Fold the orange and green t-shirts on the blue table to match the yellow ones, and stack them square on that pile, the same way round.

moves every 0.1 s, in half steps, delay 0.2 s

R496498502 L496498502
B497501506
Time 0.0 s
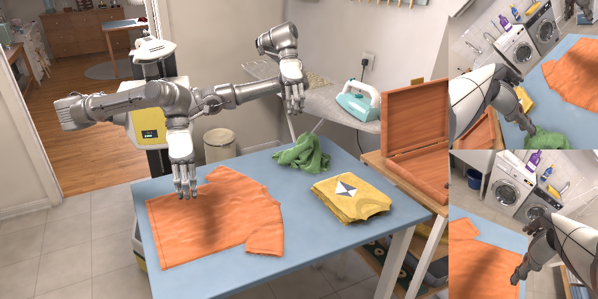C532 R469634425500600500515500401103t509490633i525612635m507613635r489613631e380597467 L547613503500600500485500599104t509510633i525388635m506387635r489387631e569622587

B488503521
R501496506 B477506539
B469508553
L501496513 B465510559
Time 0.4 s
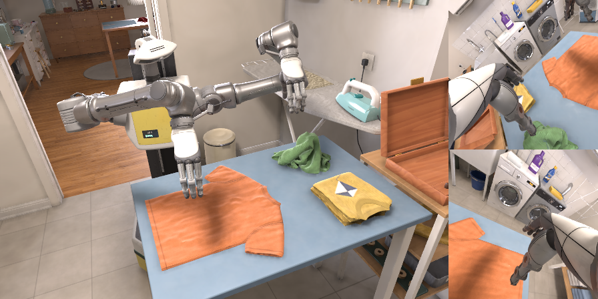C532 R475635429500600501518501402103t509490633i525612635m507613635r489613631e383597468 L550614510500600501482499598104t509510633i525388635m506387635r489387631e569622593

B467509557
B473507546
B484504529
hold
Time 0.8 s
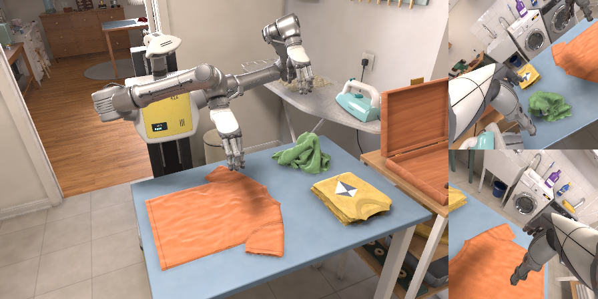C532 R501633458499600500534500406103t509490633i525612635m507613635r489613631e403597479 L562614550499600499466500594104t509510633i525388635m506387635r489387631e567623632

hold
hold
hold
hold
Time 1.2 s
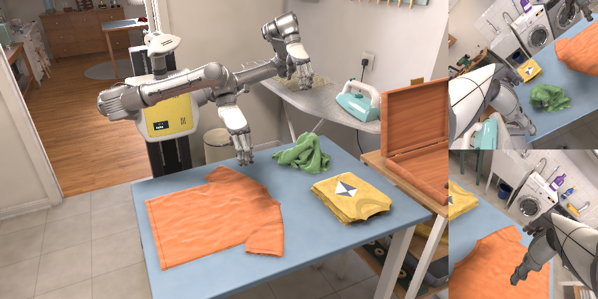C532 R505634462500600500537501407103t509490633i525612635m507613635r489613631e409597482 L563614555500600500463500593104t509510633i525388635m506387635r489387631e564622644

hold
hold
hold
R487498501t500502500i500499500m500499500r500499500
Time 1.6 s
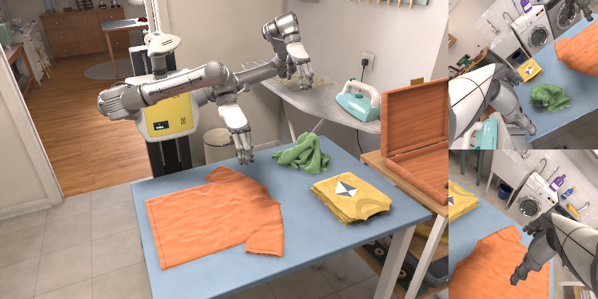C532 R506634463500600500537500407103t509490633i525612635m507613635r489613631e409597483 L563614556500600500463500593104t509510633i525388635m506387635r489387631e565623644

R475500502t500508502i500496501m500497500r500497500
R458502499t500502500i500498500
R444504496t500509501i500495501r500495500
R431508498t500520502i499489503m500495501r500495500
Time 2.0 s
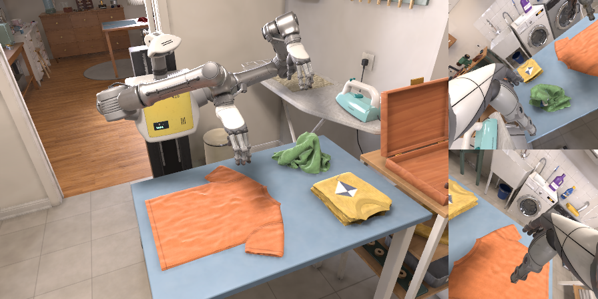C532 R503634463500600500537500407099t509494634i525610636m506611635r489611631e407597482 L563614556500600500463500593104t509510633i525388635m506387635r489387631e565622644

R420514498t500500499i500498500m500497500r500498500
R414518499t500497499i500499499m500496500r500497500
R410520498t499495498m500496499r500495500
R410522500t500501499i500497498m500496500
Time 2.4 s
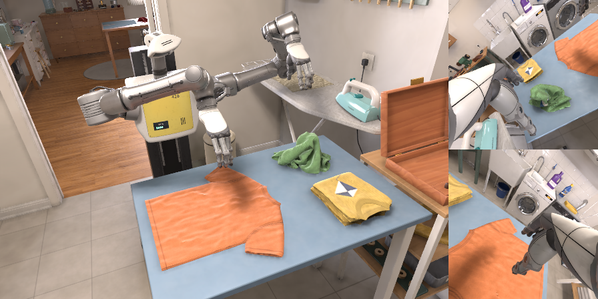C532 R488637462500600500537499407085t511503635i524603638m506607636r489607631e394597476 L563614556500600500463500593104t509510633i525388635m506387635r489387631e565623644

R413526501t501503500i500494499m500494500r500495500
R417528504t501505500i500492499m500495500r500495500
R417532504t501505500i500496500m500494500r500495500
R419532505t501504500i500495500m500495500r500495500
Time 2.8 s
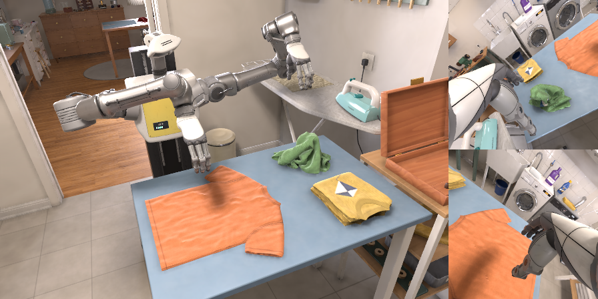C532 R470642462501600500537499407081t511502634i524599636m506601635r489600631e376600472 L563614556500600500463500593104t509510633i525388635m506387635r489387631e565623644

R422534506t501505500i500494500m500495500r500495500
R425538509t501505500i500495500m500495500r500495500
R428544510t501505500i501495500m500495500r500495500
R428550510t501504500i501495500m500495500r500495500
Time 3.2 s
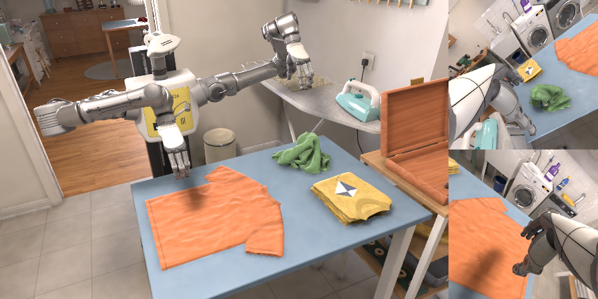C532 R454649463500600500537500407068t512508634i524591635m506594635r489594631e360603471 L563614556500600500463500593104t509510633i525388635m506387635r489387631e565623644

R429554512t501505500i500495500m500495500r500495500
R431558513i500496500m500495500r500495500
R434560514t501504500i500496500m500495500r500495500
R438562514t501504500i500496500m500495500r500495500
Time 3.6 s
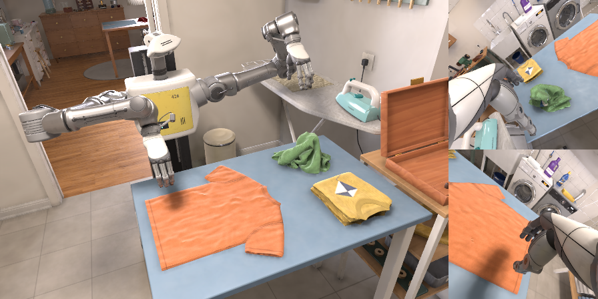C532 R439660466500600500537500407056t513514634i525586635m506588635r489588631e345608472 L563614556500600500463500593104t509510633i525388635m506387635r489387631e565623644

R443560514t501504500i500496500m500495500r500496500
R451554513t501504500r500497500
R459544511t500505500i500497500r500498500
R472534510t501516498i499491499m500495499
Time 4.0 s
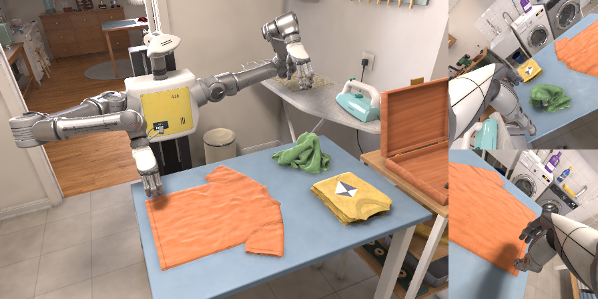C532 R427673468500600500537500407046t513519634i525581635m506582635r489582631e333614475 L563614556500600500463500593104t509510633i525388635m506387635r489387631e565623644

R482524508t500501500i499500500m500499500
R489512505i500502500
hold
hold
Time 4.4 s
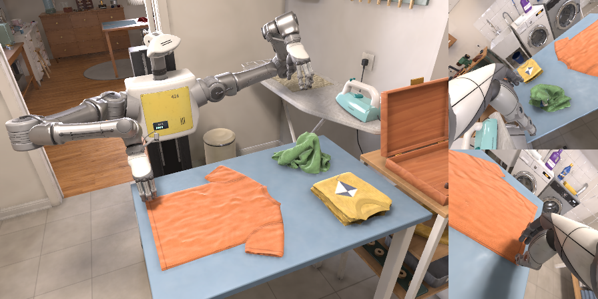C532 R422680470500600500537500407034t515527633i524577635m506579635r489581631e328618476 L563614556500600500463500593104t509510633i525388635m506387635r489387631e565623644

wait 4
R496498500
hold
R498498501
hold
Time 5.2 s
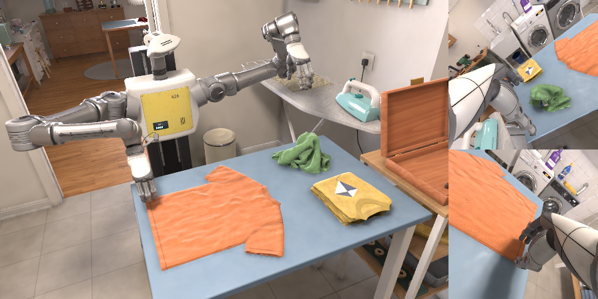C532 R422680470500600500537500407041t514522634i525579635m506580635r489581631e327618476 L563614556500600500463500593104t509510633i525388635m506387635r489387631e565623644

hold
hold
L496494495498500496500
L493490484495498493500
L492484471493496488500
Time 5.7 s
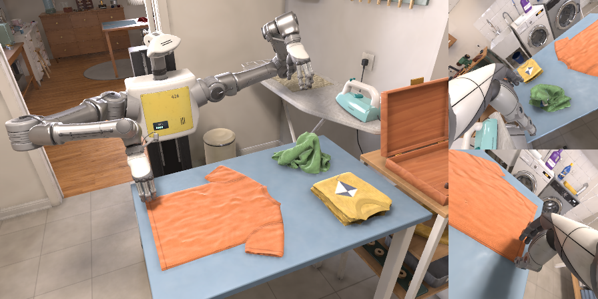C532 R422680470500600500537500407041t514522634i525579635m506580635r489581631e327618476 L563614556500600500463500593104t509510633i525388635m506387635r489387631e565623644

L488480457488496483500
L483474446484496479500
L474470437482498473500
L466464428477502468500
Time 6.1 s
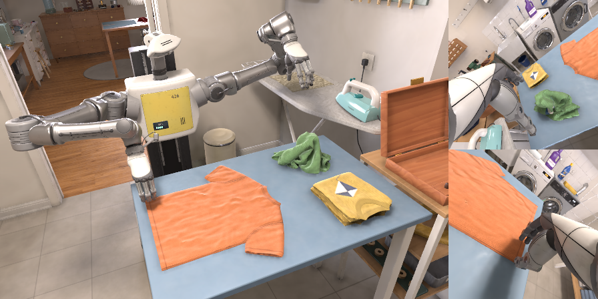C532 R422680470500600500537500407041t514522634i525579635m506580635r489581631e327618476 L562610548509599494461509592104t509510633i525388635m506387635r489387631e564618643

L454462420473508464500
L443464416470516463500
L435468417469524464500
L430476421467534464500
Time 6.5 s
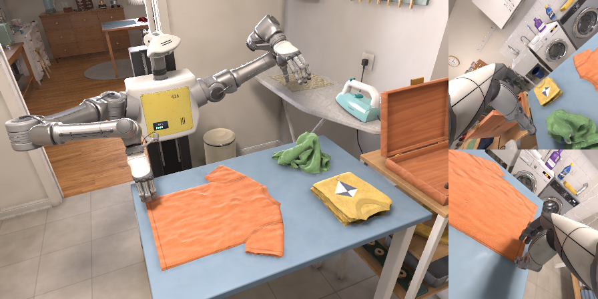C532 R422680470500600500537500407041t514522634i525579635m506580635r489581631e327618476 L556603532531592478468532589104t509510633i525388635m506387635r489387631e562607640

L434486429470542467500
L444494437472548471500
L463500446471552474500e519542498
L485510452469556474500e535584495
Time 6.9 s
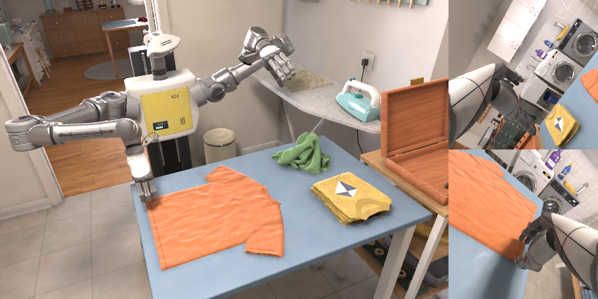C532 R422680470500600500537500407041t514522634i525579635m506580635r489581631e327618476 L543598515543575451501554584104t509510633i525388635m506387635r489387631e559599638

L497522449466562471500e545618482
L499540448462562469500e545640467
L482548453459560461500
L440546459452562447500
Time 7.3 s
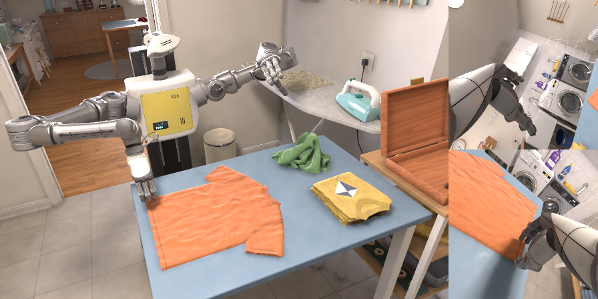C532 R422680470500600500537500407041t514522634i525579635m506580635r489581631e327618476 L539600503531554422542566562104t509510633i525388635m506387635r489387631e565613636

L388532469443566429500
L334512490427570410500e513590396
L297496522414570394500e507556383
L284494551405568384500e504524380
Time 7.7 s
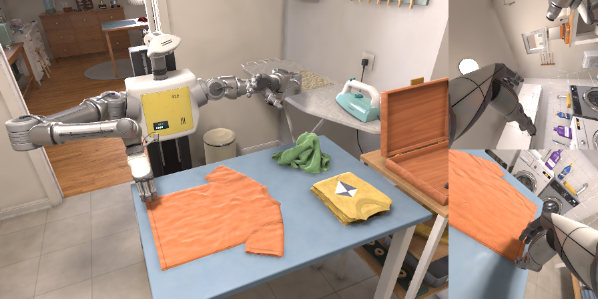C532 R422680470500600500537500407041t514522634i525579635m506580635r489581631e327618476 L523606494505513401585551511104t509510633i525388635m506387635r489387631e571640624

L294510573401566384500e500488386
L314538584402566388500e495470391
L341566585404568391500e492462392
L373592578407570393500e485452391
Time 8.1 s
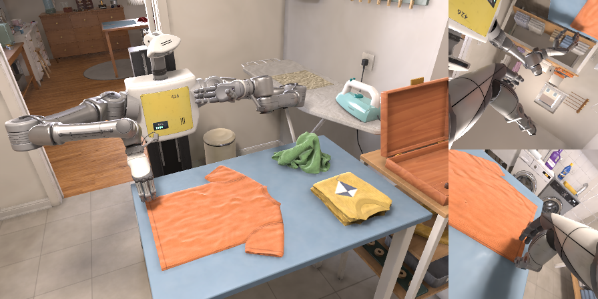C532 R422680470500600500537500407041t514522634i525579635m506580635r489581631e327617476 L478605507449465421584462462104t509510633i525388635m506387635r489387631e572646602

L406608565410570395500e482444399
L441614550418568398500e476438406
L476616530428566401500e473436414
L505604511435562402500e467426421
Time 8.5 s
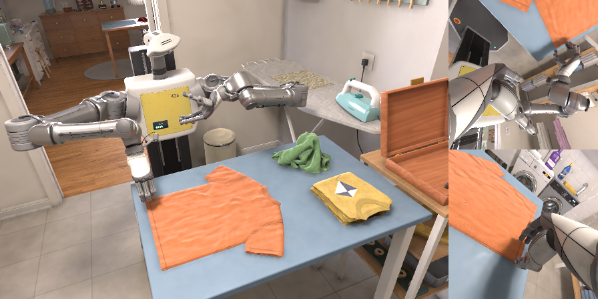C532 R422680470500600500537500407041t514522634i525579635m506580635r489581631e327617476 L452627524403488479515402487104t509510633i525388635m506387635r489387631e569638582

L526590495443558405500e467426429
L541570480451552408500e465424437
L552550470458546414500e463428446
L558532463463538420500e463434455
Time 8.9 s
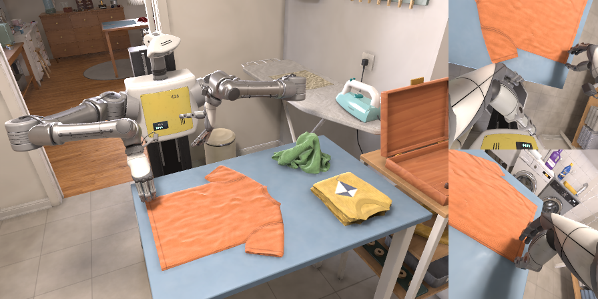C532 R422680470500600500537500407041t514522634i525579635m506580635r489581631e327617476 L455650527415552512456419539104t509510633i525388635m506387635r489387631e563624567

L558514463470532426500e466438463
L554500463475526434500
L548490466479520442500
L542484471483514451500
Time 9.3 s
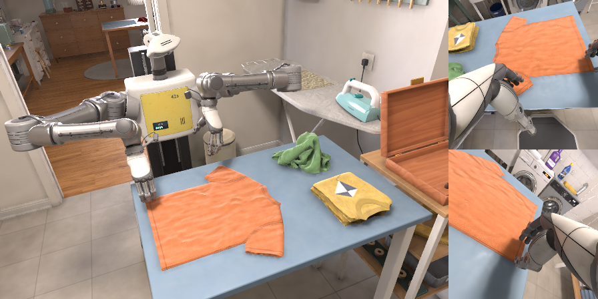C532 R422680470500600500537500407041t514522634i525579635m506580635r489581631e327617476 L469658518460591511438464570104t509510633i525388635m506387635r489387631e556610558

L534482478487512460500
L523484483489508470500
L516488491493504479500
L507492497495502489500
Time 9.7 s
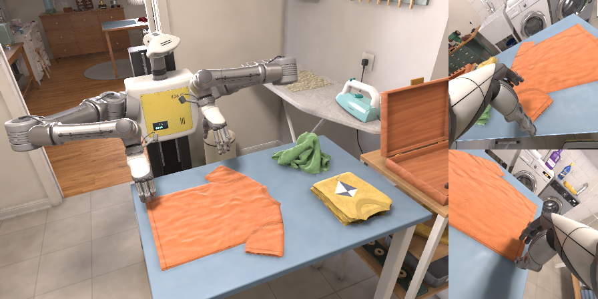C532 R422680470500600500537500407041t514522634i525579635m506580635r489581631e327617476 L479655512493600503439493579104t509510633i525388635m506387635r489387631e551601554

hold
L501500502
hold
hold
hold
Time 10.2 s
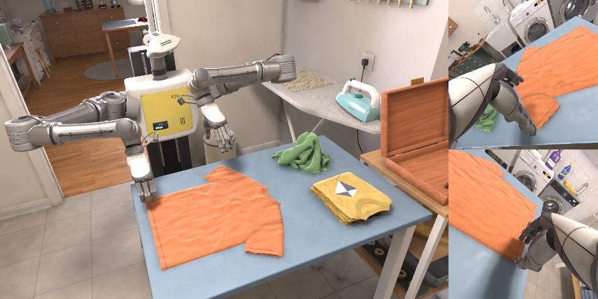C532 R422680470500600500537500407041t514522634i525579635m506580635r489581631e327617476 L481654510500600500440500580104t509510633i525388635m506387635r489387631e549599553

L499498503
hold
L500496504
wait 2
L499500503
L499504503t501496501i500504501m500504500r500504500
R499500503 L499510503t500492502m500503500r500506500e498494501
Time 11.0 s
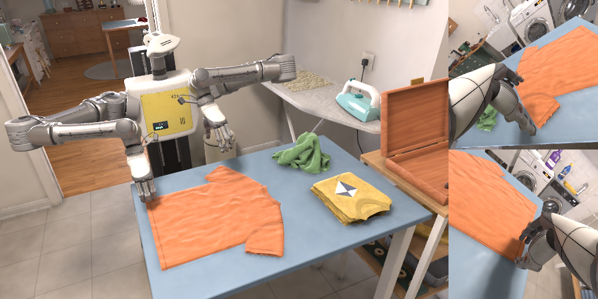C532 R422680470500600500537500407041t514522634i525579635m506580635r489581631e327617476 L481654511500600500440500580104t509510633i525388635m506387635r489387631e549598553

R499502503 L499518503500498500500t500499500i500501500m500501500r500501500e496490500
R499504503 L500522504500496500500t500498500i500502500m500502500r500502500e495494498
R501504502 L500530504500494500500t500498499i500504500m500505500r500504500e495508489
R501504502 L499534503500494500500t501495500i500506500m500507500r500507500
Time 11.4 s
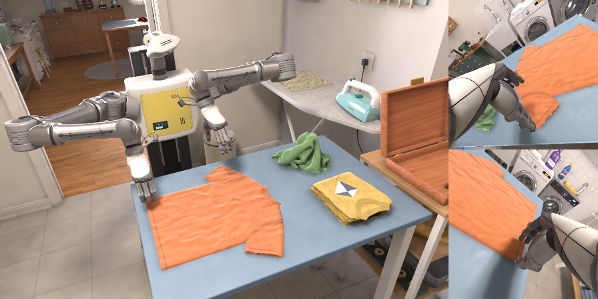C532 R422681470500600500537500407041t514522634i525579635m506580635r489581631e327618476 L481657511500600500439500579099t509506634i525391636m506390635r489390631e548597553

R501506502 L499536503500496500500t501493500i500507500m500508500r500508500
R501506502 L500538504500496500500t501495500i500509500
R501506502 L500536504500496500500t501494500i500510500m500507500r500505500
R501506502 L499534503500496500500t501496500i500508500m500506500r500506500e494510487
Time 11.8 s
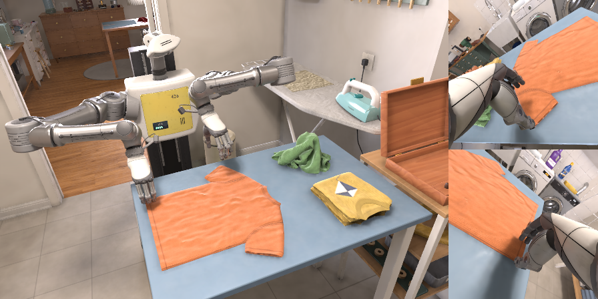C532 R422682470500600500537500407041t514522634i525579635m506580635r489581631e327618476 L481664511500600500436500577084t510499634i525399636m506398635r489399631e547600550

R501506502 L499534503500496500500t501493500i500503500m500508500r500508500e493506488
R501506502 L499534503t501492500i500504500
R501506502 L500534504500498500500t502490500m500507500r500505500
R501506502 L501532502t502490500i500505500m500506500r500506500
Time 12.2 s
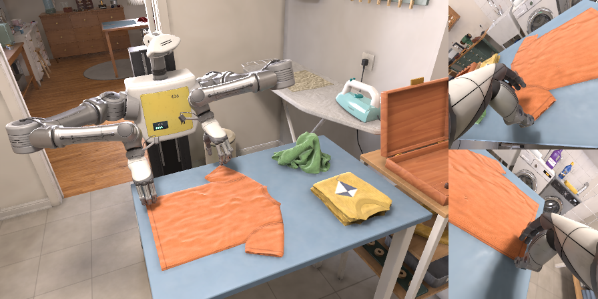C532 R422684470500600500537500407041t514522634i525579635m506580635r489581631e328619476 L481672511500600500434500575069t512492634i525408636m506407635r489407631e546602547

R501504502 L499532503t501491500i500507500m500508500r500508500
R502504504 L499532503t500497500i500504500m500505500r500505500
R501506502 L501532502t500498500i500505500m500505500r500505500
R501506502 L501530502t500498500m500501500r500504500
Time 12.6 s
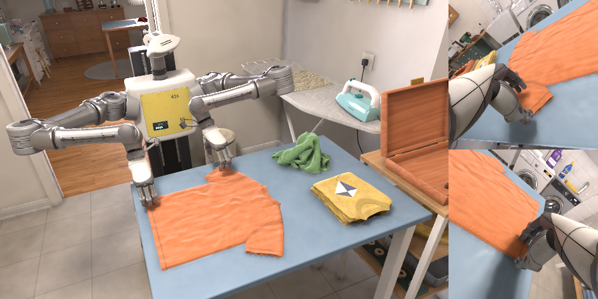C532 R422685470500600500537500407041t514522634i525579635m506580635r489581631e328620476 L481679511500600500434500575050t513481634i525415636m506415635r489415631e546607545

R501504502 L499526503t501487498i500509499m500504499r500504500
R499502503 L499520503t500501500i500502500m500501500r500501500
R499502503 L499514503t500499500i500502500r500501500
L501508502t499504501i500498500m500501501
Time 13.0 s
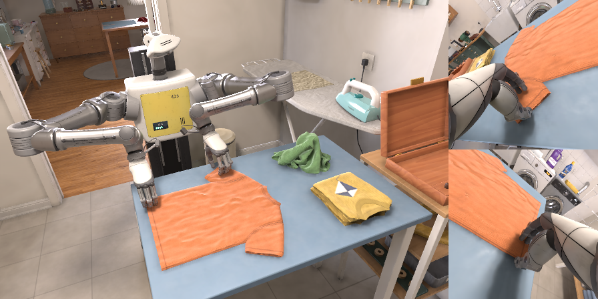C532 R422687470500600500537500407041t514522634i525579635m506580635r489581631e328621475 L481686511500600500434500575038t515474633i525422635m506419635r489419631e545611543

L501504502
Lt500501500m500501500
hold
hold
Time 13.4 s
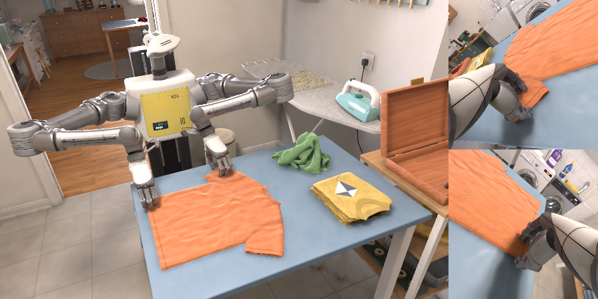C532 R422687470500600500537500407041t514522634i525579635m506580635r489581631e328621475 L481687511500600500434500575041t514478634i525420635m506420636r489420631e545613542

hold
hold
R502498504
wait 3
R501500502
R501502502 L501502502
R499504503
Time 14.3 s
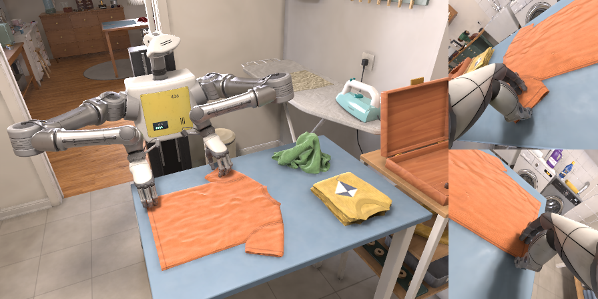C532 R422687470500600500537500407041t514522634i525579635m506580635r489581631e329621475 L481687511500600500434500575042t514478634i525420635m506420635r489420631e545613542

L499504503
R499502503
R499502503 L499504503
hold
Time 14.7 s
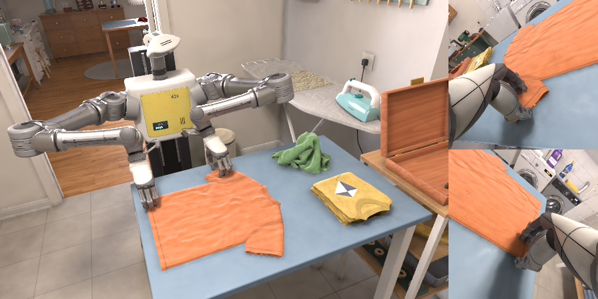C532 R422688470500600500537500407041t514522634i525579635m506580635r489581631e329622475 L481688511500600500434500575042t514478634i525420635m506420635r489420631e545613542

hold
R502502499t500501500i500499500m500498500r500498500 L502502499t500499500i500501500m500501500r500502500
Rt500504500i500498500m500499500r500495500 L504502498t500494500i500503500r500504500
R503500497t501516497i499492499m500496499r500494500 L504502498t502480496i499510498m500505499r500505500
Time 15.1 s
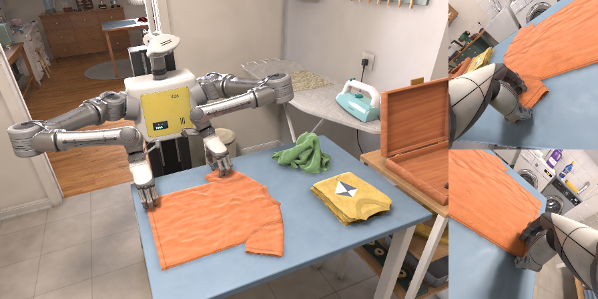C532 R422688470500600500537500407041t514522634i525580635m506580635r489580631e328622475 L481688511500600500434500575042t514478634i525420635m506420635r489420631e545614542

R503500497t500501500i500498500m500498500r500498500 L504502498t503467490i499518496m500509498r500504500
R503500497t500501501i500496501m500496501r500497500 L504502498t504465486i498521494m500512497r500504500
R501500497t500498502i501497501m500497501r500496500 L504500498t502476489i499516495m500511497r500505500
R501500497i501497501m500496501 L504500498t500486494i499512496m500508498r500506500
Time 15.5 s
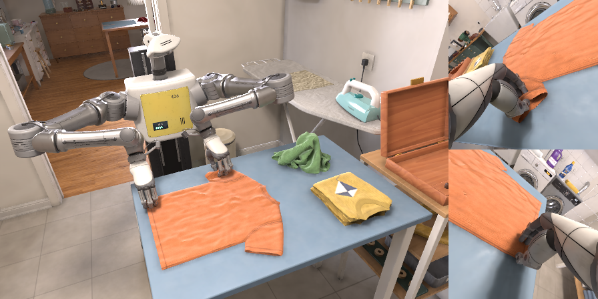C532 R423688469500600500537500407029t515530633i524574635m506576635r489575631e329622475 L482688510500600500434500575006t518453628i524434633m506428633r489425631e546614542

R503502497t501504500i500496500m500495500r500496500 L505500498t500486494i499513496m500506499r500506500
R503502497i500498500m500498500r500496500 L505498498t500486494i499514496m500504500r500505500
R503502497t502517495i499491497m500496498r500494500 L503498497t500485493i499516495m500504500r500505500
R501500497t503530489i498484494m500492497 L503500497t500485494m500504500r500504500
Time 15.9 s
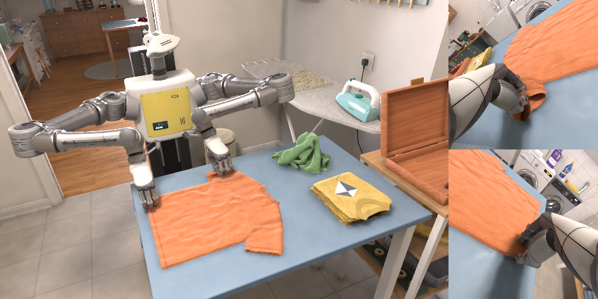C532 R423688468500600500537500407023t515530634i525569635m506570635r489570631e329622475 L482688510500600500434500575000t519449628i524435633m506437632r489432631e546614543

R501500497t504535484i498480492m500490496 L503500497t501483492i497517494m500505499r500504500
R503498497t502524488r500498500 L504500498t501481490i497518493m500506498
R503498497t502522489i498485494m500495498r500497500 L504500498t501480490i497520493m500507498r500503500
R503498497t502521489i497484494m500495499 L504500498t502479489i497520492
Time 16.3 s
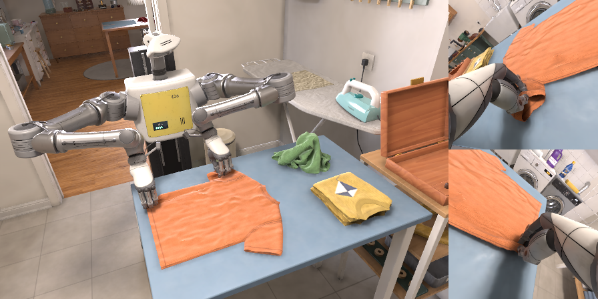C532 R423688467500600500537500407000t519548629i524561633m506563632r489565631e329622475 L483688509500600500434500575000t519449629i525436634m506439633r489437631e547614544

R501500497t501521489i497482493m500494498r500497500 L504502498t502478489m499507498r500502500
R501500497t502521489i497480492m500493498r500497500 L504502498t502477488i497521491m499508497r500502500
Rt502522489 Lt502477488
Rt502522489i497480492m499493498r500497500 Lt502477487i497522491
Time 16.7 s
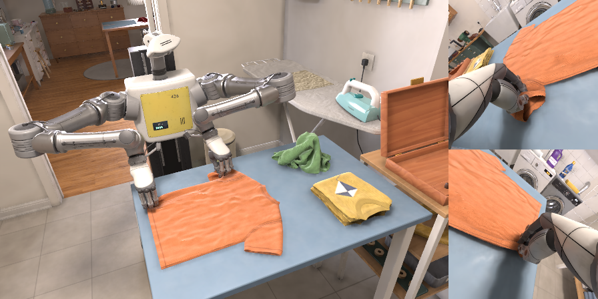C532 R424688466500600500537500407000t519551629i525562634m507562633r489562631e329623475 L484688508500600500434500575000t519449629i524436635m506440633r489440631e547613544

Rt502523488i497479491m499493497 Lt502477487m500508496r500501500
Rt502523488m499492497 Lt502477487
Rt502523487i496478491m500492497r500498500 Lt502477487r500501500
Rt502523487 Lt502476487
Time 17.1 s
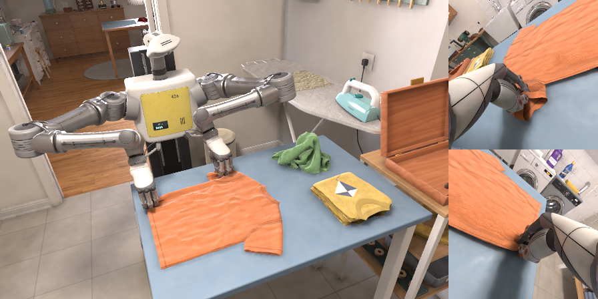C532 R424688466500600500537500407000t519551630i524562635m506561633r489558631e329623475 L484688508500600500434500575000t519448629i529438635m506440634r489442631e548613544

Rt502524487i498477490m500492497 Lt502476487m500509496
Rt502525487 Lt502476487
Rt502525486i497476489r500499500 Lt502476487r500501500
Rt502525486i490481491m500491496r500498500 Lt502476487
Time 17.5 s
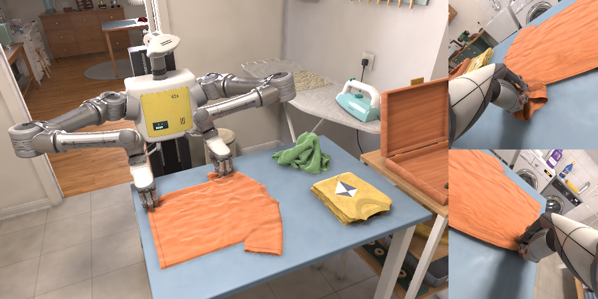C532 R424688466500600500537500407000t519552630i528560635m506560634r489557631e329622475 L484688508500600500434500575000t519448630i529438635m506440634r489442631e548613544

Rt502524486 Lt502476487i493521491
Rt502524487i494478490 Lt502476487
Rt502524487i493478490 Lt502476487m499510496
Rt502525486 Lt502476487i489517493r500501500
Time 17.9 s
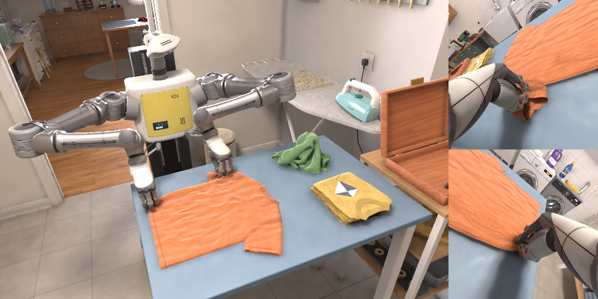C532 R424688466500600500537500407000t519553630i528560635m506560634r489555631e329623475 L484688508500600500434500575000t519448630i531439635m507440634r489443631e548613544

Rt503525486i496475489m499490496 Lt502476487
Rt503525486r500499500 Lt502476486i491519491m500511495
Rt503525486 Lt502475486i496525489
Rt503526485i495475488m500490495 Lt502475486
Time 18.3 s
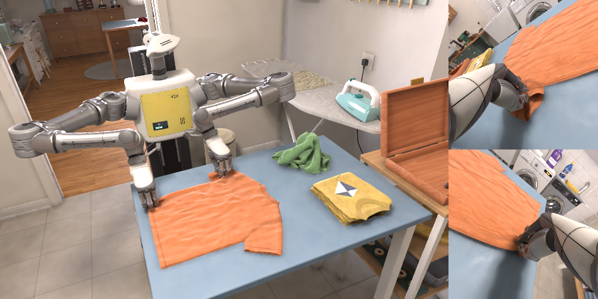C532 R424688466500600500537500407000t519552630i526561636m506559634r489555631e329622475 L484688508500600500434500575000t519448630i524435636m506440634r489444631e548613544

Rt503527485 Lt502475486r500501500
Rt503526485r500499500 Lt502475486
Rt503526485 Lt502475486
Rt503526485 Lt502475486
Rt503527485 Lt502475486
Rt503527485 Lt502475486
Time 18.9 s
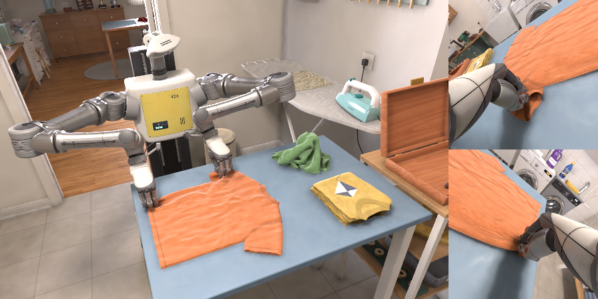C532 R424688466500600500537500407000t519552631i525561636m505559635r489553631e329622475 L484688508500600500434500575000t519448630i523436636m506440634r489445631e548613544

Rt503526485 Lt502475486
Rt503526485 Lt502475486
Rt503526485 Lt502475486
Rt503527485 Lt502475486
Rt503526485 Lt502475486
Rt503526485 Lt502475486
Rt503526485 Lt502475486
Rt503526485 Lt502475486
Rt503526485 Lt502475486
Rt503526485 Lt502475486
Rt503526485 Lt502475486
Rt503526485 Lt502475486
Rt503527485 Lt502475486
Rt503527485 Lt502475486
Rt503527484 Lt502475486
Rt503527484 Lt502475486
Rt503527484i495474488 Lt502475486
Rt503527484 Lt502475486
Rt503527484 Lt502475486
Rt503527484m500490495 Lt502475486
Rt503527484 Lt502475486
Rt503527484 Lt502475486
Rt503527484 Lt502475486
Rt503527484 Lt502475486
Rt503527484 Lt502475486
Rt503527484 Lt502475486
Rt503527484 Lt502475486
Rt503527484 Lt502475486
Rt503527484 Lt502475486
Rt503527484 Lt502475486
Rt503527484 Lt502475486
Rt503527484 Lt502475486
Rt503527484 Lt502475486
Rt503527484 Lt502475486
Rt503527484 Lt502475486
Rt503527484 Lt502475486
Rt503527484 Lt502475486
Rt503527484 Lt502475486
Rt503527484 Lt502475486
Rt503527484 Lt502475486
Rt503527484 Lt502475486
Rt503527484 Lt502475486
Rt503527484 Lt502475486
Rt503527484 Lt502475486
Rt503527484 Lt502475486
Rt503527484 Lt502475486
Rt503527484 Lt502475486
Rt503527484 Lt502475486
Rt503527484 Lt502475486
Rt503527484 Lt502475486
Rt503527484 Lt502475486
Rt503527484 Lt502475486
Rt503527484 Lt502475486
Rt503527484 Lt502475486
Rt503527484 Lt502475486
Rt503527484 Lt502475486
Rt503527484 Lt502475486
Rt503527484 Lt502475486
Rt503527484 Lt502475486
Rt503527484 Lt502475486
Rt503527484 Lt502475486
R501502502t503527484 L502502504t502475486
R501498502t503527484 L503496501503500501500t502475486
R501494502503500501500t503527484 L504486498503502503500t502475486
R502488499505500502500t503527484 L504472494504506505500t502475485
R502482499508500503500t503527484 L504462489507508506500t502475485
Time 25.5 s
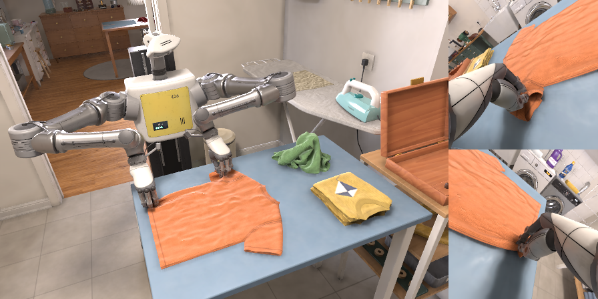C532 R424688466500600500537500407000t519552631i527560636m505558634r489553631e329622475 L484687508499600501434499575000t519448630i522436636m506440634r489445631e548613545

R501480497508500503500t503527484 L507458486507510506500t502475485
R502480495508500503500t503527484 L509456481508512508500t502475486
R505480491509500505500t503527484 L512456477508512508500t502475486
R505482491511500504500t503527484 L513458475510512507500t502475486
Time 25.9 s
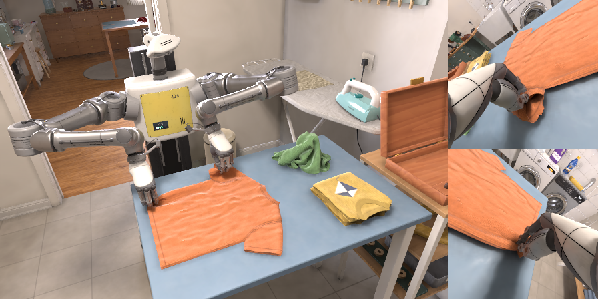C532 R424685465498600506537506407000t519552631i527560636m505558634r489553631e329621475 L485680505496600506439493579000t519448630i522436636m506440634r489445631e551609550

R505486491511500504500t503527484 L513464470509514505500t502475485
R504486489511500504500t503527484 L512466468507514506500t502475485
R505488487511500504500t503527484 L514470468507514506500t502475485
R507488486509500505500t503527484 L515474465508514508500t502475486
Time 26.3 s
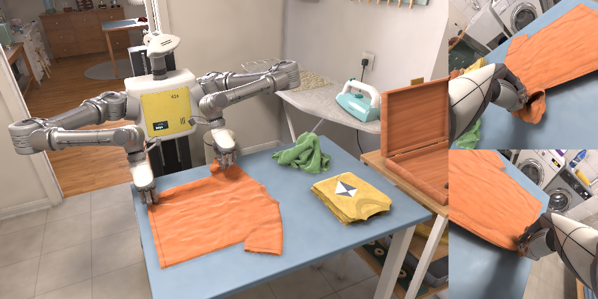C532 R425681463495599513537514408000t519553631i527560636m505558634r489553631e331619475 L487672499493599513447485584000t519448630i522436636m506440634r489445631e553606555

R507490486509500505500t503526484 L516476462509514505500t502475486
R507492486508500503500t503526484 L517480460509514505500t502475486
R505494487510500502500t503526485 L516484462508512503500t502475485
R505494487508500503500t503526485 L512488468506510504500t502475485
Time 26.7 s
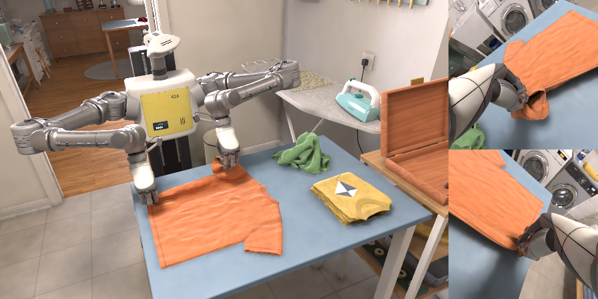C532 R426679460492598520536522409000t519553631i527561637m505558634r489553631e333619474 L491666491490597520457477587000t519447630i522435636m506440634r489445631e554606556

R504496489505500502500t503526485 L509490476503508503500t502475485
R502498495t503526485 L507494486501506502500t502475486
R500498500t503526485 L504496494t502475486
Rt503526485 L500498500t502475486
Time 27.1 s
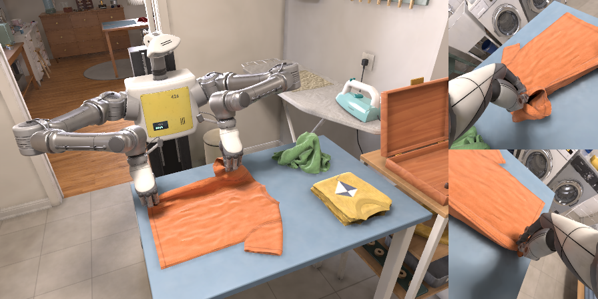C532 R427678458490596525536527411000t519553631i527561637m505558634r489553631e335619473 L493664485490596526464472589000t519448630i522436636m506440634r489445631e553607555

Rt503526485 Lt502475485
Rt503526485 Lt502475485
R500498500501500502500t503526484 Lt502475485
Rt503526484 Lt502475486
Rt503526484 Lt502475486
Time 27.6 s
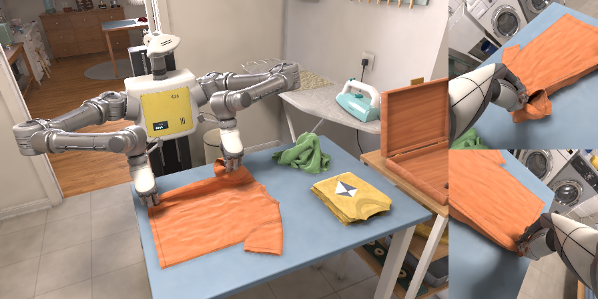C532 R427678458490596525536527411000t519553631i527561637m505558634r489553631e336619473 L493664484490596525464473589000t519448630i522436636m506440634r489445631e553608554

Rt503527484 Lt502475486
R499498503t503527484 Lt502475485
Rt503527484 Lt502475485
Rt503527484 Lt502475485
Rt503527484 Lt502475486
Rt503527484 Lt502475486
Rt503527484 Lt502475486
Rt503527484 Lt502475485
Rt503527484 Lt502475485
Rt503527484 Lt502475485
Rt503526484 Lt502475486
Rt503526484 Lt502475486
Rt503526484 Lt502475485
Rt503526485 Lt502475485
Rt503526485 Lt502475485
Rt503526485 Lt502475486
Rt503526485 Lt502475486
Rt503526485 Lt502475485
Rt503526485 Lt502475485
Rt503526485 Lt502475485
Rt503526485 Lt502475486
Rt503526485 Lt502475486
Rt503526484 Lt502475485
Rt503526484 Lt502475485
Rt503526485 Lt502475485
Rt503526485 Lt502475486
Rt503526485 Lt502475486
Rt503526485 Lt502475485
Rt503526484 Lt502475485
Rt503526484 Lt502475485
Rt503526485 Lt502475486
Rt503526485 Lt502475486
Rt503526485 Lt502475485
Rt503526485 Lt502475485
Rt503526485 Lt502475485
Rt503526485 Lt502475486
Rt503526485 Lt502475486
Rt503526485 Lt502475485
Rt503526485 Lt502475485
Rt503526485 Lt502475485
R500500500t503526485 L501498497502502499500t502475486
R501500497502500499500t503526485 L503500492503504501500t502475486
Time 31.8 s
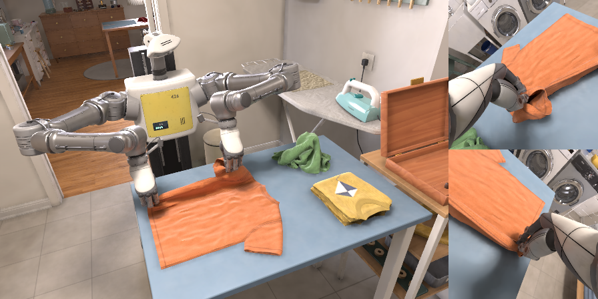C532 R427678458490596526536528411000t519553631i527561637m505558634r489553631e336619473 L493664484490596525464473589000t519447630i522435636m506440634r489445631e553608554

R503500492504500500500t503526484r499499500 L507502482503506503500t502475485e493504490
R504500489505500502500t503526484 L510504474505508502500t502475485
R506500489506500504500t503526485 L514506468507510501500t502475485
R508500488508500503500t503526485 L514510463508512503500t502475486
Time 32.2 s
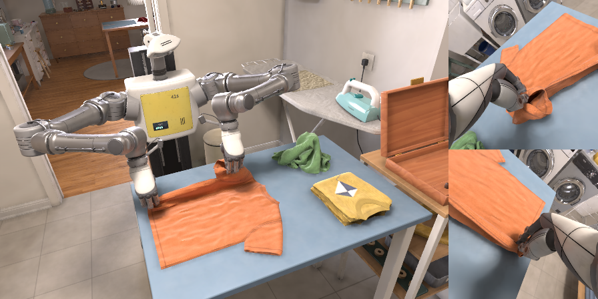C532 R428679456490596528536530411000t519553631i527561637m505558634r489553631e336620472 L495664482490595528467470590000t519447630i522435636m506440634r489445631e553608553

R507502486508500503500t503526485 L514512463508512503500t502475486
R507504486508500503500t503526485 L514514463508512503500t502475486
R505504487508500503500t503526485 L513516466508512503500t502475485
R505504487508500503500t503526485 L513520466507512501500t502475485
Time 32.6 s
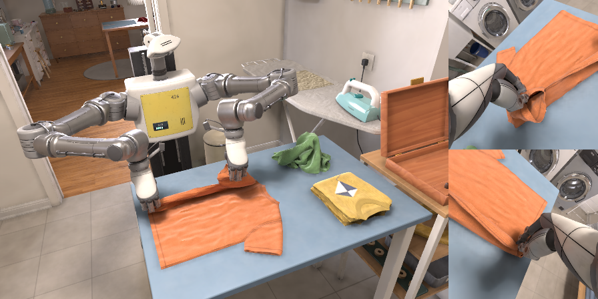C532 R429679453487593533535536413000t519553631i527561637m505558635r488552631e339621471 L497667474491593535476464590000t519447630i522435636m506440634r489445631e550611549

R505504487508500503500t503526485 L514524468507510501500t502475485
R506506489508500503500t503526485 L512526468507510501500t502475486
R504508489509500505500t503526485 L509530472507510501500t502475486
R503508492509500505500t503526485 L509532476507510501500t502475486
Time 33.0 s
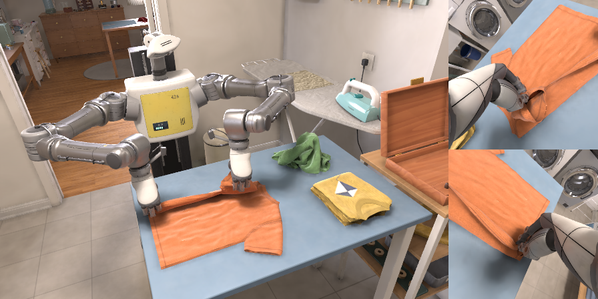C532 R430680450485591539534542416000t519553631i527561637m505558635r488552631e343623470 L500671467492591542483458589000t519447630i522435636m506440634r489445631e547615543

R504508494506500504500t503526485m501490495 L509532481507508501500t502475485
R503508497505500502500t503526485 L506530484507506501500t502475485
R501506497505500502500t503526485 L504524489504504500500t502475485
R500506500t503526485i493474488 L502518495504502500500t502475486
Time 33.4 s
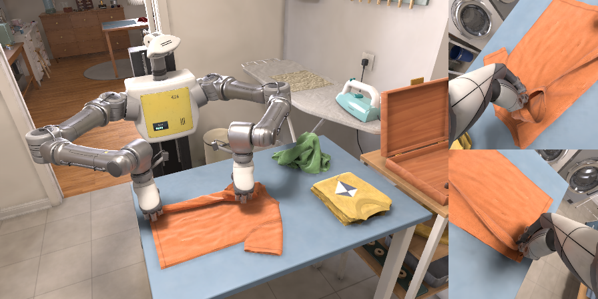C532 R431682449482588544533547418000t519554631i527561637m506558635r488552631e346624469 L502678461494588547490452587000t519447630i522435636m506440634r489445631e543620538

R500502500503500501500t503527484m499489494 L501508497t502475486
Rt503527484 L500502500t502475486
Rt503527484 Lt502475485
Rt503527484 Lt502475485
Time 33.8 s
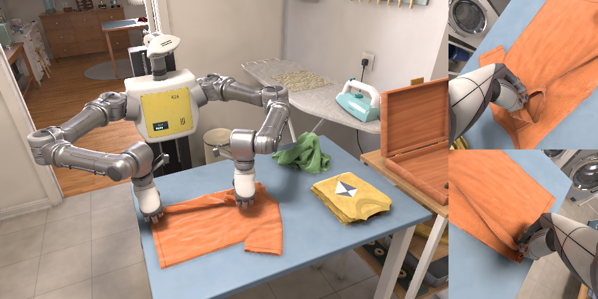C532 R431683448482586547532550420000t519553631i527560637m507558635r488552631e348625469 L503682460495586550491449586000t519447630i522435636m506440634r489445631e541623535

Rt503527484 Lt502475485
Rt503527484 Lt502475486
R499498503497500499500t502521488i494478490m499491495r500502500 L499498503497500499500t501480489i499522490m500508496r499498500
Rt500508497i496487495m499495498r500503500 Lt499494498i501514495m500504498r499496500
R501496502495500498500t498491503i498498498m500502500r500509500 L501498502493500499500t497512503i502503498m500497500r500491500
R501496502492500497500t498488503i500499498m500501500r500505500 L501498502491500500500t497514504i502502499m500498501r500495500
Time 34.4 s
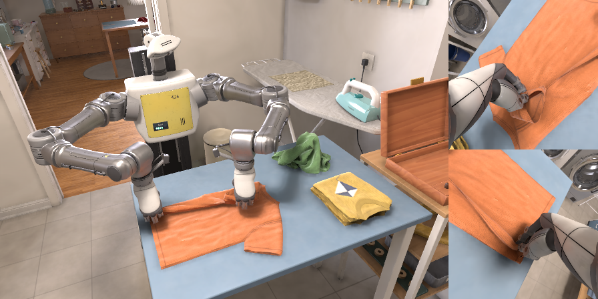C532 R431683448482587546532550419000t519553631i526561637m507558635r488552631e348625469 L503682460495587549491450586000t519447630i522435636m506440634r489445631e541623535

R500496500489500494500t497485503i499499498m501503500r501507500 L501498502488500499500t497518504i500500499m500495501r500494500
R502496499486500493500i500499499m500501500r501502500 L500498500486500498500t498510502i500499500m500497500r500498500
R501496497484500494500i500503500m500503500r500504500 L499498498482500499500t499506500i500496500m500495500r500495500
R503496497482500495500t500501500i500501500m500501500r500502500 L500498496482500499500t500500501i500499500m500499500r500499500
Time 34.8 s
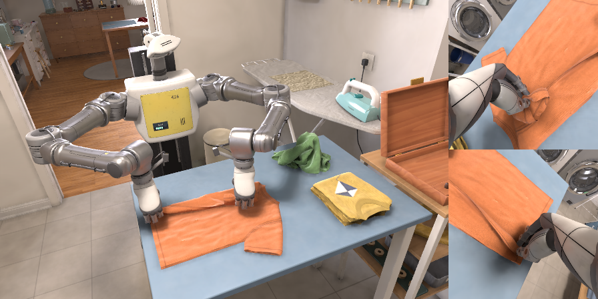C532 R431683448484590542533545417002t517541634i525560635m506560635r488560631e346625469 L503682460496589544491455589007t517461634i525437635m506437635r488437631e543623537

R503496497482500495500t500498500i500505501m500504500r500505500 L502498495482500499500t500502500i500496500m500497500r500496500
R502496495483500492500t500501500i500502501m500501500r500501500 L499498494481500497500t500501500i500498500m500499500r500499500
R501496493481500491500t500497500i500504500m500504500r500504500 L501498493479500498500t499504499i500495500m500496500r500495500
R501498493479500492500t500501500i500500499m500501500r500499500 L500498491478500499500t500501500i500499500m500499500r500499500
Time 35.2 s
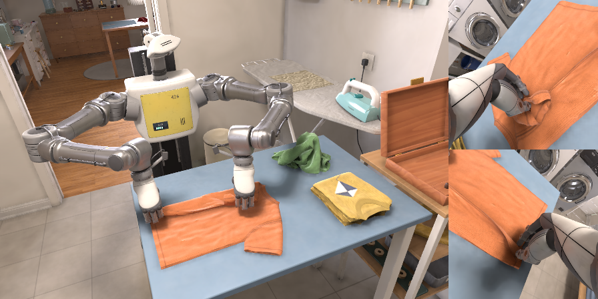C532 R432683446488594530535533412009t516537635i525563635m507563635r489564631e343623470 L503682458497594533490467594015t516465635i525434635m506434635r488433631e546622541

R506498493478500490500t500497500i500503500m500503500r500503500 L501500488477500497500t500503500i500497500m500496500r500497500
R505498491475500489500t500499500i500500501m499500500r499500500 L502500484474500496500t500501500i500499500m500499500r500499500
R505496487476500491500t499496500i500504501m500503500r500504500 L502500479475500498500t499504500i500496500m500496500r500496500
R506498484479500492500t500500499i500500499m500499500r500499500 L504498479477500497500t500501500i500499500m500499500r500499500
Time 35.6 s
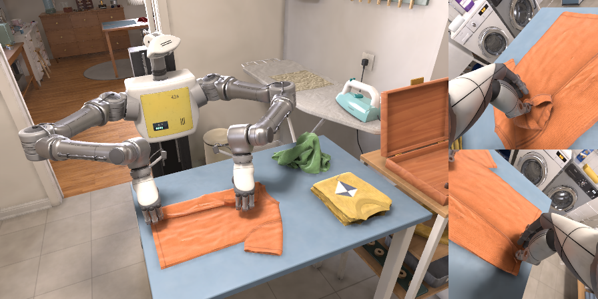C532 R433683444494598516537518409013t516536635i525565635m507566635r489566631e340623471 L504682455498598518490482598021t515468634i525431635m506431635r488430631e549622544

R507498482484500494500t500497500i500503500m500503500r500503500 L505498476479500498500t499504500i500496500m500496500r500496500
R509496481489500494500t500500499i500499500m501500500r501500500 L506496473484500498500t500501500i500499500m500499500r500499500
R510492478492500497500t499496500i500503500m500504500r500504500 L506494469488500499500t499504500i500496500m500496500r500496500
R511490475495500498500t500499500i500500499m500501500r500501500 L507490466491500500500t500501500i500499500m500499500r500499500
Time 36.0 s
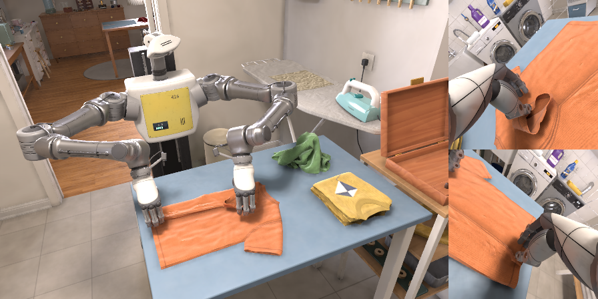C532 R434683440500600501537501407017t516534634i525568635m506567635r489568631e338623471 L504682449500600501490499599027t515471634i525428635m507428635r488427631e551623546

R511486471t499496500i500504500m500504500r500504500 L510486467491500500500t499503500i500497500m500497500r500497500
R513484470497500499500t500499500i500501500m500501500r500501500 L512484468493500499500t500501500i500499500m500499500r500499500
R514482468t499496500i500505500m500504500r500504500 L513482470493500499500t500503500i500497500m500497500r500497500
R514482468t500499500i500501500m500501500r500501500 L513480470493502499500t500501500i500499500m500499500r500499500
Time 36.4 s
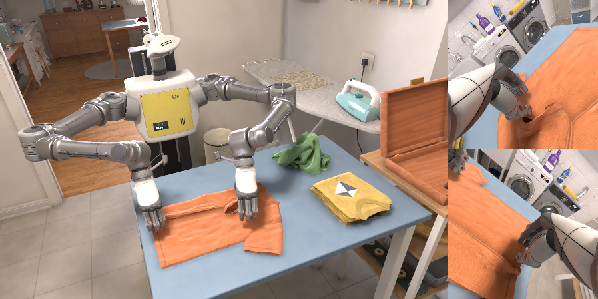C532 R437681434501600498537497407022t515531634i525569635m506570635r489571631e340623471 L506681442500600494490506599033t515474634i525425635m507425635r488424631e549624544

R514480468t499496500i500504500m500504500r500504500 L511478471493502499500t500502500i500498500m500498500r500498500
R515478465500500500500t500499500i500501500m500501500r500501500 L511478471494504501500
R514476463t499496500i500504500m500504500r500504500 L512476473496504500500t500502500i500498500m500498500r500498500
R516474462503500501500t500499500i500501500m500501500r500501500 L514474472496504500500t500501500i500499500m500499500r500499500
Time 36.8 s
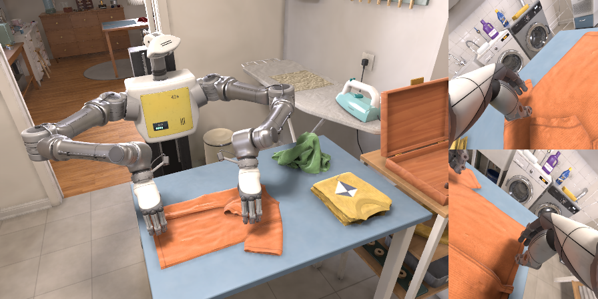C532 R440678427501600497537497407029t515528634i525573635m507573635r489574631e344622470 L509677435501600490491510599037t514476634i525423635m507422635r488422632e547624542

R514474463t499496500i500504500m500504500r500504500 L510472474496506500500t500501500m500499500
R514476468t499496500i500504500m500504500r500503500 L509474476496506500500t500501500
R511482475500500500500m500503500r500503500 L506480484497504499500
R507486482503500501500 L504484489
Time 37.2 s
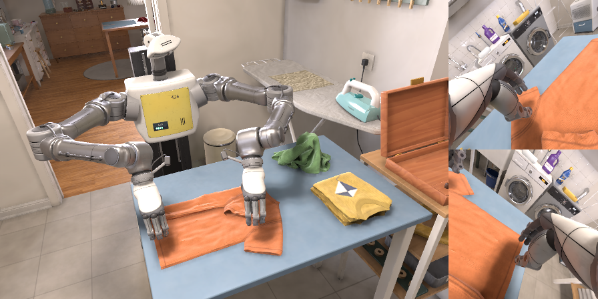C532 R443673418501600499537499407035t514525634i525576635m507576635r489577631e349621469 L511672428500599487495513599040t514477634i525421635m507421635r488420632e545624540

R505490491 L502490495
R501494497
hold
hold
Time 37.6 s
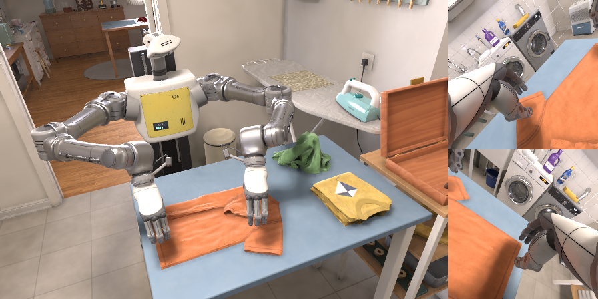C532 R445670414500600501537501407041t514522634i525580635m507579635r489580631e353621468 L512669425501599487496513599041t514478634i525421635m507420635r488420632e544624538

R501500497 L502500499
R503504492t500501500i500499500m500499500r500499500 L506504493503498501500t500499500m500501500r500501500
R505508487 L509508485504496500500
R506510480t500502500m500498500r500498500 L509510481507496501500i500501500m500502500
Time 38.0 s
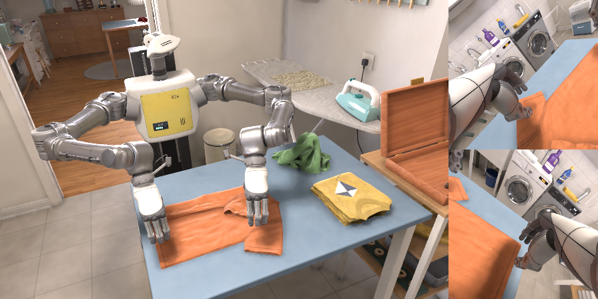C532 R445670413500600500537500407041t514522634i525580635m507579635r489580631e353621468 L513669425501599487496513599041t514478634i525421635m507420635r488420632e544624538

R509514476t500503500i500499500m500499500 L512514477509494500500t500497500m500501500r500501500
R509516476t501508499i499496500m500498500 L513518475509492500500t501492499i500504500m500502500r500501500
R509518476t500501500i499500500m500499500 L511520475506494499500t500499500i500501500m500501500
R508518479t500505499i500497499m500498499r500499500 L511518480506494499500t500496499i500502500m500502500r500501500
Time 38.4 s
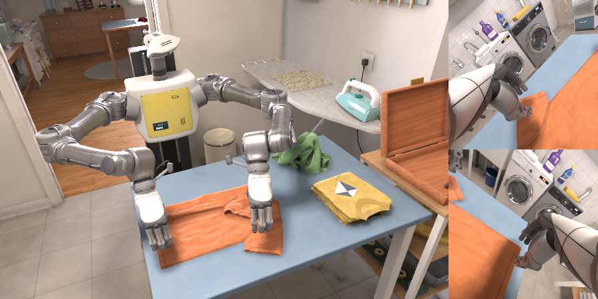C532 R447673408500600501537501407037t514524634i525578635m507578635r489578631e356623467 L515672420500600493492507599037t514476634i525422635m507422635r488421632e539626533

R506518484t499497500i501500500m499500500 L510518483504496500500t499503500i500500501m500501500
R503520488m500501500 L507520486504496500500
R503520492m500501501 L505522491m500499500
R502520495 L505522496i500500499
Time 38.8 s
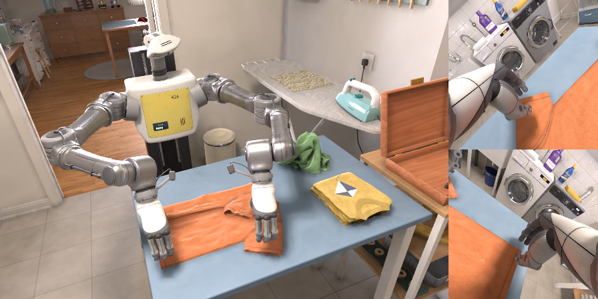C532 R448677404500600501537501407033t515527633i525576635m506576635r489577631e360625467 L517677415500600497489503599033t515473634i525424636m507424635r488423631e532628528

R503520497 L504524498500500500500
R502522499 L504526498
R502524499 L502524499
R500524500 L500522500
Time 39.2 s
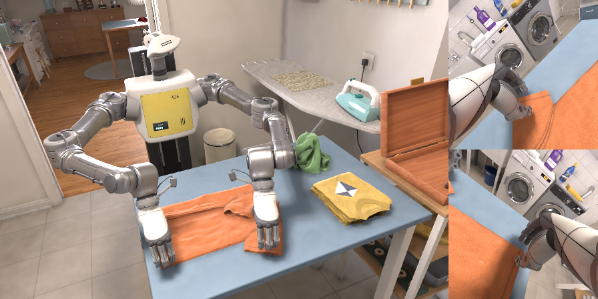C532 R449682402500600500537500407036t514525634i525577635m506577636r489577631e361628466 L518682414500600499488501599035t514475634i525424635m507423635r488423631e529631526

R501518502 L499520503
R499514503 L499516503
R499508503 L499508503
R499506503 L499504503
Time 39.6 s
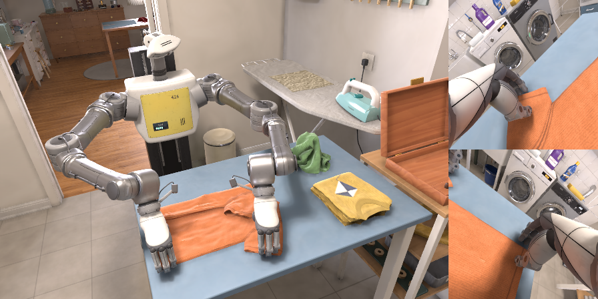C532 R449687402500600500537500407036t514525634i525577635m506577636r489577631e362631466 L519687413500600499488501599035t514475634i525424635m507423635r488423631e528634525

L500502504502500499500
hold
Lt500498500m500501500r500503500
Rt500499501 Lt500494499i500503500m500502500r500505500
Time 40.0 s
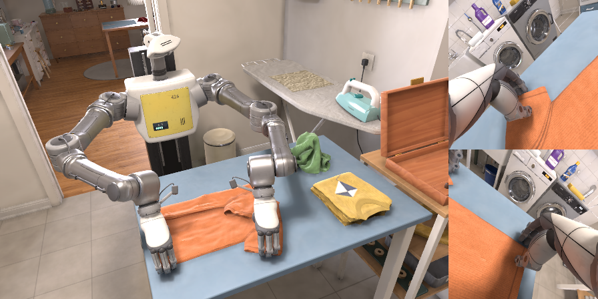C532 R449688402500600500537500407035t514525634i525577635m506577636r489577631e362631466 L519688413500600499488501599035t514475634i525424635m507423635r488423631e528634525

Rt500500501i500499500m500497499r500498500 L500502504t501487497i499506499m500504499
R498500505m500498499r500496500 L499502507t502477493i499512497m500507498r500503500
R496502511t500508498i499495499m500496499r500494500 L499502512t503469489i498517495m500510498r500502500
R496502511t500501500i500499500m500499500r500499500 L499500513t502474489i499516495m500509498r500503500
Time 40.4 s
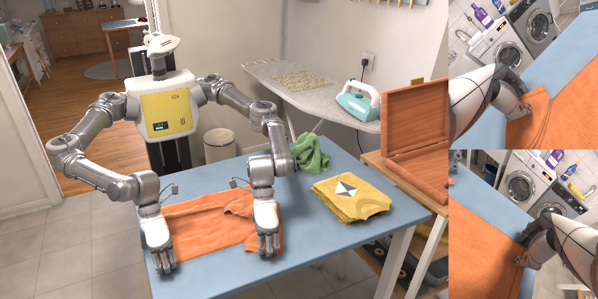C532 R449688402500600500537500407034t514525634i525576635m506576635r489576631e362631466 L519688414500600499488501599023t516467632i524428634m506426634r488427631e528634525

R496500511t500502500i500497500m500496500r500497500 L499498512t500484493i499512496m500508498r500504500
R497500508t500501501i500497501m500496501r500497500 L500498509t500487494i499513496m500506499r500505500
R497500508m500496500r500495500 L500498509t500486494i498514496m500506499r500505500
R498500510t500502501i500495500m500495500r500496500 L500498509t500485493i498515495m499506499r500504500
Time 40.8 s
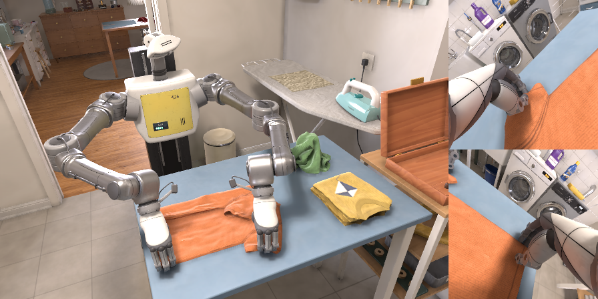C532 R448688404500600500537500407026t515530634i525573635m506572635r489572631e360631466 L518689415500600499488501599000t519449627i524436633m507436632r488431631e530634526

R498500510t500502501i500494500m500495500r500496500 L498498510t501484492i498516494m499506498r500504500
R497500508t500503501i500494500m500495500r500495500 L498498510t501481491i498518493m499507498r500503500
R497502508t501504500i500494500m500495500r500495500 L498498510t501480490r500503500
Rt501504500i500494500m500495500r500495500 Lt501480490i499519493m500506498
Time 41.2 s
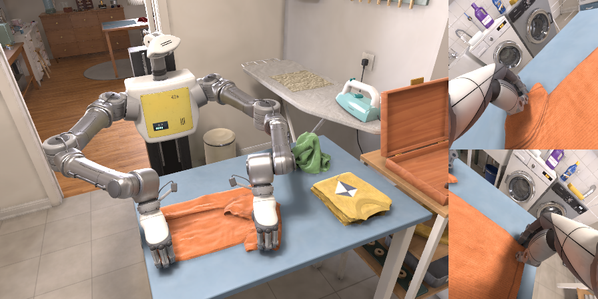C532 R448688405500600500537500407016t516535634i525567636m506566635r489566631e359631467 L518688417500600499488501599000t519449628i524436634m506439632r489437631e532634527

R498502505t501504500i500494500m500495500r500495500 L501500506t501479489i499521492m500507498r500502500
Rt501504500i500494500m500495500r500495500 L500500504t502479489r500502500
Rt501504500i500493499m500494499r500495500 Lt502479489m500508497r500502500
R499502503t501505500i500493499m500494499r500494500 Lt502478489i495520492r500502500
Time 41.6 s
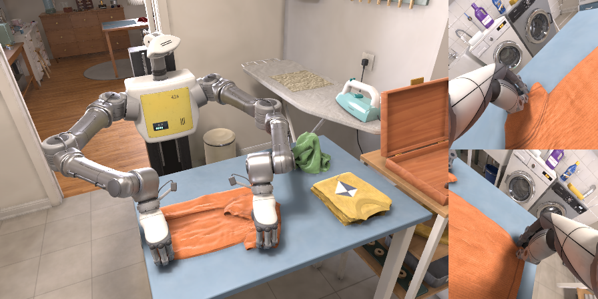C532 R447688406500600500537500407005t517539634i525560636m506561636r489560632e359631467 L518688418500600499488501599000t519448629i526437635m506440633r489440631e533634528

Rt501506500i500494499m500494500r500494500 Lt502478488m500508496
Rt501507500m500495500 Lt502478488i495521491m500509496r500502500
Rt501506499i498496499m500498499 Lt502477487i495522490
Rt503523492i496487495m499492496 Lt502477487
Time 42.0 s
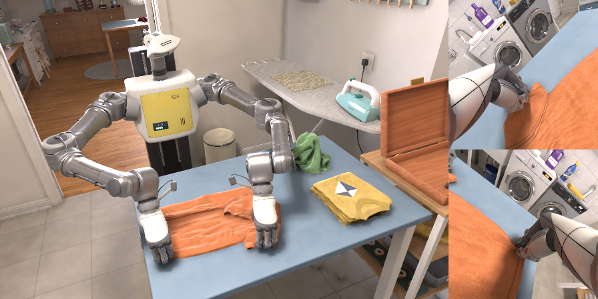C532 R447688406500600500537500407000t517540636i526555636m507556637r489553632e358631467 L518688418500600499488501599000t519448629i527437635m506440634r489442631e533634528

Rt505536483i494479491m499488494 Lt502478487i493520491m500509496r500501500
Rt506544476i493475487m499485492 Lt502478487
Rt506543477 Lt502478487
Rt506543477 Lt502478488i493521491
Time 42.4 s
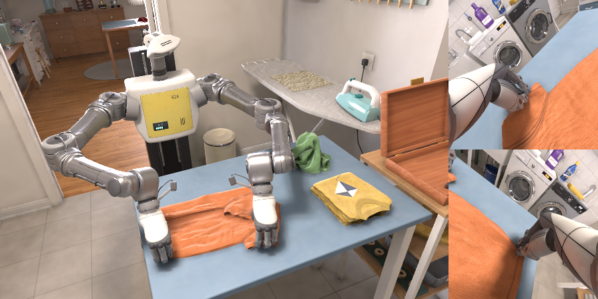C532 R447688406500600500537500407000t517542636i525553635m506555636r489552632e358631467 L518688418500600499488501599000t519447629i528438635m506441634r489443631e533634528

Rt506542478 Lt502478488
Rt506542478 Lt502478488i496523490
Rt506542478 Lt502478488i502526489
Rt506542478 Lt502478488
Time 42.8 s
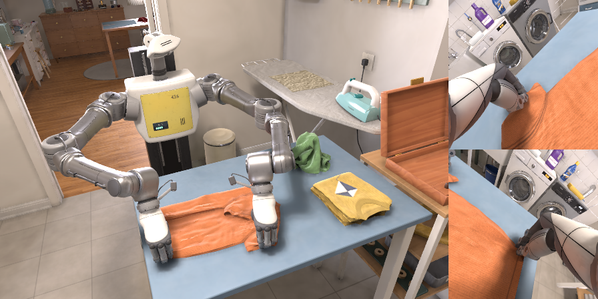C532 R447688406500600500537500407000t517543635i525554636m506554636r489552632e358631467 L518688418500600499488501599000t520446629i518435636m505442634r489444631e533634528

Rt506542478 Lt502479488i491522490m500510496r500501500
Rt506542478 Lt502479488
Rt506542478 L499500503t502479488r500502500
R499500503497500499500t506542478 L500494504497498499500t502479488
R499496503495500498500t506542478 L499484507496496500500t502479488
R498490505495500498500t506542478 L496472511493494499500t502479488i491523490
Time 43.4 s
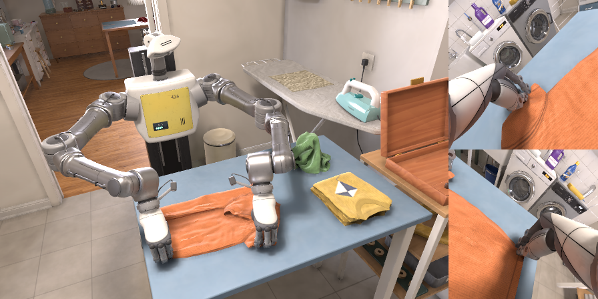C532 R447688406500600500537500407000t517543635i525554636m506554636r489552632e358631467 L518688418500600499488501599000t520444629i530438636m505442634r489445631e533634528

R499484507492500497500t506541478 L493464514490494498500t502479488
R497478508489500496500t506541478 L493458518488492499500t502479487m501510495
R496478511489500496500t506541478 L491456524490490498500t502479487i494527488
R495478513489500496500t506541478 L490456526490490498500t502479488
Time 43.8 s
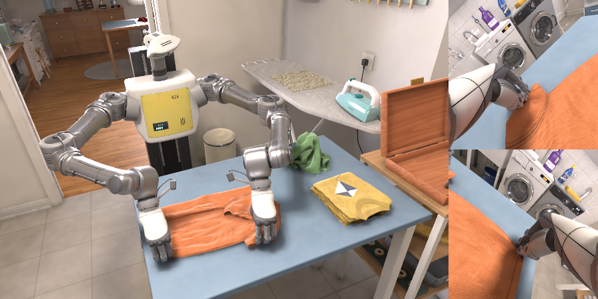C532 R447686406502600496537496407000t517543635i525554636m506554636r489552632e356630467 L518684419501600494484506599000t520443629i527436637m505443634r489446631e536630531

R495480513489500496500t506541478 L489458529490492498500t502479487
R495482513489500496500t506541478 L488462532490492498500t502479487
R494484516489500496500t506541478 L486466532490492498500t502479487
R493484518489500496500t506541478 L485472535490490498500t502479487
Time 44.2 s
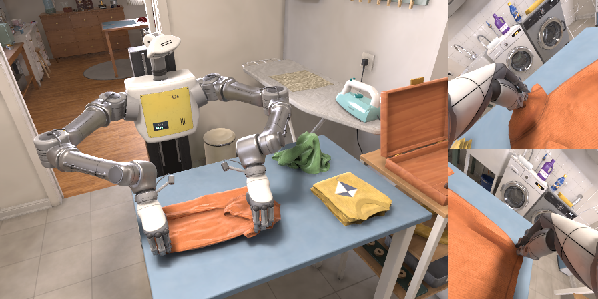C532 R446682408505599488537488408000t517543635i525554636m506554636r489552632e352627468 L516675424503599487478514597000t520443629i526435637m506442634r489446631e542623536

R493486518491500495500t506541478 L486474537492490497500t502479487
R494488520491500495500t506541478 L483476540492490497500t502479487
R492488521492500497500t506541478 L483480540493490499500t502479487
R492490521492500497500t506541478 L483482540495490498500t502479487
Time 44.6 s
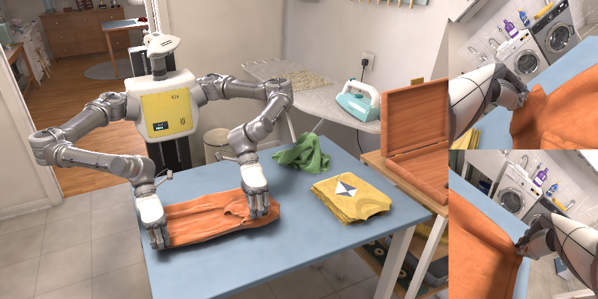C532 R446679411508598481537480409000t517543635i525554636m506554636r489552632e348626468 L513669430506598480472521594000t520443629i526435637m506442634r489446631e545617541

R493492518495500498500t506541478 L485486535497492497500t502479487
R493496514495500498500t506541478 L488492527497494497500t502479487
R496496511t506541478 L493496518497496499500t502479487
Rt506541478 L496498511t502479487
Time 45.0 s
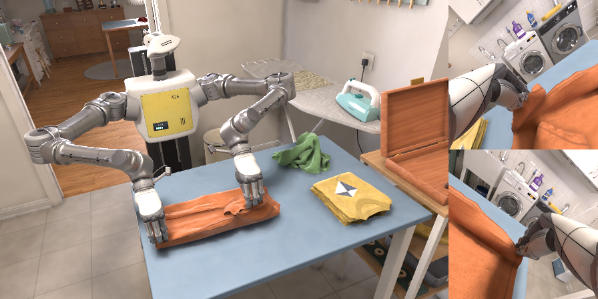C532 R444678415510597476536474410000t517543635i525554636m506554636r489552632e344625469 L510666438509596475466526590000t520443629i526436637m506442634r489446631e548613545

Rt506541478 Lt502479487
Rt506541478 L499498503t502479487
Rt506541478 Lt502479487
Rt506541478 Lt502479487
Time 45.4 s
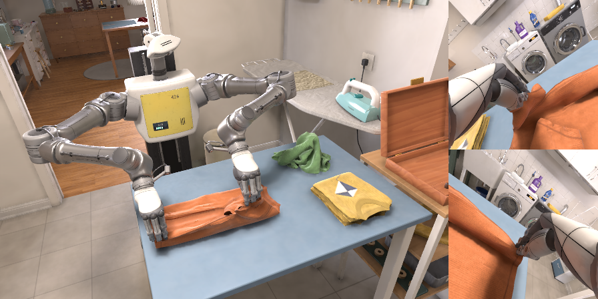C532 R444677416510596475536473411000t517543635i525554636m506554636r489552632e343625470 L509665440510596474464528589000t520443629i526435637m506442634r489446631e548612545

Rt506541478 Lt502479487
Rt506541478 Lt502479487
Rt506541478 Lt502479487
Rt506541478 Lt502479487
Rt506541478 Lt502479487
Rt506541478 Lt502479487
Rt506541478 Lt502479487
Rt506541478 Lt502479487
Rt506541478 Lt502479487
Rt506541478 Lt502479487
Rt506541478 Lt502479487
Rt506541478 Lt502479487
Rt506541478 Lt502479487
Rt506541478 Lt502479487
Rt506541478 Lt502479487
Rt506541478 Lt502479487
Rt506541478 Lt502479487
Rt506541478 Lt502479488
Rt506541478 Lt502479488
Rt506541478 Lt502479488
Rt506541478 Lt502479487
Rt506541478 Lt502479487
Rt506541478 Lt502479487
Rt506541478 Lt502479487
Rt506541478 Lt502479487
Rt506541478 Lt502479487
Rt506541478 Lt502479488
Rt506541478 Lt502479488
Rt506541478 Lt502479487
Rt506541478 Lt502479487
Rt506541478 Lt502479487
Rt506541478 Lt502479488
Rt506541478 Lt502479488
Rt506541478 Lt502479488
Rt506541478 Lt502479487
Rt506541478 Lt502479487
Rt506541478 Lt502479487
Rt506541478 Lt502479487
Rt506541478 Lt502479487
Rt506541478 Lt502479487
Rt506541478 Lt502479488
Rt506541478 Lt502479488
Rt506541478 Lt502479487
Rt506541478 Lt502479487r500501500
Rt506541478 Lt502479487
Rt506541478 Lt502479487
Rt506541478 Lt502479487
Rt506541478 Lt502479487
Rt506541478 Lt502479487
Rt506541478 Lt502479487
Rt506541478 Lt502479487
Rt506541478 Lt502479487
Rt506541478 Lt502479487
Rt506541478 Lt502479487
Rt506541478 Lt502479487
Rt506541478 Lt502479487
Rt506541478 Lt502479487
Rt506541478 Lt502479487
R500498504t506541478 L498498505t502479487
R497498508497500499500t506541478 L496498511497498499500t502479487
R496498511495502498500t506541478 L493498518497496497500t502479488
R493500514495502498500t506541478 L490500526495494498500t502479488
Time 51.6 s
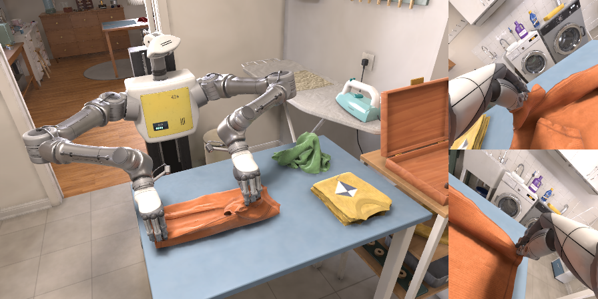C532 R444677416510596475536473411000t517543635i525554636m506554636r489552632e343625470 L509665440510596474464527589000t520443629i526435637m506443634r489447631e548612546

R492500517495500498500t506541478 L487502530492492497500t502479488
R493502518492500497500t506541478 L487506534492490497500t502479487
R493502518492500497500t506541478 L485508535492490497500t502479487
R494504520492500497500t506541478 L485510535493490494500t502479487
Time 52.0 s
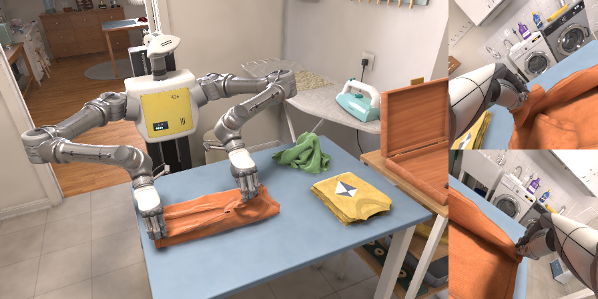C532 R442678418512595471535469412000t517543635i525554636m506554636r489552632e341625470 L507666445513595471461532587000t520443629i526435637m506443634r489447631e549612547

R493504518490500498500t506541478 L487512534493490494500t502479487
R493504518489500496500t506541478 L484514533493490494500t502479487
R493506518491500495500t506541478 L486518532491490495500t502479487
R493508518492500497500t506541478 L485524531491490495500t502479487
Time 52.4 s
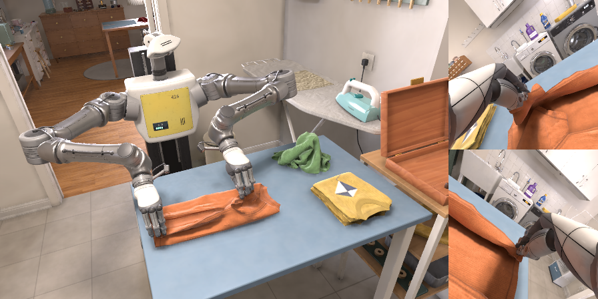C532 R441678421514593465534463414000t517543635i525554636m506554636r489552632e339626471 L505668451518593467456538582000t520443629i526435637m506443634r489447631e549612547

R494510516492500497500t506541478 L486528528494492496500t502479487
R496510515492500497500t506541478 L487528525493492494500t502480487
R495510513492500497500t506541478 L490528522493492494500t502480487
R497508512492500497500t506541478 L490528517494494496500t502480487
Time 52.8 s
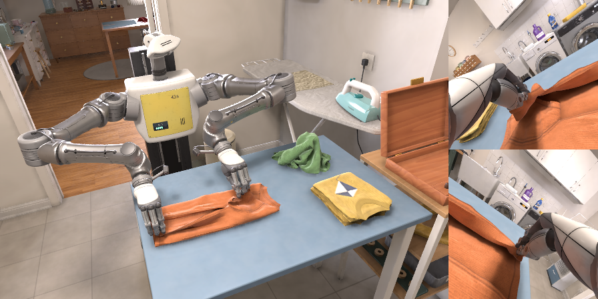C532 R440680424516590460533456416000t517543635i525554636m506554636r489552632e337629471 L502673457523590462453544576000t520442629i526435637m506442634r489447631e548614544

R498508510492500497500t506541478 L493524514496496495500t502479488
R499508507t506541478 L496516511498496496500t502479488
R498504505497500499500t506541478 L496510506499498498500t502479488
Rt506541478 Lt502480488
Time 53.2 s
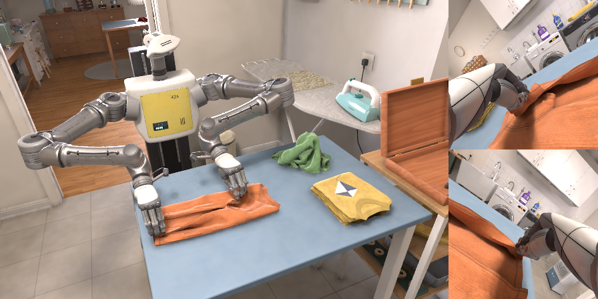C532 R439682426518587455532451419000t517543635i525554636m506554636r489552632e335631472 L500678461527587459451549572000t520443628i526435637m506443634r489447631e546618541

Rt506541478 Lt502480487
Rt506541478 Lt502480487
Rt506541478 Lt502480488
Rt506541478 Lt502479488
Rt506541478 Lt502479488
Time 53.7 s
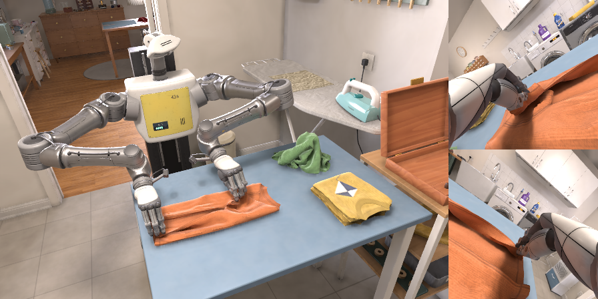C532 R439683427519587454532450419000t517543635i525554636m506554636r489552632e335632472 L500680461528587459451550572000t520443629i526435637m506443634r489447631e545619540

Rt506541478 L501498502t502479488
Rt506541478 Lt502480488
Rt506541478 Lt502480487
Rt506541478 L501498502t502480487
Rt506541478 Lt502480488
Rt506541478i493476488m500488493 Lt502480488
R501498502501500502500t504531485i495484492m500493495r500503500 Lt500489494i496521491m500506497r500497500
R501496502503500501500t502516494i498492497m500497498 L501496502503500503500t498504502i498512496m500501500r500495500
R499496503507500501500t500500499i498504500m501504500r500507500 L499496503506500504500t496519506i499502498m500494501r500489500
R499494503511500504500t500501500i496502500m501500500r500502500e508482499 L499496503508500508500i499505498m500496501r500494500
R498494505513500505500t500498499i497504499m500503499r500504500 L497496503510500509500t495525507i499502498m501491502r500494500e502492504
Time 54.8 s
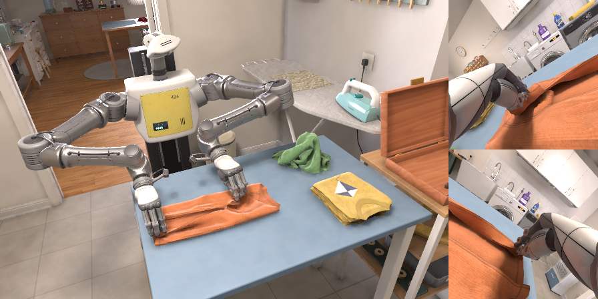C532 R439683427518587455532451419000t517544635i529553635m506555636r489554631e335632472 L500680461528587460450549572000t520443628i526435637m506443634r489444631e545619541

R499494507514500507500t500500499i498501499r500501500 L500496504513500510500t496521505i499503499r500499500
R498492505514500507500t500497499i498505498m500506499r500505500 L497494508513500510500t499508501i500496500m500495500r500496500
R497496508516500506500t500498500m500503500r500502500 L495500509513500510500t500498499i500498500m500500499r500499500
R497494508516500506500t499495500i500506500m500504501r500505500 L497496508515500509500t500498498i500495500m500498499r500495500
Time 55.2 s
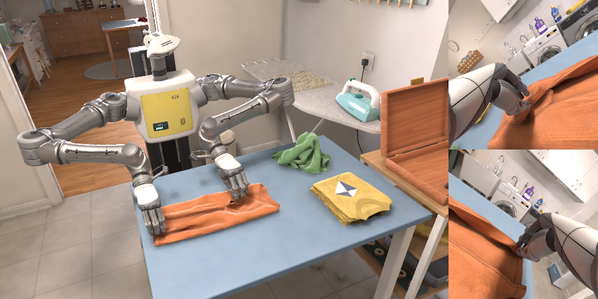C532 R439682427515591462534459415000t517542634i525558635m506558635r489558631e336627472 L500679462523591467448540575014t516466635i525437635m507435636r489436631e546617542

R497496508518500507500i501503501r500504500 L495496509516500511500t500498499i500498500m500499500r500498500
R497496508518500507500t499494500i501505501m500506500r500507500 L494496511516500512500t500503500i500495500m500496500r500495500
R498496510518500507500t500497500i501501501m500503500r500503500 L494498511516500512500t500502500i500498500m500498500r500498500
R496496511521500508500t499495500i500504500m500505500r500505500 L492498512517500514500t499505500i500495500m500495500r500495500
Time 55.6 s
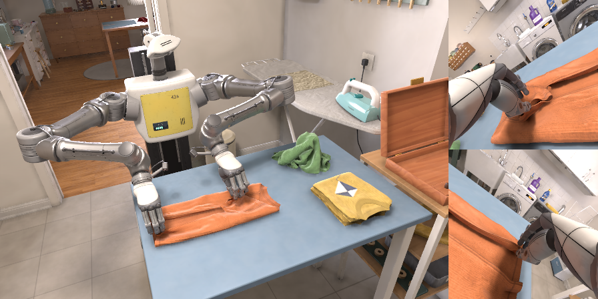C532 R438682429511596474535472411009t517538634i524564635m506563635r489563631e337624472 L498679464517596477446528579017t516466634i525433635m507433635r489432631e547616543

R497498512522500510500t500498500i500502500m500502500r500502500 L491500515519500513500t500502500i500499500m500498500r500498500
R495496513522500510500t499495500i500505500m500505500r500505500 L490500517519502513500t499503500i500496500m500496500r500497500
R496496515519500509500t500498500i500502500m500502500r500502500 L489500520516502512500i500498500m500498500
R494498516516500506500t499496500i500504500m500504500r500504500 L490500522513502510500t500502500i500497500m500498500r500498500
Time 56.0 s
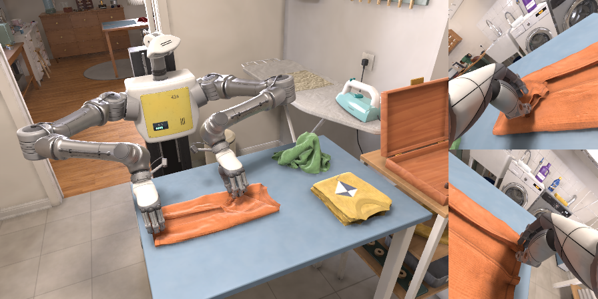C532 R437682432505599488536487408018t516533634i525568635m506568635r489569631e339622471 L497680467507599490443513581025t515470634i525429635m507429635r489428631e548616544

R495498518511498504500t500498500i500502500m500502500r500502500 L491498524510504507500t500502500m500499500r500498500
R492492517508500503500t499496500i500504500m500504500r500504500 L492494526507504506500t500502500m500498500r500498500
R494486516505500502500t500498500i500501500m500502500r500501500 L491490530506506504500t500502500i500499500r500498500
R493482518504500500500t499497500i500503500m500503500r500503500 L490486531505508502500i500499500
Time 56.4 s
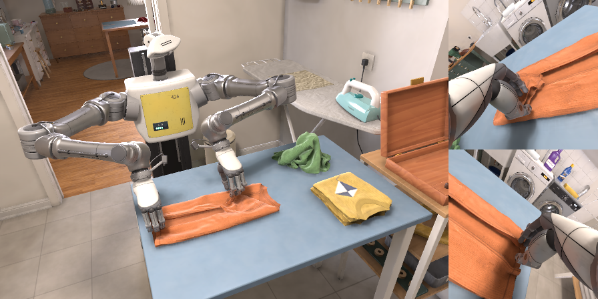C532 R436682435500600500537500407026t515530634i525572635m506572635r489573631e340621471 L494680471500600499445501583029t515472634i525426635m507426635r488426631e549616545

R493480518503500501500 L491484530503510501500t500502500i500498500m500499500r500499500
R490476522501502502500t500498500m500502500 L492480527501510502500m500499500r500499500
R487474525500504500500t500498500i500502500r500502500 L494476527500510500500t500502500i500498500m500498500r500499500
R483472527500508500500m500501500 L496472526500508500500m500499500r500499500
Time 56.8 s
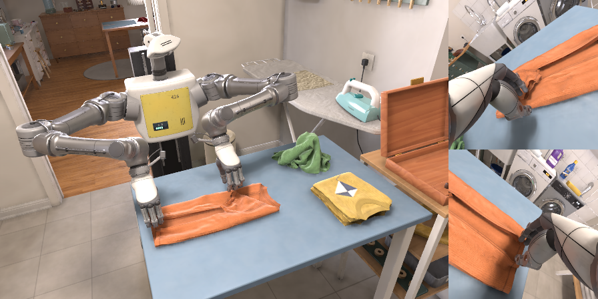C532 R434679438499600503537503407032t515527634i525575635m506575635r489576631e338620472 L492678477499600503449497586033t515474634i525425635m507425635r488424631e551614548

R478468529500514500500m500501500 L497468523500508500500m500499500r500499500
R475464533498518501500t500499500m500501500 L497462523500510500500
R471462534497520499500t500499500i500501500m500501500r500501500 L501458522497510499500t500501500m500499500r500499500
R471464534497522499500 L501460522497510499500
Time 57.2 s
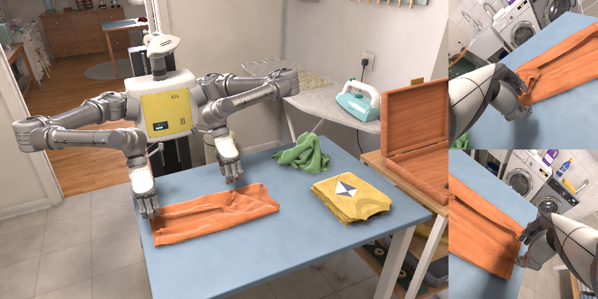C532 R431674444499600503531503405035t514525634i525577635m507576635r489577632e336616473 L491672482499600503455497589036t514475634i525423635m507423635r488423631e553611552

R474464531498520501500 L503462516497508499500
R480472524498516501500 L501470513497506499500
R486480517498512501500 L501478508
hold
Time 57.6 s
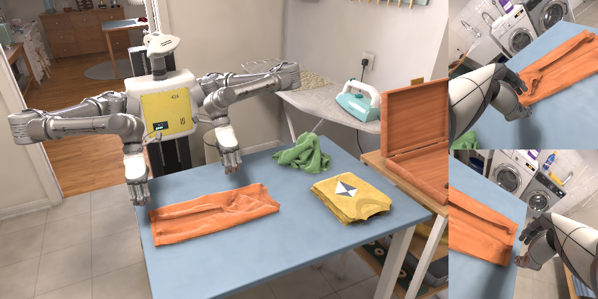C532 R425666450501600501517501401037t514524634i525578635m507577635r489578632e333611475 L492664486499600501461499592037t514476634i525423635m507422635r488422631e555607557

R497496503 L501496502
hold
L499498503
hold
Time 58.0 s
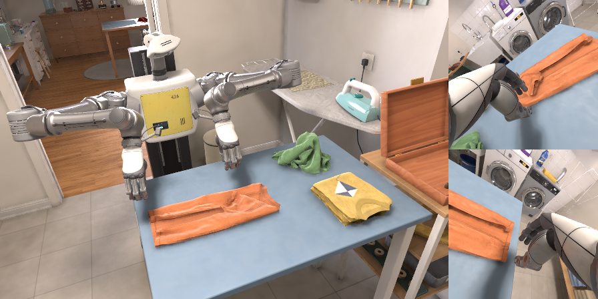C532 R423664452500600500512500401037t514524634i525578635m507577635r489578632e333609476 L492661487500600500462500593037t514476634i525423635m507422635r488422631e555606559

L499498503
B500503497
B499512488
B499525474
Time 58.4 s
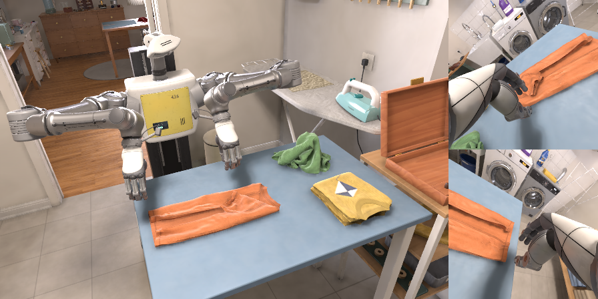C532 R423664452500600500512500401037t514524634i525578635m507577635r489578632e333609476 L492661487500600500462500593037t514476634i525423635m507422635r488422631e555606559

B499539460
B499550450
B499558442
B500563436
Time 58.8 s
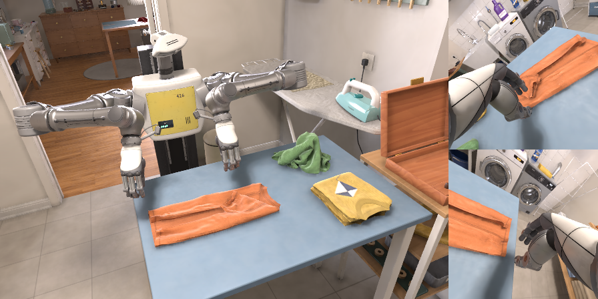C532 R421664457500600500503500400037t514524634i525578635m507577635r489578632e333609485 L492661485500600500470500596037t514476634i525423635m507422635r488422631e561606553

B500565432
B500563434
B500559439
B499552447
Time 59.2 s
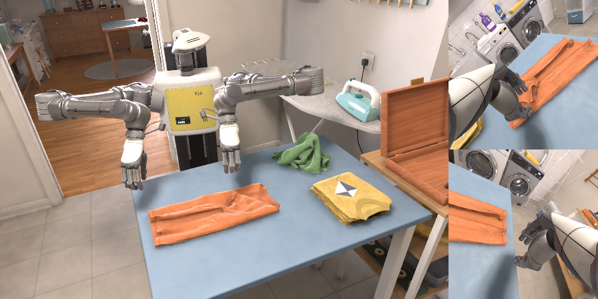C532 R418664467500600500485500401037t514524634i525578635m507577635r489578632e336609511 L493661481500600500489500599037t514476634i525423635m507422635r488422631e573606536

B499543456
B499530468
B499517483
L495498502499502498500
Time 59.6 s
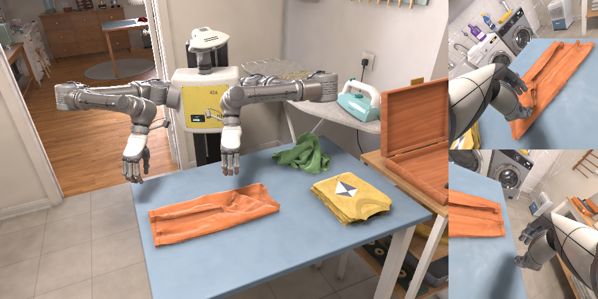C532 R417664475500600500470500405037t514524634i525578635m507577635r489578632e343609532 L494661478500600500503500600037t514476634i525423635m507422635r488422631e580606520

hold
hold
hold
hold
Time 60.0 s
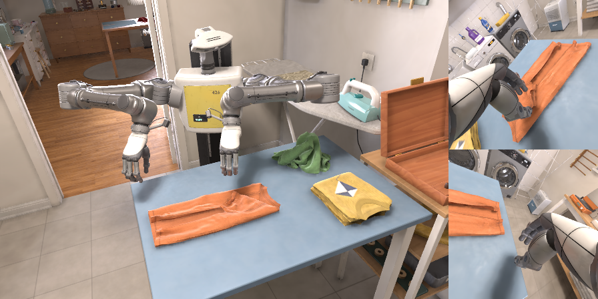C532 R417664476500600500469500405037t514524634i525578635m507577635r489578632e345609536 L493661478500600500506500600037t514476634i525423635m507422635r488422631e582606516

hold
L497500503
L492502508505502502500
L487506515510506507500
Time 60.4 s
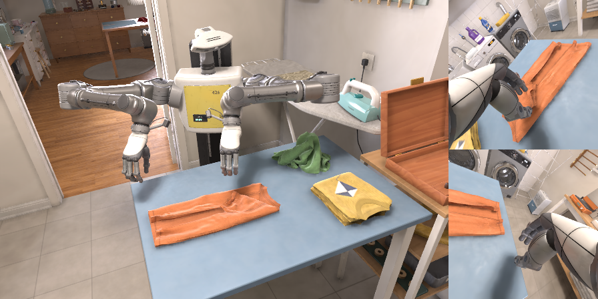C532 R417664476500600500469500405037t514524634i525578635m507577635r489578632e345609536 L494661478500600500506500600037t514476634i525423635m507422635r488422631e582606516

L480510520516508511500e501510497
L472512526519508513500e498510495
L464510531525510517500e495512493
L455508537529512522500e497520493
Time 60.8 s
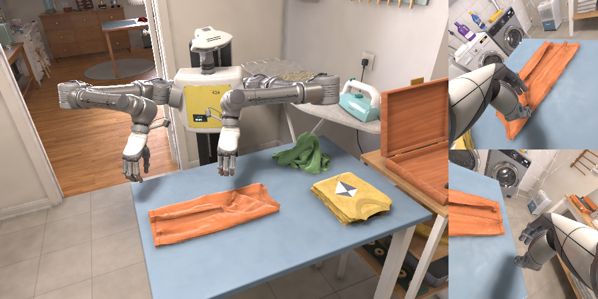C532 R417664476500600500469500405037t514524634i525578635m507577635r489578632e345609536 L490663482496600508510492599037t514476634i525423635m507422635r488422631e582607516

L450502540532514528500e499522494
L442494541534512533500e499524492
L436482537537510540500e500532491
L430468531538508547500e498536490
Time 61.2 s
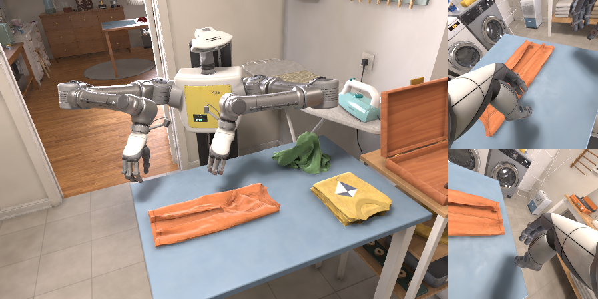C532 R417664476500600500469500405037t514524634i525578635m507577635r489578632e345609536 L480665490482594530522474594037t514476634i525423635m507422635r488422631e581610515

L427454519539504553500e500538491
L426440502539496559500e499536492
L432426480539488564500e499542492
L441416452538480566500e499546492
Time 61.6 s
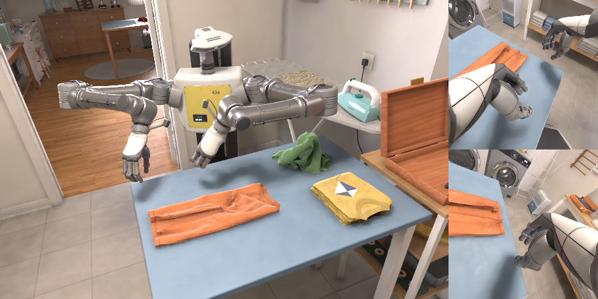C532 R417664476500600500469500405037t514524634i525578635m507577635r489578632e345609536 L464657496456571555537459583037t514476634i525423635m507422635r488422631e580615513

L453410418539470568500e499548492
L464410385545456568500e493548490
L469412356562442567500e482548484
Re501504497 L469420336592430569500e464546477
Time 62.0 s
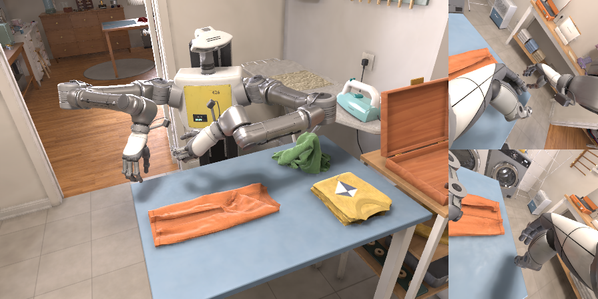C532 R417664476500600500469500405037t514524634i525578635m507577635r489578632e345609536 L450637484424527559544455578037t514476634i525423635m507422635r488422631e579623511

L467436342619430568500
L467462366633440564500
L468486392634450561500
L470510408633456559500
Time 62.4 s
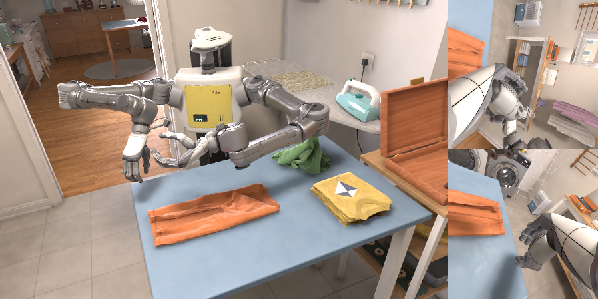C532 R417664476500600500469500405037t514524634i525578635m507577635r489578632e345609536 L443620450409460512539425554037t514476634i525423635m507422635r488422631e573631507

L472532421633460559500
L471546434633462559500e436522478
L471550449630462556500e439502481
Re499506498 L473540468626458554500e443478484
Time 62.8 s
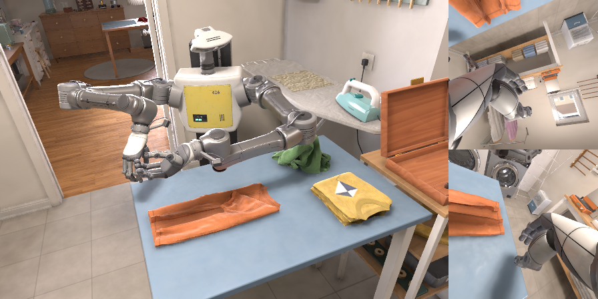C532 R417664476500600500469500405037t514524634i525578635m507577635r489578632e345609536 L437623428437451440566425491037t514476634i525423635m507422635r488422631e561636502

Re499506498 L473524488623456551500e443452486
L474508509619454546500e448428490
L476500530614452540500e450414496
L480500548606450532500e452408501
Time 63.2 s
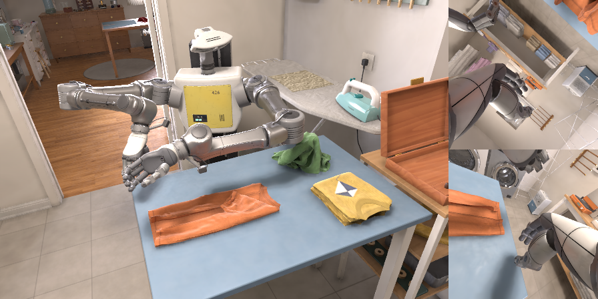C532 R417664476500600500469500405037t514524634i525578635m507577635r489578632e345609536 L433633420470508405592477469037t514476634i525423635m507422635r488422631e550633499

L493506553598448524500e459412507
L514514546588450516500e469428509
L542524530576454508500e486454508
L565534509562464501500e502478505
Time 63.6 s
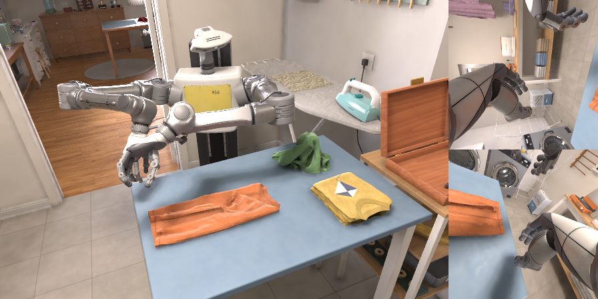C532 R417664476500600500469500405037t514524634i525578635m507577635r489578632e345609536 L431637430494569428599511502037t514476634i525423635m507422635r488422631e541615499

L582542492552476499500
L590546486546486500500
L588544487539492500500
L579538491534496503500e523520498
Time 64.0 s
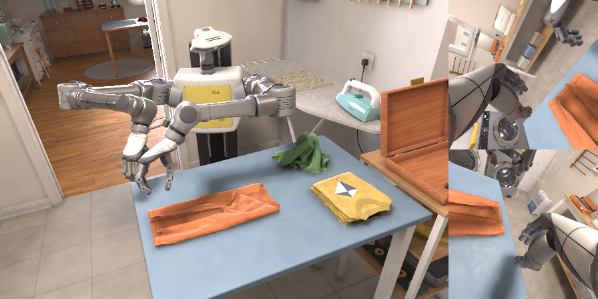C532 R417664476500600500469500405037t514524634i525578635m507577635r489578632e345609536 L445646432506593464596505528037t514476634i525423635m507422635r488422631e541609500

L568530496530498504500e523514503
L556524504526500504500e519512503
L546518506519502505500e513512499
L536514506516502506500e510516498
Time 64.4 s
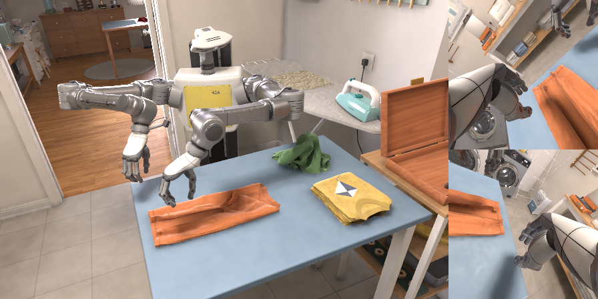C532 R417664476500600500469500405037t514524634i525578635m507577635r489578632e345609536 L461654431504599488595500531037t514476634i525423635m507422635r488422631e548612501

L526508504513502505500e504510500
L517506503508500503500e498510496
L511502504505500502500e497506497
Le494506496
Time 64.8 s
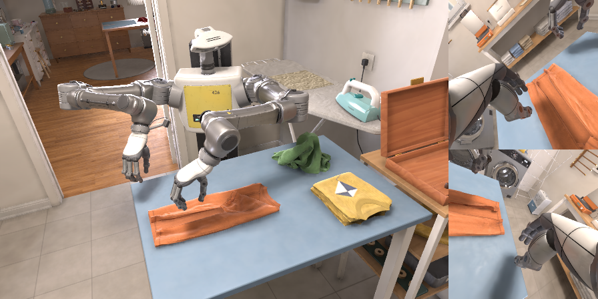C532 R417664476500600500469500405037t514524634i525578635m507577635r489578632e345609536 L467658432500600499596500530037t514476634i525423635m507422635r488422631e552614501

L501496502500500500500
hold
hold
hold
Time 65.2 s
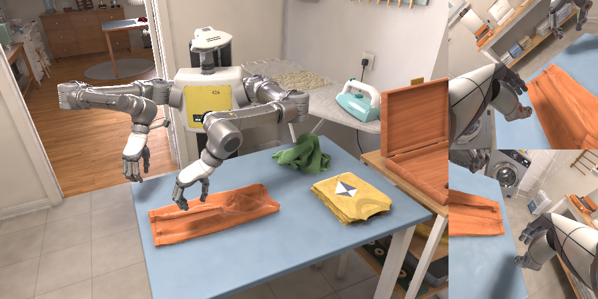C532 R417664476500600500469500405037t514524634i525578635m507577635r489578632e345609536 L468658432500600500595500530037t514476634i525423635m507422635r488422631e553615501

hold
hold
L500498504
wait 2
R505498496500502500500 L493502499
R507500486500506500500 L484504494
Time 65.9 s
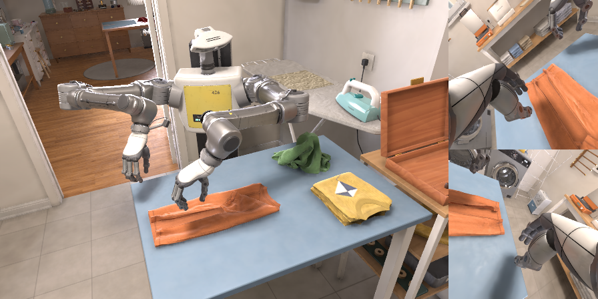C532 R417664476500600500469500405037t514524634i525578635m507577635r489578632e345609536 L468658432500600500595500530037t514476634i525423635m507422635r488422631e552615501

R511502475500508500500 L474508490500502500500
R515504469500510500500 L463512486
R518506461500514500500 L453518483
R522510455498516501500 L447520480500502500500
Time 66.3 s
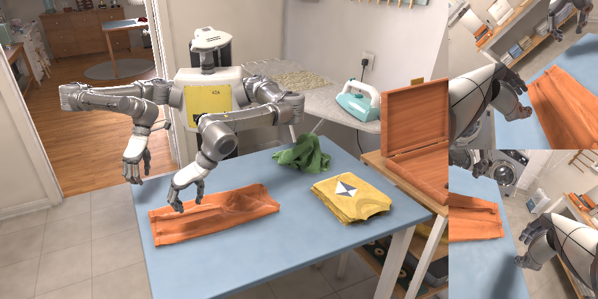C532 R418664472500600500465500407037t514524634i525578635m507577635r489578632e347610533 L463659431500600500596500529037t514476634i525423635m507422635r488422631e548616500

R521512454498516501500 L447522480
R520514456498516501500 L450524481498502501500
R520516461498516501500 L453526483
R519516463498514501500 L459526485497502499500
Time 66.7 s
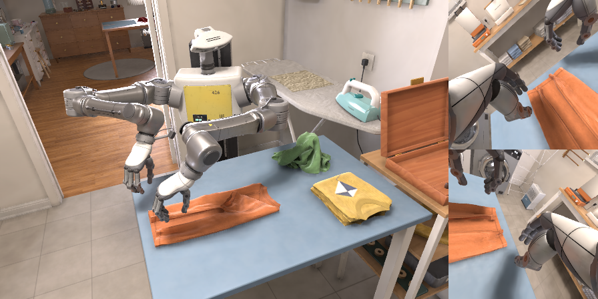C532 R422667463500600500454500411037t514524634i525578635m507577635r489578632e355611526 L452664426500600501596500528037t514476634i525423635m507422635r488422631e535619498

R515518469500512500500 L466528487
R511520475500510500500 L469528490
R509522481498510501500 L477528493
R509522485498508501500 L483528497
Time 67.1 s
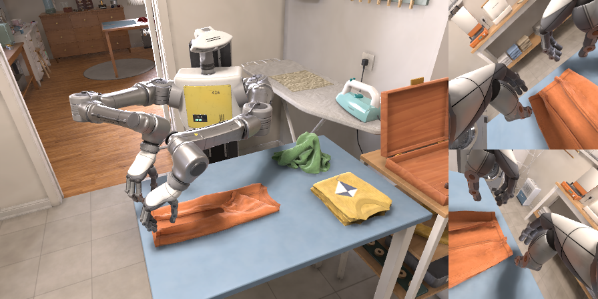C532 R425671455500600501446501416037t514524634i525578635m507577635r489578632e362614520 L444670422500600500596499527037t514476634i525423635m507422635r488422631e521623497

R507524490498506501500 L491530500
R506528493500504500500 L494532501
R505534496500504500500 L496532502
R504536498500504500500 L499534503e479514503
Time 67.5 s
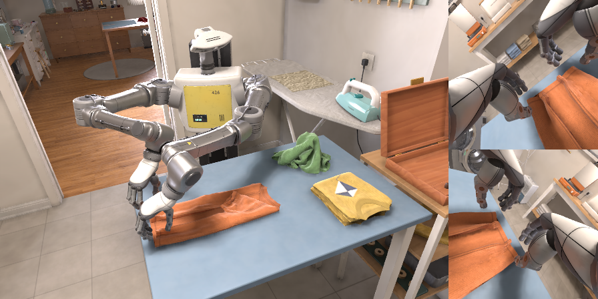C532 R426676452500600500441500419037t514524634i525578635m507577635r489578632e366617517 L440677421500600500596499527037t514476634i525423635m507422635r488422631e513627498

R504534500498504501500 L502534504e484514503
R503530501 L502530504
R501526502 L501524506
R501520502 L502518505
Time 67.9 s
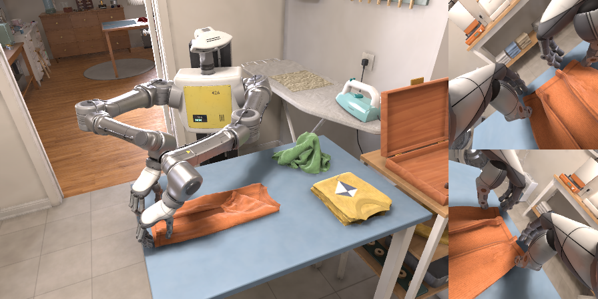C532 R427684451500600500439500421037t514524634i525578635m507577635r489578632e368621515 L439684420500600500596500527037t514476634i525423635m507422635r488422631e511630498

R503512501 L502512505
R503506501 L504506505
R501504502 L504504505
hold
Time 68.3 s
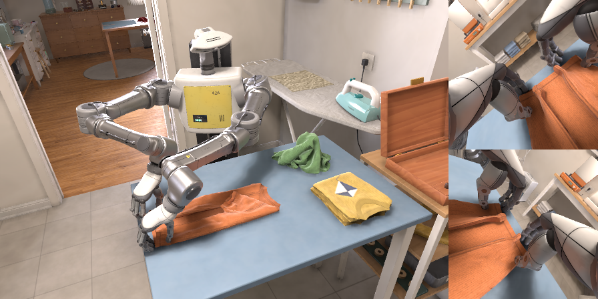C532 R427688451500600500439500421037t514524634i525578635m507577635r489578632e368623515 L439688420501600500596499527037t514476634i525423635m507422635r488422631e510632499

Rt500499501
hold
Rt500500501i500499500m500498500r500498500 Lt500500501i500501500m500501500r500502500
R504504505t500504500i500498500r500496500 L507504506t500496500i500502500r500504500
R506504508t501516497i499492499m500495499r500494500 L510504507t501484497i499509499m500505499r500506500
R508504508t503529491i499484496m500492497r500494500 L511504506t503470491i498516496m499509498r500505500
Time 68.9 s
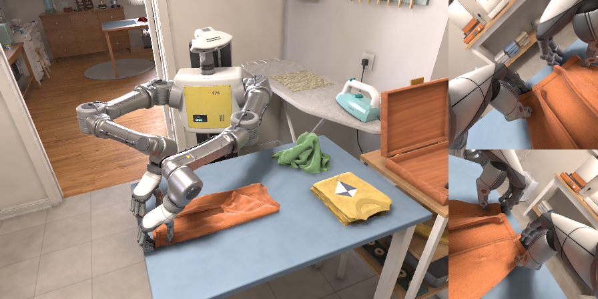C532 R427688451500600500439500421036t514525634i525577635m507576635r489577632e368623515 L439688420501600500596499527036t514475634i525423635m507423635r488423631e510633499

R506504504t504535486i498480494m500489496r500495500 L509504505t504464485i498521493m499512496r500504500
R504502505t502526488i499484495m500490497r500496500 L507500506t502473488i499517494m500511497r500505500
R505498507500500500500t500516492i499488496m500493498r500496500 L508496508t501482492m500508498r500505500
R505496507t500516492i499487496m500495499r500496500 L510498507t501482492r500504500
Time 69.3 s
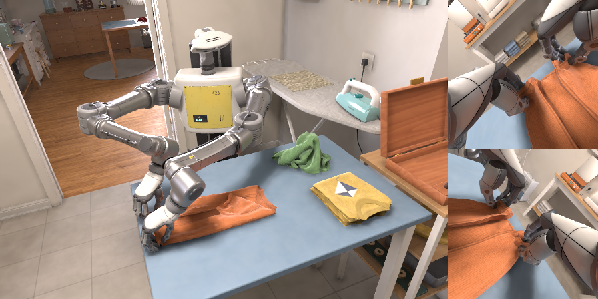C532 R428689452500600500439500421001t519548628i524565632m507567632r489570632e369624515 L441689421501600500596499527002t519453628i524435633m506433632r488429631e513633498

R507498506t501517492i498486496m499495500r500496500 L510498507t501481491i498516495m500507498r500504500
R507498506t501519491i498485495m499494499r500497500 Lt501480490i498517494m500508498r500504500
Rt501520490i498484494m500493498r500497500 L507498506t501480490i498518494
R504498505t502522489i498482493m500492498r500497500 L509500505t502478489i498519493m500509497r500503500
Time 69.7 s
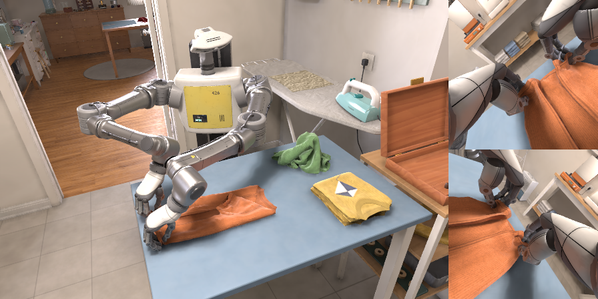C532 R429689453500600500439500421000t519549629i524564634m506563633r489565632e369624515 L442688421500600500596500527001t519452629i524435634m506435633r488435632e516633498

R505500507t502522489r500497500 L509500505t502477489i498520493
Rt502523488i499481493 L507500506t502476488i498520492m499509497r500502500
R503500503t502524488i499480493m500492497r500498500 L507500506t502476488i498521492m499510497r500502500
Rt502524487i498479492r500498500 Lt502475487m499511496r500502500
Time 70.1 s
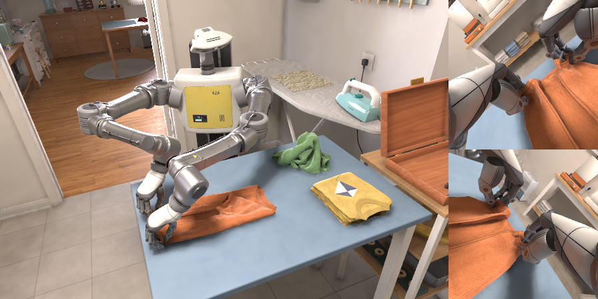C532 R430688453500600500439500421000t519549630i523565634m506562634r489562632e369624514 L443688421500600500596500527001t518452630i524435635m507436634r488438632e518633497

R503500501t502525487m500491496r500498500 Lt502474487i496521492r500502500
R503500501t502525487r500498500 Lt503473486i495521491m500511495r500502500
Rt502525486i497479491m499491496 Lt503473486i496522491m500511495
R502500499t502525486m499490496 Lt503473486
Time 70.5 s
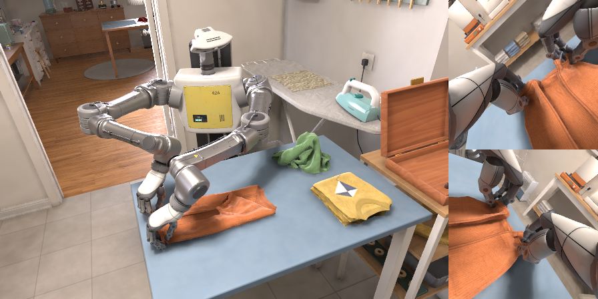C532 R430688453500600500439500421000t519549630i525564635m507562634r489560632e370624514 L444688422500600500596500527000t518453631i524436635m506437635r488441632e519633497

Rt502525486 Lt503473486r500501500
Rt503526486 Lt503473485i497523490
Rt503526486r500499500 Lt503473485i497524490m500510495r500501500
Rt503526486i496479491 Lt503473485m500510496
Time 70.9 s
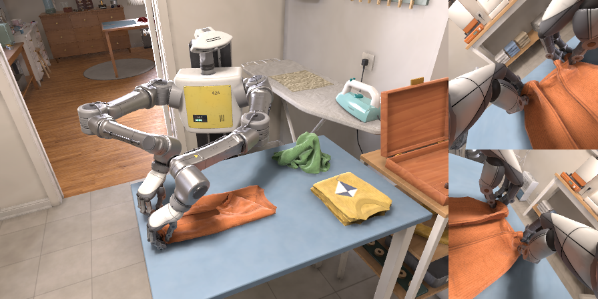C532 R430688453500600500439500421000t519549630i526564635m506561634r489559632e370624514 L444688422500600500596500527000t518452631i524435635m506438634r489442632e519633497

Rt503526486 Lt503473485
Rt503526486 Lt503472485
Rt503526486i496478491 L502500504t503472485m499510496r500501500
R503496501t503526485m499489495 L503496503t503472485
R505488502t503527485 L504490505t503472485i500525490
R508480503498500501500t503527485r500499500 L507480506499500503500t503472484
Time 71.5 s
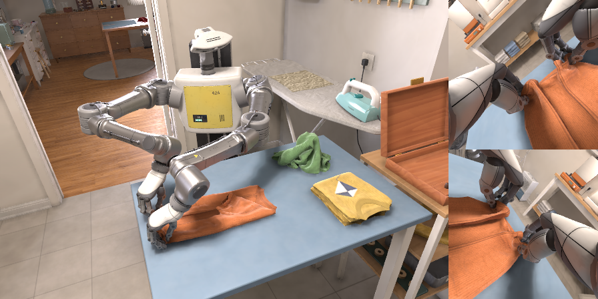C532 R430688453500600500439500421000t519549631i526563635m506561634r489558632e370624514 L444688422500600500596500527000t518452631i521436636m506440634r489443632e519633497

R510472507t503527485 L510472507t503471484m500510495r500501500
R512466508498500501500t503527485 L514466507499500503500t503471485i490520491m500511495r500502500
R517464508499500503500t503527485 L515462509499500503500t503471485i489518492
R521458508497500503500t503527485 L522458510500500504500t503471485
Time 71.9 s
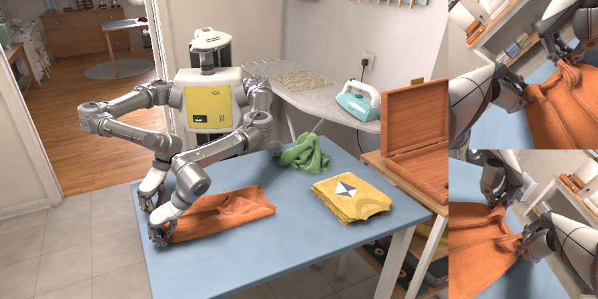C532 R431685453499600499439499421000t519549631i529561635m505560634r489557632e371622514 L445685422499600500596501527000t519451631i532442635m506440635r489444632e522631497

R526454510t503527485 L527454512500500504500t503471484i490521490m500513494r500501500
R532452514498500501500t503527485 L535452515500500504500t503471484i494527488
R538452516498500501500t503527485 L538452516498500505500t503471483e550476504
R540454515t503527485 L540454517498498505500t503471483
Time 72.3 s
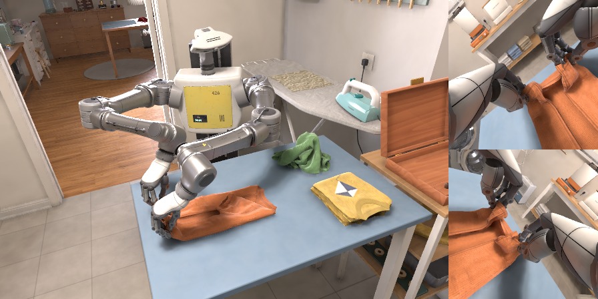C532 R435677455498600498439497421000t519550631i529561635m505560634r489557632e373617513 L448677423497600499596503527000t519450631i524435637m506440635r489446632e530628497

R540454515499500503500t503527485 L540454517500498504500t503471484r500501500
R542458516499500503500t503527485e539466494 L543458518500498504500t503471483
R543460518t503527485e542456497 L543460518500500504500t503471483
R543460518498500501500t503527485e544450500 L545460517500500504500t503471483
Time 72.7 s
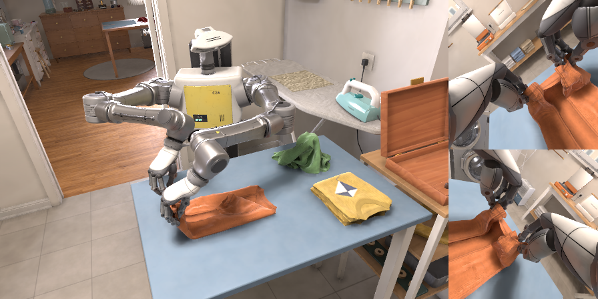C532 R443667458497600497439496421000t519550631i529561635m505560634r489557632e380611512 L456668426494600498596507528000t519450632i527437637m507440635r489446632e542622498

R545458517498500501500t503527485e545450502 L545458517500500504500t503471483
R546458519498500501500t503527485e546458501 L546460519500498504500t503471483
R548460520498500501500t503527485r500499500e550456504 L548462520498498505500t503471483
R548464520t503527485e551458506 L550464519498500505500t503471483
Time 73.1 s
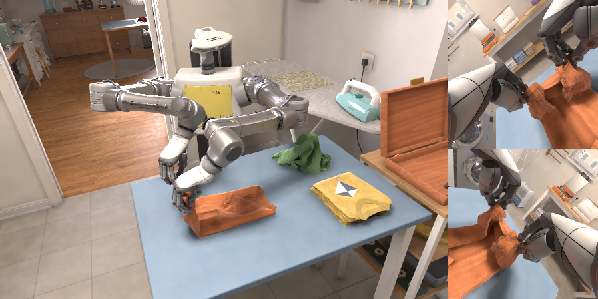C532 R452659461496600496439494421000t519550631i529562635m505560634r489557632e388601512 L465659429490599497595510528000t519450632i527437637m507440635r489447632e553619501

R550466519498500501500t503527485m500489495e550468504 L550464519500500504500t503471483
R548472520t503527485e553470505 L550472519500500504500t503471483
R550478519498500501500t503527485e554468509 L551478521500500504500t503471483
R551486521t503528485 L551486521500500504500t503471483
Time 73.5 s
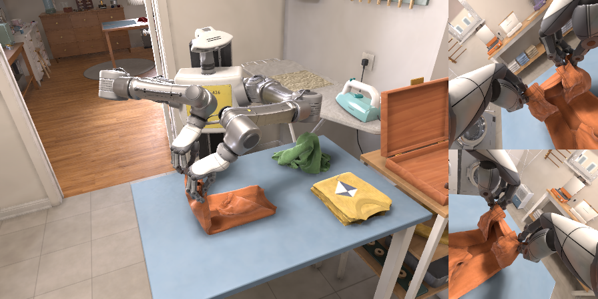C532 R462652464495600494439493421000t519550631i529562635m505560634r489556632e398592513 L476652433487599495595514529000t519450632i527437637m507440635r489447632e565616505

R551492521498500501500t503528485 L551492521500498504500t503471483
R551502521t503528485i493479491e557492501 L551502521498498505500t503471483
R554508522498502501500t503528484e564484507 L553508520498498505500t503471483
R554512522496502502500t503528484r500499500e566492506 L554512522499500507500t503471483
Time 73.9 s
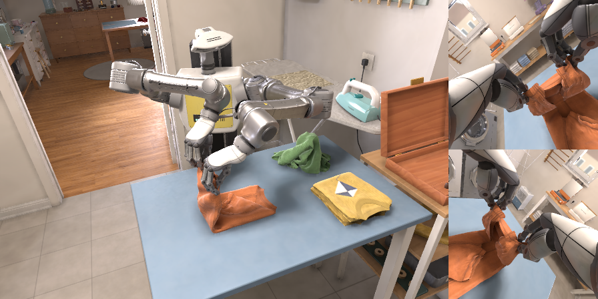C532 R473649468494600493439491421000t519550631i529562635m505560635r489556632e409587514 L487649436483598495594518529000t519450632i528437637m507440635r489447632e576616510

R554516522496504502500t503528484i489483492m500488495 L554516522501500506500t503471483
R551522521t503528484 L553520520498500505500t503471483
R548524520498502501500t503528485i491481492 L550522519498498505500t503471483
R546524521t503528484i496476489 L548524520498498505500t503471483e541518534
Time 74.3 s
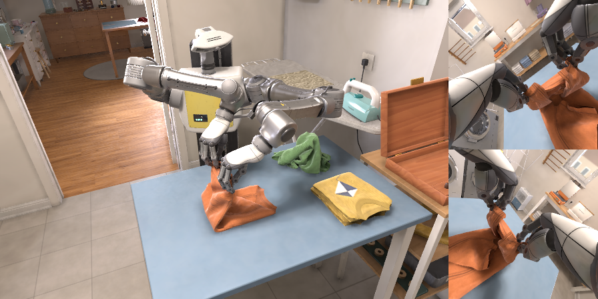C532 R485651472493599491437489423000t519551631i531559635m505560635r489555632e422585516 L498651441479597493593522530000t519450632i528437637m507440635r489447632e587619517

R546526521496500502500t503528484 L546526521499498507500t503471483e534514529
R544530520495500504500t503528484i492477490r500499500e562508512 L544530520499500507500t503471483
R541536519495500504500t503528484i496475489e566506515 L540536517499500507500t503471483
R540538517495500502500t503528484e559516511 L540540517499498507500t503471484
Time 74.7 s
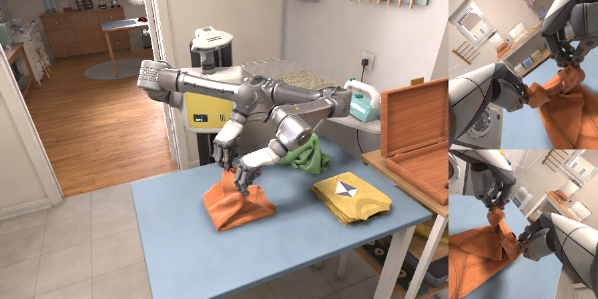C532 R495657476492599490437487424000t519551631i525563636m505559635r489555632e434588516 L509657444474596491591527531000t519450631i528437637m507440635r489447632e596622524

R538544516t503528484i493477489m501489494 L536544517497498508500t503471484
R532542514498500501500t503528484 L534542513t503471483
R528540514t503528484 L530542513498500505500t503471483
R523538512t503528484i498473488e528542494 L523538512t503471483
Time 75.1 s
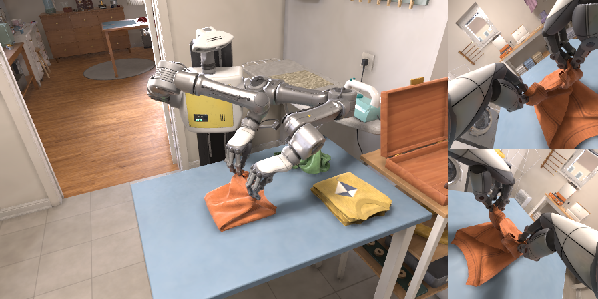C532 R504665479489599487437483424000t519551631i526562636m506559635r489554632e446591518 L517665447469594489589533531000t519450632i528437637m507440635r489447632e603627531

R520534511t503528484e521550488 L517534510499500503500t503471483
R515530509t503528484e515546489 L512528508499500503500t503471483
R510526509t503528484e512536493 L511524506499500503500t503471483
R507518506t503528484i496474488e508532492 L509518505t503471483
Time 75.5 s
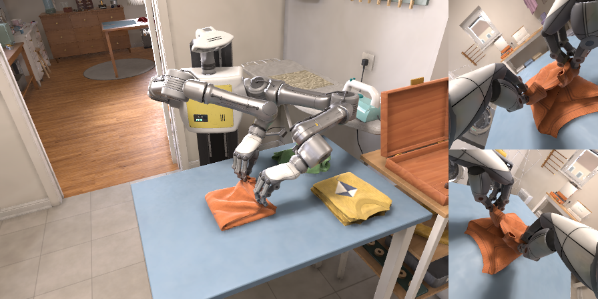C532 R510674481489598487437483424000t519552631i524564637m507559635r489554632e451598517 L523674449466593488588536531000t519450632i528438637m507440635r489447632e607632535

R504512505t503528484e506528493 L504512505t503471483
R502506504t503528484e505520496 L499506503500500500500t503471483
Rt503528484 Lt503471483
Rt503528484 Lt503471483
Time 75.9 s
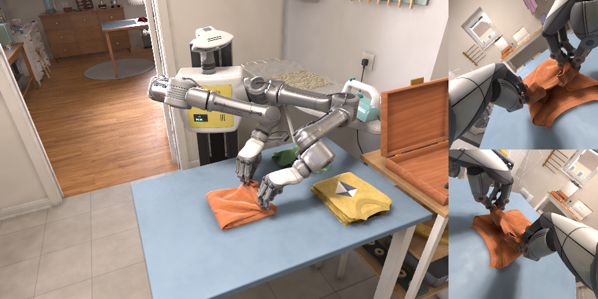C532 R512678482489599487437483424000t519552631i525564637m507559635r489554632e453605516 L525678450465593488588537531000t519450632i528438637m507440635r489447632e608634537

Rt503528484 L499498503t503471483
Rt503528484 Lt503471483
Rt503528484 Lt503471483
R496498502t503528484 Lt503471483
R495498502t503528484 L496496502t503471483
R495498502t503528484 Lt503471483
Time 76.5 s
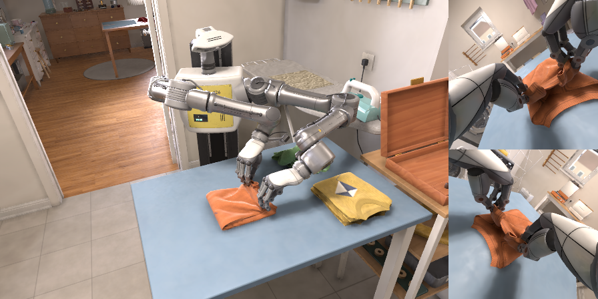C532 R512679482489599487437483424000t519552631i525564637m507559635r489554632e453605515 L525679450465593488588537531000t519450631i528438637m507440635r489447632e608634537

Rt503528484 Lt503471483
Rt503528484 Lt503471483
Rt503528484 Lt503471483
Rt503528484 Lt503471483
Rt503528484 Lt503471483
Rt503525486i496476489m499490495r500501500 Lt503473485i493524489m499512494r500499500
Rt500511494i498485493m499496497r500505500e503498503 L499498503501500497500t501487494i495514494m499506497r500495500
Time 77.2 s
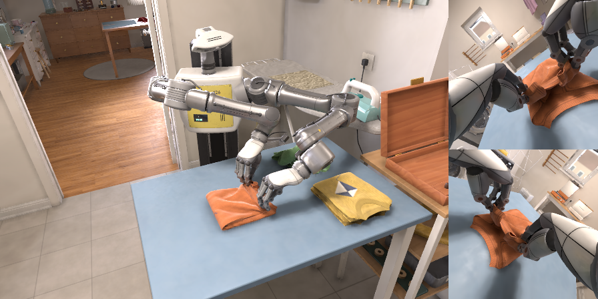C532 R512679482489599487437483424000t519552631i525564637m507559635r489554632e452605515 L524679450465593488588537531000t519450631i528438637m507440635r489447632e608634537

R499498503502500499500t498495501i496495498m499500499r500507500 L499498503502500495500t499503501i496505498m500501499r500492500
R499498503503500497500t497484503i494505500m500506500r500508499 L499496503503500492500t497514503i498497499m501495500r500488500
R499498503505500496500t497486504i496500500m500503501r500505500 L501496502502502490500t498512503i498502499m501498500r500495500
R502498504505500496500t497485503i498503500m500506501r500506500 L501498502503502488500t498513502i498497499m500495500r500495500
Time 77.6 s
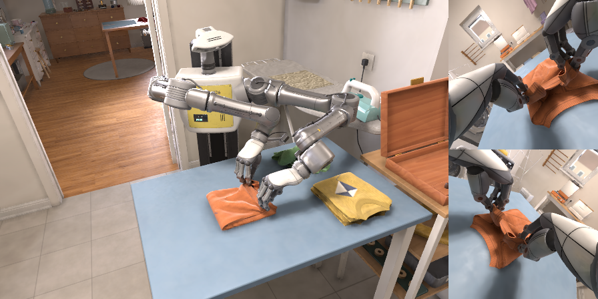C532 R512679482489599487437483424000t519551631i528563636m506560635r489558631e453605516 L525679450466594489588535531000t519451632i527437637m506440635r489443631e608634536

R504498505505500496500t499495501i500502500m500502500 L502498504503500488500t499504501i499499500m500498500r500499500
R504500505505500496500t499496500i501505500m500505500r500506500 L504496505503500488500t499504500i500495500m500495500r500496500
R504500505505500496500t500501499i501502500m500501500r500501500 L505498507503502488500t500500499i500498500m500498500r500498500
R504498505505500496500t500498499i500504500m500504500r500504500 L504498505503502488500t500503499i500495500m500496500r500495500
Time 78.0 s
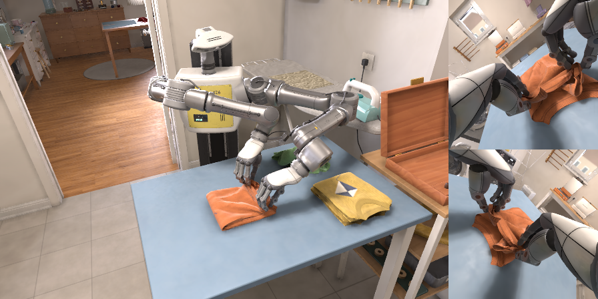C532 R513679482492599491437488424015t516533635i524565635m506566635r489566631e451605515 L525679450474596491591528531013t516466635i524436635m506435635r489435631e606631535

R507498506505500496500t500499500i500501500m500501500r500501500 L506498504503500488500t500501500i500498500m500499500r500498500
R507500506505500496500t499496500i500505500m500505500r500505500 L507500506504500489500t499504500i500496500m500496500r500496500
R508502508505500496500t500498500i500502500m500502500r500502500 L508500508504502489500t500502500
R510502509505500496500t499497500i500504500m500503500r500503500 L510500509505502487500t499504500i500496500m500496500r500496500
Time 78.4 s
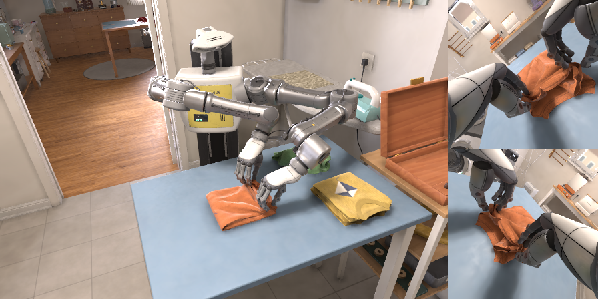C532 R514679483495600494436492423020t516533634i525569635m506569635r489570631e451606515 L527679451482598494593519531019t516467634i525432635m507432635r488431631e606629534

R512500512505498496500i500501500 L513500510504500485500t500502500i500498500m500498500r500498500
R515500513505498496500t500498500i500502500m500502500r500502500 L513500510503500488500t500502500i500498500m500498500r500498500
R515502513505500496500t500498500m500502500r500502500 L513500510503500488500t500502500i500498500m500498500r500498500
R516502511505500496500 L516502511504502489500
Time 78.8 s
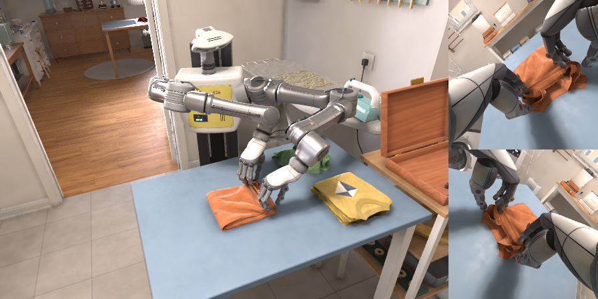C532 R517680484497600498436497423027t515529634i525572635m506572635r489573631e452607514 L530680452491600497595510531027t515471634i525428635m507428635r488427631e605627533

R516502511504498494500t500498500i500502500 L517502510502502490500t500502500
R516500511505498496500m500501500r500501500 L515500509501502493500i500499500m500499500r500499500
R514498511503498497500t500498500i500502500m500502500r500502500 L513496510t500502500i500498500m500498500r500498500
R513494510503498497500 L513494510
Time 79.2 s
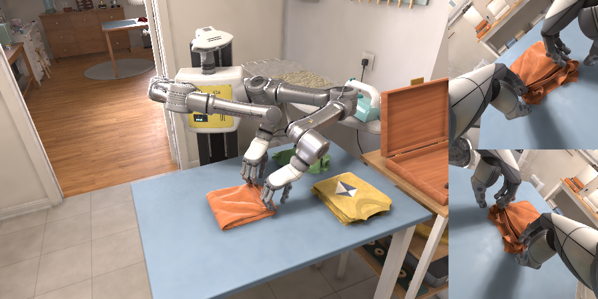C532 R521680487501600501437501422030t515528634i525574635m506574635r489575631e453608515 L534681454498600499595502530030t515472634i525426635m507426635r488425632e605626534

R513490510t500498500i500502500m500502500r500502500 L515490509500502500500t500502500i500498500m500498500r500498500
R512486508502498499500 L512486508t500502500
R510486507t500498500i500502500m500501500r500502500 L510486507502502499500i500498500m500498500r500498500
R506488504m500501500r500501500 L507488506i500499500m500499500r500499500
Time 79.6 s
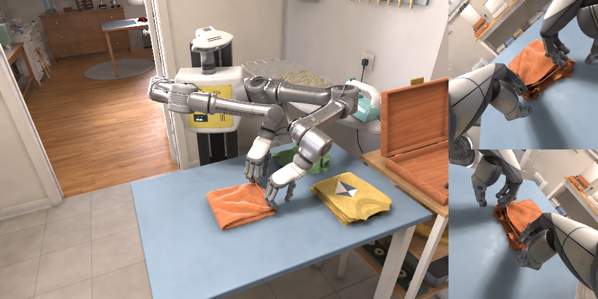C532 R524680488503600504438504422034t514526634i525576635m506576636r489577631e455609515 L537680455500600500596500529034t514474634i525424635m507424635r488423632e606625535

R503492503 L504490505t500501500
Le497492499
hold
hold
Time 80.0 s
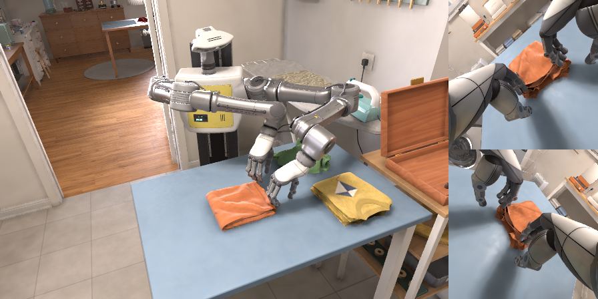C532 R526678489502600504438505421037t514524634i525578635m506578636r489578631e456608516 L539678456500600500596500528037t514476634i525422635m507422635r488422632e607624536

hold
R496498500500498500500t500499500m500501500r500501500 L494498501498500501500t500501500i500499500m500499500r500499500
R492496497498498501500i500501500 L490496498t500502500i500498500m500498500r500498500
R489496494496498502500t500498500i500502500m500502500r500502500 L486496498499500503500
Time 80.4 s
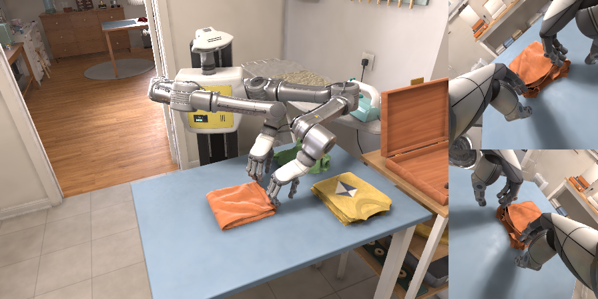C532 R526678489502600504439505421037t514524634i525578635m506578636r489578631e456608517 L540678456500600501596500528037t514476634i525422635m507422635r488422632e607623536

R485496491495498502500m500501500r500501500 L481496497
R484496489495498502500t500497500i500502500m500502500r500503500 L479496496499500503500t500502500i500498500m500498500r500498500
R483496490493498505500t500499500i500501500m500501500r500501500 L479496496498500505500m500499500
R483498492493496505500t500498500i500502500m500502500r500502500 L481496495498500505500t500502500i500498500m500498500
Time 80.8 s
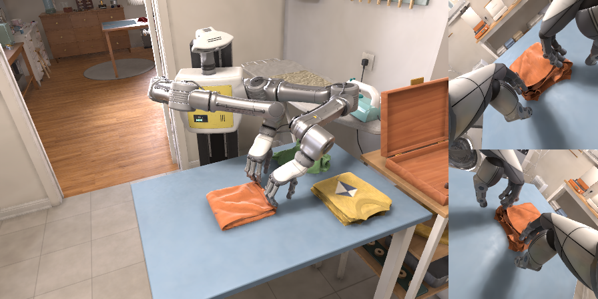C532 R524677487501600502440502420040t514522634i525579635m506579636r489580631e455607516 L537677455499600500596501528041t514478634i525421635m507420635r488420632e606623535

R485500491493496505500 L483500497498500505500
R487508490493498505500 L483508497498500505500
R488518492492498506500 L484520498498500505500
R489526496493498503500 L489526500498500505500
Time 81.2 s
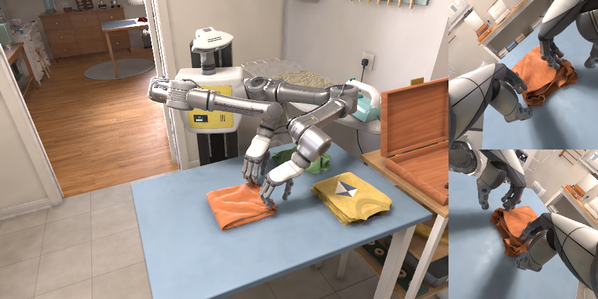C532 R521677485498600498442497419044t514521634i525581636m506581636r489582631e454606516 L533677454495600499596505528045t514480634i525418635m507418635r488418632e605624534

R493528499495498502500 L494526501
R496526500 L496526502
R496522502 L496524502
R496520502 L496520502
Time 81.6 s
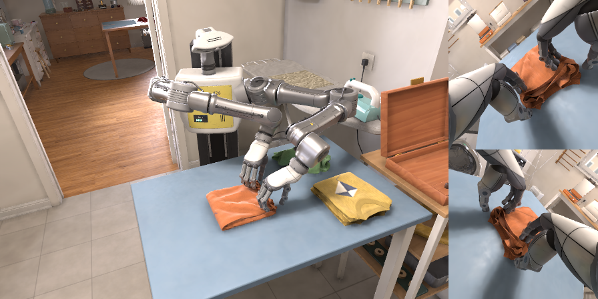C532 R519682483495600493443491418045t514520634i525582636m506582636r489582631e454608516 L531682453492600498596509528045t514480634i525418635m507418635r488418632e605628533

R497516503 L496516502
R499512503 L499512503
R499508503 L499508503
R498506501
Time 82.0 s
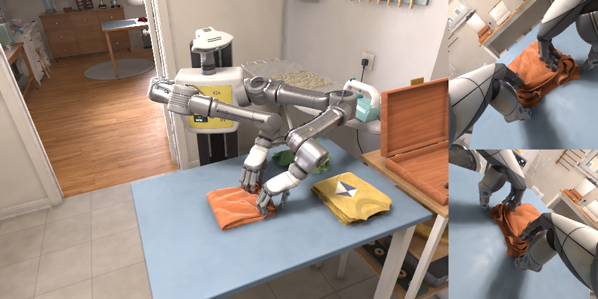C532 R519687483495600492443491418045t514520634i525582636m506582636r489582631e455610515 L530687453492600498596509528045t514480634i525418635m507418635r488418632e605630533

L498506501
Lm499501500
hold
hold
Lm500501501
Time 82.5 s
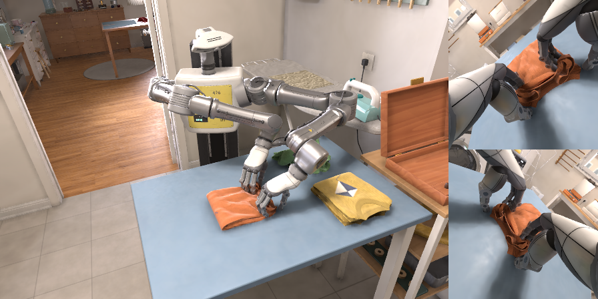C532 R519687483494600492443490418045t514520634i525582635m506582635r489582631e455611515 L530687453491600497595510528045t514480634i525419635m506418635r488418632e605631533

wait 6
Li500499500m500500501
Rm501501501
Rt500502500i500498500m500499500r500498500 Lt500499500i500501500m500502500r500502500
R497504499t500504500r500495500 L496506500t500496500m500501500r500505500
R494504496t501511498i499495499m500497499r500494500 L493506499t501488498i500506499m500503499r500505500
R493504494t500502500i500497500m500498501r500498500 L491504500t500498500i500502500m500502500r500502500
R494504496t500502500i500496500m500497501r500497500 L494504501t500498501i500503501m500503501r500502500
R495504498t500500501m500497501r500497500 L494504501t500500501i500502501m500503501r500502500
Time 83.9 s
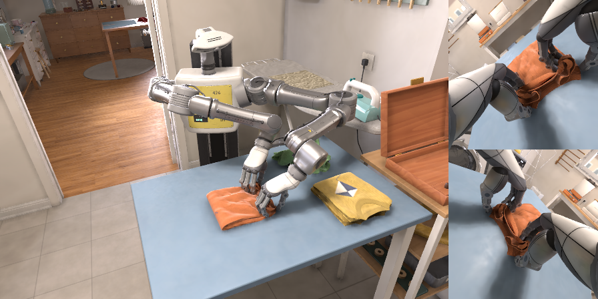C532 R518688482494600492443490418035t515527633i525578635m506579634r489578631e455611515 L529688453491600497595510528035t515473633i525422635m507421634r488423632e604631532

R495504498t500503501i500497501m500497501r500496500 L494504501t500497500i500503500m500503501r500504500
R493504499i500497501m500496501r500496500 L494506501t501496500i500504500m500503501r500504500
Rt501505500i500496500r500496500 L494506501t501496500i500504500m500503501r500505500
R494504501i500495500m500496501r500496500 L496504500t501496500m500503501
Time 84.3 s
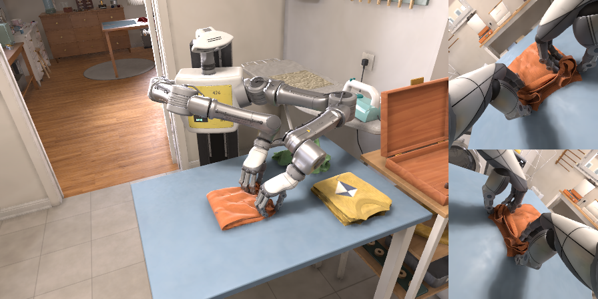C532 R517687481494600492443490418030t515527634i525574635m506574635r489574631e454611515 L528687453491600497595510528030t515472634i525427635m507426634r488426632e604631532

R496506500t501511497i499494498m500498499r500495500 L496506500t501496500i500504500m500503501r500504500
R496506500t502524492i498487496m500494498 L494506501t501496500m500504501r500504500
R494504501t504535485i497480493m500491497r500496500 L494506501t501496500i500503500r500505500
R494504501t503529486i498482493m500491497 L496506500t501496500i500503501m500504501r500506500
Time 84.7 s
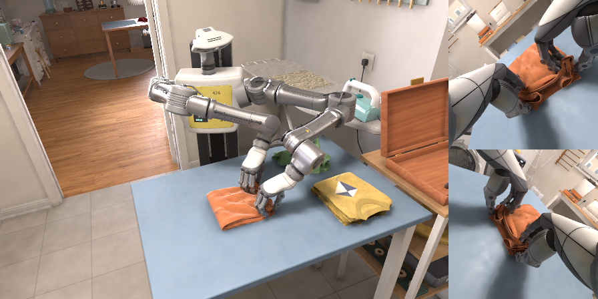C532 R517687481495600492443490418017t516536633i525569635m506570634r489569631e453610514 L527687452491600497595510528021t515468634i525431635m507430635r488431632e603631531

Rt502524488i498483494r500498500 L496506500t501496500i500503501m500504501r500506500
R496504502t502524488m499492498r500498500 L496506500t501496500i500503500m500504500r500506500
Rt502524488i498483494r500498500 Lt501496500i500505500m500505500r500506500
R496504502t502526487i498481493m499491497r500497500 L498506501t501496500i500505500m500505500r500506500
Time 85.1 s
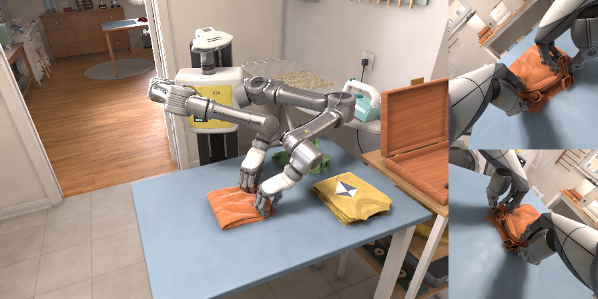C532 R516687480495600492443490418003t518546630i524564634m507567633r489566631e452610514 L526687452491600497595509528011t516463634i525436635m507435635r488438632e603631530

R497504503t503526487m500491497r500497500 Lt501496500r500506500
R495504504t503527486r500497500 Lt501495500i500506500m500499500r500506499
Rt503527486i499480492m500490497 Lt501494500i500506500
R498504505t503528486r500497499 Lt501494500i500504500
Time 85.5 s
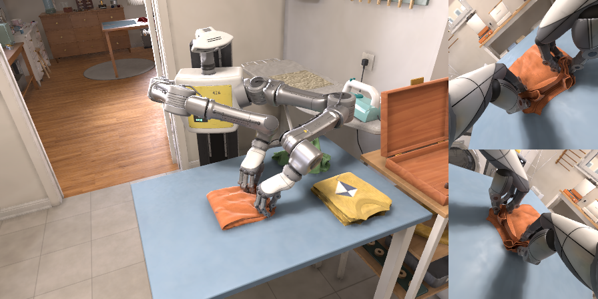C532 R516687480495600492443490418003t518546631i523564634m506565634r489564632e452610514 L526687452491600497595509528005t517460635i525440636m507439635r488446632e603631530

R498504505t503528486 Lt501492499i499501498
Rt503529485i496480492m499489496 Lt501488496i498509497m500502499r500499500
Rt503529485r500497500 Lt503474489i496518493m499507497
Rt503529485 Lt505463480i495526489m499511495
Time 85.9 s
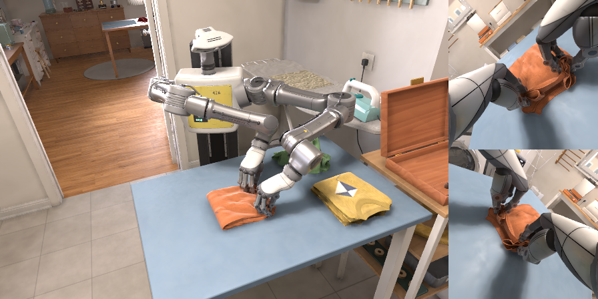C532 R515687481495600492443490418002t518546631i526563635m507565635r489563632e452610514 L526687452491600497595509528003t517458636i525440637m507437635r488449631e603631530

Rt503529484i496479491 Lt506459478i494528487m499511495
Rt503529484r500497499 Lt505460478
Rt503529484m500489495 Lt505460478
Rt503529485 Lt505460478
Rt503529485i499478491 Lt505460478
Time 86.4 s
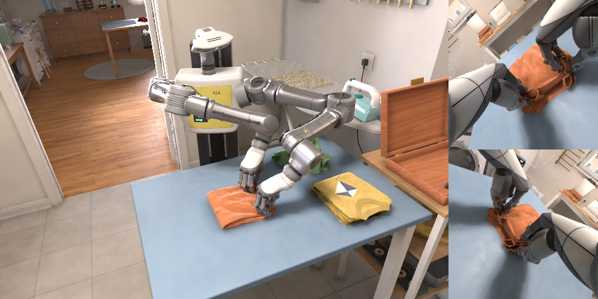C532 R515687480495600492443490418002t518546632i523564635m506564635r489561632e452610514 L526687452491600497595509528000t517456635i526442637m506439634r488448631e603631530

Rt503529485 Lt505460478
Rt503529485 Lt505460479i493526488
Rt503530484m499489496 L502504504501500497500t504470485i495518491m500506497r500497501
Rt503530484 L502502504502500495500t501486495i498508497m500505500r500496500
Rt503530484 L503496503501500493500t499503499i501495500m500499501r500491500
Rt503530484 L504492500501500493500t500502499i502501498m500501501r500495500
Rt503530484 L505490502501500493500t499506500i501497498m500498501r500494500e497488497
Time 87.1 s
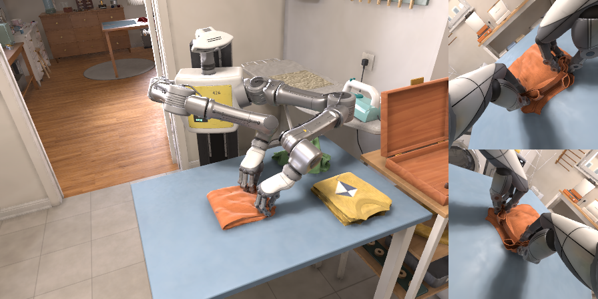C532 R515687481495600492443490418002t518546632i524564635m506564635r489561632e452610514 L526687452493600498596507528000t517456635i524440637m506440635r488444631e602631530

Rt503530484r500498500 L503490503t499503500i500500498m500500501r500499500e496488495
Rt503530484 L504490505t499506500i500496498m500496500r500496500
Rt503530484 L506492504t500502500i500498500m500498500r500498500
Rt503530484r500498499 L506492504t499504500i500495501m500495499r500495500
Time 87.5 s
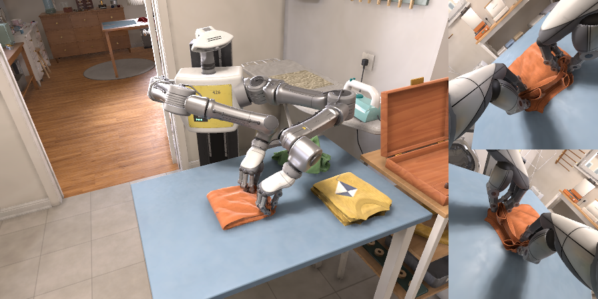C532 R515687480494600492443490418002t518546632i524564635m506564635r489560632e452610514 L527685452496600499596504528006t517461634i525439635m506438636r488438631e602628530

Rt503530484 L506494504t500502500m500497500
Rt503530484 L506496504t499505500i500495501m500495500r500494500
Rt503530484m500489495 L506496504t500501500i500498500m500499500r500498500
Rt503530484 L506496504501500502500t499504500i500496500m500496500r500496500
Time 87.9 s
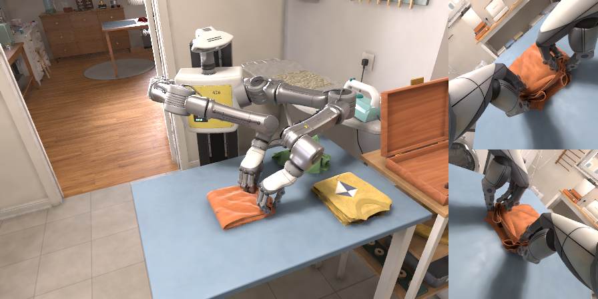C532 R515687480494600492443490418002t518546632i524564635m506564635r489560632e452610514 L529684453496600499596504528015t516465634i525434635m506433635r488433631e603627531

Rt503530484 L506496504t500501500i500499500m500499500r500499500
Rt503530484 L506496504t499504500i500496500m500496500r500496500
Rt503530484 L503498503498500501500t499507500i500493500m500494500r500493500
Rt503530484 L503500503497500503500t498510500i500490500m500490500r500490500
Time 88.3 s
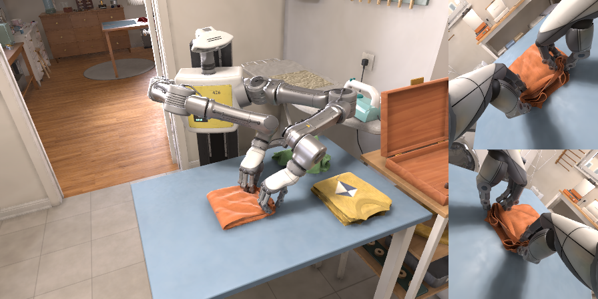C532 R515687480494600492443490418002t518546632i524564635m506564635r489560632e452610514 L530684453495600499596505528022t515469634i525430635m506430635r488430631e604627532

Rt503530484 L503504503498500505500t498509500i500490500m500490500r500490500
Rt503530484 L503506501499500507500i500494500
Rt503530484 L501508502497500508500
Rt503530484 L501508502497500508500
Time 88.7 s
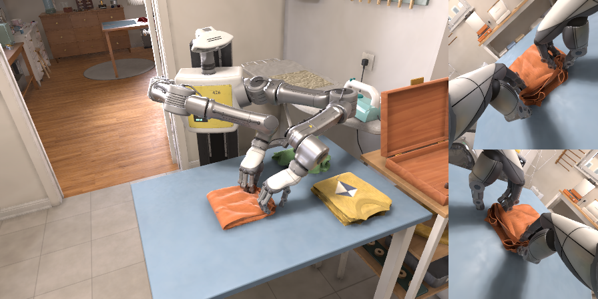C532 R515687480494600492443490418002t518546632i524564635m506564635r489560632e452610514 L531684453493600498596508528043t514479634i525419635m506419635r488418631e605628533

Rt503530484 L499508503499500507500
Rt503530484 L498508501498500505500
Rt503530484 L499510503
Rt503530484 L499508503499500503500
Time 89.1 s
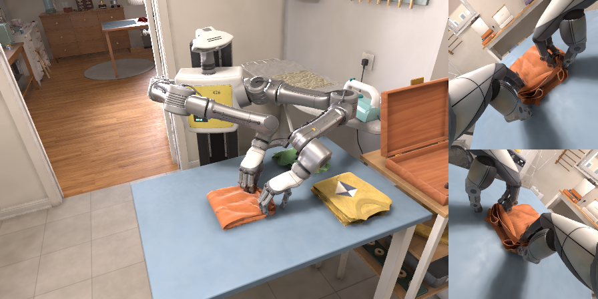C532 R515687480494600492443490418002t518546632i524564635m506564635r489560632e452610514 L531686453487599496595513528046t514480634i525418635m506418635r488417631e606630534

Rt503530484 L498504501
Rt503530484 Lt500501500
Rt503530484 L496506502501500502500
Rt503530484
Rt503530484
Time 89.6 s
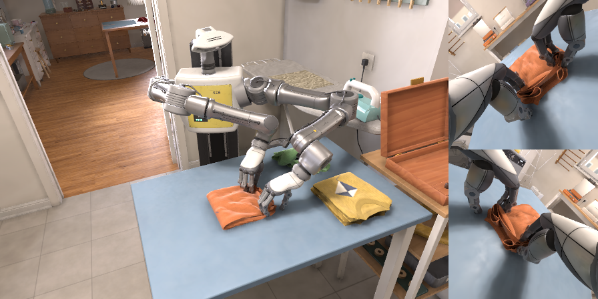C532 R515687481494600492443490418002t518546632i524564635m506564635r489560632e452610514 L531687453486599496595515528046t514480634i525418635m506418635r488417631e606631535

Rt503530484
Rt503530484
Rt503530484 Lt500498500i500501500m500502500r500502500
R499502503t503530484 L494506501499502503500t500496500i500502500m500501500r500505500
R499498503t503530484 L491506500498502505500t501488498i499506499m500503499r500506500
R499494503t503530484 L491506500499500507500t502476495i499512498m500506499
R499492503t503530484 L491506500499500507500t502473493i499514497m500508498r500503500
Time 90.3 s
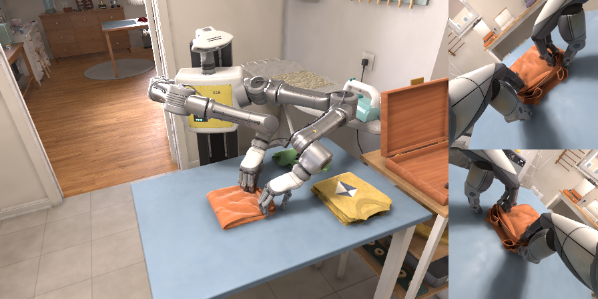C532 R515687481494600492443490418002t518546632i524564635m506564635r489560632e452610514 L531687453485599495595516528044t514480634i525419635m506419635r488420631e606632535

R499490503t503530484 L492502501498500505500t502472490i499517496m500510498r500504500
R497488503t503530484 L495500502498500505500t502477490i499517495m500511497r500506500
R497490503t503530484i497477490 L495500502498500505500t500486495m500509499r500507500
R499492503t503530484 L494500501498500505500t499491497i499511497r500506500
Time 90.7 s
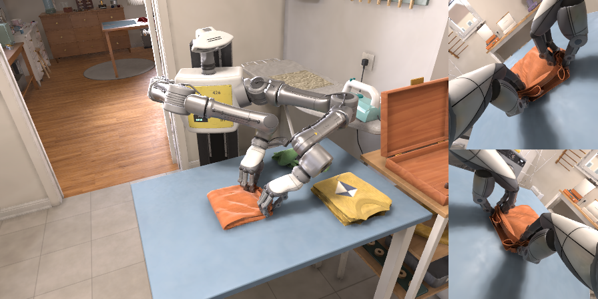C532 R515686481495600492443491418002t518546632i524564635m506564635r489560632e452609514 L529688453480598494594520528003t519450627i524434632m506429633r488425631e606633535

Rt503530484 L494500501498500505500t499493498i498511498m500505500r500505500
Rt503530484 L494500501t499494498r500504500
Rt503530484 L494500501500500504500t499495499i499510498r500504500
Rt503530484 L494500501498500505500t499492498i499511497m500505499r500503500
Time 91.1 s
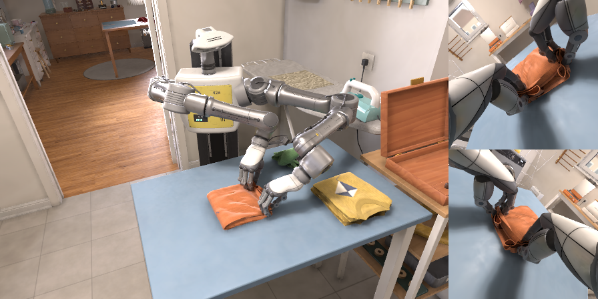C532 R515684481495600493443491418001t518546632i518564635m505562634r489559631e451608514 L529688453477597493593524527000t519450628i524434634m507434633r488433631e607635535

Rt503530484 L494502501498500505500t500491497i499511496m500505499r500503500
Rt503530484 L494502501498500505500t500486494i499514495m500507498
Rt503530484 L491500500t501479490i498519493m499509497r500502500
Rt503530484 Lt502478489i498519492m499510496
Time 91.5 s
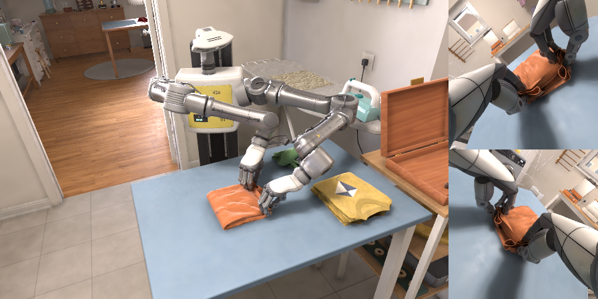C532 R515684481495600493443491418001t518546632i518564635m505563634r489559631e451608514 L528688452473596492592528527000t519451629i524435635m507435634r488437631e607636536

Rt503530484 L494502501t502477488i497520492r500502500
Rt503530484 L494502501t502477488i497521491m500510496
Rt503530484 Lt502477487r500502500
Rt503530484 Lt502476487i497522491
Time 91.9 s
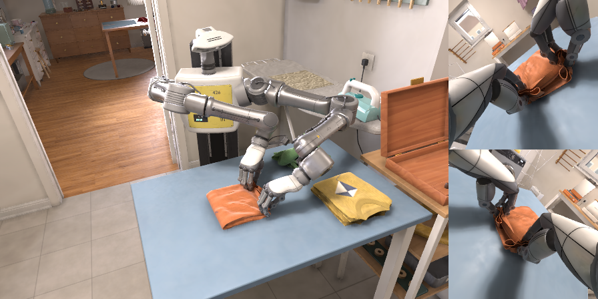C532 R515684481495600493443491418001t518546632i518564635m505563634r489559631e451608514 L527688452472596492592529527000t519450630i525435635m506437634r488439631e607636536

Rt503530484 Lt502476487m500510496
Rt503530484 Lt502476487r500501500
Rt503530484 Lt502476487
Rt503530484 Lt502476487m499510496
Rt503530484 Lt502475487
Rt503530484 Lt502475487
Rt503530484 Lt502475487i495522491r500501500
Rt503530484 Lt502475487m500510496
Rt503530484 Lt502475486i496523490
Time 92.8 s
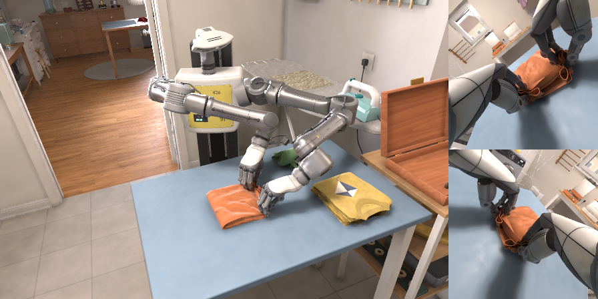C532 R515684481495600493443491418001t518546632i518564635m505563634r489559631e451608514 L527688452472596492592529527000t519450630i526435635m506438634r488441631e607637535

Rt503530484 Lt502475486i498524490r500501500
Rt503530484 Lt503475486
Rt503530484 L498500501t503475486m500510496
R496494502t503530484 L498496501t503474486
R494488501t503530484 L496488502501500497500t503474486i498525490
R490478498t503530484 L494476501502500495500t503474486r500501500e493482490
R488470499t503530484e497494497 L493464499501500493500t503474485m500510495e491474489
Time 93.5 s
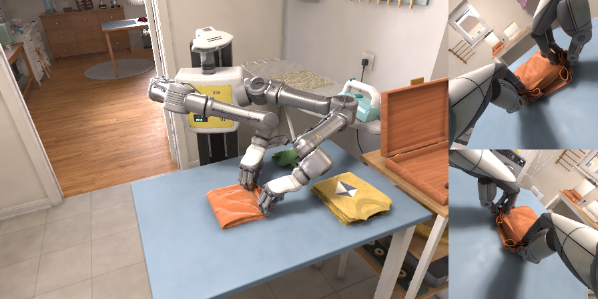C532 R515684481495600493443491418001t518546632i518564635m505563634r489559631e451608514 L527687452472596492592529527000t519450630i524435636m506440634r488443631e607636535

R486466498t503530484e489482500 L490458498500500491500t503473485i489518492m499511495r500502500
R486466498t503530484 L491458500503500492500t503473485m499511495
R488464499t503530484 L488458499503500492500t503473485
R487466499t503530484 L488460499501500493500t503474485i490521490r500501500
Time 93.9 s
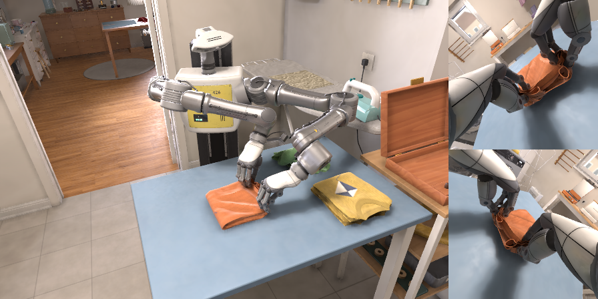C532 R513679480495600493443491418001t518546632i518564635m505563634r489559631e449605514 L526682451476597493593525527000t519449630i532440635m506440634r488444631e606632534

R486466498t503530484 L486460498501500493500t503474485i490522490
R488466499t503530484 L486460498501500493500t503474485
R488466499t503530484 L484460498501500493500t503474485m500510495
R488468499t503530484 L484464498501500493500t503473485i488520491
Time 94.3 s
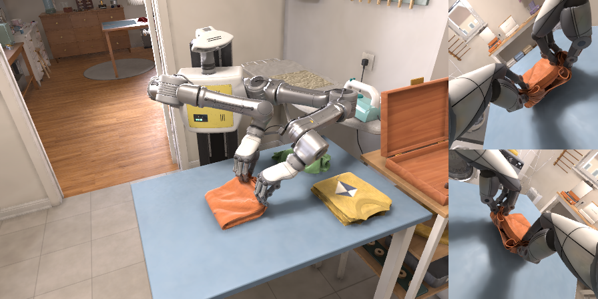C532 R511672479495600493443491418001t518546632i518564635m505563634r489559631e446600514 L524674451481598495594520528000t519448630i532439635m505442634r488445631e604627532

R489476500t503530484 L486470498502500495500t503473485
R492482501t503530484 L488480499t503473485
Rt503530484 L494490501501500497500t503474485r500501500
Rt503530484 Lt503474485m500511495
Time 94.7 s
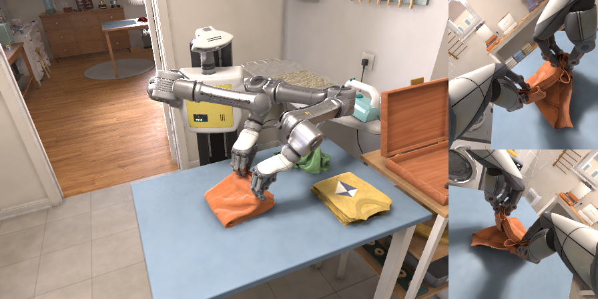C532 R509666478495600493443491418001t518546632i518564635m505563634r489559631e443596515 L521666450486599496595515528000t519448631i532439636m505442634r488445631e601624529

Rt503530484 L499496503t503474485
Rt503530484 Lt503474485
Rt503530484 Lt503473485i489522491
Rt503530484 Lt503473485
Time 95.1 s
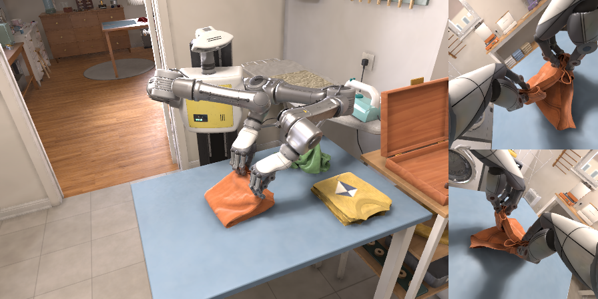C532 R509665478495600493443491418001t518546632i518564635m505563634r489559631e443595515 L521665450487599497595514528000t519448631i532439636m505442635r488446631e600623528

Rt503530484 Lt503473484i490524489
Rt503530484 Lt503473484i494528488r500501500
Rt503530484 Lt503473484
Rt503530484 Lt503473484
Rt503530484 Lt503473484
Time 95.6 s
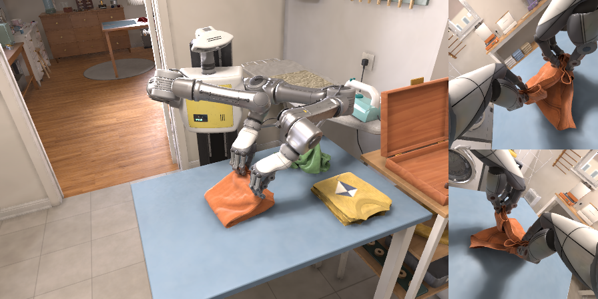C532 R509665478495600493443491418001t518546632i518564635m505563634r489559631e443596515 L521665450487599496595514528000t519447631i527435637m505442635r488447631e600623528

Rt503530484 L499498503t503473484
R499500503t503530484 L501502502t503473484
R501504502t503530484 L502506504498500501500t503473484
R503508503t503530484 L504512505499500503500t503473484
R504510505t503530484 L507516506500500504500t503473484
R505514507t503530484 L509520505500500504500t503473484
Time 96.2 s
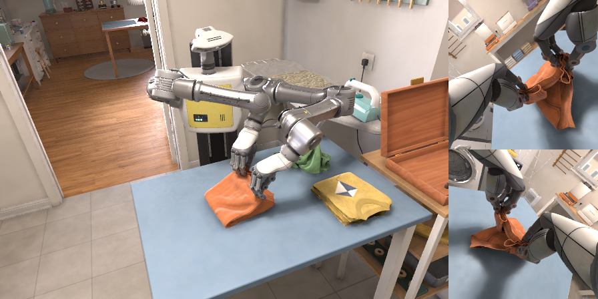C532 R509666478495600493443491418001t518546632i518564635m505563634r489559631e443596515 L521667450486599496595514528000t519448631i527435637m505442635r488447631e601623529

R505516507t503530484 L509522505498500505500t503473484e509512509
R506516504t503530484 L507520506498500505500t503473484e509510511
R506514504t503530484 L508518508498500505500t503473484
R507514506t503530484 L510518507498500505500t503473484
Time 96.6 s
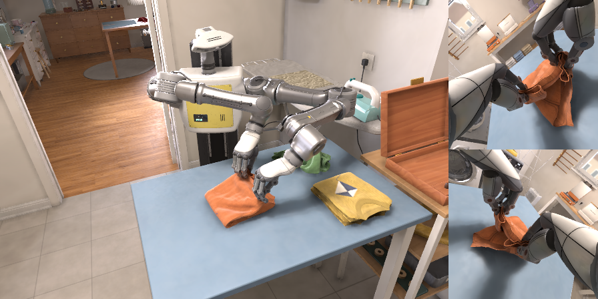C532 R511670479495600493443491418001t518546632i518564635m505563634r489559631e445598515 L523671451483598495594518528000t519448631i527435637m505442635r488447631e603626531

R505514507t503530484 L507518506498500505500t503473484
R504512505t503530484 L507516506499500507500t503473484
R503510503t503530484 L505516507497500508500t503473484
R503508503t503530484 L505516507497498508500t503473484
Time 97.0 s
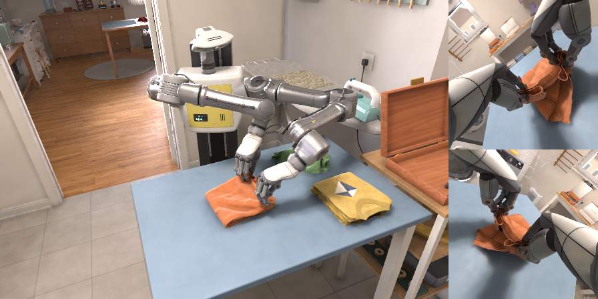C532 R512673480495600493443491418001t518546632i518564635m505563634r489559631e447600515 L525675451479598494594522527000t519448631i527435637m505442635r488447631e605628533

R503506503t503530484 L505516507497500508500t503473484
R502504504t503530484 L506510504497500508500t503473484
Rt503530484 L506506504499500507500t503474485i494527488r500499500
Rt503530484 L505502507498500505500t501486492i496519492m501505497r500496500
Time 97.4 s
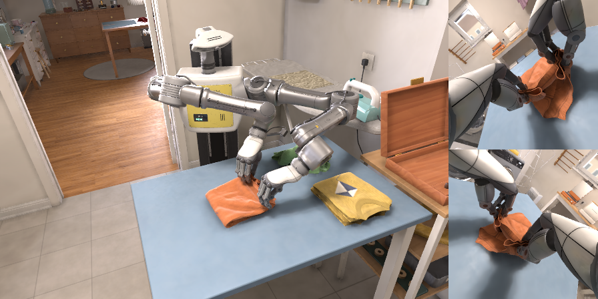C532 R513675480495600493443491418001t518546632i518564635m505563634r489559631e448601515 L526679452473596492592528527000t519448631i527435637m505442635r488447631e607631535

Rt503530484 L505500507498500505500t499501500i497510496m501500499r500494500
Rt503530484 L505498507499500507500t497515503i497501498m501494500r500492500
Rt503530484 L507498506499500507500t497513504i497504499m501496501
Rt503530484 L507498506498500505500t497516503i498500499m501493501r500493500
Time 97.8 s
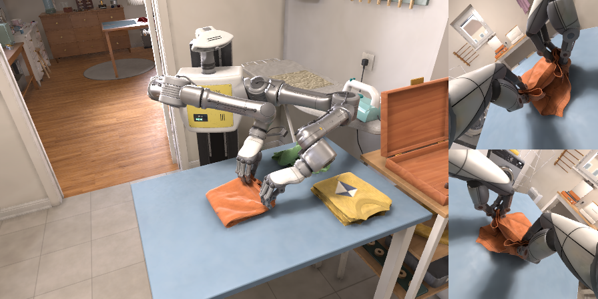C532 R513675480495600493443491418001t518546632i518564635m505563634r489559631e448601515 L527680453469594491591533527000t519449631i527436637m506442635r488443631e608633537

Rt503530484 L507498506498500505500t499507501m500497500r500496500
Rt503530484 L505498507498500505500t499505500i500495500m500495500r500494500
Rt503530484 L507498506498500505500t500499500i501498500m500499500r500499500
Rt503530484 L507498506498500505500t500502500i501496500m500497500r500496500
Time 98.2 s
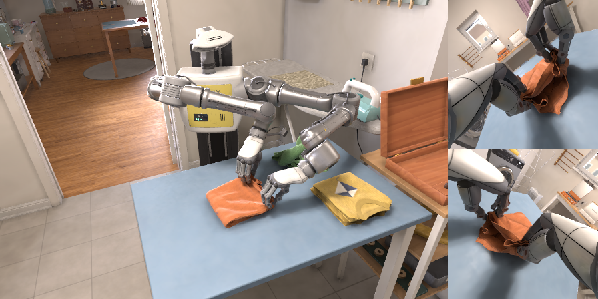C532 R513675480495600493443491418001t518546632i518564635m505563634r489559631e448601515 L529680454464593490589537526013t516466635i524437635m507435635r488435631e610635539

Rt503530484 L510500507498500505500t500501500r500498500
Rt503530484 L512502508498500505500t499504500i500495500m500495500r500495500
Rt503530484 L513502510498500505500t500501500i500499500m500499500r500499500
Rt503530484 L513502510498500505500t499503499i500496500m500497500r500496500
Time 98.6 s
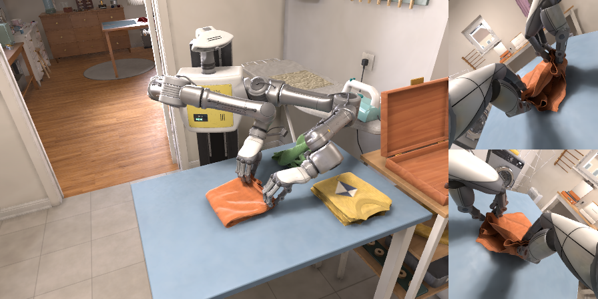C532 R513675480495600493443491418001t518546632i518564635m505563634r489559631e448601515 L531680454461591488588541526019t516467635i525432635m507432635r488431631e611636542

Rt503530484 L513504510500500504500t500501499i500499500m500499500r500499500
Rt503530484 L510504509500500504500t499505500i500495500m500495500r500496500e502506504
Rt503530484 L508504508498500505500t500502500i500498500m500498500r500499500e502504504
Rt503530484 L506504504498500505500t499505500i500495500m500496500r500496500e501508502
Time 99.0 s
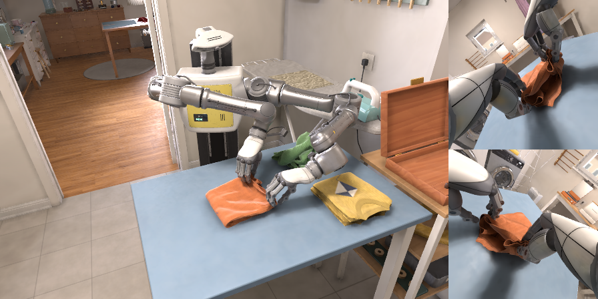C532 R513675480495600493443491418001t518546632i518564635m505563634r489559631e448601515 L534681456457590487586544525024t515470634i525429635m507429635r488428631e613638544

Rt503530484 L504506505t499506500i500494500m500494500r500493500e501512502
Rt503530484 L502506504499500503500t498509500i500491500m500491500r500490500
Rt503530484 L502506504500500504500t499508500i500493500m500492500
Rt503530484 L501508502500500504500t499505500
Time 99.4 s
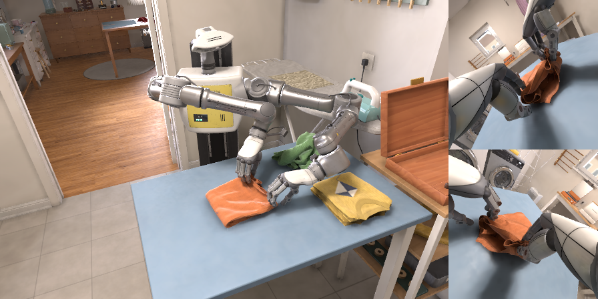C532 R513675480495600493443491418001t518546632i518564635m505563634r489559631e448602515 L535682457455588487584547525037t514476634i525422635m507423635r488422631e614638546

Rt503530484 L499506503
Rt503530484 L499504503498500501500
Rt503530484 L497502503
Rt503530484
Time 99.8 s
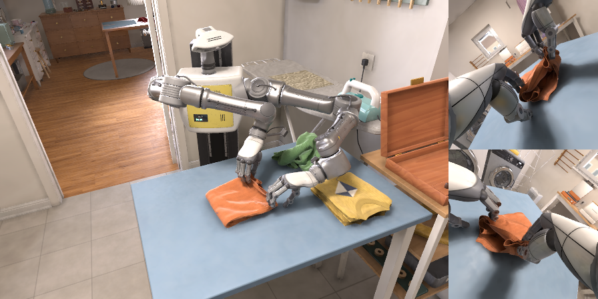C532 R513675480495600493443491418001t518546632i518564635m505563634r489559631e448602515 L536684457452587486583550525049t513482634i525417635m507416635r488416631e614640546

Rt503530484
Rt503530484 L498500501
Rt503530484
Rt503530484
R498500501t503530484 Lt500502500i500499500r500499500
R498502501t503530484 L496498502
R501506502t503530484 L496496502t499503500i500498500m500499500r500498500
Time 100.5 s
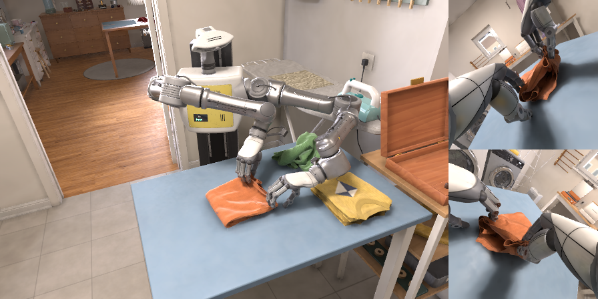C532 R513675480495600493443491418001t518546632i518564635m505563634r489559631e448602515 L536684457452587486583550525048t513481634i525417635m507416635r488416631e614641546

R501508502t503530484 L496494502501500497500t499504500m500498500
R501512502t503530484 L496494500i500498500r500498500
R501514502t503530484 L496492500501500497500t500503500i500498500m500498500r500498500
R501514502t503530484 L497490499501500497500i500498500m500498500r500498500
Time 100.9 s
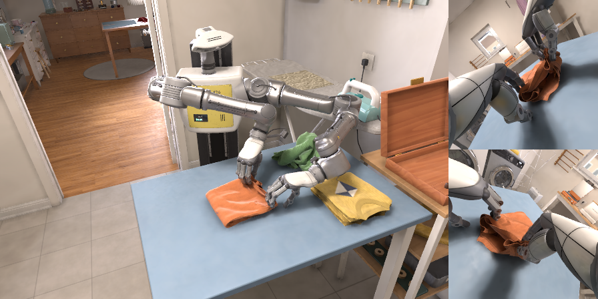C532 R514677480495600493443491418001t518546632i518564635m505563634r489559631e449603515 L535684457453587486584549525053t513484634i525415635m507415635r488414631e614640546

R501514502t503530484 L498490501500500496500i500498500m500497500r500498500
R501514502t503530484 L496492502t500501500i500498500r500498500
R501514502t503530484 L496492500501500497500t500502500i500497500m500498500r500497500
R501514502t503530484 L496492500501500497500
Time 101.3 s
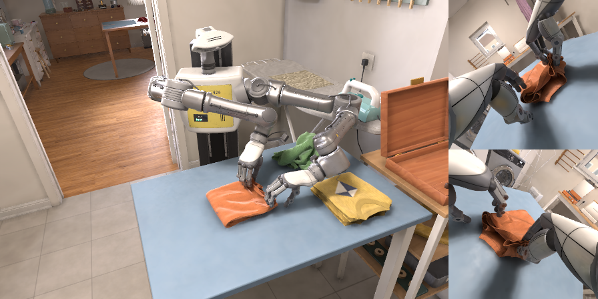C532 R514680480495600493443491418001t518546632i518564635m505563634r489559631e450605514 L535683456455588487585547525057t513486634i525413635m507412635r488412631e613639545

R503514501t503530484 L496492500500500496500t500503500i500497500m500498500r501497500
R503514501t503530484 L496492502t500502500i500499500
R501510502t503530484 L496492502501500497500i500499500m500498500
R499506503t503530484 Lt500501500i500499500r500499500
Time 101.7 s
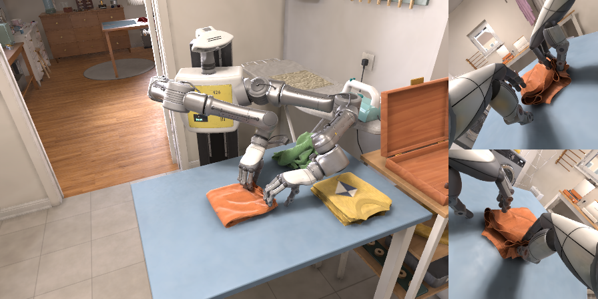C532 R515684480495600493443491418001t518546632i518564635m505563634r489559631e451607514 L535682456457589487586545525062t512489634i525409635m507410635r489409631e613638545

Rt503530484
Rt503530484
Rt503530484
Rt503530484
Rt503530484 L497498503
Rt503530484 L495496509498502501500
Rt503530484 L492496517499504503500t500499500i500501500r500501500
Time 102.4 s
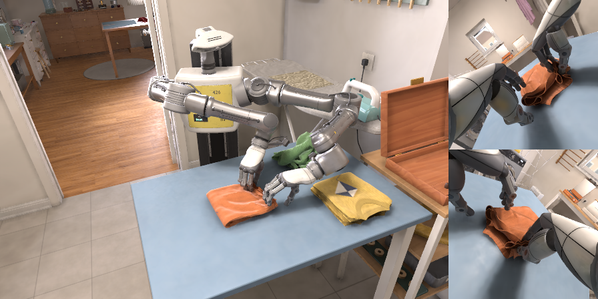C532 R515685480495600493443491418001t518546632i518564635m505563634r489559631e452608514 L535681456458590488586544526065t512490634i525408635m507409635r489408631e613637544

Rt503530484 L488496527500506504500
Rt503530484 L485496531498506505500t500498500r500502500
Rt503530484 L483494531498506505500t500499500r500501500
Rt503530484 L482496530498506505500
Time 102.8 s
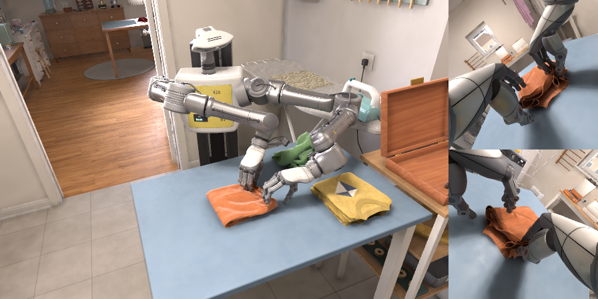C532 R515685480495600493443491418001t518546632i518564635m505563634r489559631e452608514 L533681459456589489586546523064t512489634i525409635m507409635r489408631e614638546

Rt503530484 L481498526500504504500i500501500m500501500
Rt503530484 L482498519500504504500e500502500
Rt503530484 L484498514
Rt503530484 L485500506
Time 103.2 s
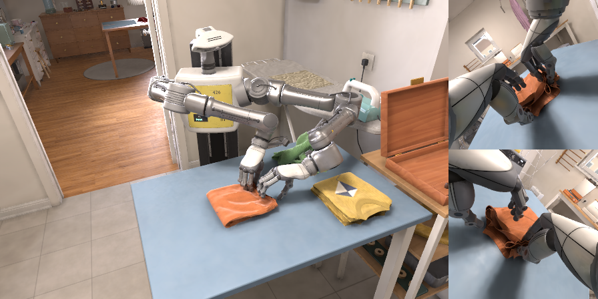C532 R515685480495600493443491418001t518546632i518564635m505563634r489559631e451608514 L530681465452587489585549520063t512488634i525409635m507409635r489409631e615638549

Rt503530484 L486506504
Rt503530484 L487510501
Rt503530484 L489512500
Rt503530484 L494510501
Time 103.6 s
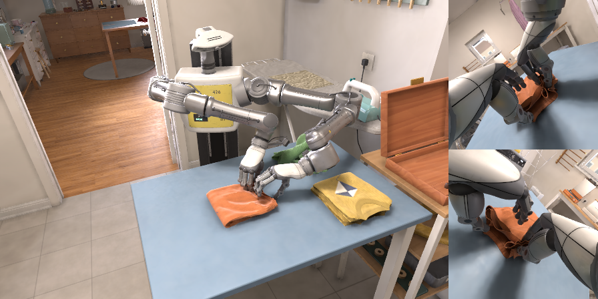C532 R515685480495600493443491418001t518546632i518564635m505563634r489559631e452608514 L527681466451587489585550519062t512488634i525410635m507410635r489409631e615638548

Rt503530484 L496506502
Rt503530484 L498502501
Rt503530484 L499502498
Rt503530484 L500502496
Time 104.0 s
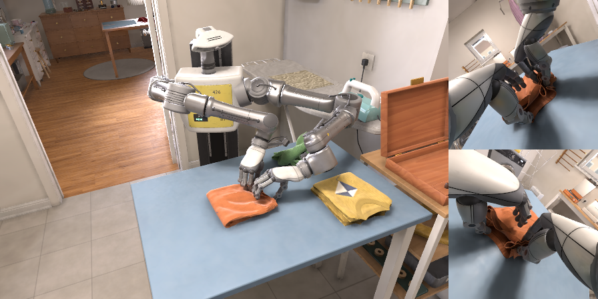C532 R515685480495600493443491418001t518546632i518564635m505563634r489559631e452608514 L526683466451587490585550519062t512488634i525410635m507410635r489409631e615639547

Rt503530484 L500500491
Rt503530484 L501500488
Rt503530484 L503500488
Rt503530484 L503500488t499503500
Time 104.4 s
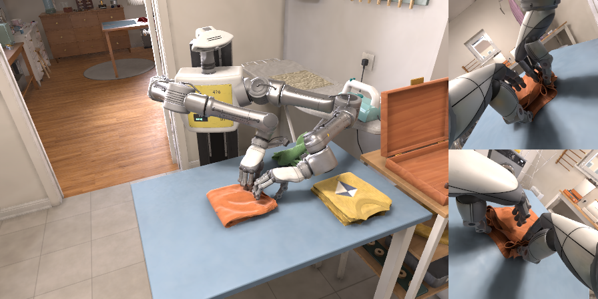C532 R515685480495600493443491418001t518546632i518564635m505563634r489559631e452608514 L526684465451587490585550519060t513486634i525410635m507410635r489409631e614640547

Rt503530484 L503500488t499504500
Rt503530484 L503500488
Rt503530484 L503500488t499505500
Rt503530484 L503500488
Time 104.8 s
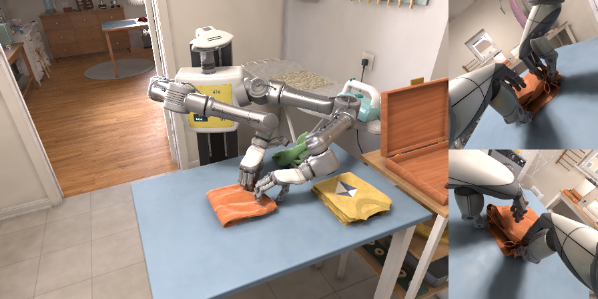C532 R515685480495600493443491418001t518546632i518564635m505563634r489559631e452608514 L527684462451587490585550519060t513486634i525410635m507410635r489409631e613641545

Rt503530484 L503500488
Rt503530484 L503500488t499506500
Rt503530484 L502500490
Rt503530484 L500500496t499507500
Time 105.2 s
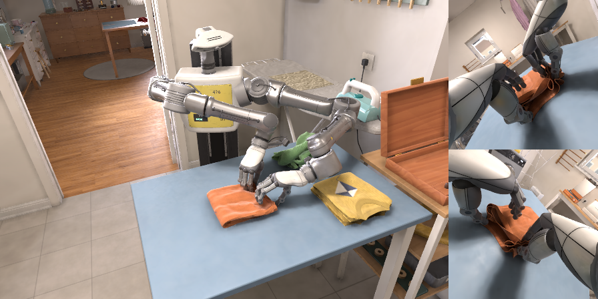C532 R515685480495600493443491418001t518546632i518564635m505563634r489559631e452608514 L528684459451587490585550519060t513486634i525410635m507410635r489409631e612642543

Rt503530484 L499500498
Rt503530484
Rt503530484 Lt499507500
Rt503530484
Rt503530484 Lt499507500
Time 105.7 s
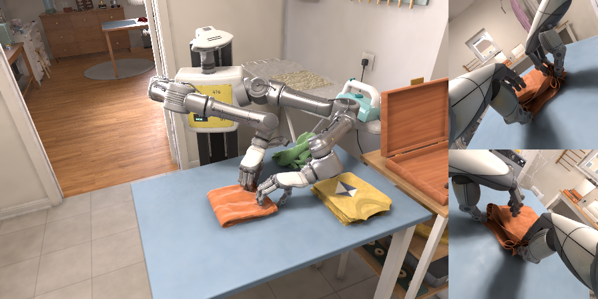C532 R515685480495600493443491418001t518546632i518564635m505563634r489559631e452608514 L528683458451587490585550519061t512487634i525410635m507410635r489409631e611643542

Rt503530484
Rt503530484 Lt499508500
Rt503530484
Rt503530484 Lt499504500m500501500r500501500
Rt503530484 L500502500500500496500i500501500
Rt503530484 L499504498500498491500t500501500i500502500m500502500r500502500
Rt503530484 L497504497502498486500t500497500i500503500r500505500
Rt503530484 L495506498505498481500t500501500i500501500m499500500r500502500e494472485
R498498501500498500500t503530484 L495506498504496479500t500499500i500501500m500501500r500502500
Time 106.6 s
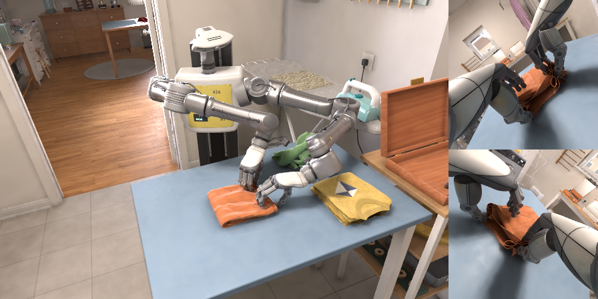C532 R515685480495600493443491418001t518546632i518564635m505563634r489559631e452608514 L528684457455589490586546520058t513485634i525411635m507411635r489411631e611642542

Rt503530484 L495504498504496479500t500495500i499504500m500503500r500504500
Rt503530484 L496504500505496481500t500502500i500502500m500502500r500501500
Rt503530484 L497504499505496481500t500498500i500502500r500502500
Rt503530484 L497504499505496481500t500494500i500504500m500503500r500504500
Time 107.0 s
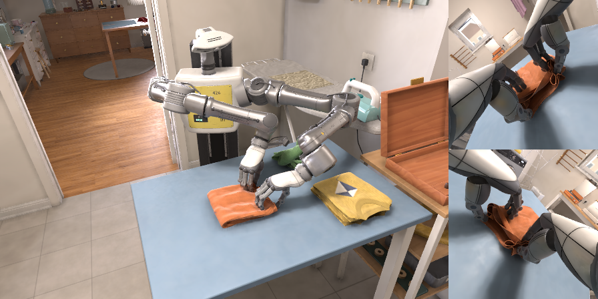C532 R515685480495600493444491418001t518546632i518564635m505563634r489559631e451608514 L528686457469595492592532523050t514480634i525414635m507413635r489415631e610635539

R497498503500498500500t503530484 L495504498505496481500t500493500i500505500
Rt503530484 L496504500504496485500t500498500i500503500r500502500
Rt503530484 L496502500502498490500t499506501i501500500m500502500r500499500
Rt503530484 L496500500t499508501i500499500m500502500
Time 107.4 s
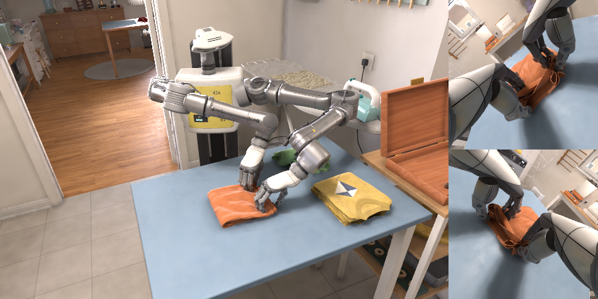C532 R515685480495600493445491417001t518546632i518564635m505563634r489559631e451608514 L528687456482598495594518527040t515474634i525419635m507416635r489419631e608631537

R499498503500498500500t503530484 L493500499499500503500t499505501i500502500r500502500
Rt503530484 L493500499498500505500t499500500i500501500r500503500
Rt503530484 L495502498498500505500t501490498i499505499m500502499r500505500
R498500501t503530484 L494502496498500505500t502477495i499512498m500506499
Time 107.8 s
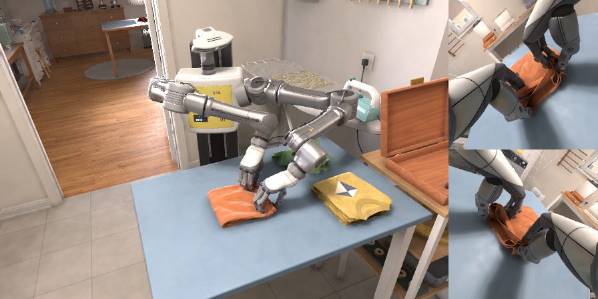C532 R515685480495600493446491417001t518546632i518564635m505563634r489559631e451608514 L527687456484599496595517528043t514478634i525419635m507418635r489419631e607631535

R498500501500498500500t503530484 L494502496498500505500t503467489i498519496m500510498r500503500
Rt503530484 L493500499498500505500t503469488i499519495m500511498r500503500
Rt503530484 L496498500496500506500t501479491i499515495m499510497r499506500
Rt503530484 L496498500497500508500t500488495i499513496m499507498r499506500
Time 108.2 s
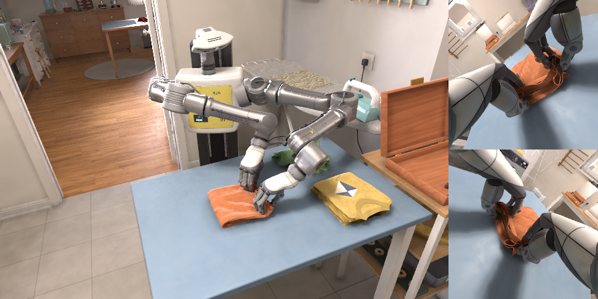C532 R515685480495600493446491416001t518546632i518564635m505563634r489559631e451608514 L526687455481598495594520528007t519452628i524432633m507425634r489423631e607632535

R499498503500498500500t503530484 L495498498497500508500t500488495m500506499r500505500
Rt503530484 L495500498497500508500t500489496r500504500
Rt503530484 L495500498498500510500t500484493i498516495m500507499r500504500
Rt503530484 L495500498496500511500t501484493i498517495m500508498
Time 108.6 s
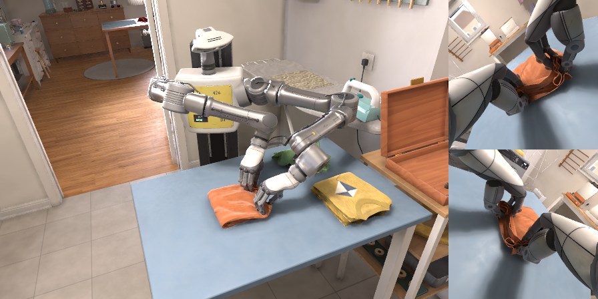C532 R516685480495600493447491416001t518546632i518564635m505563634r489559631e451607514 L525687454475597493593526527003t519450628i524432634m506430633r489430631e607634536

R497498503500498500500t503530484 L495500498496500511500t501481491i498519494m500509498r500503500
Rt503530484 L494500501t501480490i498520493m500509497r500503500
Rt503530484 L493500499t502479489i498521492m499510496r500503500
Rt503530484 L493502499t502478489r500503500
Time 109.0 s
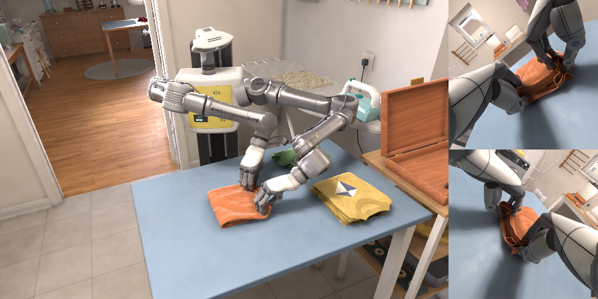C532 R515685480495600492448491415001t518546632i518564635m505563634r489559631e450607514 L525687454468594491591533527002t519450629i524433635m507431634r488433632e608637537

R498500501499498498500t503530484 L493502499t502478488
Rt503530484 Lt502478488m500510496
Rt503530484 Lt502478488i499522491r500502499
Rt503530484 Lt502478488
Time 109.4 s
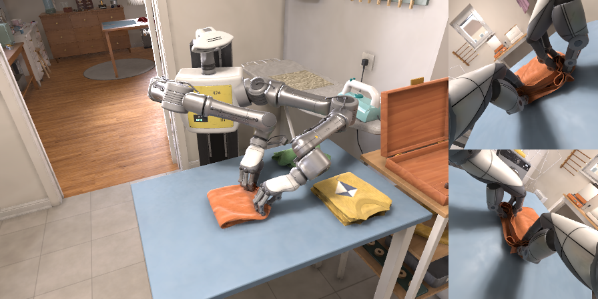C532 R515685480495600492449491414001t518546632i518564635m505563634r489559631e450607514 L524687453468594491591533527001t519450629i523433635m506432634r488436632e607637536

Rt503530484 Lt502477488
Rt503530484 Lt502477488m500511496
Rt503530484 Lt502477488
Rt503530484 Lt502477488r500502500
Rt503530484 Lt502476487i496522491
Rt503530484 Lt502476487
Rt503530484 Lt502476487m499512495
R497496503t503530484 L498500501t502476487e495496493
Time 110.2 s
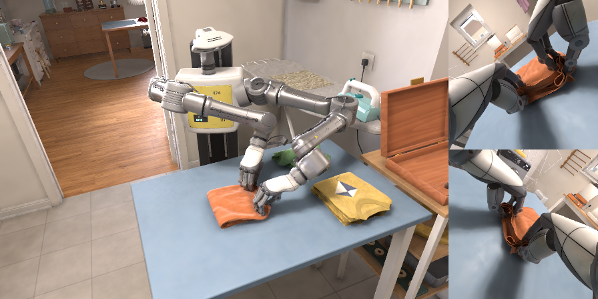C532 R515685480495600492449491415001t518546632i518564635m505563634r489559631e450607514 L524687453468594490590533527001t519450630i527433635m507432635r488437632e607637536

R496492502t503530484 L498494501501502497500t502476487
R496486502t503530484 L496486500t502476487
R494478501t503530484 L493476499502502495500t502476487
R492472501t503530484 L491468500501502493500t502476487
R492470501t503530484 L489464500501502493500t502476487
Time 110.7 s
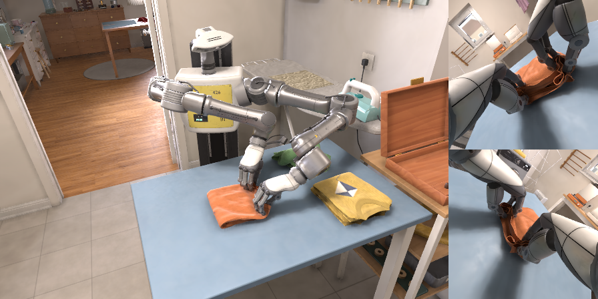C532 R515684480495600492449491415001t518546632i518564635m505563634r489559631e449606514 L523686453469595491591532526001t519450630i527433635m506432635r488437632e607636535

R492470501t503530484 L489462500501502493500t502476487i495522491
R489468500t503530484 L491462500501502493500t502476487
R488468499t503530484 L490464498501502493500t502476487
R488470499t503530484 L488464499502502495500t502476487i497523491
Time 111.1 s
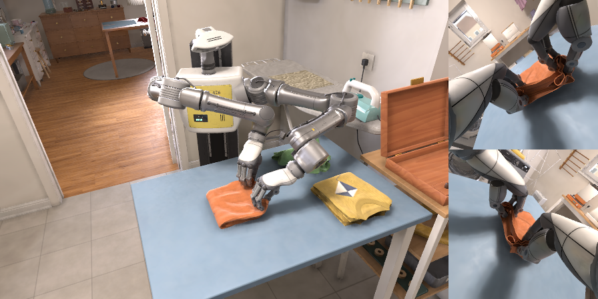C532 R514678480496600492449491415001t518546632i518564635m505563634r489559631e447602514 L522680453474596493593527525001t519450630i526433635m506432635r488438632e605632534

R488472499t503530484 L487464499502500495500t502476487
R487470501t503530484 L487466499500500496500t502475487
R487472501t503530484 L487468499500502496500t502475486r500501500
R491478500t503530484 L488476499t502475486m500511495
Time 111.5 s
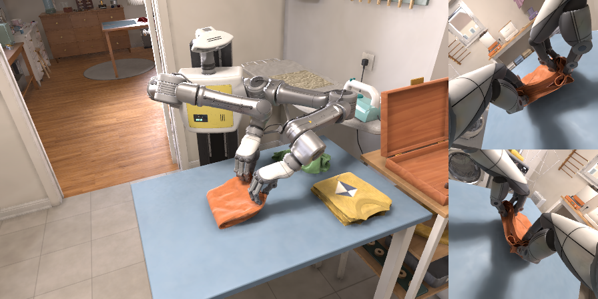C532 R512672479496600492449491415001t518546632i518564635m505563634r489559631e445599514 L520673452478597495594523525001t519450630i524434636m506433635r488438632e603628531

R493486499t503530484 L491482500t502475486r500502500
Rt503530484 Lt502475486e496494495
Rt503530484 Lt502475486
Rt503530484 Lt502475486
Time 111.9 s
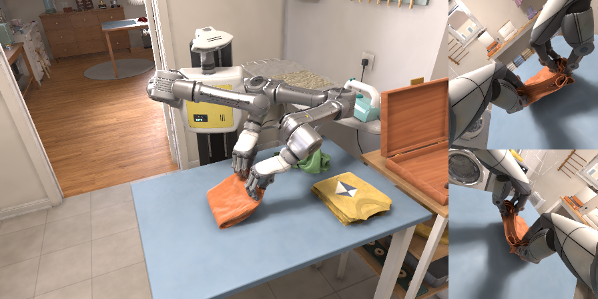C532 R510668478496600492449491414001t518546632i518564635m505563634r489559631e443596515 L518668451479598495595521524001t519450630i524433636m506433635r488438632e602626530

Rt503530484 Lt502475486
Rt503530484 L496498502t502475486
Rt503530484 Lt502475486
Rt503530484 Lt502475486i498523490
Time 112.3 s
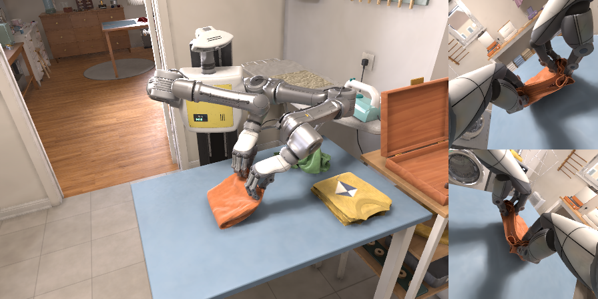C532 R510668478495600492449491414001t518546632i518564635m505563634r489559631e443596515 L518668451479598495595521524001t519450630i524433636m506433635r488439632e602625530

Rt503530484 Lt502475486
Rt503530484 Lt502475486m500512495
Rt503530484 Lt502475486
Rt503530484 Lt503474486
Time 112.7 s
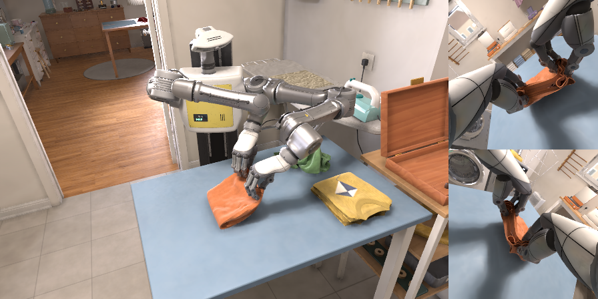C532 R510668478495600492449491415001t518546632i518564635m505563634r489559631e443596515 L518668451479598495595521524001t519450630i527434636m506433635r488439632e602625530

R496496502t503530484 L498496501t503474486
R494492501t503530484 L494492501t503474486
R491486500t503530484 L488488499t503474486
R487482499500502500500t503530484 L486484498t503474486
R483478497500504500500t503530484 L485478496t503474486
R478474494t503530484 L481474495t503474486i494523491
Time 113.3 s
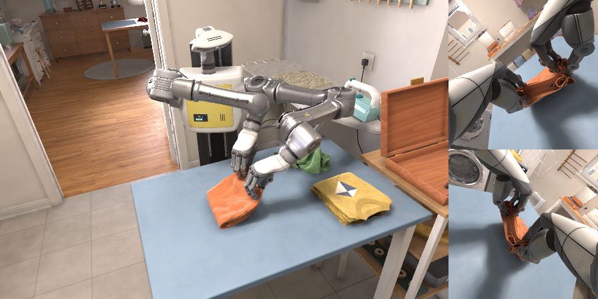C532 R509667478495600492449491414001t518546632i518564635m505563634r489559631e442595515 L517667451479598495595521524001t519450630i527434636m506432636r488439632e601625529

R473470494t503530484 L476472495499498498500t503474486
R472466495500502500500t503530484 L473468494t503474486i495524490
R469462494t503530484 L472464495500498500500t503473486m500513495r500502499
R466462493501502502500t503530484 L472462495500496500500t503473485
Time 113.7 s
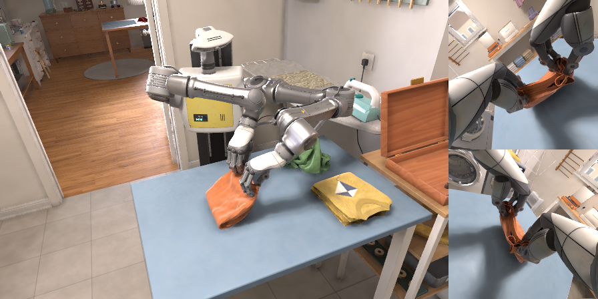C532 R505662477495600492448491415001t518546632i518564635m505563634r489559631e438592515 L514662450480598495595521525001t519450631i524433636m506433635r488439632e599623527

R464462494t503530484 L470460496t503473485
R463462495t503530484e465490500 L468460497498496501500t503473485i497525489m499513494
R463462495t503530484 L468460497498494501500t503473485e481478487
R461462495500496500500t503530484 L469460498500492500500t503473484
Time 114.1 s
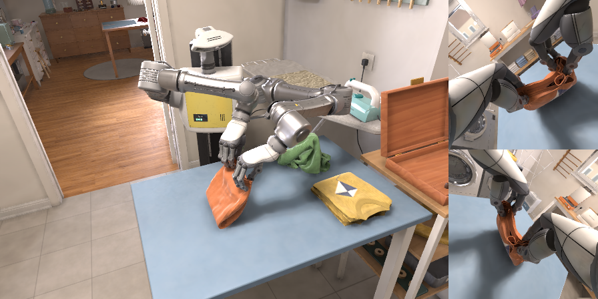C532 R499654475495600492447491416001t518546632i518564635m505563634r489559631e431588515 L508655448480598495594520526001t519450631i524433636m507433636r488440631e595620524

R458462499500492500500t503530484 L468456501500488500500t503472485i504525490
R456462500500488500500t503530484 L466458506498484501500t503472485
R457462502500484500500t503530484 L465456509498482501500t503473485
R458464503500482500500t503530484 L465458511500480500500t503473484i501526489r500501500
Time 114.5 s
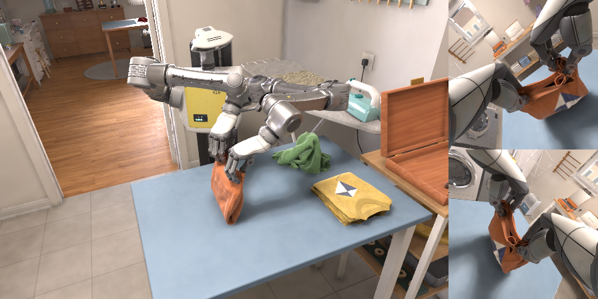C532 R491647474495600492449491414001t518546632i518564635m505563634r489559631e422584516 L502647448481598494593520532000t519450631i518434636m506435635r488441631e592615522

R456466504500480500500t503530484 L467462515500478500500t503473484
R455468502500478500500t503530484 L470464516498478501500t503472484m500513494
R456470504500478500500t503530484 L473468518498478501500t503472484i491522491r500501500
R459472505500480500500t503530484 L476472519500478500500t503471484i489519492r500502500e494470507
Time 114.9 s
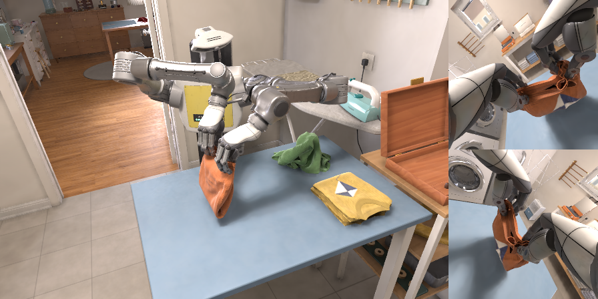C532 R482640474496600492461491409001t518546632i518564635m505563634r489559631e409580518 L495639449482598491587521545000t519450631i531437635m506434636r488441631e590609522

R459474507500480500500t503530484 L477474523500478500500t503471484i490520491
R459474507502480499500t503530484 L478474525500478500500t503471484i493523490
R460476509502478499500t503530484 L478476525500478500500t503472484i496525489
R459478511500476500500t503530484 L476476526500478500500t503472484
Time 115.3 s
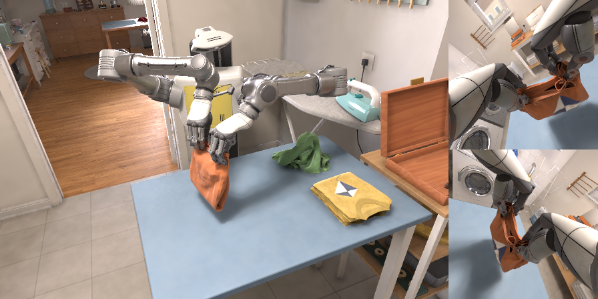C532 R474634474498600491475490404001t518546632i518564635m505563634r489559631e396578521 L490633453483598488579521558000t519450631i525435636m506435635r488442631e590602524

R459478511500476500500t503530484 L477478528500476500500t503472484m499513494
R460478513500476500500t503530484 L477480532500476500500t503471484
R462480512500474500500t503529484 L479482531500476500500t503471484
R464482514500474500500t503529484 L480484533500476500500t503471484
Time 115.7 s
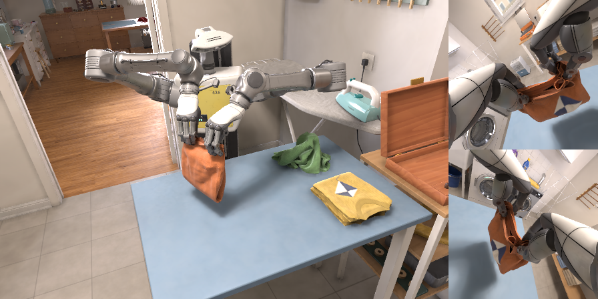C532 R466629476499600491492491401001t518546632i518564635m505563634r489559631e383579525 L486628458485598485568521570000t519450631i523435636m506436635r488443631e588598525

R466484513500476500500t503529484 L482486530499478498500t503471484
R471486513502478499500t503529484 L484488529499480498500t503471484
R477488512502480499500t503529484 L487492525500484500500t503471484
R481492511500484500500t503529484 L490494522500486500500t503471484
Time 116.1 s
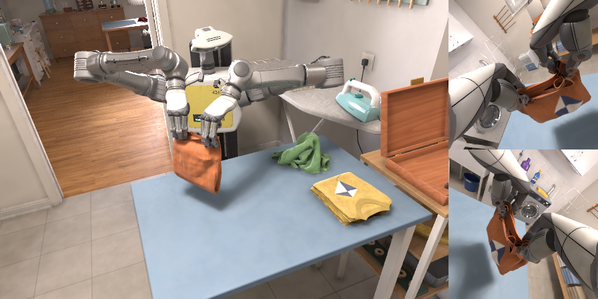C532 R459626478501600490510490401001t518547632i518564635m505563634r489559631e371581530 L482625464488598483555521581000t519450632i522435636m505437635r488443631e585594524

R484494509500486500500t503529484 L494494516500488500500t503471484
R488494507500490500500t503529484 L495496513500490500500t503471484
R492496506500494500500t503529484 L496498511t503471484
Rt503529484 Lt503471484
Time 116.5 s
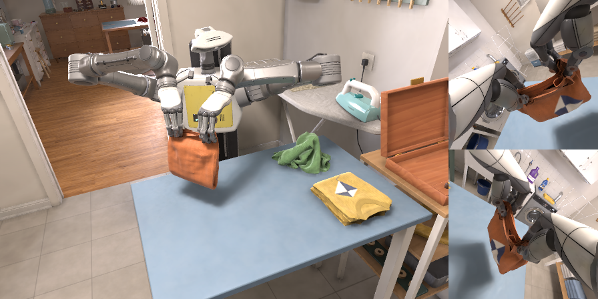C532 R454624480502600491522491403001t518547632i518564635m505563634r489559631e364584533 L480624468490598481546521586000t519450632i522435636m505437635r488443631e583592523

Rt503529484 Lt503471484
Rt503529484 Lt503471483
Rt503529484 Lt503471483
Rt503529484 Lt503471483
Rt503529484 Lt503471483 B501500502
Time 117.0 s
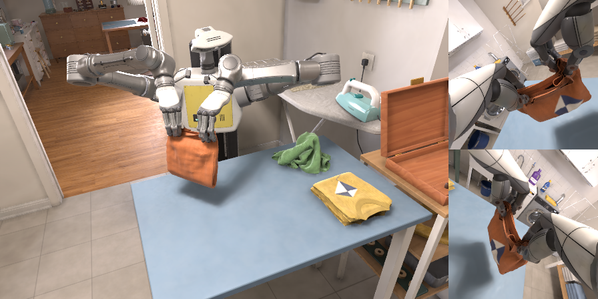C532 R453624481502600491525491404001t518547632i518564635m505563634r489559631e362584533 L479624469490598481544521587000t519450632i522435636m505437635r488443631e582592523

Rt503529484 Lt503471483 B502500510
Rt503529484 Lt503471484 B505501521
Rt503529484 Lt503471484 B507502533
Rt503529484 Lt503471483 B510502543
Rt503529484 Lt503471483 B512502553
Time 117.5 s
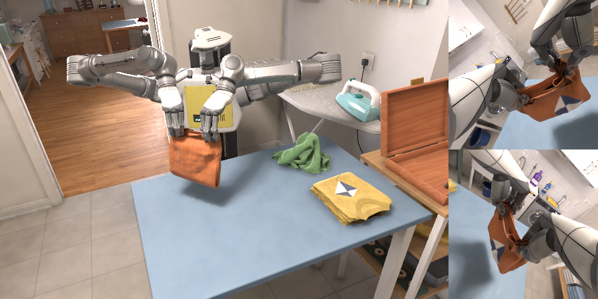C532 R457624480503600491527490404001t518547632i518564635m505563634r489559631e365584529 L483624469491598481541521589000t519449632i522435636m505437635r488443631e585592525

Rt503529484 Lt503471483 B514503562
Rt503529484 Lt503471483 B516504569
Rt503529484 Lt503471483 B517504575
Rt503529484 Lt503471483 B518504579
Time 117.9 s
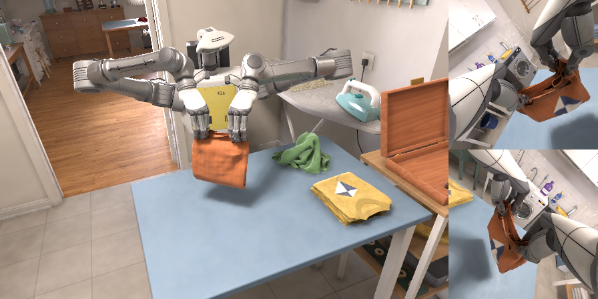C532 R479624474504600492541491409001t518547632i518564635m505563634r489559631e380584509 L506624467494598480528521594000t519450632i522435636m505437635r488443631e598592538

Rt503529484 Lt503471483 B518505581
Rt503529484 Lt503471483 B518505582
Rt503529484 Lt503471483 B518505582
Rt503529484 Lt503471483 B518504580
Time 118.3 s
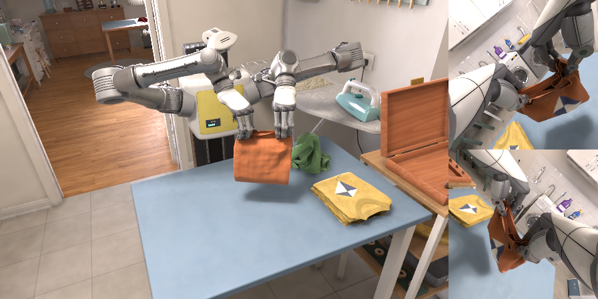C532 R513624471506600493560491421001t518547632i518565635m505563634r489559631e409584484 L541624471498598479506521598000t519450632i522434636m505437635r488443631e615592561

Rt503529484 Lt503471483 B517504575
Rt503529484 Lt503471483 B516504569
Rt503529484 Lt503471484 B514503561
Rt503529484 Lt503471483 B512502553
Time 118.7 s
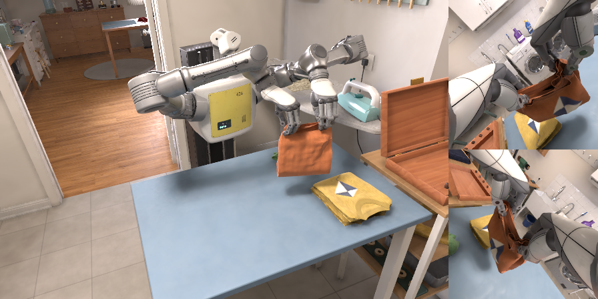C532 R548624477507600494577491437000t518547632i518565635m505563634r489559631e443584466 L575624483503598479484521596000t519450632i522434636m505437635r488443631e626592588

Rt503529484 Lt503471483 B509502544
Rt503529484 Lt503471483 B507502534
Rt503529484 Lt503471484 B505501522
Rt503529484 Lt503471484i500526489 B503500510
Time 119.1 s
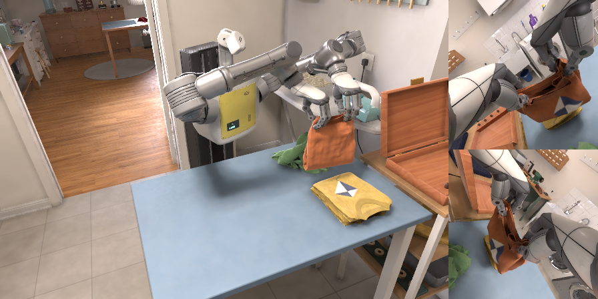C532 R570624486508600495586491450000t518547632i518565635m505563634r489559631e469584458 L597624496506598480468521593000t519450632i521435636m505437635r488443631e630592607

Rt503529484 Lt503471483
Rt503529484 Lt503471483
Rt503529484 Lt503471483m501511495
Rt503529484 Lt503471483
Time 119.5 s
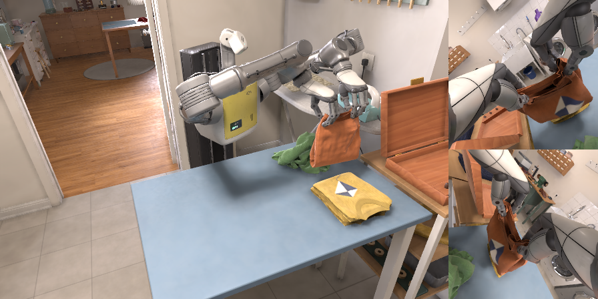C532 R576624489508600496588491454000t518547632i518565635m505563634r489559631e476584456 L602624500507598480465521591000t519450632i520435636m505437635r488443631e630592612

Rt503529484 Lt503471483
Rt503529484 Lt503471483
Rt503529484 Lt503471483
Rt503529484 Lt503471483
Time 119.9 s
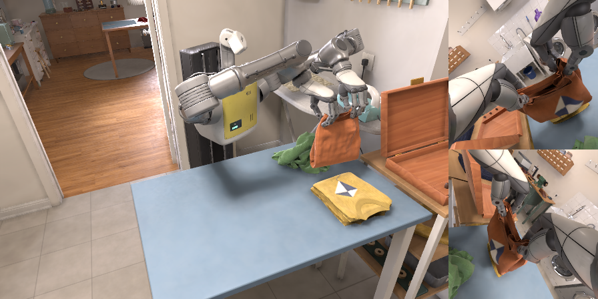C532 R576624489508600496588491453000t518547632i518565635m505563634r489559631e475584456 L602624500507598480465521591000t519450632i519435636m506437635r488443631e630592612

Rt503529484 Lt503471483
Rt503529484 Lt503471483
R499500503t503529484 L499500503t503471483
R497504503t503529484 L497504503t503471483
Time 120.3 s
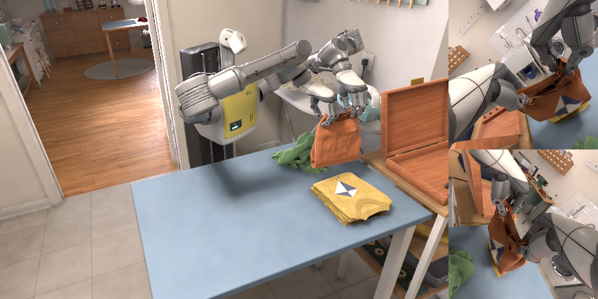C532 R576624489508600496588491453000t518547632i518565635m505563634r489559631e475584456 L601624500507598480465521591000t519450632i519435636m506437635r488443631e630592612

R496508506t503529484 L497508508t503471483
R495514509t503529484 L496512511t503471483
R496518511500498500500t503529484 L496518511500498500500t503471483
R497524508t503529484 L498524510t503471483
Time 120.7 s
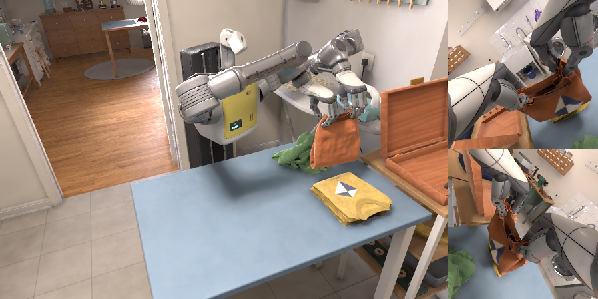C532 R576625489508600496588491453000t518547632i518565635m505563634r489559631e476584456 L601625500507598480465521591000t519450632i519435636m506437635r488443631e631592613

R498528505501498502500t503529484 L498528510500498500500t503471483
R498532505501496502500t503529484 L497532508500498500500t503471483
R497536503t503529484 L498536505500496500500t503471483
R499540498500496500500t503529484 L500540500502496499500t503471483
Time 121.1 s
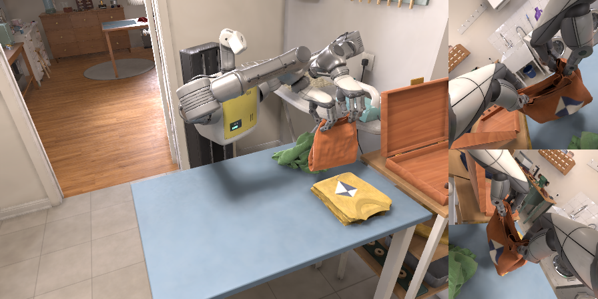C532 R575630490508600496588491454000t518547632i518565635m505563634r489559631e476586455 L601630502508598480464521591000t519450632i519435636m506437635r488443631e632595614

R501538493500496500500t503529484 L502538495502496499500t503471483
R503532488t503529484 L503532488t503471483
R506522480502498499500t503529484 L506522480501498502500t503471483
R509512470503498501500t503529484 L510512474503500503500t503471483
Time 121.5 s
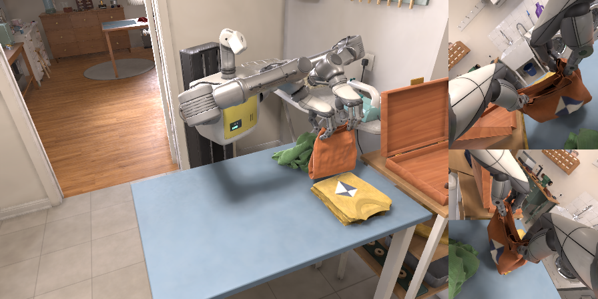C532 R576638490508600496590492457000t518547632i518565635m505563634r489559631e477590453 L601638502508598481461521590000t519450632i519435636m506437635r488443631e633599612

R512506464506498504500t503529484 L513504466505500502500t503471483e494496467
R515502459509500505500t503529484 L515502459508500503500t503471483
R516504458511500504500t503529484 L516504458509500505500t503471483
R515504459508500503500t503529484 L515506460508500503500t503471483
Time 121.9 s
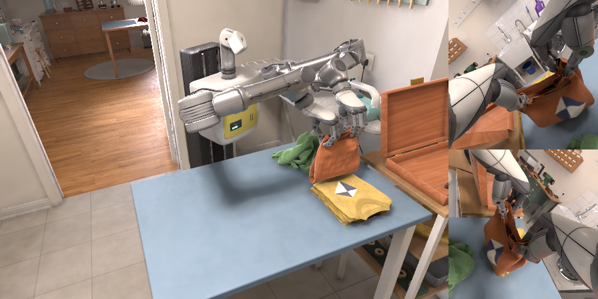C532 R578642484506600499590494458000t518547632i518565635m505563634r489559631e476594451 L603642496507598484461518590000t519450632i519435636m506437635r488443631e633600607

R514508463508500503500t503529484 L515508465508500503500t503471483
R513510466508502503500t503529484 L514510468508500503500t503471483
R511516467508502503500t503529484 L514514468505500502500t503471483
R513518466506502504500t503529484 L514518468505502502500t503471483
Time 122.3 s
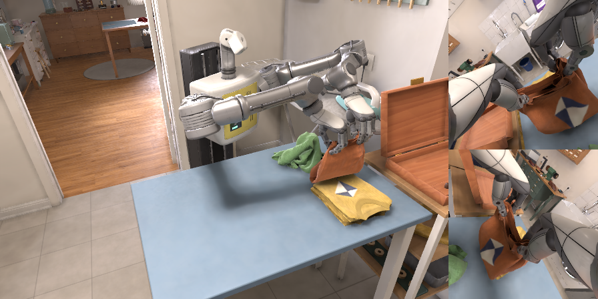C532 R581643476503600505590499457000t518547632i518565635m505563634r489559631e476598450 L607644488503599491461510591000t519450632i519435636m506437635r488443631e632600599

R512522468506502504500t503529484 L514520468505502502500t503471483
R513522470507500501500t503529484 L515522469506500504500t503471483
R511522471507500501500t503529484 L513522470506500504500t503471483
R511522471506502504500t503529484 L511522471505502502500t503470483
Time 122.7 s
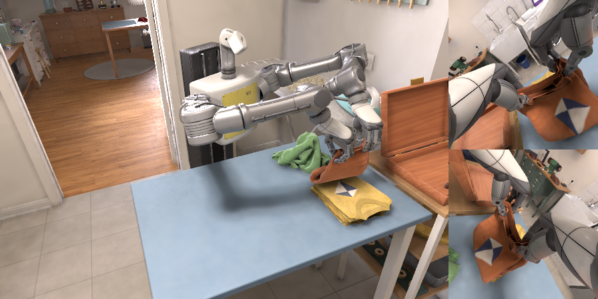C532 R584648469500599511590504456000t518547632i518565635m505563634r489559631e478603449 L610648481501600496461505592000t519450632i519435636m506437635r488443631e630602591

R511524471506502504500t503529484e514518498 L512522473505502502500t503470483
R512526473505500502500t503529484 L513524475505500502500t503470483
R510526474505500502500t503529484 L513526475505500502500t503470483
R508526474505500502500t503529484 L512526473504500500500t503470483e487510466
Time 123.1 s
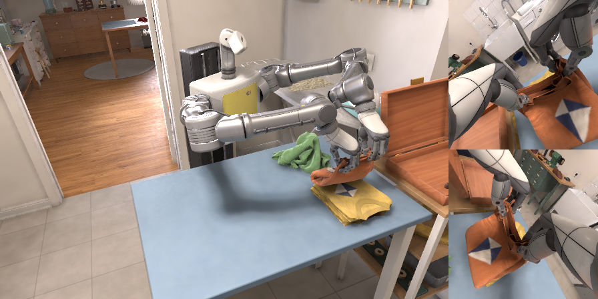C532 R587653463498599516589509455000t518547632i518565635m505563634r489559631e480607448 L612653474499600500462499593000t519450632i519435636m506437635r488443631e629605585

R508528474505500502500t503529484 L511526475505500502500t503470483e487512466
R509528476505500502500t503529484 L509528476505500502500t503470483
R509528476505502502500t503529484 L511528475505500502500t503470483
R509528476505502502500t503529484 L511528475505500502500t503470483
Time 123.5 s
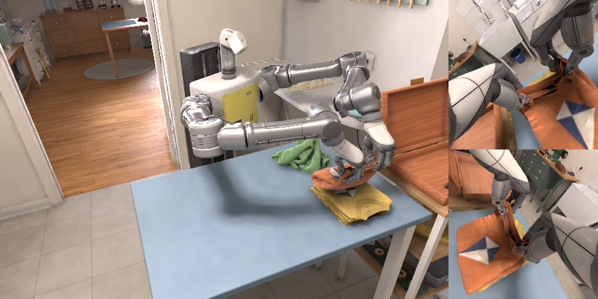C532 R589659457497598520589512456001t518547632i518565635m505563634r489559631e482612447 L615659469497600505462494593000t519450632i519435636m506437635r488443631e626607578

R508528479505500502500t503529484 L510528478t503470483
R507526482505500502500t503529484 L508526483503500501500t503470483
R506522484t503529484 L507522486504500500500t503470483
R503518488503502501500t503529484 L506516489504500500500t503470483
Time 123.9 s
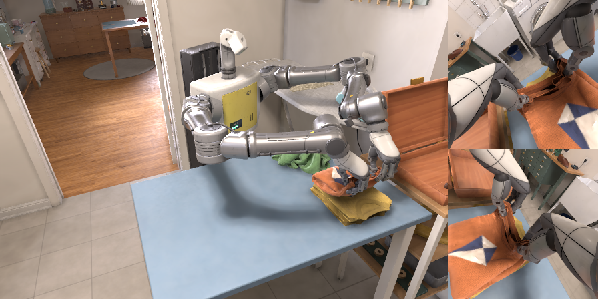C532 R591665452495597524588515456001t518547632i518565635m505563634r489559631e484617446 L617665463495599509463490592000t519450632i519435636m506437635r488443631e624611572

R503516492503500501500t503529484 L504514489503502501500t503470483i502526489
R502510495503500501500t503529484 L504510494t503470483
R501506497t503529484 L501506497500500500500t503470483
Rt503529484 Lt503470483r500501500
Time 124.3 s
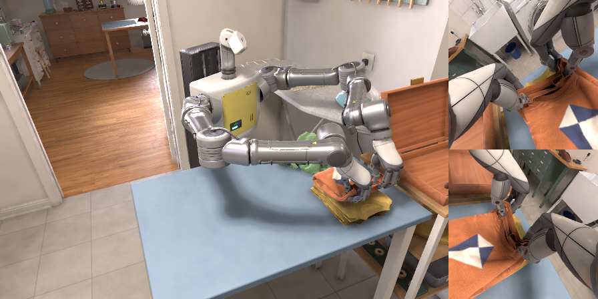C532 R592670449495596527588517456001t518547632i518565635m505563634r489559631e486620446 L618670460494599512463486592000t519450632i520435636m506437635r488443631e622614567

Rt503529484 Lt503470483
Rt503529484 Lt503470483
Rt503529484 Lt503470483
Rt503529484 Lt503470483
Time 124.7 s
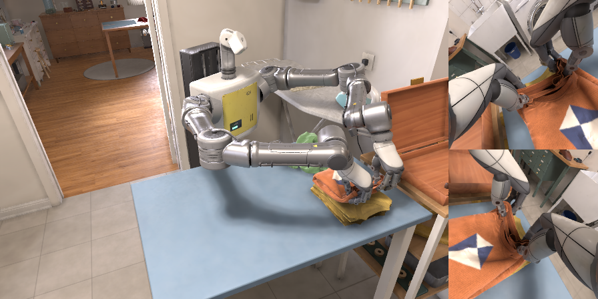C532 R593671448494596528588518456001t518547632i518565635m505563634r489559631e486621446 L618671460494599512463486592000t519450632i524436636m506437635r488444631e622615567

Rt503529484 Lt503470483
R500498504t503529484 L502498505t503470483
Rt503529484 Lt503470483
Rt503529484 Lt503470483
Rt503529484 Lt503470483
R499498503t503529484 Lt503470483
Rt503529484 Lt503470483
Rt503529484 Lt503470483
Rt503529484 Lt503470483
Rt503529484 Lt503470483
Rt503529484 L501498502t503470483
R500500500498500501500t503529484 Lt503470483
R500500500498502501500t503529484 L502500499497500499500t503470483
R502500499496502500500t503528485 L502502499497500497500t503471484
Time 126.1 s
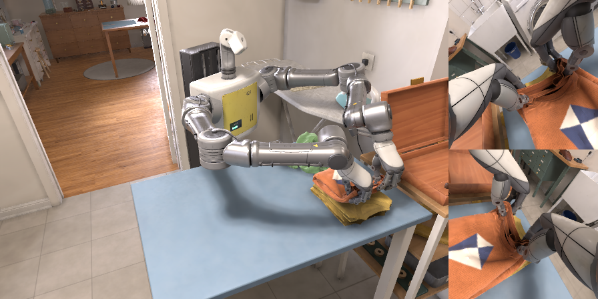C532 R593671449494596528588518456001t518547632i518565635m505563634r489559631e486621446 L619671460494599512463486592000t519450632i524436636m506437635r488444631e622615567

R501498497495502498500t501519491i504481493m501494497r500502500 L504500498497500497500t501482490i498519492m500508496r500497500
R501498497493502499500t499502499i505491497m501499499r500505500 L503498497496500495500t499498499i500509497m500504499r500495500
R501498497492504497500t498488503i505502500m501505501r500509500 L502498495494500496500t498513502i501500499m500498500r500491500
R504498498489502496500i503500500m500501501r500505500 L502500495492500497500t498511503i500501500m500501500r500496500
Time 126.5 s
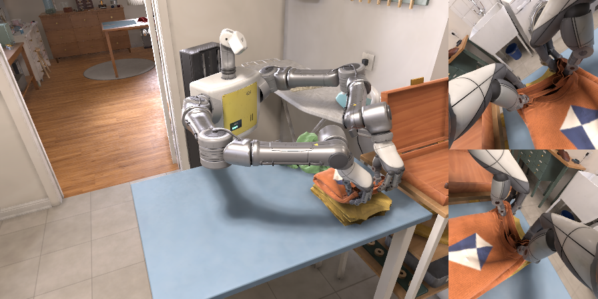C532 R593671448495597525587517454001t518547632i519565635m505563634r489559631e486620447 L619671459495599511463488592000t519450632i524436636m506437635r488443631e622615567

R504498498488502497500t498486502i503504500m500504501r500506500 L505498496493500499500t497514502i500497500m500497500r500495500
R504496498488502497500t499493501i502502500m500501500r500501500 L505498496492500497500t499507501i500499500m500499500r500499500
R504496498488502497500t499495500i500504500m500504500r500504500 L502498495492500497500t499505500i500496500m500496500r500495500
R505498496488502497500t500501500i499501500m500501500r500501500 L502498495494500496500t500499500i500499500m500499500r500499500
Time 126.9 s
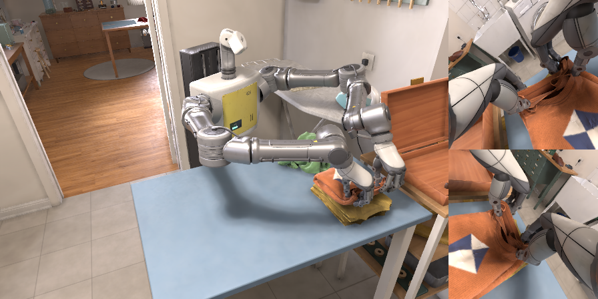C532 R594671446497598519587511451015t516535634i525566636m506566636r489567631e486619447 L620671457497600506463493593010t516462634i525436636m506436636r488436631e623616568

R505498496488504497500t500498500i499504500m500504500r500504500 L503498492495500498500t500502500i500496500m500496500r500496500
R505498496490504498500t499497500i500505500m500505500r500505500 L505498491495500498500t499505500i500494500m500494500r500494500
R505498491492504497500 L507498490495500498500t499507500i500493500m500493500r500493500
R504498489493502499500 L508500488495500498500e493504490
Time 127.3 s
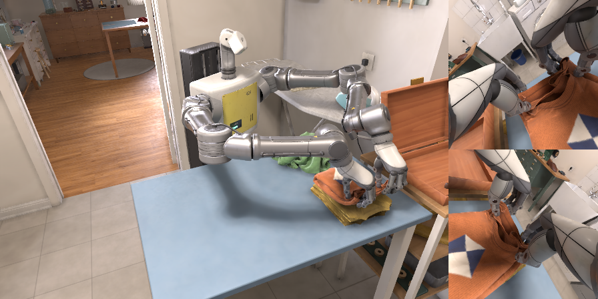C532 R595671445500600510586505449022t515531635i525569635m506569636r489570631e486616447 L621671455500600502463498593016t516466635i525433636m506433636r488433631e623617568

R504498485493502499500 L509500485
R506500484493504499500 L511498484496500500500
R507500482495504498500 L512500484495500498500
R507500482495504498500 L512502484
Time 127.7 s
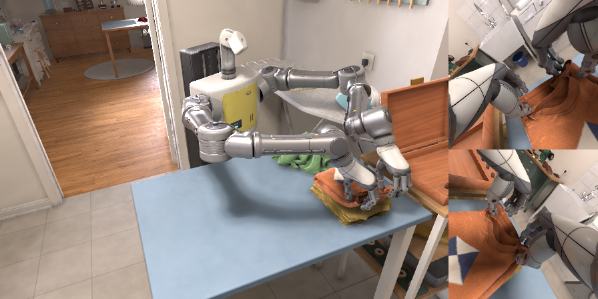C532 R596671442501600505585501447029t515528635i525574636m506574636r489574631e487616447 L623671452500600499463501593030t515472635i525427636m506426636r488426631e622618566

R506500480495504498500 L512500482
R506500478495504498500 L512500482497500499500
R506500480495502498500 L510500483495500498500
R505500482495502498500 L511500486
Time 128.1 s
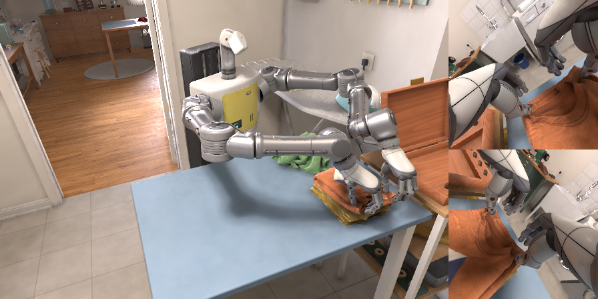C532 R598672437503600501583498444030t515528635i525574636m506574636r489574631e488616448 L626672448501600497463503593030t515473635i525427636m506426636r488426631e620619563

R504498485 L510498489497500499500
R503498488497504497500 L506498489497500499500
R502492490 L505492491497500497500
R501486493497502497500 L506484493495500498500
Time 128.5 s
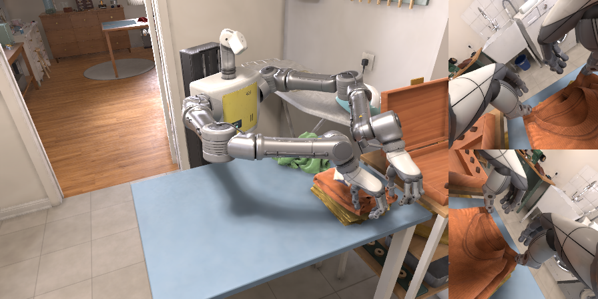C532 R599672433504600498582496443030t515528635i525574636m506574636r489574631e489616448 L628672444502600495463506593030t515473635i525427636m506426636r488426631e618621561

R502474495497502497500 L505474496
R500468496 L504468498497500499500
R498466496499502498500 L502468499497500499500
R499470498499500498500 L502470499497500499500
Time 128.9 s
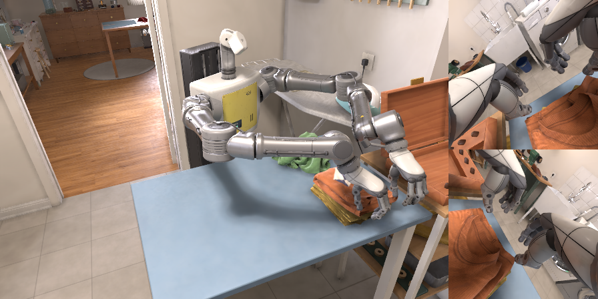C532 R600670430506600496581493442030t515528635i525574636m506574636r489574631e489615448 L629669442503600492463508593030t515473635i525427636m506426636r488426631e617621559

R500476500497500499500 L500476500497500499500
R500482500 L501482502
hold
hold
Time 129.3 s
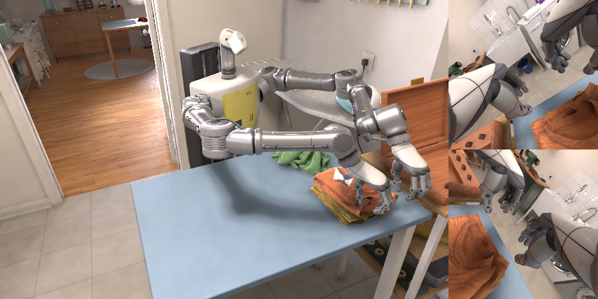C532 R600664429507600495581492441030t515528635i525574636m506574636r489574631e489613448 L630664441504600491463510593030t515473635i525427636m506426636r488426631e617618559

hold
R500496509499500498500 L497496508497500499500
R500494515498498496500i500499500m500499500r500499500 L495494513497502499500t500499500i500501500m500501500r500501500
R498492521495496493500 L494494520495504498500e514496518
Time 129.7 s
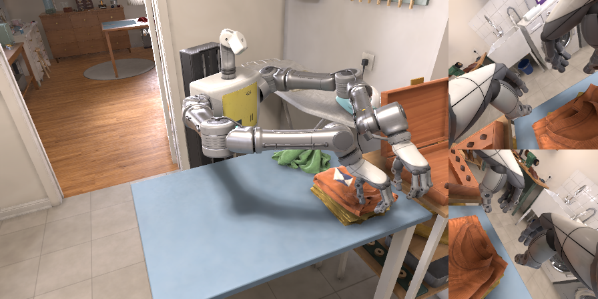C532 R600663429506600495580492441030t515528635i525574636m506574636r489574631e489612449 L630663441504599490463510592030t515473635i525427636m506426636r488426631e617618559

R498492525494496492500t500501500 L491492524492504497500
R498494531494496492500i500499500 L488492527492504497500
R497494534494496492500m500499500r500499500 L485496531490506498500t500499500m500501500r500501500
R497496532493496490500 L487498530489504496500
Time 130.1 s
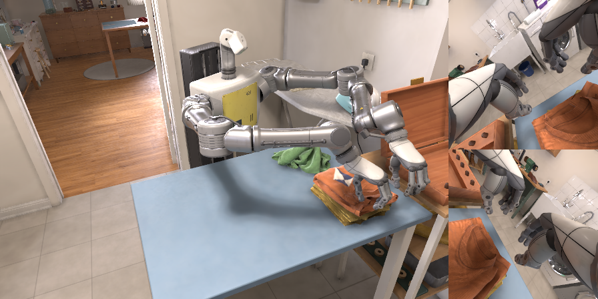C532 R600662432511599492581487443029t515528635i525573636m506573636r489573631e486611448 L629662444505599487465514593028t515472635i525427636m506427636r488427631e620617564

R498498529493496490500 L489498529489502496500
R497502528493498488500e496496500 L488502527489502496500
R497506528493500488500 L488506527488502497500
R494514527493500488500 L490516526486500498500
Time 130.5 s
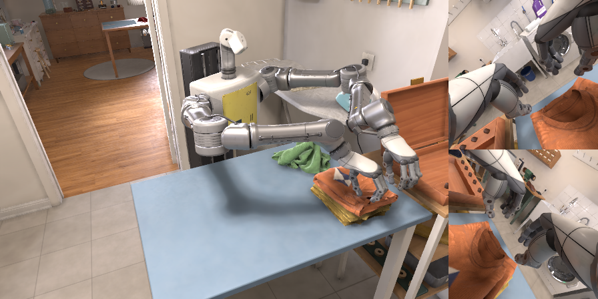C532 R600661438518598488582478446027t515529635i525572636m506572636r489573631e484610448 L627661449508598479468522592027t515471635i525427636m506428636r488427631e626618572

R495522524493500488500 L491522524488500497500
R497528517494500492500 L490528517490500498500e512534517
R502494499501500502500 L502502504500500500500
hold
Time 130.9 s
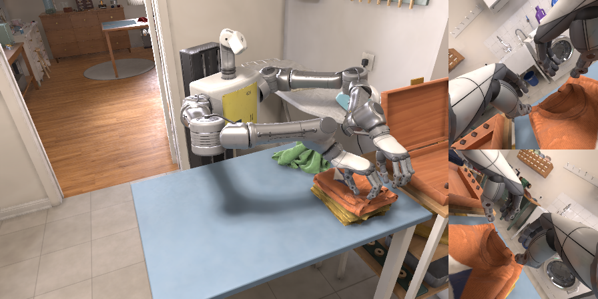C532 R600664443527595482579468448027t515529635i525572636m506572636r489572631e481610447 L624663453510595471469531590027t515471635i525427636m506428636r488427631e630623579

R499474498 L500496504
hold
hold
hold
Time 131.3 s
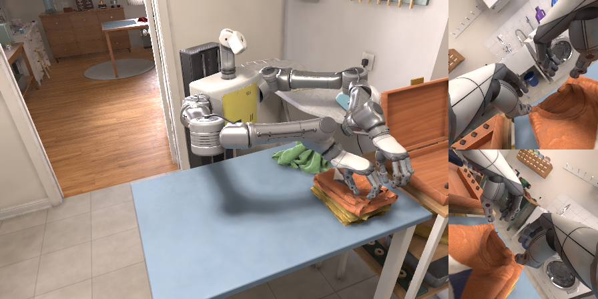C532 R600663443526595483579469448027t515529635i525572636m506572636r489572631e481610447 L625663454510595471469531590027t515471635i525427636m506428636r488427631e630624579

L498498501e493464494
Le485428491
Le479412492
Le473416488
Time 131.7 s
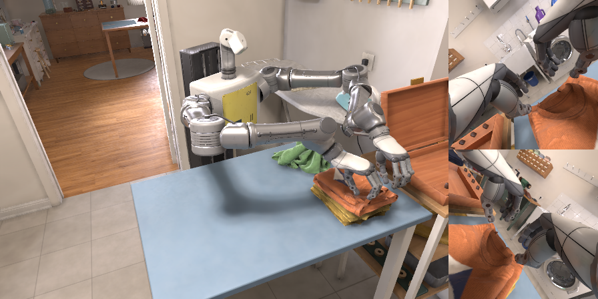C532 R600664443526595483579469448027t515529635i525572636m506572636r489572631e481610447 L625664453510595471469531590027t515471635i525427636m506428636r488427631e630621579

Le469422483
Le465428480
Le462434478
Le459440477
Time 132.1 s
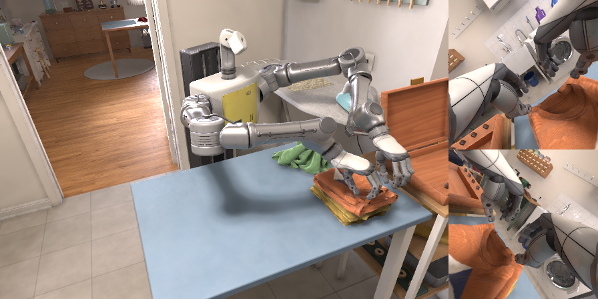C532 R600664443526595483579469448027t515529635i525572636m506572636r489572631e481610447 L625663453510595471469531590027t515471635i525427636m506428636r488427631e625603578

Le458448475
L499498503e461458476
Le471474480
hold
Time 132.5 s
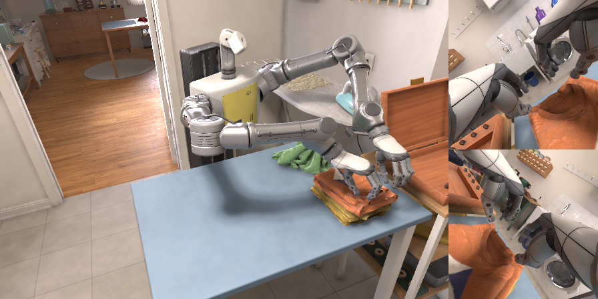C532 R600664443526595483579469448027t515529635i525572636m506572636r489572631e481610447 L625663453510595471469531590027t515471635i525427636m506428636r488427631e617590574

hold
hold
hold
R500502504 L497502503
R499506507 L496506506
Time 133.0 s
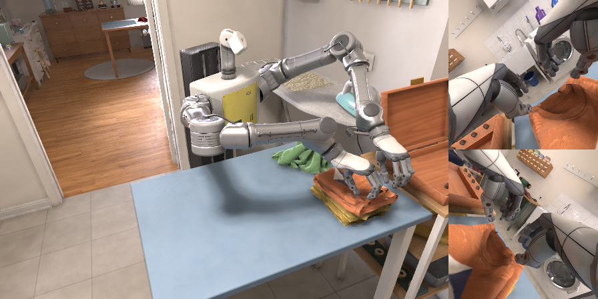C532 R600664443526595483579469448027t515529635i525572636m506572636r489572631e481610447 L625663453510595471469531590027t515471635i525427636m506428636r488427631e613586572

R500512509 L497512508503500501500
R500516511499500498500 L494516507
R500520509 L493518505
R498520505 L496520506
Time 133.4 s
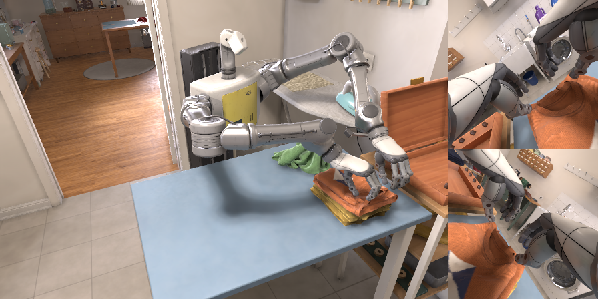C532 R600666444526595483579469448027t515529635i525572636m506572636r489572631e482611447 L624665454510595472469530590027t515471635i525427636m506428636r488427631e614587572

R499518503497500499500 L500520504
R499520503 L500522504
R497520503499500498500 L499520503
R497520503499500498500 L499520503
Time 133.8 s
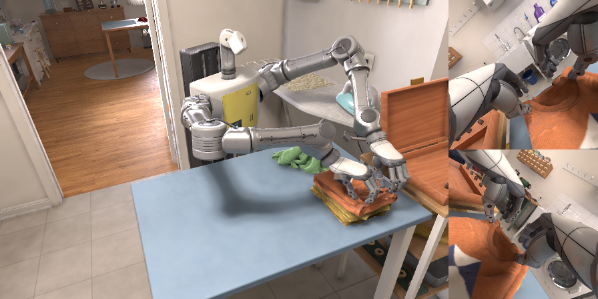C532 R600670444527594482579467448027t515529635i525572636m506572636r489572631e482613447 L624670455510596472469530590027t515471635i525427636m506428636r488427631e616590572

R498514501 L499516503
R498512501 L499510503
L499504503
hold
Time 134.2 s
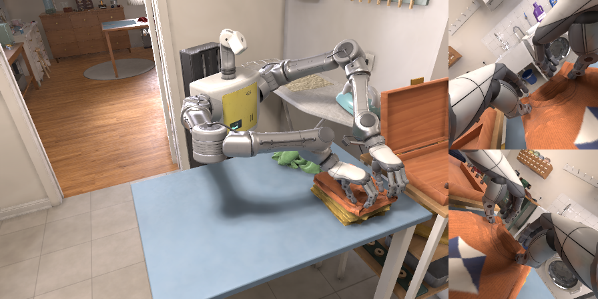C532 R600674444528594481579466448026t515529634i525572636m506572636r489572631e482615446 L624674455510596472469530590026t515471635i525427636m506428636r488427631e618594572

Rt500499500
Rt500498500
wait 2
Lt500501500
R500502500t500498500 L500500500
R501502497t500497500 L501500497t500502500
R501502493 L504500494
R501500488 L505500491
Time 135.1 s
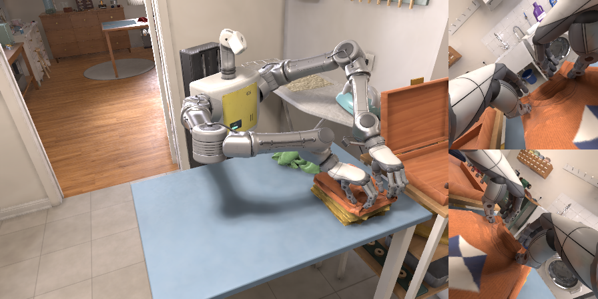C532 R600674444528594481579466448026t515530634i525572636m506572636r489572631e482616446 L624674455510596472469530590026t515470634i525427636m506428636r488427631e618594572

R500502485t500498501 L504500489
R500502485 L506500489
R500502485t500499501 L506498489500500500500t500499499
R500502485 L506500489
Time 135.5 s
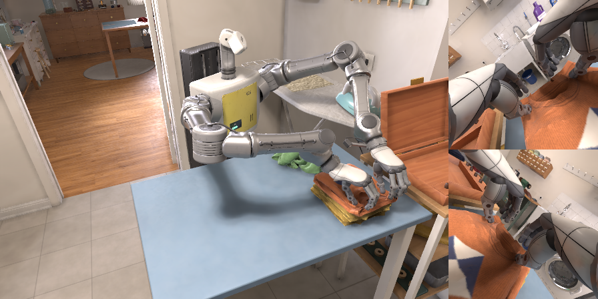C532 R600674442528594481579466448027t515528634i525572636m506572636r489572631e482616446 L625674453510596472469529590028t515472634i525427636m506428636r488427631e617595570

R501502487 L505498491
R500500489 L504498494
R499500494 L501498497
R498500496499500498500 L499498498
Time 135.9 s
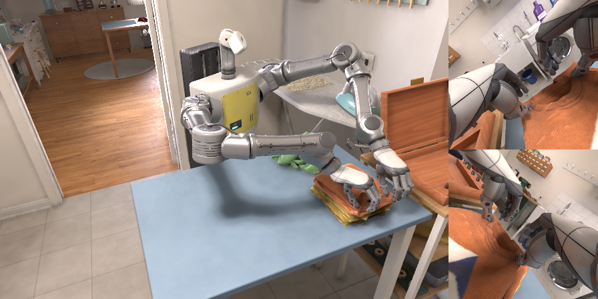C532 R601675440528594482579467448027t515529634i525572636m506572636r489572631e482616446 L626675450510596473469529591027t515471633i525427636m506428636r488427631e616596568

Rt500499500 Lt500499501
hold
Rt500499500
hold
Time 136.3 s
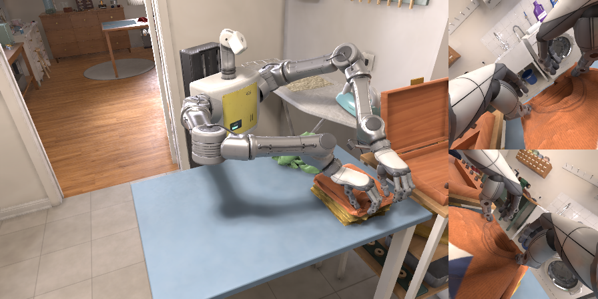C532 R601675438528594482579466448027t515529634i525572636m506572636r489572631e482617446 L626675450510596472469529591027t515471634i525427636m506428636r488427631e616596567

Rt500499500
R499494503 L499494503
R499486503501500502500 L499486503
R499472503 L499472503503500501500t500501500
R499460503502500504500 L499462503
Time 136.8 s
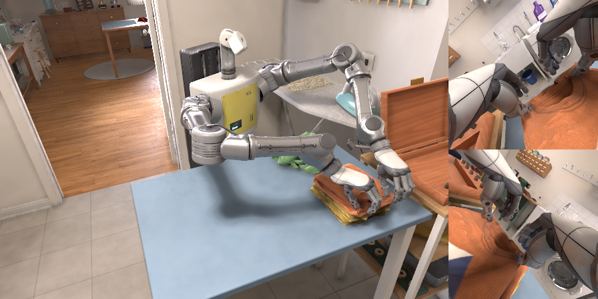C532 R601674438528594481579466448027t515529634i525572636m506572636r489572631e482617446 L626674450510596472469529591026t515470634i525427636m506428636r488427631e616596567

R497448503502500505500m500501500r500501500 L498450505503500501500m500499500r500499500
R498438505504500505500 L499444507504500500500
R493434510505500507500i500501500 L498436510505500502500t500501500i500499500
R489430516503498507500m500501500r500501500 L493432514505500502500e453440497
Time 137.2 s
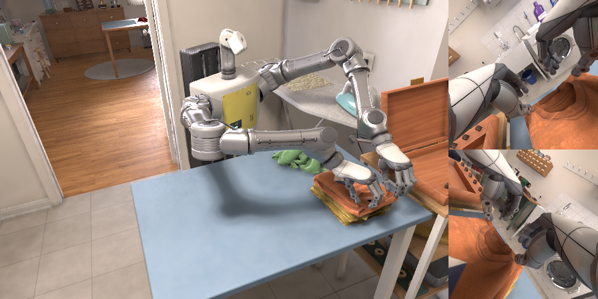C532 R600667438526595483579469448027t515528634i525572636m506572636r489573631e481612447 L626668450509596474469528591027t515471634i525428636m506428636r488427631e612589567

R483430525503498507500t500499500i500502500m500502500r500502500 L489432525505502502500t500501500m500499500r500499500e455438507
R479430536505498507500 L487434534504504500500t500501500i500499500e450436511
R476440539504498505500t500498500i500502500m500502500r500502500 L486442537504504500500t500502500i500498500m500498500r500498500e445438509
R479456536502498505500 L486456532504504500500e450450505
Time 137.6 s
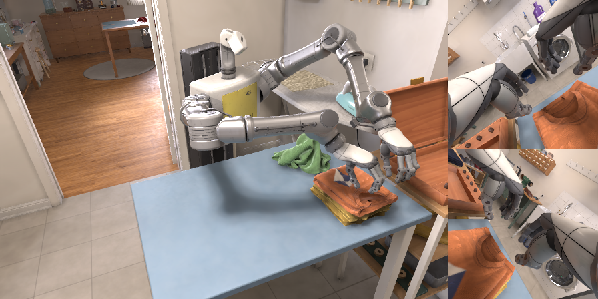C532 R598654441521597486581474448029t515528634i525573636m506574636r489574631e480605448 L625654452507597477469524592029t515472634i525427636m506427636r488426631e603575569

R482468530 L488468527e451460498
R485470526502498504500 L490472526503502501500e444462492
R480468533504498505500t500498500i500501500m500501500r500501500 L488468532503504501500t500501500i500499500m500499500r500499500e473470514
R471460543504498505500 L480460544504506500500e519482548
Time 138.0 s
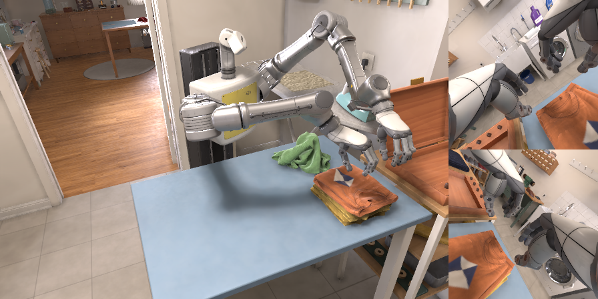C532 R594644448519598488582478448033t515526634i525575636m506575636r489576631e478599450 L622644459506598479472522594033t515474634i525425636m506425636r488424631e594564572

R467456554502498505500i500502500m500502500r500502500 L473460558507506501500t500502500i500498500m500498500r500498500e548494569
R466458557503498507500t500499500 L472460560507506501500i500499500e560504576
R465462555503498507500t500498500i500502500m500502500r500502500 L475462557507508501500t500502500i500498500m500498500r500498500e550506568
R464468553503498507500 L474464555507508501500
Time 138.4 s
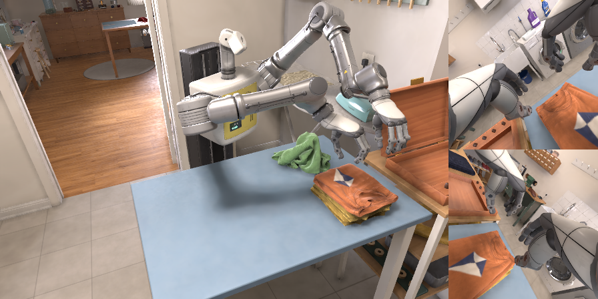C532 R588636456516598491584482449035t514525634i525576636m506577636r489577631e475594451 L619636467504598482475519595035t514475634i525424636m506424636r488423631e594558581

R461470555505498507500t500498500i500502500m500501500r500501500 L468466556507508501500t500502500i500498500m500498500r500498500
R456470559505498507500i500501500r500501500 L467468558507508501500
R455474561503500507500t500498500i500501500m500501500r500501500 L466472561507508501500t500502500i500499500m500498500r500498500
R459478560502500505500i500501500r500501500 L467476558507508501500
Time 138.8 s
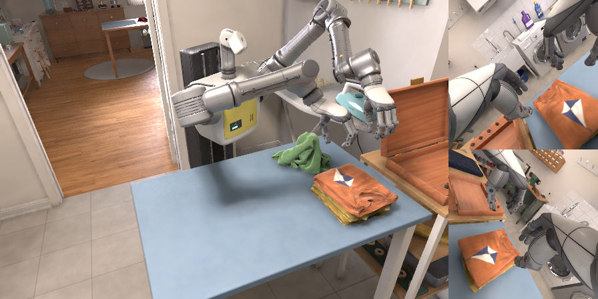C532 R581630468512599493585487449039t514523634i525579636m506579636r489579631e471589453 L614629478503599486480515597039t514477634i525422636m506422636r488421631e600557595

R462482554502498505500m500502500r500501500e490478511 L470480555507506501500i500499500e505496541
R466488546502498505500r500501500 L473486547507506501500t500501500e504496533
R470492537 L475488537505504502500e504498524
R480494529502500504500 L482494528505504502500e505502517
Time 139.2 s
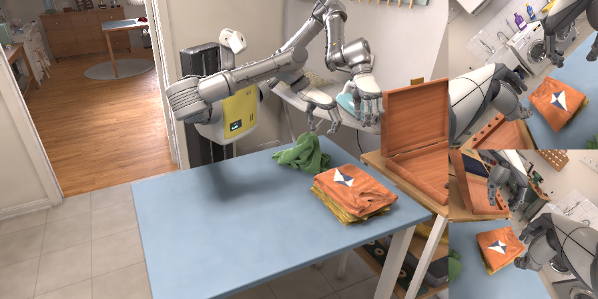C532 R572625480508600495586491450042t514522634i525580636m506580636r489580631e468584455 L607624490502599490485510598042t514478634i525421636m506420636r488419631e601555607

R488496516 L488496518
R493498510 L495498509
hold
hold
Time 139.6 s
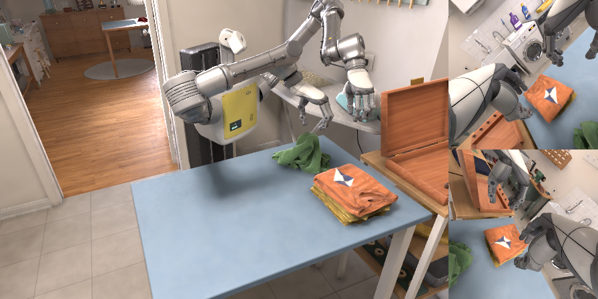C532 R567624486506600496586493450043t514521634i525580636m506581636r489581631e467582456 L603623496501600493488507599042t514479634i525420636m506420636r488419631e601554612

hold
B498498497
B491493488
B480486475
B468478461
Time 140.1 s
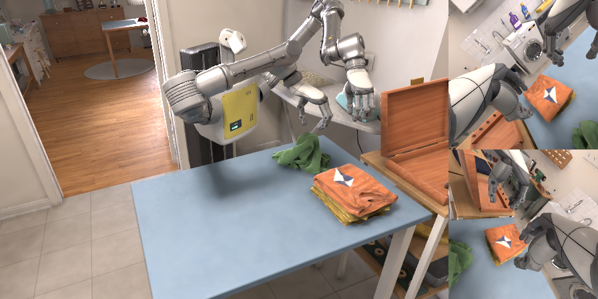C532 R567624486505600496586493450043t514521634i525580636m506581636r489581631e466582457 L603623496501600493488507599043t514479634i525420636m506420636r488419631e601554612

R487494501501500497500 B458471450
R489496500 B452467441
B448465436
B447464435
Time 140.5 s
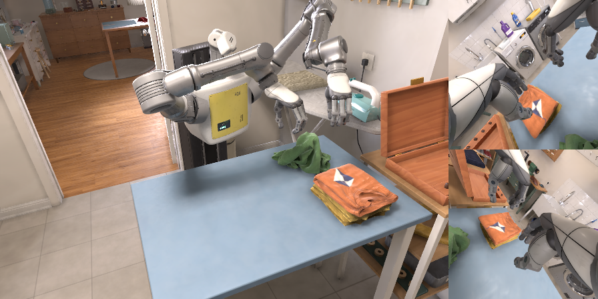C532 R541624481505600496581494441043t514521634i525580636m506581636r489581631e438582462 L578623488500600493499507600043t514479634i525420636m506420636r488419631e588554603

B449465438
B453468443
B461474451
B471480463
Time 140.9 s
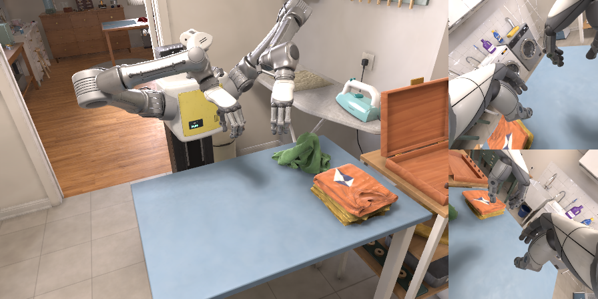C532 R493624479505600495568493427043t514521634i525580636m506581636r489581631e388582479 L530623479499600494517507598043t514479634i525420636m506420636r488419631e562554590

B483487477
hold
hold
hold
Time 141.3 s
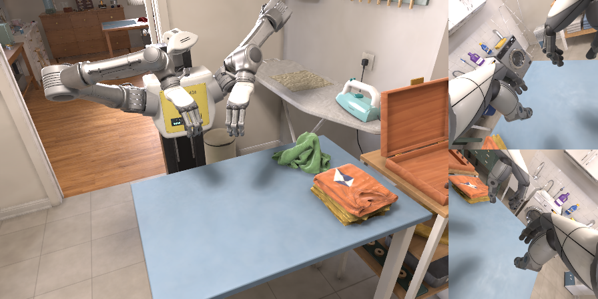C532 R464624482505600495560493420043t514521634i525580636m506581636r489581631e361582494 L501622478499600494528507596043t514479634i525420636m506420636r488419631e546554584

hold
hold
hold
hold
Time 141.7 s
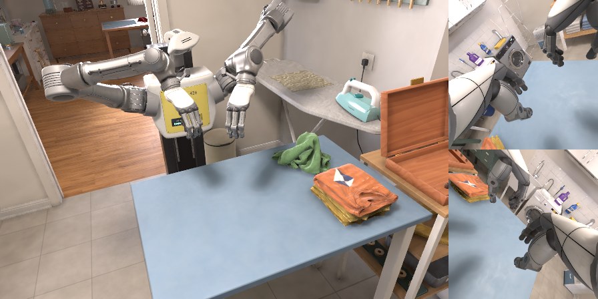C532 R465624482504600495560494420043t514521634i525580636m506581636r489581631e360582494 L502623477498600494528507596043t514479634i525420636m506420636r488419631e545554584

hold
L506500508500502500500
R496498502 L509500516500506500500
R494498501 L519502522502510499500
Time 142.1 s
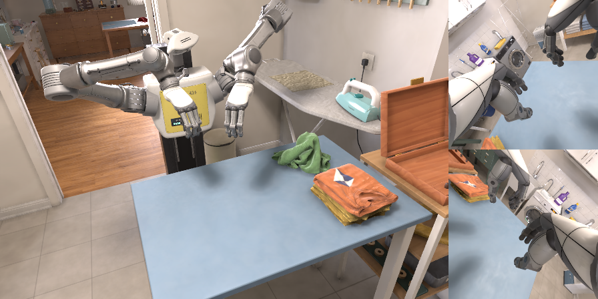C532 R464624482504600495559493420043t514521634i525580636m506581636r489581631e360582494 L501623477498600494528507596043t514479634i525420636m506420636r488419631e545554584

R493500499500502500500 L526504528504512498500
R492500497501502502500 L531508536504516498500
R489500496501502502500 L536512543504520498500
R488500497503502501500 L541514548504522498500e551538526
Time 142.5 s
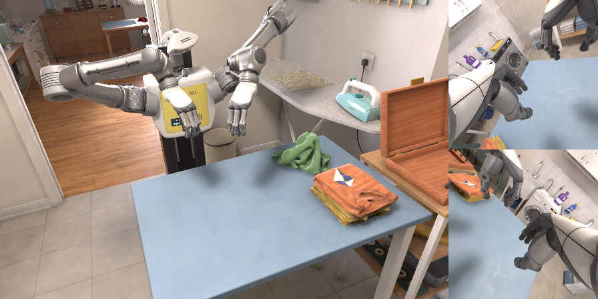C532 R463624482504600495559493420043t514521634i525580636m506581636r489581631e359582494 L505624481498600495534505594043t514479634i525420636m506420636r488419631e551557587

R488502497 L541516548504522498500e547536527
R488500497501502502500 L539518548504522498500e545538528
R487500495501502502500 L537520549504524498500e543540527
R487500495 L537522549504524498500e538538527
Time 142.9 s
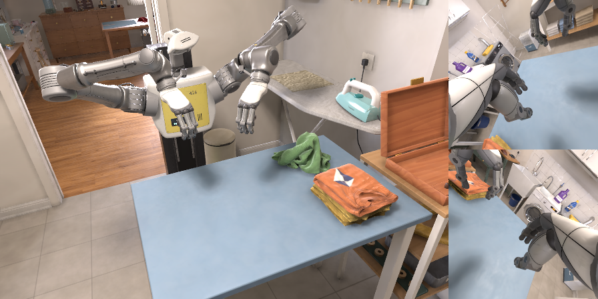C532 R461625480503600496558495419043t514521634i525580636m506581636r489581631e358583494 L513627490499600497548503588043t514479634i525420636m506420636r488419631e562564593

R487502495502502499500 L535522550504522498500
R487500495 L533522549504522498500
R487500495501502502500 L531524550502522499500
R488500497501502502500 L530526548502522499500
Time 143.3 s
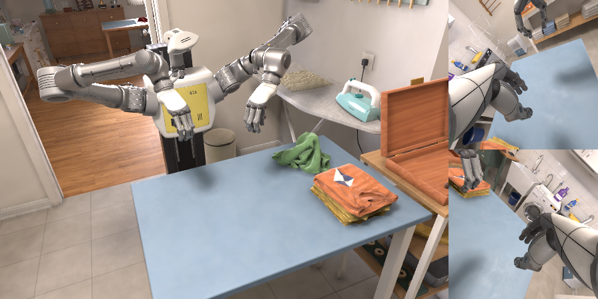C532 R458625479502600497557496418043t514521634i525580636m506581636r489581631e355584495 L521631500500600499562501579043t514479634i525420636m506420636r488419631e570572601

R488502497501504502500 L530528548503522501500
R487502495 L527532547503522501500
R487502495503502501500 L525534548500522500500
R487500495503502501500 L524536549500522500500
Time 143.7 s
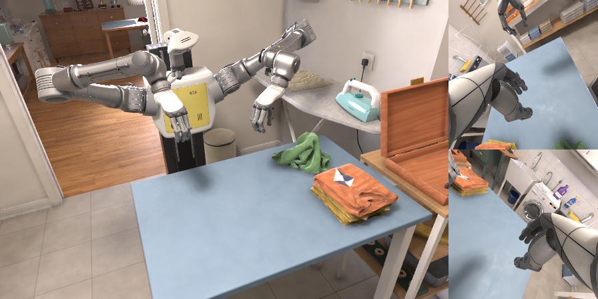C532 R456626478502600498556497417043t514521634i525580636m506581636r489581631e354584495 L528637510500600500574500568043t514479634i525420636m506420636r488419631e576580608

R487500495 L522536549502522499500e510522524
R487500495501502502500 L520536546502522499500e509518520
R487502495 L519536542500520500500e508518518
R488500497 L516532537500516500500
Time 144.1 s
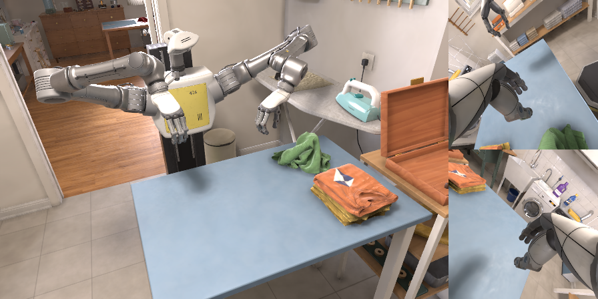C532 R453626477501600499555499416043t514521634i525580636m506581636r489581631e352585496 L534645520500600500584500555043t514479634i525420636m506420636r488419631e580586615

R490500498500502500500 L511528530502514499500
R493498499 L506520524502510499500
R496500500 L503512516500508500500
R496500502 L501506508500504500500
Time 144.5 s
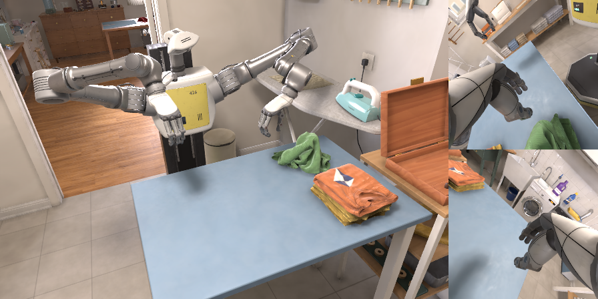C532 R451626476500600499554499416043t514521634i525580636m506581636r489581631e350586496 L537652528500600499590500544043t514479634i525420636m506420636r488419631e582590620

hold
hold
hold
hold
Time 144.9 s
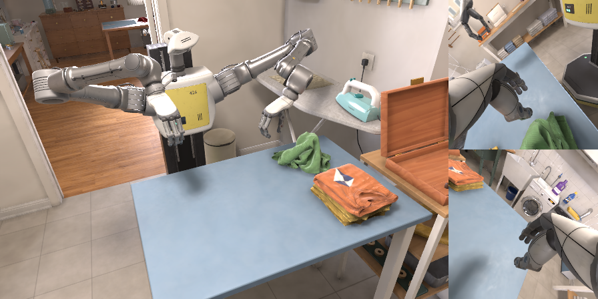C532 R451627475500600499553499415043t514521634i525580636m506581636r489581631e350586496 L538654530500600500591500541043t514479634i525420636m506420636r488419631e582591621

hold
R496498502 L496498502
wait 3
L500504504
L501514508
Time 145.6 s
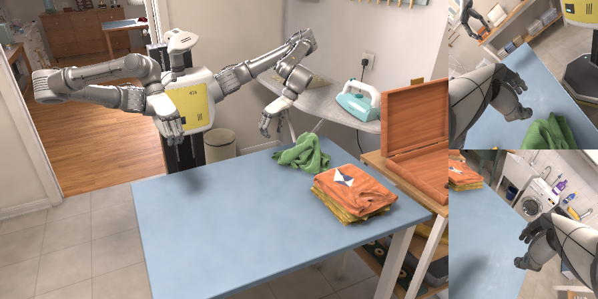C532 R451627475500600499553499415043t514521634i525580636m506581636r489581631e350586496 L538654530500600500591500541043t514479634i525420636m506420636r488419631e582591620

L505524511500502500500
L506532515500504500500
L508540518
L508544518500502500500
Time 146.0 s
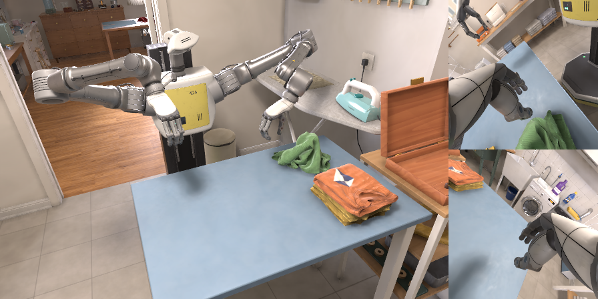C532 R451627475500600499553499415043t514521634i525580636m506581636r489581631e350586496 L539658531500600500592500540043t514479634i525420636m506420636r488419631e582592621

L509546516500502500500
L508544514
L506544515499502498500
L506544513
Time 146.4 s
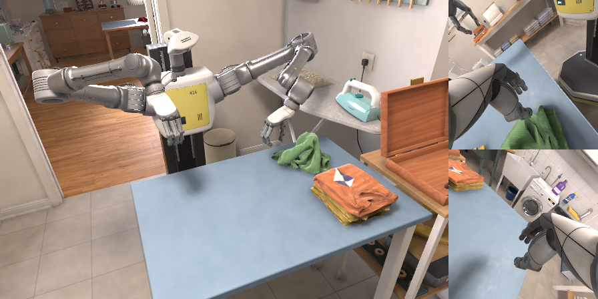C532 R451627475500600499553499415043t514521634i525580636m506581636r489581631e350586496 L541668534499600500592501538043t514479634i525420636m506420636r488419631e584595623

L505544511e502504490
L506542508500500500500
L503540507
L502540505
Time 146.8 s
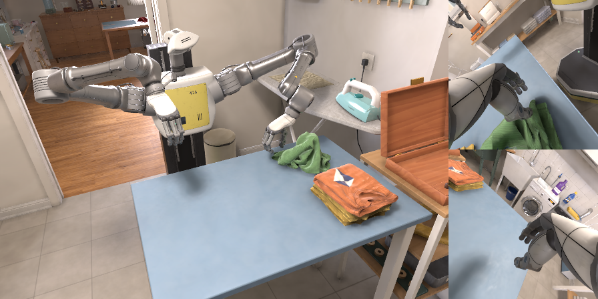C532 R451627475500600499553499415043t514521634i525580636m506581636r489581631e350586496 L543677536500600500593500537043t514479634i525420636m506420636r488419631e584597623

L499536503
L498530501
L499522503
L499512503
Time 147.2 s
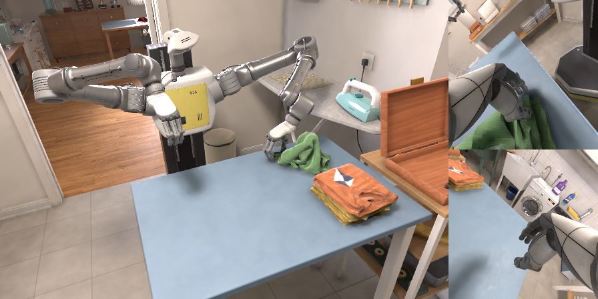C532 R451627475500600499553499415043t514521634i525580636m506581636r489581631e350586496 L543686537500600500593500537043t514479634i525420636m506420636r488419631e585599621

L499506503
hold
L499506503
hold
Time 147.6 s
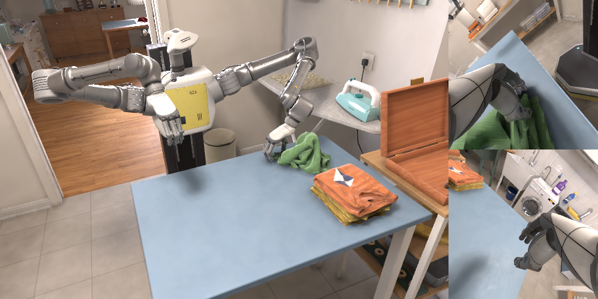C532 R451627475500600499553499415043t514521634i525580636m506581636r489581631e350586496 L543688537501600500593499538042t514478634i525420636m506420636r488419631e586599620

Lt500499500i500502500m500502500r500502500
L503506503t500496499i500503499m500502499r500505500
L507506506t500499500i500502500r500501500
L507504506m500501500r500503500
L505504507t500492499i499505499m500503499r500505500
L505504507t501479495i499514497m500507499
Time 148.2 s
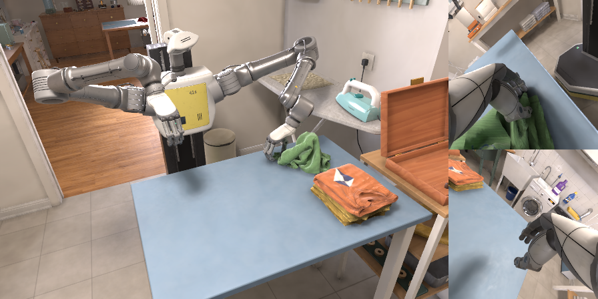C532 R451627475500600499553499415043t514521634i525580636m506581636r489581631e350586496 L544688537501600500593499538037t514476633i525422635m506422635r488423631e586600620

L505504507t503466488i498521494m500512497r500504500
L504504505t503469488i498518494m500511497r500503500
L503500503t501480491i499513495m500510497r500506500
L503496503t500485493i499513496m500508498r500506500
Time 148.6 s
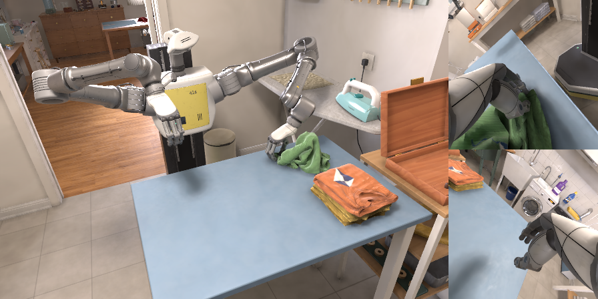C532 R451627475500600499553499415043t514521634i525580636m506581636r489581631e350586496 L545688538500600500593500537008t518456629i524436633m506429634r488427631e586600621

L503498503t500485493i499514496r500505500
L503498503t501483492i498515495m500507498r500504500
L504498505t501482491i498516494m500508498r500505500
L504498505t501481491i498516494m500509498
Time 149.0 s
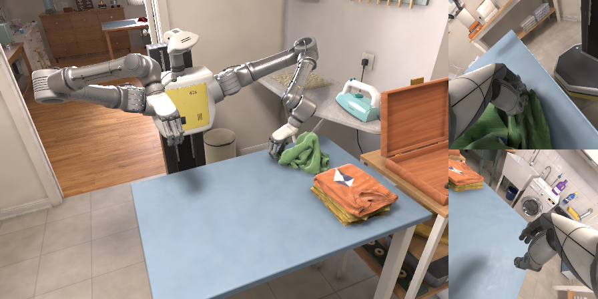C532 R451627475500600499553499415043t514521634i525580636m506581636r489581631e350586496 L546688538500600500593500537000t519450628i524438633m506435633r488434631e586600622

L503498503t501482491i498515494m499510497r500504500
L503498503t501481491i497515494m499510497r500503500
Lt501481490m499511496r500503500
Lt501481490i498517493m500511496
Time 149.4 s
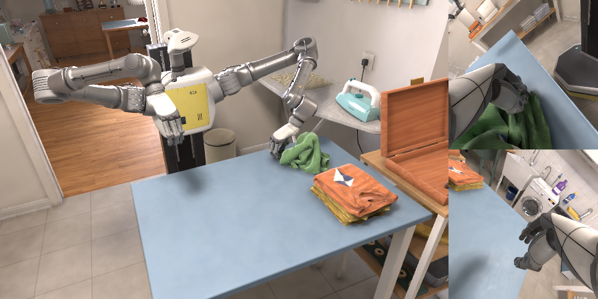C532 R451627475500600499553499415043t514521634i525580636m506581636r489581631e350586496 L547688539500600500593500538000t519448628i524442633m506436634r488439632e586601623

Lt501480490i499519492m500512496r500502500
Lt501480490
Lt502479489m500512495r500502500
Lt502478488i494517492m500513494r500502500
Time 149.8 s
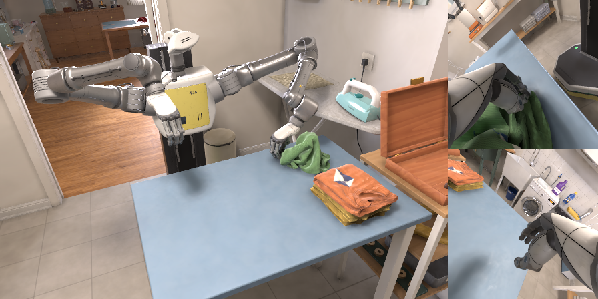C532 R451627475500600499553499415043t514521634i525580636m506581636r489581631e350586496 L548688539500600500593500537000t519448628i526441634m506437635r488442632e586601623

Lt502478488r500502500
Lt502478488
Lt502478488r500501500
Lt502478488
Lt502478488m501514494r500501500
Lt502478488
Lt502478488
R496498502 L498494501t502478488r500501499
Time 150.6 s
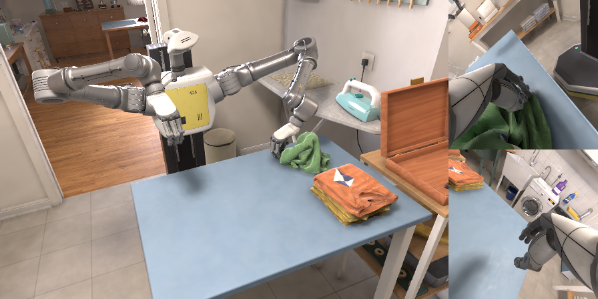C532 R451627475500600499553499415043t514521634i525580636m506581636r489581631e350586496 L548688539500600500593500537000t519446629i529444634m505438635r488444632e586601623

R494500501 L497486499t502478487i492517492
R492500501502498499500 L494476496t502478487
R489500500 L492466492t502478487
R487500501500498500500 L489458490t502478487i495521490
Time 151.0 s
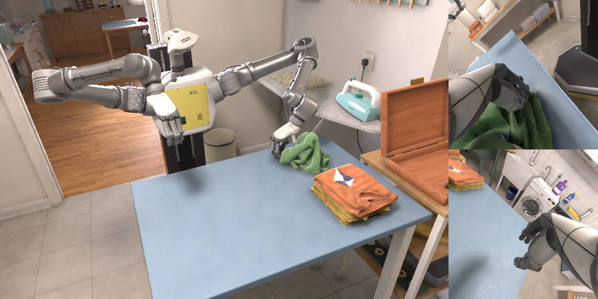C532 R450627475500600499553499415043t514521634i525580636m506581636r489581631e349586496 L548687539500600500593500538000t519446629i528443634m507437636r488445631e586600623

R485502500 L487454486t502477487e494484487
R483502501500496500500 L485448480t502477487e494478485
R480502500500496500500 L481444476501498502500t502477487i493519491m499515493r500501500
R478504501500496500500 L478442470499496503500t502477487
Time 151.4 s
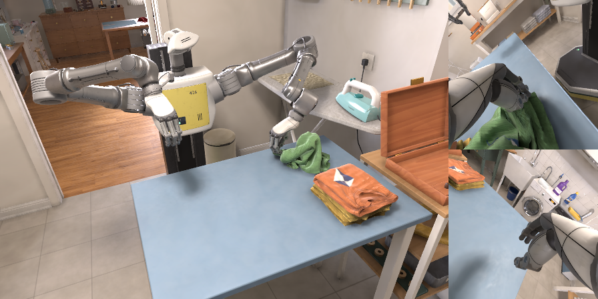C532 R448627475500600500554500416043t514521634i525580636m506581636r489581631e347587497 L546679537500600500593500537000t519446629i528443635m507437636r488446631e585598623

R478504501500496500500 L477444467499496503500t502477487
R478502501500496500500 L474446466499494503500t502477487m500515493
R477502502500496500500 L473446464497494503500t502477486
R477504502500496500500 L472448462498492505500t502477486
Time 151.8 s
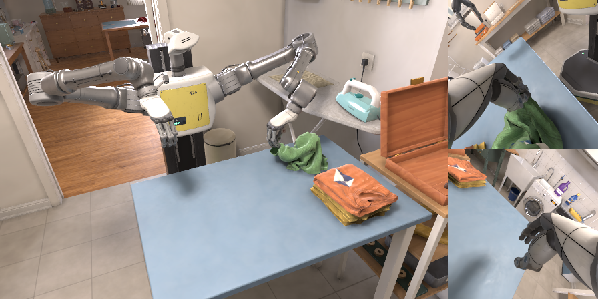C532 R444628475500600500557500418043t514521634i525580636m506581636r489581631e343588498 L542668530499600499592501539000t519447630i526442635m506437636r488446631e584595620

R478504501500496500500 L470450461498492505500t502477487i495521490e490476467
R478504501500496500500 L469450459496492506500t502477487e487474466
R478502501500494500500 L471450458495492504500t502477486
R477502503 L471450460497490503500t502476486
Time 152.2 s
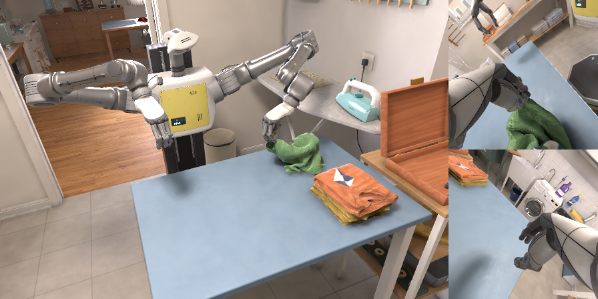C532 R440629475500600500559500420043t514521634i525580636m506581636r489581631e338590500 L536657522496600498590505544000t519447630i525441635m506437636r488446631e582591614

R478502501500496500500 L470452461497492503500t502476486i497523489
R478504501500496500500 L470452461497492503500t502476486
R478504501500496500500 L470454461497492503500t502476486
R478504501500496500500 L470452461497492503500t502476486
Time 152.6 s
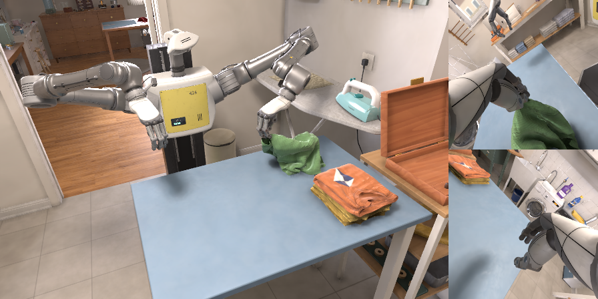C532 R436630475500600500562500422043t514521634i525580636m506581636r489581631e334592503 L530647513493600496587508549000t519447630i524440636m506437636r488447631e580586608

R478502501500494500500 L470452461497492503500t502476486e483476466
R479502503 L470454461497492503500t502476486e480474465
R479504503500496500500 L468454462497492503500t502476486e478474466
R478504501500496500500 L468456462497492503500t502476486e478478466
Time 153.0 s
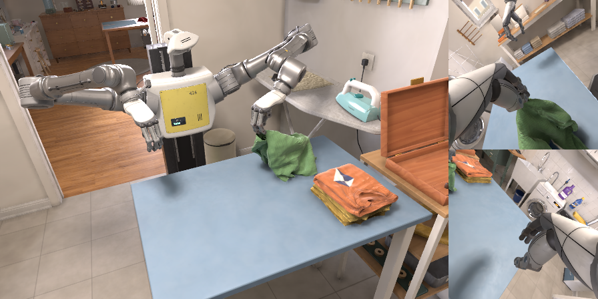C532 R432631475500600500565500424043t514521634i525580636m506581636r489581631e330594505 L524637505491599494583511554000t519447630i524440636m506437636r488447631e576582601

R478502501500496500500 L467454460497492503500t502476486e478478464
R478502501500496500500 L467456460497492503500t502476486e476478465
R479502503500494500500 L467456460496492502500t502476486
R479504503 L467456460496492502500t502476486m500516493
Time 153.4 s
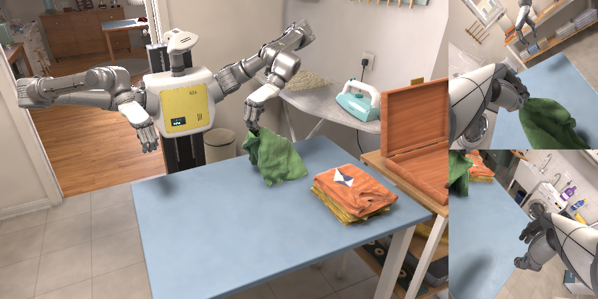C532 R427632475500600500567500426043t514521634i525580636m506581636r489581631e325595508 L517628496489599493580513559000t519447630i524440636m506437636r488447631e572576595

R479502503500496500500 L467456460496490502500t502476486
R479502503500496500500 L467458460495490504500t502476486e481494462
R479502503500496500500 L467458460495492504500t502476486r500501500
R483504501500496500500 L466460458497492503500t502476486
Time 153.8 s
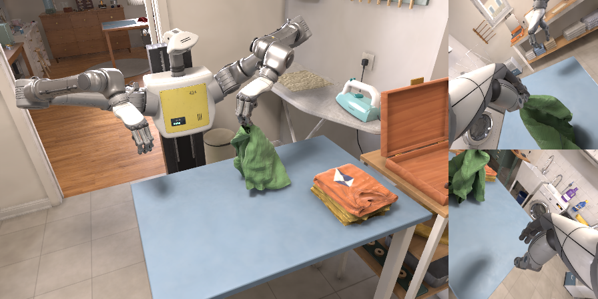C532 R423633475500600500569500428043t514521634i525580636m506581636r489581631e322597511 L510619487488599490576516563000t519447630i524440636m507437637r488447631e566572588

R483502501500496500500 L464460459496490502500t502476486
R483502501500496500500 L467464464496490502500t502476486
R486500502500496500500 L471468469496492502500t502476486
R490500502 L478474475496494502500t502476486
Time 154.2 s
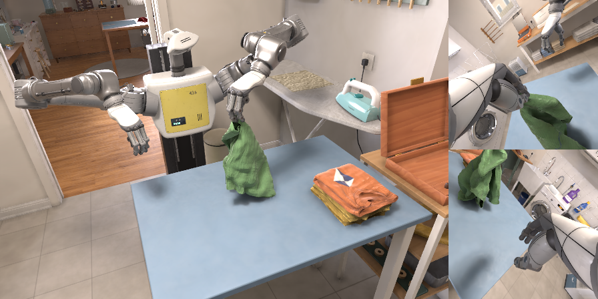C532 R419634474500600500571500430043t514521634i525580636m506581636r489581631e318598514 L503611477486598488571518568000t519447630i524440636m507437637r488447631e561569581

R493500503 L484478479498496501500t502476486
R495500504500498500500 L488484483498496501500t502476486
R496500502 L491488491t502476486e484492489
L495492498498498501500t502476486
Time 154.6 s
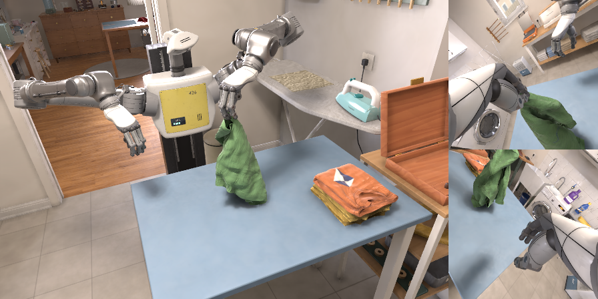C532 R416634474500600500573500431043t514521634i525580636m506581636r489581631e316599516 L497605471486598486568520571000t519447630i524441636m507437637r488447631e555566576

Lt502476486
Lt502476486
Lt502476486
Lt502476486
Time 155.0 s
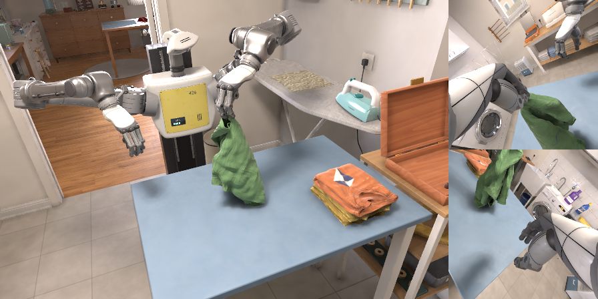C532 R415634474500600500573500432043t514521634i525580636m506581636r489581631e316599517 L496604469486598485567521572000t519447630i524441636m507437637r488447631e553565575

Lt502476486
R502496504 L502498504t502476486
L502498505t502476486
Lt502476486
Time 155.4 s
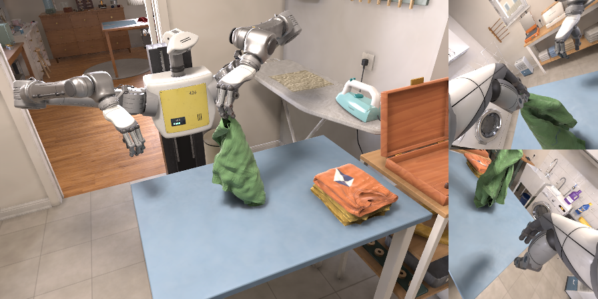C532 R416634474500600500573500432043t514521634i525580636m506581636r489581631e316599517 L496604469486598485567521572000t519447630i524441636m507437637r488447631e553565575

R502498504 Lt502476486
Lt502476486
Lt502476486
Lt502476486
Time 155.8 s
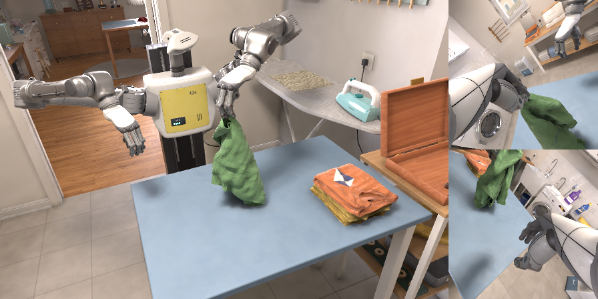C532 R416634474500600500573500432043t514521634i525580636m506581636r489581631e316599517 L496604470486598485567521572000t519447630i524441636m507437637r488447631e553565575

Lt502476486
Lt502476486
R505500502502500499500t500499500i500501500 Lt502476486
R513502499505500496500 Lt502476486
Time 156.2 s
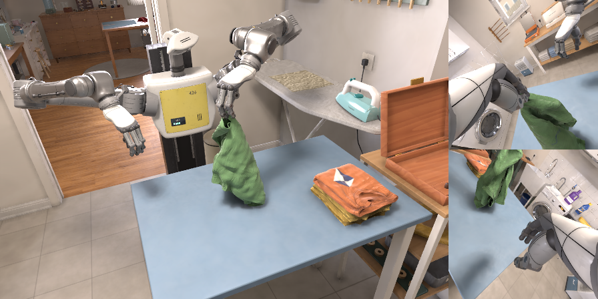C532 R416634474500600500573500432043t514521634i525580636m506581636r489581631e316599517 L496604470486598485567521572000t519447630i524441636m507437637r488447631e553565575

R521504493508502492500r500501500 Lt502476486
R532506488510502489500 Lt502476486
R541508484516502486500t500499500i500501500m500501500r500502500e524504470 Lt502476486
R553512481521502482500r500501500e530508463 Lt502476486
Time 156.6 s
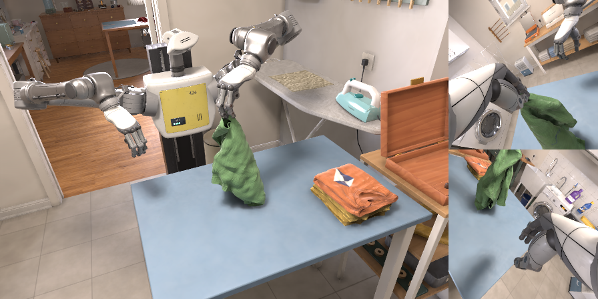C532 R418635474503600503573500432044t514521634i525581636m506581636r489581631e317599515 L496604470486598485567521572000t519447630i524441636m507437637r488447631e553565575

R558514479522502480500t500498500i500501500m500502500r500501500e531514460 Lt502476486
R559518476523502477500i500501500 Lt502476486
R559516476522504475500i500502500r500501500 Lt502476486
R560516478522504475500t500499500i500501500r500501500 Lt502476486
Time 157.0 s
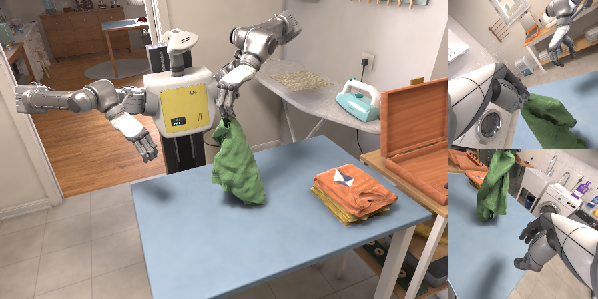C532 R429637470515597517572501431046t514520634i525582636m506582636r488583631e322601508 L496604470486598485567521572000t519447630i524441636m507437637r488447631e553565575

R560516478523504477500t500499500i500501500m500501500r500502500 L502498504t502476486
R560518478523502477500t500499500 Lt502476486
R560518478523504477500t500498500i500501500m500502500 Lt502476486
R560518478522504475500i500501500r500501500 Lt502476486
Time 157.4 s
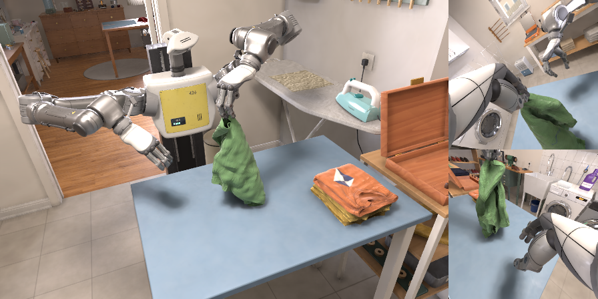C532 R442641465531589532571501429048t513518634i525583636m506583636r488584631e329607500 L496604470486598485567521572000t519447630i524441636m507437637r488447631e553565575

R560518478520504476500i500502500r500501500 Lt502476486
R560518478520504476500 Lt502476486
R560518478523504477500t500499500m500501500r500501500 Lt502476486
R561518480522504475500i500501500r500501500e545578467 Lt502476486
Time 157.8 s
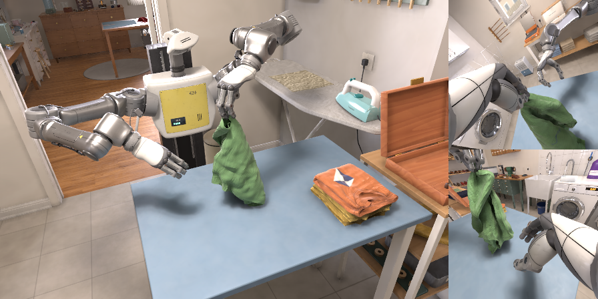C532 R455644460546577545569500428051t513517634i525584636m507585636r488585631e336616492 L496604470486598485567521572000t519447630i524441636m507437637r488447631e553565576

R557518481520504476500t500499500i500501500r500502500e546590471 Lt502476486
R550516485517502479500t500499500r500501500e543584479 Lt502476486
R538512488513502485500e537570486 Lt502476486
R529508492510502489500e532546488 Lt502476486
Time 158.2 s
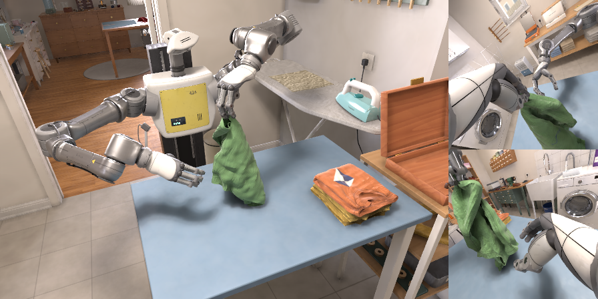C532 R468648455559560554568500427053t513516634i525586636m507586636r488586631e345631486 L496604470486598485567521572000t519447630i524441636m507437637r488447631e554565576

R518504496506502493500e521528493 Lt502476486
Lt502476486
Lt502476486
Lt502476486
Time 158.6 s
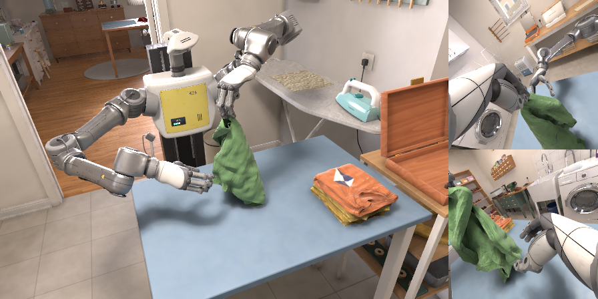C532 R474650453564550558567500426054t513516634i525586636m507586636r488587631e350641483 L496604470486598485567521572000t519447630i524441636m507437637r488447631e554565576

Lt502476486
R501498502 Lt502476486
R504500505 Lt502476486
R507504510 Lt502476486
R512510517500502500500 Lt502476486
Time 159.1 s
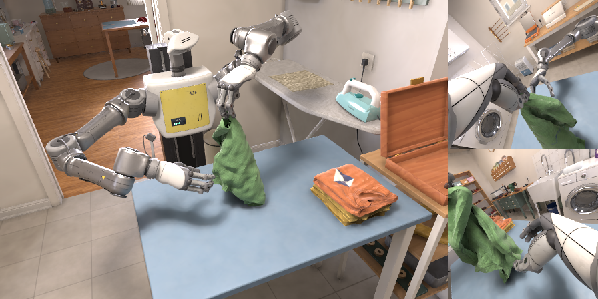C532 R475650453564550558567500426054t513516634i525586636m507586636r488587631e350642483 L496604470486598485567521572000t519447630i524441636m507437637r488447631e553565576

R517516523 Lt502476486
R521520528500502500500t500501500i500499500r500499500 Lt502476486
R521522528 Lt502476486
R522522530500502500500m500499500 Lt502476486
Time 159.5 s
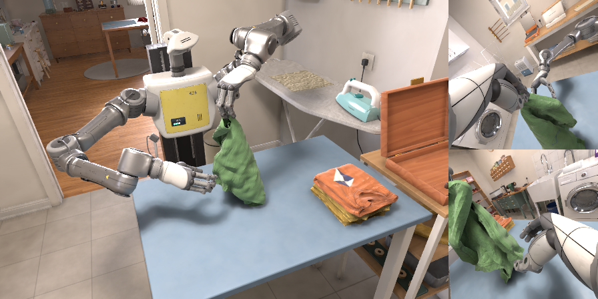C532 R477652455565550558566500425054t513516634i525586636m507586636r488587631e351642483 L496604470486598485567521572000t519447630i524441636m507437637r488447631e553565576

R521520528500504500500 Lt502476486
R518518527i500499500r500499500 Lt502476486
R514516522 Lt502476486
R511510515t500503500i500497500m500497500r500497500 Lt502476486
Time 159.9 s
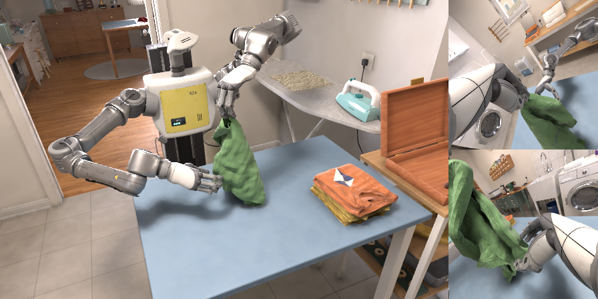C532 R482657461566550556565500424053t513516634i525585636m507585636r488586631e352643483 L496604470486598485567521572000t519447630i524441636m507437637r488447631e553565576

R508504503t500506499i500496499m500497499r500494500 Lt502476486
R507498497t500501500i500499500m500498500r500499500 Lt502476486
R505498496t500502500i500497500m500497500r500498500 Lt502476486
R504498498t500503500i500496500m500495500r500496500 Lt502476486
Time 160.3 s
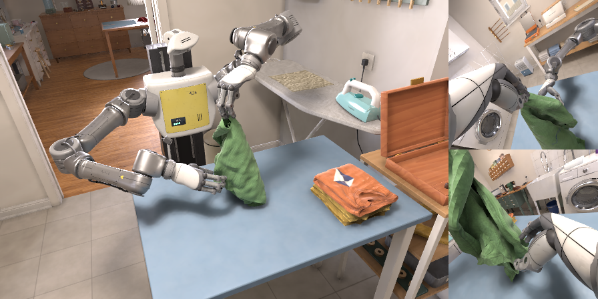C532 R484660463566550556565500424047t513519634i525582635m507583636r488583631e353644483 L496604470486598485567521572000t519447630i524441636m507437637r488447631e553565576

R504498498i500495500 Lt502476486
Rt501504500i500495500m500495500r500495500 Lt502476486
R504498498t501503500i500496500m500496500r500496500 Lt502476486
R504498498t500503500i500495500m500495500r500495500 Lt502476486
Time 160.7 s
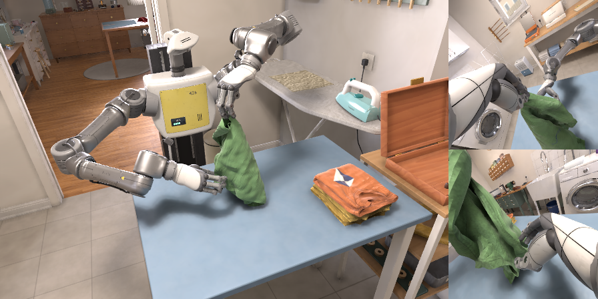C532 R485660462566550556565500424040t514522634i525578635m506578635r488578631e354644482 L496604470486598485567521572000t519447630i524441636m507437637r488447631e553565576

R504498498t500503500 Lt502476486
R504498498t500503500i500495500m500495500r500495500 Lt502476486
R504498498t500503500 Lt502476486
R504498498t501506500i500495500m500495500r500495500 Lt502476486
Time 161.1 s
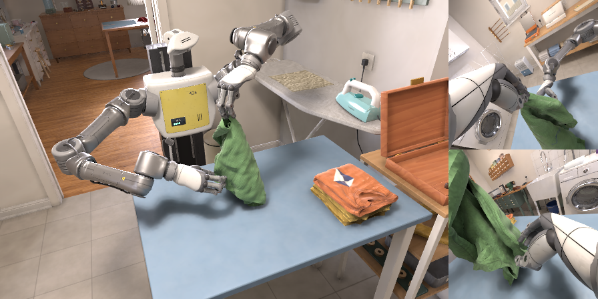C532 R486660461566550556565500424031t514526634i525573635m506573635r488573631e355645482 L496604470486598485567521572000t519447630i524441636m507437637r488447631e553565576

Rt501504500 Lt502476486
R502498499t501503500i500495500m500495500r500495500 Lt502476486
R504498498t500503501i500495500m500495500r500495500 Lt502476486
R504498498i500495500m500495500r500495500 Lt502476486
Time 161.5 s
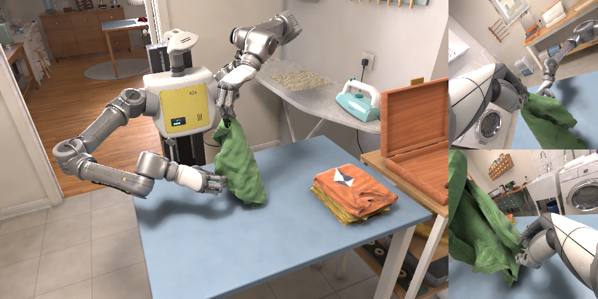C532 R486660461566550556565500424020t515531634i525567635m506567635r489568631e356645481 L496604470486598485567521572000t519447630i524441636m507437637r488447631e553565576

R502498499t501504500i500495500m500495500r500495500 Lt502476486
R502498499t501506500i500495500m500495500r500495500 Lt502476486
Rt501506500i500494500m500495500r500495500 Lt502476486
Rt501505500i500494500m500494500r500495500 Lt502476486
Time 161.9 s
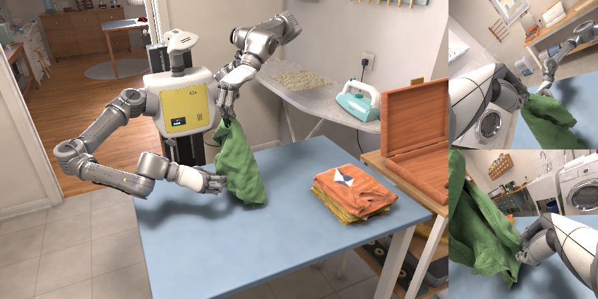C532 R487660460566550556565500424011t516534635i525561636m506561636r489562631e357645481 L496604470486598485567521572000t519447630i524441636m507437637r488447631e553565576

Rt501506500i500494500m500494500r500494500 Lt502476486
Rt501506500i500494499m500494500r500494500 Lt502476486
R499498503t501507499 Lt502476486
Rt501511497i498494498m500495498 Lt502476486
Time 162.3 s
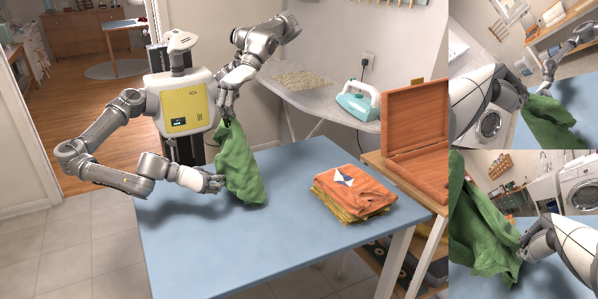C532 R487660460566550556565500424000t517539635i526556636m506555636r489555632e357645481 L496604470486598485567521572000t519447630i524441636m507437637r488447631e553565576

Rt503526490i495486494m499491495 Lt502476486
Rt505539481i493479490m498487492 Lt502476486
Rt506543478i493476488m498486492 Lt502476486
Rt506542478 Lt502476486
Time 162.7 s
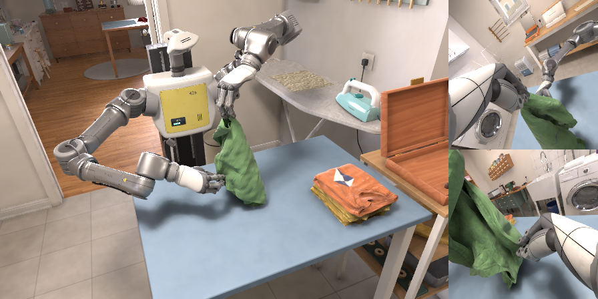C532 R487659460566550556565500424000t517540635i525554636m507554637r489551632e357645481 L496604470486598485567521572000t519447630i524441636m507437637r488447631e553565576

Rt506542478 Lt502476486
Rt506542478 Lt502476486
Rt506542478 Lt502476486
Rt506542478 Lt502476486
R496496500498502501500t506542478 Lt502476486
R488492497t506542478 Lt502476486
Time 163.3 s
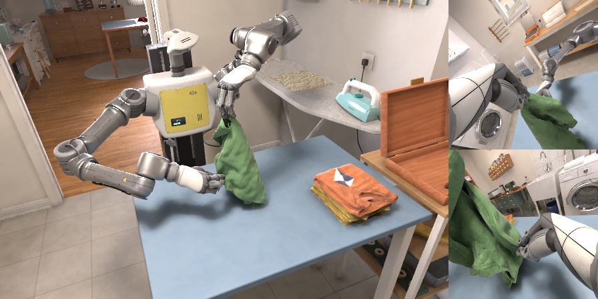C532 R487660460566550556565500424000t517541635i526553635m509554637r489551632e357645481 L496604470486598485567521572000t519447630i524441636m507437637r488447631e553565576

R477490493497504503500t506542478e484476503 Lt502476486
R469488490496506506500t506542478e476472506 Lt502476486
R467484489494506507500t506542478e480470504 Lt502476486
R467486489494506507500t506542478 Lt502476486
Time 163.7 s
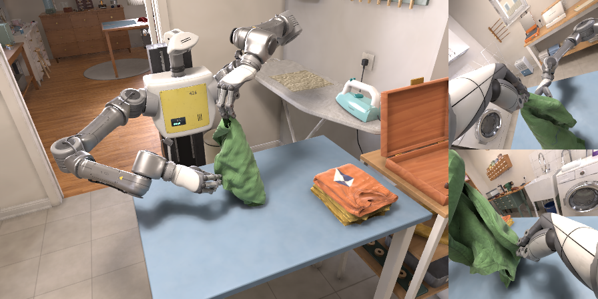C532 R484659458566552554563500422000t517541635i526553635m509554637r489551632e355643482 L496604470486598485567521572000t519447630i524441636m507437637r488447631e553565576

R469488490494506507500t506542478 Lt502476486
R474488492494504507500t506542478 Lt502476486
R482490495t506542478 Lt502476486
Rt506542478 Lt502476486
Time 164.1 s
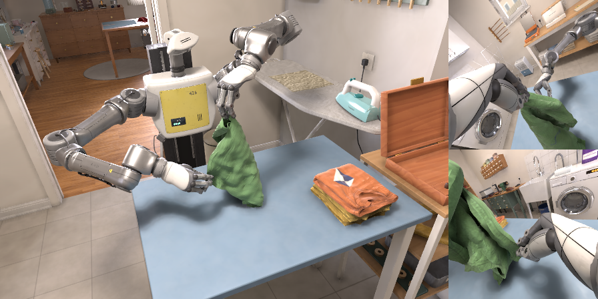C532 R477656455566557549559500419000t517541635i526553635m509554637r489551632e349636484 L496604470486598485567521572000t519447630i524441636m507437637r488447631e553565576

Rt506542478 Lt502476486
Rt506542478 Lt502476486
Rt506542478 Lt502476486
Rt506542478 Lt502476486
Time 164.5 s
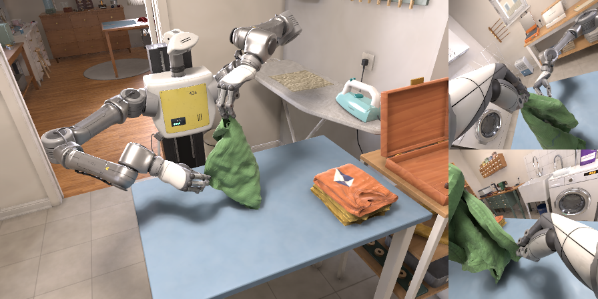C532 R475656454565559548559500419000t517541635i526553635m509554637r489551632e348635484 L496604470486598485567521572000t519447630i524441636m507437637r488447631e553565576

Rt506542478 Lt502476486
Rt506542478 Lt502476486
Rt506542478 Lt502476486
Rt506542478 Lt502476486
Rt506542478 Lt502476486
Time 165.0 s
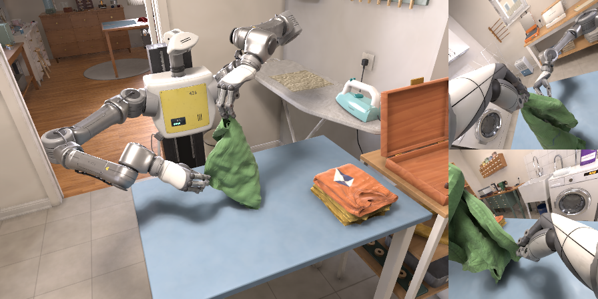C532 R475656455565559548559500419000t517541635i526553635m509554637r489551632e348635484 L496604470486598485567521572000t519447630i524441636m507437637r488447631e553565576

R497496503498502501500t506542478 Lt502476486
R493492503t506542478 L498498505t502476486
R486488504497502503500t506542478 L495496509t502476486
R480486504493500505500t506542478 L494494511t502476486
R474480505492502508500t506542478 L494494511t502476486
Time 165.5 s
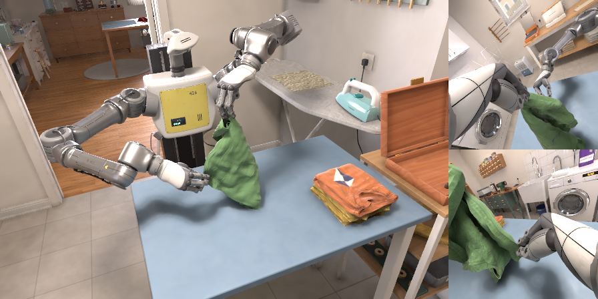C532 R474655455565559547558500419000t517541635i526553635m509554637r489551632e347634484 L496604470486598485567521572000t519447630i524441636m507437637r488447631e553565576

R468476507491502509500t506542478 L493494514t502476486
R462470508491502509500t506542478 L492494517t502476486
R458466510488502512500t506542478 L489494520t502476486
R457462510488504512500t506542478 L489494520t502476486
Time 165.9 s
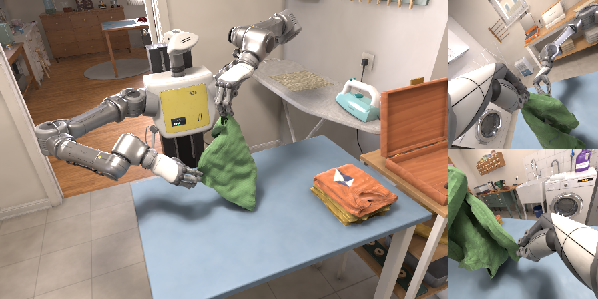C532 R468652455563565542557498418000t517541635i526553635m509554637r489551632e343628487 L494603472486598485567521572000t519447630i524441636m507437637r488447631e553564577

R457460510488504512500t506542478 L489494520500502500500t502476486
R457460512488504512500t506542478 L489492520t502476486
R459460511488504512500t506542478 L488492518t502476486
R460458513487504515500t506542478 L489492520t502476486e494490507
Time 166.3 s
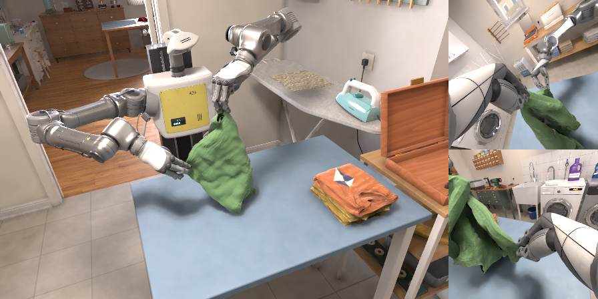C532 R459644457558573535555496417000t517541635i526553635m509554637r489551632e336619492 L492602476486598485567521571000t519447630i524441636m507437637r488447631e554563579

R463454514487504515500t506542478m496485492 L489494520t502476486
R463452516488504512500t506542478 L489492520t502476486
R465454515488504512500t506542478 L488494518t502476486
R467454515489504514500t506542478e488464523 L488492518t502476486
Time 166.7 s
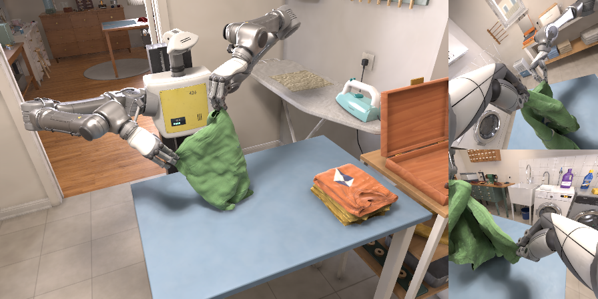C532 R450636459552581525553493415000t517541635i526553635m508554637r489551632e331610497 L490601479486598485567521571000t519447630i524441636m507437637r488447631e553561582

R468452516489504514500t506542478 L487492521t502476486
R469450520489504514500t506542478 L490492522t502476486
R471450519489504514500t506542478 L489492520t502476486
R473450518489504514500t506542478 L489492520500502500500t502476486
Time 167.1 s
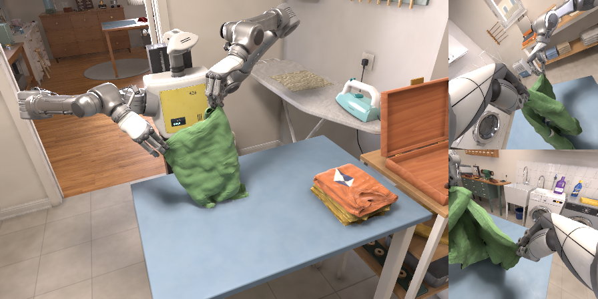C532 R443627461545588517551490414000t517541635i526553635m508554637r489551632e327603503 L487600483486598485567521571000t519447630i524441636m507437637r488447631e553560584

R476450519488504512500t506542478 L489494520t502476486
R477448521488506512500t506542478 L489494520t502476486
R479448522489506514500t506542478 L489492520t502476486e494490507
R482448523489506514500t506542478 L489492520t502476486e492490508
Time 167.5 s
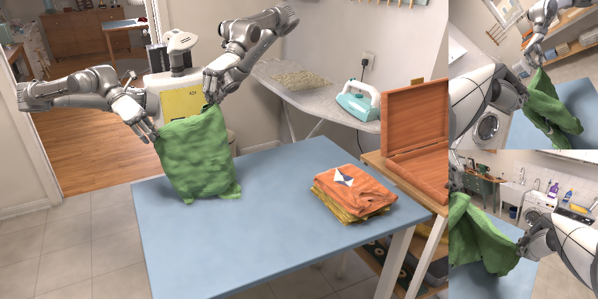C532 R437617464538592508549487414000t517541635i526553635m508554637r489551632e325598507 L485599486486598485568521570000t519447630i524441636m507437637r488447631e553559587

R482448523489504514500t506542478 L488492518t502476486
R484452522489504514500t506542478 L490494517t502476486
R487456521490504513500t506542478 L490494517t502476486
R493464518491504510500t506542478 L491496515t502476486
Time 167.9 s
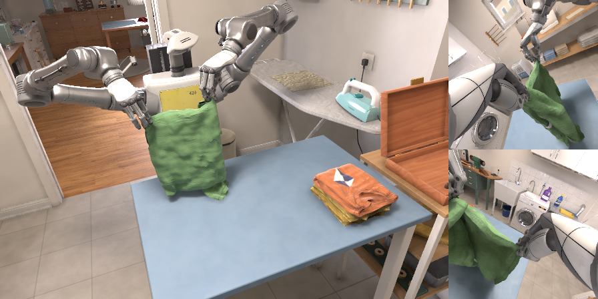C532 R432607468529596499547485413000t517541635i526553635m508554637r489551632e326593510 L482598490486598485568521570000t519447630i524441636m507437637r488447631e552557589

R494470516492504508500t506542478 L495496513t502476486
R495476513494504507500t506542478 L498496510t502476486
R496482511t506542478 L497496508t502476486
R499488507499500503500t506542478 Lt502476486
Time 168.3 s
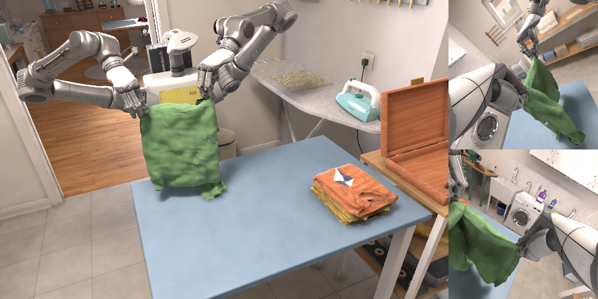C532 R430600471522597492545483412000t517541635i526553635m508554637r489551632e327589510 L480597492486598485568521570000t519447630i524441636m507437637r488447631e551556591

R500494504t506542478 Lt502476486
Rt506542478 Lt502476486
Rt506542478 Lt502476486
Rt506542478 Lt502476486
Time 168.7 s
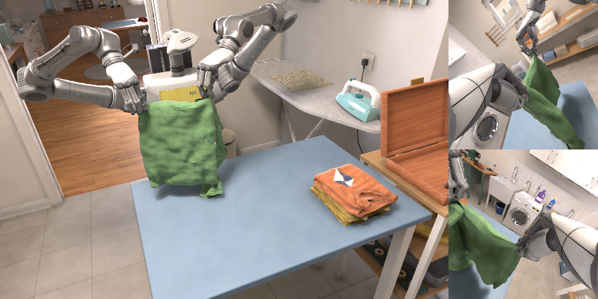C532 R429598472521597491545483412000t517541635i526553635m508554637r489551632e328588510 L480597493486598485568521570000t519447630i524441636m507437637r488447631e551556591

Rt506542478 Lt502476486
Rt506542478 Lt502476486
Rt506542478 Lt502476486
Rt506542478 Lt502476486
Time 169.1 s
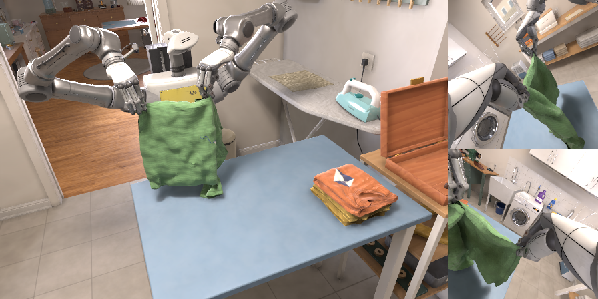C532 R429598472521597492545483412000t517541635i526553635m508554637r489551632e328587510 L480597493486598485568521570000t519447630i524441636m507437637r488447631e551556591

Rt506542478 Lt502476486
Rt506542478 Lt502476486
Rt506542478 Lt502476486
Rt506542478 Lt502476486
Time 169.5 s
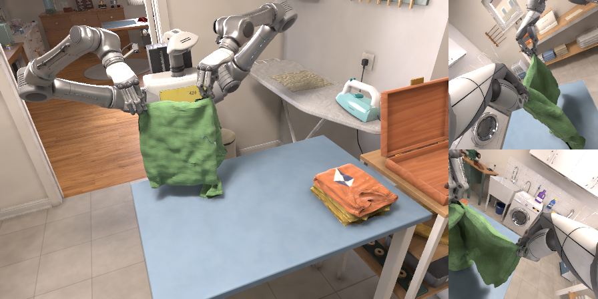C532 R429598472521597492545483412000t517541635i526553635m508554637r489551632e328587510 L480597493486598485568521570000t519447630i524441636m507437637r488447631e551556591

Rt506542478 Lt502476486
Rt506542478 L500498504t502476486
Rt506542478 Lt502476486
Rt506542478 Lt502476486
Rt506542478 Lt502476486
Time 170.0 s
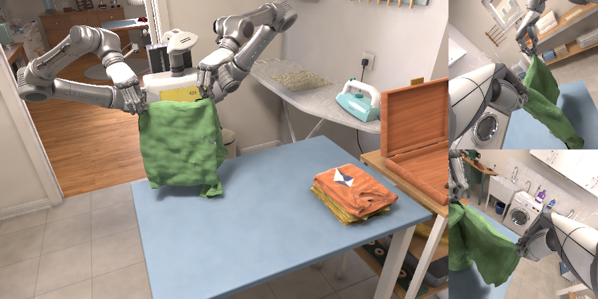C532 R429598472521597492545483412000t517541635i526553635m508554637r489551632e328587510 L480597493486598485568521570000t519447630i524441636m507437637r488447631e551556591

Rt506542478 Lt502476486
Rt506542478 Lt502476486
Rt506542478 Lt502476486
R502496504t506542478 L502496504t502476486
R501492508498502501500t506542478 L501492508t502476486
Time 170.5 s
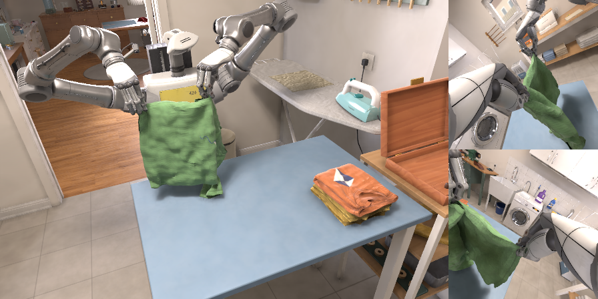C532 R429598472521597492545483412000t517541635i526553635m508554637r489551632e328587510 L480597493486598485568521570000t519447630i524441636m507437637r488447631e551556592

R500486515t506542478 L500486515t502476486
R501478526497500503500t506542478e507482506 L501478526t502476486
R501472532498500505500t506542478 L501472532t502476486
R501472537498500505500t506542478 L501474537t502476486
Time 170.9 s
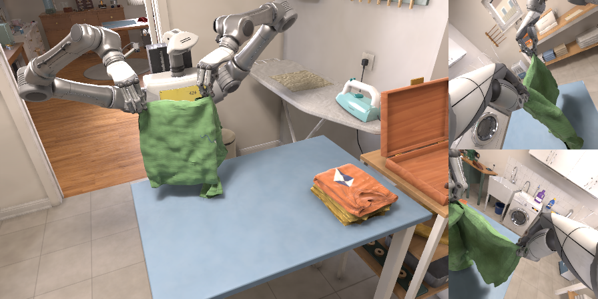C532 R429597473520597491544482412000t517541635i526553635m508554637r489551632e329587511 L480596494486598485568521571000t519447630i524441636m507437637r488447631e552556592

R504478538498502505500t506542478 L503478536t502476486
R504484538498502505500t506542478 L504484538t502476486e518512516
R504490538t506542478 L503490540t502476486
R504494540497500503500t506542478 L504494540502502499500t502476486
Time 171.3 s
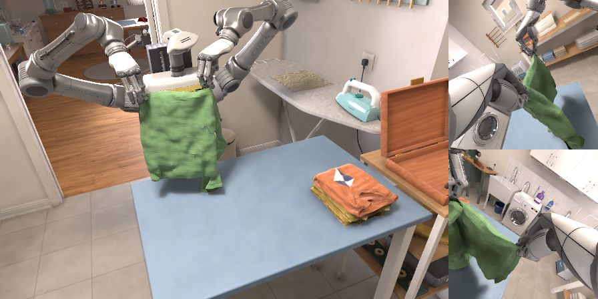C532 R429592480517598489545483412000t517541635i526553635m508554637r489551632e330583512 L480591500486598485568521570000t519447630i524441636m507437637r488447631e553555598

R503494542497500503500t506542478 L503496540504504498500t502476486
R504496544t506542478 L503496542503504497500t502476486
R505498541499500503500t506542478 L504496540503504497500t502476486
R506498533t506542478 L504498533t502476486
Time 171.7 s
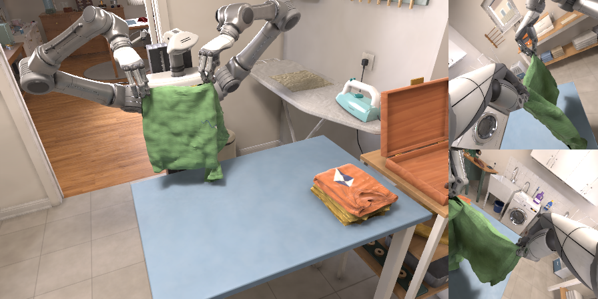C532 R430591487514598487545482412000t517541635i526553635m508554637r489551632e332580513 L481589508486598486569520570000t519447630i524441636m507437637r488447631e557557602

R503498523501500502500t506542478 L503498523502504499500t502476486
R501498513501500502500t506542478 Lt502476486
Rt506542478 L500500504t502476486
Rt506542478 Lt502476486
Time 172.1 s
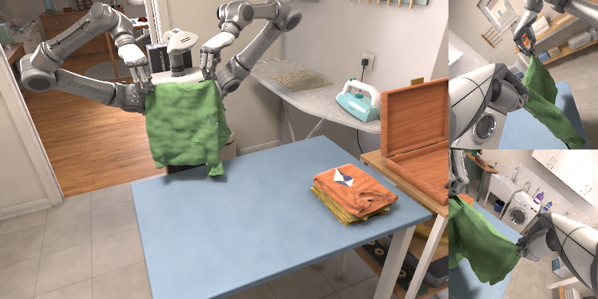C532 R431591494513598487545482412000t517541635i526553636m508554637r489551632e333578513 L482589515487598487571518568000t519447630i524441636m507437637r488447631e559559606

Rt506542478 Lt502476486
Rt506542478 Lt502476486
Rt506542478 Lt502476486
Rt506542478 Lt502476486
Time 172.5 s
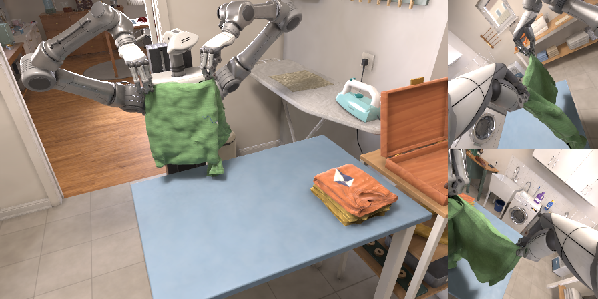C532 R431591494513598487545483412000t517541635i526553636m508554637r489551632e333578513 L482589515487598488571518568000t519447630i524441636m507437637r488447631e559559606

Rt506542478 Lt502476486
Rt506542478 Lt502476486
Rt506542478 Lt502476486
Rt506542478 Lt502476486
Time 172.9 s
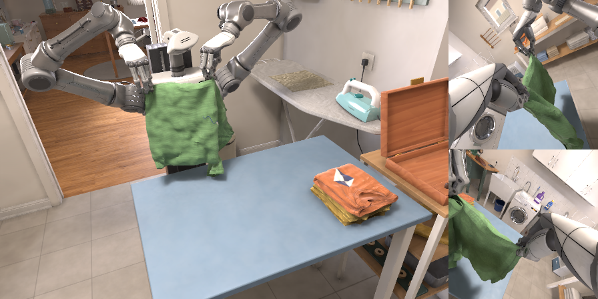C532 R431591494513598487545483412000t517541635i526553636m508554637r489551632e333578513 L482589515487598488571517568000t519447630i524441636m507437637r488447631e559559606

Rt506542478 Lt502476486
Rt506542478 Lt502476486
Rt506542478 Lt502476486
Rt506542478 Lt502476486
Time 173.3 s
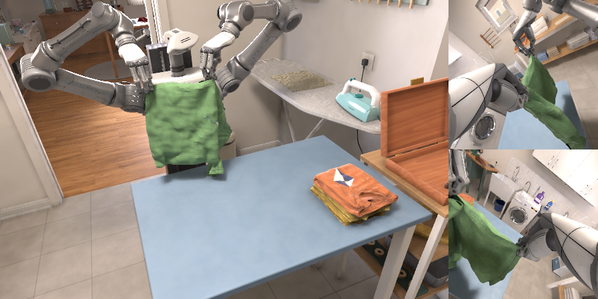C532 R431591494513598487545483412000t517541635i526553636m508554637r489551632e333578513 L482589515487598488571517568000t519447630i524441636m507437637r488447631e559559606

Rt506542478 Lt502476486
Rt506542478 Lt502476486
Rt506542478 Lt502476486
Rt506542478 Lt502476486
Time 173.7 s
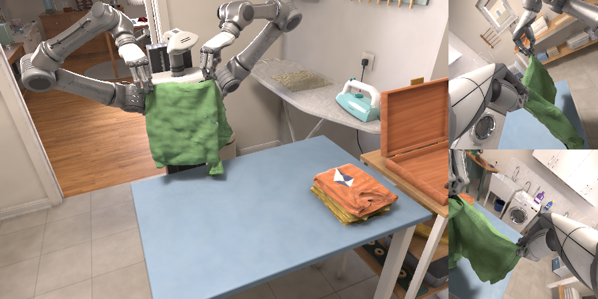C532 R431591494513598487545483412000t517541635i526553636m508554637r489551632e333578513 L482589515487598488571517568000t519447630i524441636m507437637r488447631e559559606

Rt506542478 Lt502476486
Rt506542478 Lt502476486
Rt506542478 Lt502476486
Rt506542478 Lt502476486
Rt506542478 Lt502476486
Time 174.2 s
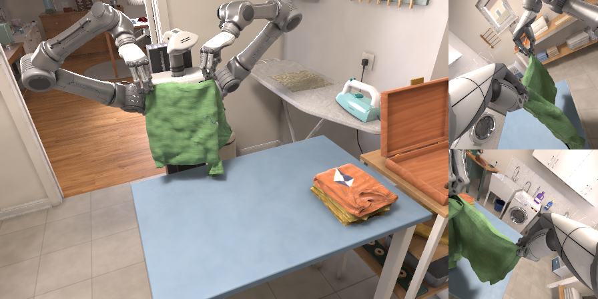C532 R431591494513598487545483412000t517541635i526553636m508554637r489551632e333578513 L482589515487598488571517568000t519447630i524441636m507437637r488447631e559559606

Rt506542478 Lt502476486
Rt506542478 Lt502476486
R502506499t506542478 L500506500t502476486
R503516497499500503500t506542478 L501516497t502476486
R504530489501502506500t506542478 L504530489t502476486e499502494
R506542480501502508500t506542478 L506542484t502476486e501502488
R509548470501500508500t506542478 L505546476t502476486e503504481
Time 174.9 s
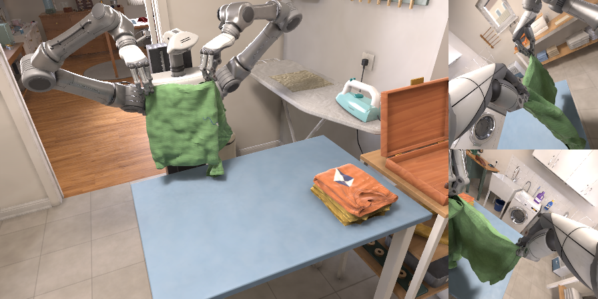C532 R431592494512598487545483412000t517541635i526553636m508554637r489551632e333578513 L482591515487598488571517568000t519447630i524441636m507437637r488447631e559559606

R509546466502500505500t506542478 L506546469t502476486
R505542456503502503500t506542478 L505540461t502476486
R500536450503504503500t506542478 L501536454t502476486
R498530442503504503500t506542478e501514488 L498530446t502476486
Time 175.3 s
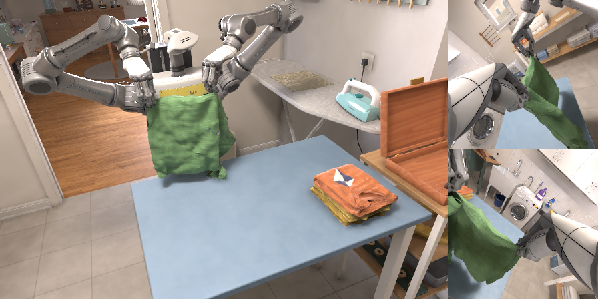C532 R433602488507599488545487412000t517541635i526553636m508554637r489551632e335581509 L483600509487598488571517568000t519447630i524441636m507437637r488447631e559560602

R498528440503504503500t506542478 L498530442t502476486
R500530441503504501500t506542478 L501530443t502476486e486504447
R502534445503504501500t506542478 L503532448t502476486
R505534447503504501500t506542478 L504532450t502476486
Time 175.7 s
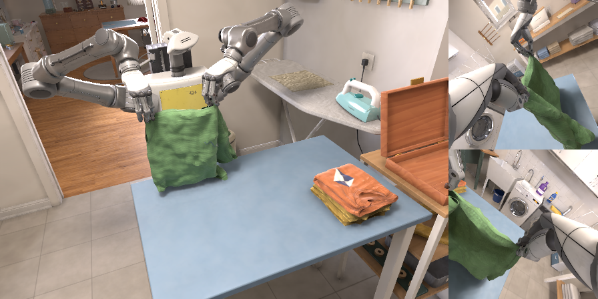C532 R432609476504600491543491410000t517541635i526553636m508554637r489551632e335584507 L483607498487599488571517568000t519447630i524441636m507437637r488447631e558561592

R506536449503504501500t506542478 L507534451498498501500t502476486
R509536450t506542478 L509536450496498502500t502476486
R507538451500504500500t506542478 L509536452496500502500t502476486e496520456
R508536453500504500500t506542478 L508534455496500502500t502476486e497522458
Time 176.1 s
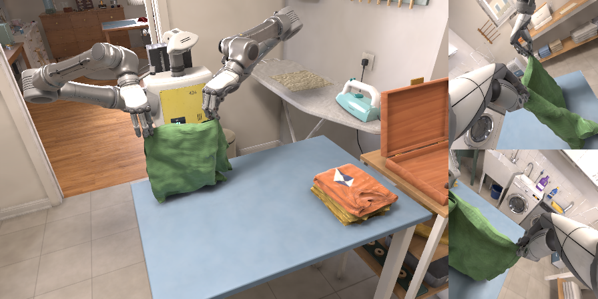C532 R433617464503600494541494409000t517541635i526553636m508554637r489551632e337587503 L484615486487598488571517568000t519447630i524441636m507437637r488447631e556563583

R507534457501504502500t506542478 L510534458497500503500t502476486e497524460
R507528466t506542478 L510528467t502476486
R506520478500502500500t506542478 L507518477t502476486
R504510489t506542478 L504508489t502476486
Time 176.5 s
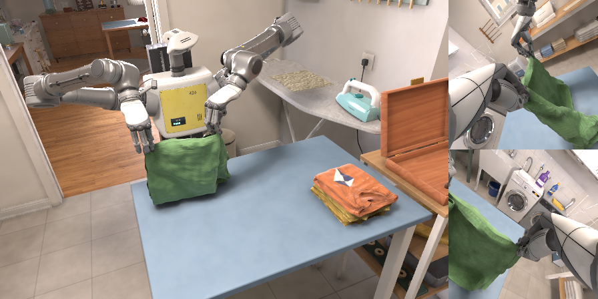C532 R434625454502600495539495408000t517541635i526553636m508554637r489551632e340591499 L485623476486598487571520568000t519447630i524441636m507437637r488447631e555567574

Rt506542478 L502502499t502476486
Rt506542478 L502500504498500501500t502476486
Rt506542478 Lt502476486
Rt506542478 L501498502t502476486
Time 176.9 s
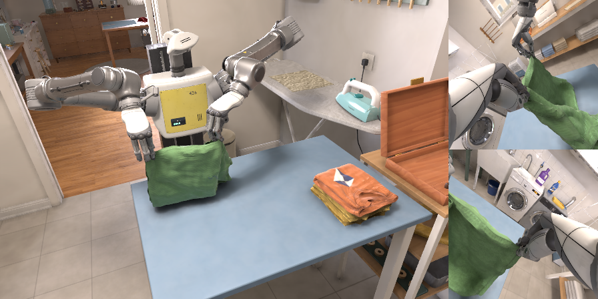C532 R435628450502600496538495408000t517541635i526553636m508554637r489551632e341592498 L486625472485598486571520568000t519447630i524441636m507437637r488447631e555569571

Rt506542478 Lt502476486
Rt506542478 Lt502476486
Rt506542478 Lt502476486
Rt506542478 Lt502476486
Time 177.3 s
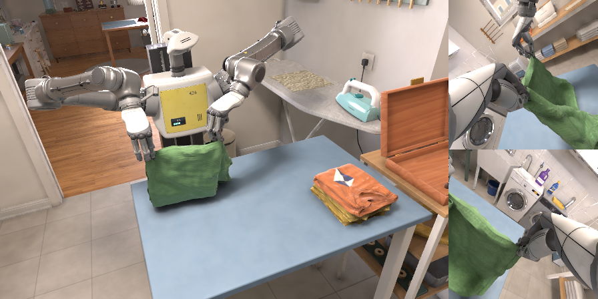C532 R435628450502600496538495408000t517541635i526553636m508554637r489551632e341592498 L486625472485598486571521568000t519447630i524441636m507437637r488447631e555570571

Rt506542478 Lt502476486
Rt506542478 Lt502476486
Rt506542478 Lt502476486
Rt506542478 Lt502476486
Rt506542478 Lt502476486
Rt506542478 Lt502476486
R503504497t506542478 L503504497t502476486
R506512489t506542478 L506514489t502476486
R510526478t506542478 L509526476t502476486
R514536468t506542478 L513536466498498501500t502476486
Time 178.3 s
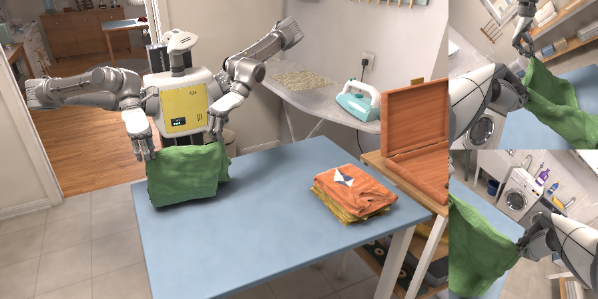C532 R436629449502600495538495408000t517541635i526553636m508554637r489551632e341592497 L487626472485598486570521568000t519447630i524441636m507437637r488447631e555570571

R516544458503500501500t506542478 L518544457t502476486
R517548455t506542478e529518476 L519548454498498501500t502476486
R519552454t506542478 L520552452498498501500t502476486
R519552454501500502500t506542478 L520552452496498502500t502476486e498544455
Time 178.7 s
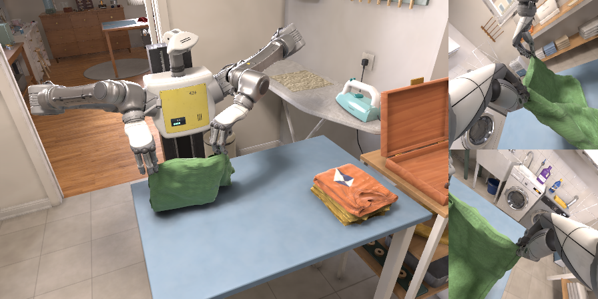C532 R438637441501600497538497407000t517541635i526554636m508554637r489551632e344596494 L490634464485598485570521568000t519447630i524441636m507437637r488447631e556575565

R517552455t506542478 L520552452496498502500t502476486e496546456
R517550455503500501500t506542478 L521552454t502476486e497548458
R518550457t506542478 L519552454498496501500t502476486
R518550457t506542478 L519552454t502476486
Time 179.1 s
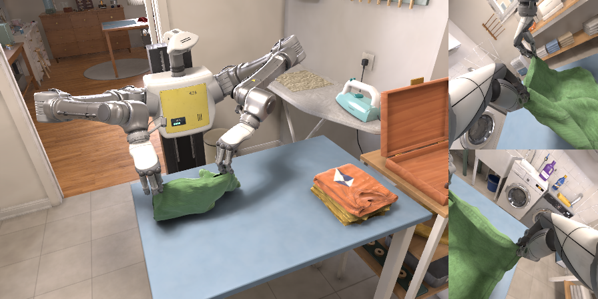C532 R442648431500600499538499408000t517541635i526554636m508554637r489551632e350600489 L493646453484597484569523569000t519447630i524441636m507437637r488447631e555583557

R516550458500500500500t506542478 L520550456496496502500t502476486
R517550460503500501500t506542478 L518550457t502476486
R517548460t506542478 L518550457496496502500t502476486
R517548460503500501500t506542478 L518550457t502476486e486558463
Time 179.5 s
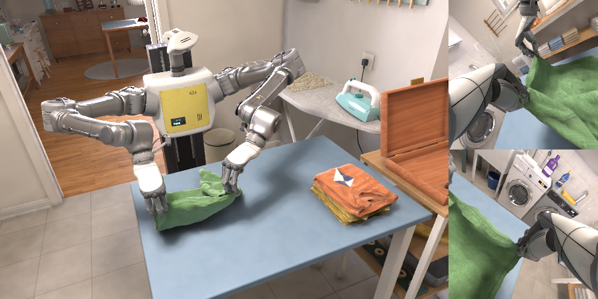C532 R445659422500600501538501408000t517541635i526554636m508554637r489551632e357606485 L497657443483597482567524570000t519447630i524441636m507437637r488447631e554594549

R515548460t506542478 L518550457496496500500t502476486
R516548462503502501500t506542478 L516548458496496500500t502476486
R516548462t506542478 L517548460496494500500t502476486
R517548464501500502500t506542478 L518550461496494500500t502476486
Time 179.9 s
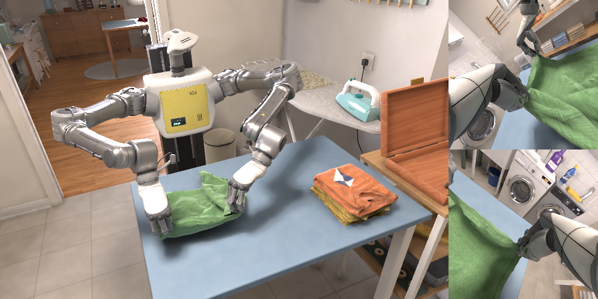C532 R449670413499600504538504408000t517541635i526554636m508554637r489551632e364613481 L501668433483597481565526571000t519447630i524441636m507437637r488447631e552605542

R514542468501500502500t506542478 L515544465495494498500t502476486
R512536473503500501500t506542478 L513538470t502476486
R509526481t506542478 L508526479497496499500t502476486
R508518488t506542478 L507518486t502476486e483528486
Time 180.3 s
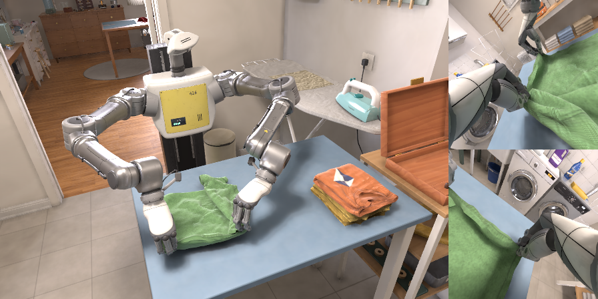C532 R452680405498600506537507408000t517542635i526554636m508554637r489551632e372620478 L504678424484596478563527573000t519447630i524441636m507437637r488447631e549615537

Rt506542478 L505508496t502476486e486514489
R500500500t506542478 Lt502476486
Rt506542478 Lt502476486
Rt506542478 Lt502476486
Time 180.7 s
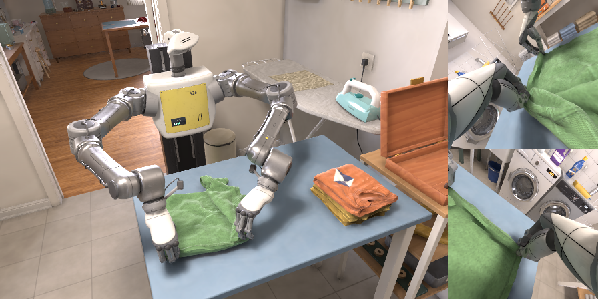C532 R453683402498600506538507408000t517542635i526554636m508554637r489551632e376623477 L506682421485596477562527574000t519447630i524441636m507437637r488447631e546620534

R502498504t506542478 Lt502476486
Rt506542478 Lt502476486
Rt506542478 L499498503t502476486
Rt506542478 L498496501t502476486
Rt506542478 Lt502476486
Rt506542478 Lt502476486
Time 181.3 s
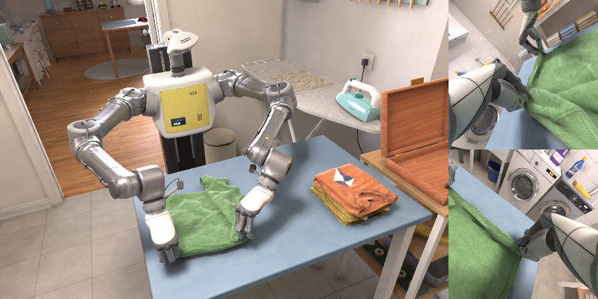C532 R453684402498600506538507408000t517542635i526554636m508554637r489551632e376623477 L506682421485596477562527574000t519447630i524441636m507437637r488447631e546620534

Rt506542478 Lt502476486
Rt506542478 Lt502476486
Rt505539480i493479489m498487492r500501500 Lt502478488i497521490m498515493r500499500
R501498502t503524489i497492496m498495495r500506500 Lt500491496i499512495m499509495r500494501
Rt500503498i498504499m500507499r500507499 L501500502t498509503i500500499m500501498r500491500
R501498502497500499500t499493500i500510500m502512500r500511500 Lt497517505i500494500m501498499r500492500
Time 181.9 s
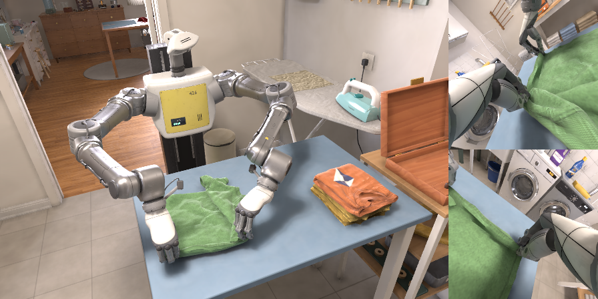C532 R453683402498600506538507408000t517543635i526555636m505553636r489552632e376623477 L505682421485596477562527574000t519447630i525441636m506437637r488447631e546620534

R500498500t498490501i499509499m501511500r500509500 L502500499t496519505m500498499r500492500
R502498499496500500500t498490501i499508500r500507500 L502498499t497516503i500496500m500498499
R502498499495500498500t500498500i499501500m501500500r500502500 L502498499t499504500m500499499
R504498498t500498500i500502500m500501500r500504500 L504496498t500502500i499497500m500497500r500496500
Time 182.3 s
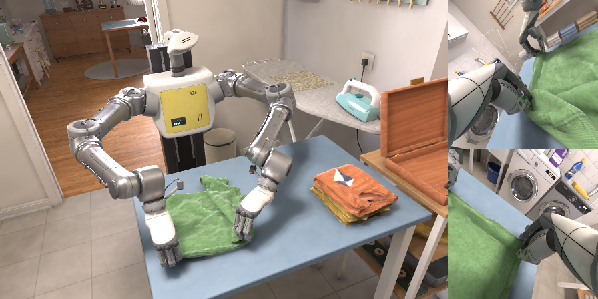C532 R453684402498600505538505407012t516537634i526565635m506565635r489563631e376623477 L506682420485596477562528574011t516463635i526436635m507435636r488436631e546620533

R503496497497500499500t500498500m500502500r500504500 L504496498t500499499m500498500r500498500
R504496494497500499500t499495500i500505500m500505500r500506500 L505496496t500503499i500495500m500495500r500495500
R502494495495500498500t500498500i500502500m500502500r500502500 L505494498t500501500i500498500m500498500r500498500
R503494497t499496500i500504500m500504500r500504500 L506494499t499504500i500495500m500495500r500495500
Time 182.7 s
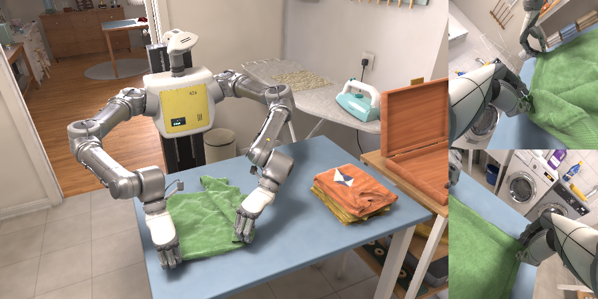C532 R454684401499600502538503407017t516534634i525567635m507567635r488568631e376624477 L506682419485596477562527574017t516466634i525433635m507433635r488432631e545622533

R502488499497500499500t500499500i500502500m500502500r500502500 L506488504i500497500m500498500r500498500
R501480502497500499500t499496500i500505500m500505500r500505500 L508480508500502500500t499505500i500495500m500496500r500496500
R498468505496500500500t500498500i500501500m500502500r500501500 L511468510498504501500t500502500i500498500m500498500r500498500
R496456506496500500500t499496500i500504500m500504500r500504500 L512456512498506501500t499503500i500497500m500496500r500496500
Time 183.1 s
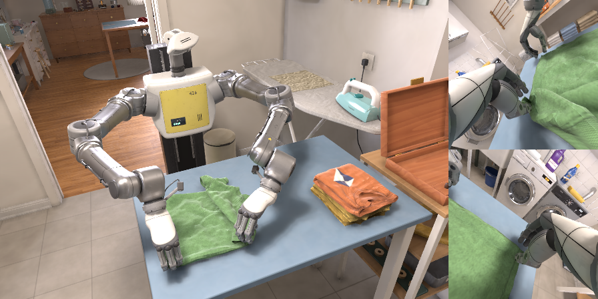C532 R454682399500600500538500407025t515530634i525571635m507571635r488572631e376623477 L508681418485596477562527574026t515470634i525428635m507428635r488428631e545622532

R497448508497500499500t500498500i500501500m500501500r500501500 L515448515500506500500m500498500
R497444508497500499500t499497500i500503500m500503500r500503500 L516446517500506500500t500503500i500497500m500497500r500497500
R496446511497500499500m500501500 L519448518500508500500e502486504
R495450513497500499500t500498500i500502500m500502500r500502500 L522452521500508500500t500502500e503486503
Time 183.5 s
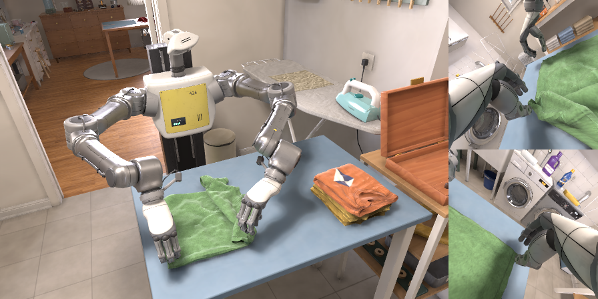C532 R454673400501600498538497407032t515527634i525575635m507575635r488575631e374619478 L511672420484596477565528571032t515474634i525425635m507425635r488424631e547620534

R495454518t500498500 L523454523502508499500i500499500m500499500r500499500e503488507
R492456527497500499500i500501500r500501500 L526456528502508499500e508488508
R492456536i500501500m500501500r500501500 L529456531502510499500t500501500i500499500m500499500
R489454544497500499500 L531456535502510499500
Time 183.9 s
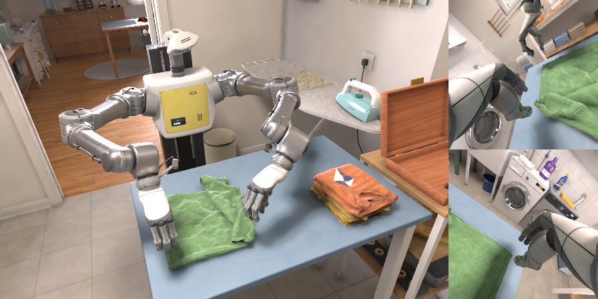C532 R453664403502600496538496407036t514525634i525577635m507577636r488577631e371614479 L515662424483596478569527567036t514475634i525423635m507423635r488422632e550615537

R488456551t500499500i500501500m500501500r500501500 L533458540502510499500t500501500r500499500
R487456560 L535460544504512498500
R485456566499500498500 L540458546504512498500
R483454571e463468521 L541458549506512499500
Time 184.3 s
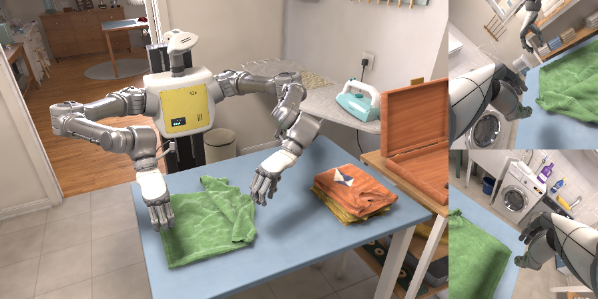C532 R450655412502600494538493408038t514524634i525578635m507578636r488579631e364608482 L522654431482596481574526562038t514476634i525422635m507422635r488421632e554612541

R482456578500500500500e464466522 L543458553506512499500t500501500i500499500m500499500
R482456582500500500500 L544458555505514498500
R484462577500500500500 L542464551504512498500
R487470560500500500500 L531472541504510498500
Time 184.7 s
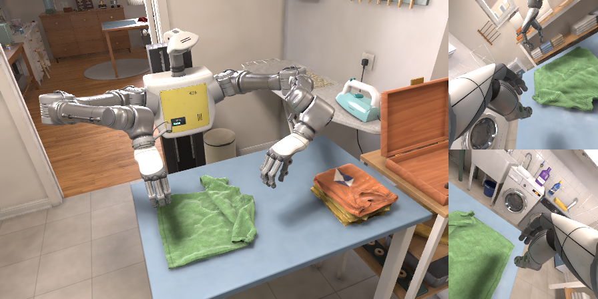C532 R447646427504600492537492408038t514523634i525578635m507578636r488579631e356601487 L531645441482597486579523556039t514477634i525422635m507422635r488421632e559609546

R491482539 L520482526504506498500e496490502
R495492519
hold
L499500503
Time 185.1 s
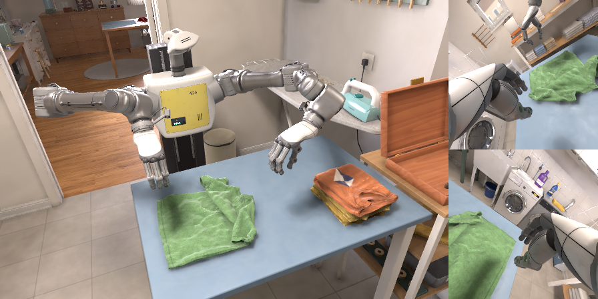C532 R445641437504600491537491408038t514523634i525578635m507578636r488579631e349597491 L537640448482598489583521552040t514477634i525421635m507421635r488421632e562606550

hold
R502498505 L497500503
R510502513499502498500 L490502502499504498500
R519508522497506499500 L483508501500506496500t500499500i500501500m500501500
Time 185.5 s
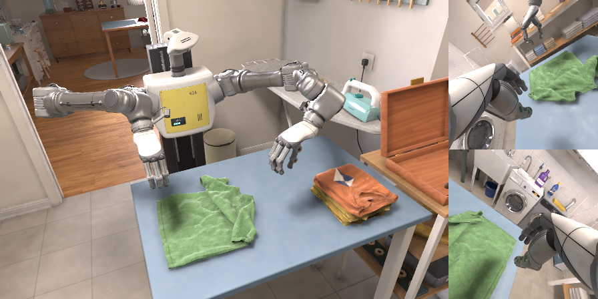C532 R445641438504600492537491408038t514523634i525578635m507578636r488579631e349597491 L537641448482598489583521552040t514477634i525421635m507421635r488421632e562606550

R527516532497508497500 L476512500500508496500
R536520543497510497500t500501500i500499500r500499500 L467518499499512494500t500498500r500501500
R546526554496512495500 L460524498499514492500t500499500i500501500
R553530560496514495500m500499500 L455526498499516492500t500499500
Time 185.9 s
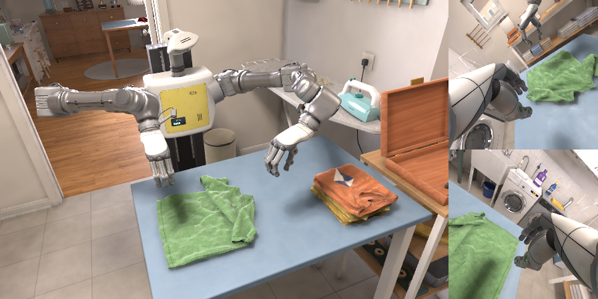C532 R449643442505599490533489406038t514523634i525578635m507578636r488579631e352596490 L533643448484598490586519548038t514476634i525422635m507422635r488421632e561606549

R553534560496514495500e563492483 L455528498499516492500t500494499i500503499m500502499
R552534558496514495500t500501500i500499500m500498500r500499500 L455528498499516492500t500499500i500501500m499500500r500501500
R554534557496514495500m500499500 L460528498499516492500t500496499i500502500m500501500e473508475
R553536555498516496500t500501500i500499500m500499500r500499500 L462528499499514492500t500502501i500499501r500501500
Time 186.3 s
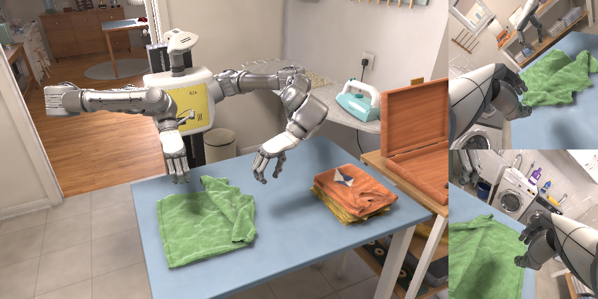C532 R460650454507599486523485404037t514524634i525577635m507577636r488578631e361595487 L525649447489599490592514537033t515473634i525424635m507423635r488422632e558608545

R553536551498514496500 L465530500499514492500t500499500i500501500
R553534546498514496500t500501500i500499500m500499500r500499500 L470532500497512493500t500495499i500503499m500501499r500501500
R552534545499512498500 L472530501498512495500t500501500i500501500m500501500
R552534545499512498500t500501500i500499500m500499500r500499500 L472530501498512495500t500501500m500499500
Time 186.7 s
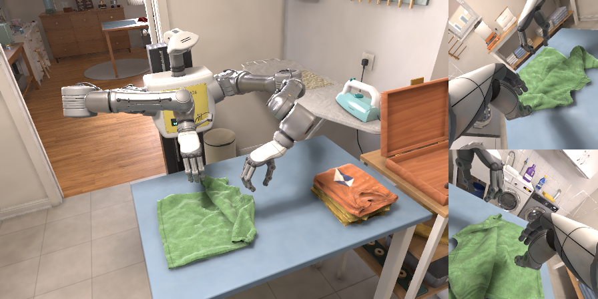C532 R471658464509598484512483402035t514525634i525576635m507576635r488577631e377594484 L517656446494599491596508527033t515473634i525424635m507423635r488423631e554610542

R552536543501512497500 L474530501498512495500t499504501m500501501
R550536539501512497500t500501500i500499500m500499500r500499500 L477532502498510495500
R547538538499512498500 L479532503498510495500
R547538536499512498500t500501500i500499500r500499500 L479532503496510495500t500499500i500501500r500501500e487514486
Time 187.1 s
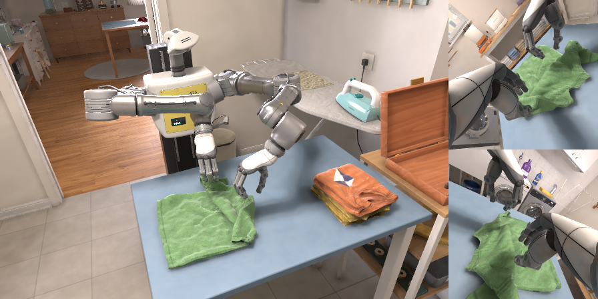C532 R482665473509598483503483402033t514526634i525575635m507575635r488576631e395597482 L512662446497599489598505519033t515473634i525425636m507424635r488424631e552613539

R546536534499510498500 L482530504496510495500t500499500e487512486
R542532530501510497500 L484528503498508495500
R535528524499508498500 L488524503498506496500
R527522517499506498500t500501500m500499500 L490520502499504498500
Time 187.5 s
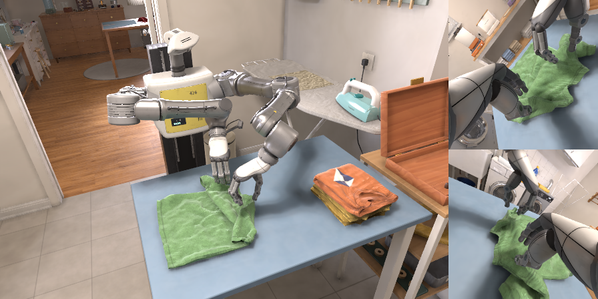C532 R493673480508598482495482402031t515527634i525574635m507575635r488575631e411602484 L509669446500599487599502512032t515473634i525426636m507425635r488425631e551615538

R518516512499504498500 L495514502499504498500
R510508509 L495508502
hold
R499498503500500500500
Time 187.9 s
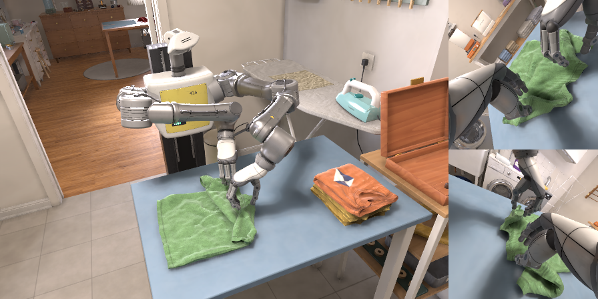C532 R498678483509598482490482402030t515527634i525574635m507574635r488575631e420606485 L507674446501599487600500509032t515473634i525426636m507425635r488425631e550617537

R498498501 L499496503
hold
R496502502 L499500503t500502500i500498500m500499500r500498500
R490510502 L495508502500502500500
R487516501 L493518503500504500500t500502500i500497500m500498500r500498500
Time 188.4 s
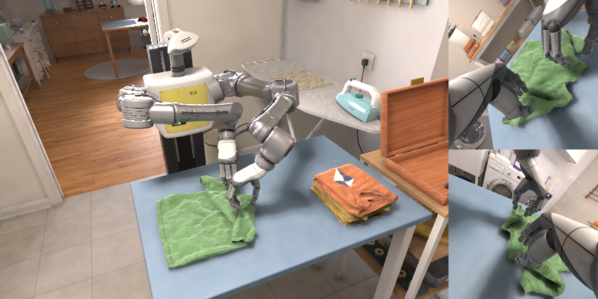C532 R499678483508598482490482402030t515527634i525574635m507574635r488575631e421607486 L507674446501599487600500509032t515473634i525426636m507425635r488425631e550618537

R487522501 L492524501500506500500t500502500m500498500
R487526501 L495524502r500499500
R492526501 L495524502
R496520502 L496520502
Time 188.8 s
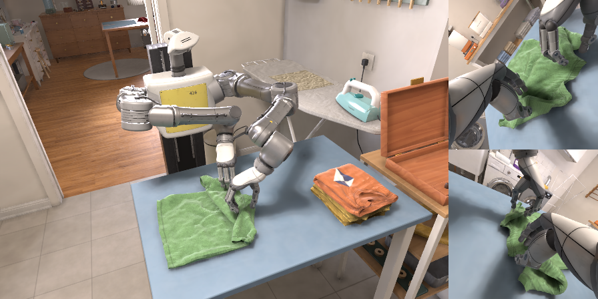C532 R496682483509598482490482402030t515527634i525574635m507574635r488575631e421608485 L506678446501599487600500506037t514476634i525423636m507423635r488422631e549620536

R499514503 L497516503e493508494
R498510501t500502500i500498500m500498500r500498500 L497510503t500498500i500501500m500501500r500502500
R498506496t501506499r500494500 L492504501t501492498i500504499m500502499
R498502495t500502500i500499500m500499500r500499500 L489500500t501497500i500503500m500503500r500503500
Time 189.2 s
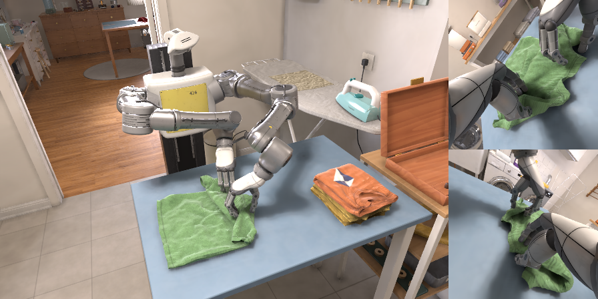C532 R496687483509598482490482402030t515527634i525574635m507574635r488575631e421611484 L506682446501599487600500505038t514476634i525422636m507422636r488422631e549622535

Rt500502500i500497500m500498500r500498500 L492498501t500495499i500503499r500505500
R497498497t501513496i499493498m500496498r500496500 L495498502t501482496i499510498m500505499r500505500
R498500496t503527490i498485495m500491497r500495500 L495498502t503468488i498518494m499510496r500505500
R498500496t504536484i498480493m499489496r500495500 L494498501t503467486i498519494m499511496
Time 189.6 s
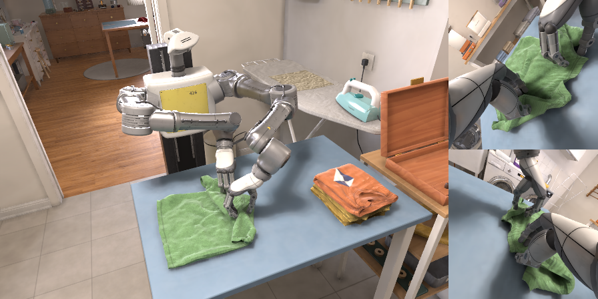C532 R496687482509598482490483402023t515531634i525571635m507571635r488571631e421612484 L504683446501599487600500505028t515470633i525427635m507425635r488427632e549622535

R499500498t502525488 L492498501t501478489i499514495m500509497r500504500
R497498499t501520490i498486495m500494498r500497500 Lt501483492m500505499r500504500
R497498497t501520490i497484494m500494498r500497500 L495498502t501483492i498515495m500504500r500504500
R498500496t501520489i497483493m500493498r500497500 L494498501t501483492i497516495m500504500r500504500
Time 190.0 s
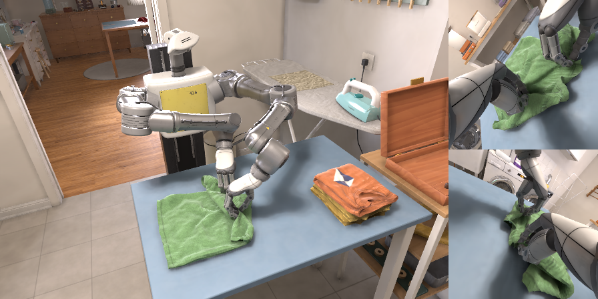C532 R496688481508598482490482402000t519550629i525564633m506563632r489565631e420612484 L503683446500599487600500505000t519449627i525436633m506437631r488432632e548622535

Rt502521489i498482493r500497500 L492498501t501482491i497518494m500505499r500504500
R499500498t502522489i498481493m500493498 L493498503t501481490i498519493m500505499r500504500
Rt502522489m500493498r500498500 L495498502t501479489i498520492m500506498r500503500
Rt502522488i497480492m500492497r500498500 Lt502479489m500506498r500503500
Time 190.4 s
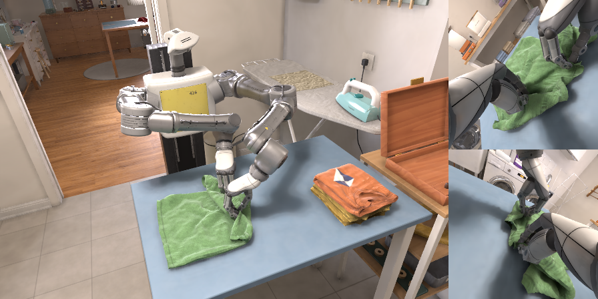C532 R496688480508598482490482402000t519551629i525564634m506561633r489561631e420612484 L502683446501599487600500505000t519449629i524436634m506439632r488437632e548622535

R498500501t502523488m500491497r500498500 Lt502478489i497520492m500506498
Rt502523488i496480492 Lt502478489i497521492m500507498r500502500
Rt502523487r500498500 Lt502478488
Rt502524487i494480492m499490496 Lt502477488i497522491m499508497r500502500
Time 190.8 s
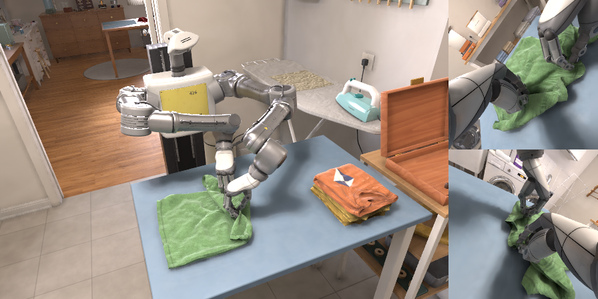C532 R496688480508598482490482402000t519551630i527562634m507561634r489559631e420612484 L502683446501599487600500505000t519448629i525436635m506440633r488440632e548622535

Rt502525487r500498500 Lt502476487i497523490
Rt502525486i494480491 Lt502476487m499508496
Rt503526486i495479491m499489496r500498500 Lt502476487r500501500
Rt503526485 Lt502476487
Rt503526485i495478490m500489495 Lt502477487
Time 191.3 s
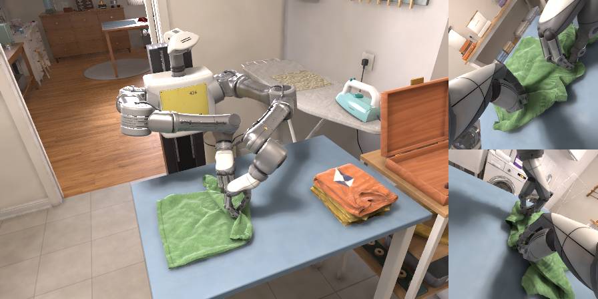C532 R496688480508598482490482402000t519551630i526563635m506561634r489558631e420612484 L502683446501599487600500505000t519448630i517436635m505442633r488442632e548622535

Rt503526486m500489495r500498500 Lt502477487
Rt503526486 Lt502477487
Rt503526486i495478490 Lt502477487
Rt503526485 Lt502477487
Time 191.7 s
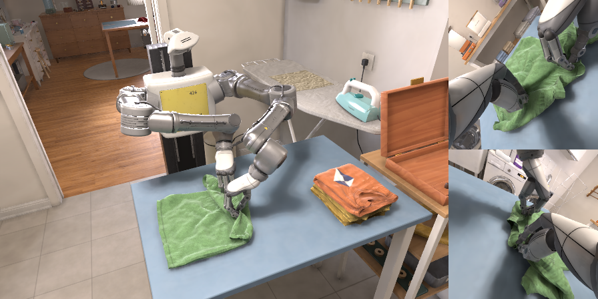C532 R496688480508598482490482402000t519552630i527562635m506559635r489556631e420612484 L502683446501599487600500505000t519448630i517435635m505442633r488443632e548622535

Rt503526485i497475489 Lt502477487
Rt503527485 Lt502478487
Rt503527485 Lt502478487m501506498
Rt503526485 Lt502478487
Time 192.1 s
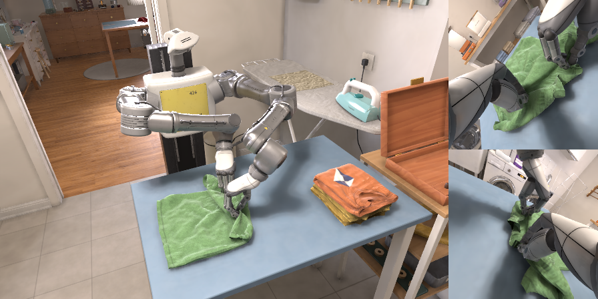C532 R496688480508598482490482402000t519552631i519566636m505558635r489555632e420612484 L502683446501599487600500505000t519447629i517435635m505442633r488443632e548622535

Rt503526485 Lt502478487
Rt503526485 Lt502478487
Rt503526485 Lt502478487
Rt503526485 Lt502478487
Rt503526485 Lt502478487
Rt503526485 Lt502478488
Rt503526485 Lt502478488
Rt503526485 Lt502478487
Rt503526485 Lt502478487i504525490
Rt503526485 Lt502478487m500507497
Rt503526485 Lt502478487
Rt503526485 Lt502478487r500501500
Rt503526485 Lt502477487
R500496500t503526485 L498494501t502477487
R501490502499500498500t503526485 L500486500t502477487
R503480503500498496500t503526485 L503474501498498501500t502478487
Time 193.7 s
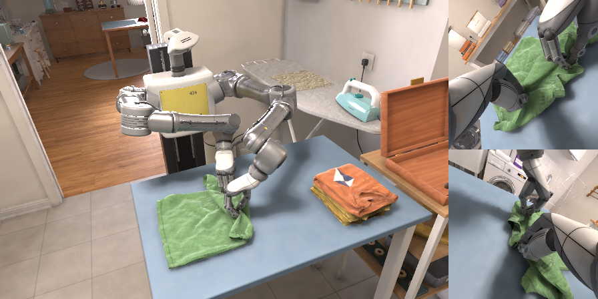C532 R496688480508598482490482402000t519552631i521566636m505559635r489555632e420612484 L502683446501599487600500505000t519446629i517435636m505442633r488444632e548622535

R507472506500496496500t503526485 L508462499498496501500t502478487i504526489
R511466506500494496500t503526485 L514456496498494501500t502478487
R516464506500494496500t503526485 L517454495496492502500t502478487e498478501
R518462507499492494500t503526485 L521458493496490502500t502477487m501507496
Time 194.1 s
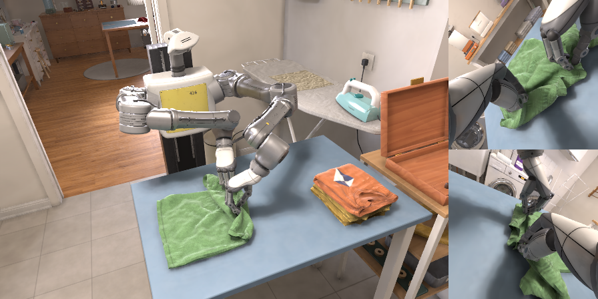C532 R497684481511598482492483402000t519552631i521566636m505559635r489555631e419610484 L503677445500599486600501507000t520446629i520435636m505442633r488444632e548620535

R521464508499492494500t503526485 L522458490496490502500t502477487
R524466509499492492500t503526485 L528462490496490502500t502477487
R527466508500490491500t503526485 L534462487496490502500t502478487m500508496r500501500
R532466508500490491500t503526485 L541464484495490502500t502478487
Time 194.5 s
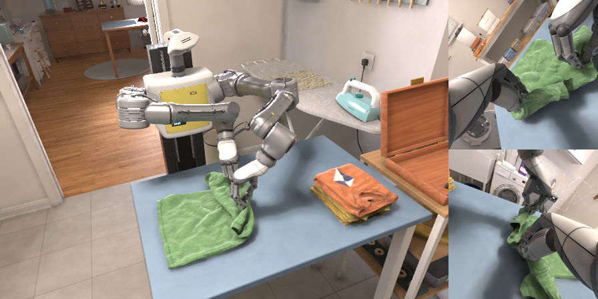C532 R502677482516597482496483402000t519552631i521566636m505559635r489555631e418606485 L508669443500599484599502514000t520446629i523435636m506442634r488444632e549616537

R534468509500490491500t503526485 L543466483495488502500t502478487
R536470512502488490500t503526485 L547470483495486502500t502478487
R535472511502488490500t503526485 L549474483495486502500t502478487
R530476509501490493500t503526485 L541480484494490501500t502478487
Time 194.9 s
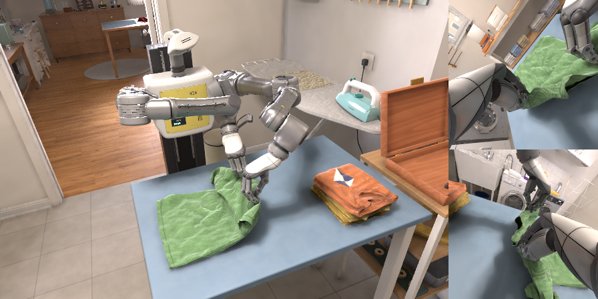C532 R509670483523596484503483401000t519552631i522566636m505559635r489555631e419604486 L517662439499598480597505522000t520446629i523435636m506442634r488444632e550614538

R522482506502492495500t503526485 L530486489494492501500t502478487
R513490505t503526485 L517490495t502478487
Rt503526485 Lt502478487
R499498503499498498500t503526485 Lt502478487
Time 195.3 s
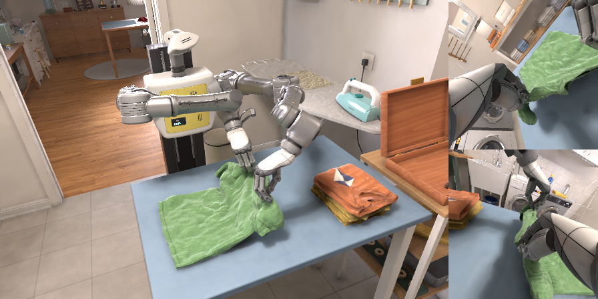C532 R516666485528595487508485402000t519552631i522566636m505559635r489555631e420603486 L525658436500597477596507529000t520446629i523435636m506442634r488445632e551614538

Rt503526485 Lt502478487
Rt503526485 Lt502478487
R498498501t503526485 Lt502478487
Rt503526485 Lt502478487
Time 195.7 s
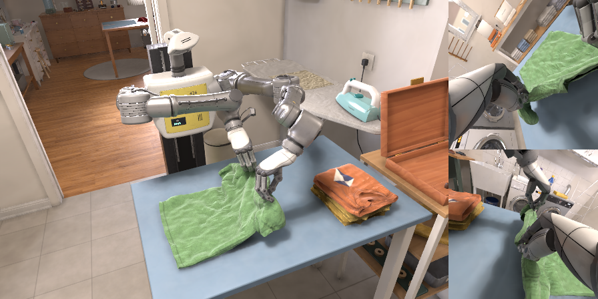C532 R516666485529595488509484402000t519552631i522566636m505559635r489555631e420603486 L526658435500597476596507529000t520446629i523435636m506442634r488445632e551614538

R496498500t503526485 L496498502t502478487e488496492
Rt503526485 Lt502478487e488496492
R496498500t503526485 Lt502478487
Rt503526485 Lt502478487
Rt503526485 Lt502478487
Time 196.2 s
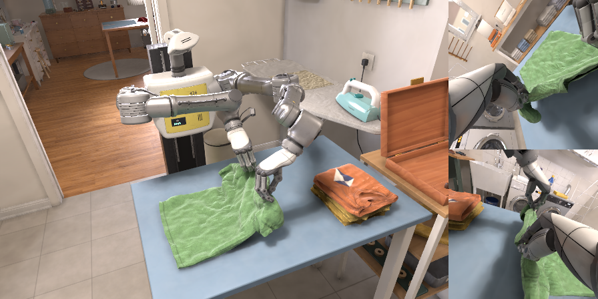C532 R516666485529595488509484402000t519552631i522566636m505559635r489555631e420603486 L526658435500597476596507529000t520446629i523435636m506442634r488445632e550613538

Rt503526485 L496498502t502478487
Rt503526485 Lt502478487
Rt503526485 Lt502478487
Rt503526485 Lt502478487
Rt503526485 Lt502478487
Rt503526485 Lt502478487
Rt503526485 Lt502478487
Rt503526485 Lt502478487
Rt503526485 Lt502478487
Rt503526485 Lt502478487
Rt503526485 Lt502478487
Rt503526485 Lt502478487
Rt503526485 Lt502478487
Rt503526485 Lt502478487
Rt503526485 Lt502478487
Rt503526485 Lt502478487
Rt503526485 Lt502478487
Rt503526485 Lt502478487
Rt503526485 Lt502478487
Rt503526485 Lt502478487
R500498500t503526485 L500498500500498500500t502478487
R503500497t503526485 L505500496t502478487
R510504493499498498500t503526485 L513504490498498501500t502478487
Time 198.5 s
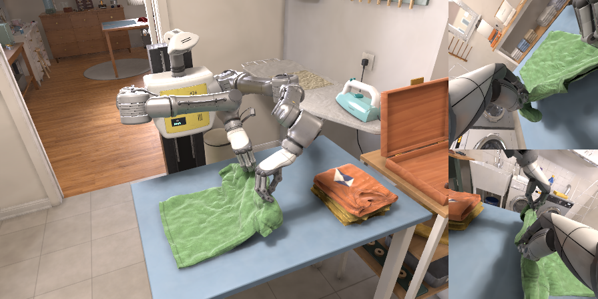C532 R516666485529595488509484402000t519552631i522566636m505559635r489555631e420603486 L526658435500597476596507529000t520446629i523435636m506442634r488445632e550613538

R517508488501496497500t503526485 L521510484496496500500t502478487
R523512488500494496500t503526485 L529518481494494501500t502478487
R525518491500492496500t503526485 L531522486496492500500t502478487
R523522498500492496500t503526485 L529526496496492500500t502478487
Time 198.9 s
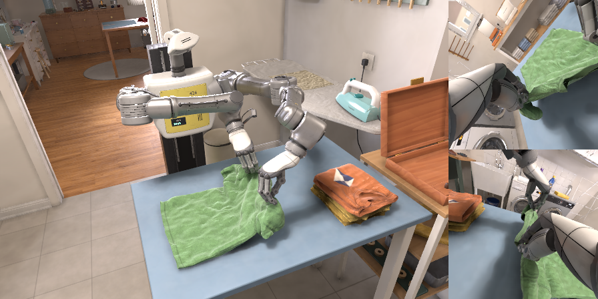C532 R518667483530595488510484402000t519552631i522566636m505559635r489555631e420604486 L529659433500597475595508530000t520446629i523435636m506442633r488445632e548614536

R522526506502494495500t503526485 L528532505497492497500t502478487
R522530510502494495500t503526485 L527540512497492497500t502478487
R522536510502492495500t503526485 L528544514497492497500t502478487
R523538512502492495500t503526485 L529548516498492496500t502478487e524522514
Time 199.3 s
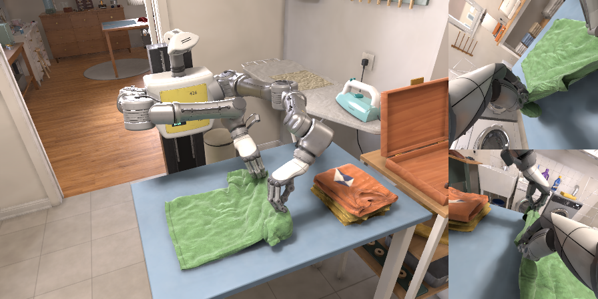C532 R524672482533594490515485402000t519552631i522566636m505559635r489555631e422609486 L535665431501596473593509535000t520446629i523435636m506442633r488445632e550619537

R520536511503494497500t503526485 L526546515500492496500t502478487e516518512
R518532512501496497500t503526485 L522544514501494497500t502478487e511522504
R516526511500498496500t503526485 L517540514501494497500t502478487e510520507
R513522510501498497500t503526485 L513534514t502478487
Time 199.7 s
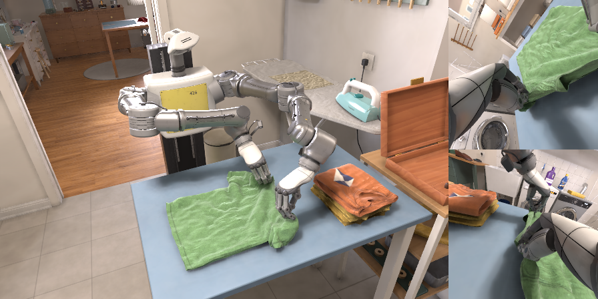C532 R529680484536593494519486403000t519552631i522566636m505559635r489555631e426615486 L542676433505596472591507540000t520446629i523435636m506442633r488445632e557622541

R510516507t503526485 L509522509499496498500t502478487
R504508505499498498500t503526485 L505512507t502478487
Rt503526485 L500506504t502478487
Rt503526485 Lt502478487
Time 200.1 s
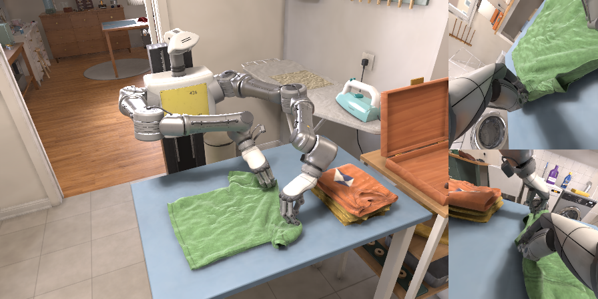C532 R532685486537593495520486403000t519552631i522566636m505559635r489555631e429618486 L546683435507596473590506543000t520446629i523435636m506442633r488445632e560625543

R498498501t503526485 Lt502478487
Rt503526485 Lt502478487
Rt502525486i500474489 Lt502479488i498525489r500499500
Rt500512494i501482493m501496497r500504500 L499498503t500491496i500517494m500503499r500496500
R499498503t498494501i504493497m501503499r500509500 Lt497509503i501506498m500496501r500492500
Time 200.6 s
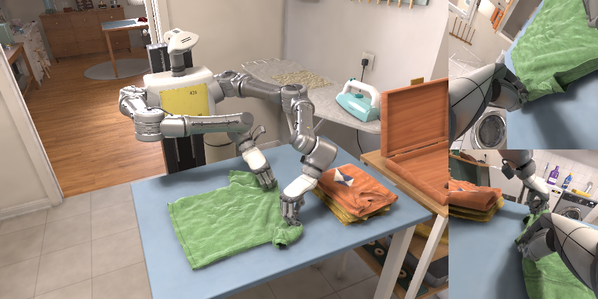C532 R533685486538592495521486403000t519552631i522566636m505559635r489555631e429619486 L546684435507596473590506544000t520446629i523435636m506442633r488445632e560626544

Rt497485503i506499499m501507500 Lt497518505i502501499m500493502r500491500
Rt497482504i502499499m501507501r500507500 Lt496520505m500492502
Rt497485503i501502500 Lt497516504i501498500m500495501
Rt499495501m500501500 Lt499505501m500499500
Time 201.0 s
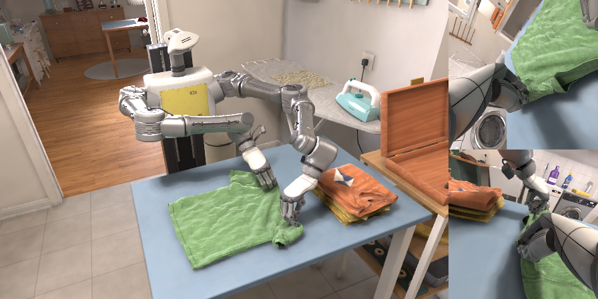C532 R533685486538592495521486403000t518546632i524563635m506562634r489562631e429619486 L546684435507596473590506544000t518453632i524437636m506438635r488437632e560626544

Rt500501500 Lt500499500i500499500
hold
R498498501 L499498503
R501498502 L500498504
R503498503 L502498505
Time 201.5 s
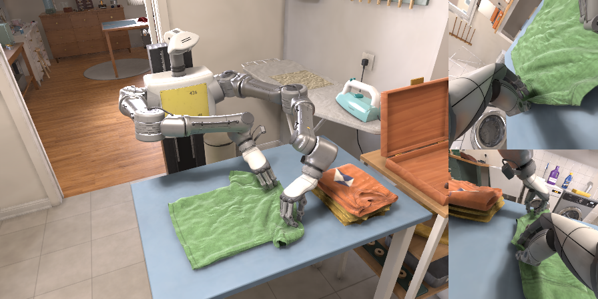C532 R533685486538592495521486403013t516536634i525565635m506565635r489566631e429619486 L546684435507596473590506544014t516465635i525435635m506435635r488434632e560626544

R504498505t500498500i500502500m500502500r500502500 L502498505t500502500i500498500m500498500r500498500
R504498505 L504496505
R504496505t499497500i500503500m500503500r500503500 L504496505m500498500r500498500
R504494505t499496500i500504500m500504500r500504500 L505496507t499504500i500496500m500496500r500496500
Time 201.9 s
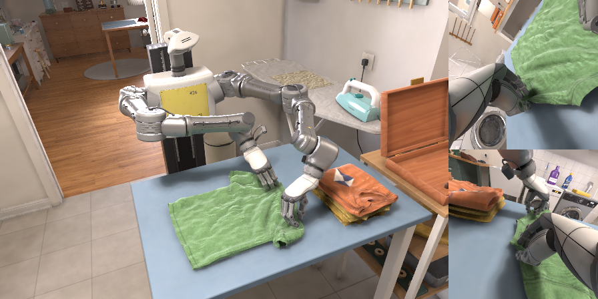C532 R534685486538592495521486403015t516535634i525566635m506566635r489567631e430619487 L547684436507596473590506544015t516465635i525434635m506434635r488433632e561626544

R502494505t500497500i500503500r500503500 L505496507t500502500i500498500m500498500r500498500
R502494505t499496500i500504500m500504501r500504500 L507494506t499504500i500495500m500495500r500495500
R500492504t500498500i500502500 L507492506t500501500i500499500m500499500r500499500
R497484503t499496500i500503500m500504500r500504500 L507486506t499504500i500496500m500496500r500496500
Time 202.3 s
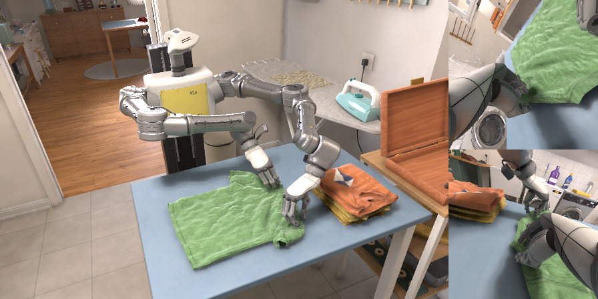C532 R535685487538592495521486403023t515531634i525570635m506570635r489571631e431619487 L549684437507596473590506544022t515468635i525430635m506430635r488430632e562626545

R493474503501500502500t500498500m500502500r500502500 L504480505501498502500t500501500i500499500m500499500r500499500
R489464500500498504500t499497500i500503500m500503500r500503500 L504472505501496502500t499504500i500496500m500496500r500496500
R488460499498498505500 L504468505501496502500t500501500i500499500m500499500r500499500
R488456499498498505500t500497500i500502500m500502500r500502500 L506464504501494502500t499504500i500497500m500497500r500497500
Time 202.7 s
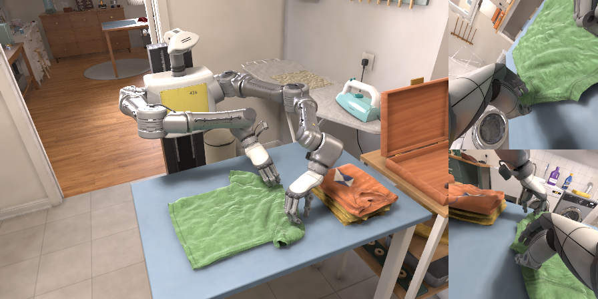C532 R535681488537593495521486403030t515528634i525574635m507574635r489574631e431617488 L551681437507596473589506545028t515471635i525427635m506427635r488427632e562625546

R486456498498496505500i500502500m500502500r500502500 L506466504501494502500t500501500i500499500m500499500r500499500
R482460493498496505500 L506468504501494502500t500503500i500498500m500498500r500497500e493484494
R474462485498498505500t500498500i500502500 L503472503501494502500t500501500r500499500
R463464475499498507500t500499500m500501500r500501500 L505472502501494502500t500502500i500498500m500498500r500498500
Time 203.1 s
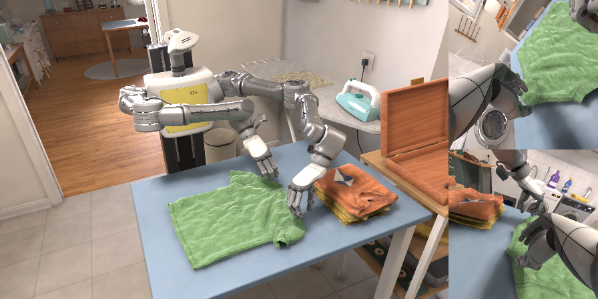C532 R532673487533594494524486404035t514525634i525576635m507577635r488577631e429611488 L553675438506596474587507548033t514474635i525424635m506424635r488424632e563622547

R451464463497496508500t500499500m500501500 L505472502501494502500
R439464450495496509500 L504472500499492503500
R431464443496496511500t500499500i500501500m500501500r500501500 L503474501498492501500t500501500i500499500m500499500r500499500
R426468436496498511500 L504476500498492501500
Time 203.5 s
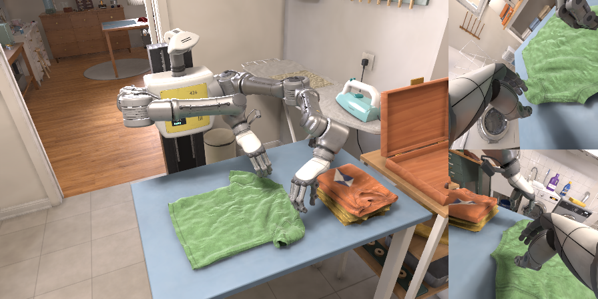C532 R524666481529596493527485405037t514524634i525578635m507578635r488578631e421606486 L554670438506597475585508552037t514476635i525423635m507422635r488422632e563619547

R424472433495498509500 L506476499501492502500
R426478432493496510500 L504478500501490502500
R430484430493496510500 L502480499498492501500
R435492432495496509500 L503482501498492501500
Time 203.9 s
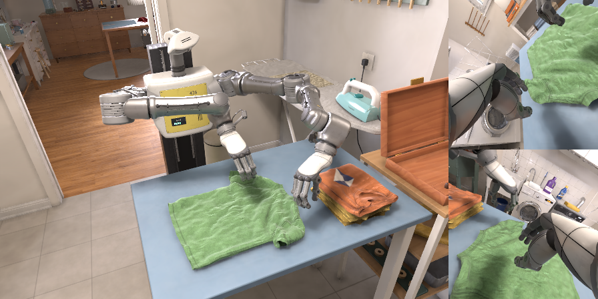C532 R509660467522597490530484406039t514523634i525579635m507578636r488579631e406601483 L556665437506597475582510557038t514476634i525422635m507422636r488421632e563616548

R440496433496496506500 L503486501499494503500
R443500429496496506500 L502488499498494501500
R444502427493496505500 L502488499498494501500
R446504423493496505500 L500486500498494501500
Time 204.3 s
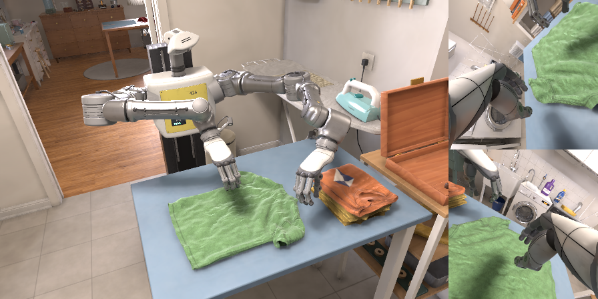C532 R496658452517598487534482408039t514523634i525579635m507579636r488579631e392601481 L557662437506596474578511561038t514476634i525422635m507422636r488421632e564615549

R447504419493496505500 L501486502498494501500
R449508413493494505500 L501488502498494501500e495492493
R449510409493494503500 L503490501498494501500
R450516406495494502500 L500490500498494501500
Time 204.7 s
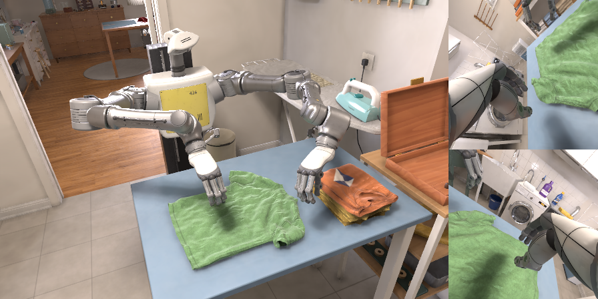C532 R484660435513598484538480410039t514523634i525579635m507579636r488579631e382604480 L557660436507596474575512565038t514476634i525422635m507422636r488421632e565613550

R451516408495496502500 L500492500501494502500
R459518417495496502500 L500494500501496502500
R467516431494496501500 L501496502498496501500
R476512450494496501500 L499496503
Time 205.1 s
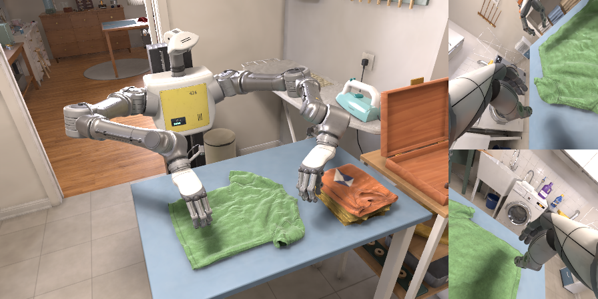C532 R474663416511598481542478412039t514523634i525579635m507579636r488579631e376609479 L558658436507596474572513568038t514476634i525422635m507422636r488421632e565611551

R484508470
R493502488
L499498503
hold
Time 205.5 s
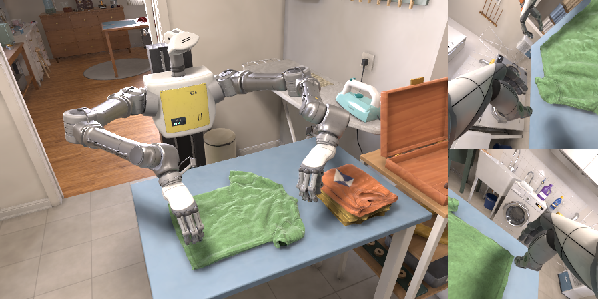C532 R470666406511597479544476414039t514523634i525579635m507579636r488579631e375613478 L558658436507596473571514569038t514476634i525422635m507422636r488421632e565611552

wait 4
R500496504
hold
hold
hold
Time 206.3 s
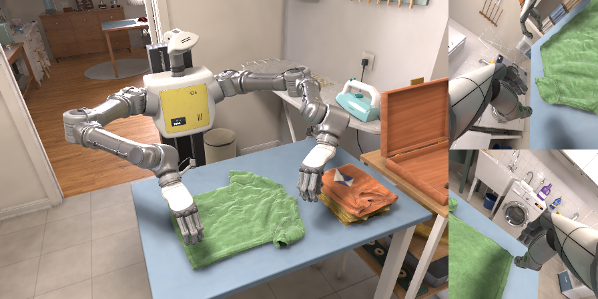C532 R470666406511597478544476414039t514523634i525579635m507579636r488579631e375613478 L558658436507596473571514569038t514476634i525422635m507422636r488421632e565611552

R500502500503500501500 L492500497499502498500t500501500
R501508497503502503500i500499500 L483504490500504496500
R502514495506502504500 L470510482499506494500
R502516490508502503500t500501500m500499500r500499500 L464512477499508492500i500499500m500499500r501499500
R503520488511504504500 L457518471498510490500
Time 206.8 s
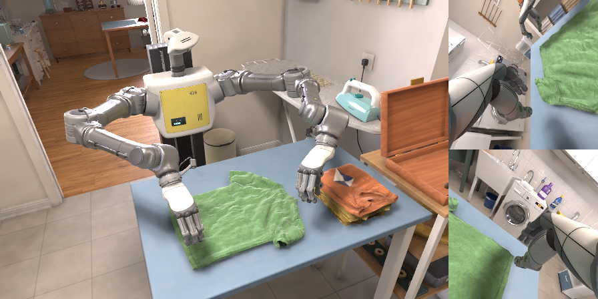C532 R470666406510597480544477413039t514523634i525579635m507579636r488579631e376614478 L557659434508596473573513568039t514477634i525422635m507422636r488421632e564612550

R503524488511506506500i500499500 L451522467499510487500
R504526489511504506500m500499500r500499500 L451526467499510487500e450516456
R504526489509502505500 L454524470498510490500t500501500e451516458
R502524490508502503500 L458526475496510491500
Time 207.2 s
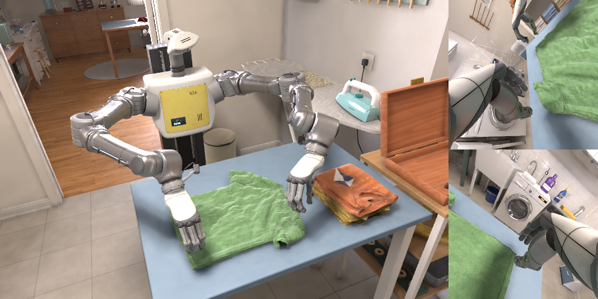C532 R470671403506599487542485411037t514524634i525578635m507578635r488578631e381617477 L548663428512595471578509562040t514477634i525421635m507421636r489420632e557614543

R504524494508502503500 L462528478496508491500
R502524495506502504500 L470530482497506493500
R501522497506502504500 L472530486499506494500
R501520497505500502500 L477532488499504494500
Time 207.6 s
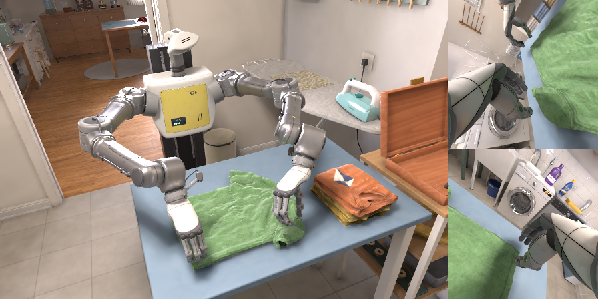C532 R471677401503600494541493409036t514524634i525577635m507577635r488578631e387621476 L540669422517593469582504557041t514478634i525421635m507421636r489420632e550617537

R502520499505500502500 L480536489498504495500
R500520500503500503500 L483538492
R500518500503500503500 L487538495499502498500
R501518502 L490536498499502498500
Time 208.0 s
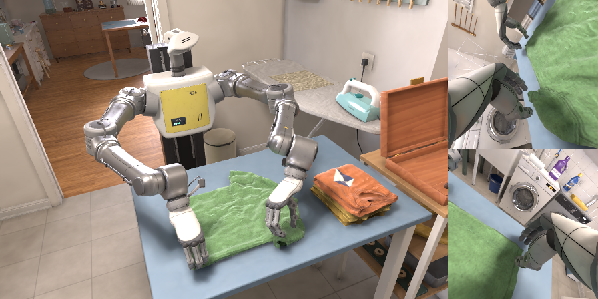C532 R471682400501600498541498409036t514524634i525577635m507577635r488578631e390624476 L535676418520593468584501554041t514478634i525421635m507421636r489420632e545621533

R501518502 L495532502e484520488
R499514503 L498524505
R499510503 L498516505
R499508503 L498510505
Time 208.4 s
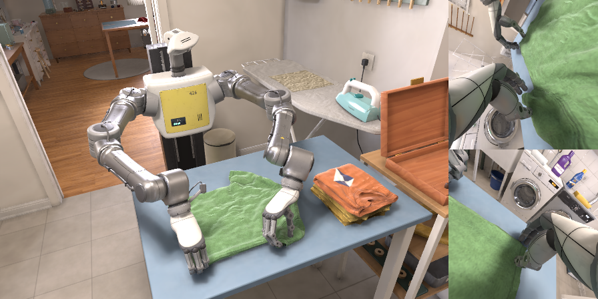C532 R472687400500600500541500409036t514524634i525577635m507577635r488578631e392627476 L533684416520592467585500553041t514478634i525421635m507421636r489420632e543626531

R499506503 L500506504
Rt500501500 L499502503
hold
R499504503
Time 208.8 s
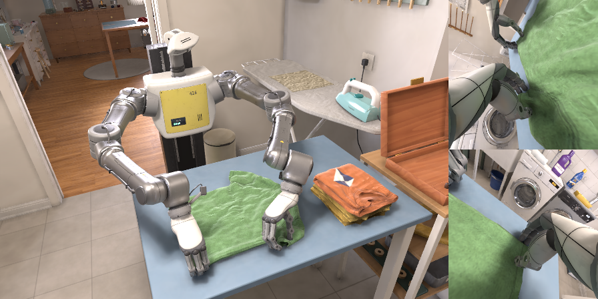C532 R472688400500600500541500409036t514524634i525577635m507577635r488578631e392628476 L533687417520592467585500553041t514478634i525421635m507421636r489420632e543627531

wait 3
L500498504
Rt500501500 L501498506
hold
hold
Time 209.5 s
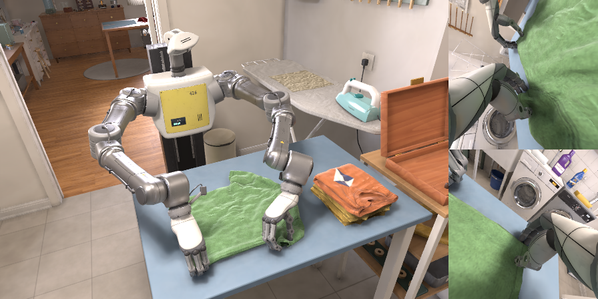C532 R472688400500600500541500409036t514524634i525577635m507577635r488578631e392628476 L533687416520592467585500553041t514478634i525421635m507421636r489420632e542627531

hold
R497504508t500503500i500497500m500498500r500497500 Lt500497500i500501500m500501500r500503500
R496504511t501511498i499494499m500496499r500494500 L500498504t501490498i499505499m500503499r500506500
R496504511t502524493i498487497m500492498 L501498506t502477494i499512497m500507498
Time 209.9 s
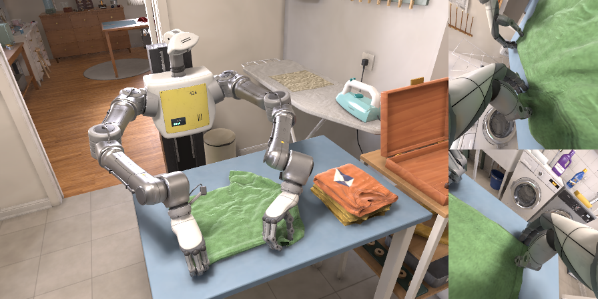C532 R471688400500600500541500409036t514525634i525577635m507577635r488577631e392628476 L534687417520592467585500553041t514478634i525421635m507421636r489420632e543627531

R497504508t504536486i498480494m500488496r500495500 Lt503466488i498519495m500511497r500504500
R497502508t503530487i499483494m500489496r500496500 L502498505t503468487i498519495m500511497r500503500
R497498508t501518492i499488496m499492498r500496500 Lt501479491i499514496m500509498r499505500
R498496510t501518492i499486495m499493498r500496500 Lt500485494i499514496m500507499r499505500
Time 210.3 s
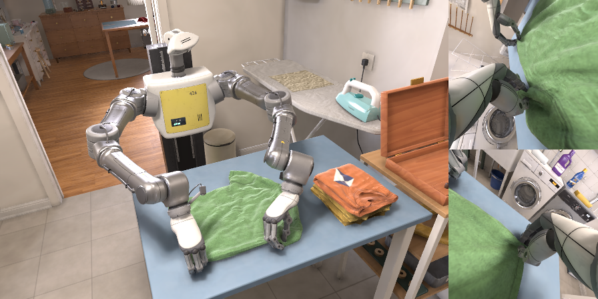C532 R471689401500600500541500409001t519548628i524564632m507567633r489571631e391627476 L534687417520592467585500553003t519452627i524435632m507430633r489427632e544627531

R497498508t501518491i498485495m500493498r500496500 Lt500485493i499516495m500506499r500506500
R497498508t501520491i498483494m500492498r500496500 L501498506t501484492i498517494m499506499r500505500
R497498508t501520491m500491498r500496500 Lt501483492i498518494m499506499r500505500
R497500508t501521489i498482493 L502498505t501481491i498519493m500506498
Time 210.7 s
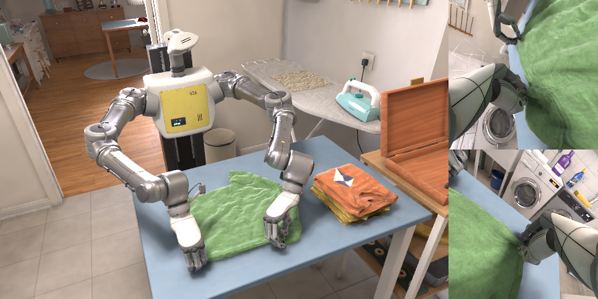C532 R470689402500600500541500409000t519549629i524565634m506565633r489566631e389627476 L534687417520592467585500553000t519449628i524434634m507436633r489433632e544627532

R497500508t502522489i498480493m500490497r500497500 Lt501480490i498520493m500506498r500503500
Rt502522489m500489496 Lt502479489i498521492m500507498r500503500
R498500505t502523488i497479492r500498500 Lt502479489
Rt502524487i497479491m499488495r500497500 L500498504t502478488i497522491m500507497r500502500
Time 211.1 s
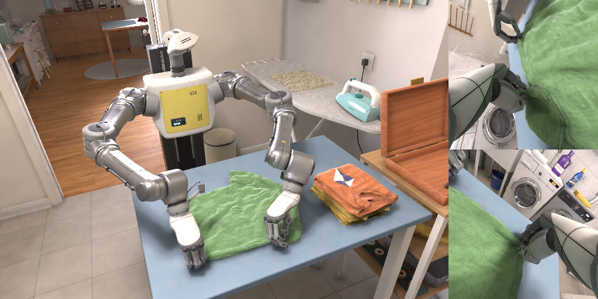C532 R470689403500600500541500409000t519549630i525564635m507564635r489562631e388626476 L535687417520592467585500553000t519449629i524434635m506439633r488438632e544627532

Rt502525487 Lt502478488m500507497r500502500
Rt502525487 Lt501483492i497520493m500505498
Rt502525487 Lt501482491i498521492m500505498
Rt502525486m500489495r500499500 Lt501481491m500506498
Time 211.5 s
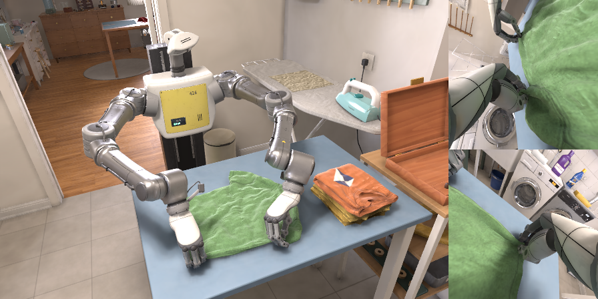C532 R470688404500600500541500409000t519550630i527563635m506562635r489558632e388626476 L535687417520592467585500553000t519448629i524434635m506440633r488441632e544627532

Rt502525486i494480491 Lt502480489i498522491m500507497r500501500
Rt502525486 Lt502479489i498523491
Rt502525486i496479491 Lt501481490i497522491
Rt502525486 Lt500487494i496517494m500505498r500501500
Rt502525486 Lt500488495
Rt502525486i493481492m499489495r500499500 Lt499495499i498513496m500502500
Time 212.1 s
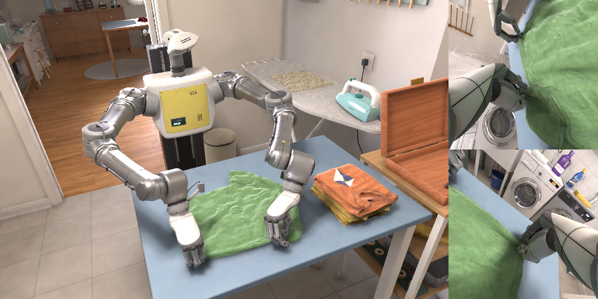C532 R470688404500600500541500409000t519550630i524564635m506561635r489558631e388626476 L535687417520592467585500553000t519448630i526435636m506440634r488442632e544627532

Rt503525486 Lt500491497i497515495m500503499
Rt503526486i493481492 Lt501487494i497517494m500505498r500501500
Rt503526486i496479491m500489495 Lt501483491i496520492m500506497
Rt503526486r500499500 Lt502479489i496522491m500507496
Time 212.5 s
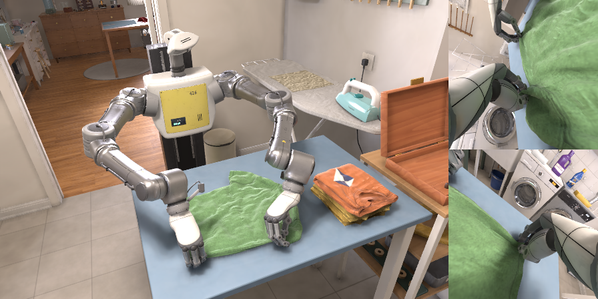C532 R470688404500600500541500409000t519550630i526562635m506561635r489557632e388626476 L535687417520592467585500553000t519449630i526435636m506441634r488443632e544627532

Rt503526486i495478490 L500498504t503474486i496525489m499509496
R502498504t503526486m500488495 L500492504t502479490i497522491m499507497
R500494504497500499500t503526485r500499500 L498484505500502500500t501487494i499518493m500505498
R500490504495500498500t503526485 L496478506500504500500t500493497i501515495m501503499r500501500
R500486504492500497500t503527485 L498472510499506498500t500492497i499516495
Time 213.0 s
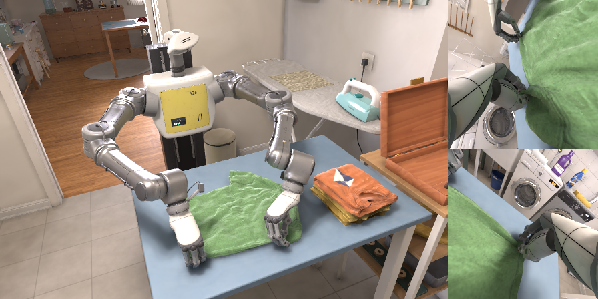C532 R470688404500600500541500409000t519551631i528562635m506561635r489556631e388626476 L535687418520592467585500553000t519448631i522434636m506442634r488443632e544627532

R498482505491500495500t503527485 L497466512499506498500t500491496
R498480505491500495500t503527485 L494460516500506500500t500490496i498516494
R497480508489500496500t503527485i493478490m500487494r500499500 L490458522498506501500t500488495m500504498
R495482509489500496500t503527485 L490458526498508501500t500488495i498517494
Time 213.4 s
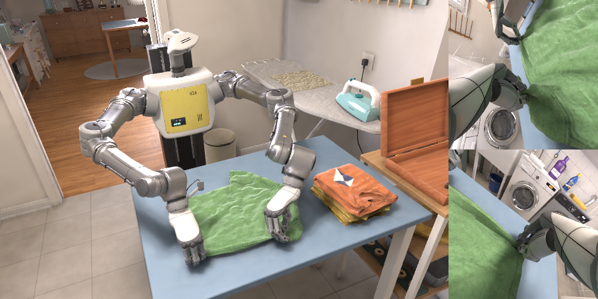C532 R470686404502600495541495409000t519551631i528561635m506560636r489555632e385624476 L534682418520592466587500550000t519449631i525435637m506442635r488444632e546624533

R497484512489500496500t503527485 L487460530497508499500t501487495i497517494e519472518
R495484513489500496500t503527484 L485466531499508498500t501485493i496518493m500505497
R493484514491500495500t503528484 L485470535497506499500t501482492i496520493m500506497r500501500
R494484516491498495500t503528484 L484474538497506499500t502480490i496521491m499507496
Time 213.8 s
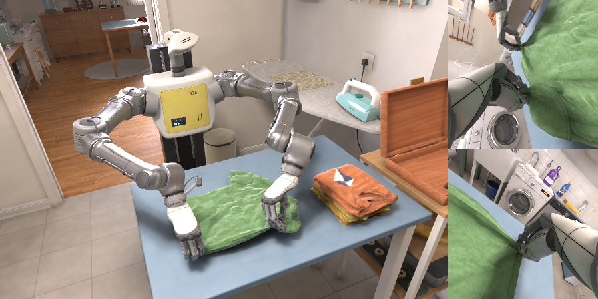C532 R469683405505599488541487410000t519551631i528561635m507560636r489554632e381621477 L532674423518591464589500545000t519449631i526436637m506442635r488444632e551619537

R496486515491498495500t503528484 L481476541497506499500t502480489i496522491
R494486516491498495500t503528484 L480480544498506501500t502477488i495523490m500508496
R492490517491498495500t503528484 L481484546498506501500t502475487i495524490m500509496
R492492517490498498500t503528484 L481490546497506499500t503472484i495527488m500510495e520480526
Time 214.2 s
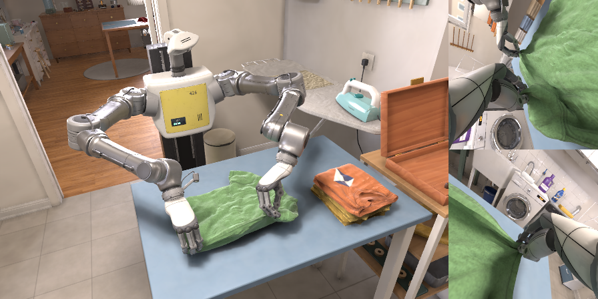C532 R468680407509598481541479411000t519551631i528561635m507560636r489554631e376618477 L529668430518590461591500541000t519449631i526435637m506442635r489445632e557613544

R492496517490500498500t503528484 L480496544497508499500t503472484
R490498517492500497500t503528484 L480500544497508499500t503472484
R491502519494500496500t503528484 L481506546497508499500t503472484r500501500
R491502519492500497500t503528484 L480510544497508499500t503472484
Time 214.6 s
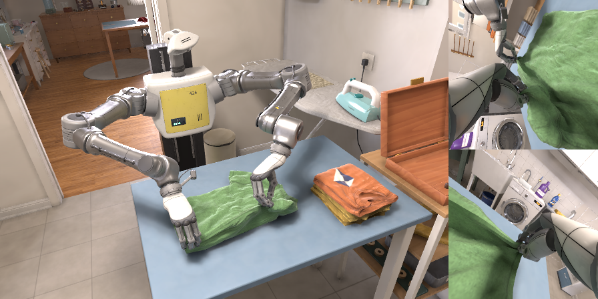C532 R467678410512596474541472413000t519551631i528561635m507561636r489554631e371617478 L525666439516589458593500537000t519449631i527436637m506442635r489445632e563608551

R491502519491500495500t503528484 L480512544497508499500t503472484
R493504518491500495500t503528484 L481514541500508500500t503472484
R492506517491500495500t503528484 L481518541500508500500t503472484e510500513
R492506517489500496500t503528484 L484522538500506500500t503472484
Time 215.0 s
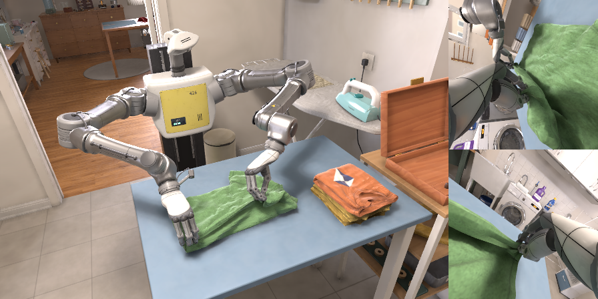C532 R465679413515594469540466415000t519551631i528561635m507561636r489554631e367617479 L521668447515588455595500532000t519449631i528437637m506442635r489446632e568606557

R492508517489498496500t503528484 L483526536500506500500t503472484
R491508515489498496500t503528484 L484530533t503472484
R492510512489498496500t503528484 L488530527500504500500t503472484
R496508511491500495500t503528484 L490528522500504500500t503472484
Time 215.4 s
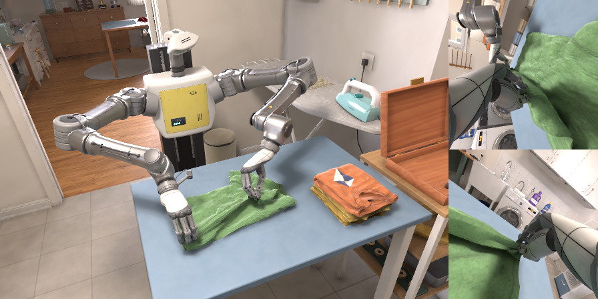C532 R464680416518591463539458418000t519551631i528561635m507561636r489554631e364620480 L517673455513588455596500527000t519449631i528437637m506442635r489446632e570606560

R498510510494500496500t503528484 L492526517t503472484
R497508508494500496500t503528484 L494520511500502500500t503472484
R498506505t503528484 L495516509t503472484
R497504503497500499500t503528484 L497510508500502500500t503472484
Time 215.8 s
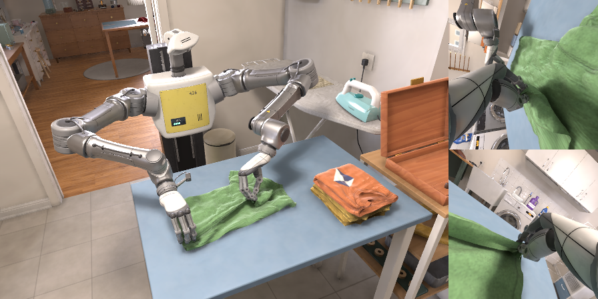C532 R463683418521588457538452421000t519551631i528561635m507561636r489554631e361623480 L515679459512588454597500525000t519449631i528437637m506442635r489446632e572607561

Rt503528484 Lt503472484
Rt503528484 L499500503t503472484
Rt503528484 Lt503472484
Rt503528484 Lt503472484
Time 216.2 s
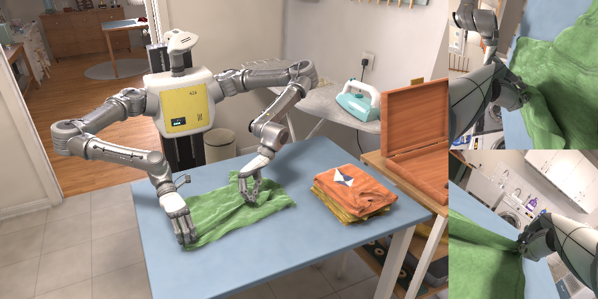C532 R463684419522587455538450422000t519551631i528561635m507561636r489554631e360625480 L514682460511588454597500524000t519449631i528437637m506442635r489446632e572609561

Rt503528484 Lt503472484
Rt503528484 Lt503472484
R501496502t503528484 L502492499503500501500t503472484
R502494499503502501500t503528484 L506484493504498500500t503472484e494500492
R504492494503502503500t503528484 L511476484507496501500t503472484e489498485
R505490491506502504500t503528484 L514470476507496501500t503472484e487502480
R504492489505502502500t503528484 L515478474508496503500t503472484e486508478
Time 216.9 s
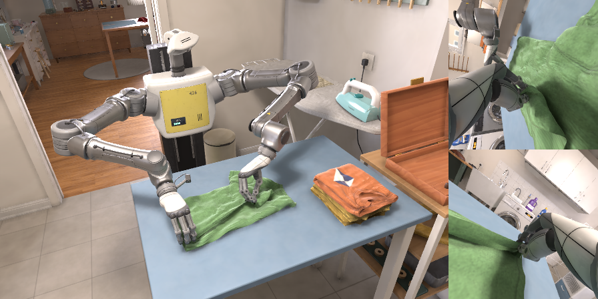C532 R463683418522587456538451422000t519551631i528561635m507561636r489554631e361624480 L515681459511589456597500525000t519449631i528437637m506442635r489446632e572609561

R506494489505502502500t503528484 L517486473510496502500t503472484
R506498489505500502500t503528484 L518496470510494502500t503472484
R507500490505500502500t503528484 L519500470507494501500t503472484
R505502496503500503500t503528484 L514508478505496502500t503472484
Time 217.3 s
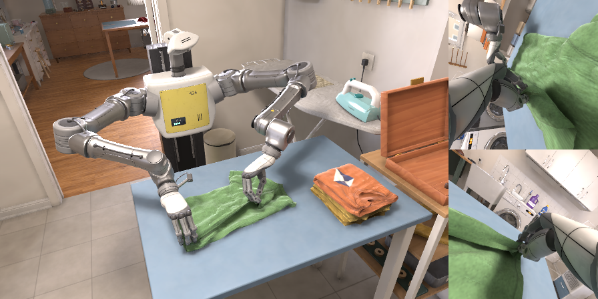C532 R464682416519589459538455419000t519551631i528561635m507561636r489554631e363622479 L518677454511592462596500528000t519449631i528437637m506442635r489446632e569609557

R502502499t503528484 L507514490t503472484
R499504503500500500500t503528484 L500518500t503472484
R497504503t503528484 L500516504t503472484
R498502505t503528484 L498510505t503472484
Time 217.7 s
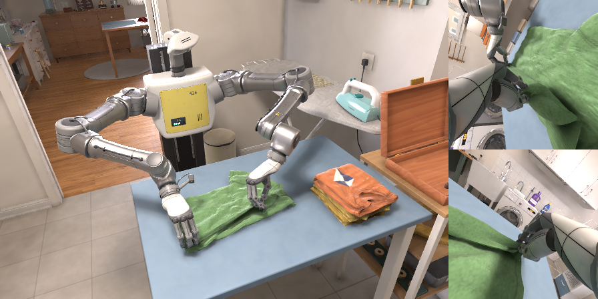C532 R465683414518591462539458418000t519551631i528561635m507561636r489554631e365622479 L521679449510594466595500530000t519449631i528437637m506442635r489446632e567613553

Rt503528484 L499504503t503472484
Rt503528484 Lt503472484
Rt503528484 Lt503472484
Rt503528484 Lt503472484
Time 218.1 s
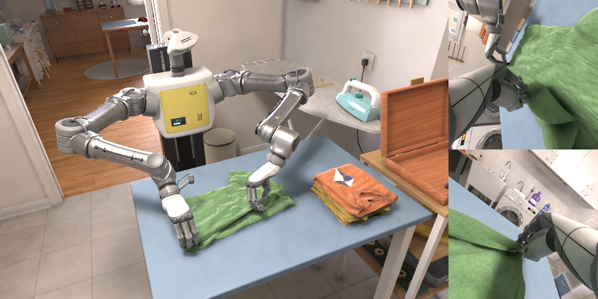C532 R465684415518591462538458418000t519551631i528561635m507561636r489554631e365622479 L521681449511593466595500531000t519449631i528437637m506442635r489446632e567614553

Rt503528484 Lt503472484
Rt503528484 Lt503472484
Rt503528484 L501498502t503472484
Rt503528484 Lt503472484
Rt503528484 Lt503472484
Rt503528484 Lt503472484
Rt503528484 Lt503472484
R500496500t503528484 L500494500t503472484
R502494499503500501500t503528484 L501486497t503472484
R503490497508500503500t503528484e515482500 L504476494499498498500t503472484
R503484492511500504500t503528484 L507464486497496499500t503472484e487484490
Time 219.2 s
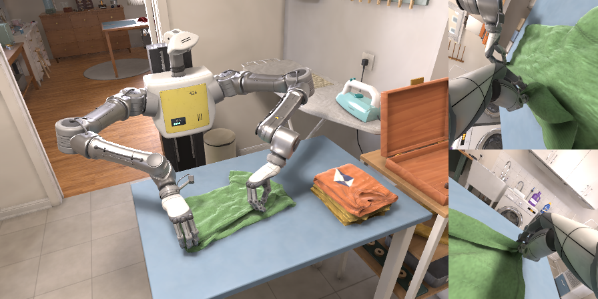C532 R465684415518591462538458418000t519551631i528561635m507561636r489554631e365622479 L521681449511593466595500530000t519449631i528437637m506442635r489446632e567614553

R503480488511500506500t503528484 L511460480497496499500t503472484e485488487
R504484485514500507500t503528484 L512464473497494499500t503472484e483496481
R507490482517500508500t503528484 L515474465497494499500t503472484e479504477
R513490479517502508500t503528484 L518480457497492499500t503472484
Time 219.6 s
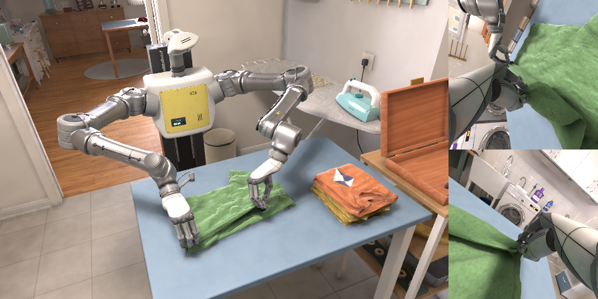C532 R466681413515593468540464415000t519551631i528561635m507561636r489554631e368618479 L523675446512593465595500533000t519449631i528437637m506442635r489446632e565611552

R512492477517502508500t503528484 L521486454497492499500t503472484
R512494477514502507500t503528484 L522492451497490499500t503472484
R510496478513502505500t503528484 L522498451497490499500t503472484
R509500481513502505500t503527484 L523506453497490497500t503472484
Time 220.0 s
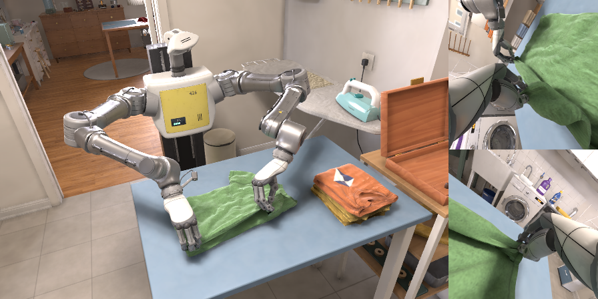C532 R467680409509597480540478411000t519551631i528561635m507561636r489554631e375616478 L527671437514592465593500537000t519449631i528437637m506442635r489446632e561612547

R510506483511500506500t503527484m499486493 L522514455497490497500t503472484
R508508483509500505500t503528484 L519522459497490499500t503472484
R507510486506500504500t503528484i493478490 L515526465497492499500t503472484e457530462
R505508491505500502500t503528484 L510522474497494499500t503472484
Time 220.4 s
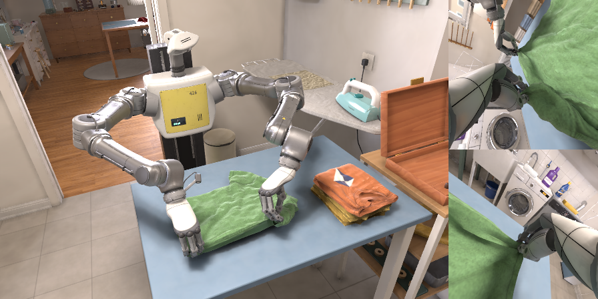C532 R469681405505599489540488409000t519551631i528561635m507561636r489554631e382619477 L532672426517592465590500544000t519449631i528437637m506442635r489446632e554617540

R503504497t503528484 L506512484t503472484
Rt503528484 L503506497499498498500t503472484
Rt503528484r500499500 Lt503472484
Rt503528484 Lt503472484
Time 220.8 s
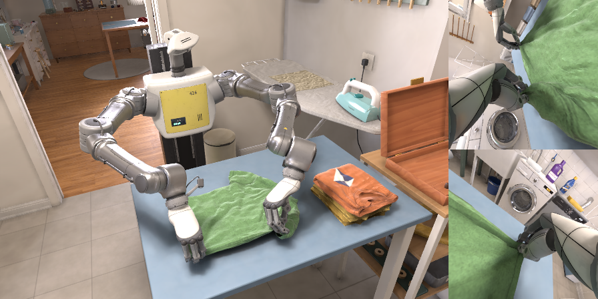C532 R470683402503600494541493409000t519551631i528561636m506561636r489554631e386621476 L534677420519592465588500548000t519449631i529437637m506442635r489446632e548621534

Rt503528484 Lt503472484
Rt503528484 Lt503472484
Rt503528484 Lt503472484
Rt503528484 Lt503472484
Rt503528484 L498498505t503472484
Rt503528484 Lt503472484
Rt503528484 Lt503472484
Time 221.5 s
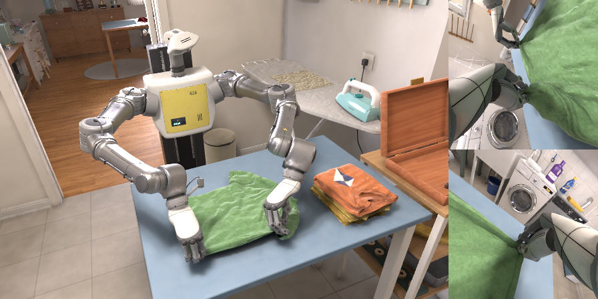C532 R471683402503600493541493409000t519551631i528561636m506561636r489553631e386621476 L534677420520591465588500548000t519449631i529437637m506442635r489446632e547621534

Rt503528484 Lt503472484
Rt503528484 Lt503472484
R498496505t503528484 L499494507t503472484
R499494507497500499500t503528484 L496490511t503472484
R496492511495500498500t503528484 L495482518500504500500t503472484
R495490513495500498500t503528484 L490478522500506500500t503472484
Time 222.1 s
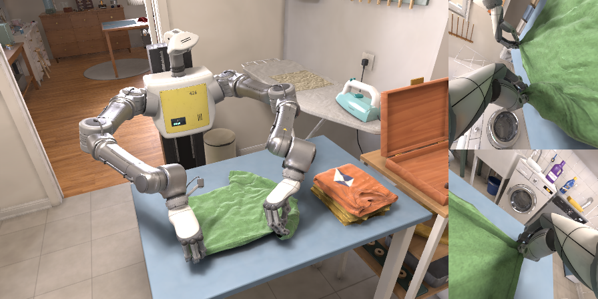C532 R470683402503600493541493409000t519551631i528561636m506561636r489553631e386621476 L534677420520591465588500548000t519449631i529437637m506442635r489446632e548621535

R491488515492500497500t503528484 L488476527498506501500t503472484
R492488517491500495500t503528484 L488476532500506500500t503472484
R493488518489500496500t503528484 L488480536500508500500t503472484
R493490518489500496500t503528484 L488486536500508500500t503472484e518488516
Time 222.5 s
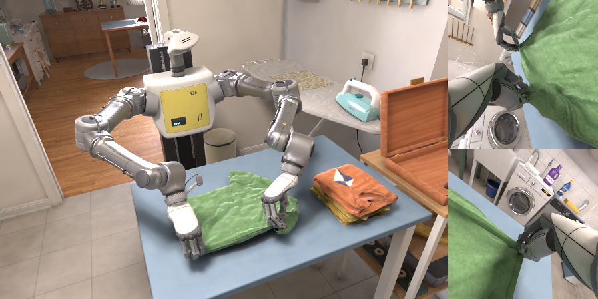C532 R470681404505599489540488409000t519551631i528561636m506561636r489553631e382619477 L533674423519591464589500546000t519449631i529437637m506442635r489446632e552618538

R491494519489498496500t503528484 L488494536500508500500t503472484e517488519
R490496517489498496500t503528484 L484494538500508500500t503472484
R490496517489498494500t503528484 L482496539498508501500t503472484
R491496519489498494500t503528484e484494503 L485496540498506501500t503472484
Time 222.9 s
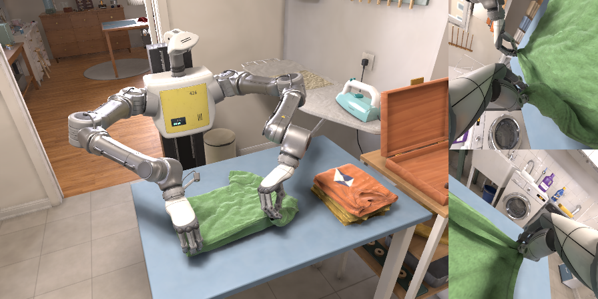C532 R468680407508598481540480411000t519551631i528561636m506560636r489553631e377616478 L530671430517591462591500541000t519449631i529437637m506442635r489446632e557614543

R492500521489498494500t503528484e484496503 L485500540497506499500t503472484
R492502521489500494500t503528484e486500502 L484504538497508499500t503472484
R491508519487500495500t503528484i493477490 L485512535499508498500t503472484
R492508517486500493500t503528484 L486520532500506500500t503472484
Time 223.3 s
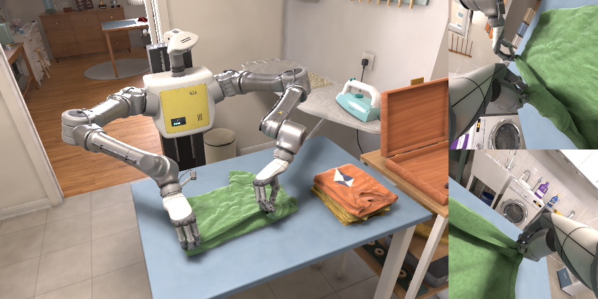C532 R467679410513596473540470413000t519551631i528561636m506560636r489553631e372614479 L527671438515590460593500536000t519449631i529437637m506442635r489446632e563611549

R494510516486500493500t503528484 L487524530500506500500t503472484
R494510516487500495500t503528484 L489524529500506500500t503472484
R495510513489498496500t503529484 L491524524500506500500t503472484
R495508509492498497500t503529484 L491524519500506500500t503472484
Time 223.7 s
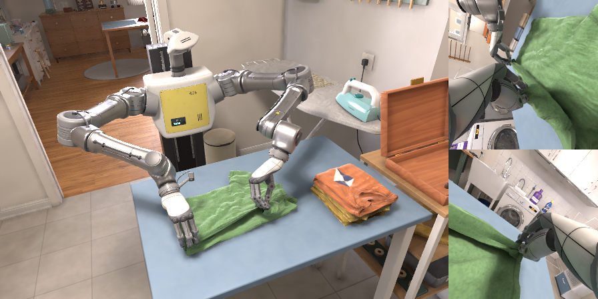C532 R465681413517592464539460417000t519551631i529560636m506560636r489553631e368616479 L524675444514590459595500532000t519449631i529437637m506442635r489446632e566611553

R496508506495498498500t503529484 L493520514t503472484
R497504503495498498500t503529484 L496514511500502500500t503472484
Rt503529484m499485493 Lt503472484
R499500503t503529484 Lt503472484
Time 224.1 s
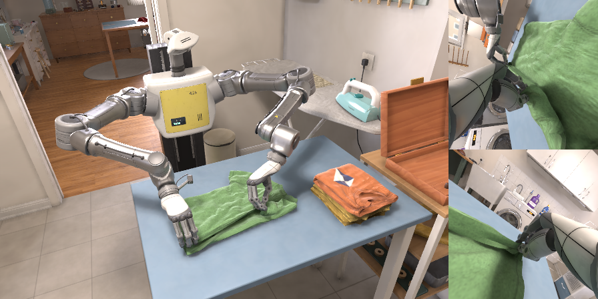C532 R465683415520589459539454420000t519551631i529560636m506561636r489553631e365619479 L522680448513590458596500528000t519449631i529437637m506442635r489446632e568613555

Rt503529483i492477489r500499500 Lt503472484
Rt503529483 Lt503472484
Rt503529483 Lt503472484
Rt503529483 Lt503472484
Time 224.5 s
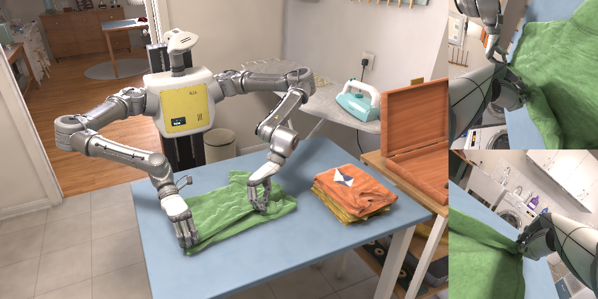C532 R465684415521588458539453421000t519551632i528561636m506560637r489553632e365620479 L522681449512590458596500528000t519449631i529437637m506442635r489446632e569614555

Rt503529483 Lt503472484
Rt503529484i494476489 Lt503472484
R499496503502500499500t502522488i495481491m500489494r500502500 Lt502479489i493521491m500507496r500498500
R499496503503500501500t500508497i497488496m501493497r500504500 L499500503501500502500t500493497i495513495m500503498r500496500
R499498503506500504500t498491502i498499499m501501499r500508500 L499500503503500501500t498510502i497502498m500496500r500492500e493504490
R500498504509500505500t498491503i498498499m501499499r500506500 L500500504505500502500t498511503i498504498m500498500r500495500e491500491
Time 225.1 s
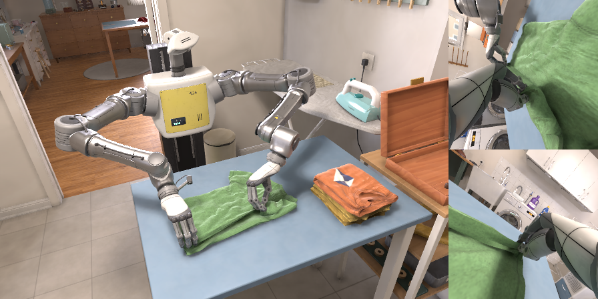C532 R464683415521589459539454420000t519551632i526561636m506560636r489553631e365620479 L522681449512590458596500528000t519449631i527436637m507442635r489445632e569614555

R500496504511500506500t497486503i498500499m500502499r500507500 L498498505507500501500t497515504i498501499m500495501r500494500e491502491
R498496505514500507500i499500499m500500499r500502500 L499496507508500503500t498510503i499500500m500497501r500497500
R499496507517500508500t499493500i500504499m500504499r500504500 L497496508510498502500t499507501i499496500m500495501r500494500
R497496508517500508500t500501500i500501500m500501500r500501500 L498498510510498502500t500499499i500499500m500500499r500499500
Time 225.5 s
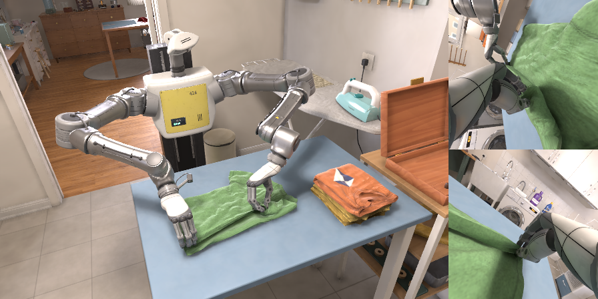C532 R464684416517592465540461417005t517539635i525561635m507561636r489561631e366618479 L522681449511592462596500528007t517461635i525438635m506438635r488438632e568613554

R497498508517500508500t500499499i500504500m500504500r500504500 L496498511510498502500t500501499i501497500m500497500r500497500
R497496508514500507500t500500499i500502501m500502501r500502500e515484500 L498498510511500504500t500499499i501500500m500500499r500500499
R496496511517500508500t499496499i500505500m500505500r500505500 L499498512511500504500t499503500i500497500m500496500r500496500
R497496512519500509500t500499500i500502500m500501500r500501500 L498500514512498503500t500501500i500499500m500499500r500499500
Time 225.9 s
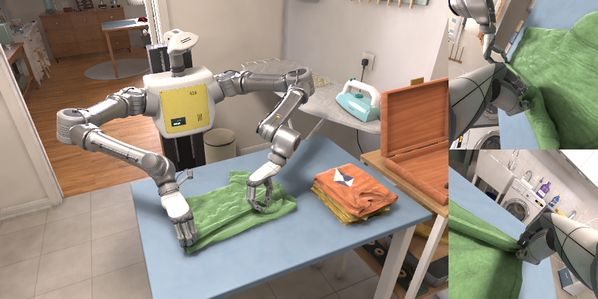C532 R464684417512596476542473413011t516537634i524564635m507564635r489565631e368614480 L521681451510594469596500529013t516464634i525435635m506435635r488434632e567614553

R495498513520500511500t499496501i500504500m500504500r500504500 L497500517512498503500t499504500i500496500m500496500r500496500
R496498515520500511500t500498500i500502500m500502500r500502500 L495498518515498504500t500501500i500499500m500499500r500499500
R494498516519500509500t499495500i500505500m500505500r500505500 L495498519515498504500t499504500i500496500m500496500r500496500
R492498517517500508500t500499500i500501500m500501500r500501500 L494498522513498505500t500501500i500499500m500499500r500499500
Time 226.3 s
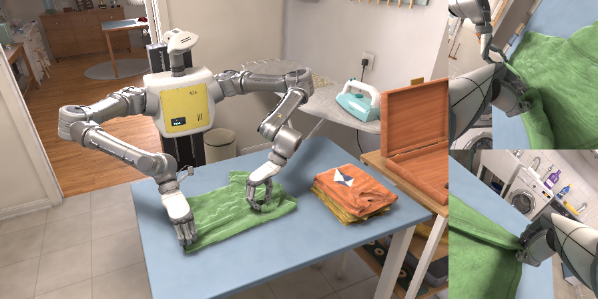C532 R462684420505599489544488411018t516533634i525568635m507568635r489568631e370611480 L521681454507597477595500530018t516466634i525432635m506432635r488431631e567614552

R492496517513500505500t499497500i500503500m500503500r500503500 L495496524513498505500t499505500i500496500m500496500r500496500
R494494520509500505500t500499500i500501500m500501500r500501500 L493494525513498505500t500501500i500499500m500499500r500499500
R491490519506500504500t499496500i500505500m500505500r500505500 L493488525512498503500t499504500i500496500m500496500r500496500
R491484519t500499500i500501500m500501500r500501500 L491482528512496503500t500501500i500499500m500499500r500499500
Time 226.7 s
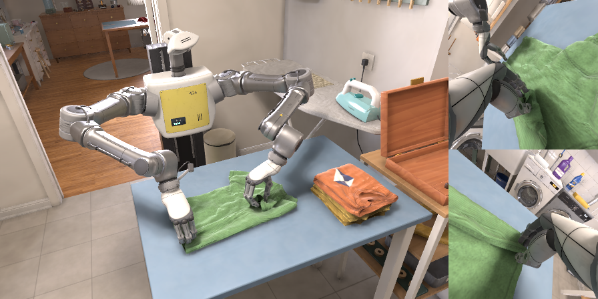C532 R461683424500600500544500410024t515530634i525571635m507571635r489572631e371611479 L520681459504599487595500531025t515470634i525429635m506429635r488428631e567614552

R491478519503500501500t499496500i500503500m500503500r500504500 L490476531511496504500t499504500i500496500m500496500r500496500e500484504
R490476522t500499500i500501500m500501500r500501500 L489474533508496503500t500501500i500499500m500499500r500499500e502480510
R488476527t500497500i500502500m500503500r500502500 L488472538505496502500t499504500i500497500m500496500r500496500e507480516
R484476533t500499500m500501500 L487470541505498502500t500501500i500499500m500499500r500499500e509480520
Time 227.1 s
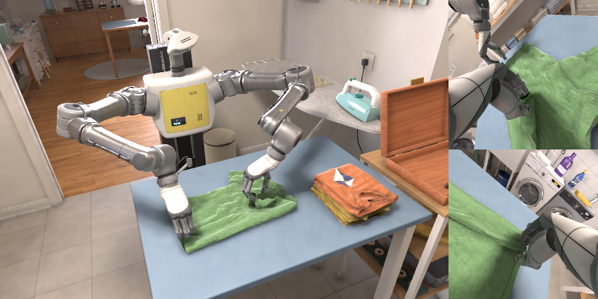C532 R459680427499600503544503410031t515527634i525574635m507574635r489575631e369609480 L518678465501600495594500534031t515473634i525425635m507426635r488425631e567611554

R483474540t500498500i500501500m500501500r500501500 L486468543505498502500t499504500i500497500m500497500r500497500
R480472544t500499500r500501500 L484466544t500501500i500499500m500499500r501500500
R478472549500502500500 L482462547503498501500t500503500i500498500m500497500r500498500
R475470553497502499500i500501500m500501500 L481460552503498501500t500501500m500499500r500499500
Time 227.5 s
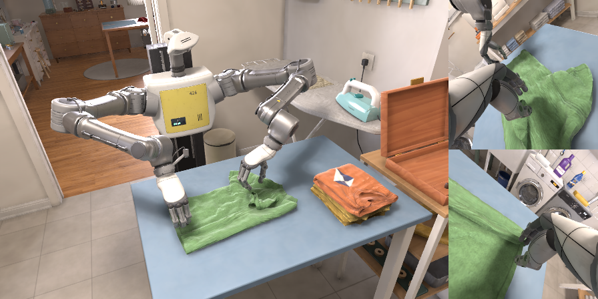C532 R456675435499600503544503410034t514525634i525576635m507576635r488576631e365605482 L515672473501600499593500536036t514475634i525423635m507423635r488422631e570606559

R477470552 L482460549t500502500i500498500m500498500r500498500e507468532
R478472549497500499500 L485464546501498502500e506472528
R482478539 L487470534e504482520
R486484528500502500500 L492480526
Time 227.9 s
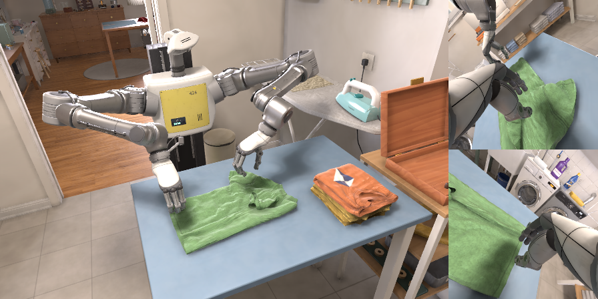C532 R451670445500600501543501410035t514525634i525577635m507577635r488577631e358600486 L512664483500600499593500537040t514477634i525421636m507421635r489421631e572599567

R494490516 L496488515
R499496507500500500500
L499498503
hold
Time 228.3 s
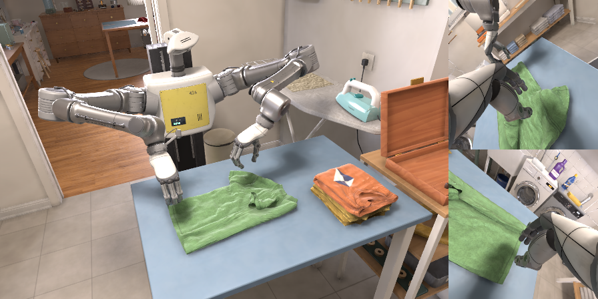C532 R449667450500600500542500409035t514525634i525577635m507577635r488577631e354598489 L510660488500600500593501537041t514478634i525421636m507420635r489420631e573596571

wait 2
L501500493m500501500
L503502481499500498500t500499500i500501500r500501500
L506506469t500496500i500502500
L509510461497500497500t501491498i499505499m500501499r500502500
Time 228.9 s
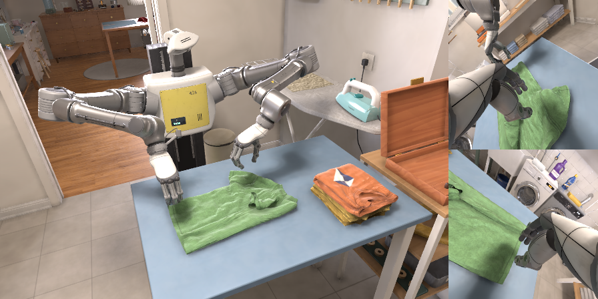C532 R449667450500600500542500409035t514525634i525577635m507577635r488577631e354598489 L510661486500600500593501537041t514478634i525421636m507421635r489420631e573596571

L509516457495500498500t500499500i500501500m500500501
L509520457t500496499i500503499m500502500r500502500
L508524459496500500500t499503501i500500501m500500501e485520467
L510526463495500498500t500501501m500503500r500502500
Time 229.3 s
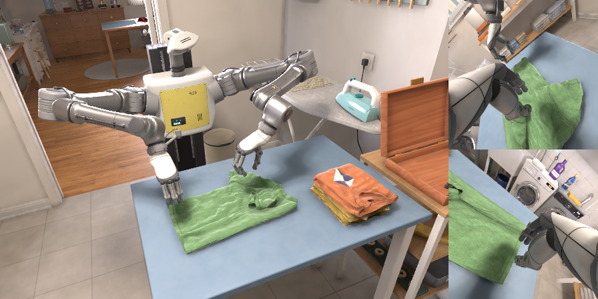C532 R449667450500600500542500409035t514525634i525577635m507577635r488577631e354598489 L512663478501600498593500537034t515473634i525424635m507421635r489422631e571599565

L509528466t500497500i500501500m500502500
L507534471495500498500t500499500
R499498503 L505540476m500501500
L503542483t500502500m500501500
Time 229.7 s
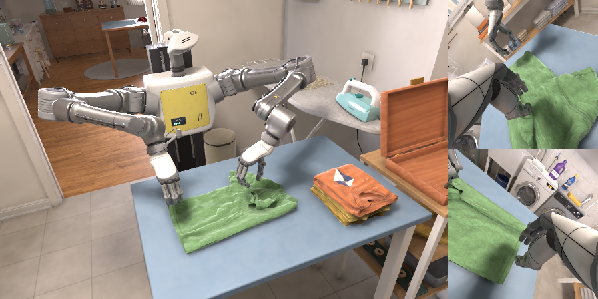C532 R449667450500600500542500409035t514525634i525577635m507577635r488577631e354598489 L514670469502600496593500537031t515472634i525425635m507424635r489424631e569603559

L502540490
L501534497e495514489
L499526503e497510493
L499514503497500499500
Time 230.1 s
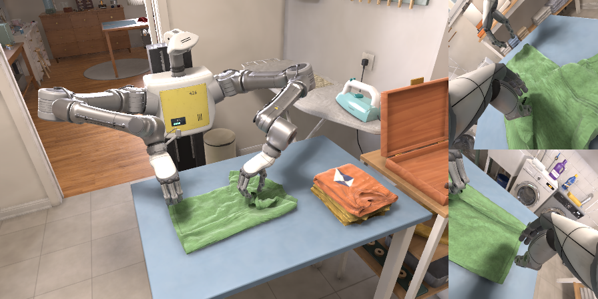C532 R449667450500600500542500409035t514525634i525577635m507577635r488577631e354598489 L515678466502600494593500537031t515473634i525426635m507425635r489424631e568609556

L501508502
hold
hold
L499496503t500499500m500502500r500502500
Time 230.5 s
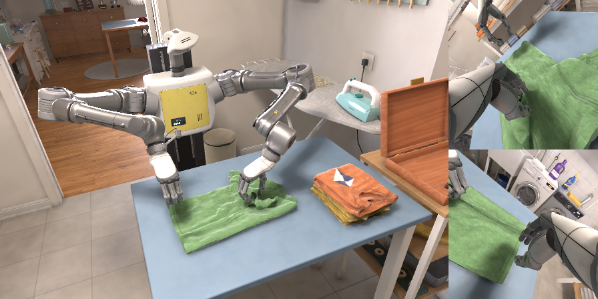C532 R449667450500600500542500409035t514525634i525577635m507577635r488577631e354598489 L515682466502600493593500537031t515473634i525426635m507425635r489424631e568610555

Lt500498500m500501500r500504500
Lt501487497i499506499m500504499r500506500
Lt500498500i500502500m500502500r500501500
Lt500494499i500503500m500503500r500502500
Lt501487496i500507498m500505498r500503500
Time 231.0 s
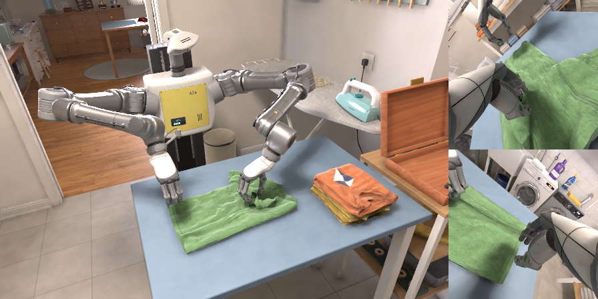C532 R449667450500600500542500409035t514525634i525577635m507577635r488577631e354598489 L515682466502600493593500537026t515470634i525427635m507427635r489428631e568610555

Lt499503501i500499501m500501500r500501500
Lt499507502r500501500
Lt499501501i500500501m500501501r500503500
Lt501487496i499508498m500504499r500504500
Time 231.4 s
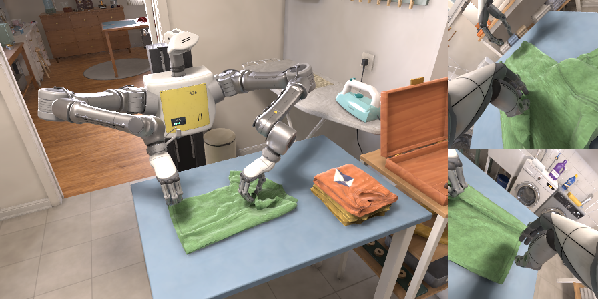C532 R449667450500600500542500409035t514525634i525577635m507577635r488577631e354598489 L515682466502600493593500537011t517460631i524433634m506431634r489431631e568610555

Lt502479493i499512496m500507498r500504500
Lt499504502i501500501m500501501r500499500
Lt498505502i501498501m500499500r500501500
Lt499498500i500503500m500502500r500503500
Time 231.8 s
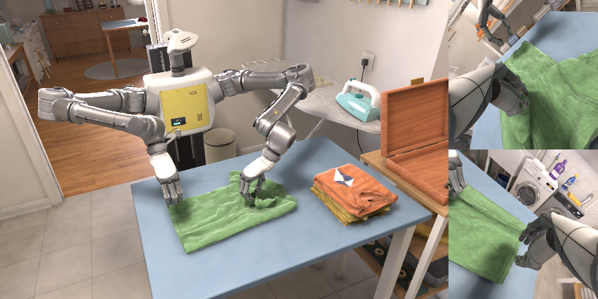C532 R449667450500600500542500409035t514525634i525577635m507577635r488577631e354598489 L515682466502600493593500537003t518455630i524437633m507434634r489434631e568610555

Lt502481493i498512496m500507498r500505500
Lt503471486i498517493m499510496
Lt498511504i501494502m500499501
Lm500500502r500504500
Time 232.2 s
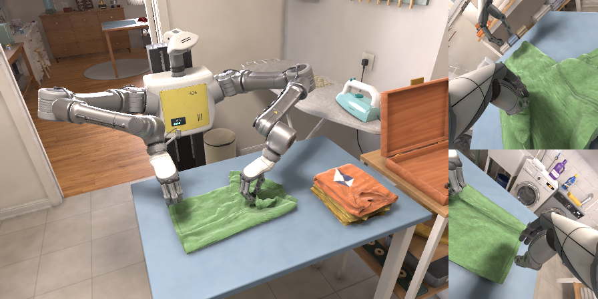C532 R449667450500600500542500409035t514525634i525577635m507577635r488577631e354598489 L515682466502600493593500537000t518453631i524440633m507437634r489437632e568610555

Lt498502502i499502500m500500501r500502500
Lt502479491i498514495m500506497r500502500
Lt504464482i497521491m500510495r500501500
Lt503472485r500502500
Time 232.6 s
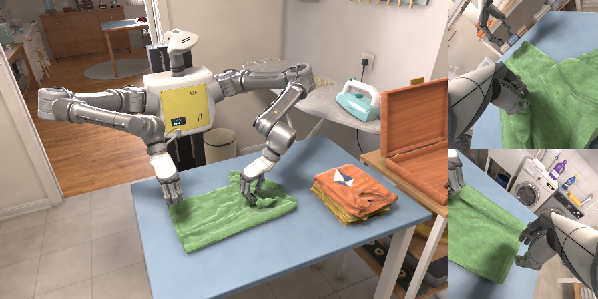C532 R449667450500600500542500409035t514525634i525577635m507577635r488577631e354598489 L515682466502600493593500537006t517459634i525436635m506438635r489441632e568610555

Lt502475486
Lt502475485i498517492
Lt503474485i498518492m499509496r500501500
Lt503475485
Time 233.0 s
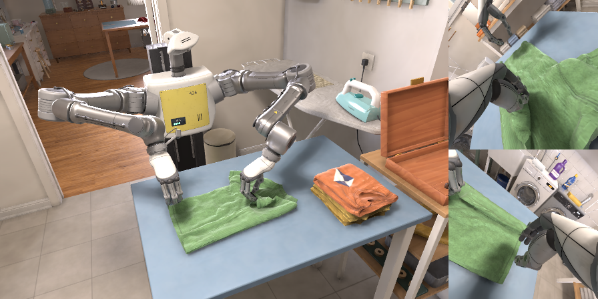C532 R449667450500600500542500409035t514525634i525577635m507577635r488577631e354598489 L515682466502600493593500537000t519449631i524441634m507440634r489442632e568610555

Lt502475486i495517493r500501500
Lt502476486i493515493m500510496r500501500
Lt502476486
Lt502476486i494517492r500501500
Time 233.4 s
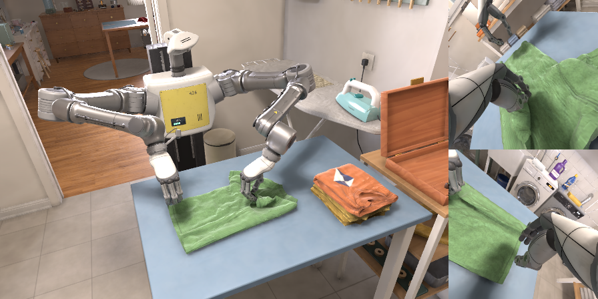C532 R449667450500600500542500409035t514525634i525577635m507577635r488577631e354598489 L515682466502600493593500537000t519447630i529443634m506441634r489443632e568610555

Lt502476486
Lt502476486
Lt502476487i492513494m499511496r500501500
Lt502476486m499511495
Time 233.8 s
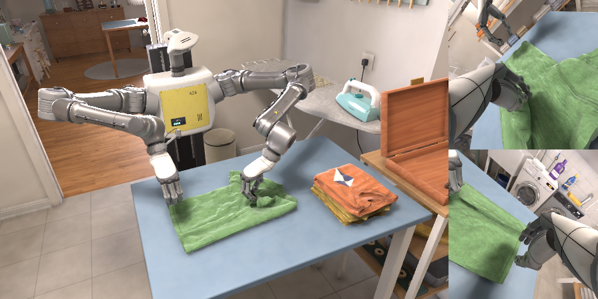C532 R449667450500600500542500409035t514525634i525577635m507577635r488577631e354598489 L515682466502600493593500537000t519446629i530446633m506441634r489444632e568610555

Lt502476487r500501500
Lt502478487i492516493m500512495r500501500
Lt502478487i492516492
Lt502478487r500501500
L498498505497500499500t502478487i491515493r500501500
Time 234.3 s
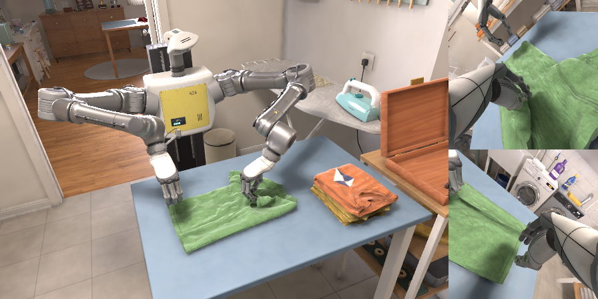C532 R449667450500600500542500409035t514525634i525577635m507577635r488577631e354598489 L515682466502600493593500537000t520443629i530444634m505441635r489445632e568610555

L495498509492500497500t502479487
L491498515489498494500t502479487m500511494r500501500
L487500521486498493500t502479487i491517492
L486500524484500494500t502479487
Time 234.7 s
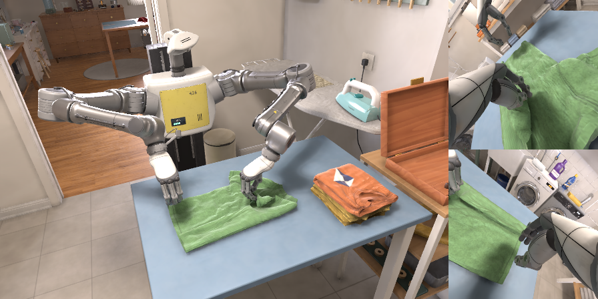C532 R449667450500600500542500409035t514525634i525577635m507577635r488577631e354598489 L515682466503600491593500537000t520442629i530444634m505442635r489446632e568609556

L484500524484502494500t502479487
L483508527484500494500t502479487i493522490
L483512527484500494500t502479487i493523489m501508496e499474512
L484514524488500497500t502479487
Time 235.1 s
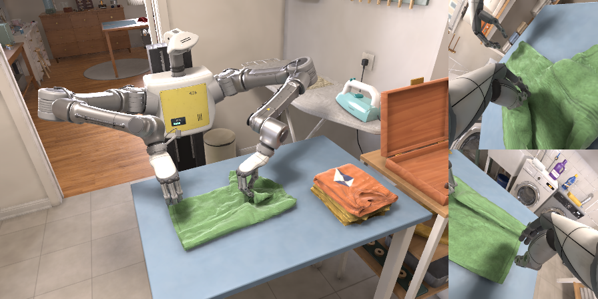C532 R449667450500600500542500409035t514525634i525577635m507577635r488577631e354598489 L512682470508598480593500537000t520442629i527440636m505446634r489447632e570605561

L487510519492500497500t502479487r500501500
L492508512t502478487
L496502506t502478487
Lt502478487
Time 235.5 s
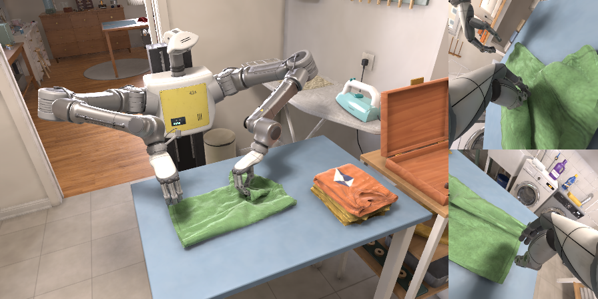C532 R449667450500600500542500409035t514525634i525577635m507577635r488577631e354598489 L509684474511595472593500538000t520442629i528441636m505445634r489447632e570600563

Lt502478486m500509495
R500498500 Lt502479487
R502498495 Lt500488493i494517492m501505497r499497500
R508500488i500499500m500499500 Lt497507501i496505497m501496499r500492500
R513500479497500499500 L501498502t496521505i497496499m501490501r500490500
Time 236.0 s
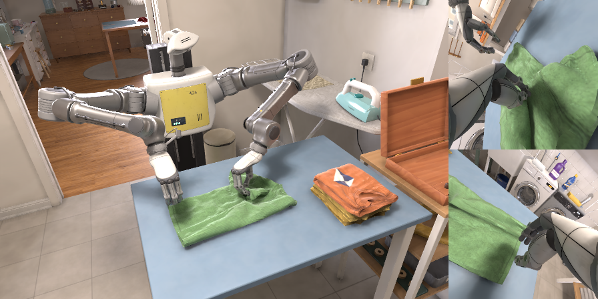C532 R449667449500600500542500409035t514525634i525577635m507577635r488577631e354598489 L509685474512595472593500538000t520441629i528440636m505445634r489448632e570600564

R516502471495500498500t500501500r500499500 Lt496518506i497501500m501496501r500495500
R518502466495500498500e524506490 L503496501503500501500t495525508i497500500m501492503r500496500
R518504466495500498500i500499500m500499500e526508489 L502494499503500503500t495527507i499500499m502492502r500497500
R518502466495500498500t500504500i500498500m500498500r500499500e524510490 L502492499505498502500t497520503i499495500m501491501r500494500
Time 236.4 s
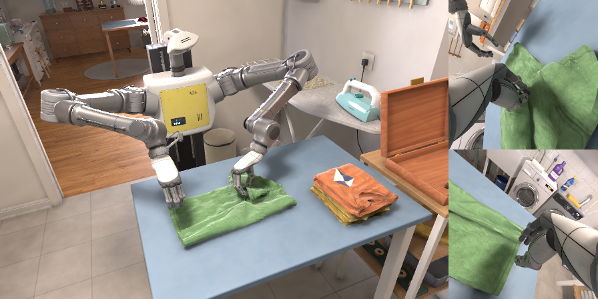C532 R452668444501600498543498410034t514525634i525576635m507576635r488577631e356599487 L509685474512595472593500538000t519449631i526437636m506441635r489439632e570600564

R518504466495500498500t500501500i500499500m500499500e521514488 L503490501505496502500t500500499i500499500m500499500r500499500
R516504467494500496500t500503500i500499500m500499500e519514489 L504484500508494503500t501496499i500498501m499499500r500497500
R516506471494500496500t500499500r500499500e519514489 L505480498509492505500t501497499i500496500m499497500r500495500
R513506475e520512491 L504474498511490504500t500502500i500494500m500495500r500494500
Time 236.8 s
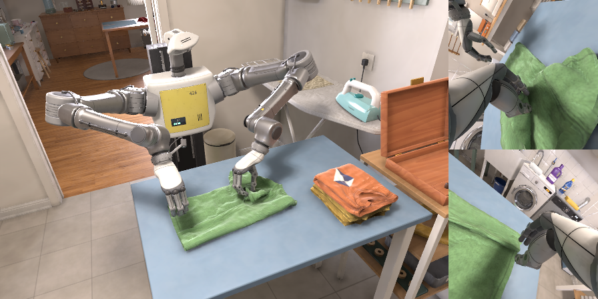C532 R456669436502600495542495410030t515528634i525574635m507575635r489575631e361600485 L510683474510597476592500539018t515469635i525435636m507434636r489435632e570600564

R511504475497498497500 L504464498511490504500t500503500
R512506477495498498500 L506458499511488506500r500498500
R511506480 L507460497512486508500e495488498
R511506480497498499500 L508466494512482508500
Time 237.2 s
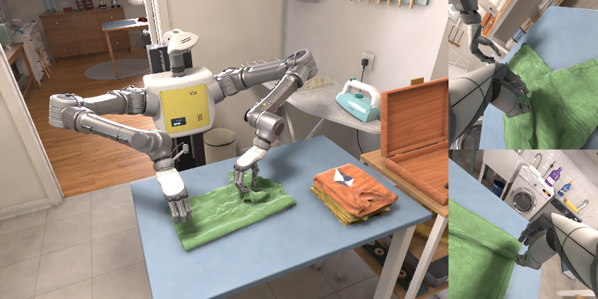C532 R459670430504600493543491410030t515527634i525574635m507574635r489575631e364602484 L511678474508598484589500546023t515469635i525430636m507430636r489429632e570599564

R509506481497498497500 L508470492512482508500
R509508481 L509476490512478508500
R510506483495500498500 L512478484512474508500
R510506483 L515482480513470510500
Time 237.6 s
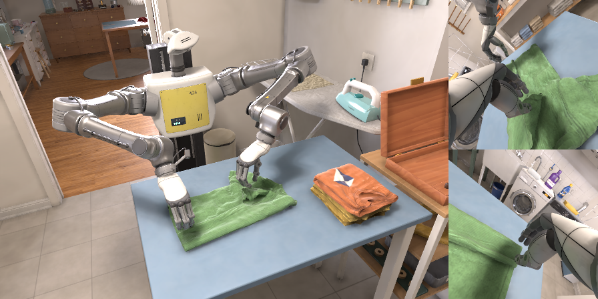C532 R461672425505599490544489411031t515527634i525574635m507574635r489575631e366604482 L513671472504600494583500556023t515469635i525430636m507429636r489429632e569596564

R509506485 L515484480511470510500
R506504489497500499500 L514488483509474509500
R504502494 L510492487505482507500
L502496495502490504500
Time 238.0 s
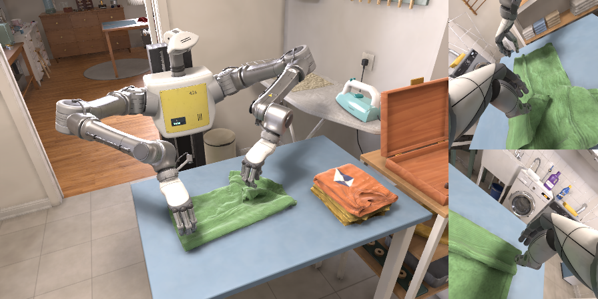C532 R463674421506599489544487411031t515527634i525574635m507574635r489575631e369606481 L515668468497600503569500572023t515469635i525430636m507429636r489429632e567594563

R500498500 L500498500
hold
hold
hold
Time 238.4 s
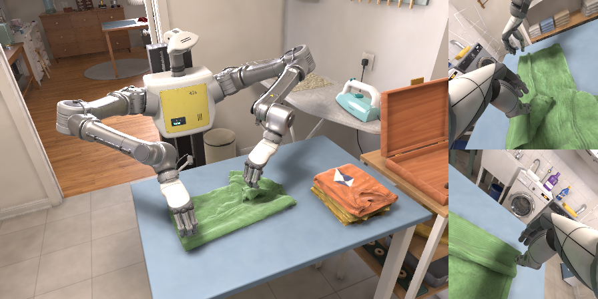C532 R463674420506599488544486411031t515527634i525574635m507574635r489575631e370607481 L516667467494600504564500577023t515469635i525430636m507429636r489429632e567594562

hold
R499502503 L492500508498504496500t500501500i500499500m500499500r500499500e493496494
R501506502 L487504515495506493500t500500499i500500499m500500499r500500499e492488497
R500510500503500501500 L478510520491510489500t499503500i500496500m500496500r500497500
R500514500505500502500 L474516525488512488500t500501500i500499500m500499500r500499500
R500518500 L472522526488512488500t499504500i500496500m500497500r500497500
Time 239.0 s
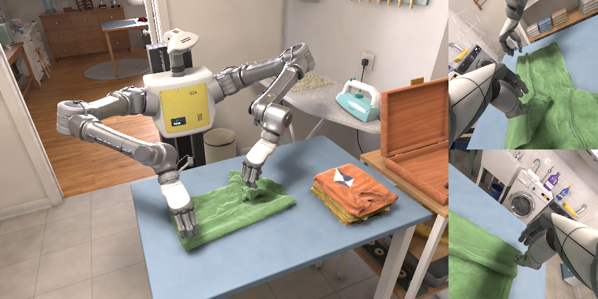C532 R464675420506599488544487411031t515527634i525574635m507574635r489575631e370607481 L515668468498600502566500575024t515470634i525429635m507429635r489428631e566592563

R502518499503500503500 L476524524488512488500t500501500i500499500m500499500r500499500
R502518499503502503500 L480526520490510491500t499504500i500496500m500496500r500496500
R502518499505500502500 L485528515492508492500e487492490
R502518499 L490530511493506494500
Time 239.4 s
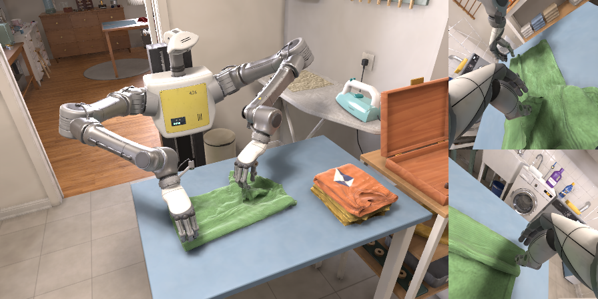C532 R464679420504600491544490411031t515527634i525574635m507574635r489575631e372609480 L510673473506600493573500569030t515473634i525426635m507426635r489426631e564588564

R499516498503500501500 L491530509493506494500
R500516500503500503500 L494534507496504495500
R503516501505500502500 L496534506497504497500
R502514499 L496530506497502499500
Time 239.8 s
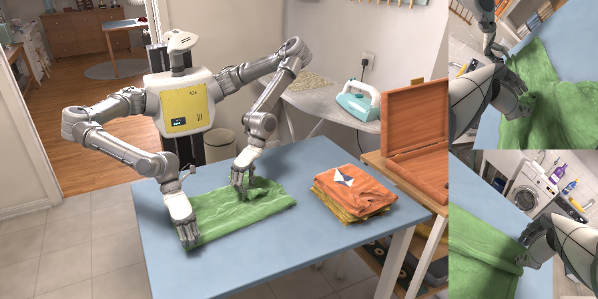C532 R464683419503600494544494410031t515527634i525574635m507574635r489575631e373612479 L508679474510599488576500565036t514475634i525423635m507423636r489423631e562587563

R500508500503500501500 L498520505
R499502503
L499502503
hold
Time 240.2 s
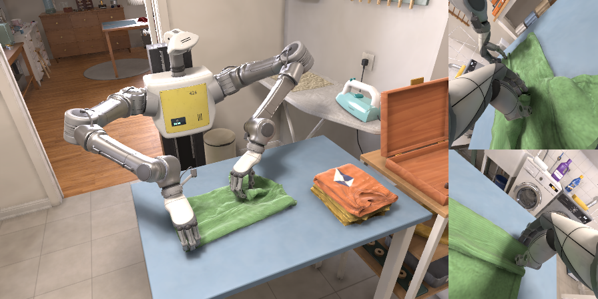C532 R464686419502600497544497410031t515527634i525574635m507574635r489575631e375614478 L508685475511599487577500564036t514475634i525423635m507423636r489423631e564591561

Lt500498500i500502500m500502500r500502500
Lt501495500m500501500r500505500
Lt501489498i499505499m500503499r500506500
Lt501497500i500502500m500503500r500502500
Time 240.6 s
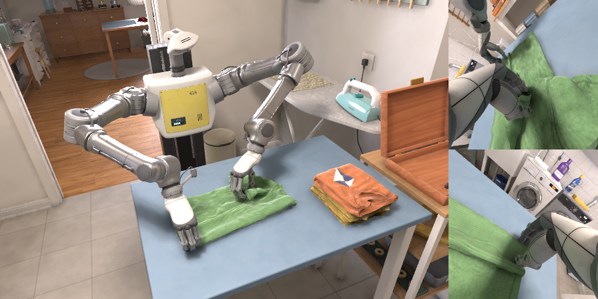C532 R464686419502600497544497410031t515527634i525574635m507574635r489575631e375614478 L508685475511599487577500564034t514474634i525424635m507424636r489424631e564591561

Lt500496499i500502500m500502500r500503500
Lt501489497i500506499m500504499r500503500
Lt502477492i499513496m500507497r500504500
Lt503469486i498519493m499510496
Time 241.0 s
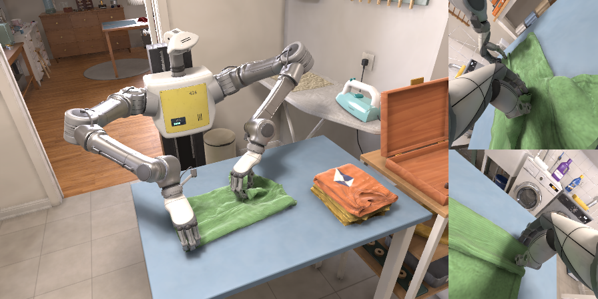C532 R464686419502600497544497410031t515527634i525574635m507574635r489575631e375614478 L508685475511599487577500564024t516468634i525427635m507427635r489429631e564591561

Lt502476489i498515495m499509498r500502500
Lt501482492i498513496m500506499r500502500
Lt501484492i498515495m500504499r500503500
Lt501484492i498517494m500504499r500504500
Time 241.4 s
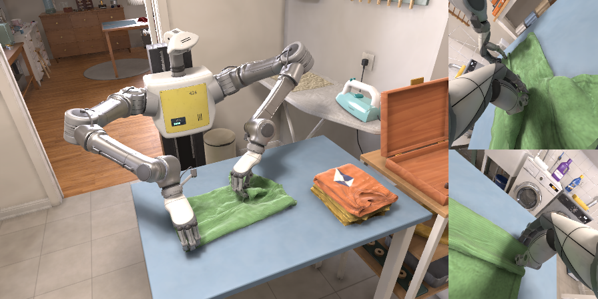C532 R464686419502600497544497410031t515527634i525574635m507574635r489575631e375614478 L508685475511599487577500564000t520447627i524435633m506437632r489432631e564591561

Lt501483491i498519493m500505499r500504500
Lt501482491m500505499r500504500
Lt501481490i498520492m500506498r500503500
Lt501481490r500503500
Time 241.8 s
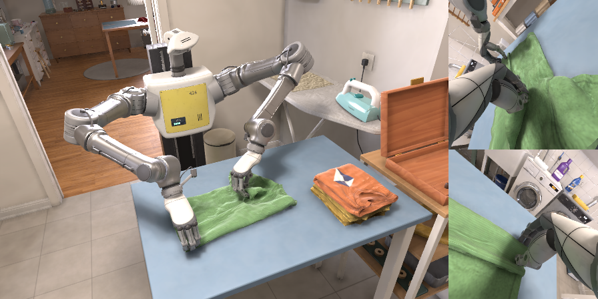C532 R464686419502600497544497410031t515527634i525574635m507574635r489575631e375614478 L508685475511599487577500564000t520446628i524436634m506440632r489437631e564591561

Lt501481490i497521492
Lt501481489m500505498r500502500
Lt501481489m500506498
Lt501480489i497522491r500502500
Lt501480489m500506498
Lt502479488
Lt502479488i498523490m500506497
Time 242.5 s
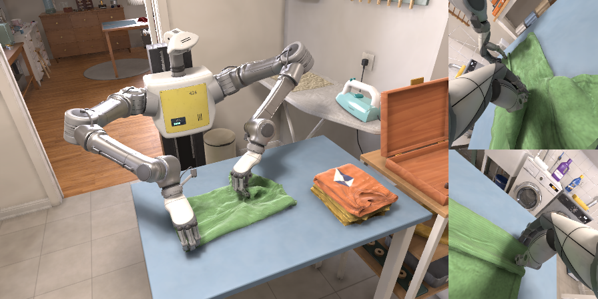C532 R464686419502600497544497410031t515527634i525574635m507574635r489575631e375614478 L508685475511599487577500564000t520445628i523436635m506442633r489441631e564591561

Lt502479488r500501500
Lt502479488
Lt502479488
Lt502479488m499507497
Lt502479488
Lt502479488
L498500501t502479488
Lt502479488
Lt502479488
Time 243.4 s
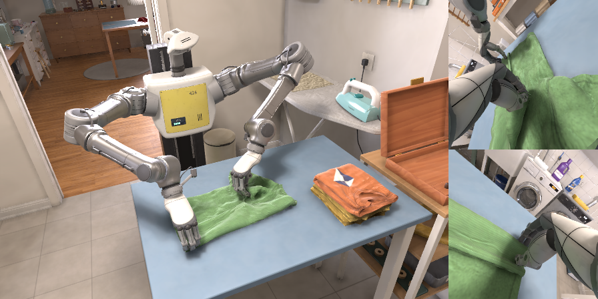C532 R464686419502600497544497410031t515527634i525574635m507574635r489575631e375614478 L508685475511599487577500564000t520445629i522436635m505443633r489443631e564591561

L499498503t502478488
L501494502t502478488e492490497
L503488501500502500500t502478487i499524490e485480496
L508478499500506500500t502478487r500501500e481474497
L511468495500508500500t502478487e490480502
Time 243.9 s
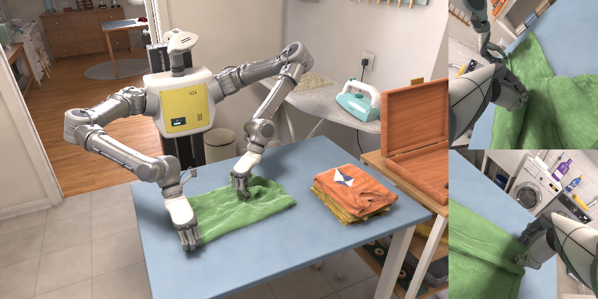C532 R464686419502600497544497410031t515527634i525574635m507574635r489575631e375614478 L508685474511599487577500564000t520444629i522435636m505443633r489443631e564591561

L516460491499508498500t502478487e506500508
R501498502 L520454487499510498500t502478487e522522510
L527450482500512500500t502478487e526534508
L529448476500512500500t502478487
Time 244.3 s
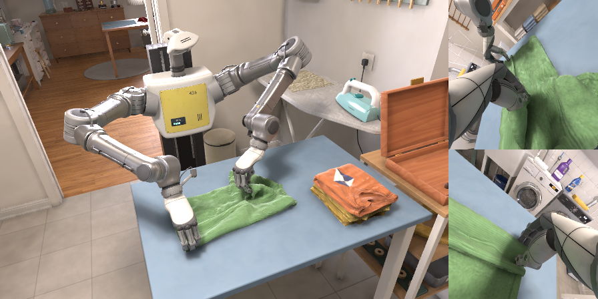C532 R464686419502600497544497410031t515527634i525574635m507574635r489575631e375614478 L510679473511598486580500561000t520445629i520435636m505443633r489444631e562586562

L529450472500512500500t502478487
L530450465497512499500t502478487
L534452459497512497500t502478487
L534456454496512495500t502478487i501525489
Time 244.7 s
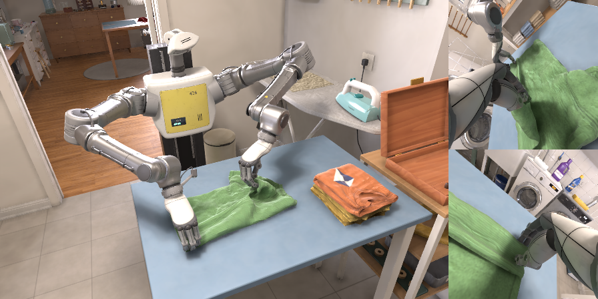C532 R464686419502600497544497410031t515527634i525574635m507574635r489575631e375614478 L516669468509598485585500553000t520445629i520435636m505443633r489444631e567592564

L533464451494510496500t502478487e485520465
L532474449492508497500t502478487m501506497e481520462
L531482447492506497500t502478487
L531490447491506495500t502478487m500506497
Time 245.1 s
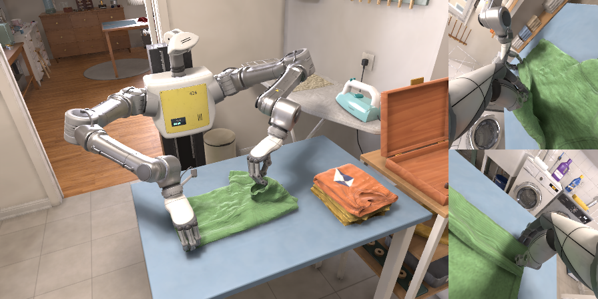C532 R464686419502600497544497410031t515527634i525574635m507574635r489575631e375614478 L523660458510598481589500546000t520444629i525435636m505444633r489444631e566597560

L532496444490504493500t502478487i494525489r500501500
L531498442489504494500t502478487
L529498441489502494500t502478487i493523490e466528452
L527498442489502494500t502478487m500507497e461526452
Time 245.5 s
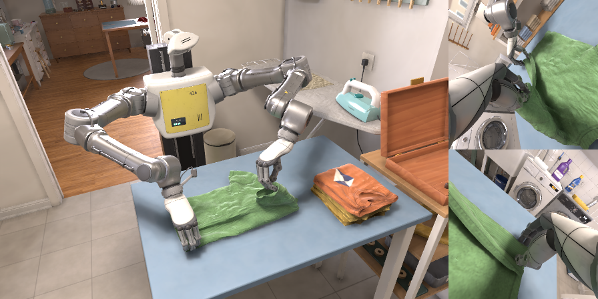C532 R464686419502600497544497410031t515527634i525574635m507574635r489575631e375614478 L530658446511596475591500542000t520444629i528437636m506444633r489444631e562602552

L524504446489500494500t502479487i490517492e461530452
Rt500501500 L525516452489500496500t502479487e462534458
L519522459491500495500t502479487r500501500e463538460
L516524467494500496500t502479488e462536462
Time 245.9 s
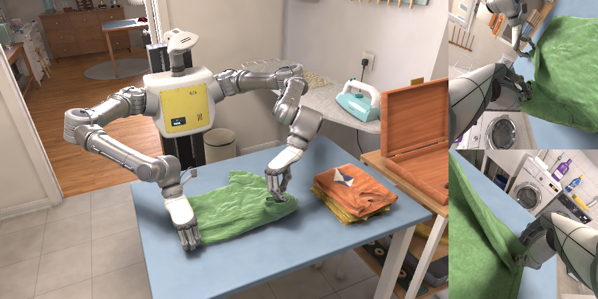C532 R464686419502600497544497410030t515527634i525574635m507574635r489575631e375614478 L536658433514594468592500540000t520442629i532442634m506444633r489445631e555607543

L511524475494498496500t502479488
L506516484t502479488
L503508492t502479487i489519492m500508496
L502502499497500499500t502479487
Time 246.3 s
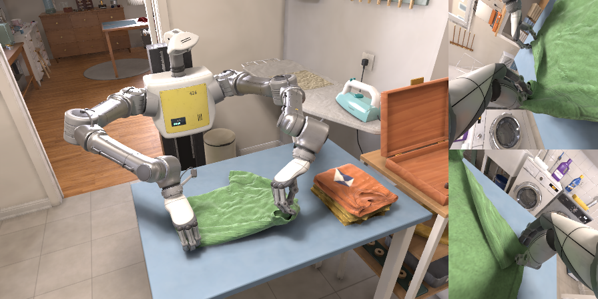C532 R464686419502600497544497410030t515528634i525574635m507574635r489575631e375614478 L540664424516592464591500540000t520442629i532441635m506443633r489445631e549613537

Lt502479487i490520491r500501500
Lt502479487i491522490m500509496
Lt502479487
Lt502479487
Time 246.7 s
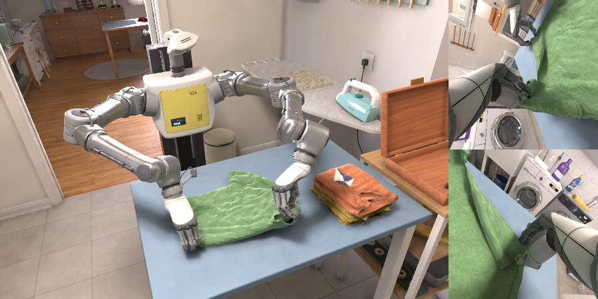C532 R464686419502600497544497410030t515528634i525574635m507574635r489575631e375614478 L540665423517591463591500541000t520441629i529439636m506443634r489446631e548615536

Lt502479487
Lt502479487
L498496505t502479487
Lt502479487
Lt502479487
Lt502479487
L499498503t502479487
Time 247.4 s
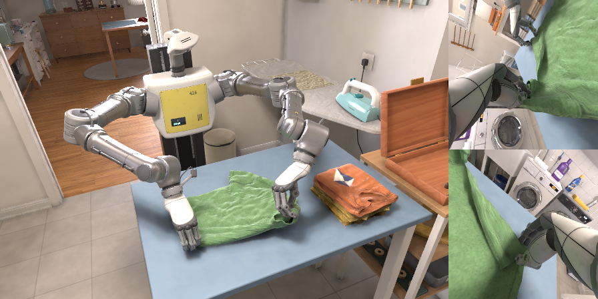C532 R464686419502600497544497410030t515528634i525574635m507574635r489575631e375614478 L540665423517591463591500541000t520441629i530439636m507443634r489446631e548615536

Lt502479487
Lt502479487
Lt502479487
Lt502479487
Lt502479487
Lt502479487
Lt502479487
Lt502479487
Lt502479487
Lt502479487
Lt502479487
Lt502479487
Lt502479487
Lt502479487
Lt502479487
Lt502479487
Lt502479487
Lt502479487
Lt502479487
Lt502479487
Lt502479487
Lt502479487
Lt502479487
Lt502480487
Lt502480487r500501500
Lt502479487
Lt502479487
Lt502480487
Lt502480487
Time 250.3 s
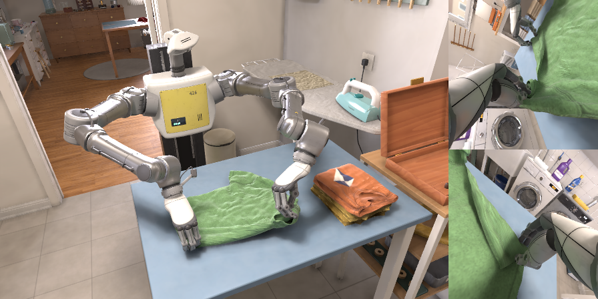C532 R464686419502600497544497410030t515528634i525574635m507574635r489575631e375614478 L540665423517591463591500541000t521440629i530439636m507443634r489447631e548615536

Lt502480487
Lt502480487
Lt502480487
Lt502480487
Lt502480487i490524489
Lt502480487
Lt502480487
Lt502480487
Lt502480487
L498494510t502480487
L496490515t502480487
L493484523501500502500t502480487
L490480526503502501500t502480487
L489476533503502501500t502480487
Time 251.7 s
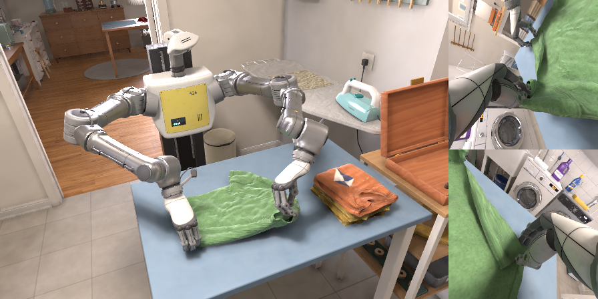C532 R464686419502600497544497410030t515528634i525574635m507574635r489575631e375614478 L540664424517591463591500541000t521440629i530439636m507443634r489447631e550614537

L485476540503502501500t502480487
R499498503 L483478547t502480487
L482484549503502503500t502480487e524478529
L482492549503502503500t502480487
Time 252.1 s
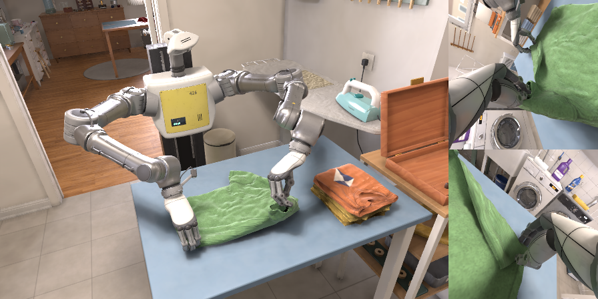C532 R464686419502600497544497410030t515528634i525574635m507574635r489575631e375614478 L537659431516592464592500540000t521440629i530439636m507443634r489447631e555609543

R498498501 L482498549503502503500t502480487
L483504551503504501500t502480487
L483506551503504501500t502480487
R498498501 L481506550505504502500t502480487e517492523
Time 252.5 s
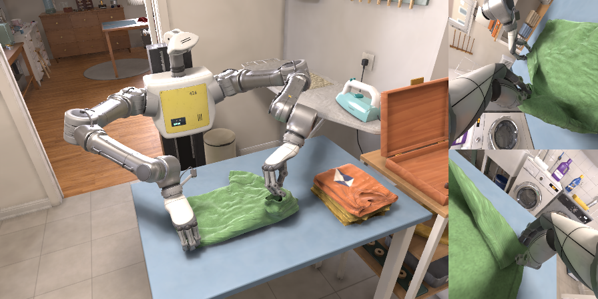C532 R464686419502600497544497410030t515528634i525574635m507574635r489575631e375614478 L534659441514593466592500539000t521440629i530439636m507443634r489447631e562604551

R496498502 L481508550t502480487e515488524
L482512547503502501500t502480487
R496498502 L483514547503502501500t502480487
R496496500 L483520545505502502500t502480487
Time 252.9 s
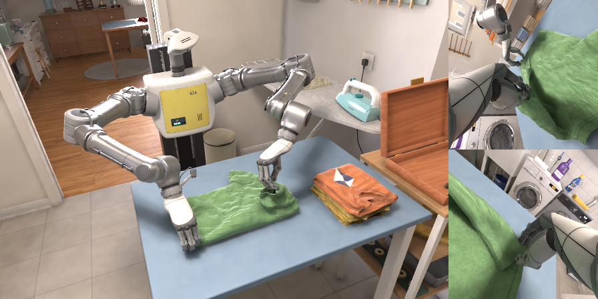C532 R464686419502600497544497410030t515528634i525574635m507574635r489575631e374614478 L530661451513594467593500536000t521440629i530439636m507443634r489447631e567601558

R496496500 L482524543t502480487
R496496500 L483530540503502501500t502480487
R496496502 L483532540503502501500t502480487e509504511
R496494502 L485534540503502503500t502480487e508506508
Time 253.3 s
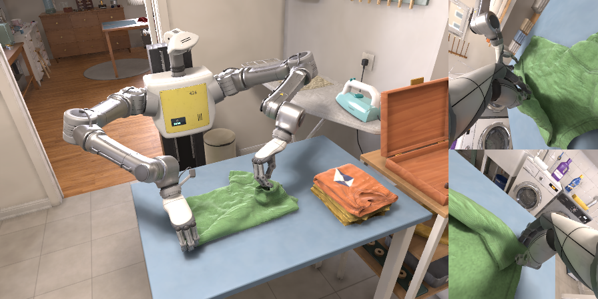C532 R463686419502600497544497410030t515528634i525574635m507574635r489575631e374614479 L527665460512594469593500536000t521440629i530439636m507443634r489447631e570600564

R496492502t500499500 L485532535503502503500t502480487e507508506
R496488502 L486534532505502502500t502480487e505512502
R496484502 L486536528504502500500t502480487e504512498
R496480502 L488532523503502501500t502480487e503514497
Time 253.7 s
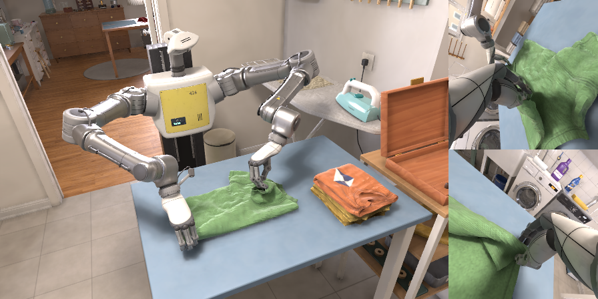C532 R462685418502600497544497410030t515528634i525574635m507574635r489575631e373614479 L523673468510595471594500534000t521440629i530439636m507443634r489447631e573600567

R497476503 L491528519503502501500t502480487e502514495
R497480503 L493520514503502501500t502480487e502512495
R497484503 L494514511t502480487
R496490502 L496506506t502480487
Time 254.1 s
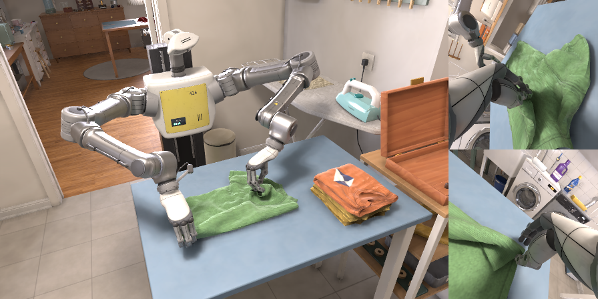C532 R462681419502600497544497410030t515527634i525574635m507574635r489575631e372612479 L521680472509596473594500533000t521440629i530439637m507443634r489447631e574602568

Lt502480487
Lt502480487m499510495
Lt502480487
Lt502480487
Lt502480488
Lt502480488
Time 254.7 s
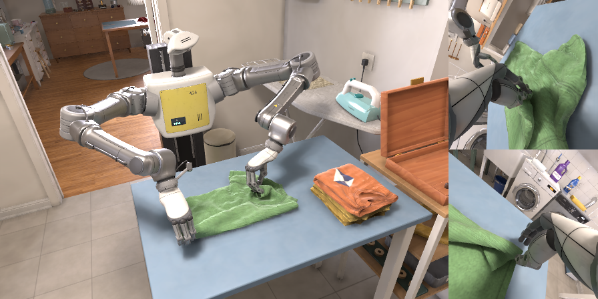C532 R461679418502600497544497410030t515527634i525574635m507574635r489575631e372611479 L521681473509596474595500533000t521440628i530438637m506444634r489447631e574602568

L498500501t502480488
Lt502480487
Lt502480487
Lt502480487
Lt502480487
R499496503t500499500i500501500m500501500r500501500 L501494502t502480487
R499492503 L502486499t502480487
R498486501497500499500 L504476494500498500500t502480487
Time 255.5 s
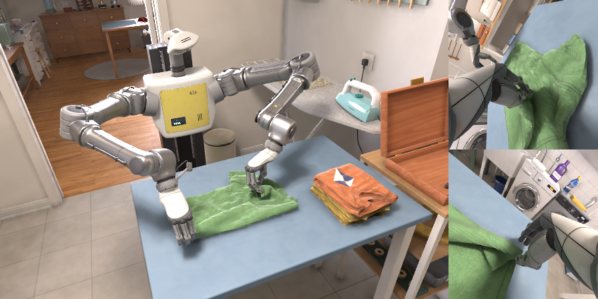C532 R461679418502600497544497410030t515527634i525574635m507574635r489575631e372611479 L521681473509596474595500533000t521439628i530438637m506444634r489447631e574603567

R497480499 L509466490t502480487
R498476496497500499500t500499500i500501500m500501500r500501500 L512456484500498500500t502480487
R498472495497500499500 L514448476497496499500t502480487e490488491
R498470495497500499500t500499500i500501500r500501500 L518444470t502480487e486486489
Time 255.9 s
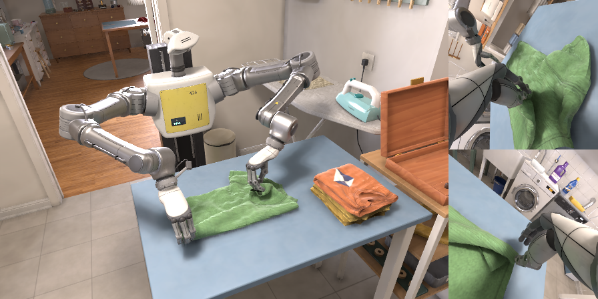C532 R461677418502600496544496410032t515526634i525575635m507575635r489575631e371610480 L522677471509596474594500533000t521439628i530438637m506444634r489447631e574602568

R498472495497500499500 L518444466497496499500t502480487
R499476494497500497500t500499500i500501500m500501500r500501500 L521448462497496497500t502480487
R501480493 L523450459494496496500t502480487
R501486493497500499500 L524452455492496497500t502480487
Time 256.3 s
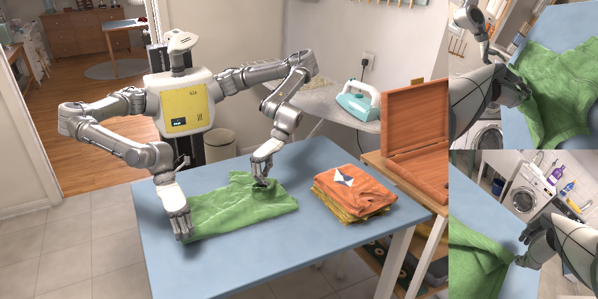C532 R461672417503600494544494411034t514525634i525576635m507576635r488577631e371608480 L526666465510596473593500536000t521439628i530438637m506444634r489447631e572599567

R502492495497500499500 L525456452492498497500t502480487
R504496494497500499500 L524464450492498497500t502480487e478504464
R505498491497500499500 L526472449492496497500t501480487e476504465
R505498491497502499500 L524480446491496495500t501480487
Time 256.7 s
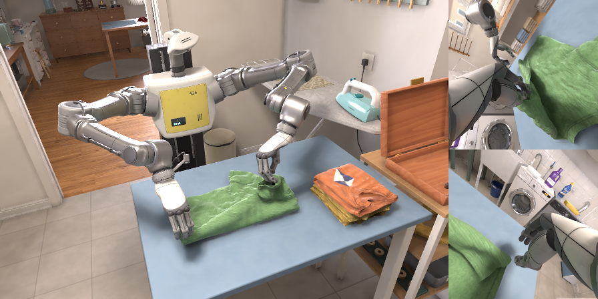C532 R461669415504600492544491411035t514525634i525577635m507577635r488577631e371608480 L531657455513594469593500538000t521439628i530438637m506444634r489447631e569599562

R505498491497502499500 L526488445491498495500t501480488
R504498489497500499500 L527494442489498496500t501480487
R506498489497500499500 L529494441489498494500t501480487
R506498489 L526496440489498494500t501480487e463526451
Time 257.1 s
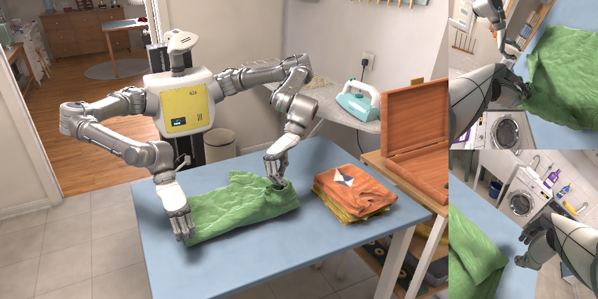C532 R463669412505599491543490410035t514525634i525577635m507577635r488577631e372608480 L536652443515592464592500539000t521439628i530438637m506444634r489447631e564601555

R507498486497502499500 L525498443489498494500t501480487e459524451
R507498486497502497500 L524506446487498495500t501480487e461532452
R508498488 L525518447486500493500t501480487e461540456
R508498488497500499500 L523528453486500493500t501480488
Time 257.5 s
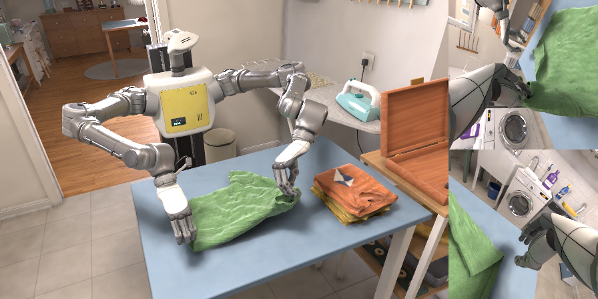C532 R464669409505599489543488410035t514525634i525577635m507577635r488577631e374609480 L542652430519589458591500540000t521439628i530438637m506444634r489447631e557605546

R509498490 L518530461489500494500t501480488
R507498490 L514526472489500496500t501480487
R507496495 L509518481491500495500t501480487
R503496497 L505512491t501480487
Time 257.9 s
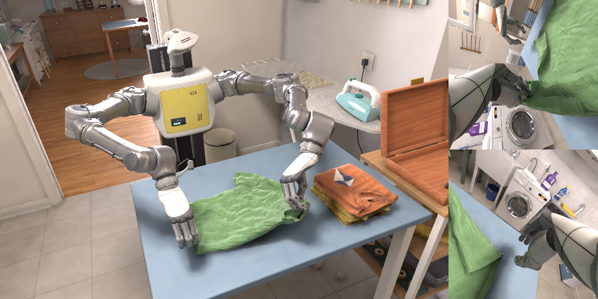C532 R466669406506599488542487410036t514525634i525577635m507577635r488577631e377610479 L547657419522584451592500540000t521439628i530438637m506444634r489447631e551613538

Lt501480487
R499498503 L499498503t501480487
Lt501480487
Lt501480487
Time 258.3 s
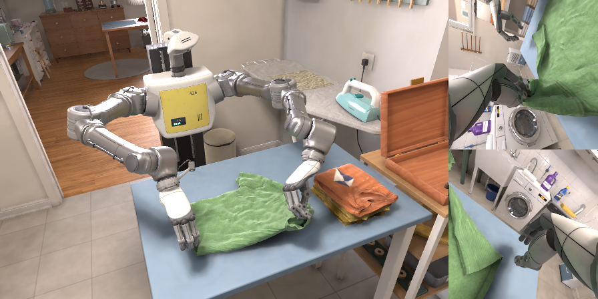C532 R467669404506599488543487410036t514525634i525577635m507577635r488577631e378611479 L549660416523582448592500540000t521439628i530438637m506444634r489447631e549616536

Lt501480487
Lt501480487
Lt501480487
Lt501480487
Lt501480487
Lt501480487
R501500508 Lt501480487
R508500518 Lt501480487
R516504532503500501500t500502500m500499500r500499500 Lt501480487
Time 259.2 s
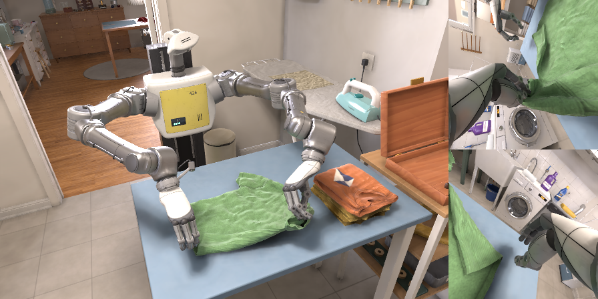C532 R467669405506599488543486411036t514525634i525577635m507577635r488577631e378611479 L549660415523582448592500540000t521439628i530438637m506444634r489447631e548616536

R523508547505498502500t500506499i500497499m500498499 Lt501480487
R526514554506496504500t500501500i500501500m500499500r500498500 Lt501480487
R528516553506496504500t500505499i500497500m500498500 Lt501480487
R525520548508498503500t500499501i500501501m500499501 Lt501480487
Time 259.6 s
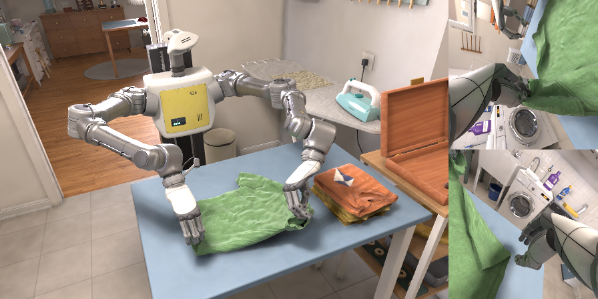C532 R470671412505599490543489411031t515528634i525575635m507576635r488576631e379610479 L549660415523582448592500540000t521439628i530438637m506444634r489447631e548616536

R523522542508498503500t499500500m500499500r500499500 Lt501480487
R517524534506498504500t500506499i500497499m500498499r500499500 Lt501480487
R513526525506500504500t500499500i500498500m500499500r500499500 Lt501480487
R509530516506500504500t500499500i500499500r500499500 Lt501480487
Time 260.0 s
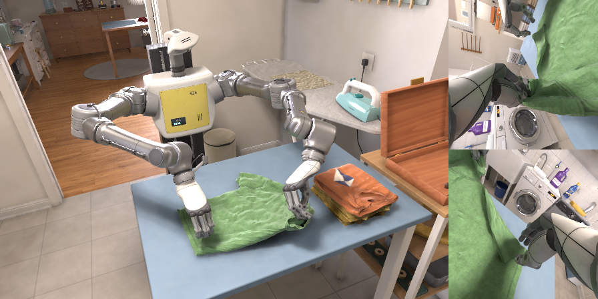C532 R476675421503600495545494411030t515528634i525576636m507574635r489575631e382610479 L549660415523582448592500540000t521439628i530438637m506444634r489447631e548616536

R507534510506500504500t500502500i500499500m500499500r500499500 Lt501481487
R503532507t500499500i500499500 Lt501480487
R501526506503500501500 Lt501480487
R500518504 Lt501480487
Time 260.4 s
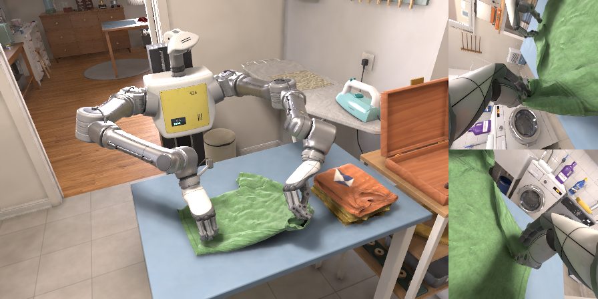C532 R477682424500600499545499411026t515531634i525573635m507573635r489574631e385612478 L549660415523582448592500540000t521439628i530438637m506444634r489447631e548616536

R499510503 Lt501480487
R499504503 Lt501480487
Lt501480487
Lt501480487
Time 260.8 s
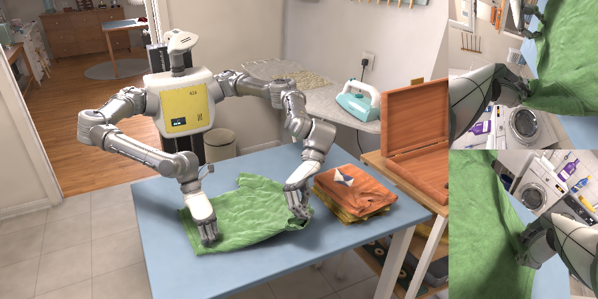C532 R477686424500600500545500411028t515529634i525573635m507573635r489574631e386614477 L549660415523582448592500540000t521439628i530438637m506444634r489447631e548616536

Ri500499500m500499500r500498500 Lt501480487
Rm499500500r500496500 Lt501480487
Rt501512497i499493498m500497499r500494500 Lt501480487
Rt502525493i499486496m500493498 Lt501480487
Rt504533487i498482494m500490497 Lt501480487
Rt502527488i499485495m500491497r500498500 Lt501480487
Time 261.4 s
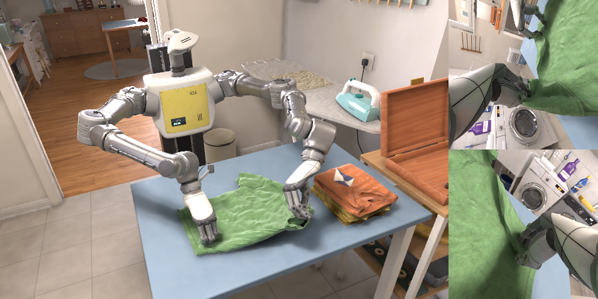C532 R477686425500600500545500411024t515531633i524571635m506572635r489570631e386615477 L549660415523582448592500540000t521439628i530438637m506444634r489447631e548616536

Rt501517492i499489496m500492498r500496500 Lt501480487
Rt500514493i499487495r500496500 Lt501480487
Rt500515493i498485494m500496499r500496500 Lt501480487
Rt501516492i497483494m499495499r500496500 Lt501480487
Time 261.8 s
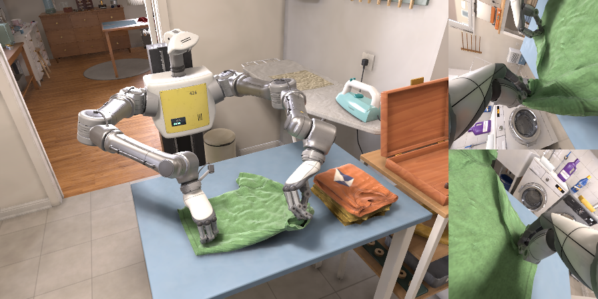C532 R477686425500600500545500411000t520553627i524561633m507560631r489566631e386615477 L549660415523582448592500540000t521439628i530438637m506444634r489447631e548616536

Rt501517491r500496500 Lt501480487
Rt501518491i497481493m500495499r500496500 Lt501480487
Rt501518490i498480492m500496499 Lt501480487
Rt501519490r500498500 Lt501480487
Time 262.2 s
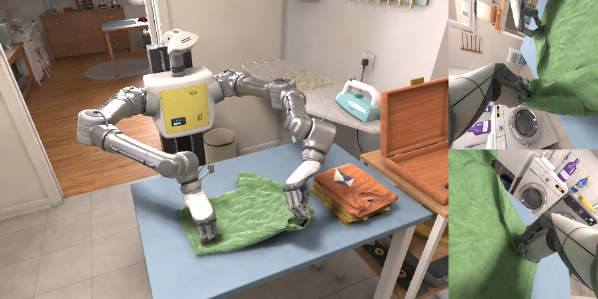C532 R477686425500600500545500411000t520554628i524562634m506556631r489560631e386615477 L549660415523582448592500540000t521439628i530438637m506444634r489447631e548616536

Rt497487507i500500501m500505504r500497500 Lt501480487
Rt498490507i500497501m501502504r500495500 Lt501480487
Rt498492505i499496500m501501503r500494500 Lt501480487
Rt500501502i500494500m500497501 Lt501480487
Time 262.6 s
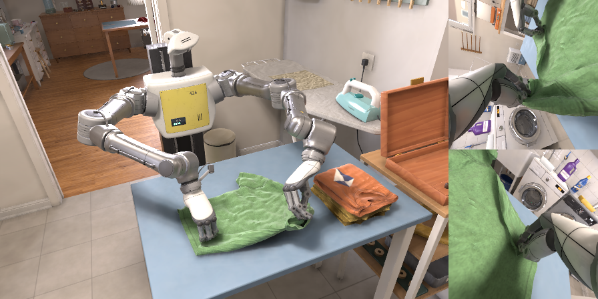C532 R477686424500600500545500411000t519553629i525561635m506555632r489557632e386615477 L549660415523582448592500540000t521439628i530438637m506444634r489447631e548616536

Rt501505500i500494500m500495500 Lt501480487
Ri500494499m500495500 Lt501480487
Rt501512496i498492497m500496498 Lt501480487
Rt503528489i496485494m499492496 Lt501480487
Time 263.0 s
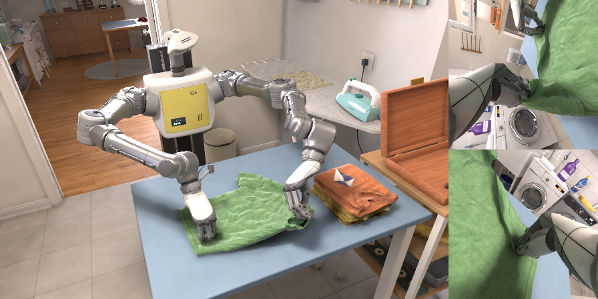C532 R477686424500600500545500411000t518546635i526557637m507555636r489551632e386615477 L549660415523582448592500540000t521439628i530438637m506444634r489447631e548616536

Rt506542479i494479490m499489493 Lt501480487
Rt506543477i494478489m499488493 Lt501480487
Rt506542478 Lt501480487
Rt505540479m498489494 Lt501480487
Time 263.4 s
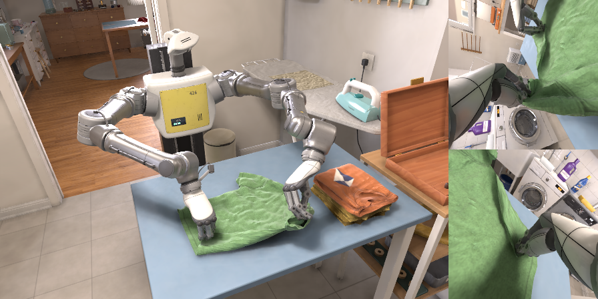C532 R477686425500600500545500411000t518548635i526554636m507552635r489551632e386615477 L549660415523582448592500540000t521439628i530438637m506444634r489447631e548616536

R501496502500502500500t502525487i494481492m501501500r500504500 Lt501480487
R501492502500504500500t500508496i496488496m501507504r500503500 Lt501480487
R500488504500508500500t498491500i499500499m501511504r500506500e510492502 Lt501480487
R500488504499510498500t499495501i498495498m501510505r500501500e514488502 Lt501480487
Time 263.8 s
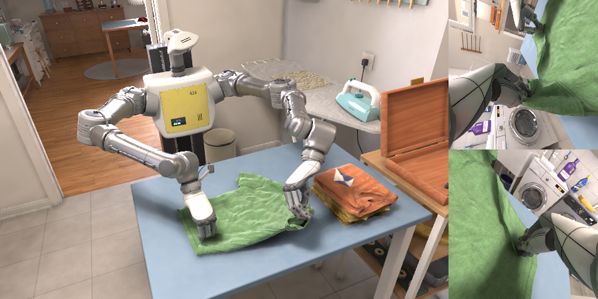C532 R477686424500600500545500411000t519553634i527559637m506543630r489552631e386614477 L549660415523582448592500540000t521439628i531438637m506444634r489447631e548616536

R501490506500512500500t499493501i499499499m501512505r500503500e516492502 Lt501480487
R501494506500514500500t500497500i500502500m501509504r500501500 Lt501480487
R501496508498516501500t499495500i500504500m500512504r500504500 Lt501480487
R500500511498518501500t500500499i500501500m500504502r501500500 Lt501480487
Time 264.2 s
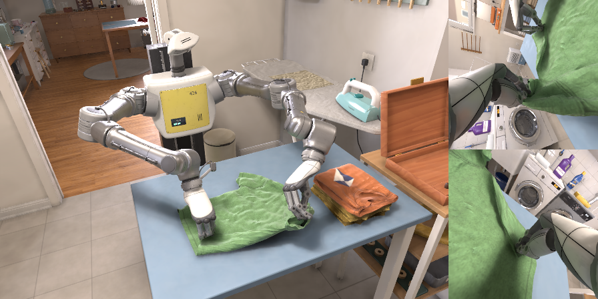C532 R478684425500600500539500408000t518547634i525556636m506548632r489556631e388612478 L549660415523582448592500540000t521439628i530438637m506444634r489447631e548616536

R500500511500516500500t500498500i501507501m500504501r500503500 Lt501480487
R500500509500514500500t499495500i501509501m500505500r500505500 Lt501480487
R498504505500510500500t499492500i501512500m500509500r500509500 Lt501480487
R500508504500508500500t498490500i500509499m500510500r500510500 Lt501480487
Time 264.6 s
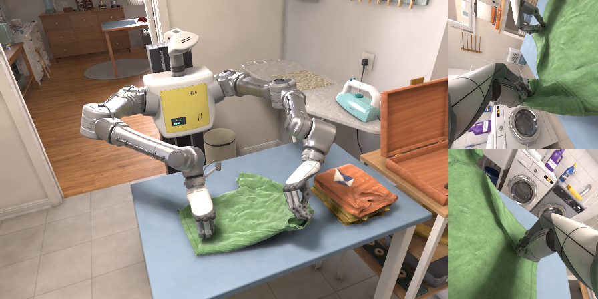C532 R478684426500600500528500404000t517542634i524555636m506558635r489558631e390610478 L549660415523582448592500540000t521439628i530437637m506444634r489447631e548616536

R499510503t498489500i500511499m500511500r500510500 Lt501480487
R499510503i500510499r500508500 Lt501480487
R499506503500502500500 Lt501480487
Lt501480487
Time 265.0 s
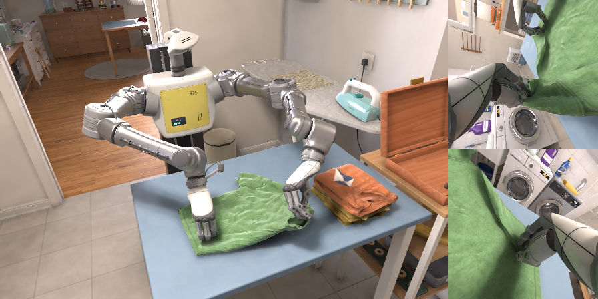C532 R478686427500600500522500402020t515532634i525566636m506569635r489570631e392610478 L549660415523582448592500540000t521439628i530438637m506444634r489447631e548616536

Lt501480487
Lt501480487
Lt501480487
Rt500503500i500499500m500498500r500498500 Lt501480487
R501498497t500504499m500499500r500495500 Lt501480487
R501498493t501511497i499496499m500497499r500494500 Lt501480487
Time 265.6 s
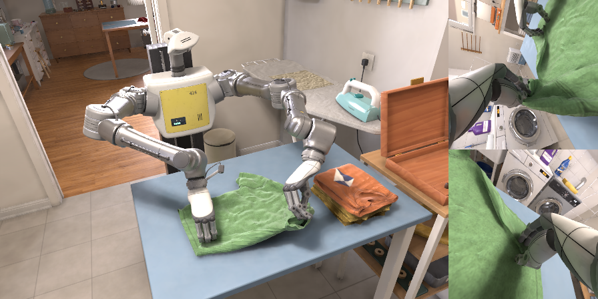C532 R478687427500600500521500402029t515527634i525573635m506574635r489574631e392610478 L549660415523582448592500540000t521439628i530438637m506444634r489447631e548616536

R501498493t500503500i500498500m500498500r500498500 Lt501480487
R500498496t500501501i500497501m500496501r500497500 Lt501480487
R500498496t500499502m500496501 Lt501480487
R500498496t500503500i500496500m500495500r500496500 Lt501480487
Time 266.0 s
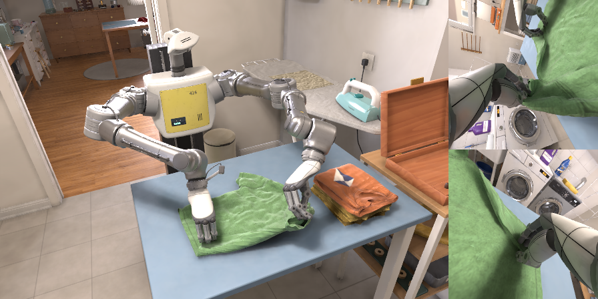C532 R478687426500600500521500402019t516535633i524570635m506571635r489569631e393611478 L549660415523582448592500540000t521439628i530438637m506444634r489447631e548616536

R500498496t501505500i500494500m500494500r500495500 Lt501480487
R498498496t501505500i500494500m500494500r500495500 Lt501480487
R499498498t501504500i500495500m500494500r500495500 Lt501480487
R499498498t501504500i500494500m500494500r500495500 Lt501480487
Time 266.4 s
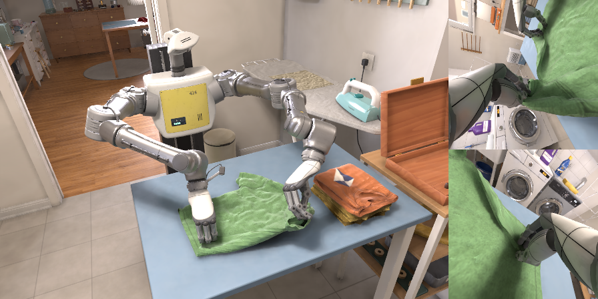C532 R479687424500600500521500402013t516536634i525566635m506565636r489565631e393611478 L549660415523582448592500540000t521439628i530438637m506444634r489447631e548616536

Rt501504500i500494500m500494500r500495500 Lt501480487
Rt501504500i500494499m500494499r500495500 Lt501480487
Rt501505500i500493499m500494499r500495500 Lt501480487
Rt501506500i500494499m500494499r500495500 Lt501480487
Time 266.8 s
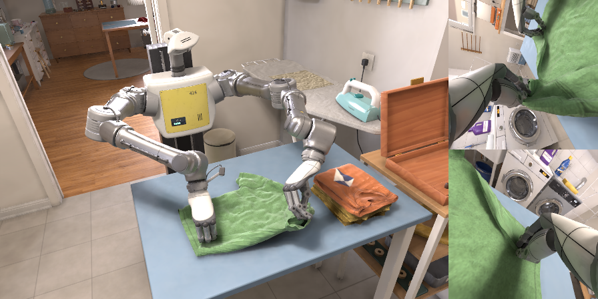C532 R479687424500600500521500402001t517541634i525559636m506558636r489559632e394612478 L549660415523582448592500540000t521439628i530438637m506444634r489447631e548616536

Rt501507499r500495500 Lt501480487
Rt502515495i498492497m500494497 Lt501480487
R500492500t504530487i495484493m499489494 Lt501480487
R498486496t506543478i493477489m498485492 Lt501480487
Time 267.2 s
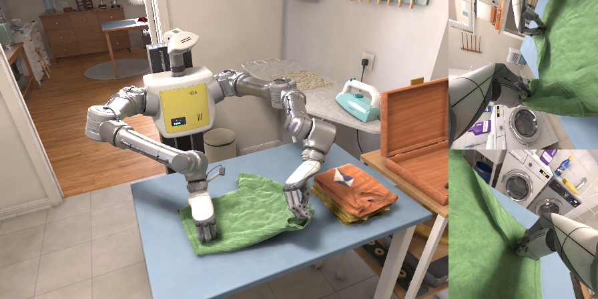C532 R479687424500600500521500402000t517541636i526554636m507555637r489553632e394612478 L549660415523582448592500540000t521439628i530438637m506444634r489447631e548616536

R498480495t506542478m498485492 Lt501480487
R498478495t505539479i492482491 Lt501480487
R499478494t505539478i493480489 Lt501480487
R500482496t505539478 Lt501480487
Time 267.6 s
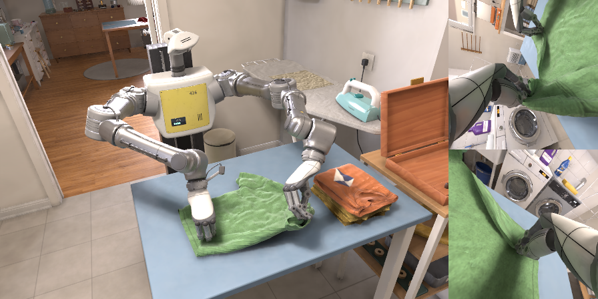C532 R479685423500600500521500402000t518546635i526551635m508555637r489551632e393611478 L549660415523582448592500540000t521439628i530438637m506444634r489447631e548616536

R499488498t505539479 Lt501480487
Rt505538479m498485492 Lt501480487
Rt505538479 Lt501480487
Rt505538479 Lt501480487
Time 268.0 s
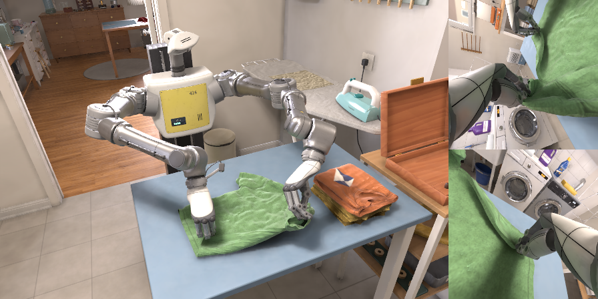C532 R479682421500600500521500402000t518547634i526553635m507554637r489551632e394610479 L549660415523582448592500540000t521439628i530438637m506444634r489447631e548616536

Rt505538479 Lt501480487
Rt505538479 Lt501480487
R498496496498498501500t505538479 L497496508t501480487
R499492492t505538479 L495496509501500502500t501480487
R498486486497496499500t505538479 L497498512t501480487
R497482479497496499500t505538479 L494500516503500503500t501480487
R496480471495494498500t505538479 L493500523505500502500t501480487
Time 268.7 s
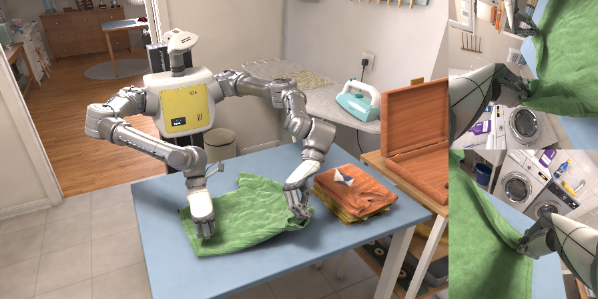C532 R479681420500600499522499402000t518547634i526553635m507554637r489551632e394610479 L549660416523582448592500540000t521439628i530438637m506444634r489447631e549616536

R497480469495492498500t505538479 L490500526508500503500t501480487
R494484467493492499500t505538479 L491502530508500503500t501480487
R494488467493492499500t505538479 L489502533508500503500t501480487e511490510
R494492467495490498500t505538479 L488504538508502503500t501480487
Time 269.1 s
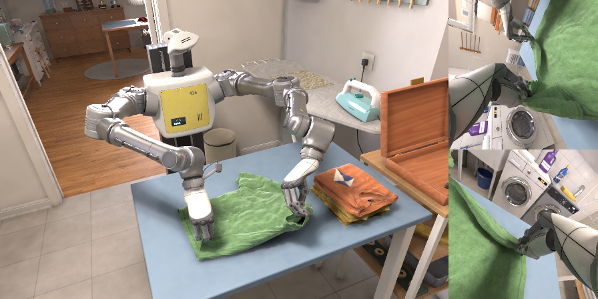C532 R478677414501600497526497403000t518547634i526553635m507554637r489551632e393610478 L547660419522585451591500540000t521439628i530438637m506444634r489447631e552615539

R493494470495490498500t505538479 L485504541509504505500t501480487
R493494475494492496500t505538479 L486508543509504505500t501480487
R495496483494492496500t505538479 L486508543509504505500t501480487
R492498492492492497500t505538479 L485508541508504503500t501480487
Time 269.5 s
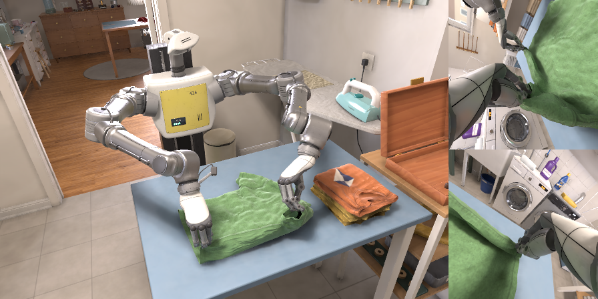C532 R477676407502600493532493406000t518547634i526553635m507554637r489551632e392613478 L545662427519588456592500539000t521439628i530438637m506444634r489447631e557612544

R492500501489492496500t505538479 L484510542508504503500t501480487
R489502509487492495500t505538479 L484512542508502503500t501480487e514496516
R488504512487492495500t505538479 L485512541508502503500t501480487e512494517
R489504516487494495500t505538479 L485512540506502504500t501480487
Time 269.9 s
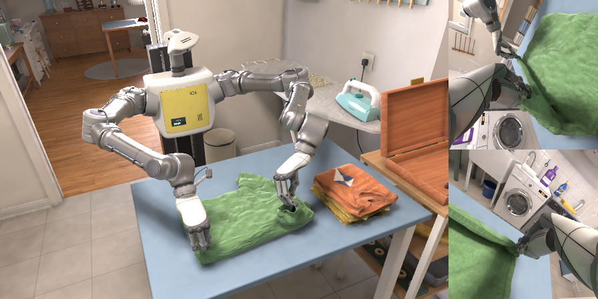C532 R476676404505599488537487408000t518547634i526553635m507554637r489551632e389614478 L542664435516590460593500537000t521439628i530438637m506444634r489447631e563611549

R489506516486496493500t505538479 L485516540506502504500t501480487
R490510517486496493500t505538479 L486522539507502501500t501480487
R488512518486496493500t505538479 L484524538507502501500t501480487
R488514518486496493500t505538479 L486526537508502503500t501480487
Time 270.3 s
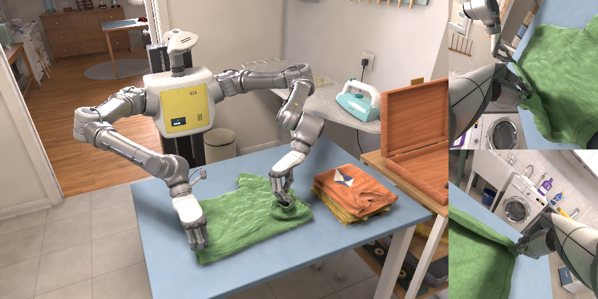C532 R474677406510597478541476412000t518547634i526553635m507554637r489551632e383612478 L539668444513592464593500536000t521439628i530438637m506444634r489447631e567609554

R488514518485498491500t505538479e485504500 L487526534506502504500t501480487
R492516517486500493500t505538479 L489528529505502502500t501480487e506510504
R493516514489500494500t505538479 L489528525t501480487e503506503
R494516511491500495500t505538479 L491526519503504501500t501480487e501510497
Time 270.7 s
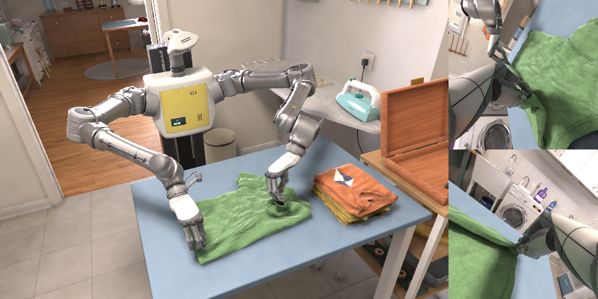C532 R472680409516594468541465416000t518547634i526553635m507554637r489551632e377612478 L536673451511594469594500535000t521439628i530438637m506444634r489447631e570610558

R495514509492500497500t505538479 L493520514t501481487
R497510508t505538479 L496514511503502501500t501481487
R498506505497500499500t505538479 L497510508t501481487
R499502503t505538479 Lt501481488
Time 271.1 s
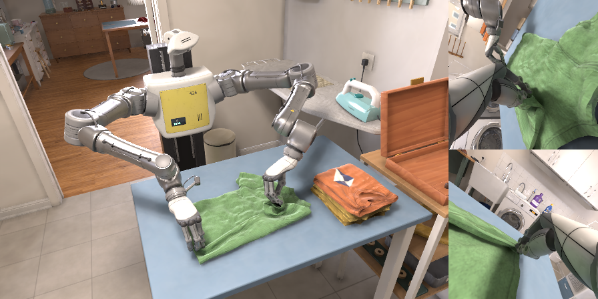C532 R471683411519590462540457419000t518547634i526553635m507554637r489551632e375615478 L535679455510595470595500533000t521439628i530438637m506444634r489447631e571611559

Rt505538479 L499500503t501481488
Rt505538479 Lt501481488
R499498503t505538479 Lt501481488
Rt505538479 Lt501481488
Rt505538479 Lt501481488
Rt505538479 Lt501481488
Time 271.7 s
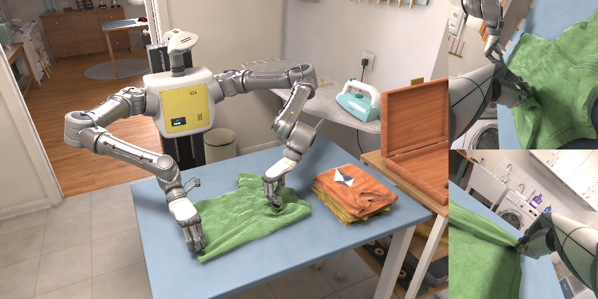C532 R471684411520590461539456419000t518547634i526553635m507554637r489551632e374616478 L535681456510595471595500533000t521439628i530438637m506444634r489447631e571611559

Rt505538479 Lt501481488
Rt505538479 Lt501481488
Rt505538479 Lt501481488
Rt505538479 Lt501480488
Rt505538479 L497498503t501480488
R498498505t505538479 L496500506t501481488
R495500509t505538479 L496500511t501481487i490526488
R494500511t505538479 L494500516t501481487
R492500512t505538479 L493500518t501481487
R493498514t505538479 L493500518t501481488m500509496
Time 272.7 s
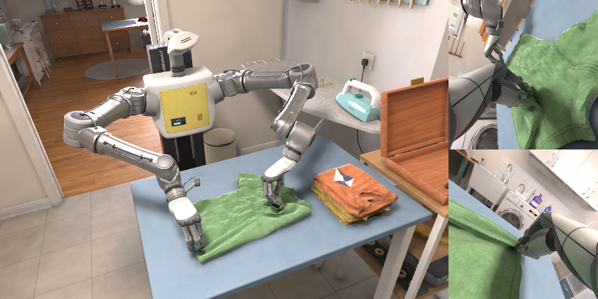C532 R471685412520590461539456419000t518547634i526553635m507554637r489551632e374616478 L534681457510595471595500533000t521438628i530437637m506444634r489447631e571611560

R493498514t505538479 L493500518t501481488
R494498511t505538479 L494500516t501481488
R495500509t505538479 L495500513t501481488
R498500505t505538479 Lt501481488
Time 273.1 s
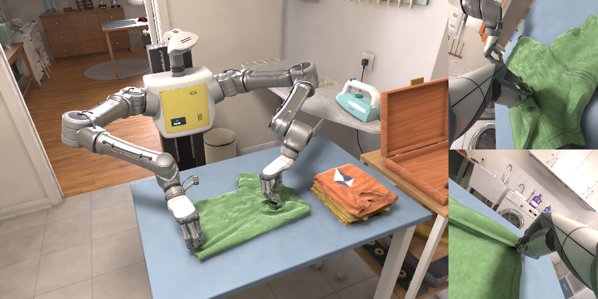C532 R470685415520590461539456419000t518547634i526553635m507554637r489551632e372616478 L533681460510595471595500533000t521438628i530437637m506444634r489447631e573610562

Rt505538479 L497500503t501481488
Rt505538479 Lt501481488
Rt505538479 Lt501481488
Rt505538479 Lt501481488
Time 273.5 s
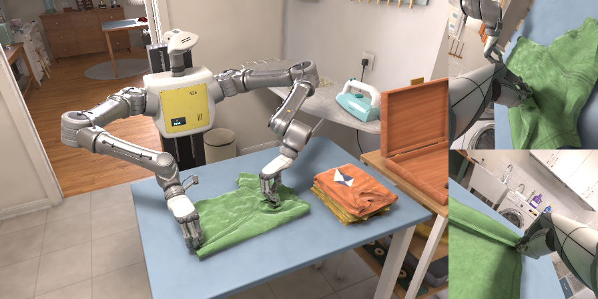C532 R469685415520590461539456419000t518547634i526553635m507554637r489551632e371616479 L532682461510595471595500533000t521438628i530437637m506444634r489447631e573610563

Rt505537480i493478489m498486492r500501500 Lt501481488
R498498501501500502500t503525487i496487494m498492494r500504500 Lt501481488
R498496501503500501500t500503497i498501499m500504498r500512501 Lt501481488
R498496501505500502500t498489500i499511500m501512500r500509500 Lt501481488
R497496499508500503500t499496502i499500500m501501500r500501500 L499498503499500503500t501481488
R497496499509500505500t499494502i499502500m500501500r500499499 Lt501481488
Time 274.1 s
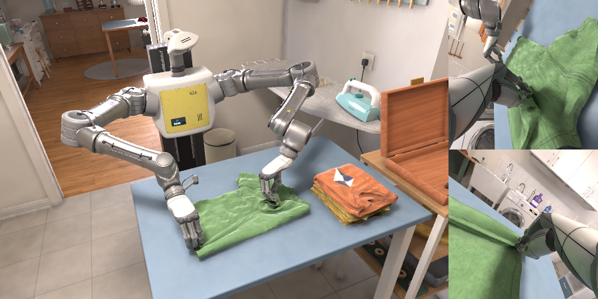C532 R469685415519590462540457419000t518549633i527555636m506555636r489556632e372616479 L532682461510595471595500533000t521438628i530437637m506444634r489447631e573610563

R499494498510500507500t499496500i499502499m500501499r500503500 L501498502499500503500t501481488
R502492499511500506500t499493500i499509500m500507500r500508500 L500496500500500504500t501481488
R501490497513500505500t500500499i500501500m500500501r500501500 L501496502500500504500t501481488
R499488498514500507500t500499500i500501500m500501500r500501500 L499498503500500504500t501481488
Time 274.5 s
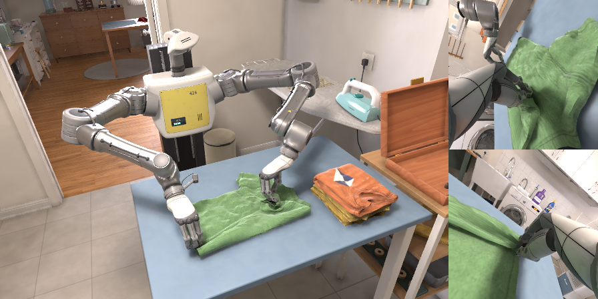C532 R469684415516593467541464416002t517541635i525559635m506560635r489560631e373613479 L532682461508595471595502533000t521438628i530437637m506445634r489447631e574611563

R501482497511500506500t500497500i500502500m500503500r500503500 L499498503500500504500t501481488
R502478499511500504500t499492500i500508500m500508499r500508500 L499498503500500504500t501480488
R504472500510498502500m500507500r500507500 L501498502500500504500t501480488
R511460504509496500500 L499498503500500504500t501480488
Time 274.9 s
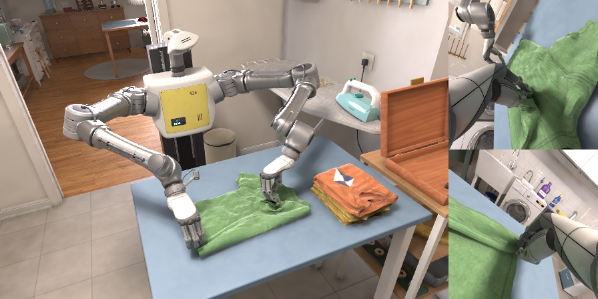C532 R469682414512596476542473413009t516538634i525563635m507563635r489564632e376610479 L532682461505595471594505533000t521439628i529436637m506445634r489447631e575612564

R517454508510496498500i500502500m500502500 L499498503500500504500t501480487r500501500
R519458509509494496500t500499500 L499496503500500504500t501480487
R525466511510494493500 L501498502500500504500t501480487
R531482515512492493500 L500498500500500504500t501480487
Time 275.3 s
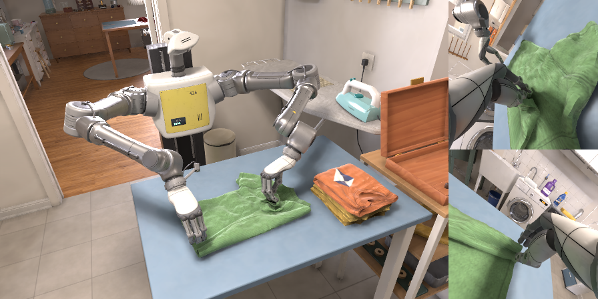C532 R471675415511598483544480413022t515531634i525570636m507570635r489571632e377608480 L532682461502596471594508533000t521438628i529436637m506444634r489447631e575614564

R539494520512490493500i500499500m500499500e525516493 L500498500500500504500t501480487
R554500529516488491500 L498498501500500504500t501480487
R565498535517488488500m500501500r500499500 L499498503498500505500t501480487
R576502543520486487500t500501500m500499500 Lt501480487
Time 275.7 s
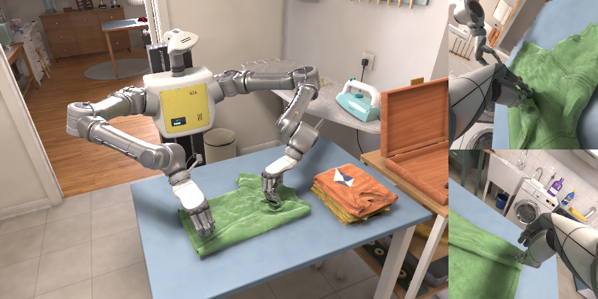C532 R478671418517598492548485414023t515531634i525570636m507571635r489571632e379609479 L532682461499596471594511533000t521438628i529436637m506444634r489448631e576615565

R582502547520486487500t500502500i500499500 L501498502500500504500t501480487
R585504548520486487500t500505499i500497499r500499500 L499498503500502504500t501480487
R585504548520488485500t500501500i500499500m500499500r500499500 L499498503500502504500t501480487
R582504547518488486500t500503500i500498500 L499498503500500504500t501480487
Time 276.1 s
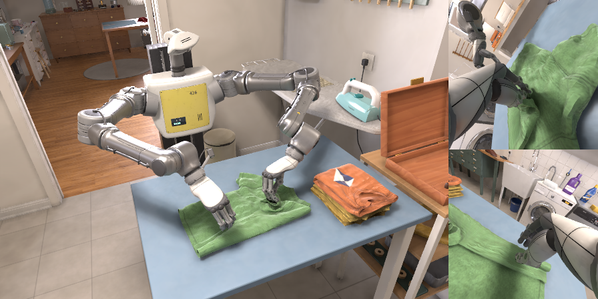C532 R494671427525597508556492417021t515532634i525569636m507570635r489570632e387615477 L532682461496595470593514533000t521438628i529436637m506444634r489448631e576617565

R574504544517490488500t500506498i500496499m500498499r500499500 L499496503500500504500t501480487
R563504538514492492500t500501500i500499500m500499500 L501496502500500504500t501480487
R550506530510494493500t500498500i500501500 L500498500500500504500t501480487
R538506521 L498498501500500504500t501480487
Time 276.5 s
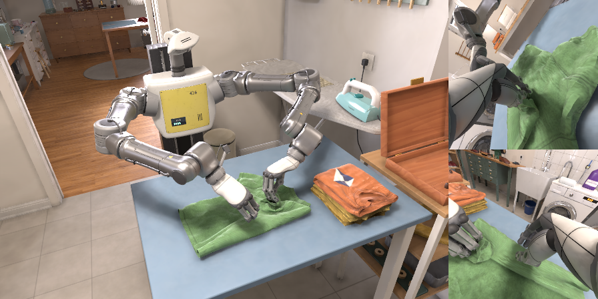C532 R512672436532592523562498422015t516536634i525566635m507568635r489569631e399624477 L532682461492595470593518532000t521438628i529436637m506444634r489448631e577619565

R525510513 L496498502500500504500t501480487
R517516510 Lt501480487
R513524510 L499498503499500503500t501480487e498506495
R510530509 L499498503500500504500t501480487e498506495
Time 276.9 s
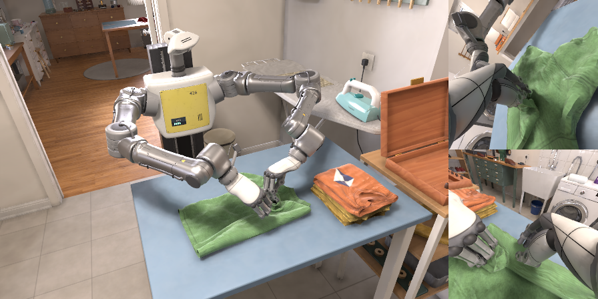C532 R521674441533590528564500424017t516534634i525567635m507568635r489568631e407627478 L533681461489595470593521532000t521438628i529436637m506444634r489448631e577620566

R510534509 L498498501500500504500t501480487
R507534506 Lt501480487
R503530503 L498498501t501480487
R501522502 Lt501480487
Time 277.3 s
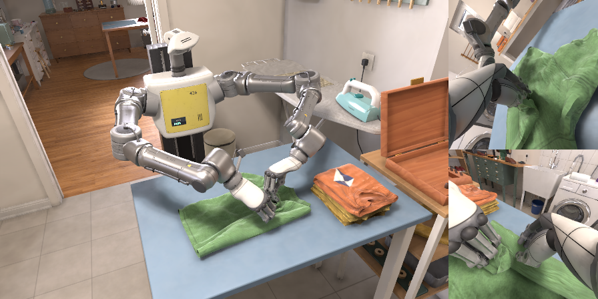C532 R524680442533590528564500423017t516534634i525567635m507568635r489568631e409631478 L533681461487594470592523532000t521438628i529436637m506444634r489448631e577621566

R499514503 L497496503499500503500t501480487
R497508503 Lt501480487
Rr500499500 L498498501500500500500t501480487
Rt500504499i500498499m500499499r500495500 Lt501480487
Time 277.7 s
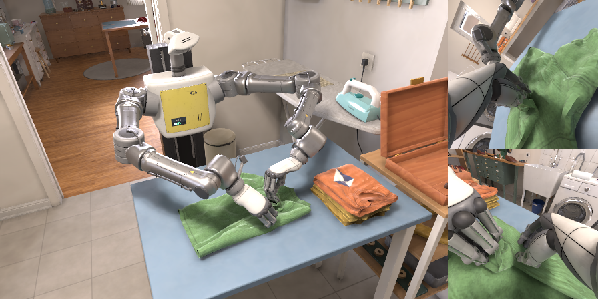C532 R525686443534590528564500423017t516534634i525567635m507568635r489568631e410634479 L533681461486594469592524532000t521438628i529436637m506444634r489448631e578621566

Rt501509498i499495499m500498499 Lt501480487
Rt501509498 Lt501480487
Rt500507498i500496499m500498500 Lt501480487
Rt499503499m500498500r499498500 Lt501480487
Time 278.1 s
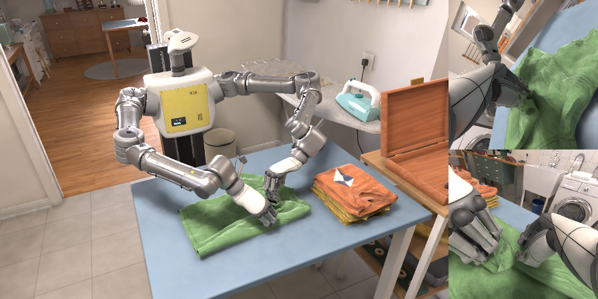C532 R525686443534590527564499423012t517537633i525565634m507567634r489565631e410634479 L533681461486594469592524532000t521438628i529436637m506444634r489448631e578621566

R496502502502500499500t498491502i501505501m500502501r499506500 Lt501480487
Rt498490503r499507500 Lt501480487
Rr500508501 Lt501480487
R496500502r500507502 Lt501480487
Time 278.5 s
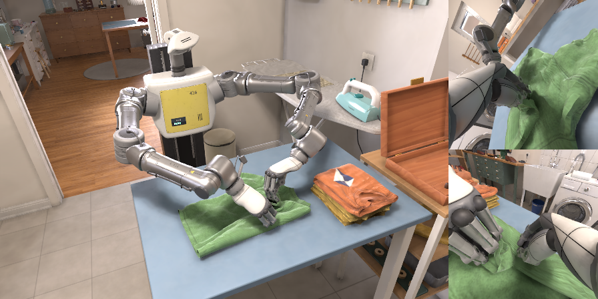C532 R525686443534590528564499423005t517542632i525563634m506565634r489563631e410634479 L533681461486594469592524532000t521438628i529436637m506444634r489448631e578621566

Rr500506502 Lt501480487
L495498504t501480487
L492498508501500497500t501480487
L491498515500500496500t501480487
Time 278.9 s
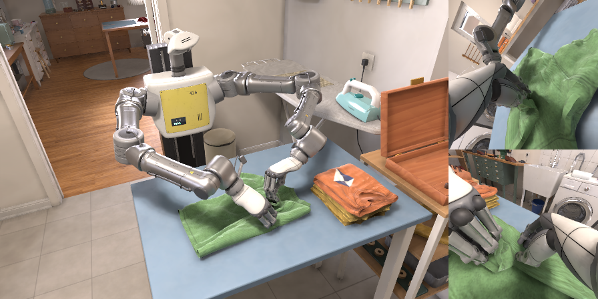C532 R525686443534590528564500423017t516534634i525567635m507567635r489568630e410634479 L533681461486594469592524532000t521438628i529436637m506444634r489448631e578621566

L489498520499500494500t501480487
Rr499504502 L489498525501500493500t501480487
L486498524501500493500t501480487
L486500524500500491500t501480487
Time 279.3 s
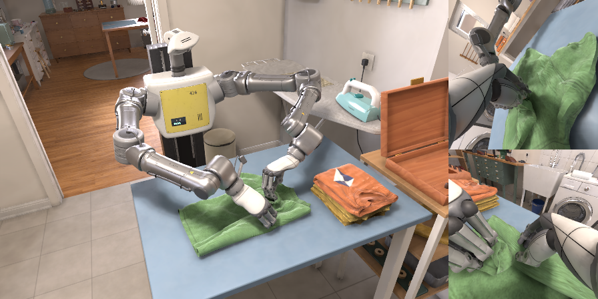C532 R525686443534590528564500423017t516533634i525567635m507567635r489569631e410634479 L531681464489595469592521532000t521438628i529436637m506444634r489448631e578619568

Rr500504502 L487502525500500491500t501480487e499476507
L487504525500500491500t501480487
L486506524500500491500t501480487
L487506521499500492500t501480487m500510495
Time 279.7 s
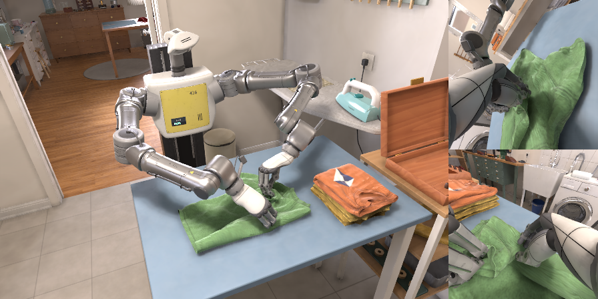C532 R525686443534590528564500423018t516533634i525567635m507567635r489568631e410634479 L529682469495595470594515532000t521438628i529436637m506444634r489448631e579615570

L490506517499500494500t501480487
L494502511t501480487
Lt501480487
Lt501480487
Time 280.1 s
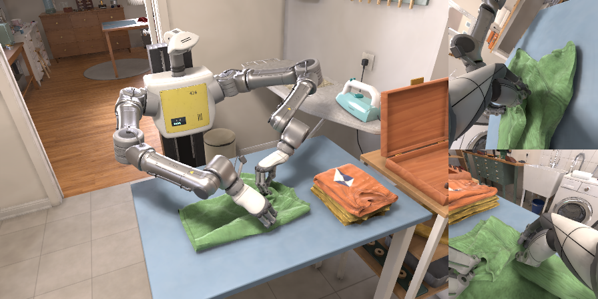C532 R525686443534590528564500423017t516533634i525567635m507567635r489568631e410634479 L527684473499595469594511532000t521438628i529436637m507444634r489448631e579610572

Lt501480487
Rr499504502 Lt501480487
Lt501480487i491526488
L497498503499500498500t501485490i492525489m499507496r500498500
Lt498502499i494514494m500500498r500493500
Lt496520505i496503498m500493501r500489500
L498498501502500499500t496523506i499502498r500494500
L499498503504500498500t495524508i498505498r500496500
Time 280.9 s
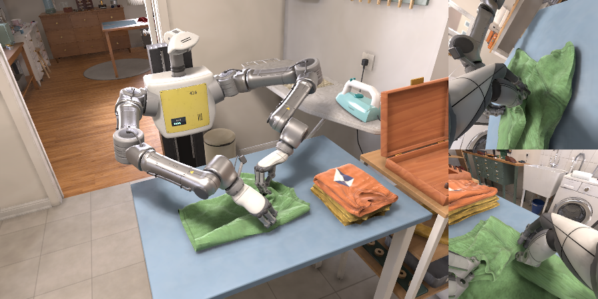C532 R525686443534590528564499423017t516533634i525567635m507567635r489568632e410634479 L527684473500595469594510532000t521439628i526434638m506444634r489446631e579610573

Ri500501500m500501500r500505501 L497498503504500498500t496519505i498504498m501496501
R496500502 L495498504504500498500t499508501i499498499m500496500r500495500
R496496502t500499500 L495496504504500498500t500502499i500495500r500495500
R496490500r499505501 L493494505506500499500i500496501
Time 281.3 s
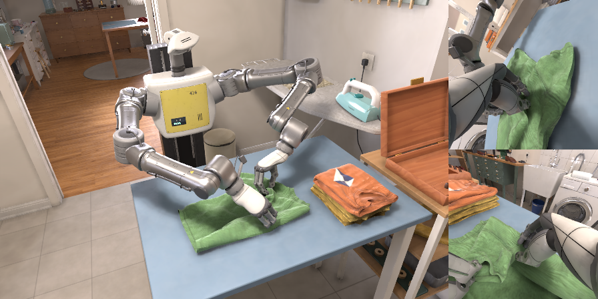C532 R525686443534590528564499423018t516533634i525567635m507568635r489568632e410634479 L527684474501596471594509532009t516464635i525438635m506437635r489438631e579609572

R494484501 L494492507506500499500t500499500i500498501
R488476497498500501500t500499500i500501500m500501500r500503500 L493490510506500499500t500503500i500496500m500496500r500496500
R481466495496502502500r500498499 L492486512506500499500
R474456490493504505500t500498500i500502500m500502500r501498499 L491482515509500500500r500496500
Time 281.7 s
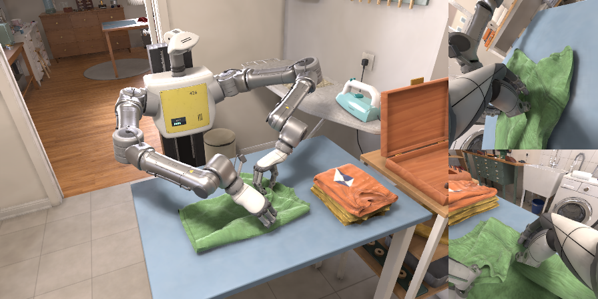C532 R525684442534590528564500423019t516533634i525568635m507568635r488573632e410633478 L527683475501597475594507533015t516466634i525434636m506434635r489434631e578608572

R468450486490506507500t500499500i500501500m500501500r500497499 L491476515511500500500i500498500
R459454481489508509500t500498500i500502500m500502500r500500499 L492474517511500500500t499503500i500497500m500497500r500497500
R456462480489508509500t500499500i500501500m500501500r500499500e481452502 L490476517509498500500t500502500i500498500m500498500r500499500e492480497
R455474478489506509500t500498500i500502500m500502500r500502500 L488478518509498500500t499504500i500497500m500496500r500497500e493482499
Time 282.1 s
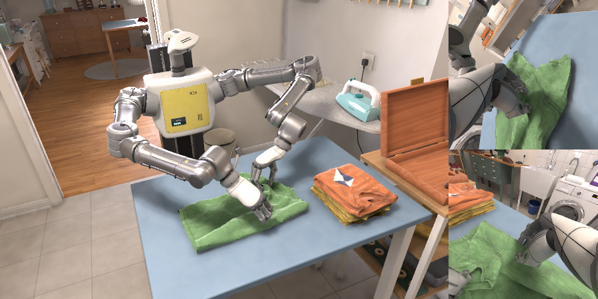C532 R520677440532592523562498422022t515531634i525570635m507570635r489572632e406626478 L526680478501598480594505533022t515468634i525430635m506430635r489429631e578606572

R455486478489506509500t500499500i500501500m500501500r500501500 L489476520509498500500t500501500i500499500m500499500r500499500
R453496477490508511500t500499500i500502500m500502500r500502500 L489478520509498500500t499504500i500497500m500497500r500496500
R450498476491508510500i500501500m500501500 L488478523507498501500t500501500i500499500m500499500r500499500
R448498477491508510500t500499500i500501500m500501500 L484478524507500501500t499503500i500497500m500497500r500497500
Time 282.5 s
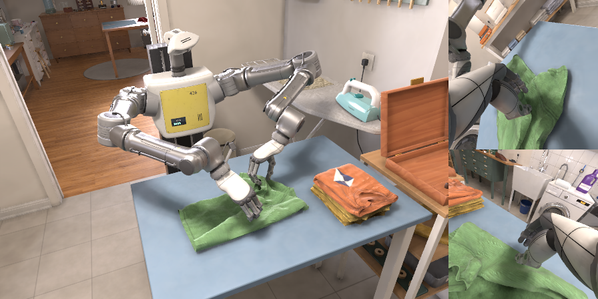C532 R511671435527595514558496419026t515529634i525572635m507572635r488572631e401617478 L524675482501599487594503534028t515472634i525427635m506427635r489426631e577602573

R443496475490508511500 L484478524506500499500t500501500i500499500m500499500r500499500
R440496472490506513500t500498500i500501500m500501500r500501500 L484478524506498499500t500503500i500497500m500497500r500497500
R436498469492508512500t500499500 L484480529507498501500t500501500i500499500m500499500r500499500
R435498467492508512500t500499500i500501500m500501500r500501500 L482480530507498501500t500502500i500498500m500498500r500498500
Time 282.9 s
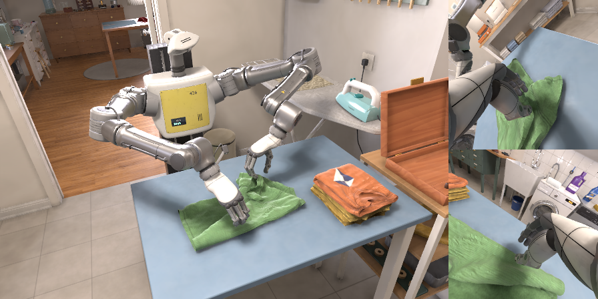C532 R500671429520598506554494416028t515529634i525573635m507573635r488573631e395612478 L522671486501600492594502535033t515474634i525424635m506424635r489424631e577599575

R433498468490508513500 L481480530507500501500t500501500i500499500r500499500e496484506
R433498468490508513500t500499500i500501500m500501500r500501500 L482480528507500501500t500502500
R437498471492508512500 L482482528i500499500m500499500
R447498475493506510500 L486486524504498500500
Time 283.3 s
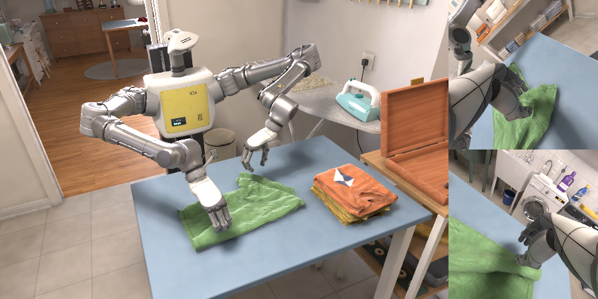C532 R486672422511599499549494413030t515528634i525574635m507574635r488574631e389608479 L518667492501600496593501536037t514476634i525422635m506422635r489422631e577596578

R462498484496504506500 L490490517
R476498491 L494492511
R489498496499502503500 L496496506
R498498501
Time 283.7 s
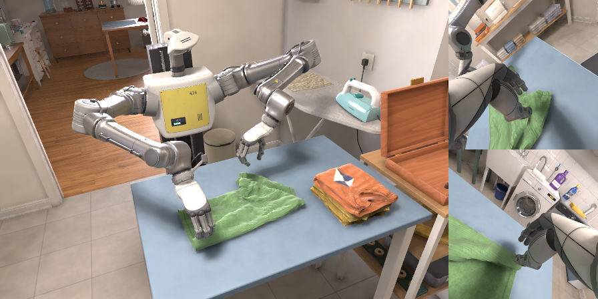C532 R475671416505600494546493411031t515527634i525574635m507575635r488575631e384606479 L516664497500600500593500537039t514477634i525421635m506422635r489421631e577594580

hold
hold
hold
R497498503 L507498495500498500500
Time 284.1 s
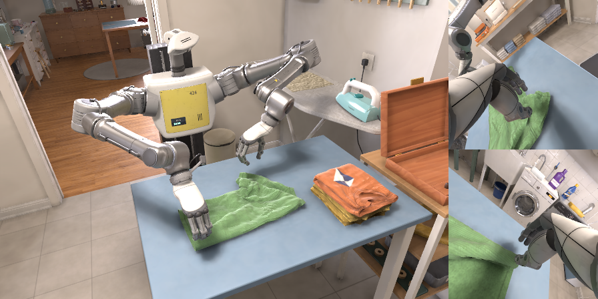C532 R474671416503600494545493411031t515527634i525574635m507575635r488575631e383606480 L515664498500600500593500537039t514477634i525421635m506421635r489421631e577593581

R496498506m500499500 L516498486500494500500t500499500i500501500m500501500
R494500507503500501500 L527500477501490502500t500496500i500502500
R493500510t500501500r500499500 L537500470499488503500t500499500i500501500r500501500
R491502510505502502500i500499500 L548500461498486501500t500497500i500502500m500501500e499510487
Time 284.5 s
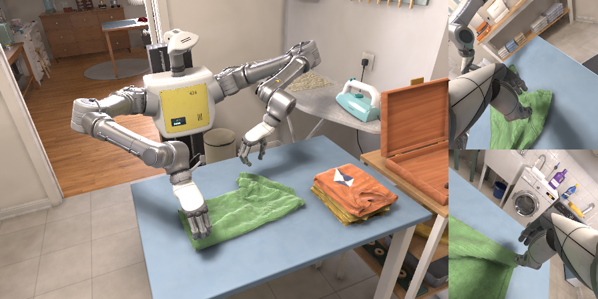C532 R474671416503600494545493411031t515527634i525574635m507574635r488575631e383606480 L518664495500600500592500540038t514477634i525422635m506422635r489421631e577594581

R490502513m500499500 L552500455498482501500t500492498i500505499m500503499r500502500e497510484
R490504511503502503500t500503499r500499500 L552502455497482503500t500499500i500501500m501500500e499514483
R490504511503500503500t501508499i499497500m500498500 L549504459497482503500t500496500i500502500m500501500r500502500e499514483
R492506512503500503500t500501500i500501500m499500500 L546506460496484502500t499503501i500499501
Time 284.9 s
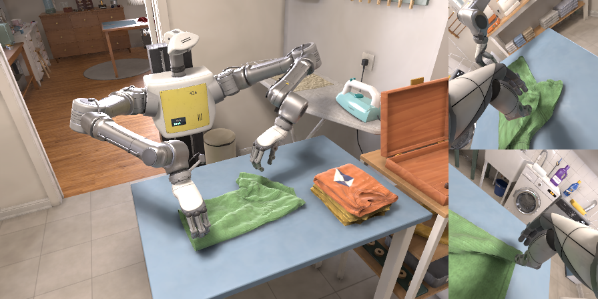C532 R472672418502600497544496411029t515528634i525574635m507573635r488574631e382606480 L528665487498600500587502550029t515471633i525426635m506424635r489423631e577596579

R494508511503500501500t500498500i500500501m500500501 L542508462496484502500t500499500i500501500
R495510509503500501500m500501500 L537510464496486502500t500502500m500502500r500501500
R494510507t500498500i500499500 L533514466496486502500m500501500
R496510506 L531524467496486502500m500501500
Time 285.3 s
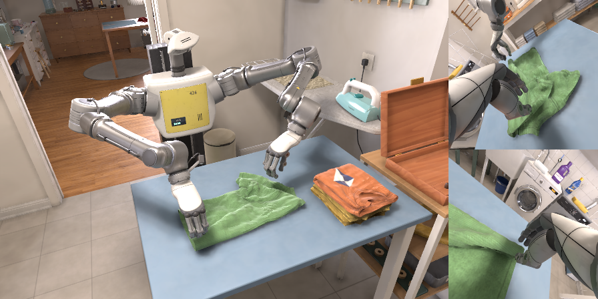C532 R471674420500600499544499410027t515530634i525574636m506573636r488574631e381605480 L537666478496600497580505559030t515471634i525426635m506424635r489424631e577599576

R496512506 L529534467496486502500
R498514505 L524542474496488502500e496524476
R497518503e507510497 L516544482496490502500
R498520505e512506497 L507540490
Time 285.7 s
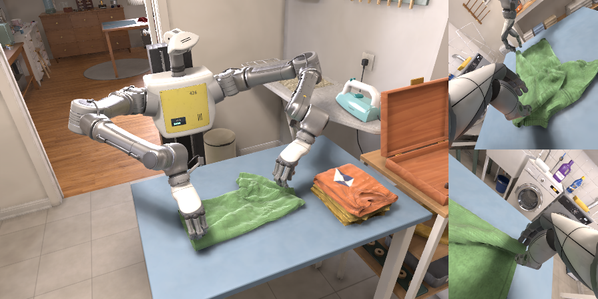C532 R470677421500600499544500410028t515529634i525572635m506573635r488574631e381606480 L544672470494600495574508567030t515473634i525426635m506425635r489425631e577603573

R498520505e509510496 L499536498
R497520503 L499530503
R496518502 L499524503
R498512501 L498516501
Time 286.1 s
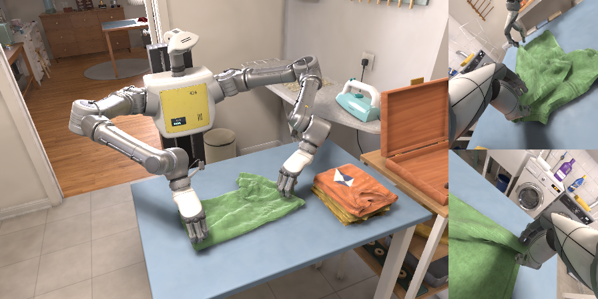C532 R470681422500600500545500410028t515529634i525572635m506573635r488574631e381607479 L545681468493600494572509569030t515473634i525426635m506426635r489425631e577607570

R498506501 L496510502
R498502501 L497504503
R499500503
hold
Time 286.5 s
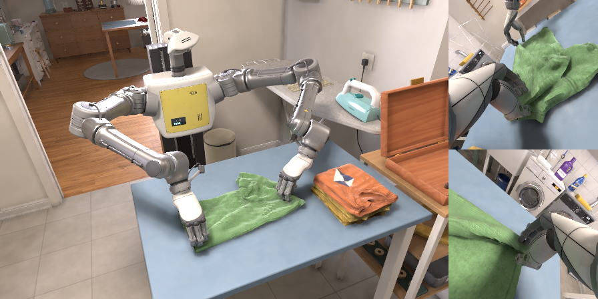C532 R470684422500600500544500410028t515529634i525572635m506573635r488574631e381609479 L545685468494600494572509569030t515473634i525426635m506426635r489425631e577609570

hold
R498500501504502500500 L498500501505500496500
R500500500508500503500 L498500501508500492500
R499502498509500505500 L497502499510500489500
R500504500509500505500 L497502499510500489500
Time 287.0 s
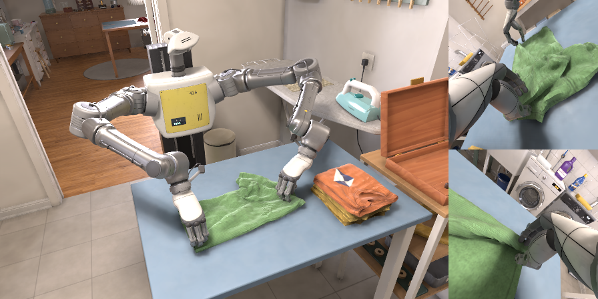C532 R470684422500600501544501410028t515529634i525572635m506573635r488574631e382609479 L545685469495600495572507569030t515473634i525426635m506426635r489425631e577609569

R500504500509500505500 L498502501510500489500
R499502498508500503500i500499500m500499500r500498500 L498500501509500490500i500501500m500501500r500502500
R500500496t500502500r500496500 L497500497506500493500i500499500m500499500r500504500
R502498495t501511498i499494499m500497500r500495500 L493498494t501492498i500504499m500502499r500505500
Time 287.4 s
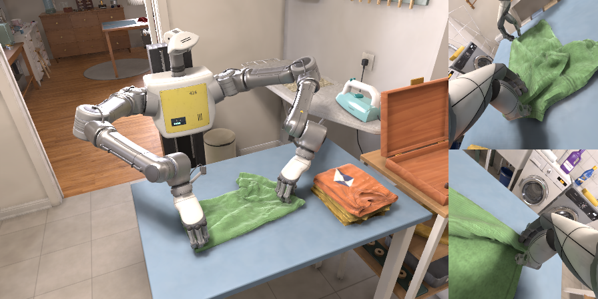C532 R470685421496600507544508411028t515529634i525572635m506573635r488574631e384611478 L546686468502600502572497569030t515473634i525426635m506426635r489425631e574606565

R503498497t500501500i500498500r500498500 L491498495t500500501i500501500m500501500r500501500
R501498497t500502501i500497501m500496501r500497500 Lt500498501i500503501m500504501r500503500
R501498497i501498501m500496501r500497500 L495498498t500499501i500502501r500504500
R501498497t500502501i500496500m500495500r500496500 L495498498t501495500i500504500m500504500r500505500
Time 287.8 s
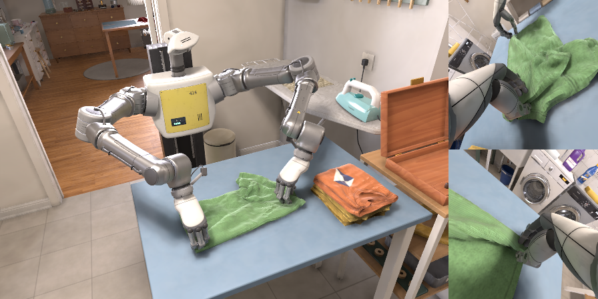C532 R471685420496599509544510411018t516535633i524568635m506570635r488569631e386612478 L545686467505600505572493569025t516469633i525429635m506427634r489430631e572606563

R501498497t501505500i500494500m500494500r500495500 L495498498t501495500i500506500m500506500r500505500
R501498497t501505500i500495500m500494500r500495500 L495496498t501496500i500506500r500505500
Rt501505500i500495500m500495500r500495500 L495496498t501496500i500506500m500505500r500505500
R500498500t501505500i500494500m500494500r500495500 Lt501496500i500506500m500506500r500505500
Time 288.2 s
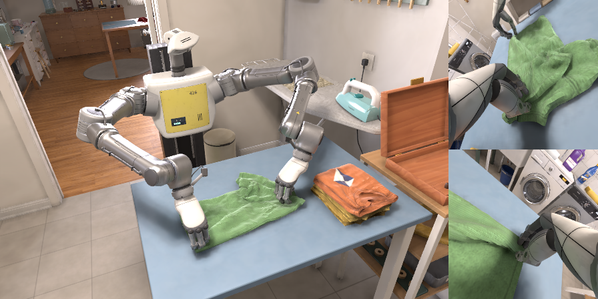C532 R471685419496599509544510411013t516535635i525564636m506564635r488565631e386613478 L544686467505600505572493569018t516466634i525432636m506432635r489434631e572606562

Rt501505500i500494500m500494500r500495500 Lt501496500i500506500m500506500r500505500
R498498501t501505500i500494500m500494500r500495500 Lt501496500i500506500m500506500r500505500
Rt501505500i500493499m500494500r500495500 Lt501496500i500507499m500506499r500506500
Rt501505500r500495500 Lt501496500i500507499m500506500r500506500
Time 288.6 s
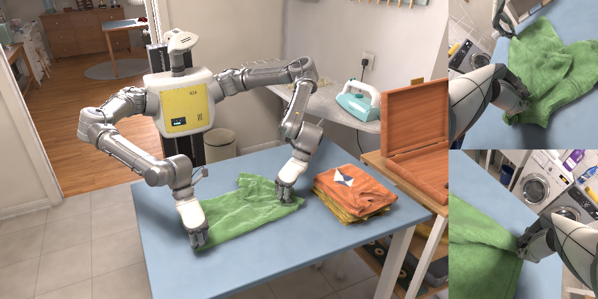C532 R471685419496600509544510411000t517541635i525557636m506557636r488558631e387613478 L544686466505600505572493569006t517461634i525440636m506439636r489441632e571606562

Rt501506500r500496500 Lt501495500i500506499m500505500r500505500
Rt501510497i498495498m500496498 Lt501494500m500506500
Rt503526489i496487494m499492495 Lt501489497i498506498m500504498
Rt505539480i494480490m499488493 Lt503474490i495515494m499509495
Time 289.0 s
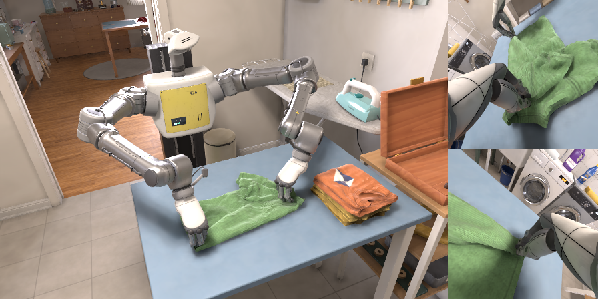C532 R471685419496600509544510411000t517543636i525552635m506552636r488552632e387613478 L544686466505600505572493569000t517460635i526445636m507444637r489448632e571606562

Rt506541477i493479489m499488493 Lt505460480i493522489m499514492
Rt505540478m500490494 Lt506457477i493524487m499515492
Rt505536479m500495497 Lt506458477
Rt504535480 Lt506459478m502509495
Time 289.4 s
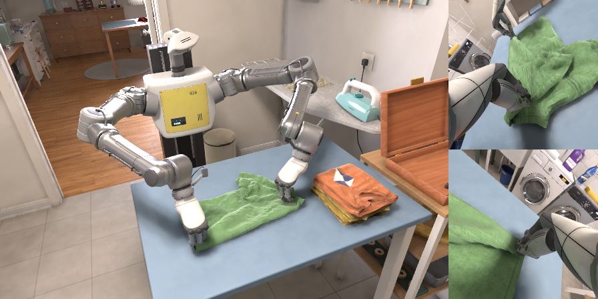C532 R471685419496600509544510411000t518549634i527554636m505545632r488551632e387613478 L544686466505600505572493569000t517459635i525446636m505448635r489449632e571606562

Rt504535480 Lt505460478
Rt504535480 Lt505460479i492525488
Rt504534480 Lt505460479
Rt504534480 Lt505460478
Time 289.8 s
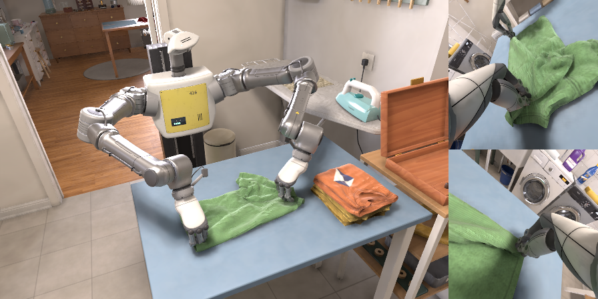C532 R471685419496600509544510411000t519551633i527555636m506542631r488551632e387613478 L544686466505600505572493569000t517456635i526445636m507449635r489449632e571606562

Rt504534480 Lt506459478
Rt504534480 Lt506459478
Rt504534480 Lt506459478
Rt504534480 Lt506459478
R500498500t504534480 L498496501t506459478
R501498497t504534480 L499494498498500501500t506459478
R502498495497500499500t504534480 L502490495496500500500t506459478
R504500489495500498500t504534480 L505488491494500501500t506459478
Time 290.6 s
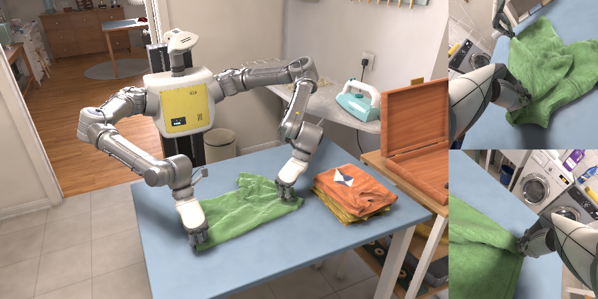C532 R471685418496600509544510411000t519551633i527555636m506542631r488551632e387613478 L544686466505600505572493569000t517457635i526446636m508449635r489449632e571606562

R504500485495500498500t504534480 L505488487493500499500t506459478e494502492
R506500484495500498500t504534480 L507490486493500499500t506459478e493502490
R506500484494500496500t504534480 L506492484493500499500t506459478
R506500484494500496500t504534480 L506492484494500501500t506459478
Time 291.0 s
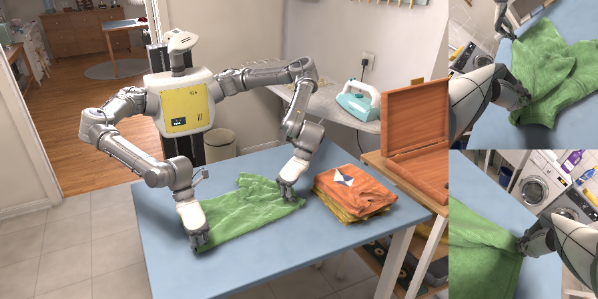C532 R472685416497600507544507411000t519551633i527555636m506542631r488551632e388614478 L545684464505600501572496569000t517457635i526446636m508449635r489449632e571606562

R504498485494500496500t504534480 L508492483494500501500t506459478
R505498487495500498500t504534480m500498499 L509494485495500498500t506459478
R505500487495500498500t504534480 L507498486495500498500t506459478
R504500489t504534480 L504498489t506459478
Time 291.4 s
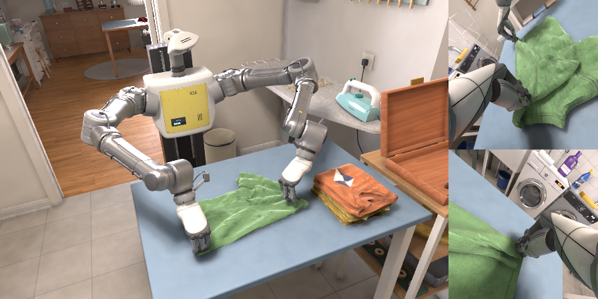C532 R474686412499600503544503410000t519551633i527555636m506542631r488551632e389615477 L546683460505600496572499569000t517457635i526446636m508449635r489449632e571606561

R502498495497500499500t504534480 L502498495497500499500t506459478
Rt504534480 L501496497t506459478
Rt504534480 Lt506459478
Rt504534480 Lt506459478
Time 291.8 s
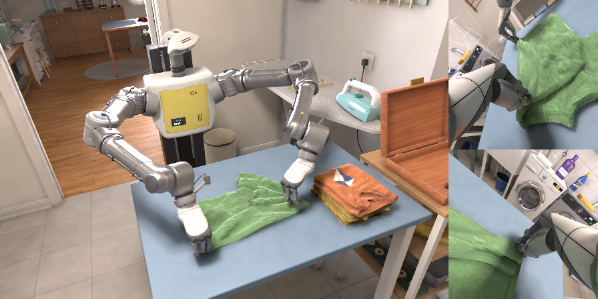C532 R475686409500600501544501410000t519551633i527555636m505541630r488551631e391616477 L548683457506600494572500569000t517457635i526446636m508449635r489449632e571608560

Rt504534480 Lt506459478
Rt504534480 L499498503t506459478
Rt504534480 Lt506459478
Rt504534480 Lt506459478
Rt504534480 L499498503t506459478
Rt504534480 Lt506459478
Rt504534480 Lt506459478
Rt504534480 Lt506459478
Rt504534480 Lt506459478
R499494503t504534480 L500496500t506459478
R499488503t504534480 L502496499499500498500t506459478
R499478503t504534480 L503496497497500497500t506459478
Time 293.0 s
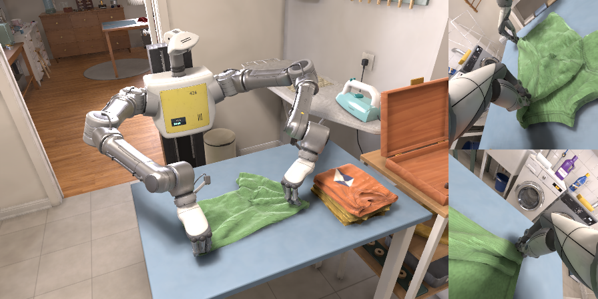C532 R475686409500600500544500410000t519551633i527555636m505541630r488551631e391616477 L548682457506600494572500569000t517457635i526446636m508449635r489449632e571608560

R498474505t504534480 L503494492497500497500t506459478
R500476509t504534480 L503494492497502497500t506459478
R499482512t504534480 L502494490496502495500t506459478
R497490517t504534480 L504496489496502495500t506459478
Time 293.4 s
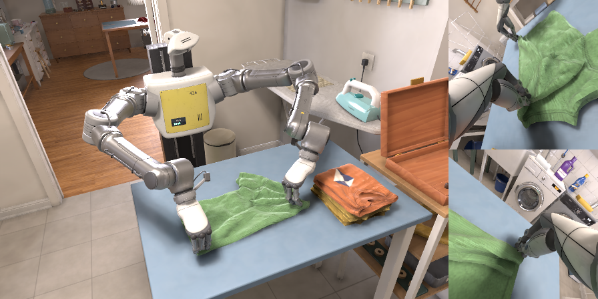C532 R475682410500600500544500410000t519551633i527555636m505541630r488551631e390615478 L549682456507599492572500569000t517457635i526446636m508449635r489449632e570608560

R494494522t499495501i498498499m501514505r500504500 L504496489494500496500t506459478
R495496524i498499499 L504498489494500496500t506459478
R495496524 L504498489496502495500t506459478
R496498521t501511496i497491496m501503501 L504498489496502495500t506459478
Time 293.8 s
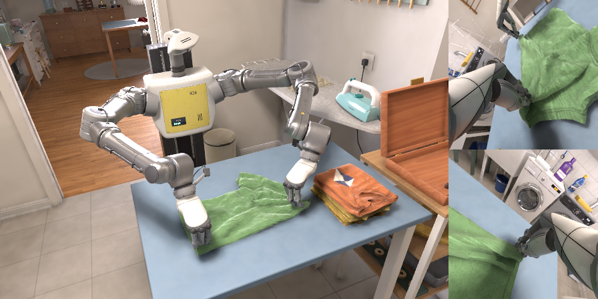C532 R475680413500600500544500410000t519550634i527556636m505543631r488552631e389612478 L550681453510599489573500568000t517457635i526446636m508449635r489449632e570608559

R498504516t501515494i497489495m500501500 L504498489496502495500t506459478
R499510512t502508496i498492497m500502501 L505498491494502496500t506459478e492504486
R499516507t500501499i499496499m500504503 L505500491494502496500t506459478e492504486
R498514505t500501500i499493499m500500503r500496500 L501498493496500495500t506459478e493504490
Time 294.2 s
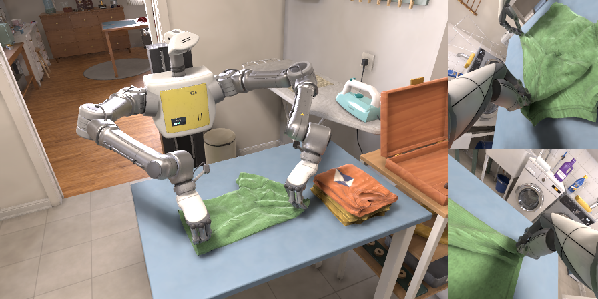C532 R474680416500600500544500410000t518550633i526557636m506549632r488555631e387610478 L551681450513598486574500567000t517457635i526446636m508449635r489449632e569609557

R500510504t503513495i496485495m500497500 L500498496t506459478
R499504503t506527487i494478491m500493498 Lt506459478
Rt505537479i492474487m499492495 Lt506459478
Rt505537480m499493496 Lt506459478
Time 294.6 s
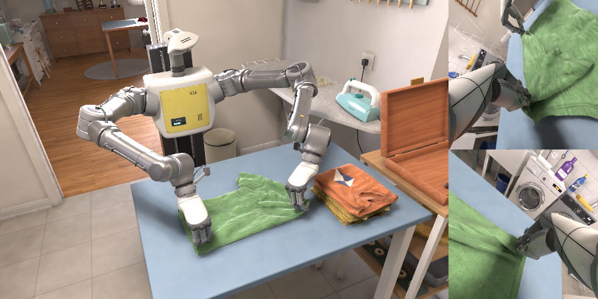C532 R474684417500600500544500410000t518548634i526556636m506548633r488552632e387611478 L552682448515598484574500567000t517457635i526446636m508449635r489449632e568609556

R499498503t505536480 Lt506459478
Rt505535480 Lt506459478
Rt504535480 Lt506459478
R499500503t504535480 L498498501t506459478
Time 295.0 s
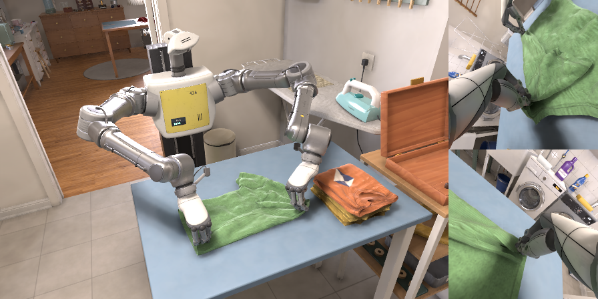C532 R475684417500600500544500410000t519551633i527556636m507547633r488551631e387611478 L553682448515598484574500567000t517457635i526446636m508449635r489449632e568609556

R498504501t504535480 Lt506459478
R498508501t504534480 L499498498497500499500t506459478
R499508498t504534480 L498500496t506459478
R500506496t504534480 L498500496t506459478
R501504493t504534480 L501500497499500498500t506459478
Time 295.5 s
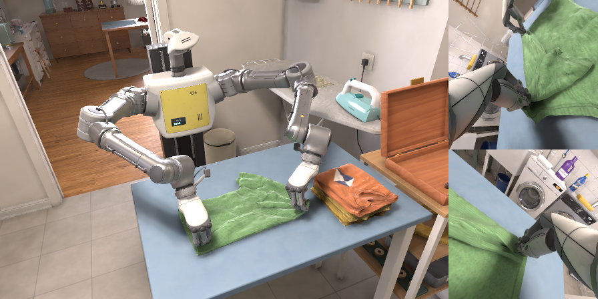C532 R474685417500600500544500410000t519551633i527556636m507547633r488551631e387612478 L553682448515597483574500567000t517457635i526446636m508449635r489449632e568609556

R504502489t504534480 L501500497t506459478
R507500486t504534480 L501500497497500499500t506459478
R508500483t504534480 L498500496497500499500t506459478
R508500483t504534480 L499500498497500497500t506459478
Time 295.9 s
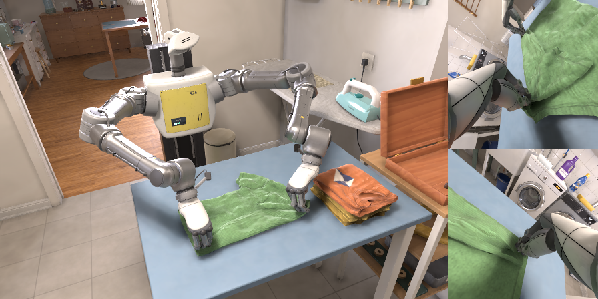C532 R475686415500600500544500410000t519551633i527556636m507547633r488551631e388614478 L553682447516597482574500567000t517457635i526446636m508449635r489449632e568610555

R506498484497500499500t504534480 L498500496t506459478
R506498484t504534480 L500500496t506459478
R506498484497500497500t504534480 L499502498497500499500t506459478
R504500485495500498500t504534480 L499502498497500497500t506459478
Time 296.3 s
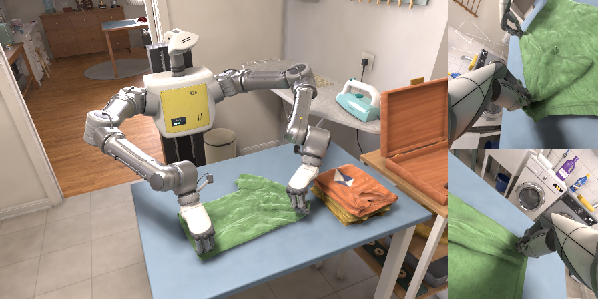C532 R477686411500600500544500410000t519551633i527556636m507546633r488551631e392616477 L553683445517597481574500567000t517457635i526446636m508449635r489449632e568610555

R502500490t504534480 Lt506459478
R502500495497500499500t504534480 L497498499t506459478
R501498497t504534480 Lt506459478
Rt504534480 Lt506459478
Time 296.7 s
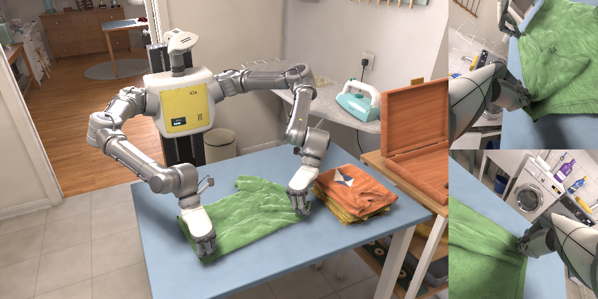C532 R478687408501600498544497410000t519551633i527556636m507546633r488551631e393617477 L553683445518596480574500567000t517457635i526446636m508449635r489449632e567610555

Rt504534480 Lt506459478
Rt504534480 Lt506459478
Rt504534480 Lt505460479
Rt504534480 Lt504468485i494518492m498506496r500497500
Rt504534480 Lt501488495i498503498m499496499r500492500
Rt504534480 Lt499504499i499490501m500487501r500490500
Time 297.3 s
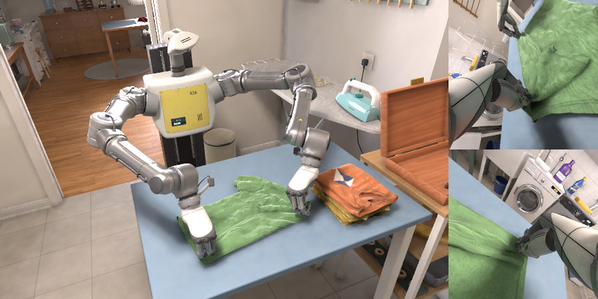C532 R478686407501600497544497410000t519551633i527556636m507546633r488551631e394618477 L553683445518596480574500567000t517457635i526446636m508449635r489449632e567610554

Rt504534480 Lt499508499i499488500m499487500r500492500
Rt504534480 Lt498510500i498488499m499489500r500492500
Rt504534480 Lt499506501i499495499m499496500
Rt504534480 Li499500499
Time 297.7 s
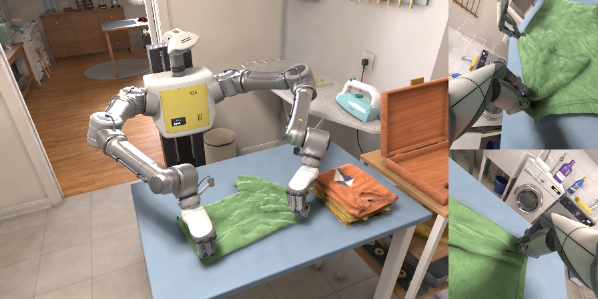C532 R478686407501600497544497410000t519551633i527556636m507546633r488551631e394618477 L553683445518596479574500567008t517461634i526436636m507436635r489439631e567610554

Rt504534480 Lt500499500i500501500
Rt504534480 Lt501492498i500503499m500502499r500504500
R499496503t504534480 Lt501490497i500504499m500502499
R499494503t504534480 Lt500494498i500503499r500502500
R499492503t504534480 Lt499503501i500499501m500499501r500497500
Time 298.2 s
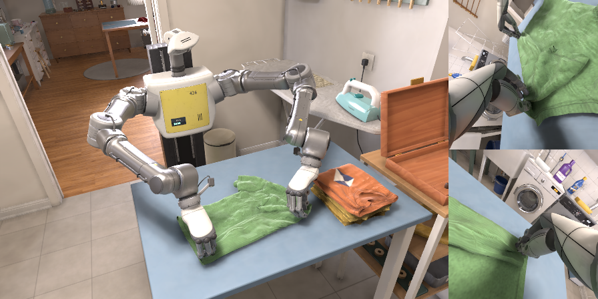C532 R478686407501600497544497410000t519551633i527556636m507546633r488551631e394618477 L553683445518596479574500567012t516463634i525434635m506434635r489435631e567610554

R499490503t504534480 Lt498511502i500494501m500495501r500492500
R499488503t504534480 L499496503t498509502i500496501m500497501r500495500
R499484503t504534480 L498494501t499508501i500495501m500495500r500494500
R499482503t504534480 L498490501t500502500i500499500m500499500r500499500
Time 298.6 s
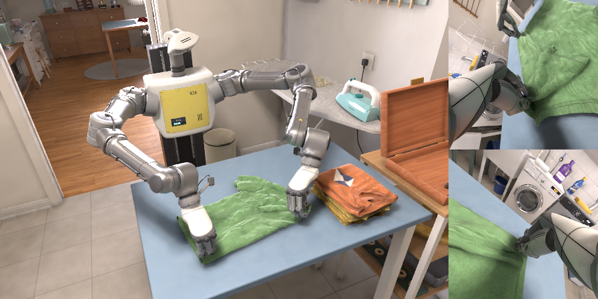C532 R479685407501600497544497410000t519551633i527556636m507546633r488551631e394617477 L553683444518596480574500567011t517461633i525435635m506434635r489434631e567610554

R497480503t504534480 L498486501t499504500i500496500m500497500r500496500
R497480503t504534480 L498480501t500501500i500499500m500501500r500500499
R498478505t504534480 L498472501503500501500t499504500i500496500m500497500r500497500
R496478506t504534480i492476488 L501466502t500501500i500499500m500499500r500499500
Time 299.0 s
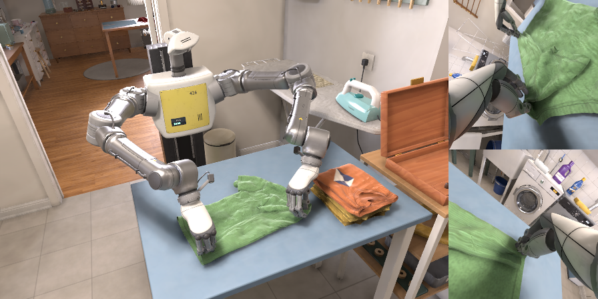C532 R478682408501600497544497410000t519551633i527556636m507546633r488551631e393616477 L553682444518596479574500567021t515468634i525431635m506430636r489430631e567610555

R495480509t503525486i494481491m499498498r500503500 L499464503503500501500t500503500i500498500m500497500r500497500e490490491
R494482511t501511495i496489495m500502500r500502500 L498464501502500504500t500501500m500499500r500499500
R492482512t499494501i499501500m501510503r500506500 L493468505503500503500t500502500i500498500m500498500r500498500
R491482515i499498499m500508503r500502500 L490474513503502503500t500501500i500499500r500499500
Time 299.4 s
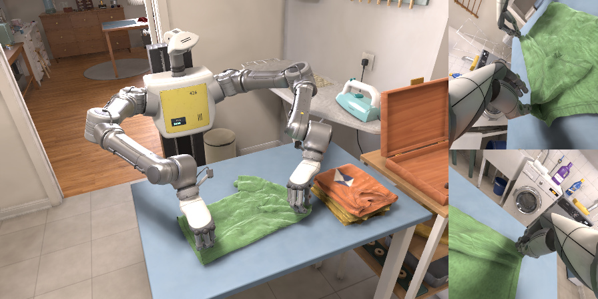C532 R478678408501600497544497410000t519551633i527556636m506546633r488552631e392613478 L553676444517597481574500567027t515471634i525428635m506428636r489427631e566608555

R489484520t499491501i500502500m500510503r500505500 L480476524506504504500t500501500i500499500r500499500
R483484525503498501500t499494501i499499499m500508503r500501500 L470476537507506506500t500501500i500499500m500499500r500499500
R479484531t498491501i500503499m500511503r500504500 L459476551507508506500t500501500e510480522
R478484534503498501500t499496501i499501499m500505501r500502500e478482505 L452478559508508508500e509476526
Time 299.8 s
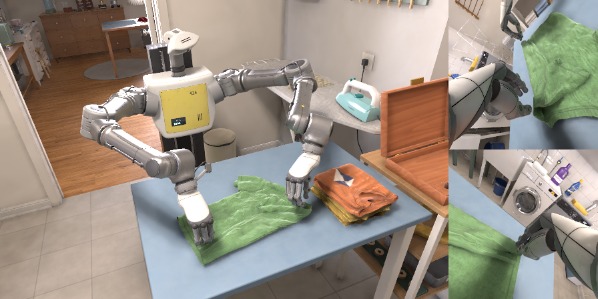C532 R477675411501600497544497410000t518549633i526559637m506550633r488556631e389610478 L551671446515598484575500566030t515472634i525426635m506426636r489425631e567605556

R477486536503498501500t499495500i499504500m500505500r500505500e476480506 L449480562508508508500t500501500i500499500m500499500r500499500
R475490537503498501500t500498500i499502500m500502500r500503500 L449486562510508507500t500501500
R475494537503496501500t499495500i499504500m500505500r500505500 L448490560509508505500t500501500
R477496536t500498501i500501500m500502500r500502500 L451496557507506506500t500501500i500499500m500499500r500499500
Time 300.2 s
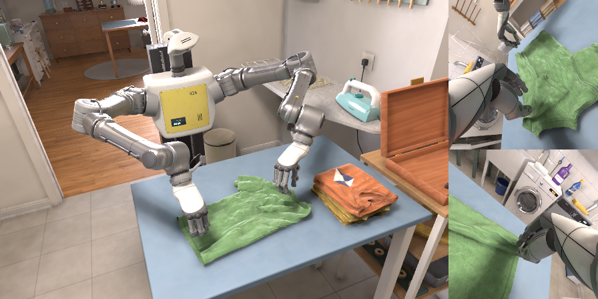C532 R472673418501600498546498411003t517541634i525560635m506560635r488560631e383605480 L542666458509599488579500562032t515473634i525425635m506425636r489425631e569599563

R477498536503498501500t499496500i500504500m500504500r500504500 L452498554507504506500
R476500539t500499500i500502500m500501500r500501500 L450502555507506506500t500501500e503488516
R473502543500498500500t499496500i500505500m500504500r500505500 L447504558507506506500e502486514
R474502544500496500500t500499500i500501500m500501500r500501500 L445504559507504506500e502488514
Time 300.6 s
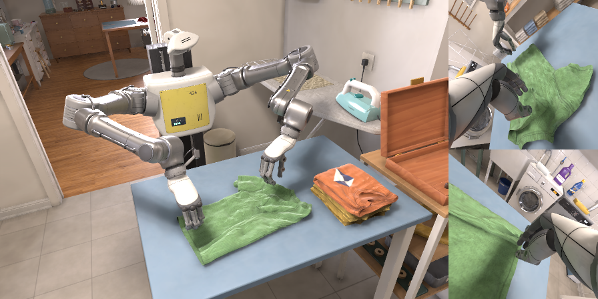C532 R468672425500600500547499412011t516537635i525564636m506564635r488564631e376602481 L532665470505600492581500558034t515474634i525424635m506424636r489423631e572596569

R473502543t499496500i500504500m500504500r500504500 L447506558506504504500e504490514
R475504542t500499500i500501500m500501500r500501500 L448510556506504504500e502494510
R478504538501498502500t499496500i500504500m500504500r500504500 L453510551506504504500e500492509
R479504536t499495500i500505500m500505500r500505500 L457512547e498492505
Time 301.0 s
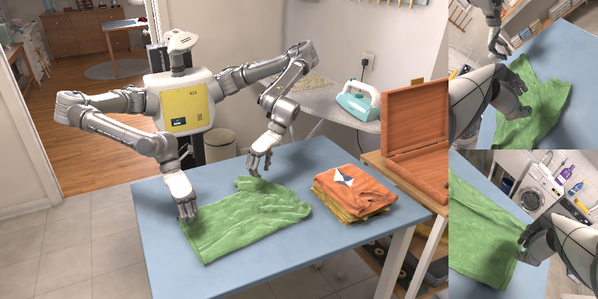C532 R462673434501600499549499413017t516534634i525567635m506567635r488568631e369600483 L521667482502600497583500555034t514475634i525424636m506424636r489423631e573592574

R482504530 L462512543503502501500e501494506
R484506524502498499500 L469512538503502501500e499494503
R489510520 L475516533501502502500e498496501
R490512517 L477516528
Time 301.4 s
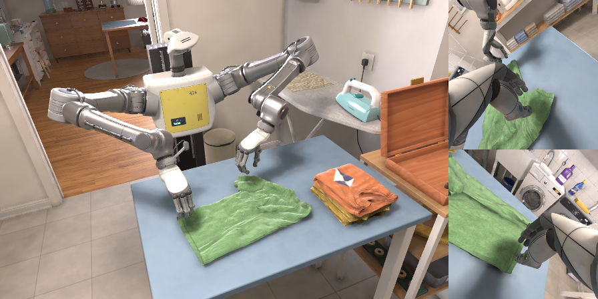C532 R458674441500600499550499413027t515529634i525573635m506573635r488573631e364598485 L512669492501600499584500554034t514475634i525424636m506424636r489423631e573589577

R491514515 L481520526
R490516513 L484522522
R493516510 L488524516
R496514506 L490520513
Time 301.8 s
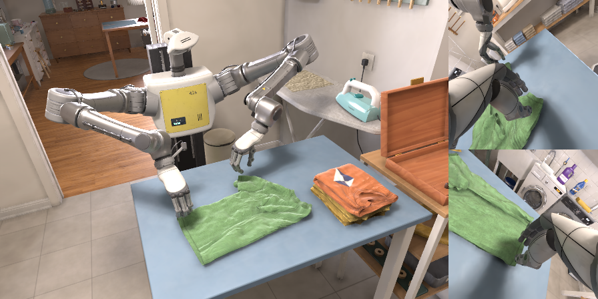C532 R456676445500600500550500414029t515528634i525574635m506573635r488574631e362598486 L507673498500600500585500553034t514475634i525424636m506424636r489423631e572588578

R498512505 L493516510
R498508505 L497510508
hold
L499500503
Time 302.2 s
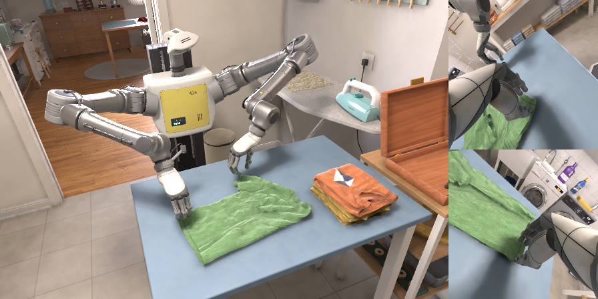C532 R455680446500600500550500414029t515528634i525574635m506573635r488574631e361599485 L505678500500600500585500553034t514475634i525424636m506424636r489423631e572588577

hold
hold
R501500502 L501502502
R500504504 L503506503i500501500m500501500r500501500
R498508505 L508512503t500499500
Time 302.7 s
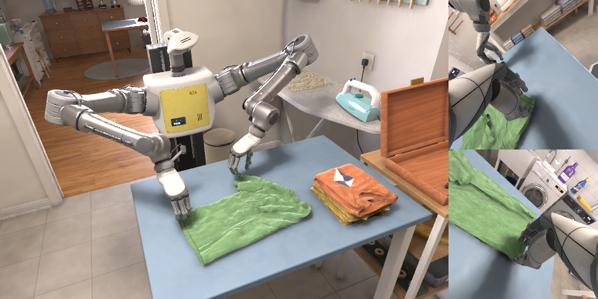C532 R455680446500600500550500414029t515528634i525574635m506573635r488574631e361600485 L505679501500600500585500553034t514475634i525424636m506424636r489423631e572588577

R496512506 L512516503t500498500i500502500m500502500
R498512505 L512518503t500496499r500501500e502510495
R498512505 L510518502t501492499i500505499m500503499r500502500
R498512505 L508516503t500499500i500501500m500501500
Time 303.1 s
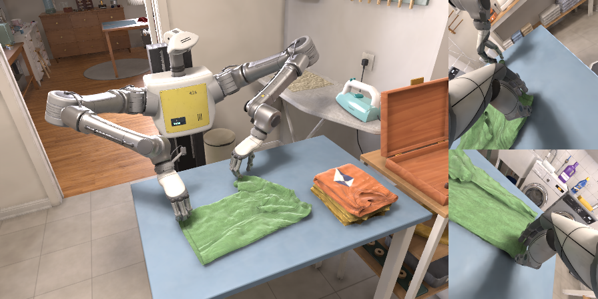C532 R455683447500600500550500414029t515528634i525574635m506573635r488574631e361600485 L507682501500600500585500553032t515473634i525425635m506425636r489424631e573590577

R498514505 L505516502
R500512504 L501514502
R499512503 L499514503
R498512501 L499512503
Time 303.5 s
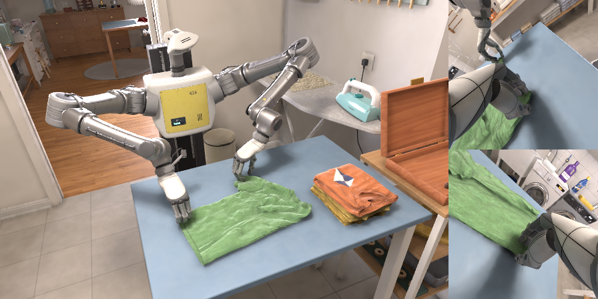C532 R454686447500600500550500414029t515528634i525574635m506573635r488574631e362602484 L509685501500600500585500553028t515471634i525427635m506427636r489426631e573591576

R498510501 L499510503t500501500
R501506502 L499508503
R499504503 L499504503
R499504503
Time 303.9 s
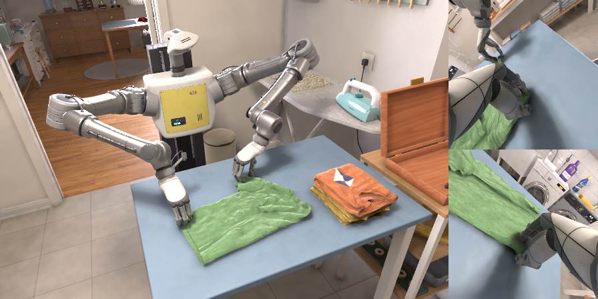C532 R454688447500600500550500414029t515528634i525573635m506573635r488574631e362603484 L509688501500600500585500553029t515472634i525427635m506427636r489426631e573592575

Li500499500
Lm500499500
Rm501501500
Rt500502500i500499500m500499500r500498500 L498502501t500499500i500501500m500502500r500501500
R501504497t500504499m500499500r500495500 L495502498t500498500m500501500r500504500
R504504494t501511498i500495499m500498500r500495500 L492502497t501489498i500505499m500503499r500506500
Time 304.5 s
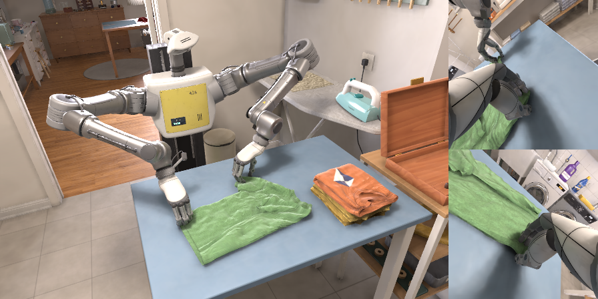C532 R455688447501600500550500414029t515528634i525573635m507573635r488574631e362603484 L509688501500600500585501553029t515472634i525427635m506427635r489426631e573592575

R504504494t500502500i500498500r500498500 L492502497t500499500i500501500m500502500r500502500
R502502495t500502501i500497501m500497501r500498500 L492500497t500498501i500502501m500503501r500503500
R503502497m500497501r500498500 L495500498t500500501m500503501r500503500
R503502497t500503500i500498501m500497501r500496500 L495500498i501502501m500504501r500504500
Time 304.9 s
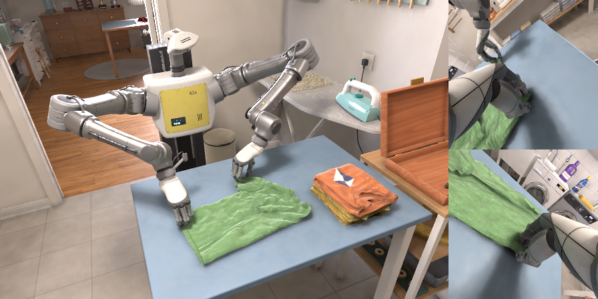C532 R455688446500600500550500414018t516534634i524568634m506570634r488569631e363604483 L507688500500600500585500553019t516467633i524432634m506431634r489430631e573592574

R503502497t501505500i501497500m500496500r500495500 L495500498t501495500i501503500m500504500r500505500
R503502497t501505500i501497500m500496500r500495500 L493500499i500503500m500505500r500505500
R501502497t501504500i501497500m500496500r500495500 L493500499t501496500i500503500m500505500r500505500
R501502497t501505500i500497501m500496501r500495500 Lt501496500i500503501m500504500r500505500
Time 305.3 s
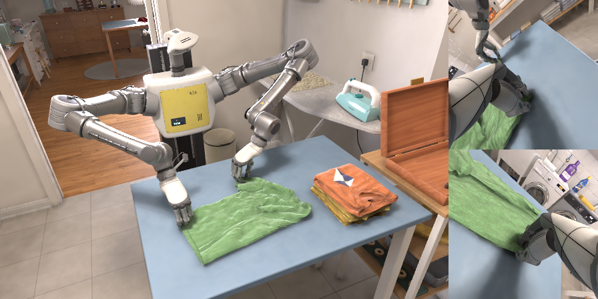C532 R456688445500600500550500414010t516537634i525563635m506564635r488564631e364604483 L507688500500600500585500553012t516465634i525436635m506436635r489436631e572592573

R500502500t501505500i500497501m500496501r500495500 L498500501t501496500i500503501m500504500r500505500
Rt501505500i500496501m500496501r500495500 Lt501496500i500503500m500505500r500505500
Rt501506500i500495500m500495500r500495500 Lt501496500i500505500r500505500
Rt501506500i500494499m500495500r500494500 Lt501496500i500505500m500505500r500505500
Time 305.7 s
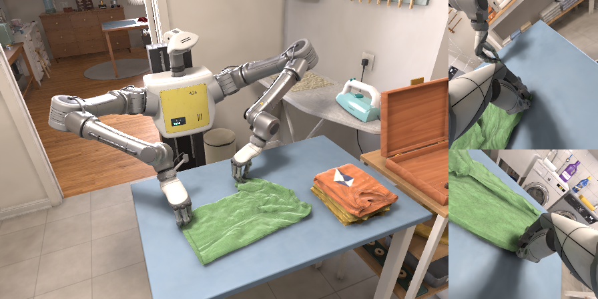C532 R456688444500600500550500414002t517541635i525559636m506559635r488558632e364604483 L506688499500600500585500553003t517460634i525440636m506441635r489442631e571591572

Rt501508499i500494498m500494499 Lt501495500i500505500m500505500r500505500
Rt501507498i499496499m500498499 Lt501494500i500506499m500505500
Rt503523492i497488496m500494497 Lt501493498i499504499m500502499
Rt505536483i494480491m499490494 Lt503477491i497512495m500507496
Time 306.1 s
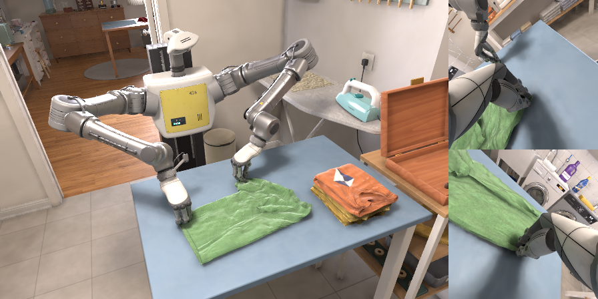C532 R456688444501600500550500414000t517542636i526556636m507555636r488552632e364604483 L506688499500600500585500553000t517459636i525445636m506445636r489448632e571591572

Rt506544476i493476488m499488493 Lt505463483i495519491m499512494
Rt506544476m499488493 Lt506457477i494524488m499514492
Rt506542477m499488494 Lt506458477
Rt506542477 Lt506459478i494524488m500512493
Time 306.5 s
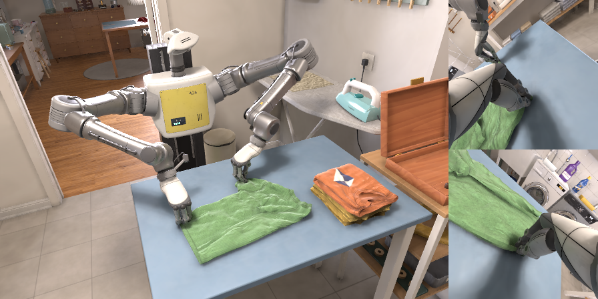C532 R456688444500600500550500414000t517545635i527556636m507555635r488552632e364604483 L506688499500600500585500553000t517457635i525446636m506446636r489449631e571591572

Rt506542477 Lt505461478
Rt506542477 Lt505461479
Rt506542477 Lt505462479
Rt506542477 Lt505461479
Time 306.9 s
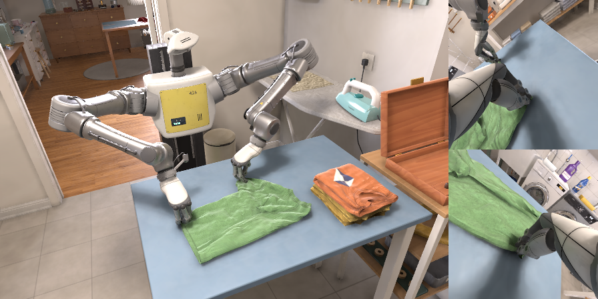C532 R456688444500600500550500414000t517545635i527556636m509555635r488552632e364604483 L506688499500600500585500553000t518454634i525448635m508447635r489449631e571591572

Rt506542477 Lt505461479
Rt506542477 Lt505461479
Rt506542477 Lt505461479
Rt506542477 L498500501t505461479
R499500503t506542477 L498498501t505461478m497513493
R499498503t506542477 L497494503t505461478
R497492503t506542477i492475488 L497488503t505461478
R495488504t506542477 L495486504t505464479e496492500
R495486504t506542477e503488503 L494484507t505464480
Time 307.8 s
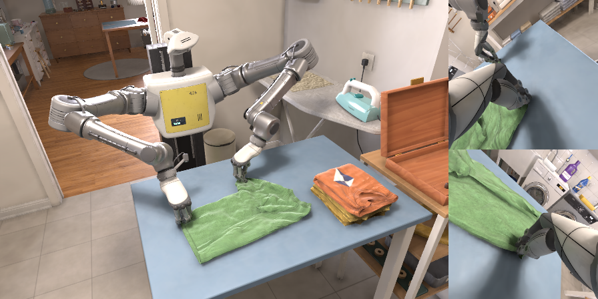C532 R456688444500600500550500414000t517545635i527556636m509555635r488552632e364604483 L506688499500600500585500553000t518452634i526446636m505449635r489449631e571591572

R494488507t506542477e499492503 L492486508t505464480
R493490510t506542477e496496502 L493490510t505464480
R488496512500502500500t506542477 L490494511t505465480
R484496514t506542477 L483494512t505465480
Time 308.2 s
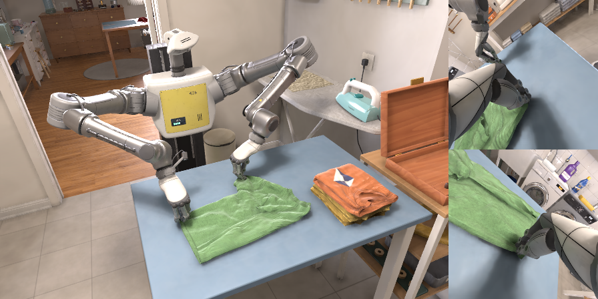C532 R455685445500600500550500414000t517545635i527556636m509555635r488552632e363602484 L505685500500600500585500553000t518451634i526446636m504450634r489449631e571589573

R479496518500502500500t506542477 L480494513499500498500t505465480
R477496521500504500500t506542477 L478492514t505465480
R474496525t506542477 L475494518497500499500t505465480
R470498526500504500500t506542477 L473496518t505465480e491492495
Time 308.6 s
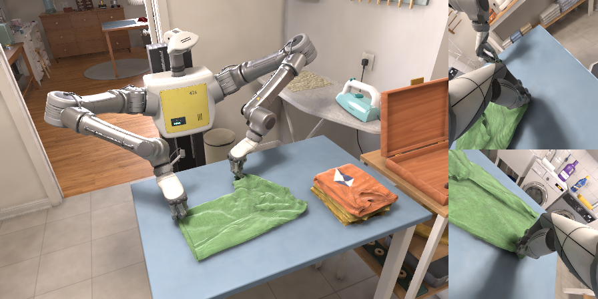C532 R453685448501600500549500413000t517545635i527556636m509555635r488552632e360601485 L502684502500600500585500553000t518451634i526446636m504450634r489449631e569586573

R469498529501506502500t506542477 L469498520497500499500t505465480e500506496
R468498527501506502500t506542477 L471498519t505465480e505514496
R474496525500504500500t506542477 L475498518497500499500t505465480e504512494
R478498520t506542477 L480500513t505465480
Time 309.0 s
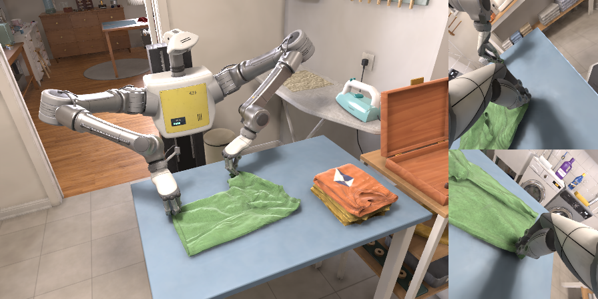C532 R446685453501600500546500411000t517545635i527556636m509555635r488552632e355600488 L497683505501600498585500553000t518451634i526446636m504450634r489449631e567583573

R487498515500502500500t506542477 L486500508t505465480
R494500507501502502500t506542477 L493500505t505465480
Rt506542477 L497500503t505465480
Rt506542477 Lt505465480
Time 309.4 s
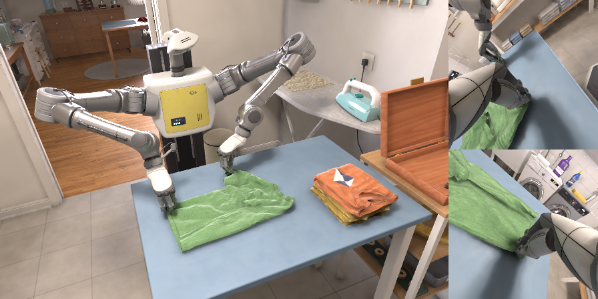C532 R442685457501600500544500410000t517545635i527556636m509555635r488552632e351599489 L493683508502600497585500553000t518451634i526446636m504450634r489449631e568585572

Rt506542477 Lt505465480
Rt506542477 Lt505465480
Rt506542477 Lt505465480
Rt506542477 L499500503t505465480
Rt506542477 Lt505465480
Rt506542477 L499500503t505465480
R499498503t506542477 L499500503t505465480
Rt506542477 Lt505465480
Rt506542477 Lt505465480
Rt506542477 L501496502t505465480
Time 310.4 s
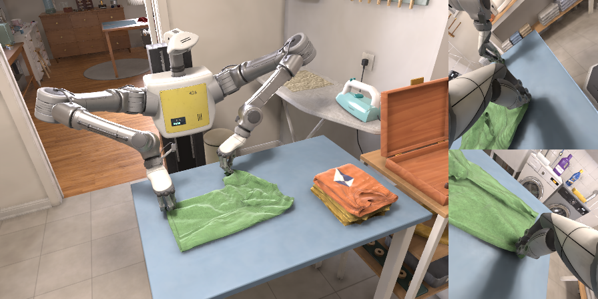C532 R442685457500600500544500410000t517545635i527556636m509555635r488552632e351599489 L493683508502600497585500553000t518451634i526446636m504450634r489449631e569586572

Rt506542477 L500492500t505465480
R500496500503500501500t506542477 L499486498t505465480
R502494499t506542477 L501482497t505465480
R502494499503500503500t506542477 L504478494500502500500t505465480e487478501
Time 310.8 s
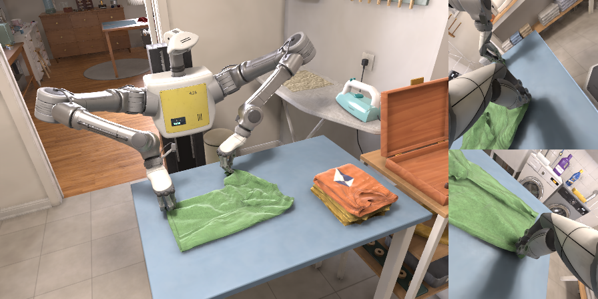C532 R442685457500600501544501410000t517545635i527556636m509555635r488552632e351599489 L493682508502600497585500553000t518451634i526446636m504450634r489449631e568585573

R502494499506500504500t506542477 L507474490t505465480e497492503
R502494495508500503500t506542477 L508470483499502498500t505465480e502500504
R504494494508500503500t506542477 L509468481500502500500t505465480e503504503
R504492494509500505500t506542477 L513464475502504499500t505465480
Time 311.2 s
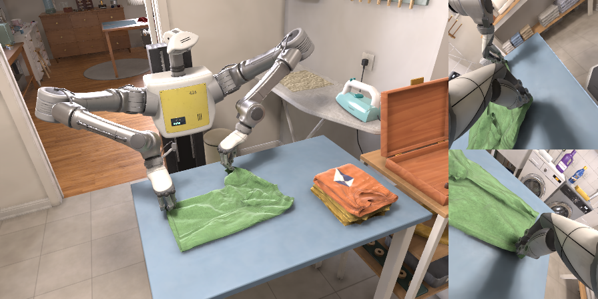C532 R442684456498600505544505410000t518545635i527556636m509555635r488552632e352598489 L494677506501600497585500552000t518451634i526446636m504450634r489449631e567581574

R504490494509500505500t506542477 L517464469503504501500t505465480
R503490492511500504500t506542477 L520468465503504503500t505465480
R505492491511500506500t506542478 L522472462503504503500t505465480
R505492491511500506500t506542478 L522478460505504502500t505465480
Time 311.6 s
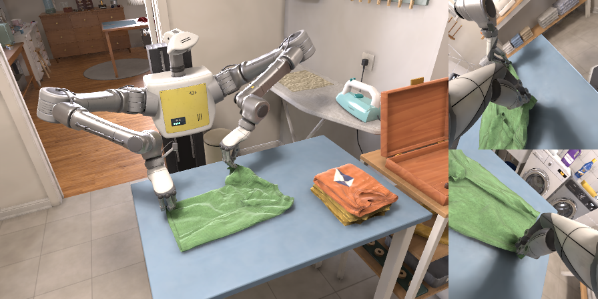C532 R443682455495599511544512411000t518545635i527556636m509555635r488552632e354598488 L497670499501600498587500550000t518451634i526446636m504450634r489449631e568583574

R506492489511500506500t506542478 L521482458505504502500t505465480e499524472
R506494489511500504500t506542477 L523486457503504503500t504465480
R506494489511500504500t506542477 L524488456503504501500t504465480
R506494489510500507500t506542478m496487493 L524494456505502502500t504465480
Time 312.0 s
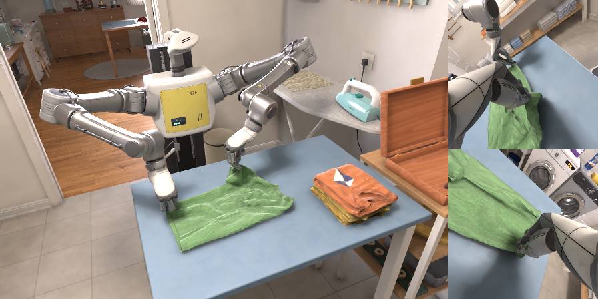C532 R444681453491598520543522412000t518546635i527556636m509555636r488552632e356599487 L501666491499600502588500547000t518450634i526445636m504451634r489449631e570589571

R508496488510500507500t506542478 L523496457505502502500t504465480
R508498488511500504500t505541478m498487493 L521502458503502503500t504465480e488526464
R506498489511500504500t504533480m501496498 L522508460503502501500t504465480
R504500489509500505500t504532480 L522514460504502500500t504465480
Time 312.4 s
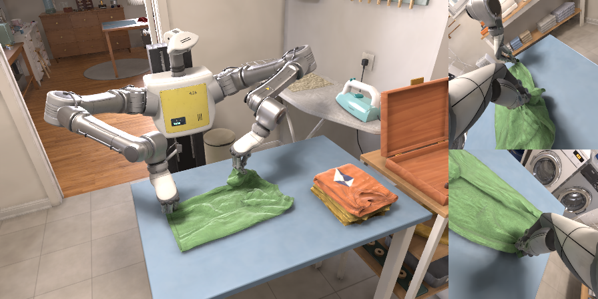C532 R445680450487595527542530414000t519555633i527556636m505544630r488551631e360601485 L506665481497600505589500545000t518450634i526445636m504451634r489449631e569595565

R506500489509500505500t504533480 L520518461504502500500t504465480
R507502490508500503500t504532480 L519522463503500503500t504466480
R507502490508500503500t498491502i497498499m501512506r500504500e527506492 L519522468503500503500t504466480
R505502491506500504500e527506492 L516522471503502501500t504466480
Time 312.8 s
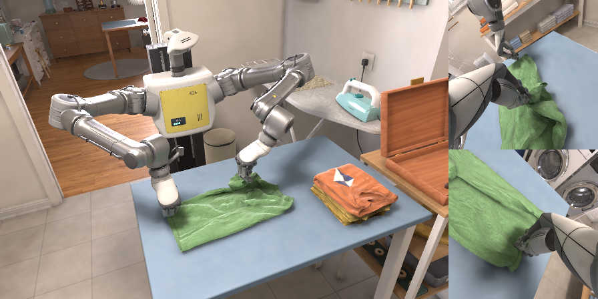C532 R446680448484593534541538417000t519555633i528557637m505543630r488551631e364603483 L510668472496600509590500544000t519450633i526445636m504452633r489449631e566600558

R506502493506500504500 L514520476503502501500t504466480
R502502495506500504500t500499499i498495498m501504501 L510520483t504466480
R503502497t501502498i498494498m501503501 L507518486500502500500t504466480
R501502497503500501500 L505514491500502500500t504466480e487514480
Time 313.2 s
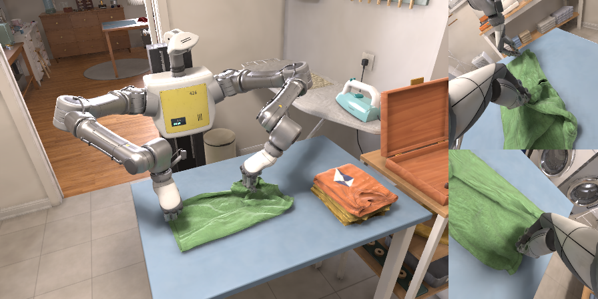C532 R447681446481590539540543419000t518550634i526558637m506550633r488555631e368604482 L514673466494599512590500543000t519450633i526445636m504452633r489449631e564607552

R502502499503500501500t501503498i499494498m500503502 L504508494t504466480
Rt500499500i499496499m500504503 L501502497500500500500t504466480
Rt500498500 L500500500t504466480
Ri499497499m500505502 Lt504466480
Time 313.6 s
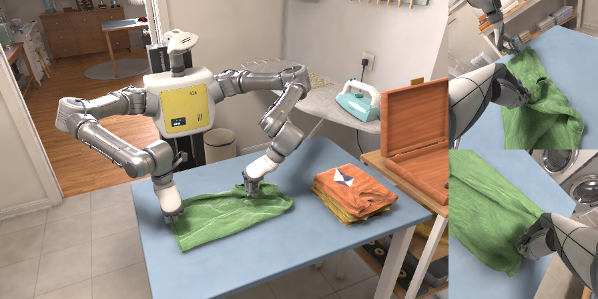C532 R448682445480589541539545420000t519550632i526558636m506550633r488555631e370605481 L515676464494599512591500542000t519450633i526445636m504452633r489449631e562609549

Rm500505502 Lt504466480
Lt504466480
Ri499498499 Lt504466480
Rm500505503 Lt504466480
Rt500498500 L499496503t504466480
Ri500498500 Lt504466480
Lt504466480
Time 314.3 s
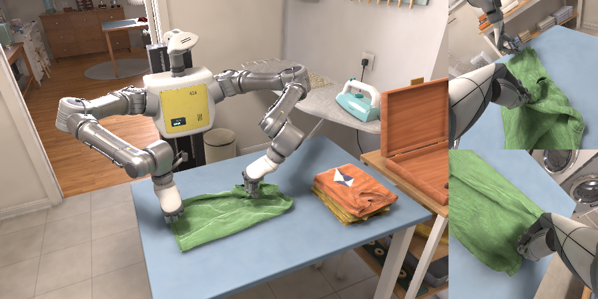C532 R448682445480589541539545420000t518549632i526558636m506550633r488555631e371605481 L515676464494599512591500542000t519450633i526445636m504452633r489449631e562609549

L501498502t504466480
Ri499498499 Lt504466480
R499496503t500499500 Lt504466480
R498494505497500499500t499495500i501503500m500505500r500504500 Lt504466480
R499490507495502498500t498489501i501509501m500510501r500508500 Lt504466480
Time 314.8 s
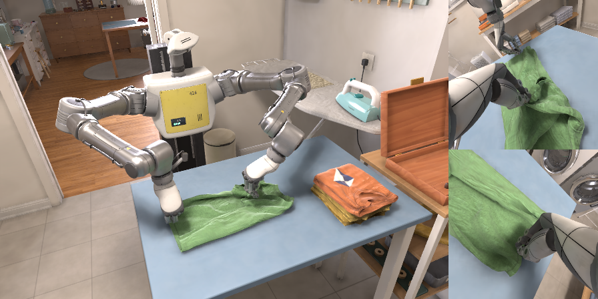C532 R448682445480589541539545420000t518547632i527557636m506554635r488555631e371605481 L515676464494599512591500542000t519450633i526445636m504452633r489449631e562609549

R498486510491502495500t498487501i501512501m500511500r500509500 Lt504466480
R498482514489500494500t499494501i499505500m500504500r500504500 Lt504466480
R495480519486500493500t499496501i499503499m500503500r500504500 Lt504466480
R494482522483502492500t499497501i499502499m500503500r500504500 Lt504466480
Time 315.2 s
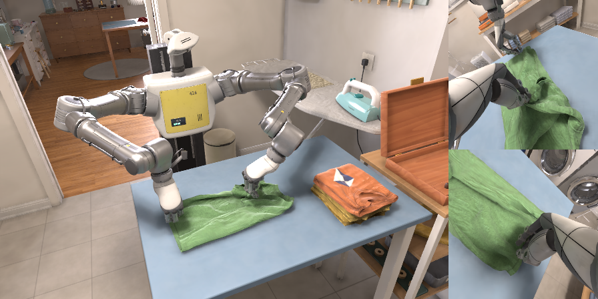C532 R448681446482591538539542418010t516537633i527564637m506563636r488562631e369604482 L515676464494599512591500542000t519450633i526445636m504452633r489449631e562609549

R492488526481502491500t499495500i499506499m500507500r500507500 Lt504466480
R491492530481502491500t500498500i499502500m501503500r500503500 Lt504466480
R492498536478502490500t499496500i499504500m501505500r500504500 Lt504466480
R492502541475502489500t500498500 Lt504466480
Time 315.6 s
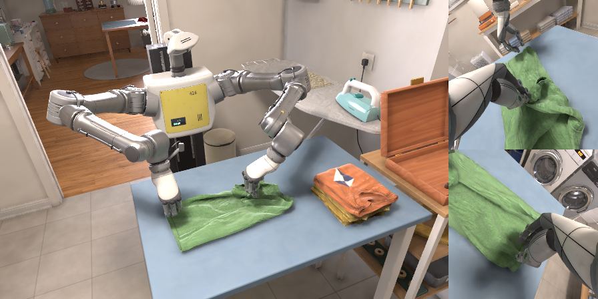C532 R447678449488596527541529414019t516532634i526569636m506567635r488568631e362599485 L515676464494599512591500542000t519450633i526445636m504452633r489449631e562609549

R492504541475502489500t499495500i500505500m500506500r500506500 Lt504466480
R493506538480502489500t500499500i500501499m500502500r500502500 Lt504466480
R494508527486502493500t499496501i500504500m500504500r500505500e495492504 Lt504466480
R496514515489500496500t500497500 Lt504466480
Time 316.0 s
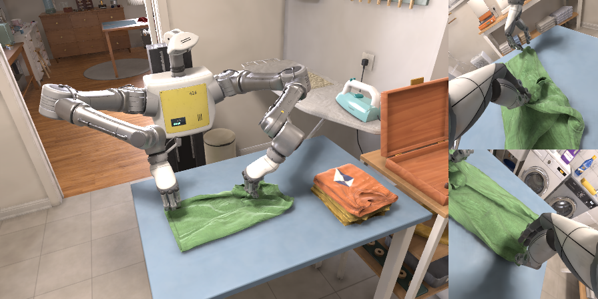C532 R445678456495599510541511409028t515529634i525573636m507573635r488573631e356595489 L515676464494599512591500542000t519450633i526445636m504452633r489449631e562609549

R498520510493500499500 Lt504466480
R499526507495500498500t500499500 Lt504466480
R500526504 Lt504466480
R499524503 Lt504466480
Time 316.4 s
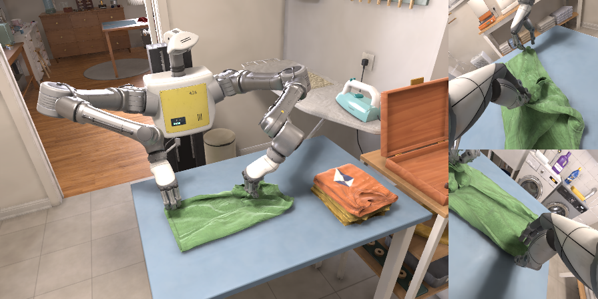C532 R445681460500600501541501409035t514525634i525577636m507577635r488577631e355594490 L515676464494599512591500542000t519450633i526445636m504452633r489449631e562609549

R499520503 Lt504466480
R499516503 Lt504466480
R501510502 Lt504466480
R501506502 Lt504466480
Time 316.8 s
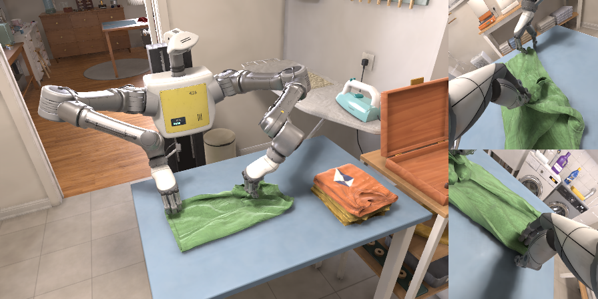C532 R445687460500600500541500409036t514525634i525577636m507577635r488577631e356597488 L515676464494599512591500542000t519450633i526445636m504452633r489449631e562609549

Lt504466480
R499506503 Lt504466480
Lt504466480
Ri500501500 Lt504466480
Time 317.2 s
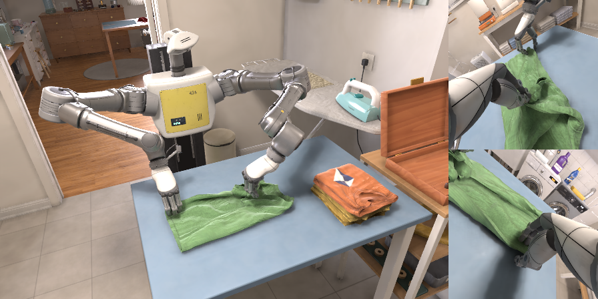C532 R445688460501600500541500409035t514525634i525576636m507576635r488577631e356598488 L515676464494599512591500542000t519450633i526445636m504452633r489449631e562609549

Lt504466480
Lt504466480
R500504500t500503500i500498500m500498501r501497500 Lt504466480
R501504497t500506499m500499500r501494500 Lt504466480
R502504495t500501500i500500501r500499500 Lt504466480
R502504495t500502500i500498500m500498500r500498500 Lt504466480
R502504495t500503500i500496500m500497501r500496500 Lt504466480
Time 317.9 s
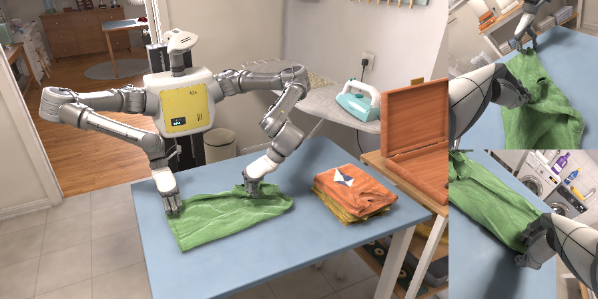C532 R445688459501600500541499409031t515527634i525574635m507574635r489575631e356598488 L515676464494599512591500542000t519450633i526445636m504452633r489449631e562609549

Rt501504500m500497501 Lt504466480
R501504497t501504500i500497501m500497501r500495500 Lt504466480
R501504497t501504500i500497501m500496501r500497500 Lt504466480
R501504497i500497500r500495500 Lt504466480
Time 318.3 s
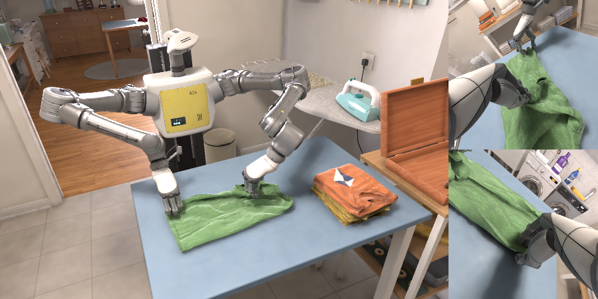C532 R446688458501600500541499409023t515530634i524569635m506570635r489570631e357598487 L515676464494599512591500542000t519450633i526445636m504452633r489449631e562609549

R501504497t501504500i501496500m500496500r500495500 Lt504466480
R499504498t501504500i501496500m500495500r500494500 Lt504466480
R499504498r500494500 Lt504466480
Rt501504500i500496500m500496500r500494500 Lt504466480
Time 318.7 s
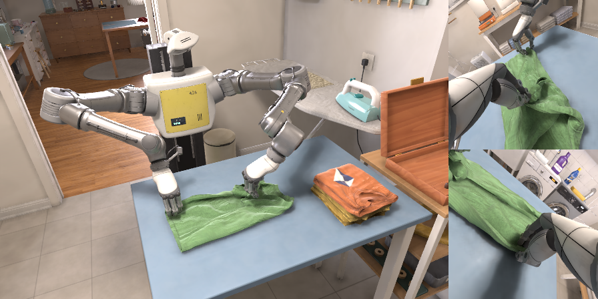C532 R446688457501600500541500409014t516534634i524564635m506565635r489565632e357598487 L515676464494599512591500542000t519450633i526445636m504452633r489449631e562609549

Rt501504500i500496500m500496500r500494500 Lt504466480
R499504503t501504500i500496500r500494500 Lt504466480
Rt501505500i500496500m500496500r500494500 Lt504466480
Rt501505500i500496500m500496500 Lt504466480
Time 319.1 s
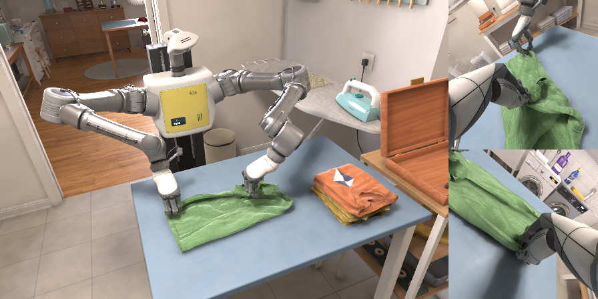C532 R446688456501600500541500409005t517538634i525559635m506560635r489558632e357599487 L515676464494599512591500542000t519450633i526445636m504452633r489449631e562609549

Rt501506500i500495500m500496501 Lt504466480
Rt501508499i499500500m500495500 Lt504466480
Rt501504499m500495500 Lt504466480
Rt502517495i498491497m500496498 Lt504466480
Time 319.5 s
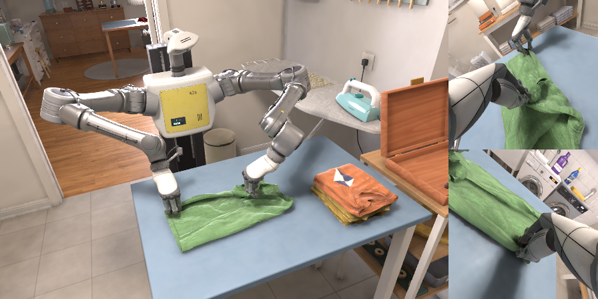C532 R446688456501600500541500409001t517539636i526556636m506557635r489552632e357599487 L515676464494599512591500542000t519450633i526445636m504452633r489449631e562609549

Rt504532487i497484493m499492496 Lt504466480
Rt506544478i495477489m499489494 Lt504466480
Rt506545477 Lt504466480
Rt506543477m499487493 Lt504466480
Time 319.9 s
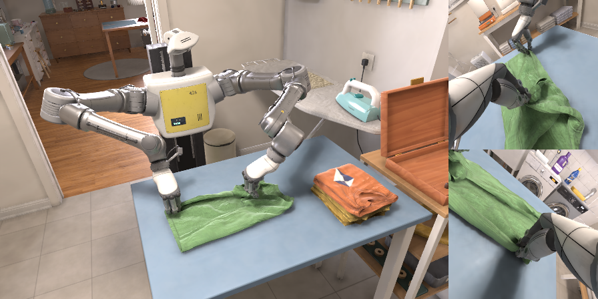C532 R446688456500600500541500409000t517540636i526554636m507555636r489552632e358598487 L515676464494599512591500542000t519450633i526445636m504452633r489449631e562609549

Rt506543477 Lt504466480
Rt506543477i494477488 Lt504466480
Rt506543477m497487493 Lt504466480
Rt506543477 Lt504466480
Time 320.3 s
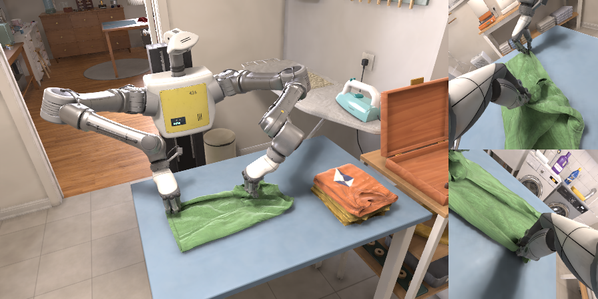C532 R446688456500600500541500409000t517542635i525554636m509556636r489552632e357598487 L515676464494599512591500542000t519450633i526445636m504452633r489449631e562609549

R498504501t506543477 Lt504466480
R498502501t506543477 Lt504466480
R498498501503500501500t506543477 Lt504466480
R500494500503500503500t506543477 Lt504466480
R499488498505500502500t506543477 Lt504466480
R501484497508500503500t506543477 Lt504466480
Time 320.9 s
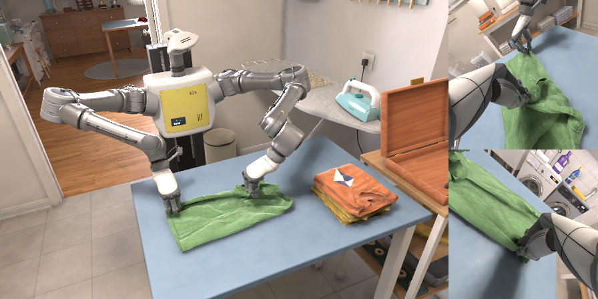C532 R446688456500600501541501409000t517542635i525554636m507556636r489552632e357598487 L515676464494599512591500542000t519450633i526445636m504452633r489449631e562609549

R503482497511500504500t506543477 L500498500t504466480
R504482494511500506500t506542477e514492498 Lt504466480
R505482491514500507500t506542477 L502500499t504466480
R506482489517498508500t506542477 L504500498t504466480
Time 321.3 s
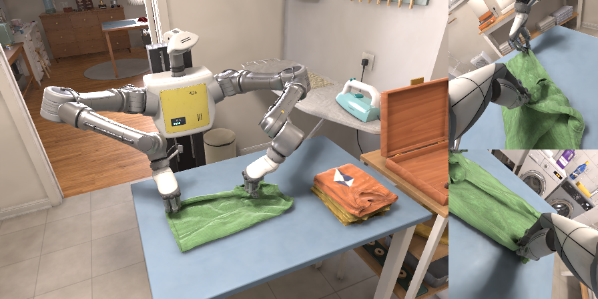C532 R447685456497600507541508409000t517542635i525555636m507556636r489552632e358597487 L515676464494599512591500542000t519450633i526445636m504452633r489449631e562609549

R507486486518496507500t506542477 L503500497t504466480
R506490484517498508500t506542477 L502500495t504466480
R506494484517498508500t506542477 L502500495t504466480
R508496483514498507500t506542477 L502502495t504466480
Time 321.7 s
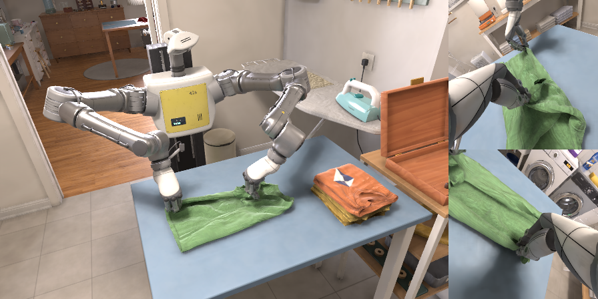C532 R448682453491598519541521411000t517542635i525555636m507556636r489552632e361597486 L515676463494599512591500542000t519450633i526445636m504452633r489449631e561610548

R509498481514498507500t506542477 L504504494t504466480
R510500483514498507500t506542477 L504504494t504466480
R510500483511498506500t506542477 L506504493t504466480
R510500483511500506500t506542477 L506504493t504466480
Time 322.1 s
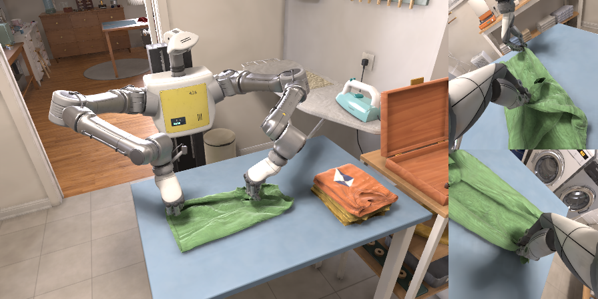C532 R449681449486594530541533415000t517542635i525555636m507556636r489552632e365600484 L516677461494599512591500542000t519450633i526445636m504452633r489449631e560611547

R508502483511500506500t506542477 L504504494t504466480
R508506488509500505500t506542477 L504504494t504466480
R507504490506500504500t506542477 L503504497500500500500t504466480
R504502494t506542477 L502502499t504466480
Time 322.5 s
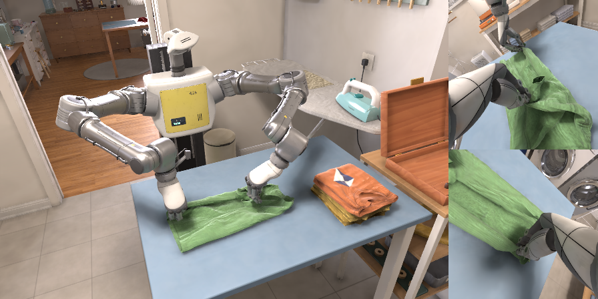C532 R451682446481591538540542419000t517542635i525554636m507556636r489552632e371603482 L517678459494599512591500542000t519450633i526445636m504452633r489449631e559613545

R502502495503500501500t506542477 L500500500t504466480
Rt506542477 L500498500t504466480
Rt506542477 Lt504466480
Rt506542477 Lt504466480
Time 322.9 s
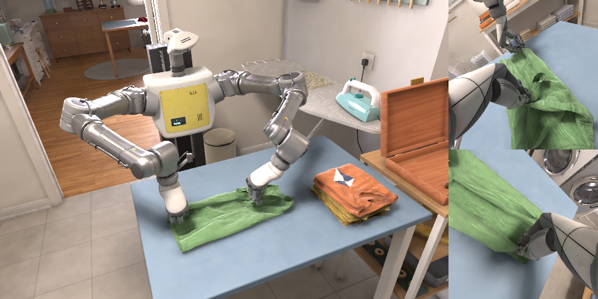C532 R452683444480589541539545420000t517542635i525554636m507556636r489552632e374605480 L518679458494599512591500542000t519450633i526445636m504452633r489449631e559614545

Rt506542477 Lt504466480
Rt506542477 Lt504466480
R499498503t506542477 Lt504466480
Rt506542477 Lt504466480
Rt506542477 L501500502t504466480
R500500500503500501500t506542477 L500504500t504466480
R500502500t506542477 L500508500t504466480
R502504499t506542477 L501508497t504466480
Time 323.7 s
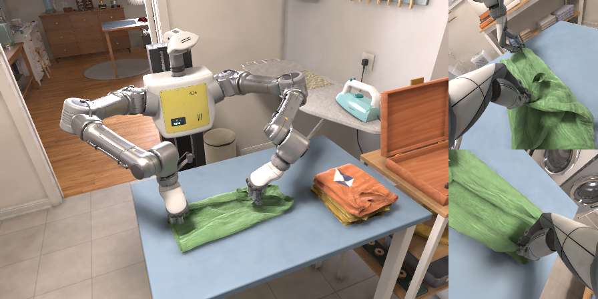C532 R452683444480589541539545420000t517542635i525554636m507556636r489552632e374606480 L518679458494599512591500542000t519450633i526445636m504452633r489449631e559614544

R499502498501500502500t506542477 L502508499t504466480
R499500498t506541479i494477489m498488494 L500506500t504467481i493524488r500499500
R499498498497500499500t503528487i496487494m499494496r500504500 L500504500t502480489i495514493m501501498r500495500
R500498496495500498500t500506496i499501498m500504498r500511500 L500500500500500500500t499501498i499500498m501491501r500485503
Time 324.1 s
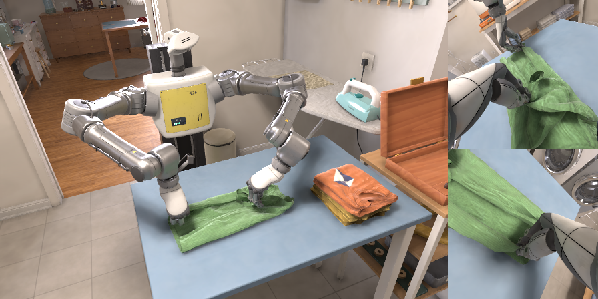C532 R452684444480588542539547421000t517542635i525554636m507556636r489552632e376607480 L518681457494599512591500542000t519450633i526445636m504452633r489449631e558616544

R500496496491500495500t499494499i500508499m501510500r500509500 L501500502t498514501i500491500m501486502r500490500
R501496497486500493500t500501500i501500499m500501501r500502500 Lt497516502i500493499m502484502r500492499
R499494498483500492500t499497501i500502500m500502502r500501500e487486506 L499500503t497519503i500495499m502481504r500496498
R499494498483500490500t499496500i500504500m500502500r500504500 Lt498510502i500501499m502491502r500499500
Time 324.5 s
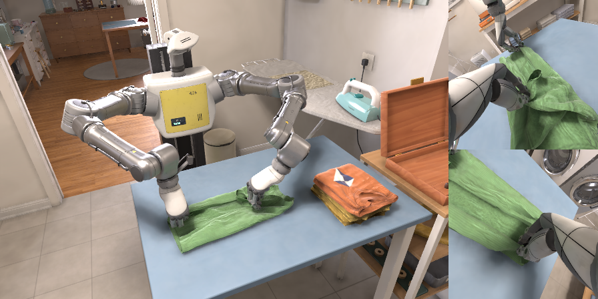C532 R452684442481590539540544419000t517543633i525559635m506560634r489560632e375606480 L518682457494599513591500542000t519450631i526440636m505449632r489438633e558616543

R500494496483500490500t499492500i500508500m500508500r500509500 Li500498500m500497501r500497500
R499496494481502491500t500499500i500501500m500500499r500501500 L500498500t500501500i500496500m499499500r500496500
R500496491478502490500t500498500i500502500m500501500r500502500 Lt500501500i500494501m499498500r500495500
R500496491477502488500t500498500i500502500m500502500r500502500 L499496503497500499500t500500499i500498500m500500499r500498500
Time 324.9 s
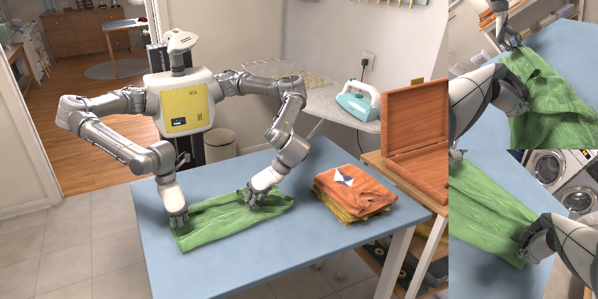C532 R452683441487595528542531415010t516538634i525563635m506564635r489564632e371603482 L518682457494599513591500542017t516467635i525436635m507432636r489435631e558616543

R500496491477502488500t499494500i500507500m500507500r500507500 Lt500503500i500497500m500497500r500496500
R500496489475502489500t500499500i500501500m500502500r500501500 L501494502497500499500t500502500i500499500m500499500r500498500
R500496489475502489500t500497500i500503500m500503500r500503500 L500494500t499504500i500496500m500496500r500496500
R502496490477502488500t499496500i500504500m500504500r500504500 L500492500497500499500t500502500i500498500m500498500r500498500
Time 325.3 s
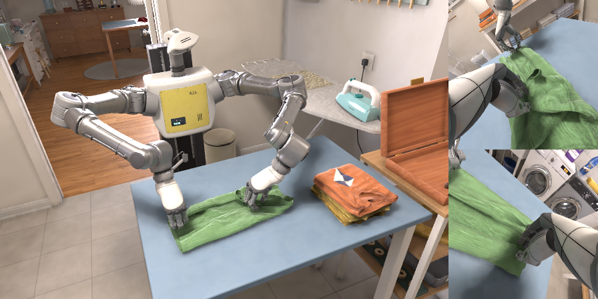C532 R453683438495599512542513410017t516534634i525567635m506567635r489568632e367601483 L518682457494599512591500542020t516468634i525431635m507431635r489431631e558616543

R501496488477502488500m500504500 L499488503497500499500t500503500i500497500m500497500r500497500
R501494488476502491500t500499500i500501500m500501500r500501500 L499482503497500499500r500499500
R501494488479502492500t500499500i500501500m500501500r500501500 L499480503497500499500t500502500i500498500m500498500r500498500e493486499
R502492490484502494500t500499500e504498500 L500478500497500497500e493486499
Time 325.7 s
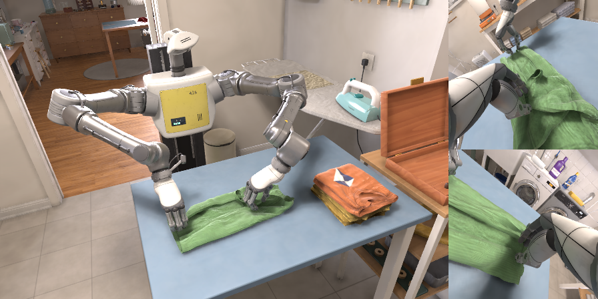C532 R453683434503600495541495409025t515530634i525572635m506572635r489573632e364599485 L518681456495599510591500542027t515471634i525428635m507427635r489427631e558615544

R499490494492502497500 L500478500495500498500t500502500i500498500m500499500e496488502
R501486497497504499500t500498500i500501500m500501500r500501500 L498476501495500498500m500498500r500499500e498492501
R499480498500508500500 L496476502495500498500m500499500r500499500
R500472500501510502500t500498500i500502500m500502500r500501500 L496472502495502498500t500501500i500499500m500499500r500498500
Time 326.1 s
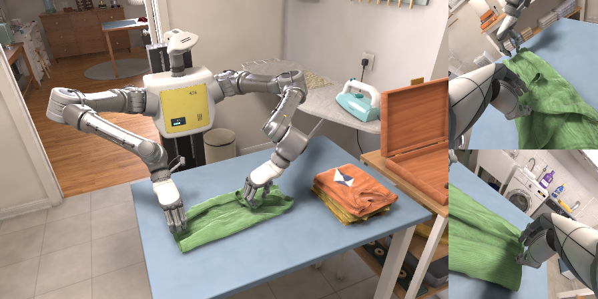C532 R454681431507598484540483410027t515529634i525573635m506573635r489573632e364598485 L518677456496600507591500542031t515473634i525426635m507425635r488425631e558612545

R499466498501512502500 L496470502495502498500r500499500
R500462500503512501500t500499500i500502500m500502500r500502500 L496470502495502498500t500501500m500499500r500499500
R499460498503514501500t500499500 L496470500495500498500
R498464501503514501500 L496472500495500498500
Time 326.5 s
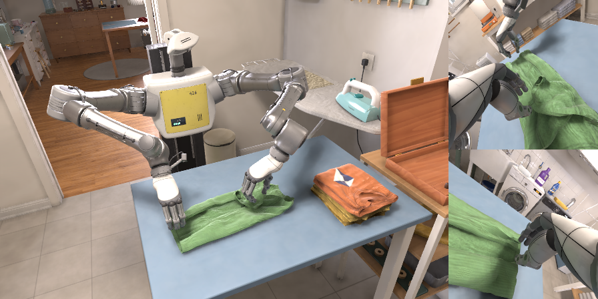C532 R454676431506599484534483407031t515527634i525574635m506574635r489574632e365595486 L518671456498600504591500541034t514474634i525424635m507424635r488423631e559609546

R499470503503510501500t500499500 L496478502497502497500
R498478501503506501500 L496484502
hold
hold
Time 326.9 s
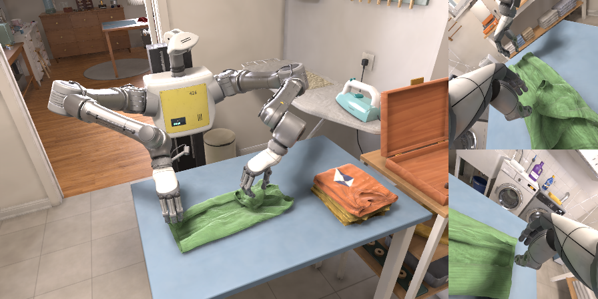C532 R454669430504599486525485404033t515526634i525575635m506576635r489576632e366592487 L517666455500600501591500541035t514475634i525424635m507423635r488423631e559606547

hold
hold
L499498507t500502500i500498500m500499500r500499500
L500498509
L499498513t499504500i500496500m500496500r500496500
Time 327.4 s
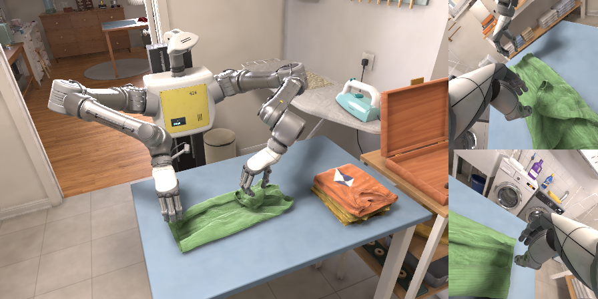C532 R453668430504599487524486404033t515526634i525575635m506576635r489576632e366592487 L517665455500600501591500540035t514475634i525424635m507423635r488423631e559606547

L497500519t500501500i500499500m500499500r500499500e505494507
L497500523498502501500t499504500i500496500m500496500r500496500
L498500525t500501500i500499500m500499500r500499500
L496502526t499504500i500496500m500496500r500496500
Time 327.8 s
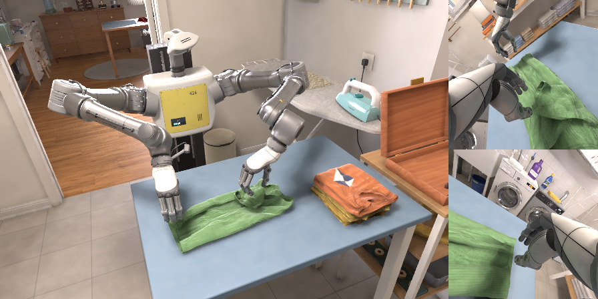C532 R453668430504599487524486404033t514526634i525575635m506576635r489576632e366592487 L517666457500600501591500540041t514478634i525421636m507421635r488420631e560605549

R501498502 L496502526t500501500i500499500m500499500r500499500
L494502527500502500500t499504500i500496500m500496500r500496500
L495504528t500501500i500499500m500499500r500499500
L494506531t499504500i500496500m500496500r500496500
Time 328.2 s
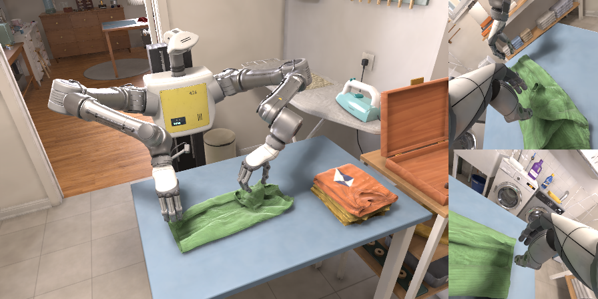C532 R453668430504599486524486404033t514526634i525575635m506576635r489576632e367591487 L516666462500600500592501540047t513481634i525418636m507418635r488417631e563603553

L492508532500502500500t500501500i499499500m500499500r500499500e507496512
L493510534t499504500i499496500m500496500r500496500
L492512532t500501500i500499500m500499500r500499500
L493514529t499504500i500496500m500496500r500496500
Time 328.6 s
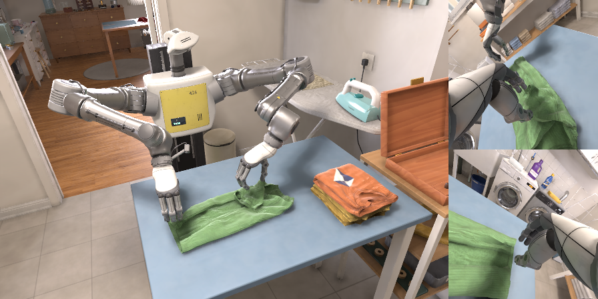C532 R454668430504599487524486404033t514526634i525575635m506576635r489576632e367592487 L515668468500600500592500539053t513484634i525414636m507414636r488414631e566602557

L493518525502502499500t500501500i500499500m500499500r500499500
L495520518t499504500i500496500m500496500r500496500
L496524511t500501500i500499500m500499500r500499500
L495528509t499504500i500496500m500496500r500496500
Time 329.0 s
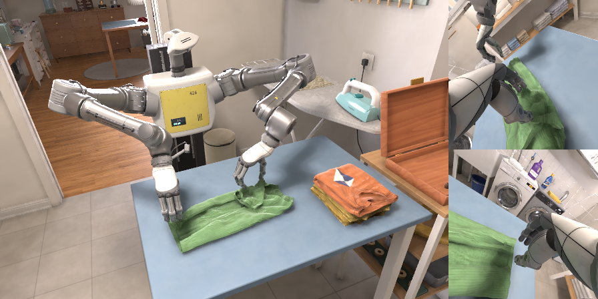C532 R453668430504599486524486404033t514526634i525575635m506576635r489576632e367592487 L513671474500600500593500538059t512486634i525411636m507411636r488411631e568602560

L494532507t499507500i500494500m500494500r500493500e499512492
L497532503t498510500i500491500m500490500r500490500
L498528501t498511500i500489500m500489500r500489500
L498524501t499508500i500491500m500491500r500492500
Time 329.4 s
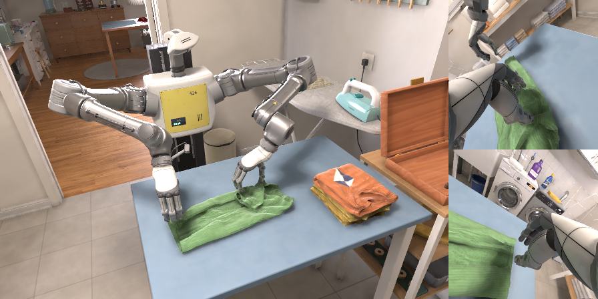C532 R454668430504599486524486404033t514526634i525575635m506576635r489576632e367592487 L513677475500600500593500537067t512491634i525407636m507407636r488406631e569604560

L497518499498500501500
L498512501
L500506500i500501500m499500500
L500498500t500497500i500502500m500501500r501503500
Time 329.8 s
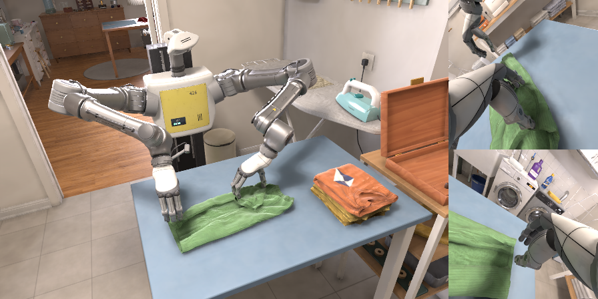C532 R453668430504599486524486404033t514526634i525575635m506576635r489576632e367592487 L512683475500600500593500537090t510502634i525395636m507396636r488395632e569606559

L498488501t500487501i500507501m500504500r501505500
L499478503t501474501i499514502m500508500
L499472503t502463496i499521500m500512499r500504500
L501470502500498500500t501470495i499518499m500511499r500504500
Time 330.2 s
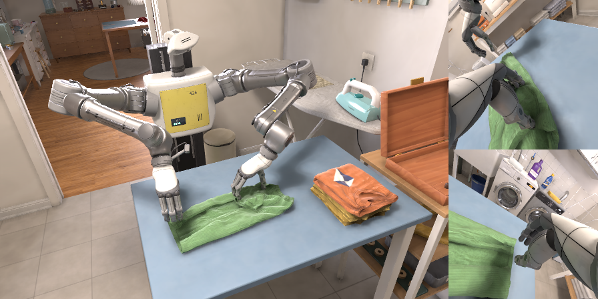C532 R454668430504599486524486404033t514526634i525575635m506576635r489576632e367592487 L512683474500600500593500537084t511498635i525398636m507397636r489398632e569607558

L500468500t497519499i501492498m500499500r500501500e493484499
L500466500500498500500t495530501
L499466498500496500500t498513501i501501499m500509500r500514500
L494468492500494500500t500498499i500507500m500509500r500511500
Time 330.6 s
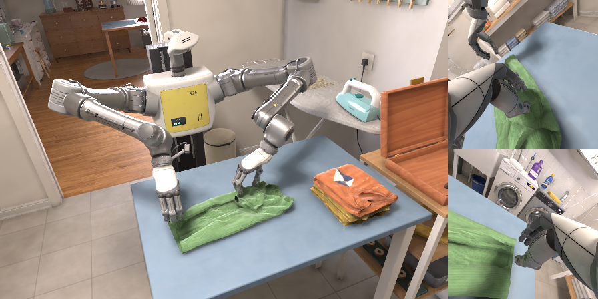C532 R454668430504599486524486404033t515526634i525575635m506576635r489576632e367592487 L512677474500600500592500538041t515469633i524416636m507408635r489402632e569604560

L487468481500490500500t500497500i500501500m500501500r500499500
L479468472500488500500t499504500i500496500m500496500r500496500
L474468466500486500500t500501500i500499500m500499500r500501500
L471470458500484500500m500503500
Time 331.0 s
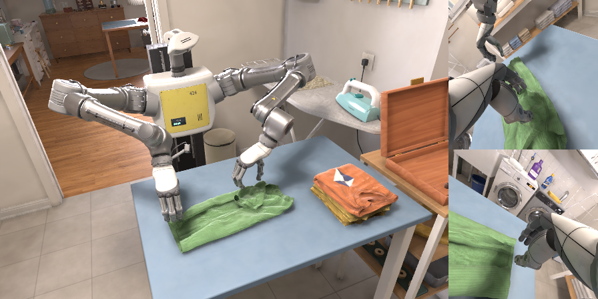C532 R454668430504599486524486404033t514526634i525575635m506576635r489576632e367592487 L511671472500600500591500542057t513485634i525412636m507412635r489411632e567600559

L471474458500484500500i500501500m500502500r500501500e461480467
L477478467499486498500r500501500e466482473
L483484477497490499500t500493500i500504500m500502500r500502500e479492481
L491492491498494501500t500499500i500501500r500501500e489498490
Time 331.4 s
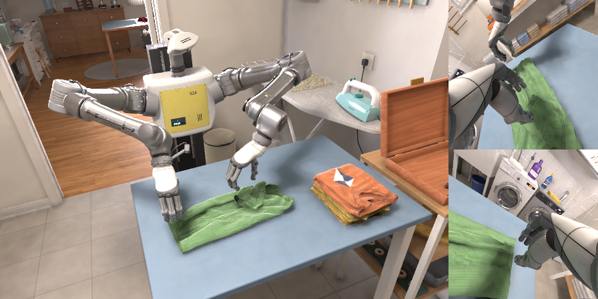C532 R453668430504599486524486404033t514526634i525575635m506576635r489576632e367592487 L506665464500600501586500552059t512487634i525411636m507411635r489411632e561596554

Lt500496500i500502500r500501500e495502493
Lt500502500
hold
B500501499
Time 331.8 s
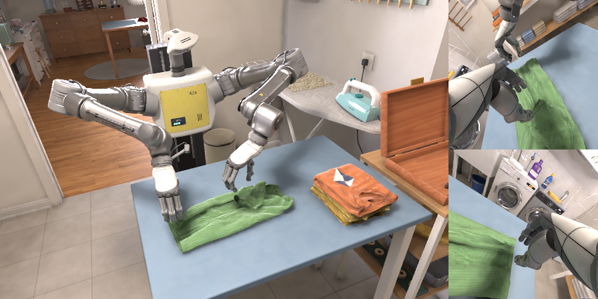C532 R453668430504599486524486404033t514526634i525575635m506576635r489576632e367592487 L503663460500600500583500556054t513483634i525413636m507413635r489412632e558594552

B500506491
B501516478
B502529462
B503540448
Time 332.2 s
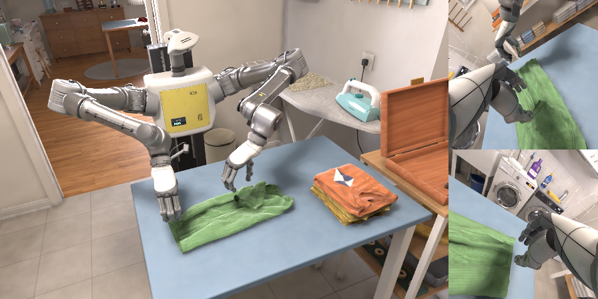C532 R451668430503599486523486404033t514526634i525575635m506576635r489576632e366592488 L502663460500600500584500555055t513485634i525413636m507413635r489412632e558594551

B504548437
B505552430
B506555426
B506554427
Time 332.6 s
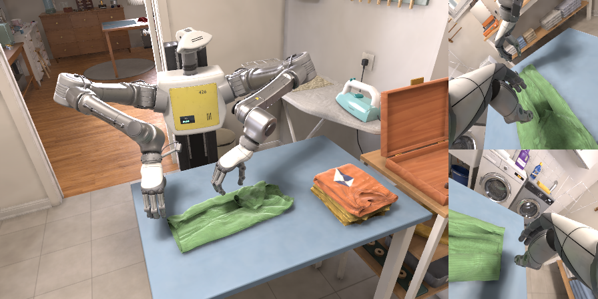C532 R439668434501599486507486401033t514526634i525575635m506576635r489576632e364592503 L494663455500600500591500541055t513485634i525413636m507413635r489412632e563594539

B505550433
B504542443
B503533455
B501522470
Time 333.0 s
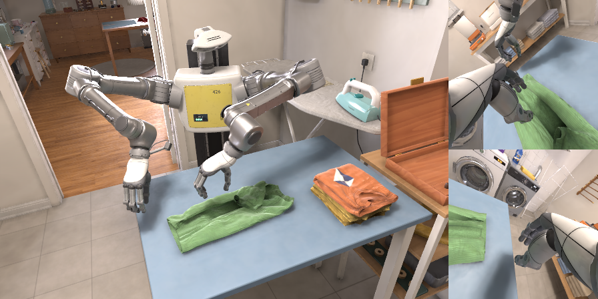C532 R424668442498599486487486402033t514526634i525575635m506576635r489576632e364592524 L482663451500600500598500521055t513485634i525413636m507413635r489412632e566594518

B500510486
hold
hold
hold
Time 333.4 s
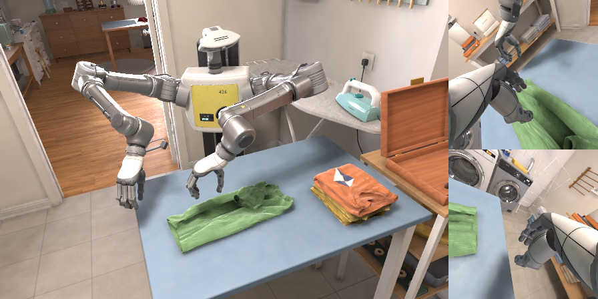C532 R419668445497599486480486403033t514526634i525575635m506576635r489576632e365592534 L477663450500600500599500514055t513485634i525413636m507413635r489412632e566594509

hold
hold
R503498503500502500500 L499498498i500501500m500501500r500501500
R506498504500504500500t500499500i500501500m500501500r500501500 L496498491500498500500t500499500r500502500
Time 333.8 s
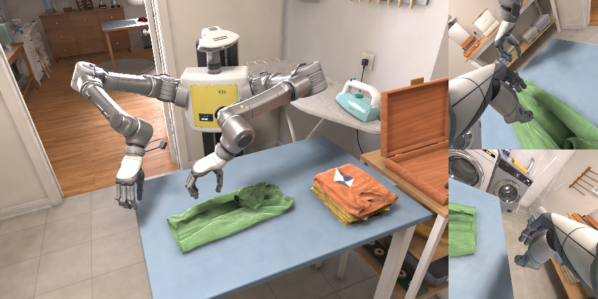C532 R418668445497599486480486403033t514526634i525575635m506576635r489576632e365592534 L477663450500600500599500514055t513485634i525413636m507413635r489412632e566594509

R510498502502506499500 L494498481500496500500t500495500i500502500m500501500
R512498503503506501500 L493500475500496500500t500499500m500502500
R519498503503508501500 L491502469499494498500t500497500i500502500r500502500
R521500504504510498500t500499500i500501500m500501500r500501500 L488502464499494498500t500491499i500506499m500504499r500503500
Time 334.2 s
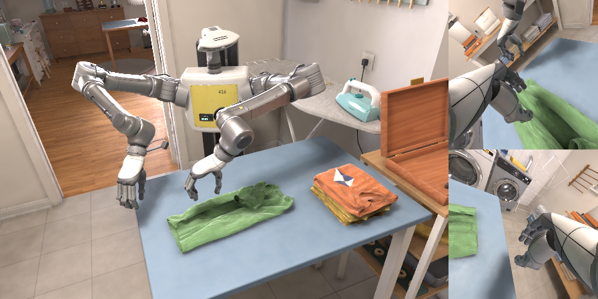C532 R420668445497599487477487404035t514525634i525576635m506576635r489577632e366591533 L476663447500600500599500516052t513482634i525415636m506414635r489414632e564595508

R526500504504512498500 L484502459499492498500t500499500i500501500m500501500
R528502503504514500500t500499500 L482504455499490498500t500494499i500504499m500503499r500503500e450518481
R530502500504514500500 L482506455499490498500t500502500i500500501m500502500e446518482
R530502500505514498500 L483506457499492498500i500501500m500501500r500502500e446524482
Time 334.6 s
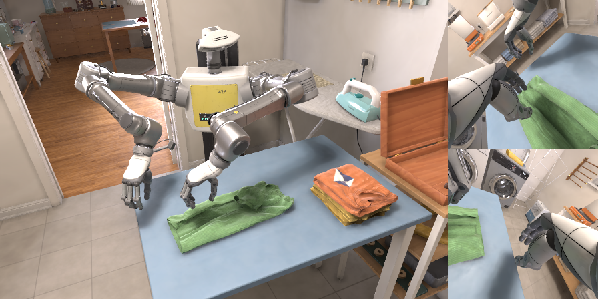C532 R424668446497599490469489405036t514525634i525577635m506577635r489578632e371591531 L473664439501600501598499521044t514478634i525418635m506417635r489417632e558598505

R530502500505514498500 L482508460499492498500t500501500e446528482
R532504499504514498500 L481510462499492498500t500494499i500503499m500501500r500502499
R534506498504514498500 L482512464499490498500t500499500i500502500m500502500
R536508497505514498500 L482514464498490496500t500494500i500504500r500503500
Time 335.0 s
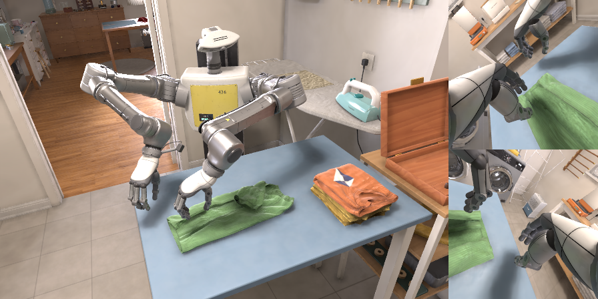C532 R431669445497600494460494409036t514524634i525577635m506577635r489578632e378591526 L469666430502600501596497527043t514478634i525419635m506418635r489419632e548602502

R540510496505514498500 L479518463498490496500t500502501i500500501r500501500
R542514492505516498500 L478524464500490496500t500500501i500502500m500503500r500502500
R542518490505516498500 L479528468501490497500t500496499i500503499m500502500
R537520490505512498500 L482530473499490498500t500501500i500501500m500500501
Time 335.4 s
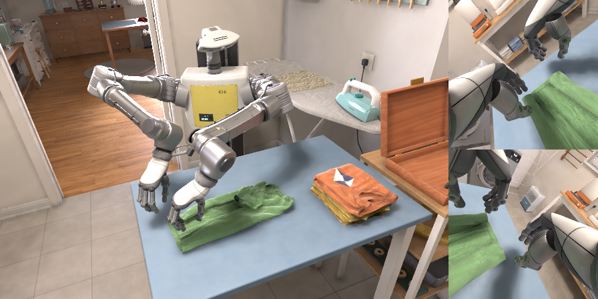C532 R438672444499600498450498413037t514524634i525577635m506577635r489578632e386592521 L465669422505600502594495534037t514475634i525422636m506420635r489421631e537607500

R530520493503508497500 L487530481t500501500m500501500
R518522496 L490530493499496498500m500501500
R510524498 L495528498
R505526498 L496528502
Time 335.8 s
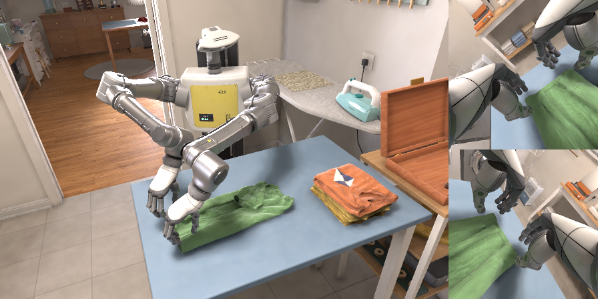C532 R445676442501600502443502418037t514524634i525577635m506577635r489578632e395596516 L461676416506600503592494539036t514475634i525423635m506422635r489422631e524616499

R504528498 L497528503e478522501
R504530500 L498528505
R503528501 L500524504
R501524502 L502522505
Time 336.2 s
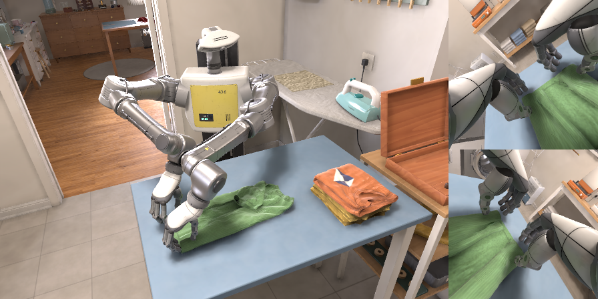C532 R447682441501600501443502418037t514524634i525577635m506577635r489578632e397600514 L460683415506600503592493539036t514475634i525423636m506423635r489422631e521620499

R499516503500502500500 L502516505
R500512504 L502512505
R501510502 L501508506
R501508502 L501506506
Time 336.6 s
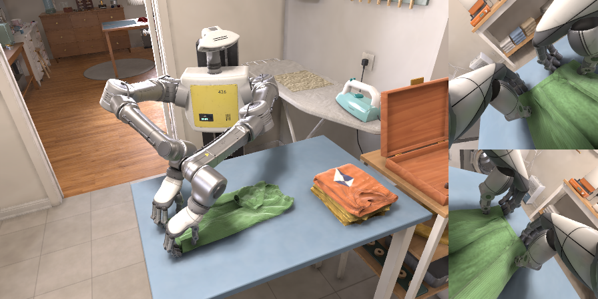C532 R447687441501600502443502418037t514524634i525577635m506577635r489578632e398603513 L460687415506600503592493539036t514475634i525423636m506423635r489422631e520623498

hold
hold
hold
R502504505t500501500r500497500 L505504507t500497500i500503500m500503500r499503500
R507504510t501510498i499495499m500497499r500494500 L510504509t501489498i500506499m500503499r499506500
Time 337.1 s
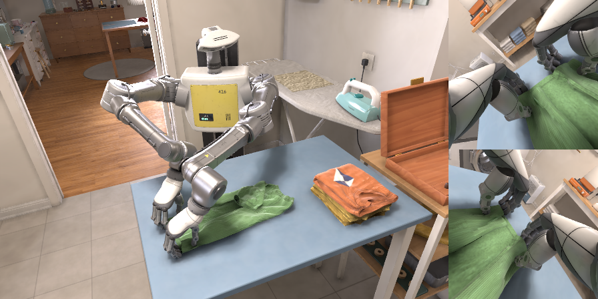C532 R447688441501600501442502418036t514524634i525577635m506577635r489578632e398603513 L460688415506600503592493539036t514475634i525423635m506423635r489422631e520624498

R507504510t502523494i499488498m500493498 L511504510t502475493i499515496m500507498
R506504508t504534488i498481495m500489497 L510504509t504463486i498522494m500510497r500504500
R503502507t503531487i499482494m500489497r500497500 L508500508t503469487i498518494m500510497r500503500
R504498509t501520491i499486496m500491498r500496500 L507498506t501480491i499513496m500508498r500504500
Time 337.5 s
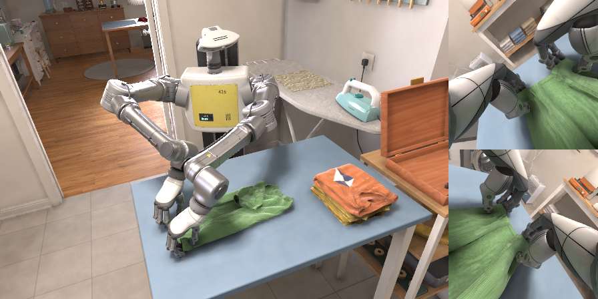C532 R448688442501600501443502418015t517539631i524570634m506573634r489572632e398603513 L461688416506600503592493539013t517460631i524433633m506428634r488428631e523623498

R504496509t500517492i499486495m500493498r500495500 L508498508t501482491i499515495m500507498r500505500
R505498507t501517492i498484495m500493498r500495499 L508498508t501481490i498516494m500507498r500505500
R505498507t501519491i498483494m499492498r500495499 L507498506t501480490i498518494m499508498r500505500
R503498507t501519491i498482494 L507498506t501479490
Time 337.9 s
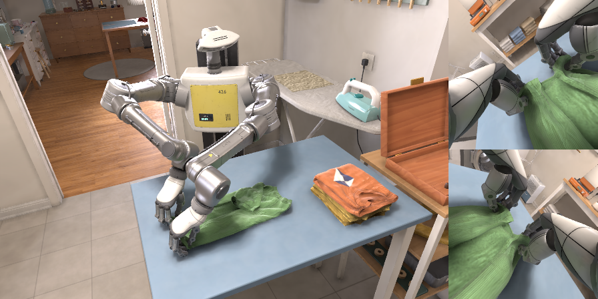C532 R448689444501600501442502418000t519550628i525566634m507566633r489568632e398603513 L462689416506600503592493539000t519451629i525435634m507434633r488433631e526622498

R503498507t501520490i498481493m500491497r500497500 L507498506t502479489i498519493m500508497
R502500505t501521490i497480493m500491497r500497500 L507500506t502477489i497519492m500509497r500503500
Rt502521489i497479492m500491497 Lt502477489i496520492m500510497
Rt502522489m500490497r500498500 Lt502477488
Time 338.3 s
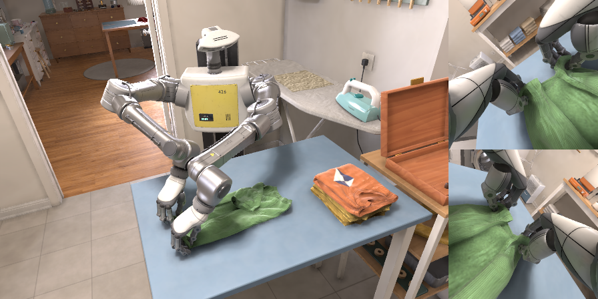C532 R449688445501600501443502418000t519551629i525566635m506564634r489563631e399603513 L463688417506600503592493539000t519451629i526436634m506435634r488437631e527621498

R501500502t502523488i497478491m500490496r500498500 Lt502476488i496521492m500511496r500502500
R501500502t502523487 Lt502476487i497522491
Rt502523487i497477491m499489495r500498500 Lt502475487r500502500
Rt502523487 Lt502475486m499511495
Rt502524487 Lt502475487i496522491
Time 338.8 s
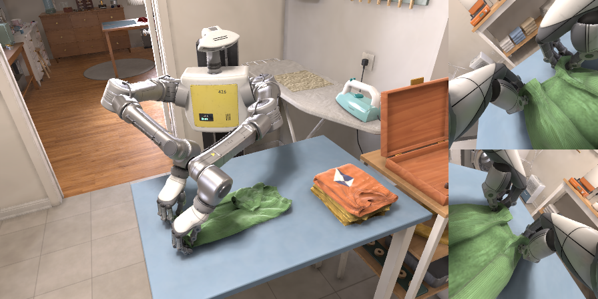C532 R449688445501600501443502418000t519551630i524566635m507563635r489560631e399602513 L464688417506600503592493539000t519451630i525436635m507436635r488441631e528621498

Rt502524487r500499500 Lt502475487
Rt502525487 Lt502475486
Rt502525486m500489495r500499500 Lt503474486i498523490m500511495r500501500
R501500502t502525486 L502502504t503474486
R501496502t502525486i493478491r500499500 L502496505t503474486
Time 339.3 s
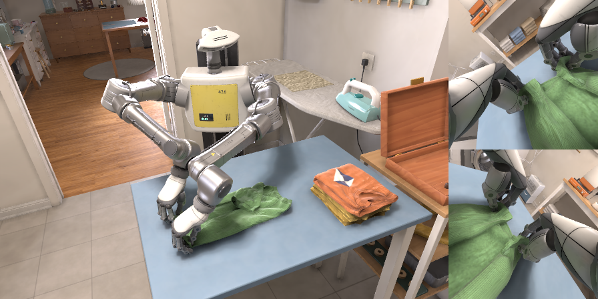C532 R449688445501600501442502418000t519551630i528563635m506562635r489558631e399602513 L464688417506600503592493539000t519451630i523436636m506437635r488442631e528621498

R503490503t502525486 L504490505498500501500t503474486m499512495
R504480505498500501500t502525486m499488495 L505482507t503474486i492520491r500501500
R508474508t503525486i495477490 L509474509497500503500t503474486
R510468509498500501500t503526486r500499500 L511468510498500505500t503474486i491521491m500511495e516482502
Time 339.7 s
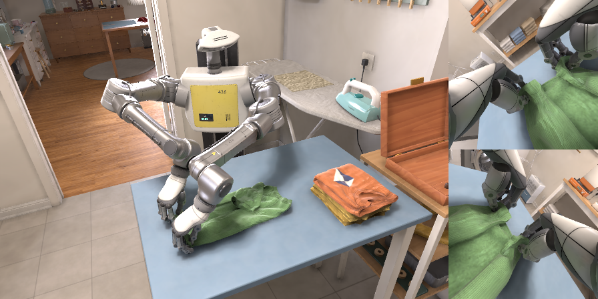C532 R450687445501600502443502418000t519551630i526564636m507562635r489557631e399602513 L464687417506600503592494539000t519450630i530438635m506438635r488443631e529620498

R513464510499500503500t503526486 L516464511498500505500t503474486r500501500
R516460512497500503500t503526485i497476489 L518458512498500505500t503474485i492523490
R522456514t503526485i497475489m500488494 L524456514498500505500t503474486i496526489
R527454517496500502500t503526485e522474506 L528454518498500505500t503474485i494525489
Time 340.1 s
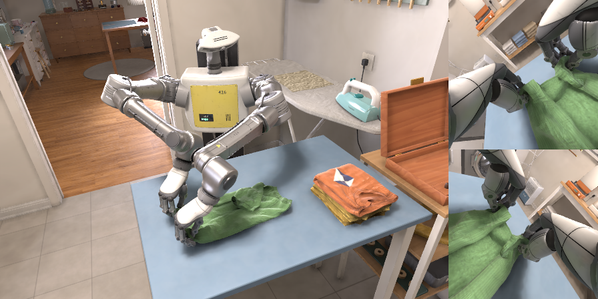C532 R452681446500600500442500418000t519551631i524565636m506561635r489556631e400599514 L466681418503600501592497540000t519449630i525435636m505440634r488444631e535614498

R531454517496500502500t503526485 L530454519497500508500t503474486i490521491m501510496r500501500
R533456520497500503500t503526485 L535454520497500508500t503475486i494525489
R535456520t503526485 L538456521497500508500t503474486i498528488e549476511
R535458520498500501500t503526485 L536458521498500505500t503474485m500510495e543476514
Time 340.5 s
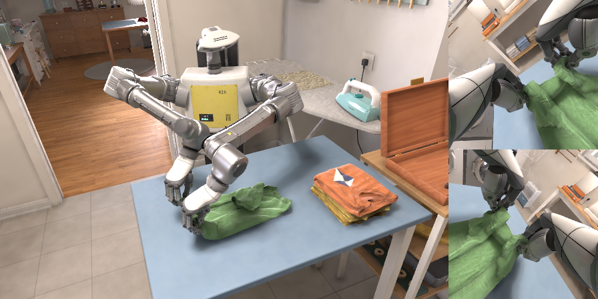C532 R457672449498600497443497418000t519551631i524565636m507561635r489556631e403592516 L472672421498600499592502540000t519448630i520434637m506441634r488444631e545607500

R533464520496500502500t503526485 L533462520498500505500t503474485m499511495r500501500e539480514
R522476514t503526485 L521476513t503474485
Rt503526485 L510488507t503474485
Rt503526485 Lt503474485
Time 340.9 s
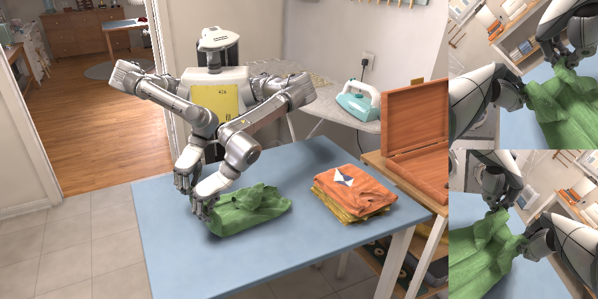C532 R465664453497600495443494418000t519551631i524565636m507561635r489556631e408587517 L479664425494600497592507540000t519448631i527436637m506441635r488445631e556601504

Rt503526485 Lt503474485
Rt503526485 Lt503474485
Rt503526485 Lt503474485
Rt503526485 Lt503474485
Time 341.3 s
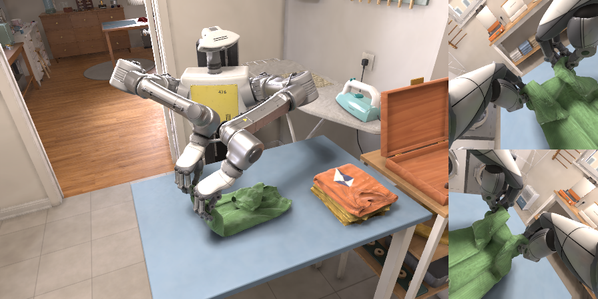C532 R465664453497600496443494418000t519551631i524565636m507561635r489556631e409587517 L479664425494600497592507539000t519448631i527436637m506441635r488446631e557600504

Rt503526485 L497498503t503474485
Rt503526485 Lt503474485
Rt503526485 Lt503474485
Rt503526485 Lt503474485
Rt503526485 Lt503474485
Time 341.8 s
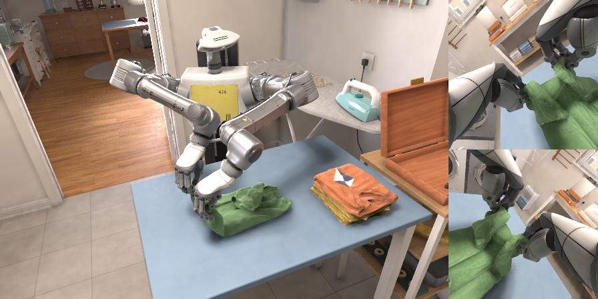C532 R465663453497600495443494418000t519551631i524565636m507561635r489556631e409587517 L479663425494600497592507539000t519448631i527436637m506441635r488446631e557600504

Rt503526485 Lt503474485
Rt503526485e491524489 Lt503474485
Rt503526485e484538483 Lt503474485
R499498503t503526485e487534486 L501496502t503474485
R504492505t503526485e498516495 L504490505t503474485
R513482510t503526485 L513480510499500503500t503474485
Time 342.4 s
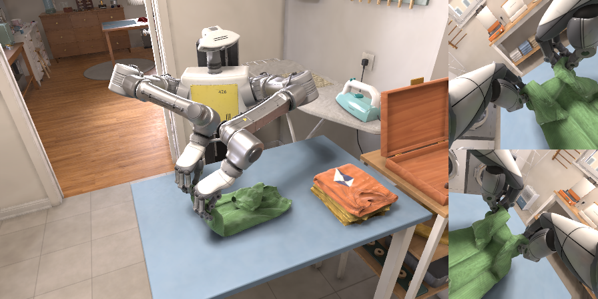C532 R465663453497600496443495418000t519551631i524565636m507561635r489556631e407590516 L479663425494600497592507539000t519448631i527436637m505441635r488446631e557600504

R517474514t503526485 L519474513t503474485
R524468516t503526485 L524468516497500503500t503474485
R530464518498500501500t503526485 L530464518497500503500t503474485
R536464521t503526485 L536462521498498505500t503474485
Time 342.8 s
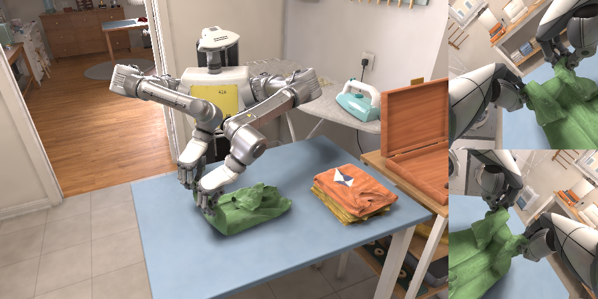C532 R468660454497600495443494418000t519551631i524565636m507561635r489556631e408590516 L482660427492600497592509539000t519448631i527436637m505441635r488446631e561599506

R539464524t503526485e536476508 L539464524498498505500t503474485
R539468524499500503500t503526485 L542468525498500505500t503474485
R539472524t503526485 L542474525498500505500t503474485
R539478524498500501500t503526485 L541480523500500504500t503474485e539494524
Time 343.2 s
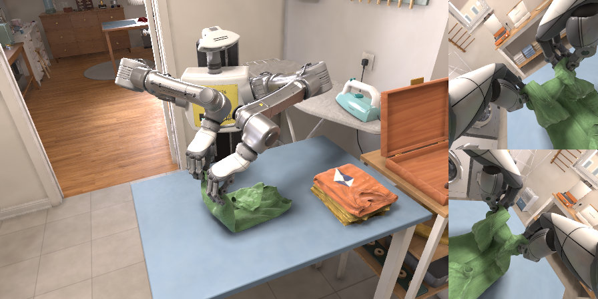C532 R475653458496600495443493418000t519551631i524565636m507561635r489556631e414586517 L490652430489599494591513540000t519448631i527436637m505441635r488446631e570595510

R541484523t503526485 L539484524500500504500t503474485
R542490525498500501500t503526485 L542490525498500505500t503474485
R543496527t503526485 L544496526498500505500t503474485
R545502528498500501500t503526485 L547502527498500505500t503474485
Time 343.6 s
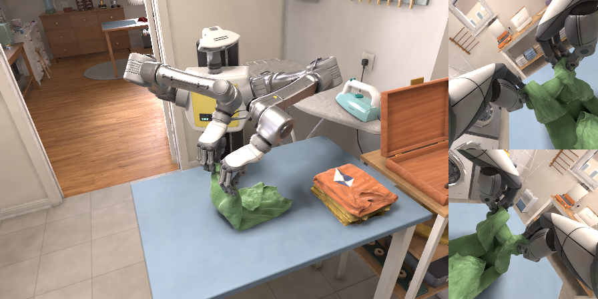C532 R484649463495600494443492418000t519551631i524565636m507561635r489556631e421582519 L499649435485599493590517540000t519448631i527436637m505441635r488446631e580593516

R545508528498498501500t503526485 L545508528498500505500t503474485
R545512528496500502500t503526485 L545512528498500505500t503474485
R545514528t503526485 L546514530498500505500t503474485e540512526
R545518528498500501500t503526485 L546516530498500505500t503474485
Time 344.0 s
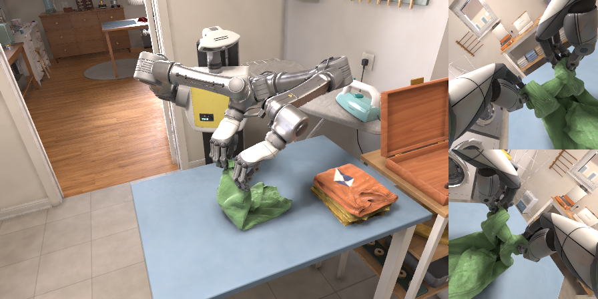C532 R494650468494600492443490418000t519551631i524565636m507561635r489556631e430582519 L509650440481598491589521540000t519448631i527436637m505441635r488446631e590594522

R543518529498498501500t503526485 L544518526498500505500t503474485
R541522528496500502500t503526485 L542520525498500505500t503474485
R539524524496500502500t503526485 L539524524498500505500t503474485
R536528523496500502500t503526485 L536528523498500505500t503474485
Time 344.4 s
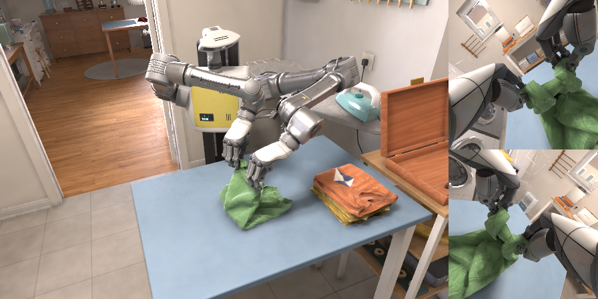C532 R504654473493599490443488418000t519551631i524565636m507561635r489556631e439584520 L518654445477597489588526540000t519448630i527436637m505441635r488446631e600597529

R534532522495500502500t503526485 L536534523497498508500t503474485
R532538523t503526485 L534538522497498508500t503474485
R532542523496500502500t503526485 L533540520496498506500t503474485
R529542520t503526485 L529542520498498505500t503474485e521524517
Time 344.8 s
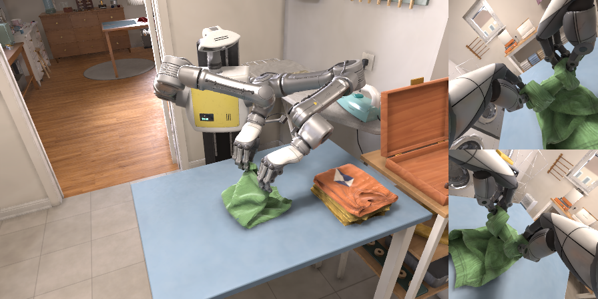C532 R512660477491599487443484419000t519551631i524565636m507561635r489556631e449587521 L526661450472595487586531540000t519448630i527436637m505441635r488446631e608602536

R524540516498500501500t503526485e530544493 L525540517498500505500t503474485e516524512
R519536513t503526485e520552485 L522536514498500505500t503474485
R515532513t503526485e512552484 L516532511t503474485
R511526510t503526485e510544487 L510526509499500503500t503474485
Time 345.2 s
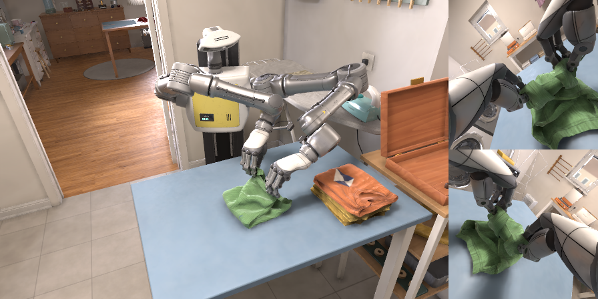C532 R518669481490598486443483419000t519551631i524565636m507561635r489556631e456593521 L532669453468594485585535540000t519448630i527436637m505441635r488446631e613607540

R508518508t503526485e510532493 L506518508t503474485
R502510505t503526485 L505510507t503474485
R500504504t503526485 Lt503474485
Rt503526485 Lt503474485
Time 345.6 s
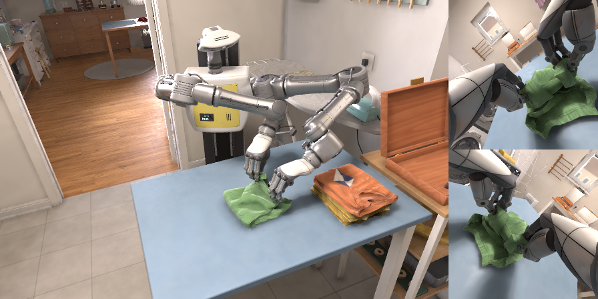C532 R520675482490598486443483419000t519551631i524565636m507561635r489556631e458601518 L535675454466593484584537540000t519448630i527436637m505441635r488446631e615610542

Rt503526485 Lt503474485
Rt503526485 Lt503474485
Rt503526485 Lt503474485
Rt503526485 Lt503474485
R496496502t503526485 L496498502t503474485
Rt503526485 L496498500t503474485
R496498502t503526485 Lt503474485
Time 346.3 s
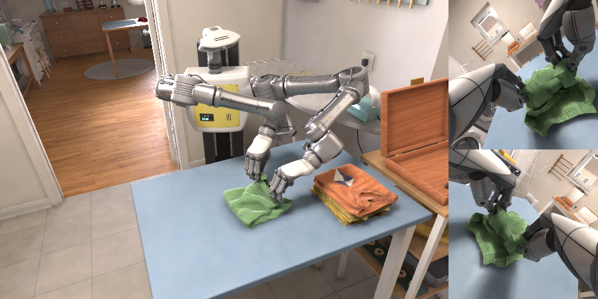C532 R520675482490598486444483419000t519551631i524565636m507561635r489556631e458602518 L535675455466593484584537540000t519448630i527436637m505441635r488446631e615611542

Rt503526485 Lt503474485
Rt503526485 Lt503474485
Rt503526485 Lt503474485
R499498503t501518491i498480492m499491496r500502500 Lt501482491i495521491m500507496r500498500
R499498503502500499500t499503499i499489496m500496498r500504500 L499498503501500497500t499497499i497512496m501503499r500496500
R502500504504500498500t497487503i500500499m500503500r500509500 L502498504503500492500t497513503i498501498m501496500r500491500
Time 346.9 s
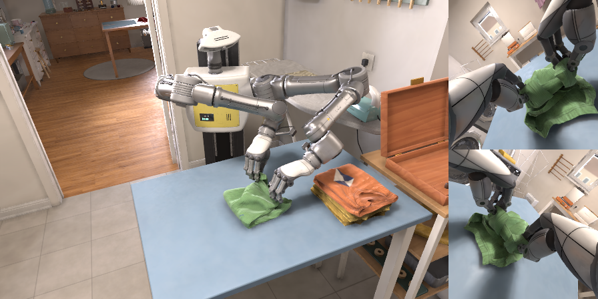C532 R520675482490598486444483419000t519551631i524565636m507561635r489556631e458602518 L535675454466593484584537540000t519448630i527436637m505441635r488446631e615611542

R503500503505500496500t498487504i499497499m500501500r500505500 L502498504506500489500t498512504i498504498m501498500r500494500
R504500505507500495500t497484503i500501499m500504500r500506500 L502500504507500486500t497517504i498500498m501495500r500494500
R504500505507500495500t499493501i500501500m500502500r500502500 L502498504507500486500i499499499
R504500505507500495500t499495500i500505500m500505500r500505500 L502498505507502486500i499495500m500493500r500495500
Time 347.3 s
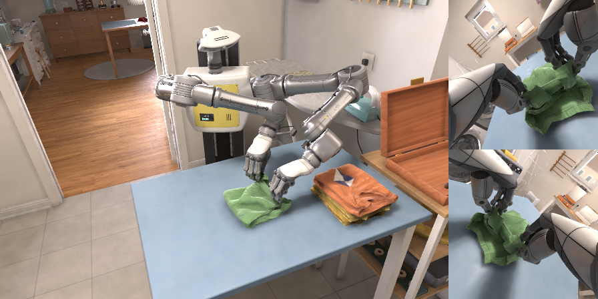C532 R521675482492599489443486419007t517540634i525563635m506563635r489563631e458602518 L536675455472595487586531541004t517459634i525438635m506438635r488438631e614609541

R506500504507500495500t500501500i500502501m500501500r500501500 L505498507504502485500t500500499i500498501m500498500r500498500
R506498504507500495500t500497500i500505500m500504500r500504500 L505498507504502485500t500501499i501495501m500497500r500496500
R505498507507500495500t500499500i500502500m500501500r500501500 L504496505505502487500i501498500m500499500r500498500
R506498508507500495500t499495500i500505500m500505500r500505500 L507498506506502489500t499504500i500495500m500496500r500495500
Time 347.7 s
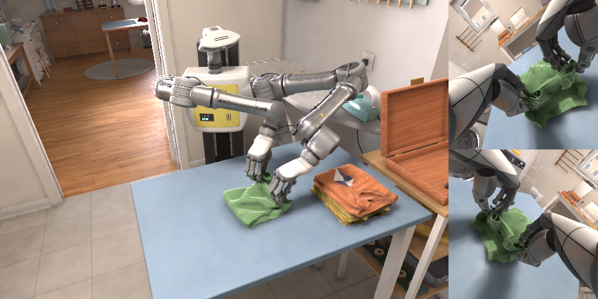C532 R523676483495600494443492418016t516534634i525567636m506567635r489567631e457604517 L537676456482598491589520541016t516466634i524434635m507433635r488434631e612605540

R508500508505500496500t500499500i500501500m500501500r500501500 L508500508504500489500t500502500i500499500m500498500r500498500
R510502509505498496500t499496500i500503500m500504500r500504500 L509502509504500489500t499504500i500496500m500496500r500496500
R511502510505498496500t500499500i500501500m500501500r500501500 L510500509504502489500t500502500i500499500m500498500r500498500
R511502510505498496500t500498500i500503500m500503500r500503500 L510500509503502492500t500503500i500497500m500497500r500497500
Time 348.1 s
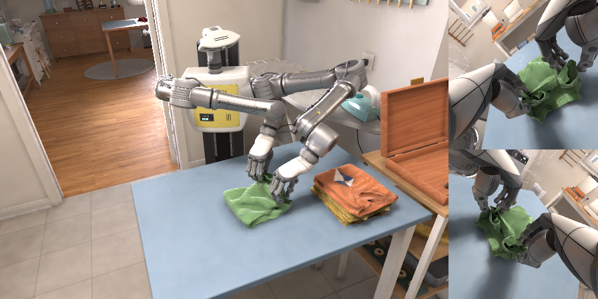C532 R525676484498600498443497418023t515531634i525570635m506570635r489571631e457605517 L539676457489599495591512541022t515468634i525430635m507430635r488430631e611603539

R511502510i500501500m500501500r500501500 L510500509503500492500
R512500512504500498500t500498500i500501500m500502500r500502500 L511500510503500492500
R512500512504500498500i500501500m500501500 L511500510504502494500t500502500i500499500m500499500r500499500
R511500510503498497500m500501500 L511498510502502495500i500499500
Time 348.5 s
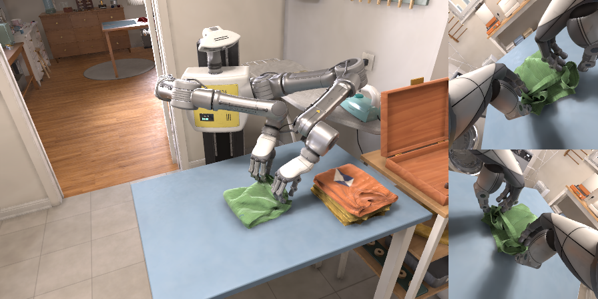C532 R528677486500600501444501417027t515529634i525573635m506573635r489573631e458606517 L542677458495600498592505540028t515471634i525427635m507427635r488426631e611602539

R511500510503498497500t500499500i500501500 L513498510i500498500m500498500r500498500
R511496510t500498500i500502500m500501500r500501500 L513496510501502497500t500501500
R513496510502498499500t500499500i500501500 L514496511t500502500i500498500r500498500e502496504
R513496510t500498500i500502500m500502500r500502500 L514496511501502497500m500499500
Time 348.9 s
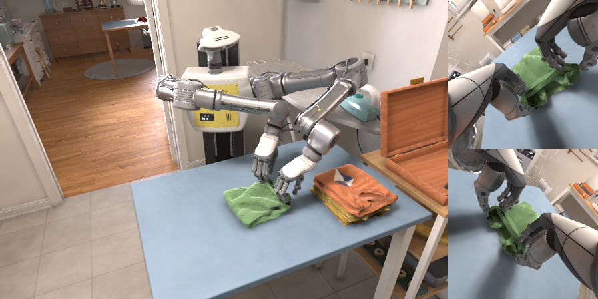C532 R530677488502600503444504417030t515528634i525574635m506574635r489574631e459607517 L545677460498600499592502539031t515473634i525426635m507425635r488425631e611602540

R510494509i500501500 L511494510t500502500i500499500m500499500r500499500
R508494508t500498500i500502500m500502500r500502500 L510496509i500499500
R504496505502498499500i500501500 L507496506
R502498504
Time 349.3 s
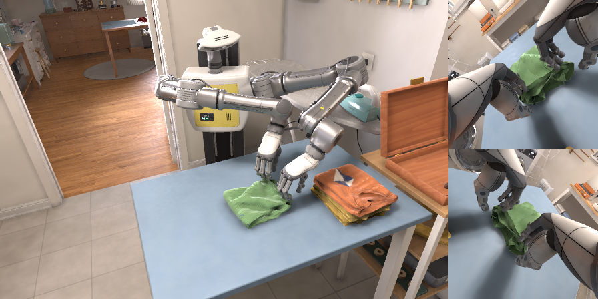C532 R533676490502600504445505417034t514526634i525576635m506576635r489576631e462607518 L548676462500600500593500538034t514475634i525424635m507424635r488423631e612601542

hold
hold
hold
hold
R499496503497500499500t500499500i500501500m500501500r500501500 L499494503t500501500i500499500m500499500r500499500
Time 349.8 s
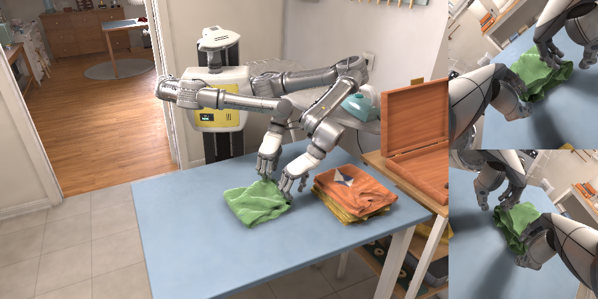C532 R534676490502600505446505416035t514525634i525577635m507577635r489577631e462607518 L549676462500600500593500538035t514475634i525423635m507424635r488423631e613601543

R499492503t500498500 L499492503t500502500i500498500m500497500r500497500
R496490502496500500500t500497500i500503500m500502500r500502500 L499490503501500502500t500503500i500498500
R496488502496500500500t500499500i500501500 L496488502502500504500
R496486502494500501500t499496500i500504500m500504500r500504500 L496486502502500505500t499504500i500497500m500497500r501497500
R496486500493500499500t500499500i500501500m500501500r500501500 L498486501502500505500t500502500i500498500m500498500r501498500
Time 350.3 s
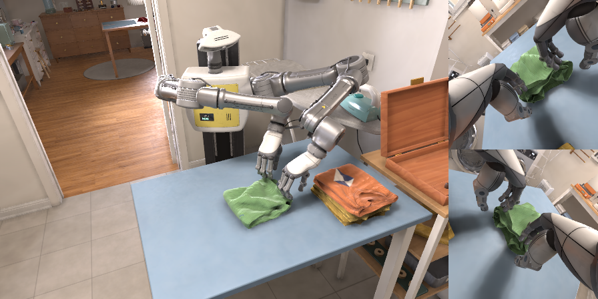C532 R534675490503600503446504416038t514523634i525578635m507578635r489579631e462606518 L549675462499600500593501538039t514477634i525422635m507421635r488421631e613601543

R493490499491500500500t499496500i500504500m500504500r500504500 L496490500502500505500t499504500i500495500m500495500r500495500
R490494498489500500500t500499500i500501500m500501500r500501500 L491494500501500506500t500501500i500498500m499498500r500498500
R488498497487500501500t499496500i500504500m500504500r500504500 L487496499502500510500t499504500i500496500m499496500r500496500
R483498492486500502500t500499500i500501500m500501500r500501500 L485496500501498513500t500502500i500499500m500499500r500499500
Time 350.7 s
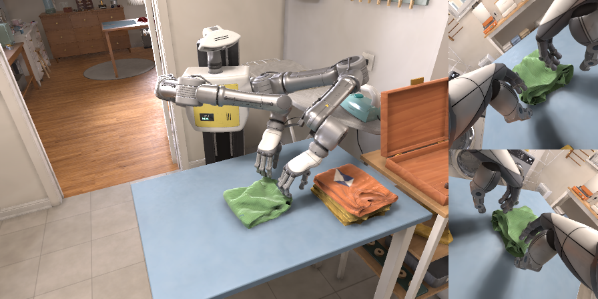C532 R533673489503600498446500416044t514521634i525581635m507581635r489581631e462604519 L549673462495600502592504538045t514480634i525419635m507418635r489418631e613601543

R481498491486500502500t499496500i500504500m500504500r500504500 L480498500501496513500t499505500i500496500m500496500r500496500
R480498489486500502500t500499500i500501500m500501500r500501500 L478496501501496513500t500501500i500499500m500499500r500499500
R483498492487500501500t499496500i500504500m500504500r500504500 L481496502501498508500t499504500i500496500m500496500r500496500
R487498495492500501500t499494500i500506500m500505500r500506500 L487498501501498506500t499506500i500493500m500494500r500493500
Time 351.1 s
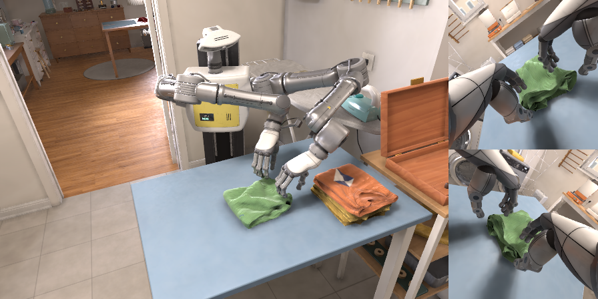C532 R530673487502599489446491416050t513518634i525584635m507584635r489585631e460602519 L546673461487599503591511539052t513483634i525415635m506415635r489415631e613603542

R492502497i500505500m500505500r500505500 L492504501t499507500i500493500m500493500r500493500
R496510502498500501500 L496510502499500503500i500495500
R499522503 L499520503
R499528503 L499526503
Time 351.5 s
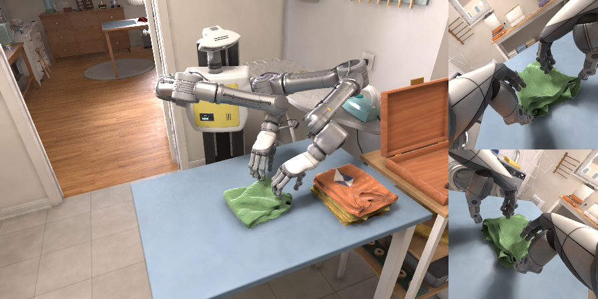C532 R528673485501598482446486417061t512512634i525590635m507590635r489591631e459600519 L543673461482598503590515541065t512490634i525408635m506408635r489408631e613604542

R498532501 L499532503
R496532502 L499532503e494510487
R497530503 L499530503
R499526503 L496524502
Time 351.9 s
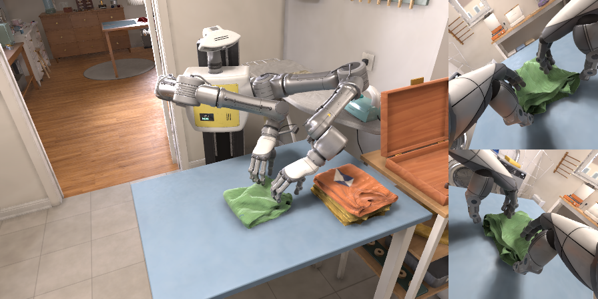C532 R528679485501598482446485417063t512511634i525590635m507590635r489591631e460604518 L543679461482598503590516540069t512492634i525406635m506407635r489406631e613606541

R499520503 L497520503
R499516503 L499516503
R497512503 L498510501
R498508501 L498506501
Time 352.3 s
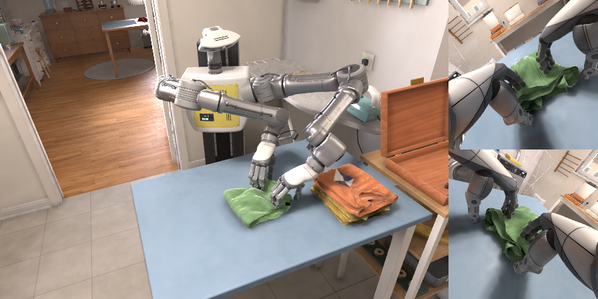C532 R528685485500598482446485417063t512511634i525590635m507591635r489591631e461607518 L543685461482598503590515540069t512492634i525406635m506406635r489406631e613608539

L499502503
L499500503
hold
hold
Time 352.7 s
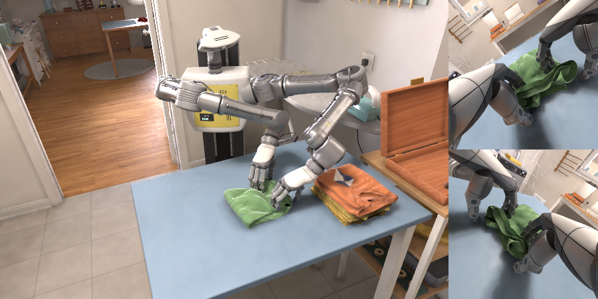C532 R528687485500598482446485417063t512511634i525590635m507591635r489591631e462608518 L543687461482598503590516540069t512492634i525406635m506406635r489406631e613609539

Rm499500500
hold
Ri499501500
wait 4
Li499501500
Ri501500500m500501500
hold
Lm501501500
hold
Rm500500501
Ri500499500 Li501500500
hold
Rt500500499 Lm499500500
hold
Rt500501500
Rt500500501m501500500
hold
hold
Lm500501501
Rm499500500
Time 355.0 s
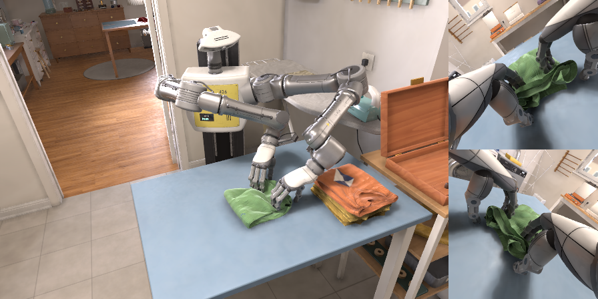C532 R528687485500598482446485417063t512511634i525590635m507591635r489591631e462608518 L543687461482598503590516540069t512492634i525407635m506406636r489406631e613609539

Rt500500499
Ri499500500
hold
Lm500500499
hold
hold
Ri501500500
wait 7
Lm501501500
hold
hold
Ri499500500
hold
Lm499501501
hold
hold
hold
Ri501500500
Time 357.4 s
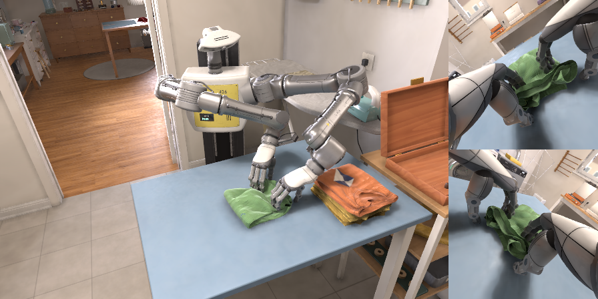C532 R528687485500598482446485417063t512511633i525591635m506591635r489591631e462608518 L543687461482598503590516540069t512492634i525407635m506407636r489406631e613609539

Lm500500499
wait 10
Ri499500500
Lm500500501
hold
hold
hold
R496500500498500501500t500501501r500497500 L496500500t500498500r500503500
R494500496496500502500t500508500i500496500m500498500r500495500 L491500500499500503500t500492500i499504500m500502499r500506500
R494500496496500502500t500502500i501499500m500499500r500499500 L491500500t501479499i499511500m500506499
R494502496496500502500t501504500i501496500m500496500r500497500 L493500499497500503500t502475497i499514499m500508499r500504500
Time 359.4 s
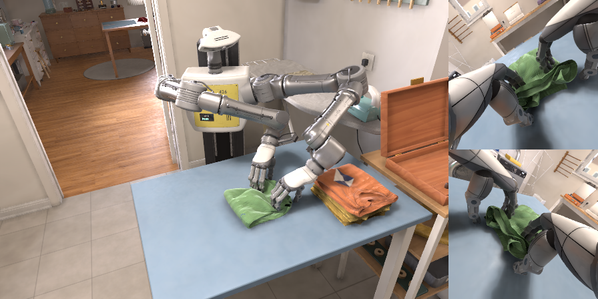C532 R528687485500598481446484417063t512512634i524591635m506590635r489589631e462608518 L542687461481598503590516540068t512491634i525407635m506406636r489408631e613609539

R495500498t500503500i500495500m500495500r500496500 L493500499497500503500t502468492i499520497m500512498r500505500
R495500498497500503500i500495500r500495500 L494498501t501481495m500512499r500507500
R497502497497500503500t501504500i500495500m500495500r500496500 L494498501499500503500t499496500i500507500r500509500
R497502497495500502500t501504500i500495500m500495500r500495500 L496498500498500505500t497507504i501501501r500509500
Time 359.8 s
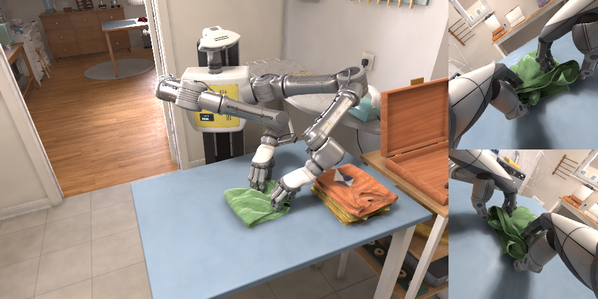C532 R527687484499598479447481418052t513517634i525585635m507585635r489585631e462608518 L541687460479598502590519540023t517461629i524425634m506417634r489415631e613610538

R495502498495500502500i500495500 L496500500498500505500t497511504i501497501m500501501r500504500
R498498501500500500500t501504500i500495500m500496500r500495500 L498498501500500500500t497512503i501496501m500500501
Ri500495500m500496500 Lt498512502i500494501m500499501r500498500
Rt501503500m500496500 Lt498509501i500495501m500499501r500498500
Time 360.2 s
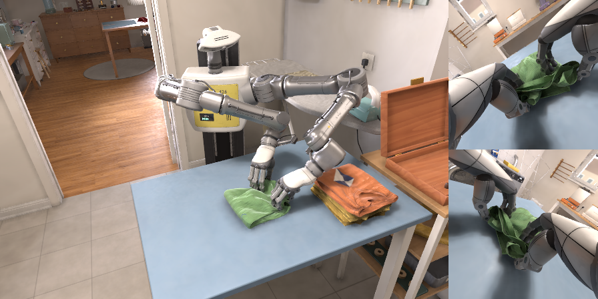C532 R526687483497597476447478418044t514520634i525580635m507581635r489579631e463608518 L540687460476597501589522540025t516466633i525427634m506423634r489423631e613611539

Rt501503500 Li500496501m500499501
Rt500508499i499495499r500497500 Li500498500
Rt502521495i499487497m500494499r500495500 Lm500499500
Rt503531490i498481494m499490497r500495500
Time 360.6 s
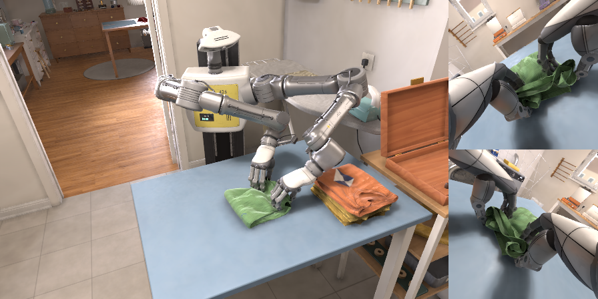C532 R527687483497597477447479418036t514524634i525576636m507578635r489577631e463608518 L540687460477597501589521540039t514477634i525421636m506422635r489421631e613611538

Rt502522493i499486496r500495500
Rt499505499i500495499m500495499r500495500
Rt498495503i500499501m500499501r500495500
Rt497493503m500500502r500495500
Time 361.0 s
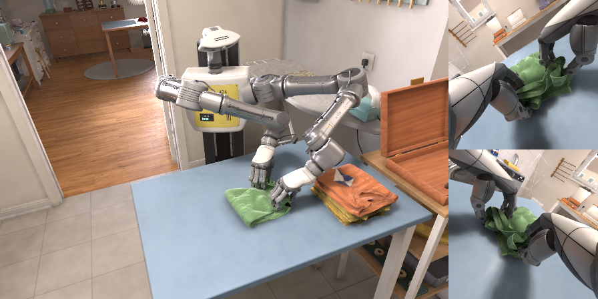C532 R527687483497597477447479418003t518547628i524563632m506569632r489570631e463608518 L540687460477597501589521540039t514477634i525421635m506421635r489421631e613611538

Rt498492503i500500501r500496500
Rt498495502m500499501r500496500
Rt499496501i501501501
Rt499497501
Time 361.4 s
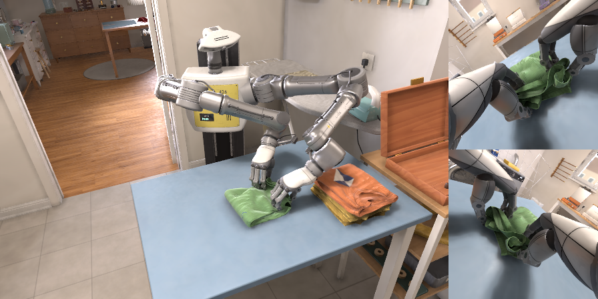C532 R527687483497597477447479418011t517539632i524563634m506568634r489565631e463608518 L540687460477597501589521540039t514477634i525421635m506421635r489421631e613611538

Rr500499500
Rt499498501
Rr500499500 Lm501499501
Rt499498501
hold
Rr500499500
Ri500500501
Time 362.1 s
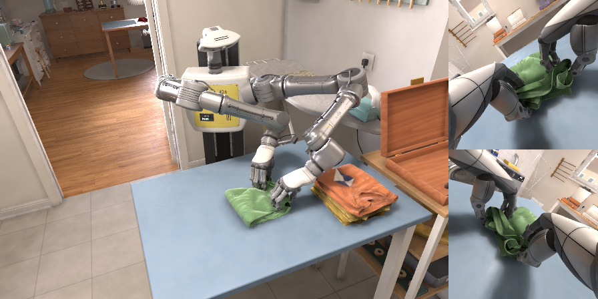C532 R527687483497597477447479418016t516533634i525564635m506567635r489562632e463608518 L540687460477597501589521540040t514477634i525421635m507421636r489421631e613611538

Lm499500500
Rr500499500
Rm500499501
Rt500501500r500498500
hold
Ri500499500
Rm500499500
Lm500500499
R499500503t500501500r500499500
hold
Rm500499500
Ri500499500r500499499
Lm500500501
Rm500499500r500499500
Rr500499500 Lt500499500m500499501r500501500
L496500502498500505500m500501500r500503500
Rt500501500m500498500 L495502502494500511500t501487498i500506499m500504499r500505500
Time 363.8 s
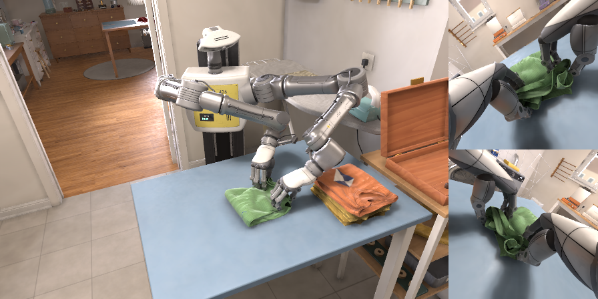C532 R527687483497597477447479418013t516535634i525562636m506566636r489559631e463608518 L540687460477597501589521540040t514477634i525421635m506421635r489421631e613611538

L495502502494500511500t502474493i499514497m500508498
Ri500499500r500499500 L494502501496500511500t504463486i498521494m500511496r500503500
L494498501497500508500t503470487i498518495m500511497r500504500e507526501
Rt500501500 L496498500497500508500t501482492i499513496m500509498r500505500
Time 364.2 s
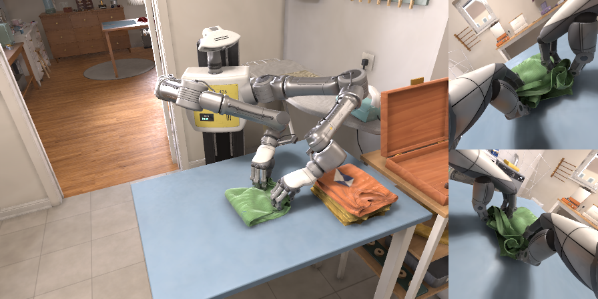C532 R527687483497597477447479418012t516536634i525562636m506565636r489559631e463608518 L540687460471596498588527539022t516465632i524427634m506425634r489425631e614613539

Ri500499500r500499500 L496500502t500484493i499514496m500507499r500505500
L494502501t501483492i499516495m500507498r500505500e501516497
Rm500498500r500498500 L491500500t500489496i499513497m500506499r500504500e500516496
Rt500501500i500499500 Lt499493498i500510498m500504500r500504500
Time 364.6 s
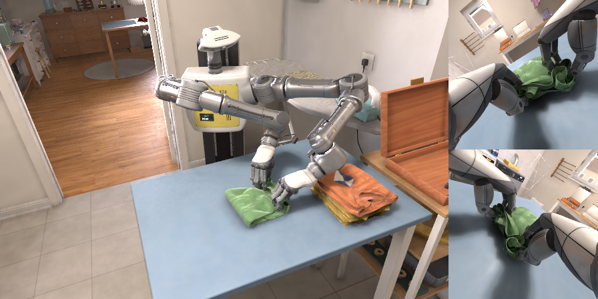C532 R527687483497597477447479418010t516536634i525561636m506565636r489558632e463608518 L539687460466594497586532539002t519451628i524433633m507433633r489431631e616617540

L494502501t500488495i499513496m499506499
Ri500498500 L494502501t501483493i499516495m499508498r500503500
Rt500501500 L494502501t502479490i498518493m500509497r500503500
Rr500499499 L496502500t502476488i498519492
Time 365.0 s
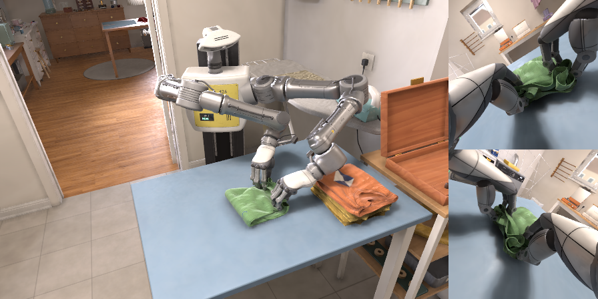C532 R527687483497597477447479418009t516537634i525561636m506564636r489557632e463608518 L538687459466594497586532539002t518452630i524434634m506435634r489435632e616618540

Rm500498499 Lt502475487i497520492m500510496r500502500
Rr500498500 Lt502476487r500502500
Ri500498499 Lt502476487
Rt500501500 Lt502475487i498521491
Lt502475487
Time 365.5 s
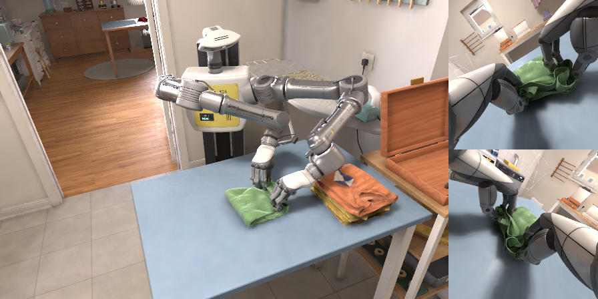C532 R527687483497597477447479418008t516537634i525560636m506563635r489556632e463608518 L537687459466594496586533539001t519452630i523434635m507436634r489438632e616619540

Lt502475487m499510496r500502499
Lt502475487i499522491
Lt502475487
Lt502475487
Lt502475487
Lt502475487
Lt502475487m500511496
Lt502475487
Lt502475487
Lt502475486
Lt502474486
Lt502474486
Lt502475486
Lt502475486
Lt502474486
Lt502475486
Lt502475486
Lt502475486
Lt502475486
Lt502475486
Lt502475486
Lt502475486
Lt502475486
Lt502475486
R498496501t501511497i499494498m500496499 L499500503t502475486
R498492501501500497500t503524491i497487495m500492497 L498496501t502475486
R496488502t504535483i496480491m500489495 L496488502501500497500t502475486
R496482500503500497500t504535482i496479490m499489495 L496480502502500495500t502475486
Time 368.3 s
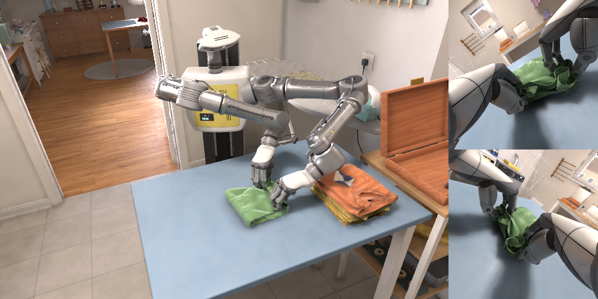C532 R527686483497597477447479418005t517539634i525559635m506562635r489555632e463607518 L537687459466594497586533539000t519452630i523434635m507436635r489439631e616619540

R494476501505500498500t504534482r500499500 L496474502502500495500t502478489i499521492m499510496r500501500
R494474501505500498500t504534482i496478490 L496472500502500495500t501485494i500516495m499507497
R496476500503500497500t504535481i496477489m500489495 L496472500502500495500t500493498i500512497m500505498
R495476498503500497500t504535481r500499500 L496474500501500493500t500492498r500501500
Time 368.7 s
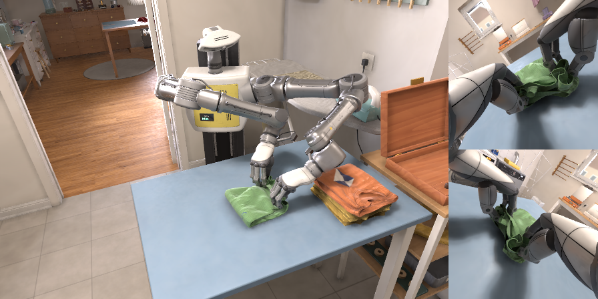C532 R526683483499598479447482417000t517543633i524559635m506559634r489555632e460605518 L537684459468595498587530539000t519452630i524434635m506436635r489440631e615616540

R492476497503498497500t504535481 L494474501501500493500t500491497
R492476497505498498500t504535481 L491472500502500495500t500490496m500506498
R493480499504498498500t504535481r500499500 L491476500502500495500t500490496r500501500e489486490
R496484500t504535481 L495482498502500495500t500490496e490486491
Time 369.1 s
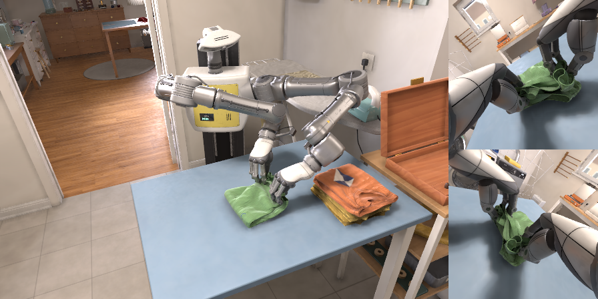C532 R525679482501598482447485417000t517543633i526558635m506560635r489553632e457603517 L536679458473596499588526539002t518454632i525435636m507436635r489441631e614613539

R496490502501500497500t504535481 L496490500t500490496
Rt504535481 Lt500490496
R496500502500500500500t504535481 L499498503t500489496
Rt504535481 Lt500489496
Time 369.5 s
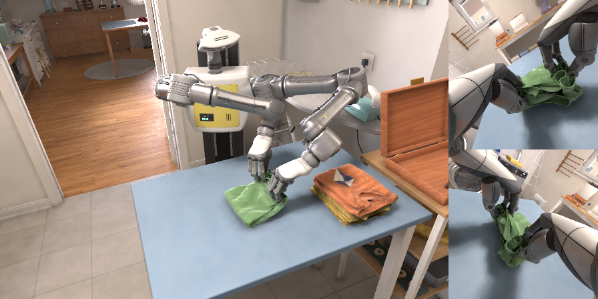C532 R525675482503599484447488416000t517543633i526558635m506559635r489552632e455601517 L535675458475597500589522540001t518454632i525435636m507437636r489442631e613610538

R499498503t504535481 Lt500489496
Rt504535481 Lt500489496
Rt504535482i495478490m500489495 Lt500489496i498511496
Rt503525489i496486493m500493497r500504500 Lt500489496
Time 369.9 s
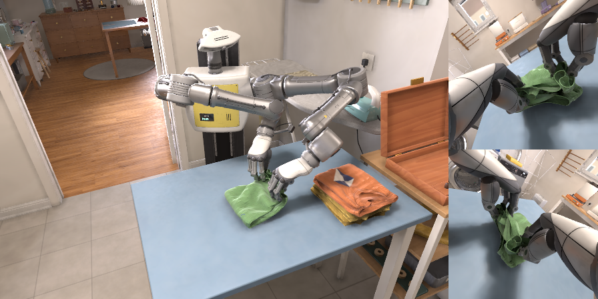C532 R525675482503599484447488416000t517543633i526558635m506559635r489552632e455601517 L536676458475597500589522540001t518454632i525435636m507437636r489442631e613610538

Rt501509497i499496497m500498499r500507500 Lt500489496
R499498503t499494501i501506500m500505501r500511500 Lt500489496
R501498502t499496501i501502500m500502501r500506500 L496496502t500489496
R501498502498500501500t499492501i500505500m500505500r500506500 Lt500489496
R502496504t499496501i500502500m500502500r500502500 L499494503t500489496
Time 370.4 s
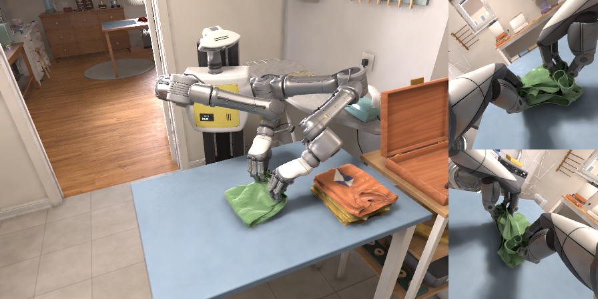C532 R525675482503599484447488416001t517543633i525560635m506561635r489559632e455601517 L536676458475597500589522540001t518454632i525435636m507437636r489442631e613610538

R502496504498500501500t499495500i500505500m500505500r500505500 Lt500489496
R503496503496500502500t500499500i500502500m500501500r500502500 Lt500489496
R504498500t499496500i500505500m500504500r500505500 L496496502t500489496
R505496502496500502500t500499500i500501500m500501500r500502500 L498496501501500497500t500489496
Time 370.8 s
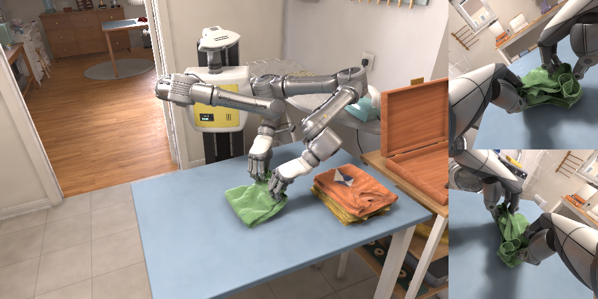C532 R525675482502599483447487416013t516536635i525565635m507565635r489565632e456601517 L536675458475597500589522540001t518454632i525435636m507437636r489442631e613610539

R505496502496502502500t499496500i500504500m500505500r500504500e512512501 L498496501t500489496
R505496502t500499500i500501500m500502500r500501500e510518498 L497494503t500489496
R505498502496502502500t499496500i500504500m500504500r500504500e510522498 Lt500489496
R507498501t500499500i500501500m500501500r500501500e511518500 Lt500489496
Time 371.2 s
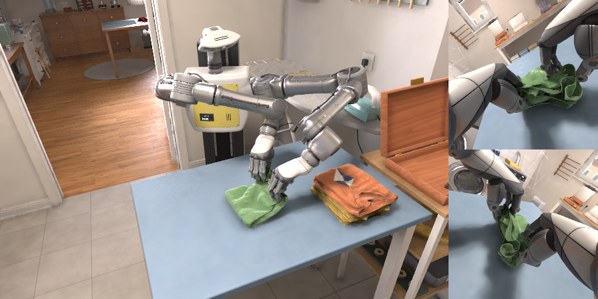C532 R527675482501598481447484417019t516533634i525568635m507568635r489569632e458601518 L536675458477597501589521540001t518454632i525435636m507437636r489442631e613609538

R507498501496500502500t499495500i500504500m500504500r500504500e511518500 L499496503t500489496
R507498501496500502500t500499500i500501500m500501500r500501500e510520498 L498494501t500489496
R507500501496500502500t499496500i500504500m500504500r500504500e513522499 Lt500489496
R507502501496500502500t500499500i500501500m500501500r500501500e513520501 Lt500489496
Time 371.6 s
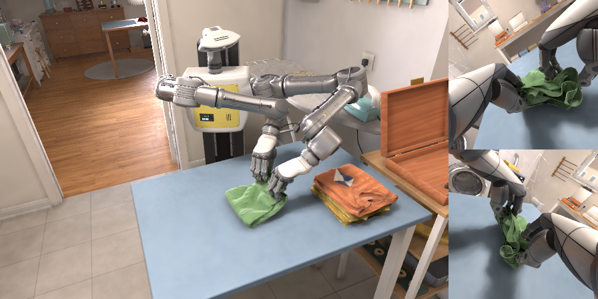C532 R528675482499598479447482417025t515530634i525571635m507572635r489572632e460604518 L536674458476597501589521540001t518454632i525435636m507437636r489442631e613609538

R509504500495500502500t499496500i500504500m500504500r500504500e516524502 L499496503501500497500t500489496r500501500
R510502502495500502500t500499500i500501500m500501500r500501500e516524502 L499494503t500489496
R510504502496500502500t499496500i500504500m500504500r500504500e513524501 Lt500489496
R507506501496500502500t500499500i500501500m500501500r500501500e512520501 L497496503t500489496
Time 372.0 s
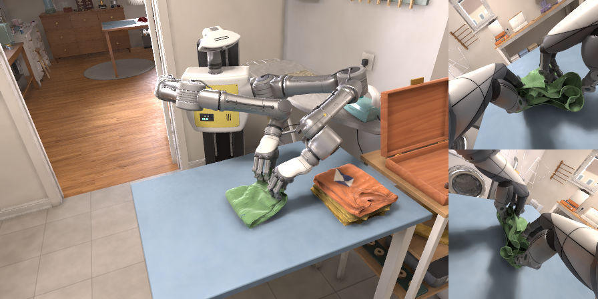C532 R530675481497597476447478418031t515527634i525574635m507575635r489575632e462608518 L536674458477597501589521540001t518454632i525435636m507437636r489442631e612609538

R503508501t499496500i500504500m500504500r500504500e509518500 L497496503t500489496
R501510502t499493500i500507500m500506500r500506500 L498494501t500489496
R499512503t498490500i500510500m500509500r500510500 L498494501t500489496
R499516503t498489499i500511500m500511500r500511500 Lt500489496
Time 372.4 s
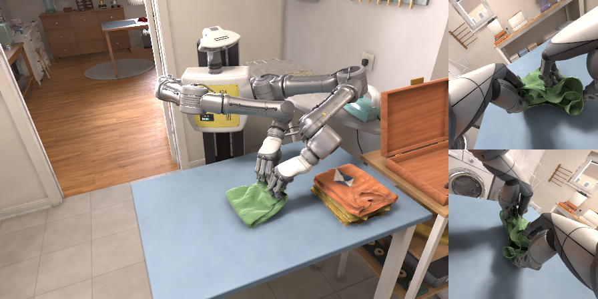C532 R532677481496596474447476419037t514524634i525578635m507578635r489578632e464612518 L535674458478597501589520540001t518454632i525435636m507437636r489442631e612609538

R499520503i500508500 L497496503t500489496
R498522501t499495500 Lt500489496
R496520502 L499496503501500497500t500489496
R496516502t500499500 Lt500489496
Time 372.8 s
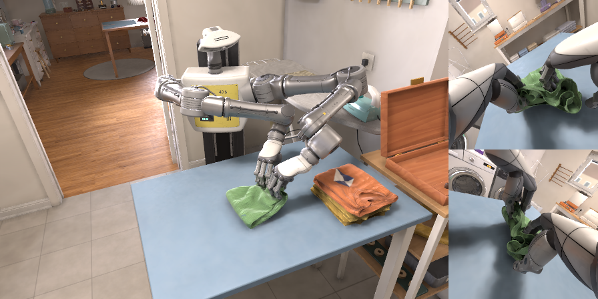C532 R532681481496596474447476419061t512512634i525590635m507590635r489591632e465614518 L535673458478597501589520540001t518454632i525435636m507437636r489442631e612609538

R497514503 L498494501t500489496
R499510503 Lt500489495
R499508503 Lt500489495
Lt500489496
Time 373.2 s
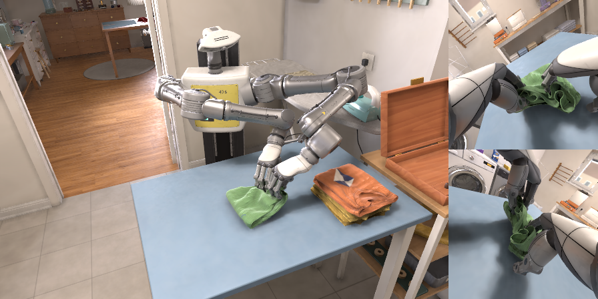C532 R532685481496596474447476419065t512510634i525592635m507591635r489592632e465616518 L536673458479598502590519540001t518454632i525435636m507437636r489442631e612608538

Ri499500500 Lt500489496
Lt500489496
Lt500489496
Lt500489496
Lt500489496
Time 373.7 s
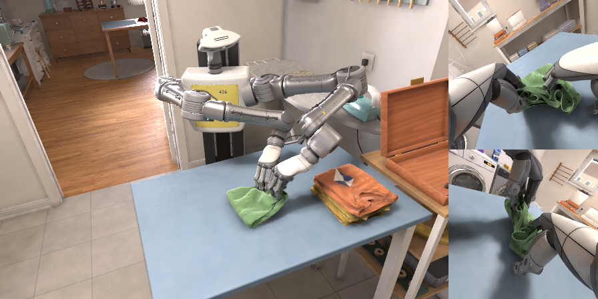C532 R532686481496596474447476419065t512510634i525592635m507591635r489592632e465617518 L536673458479598502590519540001t518454632i525435636m507437636r489442631e612608538

Lt500489496
Ri501500500 Lt500489496
Lt500489496
Lt500489495
Lt500489495
Ri500499500 Lt500489496
Lt500489496
Lt500489496
Rt500500501 Lt500489496
Lt500489496
Lt500489496
Lt500489496
Lt500489496
Ri500500501 Lt500489496
Rt500499499 Lt500489496
Lt500489496
Lt500489495
R499500503 Lt500489495
R498500501t500501500i500503499m500499500r500499500 Lt500489496
R497500497t500502500i500499499m500498500r500498500 Lt500489496
R491502491t501503500i500498499m500497500r500497500 Lt500489496
R491504489t501505500i500495500m500496500r500497500 Lt500489496
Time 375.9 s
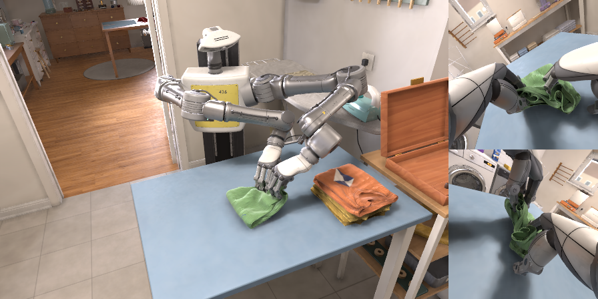C532 R532686481496596474447476419065t512510634i525592636m507591635r489591632e465617518 L535673458479598502590519540001t518454632i525435636m507437636r489442631e612608538

R491504489t500504500i500498500m500499500r500496500 Lt500489496
R490504491t501516499i499492500m500496499r500495500 Lt500489496
R488504492t502525497i499487499m500493499r500495500 Lt500489496
R489502494t502531493i499483497m500490498r500496500 Lt500489496
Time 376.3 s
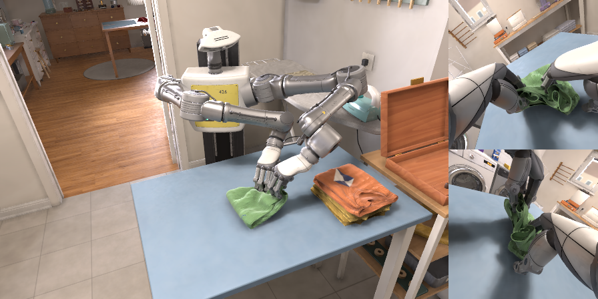C532 R531686479497597474447476418059t512513634i525589635m507588635r489588632e464617517 L536673458479598502590519540001t518454632i525435636m507437636r489442631e612608538

R490498498t503533488i499478495m499486497r500494500 Lt501489496
R491498500t501522492m499487498r500492500 Lt501489496
R491500500t498505500i500492500m500492500r500491500 Lt501489495
R493500499t497496504i500497501r500492500 Lt501489495
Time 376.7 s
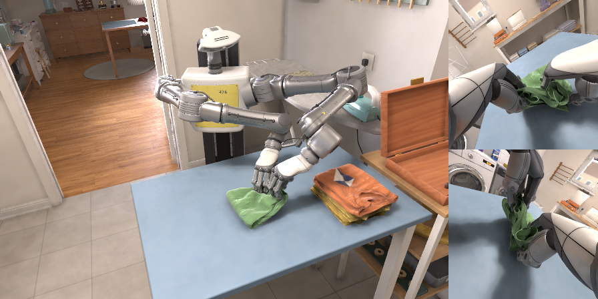C532 R529687478496596474447476419012t518545628i524571633m506577633r489581632e463617516 L536673458479598502590519540002t518454632i525435636m507437636r489442631e612608538

R491500500t497494504i500498501m500497501r500493500 Lt500489496
R492500501t497493503i500499500m500499501r500496499 Lt500489496
R490500502t498491503i500502501m500501501r500499499 Lt501489496
R490500502t498488503i501504501m500502501r500501499 Lt501489496
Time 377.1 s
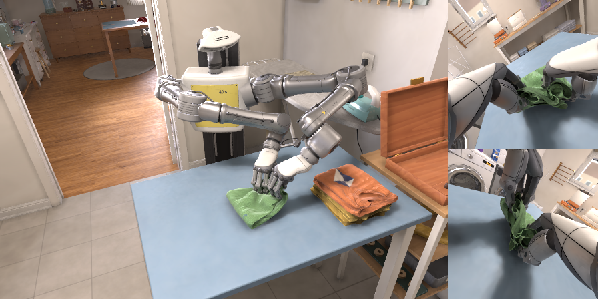C532 R528687477496596474447476419008t518544630i524567634m506570634r489572632e461617516 L536673458479598502590519540002t518454632i524436636m507437635r489442631e612608538

R490498502t499492502m500501501r500499500 Lt501489496
R492498501t499498501m500501501r500497500 Lt501485494i499513495m499507497
R492496501t501508499i499497500m500499500r500494500 Lt501489496i499511496m499506497
R492498501t502521494i499490498m500496499 Lt500489496
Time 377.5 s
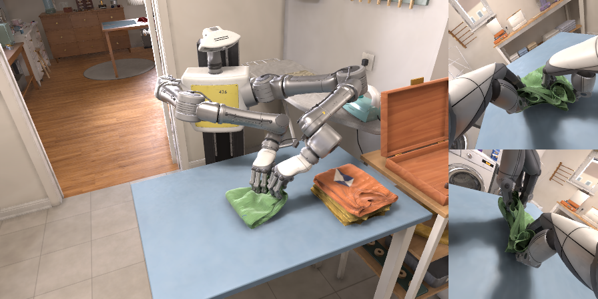C532 R526687477496596474447476418021t516533634i525570635m506570635r489572631e460617515 L536673458479598502590519540002t518454632i525435636m507437635r489442631e612608538

R493498503t503531487i498483494m500491497 Lt500489496
R493498505t503531485i498481493m500490496r499497500 Lt501489496
R493498505t502526486r499496500 Lt501487495i498512496
Rt502526487m499492497 Lt501483493i498514495m500507497
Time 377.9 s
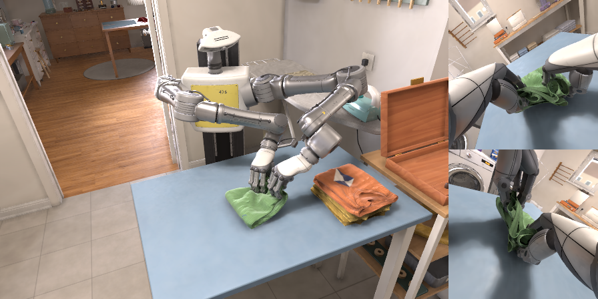C532 R525687477496596474447476418004t518545631i524565634m507567634r489567631e459616515 L535673458479598502590519540001t518454632i525436636m506437635r489442631e612608538

R495500504t503526486i498482493m499491497r500496499 Lt502479491i497517494m500508497
Rt503527486m499490497 Lt502476489i497519493m500510496
Rt503527486i497481493r500496499 Lt503473486i497521491m500511495
Rt503527486m500489496 Lt504469483i497524489m499512494r500501500
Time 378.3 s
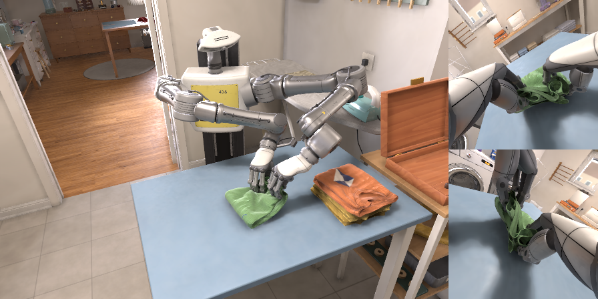C532 R525686478496596474448476418003t518546631i525565634m506566634r488566632e458616515 L535673458479598502590519540001t518454632i525435636m506437635r489442631e612608538

Rt503528485i496480492r500496500 Lt504469483
Rt503529485m500489496 Lt504469483
Rt503529485r500496499 Lt504469483
Rt503529485 Lt504469483m500513494
Rt503529484r500496499 Lt504469483r500501500
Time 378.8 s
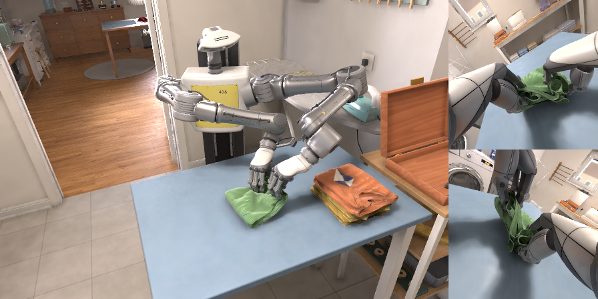C532 R525686478496596474448476418002t518546632i523565635m507565635r489564632e458616514 L535673458479598502590519540000t518453632i525436636m506438636r489443632e612608538

Rt503529484i498479491m499489495 Lt504469483
Rt503529484 Lt504469483
Rt503529484 Lt504469483
Rt503529484 Lt504469483
Rt503529484 Lt504469483
Rt503529484 Lt504469483
Rt503529484 Lt504469483
Rt503529484 Lt504469483
Rt503529484 Lt504469483
Rt503529484 Lt504469483
Rt503529484 Lt504469483
Rt503529484 Lt504469483
Rt503529484 Lt504469483
Rt503529484 Lt504469483
Rt503529484 Lt504469483
Rt503529484 Lt504469483
Rt503529484 Lt504469483
R497496503t503529484 Lt504469483
R497492503502500499500t503529484 Lt504469483
R495484504504498498500t503529484 Lt504469483
R494478507504498498500t503529484 Lt504469483
R492472508505498496500t503529484 L496494502t503473486i497521491m500511495
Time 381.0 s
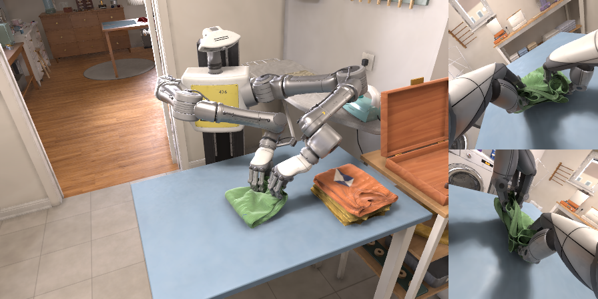C532 R525686478496596474448476418002t518546631i522565635m506564635r489563632e458615514 L535673458479598502590519540000t518453632i525436636m506438636r489443632e612608538

R492468506505498496500t503529484 Lt502480491i497517493m500509496
R491464504505496498500t503529484 L496494502t501488496i498513496m501506497
R493466503504496498500t503529484 L496494502t501488496
R492466501504496498500t503529484 L494494501t501487495m500507497
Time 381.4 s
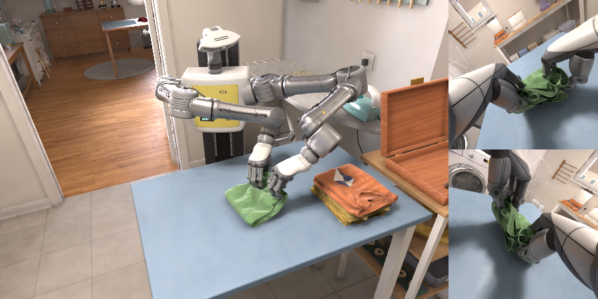C532 R523681479499597477449480417002t518546632i522565635m506564635r489561632e454612514 L535672458479598502590519540001t518454632i526436636m506438636r489443632e612608538

R491466500504498498500t503529484 L494492501t501487495r500501500
R488466497504498498500t503529484e484470503 L490488498t501486495
R485468496504498498500t503529484e482468504 L485484496t501486495
R481468495503498497500t503529484 L480480494500498500500t501486495
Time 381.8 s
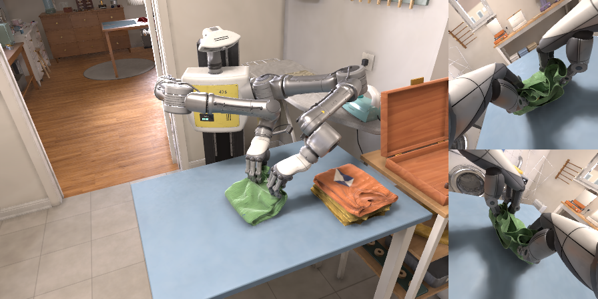C532 R522674479500598480451483415002t518546632i522565635m506564635r489561632e451608513 L535671457479598502590519540001t518454633i526436636m507438636r489444632e612608538

R478468494503498497500t503529484 L476476491t501486495
R477470493502498499500t503529484 L474472490t501486495
R480474494502498499500t503529484 L475472489t501486495
R482478495t503529485 L479476492500498500500t501486494
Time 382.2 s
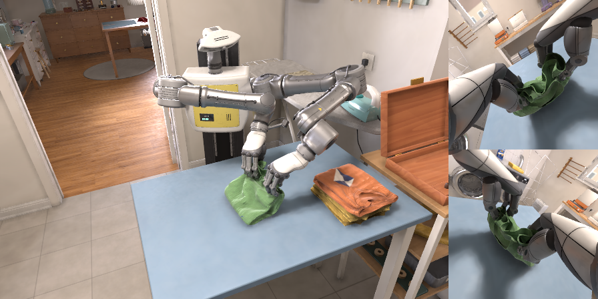C532 R519668478503598482452485413002t518546632i522565635m506564635r489561632e445602514 L531668456479598502589519541001t518454633i526436636m506438636r489444632e610606536

R487484495500498500500t503529485 L485482496t501486494e489492490
R492490497t503529484 L491490500t501486494e490490493
Rt503529484 Lt501486495m500508497e495500493
Rt503529484 Lt501486495
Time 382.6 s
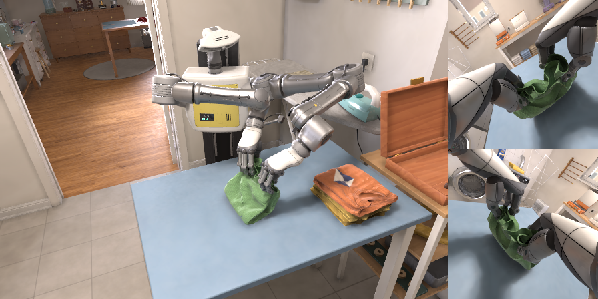C532 R515663476503598483453486413002t518547632i522565635m506564635r489561632e441599513 L527663454479598502589519542001t518454633i526436636m506438636r489444632e607604534

Rt503529484 L498498501t501486495
R497498503t503529484 Lt501486494
Rt503529484 Lt501486494i497513495r500501500
Rt503529484 Lt501486494
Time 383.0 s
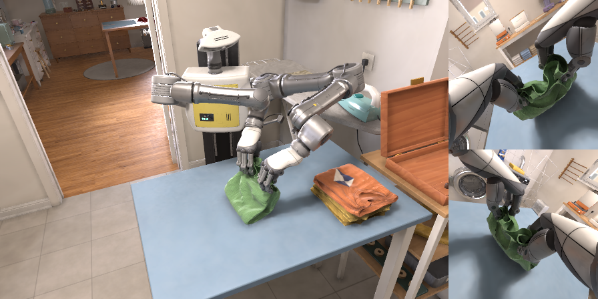C532 R515663476503598483454486412002t518547632i522565635m506564635r489561632e441599513 L527663453478598502589519542001t518454633i526436636m507438636r489444632e607604533

Rt503529484 Lt501486494
Rt503529484 Lt501485494
Rt503529484 Lt501485494
R501500502t503529484 L500500504t501485495
R503504503t503529484 L505504507498500501500t501485495
R507508506t503529484 L510512509t501485494
R510512509t503529484 L513518510499500503500t501486494
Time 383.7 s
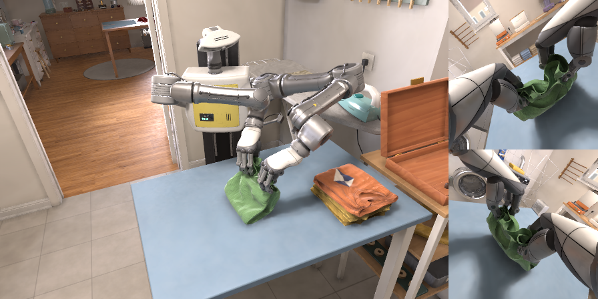C532 R515663476503598483454486413002t518547632i522565635m506564635r489561632e441599513 L527663453478598502589519542001t518455633i525436636m507438636r489445632e607604533

R512516508498500501500t503529484 L513522510499500503500t501486494
R512518508t503529484 L514524511499500503500t501486494
R512518508498500501500t503529484 L514526511499500503500t501486494
R510516507t503529484 L515526509t501486494
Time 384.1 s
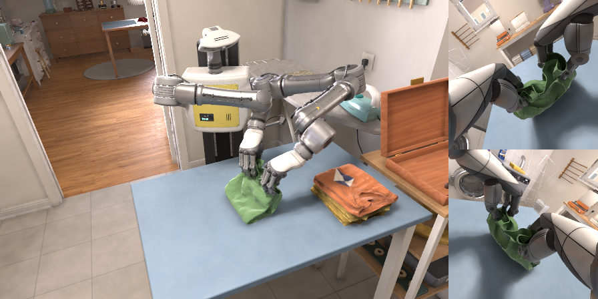C532 R518666477503598482454486413002t518547632i522565635m506564635r489561632e444601513 L529667455477597501589521541001t518454633i525436636m507438636r489445632e609606535

R507516506t503529484 L515526509499500503500t501486494
R507516506498500501500t503529484 L512526508t501485495
R507516506t503529484 L512528508499500503500t501485495e505512502
R507514506498502501500t503529484 L510528509497500503500t501485495
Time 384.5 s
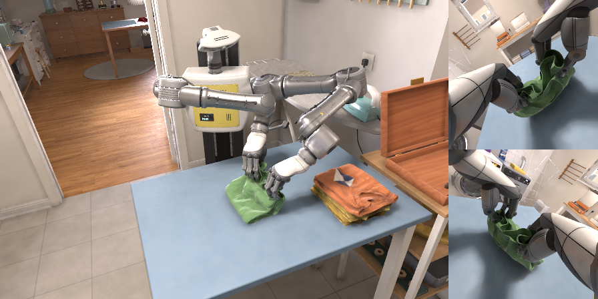C532 R520670478502598482454485413002t518547632i522565635m506564635r489561632e447603514 L533673456475597500588523541001t518455633i525436636m507438636r489445632e612609537

R504514505t503529484 L510528509t501486494
R502512505497502499500t503529484 L510528507498500501500t501486494
R502508504t503529484 L507522506t501486494
R500504504500502500500t503529484 L502514504t501486494
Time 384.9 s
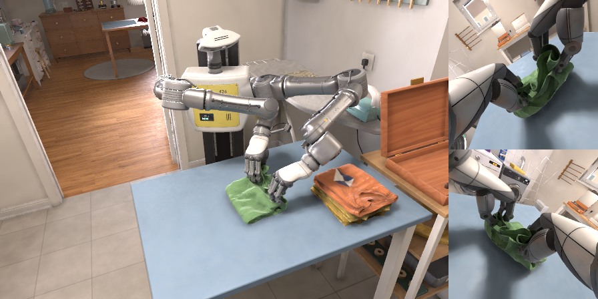C532 R522674478501598481453483413002t518547632i522565635m506564635r489561632e450605514 L535679457473596499588525541001t518454633i525436636m507438637r489445632e613612538

R499502503t503529484 L502506504t501490496i499511496m499505497r500498500
Rt503529484 L502502504t500497499i500507498m500503498r500496500
Rt503529484 L503500503501500497500t499507501i500500499m500497499r500492499
Rt503529484 L502500504502500495500i500502499m500500499r500494500
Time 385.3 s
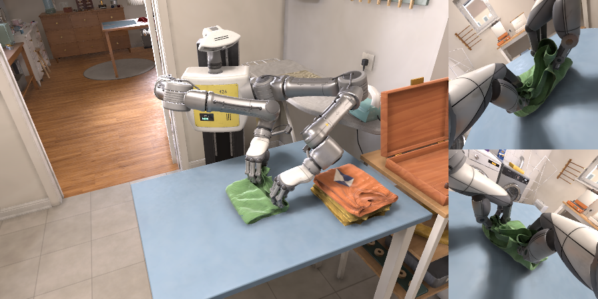C532 R522675478501598480452483414002t518547632i522565635m506564635r489561632e451606514 L537683458473596499588525541001t518455633i525436636m507438636r489445632e614614538

Rt503529484 L502498504504500494500t498509501i499498499m500497499r500493500
Rt503529484 L502498504502500495500i500499500m500499500r500497500
Rt503529484 L503498503502500495500t499507501i500496500m500496500r500495500
Rt503529484 L504496505502500495500t500501500i500498500m500498500r500498500
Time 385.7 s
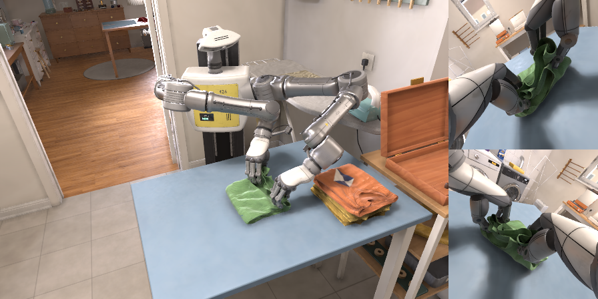C532 R522675478501598480452483414002t518547632i522565635m506564635r489561632e451606514 L538683458475597500588522541009t516462634i525437635m507437635r489437631e614613538

Rt503529484 L504494505501500493500t500503500i500496500m500495500r500495500
Rt503529484 L502496505503500492500t500499500i500499500m500499500r500499500
Rt503529484 L502494505505500491500t500503500i500496500m500496500r500496500
Rt503529484 L503492503505500491500t500501500i500499500m500499500r500499500
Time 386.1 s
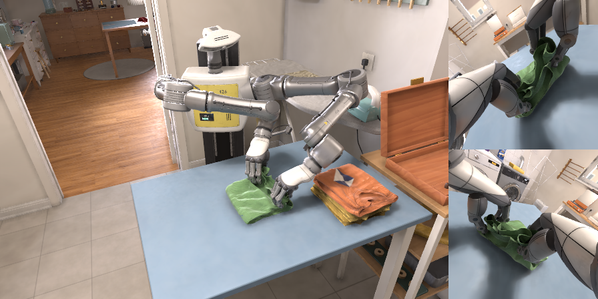C532 R522675478501598480452483414002t518547632i522565635m506564635r489561632e451606514 L539683459479598502589518542017t516467634i525433635m507433635r489432631e613612538

Rt503529484 L503490503504500489500t499504500i500496500m500496500r500496500
Rt503529484 L502492504504500489500t500501500i500499500m500499500r500499500
Rt503529484 L502492505503500492500t499504500i500496500m500496500r500496500
Rt503529484 L502492505503500492500t500501500i500499500m500499500r500499500
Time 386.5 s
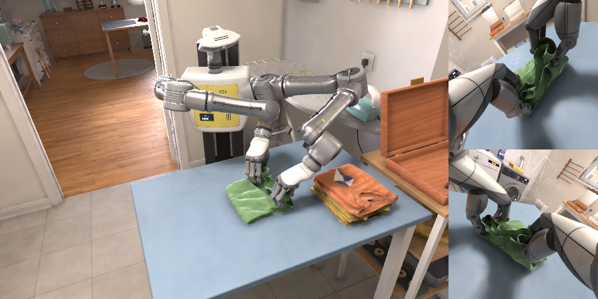C532 R522675478501598480452483414002t518547632i522565635m506564635r489561632e451606514 L540682459485599505590511542023t515469634i525430635m507430635r489429631e612610538

Rt503529484 L502490504503500492500t499504500i500496500m500497500r500497500
Rt503529484 L502490504t499506500i500494500m500494500r500494500
Rt503529484 L501494502501500497500t498509500i500491500m500491500r500491500e493494494
Rt503529484 Lt498510500i500491500m500491500r500491500
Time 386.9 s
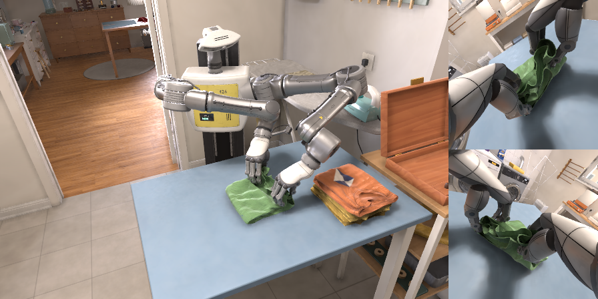C532 R522675478501598480452483414002t518547632i522565635m506564635r489561632e451606514 L541681460491599508590505542028t515471634i525427635m507427635r489426631e611608537

Rt503529484 Lr500494500
Rt503529484
Rt503529484
Rt503529484
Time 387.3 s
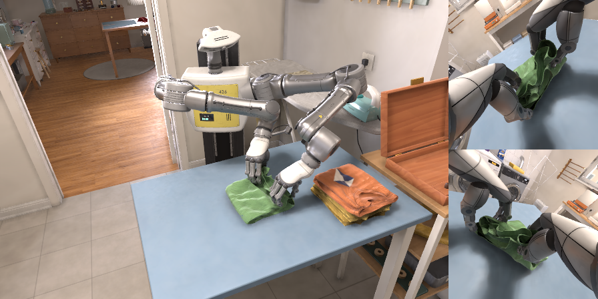C532 R522675478501598480452483414002t518547632i522565635m506564635r489561632e451606514 L542680460492599508590504542049t513482634i525416635m507416635r489416631e611607537

Rt503529484
Rt503529484 L500498504
Rt503529484
Rt503529484
Rt503529484
Rt503529484
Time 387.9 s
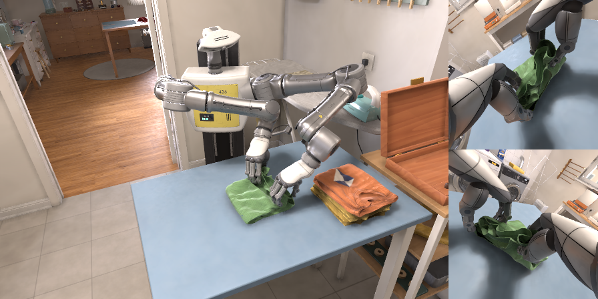C532 R522675478501598480452483414002t518547632i522565635m506564635r489561632e451606514 L542680460492599508590504542051t513483634i525415635m507416635r489415631e611607537

Rt503529484 Lt500501500i500499500m500498500r500498500
Rt503529484 L501498502
Rt503529484 L503498501498502501500i500499500r500499500
Rt503529484 L507500501499502503500t500503500i500497500m500498500r500498500
Rt503529484 L507500501499502503500t500502500i500498500
Rt503529484 L505500502498502505500t499504500i500496500m500497500r500497500
Rt503529484 L504500500496502506500t500502500i500498500
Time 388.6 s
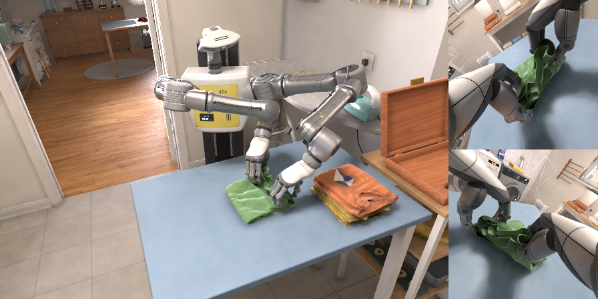C532 R522675478501598480452483414002t518547632i522565635m506564635r489561632e451606514 L543681460492599508591505542054t513484634i525414635m507414635r489413631e611607538

Rt503529484 L503502501496500506500t500503500i500497500m500497500r500497500
Rt503529484 L502504499496500506500
Rt503529484 L500508500497500508500i500498500m500498500r500498500
Rt503529484 L500512500496500511500
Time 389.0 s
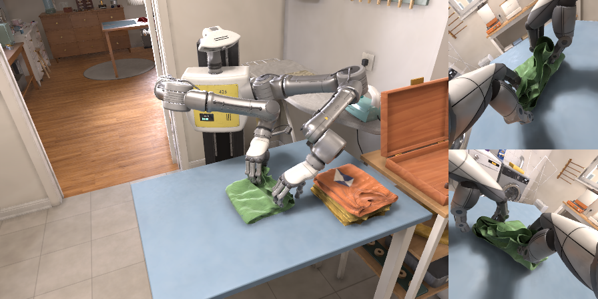C532 R522675478501598480452483414002t518547632i522565635m506564635r489561632e451606514 L544681460488599506591509540061t512488634i525411635m507411635r489410631e613609539

Rt503529484 L500514500495500509500
Rt503529484 L499512503497500508500
Rt503529484 L497510503496500506500
Rt503529484 L496508502496500506500
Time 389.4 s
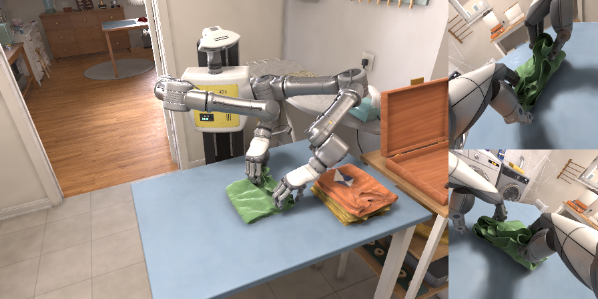C532 R522675478501598480452483414002t518547632i522565635m506564635r489561632e451606514 L544684459481598503590516540064t512489634i525409635m507409635r489408631e614612539

Rt503529484 L496506502
Rt503529484 L496504502499500503500t500499500i500502500m500502500r500502500
Rt503529484 L494502501499500503500t500495500i500503500r500505500
Rt503529484 L493502499499500503500t501486499i499508500m499504500r500506500
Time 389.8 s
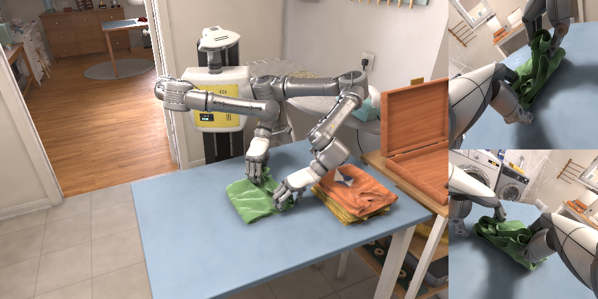C532 R522675478501598480452483414002t518547632i522565635m506564635r489561632e451606514 L544686459477597501590520540064t512489634i525409635m507409635r489408631e615614540

Rt503529484 L491502500500500504500t502472496i499515499m499507499r500505500
Rt503529484 L491502500498500505500t502472494i499516498m500510498r500505500
Rt503529484 L494500501t501480495i499514497m500511498r500507500
Rt503529484 L494498501497500503500t499497500i500506500m500508500r500509500
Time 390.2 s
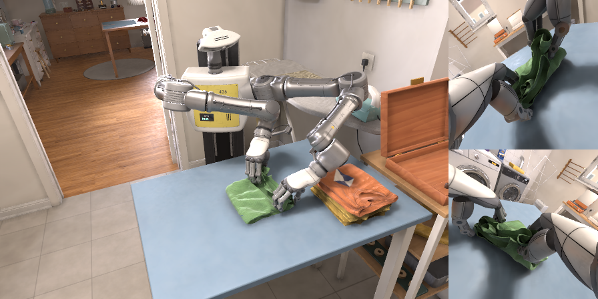C532 R522675478501598480452483414002t518547632i522565635m506564635r489561632e451606514 L543687459475597501589522540044t514476633i524417635m506413635r489414631e615615539

Rt503529484 L494498501t498507503i500501501r500510500
Rt503529484 L494498501499500503500t497509503m500502501r500508500
Rt503529484 Lt498506502m500502501r500506500
Rt503529484 Lt499504501i501500500r500504500
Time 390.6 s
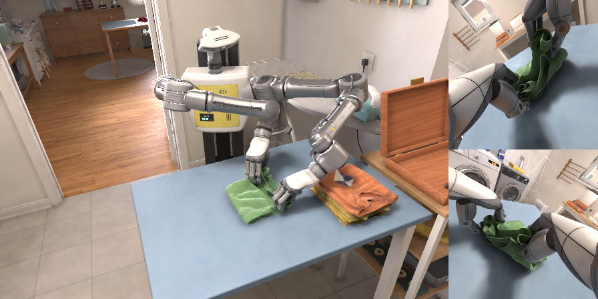C532 R522675478501598480452483414002t518547632i522565635m506564635r489561632e451606514 L541687458473596499589525539020t517462631i524428634m506424634r489424631e615616539

Rt503529484
Rt503529484 Lm500501500r500502500
Rt503529484 Lt499502501i500500501
Rt503529484
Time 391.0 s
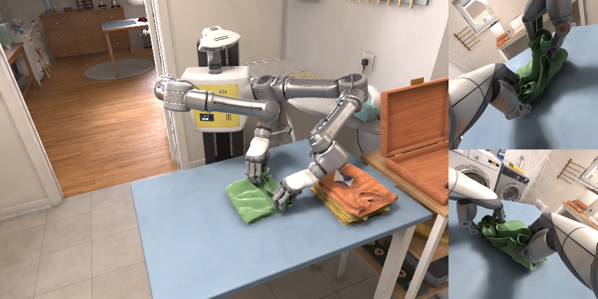C532 R522675478501598480452483414002t518547632i522565635m506564635r489561632e451606514 L541687458472596499588526539026t515469633i525428635m506426635r489431631e615616539

Rt503529484
Rt503529484 Lm500501500r500501500
Rt503529484 Li500501500
Rt503529484 Lr500501500
Rt503529484 Lt500499500m500501500r500501500
Rt503529484 L494498501497500503500t500495499i500503499m500503500
Rt503529484 L486500498496498506500t500494498r500501500
Rt503529484 L483500497496498506500t501488497i499507498m500504499
Rt503529484 L487498499t501482494i499510497m500505498r500501500
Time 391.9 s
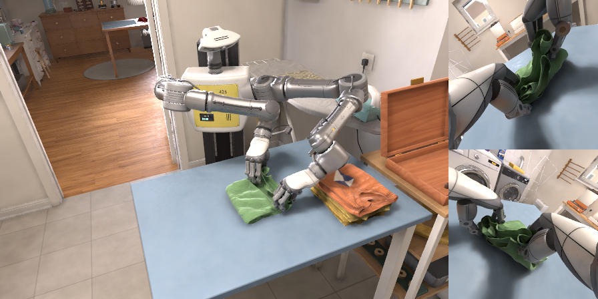C532 R522675478501598480452483414002t518547632i522565635m506564635r489561632e451606514 L541687458471596499588527539025t515470634i525429635m506428635r489433631e615617539

Rt503529484 L491498500499502503500t502474490i498514495m500508497
Rt503529484 L491498500t502474488i498516494m500509497r500501500
Rt503529484 L491498500t502476489i498516494m500508497r500502500
Rt503529484 L489498500t502476488i498517493m500508497
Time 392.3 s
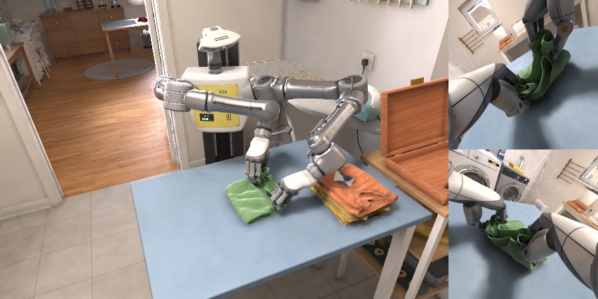C532 R522675478501598480452483414002t518547632i522565635m506564635r489561632e451606514 L538687457468595497587530539006t518456630i524435634m506433634r489434631e615618539

Rt503529484 L491498500t502476488i498519493m499509497r500502500
Rt503529484 L491498500t502476488r500502500e492494492
Rt503529484 Lt502475488i499520493m499510497r500502500e495498493
Rt503529484 L494496501t502474487i499520492m500510496r500502500
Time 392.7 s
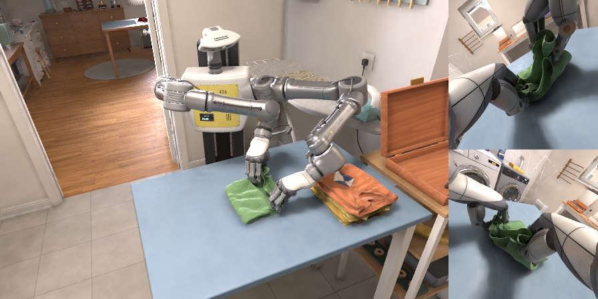C532 R522675478501598480452483414002t518547632i522565635m506564635r489561632e451606514 L537687457468595497587531539004t518454630i523435634m507434634r489436631e614618538

Rt503529484 Lt503474487i498521492m500511496r500502500
Rt503529484 Lt503473487r500502500
Rt503529484 L496498502t503473486
Rt503529484 Lt503472486i498521491m500511496r500502500
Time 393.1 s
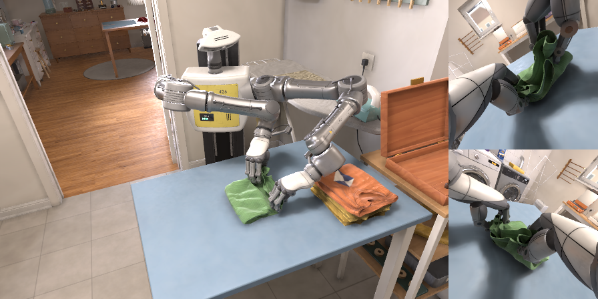C532 R522675478501598480452483414002t518547632i522565635m506564635r489561632e451606514 L536687456468595497587531539003t518455631i524435635m506435634r489439631e614618537

Rt503529484 Lt503472485i499522491m500512495
Rt503529484 Lt503472485i499522491
Rt503529484 Lt503471485
Rt503529484 Lt503471485r500501500
Rt503529484 Lt503471485i497522491
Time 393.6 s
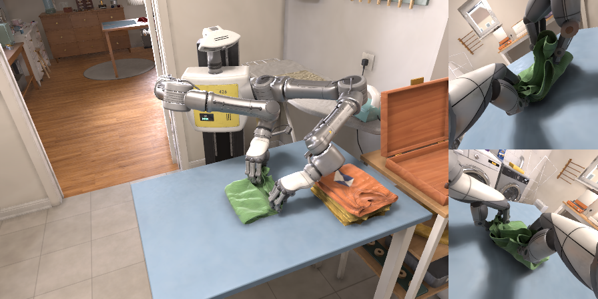C532 R522675478501598480452483414002t518547632i522565635m506564635r489561632e451606514 L536686456468595497587531539003t518455631i525436635m507435635r489441632e614618537

Rt503529484 Lt503471485m499512495
Rt503529484 Lt503471485
Rt503529484 Lt503470485
Rt503529484 Lt503470485
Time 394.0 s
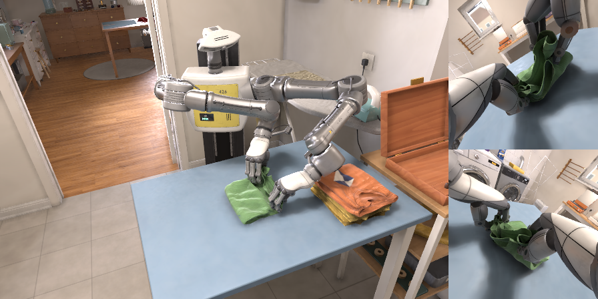C532 R522675478501598480452483414002t518547632i522565635m506564635r489561632e451606514 L536686456468595497587531538003t518455631i521436635m506436635r489441632e614618537

Rt503529484 L498496501t503470485
Rt503529484 L498492501t503470484i501523490r500501500
R496496502t503529484 L496486502501498497500t503470484m499512495
R496494502t503529484 L496478502500498496500t503470484
R496492502t503529484 L496470500502500495500t504469484i492519491m500514494r500501500
R496492502t503529484 L493466499502500495500t504469484i490517492
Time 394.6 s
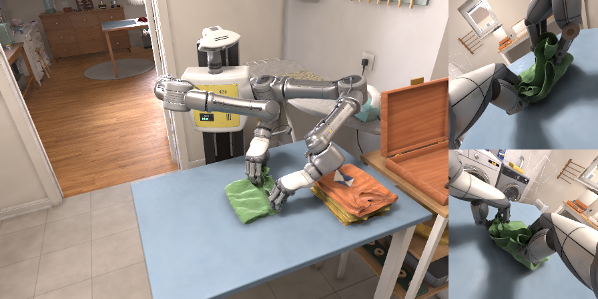C532 R522675478501598480452483414002t518547632i522565635m506564635r489561632e451606514 L536685456468595498587530539002t518455632i530439635m506435636r489442632e614617537

R494490501502500499500t503529484 L490468498502500495500t504469484i491518492r500501500
R492488501t503529484 L490466498502500495500t503469484i493521491
R491486500t503529484 L490466498502500495500t503470484r500501500e487480490
R491484500t503529484 L488466499t504469484i494522490m499514494e487480490
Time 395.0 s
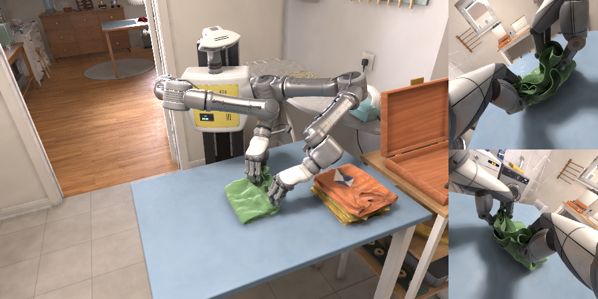C532 R522674478501598481452484414002t518547632i522565635m506564635r489561632e450605514 L535679456472596499588526540001t518454632i527438635m507436635r489443632e613613537

R489482500502500499500t503529484 L486464498500500496500t504469483
R488480499t503529484 L485464496502500495500t504469483i497524489
R483476497501500497500t503529484 L482466495t504469483r500501500
R481472495501498497500t503529484 L480466494501498497500t504469483
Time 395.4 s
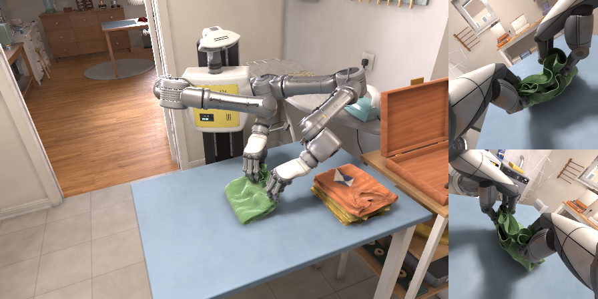C532 R520671478502598481452484414002t518547632i522565635m506564635r489561632e448603514 L533673455475597500589523540001t518454632i524437636m507437636r489444632e611609536

R481470495t503529484 L478466494501498497500t504468483
R481472495t503529484 L479470496501498497500t504468483
R484476498t503529484 L483476497501498497500t504468483
R488482499t503529484 L488482499t504468483
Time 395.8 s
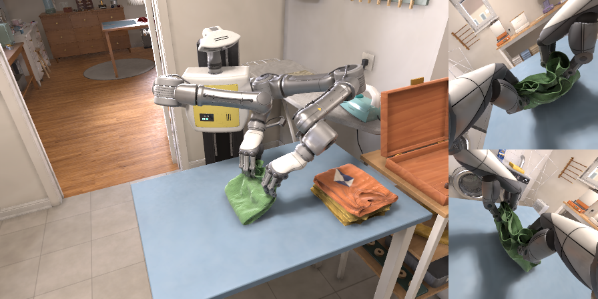C532 R517666477503598482453486413002t518547632i522565635m506564635r489561632e443600513 L529666453477597501589521541001t518455632i519436636m506439635r489445632e608605534

R494488501t503529484 L491490500t504468483
R496496502503498501500t503529484 Lt504468483
Rt503529484 Lt504468483
R497498503500500500500t503529484 L499496503t504468483
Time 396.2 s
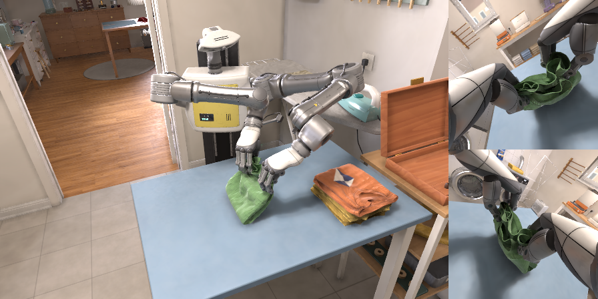C532 R515663476503598482453486413002t518547632i522565635m506564635r489561632e441598514 L527663452478598502589519542001t518455632i519436636m506439635r489445632e606604533

Rt503529484 Lt504468483
R499498503t503529484 Lt504468483
Rt503529484 Lt504468483
Rt503529484 Lt504468483
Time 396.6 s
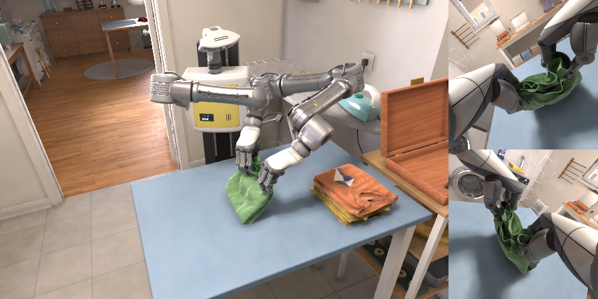C532 R514662476503598483454486413002t518547632i522565635m506564635r489561632e440598514 L527662452478598502589519542001t518455632i519436636m506439635r489445632e606604533

Rt503529484 Lt504468483
Rt503529484 Lt504468483
Rt503529484 Lt504468483
Rt503529484 Lt504468483
Rt503529484 Lt504468483
Rt503529484 Lt504468483
R496496502t503529484 L496498502t504468483
R494492501t503529484 L494494501t504468483
R488490499t503529484 L488490499t504468483
R485486496t503529484 L483486497t504468483
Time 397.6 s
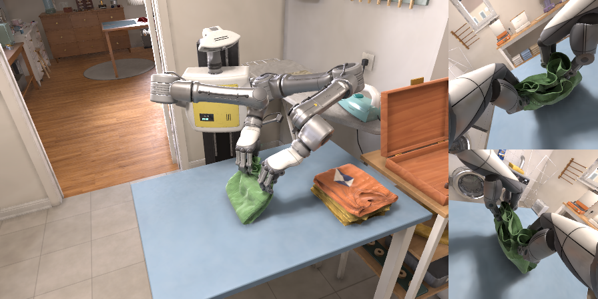C532 R514663476503598483454486413002t518547632i522565635m506564635r489561632e440598514 L527662452478598502589519542001t518455632i519436636m506439635r489445632e606604533

R481482495502500499500t503529484 L481484495t504468483
R477476493502498499500t503529484 L477480493t504468483
R473474492t503529484 L474476492t504468483e479488483
R469470490502498499500t503529484 L470472491499498498500t504468483
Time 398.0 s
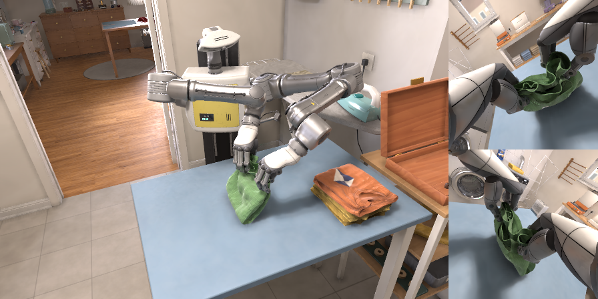C532 R512660475503599483454487412002t518547632i522565635m506564635r489561632e437597514 L524660451478598502589519542001t518455632i519436636m506439635r489445632e605603531

R467466490502496499500t503529484 L470468491t504468483
R467462489500494500500t503529484 L470464491500498500500t504468483
R467462490500494500500t503529484 L473464492498496501500t504468483
R468462492500494500500t503529484 L473460494498496501500t504468483
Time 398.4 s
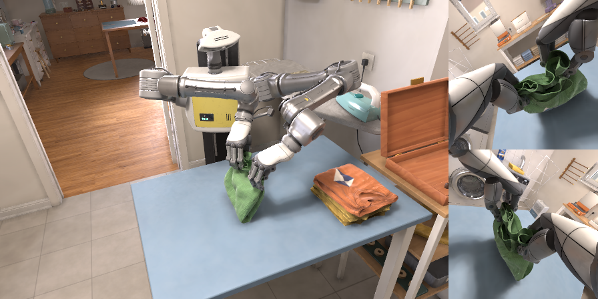C532 R506654473504599484455488411002t518547632i522565635m506564635r489561632e430594514 L518655449479598501589519542001t518455632i519436636m506439635r489445632e601600529

R469460494500492500500t503529484 L473460499500494500500t504468483
R468456497500490500500t503529484 L475458502500490500500t504468483e483470501
R467456499500488500500t503529484 L475456509498486501500t504468483
R467456504500486500500t503529484 L476454515498484501500t504468483
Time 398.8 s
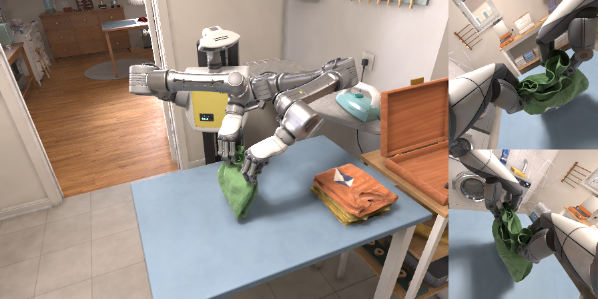C532 R500647470505599485460488409002t518547632i522565635m506564635r489561632e422590515 L513648447478598501587519545001t518455632i519436636m506439635r489445632e597596527

R466458508500486500500t503529484 L475456518500482500500t504468483
R466460508500484500500t503529484 L475458518500482500500t504468483
R464462507500484500500t503529484 L476462519500482500500t504468483
R464464507502484499500t503529484 L474466520500482500500t504468483
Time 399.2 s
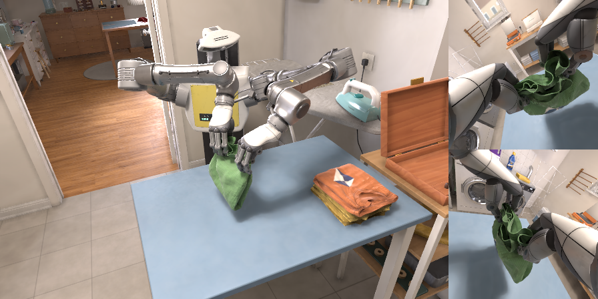C532 R493638471506599485469488406001t518547632i522565635m506564635r489561632e412586517 L508639449478598498582519554001t518455632i519436636m507439635r489445632e596588530

R465468509502484499500t503529484 L472468521499482498500t504468483
R463470510500484500500t503529484 L473470523499482498500t504468483
R460470513499482498500t503529484 L472472526500482500500t504468483e479458518
R459470516500482500500t503529484 L472474530500482500500t504468483e477456521
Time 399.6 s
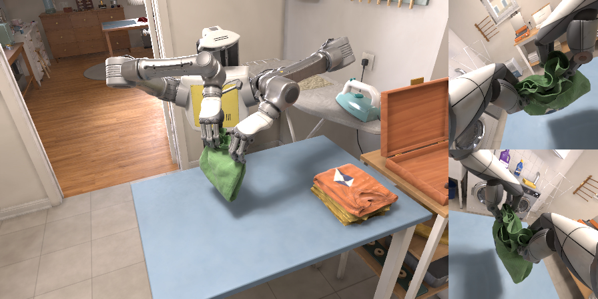C532 R486631472508599487480488403001t518547632i521565635m506564635r489561632e401584520 L503632453479598496574519564001t518455632i519436636m507439635r489445632e593580535

R459472516500482500500t503529484 L470474531500482500500t504468483e477456521
R458474519500480500500t503529484 L471474533500482500500t504468483e477460521
R458476519502480499500t503529484 L470476535500480500500t504468483
R457476521502480499500t503529484 L468480536500480500500t504468483
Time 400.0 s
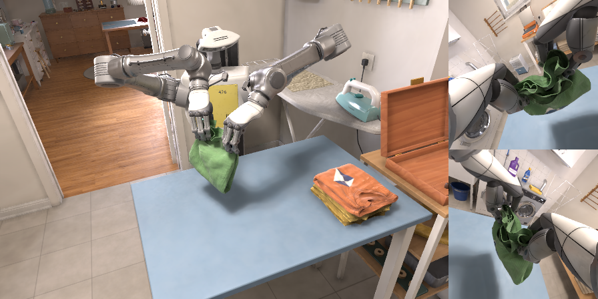C532 R478625475510599487493488401001t518547632i521565635m506564635r489561632e390584524 L498627458480598493565519573001t518455632i519436636m507439635r489445632e590571540

R460480522500480500500t503529484 L470482535500482500500t504468483
R463482521500482500500t503529484 L475486533500484500500t504468483
R469486518500484500500t503529484 L479488531500486500500t504468483
R474488516502486499500t503529484 L481490526500488500500t504468483
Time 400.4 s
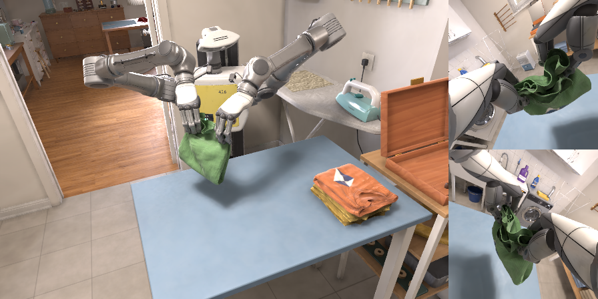C532 R470621479512599489508488401001t518547632i521565635m506564635r489561632e378586529 L492623465481598490555519581001t518455632i519436636m507439635r489445632e585564544

R477492512500490500500t503529484 L486492522500490500500t504468483
R483494510500492500500t503529484 L488494518500492500500t504468483
R491496509500494500500t503529484 L492496512500494500500t504468483
R495496504t503529484 Lt504468483
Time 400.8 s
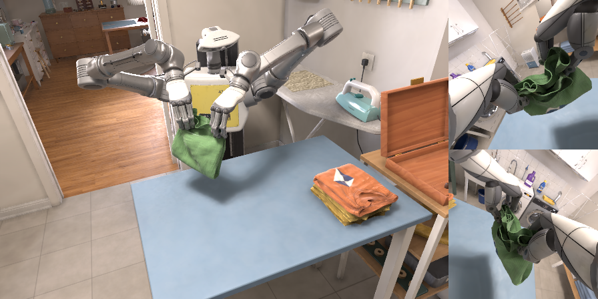C532 R464618482513599490517488402001t518547632i521565635m506564635r489561632e370588533 L488621470482598489547519586001t518455632i519436636m507439635r489445632e583561546

Rt503529484 L499498503t504468483
Rt503529484 Lt504468483
Rt503529484 Lt504468483
Rt503529484 Lt504468483
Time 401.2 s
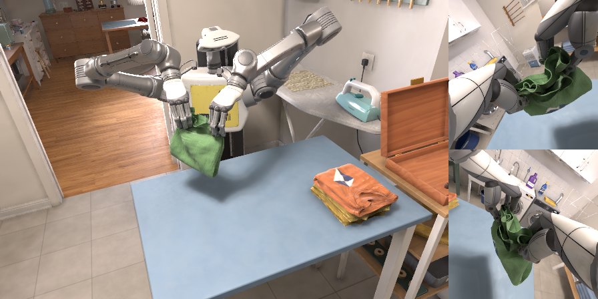C532 R463618482513599490520488403001t518547632i521565635m506564635r489561632e368588534 L487620471482598488545519587001t518455632i519436636m507439635r489445632e582560547

Rt503529484 Lt504468483
R502498504t503529484 Lt504468483
Rt503529484 Lt504468483
Rt503529484 Lt504468483
Rt503529484 Lt504468483
Rt503529484 Lt504468483
Rt503529484 Lt504468483
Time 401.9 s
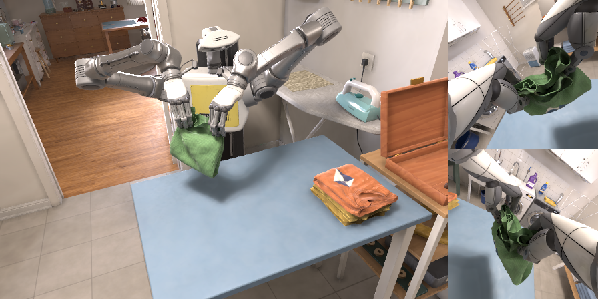C532 R463618483513599490520488403001t518547632i521565635m506564635r489561632e368588534 L487620471482598488545519587001t518455632i519436636m507439635r489445632e582560547

Rt503529484 Lt504468483
Rt503529484 Lt504468483
Rt503529484 Lt504468483
Rt503529484 Lt504468483
Rt503529484 Lt504468483
Rt503529484 Lt504468483
Rt503529484 Lt504468483
Rt503529484 Lt504468483
Rt503529484 Lt504468483
Rt503529484 Lt504468483
Rt503529484 Lt504468483
Rt503529484 Lt504468483
Rt503529484 Lt504468483
Rt503529484 Lt504468483
Rt503529484 Lt504468483
Rt503529484 Lt504468483
Rt503529484 Lt504468483
Rt503529484 Lt504468483
Rt503529484 Lt504468483
Rt503529484 Lt504468483
Rt503529484 Lt504468483
Rt503529484 Lt504468483
Rt503529484 Lt504468483
Rt503529484 Lt504468483
Rt503529484 Lt504468483
Rt503529484 Lt504468483
Rt503529484 Lt504468483
Rt503529484 Lt504468483
Rt503529484 Lt504468483
Rt503529484 Lt504468483
Rt503529484 Lt504468483
Rt503529484 Lt504468483
Rt503529484 Lt504468483
Rt503529484 Lt504468483
Rt503529484 Lt504468483
Rt503529484 Lt504468483
Rt503529484 Lt504468483
Rt503529484 Lt504468483
Rt503529484 Lt504468483
Rt503529484 Lt504468483
Rt503529484 Lt504468483
Rt503529484 Lt504468483
Rt503529484 Lt504468483
Rt503529484 Lt504468483
Rt503529484 Lt504468483
Rt503529484 Lt504468483
Rt503529484 Lt504468483
Rt503529484 Lt504468483
Rt503529484 Lt504468483
Rt503529484 Lt504468483
Rt503529484 Lt504468483
Rt503529484 Lt504468483
Rt503529484 Lt504468483
Rt503529484 Lt504468483
Rt503529484 Lt504468483
Rt503529484 Lt504468483
Rt503529484 Lt504468483
Rt503529484 Lt504468483
Rt503529484 Lt504468483 B500500501
Rt503529484 Lt504468483 B501500507
Rt503529484 Lt504468483 B504499517
Rt503529484 Lt504468483 B506499529
Rt503529484 Lt504468483 B509499540
R503500501t503529484 Lt504468483 B511498550
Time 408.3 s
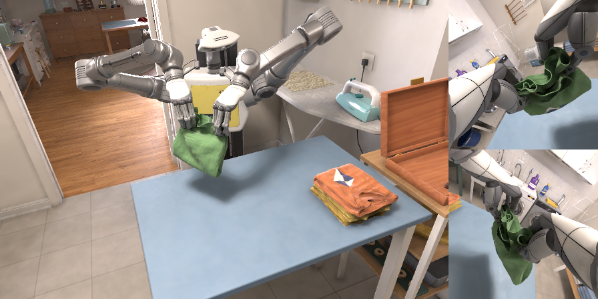C532 R467618481513599491523488403001t518547632i521565635m506564635r489561632e370588531 L491620471483598488542519589001t518455632i519436636m507439635r489445632e584560548

Rt503529484 L503498503t504468483 B512498559
Rt503529484 Lt504468483 B513498566
Rt503529484 Lt504468483 B515498572
Rt503529484 Lt504468483 B517498578
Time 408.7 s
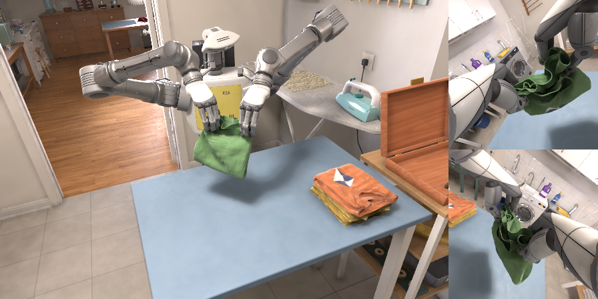C532 R487618476515599493537488408001t518547632i521565635m506564635r489561632e383588512 L513621469485598485528519594001t518455632i519436636m507439635r489445632e592560559

Rt503529484 Lt504468483 B517498581
Rt503529484 Lt504468483 B517498582
Rt503529484 Lt504468483 B517498582
Rt503529484 Lt504468483 B517498581
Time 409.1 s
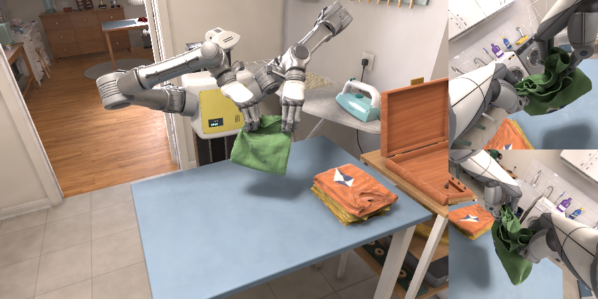C532 R519618474516599497557488419001t518547632i521565635m506564635r489561632e408588487 L545621474488598482506519598001t518455632i519436636m507439635r489445632e602560579

Rt503529484 Lt504468483 B516498577
Rt503529484 Lt504468483 B515498572
Rt503529484 Lt504468483 B514498566
Rt503529484 Lt504468483 B512498558
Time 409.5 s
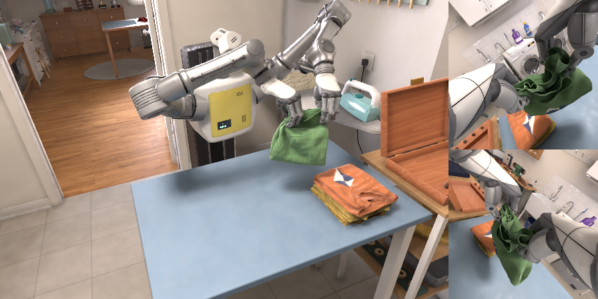C532 R550618480516599500574488434001t518547632i521565635m506564635r489561632e440588467 L576620486493598480484519597001t518455632i519436636m507439635r489445632e607560601

Rt503529484 Lt504468483 B510498549
Rt503529484 Lt504468483 B508499539
Rt503529484 Lt504468483 B506499528
Rt503529484 Lt504468483 B504499517
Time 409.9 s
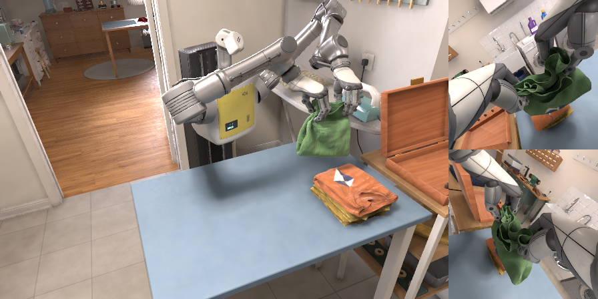C532 R571618489516599503584488447001t518547632i521565635m506564635r489561632e466588457 L595620498496598479468519593001t518455632i519436636m507439635r489445632e607560618

Rt503529484 Lt504468483
Rt503529484 L496498500t504468483
Rt503529484 Lt504468483
Rt503529484 Lt504468483
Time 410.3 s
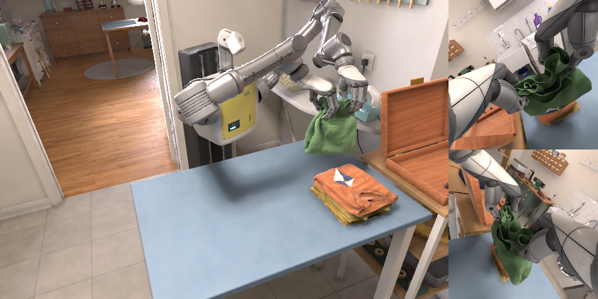C532 R576618491516599503586488451001t518547632i521565635m506564635r489561632e475588454 L600620502497598479464519592001t518455632i519436636m507439635r489445632e607560623

Rt503529484 Lt504468483
Rt503529484 Lt504468483
Rt503529484 Lt504468483
Rt503529484 Lt504468483
Rt503529484 Lt504468483
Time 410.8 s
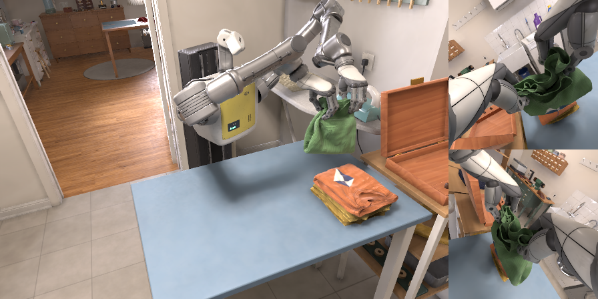C532 R576618491516599503586488451001t518547632i521565635m506564635r489561632e474588454 L600621502497598479465519592001t518455632i519436636m507439635r489445632e607560623

Rt503529484 Lt504468483
Rt503529484 Lt504468483
Rt503529484 Lt504468483
Rt503529484 Lt504468483
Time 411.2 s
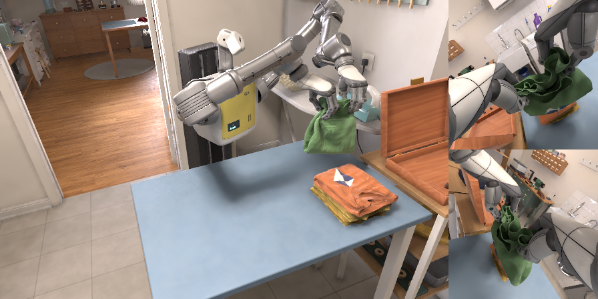C532 R576618491516599503586488451001t518547632i521565635m506564635r489561632e474588454 L600620502497598479465519592001t518455632i519436636m507439635r489445632e607560623

Rt503529484 Lt504468483
R498500501t503529484 L499500503t504468483
R498504501t503529484 L499504503t504468483
R499512503t503529484 L497508503t504468483
R499518503t503529484 L497512503t504468483
R499522503t503529484 L498514505t504468483
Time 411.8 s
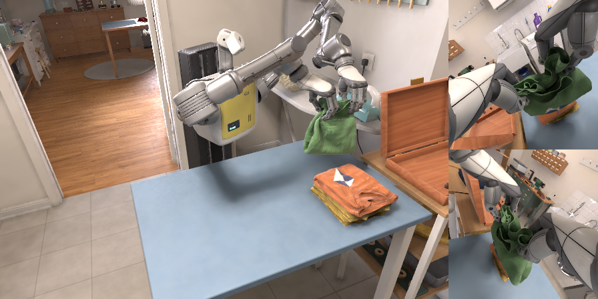C532 R576619491516599503586488451001t518547632i521565635m506564635r489561632e474589454 L600621502497598479465519592001t518455632i519436636m507439635r489445632e607560623

R498522501t503529484 L498516505t504468483
R498524501t503529484 L498518505t504468483
R500526500t503529484 L500520504t504468483
R501526502t503529484 L500520504t504468483
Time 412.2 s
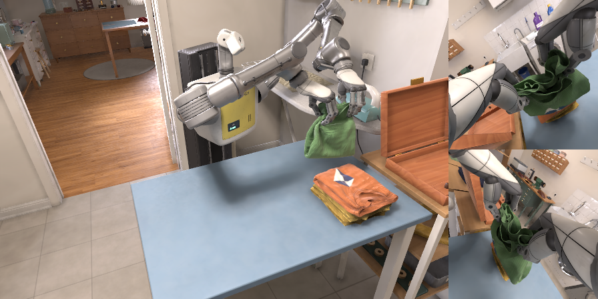C532 R576624491516599503586488451001t518547632i521565635m506564635r489561632e475590453 L600625502497598479465519592001t518455632i519436636m507439635r489445632e608562623

R499524503t503529484 L500518504t504468483
R499526503t503529484 L499518503498498501500t504468483
R498526501t503529484 L499518503t504468483
R498526501t503529484 L499520503t504468483
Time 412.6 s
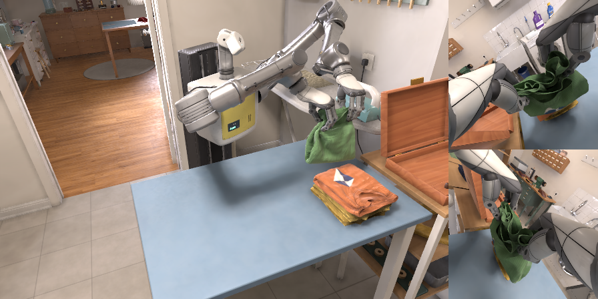C532 R576629491516599503586488451001t518547632i521565635m506564635r489561632e475593452 L600629503497598479464519592001t518455632i519436636m507439635r489445632e610564623

R498524501t503529484 L498520501t504468483e507506490
R500524500t503529484 L498516501t504468483
R498522501t503529484 L496514502t504468483
R498518501t503529484 L499512503t504468483
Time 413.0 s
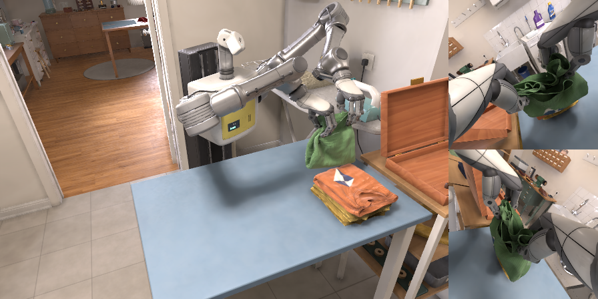C532 R576635491516599503586488451001t518547632i521565635m506564635r489561632e475595451 L600634503497598478464519591001t518455632i519436636m507439635r489445632e613566622

R499510503t503529484 L499510503t504468483
R499504503t503529484 Lt504468483
R498500501t503529484 Lt504468483
Rt503529484 Lt504468483
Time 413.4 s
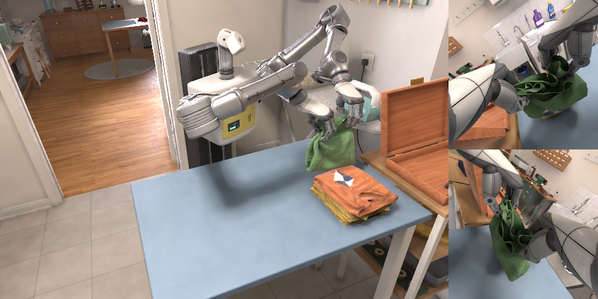C532 R576639491516599503586488451001t518547632i521565635m506564635r489561632e476597451 L600636503497598478464519591001t518455632i519436636m507439635r489445632e614568622

R498498501t503529484 L498498501t504468483
Rt503529484 Lt504468483
Rt503529484 Lt504468483
Rt503529484 Lt504468483
Rt503529484 L499498503t504468483
Rt503529484 Lt504468483
Rt503529484 Lt504468483
Rt503529484 Lt504468483
Rt503529484 Lt504468483
Rt503529484 L500498500t504468483
R501500497t503528484 L501496497t504468483
R504500494t503528484 L504496494t504468483
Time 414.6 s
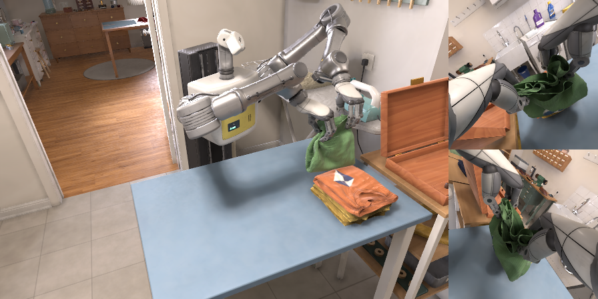C532 R576639491516599503586488451001t518547631i521565635m506564635r489561632e476597450 L600636503497598478464519591001t518455632i519436636m507439635r489445632e614568622

R507500490t503529484 L507494490t504468483
R510500487t503528484 L511494486t504468483
R510502483t503528484 L512494482t504468483
R510504478t503528484 L512498477t504468483
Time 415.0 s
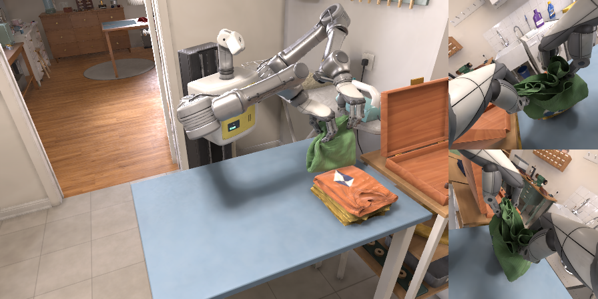C532 R577639490516599503586488451001t518547631i521565635m506564635r489561632e476598450 L601636502497598478464519591001t518455632i519436636m507439635r489445632e614568621

R510506474t503528484 L510502474502500499500t504468483
R512508473503498501500t503528484 L511506471504500500500t504468483
R511510471505498502500t503528484 L511512471507500501500t504468483
R509512472508500503500t503528484 L511516471508498503500t504468483e489492455
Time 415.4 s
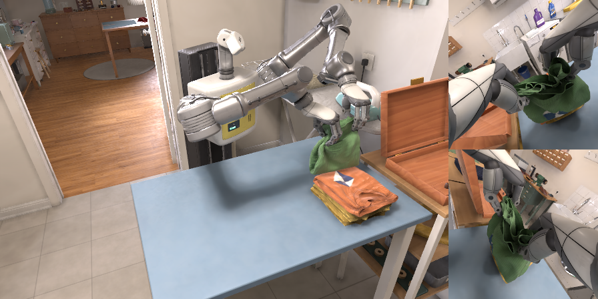C532 R580640485516599503586488451001t518547631i521565635m506564635r489561632e476600450 L604636497497598479464518591001t518455632i519436636m507439635r489445632e614567616

R509510472508500503500t503528484 L511516471506498504500t504468483e489494455
R510510474508500503500t503528484 L511512471506500504500t504468483
R512510473505500502500t503528484 L512512473505500502500t504468483
R512510473505500502500t503528484 L512512473505500502500t504468483
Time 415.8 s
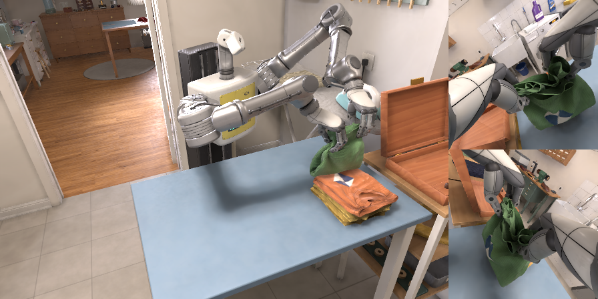C532 R582643479513599509587493451001t518547631i521565635m506564635r489561632e476603448 L606639491494599484463513592001t518455632i519436636m507439635r489445632e611566607

R511510471505500502500t503529484 L512514473505500502500t504468483
R511510471508500503500t503529484 L511514471507500501500t504468483
R509508472508500503500t503529484 L509514472507498501500t504468483
R510510474505500502500t503529484i501478491 L509514472505498502500t504468483
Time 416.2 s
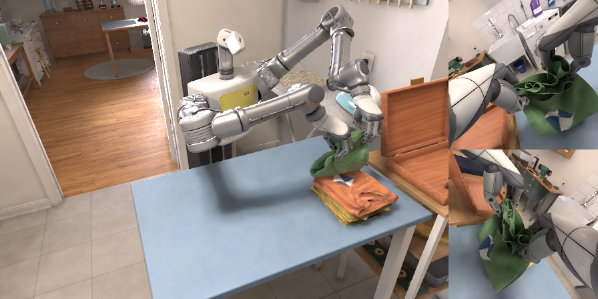C532 R585645473511599513587497450001t518547631i521565635m506564635r489561632e476607447 L609642485492599489464508593001t518455632i519436636m507439635r489445632e610566599

R510512474505500502500t503529484 L511516475505500502500t504468483
R511514475506500504500t503529484r500499500 L511516475508500503500t504468483
R509514476508500503500t503529484m500488495r500498500 L508518474508500503500t504468483
R508516474507500501500t503529484i495480492 L508518474505500502500t504468483
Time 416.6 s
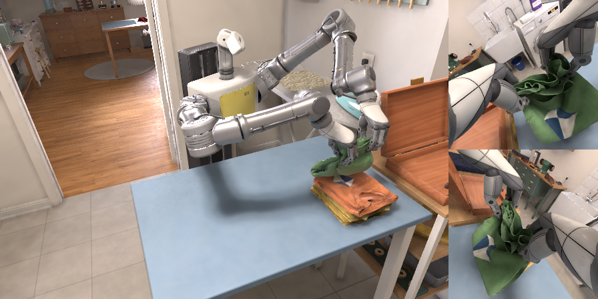C532 R587648467509598518587501450001t518547631i526564635m506565635r489561632e477610447 L612646479490599494463502593001t518455632i519436636m507439635r489445632e610569591

R508516474507500501500t503529484 L509520476505500502500t504468483
R509518476506500504500t503529485 L510520478507498501500t504468483
R510518478506500504500t503530484i495480491 L510522478508498503500t504468483e498528457
R508520479508500503500t503530484 L510522478506500504500t504468483e499530459
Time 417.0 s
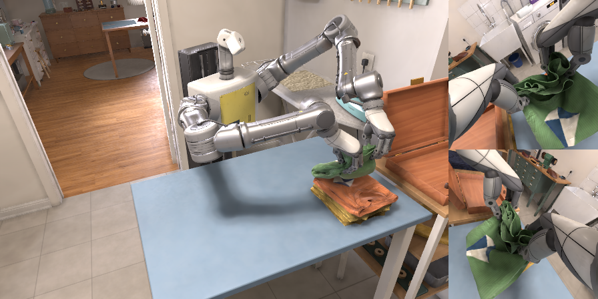C532 R589651462507597524587506451001t518547632i527563635m506565635r489560632e479614446 L614650473488599499464497593001t518455632i519437636m507439635r489445632e610574584

R508520479507502501500t503530484i495479491m500487495r500498499 L508524479505500502500t504468483
R506522480505502502500t503530484 L506524480507500501500t504468483
R505520482505500502500t503530483 L505522482507500501500t504468483
R507520486505500502500t504531483m499486494 L506520484505500502500t504468483
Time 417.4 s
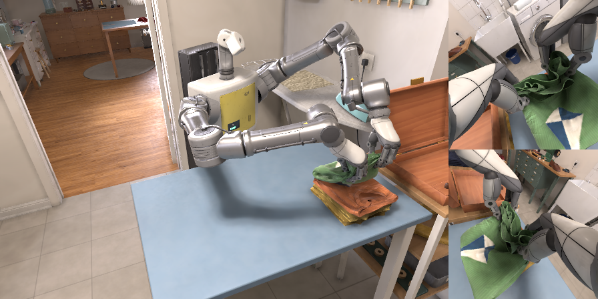C532 R591656457505596529586511451001t518547632i527563635m506565635r489560632e481619446 L616655468486599504463491593001t518455632i519437636m507439635r489445632e610579576

R506516489505500502500t504531483 L506518489503500503500t504468483
R503512492503500503500t504531483 L503516492503500501500t504468483
R502508495503500501500t504531483r500498500 L502510495t504468483
R501506497t504531483 L501504497502498499500t504468483
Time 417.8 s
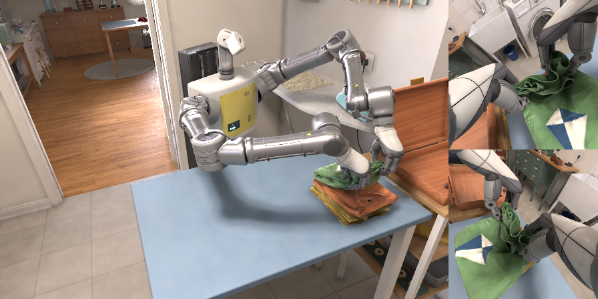C532 R593661453503594533586514451000t518547632i529562635m506565636r489559632e483622446 L617660465484598509464486592001t518455633i519437636m507439635r489445632e610585571

Rt504531483 Lt504468483
Rt504531483 L499500503500500500500t504468483
Rt504531483 Lt504468483
Rt504531483 Lt504468483
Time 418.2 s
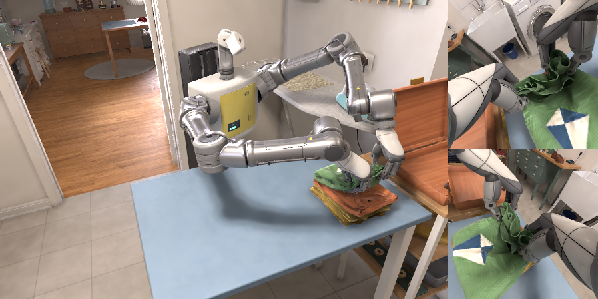C532 R593662452503594534586515451000t518547632i529562635m506565636r489558632e484623446 L617662464484598510463484592001t518455633i519437636m507439635r489445632e610586569

Rt504531483 Lt504468483
Rt504531483 Lt504468483
Rt504531483 Lt504468483
Rt504531483 Lt504468483
Rt504531483 Lt504468483
Rt504531483 Lt504468483
Rt504531483 Lt504468483
Rt504531483 Lt504468483
Rt504531483 Lt504468483
Rt504531483 Lt504468483
Rt504531483 Lt504468483
Rt504531483 Lt504468483
Rt504531483 Lt504468483
Rt504531483 Lt504468483
Rt504531483 Lt504468483
Rt504531483 Lt504468483
Rt504531483 Lt504468483
Rt504531483 Lt504468483
Rt504531483 Lt504468483
Rt504531483 Lt504468483
Rt504531483 Lt504468483
Rt504531483 Lt504468483
Rt504531483 Lt504468483
Rt504531483 Lt504468483
Rt504531483 Lt504468483
Rt504531483 Lt504468483
Rt504531483 Lt504468483
Rt504531483 Lt504468483
Rt504531483 Lt504468483
Rt504531483 Lt504468483
Rt504531483 Lt504468483
Rt504531483 Lt504468483
Rt504531483 Lt504468483
Rt504531483 Lt504468483
Rt504531483 Lt504468483
Rt504531483 Lt504468483
Rt504531483 Lt504468483
Rt504531483 Lt504468483
Rt504531483 Lt504468483
Rt504531483 Lt504468483
Rt504531483 Lt504468483
Rt504531483 Lt504468483
Rt504531483 Lt504468483
Rt504531483 Lt504468483
Rt504531483 Lt504468483
Rt504531483 Lt504468483
Rt504531483 Lt504468483
Rt504531483 Lt504468483
Rt504531483 Lt504468483
Rt504531483 Lt504468483
Rt504531483 Lt504468483
Rt504531483 Lt504468483
Rt504531483 Lt504468483
R498498501t504531483 Lt504468483
R498500501497500499500t504531483 L498500501498500496500t504468483
R499500498496500500500t504531483 L500500500496502495500t504468483
R499500498493500499500t503526487i493483493m500488495r500500499 L500500500496502495500t503473487i502522491m499509496r500498500
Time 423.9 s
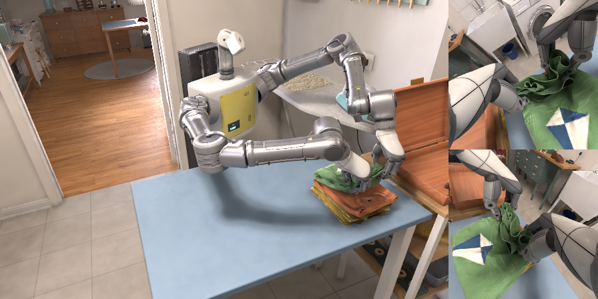C532 R593662452503594534586515451000t518547632i529562635m506565636r489558632e484623446 L617662464484598510464485592001t518455633i519437636m507439635r489445632e610586569

R501498497493500499500t500511496i495490497m500492497r500502499 L500500500495500493500t501487495i503514495m500505498r500496500
R501498497493500499500t498493502i497501500m500500499r500507499 L501498497493500494500t499505501i505502499m500497500r500492500
R501496497491500500500t498492502m500498499r500504500 L500496496493500494500t499506502i504499500m501499500r500495500
R504496498488502499500t498489502i499502500m501502499r500505500 L503498497493500494500t498509502i503498500m500496500r500493500
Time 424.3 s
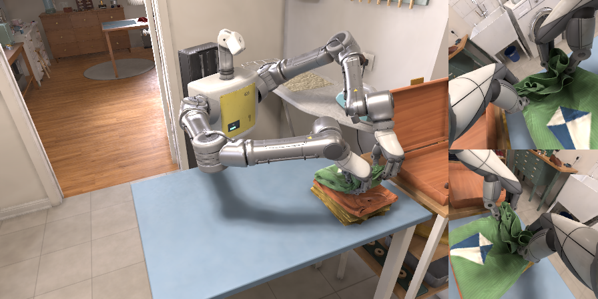C532 R593663451504595530586512451001t518546632i526563636m506564636r489560631e483623446 L618663463488599507464490593002t518456633i521436636m506439635r489442632e610585569

R504496498487502499500i500501500m501500500r500501500 L503500497493500494500t499505501i502500500m500498500r500498500
R504498498487502499500t499493500i500503500m500504500r500504500 L502498495494500496500t499507500i502497499m500495500r500495500e494500492
R505498496487502501500t500499500i500501500m500501500r500501500 L504498494494500496500t500500499i500500499m500501500r500500499
R505498496489502500500t500498500i500503500m500503500r500504500 L503498492494500496500t500501499i499497500m500498500r500497500
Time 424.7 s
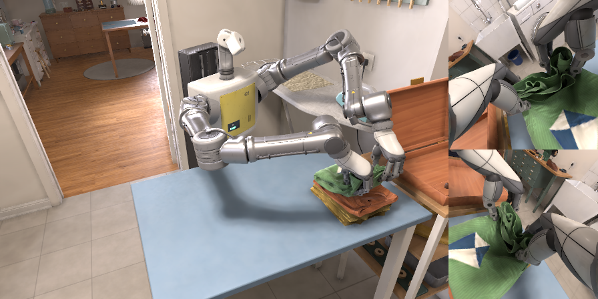C532 R594663450504598522586508449013t516535635i525565635m507565635r489565631e483621446 L619663461492600502464495593014t516465635i525435636m506435635r489435632e609584570

R504498494489502500500t499496500i500506500m500506500r500506500 L505500491496500495500t500503500i499495501m500495500r500494500
R506498493491502500500t499494500i500507500m500507500r500507500 L506498489496500495500t499506500i500493500m500492500r500492500
R506498489491502500500r500505500 L508498488496500495500
R506498484491502500500i500503500 L509500485496500495500i500497500
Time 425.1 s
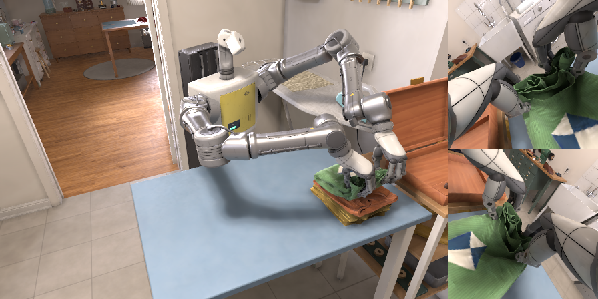C532 R595663448504599514585504447022t515531635i525570635m507570635r488571631e485619447 L620663459495600499464499593021t515468634i525431636m506431635r489430631e608583568

R507500482491502500500 L509500481
R508500479493504499500 L510500478498500496500
R508500474493504499500 L514500476498500495500
R508500474493504499500 L514502476
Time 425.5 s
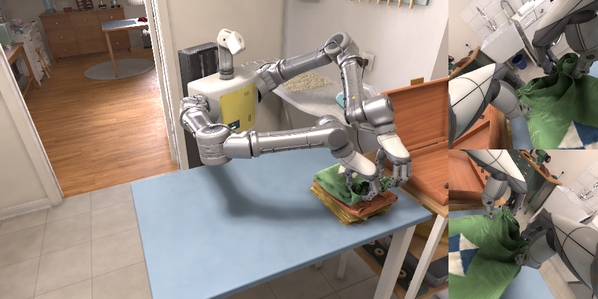C532 R597663443505600508584501446029t515528634i525574635m507573635r488574631e486618447 L622663454497600497464502593029t515472634i525426635m506426635r489426631e607585566

R510500474491504500500 L512502477498500496500
R509500476493504499500 L513502479498498495500
R507500477495504498500 L511500480e491524475
R505500481495502498500 L510498483497500497500e492520477
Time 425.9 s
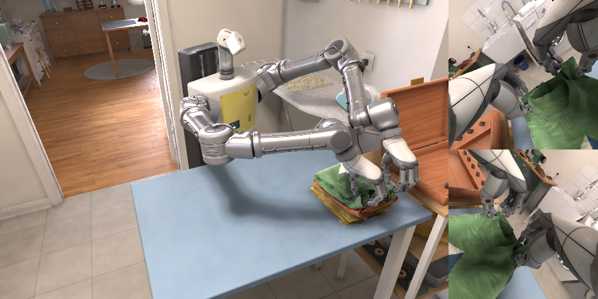C532 R599663437505600503582498443030t515528634i525574635m507573635r488574631e488618448 L625664449500600496464504593029t515472634i525426636m506426635r489426631e606589562

R506500484495502498500 L509498485
R503494488 L507496490497500497500
R503488492497502499500 L506490493495500498500
R501478493497502497500 L505478496
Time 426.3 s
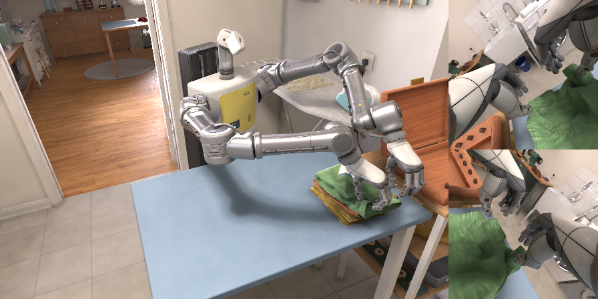C532 R600664433506600500581495442030t515528634i525574635m507573635r488574631e489618448 L627664445502600494464506593029t515472634i525426636m506426635r489426631e605592558

R500470496498502496500 L503468497497500499500
R500464496498502496500 L502464499497500499500
R499464498 L502466499497500497500
R500472500497502499500 L503472501
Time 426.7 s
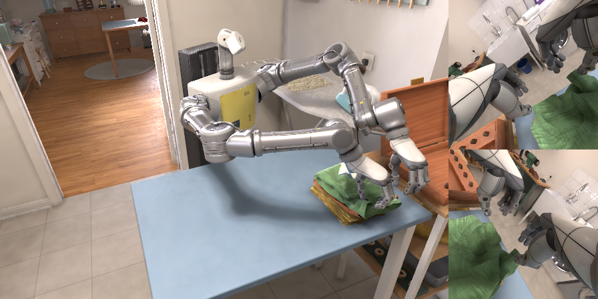C532 R601659431508600499580493441030t515528634i525574635m507573635r488574631e489616449 L628659443503600492464509593029t515472634i525426636m506426635r489426631e604592558

R498480501 L501480502
R499488503 L499488503498500501500
R499494503
hold
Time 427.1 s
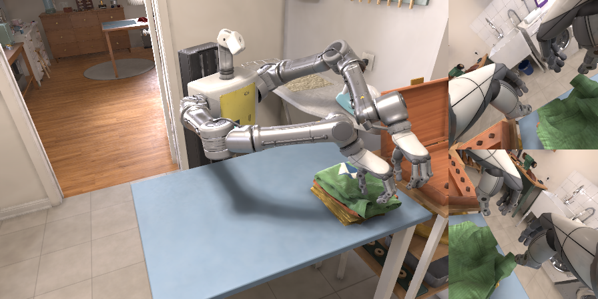C532 R601654430509600497580491440030t515528634i525574635m507573635r488574631e489614449 L629654442504599491464510593029t515472634i525426636m506426635r489426631e604591558

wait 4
R502498504 L498498505
hold
L500496504
hold
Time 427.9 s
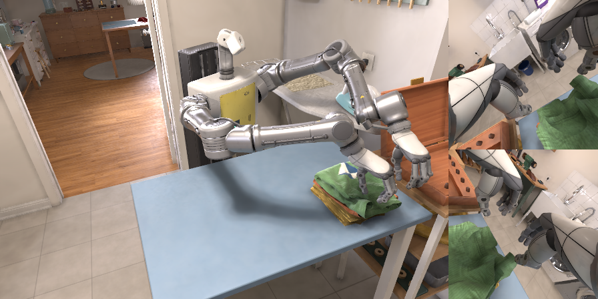C532 R601654430509600497580491440030t515528634i525574635m507573635r488574631e489614449 L629654443503599490464510593029t515472634i525426636m506426635r489426631e604591559

hold
R495492509m500501500 L495494509r500499500
R493488514502500499500t500499500i500501500r500501500 L492488517t500501500i500499500m500499500
R489480525501502497500m500501500 L487480525499500503500r500499500e502482514
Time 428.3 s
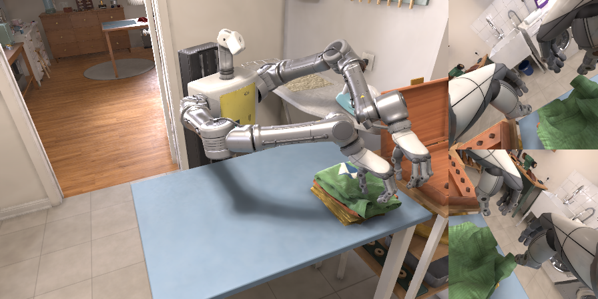C532 R601654430509600497580491440030t515528634i525574635m507573635r488574631e489613449 L629654443503599490464510593029t515472634i525426636m506426635r489426631e604590559

R485474531r500501500 L484478533498500505500t500502500m500499500r500499500e503476523
R479472538502502499500t500498500i500501500m500502500r500502500 L480474539498500505500i500499500m500498500r500498500
R480474544504504498500t500499500m500501500r500501500e487480501 L478474545498500505500i500499500
R479482546504504498500t500498500i500502500m500502500r500502500 L476480545t500502500i500498500m500498500r500498500
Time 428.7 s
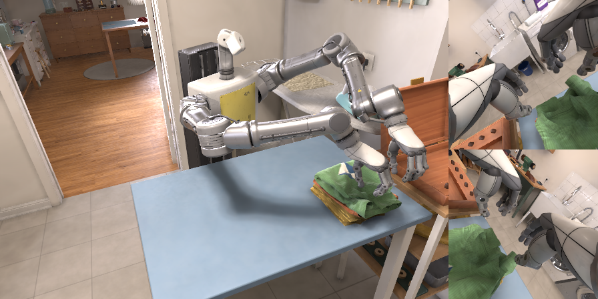C532 R599650435510599498579491439031t515527634i525575635m507575635r488575631e487611449 L626650448501599489464511593032t515473634i525425636m507425635r489425631e605585563

R477488547504502498500i500501500r500501500 L474488546499502503500r500499500
R477494547504502498500t500498500i500502500m500502500r500502500 L475496548499500503500t500502500i500498500m500498500r500498500
R477498547501502497500i500501500m500501500r500501500 L475498548m500499500r500499500
R477500552501502497500t500498500i500502500m500502500r500502500 L474502551499498503500t500502500i500498500m500498500r500498500e502476534
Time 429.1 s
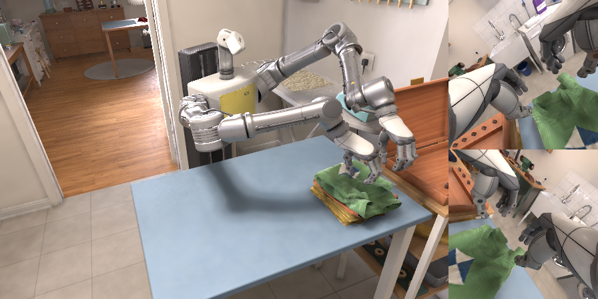C532 R594647444512599500577491437035t514525634i525576635m507577635r488577631e483607449 L621647457499599488464511593035t514475634i525423636m507423635r489422631e606577572

R477502552500500496500t500499500i500501500m500501500r500501500 L472502552497498503500m500499500r500499500e501478537
R477502552500500496500t500498500i500502500m500502500r500502500 L472504552t500502500i500498500m500498500r500498500e505484537
R477502552500502496500t500499500i500501500m500501500r500501500 L472506552496498502500r500499500e512492538
R476502550500502496500t500498500i500502500m500502500r500502500 L474506551t500502500i500498500m500498500r500499500
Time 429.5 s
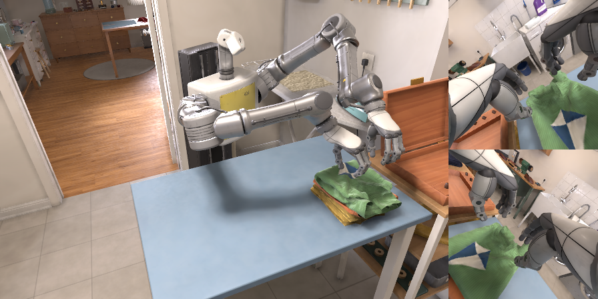C532 R590648454515599500576488437038t514523634i525578635m507578635r488579631e479605448 L616647467498599486462512592039t514477634i525421636m507421635r489421631e606571581

R478506549500502496500i500501500m500501500r500501500 L474508551498498501500i500499500r500499500
R480508548t500498500i500502500m500501500r500502500 L474508546499498503500i500499500
R482512547501502497500i500501500r500501500 L476512545499498503500t500501500i500499500m500499500r500499500
R482516547501502497500i500501500m500501500 L476520545498500501500t500501500r500499500
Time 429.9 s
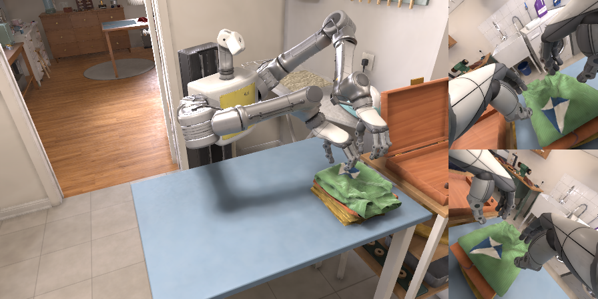C532 R585649465519598500575486435042t514522634i525580636m507580635r488581631e476604448 L611649477498599484461514591043t514479634i525419636m507419636r489419631e610570590

R482522543t500499500 L477524543498500501500
R485526540500502500500 L479526538499500503500
R487526534502504499500r500501500 L483524531499500503500t500501500
R489520525 L487520525
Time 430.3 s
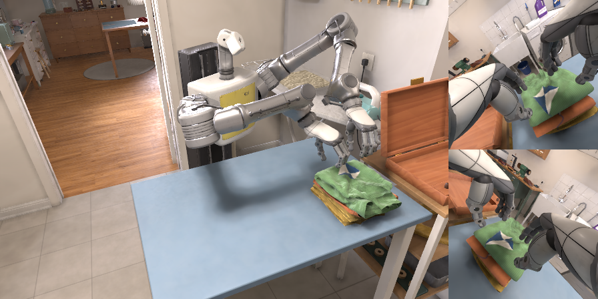C532 R582653474520598500574485434044t514521634i525581636m507581635r488582631e476604448 L606653485498598482460515590045t514479634i525419636m507418636r489418631e615573598

R492512517 L490512517e509508505
L493506510500500500500e502502499
R495500504
hold
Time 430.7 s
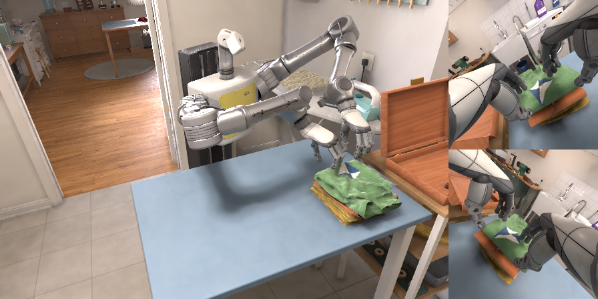C532 R580657478521598500573485433044t514520634i525581636m507581635r488582631e478605448 L604657490497598482460515590045t514480634i525419636m507418636r489418631e619577602

L498498501
hold
hold
L498498501
L497498499
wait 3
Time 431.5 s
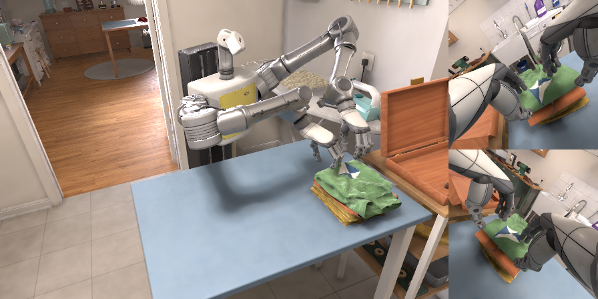C532 R580657478521598500573485433045t514520634i525581636m507581635r488582631e478605448 L604657490497598482460515590045t514480634i525419636m507418636r489418631e619577602

R500504500 L500504500
R501508497 L499508498501500502500
R503516497501500502500 L499516494503500503500
R505520496503500503500 L499520494505500502500
R505524496504500505500 L498522495
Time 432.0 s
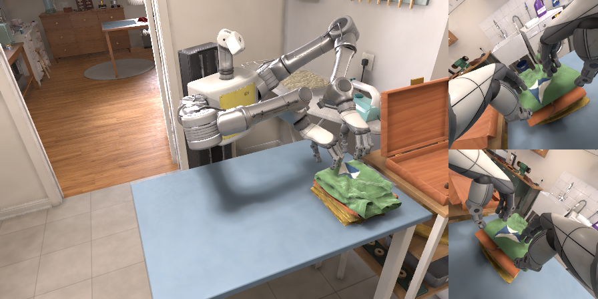C532 R580658478520598500573485433045t514520634i525581636m507581635r488582631e478606448 L604658489496598482460515590045t514480634i525419636m507418636r489418631e619577601

R503524497 L498520496503498501500
R502522499502500504500 L499520498503500501500
R500518500 L499520498503500501500
R498518501503500501500 L498518501503500501500
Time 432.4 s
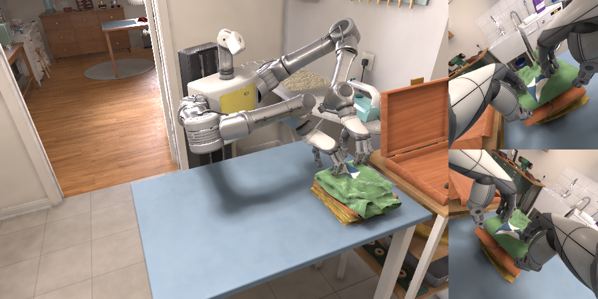C532 R581663477518598502573488433045t514520634i525581636m507581635r488582631e479608448 L604663488495599485459512590045t514480634i525419636m507418636r489418631e619579597

R498518501 L498518501503500501500
R498518501501500502500 L498518501
R501516502 L498516501e501508488
R501512502 L499512503e500504489
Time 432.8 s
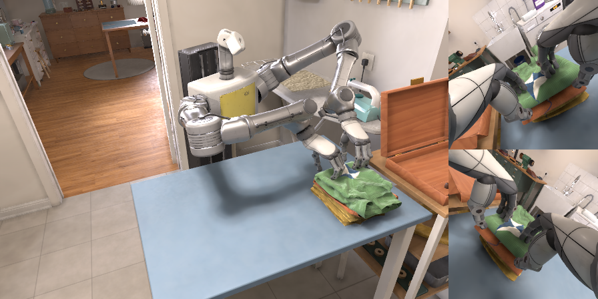C532 R581667477517599504573490432045t514520634i525581636m507581635r488582631e480611447 L604667488494599487459509591045t514480634i525419636m507418636r489418631e620581595

R499506503 L499506503e500504491
Le502506495
hold
hold
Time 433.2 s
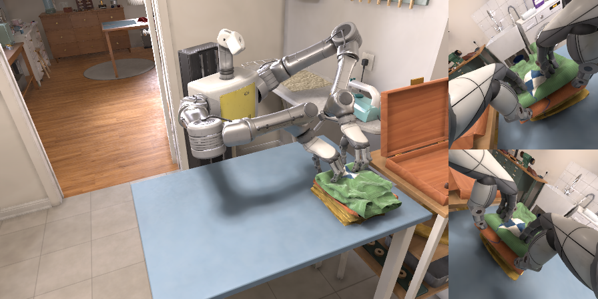C532 R582670477516599504573491432044t514520634i525581636m507581635r488582631e480612447 L604670488494599487459509591045t514480634i525419636m507418636r489418631e620582594

hold
hold
hold
hold
L498500501
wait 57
R498502501502500499500 L499500503
R498504501504500498500t500502500i500498500m500498500r500498500 L500502500t500498500i500502500m500502500r500502500
R501504497503500497500t500505500i500497500m500499500r500495500 L501504497t500497500r500505500
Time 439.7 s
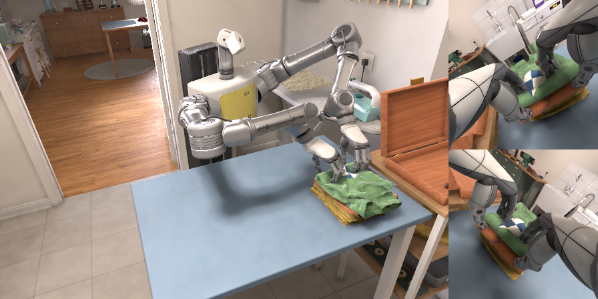C532 R582670477516599504573491433044t514520634i525581636m507581635r488582631e480612447 L604670488494599487459509591045t514480634i525419636m507418636r489418631e620583594

R504502494503500497500t500502500i500498500m500499500r500499500 L501504493t501489499i499507499m500504499r500506500
R504500494t500501500r500497500 L502502495t500498500i500503500m500503500r500502500
R503500497t501510498i499494499m500496499r500495500 L502498495t500497500i500504500m500504500r500502500
R503498497t500501500i500498500m500499500r500499500 L503498497t500493499i500504500m500502500r500504500
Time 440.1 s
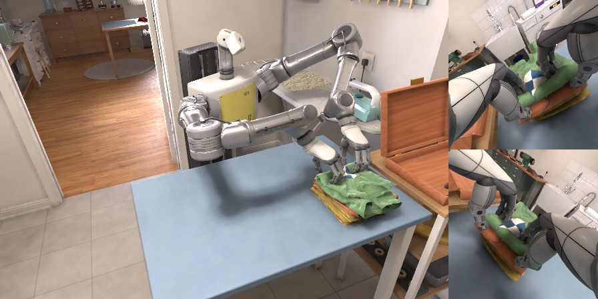C532 R582671476517598506573491432039t514524634i525579636m507580635r488579631e479613446 L604671487494599487459509591039t514476634i525422635m507421635r489422631e621583593

R503498497t500503500i500496500m500496500r500497500 L501498497t502477494i499513497m500506498r500505500
Rt500502501i500496501m500496501r500496500 L501498497t504464487i498520494m500510497r500505500
R502498499i500495500 L500498496t503469487i498519494m499511497r500504500
R503498497t501504500i500495500m500495500r500495500 L500498496t501479490i499514495m499509498r500505500
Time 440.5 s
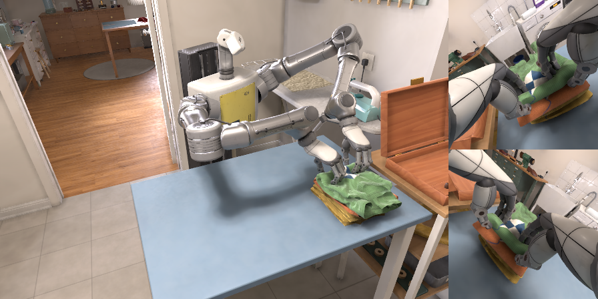C532 R583671475518598506573491432034t515526634i525576635m507577635r488577631e479614446 L605671486494599487459509591022t516466632i524429635m507425635r489426631e620583592

R503498497t501505500i500495500m500494500r500495500 L500498496t501480490i499516494m500508498r500505500
R501500497t501505500i500495500m500495500r500495500 L503498497t501479490i498517494m500508498r500505500
R501500497t501505500i500495500m500495500r500495500 L503498497t502478490i498518494m500509498r500504500
R501498497t501505500i500494500m500494500r500495500 L500500496t502477489r500503500
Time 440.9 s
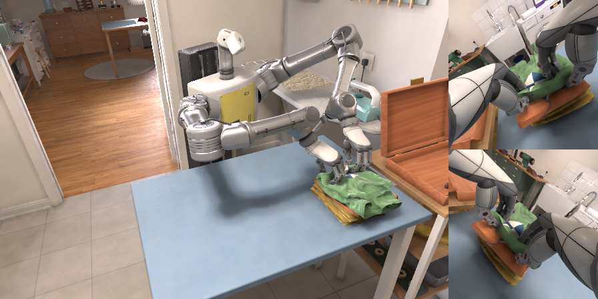C532 R584671474518598506573491432023t515531635i525569636m507571635r488570631e480614446 L605671485494599487459509591003t518453629i524435633m506433633r489432631e620583591

R503498497t501506500i500494500m500494500r500495500 L500500496t502476488i498520493m500509497r500503500
Rt501506500i500493500m500494500r500495500 Lt502475487m500510496r500504500
Rt501506499i500493499m500494499r500495500 L502498499t502475487i497521492
R500498500t501507499i500492499m500494499r500494500 L500498500t503474487m499510496
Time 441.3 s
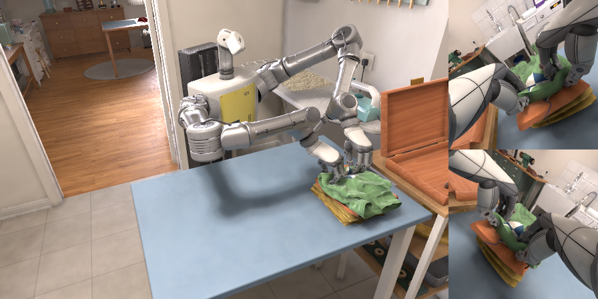C532 R584671474518598506573491432011t516536635i525563636m507564636r488564632e480614446 L606671483494599487459509591002t518453630i525435635m506434634r489436632e620584591

Rt501507499i500493499m499494499r500494500 Lt503473486i498521491m499510496
R498500501t500503499i499493498m499494499r500494499 Lt503473486r500502499
Ri499493498m500493499r500493499 Lt503473486i498522491m500511496
Ri499497499m500493499 Lt503473486
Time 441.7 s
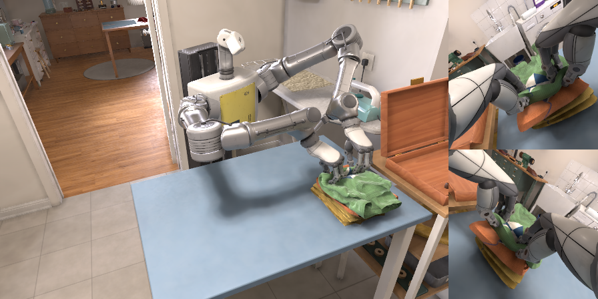C532 R584671473518598506573491432005t516538636i526557637m507559636r488558632e480614446 L606671483494599487459509591002t518454631i524436635m506435634r489438632e620584590

R496498502t501507498m500496499 Lt503473486r500502500
Rt503523493i497490496m499495497 Lt503472486r500503500
Rt505537485i495481492m499491494 Lt503472485m499511495
Rt506544478i494476488m499488492 Lt503471485i497522490
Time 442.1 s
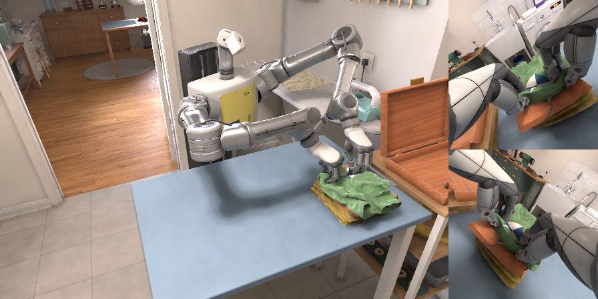C532 R584671473518598506573491432004t516535636i526556636m507556637r488553632e480614446 L606671483494599487459509591002t518454631i524436635m507436635r489439632e620584590

Rt506543478 Lt503471485i497523490
Rt506543478m498487493 Lt503471485
Rt506543478 Lt503471485
Rt506542478i494476488m499486493 Lt503471485
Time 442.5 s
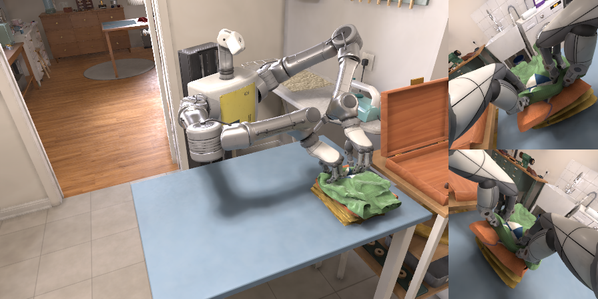C532 R584671473518598506573491432001t516538635i525555636m508557636r488553632e479614446 L606671483494599487459509591002t518454631i524436635m506436635r489440632e620584590

Rt506542478 Lt503471485
Rt506542478 Lt503471485m500512495
Rt506542479 Lt503471485
Rt506542479 Lt503471485
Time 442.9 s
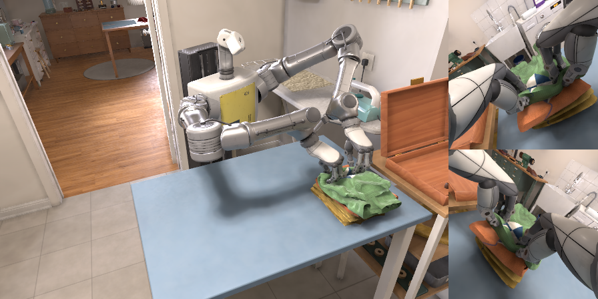C532 R584671473518598506573491432001t517539635i525555636m508557636r488553632e479614446 L606671483494599487459509591002t518454631i525436635m506436635r489440632e620583590

Rt506542479 Lt503471485r500503499
Rt506542479 Lt503471485
Rt506542479 Lt503471485
R499496503t506542479 L499496503t503471485
R497494503497500499500t506542479 L499494503t503471485
R497490503497500497500t506542479 L498490505497500499500t503471485
R496490506496500495500t506542479 L496490506495500498500t503471485
R495490509496500495500t506542479 L495490509492500497500t503471485
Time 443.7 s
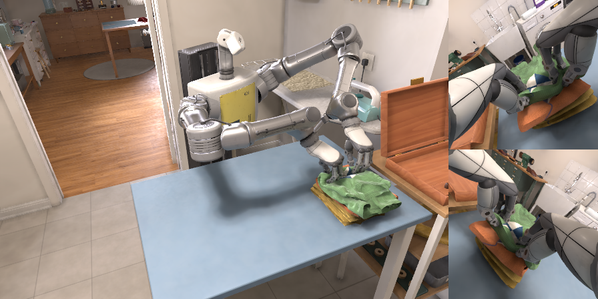C532 R584670473518598506573491432001t517539635i526555636m509557636r488553632e480614446 L606670483494599487459509591002t518454632i525436636m507436635r489440632e620583591

R494492511495500493500t506542479 L496492511492500497500t503471485i496524490
R494494511495500493500t506542479 L496494511492500497500t503471484
R494496511494500496500t506542479e503492503 L494498511494500496500t503471484
R493498514494500496500t506542479 L495500513494500496500t503471484m499513494
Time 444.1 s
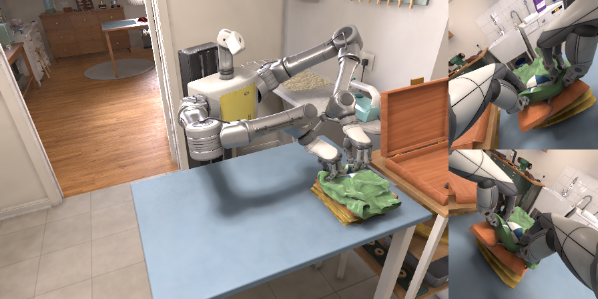C532 R584669474522598503572486432001t517539635i526555636m509557636r488553632e479613446 L605668484496598483459514590002t518453632i525435636m507435635r489440632e622585594

R492498517492500497500t506542479 L494498516492500497500t503471484
R490498517492500497500t506542479 L492498517492500497500t503471484
R491498519492500497500t506542479 L493498518492500497500t503471484
R490498517492500497500t506542479 L493500518492500497500t503471484
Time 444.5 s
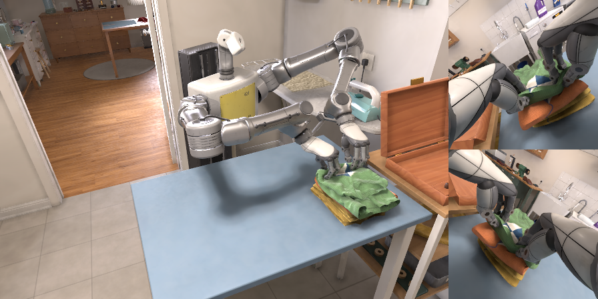C532 R583669477525597498572480433001t517539635i526555636m509557636r488553632e480611447 L604668486499597478460520589002t518454632i523435636m506436635r489440632e625588597

R491498519493500499500t506542479 L492500517492500497500t503471484
R491498515496500500500t506542479 L493498514495500498500t503471484
R492498512496500500500t506542479 L496498511497500499500t503471484
Rt506542479 Lt503471484
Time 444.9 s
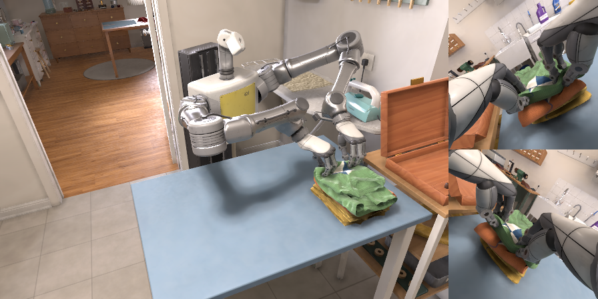C532 R581668480527596493571475434001t517539635i526555636m509557636r488553632e481610448 L603668490501596472460526588002t518453632i523435636m506436635r489440632e627592601

R497500503t506542479 Lt503471484
Rt506542479 Lt503471484
Rt506542479 Lt503471484
Rt506542479 Lt503471484
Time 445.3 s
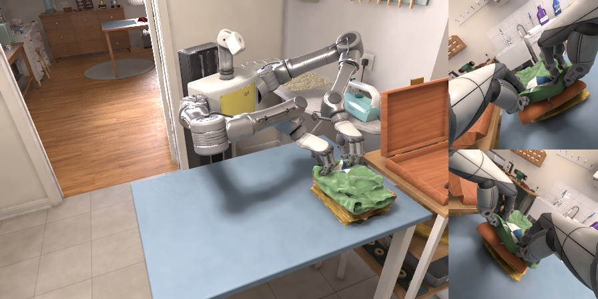C532 R581668481527596491571474434001t517539635i526556636m509557636r488553632e482610448 L603668491501596471461527588002t518453632i523435636m506436635r489440632e628593602

Rt506542479 Lt503471484
Rt506542479 Lt503471484
Rt506542479 Lt503471484
Rt506542479 Lt503471484
Rt506542479 Lt503471484
Rt506542479 Lt503471484
Rt506542479 Lt503471484
Rt506542479 Lt503471484
Rt506542479 Lt503471484
Rt506542479 Lt503471484
Rt506542479 Lt503471484
Rt506542479 Lt503471484
Rt506542479 Lt503471484
Rt506542479m496485493 Lt503471484
Rt506542479 Lt503471484
Rt506542478m498485492 Lt503471484
Rt506542478 Lt503471484
Rt506542479 Lt503471484
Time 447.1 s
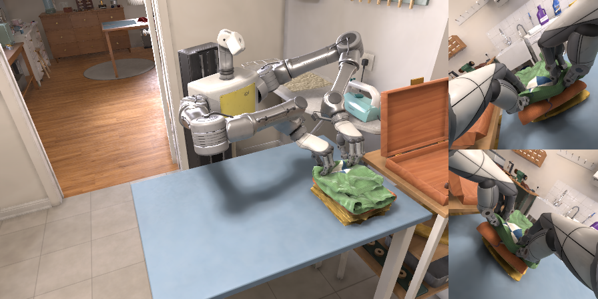C532 R581669481527596491571474434001t517539635i526556636m502556636r488552632e482610448 L603668491501596471461527588002t518453632i523435636m506436635r489440632e628593602

Rt506542478 Lt503471484
Rt506542478 Lt503471484
Rt506542478 Lt503471484
Rt506542478 Lt503471484
Rt506542478 Lt503471484
Rt506542478 Lt503471484
Rt506542478 Lt503471484
Rt506542478 Lt503471484
Rt506542478 Lt503471484
Rt506542478 Lt503471484
Rt506542478 Lt503471484
Rt506542478 Lt503471484
Rt506542478 Lt503471484
Rt506542478 Lt503471484
Rt506542478 Lt503471484
Rt506542478 Lt503471484
Rt506542478 Lt503471484
Rt506542478 Lt503471484
Rt506542478 Lt503471484
Rt506542478 Lt503471484
Rt506542478 Lt503471484
Rt506542478 Lt503471484
Rt506542478 Lt503471484
Rt506542478 Lt503471484
Rt506542478 Lt503471484
Rt506542478 Lt503471484
Rt506542478 Lt503471484
Rt506542478 Lt503471484
Rt506542478 Lt503471484
Rt506542478 Lt503471484
Rt506542478 L498500501t503471484
R498500501503500501500t506542478 L498502501t503471484
R498504501t506542478 L498504501504500500500t503471484
R498506501505500502500t506542478 L500506500508500503500t503471484
R498508501506500504500t506542478 L500506500509500505500t503471484
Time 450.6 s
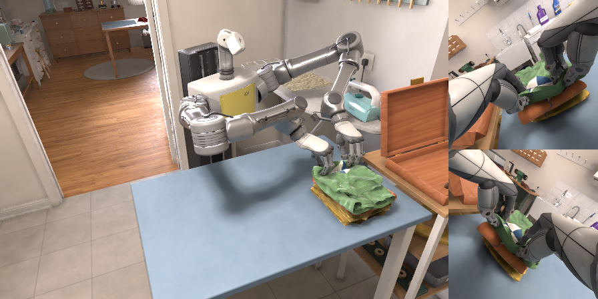C532 R581669481526596492571475434000t517539635i526556636m502556636r488551631e482610448 L603669491501596471461527588001t518453632i523435636m506436635r489440632e628593602

R499508498508500503500t506542478 L498506501508498503500t503471484
R500506500506500504500t506542478 L500504500508498503500t503471484e491484484
R499502498506500504500t506542478 L500502500505500502500t503471484
R499500498t506542478 L501500497505500502500t503471484
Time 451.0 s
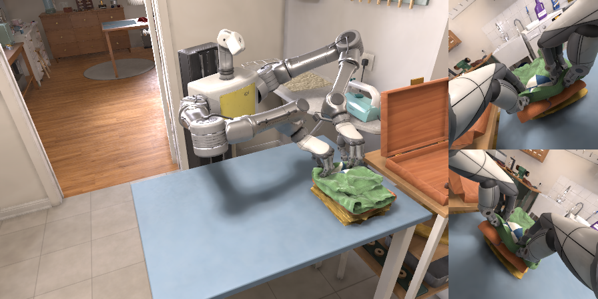C532 R581671481524597496572479433000t517539635i526556636m502556636r488551631e482611448 L603670491499597477460521589002t518454632i523435636m506436635r489440632e627591600

R500500496505500502500t506542478 L501502497505500502500t503471484
R501500493t506542478 L501500493505500502500t503471484
R503500492503500503500t506542478 L503500492t503470484
R504500489503500503500t506542478 L506500489503500501500t503470484
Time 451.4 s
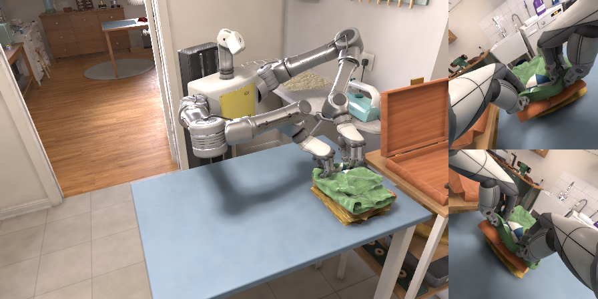C532 R581671481522597499572483433000t517539635i526556636m502555636r488551631e481612447 L603671490497598481460516590002t518454632i523435636m506436635r489440632e625588598

R505500487503500503500t506542478 L506500489503500501500t503470484
R504500485t506542478 L504500485503498501500t503470484i498525489
R506500484503500501500t506542478 L506500484503498501500t503470484
R504500485t506542478 L508500483t503470484r500502499
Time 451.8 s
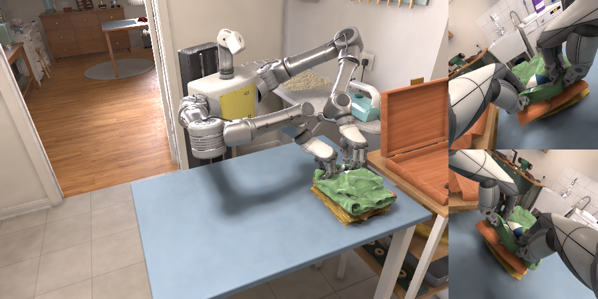C532 R582671479520598502572486432000t517539635i526556636m502555636r488551631e481612447 L604671488496599483460514591001t518454632i523435636m506436635r489441632e624587596

R504500485t506542478 L507500486t503470484e492496482
R503500488t506542478 L506500489t503470484e493498484
R502500490t506542478 L503498492t503470484e495500489
Rt506542478 L502498495500500500500t503470484e499504492
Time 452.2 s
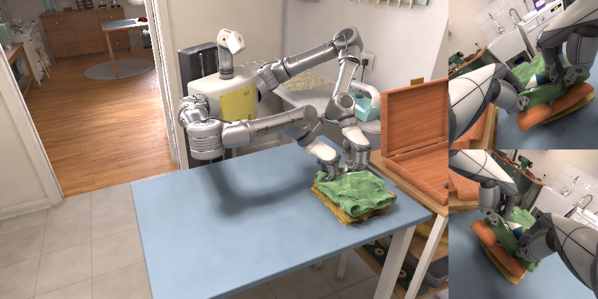C532 R583671475520598503573488432000t517539635i526556636m502555636r488551631e480613447 L605671485495599485459512590001t518454632i521435636m506436635r489442631e622586593

R499498498t506542478 Lt503470484
Rt506542478 Lt503470484
Rt506542478 Lt503470484
Rt506542478 Lt503470484
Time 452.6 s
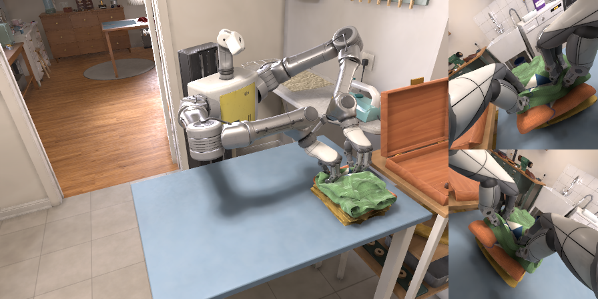C532 R584671474520598503573488432000t517539635i526556636m502555636r488551631e480613447 L606671483495599485459512591001t518454632i521435636m506436635r489442631e621586591

Rt506542478 L501500502t503470484
Rt506542478 Lt503470484
Rt506542478 Lt503470484
Rt506542478 Lt503470484
Rt506542478 Lt503470484
Rt506542478 Lt503470484
Rt506542478 Lt503470484
Rt506542478 Lt503470484
Rt506542478 Lt503470484
Rt506542478 Lt503470484
Rt506542478 Lt503470484
Rt506542478 Lt503470484
Rt506542478 Lt503470484
Rt506542478 Lt503470484
Rt506542478 Lt503470484
Rt506542478 Lt503470484
Rt506542478 Lt503470484
Rt506542478 Lt503470484
Rt506542478 Lt503470484
Rt506542478 Lt503470484
Rt506542478 Lt503470484
Rt506542478 Lt503470484
Rt506542478 Lt503470484
Rt506542478 Lt503470484
Rt506542478 Lt503470484
Rt506542478 Lt503470484
Rt506542478 Lt503470484
Rt506542478 Lt503470484
Rt506542478 Lt503470484
Rt506542478 Lt503470484
Rt506542478 Lt503470484
Rt506542478 Lt503470484
Rt506542478 Lt503470484
Rt506542478 Lt503470484
Rt506542478 Lt503470484
Rt506542478 Lt503470484
Rt506542478 Lt503470484
Rt506542478 Lt503470484
Rt506542478 Lt503470484
Rt506542478 Lt503470484
Rt506542478 Lt503470484
Rt506542478 Lt503470484
Rt506542478 Lt503470484
Rt506542478 Lt503470484
Rt506542478 Lt503470484
Rt506542478 Lt503470484
Rt506542478 Lt503470484
Rt506542478 Lt503470484
Rt506542478 Lt503470484
Rt506542478 Lt503470484
Rt506542478 Lt503470484
Rt506542478 Lt503470484
Rt506542478 Lt503470484
Rt506542478 Lt503470484
Rt506542478 Lt503470484
Rt506542479m504487493 Lt503471485m500512495
Rt504532486i495483492m504492495r500504501 Lt502479490i501519492m500509496r500499500
Rt501512495i498498498m503502498r500509500 Lt499497498i502508497m500503498r500495500
Rt500498499i499511500m500508499r500510500 Lt498509502i502500499m500499499r500493500
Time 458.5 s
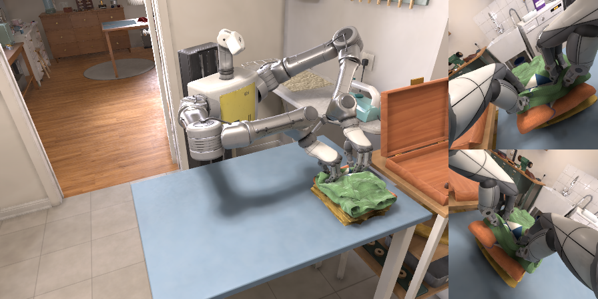C532 R584671474520598503572487432001t517539635i526556636m506556636r488552631e480613447 L606671483495599485459512591001t518454632i522436636m507436636r489442631e621586592

Rt499495499i500513500m500508499r501508499 Lt498511503i501498500m500498500r500493500
Rt499494500i500508499m500507500r500508500 Lt498510503i501498500r500496500
Rt499495500i500503499m500503500 Lt499507501
Ri500498499 Lt499505501
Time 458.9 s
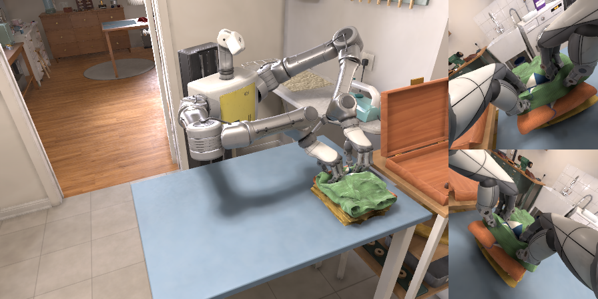C532 R584671474520598503572488432012t516537634i525567636m506565635r489562631e480613447 L606671483495599485459512591012t516463634i525435635m507435635r489434631e621586592

Rt499495500i500501500m500502500r500504501 Li500499500m500499500r500499500
Ri500501500 Lt499504500i500498500m500497500r500497500
Lm500496500
Rt500501500
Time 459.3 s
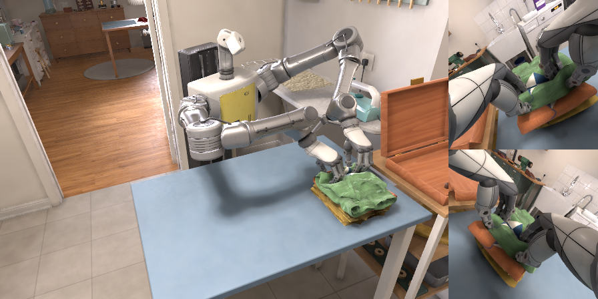C532 R584671474520598503573488432019t516532634i525568635m506567635r488567631e479613447 L606671483495599485459512590018t515468635i525434635m507434635r489433631e621586592

Rt500504500i500498500m500499500r500498500 Lt500501500
Rt501510498i499495499m500497499r500495500 Lt500499500m499499500
Rt501515496i499492498m500496499r500495500
Rt501512497m500496499r500496500 Lt500498500
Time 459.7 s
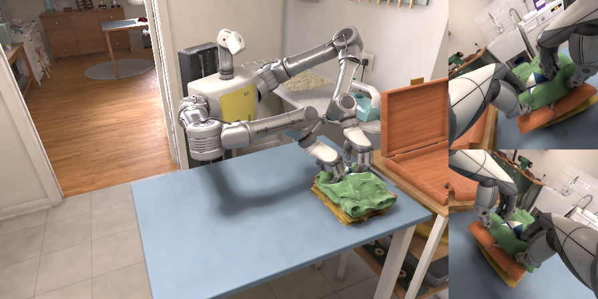C532 R584671474520598503573487432018t516533634i525567635m506567635r488567631e479613447 L606671483495599485459512591022t515470635i525432635m507431635r489431631e621586592

Rt500505498i500497499 Lt500501499i500497500m500497500r500498500
Rt499500500i500501500m500501500r500501500 L498498501
R499496503t499495502i500503501m500503501r500504500 L498496501m501497501r500498500
R499494503t498489502i500509501m500508501r500509500 L498494501t499504500i500496500m501495501r500496500
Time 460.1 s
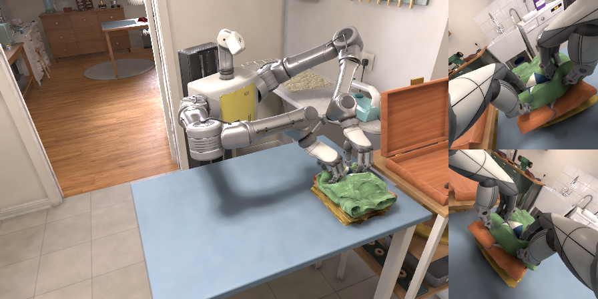C532 R584671474520598503573487432006t517541632i525563634m506564634r489563632e479613447 L606671483495599485459512591022t515469634i525431635m506430635r489430631e621586592

R498492501t498488502i500509501m500508501r500509500 L499492503m500498500
R498490501 L499490503t500502501m500498500
R498486501t500498500i500501500m500501500r500501500 L498488501
R500482500t500499500i500501500m500501500r500501500 L500482500m500501500
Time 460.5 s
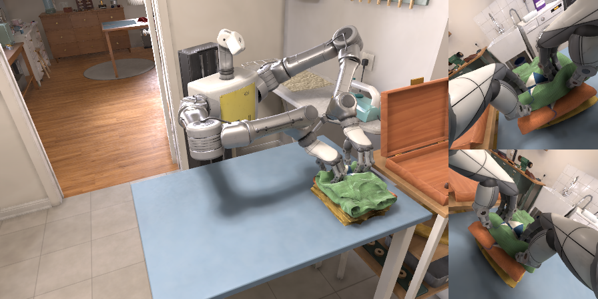C532 R584670474520598503573487432025t515530634i525572635m506572635r488572632e479613447 L606670483495599485459512591030t515473634i525427635m506426635r488426631e621585592

R500478500t500499500r500501500 L500476500t500499500m500501500
R498472501 L500470500
R498468501 L500468500
R500470500 L499470498
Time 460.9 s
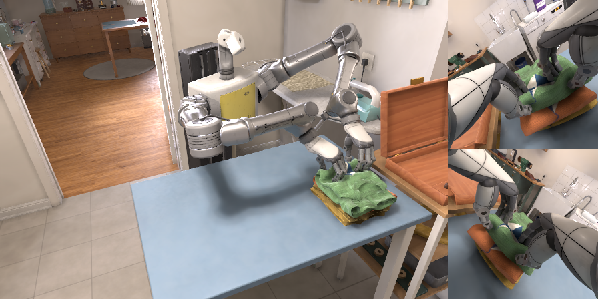C532 R584667474520598503573488432029t515528634i525573635m506573635r488574632e479611447 L606667483495599485459512591030t515473634i525426635m506427635r488426631e620583593

R501476497 L501476497
R503480492501500502500 L504480489
R502480486t500501500i500499500m500499500r500499500 L508482483503500501500t500499500r500501500e480480478
R503482477501502502500 L509484476i500501500e474478470
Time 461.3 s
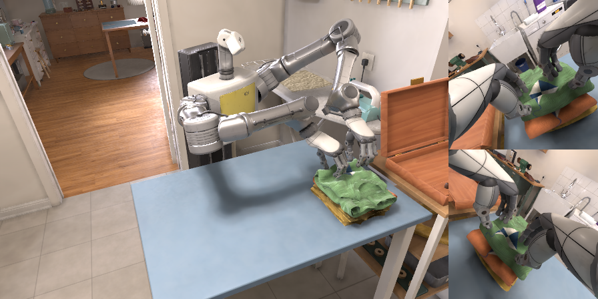C532 R584661473520598503573488432029t515528634i525573635m506574635r488574632e478609447 L606661482495599485459512590029t515472634i525426635m506427635r488426631e618579593

R502484471502504504500 L509484472503500501500t500499500m500501500e474482466
R504490470 L514490472503500501500t500499500
R504492470500502504500t500501500i500499500m500499500r500499500 L516492471503500501500t500499500i500501500m500501500r500501500
R505498472500502504500 L515498474503500501500m500501500
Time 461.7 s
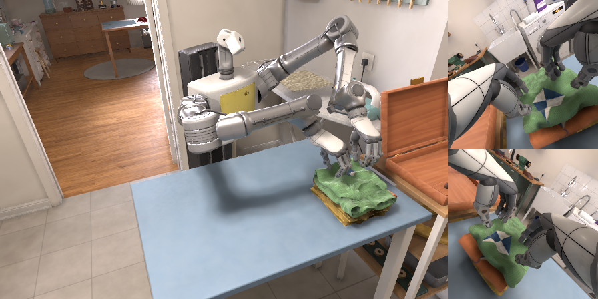C532 R585658467517598504572490431027t515529634i525573635m506573635r488573632e478607448 L609658477494599487459510591028t515471634i525427635m506427635r489427631e613574589

R504500474502504504500t500501500m500499500 L511500475t500499500i500501500r500501500e491510469
R504504474 L511504475502500499500e495514469
R504506474501502502500t500501500i500499500m500499500r500499500 L512506477t500499500i500501500m500501500r500501500e494514467
R503508477499502503500 L511508480503500501500e493512468
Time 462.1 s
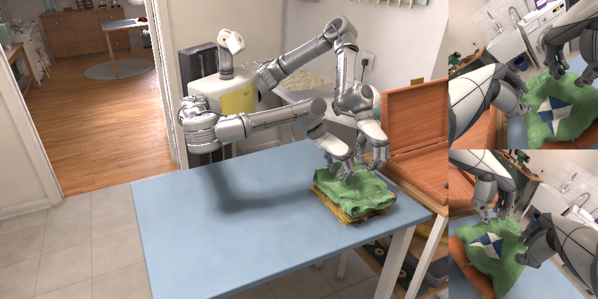C532 R586658461514599505571493429026t515530634i524572635m506572635r488572631e478608447 L611658471493599489459507591026t515470634i525428635m506428635r489428631e610574583

R503508481499502503500 L508508483e494514472
R503506488501502502500 L505506487e497512477
R501504493 L504504494e497510484
R499502498 L502500499502498499500e500508489
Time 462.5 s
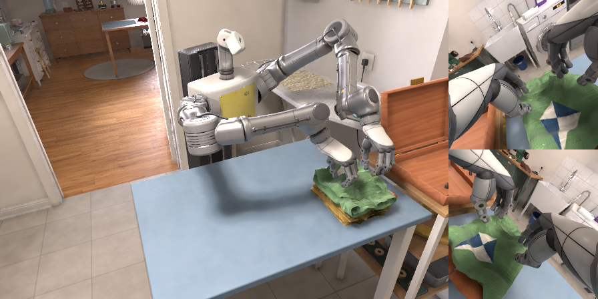C532 R586660456513599505570494429024t515530634i524571635m506571635r489571631e478609447 L614660467492599491459505591024t515470634i525429635m506429635r489429631e608575578

Le501508493
L498498501500500500500
L499500503
hold
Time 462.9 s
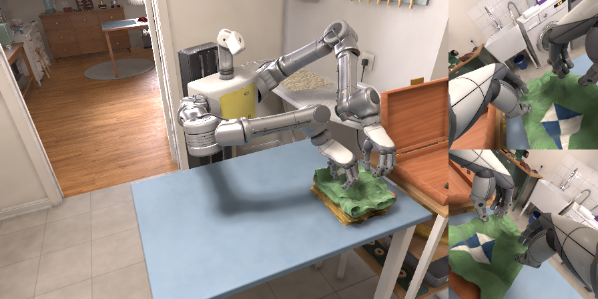C532 R587661456513599505570495428024t515530634i524571635m506571635r489571631e478610447 L614661466492599491459505591024t515470634i525429635m506429635r489429631e608576576

R501500502 L499502503
R499504503501500502500 L499504503503500501500
R500508504502500505500 L497508503505500502500
R500512504504500505500 L497510503505500502500
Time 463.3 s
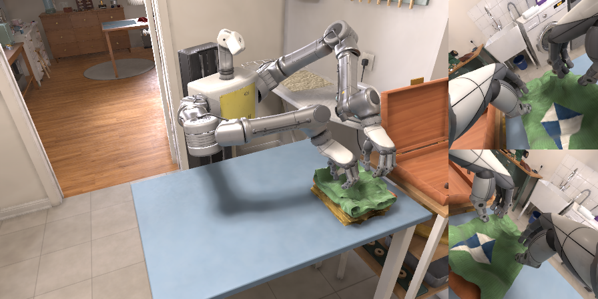C532 R587661456513599505570495428024t515530634i524571635m506571635r489571631e478610447 L614661466492599491459505591024t515470634i525429635m506429635r489429631e608577576

R502514504504500505500 L499514503505500502500
R501514502504500505500 L501514502505500502500
R501514502504500505500 L499514503506500504500
R499514503504500505500 L497514503505500502500e497512484
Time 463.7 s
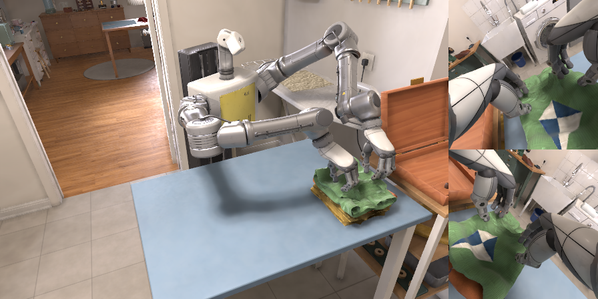C532 R587664456509599508570500428024t515530634i524571635m506571635r489571631e480611447 L614664466491599496459500591024t515470634i525429635m506429635r489429631e608578574

R498514501503500503500 L499512503505500502500e497510484
R500514500503500503500 L500512500
R500512500 L500510500503500501500
R501508502 L501508502
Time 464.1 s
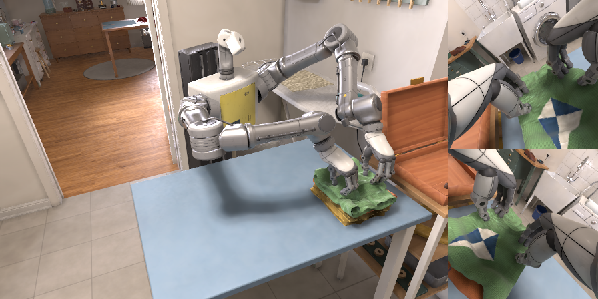C532 R587667456506599511570504428024t515530634i524571635m506571635r489571631e481613447 L614667466489599500459496591024t515470634i525429635m506429635r489429631e607579572

R502502499500500500500 L500502500
R501500497 L501500497
R502500495 L502500495
R503498492 L502500495
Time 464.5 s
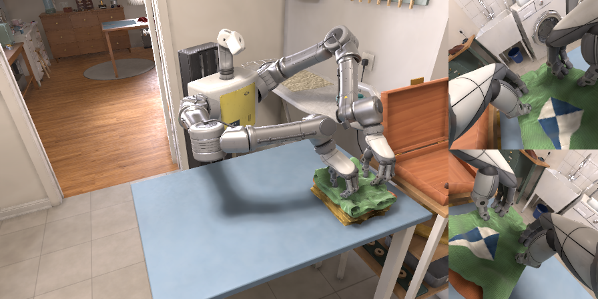C532 R587669456505599512570505428024t515530634i524571635m506571635r489571631e481614447 L614668466488599501459495591024t515470634i525429635m506429635r489429631e608580571

R503498492 L501500493
R504498494 L501498493
R503498497 L502498495
R501498497 L501498497
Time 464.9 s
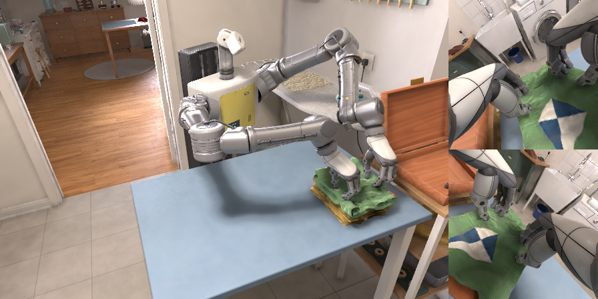C532 R588669454505599512570505428024t515530634i524571635m506571635r489571631e482614447 L615669464488599501459495591024t515470634i525429635m506429635r489429631e608582570

hold
R500498500
hold
hold
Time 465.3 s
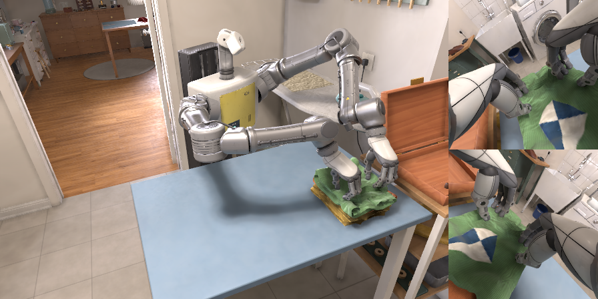C532 R588669453505599512570505428024t515530634i524571635m506571635r489571631e482615447 L615669463488599501459495591024t515470634i525429635m506429635r489429631e608583569

hold
hold
hold
L502498504
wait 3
R499498503
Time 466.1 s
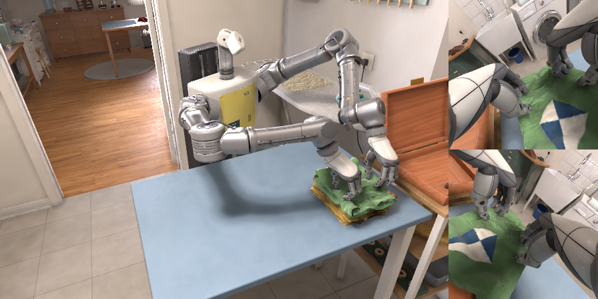C532 R588669453505599512570505428024t515530634i524571635m506571635r489571631e482615447 L616669463488599501459495591024t515470634i525429635m506429635r489429631e608583569

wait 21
R500498500
L500498500
R501498497 L499498498
R503498497 L501500497
R503500497 L501500497
R503500497 L502500495
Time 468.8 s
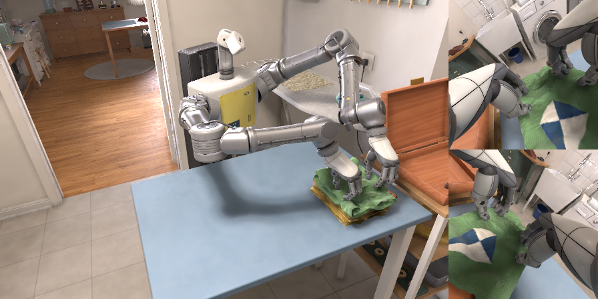C532 R588669452505599512570505428024t515530634i524571635m506571635r489571631e482615447 L616669463488599501459495591024t515470634i525429635m506429635r489429631e608583569

R502498495 L500498496
R502498495 L500498496
R503498497 L500498496
R503500497 L501498497
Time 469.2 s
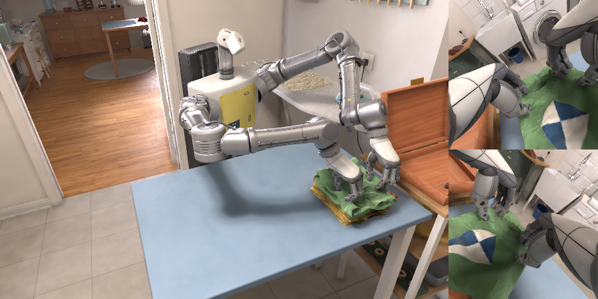C532 R589669451505599512570505428024t515530634i524571635m506571635r489571631e482615447 L616669461488599501459495591024t515470634i525429635m506429635r489429631e608584568

L501498497
R500498500
R500498500 L500500500
hold
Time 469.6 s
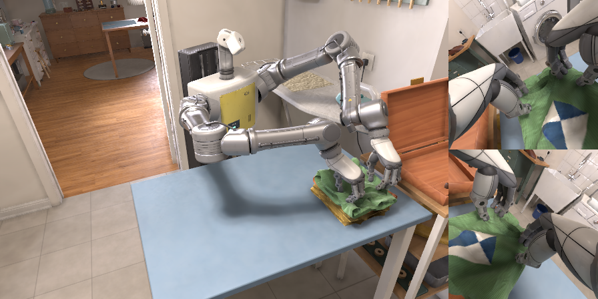C532 R590670450505599512570505428024t515530634i524571635m506571635r489571631e483615447 L617669460488599501459495591024t515470634i525429635m506429635r489429631e608585567

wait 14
Rt500501499
hold
hold
hold
hold
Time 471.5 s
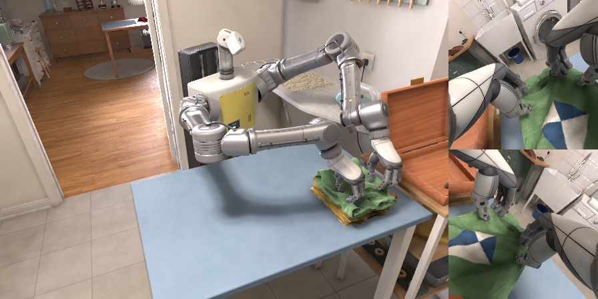C532 R590669450505599512570505428024t515530634i524571635m506571635r489571631e483615447 L617669460488599501459495591024t515470634i525429635m506429635r489429631e608585567

Rt500499500
Rt500502500i500498500m500499500r500497500
Rt500507499i500496499m500498499r500495500
Rt501510498i500495499m500497499r500495500
Rt500507498m500497499r500496500
Rt500502500i500499500
Rt499498501r500498500
Rt499497501i500501500
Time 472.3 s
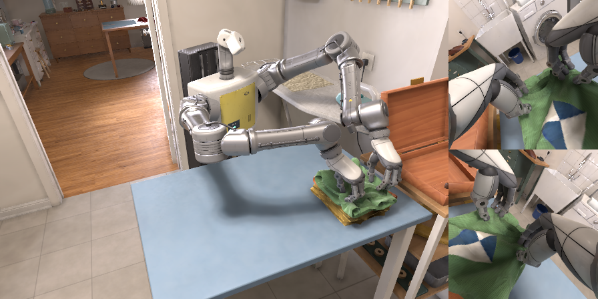C532 R590669450505599512570505428013t517538632i524566634m506568634r489566632e483615447 L617669460488599501459495591024t515470634i525429635m506429635r489429631e608585567

Ri500501501m500500501r500498500
Rt499498501
hold
Rr500499500
Ri500499500m500499500r500499500
hold
Rr500499500
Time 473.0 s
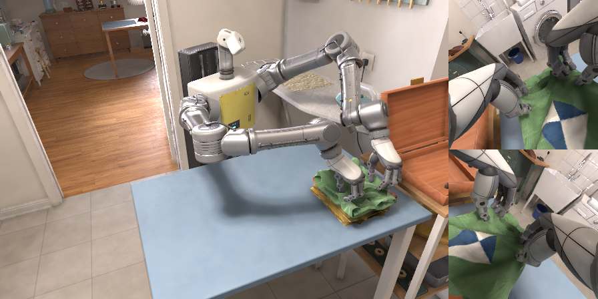C532 R590669450505599512570505428016t516534634i524566635m506566635r489562632e483615447 L617669460488599501459495591024t515470634i525429635m506429635r489429631e608585567

Rt500501500m500499500
hold
Rr500499500
hold
Ri500499500
hold
hold
Rm500499500
hold
Rt500501500
Rr500499500
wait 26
L499498503497500499500
L500500504495500498500
L500500504489498494500
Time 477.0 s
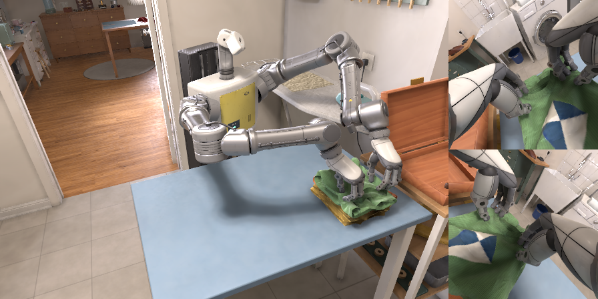C532 R590669450505599512570505428013t516535634i524565635m506565635r489559631e483615447 L617669460488599501459495591024t515470634i525429635m506429635r489429631e608585567

L498502505486500493500e504498509
L498502505486500493500
L498506505487500495500
L500504504489500496500
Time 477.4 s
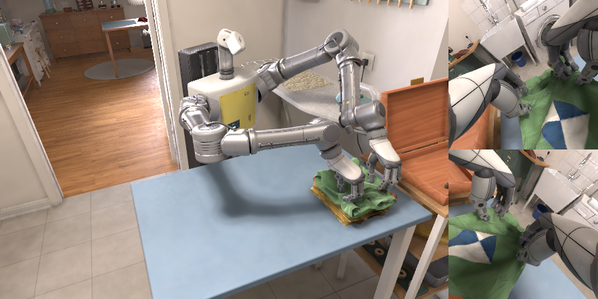C532 R590670450505599512570505428013t516535634i524565635m506565635r489559631e483616447 L617669460492599494459502591024t515470634i525429635m506429635r489429631e607583568

L499502503493502499500
R500498500
L500500500498500501500
L501500497
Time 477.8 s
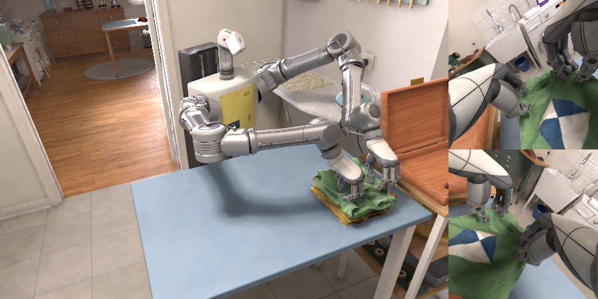C532 R590669450505599512570505428013t516535634i524565635m506565635r489559631e483616447 L617670460495599487459510591024t515470634i525429635m506429635r489429631e611586572

R500498500i500499500 L502500495
L504498494
R500498500t500501500 L506498493
Rm500499500 L504498494
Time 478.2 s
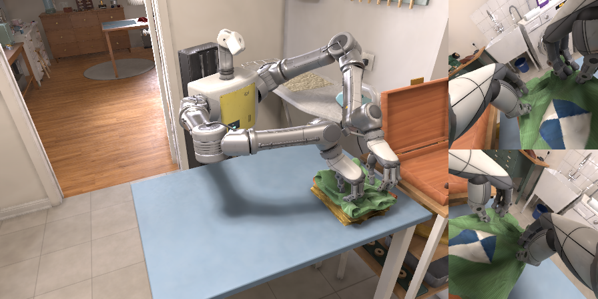C532 R590669449505599512570505428013t516535634i524565635m506565635r489559631e483616447 L617670459495599486459510591024t515470634i525429635m506429635r489429631e612587571

R500498500 L504500494
Rr500499500 L502500495
Rt500501500 L501500497
L500498500
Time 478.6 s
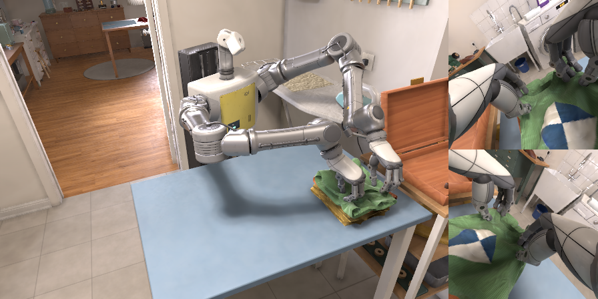C532 R590669449505599512570505428012t516535634i524564635m506564635r489559631e483616447 L619670457494599486459510591024t515470634i525429635m506429635r489429631e611587569

hold
Ri500499500 Lt500499499
hold
Rt500501500m500499500
Rr500499500
Rt500502500
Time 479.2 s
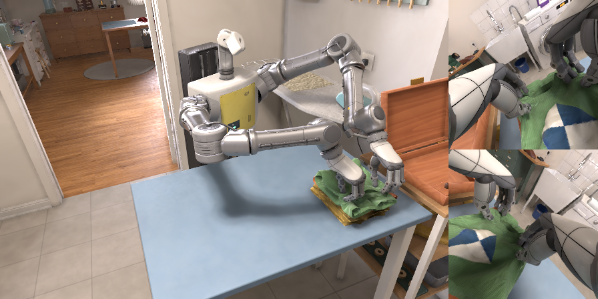C532 R590669449505599512570505428011t516536635i524563635m506563635r489558631e483616447 L619670456495599486459510591023t515469634i525429635m506429635r489429631e610587569

hold
Ri500499500m500499500 Lt500501501
Rr500499500
hold
Rt500502499i500499500m500499500
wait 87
Li500499500m500499500r500499500
Rt500498500i500503500m500503500r500504500
Rt499494500i500507500m500508500r500509500
Rt499491500i500510500m500510500r500514500
Rt499492500m500508500r500512500
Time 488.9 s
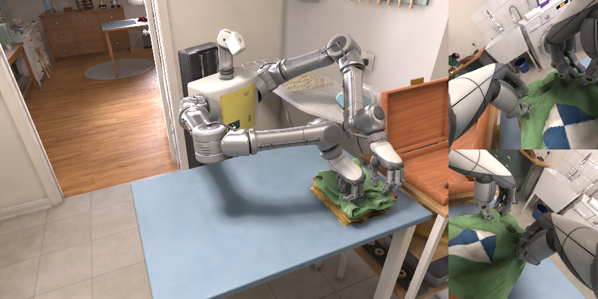C532 R590669449505599512570505428008t516538634i524562635m506562635r489557631e483616447 L619670456495599486459510591025t515470634i525428635m506429635r489428631e610587569

Rt499496500r500508500
hold
hold
Rt500499500i500502500m500501500r500501500 Lt500502500i500499500m500499500r500499500
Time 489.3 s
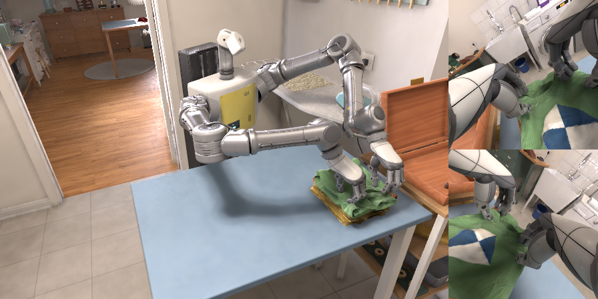C532 R590669449505599512570505428027t515529634i524572635m506572635r489572631e483616447 L619670456495599486459510591025t515470634i525428635m506428635r489428631e610587569

Rm500502500r500501500
Rt500498500r500502500 Lm500499500r500499500
Ri500502500m500502500 Lt500502500i500499500m500498500r500498500
Rt500498500m500502500r500502500 L499496503t500501500
Rt500498500i500502500r500502500 Lt500503500i500498500m500498500r500498500
R498496501t500498500i500502500m500502500 L499494503t500502500
R498492501t500498500i500502500m500502500r500502500 L497492503t500503500i500497500m500498500r500498500
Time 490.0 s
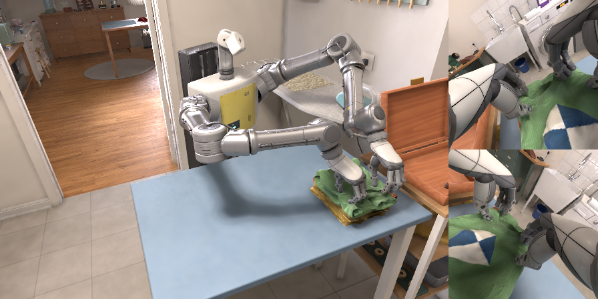C532 R590669449505599512570505428032t515527634i524575635m506575635r489576631e483616447 L619670456495599486459510591030t515472634i525427635m506426635r488425631e610587569

R499488503t500498500i500502500 L497488503t500501500i500499500m500499500r500499500
R499482503499500498500t500497500i500502500m500502500r500502500 L497482503t500503500i500497500m500497500r500497500
R499478503i500502500 L500478504t500501500i500499500m500499500r500499500
R499476503497500499500t500498500i500502500m500502500r500502500 L498476505t500503500i500497500m500497500r500497500
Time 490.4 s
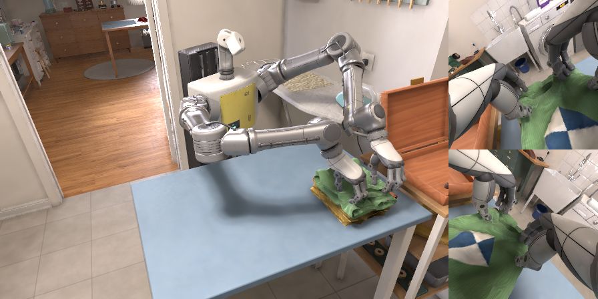C532 R590668449505599512570505428036t514525634i524577635m506577635r489578631e483615447 L619668456495599486459510591034t514474634i525424635m507424635r488424631e610586569

R499476503497500499500t500498500i500502500m500502500r500502500 L498476505t500501500i500499500m500499500r500499500
R497474503497500497500t500498500i500502500m500502500r500502500 L498472505t500503500i500497500m500497500r500497500
R495472504t500498500m500502500 L498470505t500501500i500499500m500499500r500499500
R495468504t500498500i500502500m500502500r500502500 L497468508502500499500t500503500i500497500m500497500r500497500e486482498
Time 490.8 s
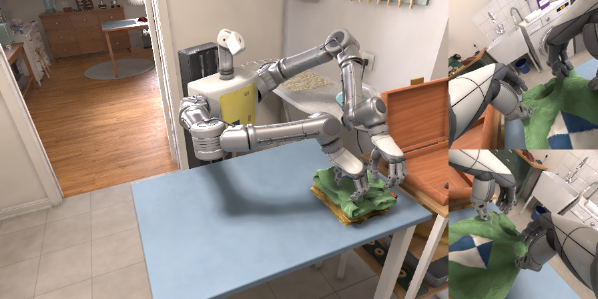C532 R590663449506599511570503428041t514522634i524579635m506580635r488580632e483613447 L619664457495599486459511591039t514477634i525422635m507422635r488421631e609583570

R494466507497502499500t500498500 L498466510t500501500i500499500m500499500r500499500
R492462508t500498500i500502500m500502500r500502500 L498464510502500499500t499503500i500497500m500497500r500497500
R492460508497502497500t500498500 L499462512t500501500i500499500m500499500r500499500
R491458509t500498500i500502500m500502500r500502500 L499458512502500499500t499503500i500497500m500497500r500497500
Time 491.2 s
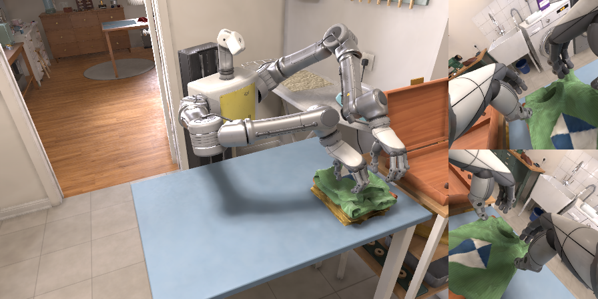C532 R589657449508599509569501428045t514520634i525582635m506582635r488582632e481610448 L619657458495599487459510591043t514479634i525419635m507419635r488419631e606579571

R489456509497502499500 L499456512t500501500i499499500m500499500r500499500
R489456509497502499500t500498500i500502500m500502500r500503500 L499456512503500501500t499503500i499497500m500497500r500497500
R491460509497502499500r500502500 L499458512503500501500t500501500i500499500m500499500r500499500e496490506
R492464508497502499500t500497500i500503500m500502500r500502500 L499464512t499503500i500497500m500497500r500497500
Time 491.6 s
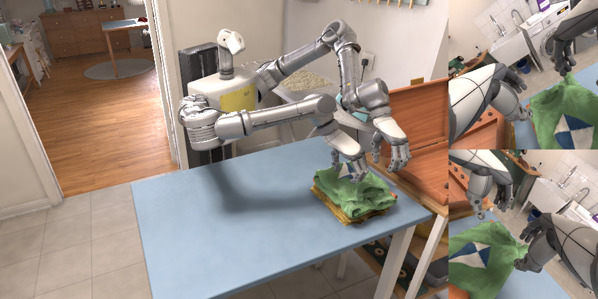C532 R587649450509599507568499427049t513518634i525584635m506584635r488584632e480606448 L619649460495599488459509591048t513481634i525417635m507417635r488416631e606575574

R492468508t500498500i500502500 L498468510502500499500t500501500i500499500m500499500r500499500
R494474507497500499500t500497500i500503500m500502500r500502500 L500476509t499503500i500497500m500497500r500497500
R496482506m500502500 L501482506502500499500
R497490503
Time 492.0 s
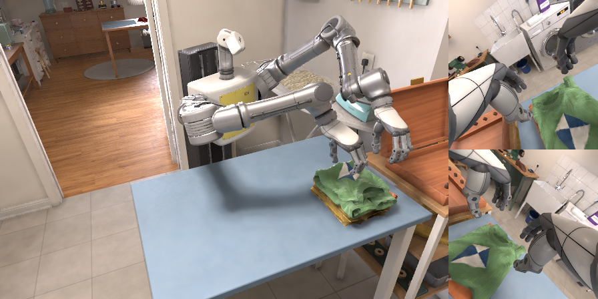C532 R586642452510599505567497426054t513516634i525586635m507586635r488586631e478602449 L618642461495599490459507591053t513483634i525414635m507414635r488414631e605572577

hold
hold
hold
R496496506r500501500 L496496506t500501500r500499500
R493494510t500499500i500501500m500501500r500502500 L496492511t500502500i500499500m500499500
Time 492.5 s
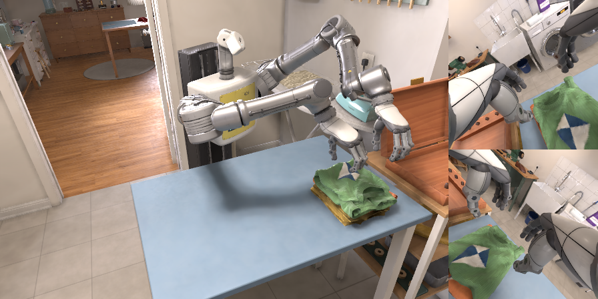C532 R585640452510599505567496426057t513514634i525588635m507588635r488588631e478601450 L619640462495599490459507591057t513485634i525412635m507412635r488412631e605572577

R490490513498502501500t500498500i500502500m500502500 L494488516500498500500t500503500i500498500m500498500r500498500
R488488518i500501500 L492486521t500501500i500499500m500499500
R486484522497500499500t499497500i500503500m500503500r500503500 L489484525499498498500t500503500i500497500m500497500r500497500
R483482525t500499500i500501500m500501500r500502500 L487482530499496498500t500502500i500498500m500498500r500498500
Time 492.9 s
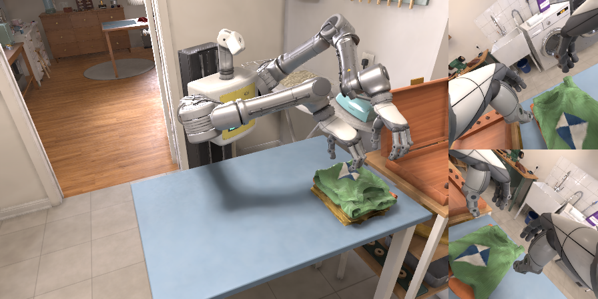C532 R584639453510599504567496426059t512513634i525589635m507589635r488589631e477600450 L618639463495599490459507591059t512487634i525412635m507411635r488411631e605571579

R478480529t499496500i500504500m500504500r500504500 L486480532499496498500t499505500i500495500m500495500r500496500e490478522
R477480532498500501500t500499500i500501500m500501500r500501500 L485478535t500501500i500499500m500499500r500499500e489478525
R477482532t499496500i500504500m500504500r500504500 L483480536499498498500t499504500i500496500m500496500r500496500e492480526
R477482532497500499500t500499500i500501500m500501500r500501500 L484482538499496498500t500502500i500498500m500498500
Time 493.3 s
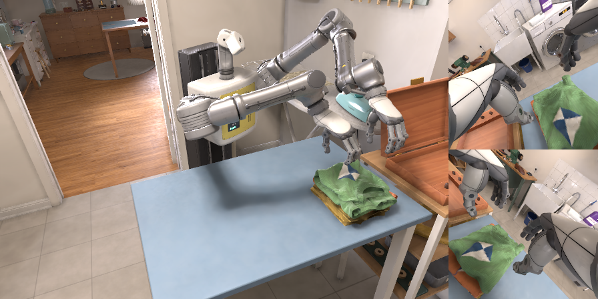C532 R581636458511599503567495426064t512511634i525591635m507591635r488592631e475598450 L616636468496599490457508590065t512490634i525408635m507408635r488408631e603566584

R475484533497500499500t499496500i500504500m500504500r500504500 L484482538t499505500i500495500m500494500r501494500
R475486533t500499500i500501500m500501500r500501500e490482507 L483486536500498500500t500502500i500498500m500498500r501498500
R475488533498500501500t499496500i500504500m500504500r500504500e492482506 L483488536500496500500t499505500i500495500m500495500r500496500
R475488533498500501500t500499500i500501500m500501500r500501500 L481488537i500497500m500498500
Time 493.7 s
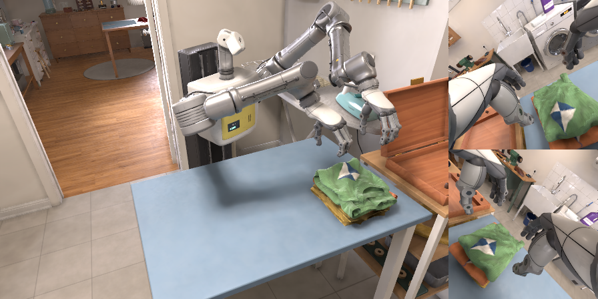C532 R576633464512599501567493426070t512508634i525594635m507594635r488595632e472595451 L613632476498599489455509589072t511493634i525405635m507404635r488403631e601561591

R475490533t499496500i500504500m500504500r500504500 L482488539501498497500t499506499i500494500m500494500r500495500
R476490535497500499500t500499500i500501500m500501500r501501500 L482490539501498497500t500503499i500497500m500497500r500497500
R476490535t499495500i500504500m500504500r501504500 L482490539500496500500t499505500i500495500m500495500r500495500
R475490533t500498500i500501500m500501500r500501500 L481490537500496500500t500502500i500498500m500498500r500498500
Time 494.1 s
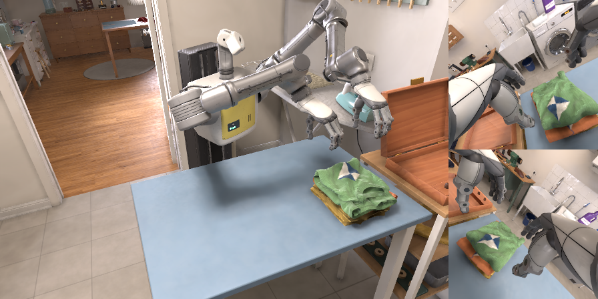C532 R571631471512599500567492426076t511505634i525597635m507597635r488598632e470591452 L609630483499599488453510588083t511499634i525399636m507400635r489399631e600557598

R473490534498500501500t499496500i500504500m500504500r500504500 L479490538t499504500i500496500m500495500r500495500
R473490534t500499500i500502500m500502500r500502500 L479490538499498498500t500502500i500498500m500497500r500497500
R473492534497502499500t499496500i500505500m500505500r500505500 L480492539t499505500i500496500m500495500r500495500
R474494535t500498500i500502500m500502500r500501500 L479494538499496498500t500502500i500498500m499498500r500498500e511506530
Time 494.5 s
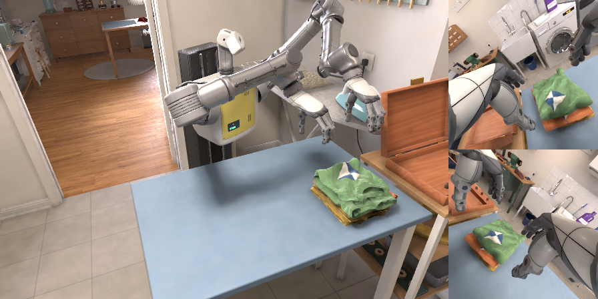C532 R566629477512599498567490426083t511501634i525600636m507600635r489601632e468589453 L606628491500599488451510587092t510503634i525395636m507395636r489395631e600555605

R475496533t499496500i500504500m500504500r500504500 L480494535t500503500i500497500m499497500r500497500
R478496529498500501500t500498500i500501500m500502500r500502500 L481496532500498500500m500498500r500498500
R480496524t499495500i500504500m500505500r500505500 L484496529t500503500i500498500m500497500r500497500
R483496521t500498500i500502500m500502500r500502500 L484498524500498500500
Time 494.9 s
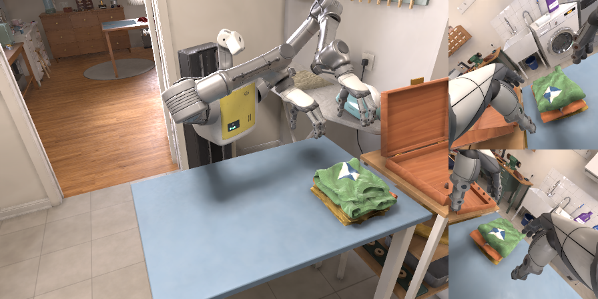C532 R561628484513599497566489426091t510497634i525605636m507604635r489605632e466586454 L602627498501599487449512585100t509507634i525390636m506391636r489390632e601555612

R488498516500502500500t499496500i500504500m500505500r500504500 L490498517t500501500i500499500m500498500r500498500
R492500512t500497499i500504499m500505500r500505500 L492498512i500498499
hold
R497498503t500499500 L497498503
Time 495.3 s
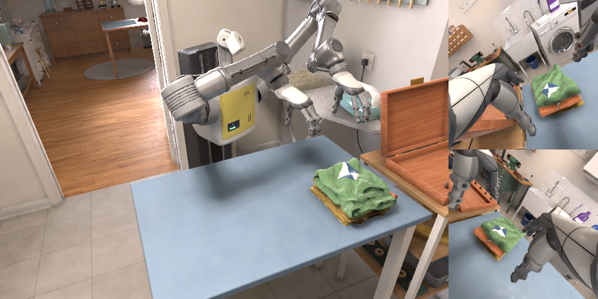C532 R558628488513599496565488425100t509493634i525609636m507609635r489609632e466585455 L599627503502599487448512585104t509510633i525390636m506388636r489387632e601555617

hold
hold
L501498493
L505500482r500501500
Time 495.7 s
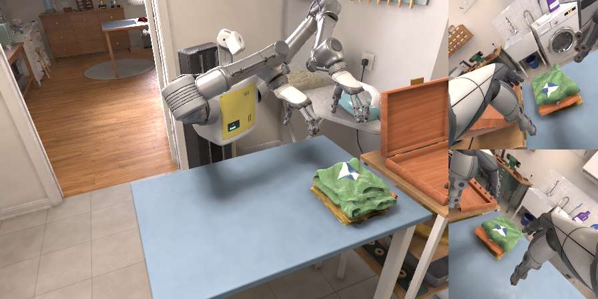C532 R557628489513599496565488425103t509490633i525608636m507613635r489614632e466584455 L599626504501599487448512585104t509510633i525388635m506387636r488386632e601555618

L508500468
L510500458502500499500m500501499
L514502448e494500441
L516504438501500502500t500499501i500501501m500501500r500501500e492504433
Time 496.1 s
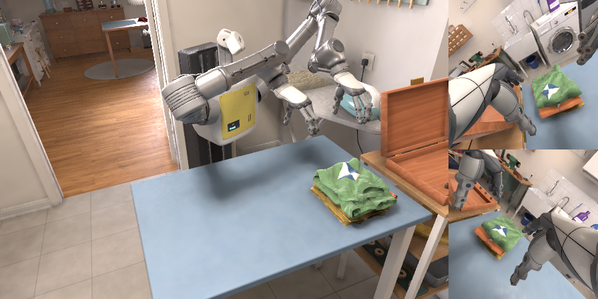C532 R557628489513599496565488425103t509490633i525608636m507613635r489614632e466584455 L600627500501599487448512585104t509510633i525388635m506387636r488387632e601555614

L520508432501500502500
L521512429503500501500
L521514429503500501500m500501500
L518514431i500501500r500501500
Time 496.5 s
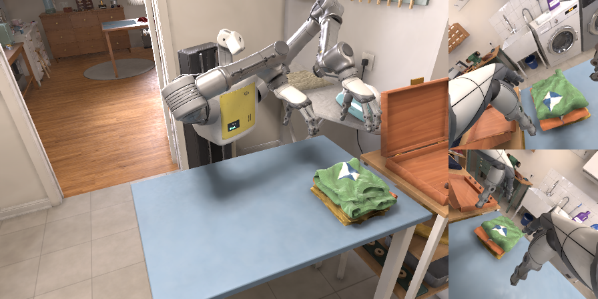C532 R557628489513599496565488425103t509490633i525608636m507613635r489614632e467584455 L603628487500599489448509585104t509510633i525388635m506388635r489388632e599556601

L517516435501500502500t500498501i500502501e497528429
L516518438501502502500t500492502i499505501m500502500r500501500e495532430
L517522440503502501500t500499500i500501500m500501500
L516524443t499498500i500502500m500502500r500501500
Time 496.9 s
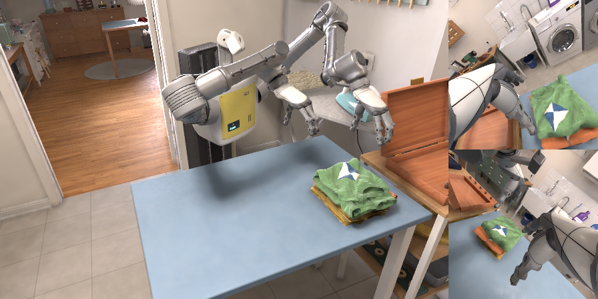C532 R557628489513599496565488425103t509490633i525608636m507613635r489614632e466584455 L607631472499600492449506586102t509508633i525390635m506389635r489389632e599561586

L513524446501500502500t499505499i500498499m500501500
L513526450503500501500t499502500i500499500r500501500
L512528453503500501500t499496501i500503501m500502500
L511530456503500501500t500502500i500501500m500501500
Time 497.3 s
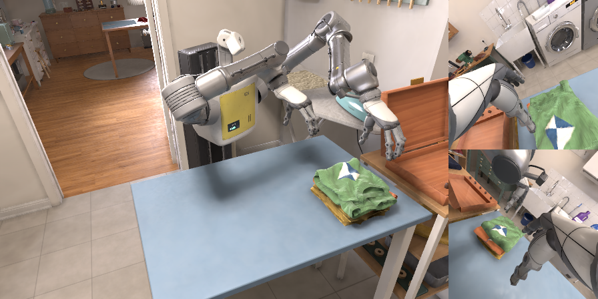C532 R557628489513599496565488425103t509490633i525608636m507613635r489614632e466584455 L610637460497600494449504586098t509506634i525393636m506391635r489390632e599569573

L510534458t500500499r500501500
L509540461503502501500t500497500i499500500m500502500e494550448
L508550464t500501500i500499500m500501500e493552449
L507556466503500501500t500499500r500501500e494558452
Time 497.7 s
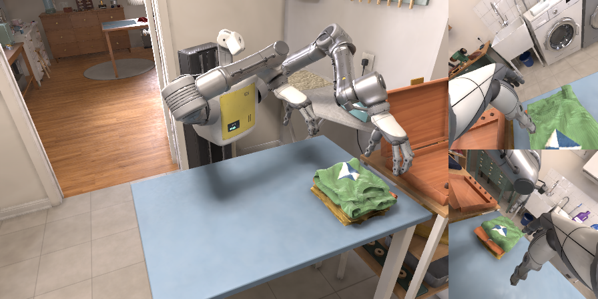C532 R557628489513599496565488425103t509490633i525608636m507613635r489614632e466584455 L613644450496600497449500586098t509508634i525393636m506392635r489391632e598578562

L505560472503500503500i501500499e496560456
L505556476t500499499r500501500e498558461
L505550481501502502500t500497501i500502500m500502500r500501500e494550467
L502540486503502501500t500499500i499500500m501500500e492544473
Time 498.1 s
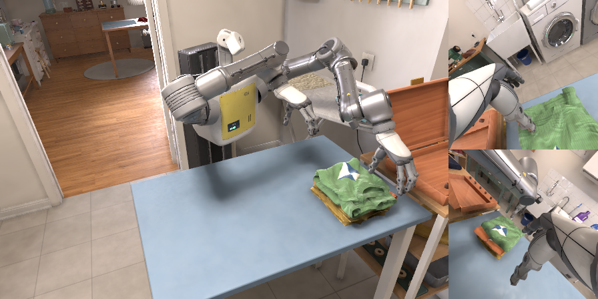C532 R557628489513599496565488425103t509490633i525608636m507613635r489614632e466584455 L614655442494600500450497587095t509505634i525393636m506393635r489392631e597589553

L500530491i500499500m500499500
L501520497t500501499i500499500m500499500
L500510500
hold
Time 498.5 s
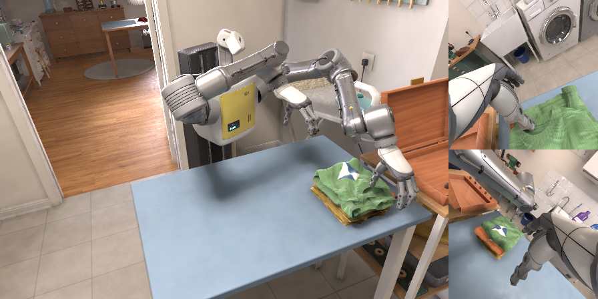C532 R557628489513599496565488425103t509490633i525608636m507613635r489614632e466584455 L615664438493600502451495587093t510503634i525394635m507394635r489392631e596597548

hold
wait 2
L500500504
L500504504
L499508503
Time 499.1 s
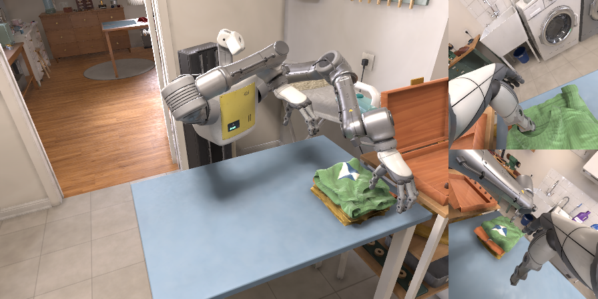C532 R557628489513599496565488425103t509490633i525608636m507613635r489614632e466584455 L615666438493600502451495587095t510504633i525393635m507393635r489392631e596598547

L499510503
L497512503
L497514503
L499516503
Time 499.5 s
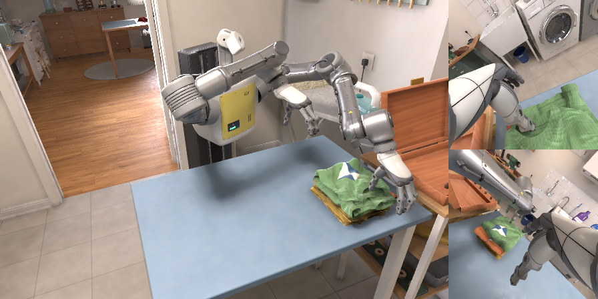C532 R557628489513599496565488425103t509490633i525608636m507613635r489614632e466584455 L615668438493600502451495587095t510504633i525393635m507393635r489392631e596598547

L499514503
L499514503
L499512503
L499510503
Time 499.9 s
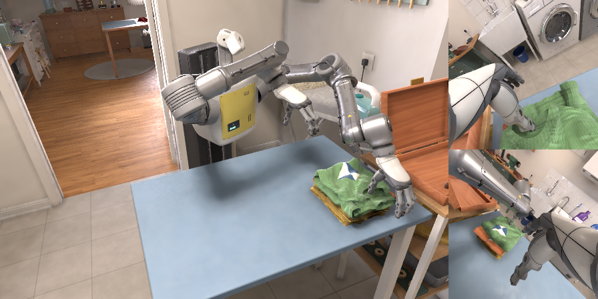C532 R557628489513599496565488425103t509490633i525608636m507613635r489614632e466584455 L615671438493600502451495587095t510504633i525393635m507393635r489392631e596600547

L499506503
L501504502
L502502499
L501500497
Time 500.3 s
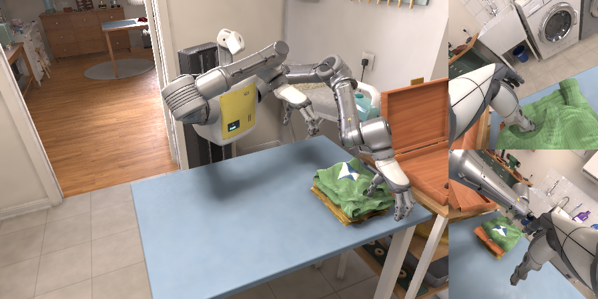C532 R557628489513599496565488425103t509490633i525608636m507613635r489614632e466584455 L615674438493600502451495587095t510504633i525393635m507393635r489392631e597601546

L501500497
L502500495
L504500494
L504498494
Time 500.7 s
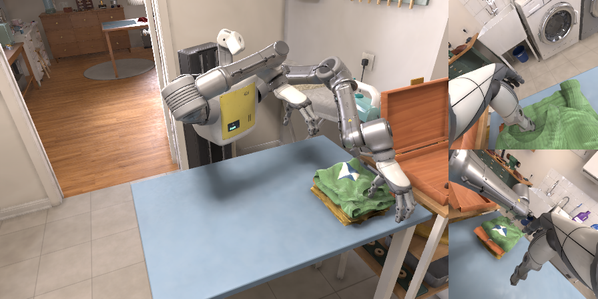C532 R557628489513599496565488425103t509490633i525608636m507613635r489614632e466584455 L615674437493600502451495587095t510504633i525393635m507393635r489392631e596603545

L505496496
L501498497
L501498497
hold
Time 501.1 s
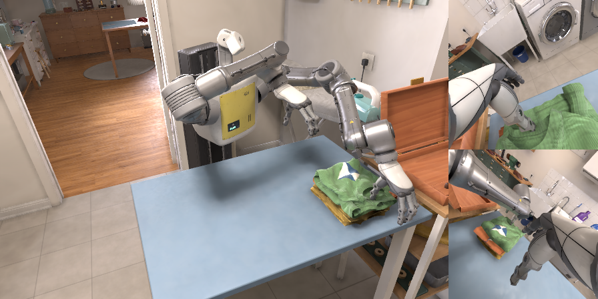C532 R557628489513599496565488425103t509490633i525608636m507613635r489614632e466584455 L616674435493600502451495587095t510504633i525393635m507393635r489392631e595606543

hold
hold
hold
hold
L501496506
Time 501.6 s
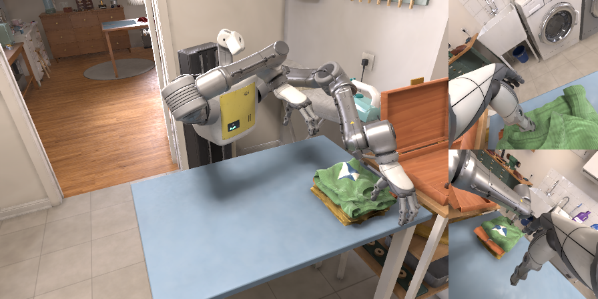C532 R557628489513599496565488425103t509490633i525608636m507613635r489614632e466584455 L616675434493600502451495587095t510504633i525393635m507393635r489392631e594607543

hold
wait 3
L497496503
L497492503
L498488505
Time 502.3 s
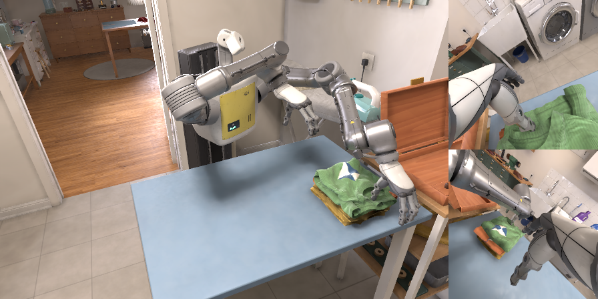C532 R557628489513599496565488425103t509490633i525608636m507613635r489614632e466584455 L616674434493600502451495587095t510504633i525393635m507393635r489392631e595606543

L501486506
L499486507
L497486508
L497488508
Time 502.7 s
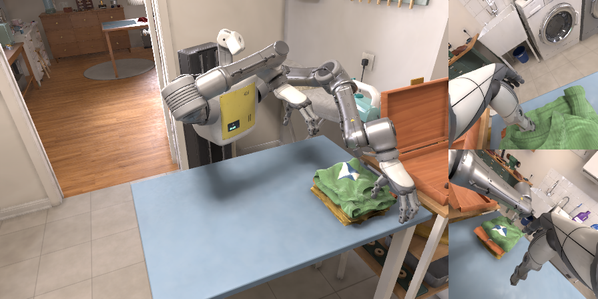C532 R557628489513599496565488425103t509490633i525608636m507613635r489614632e466584455 L616672434493600502451495587095t510504633i525393635m507393635r489392631e595605543

L496492511
L495496513e499492503
L495498518
L496500515
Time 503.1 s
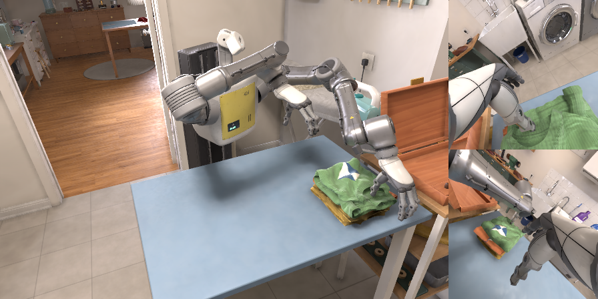C532 R557628489513599496565488425103t509490633i525608636m507613635r489614632e466584455 L616671435493600502451495587095t510504633i525393635m507393635r489392631e595603545

L497504512
L497510508
L498512505
L500514504
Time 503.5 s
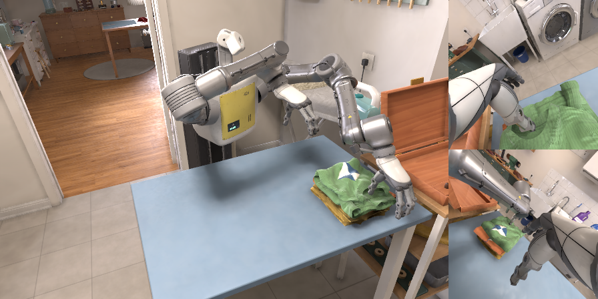C532 R557628489513599496565488425103t509490633i525608636m507613635r489614632e466584455 L615672438493600502451495587095t510504633i525393635m507393635r489393631e596600546

L500516504
L499514503
L499510503
L501508502
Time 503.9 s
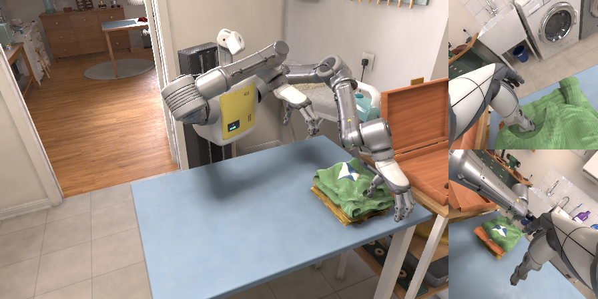C532 R557628489513599496565488425103t509490633i525608636m507613635r489614632e466584455 L615675438493600502451495587095t510504633i525393635m507393635r489393631e597601546

L500508500
L500504500
L502502499
L501500497
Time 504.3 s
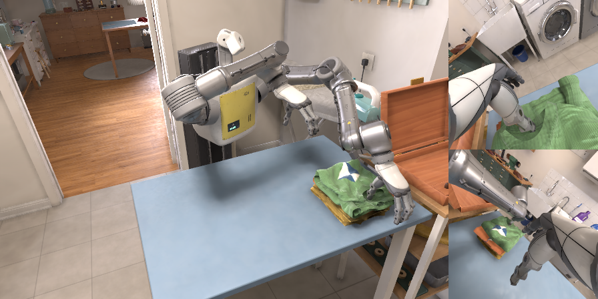C532 R557628489513599496565488425103t509490633i525608636m507613635r489614632e466584455 L615677437493600502451495587096t509506633i525393635m507393635r489393631e597603546

L503500497t500498501
L503500497
L504500494t500496501
L502500495
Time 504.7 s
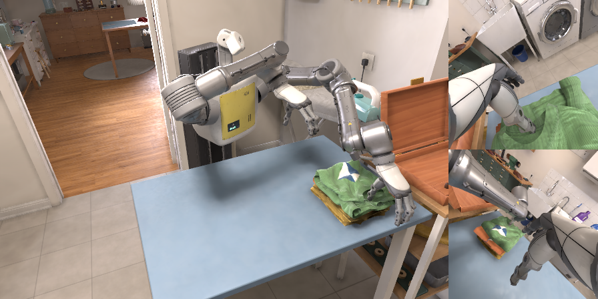C532 R557628489513599496565488425103t509490633i525608636m507613635r489614632e466584455 L615677436493600502451494587098t509507633i525393635m507393635r489393631e596605545

L502500495t501494501
L503500497
L503500497
L501500497t501495501
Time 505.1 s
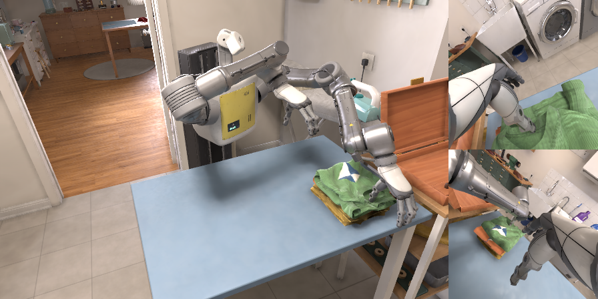C532 R557628489513599496565488425103t509490633i525608636m507613635r489614632e466584455 L616677435493600502451494587097t509506633i525393635m507393635r489393631e595607543

L502500499
hold
Lt501494502
hold
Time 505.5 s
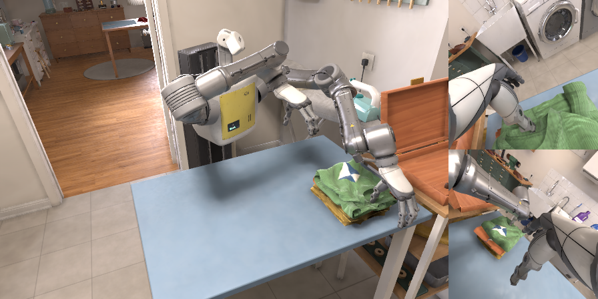C532 R557628489513599496565488425103t509490633i525608636m507613635r489614632e466584455 L616677434493600503451494587096t509506633i525393635m507393635r489393631e594609542

hold
Lt501494501
hold
hold
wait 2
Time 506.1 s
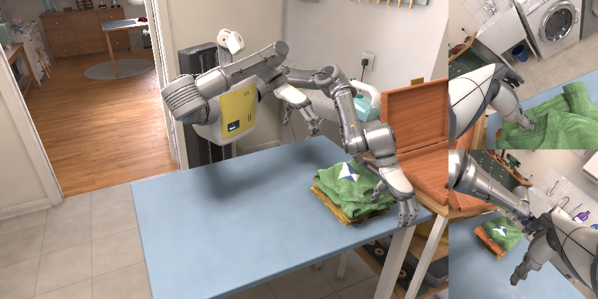C532 R557628489513599496565488425103t509490633i525608636m507613635r489614632e466584455 L616677434493600503451494587095t510504634i525393635m507393635r489393631e594609542

hold
Lt501495500
L500500500
hold
L500500500
L501500497
L501502497t500497501
L503502497
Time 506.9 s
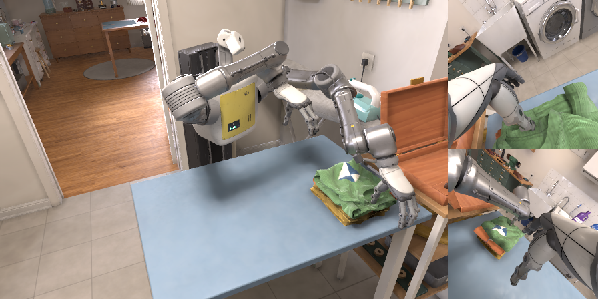C532 R557628489513599496565488425103t509490633i525608636m507613635r489614632e466584455 L617677433493600503451494587094t510503633i525393635m507393635r489393631e594609542

L503502497
L503502497
L501502497
L501500497
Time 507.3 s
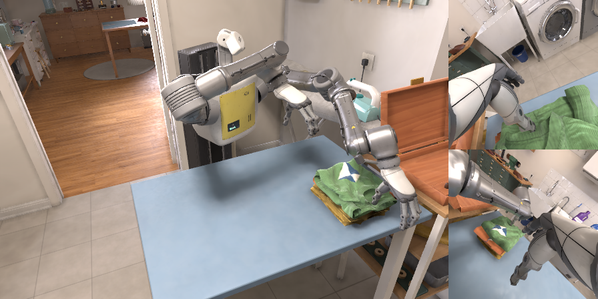C532 R557628489513599496565488425103t509490633i525608636m507613635r489614632e466584455 L617678432493600503451494587096t509505633i525393635m507393635r489393631e593611540

hold
L500500500
hold
Lt501494501
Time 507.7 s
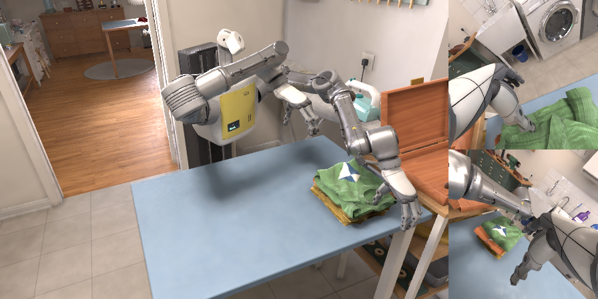C532 R557628489513599496565488425103t509490633i525608636m507613635r489614632e466584455 L617678431493600503451494587096t509506633i525393635m507393635r489393631e592613539

hold
Lt501493502
hold
hold
Lt501493501
Lt501493501
Lt501493501
hold
Lt501493501
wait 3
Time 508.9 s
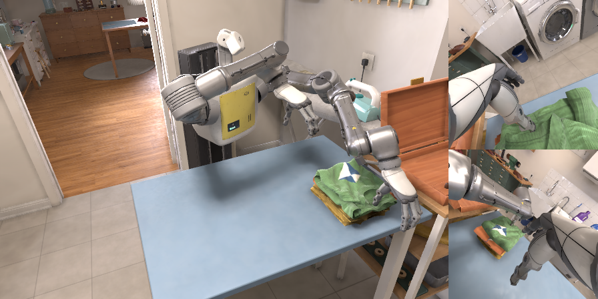C532 R557628489513599496565488425103t509490633i525608636m507613635r489614632e466584455 L617678431493600503451494587095t510505634i525393635m507393635r489393631e592613539

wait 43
L501496502t501494501
L501490502
L499478503
L500468504
L500462504t500501500
L498462505t499504499e489490494
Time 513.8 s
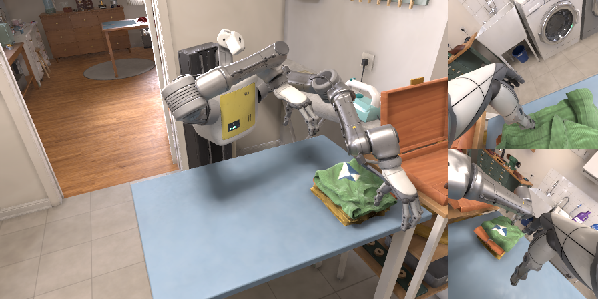C532 R557628489513599496565488425103t509490633i525608636m507613635r489614632e466584455 L617676431493600503451494587091t510500634i525393635m507393635r489393631e592612539

L498462505t499505499
L498462505
L499462507
L498462510
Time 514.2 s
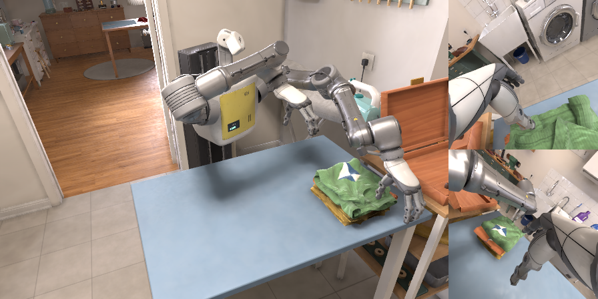C532 R557628489513599496565488425103t509490633i525608636m507613635r489614632e466584455 L617669431493600502451495587093t510503634i525393635m507393635r489393631e591608540

L497462512
L497462512
L496464511
L496468511
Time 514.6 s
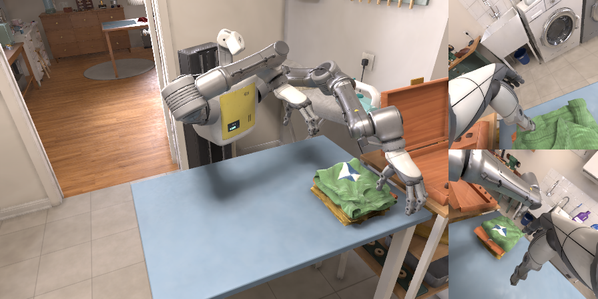C532 R557628489513599496565488425103t509490633i525608636m507613635r489614632e466584455 L617661432493600502451495587095t510504634i525393635m507393635r489393631e591604541

L496476511
L498482510
L499490507
hold
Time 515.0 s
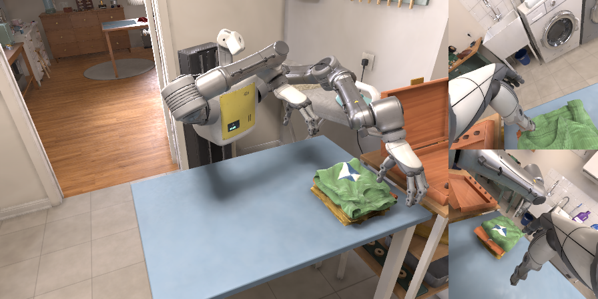C532 R557628489513599496565488425103t509490633i525608636m507613635r489614632e466584455 L617655433493600502451495587095t510504634i525393635m507393635r489393631e591601543

hold
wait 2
L498492510
L497488517t500501500e502484510
L495480524497500499500
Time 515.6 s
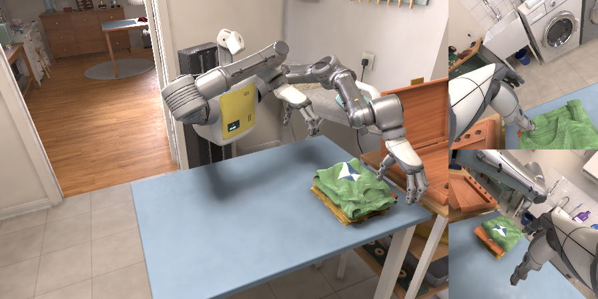C532 R557628489513599496565488425103t509490633i525608636m507613635r489614632e466584455 L616654433493600502451495587095t510504634i525393635m507393635r489393631e591600543

L494476531t500501500i500499500m500499500r500499500
L492470541497498499500t500501500
L490466546497498499500t500501500i500499500m500498500r500498500
L488462553497498499500t500501500r500499500
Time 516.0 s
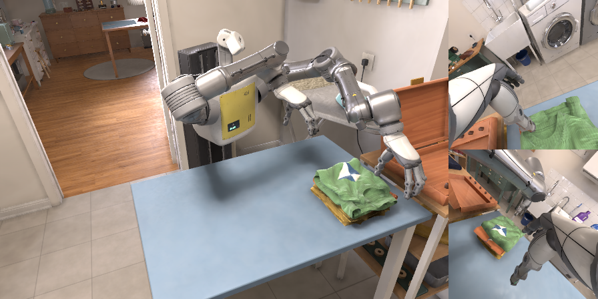C532 R557628489513599496565488425103t509490633i525608636m507613635r489614632e466584455 L616651437494600501451496587096t510505634i525393635m507393635r489392631e594593548

L488462558497500499500t500501500i500499500r500499500
L487464560497500499500m500499500e509446555
L485466561497500499500t500501500i500499500m500499500r500499500
L485468559497498497500
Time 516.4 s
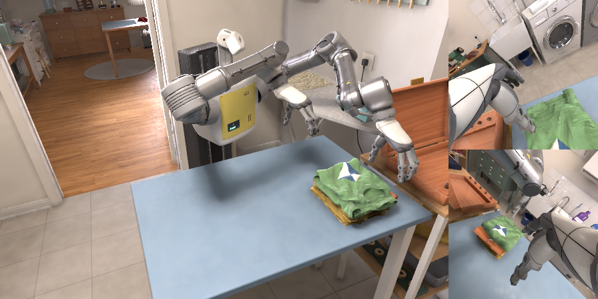C532 R557628489513599496565488425103t509490633i525608636m507613635r489614632e466584455 L614644447495600499450499587099t509506634i525391635m507391635r489391631e598581559

L485472559497498497500t500501500i500499500m500499500r500499500
L485476561497500499500r500499500
L485478561497500499500t500501500i500499500m500499500r500499500
L484478562497500499500r500499500e502468554
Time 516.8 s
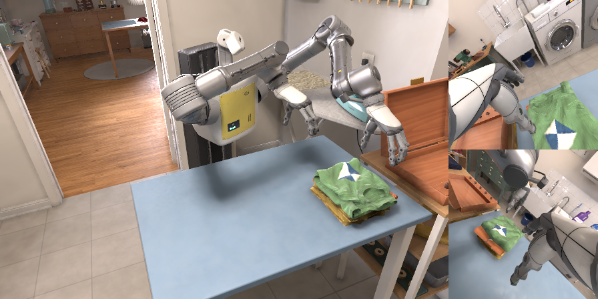C532 R557628489513599496565488425103t509490633i525608636m507613635r489614632e466584455 L611637459497600495449503586101t509508634i525390635m507390635r489390632e599569572

L482478563497498499500m500499500r500499500e498468555
L482478563497500499500e500472555
L484480564497500499500t500501500m500499500r500499500
L483480565497500499500i500499500m500499500
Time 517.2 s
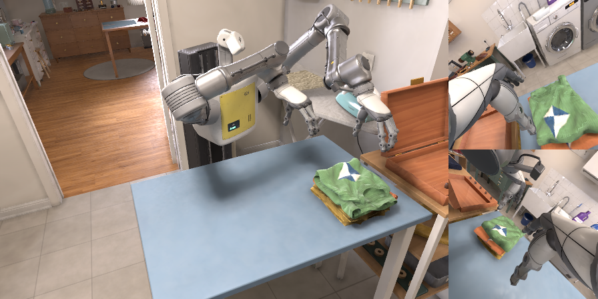C532 R557628489513599496565488425103t509490633i525608636m507613635r489614632e466584455 L608633471498600493449506586103t509509633i525389635m507390635r489389632e599562585

L483482565497500499500m500499500r500499500
L481484565497500499500
L481486565499498498500m500499500e498486555
L481488561499498498500e497488552
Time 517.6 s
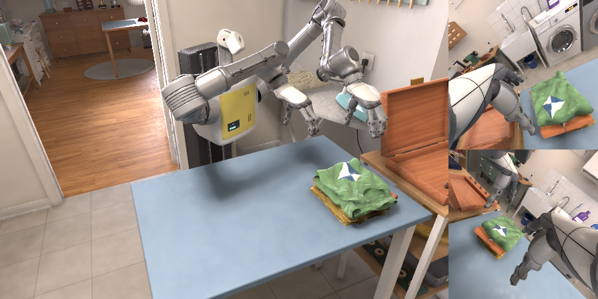C532 R557628489513599496565488425103t509490633i525608636m507613635r489614632e466584455 L604629484500599490449509586104t509509633i525389635m507388635r489388632e600557598

L481492556499500498500e499494548
L484494548497500499500e503498542
L487494541t500501500r500499500
L491496530
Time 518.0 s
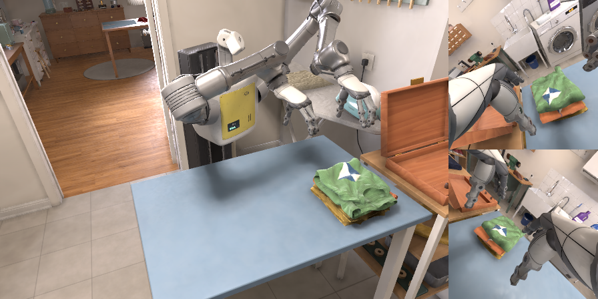C532 R557628489513599496565488425103t509490633i525608636m507613635r489614632e466584455 L601627497501599488448511585104t509510633i525389635m507388635r489387632e600555611

L492498521e511510515
L497498512
L498500505
hold
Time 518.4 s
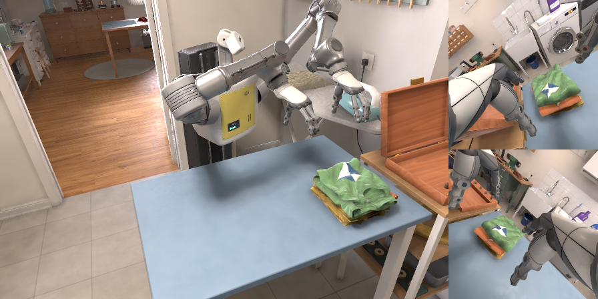C532 R557628489513599496565488425103t509490633i525608636m507613635r489614632e466584455 L599626503502599487448512585104t509511633i525389635m507388635r488386632e601555617

hold
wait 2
L498498501499500498500
L497498499
hold
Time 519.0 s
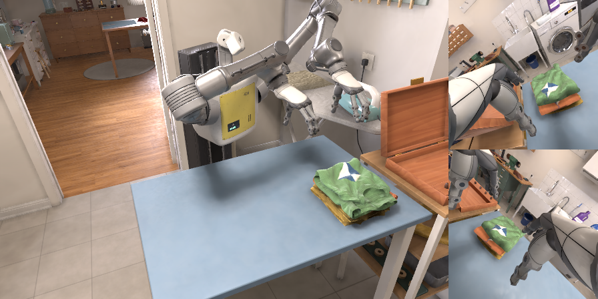C532 R557628489513599496565488425103t509490633i525608636m507613635r489614632e466584455 L599626504501599487448512585104t509510633i525389635m507388635r488386632e602556618

hold
hold
hold
hold
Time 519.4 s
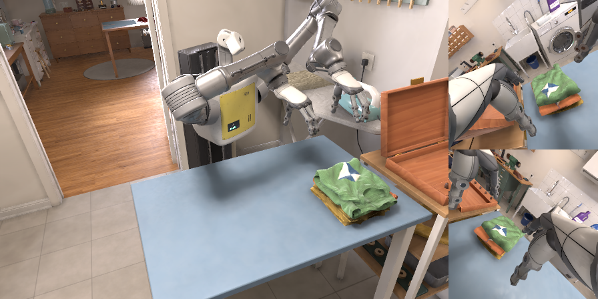C532 R557628489513599496565488425103t509490633i525608636m507613635r489614632e466584455 L599626503502599487448512585104t509510633i525389635m507388635r488386632e602556617

hold
hold
hold
hold
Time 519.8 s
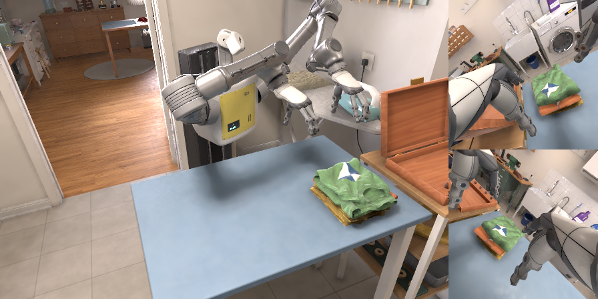C532 R557628489513599496565488425103t509490633i525608636m507613635r489614632e466584455 L599626504502599487448512585104t509510633i525389635m507388635r488386632e602556617

hold
hold
hold
hold
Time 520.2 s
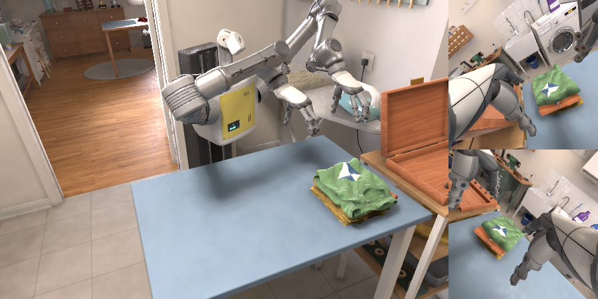C532 R557628489513599496565488425103t509490633i525608636m507613635r489614632e466584455 L599626504502599487448512585104t509510633i525389635m507388635r488386632e602556617

done
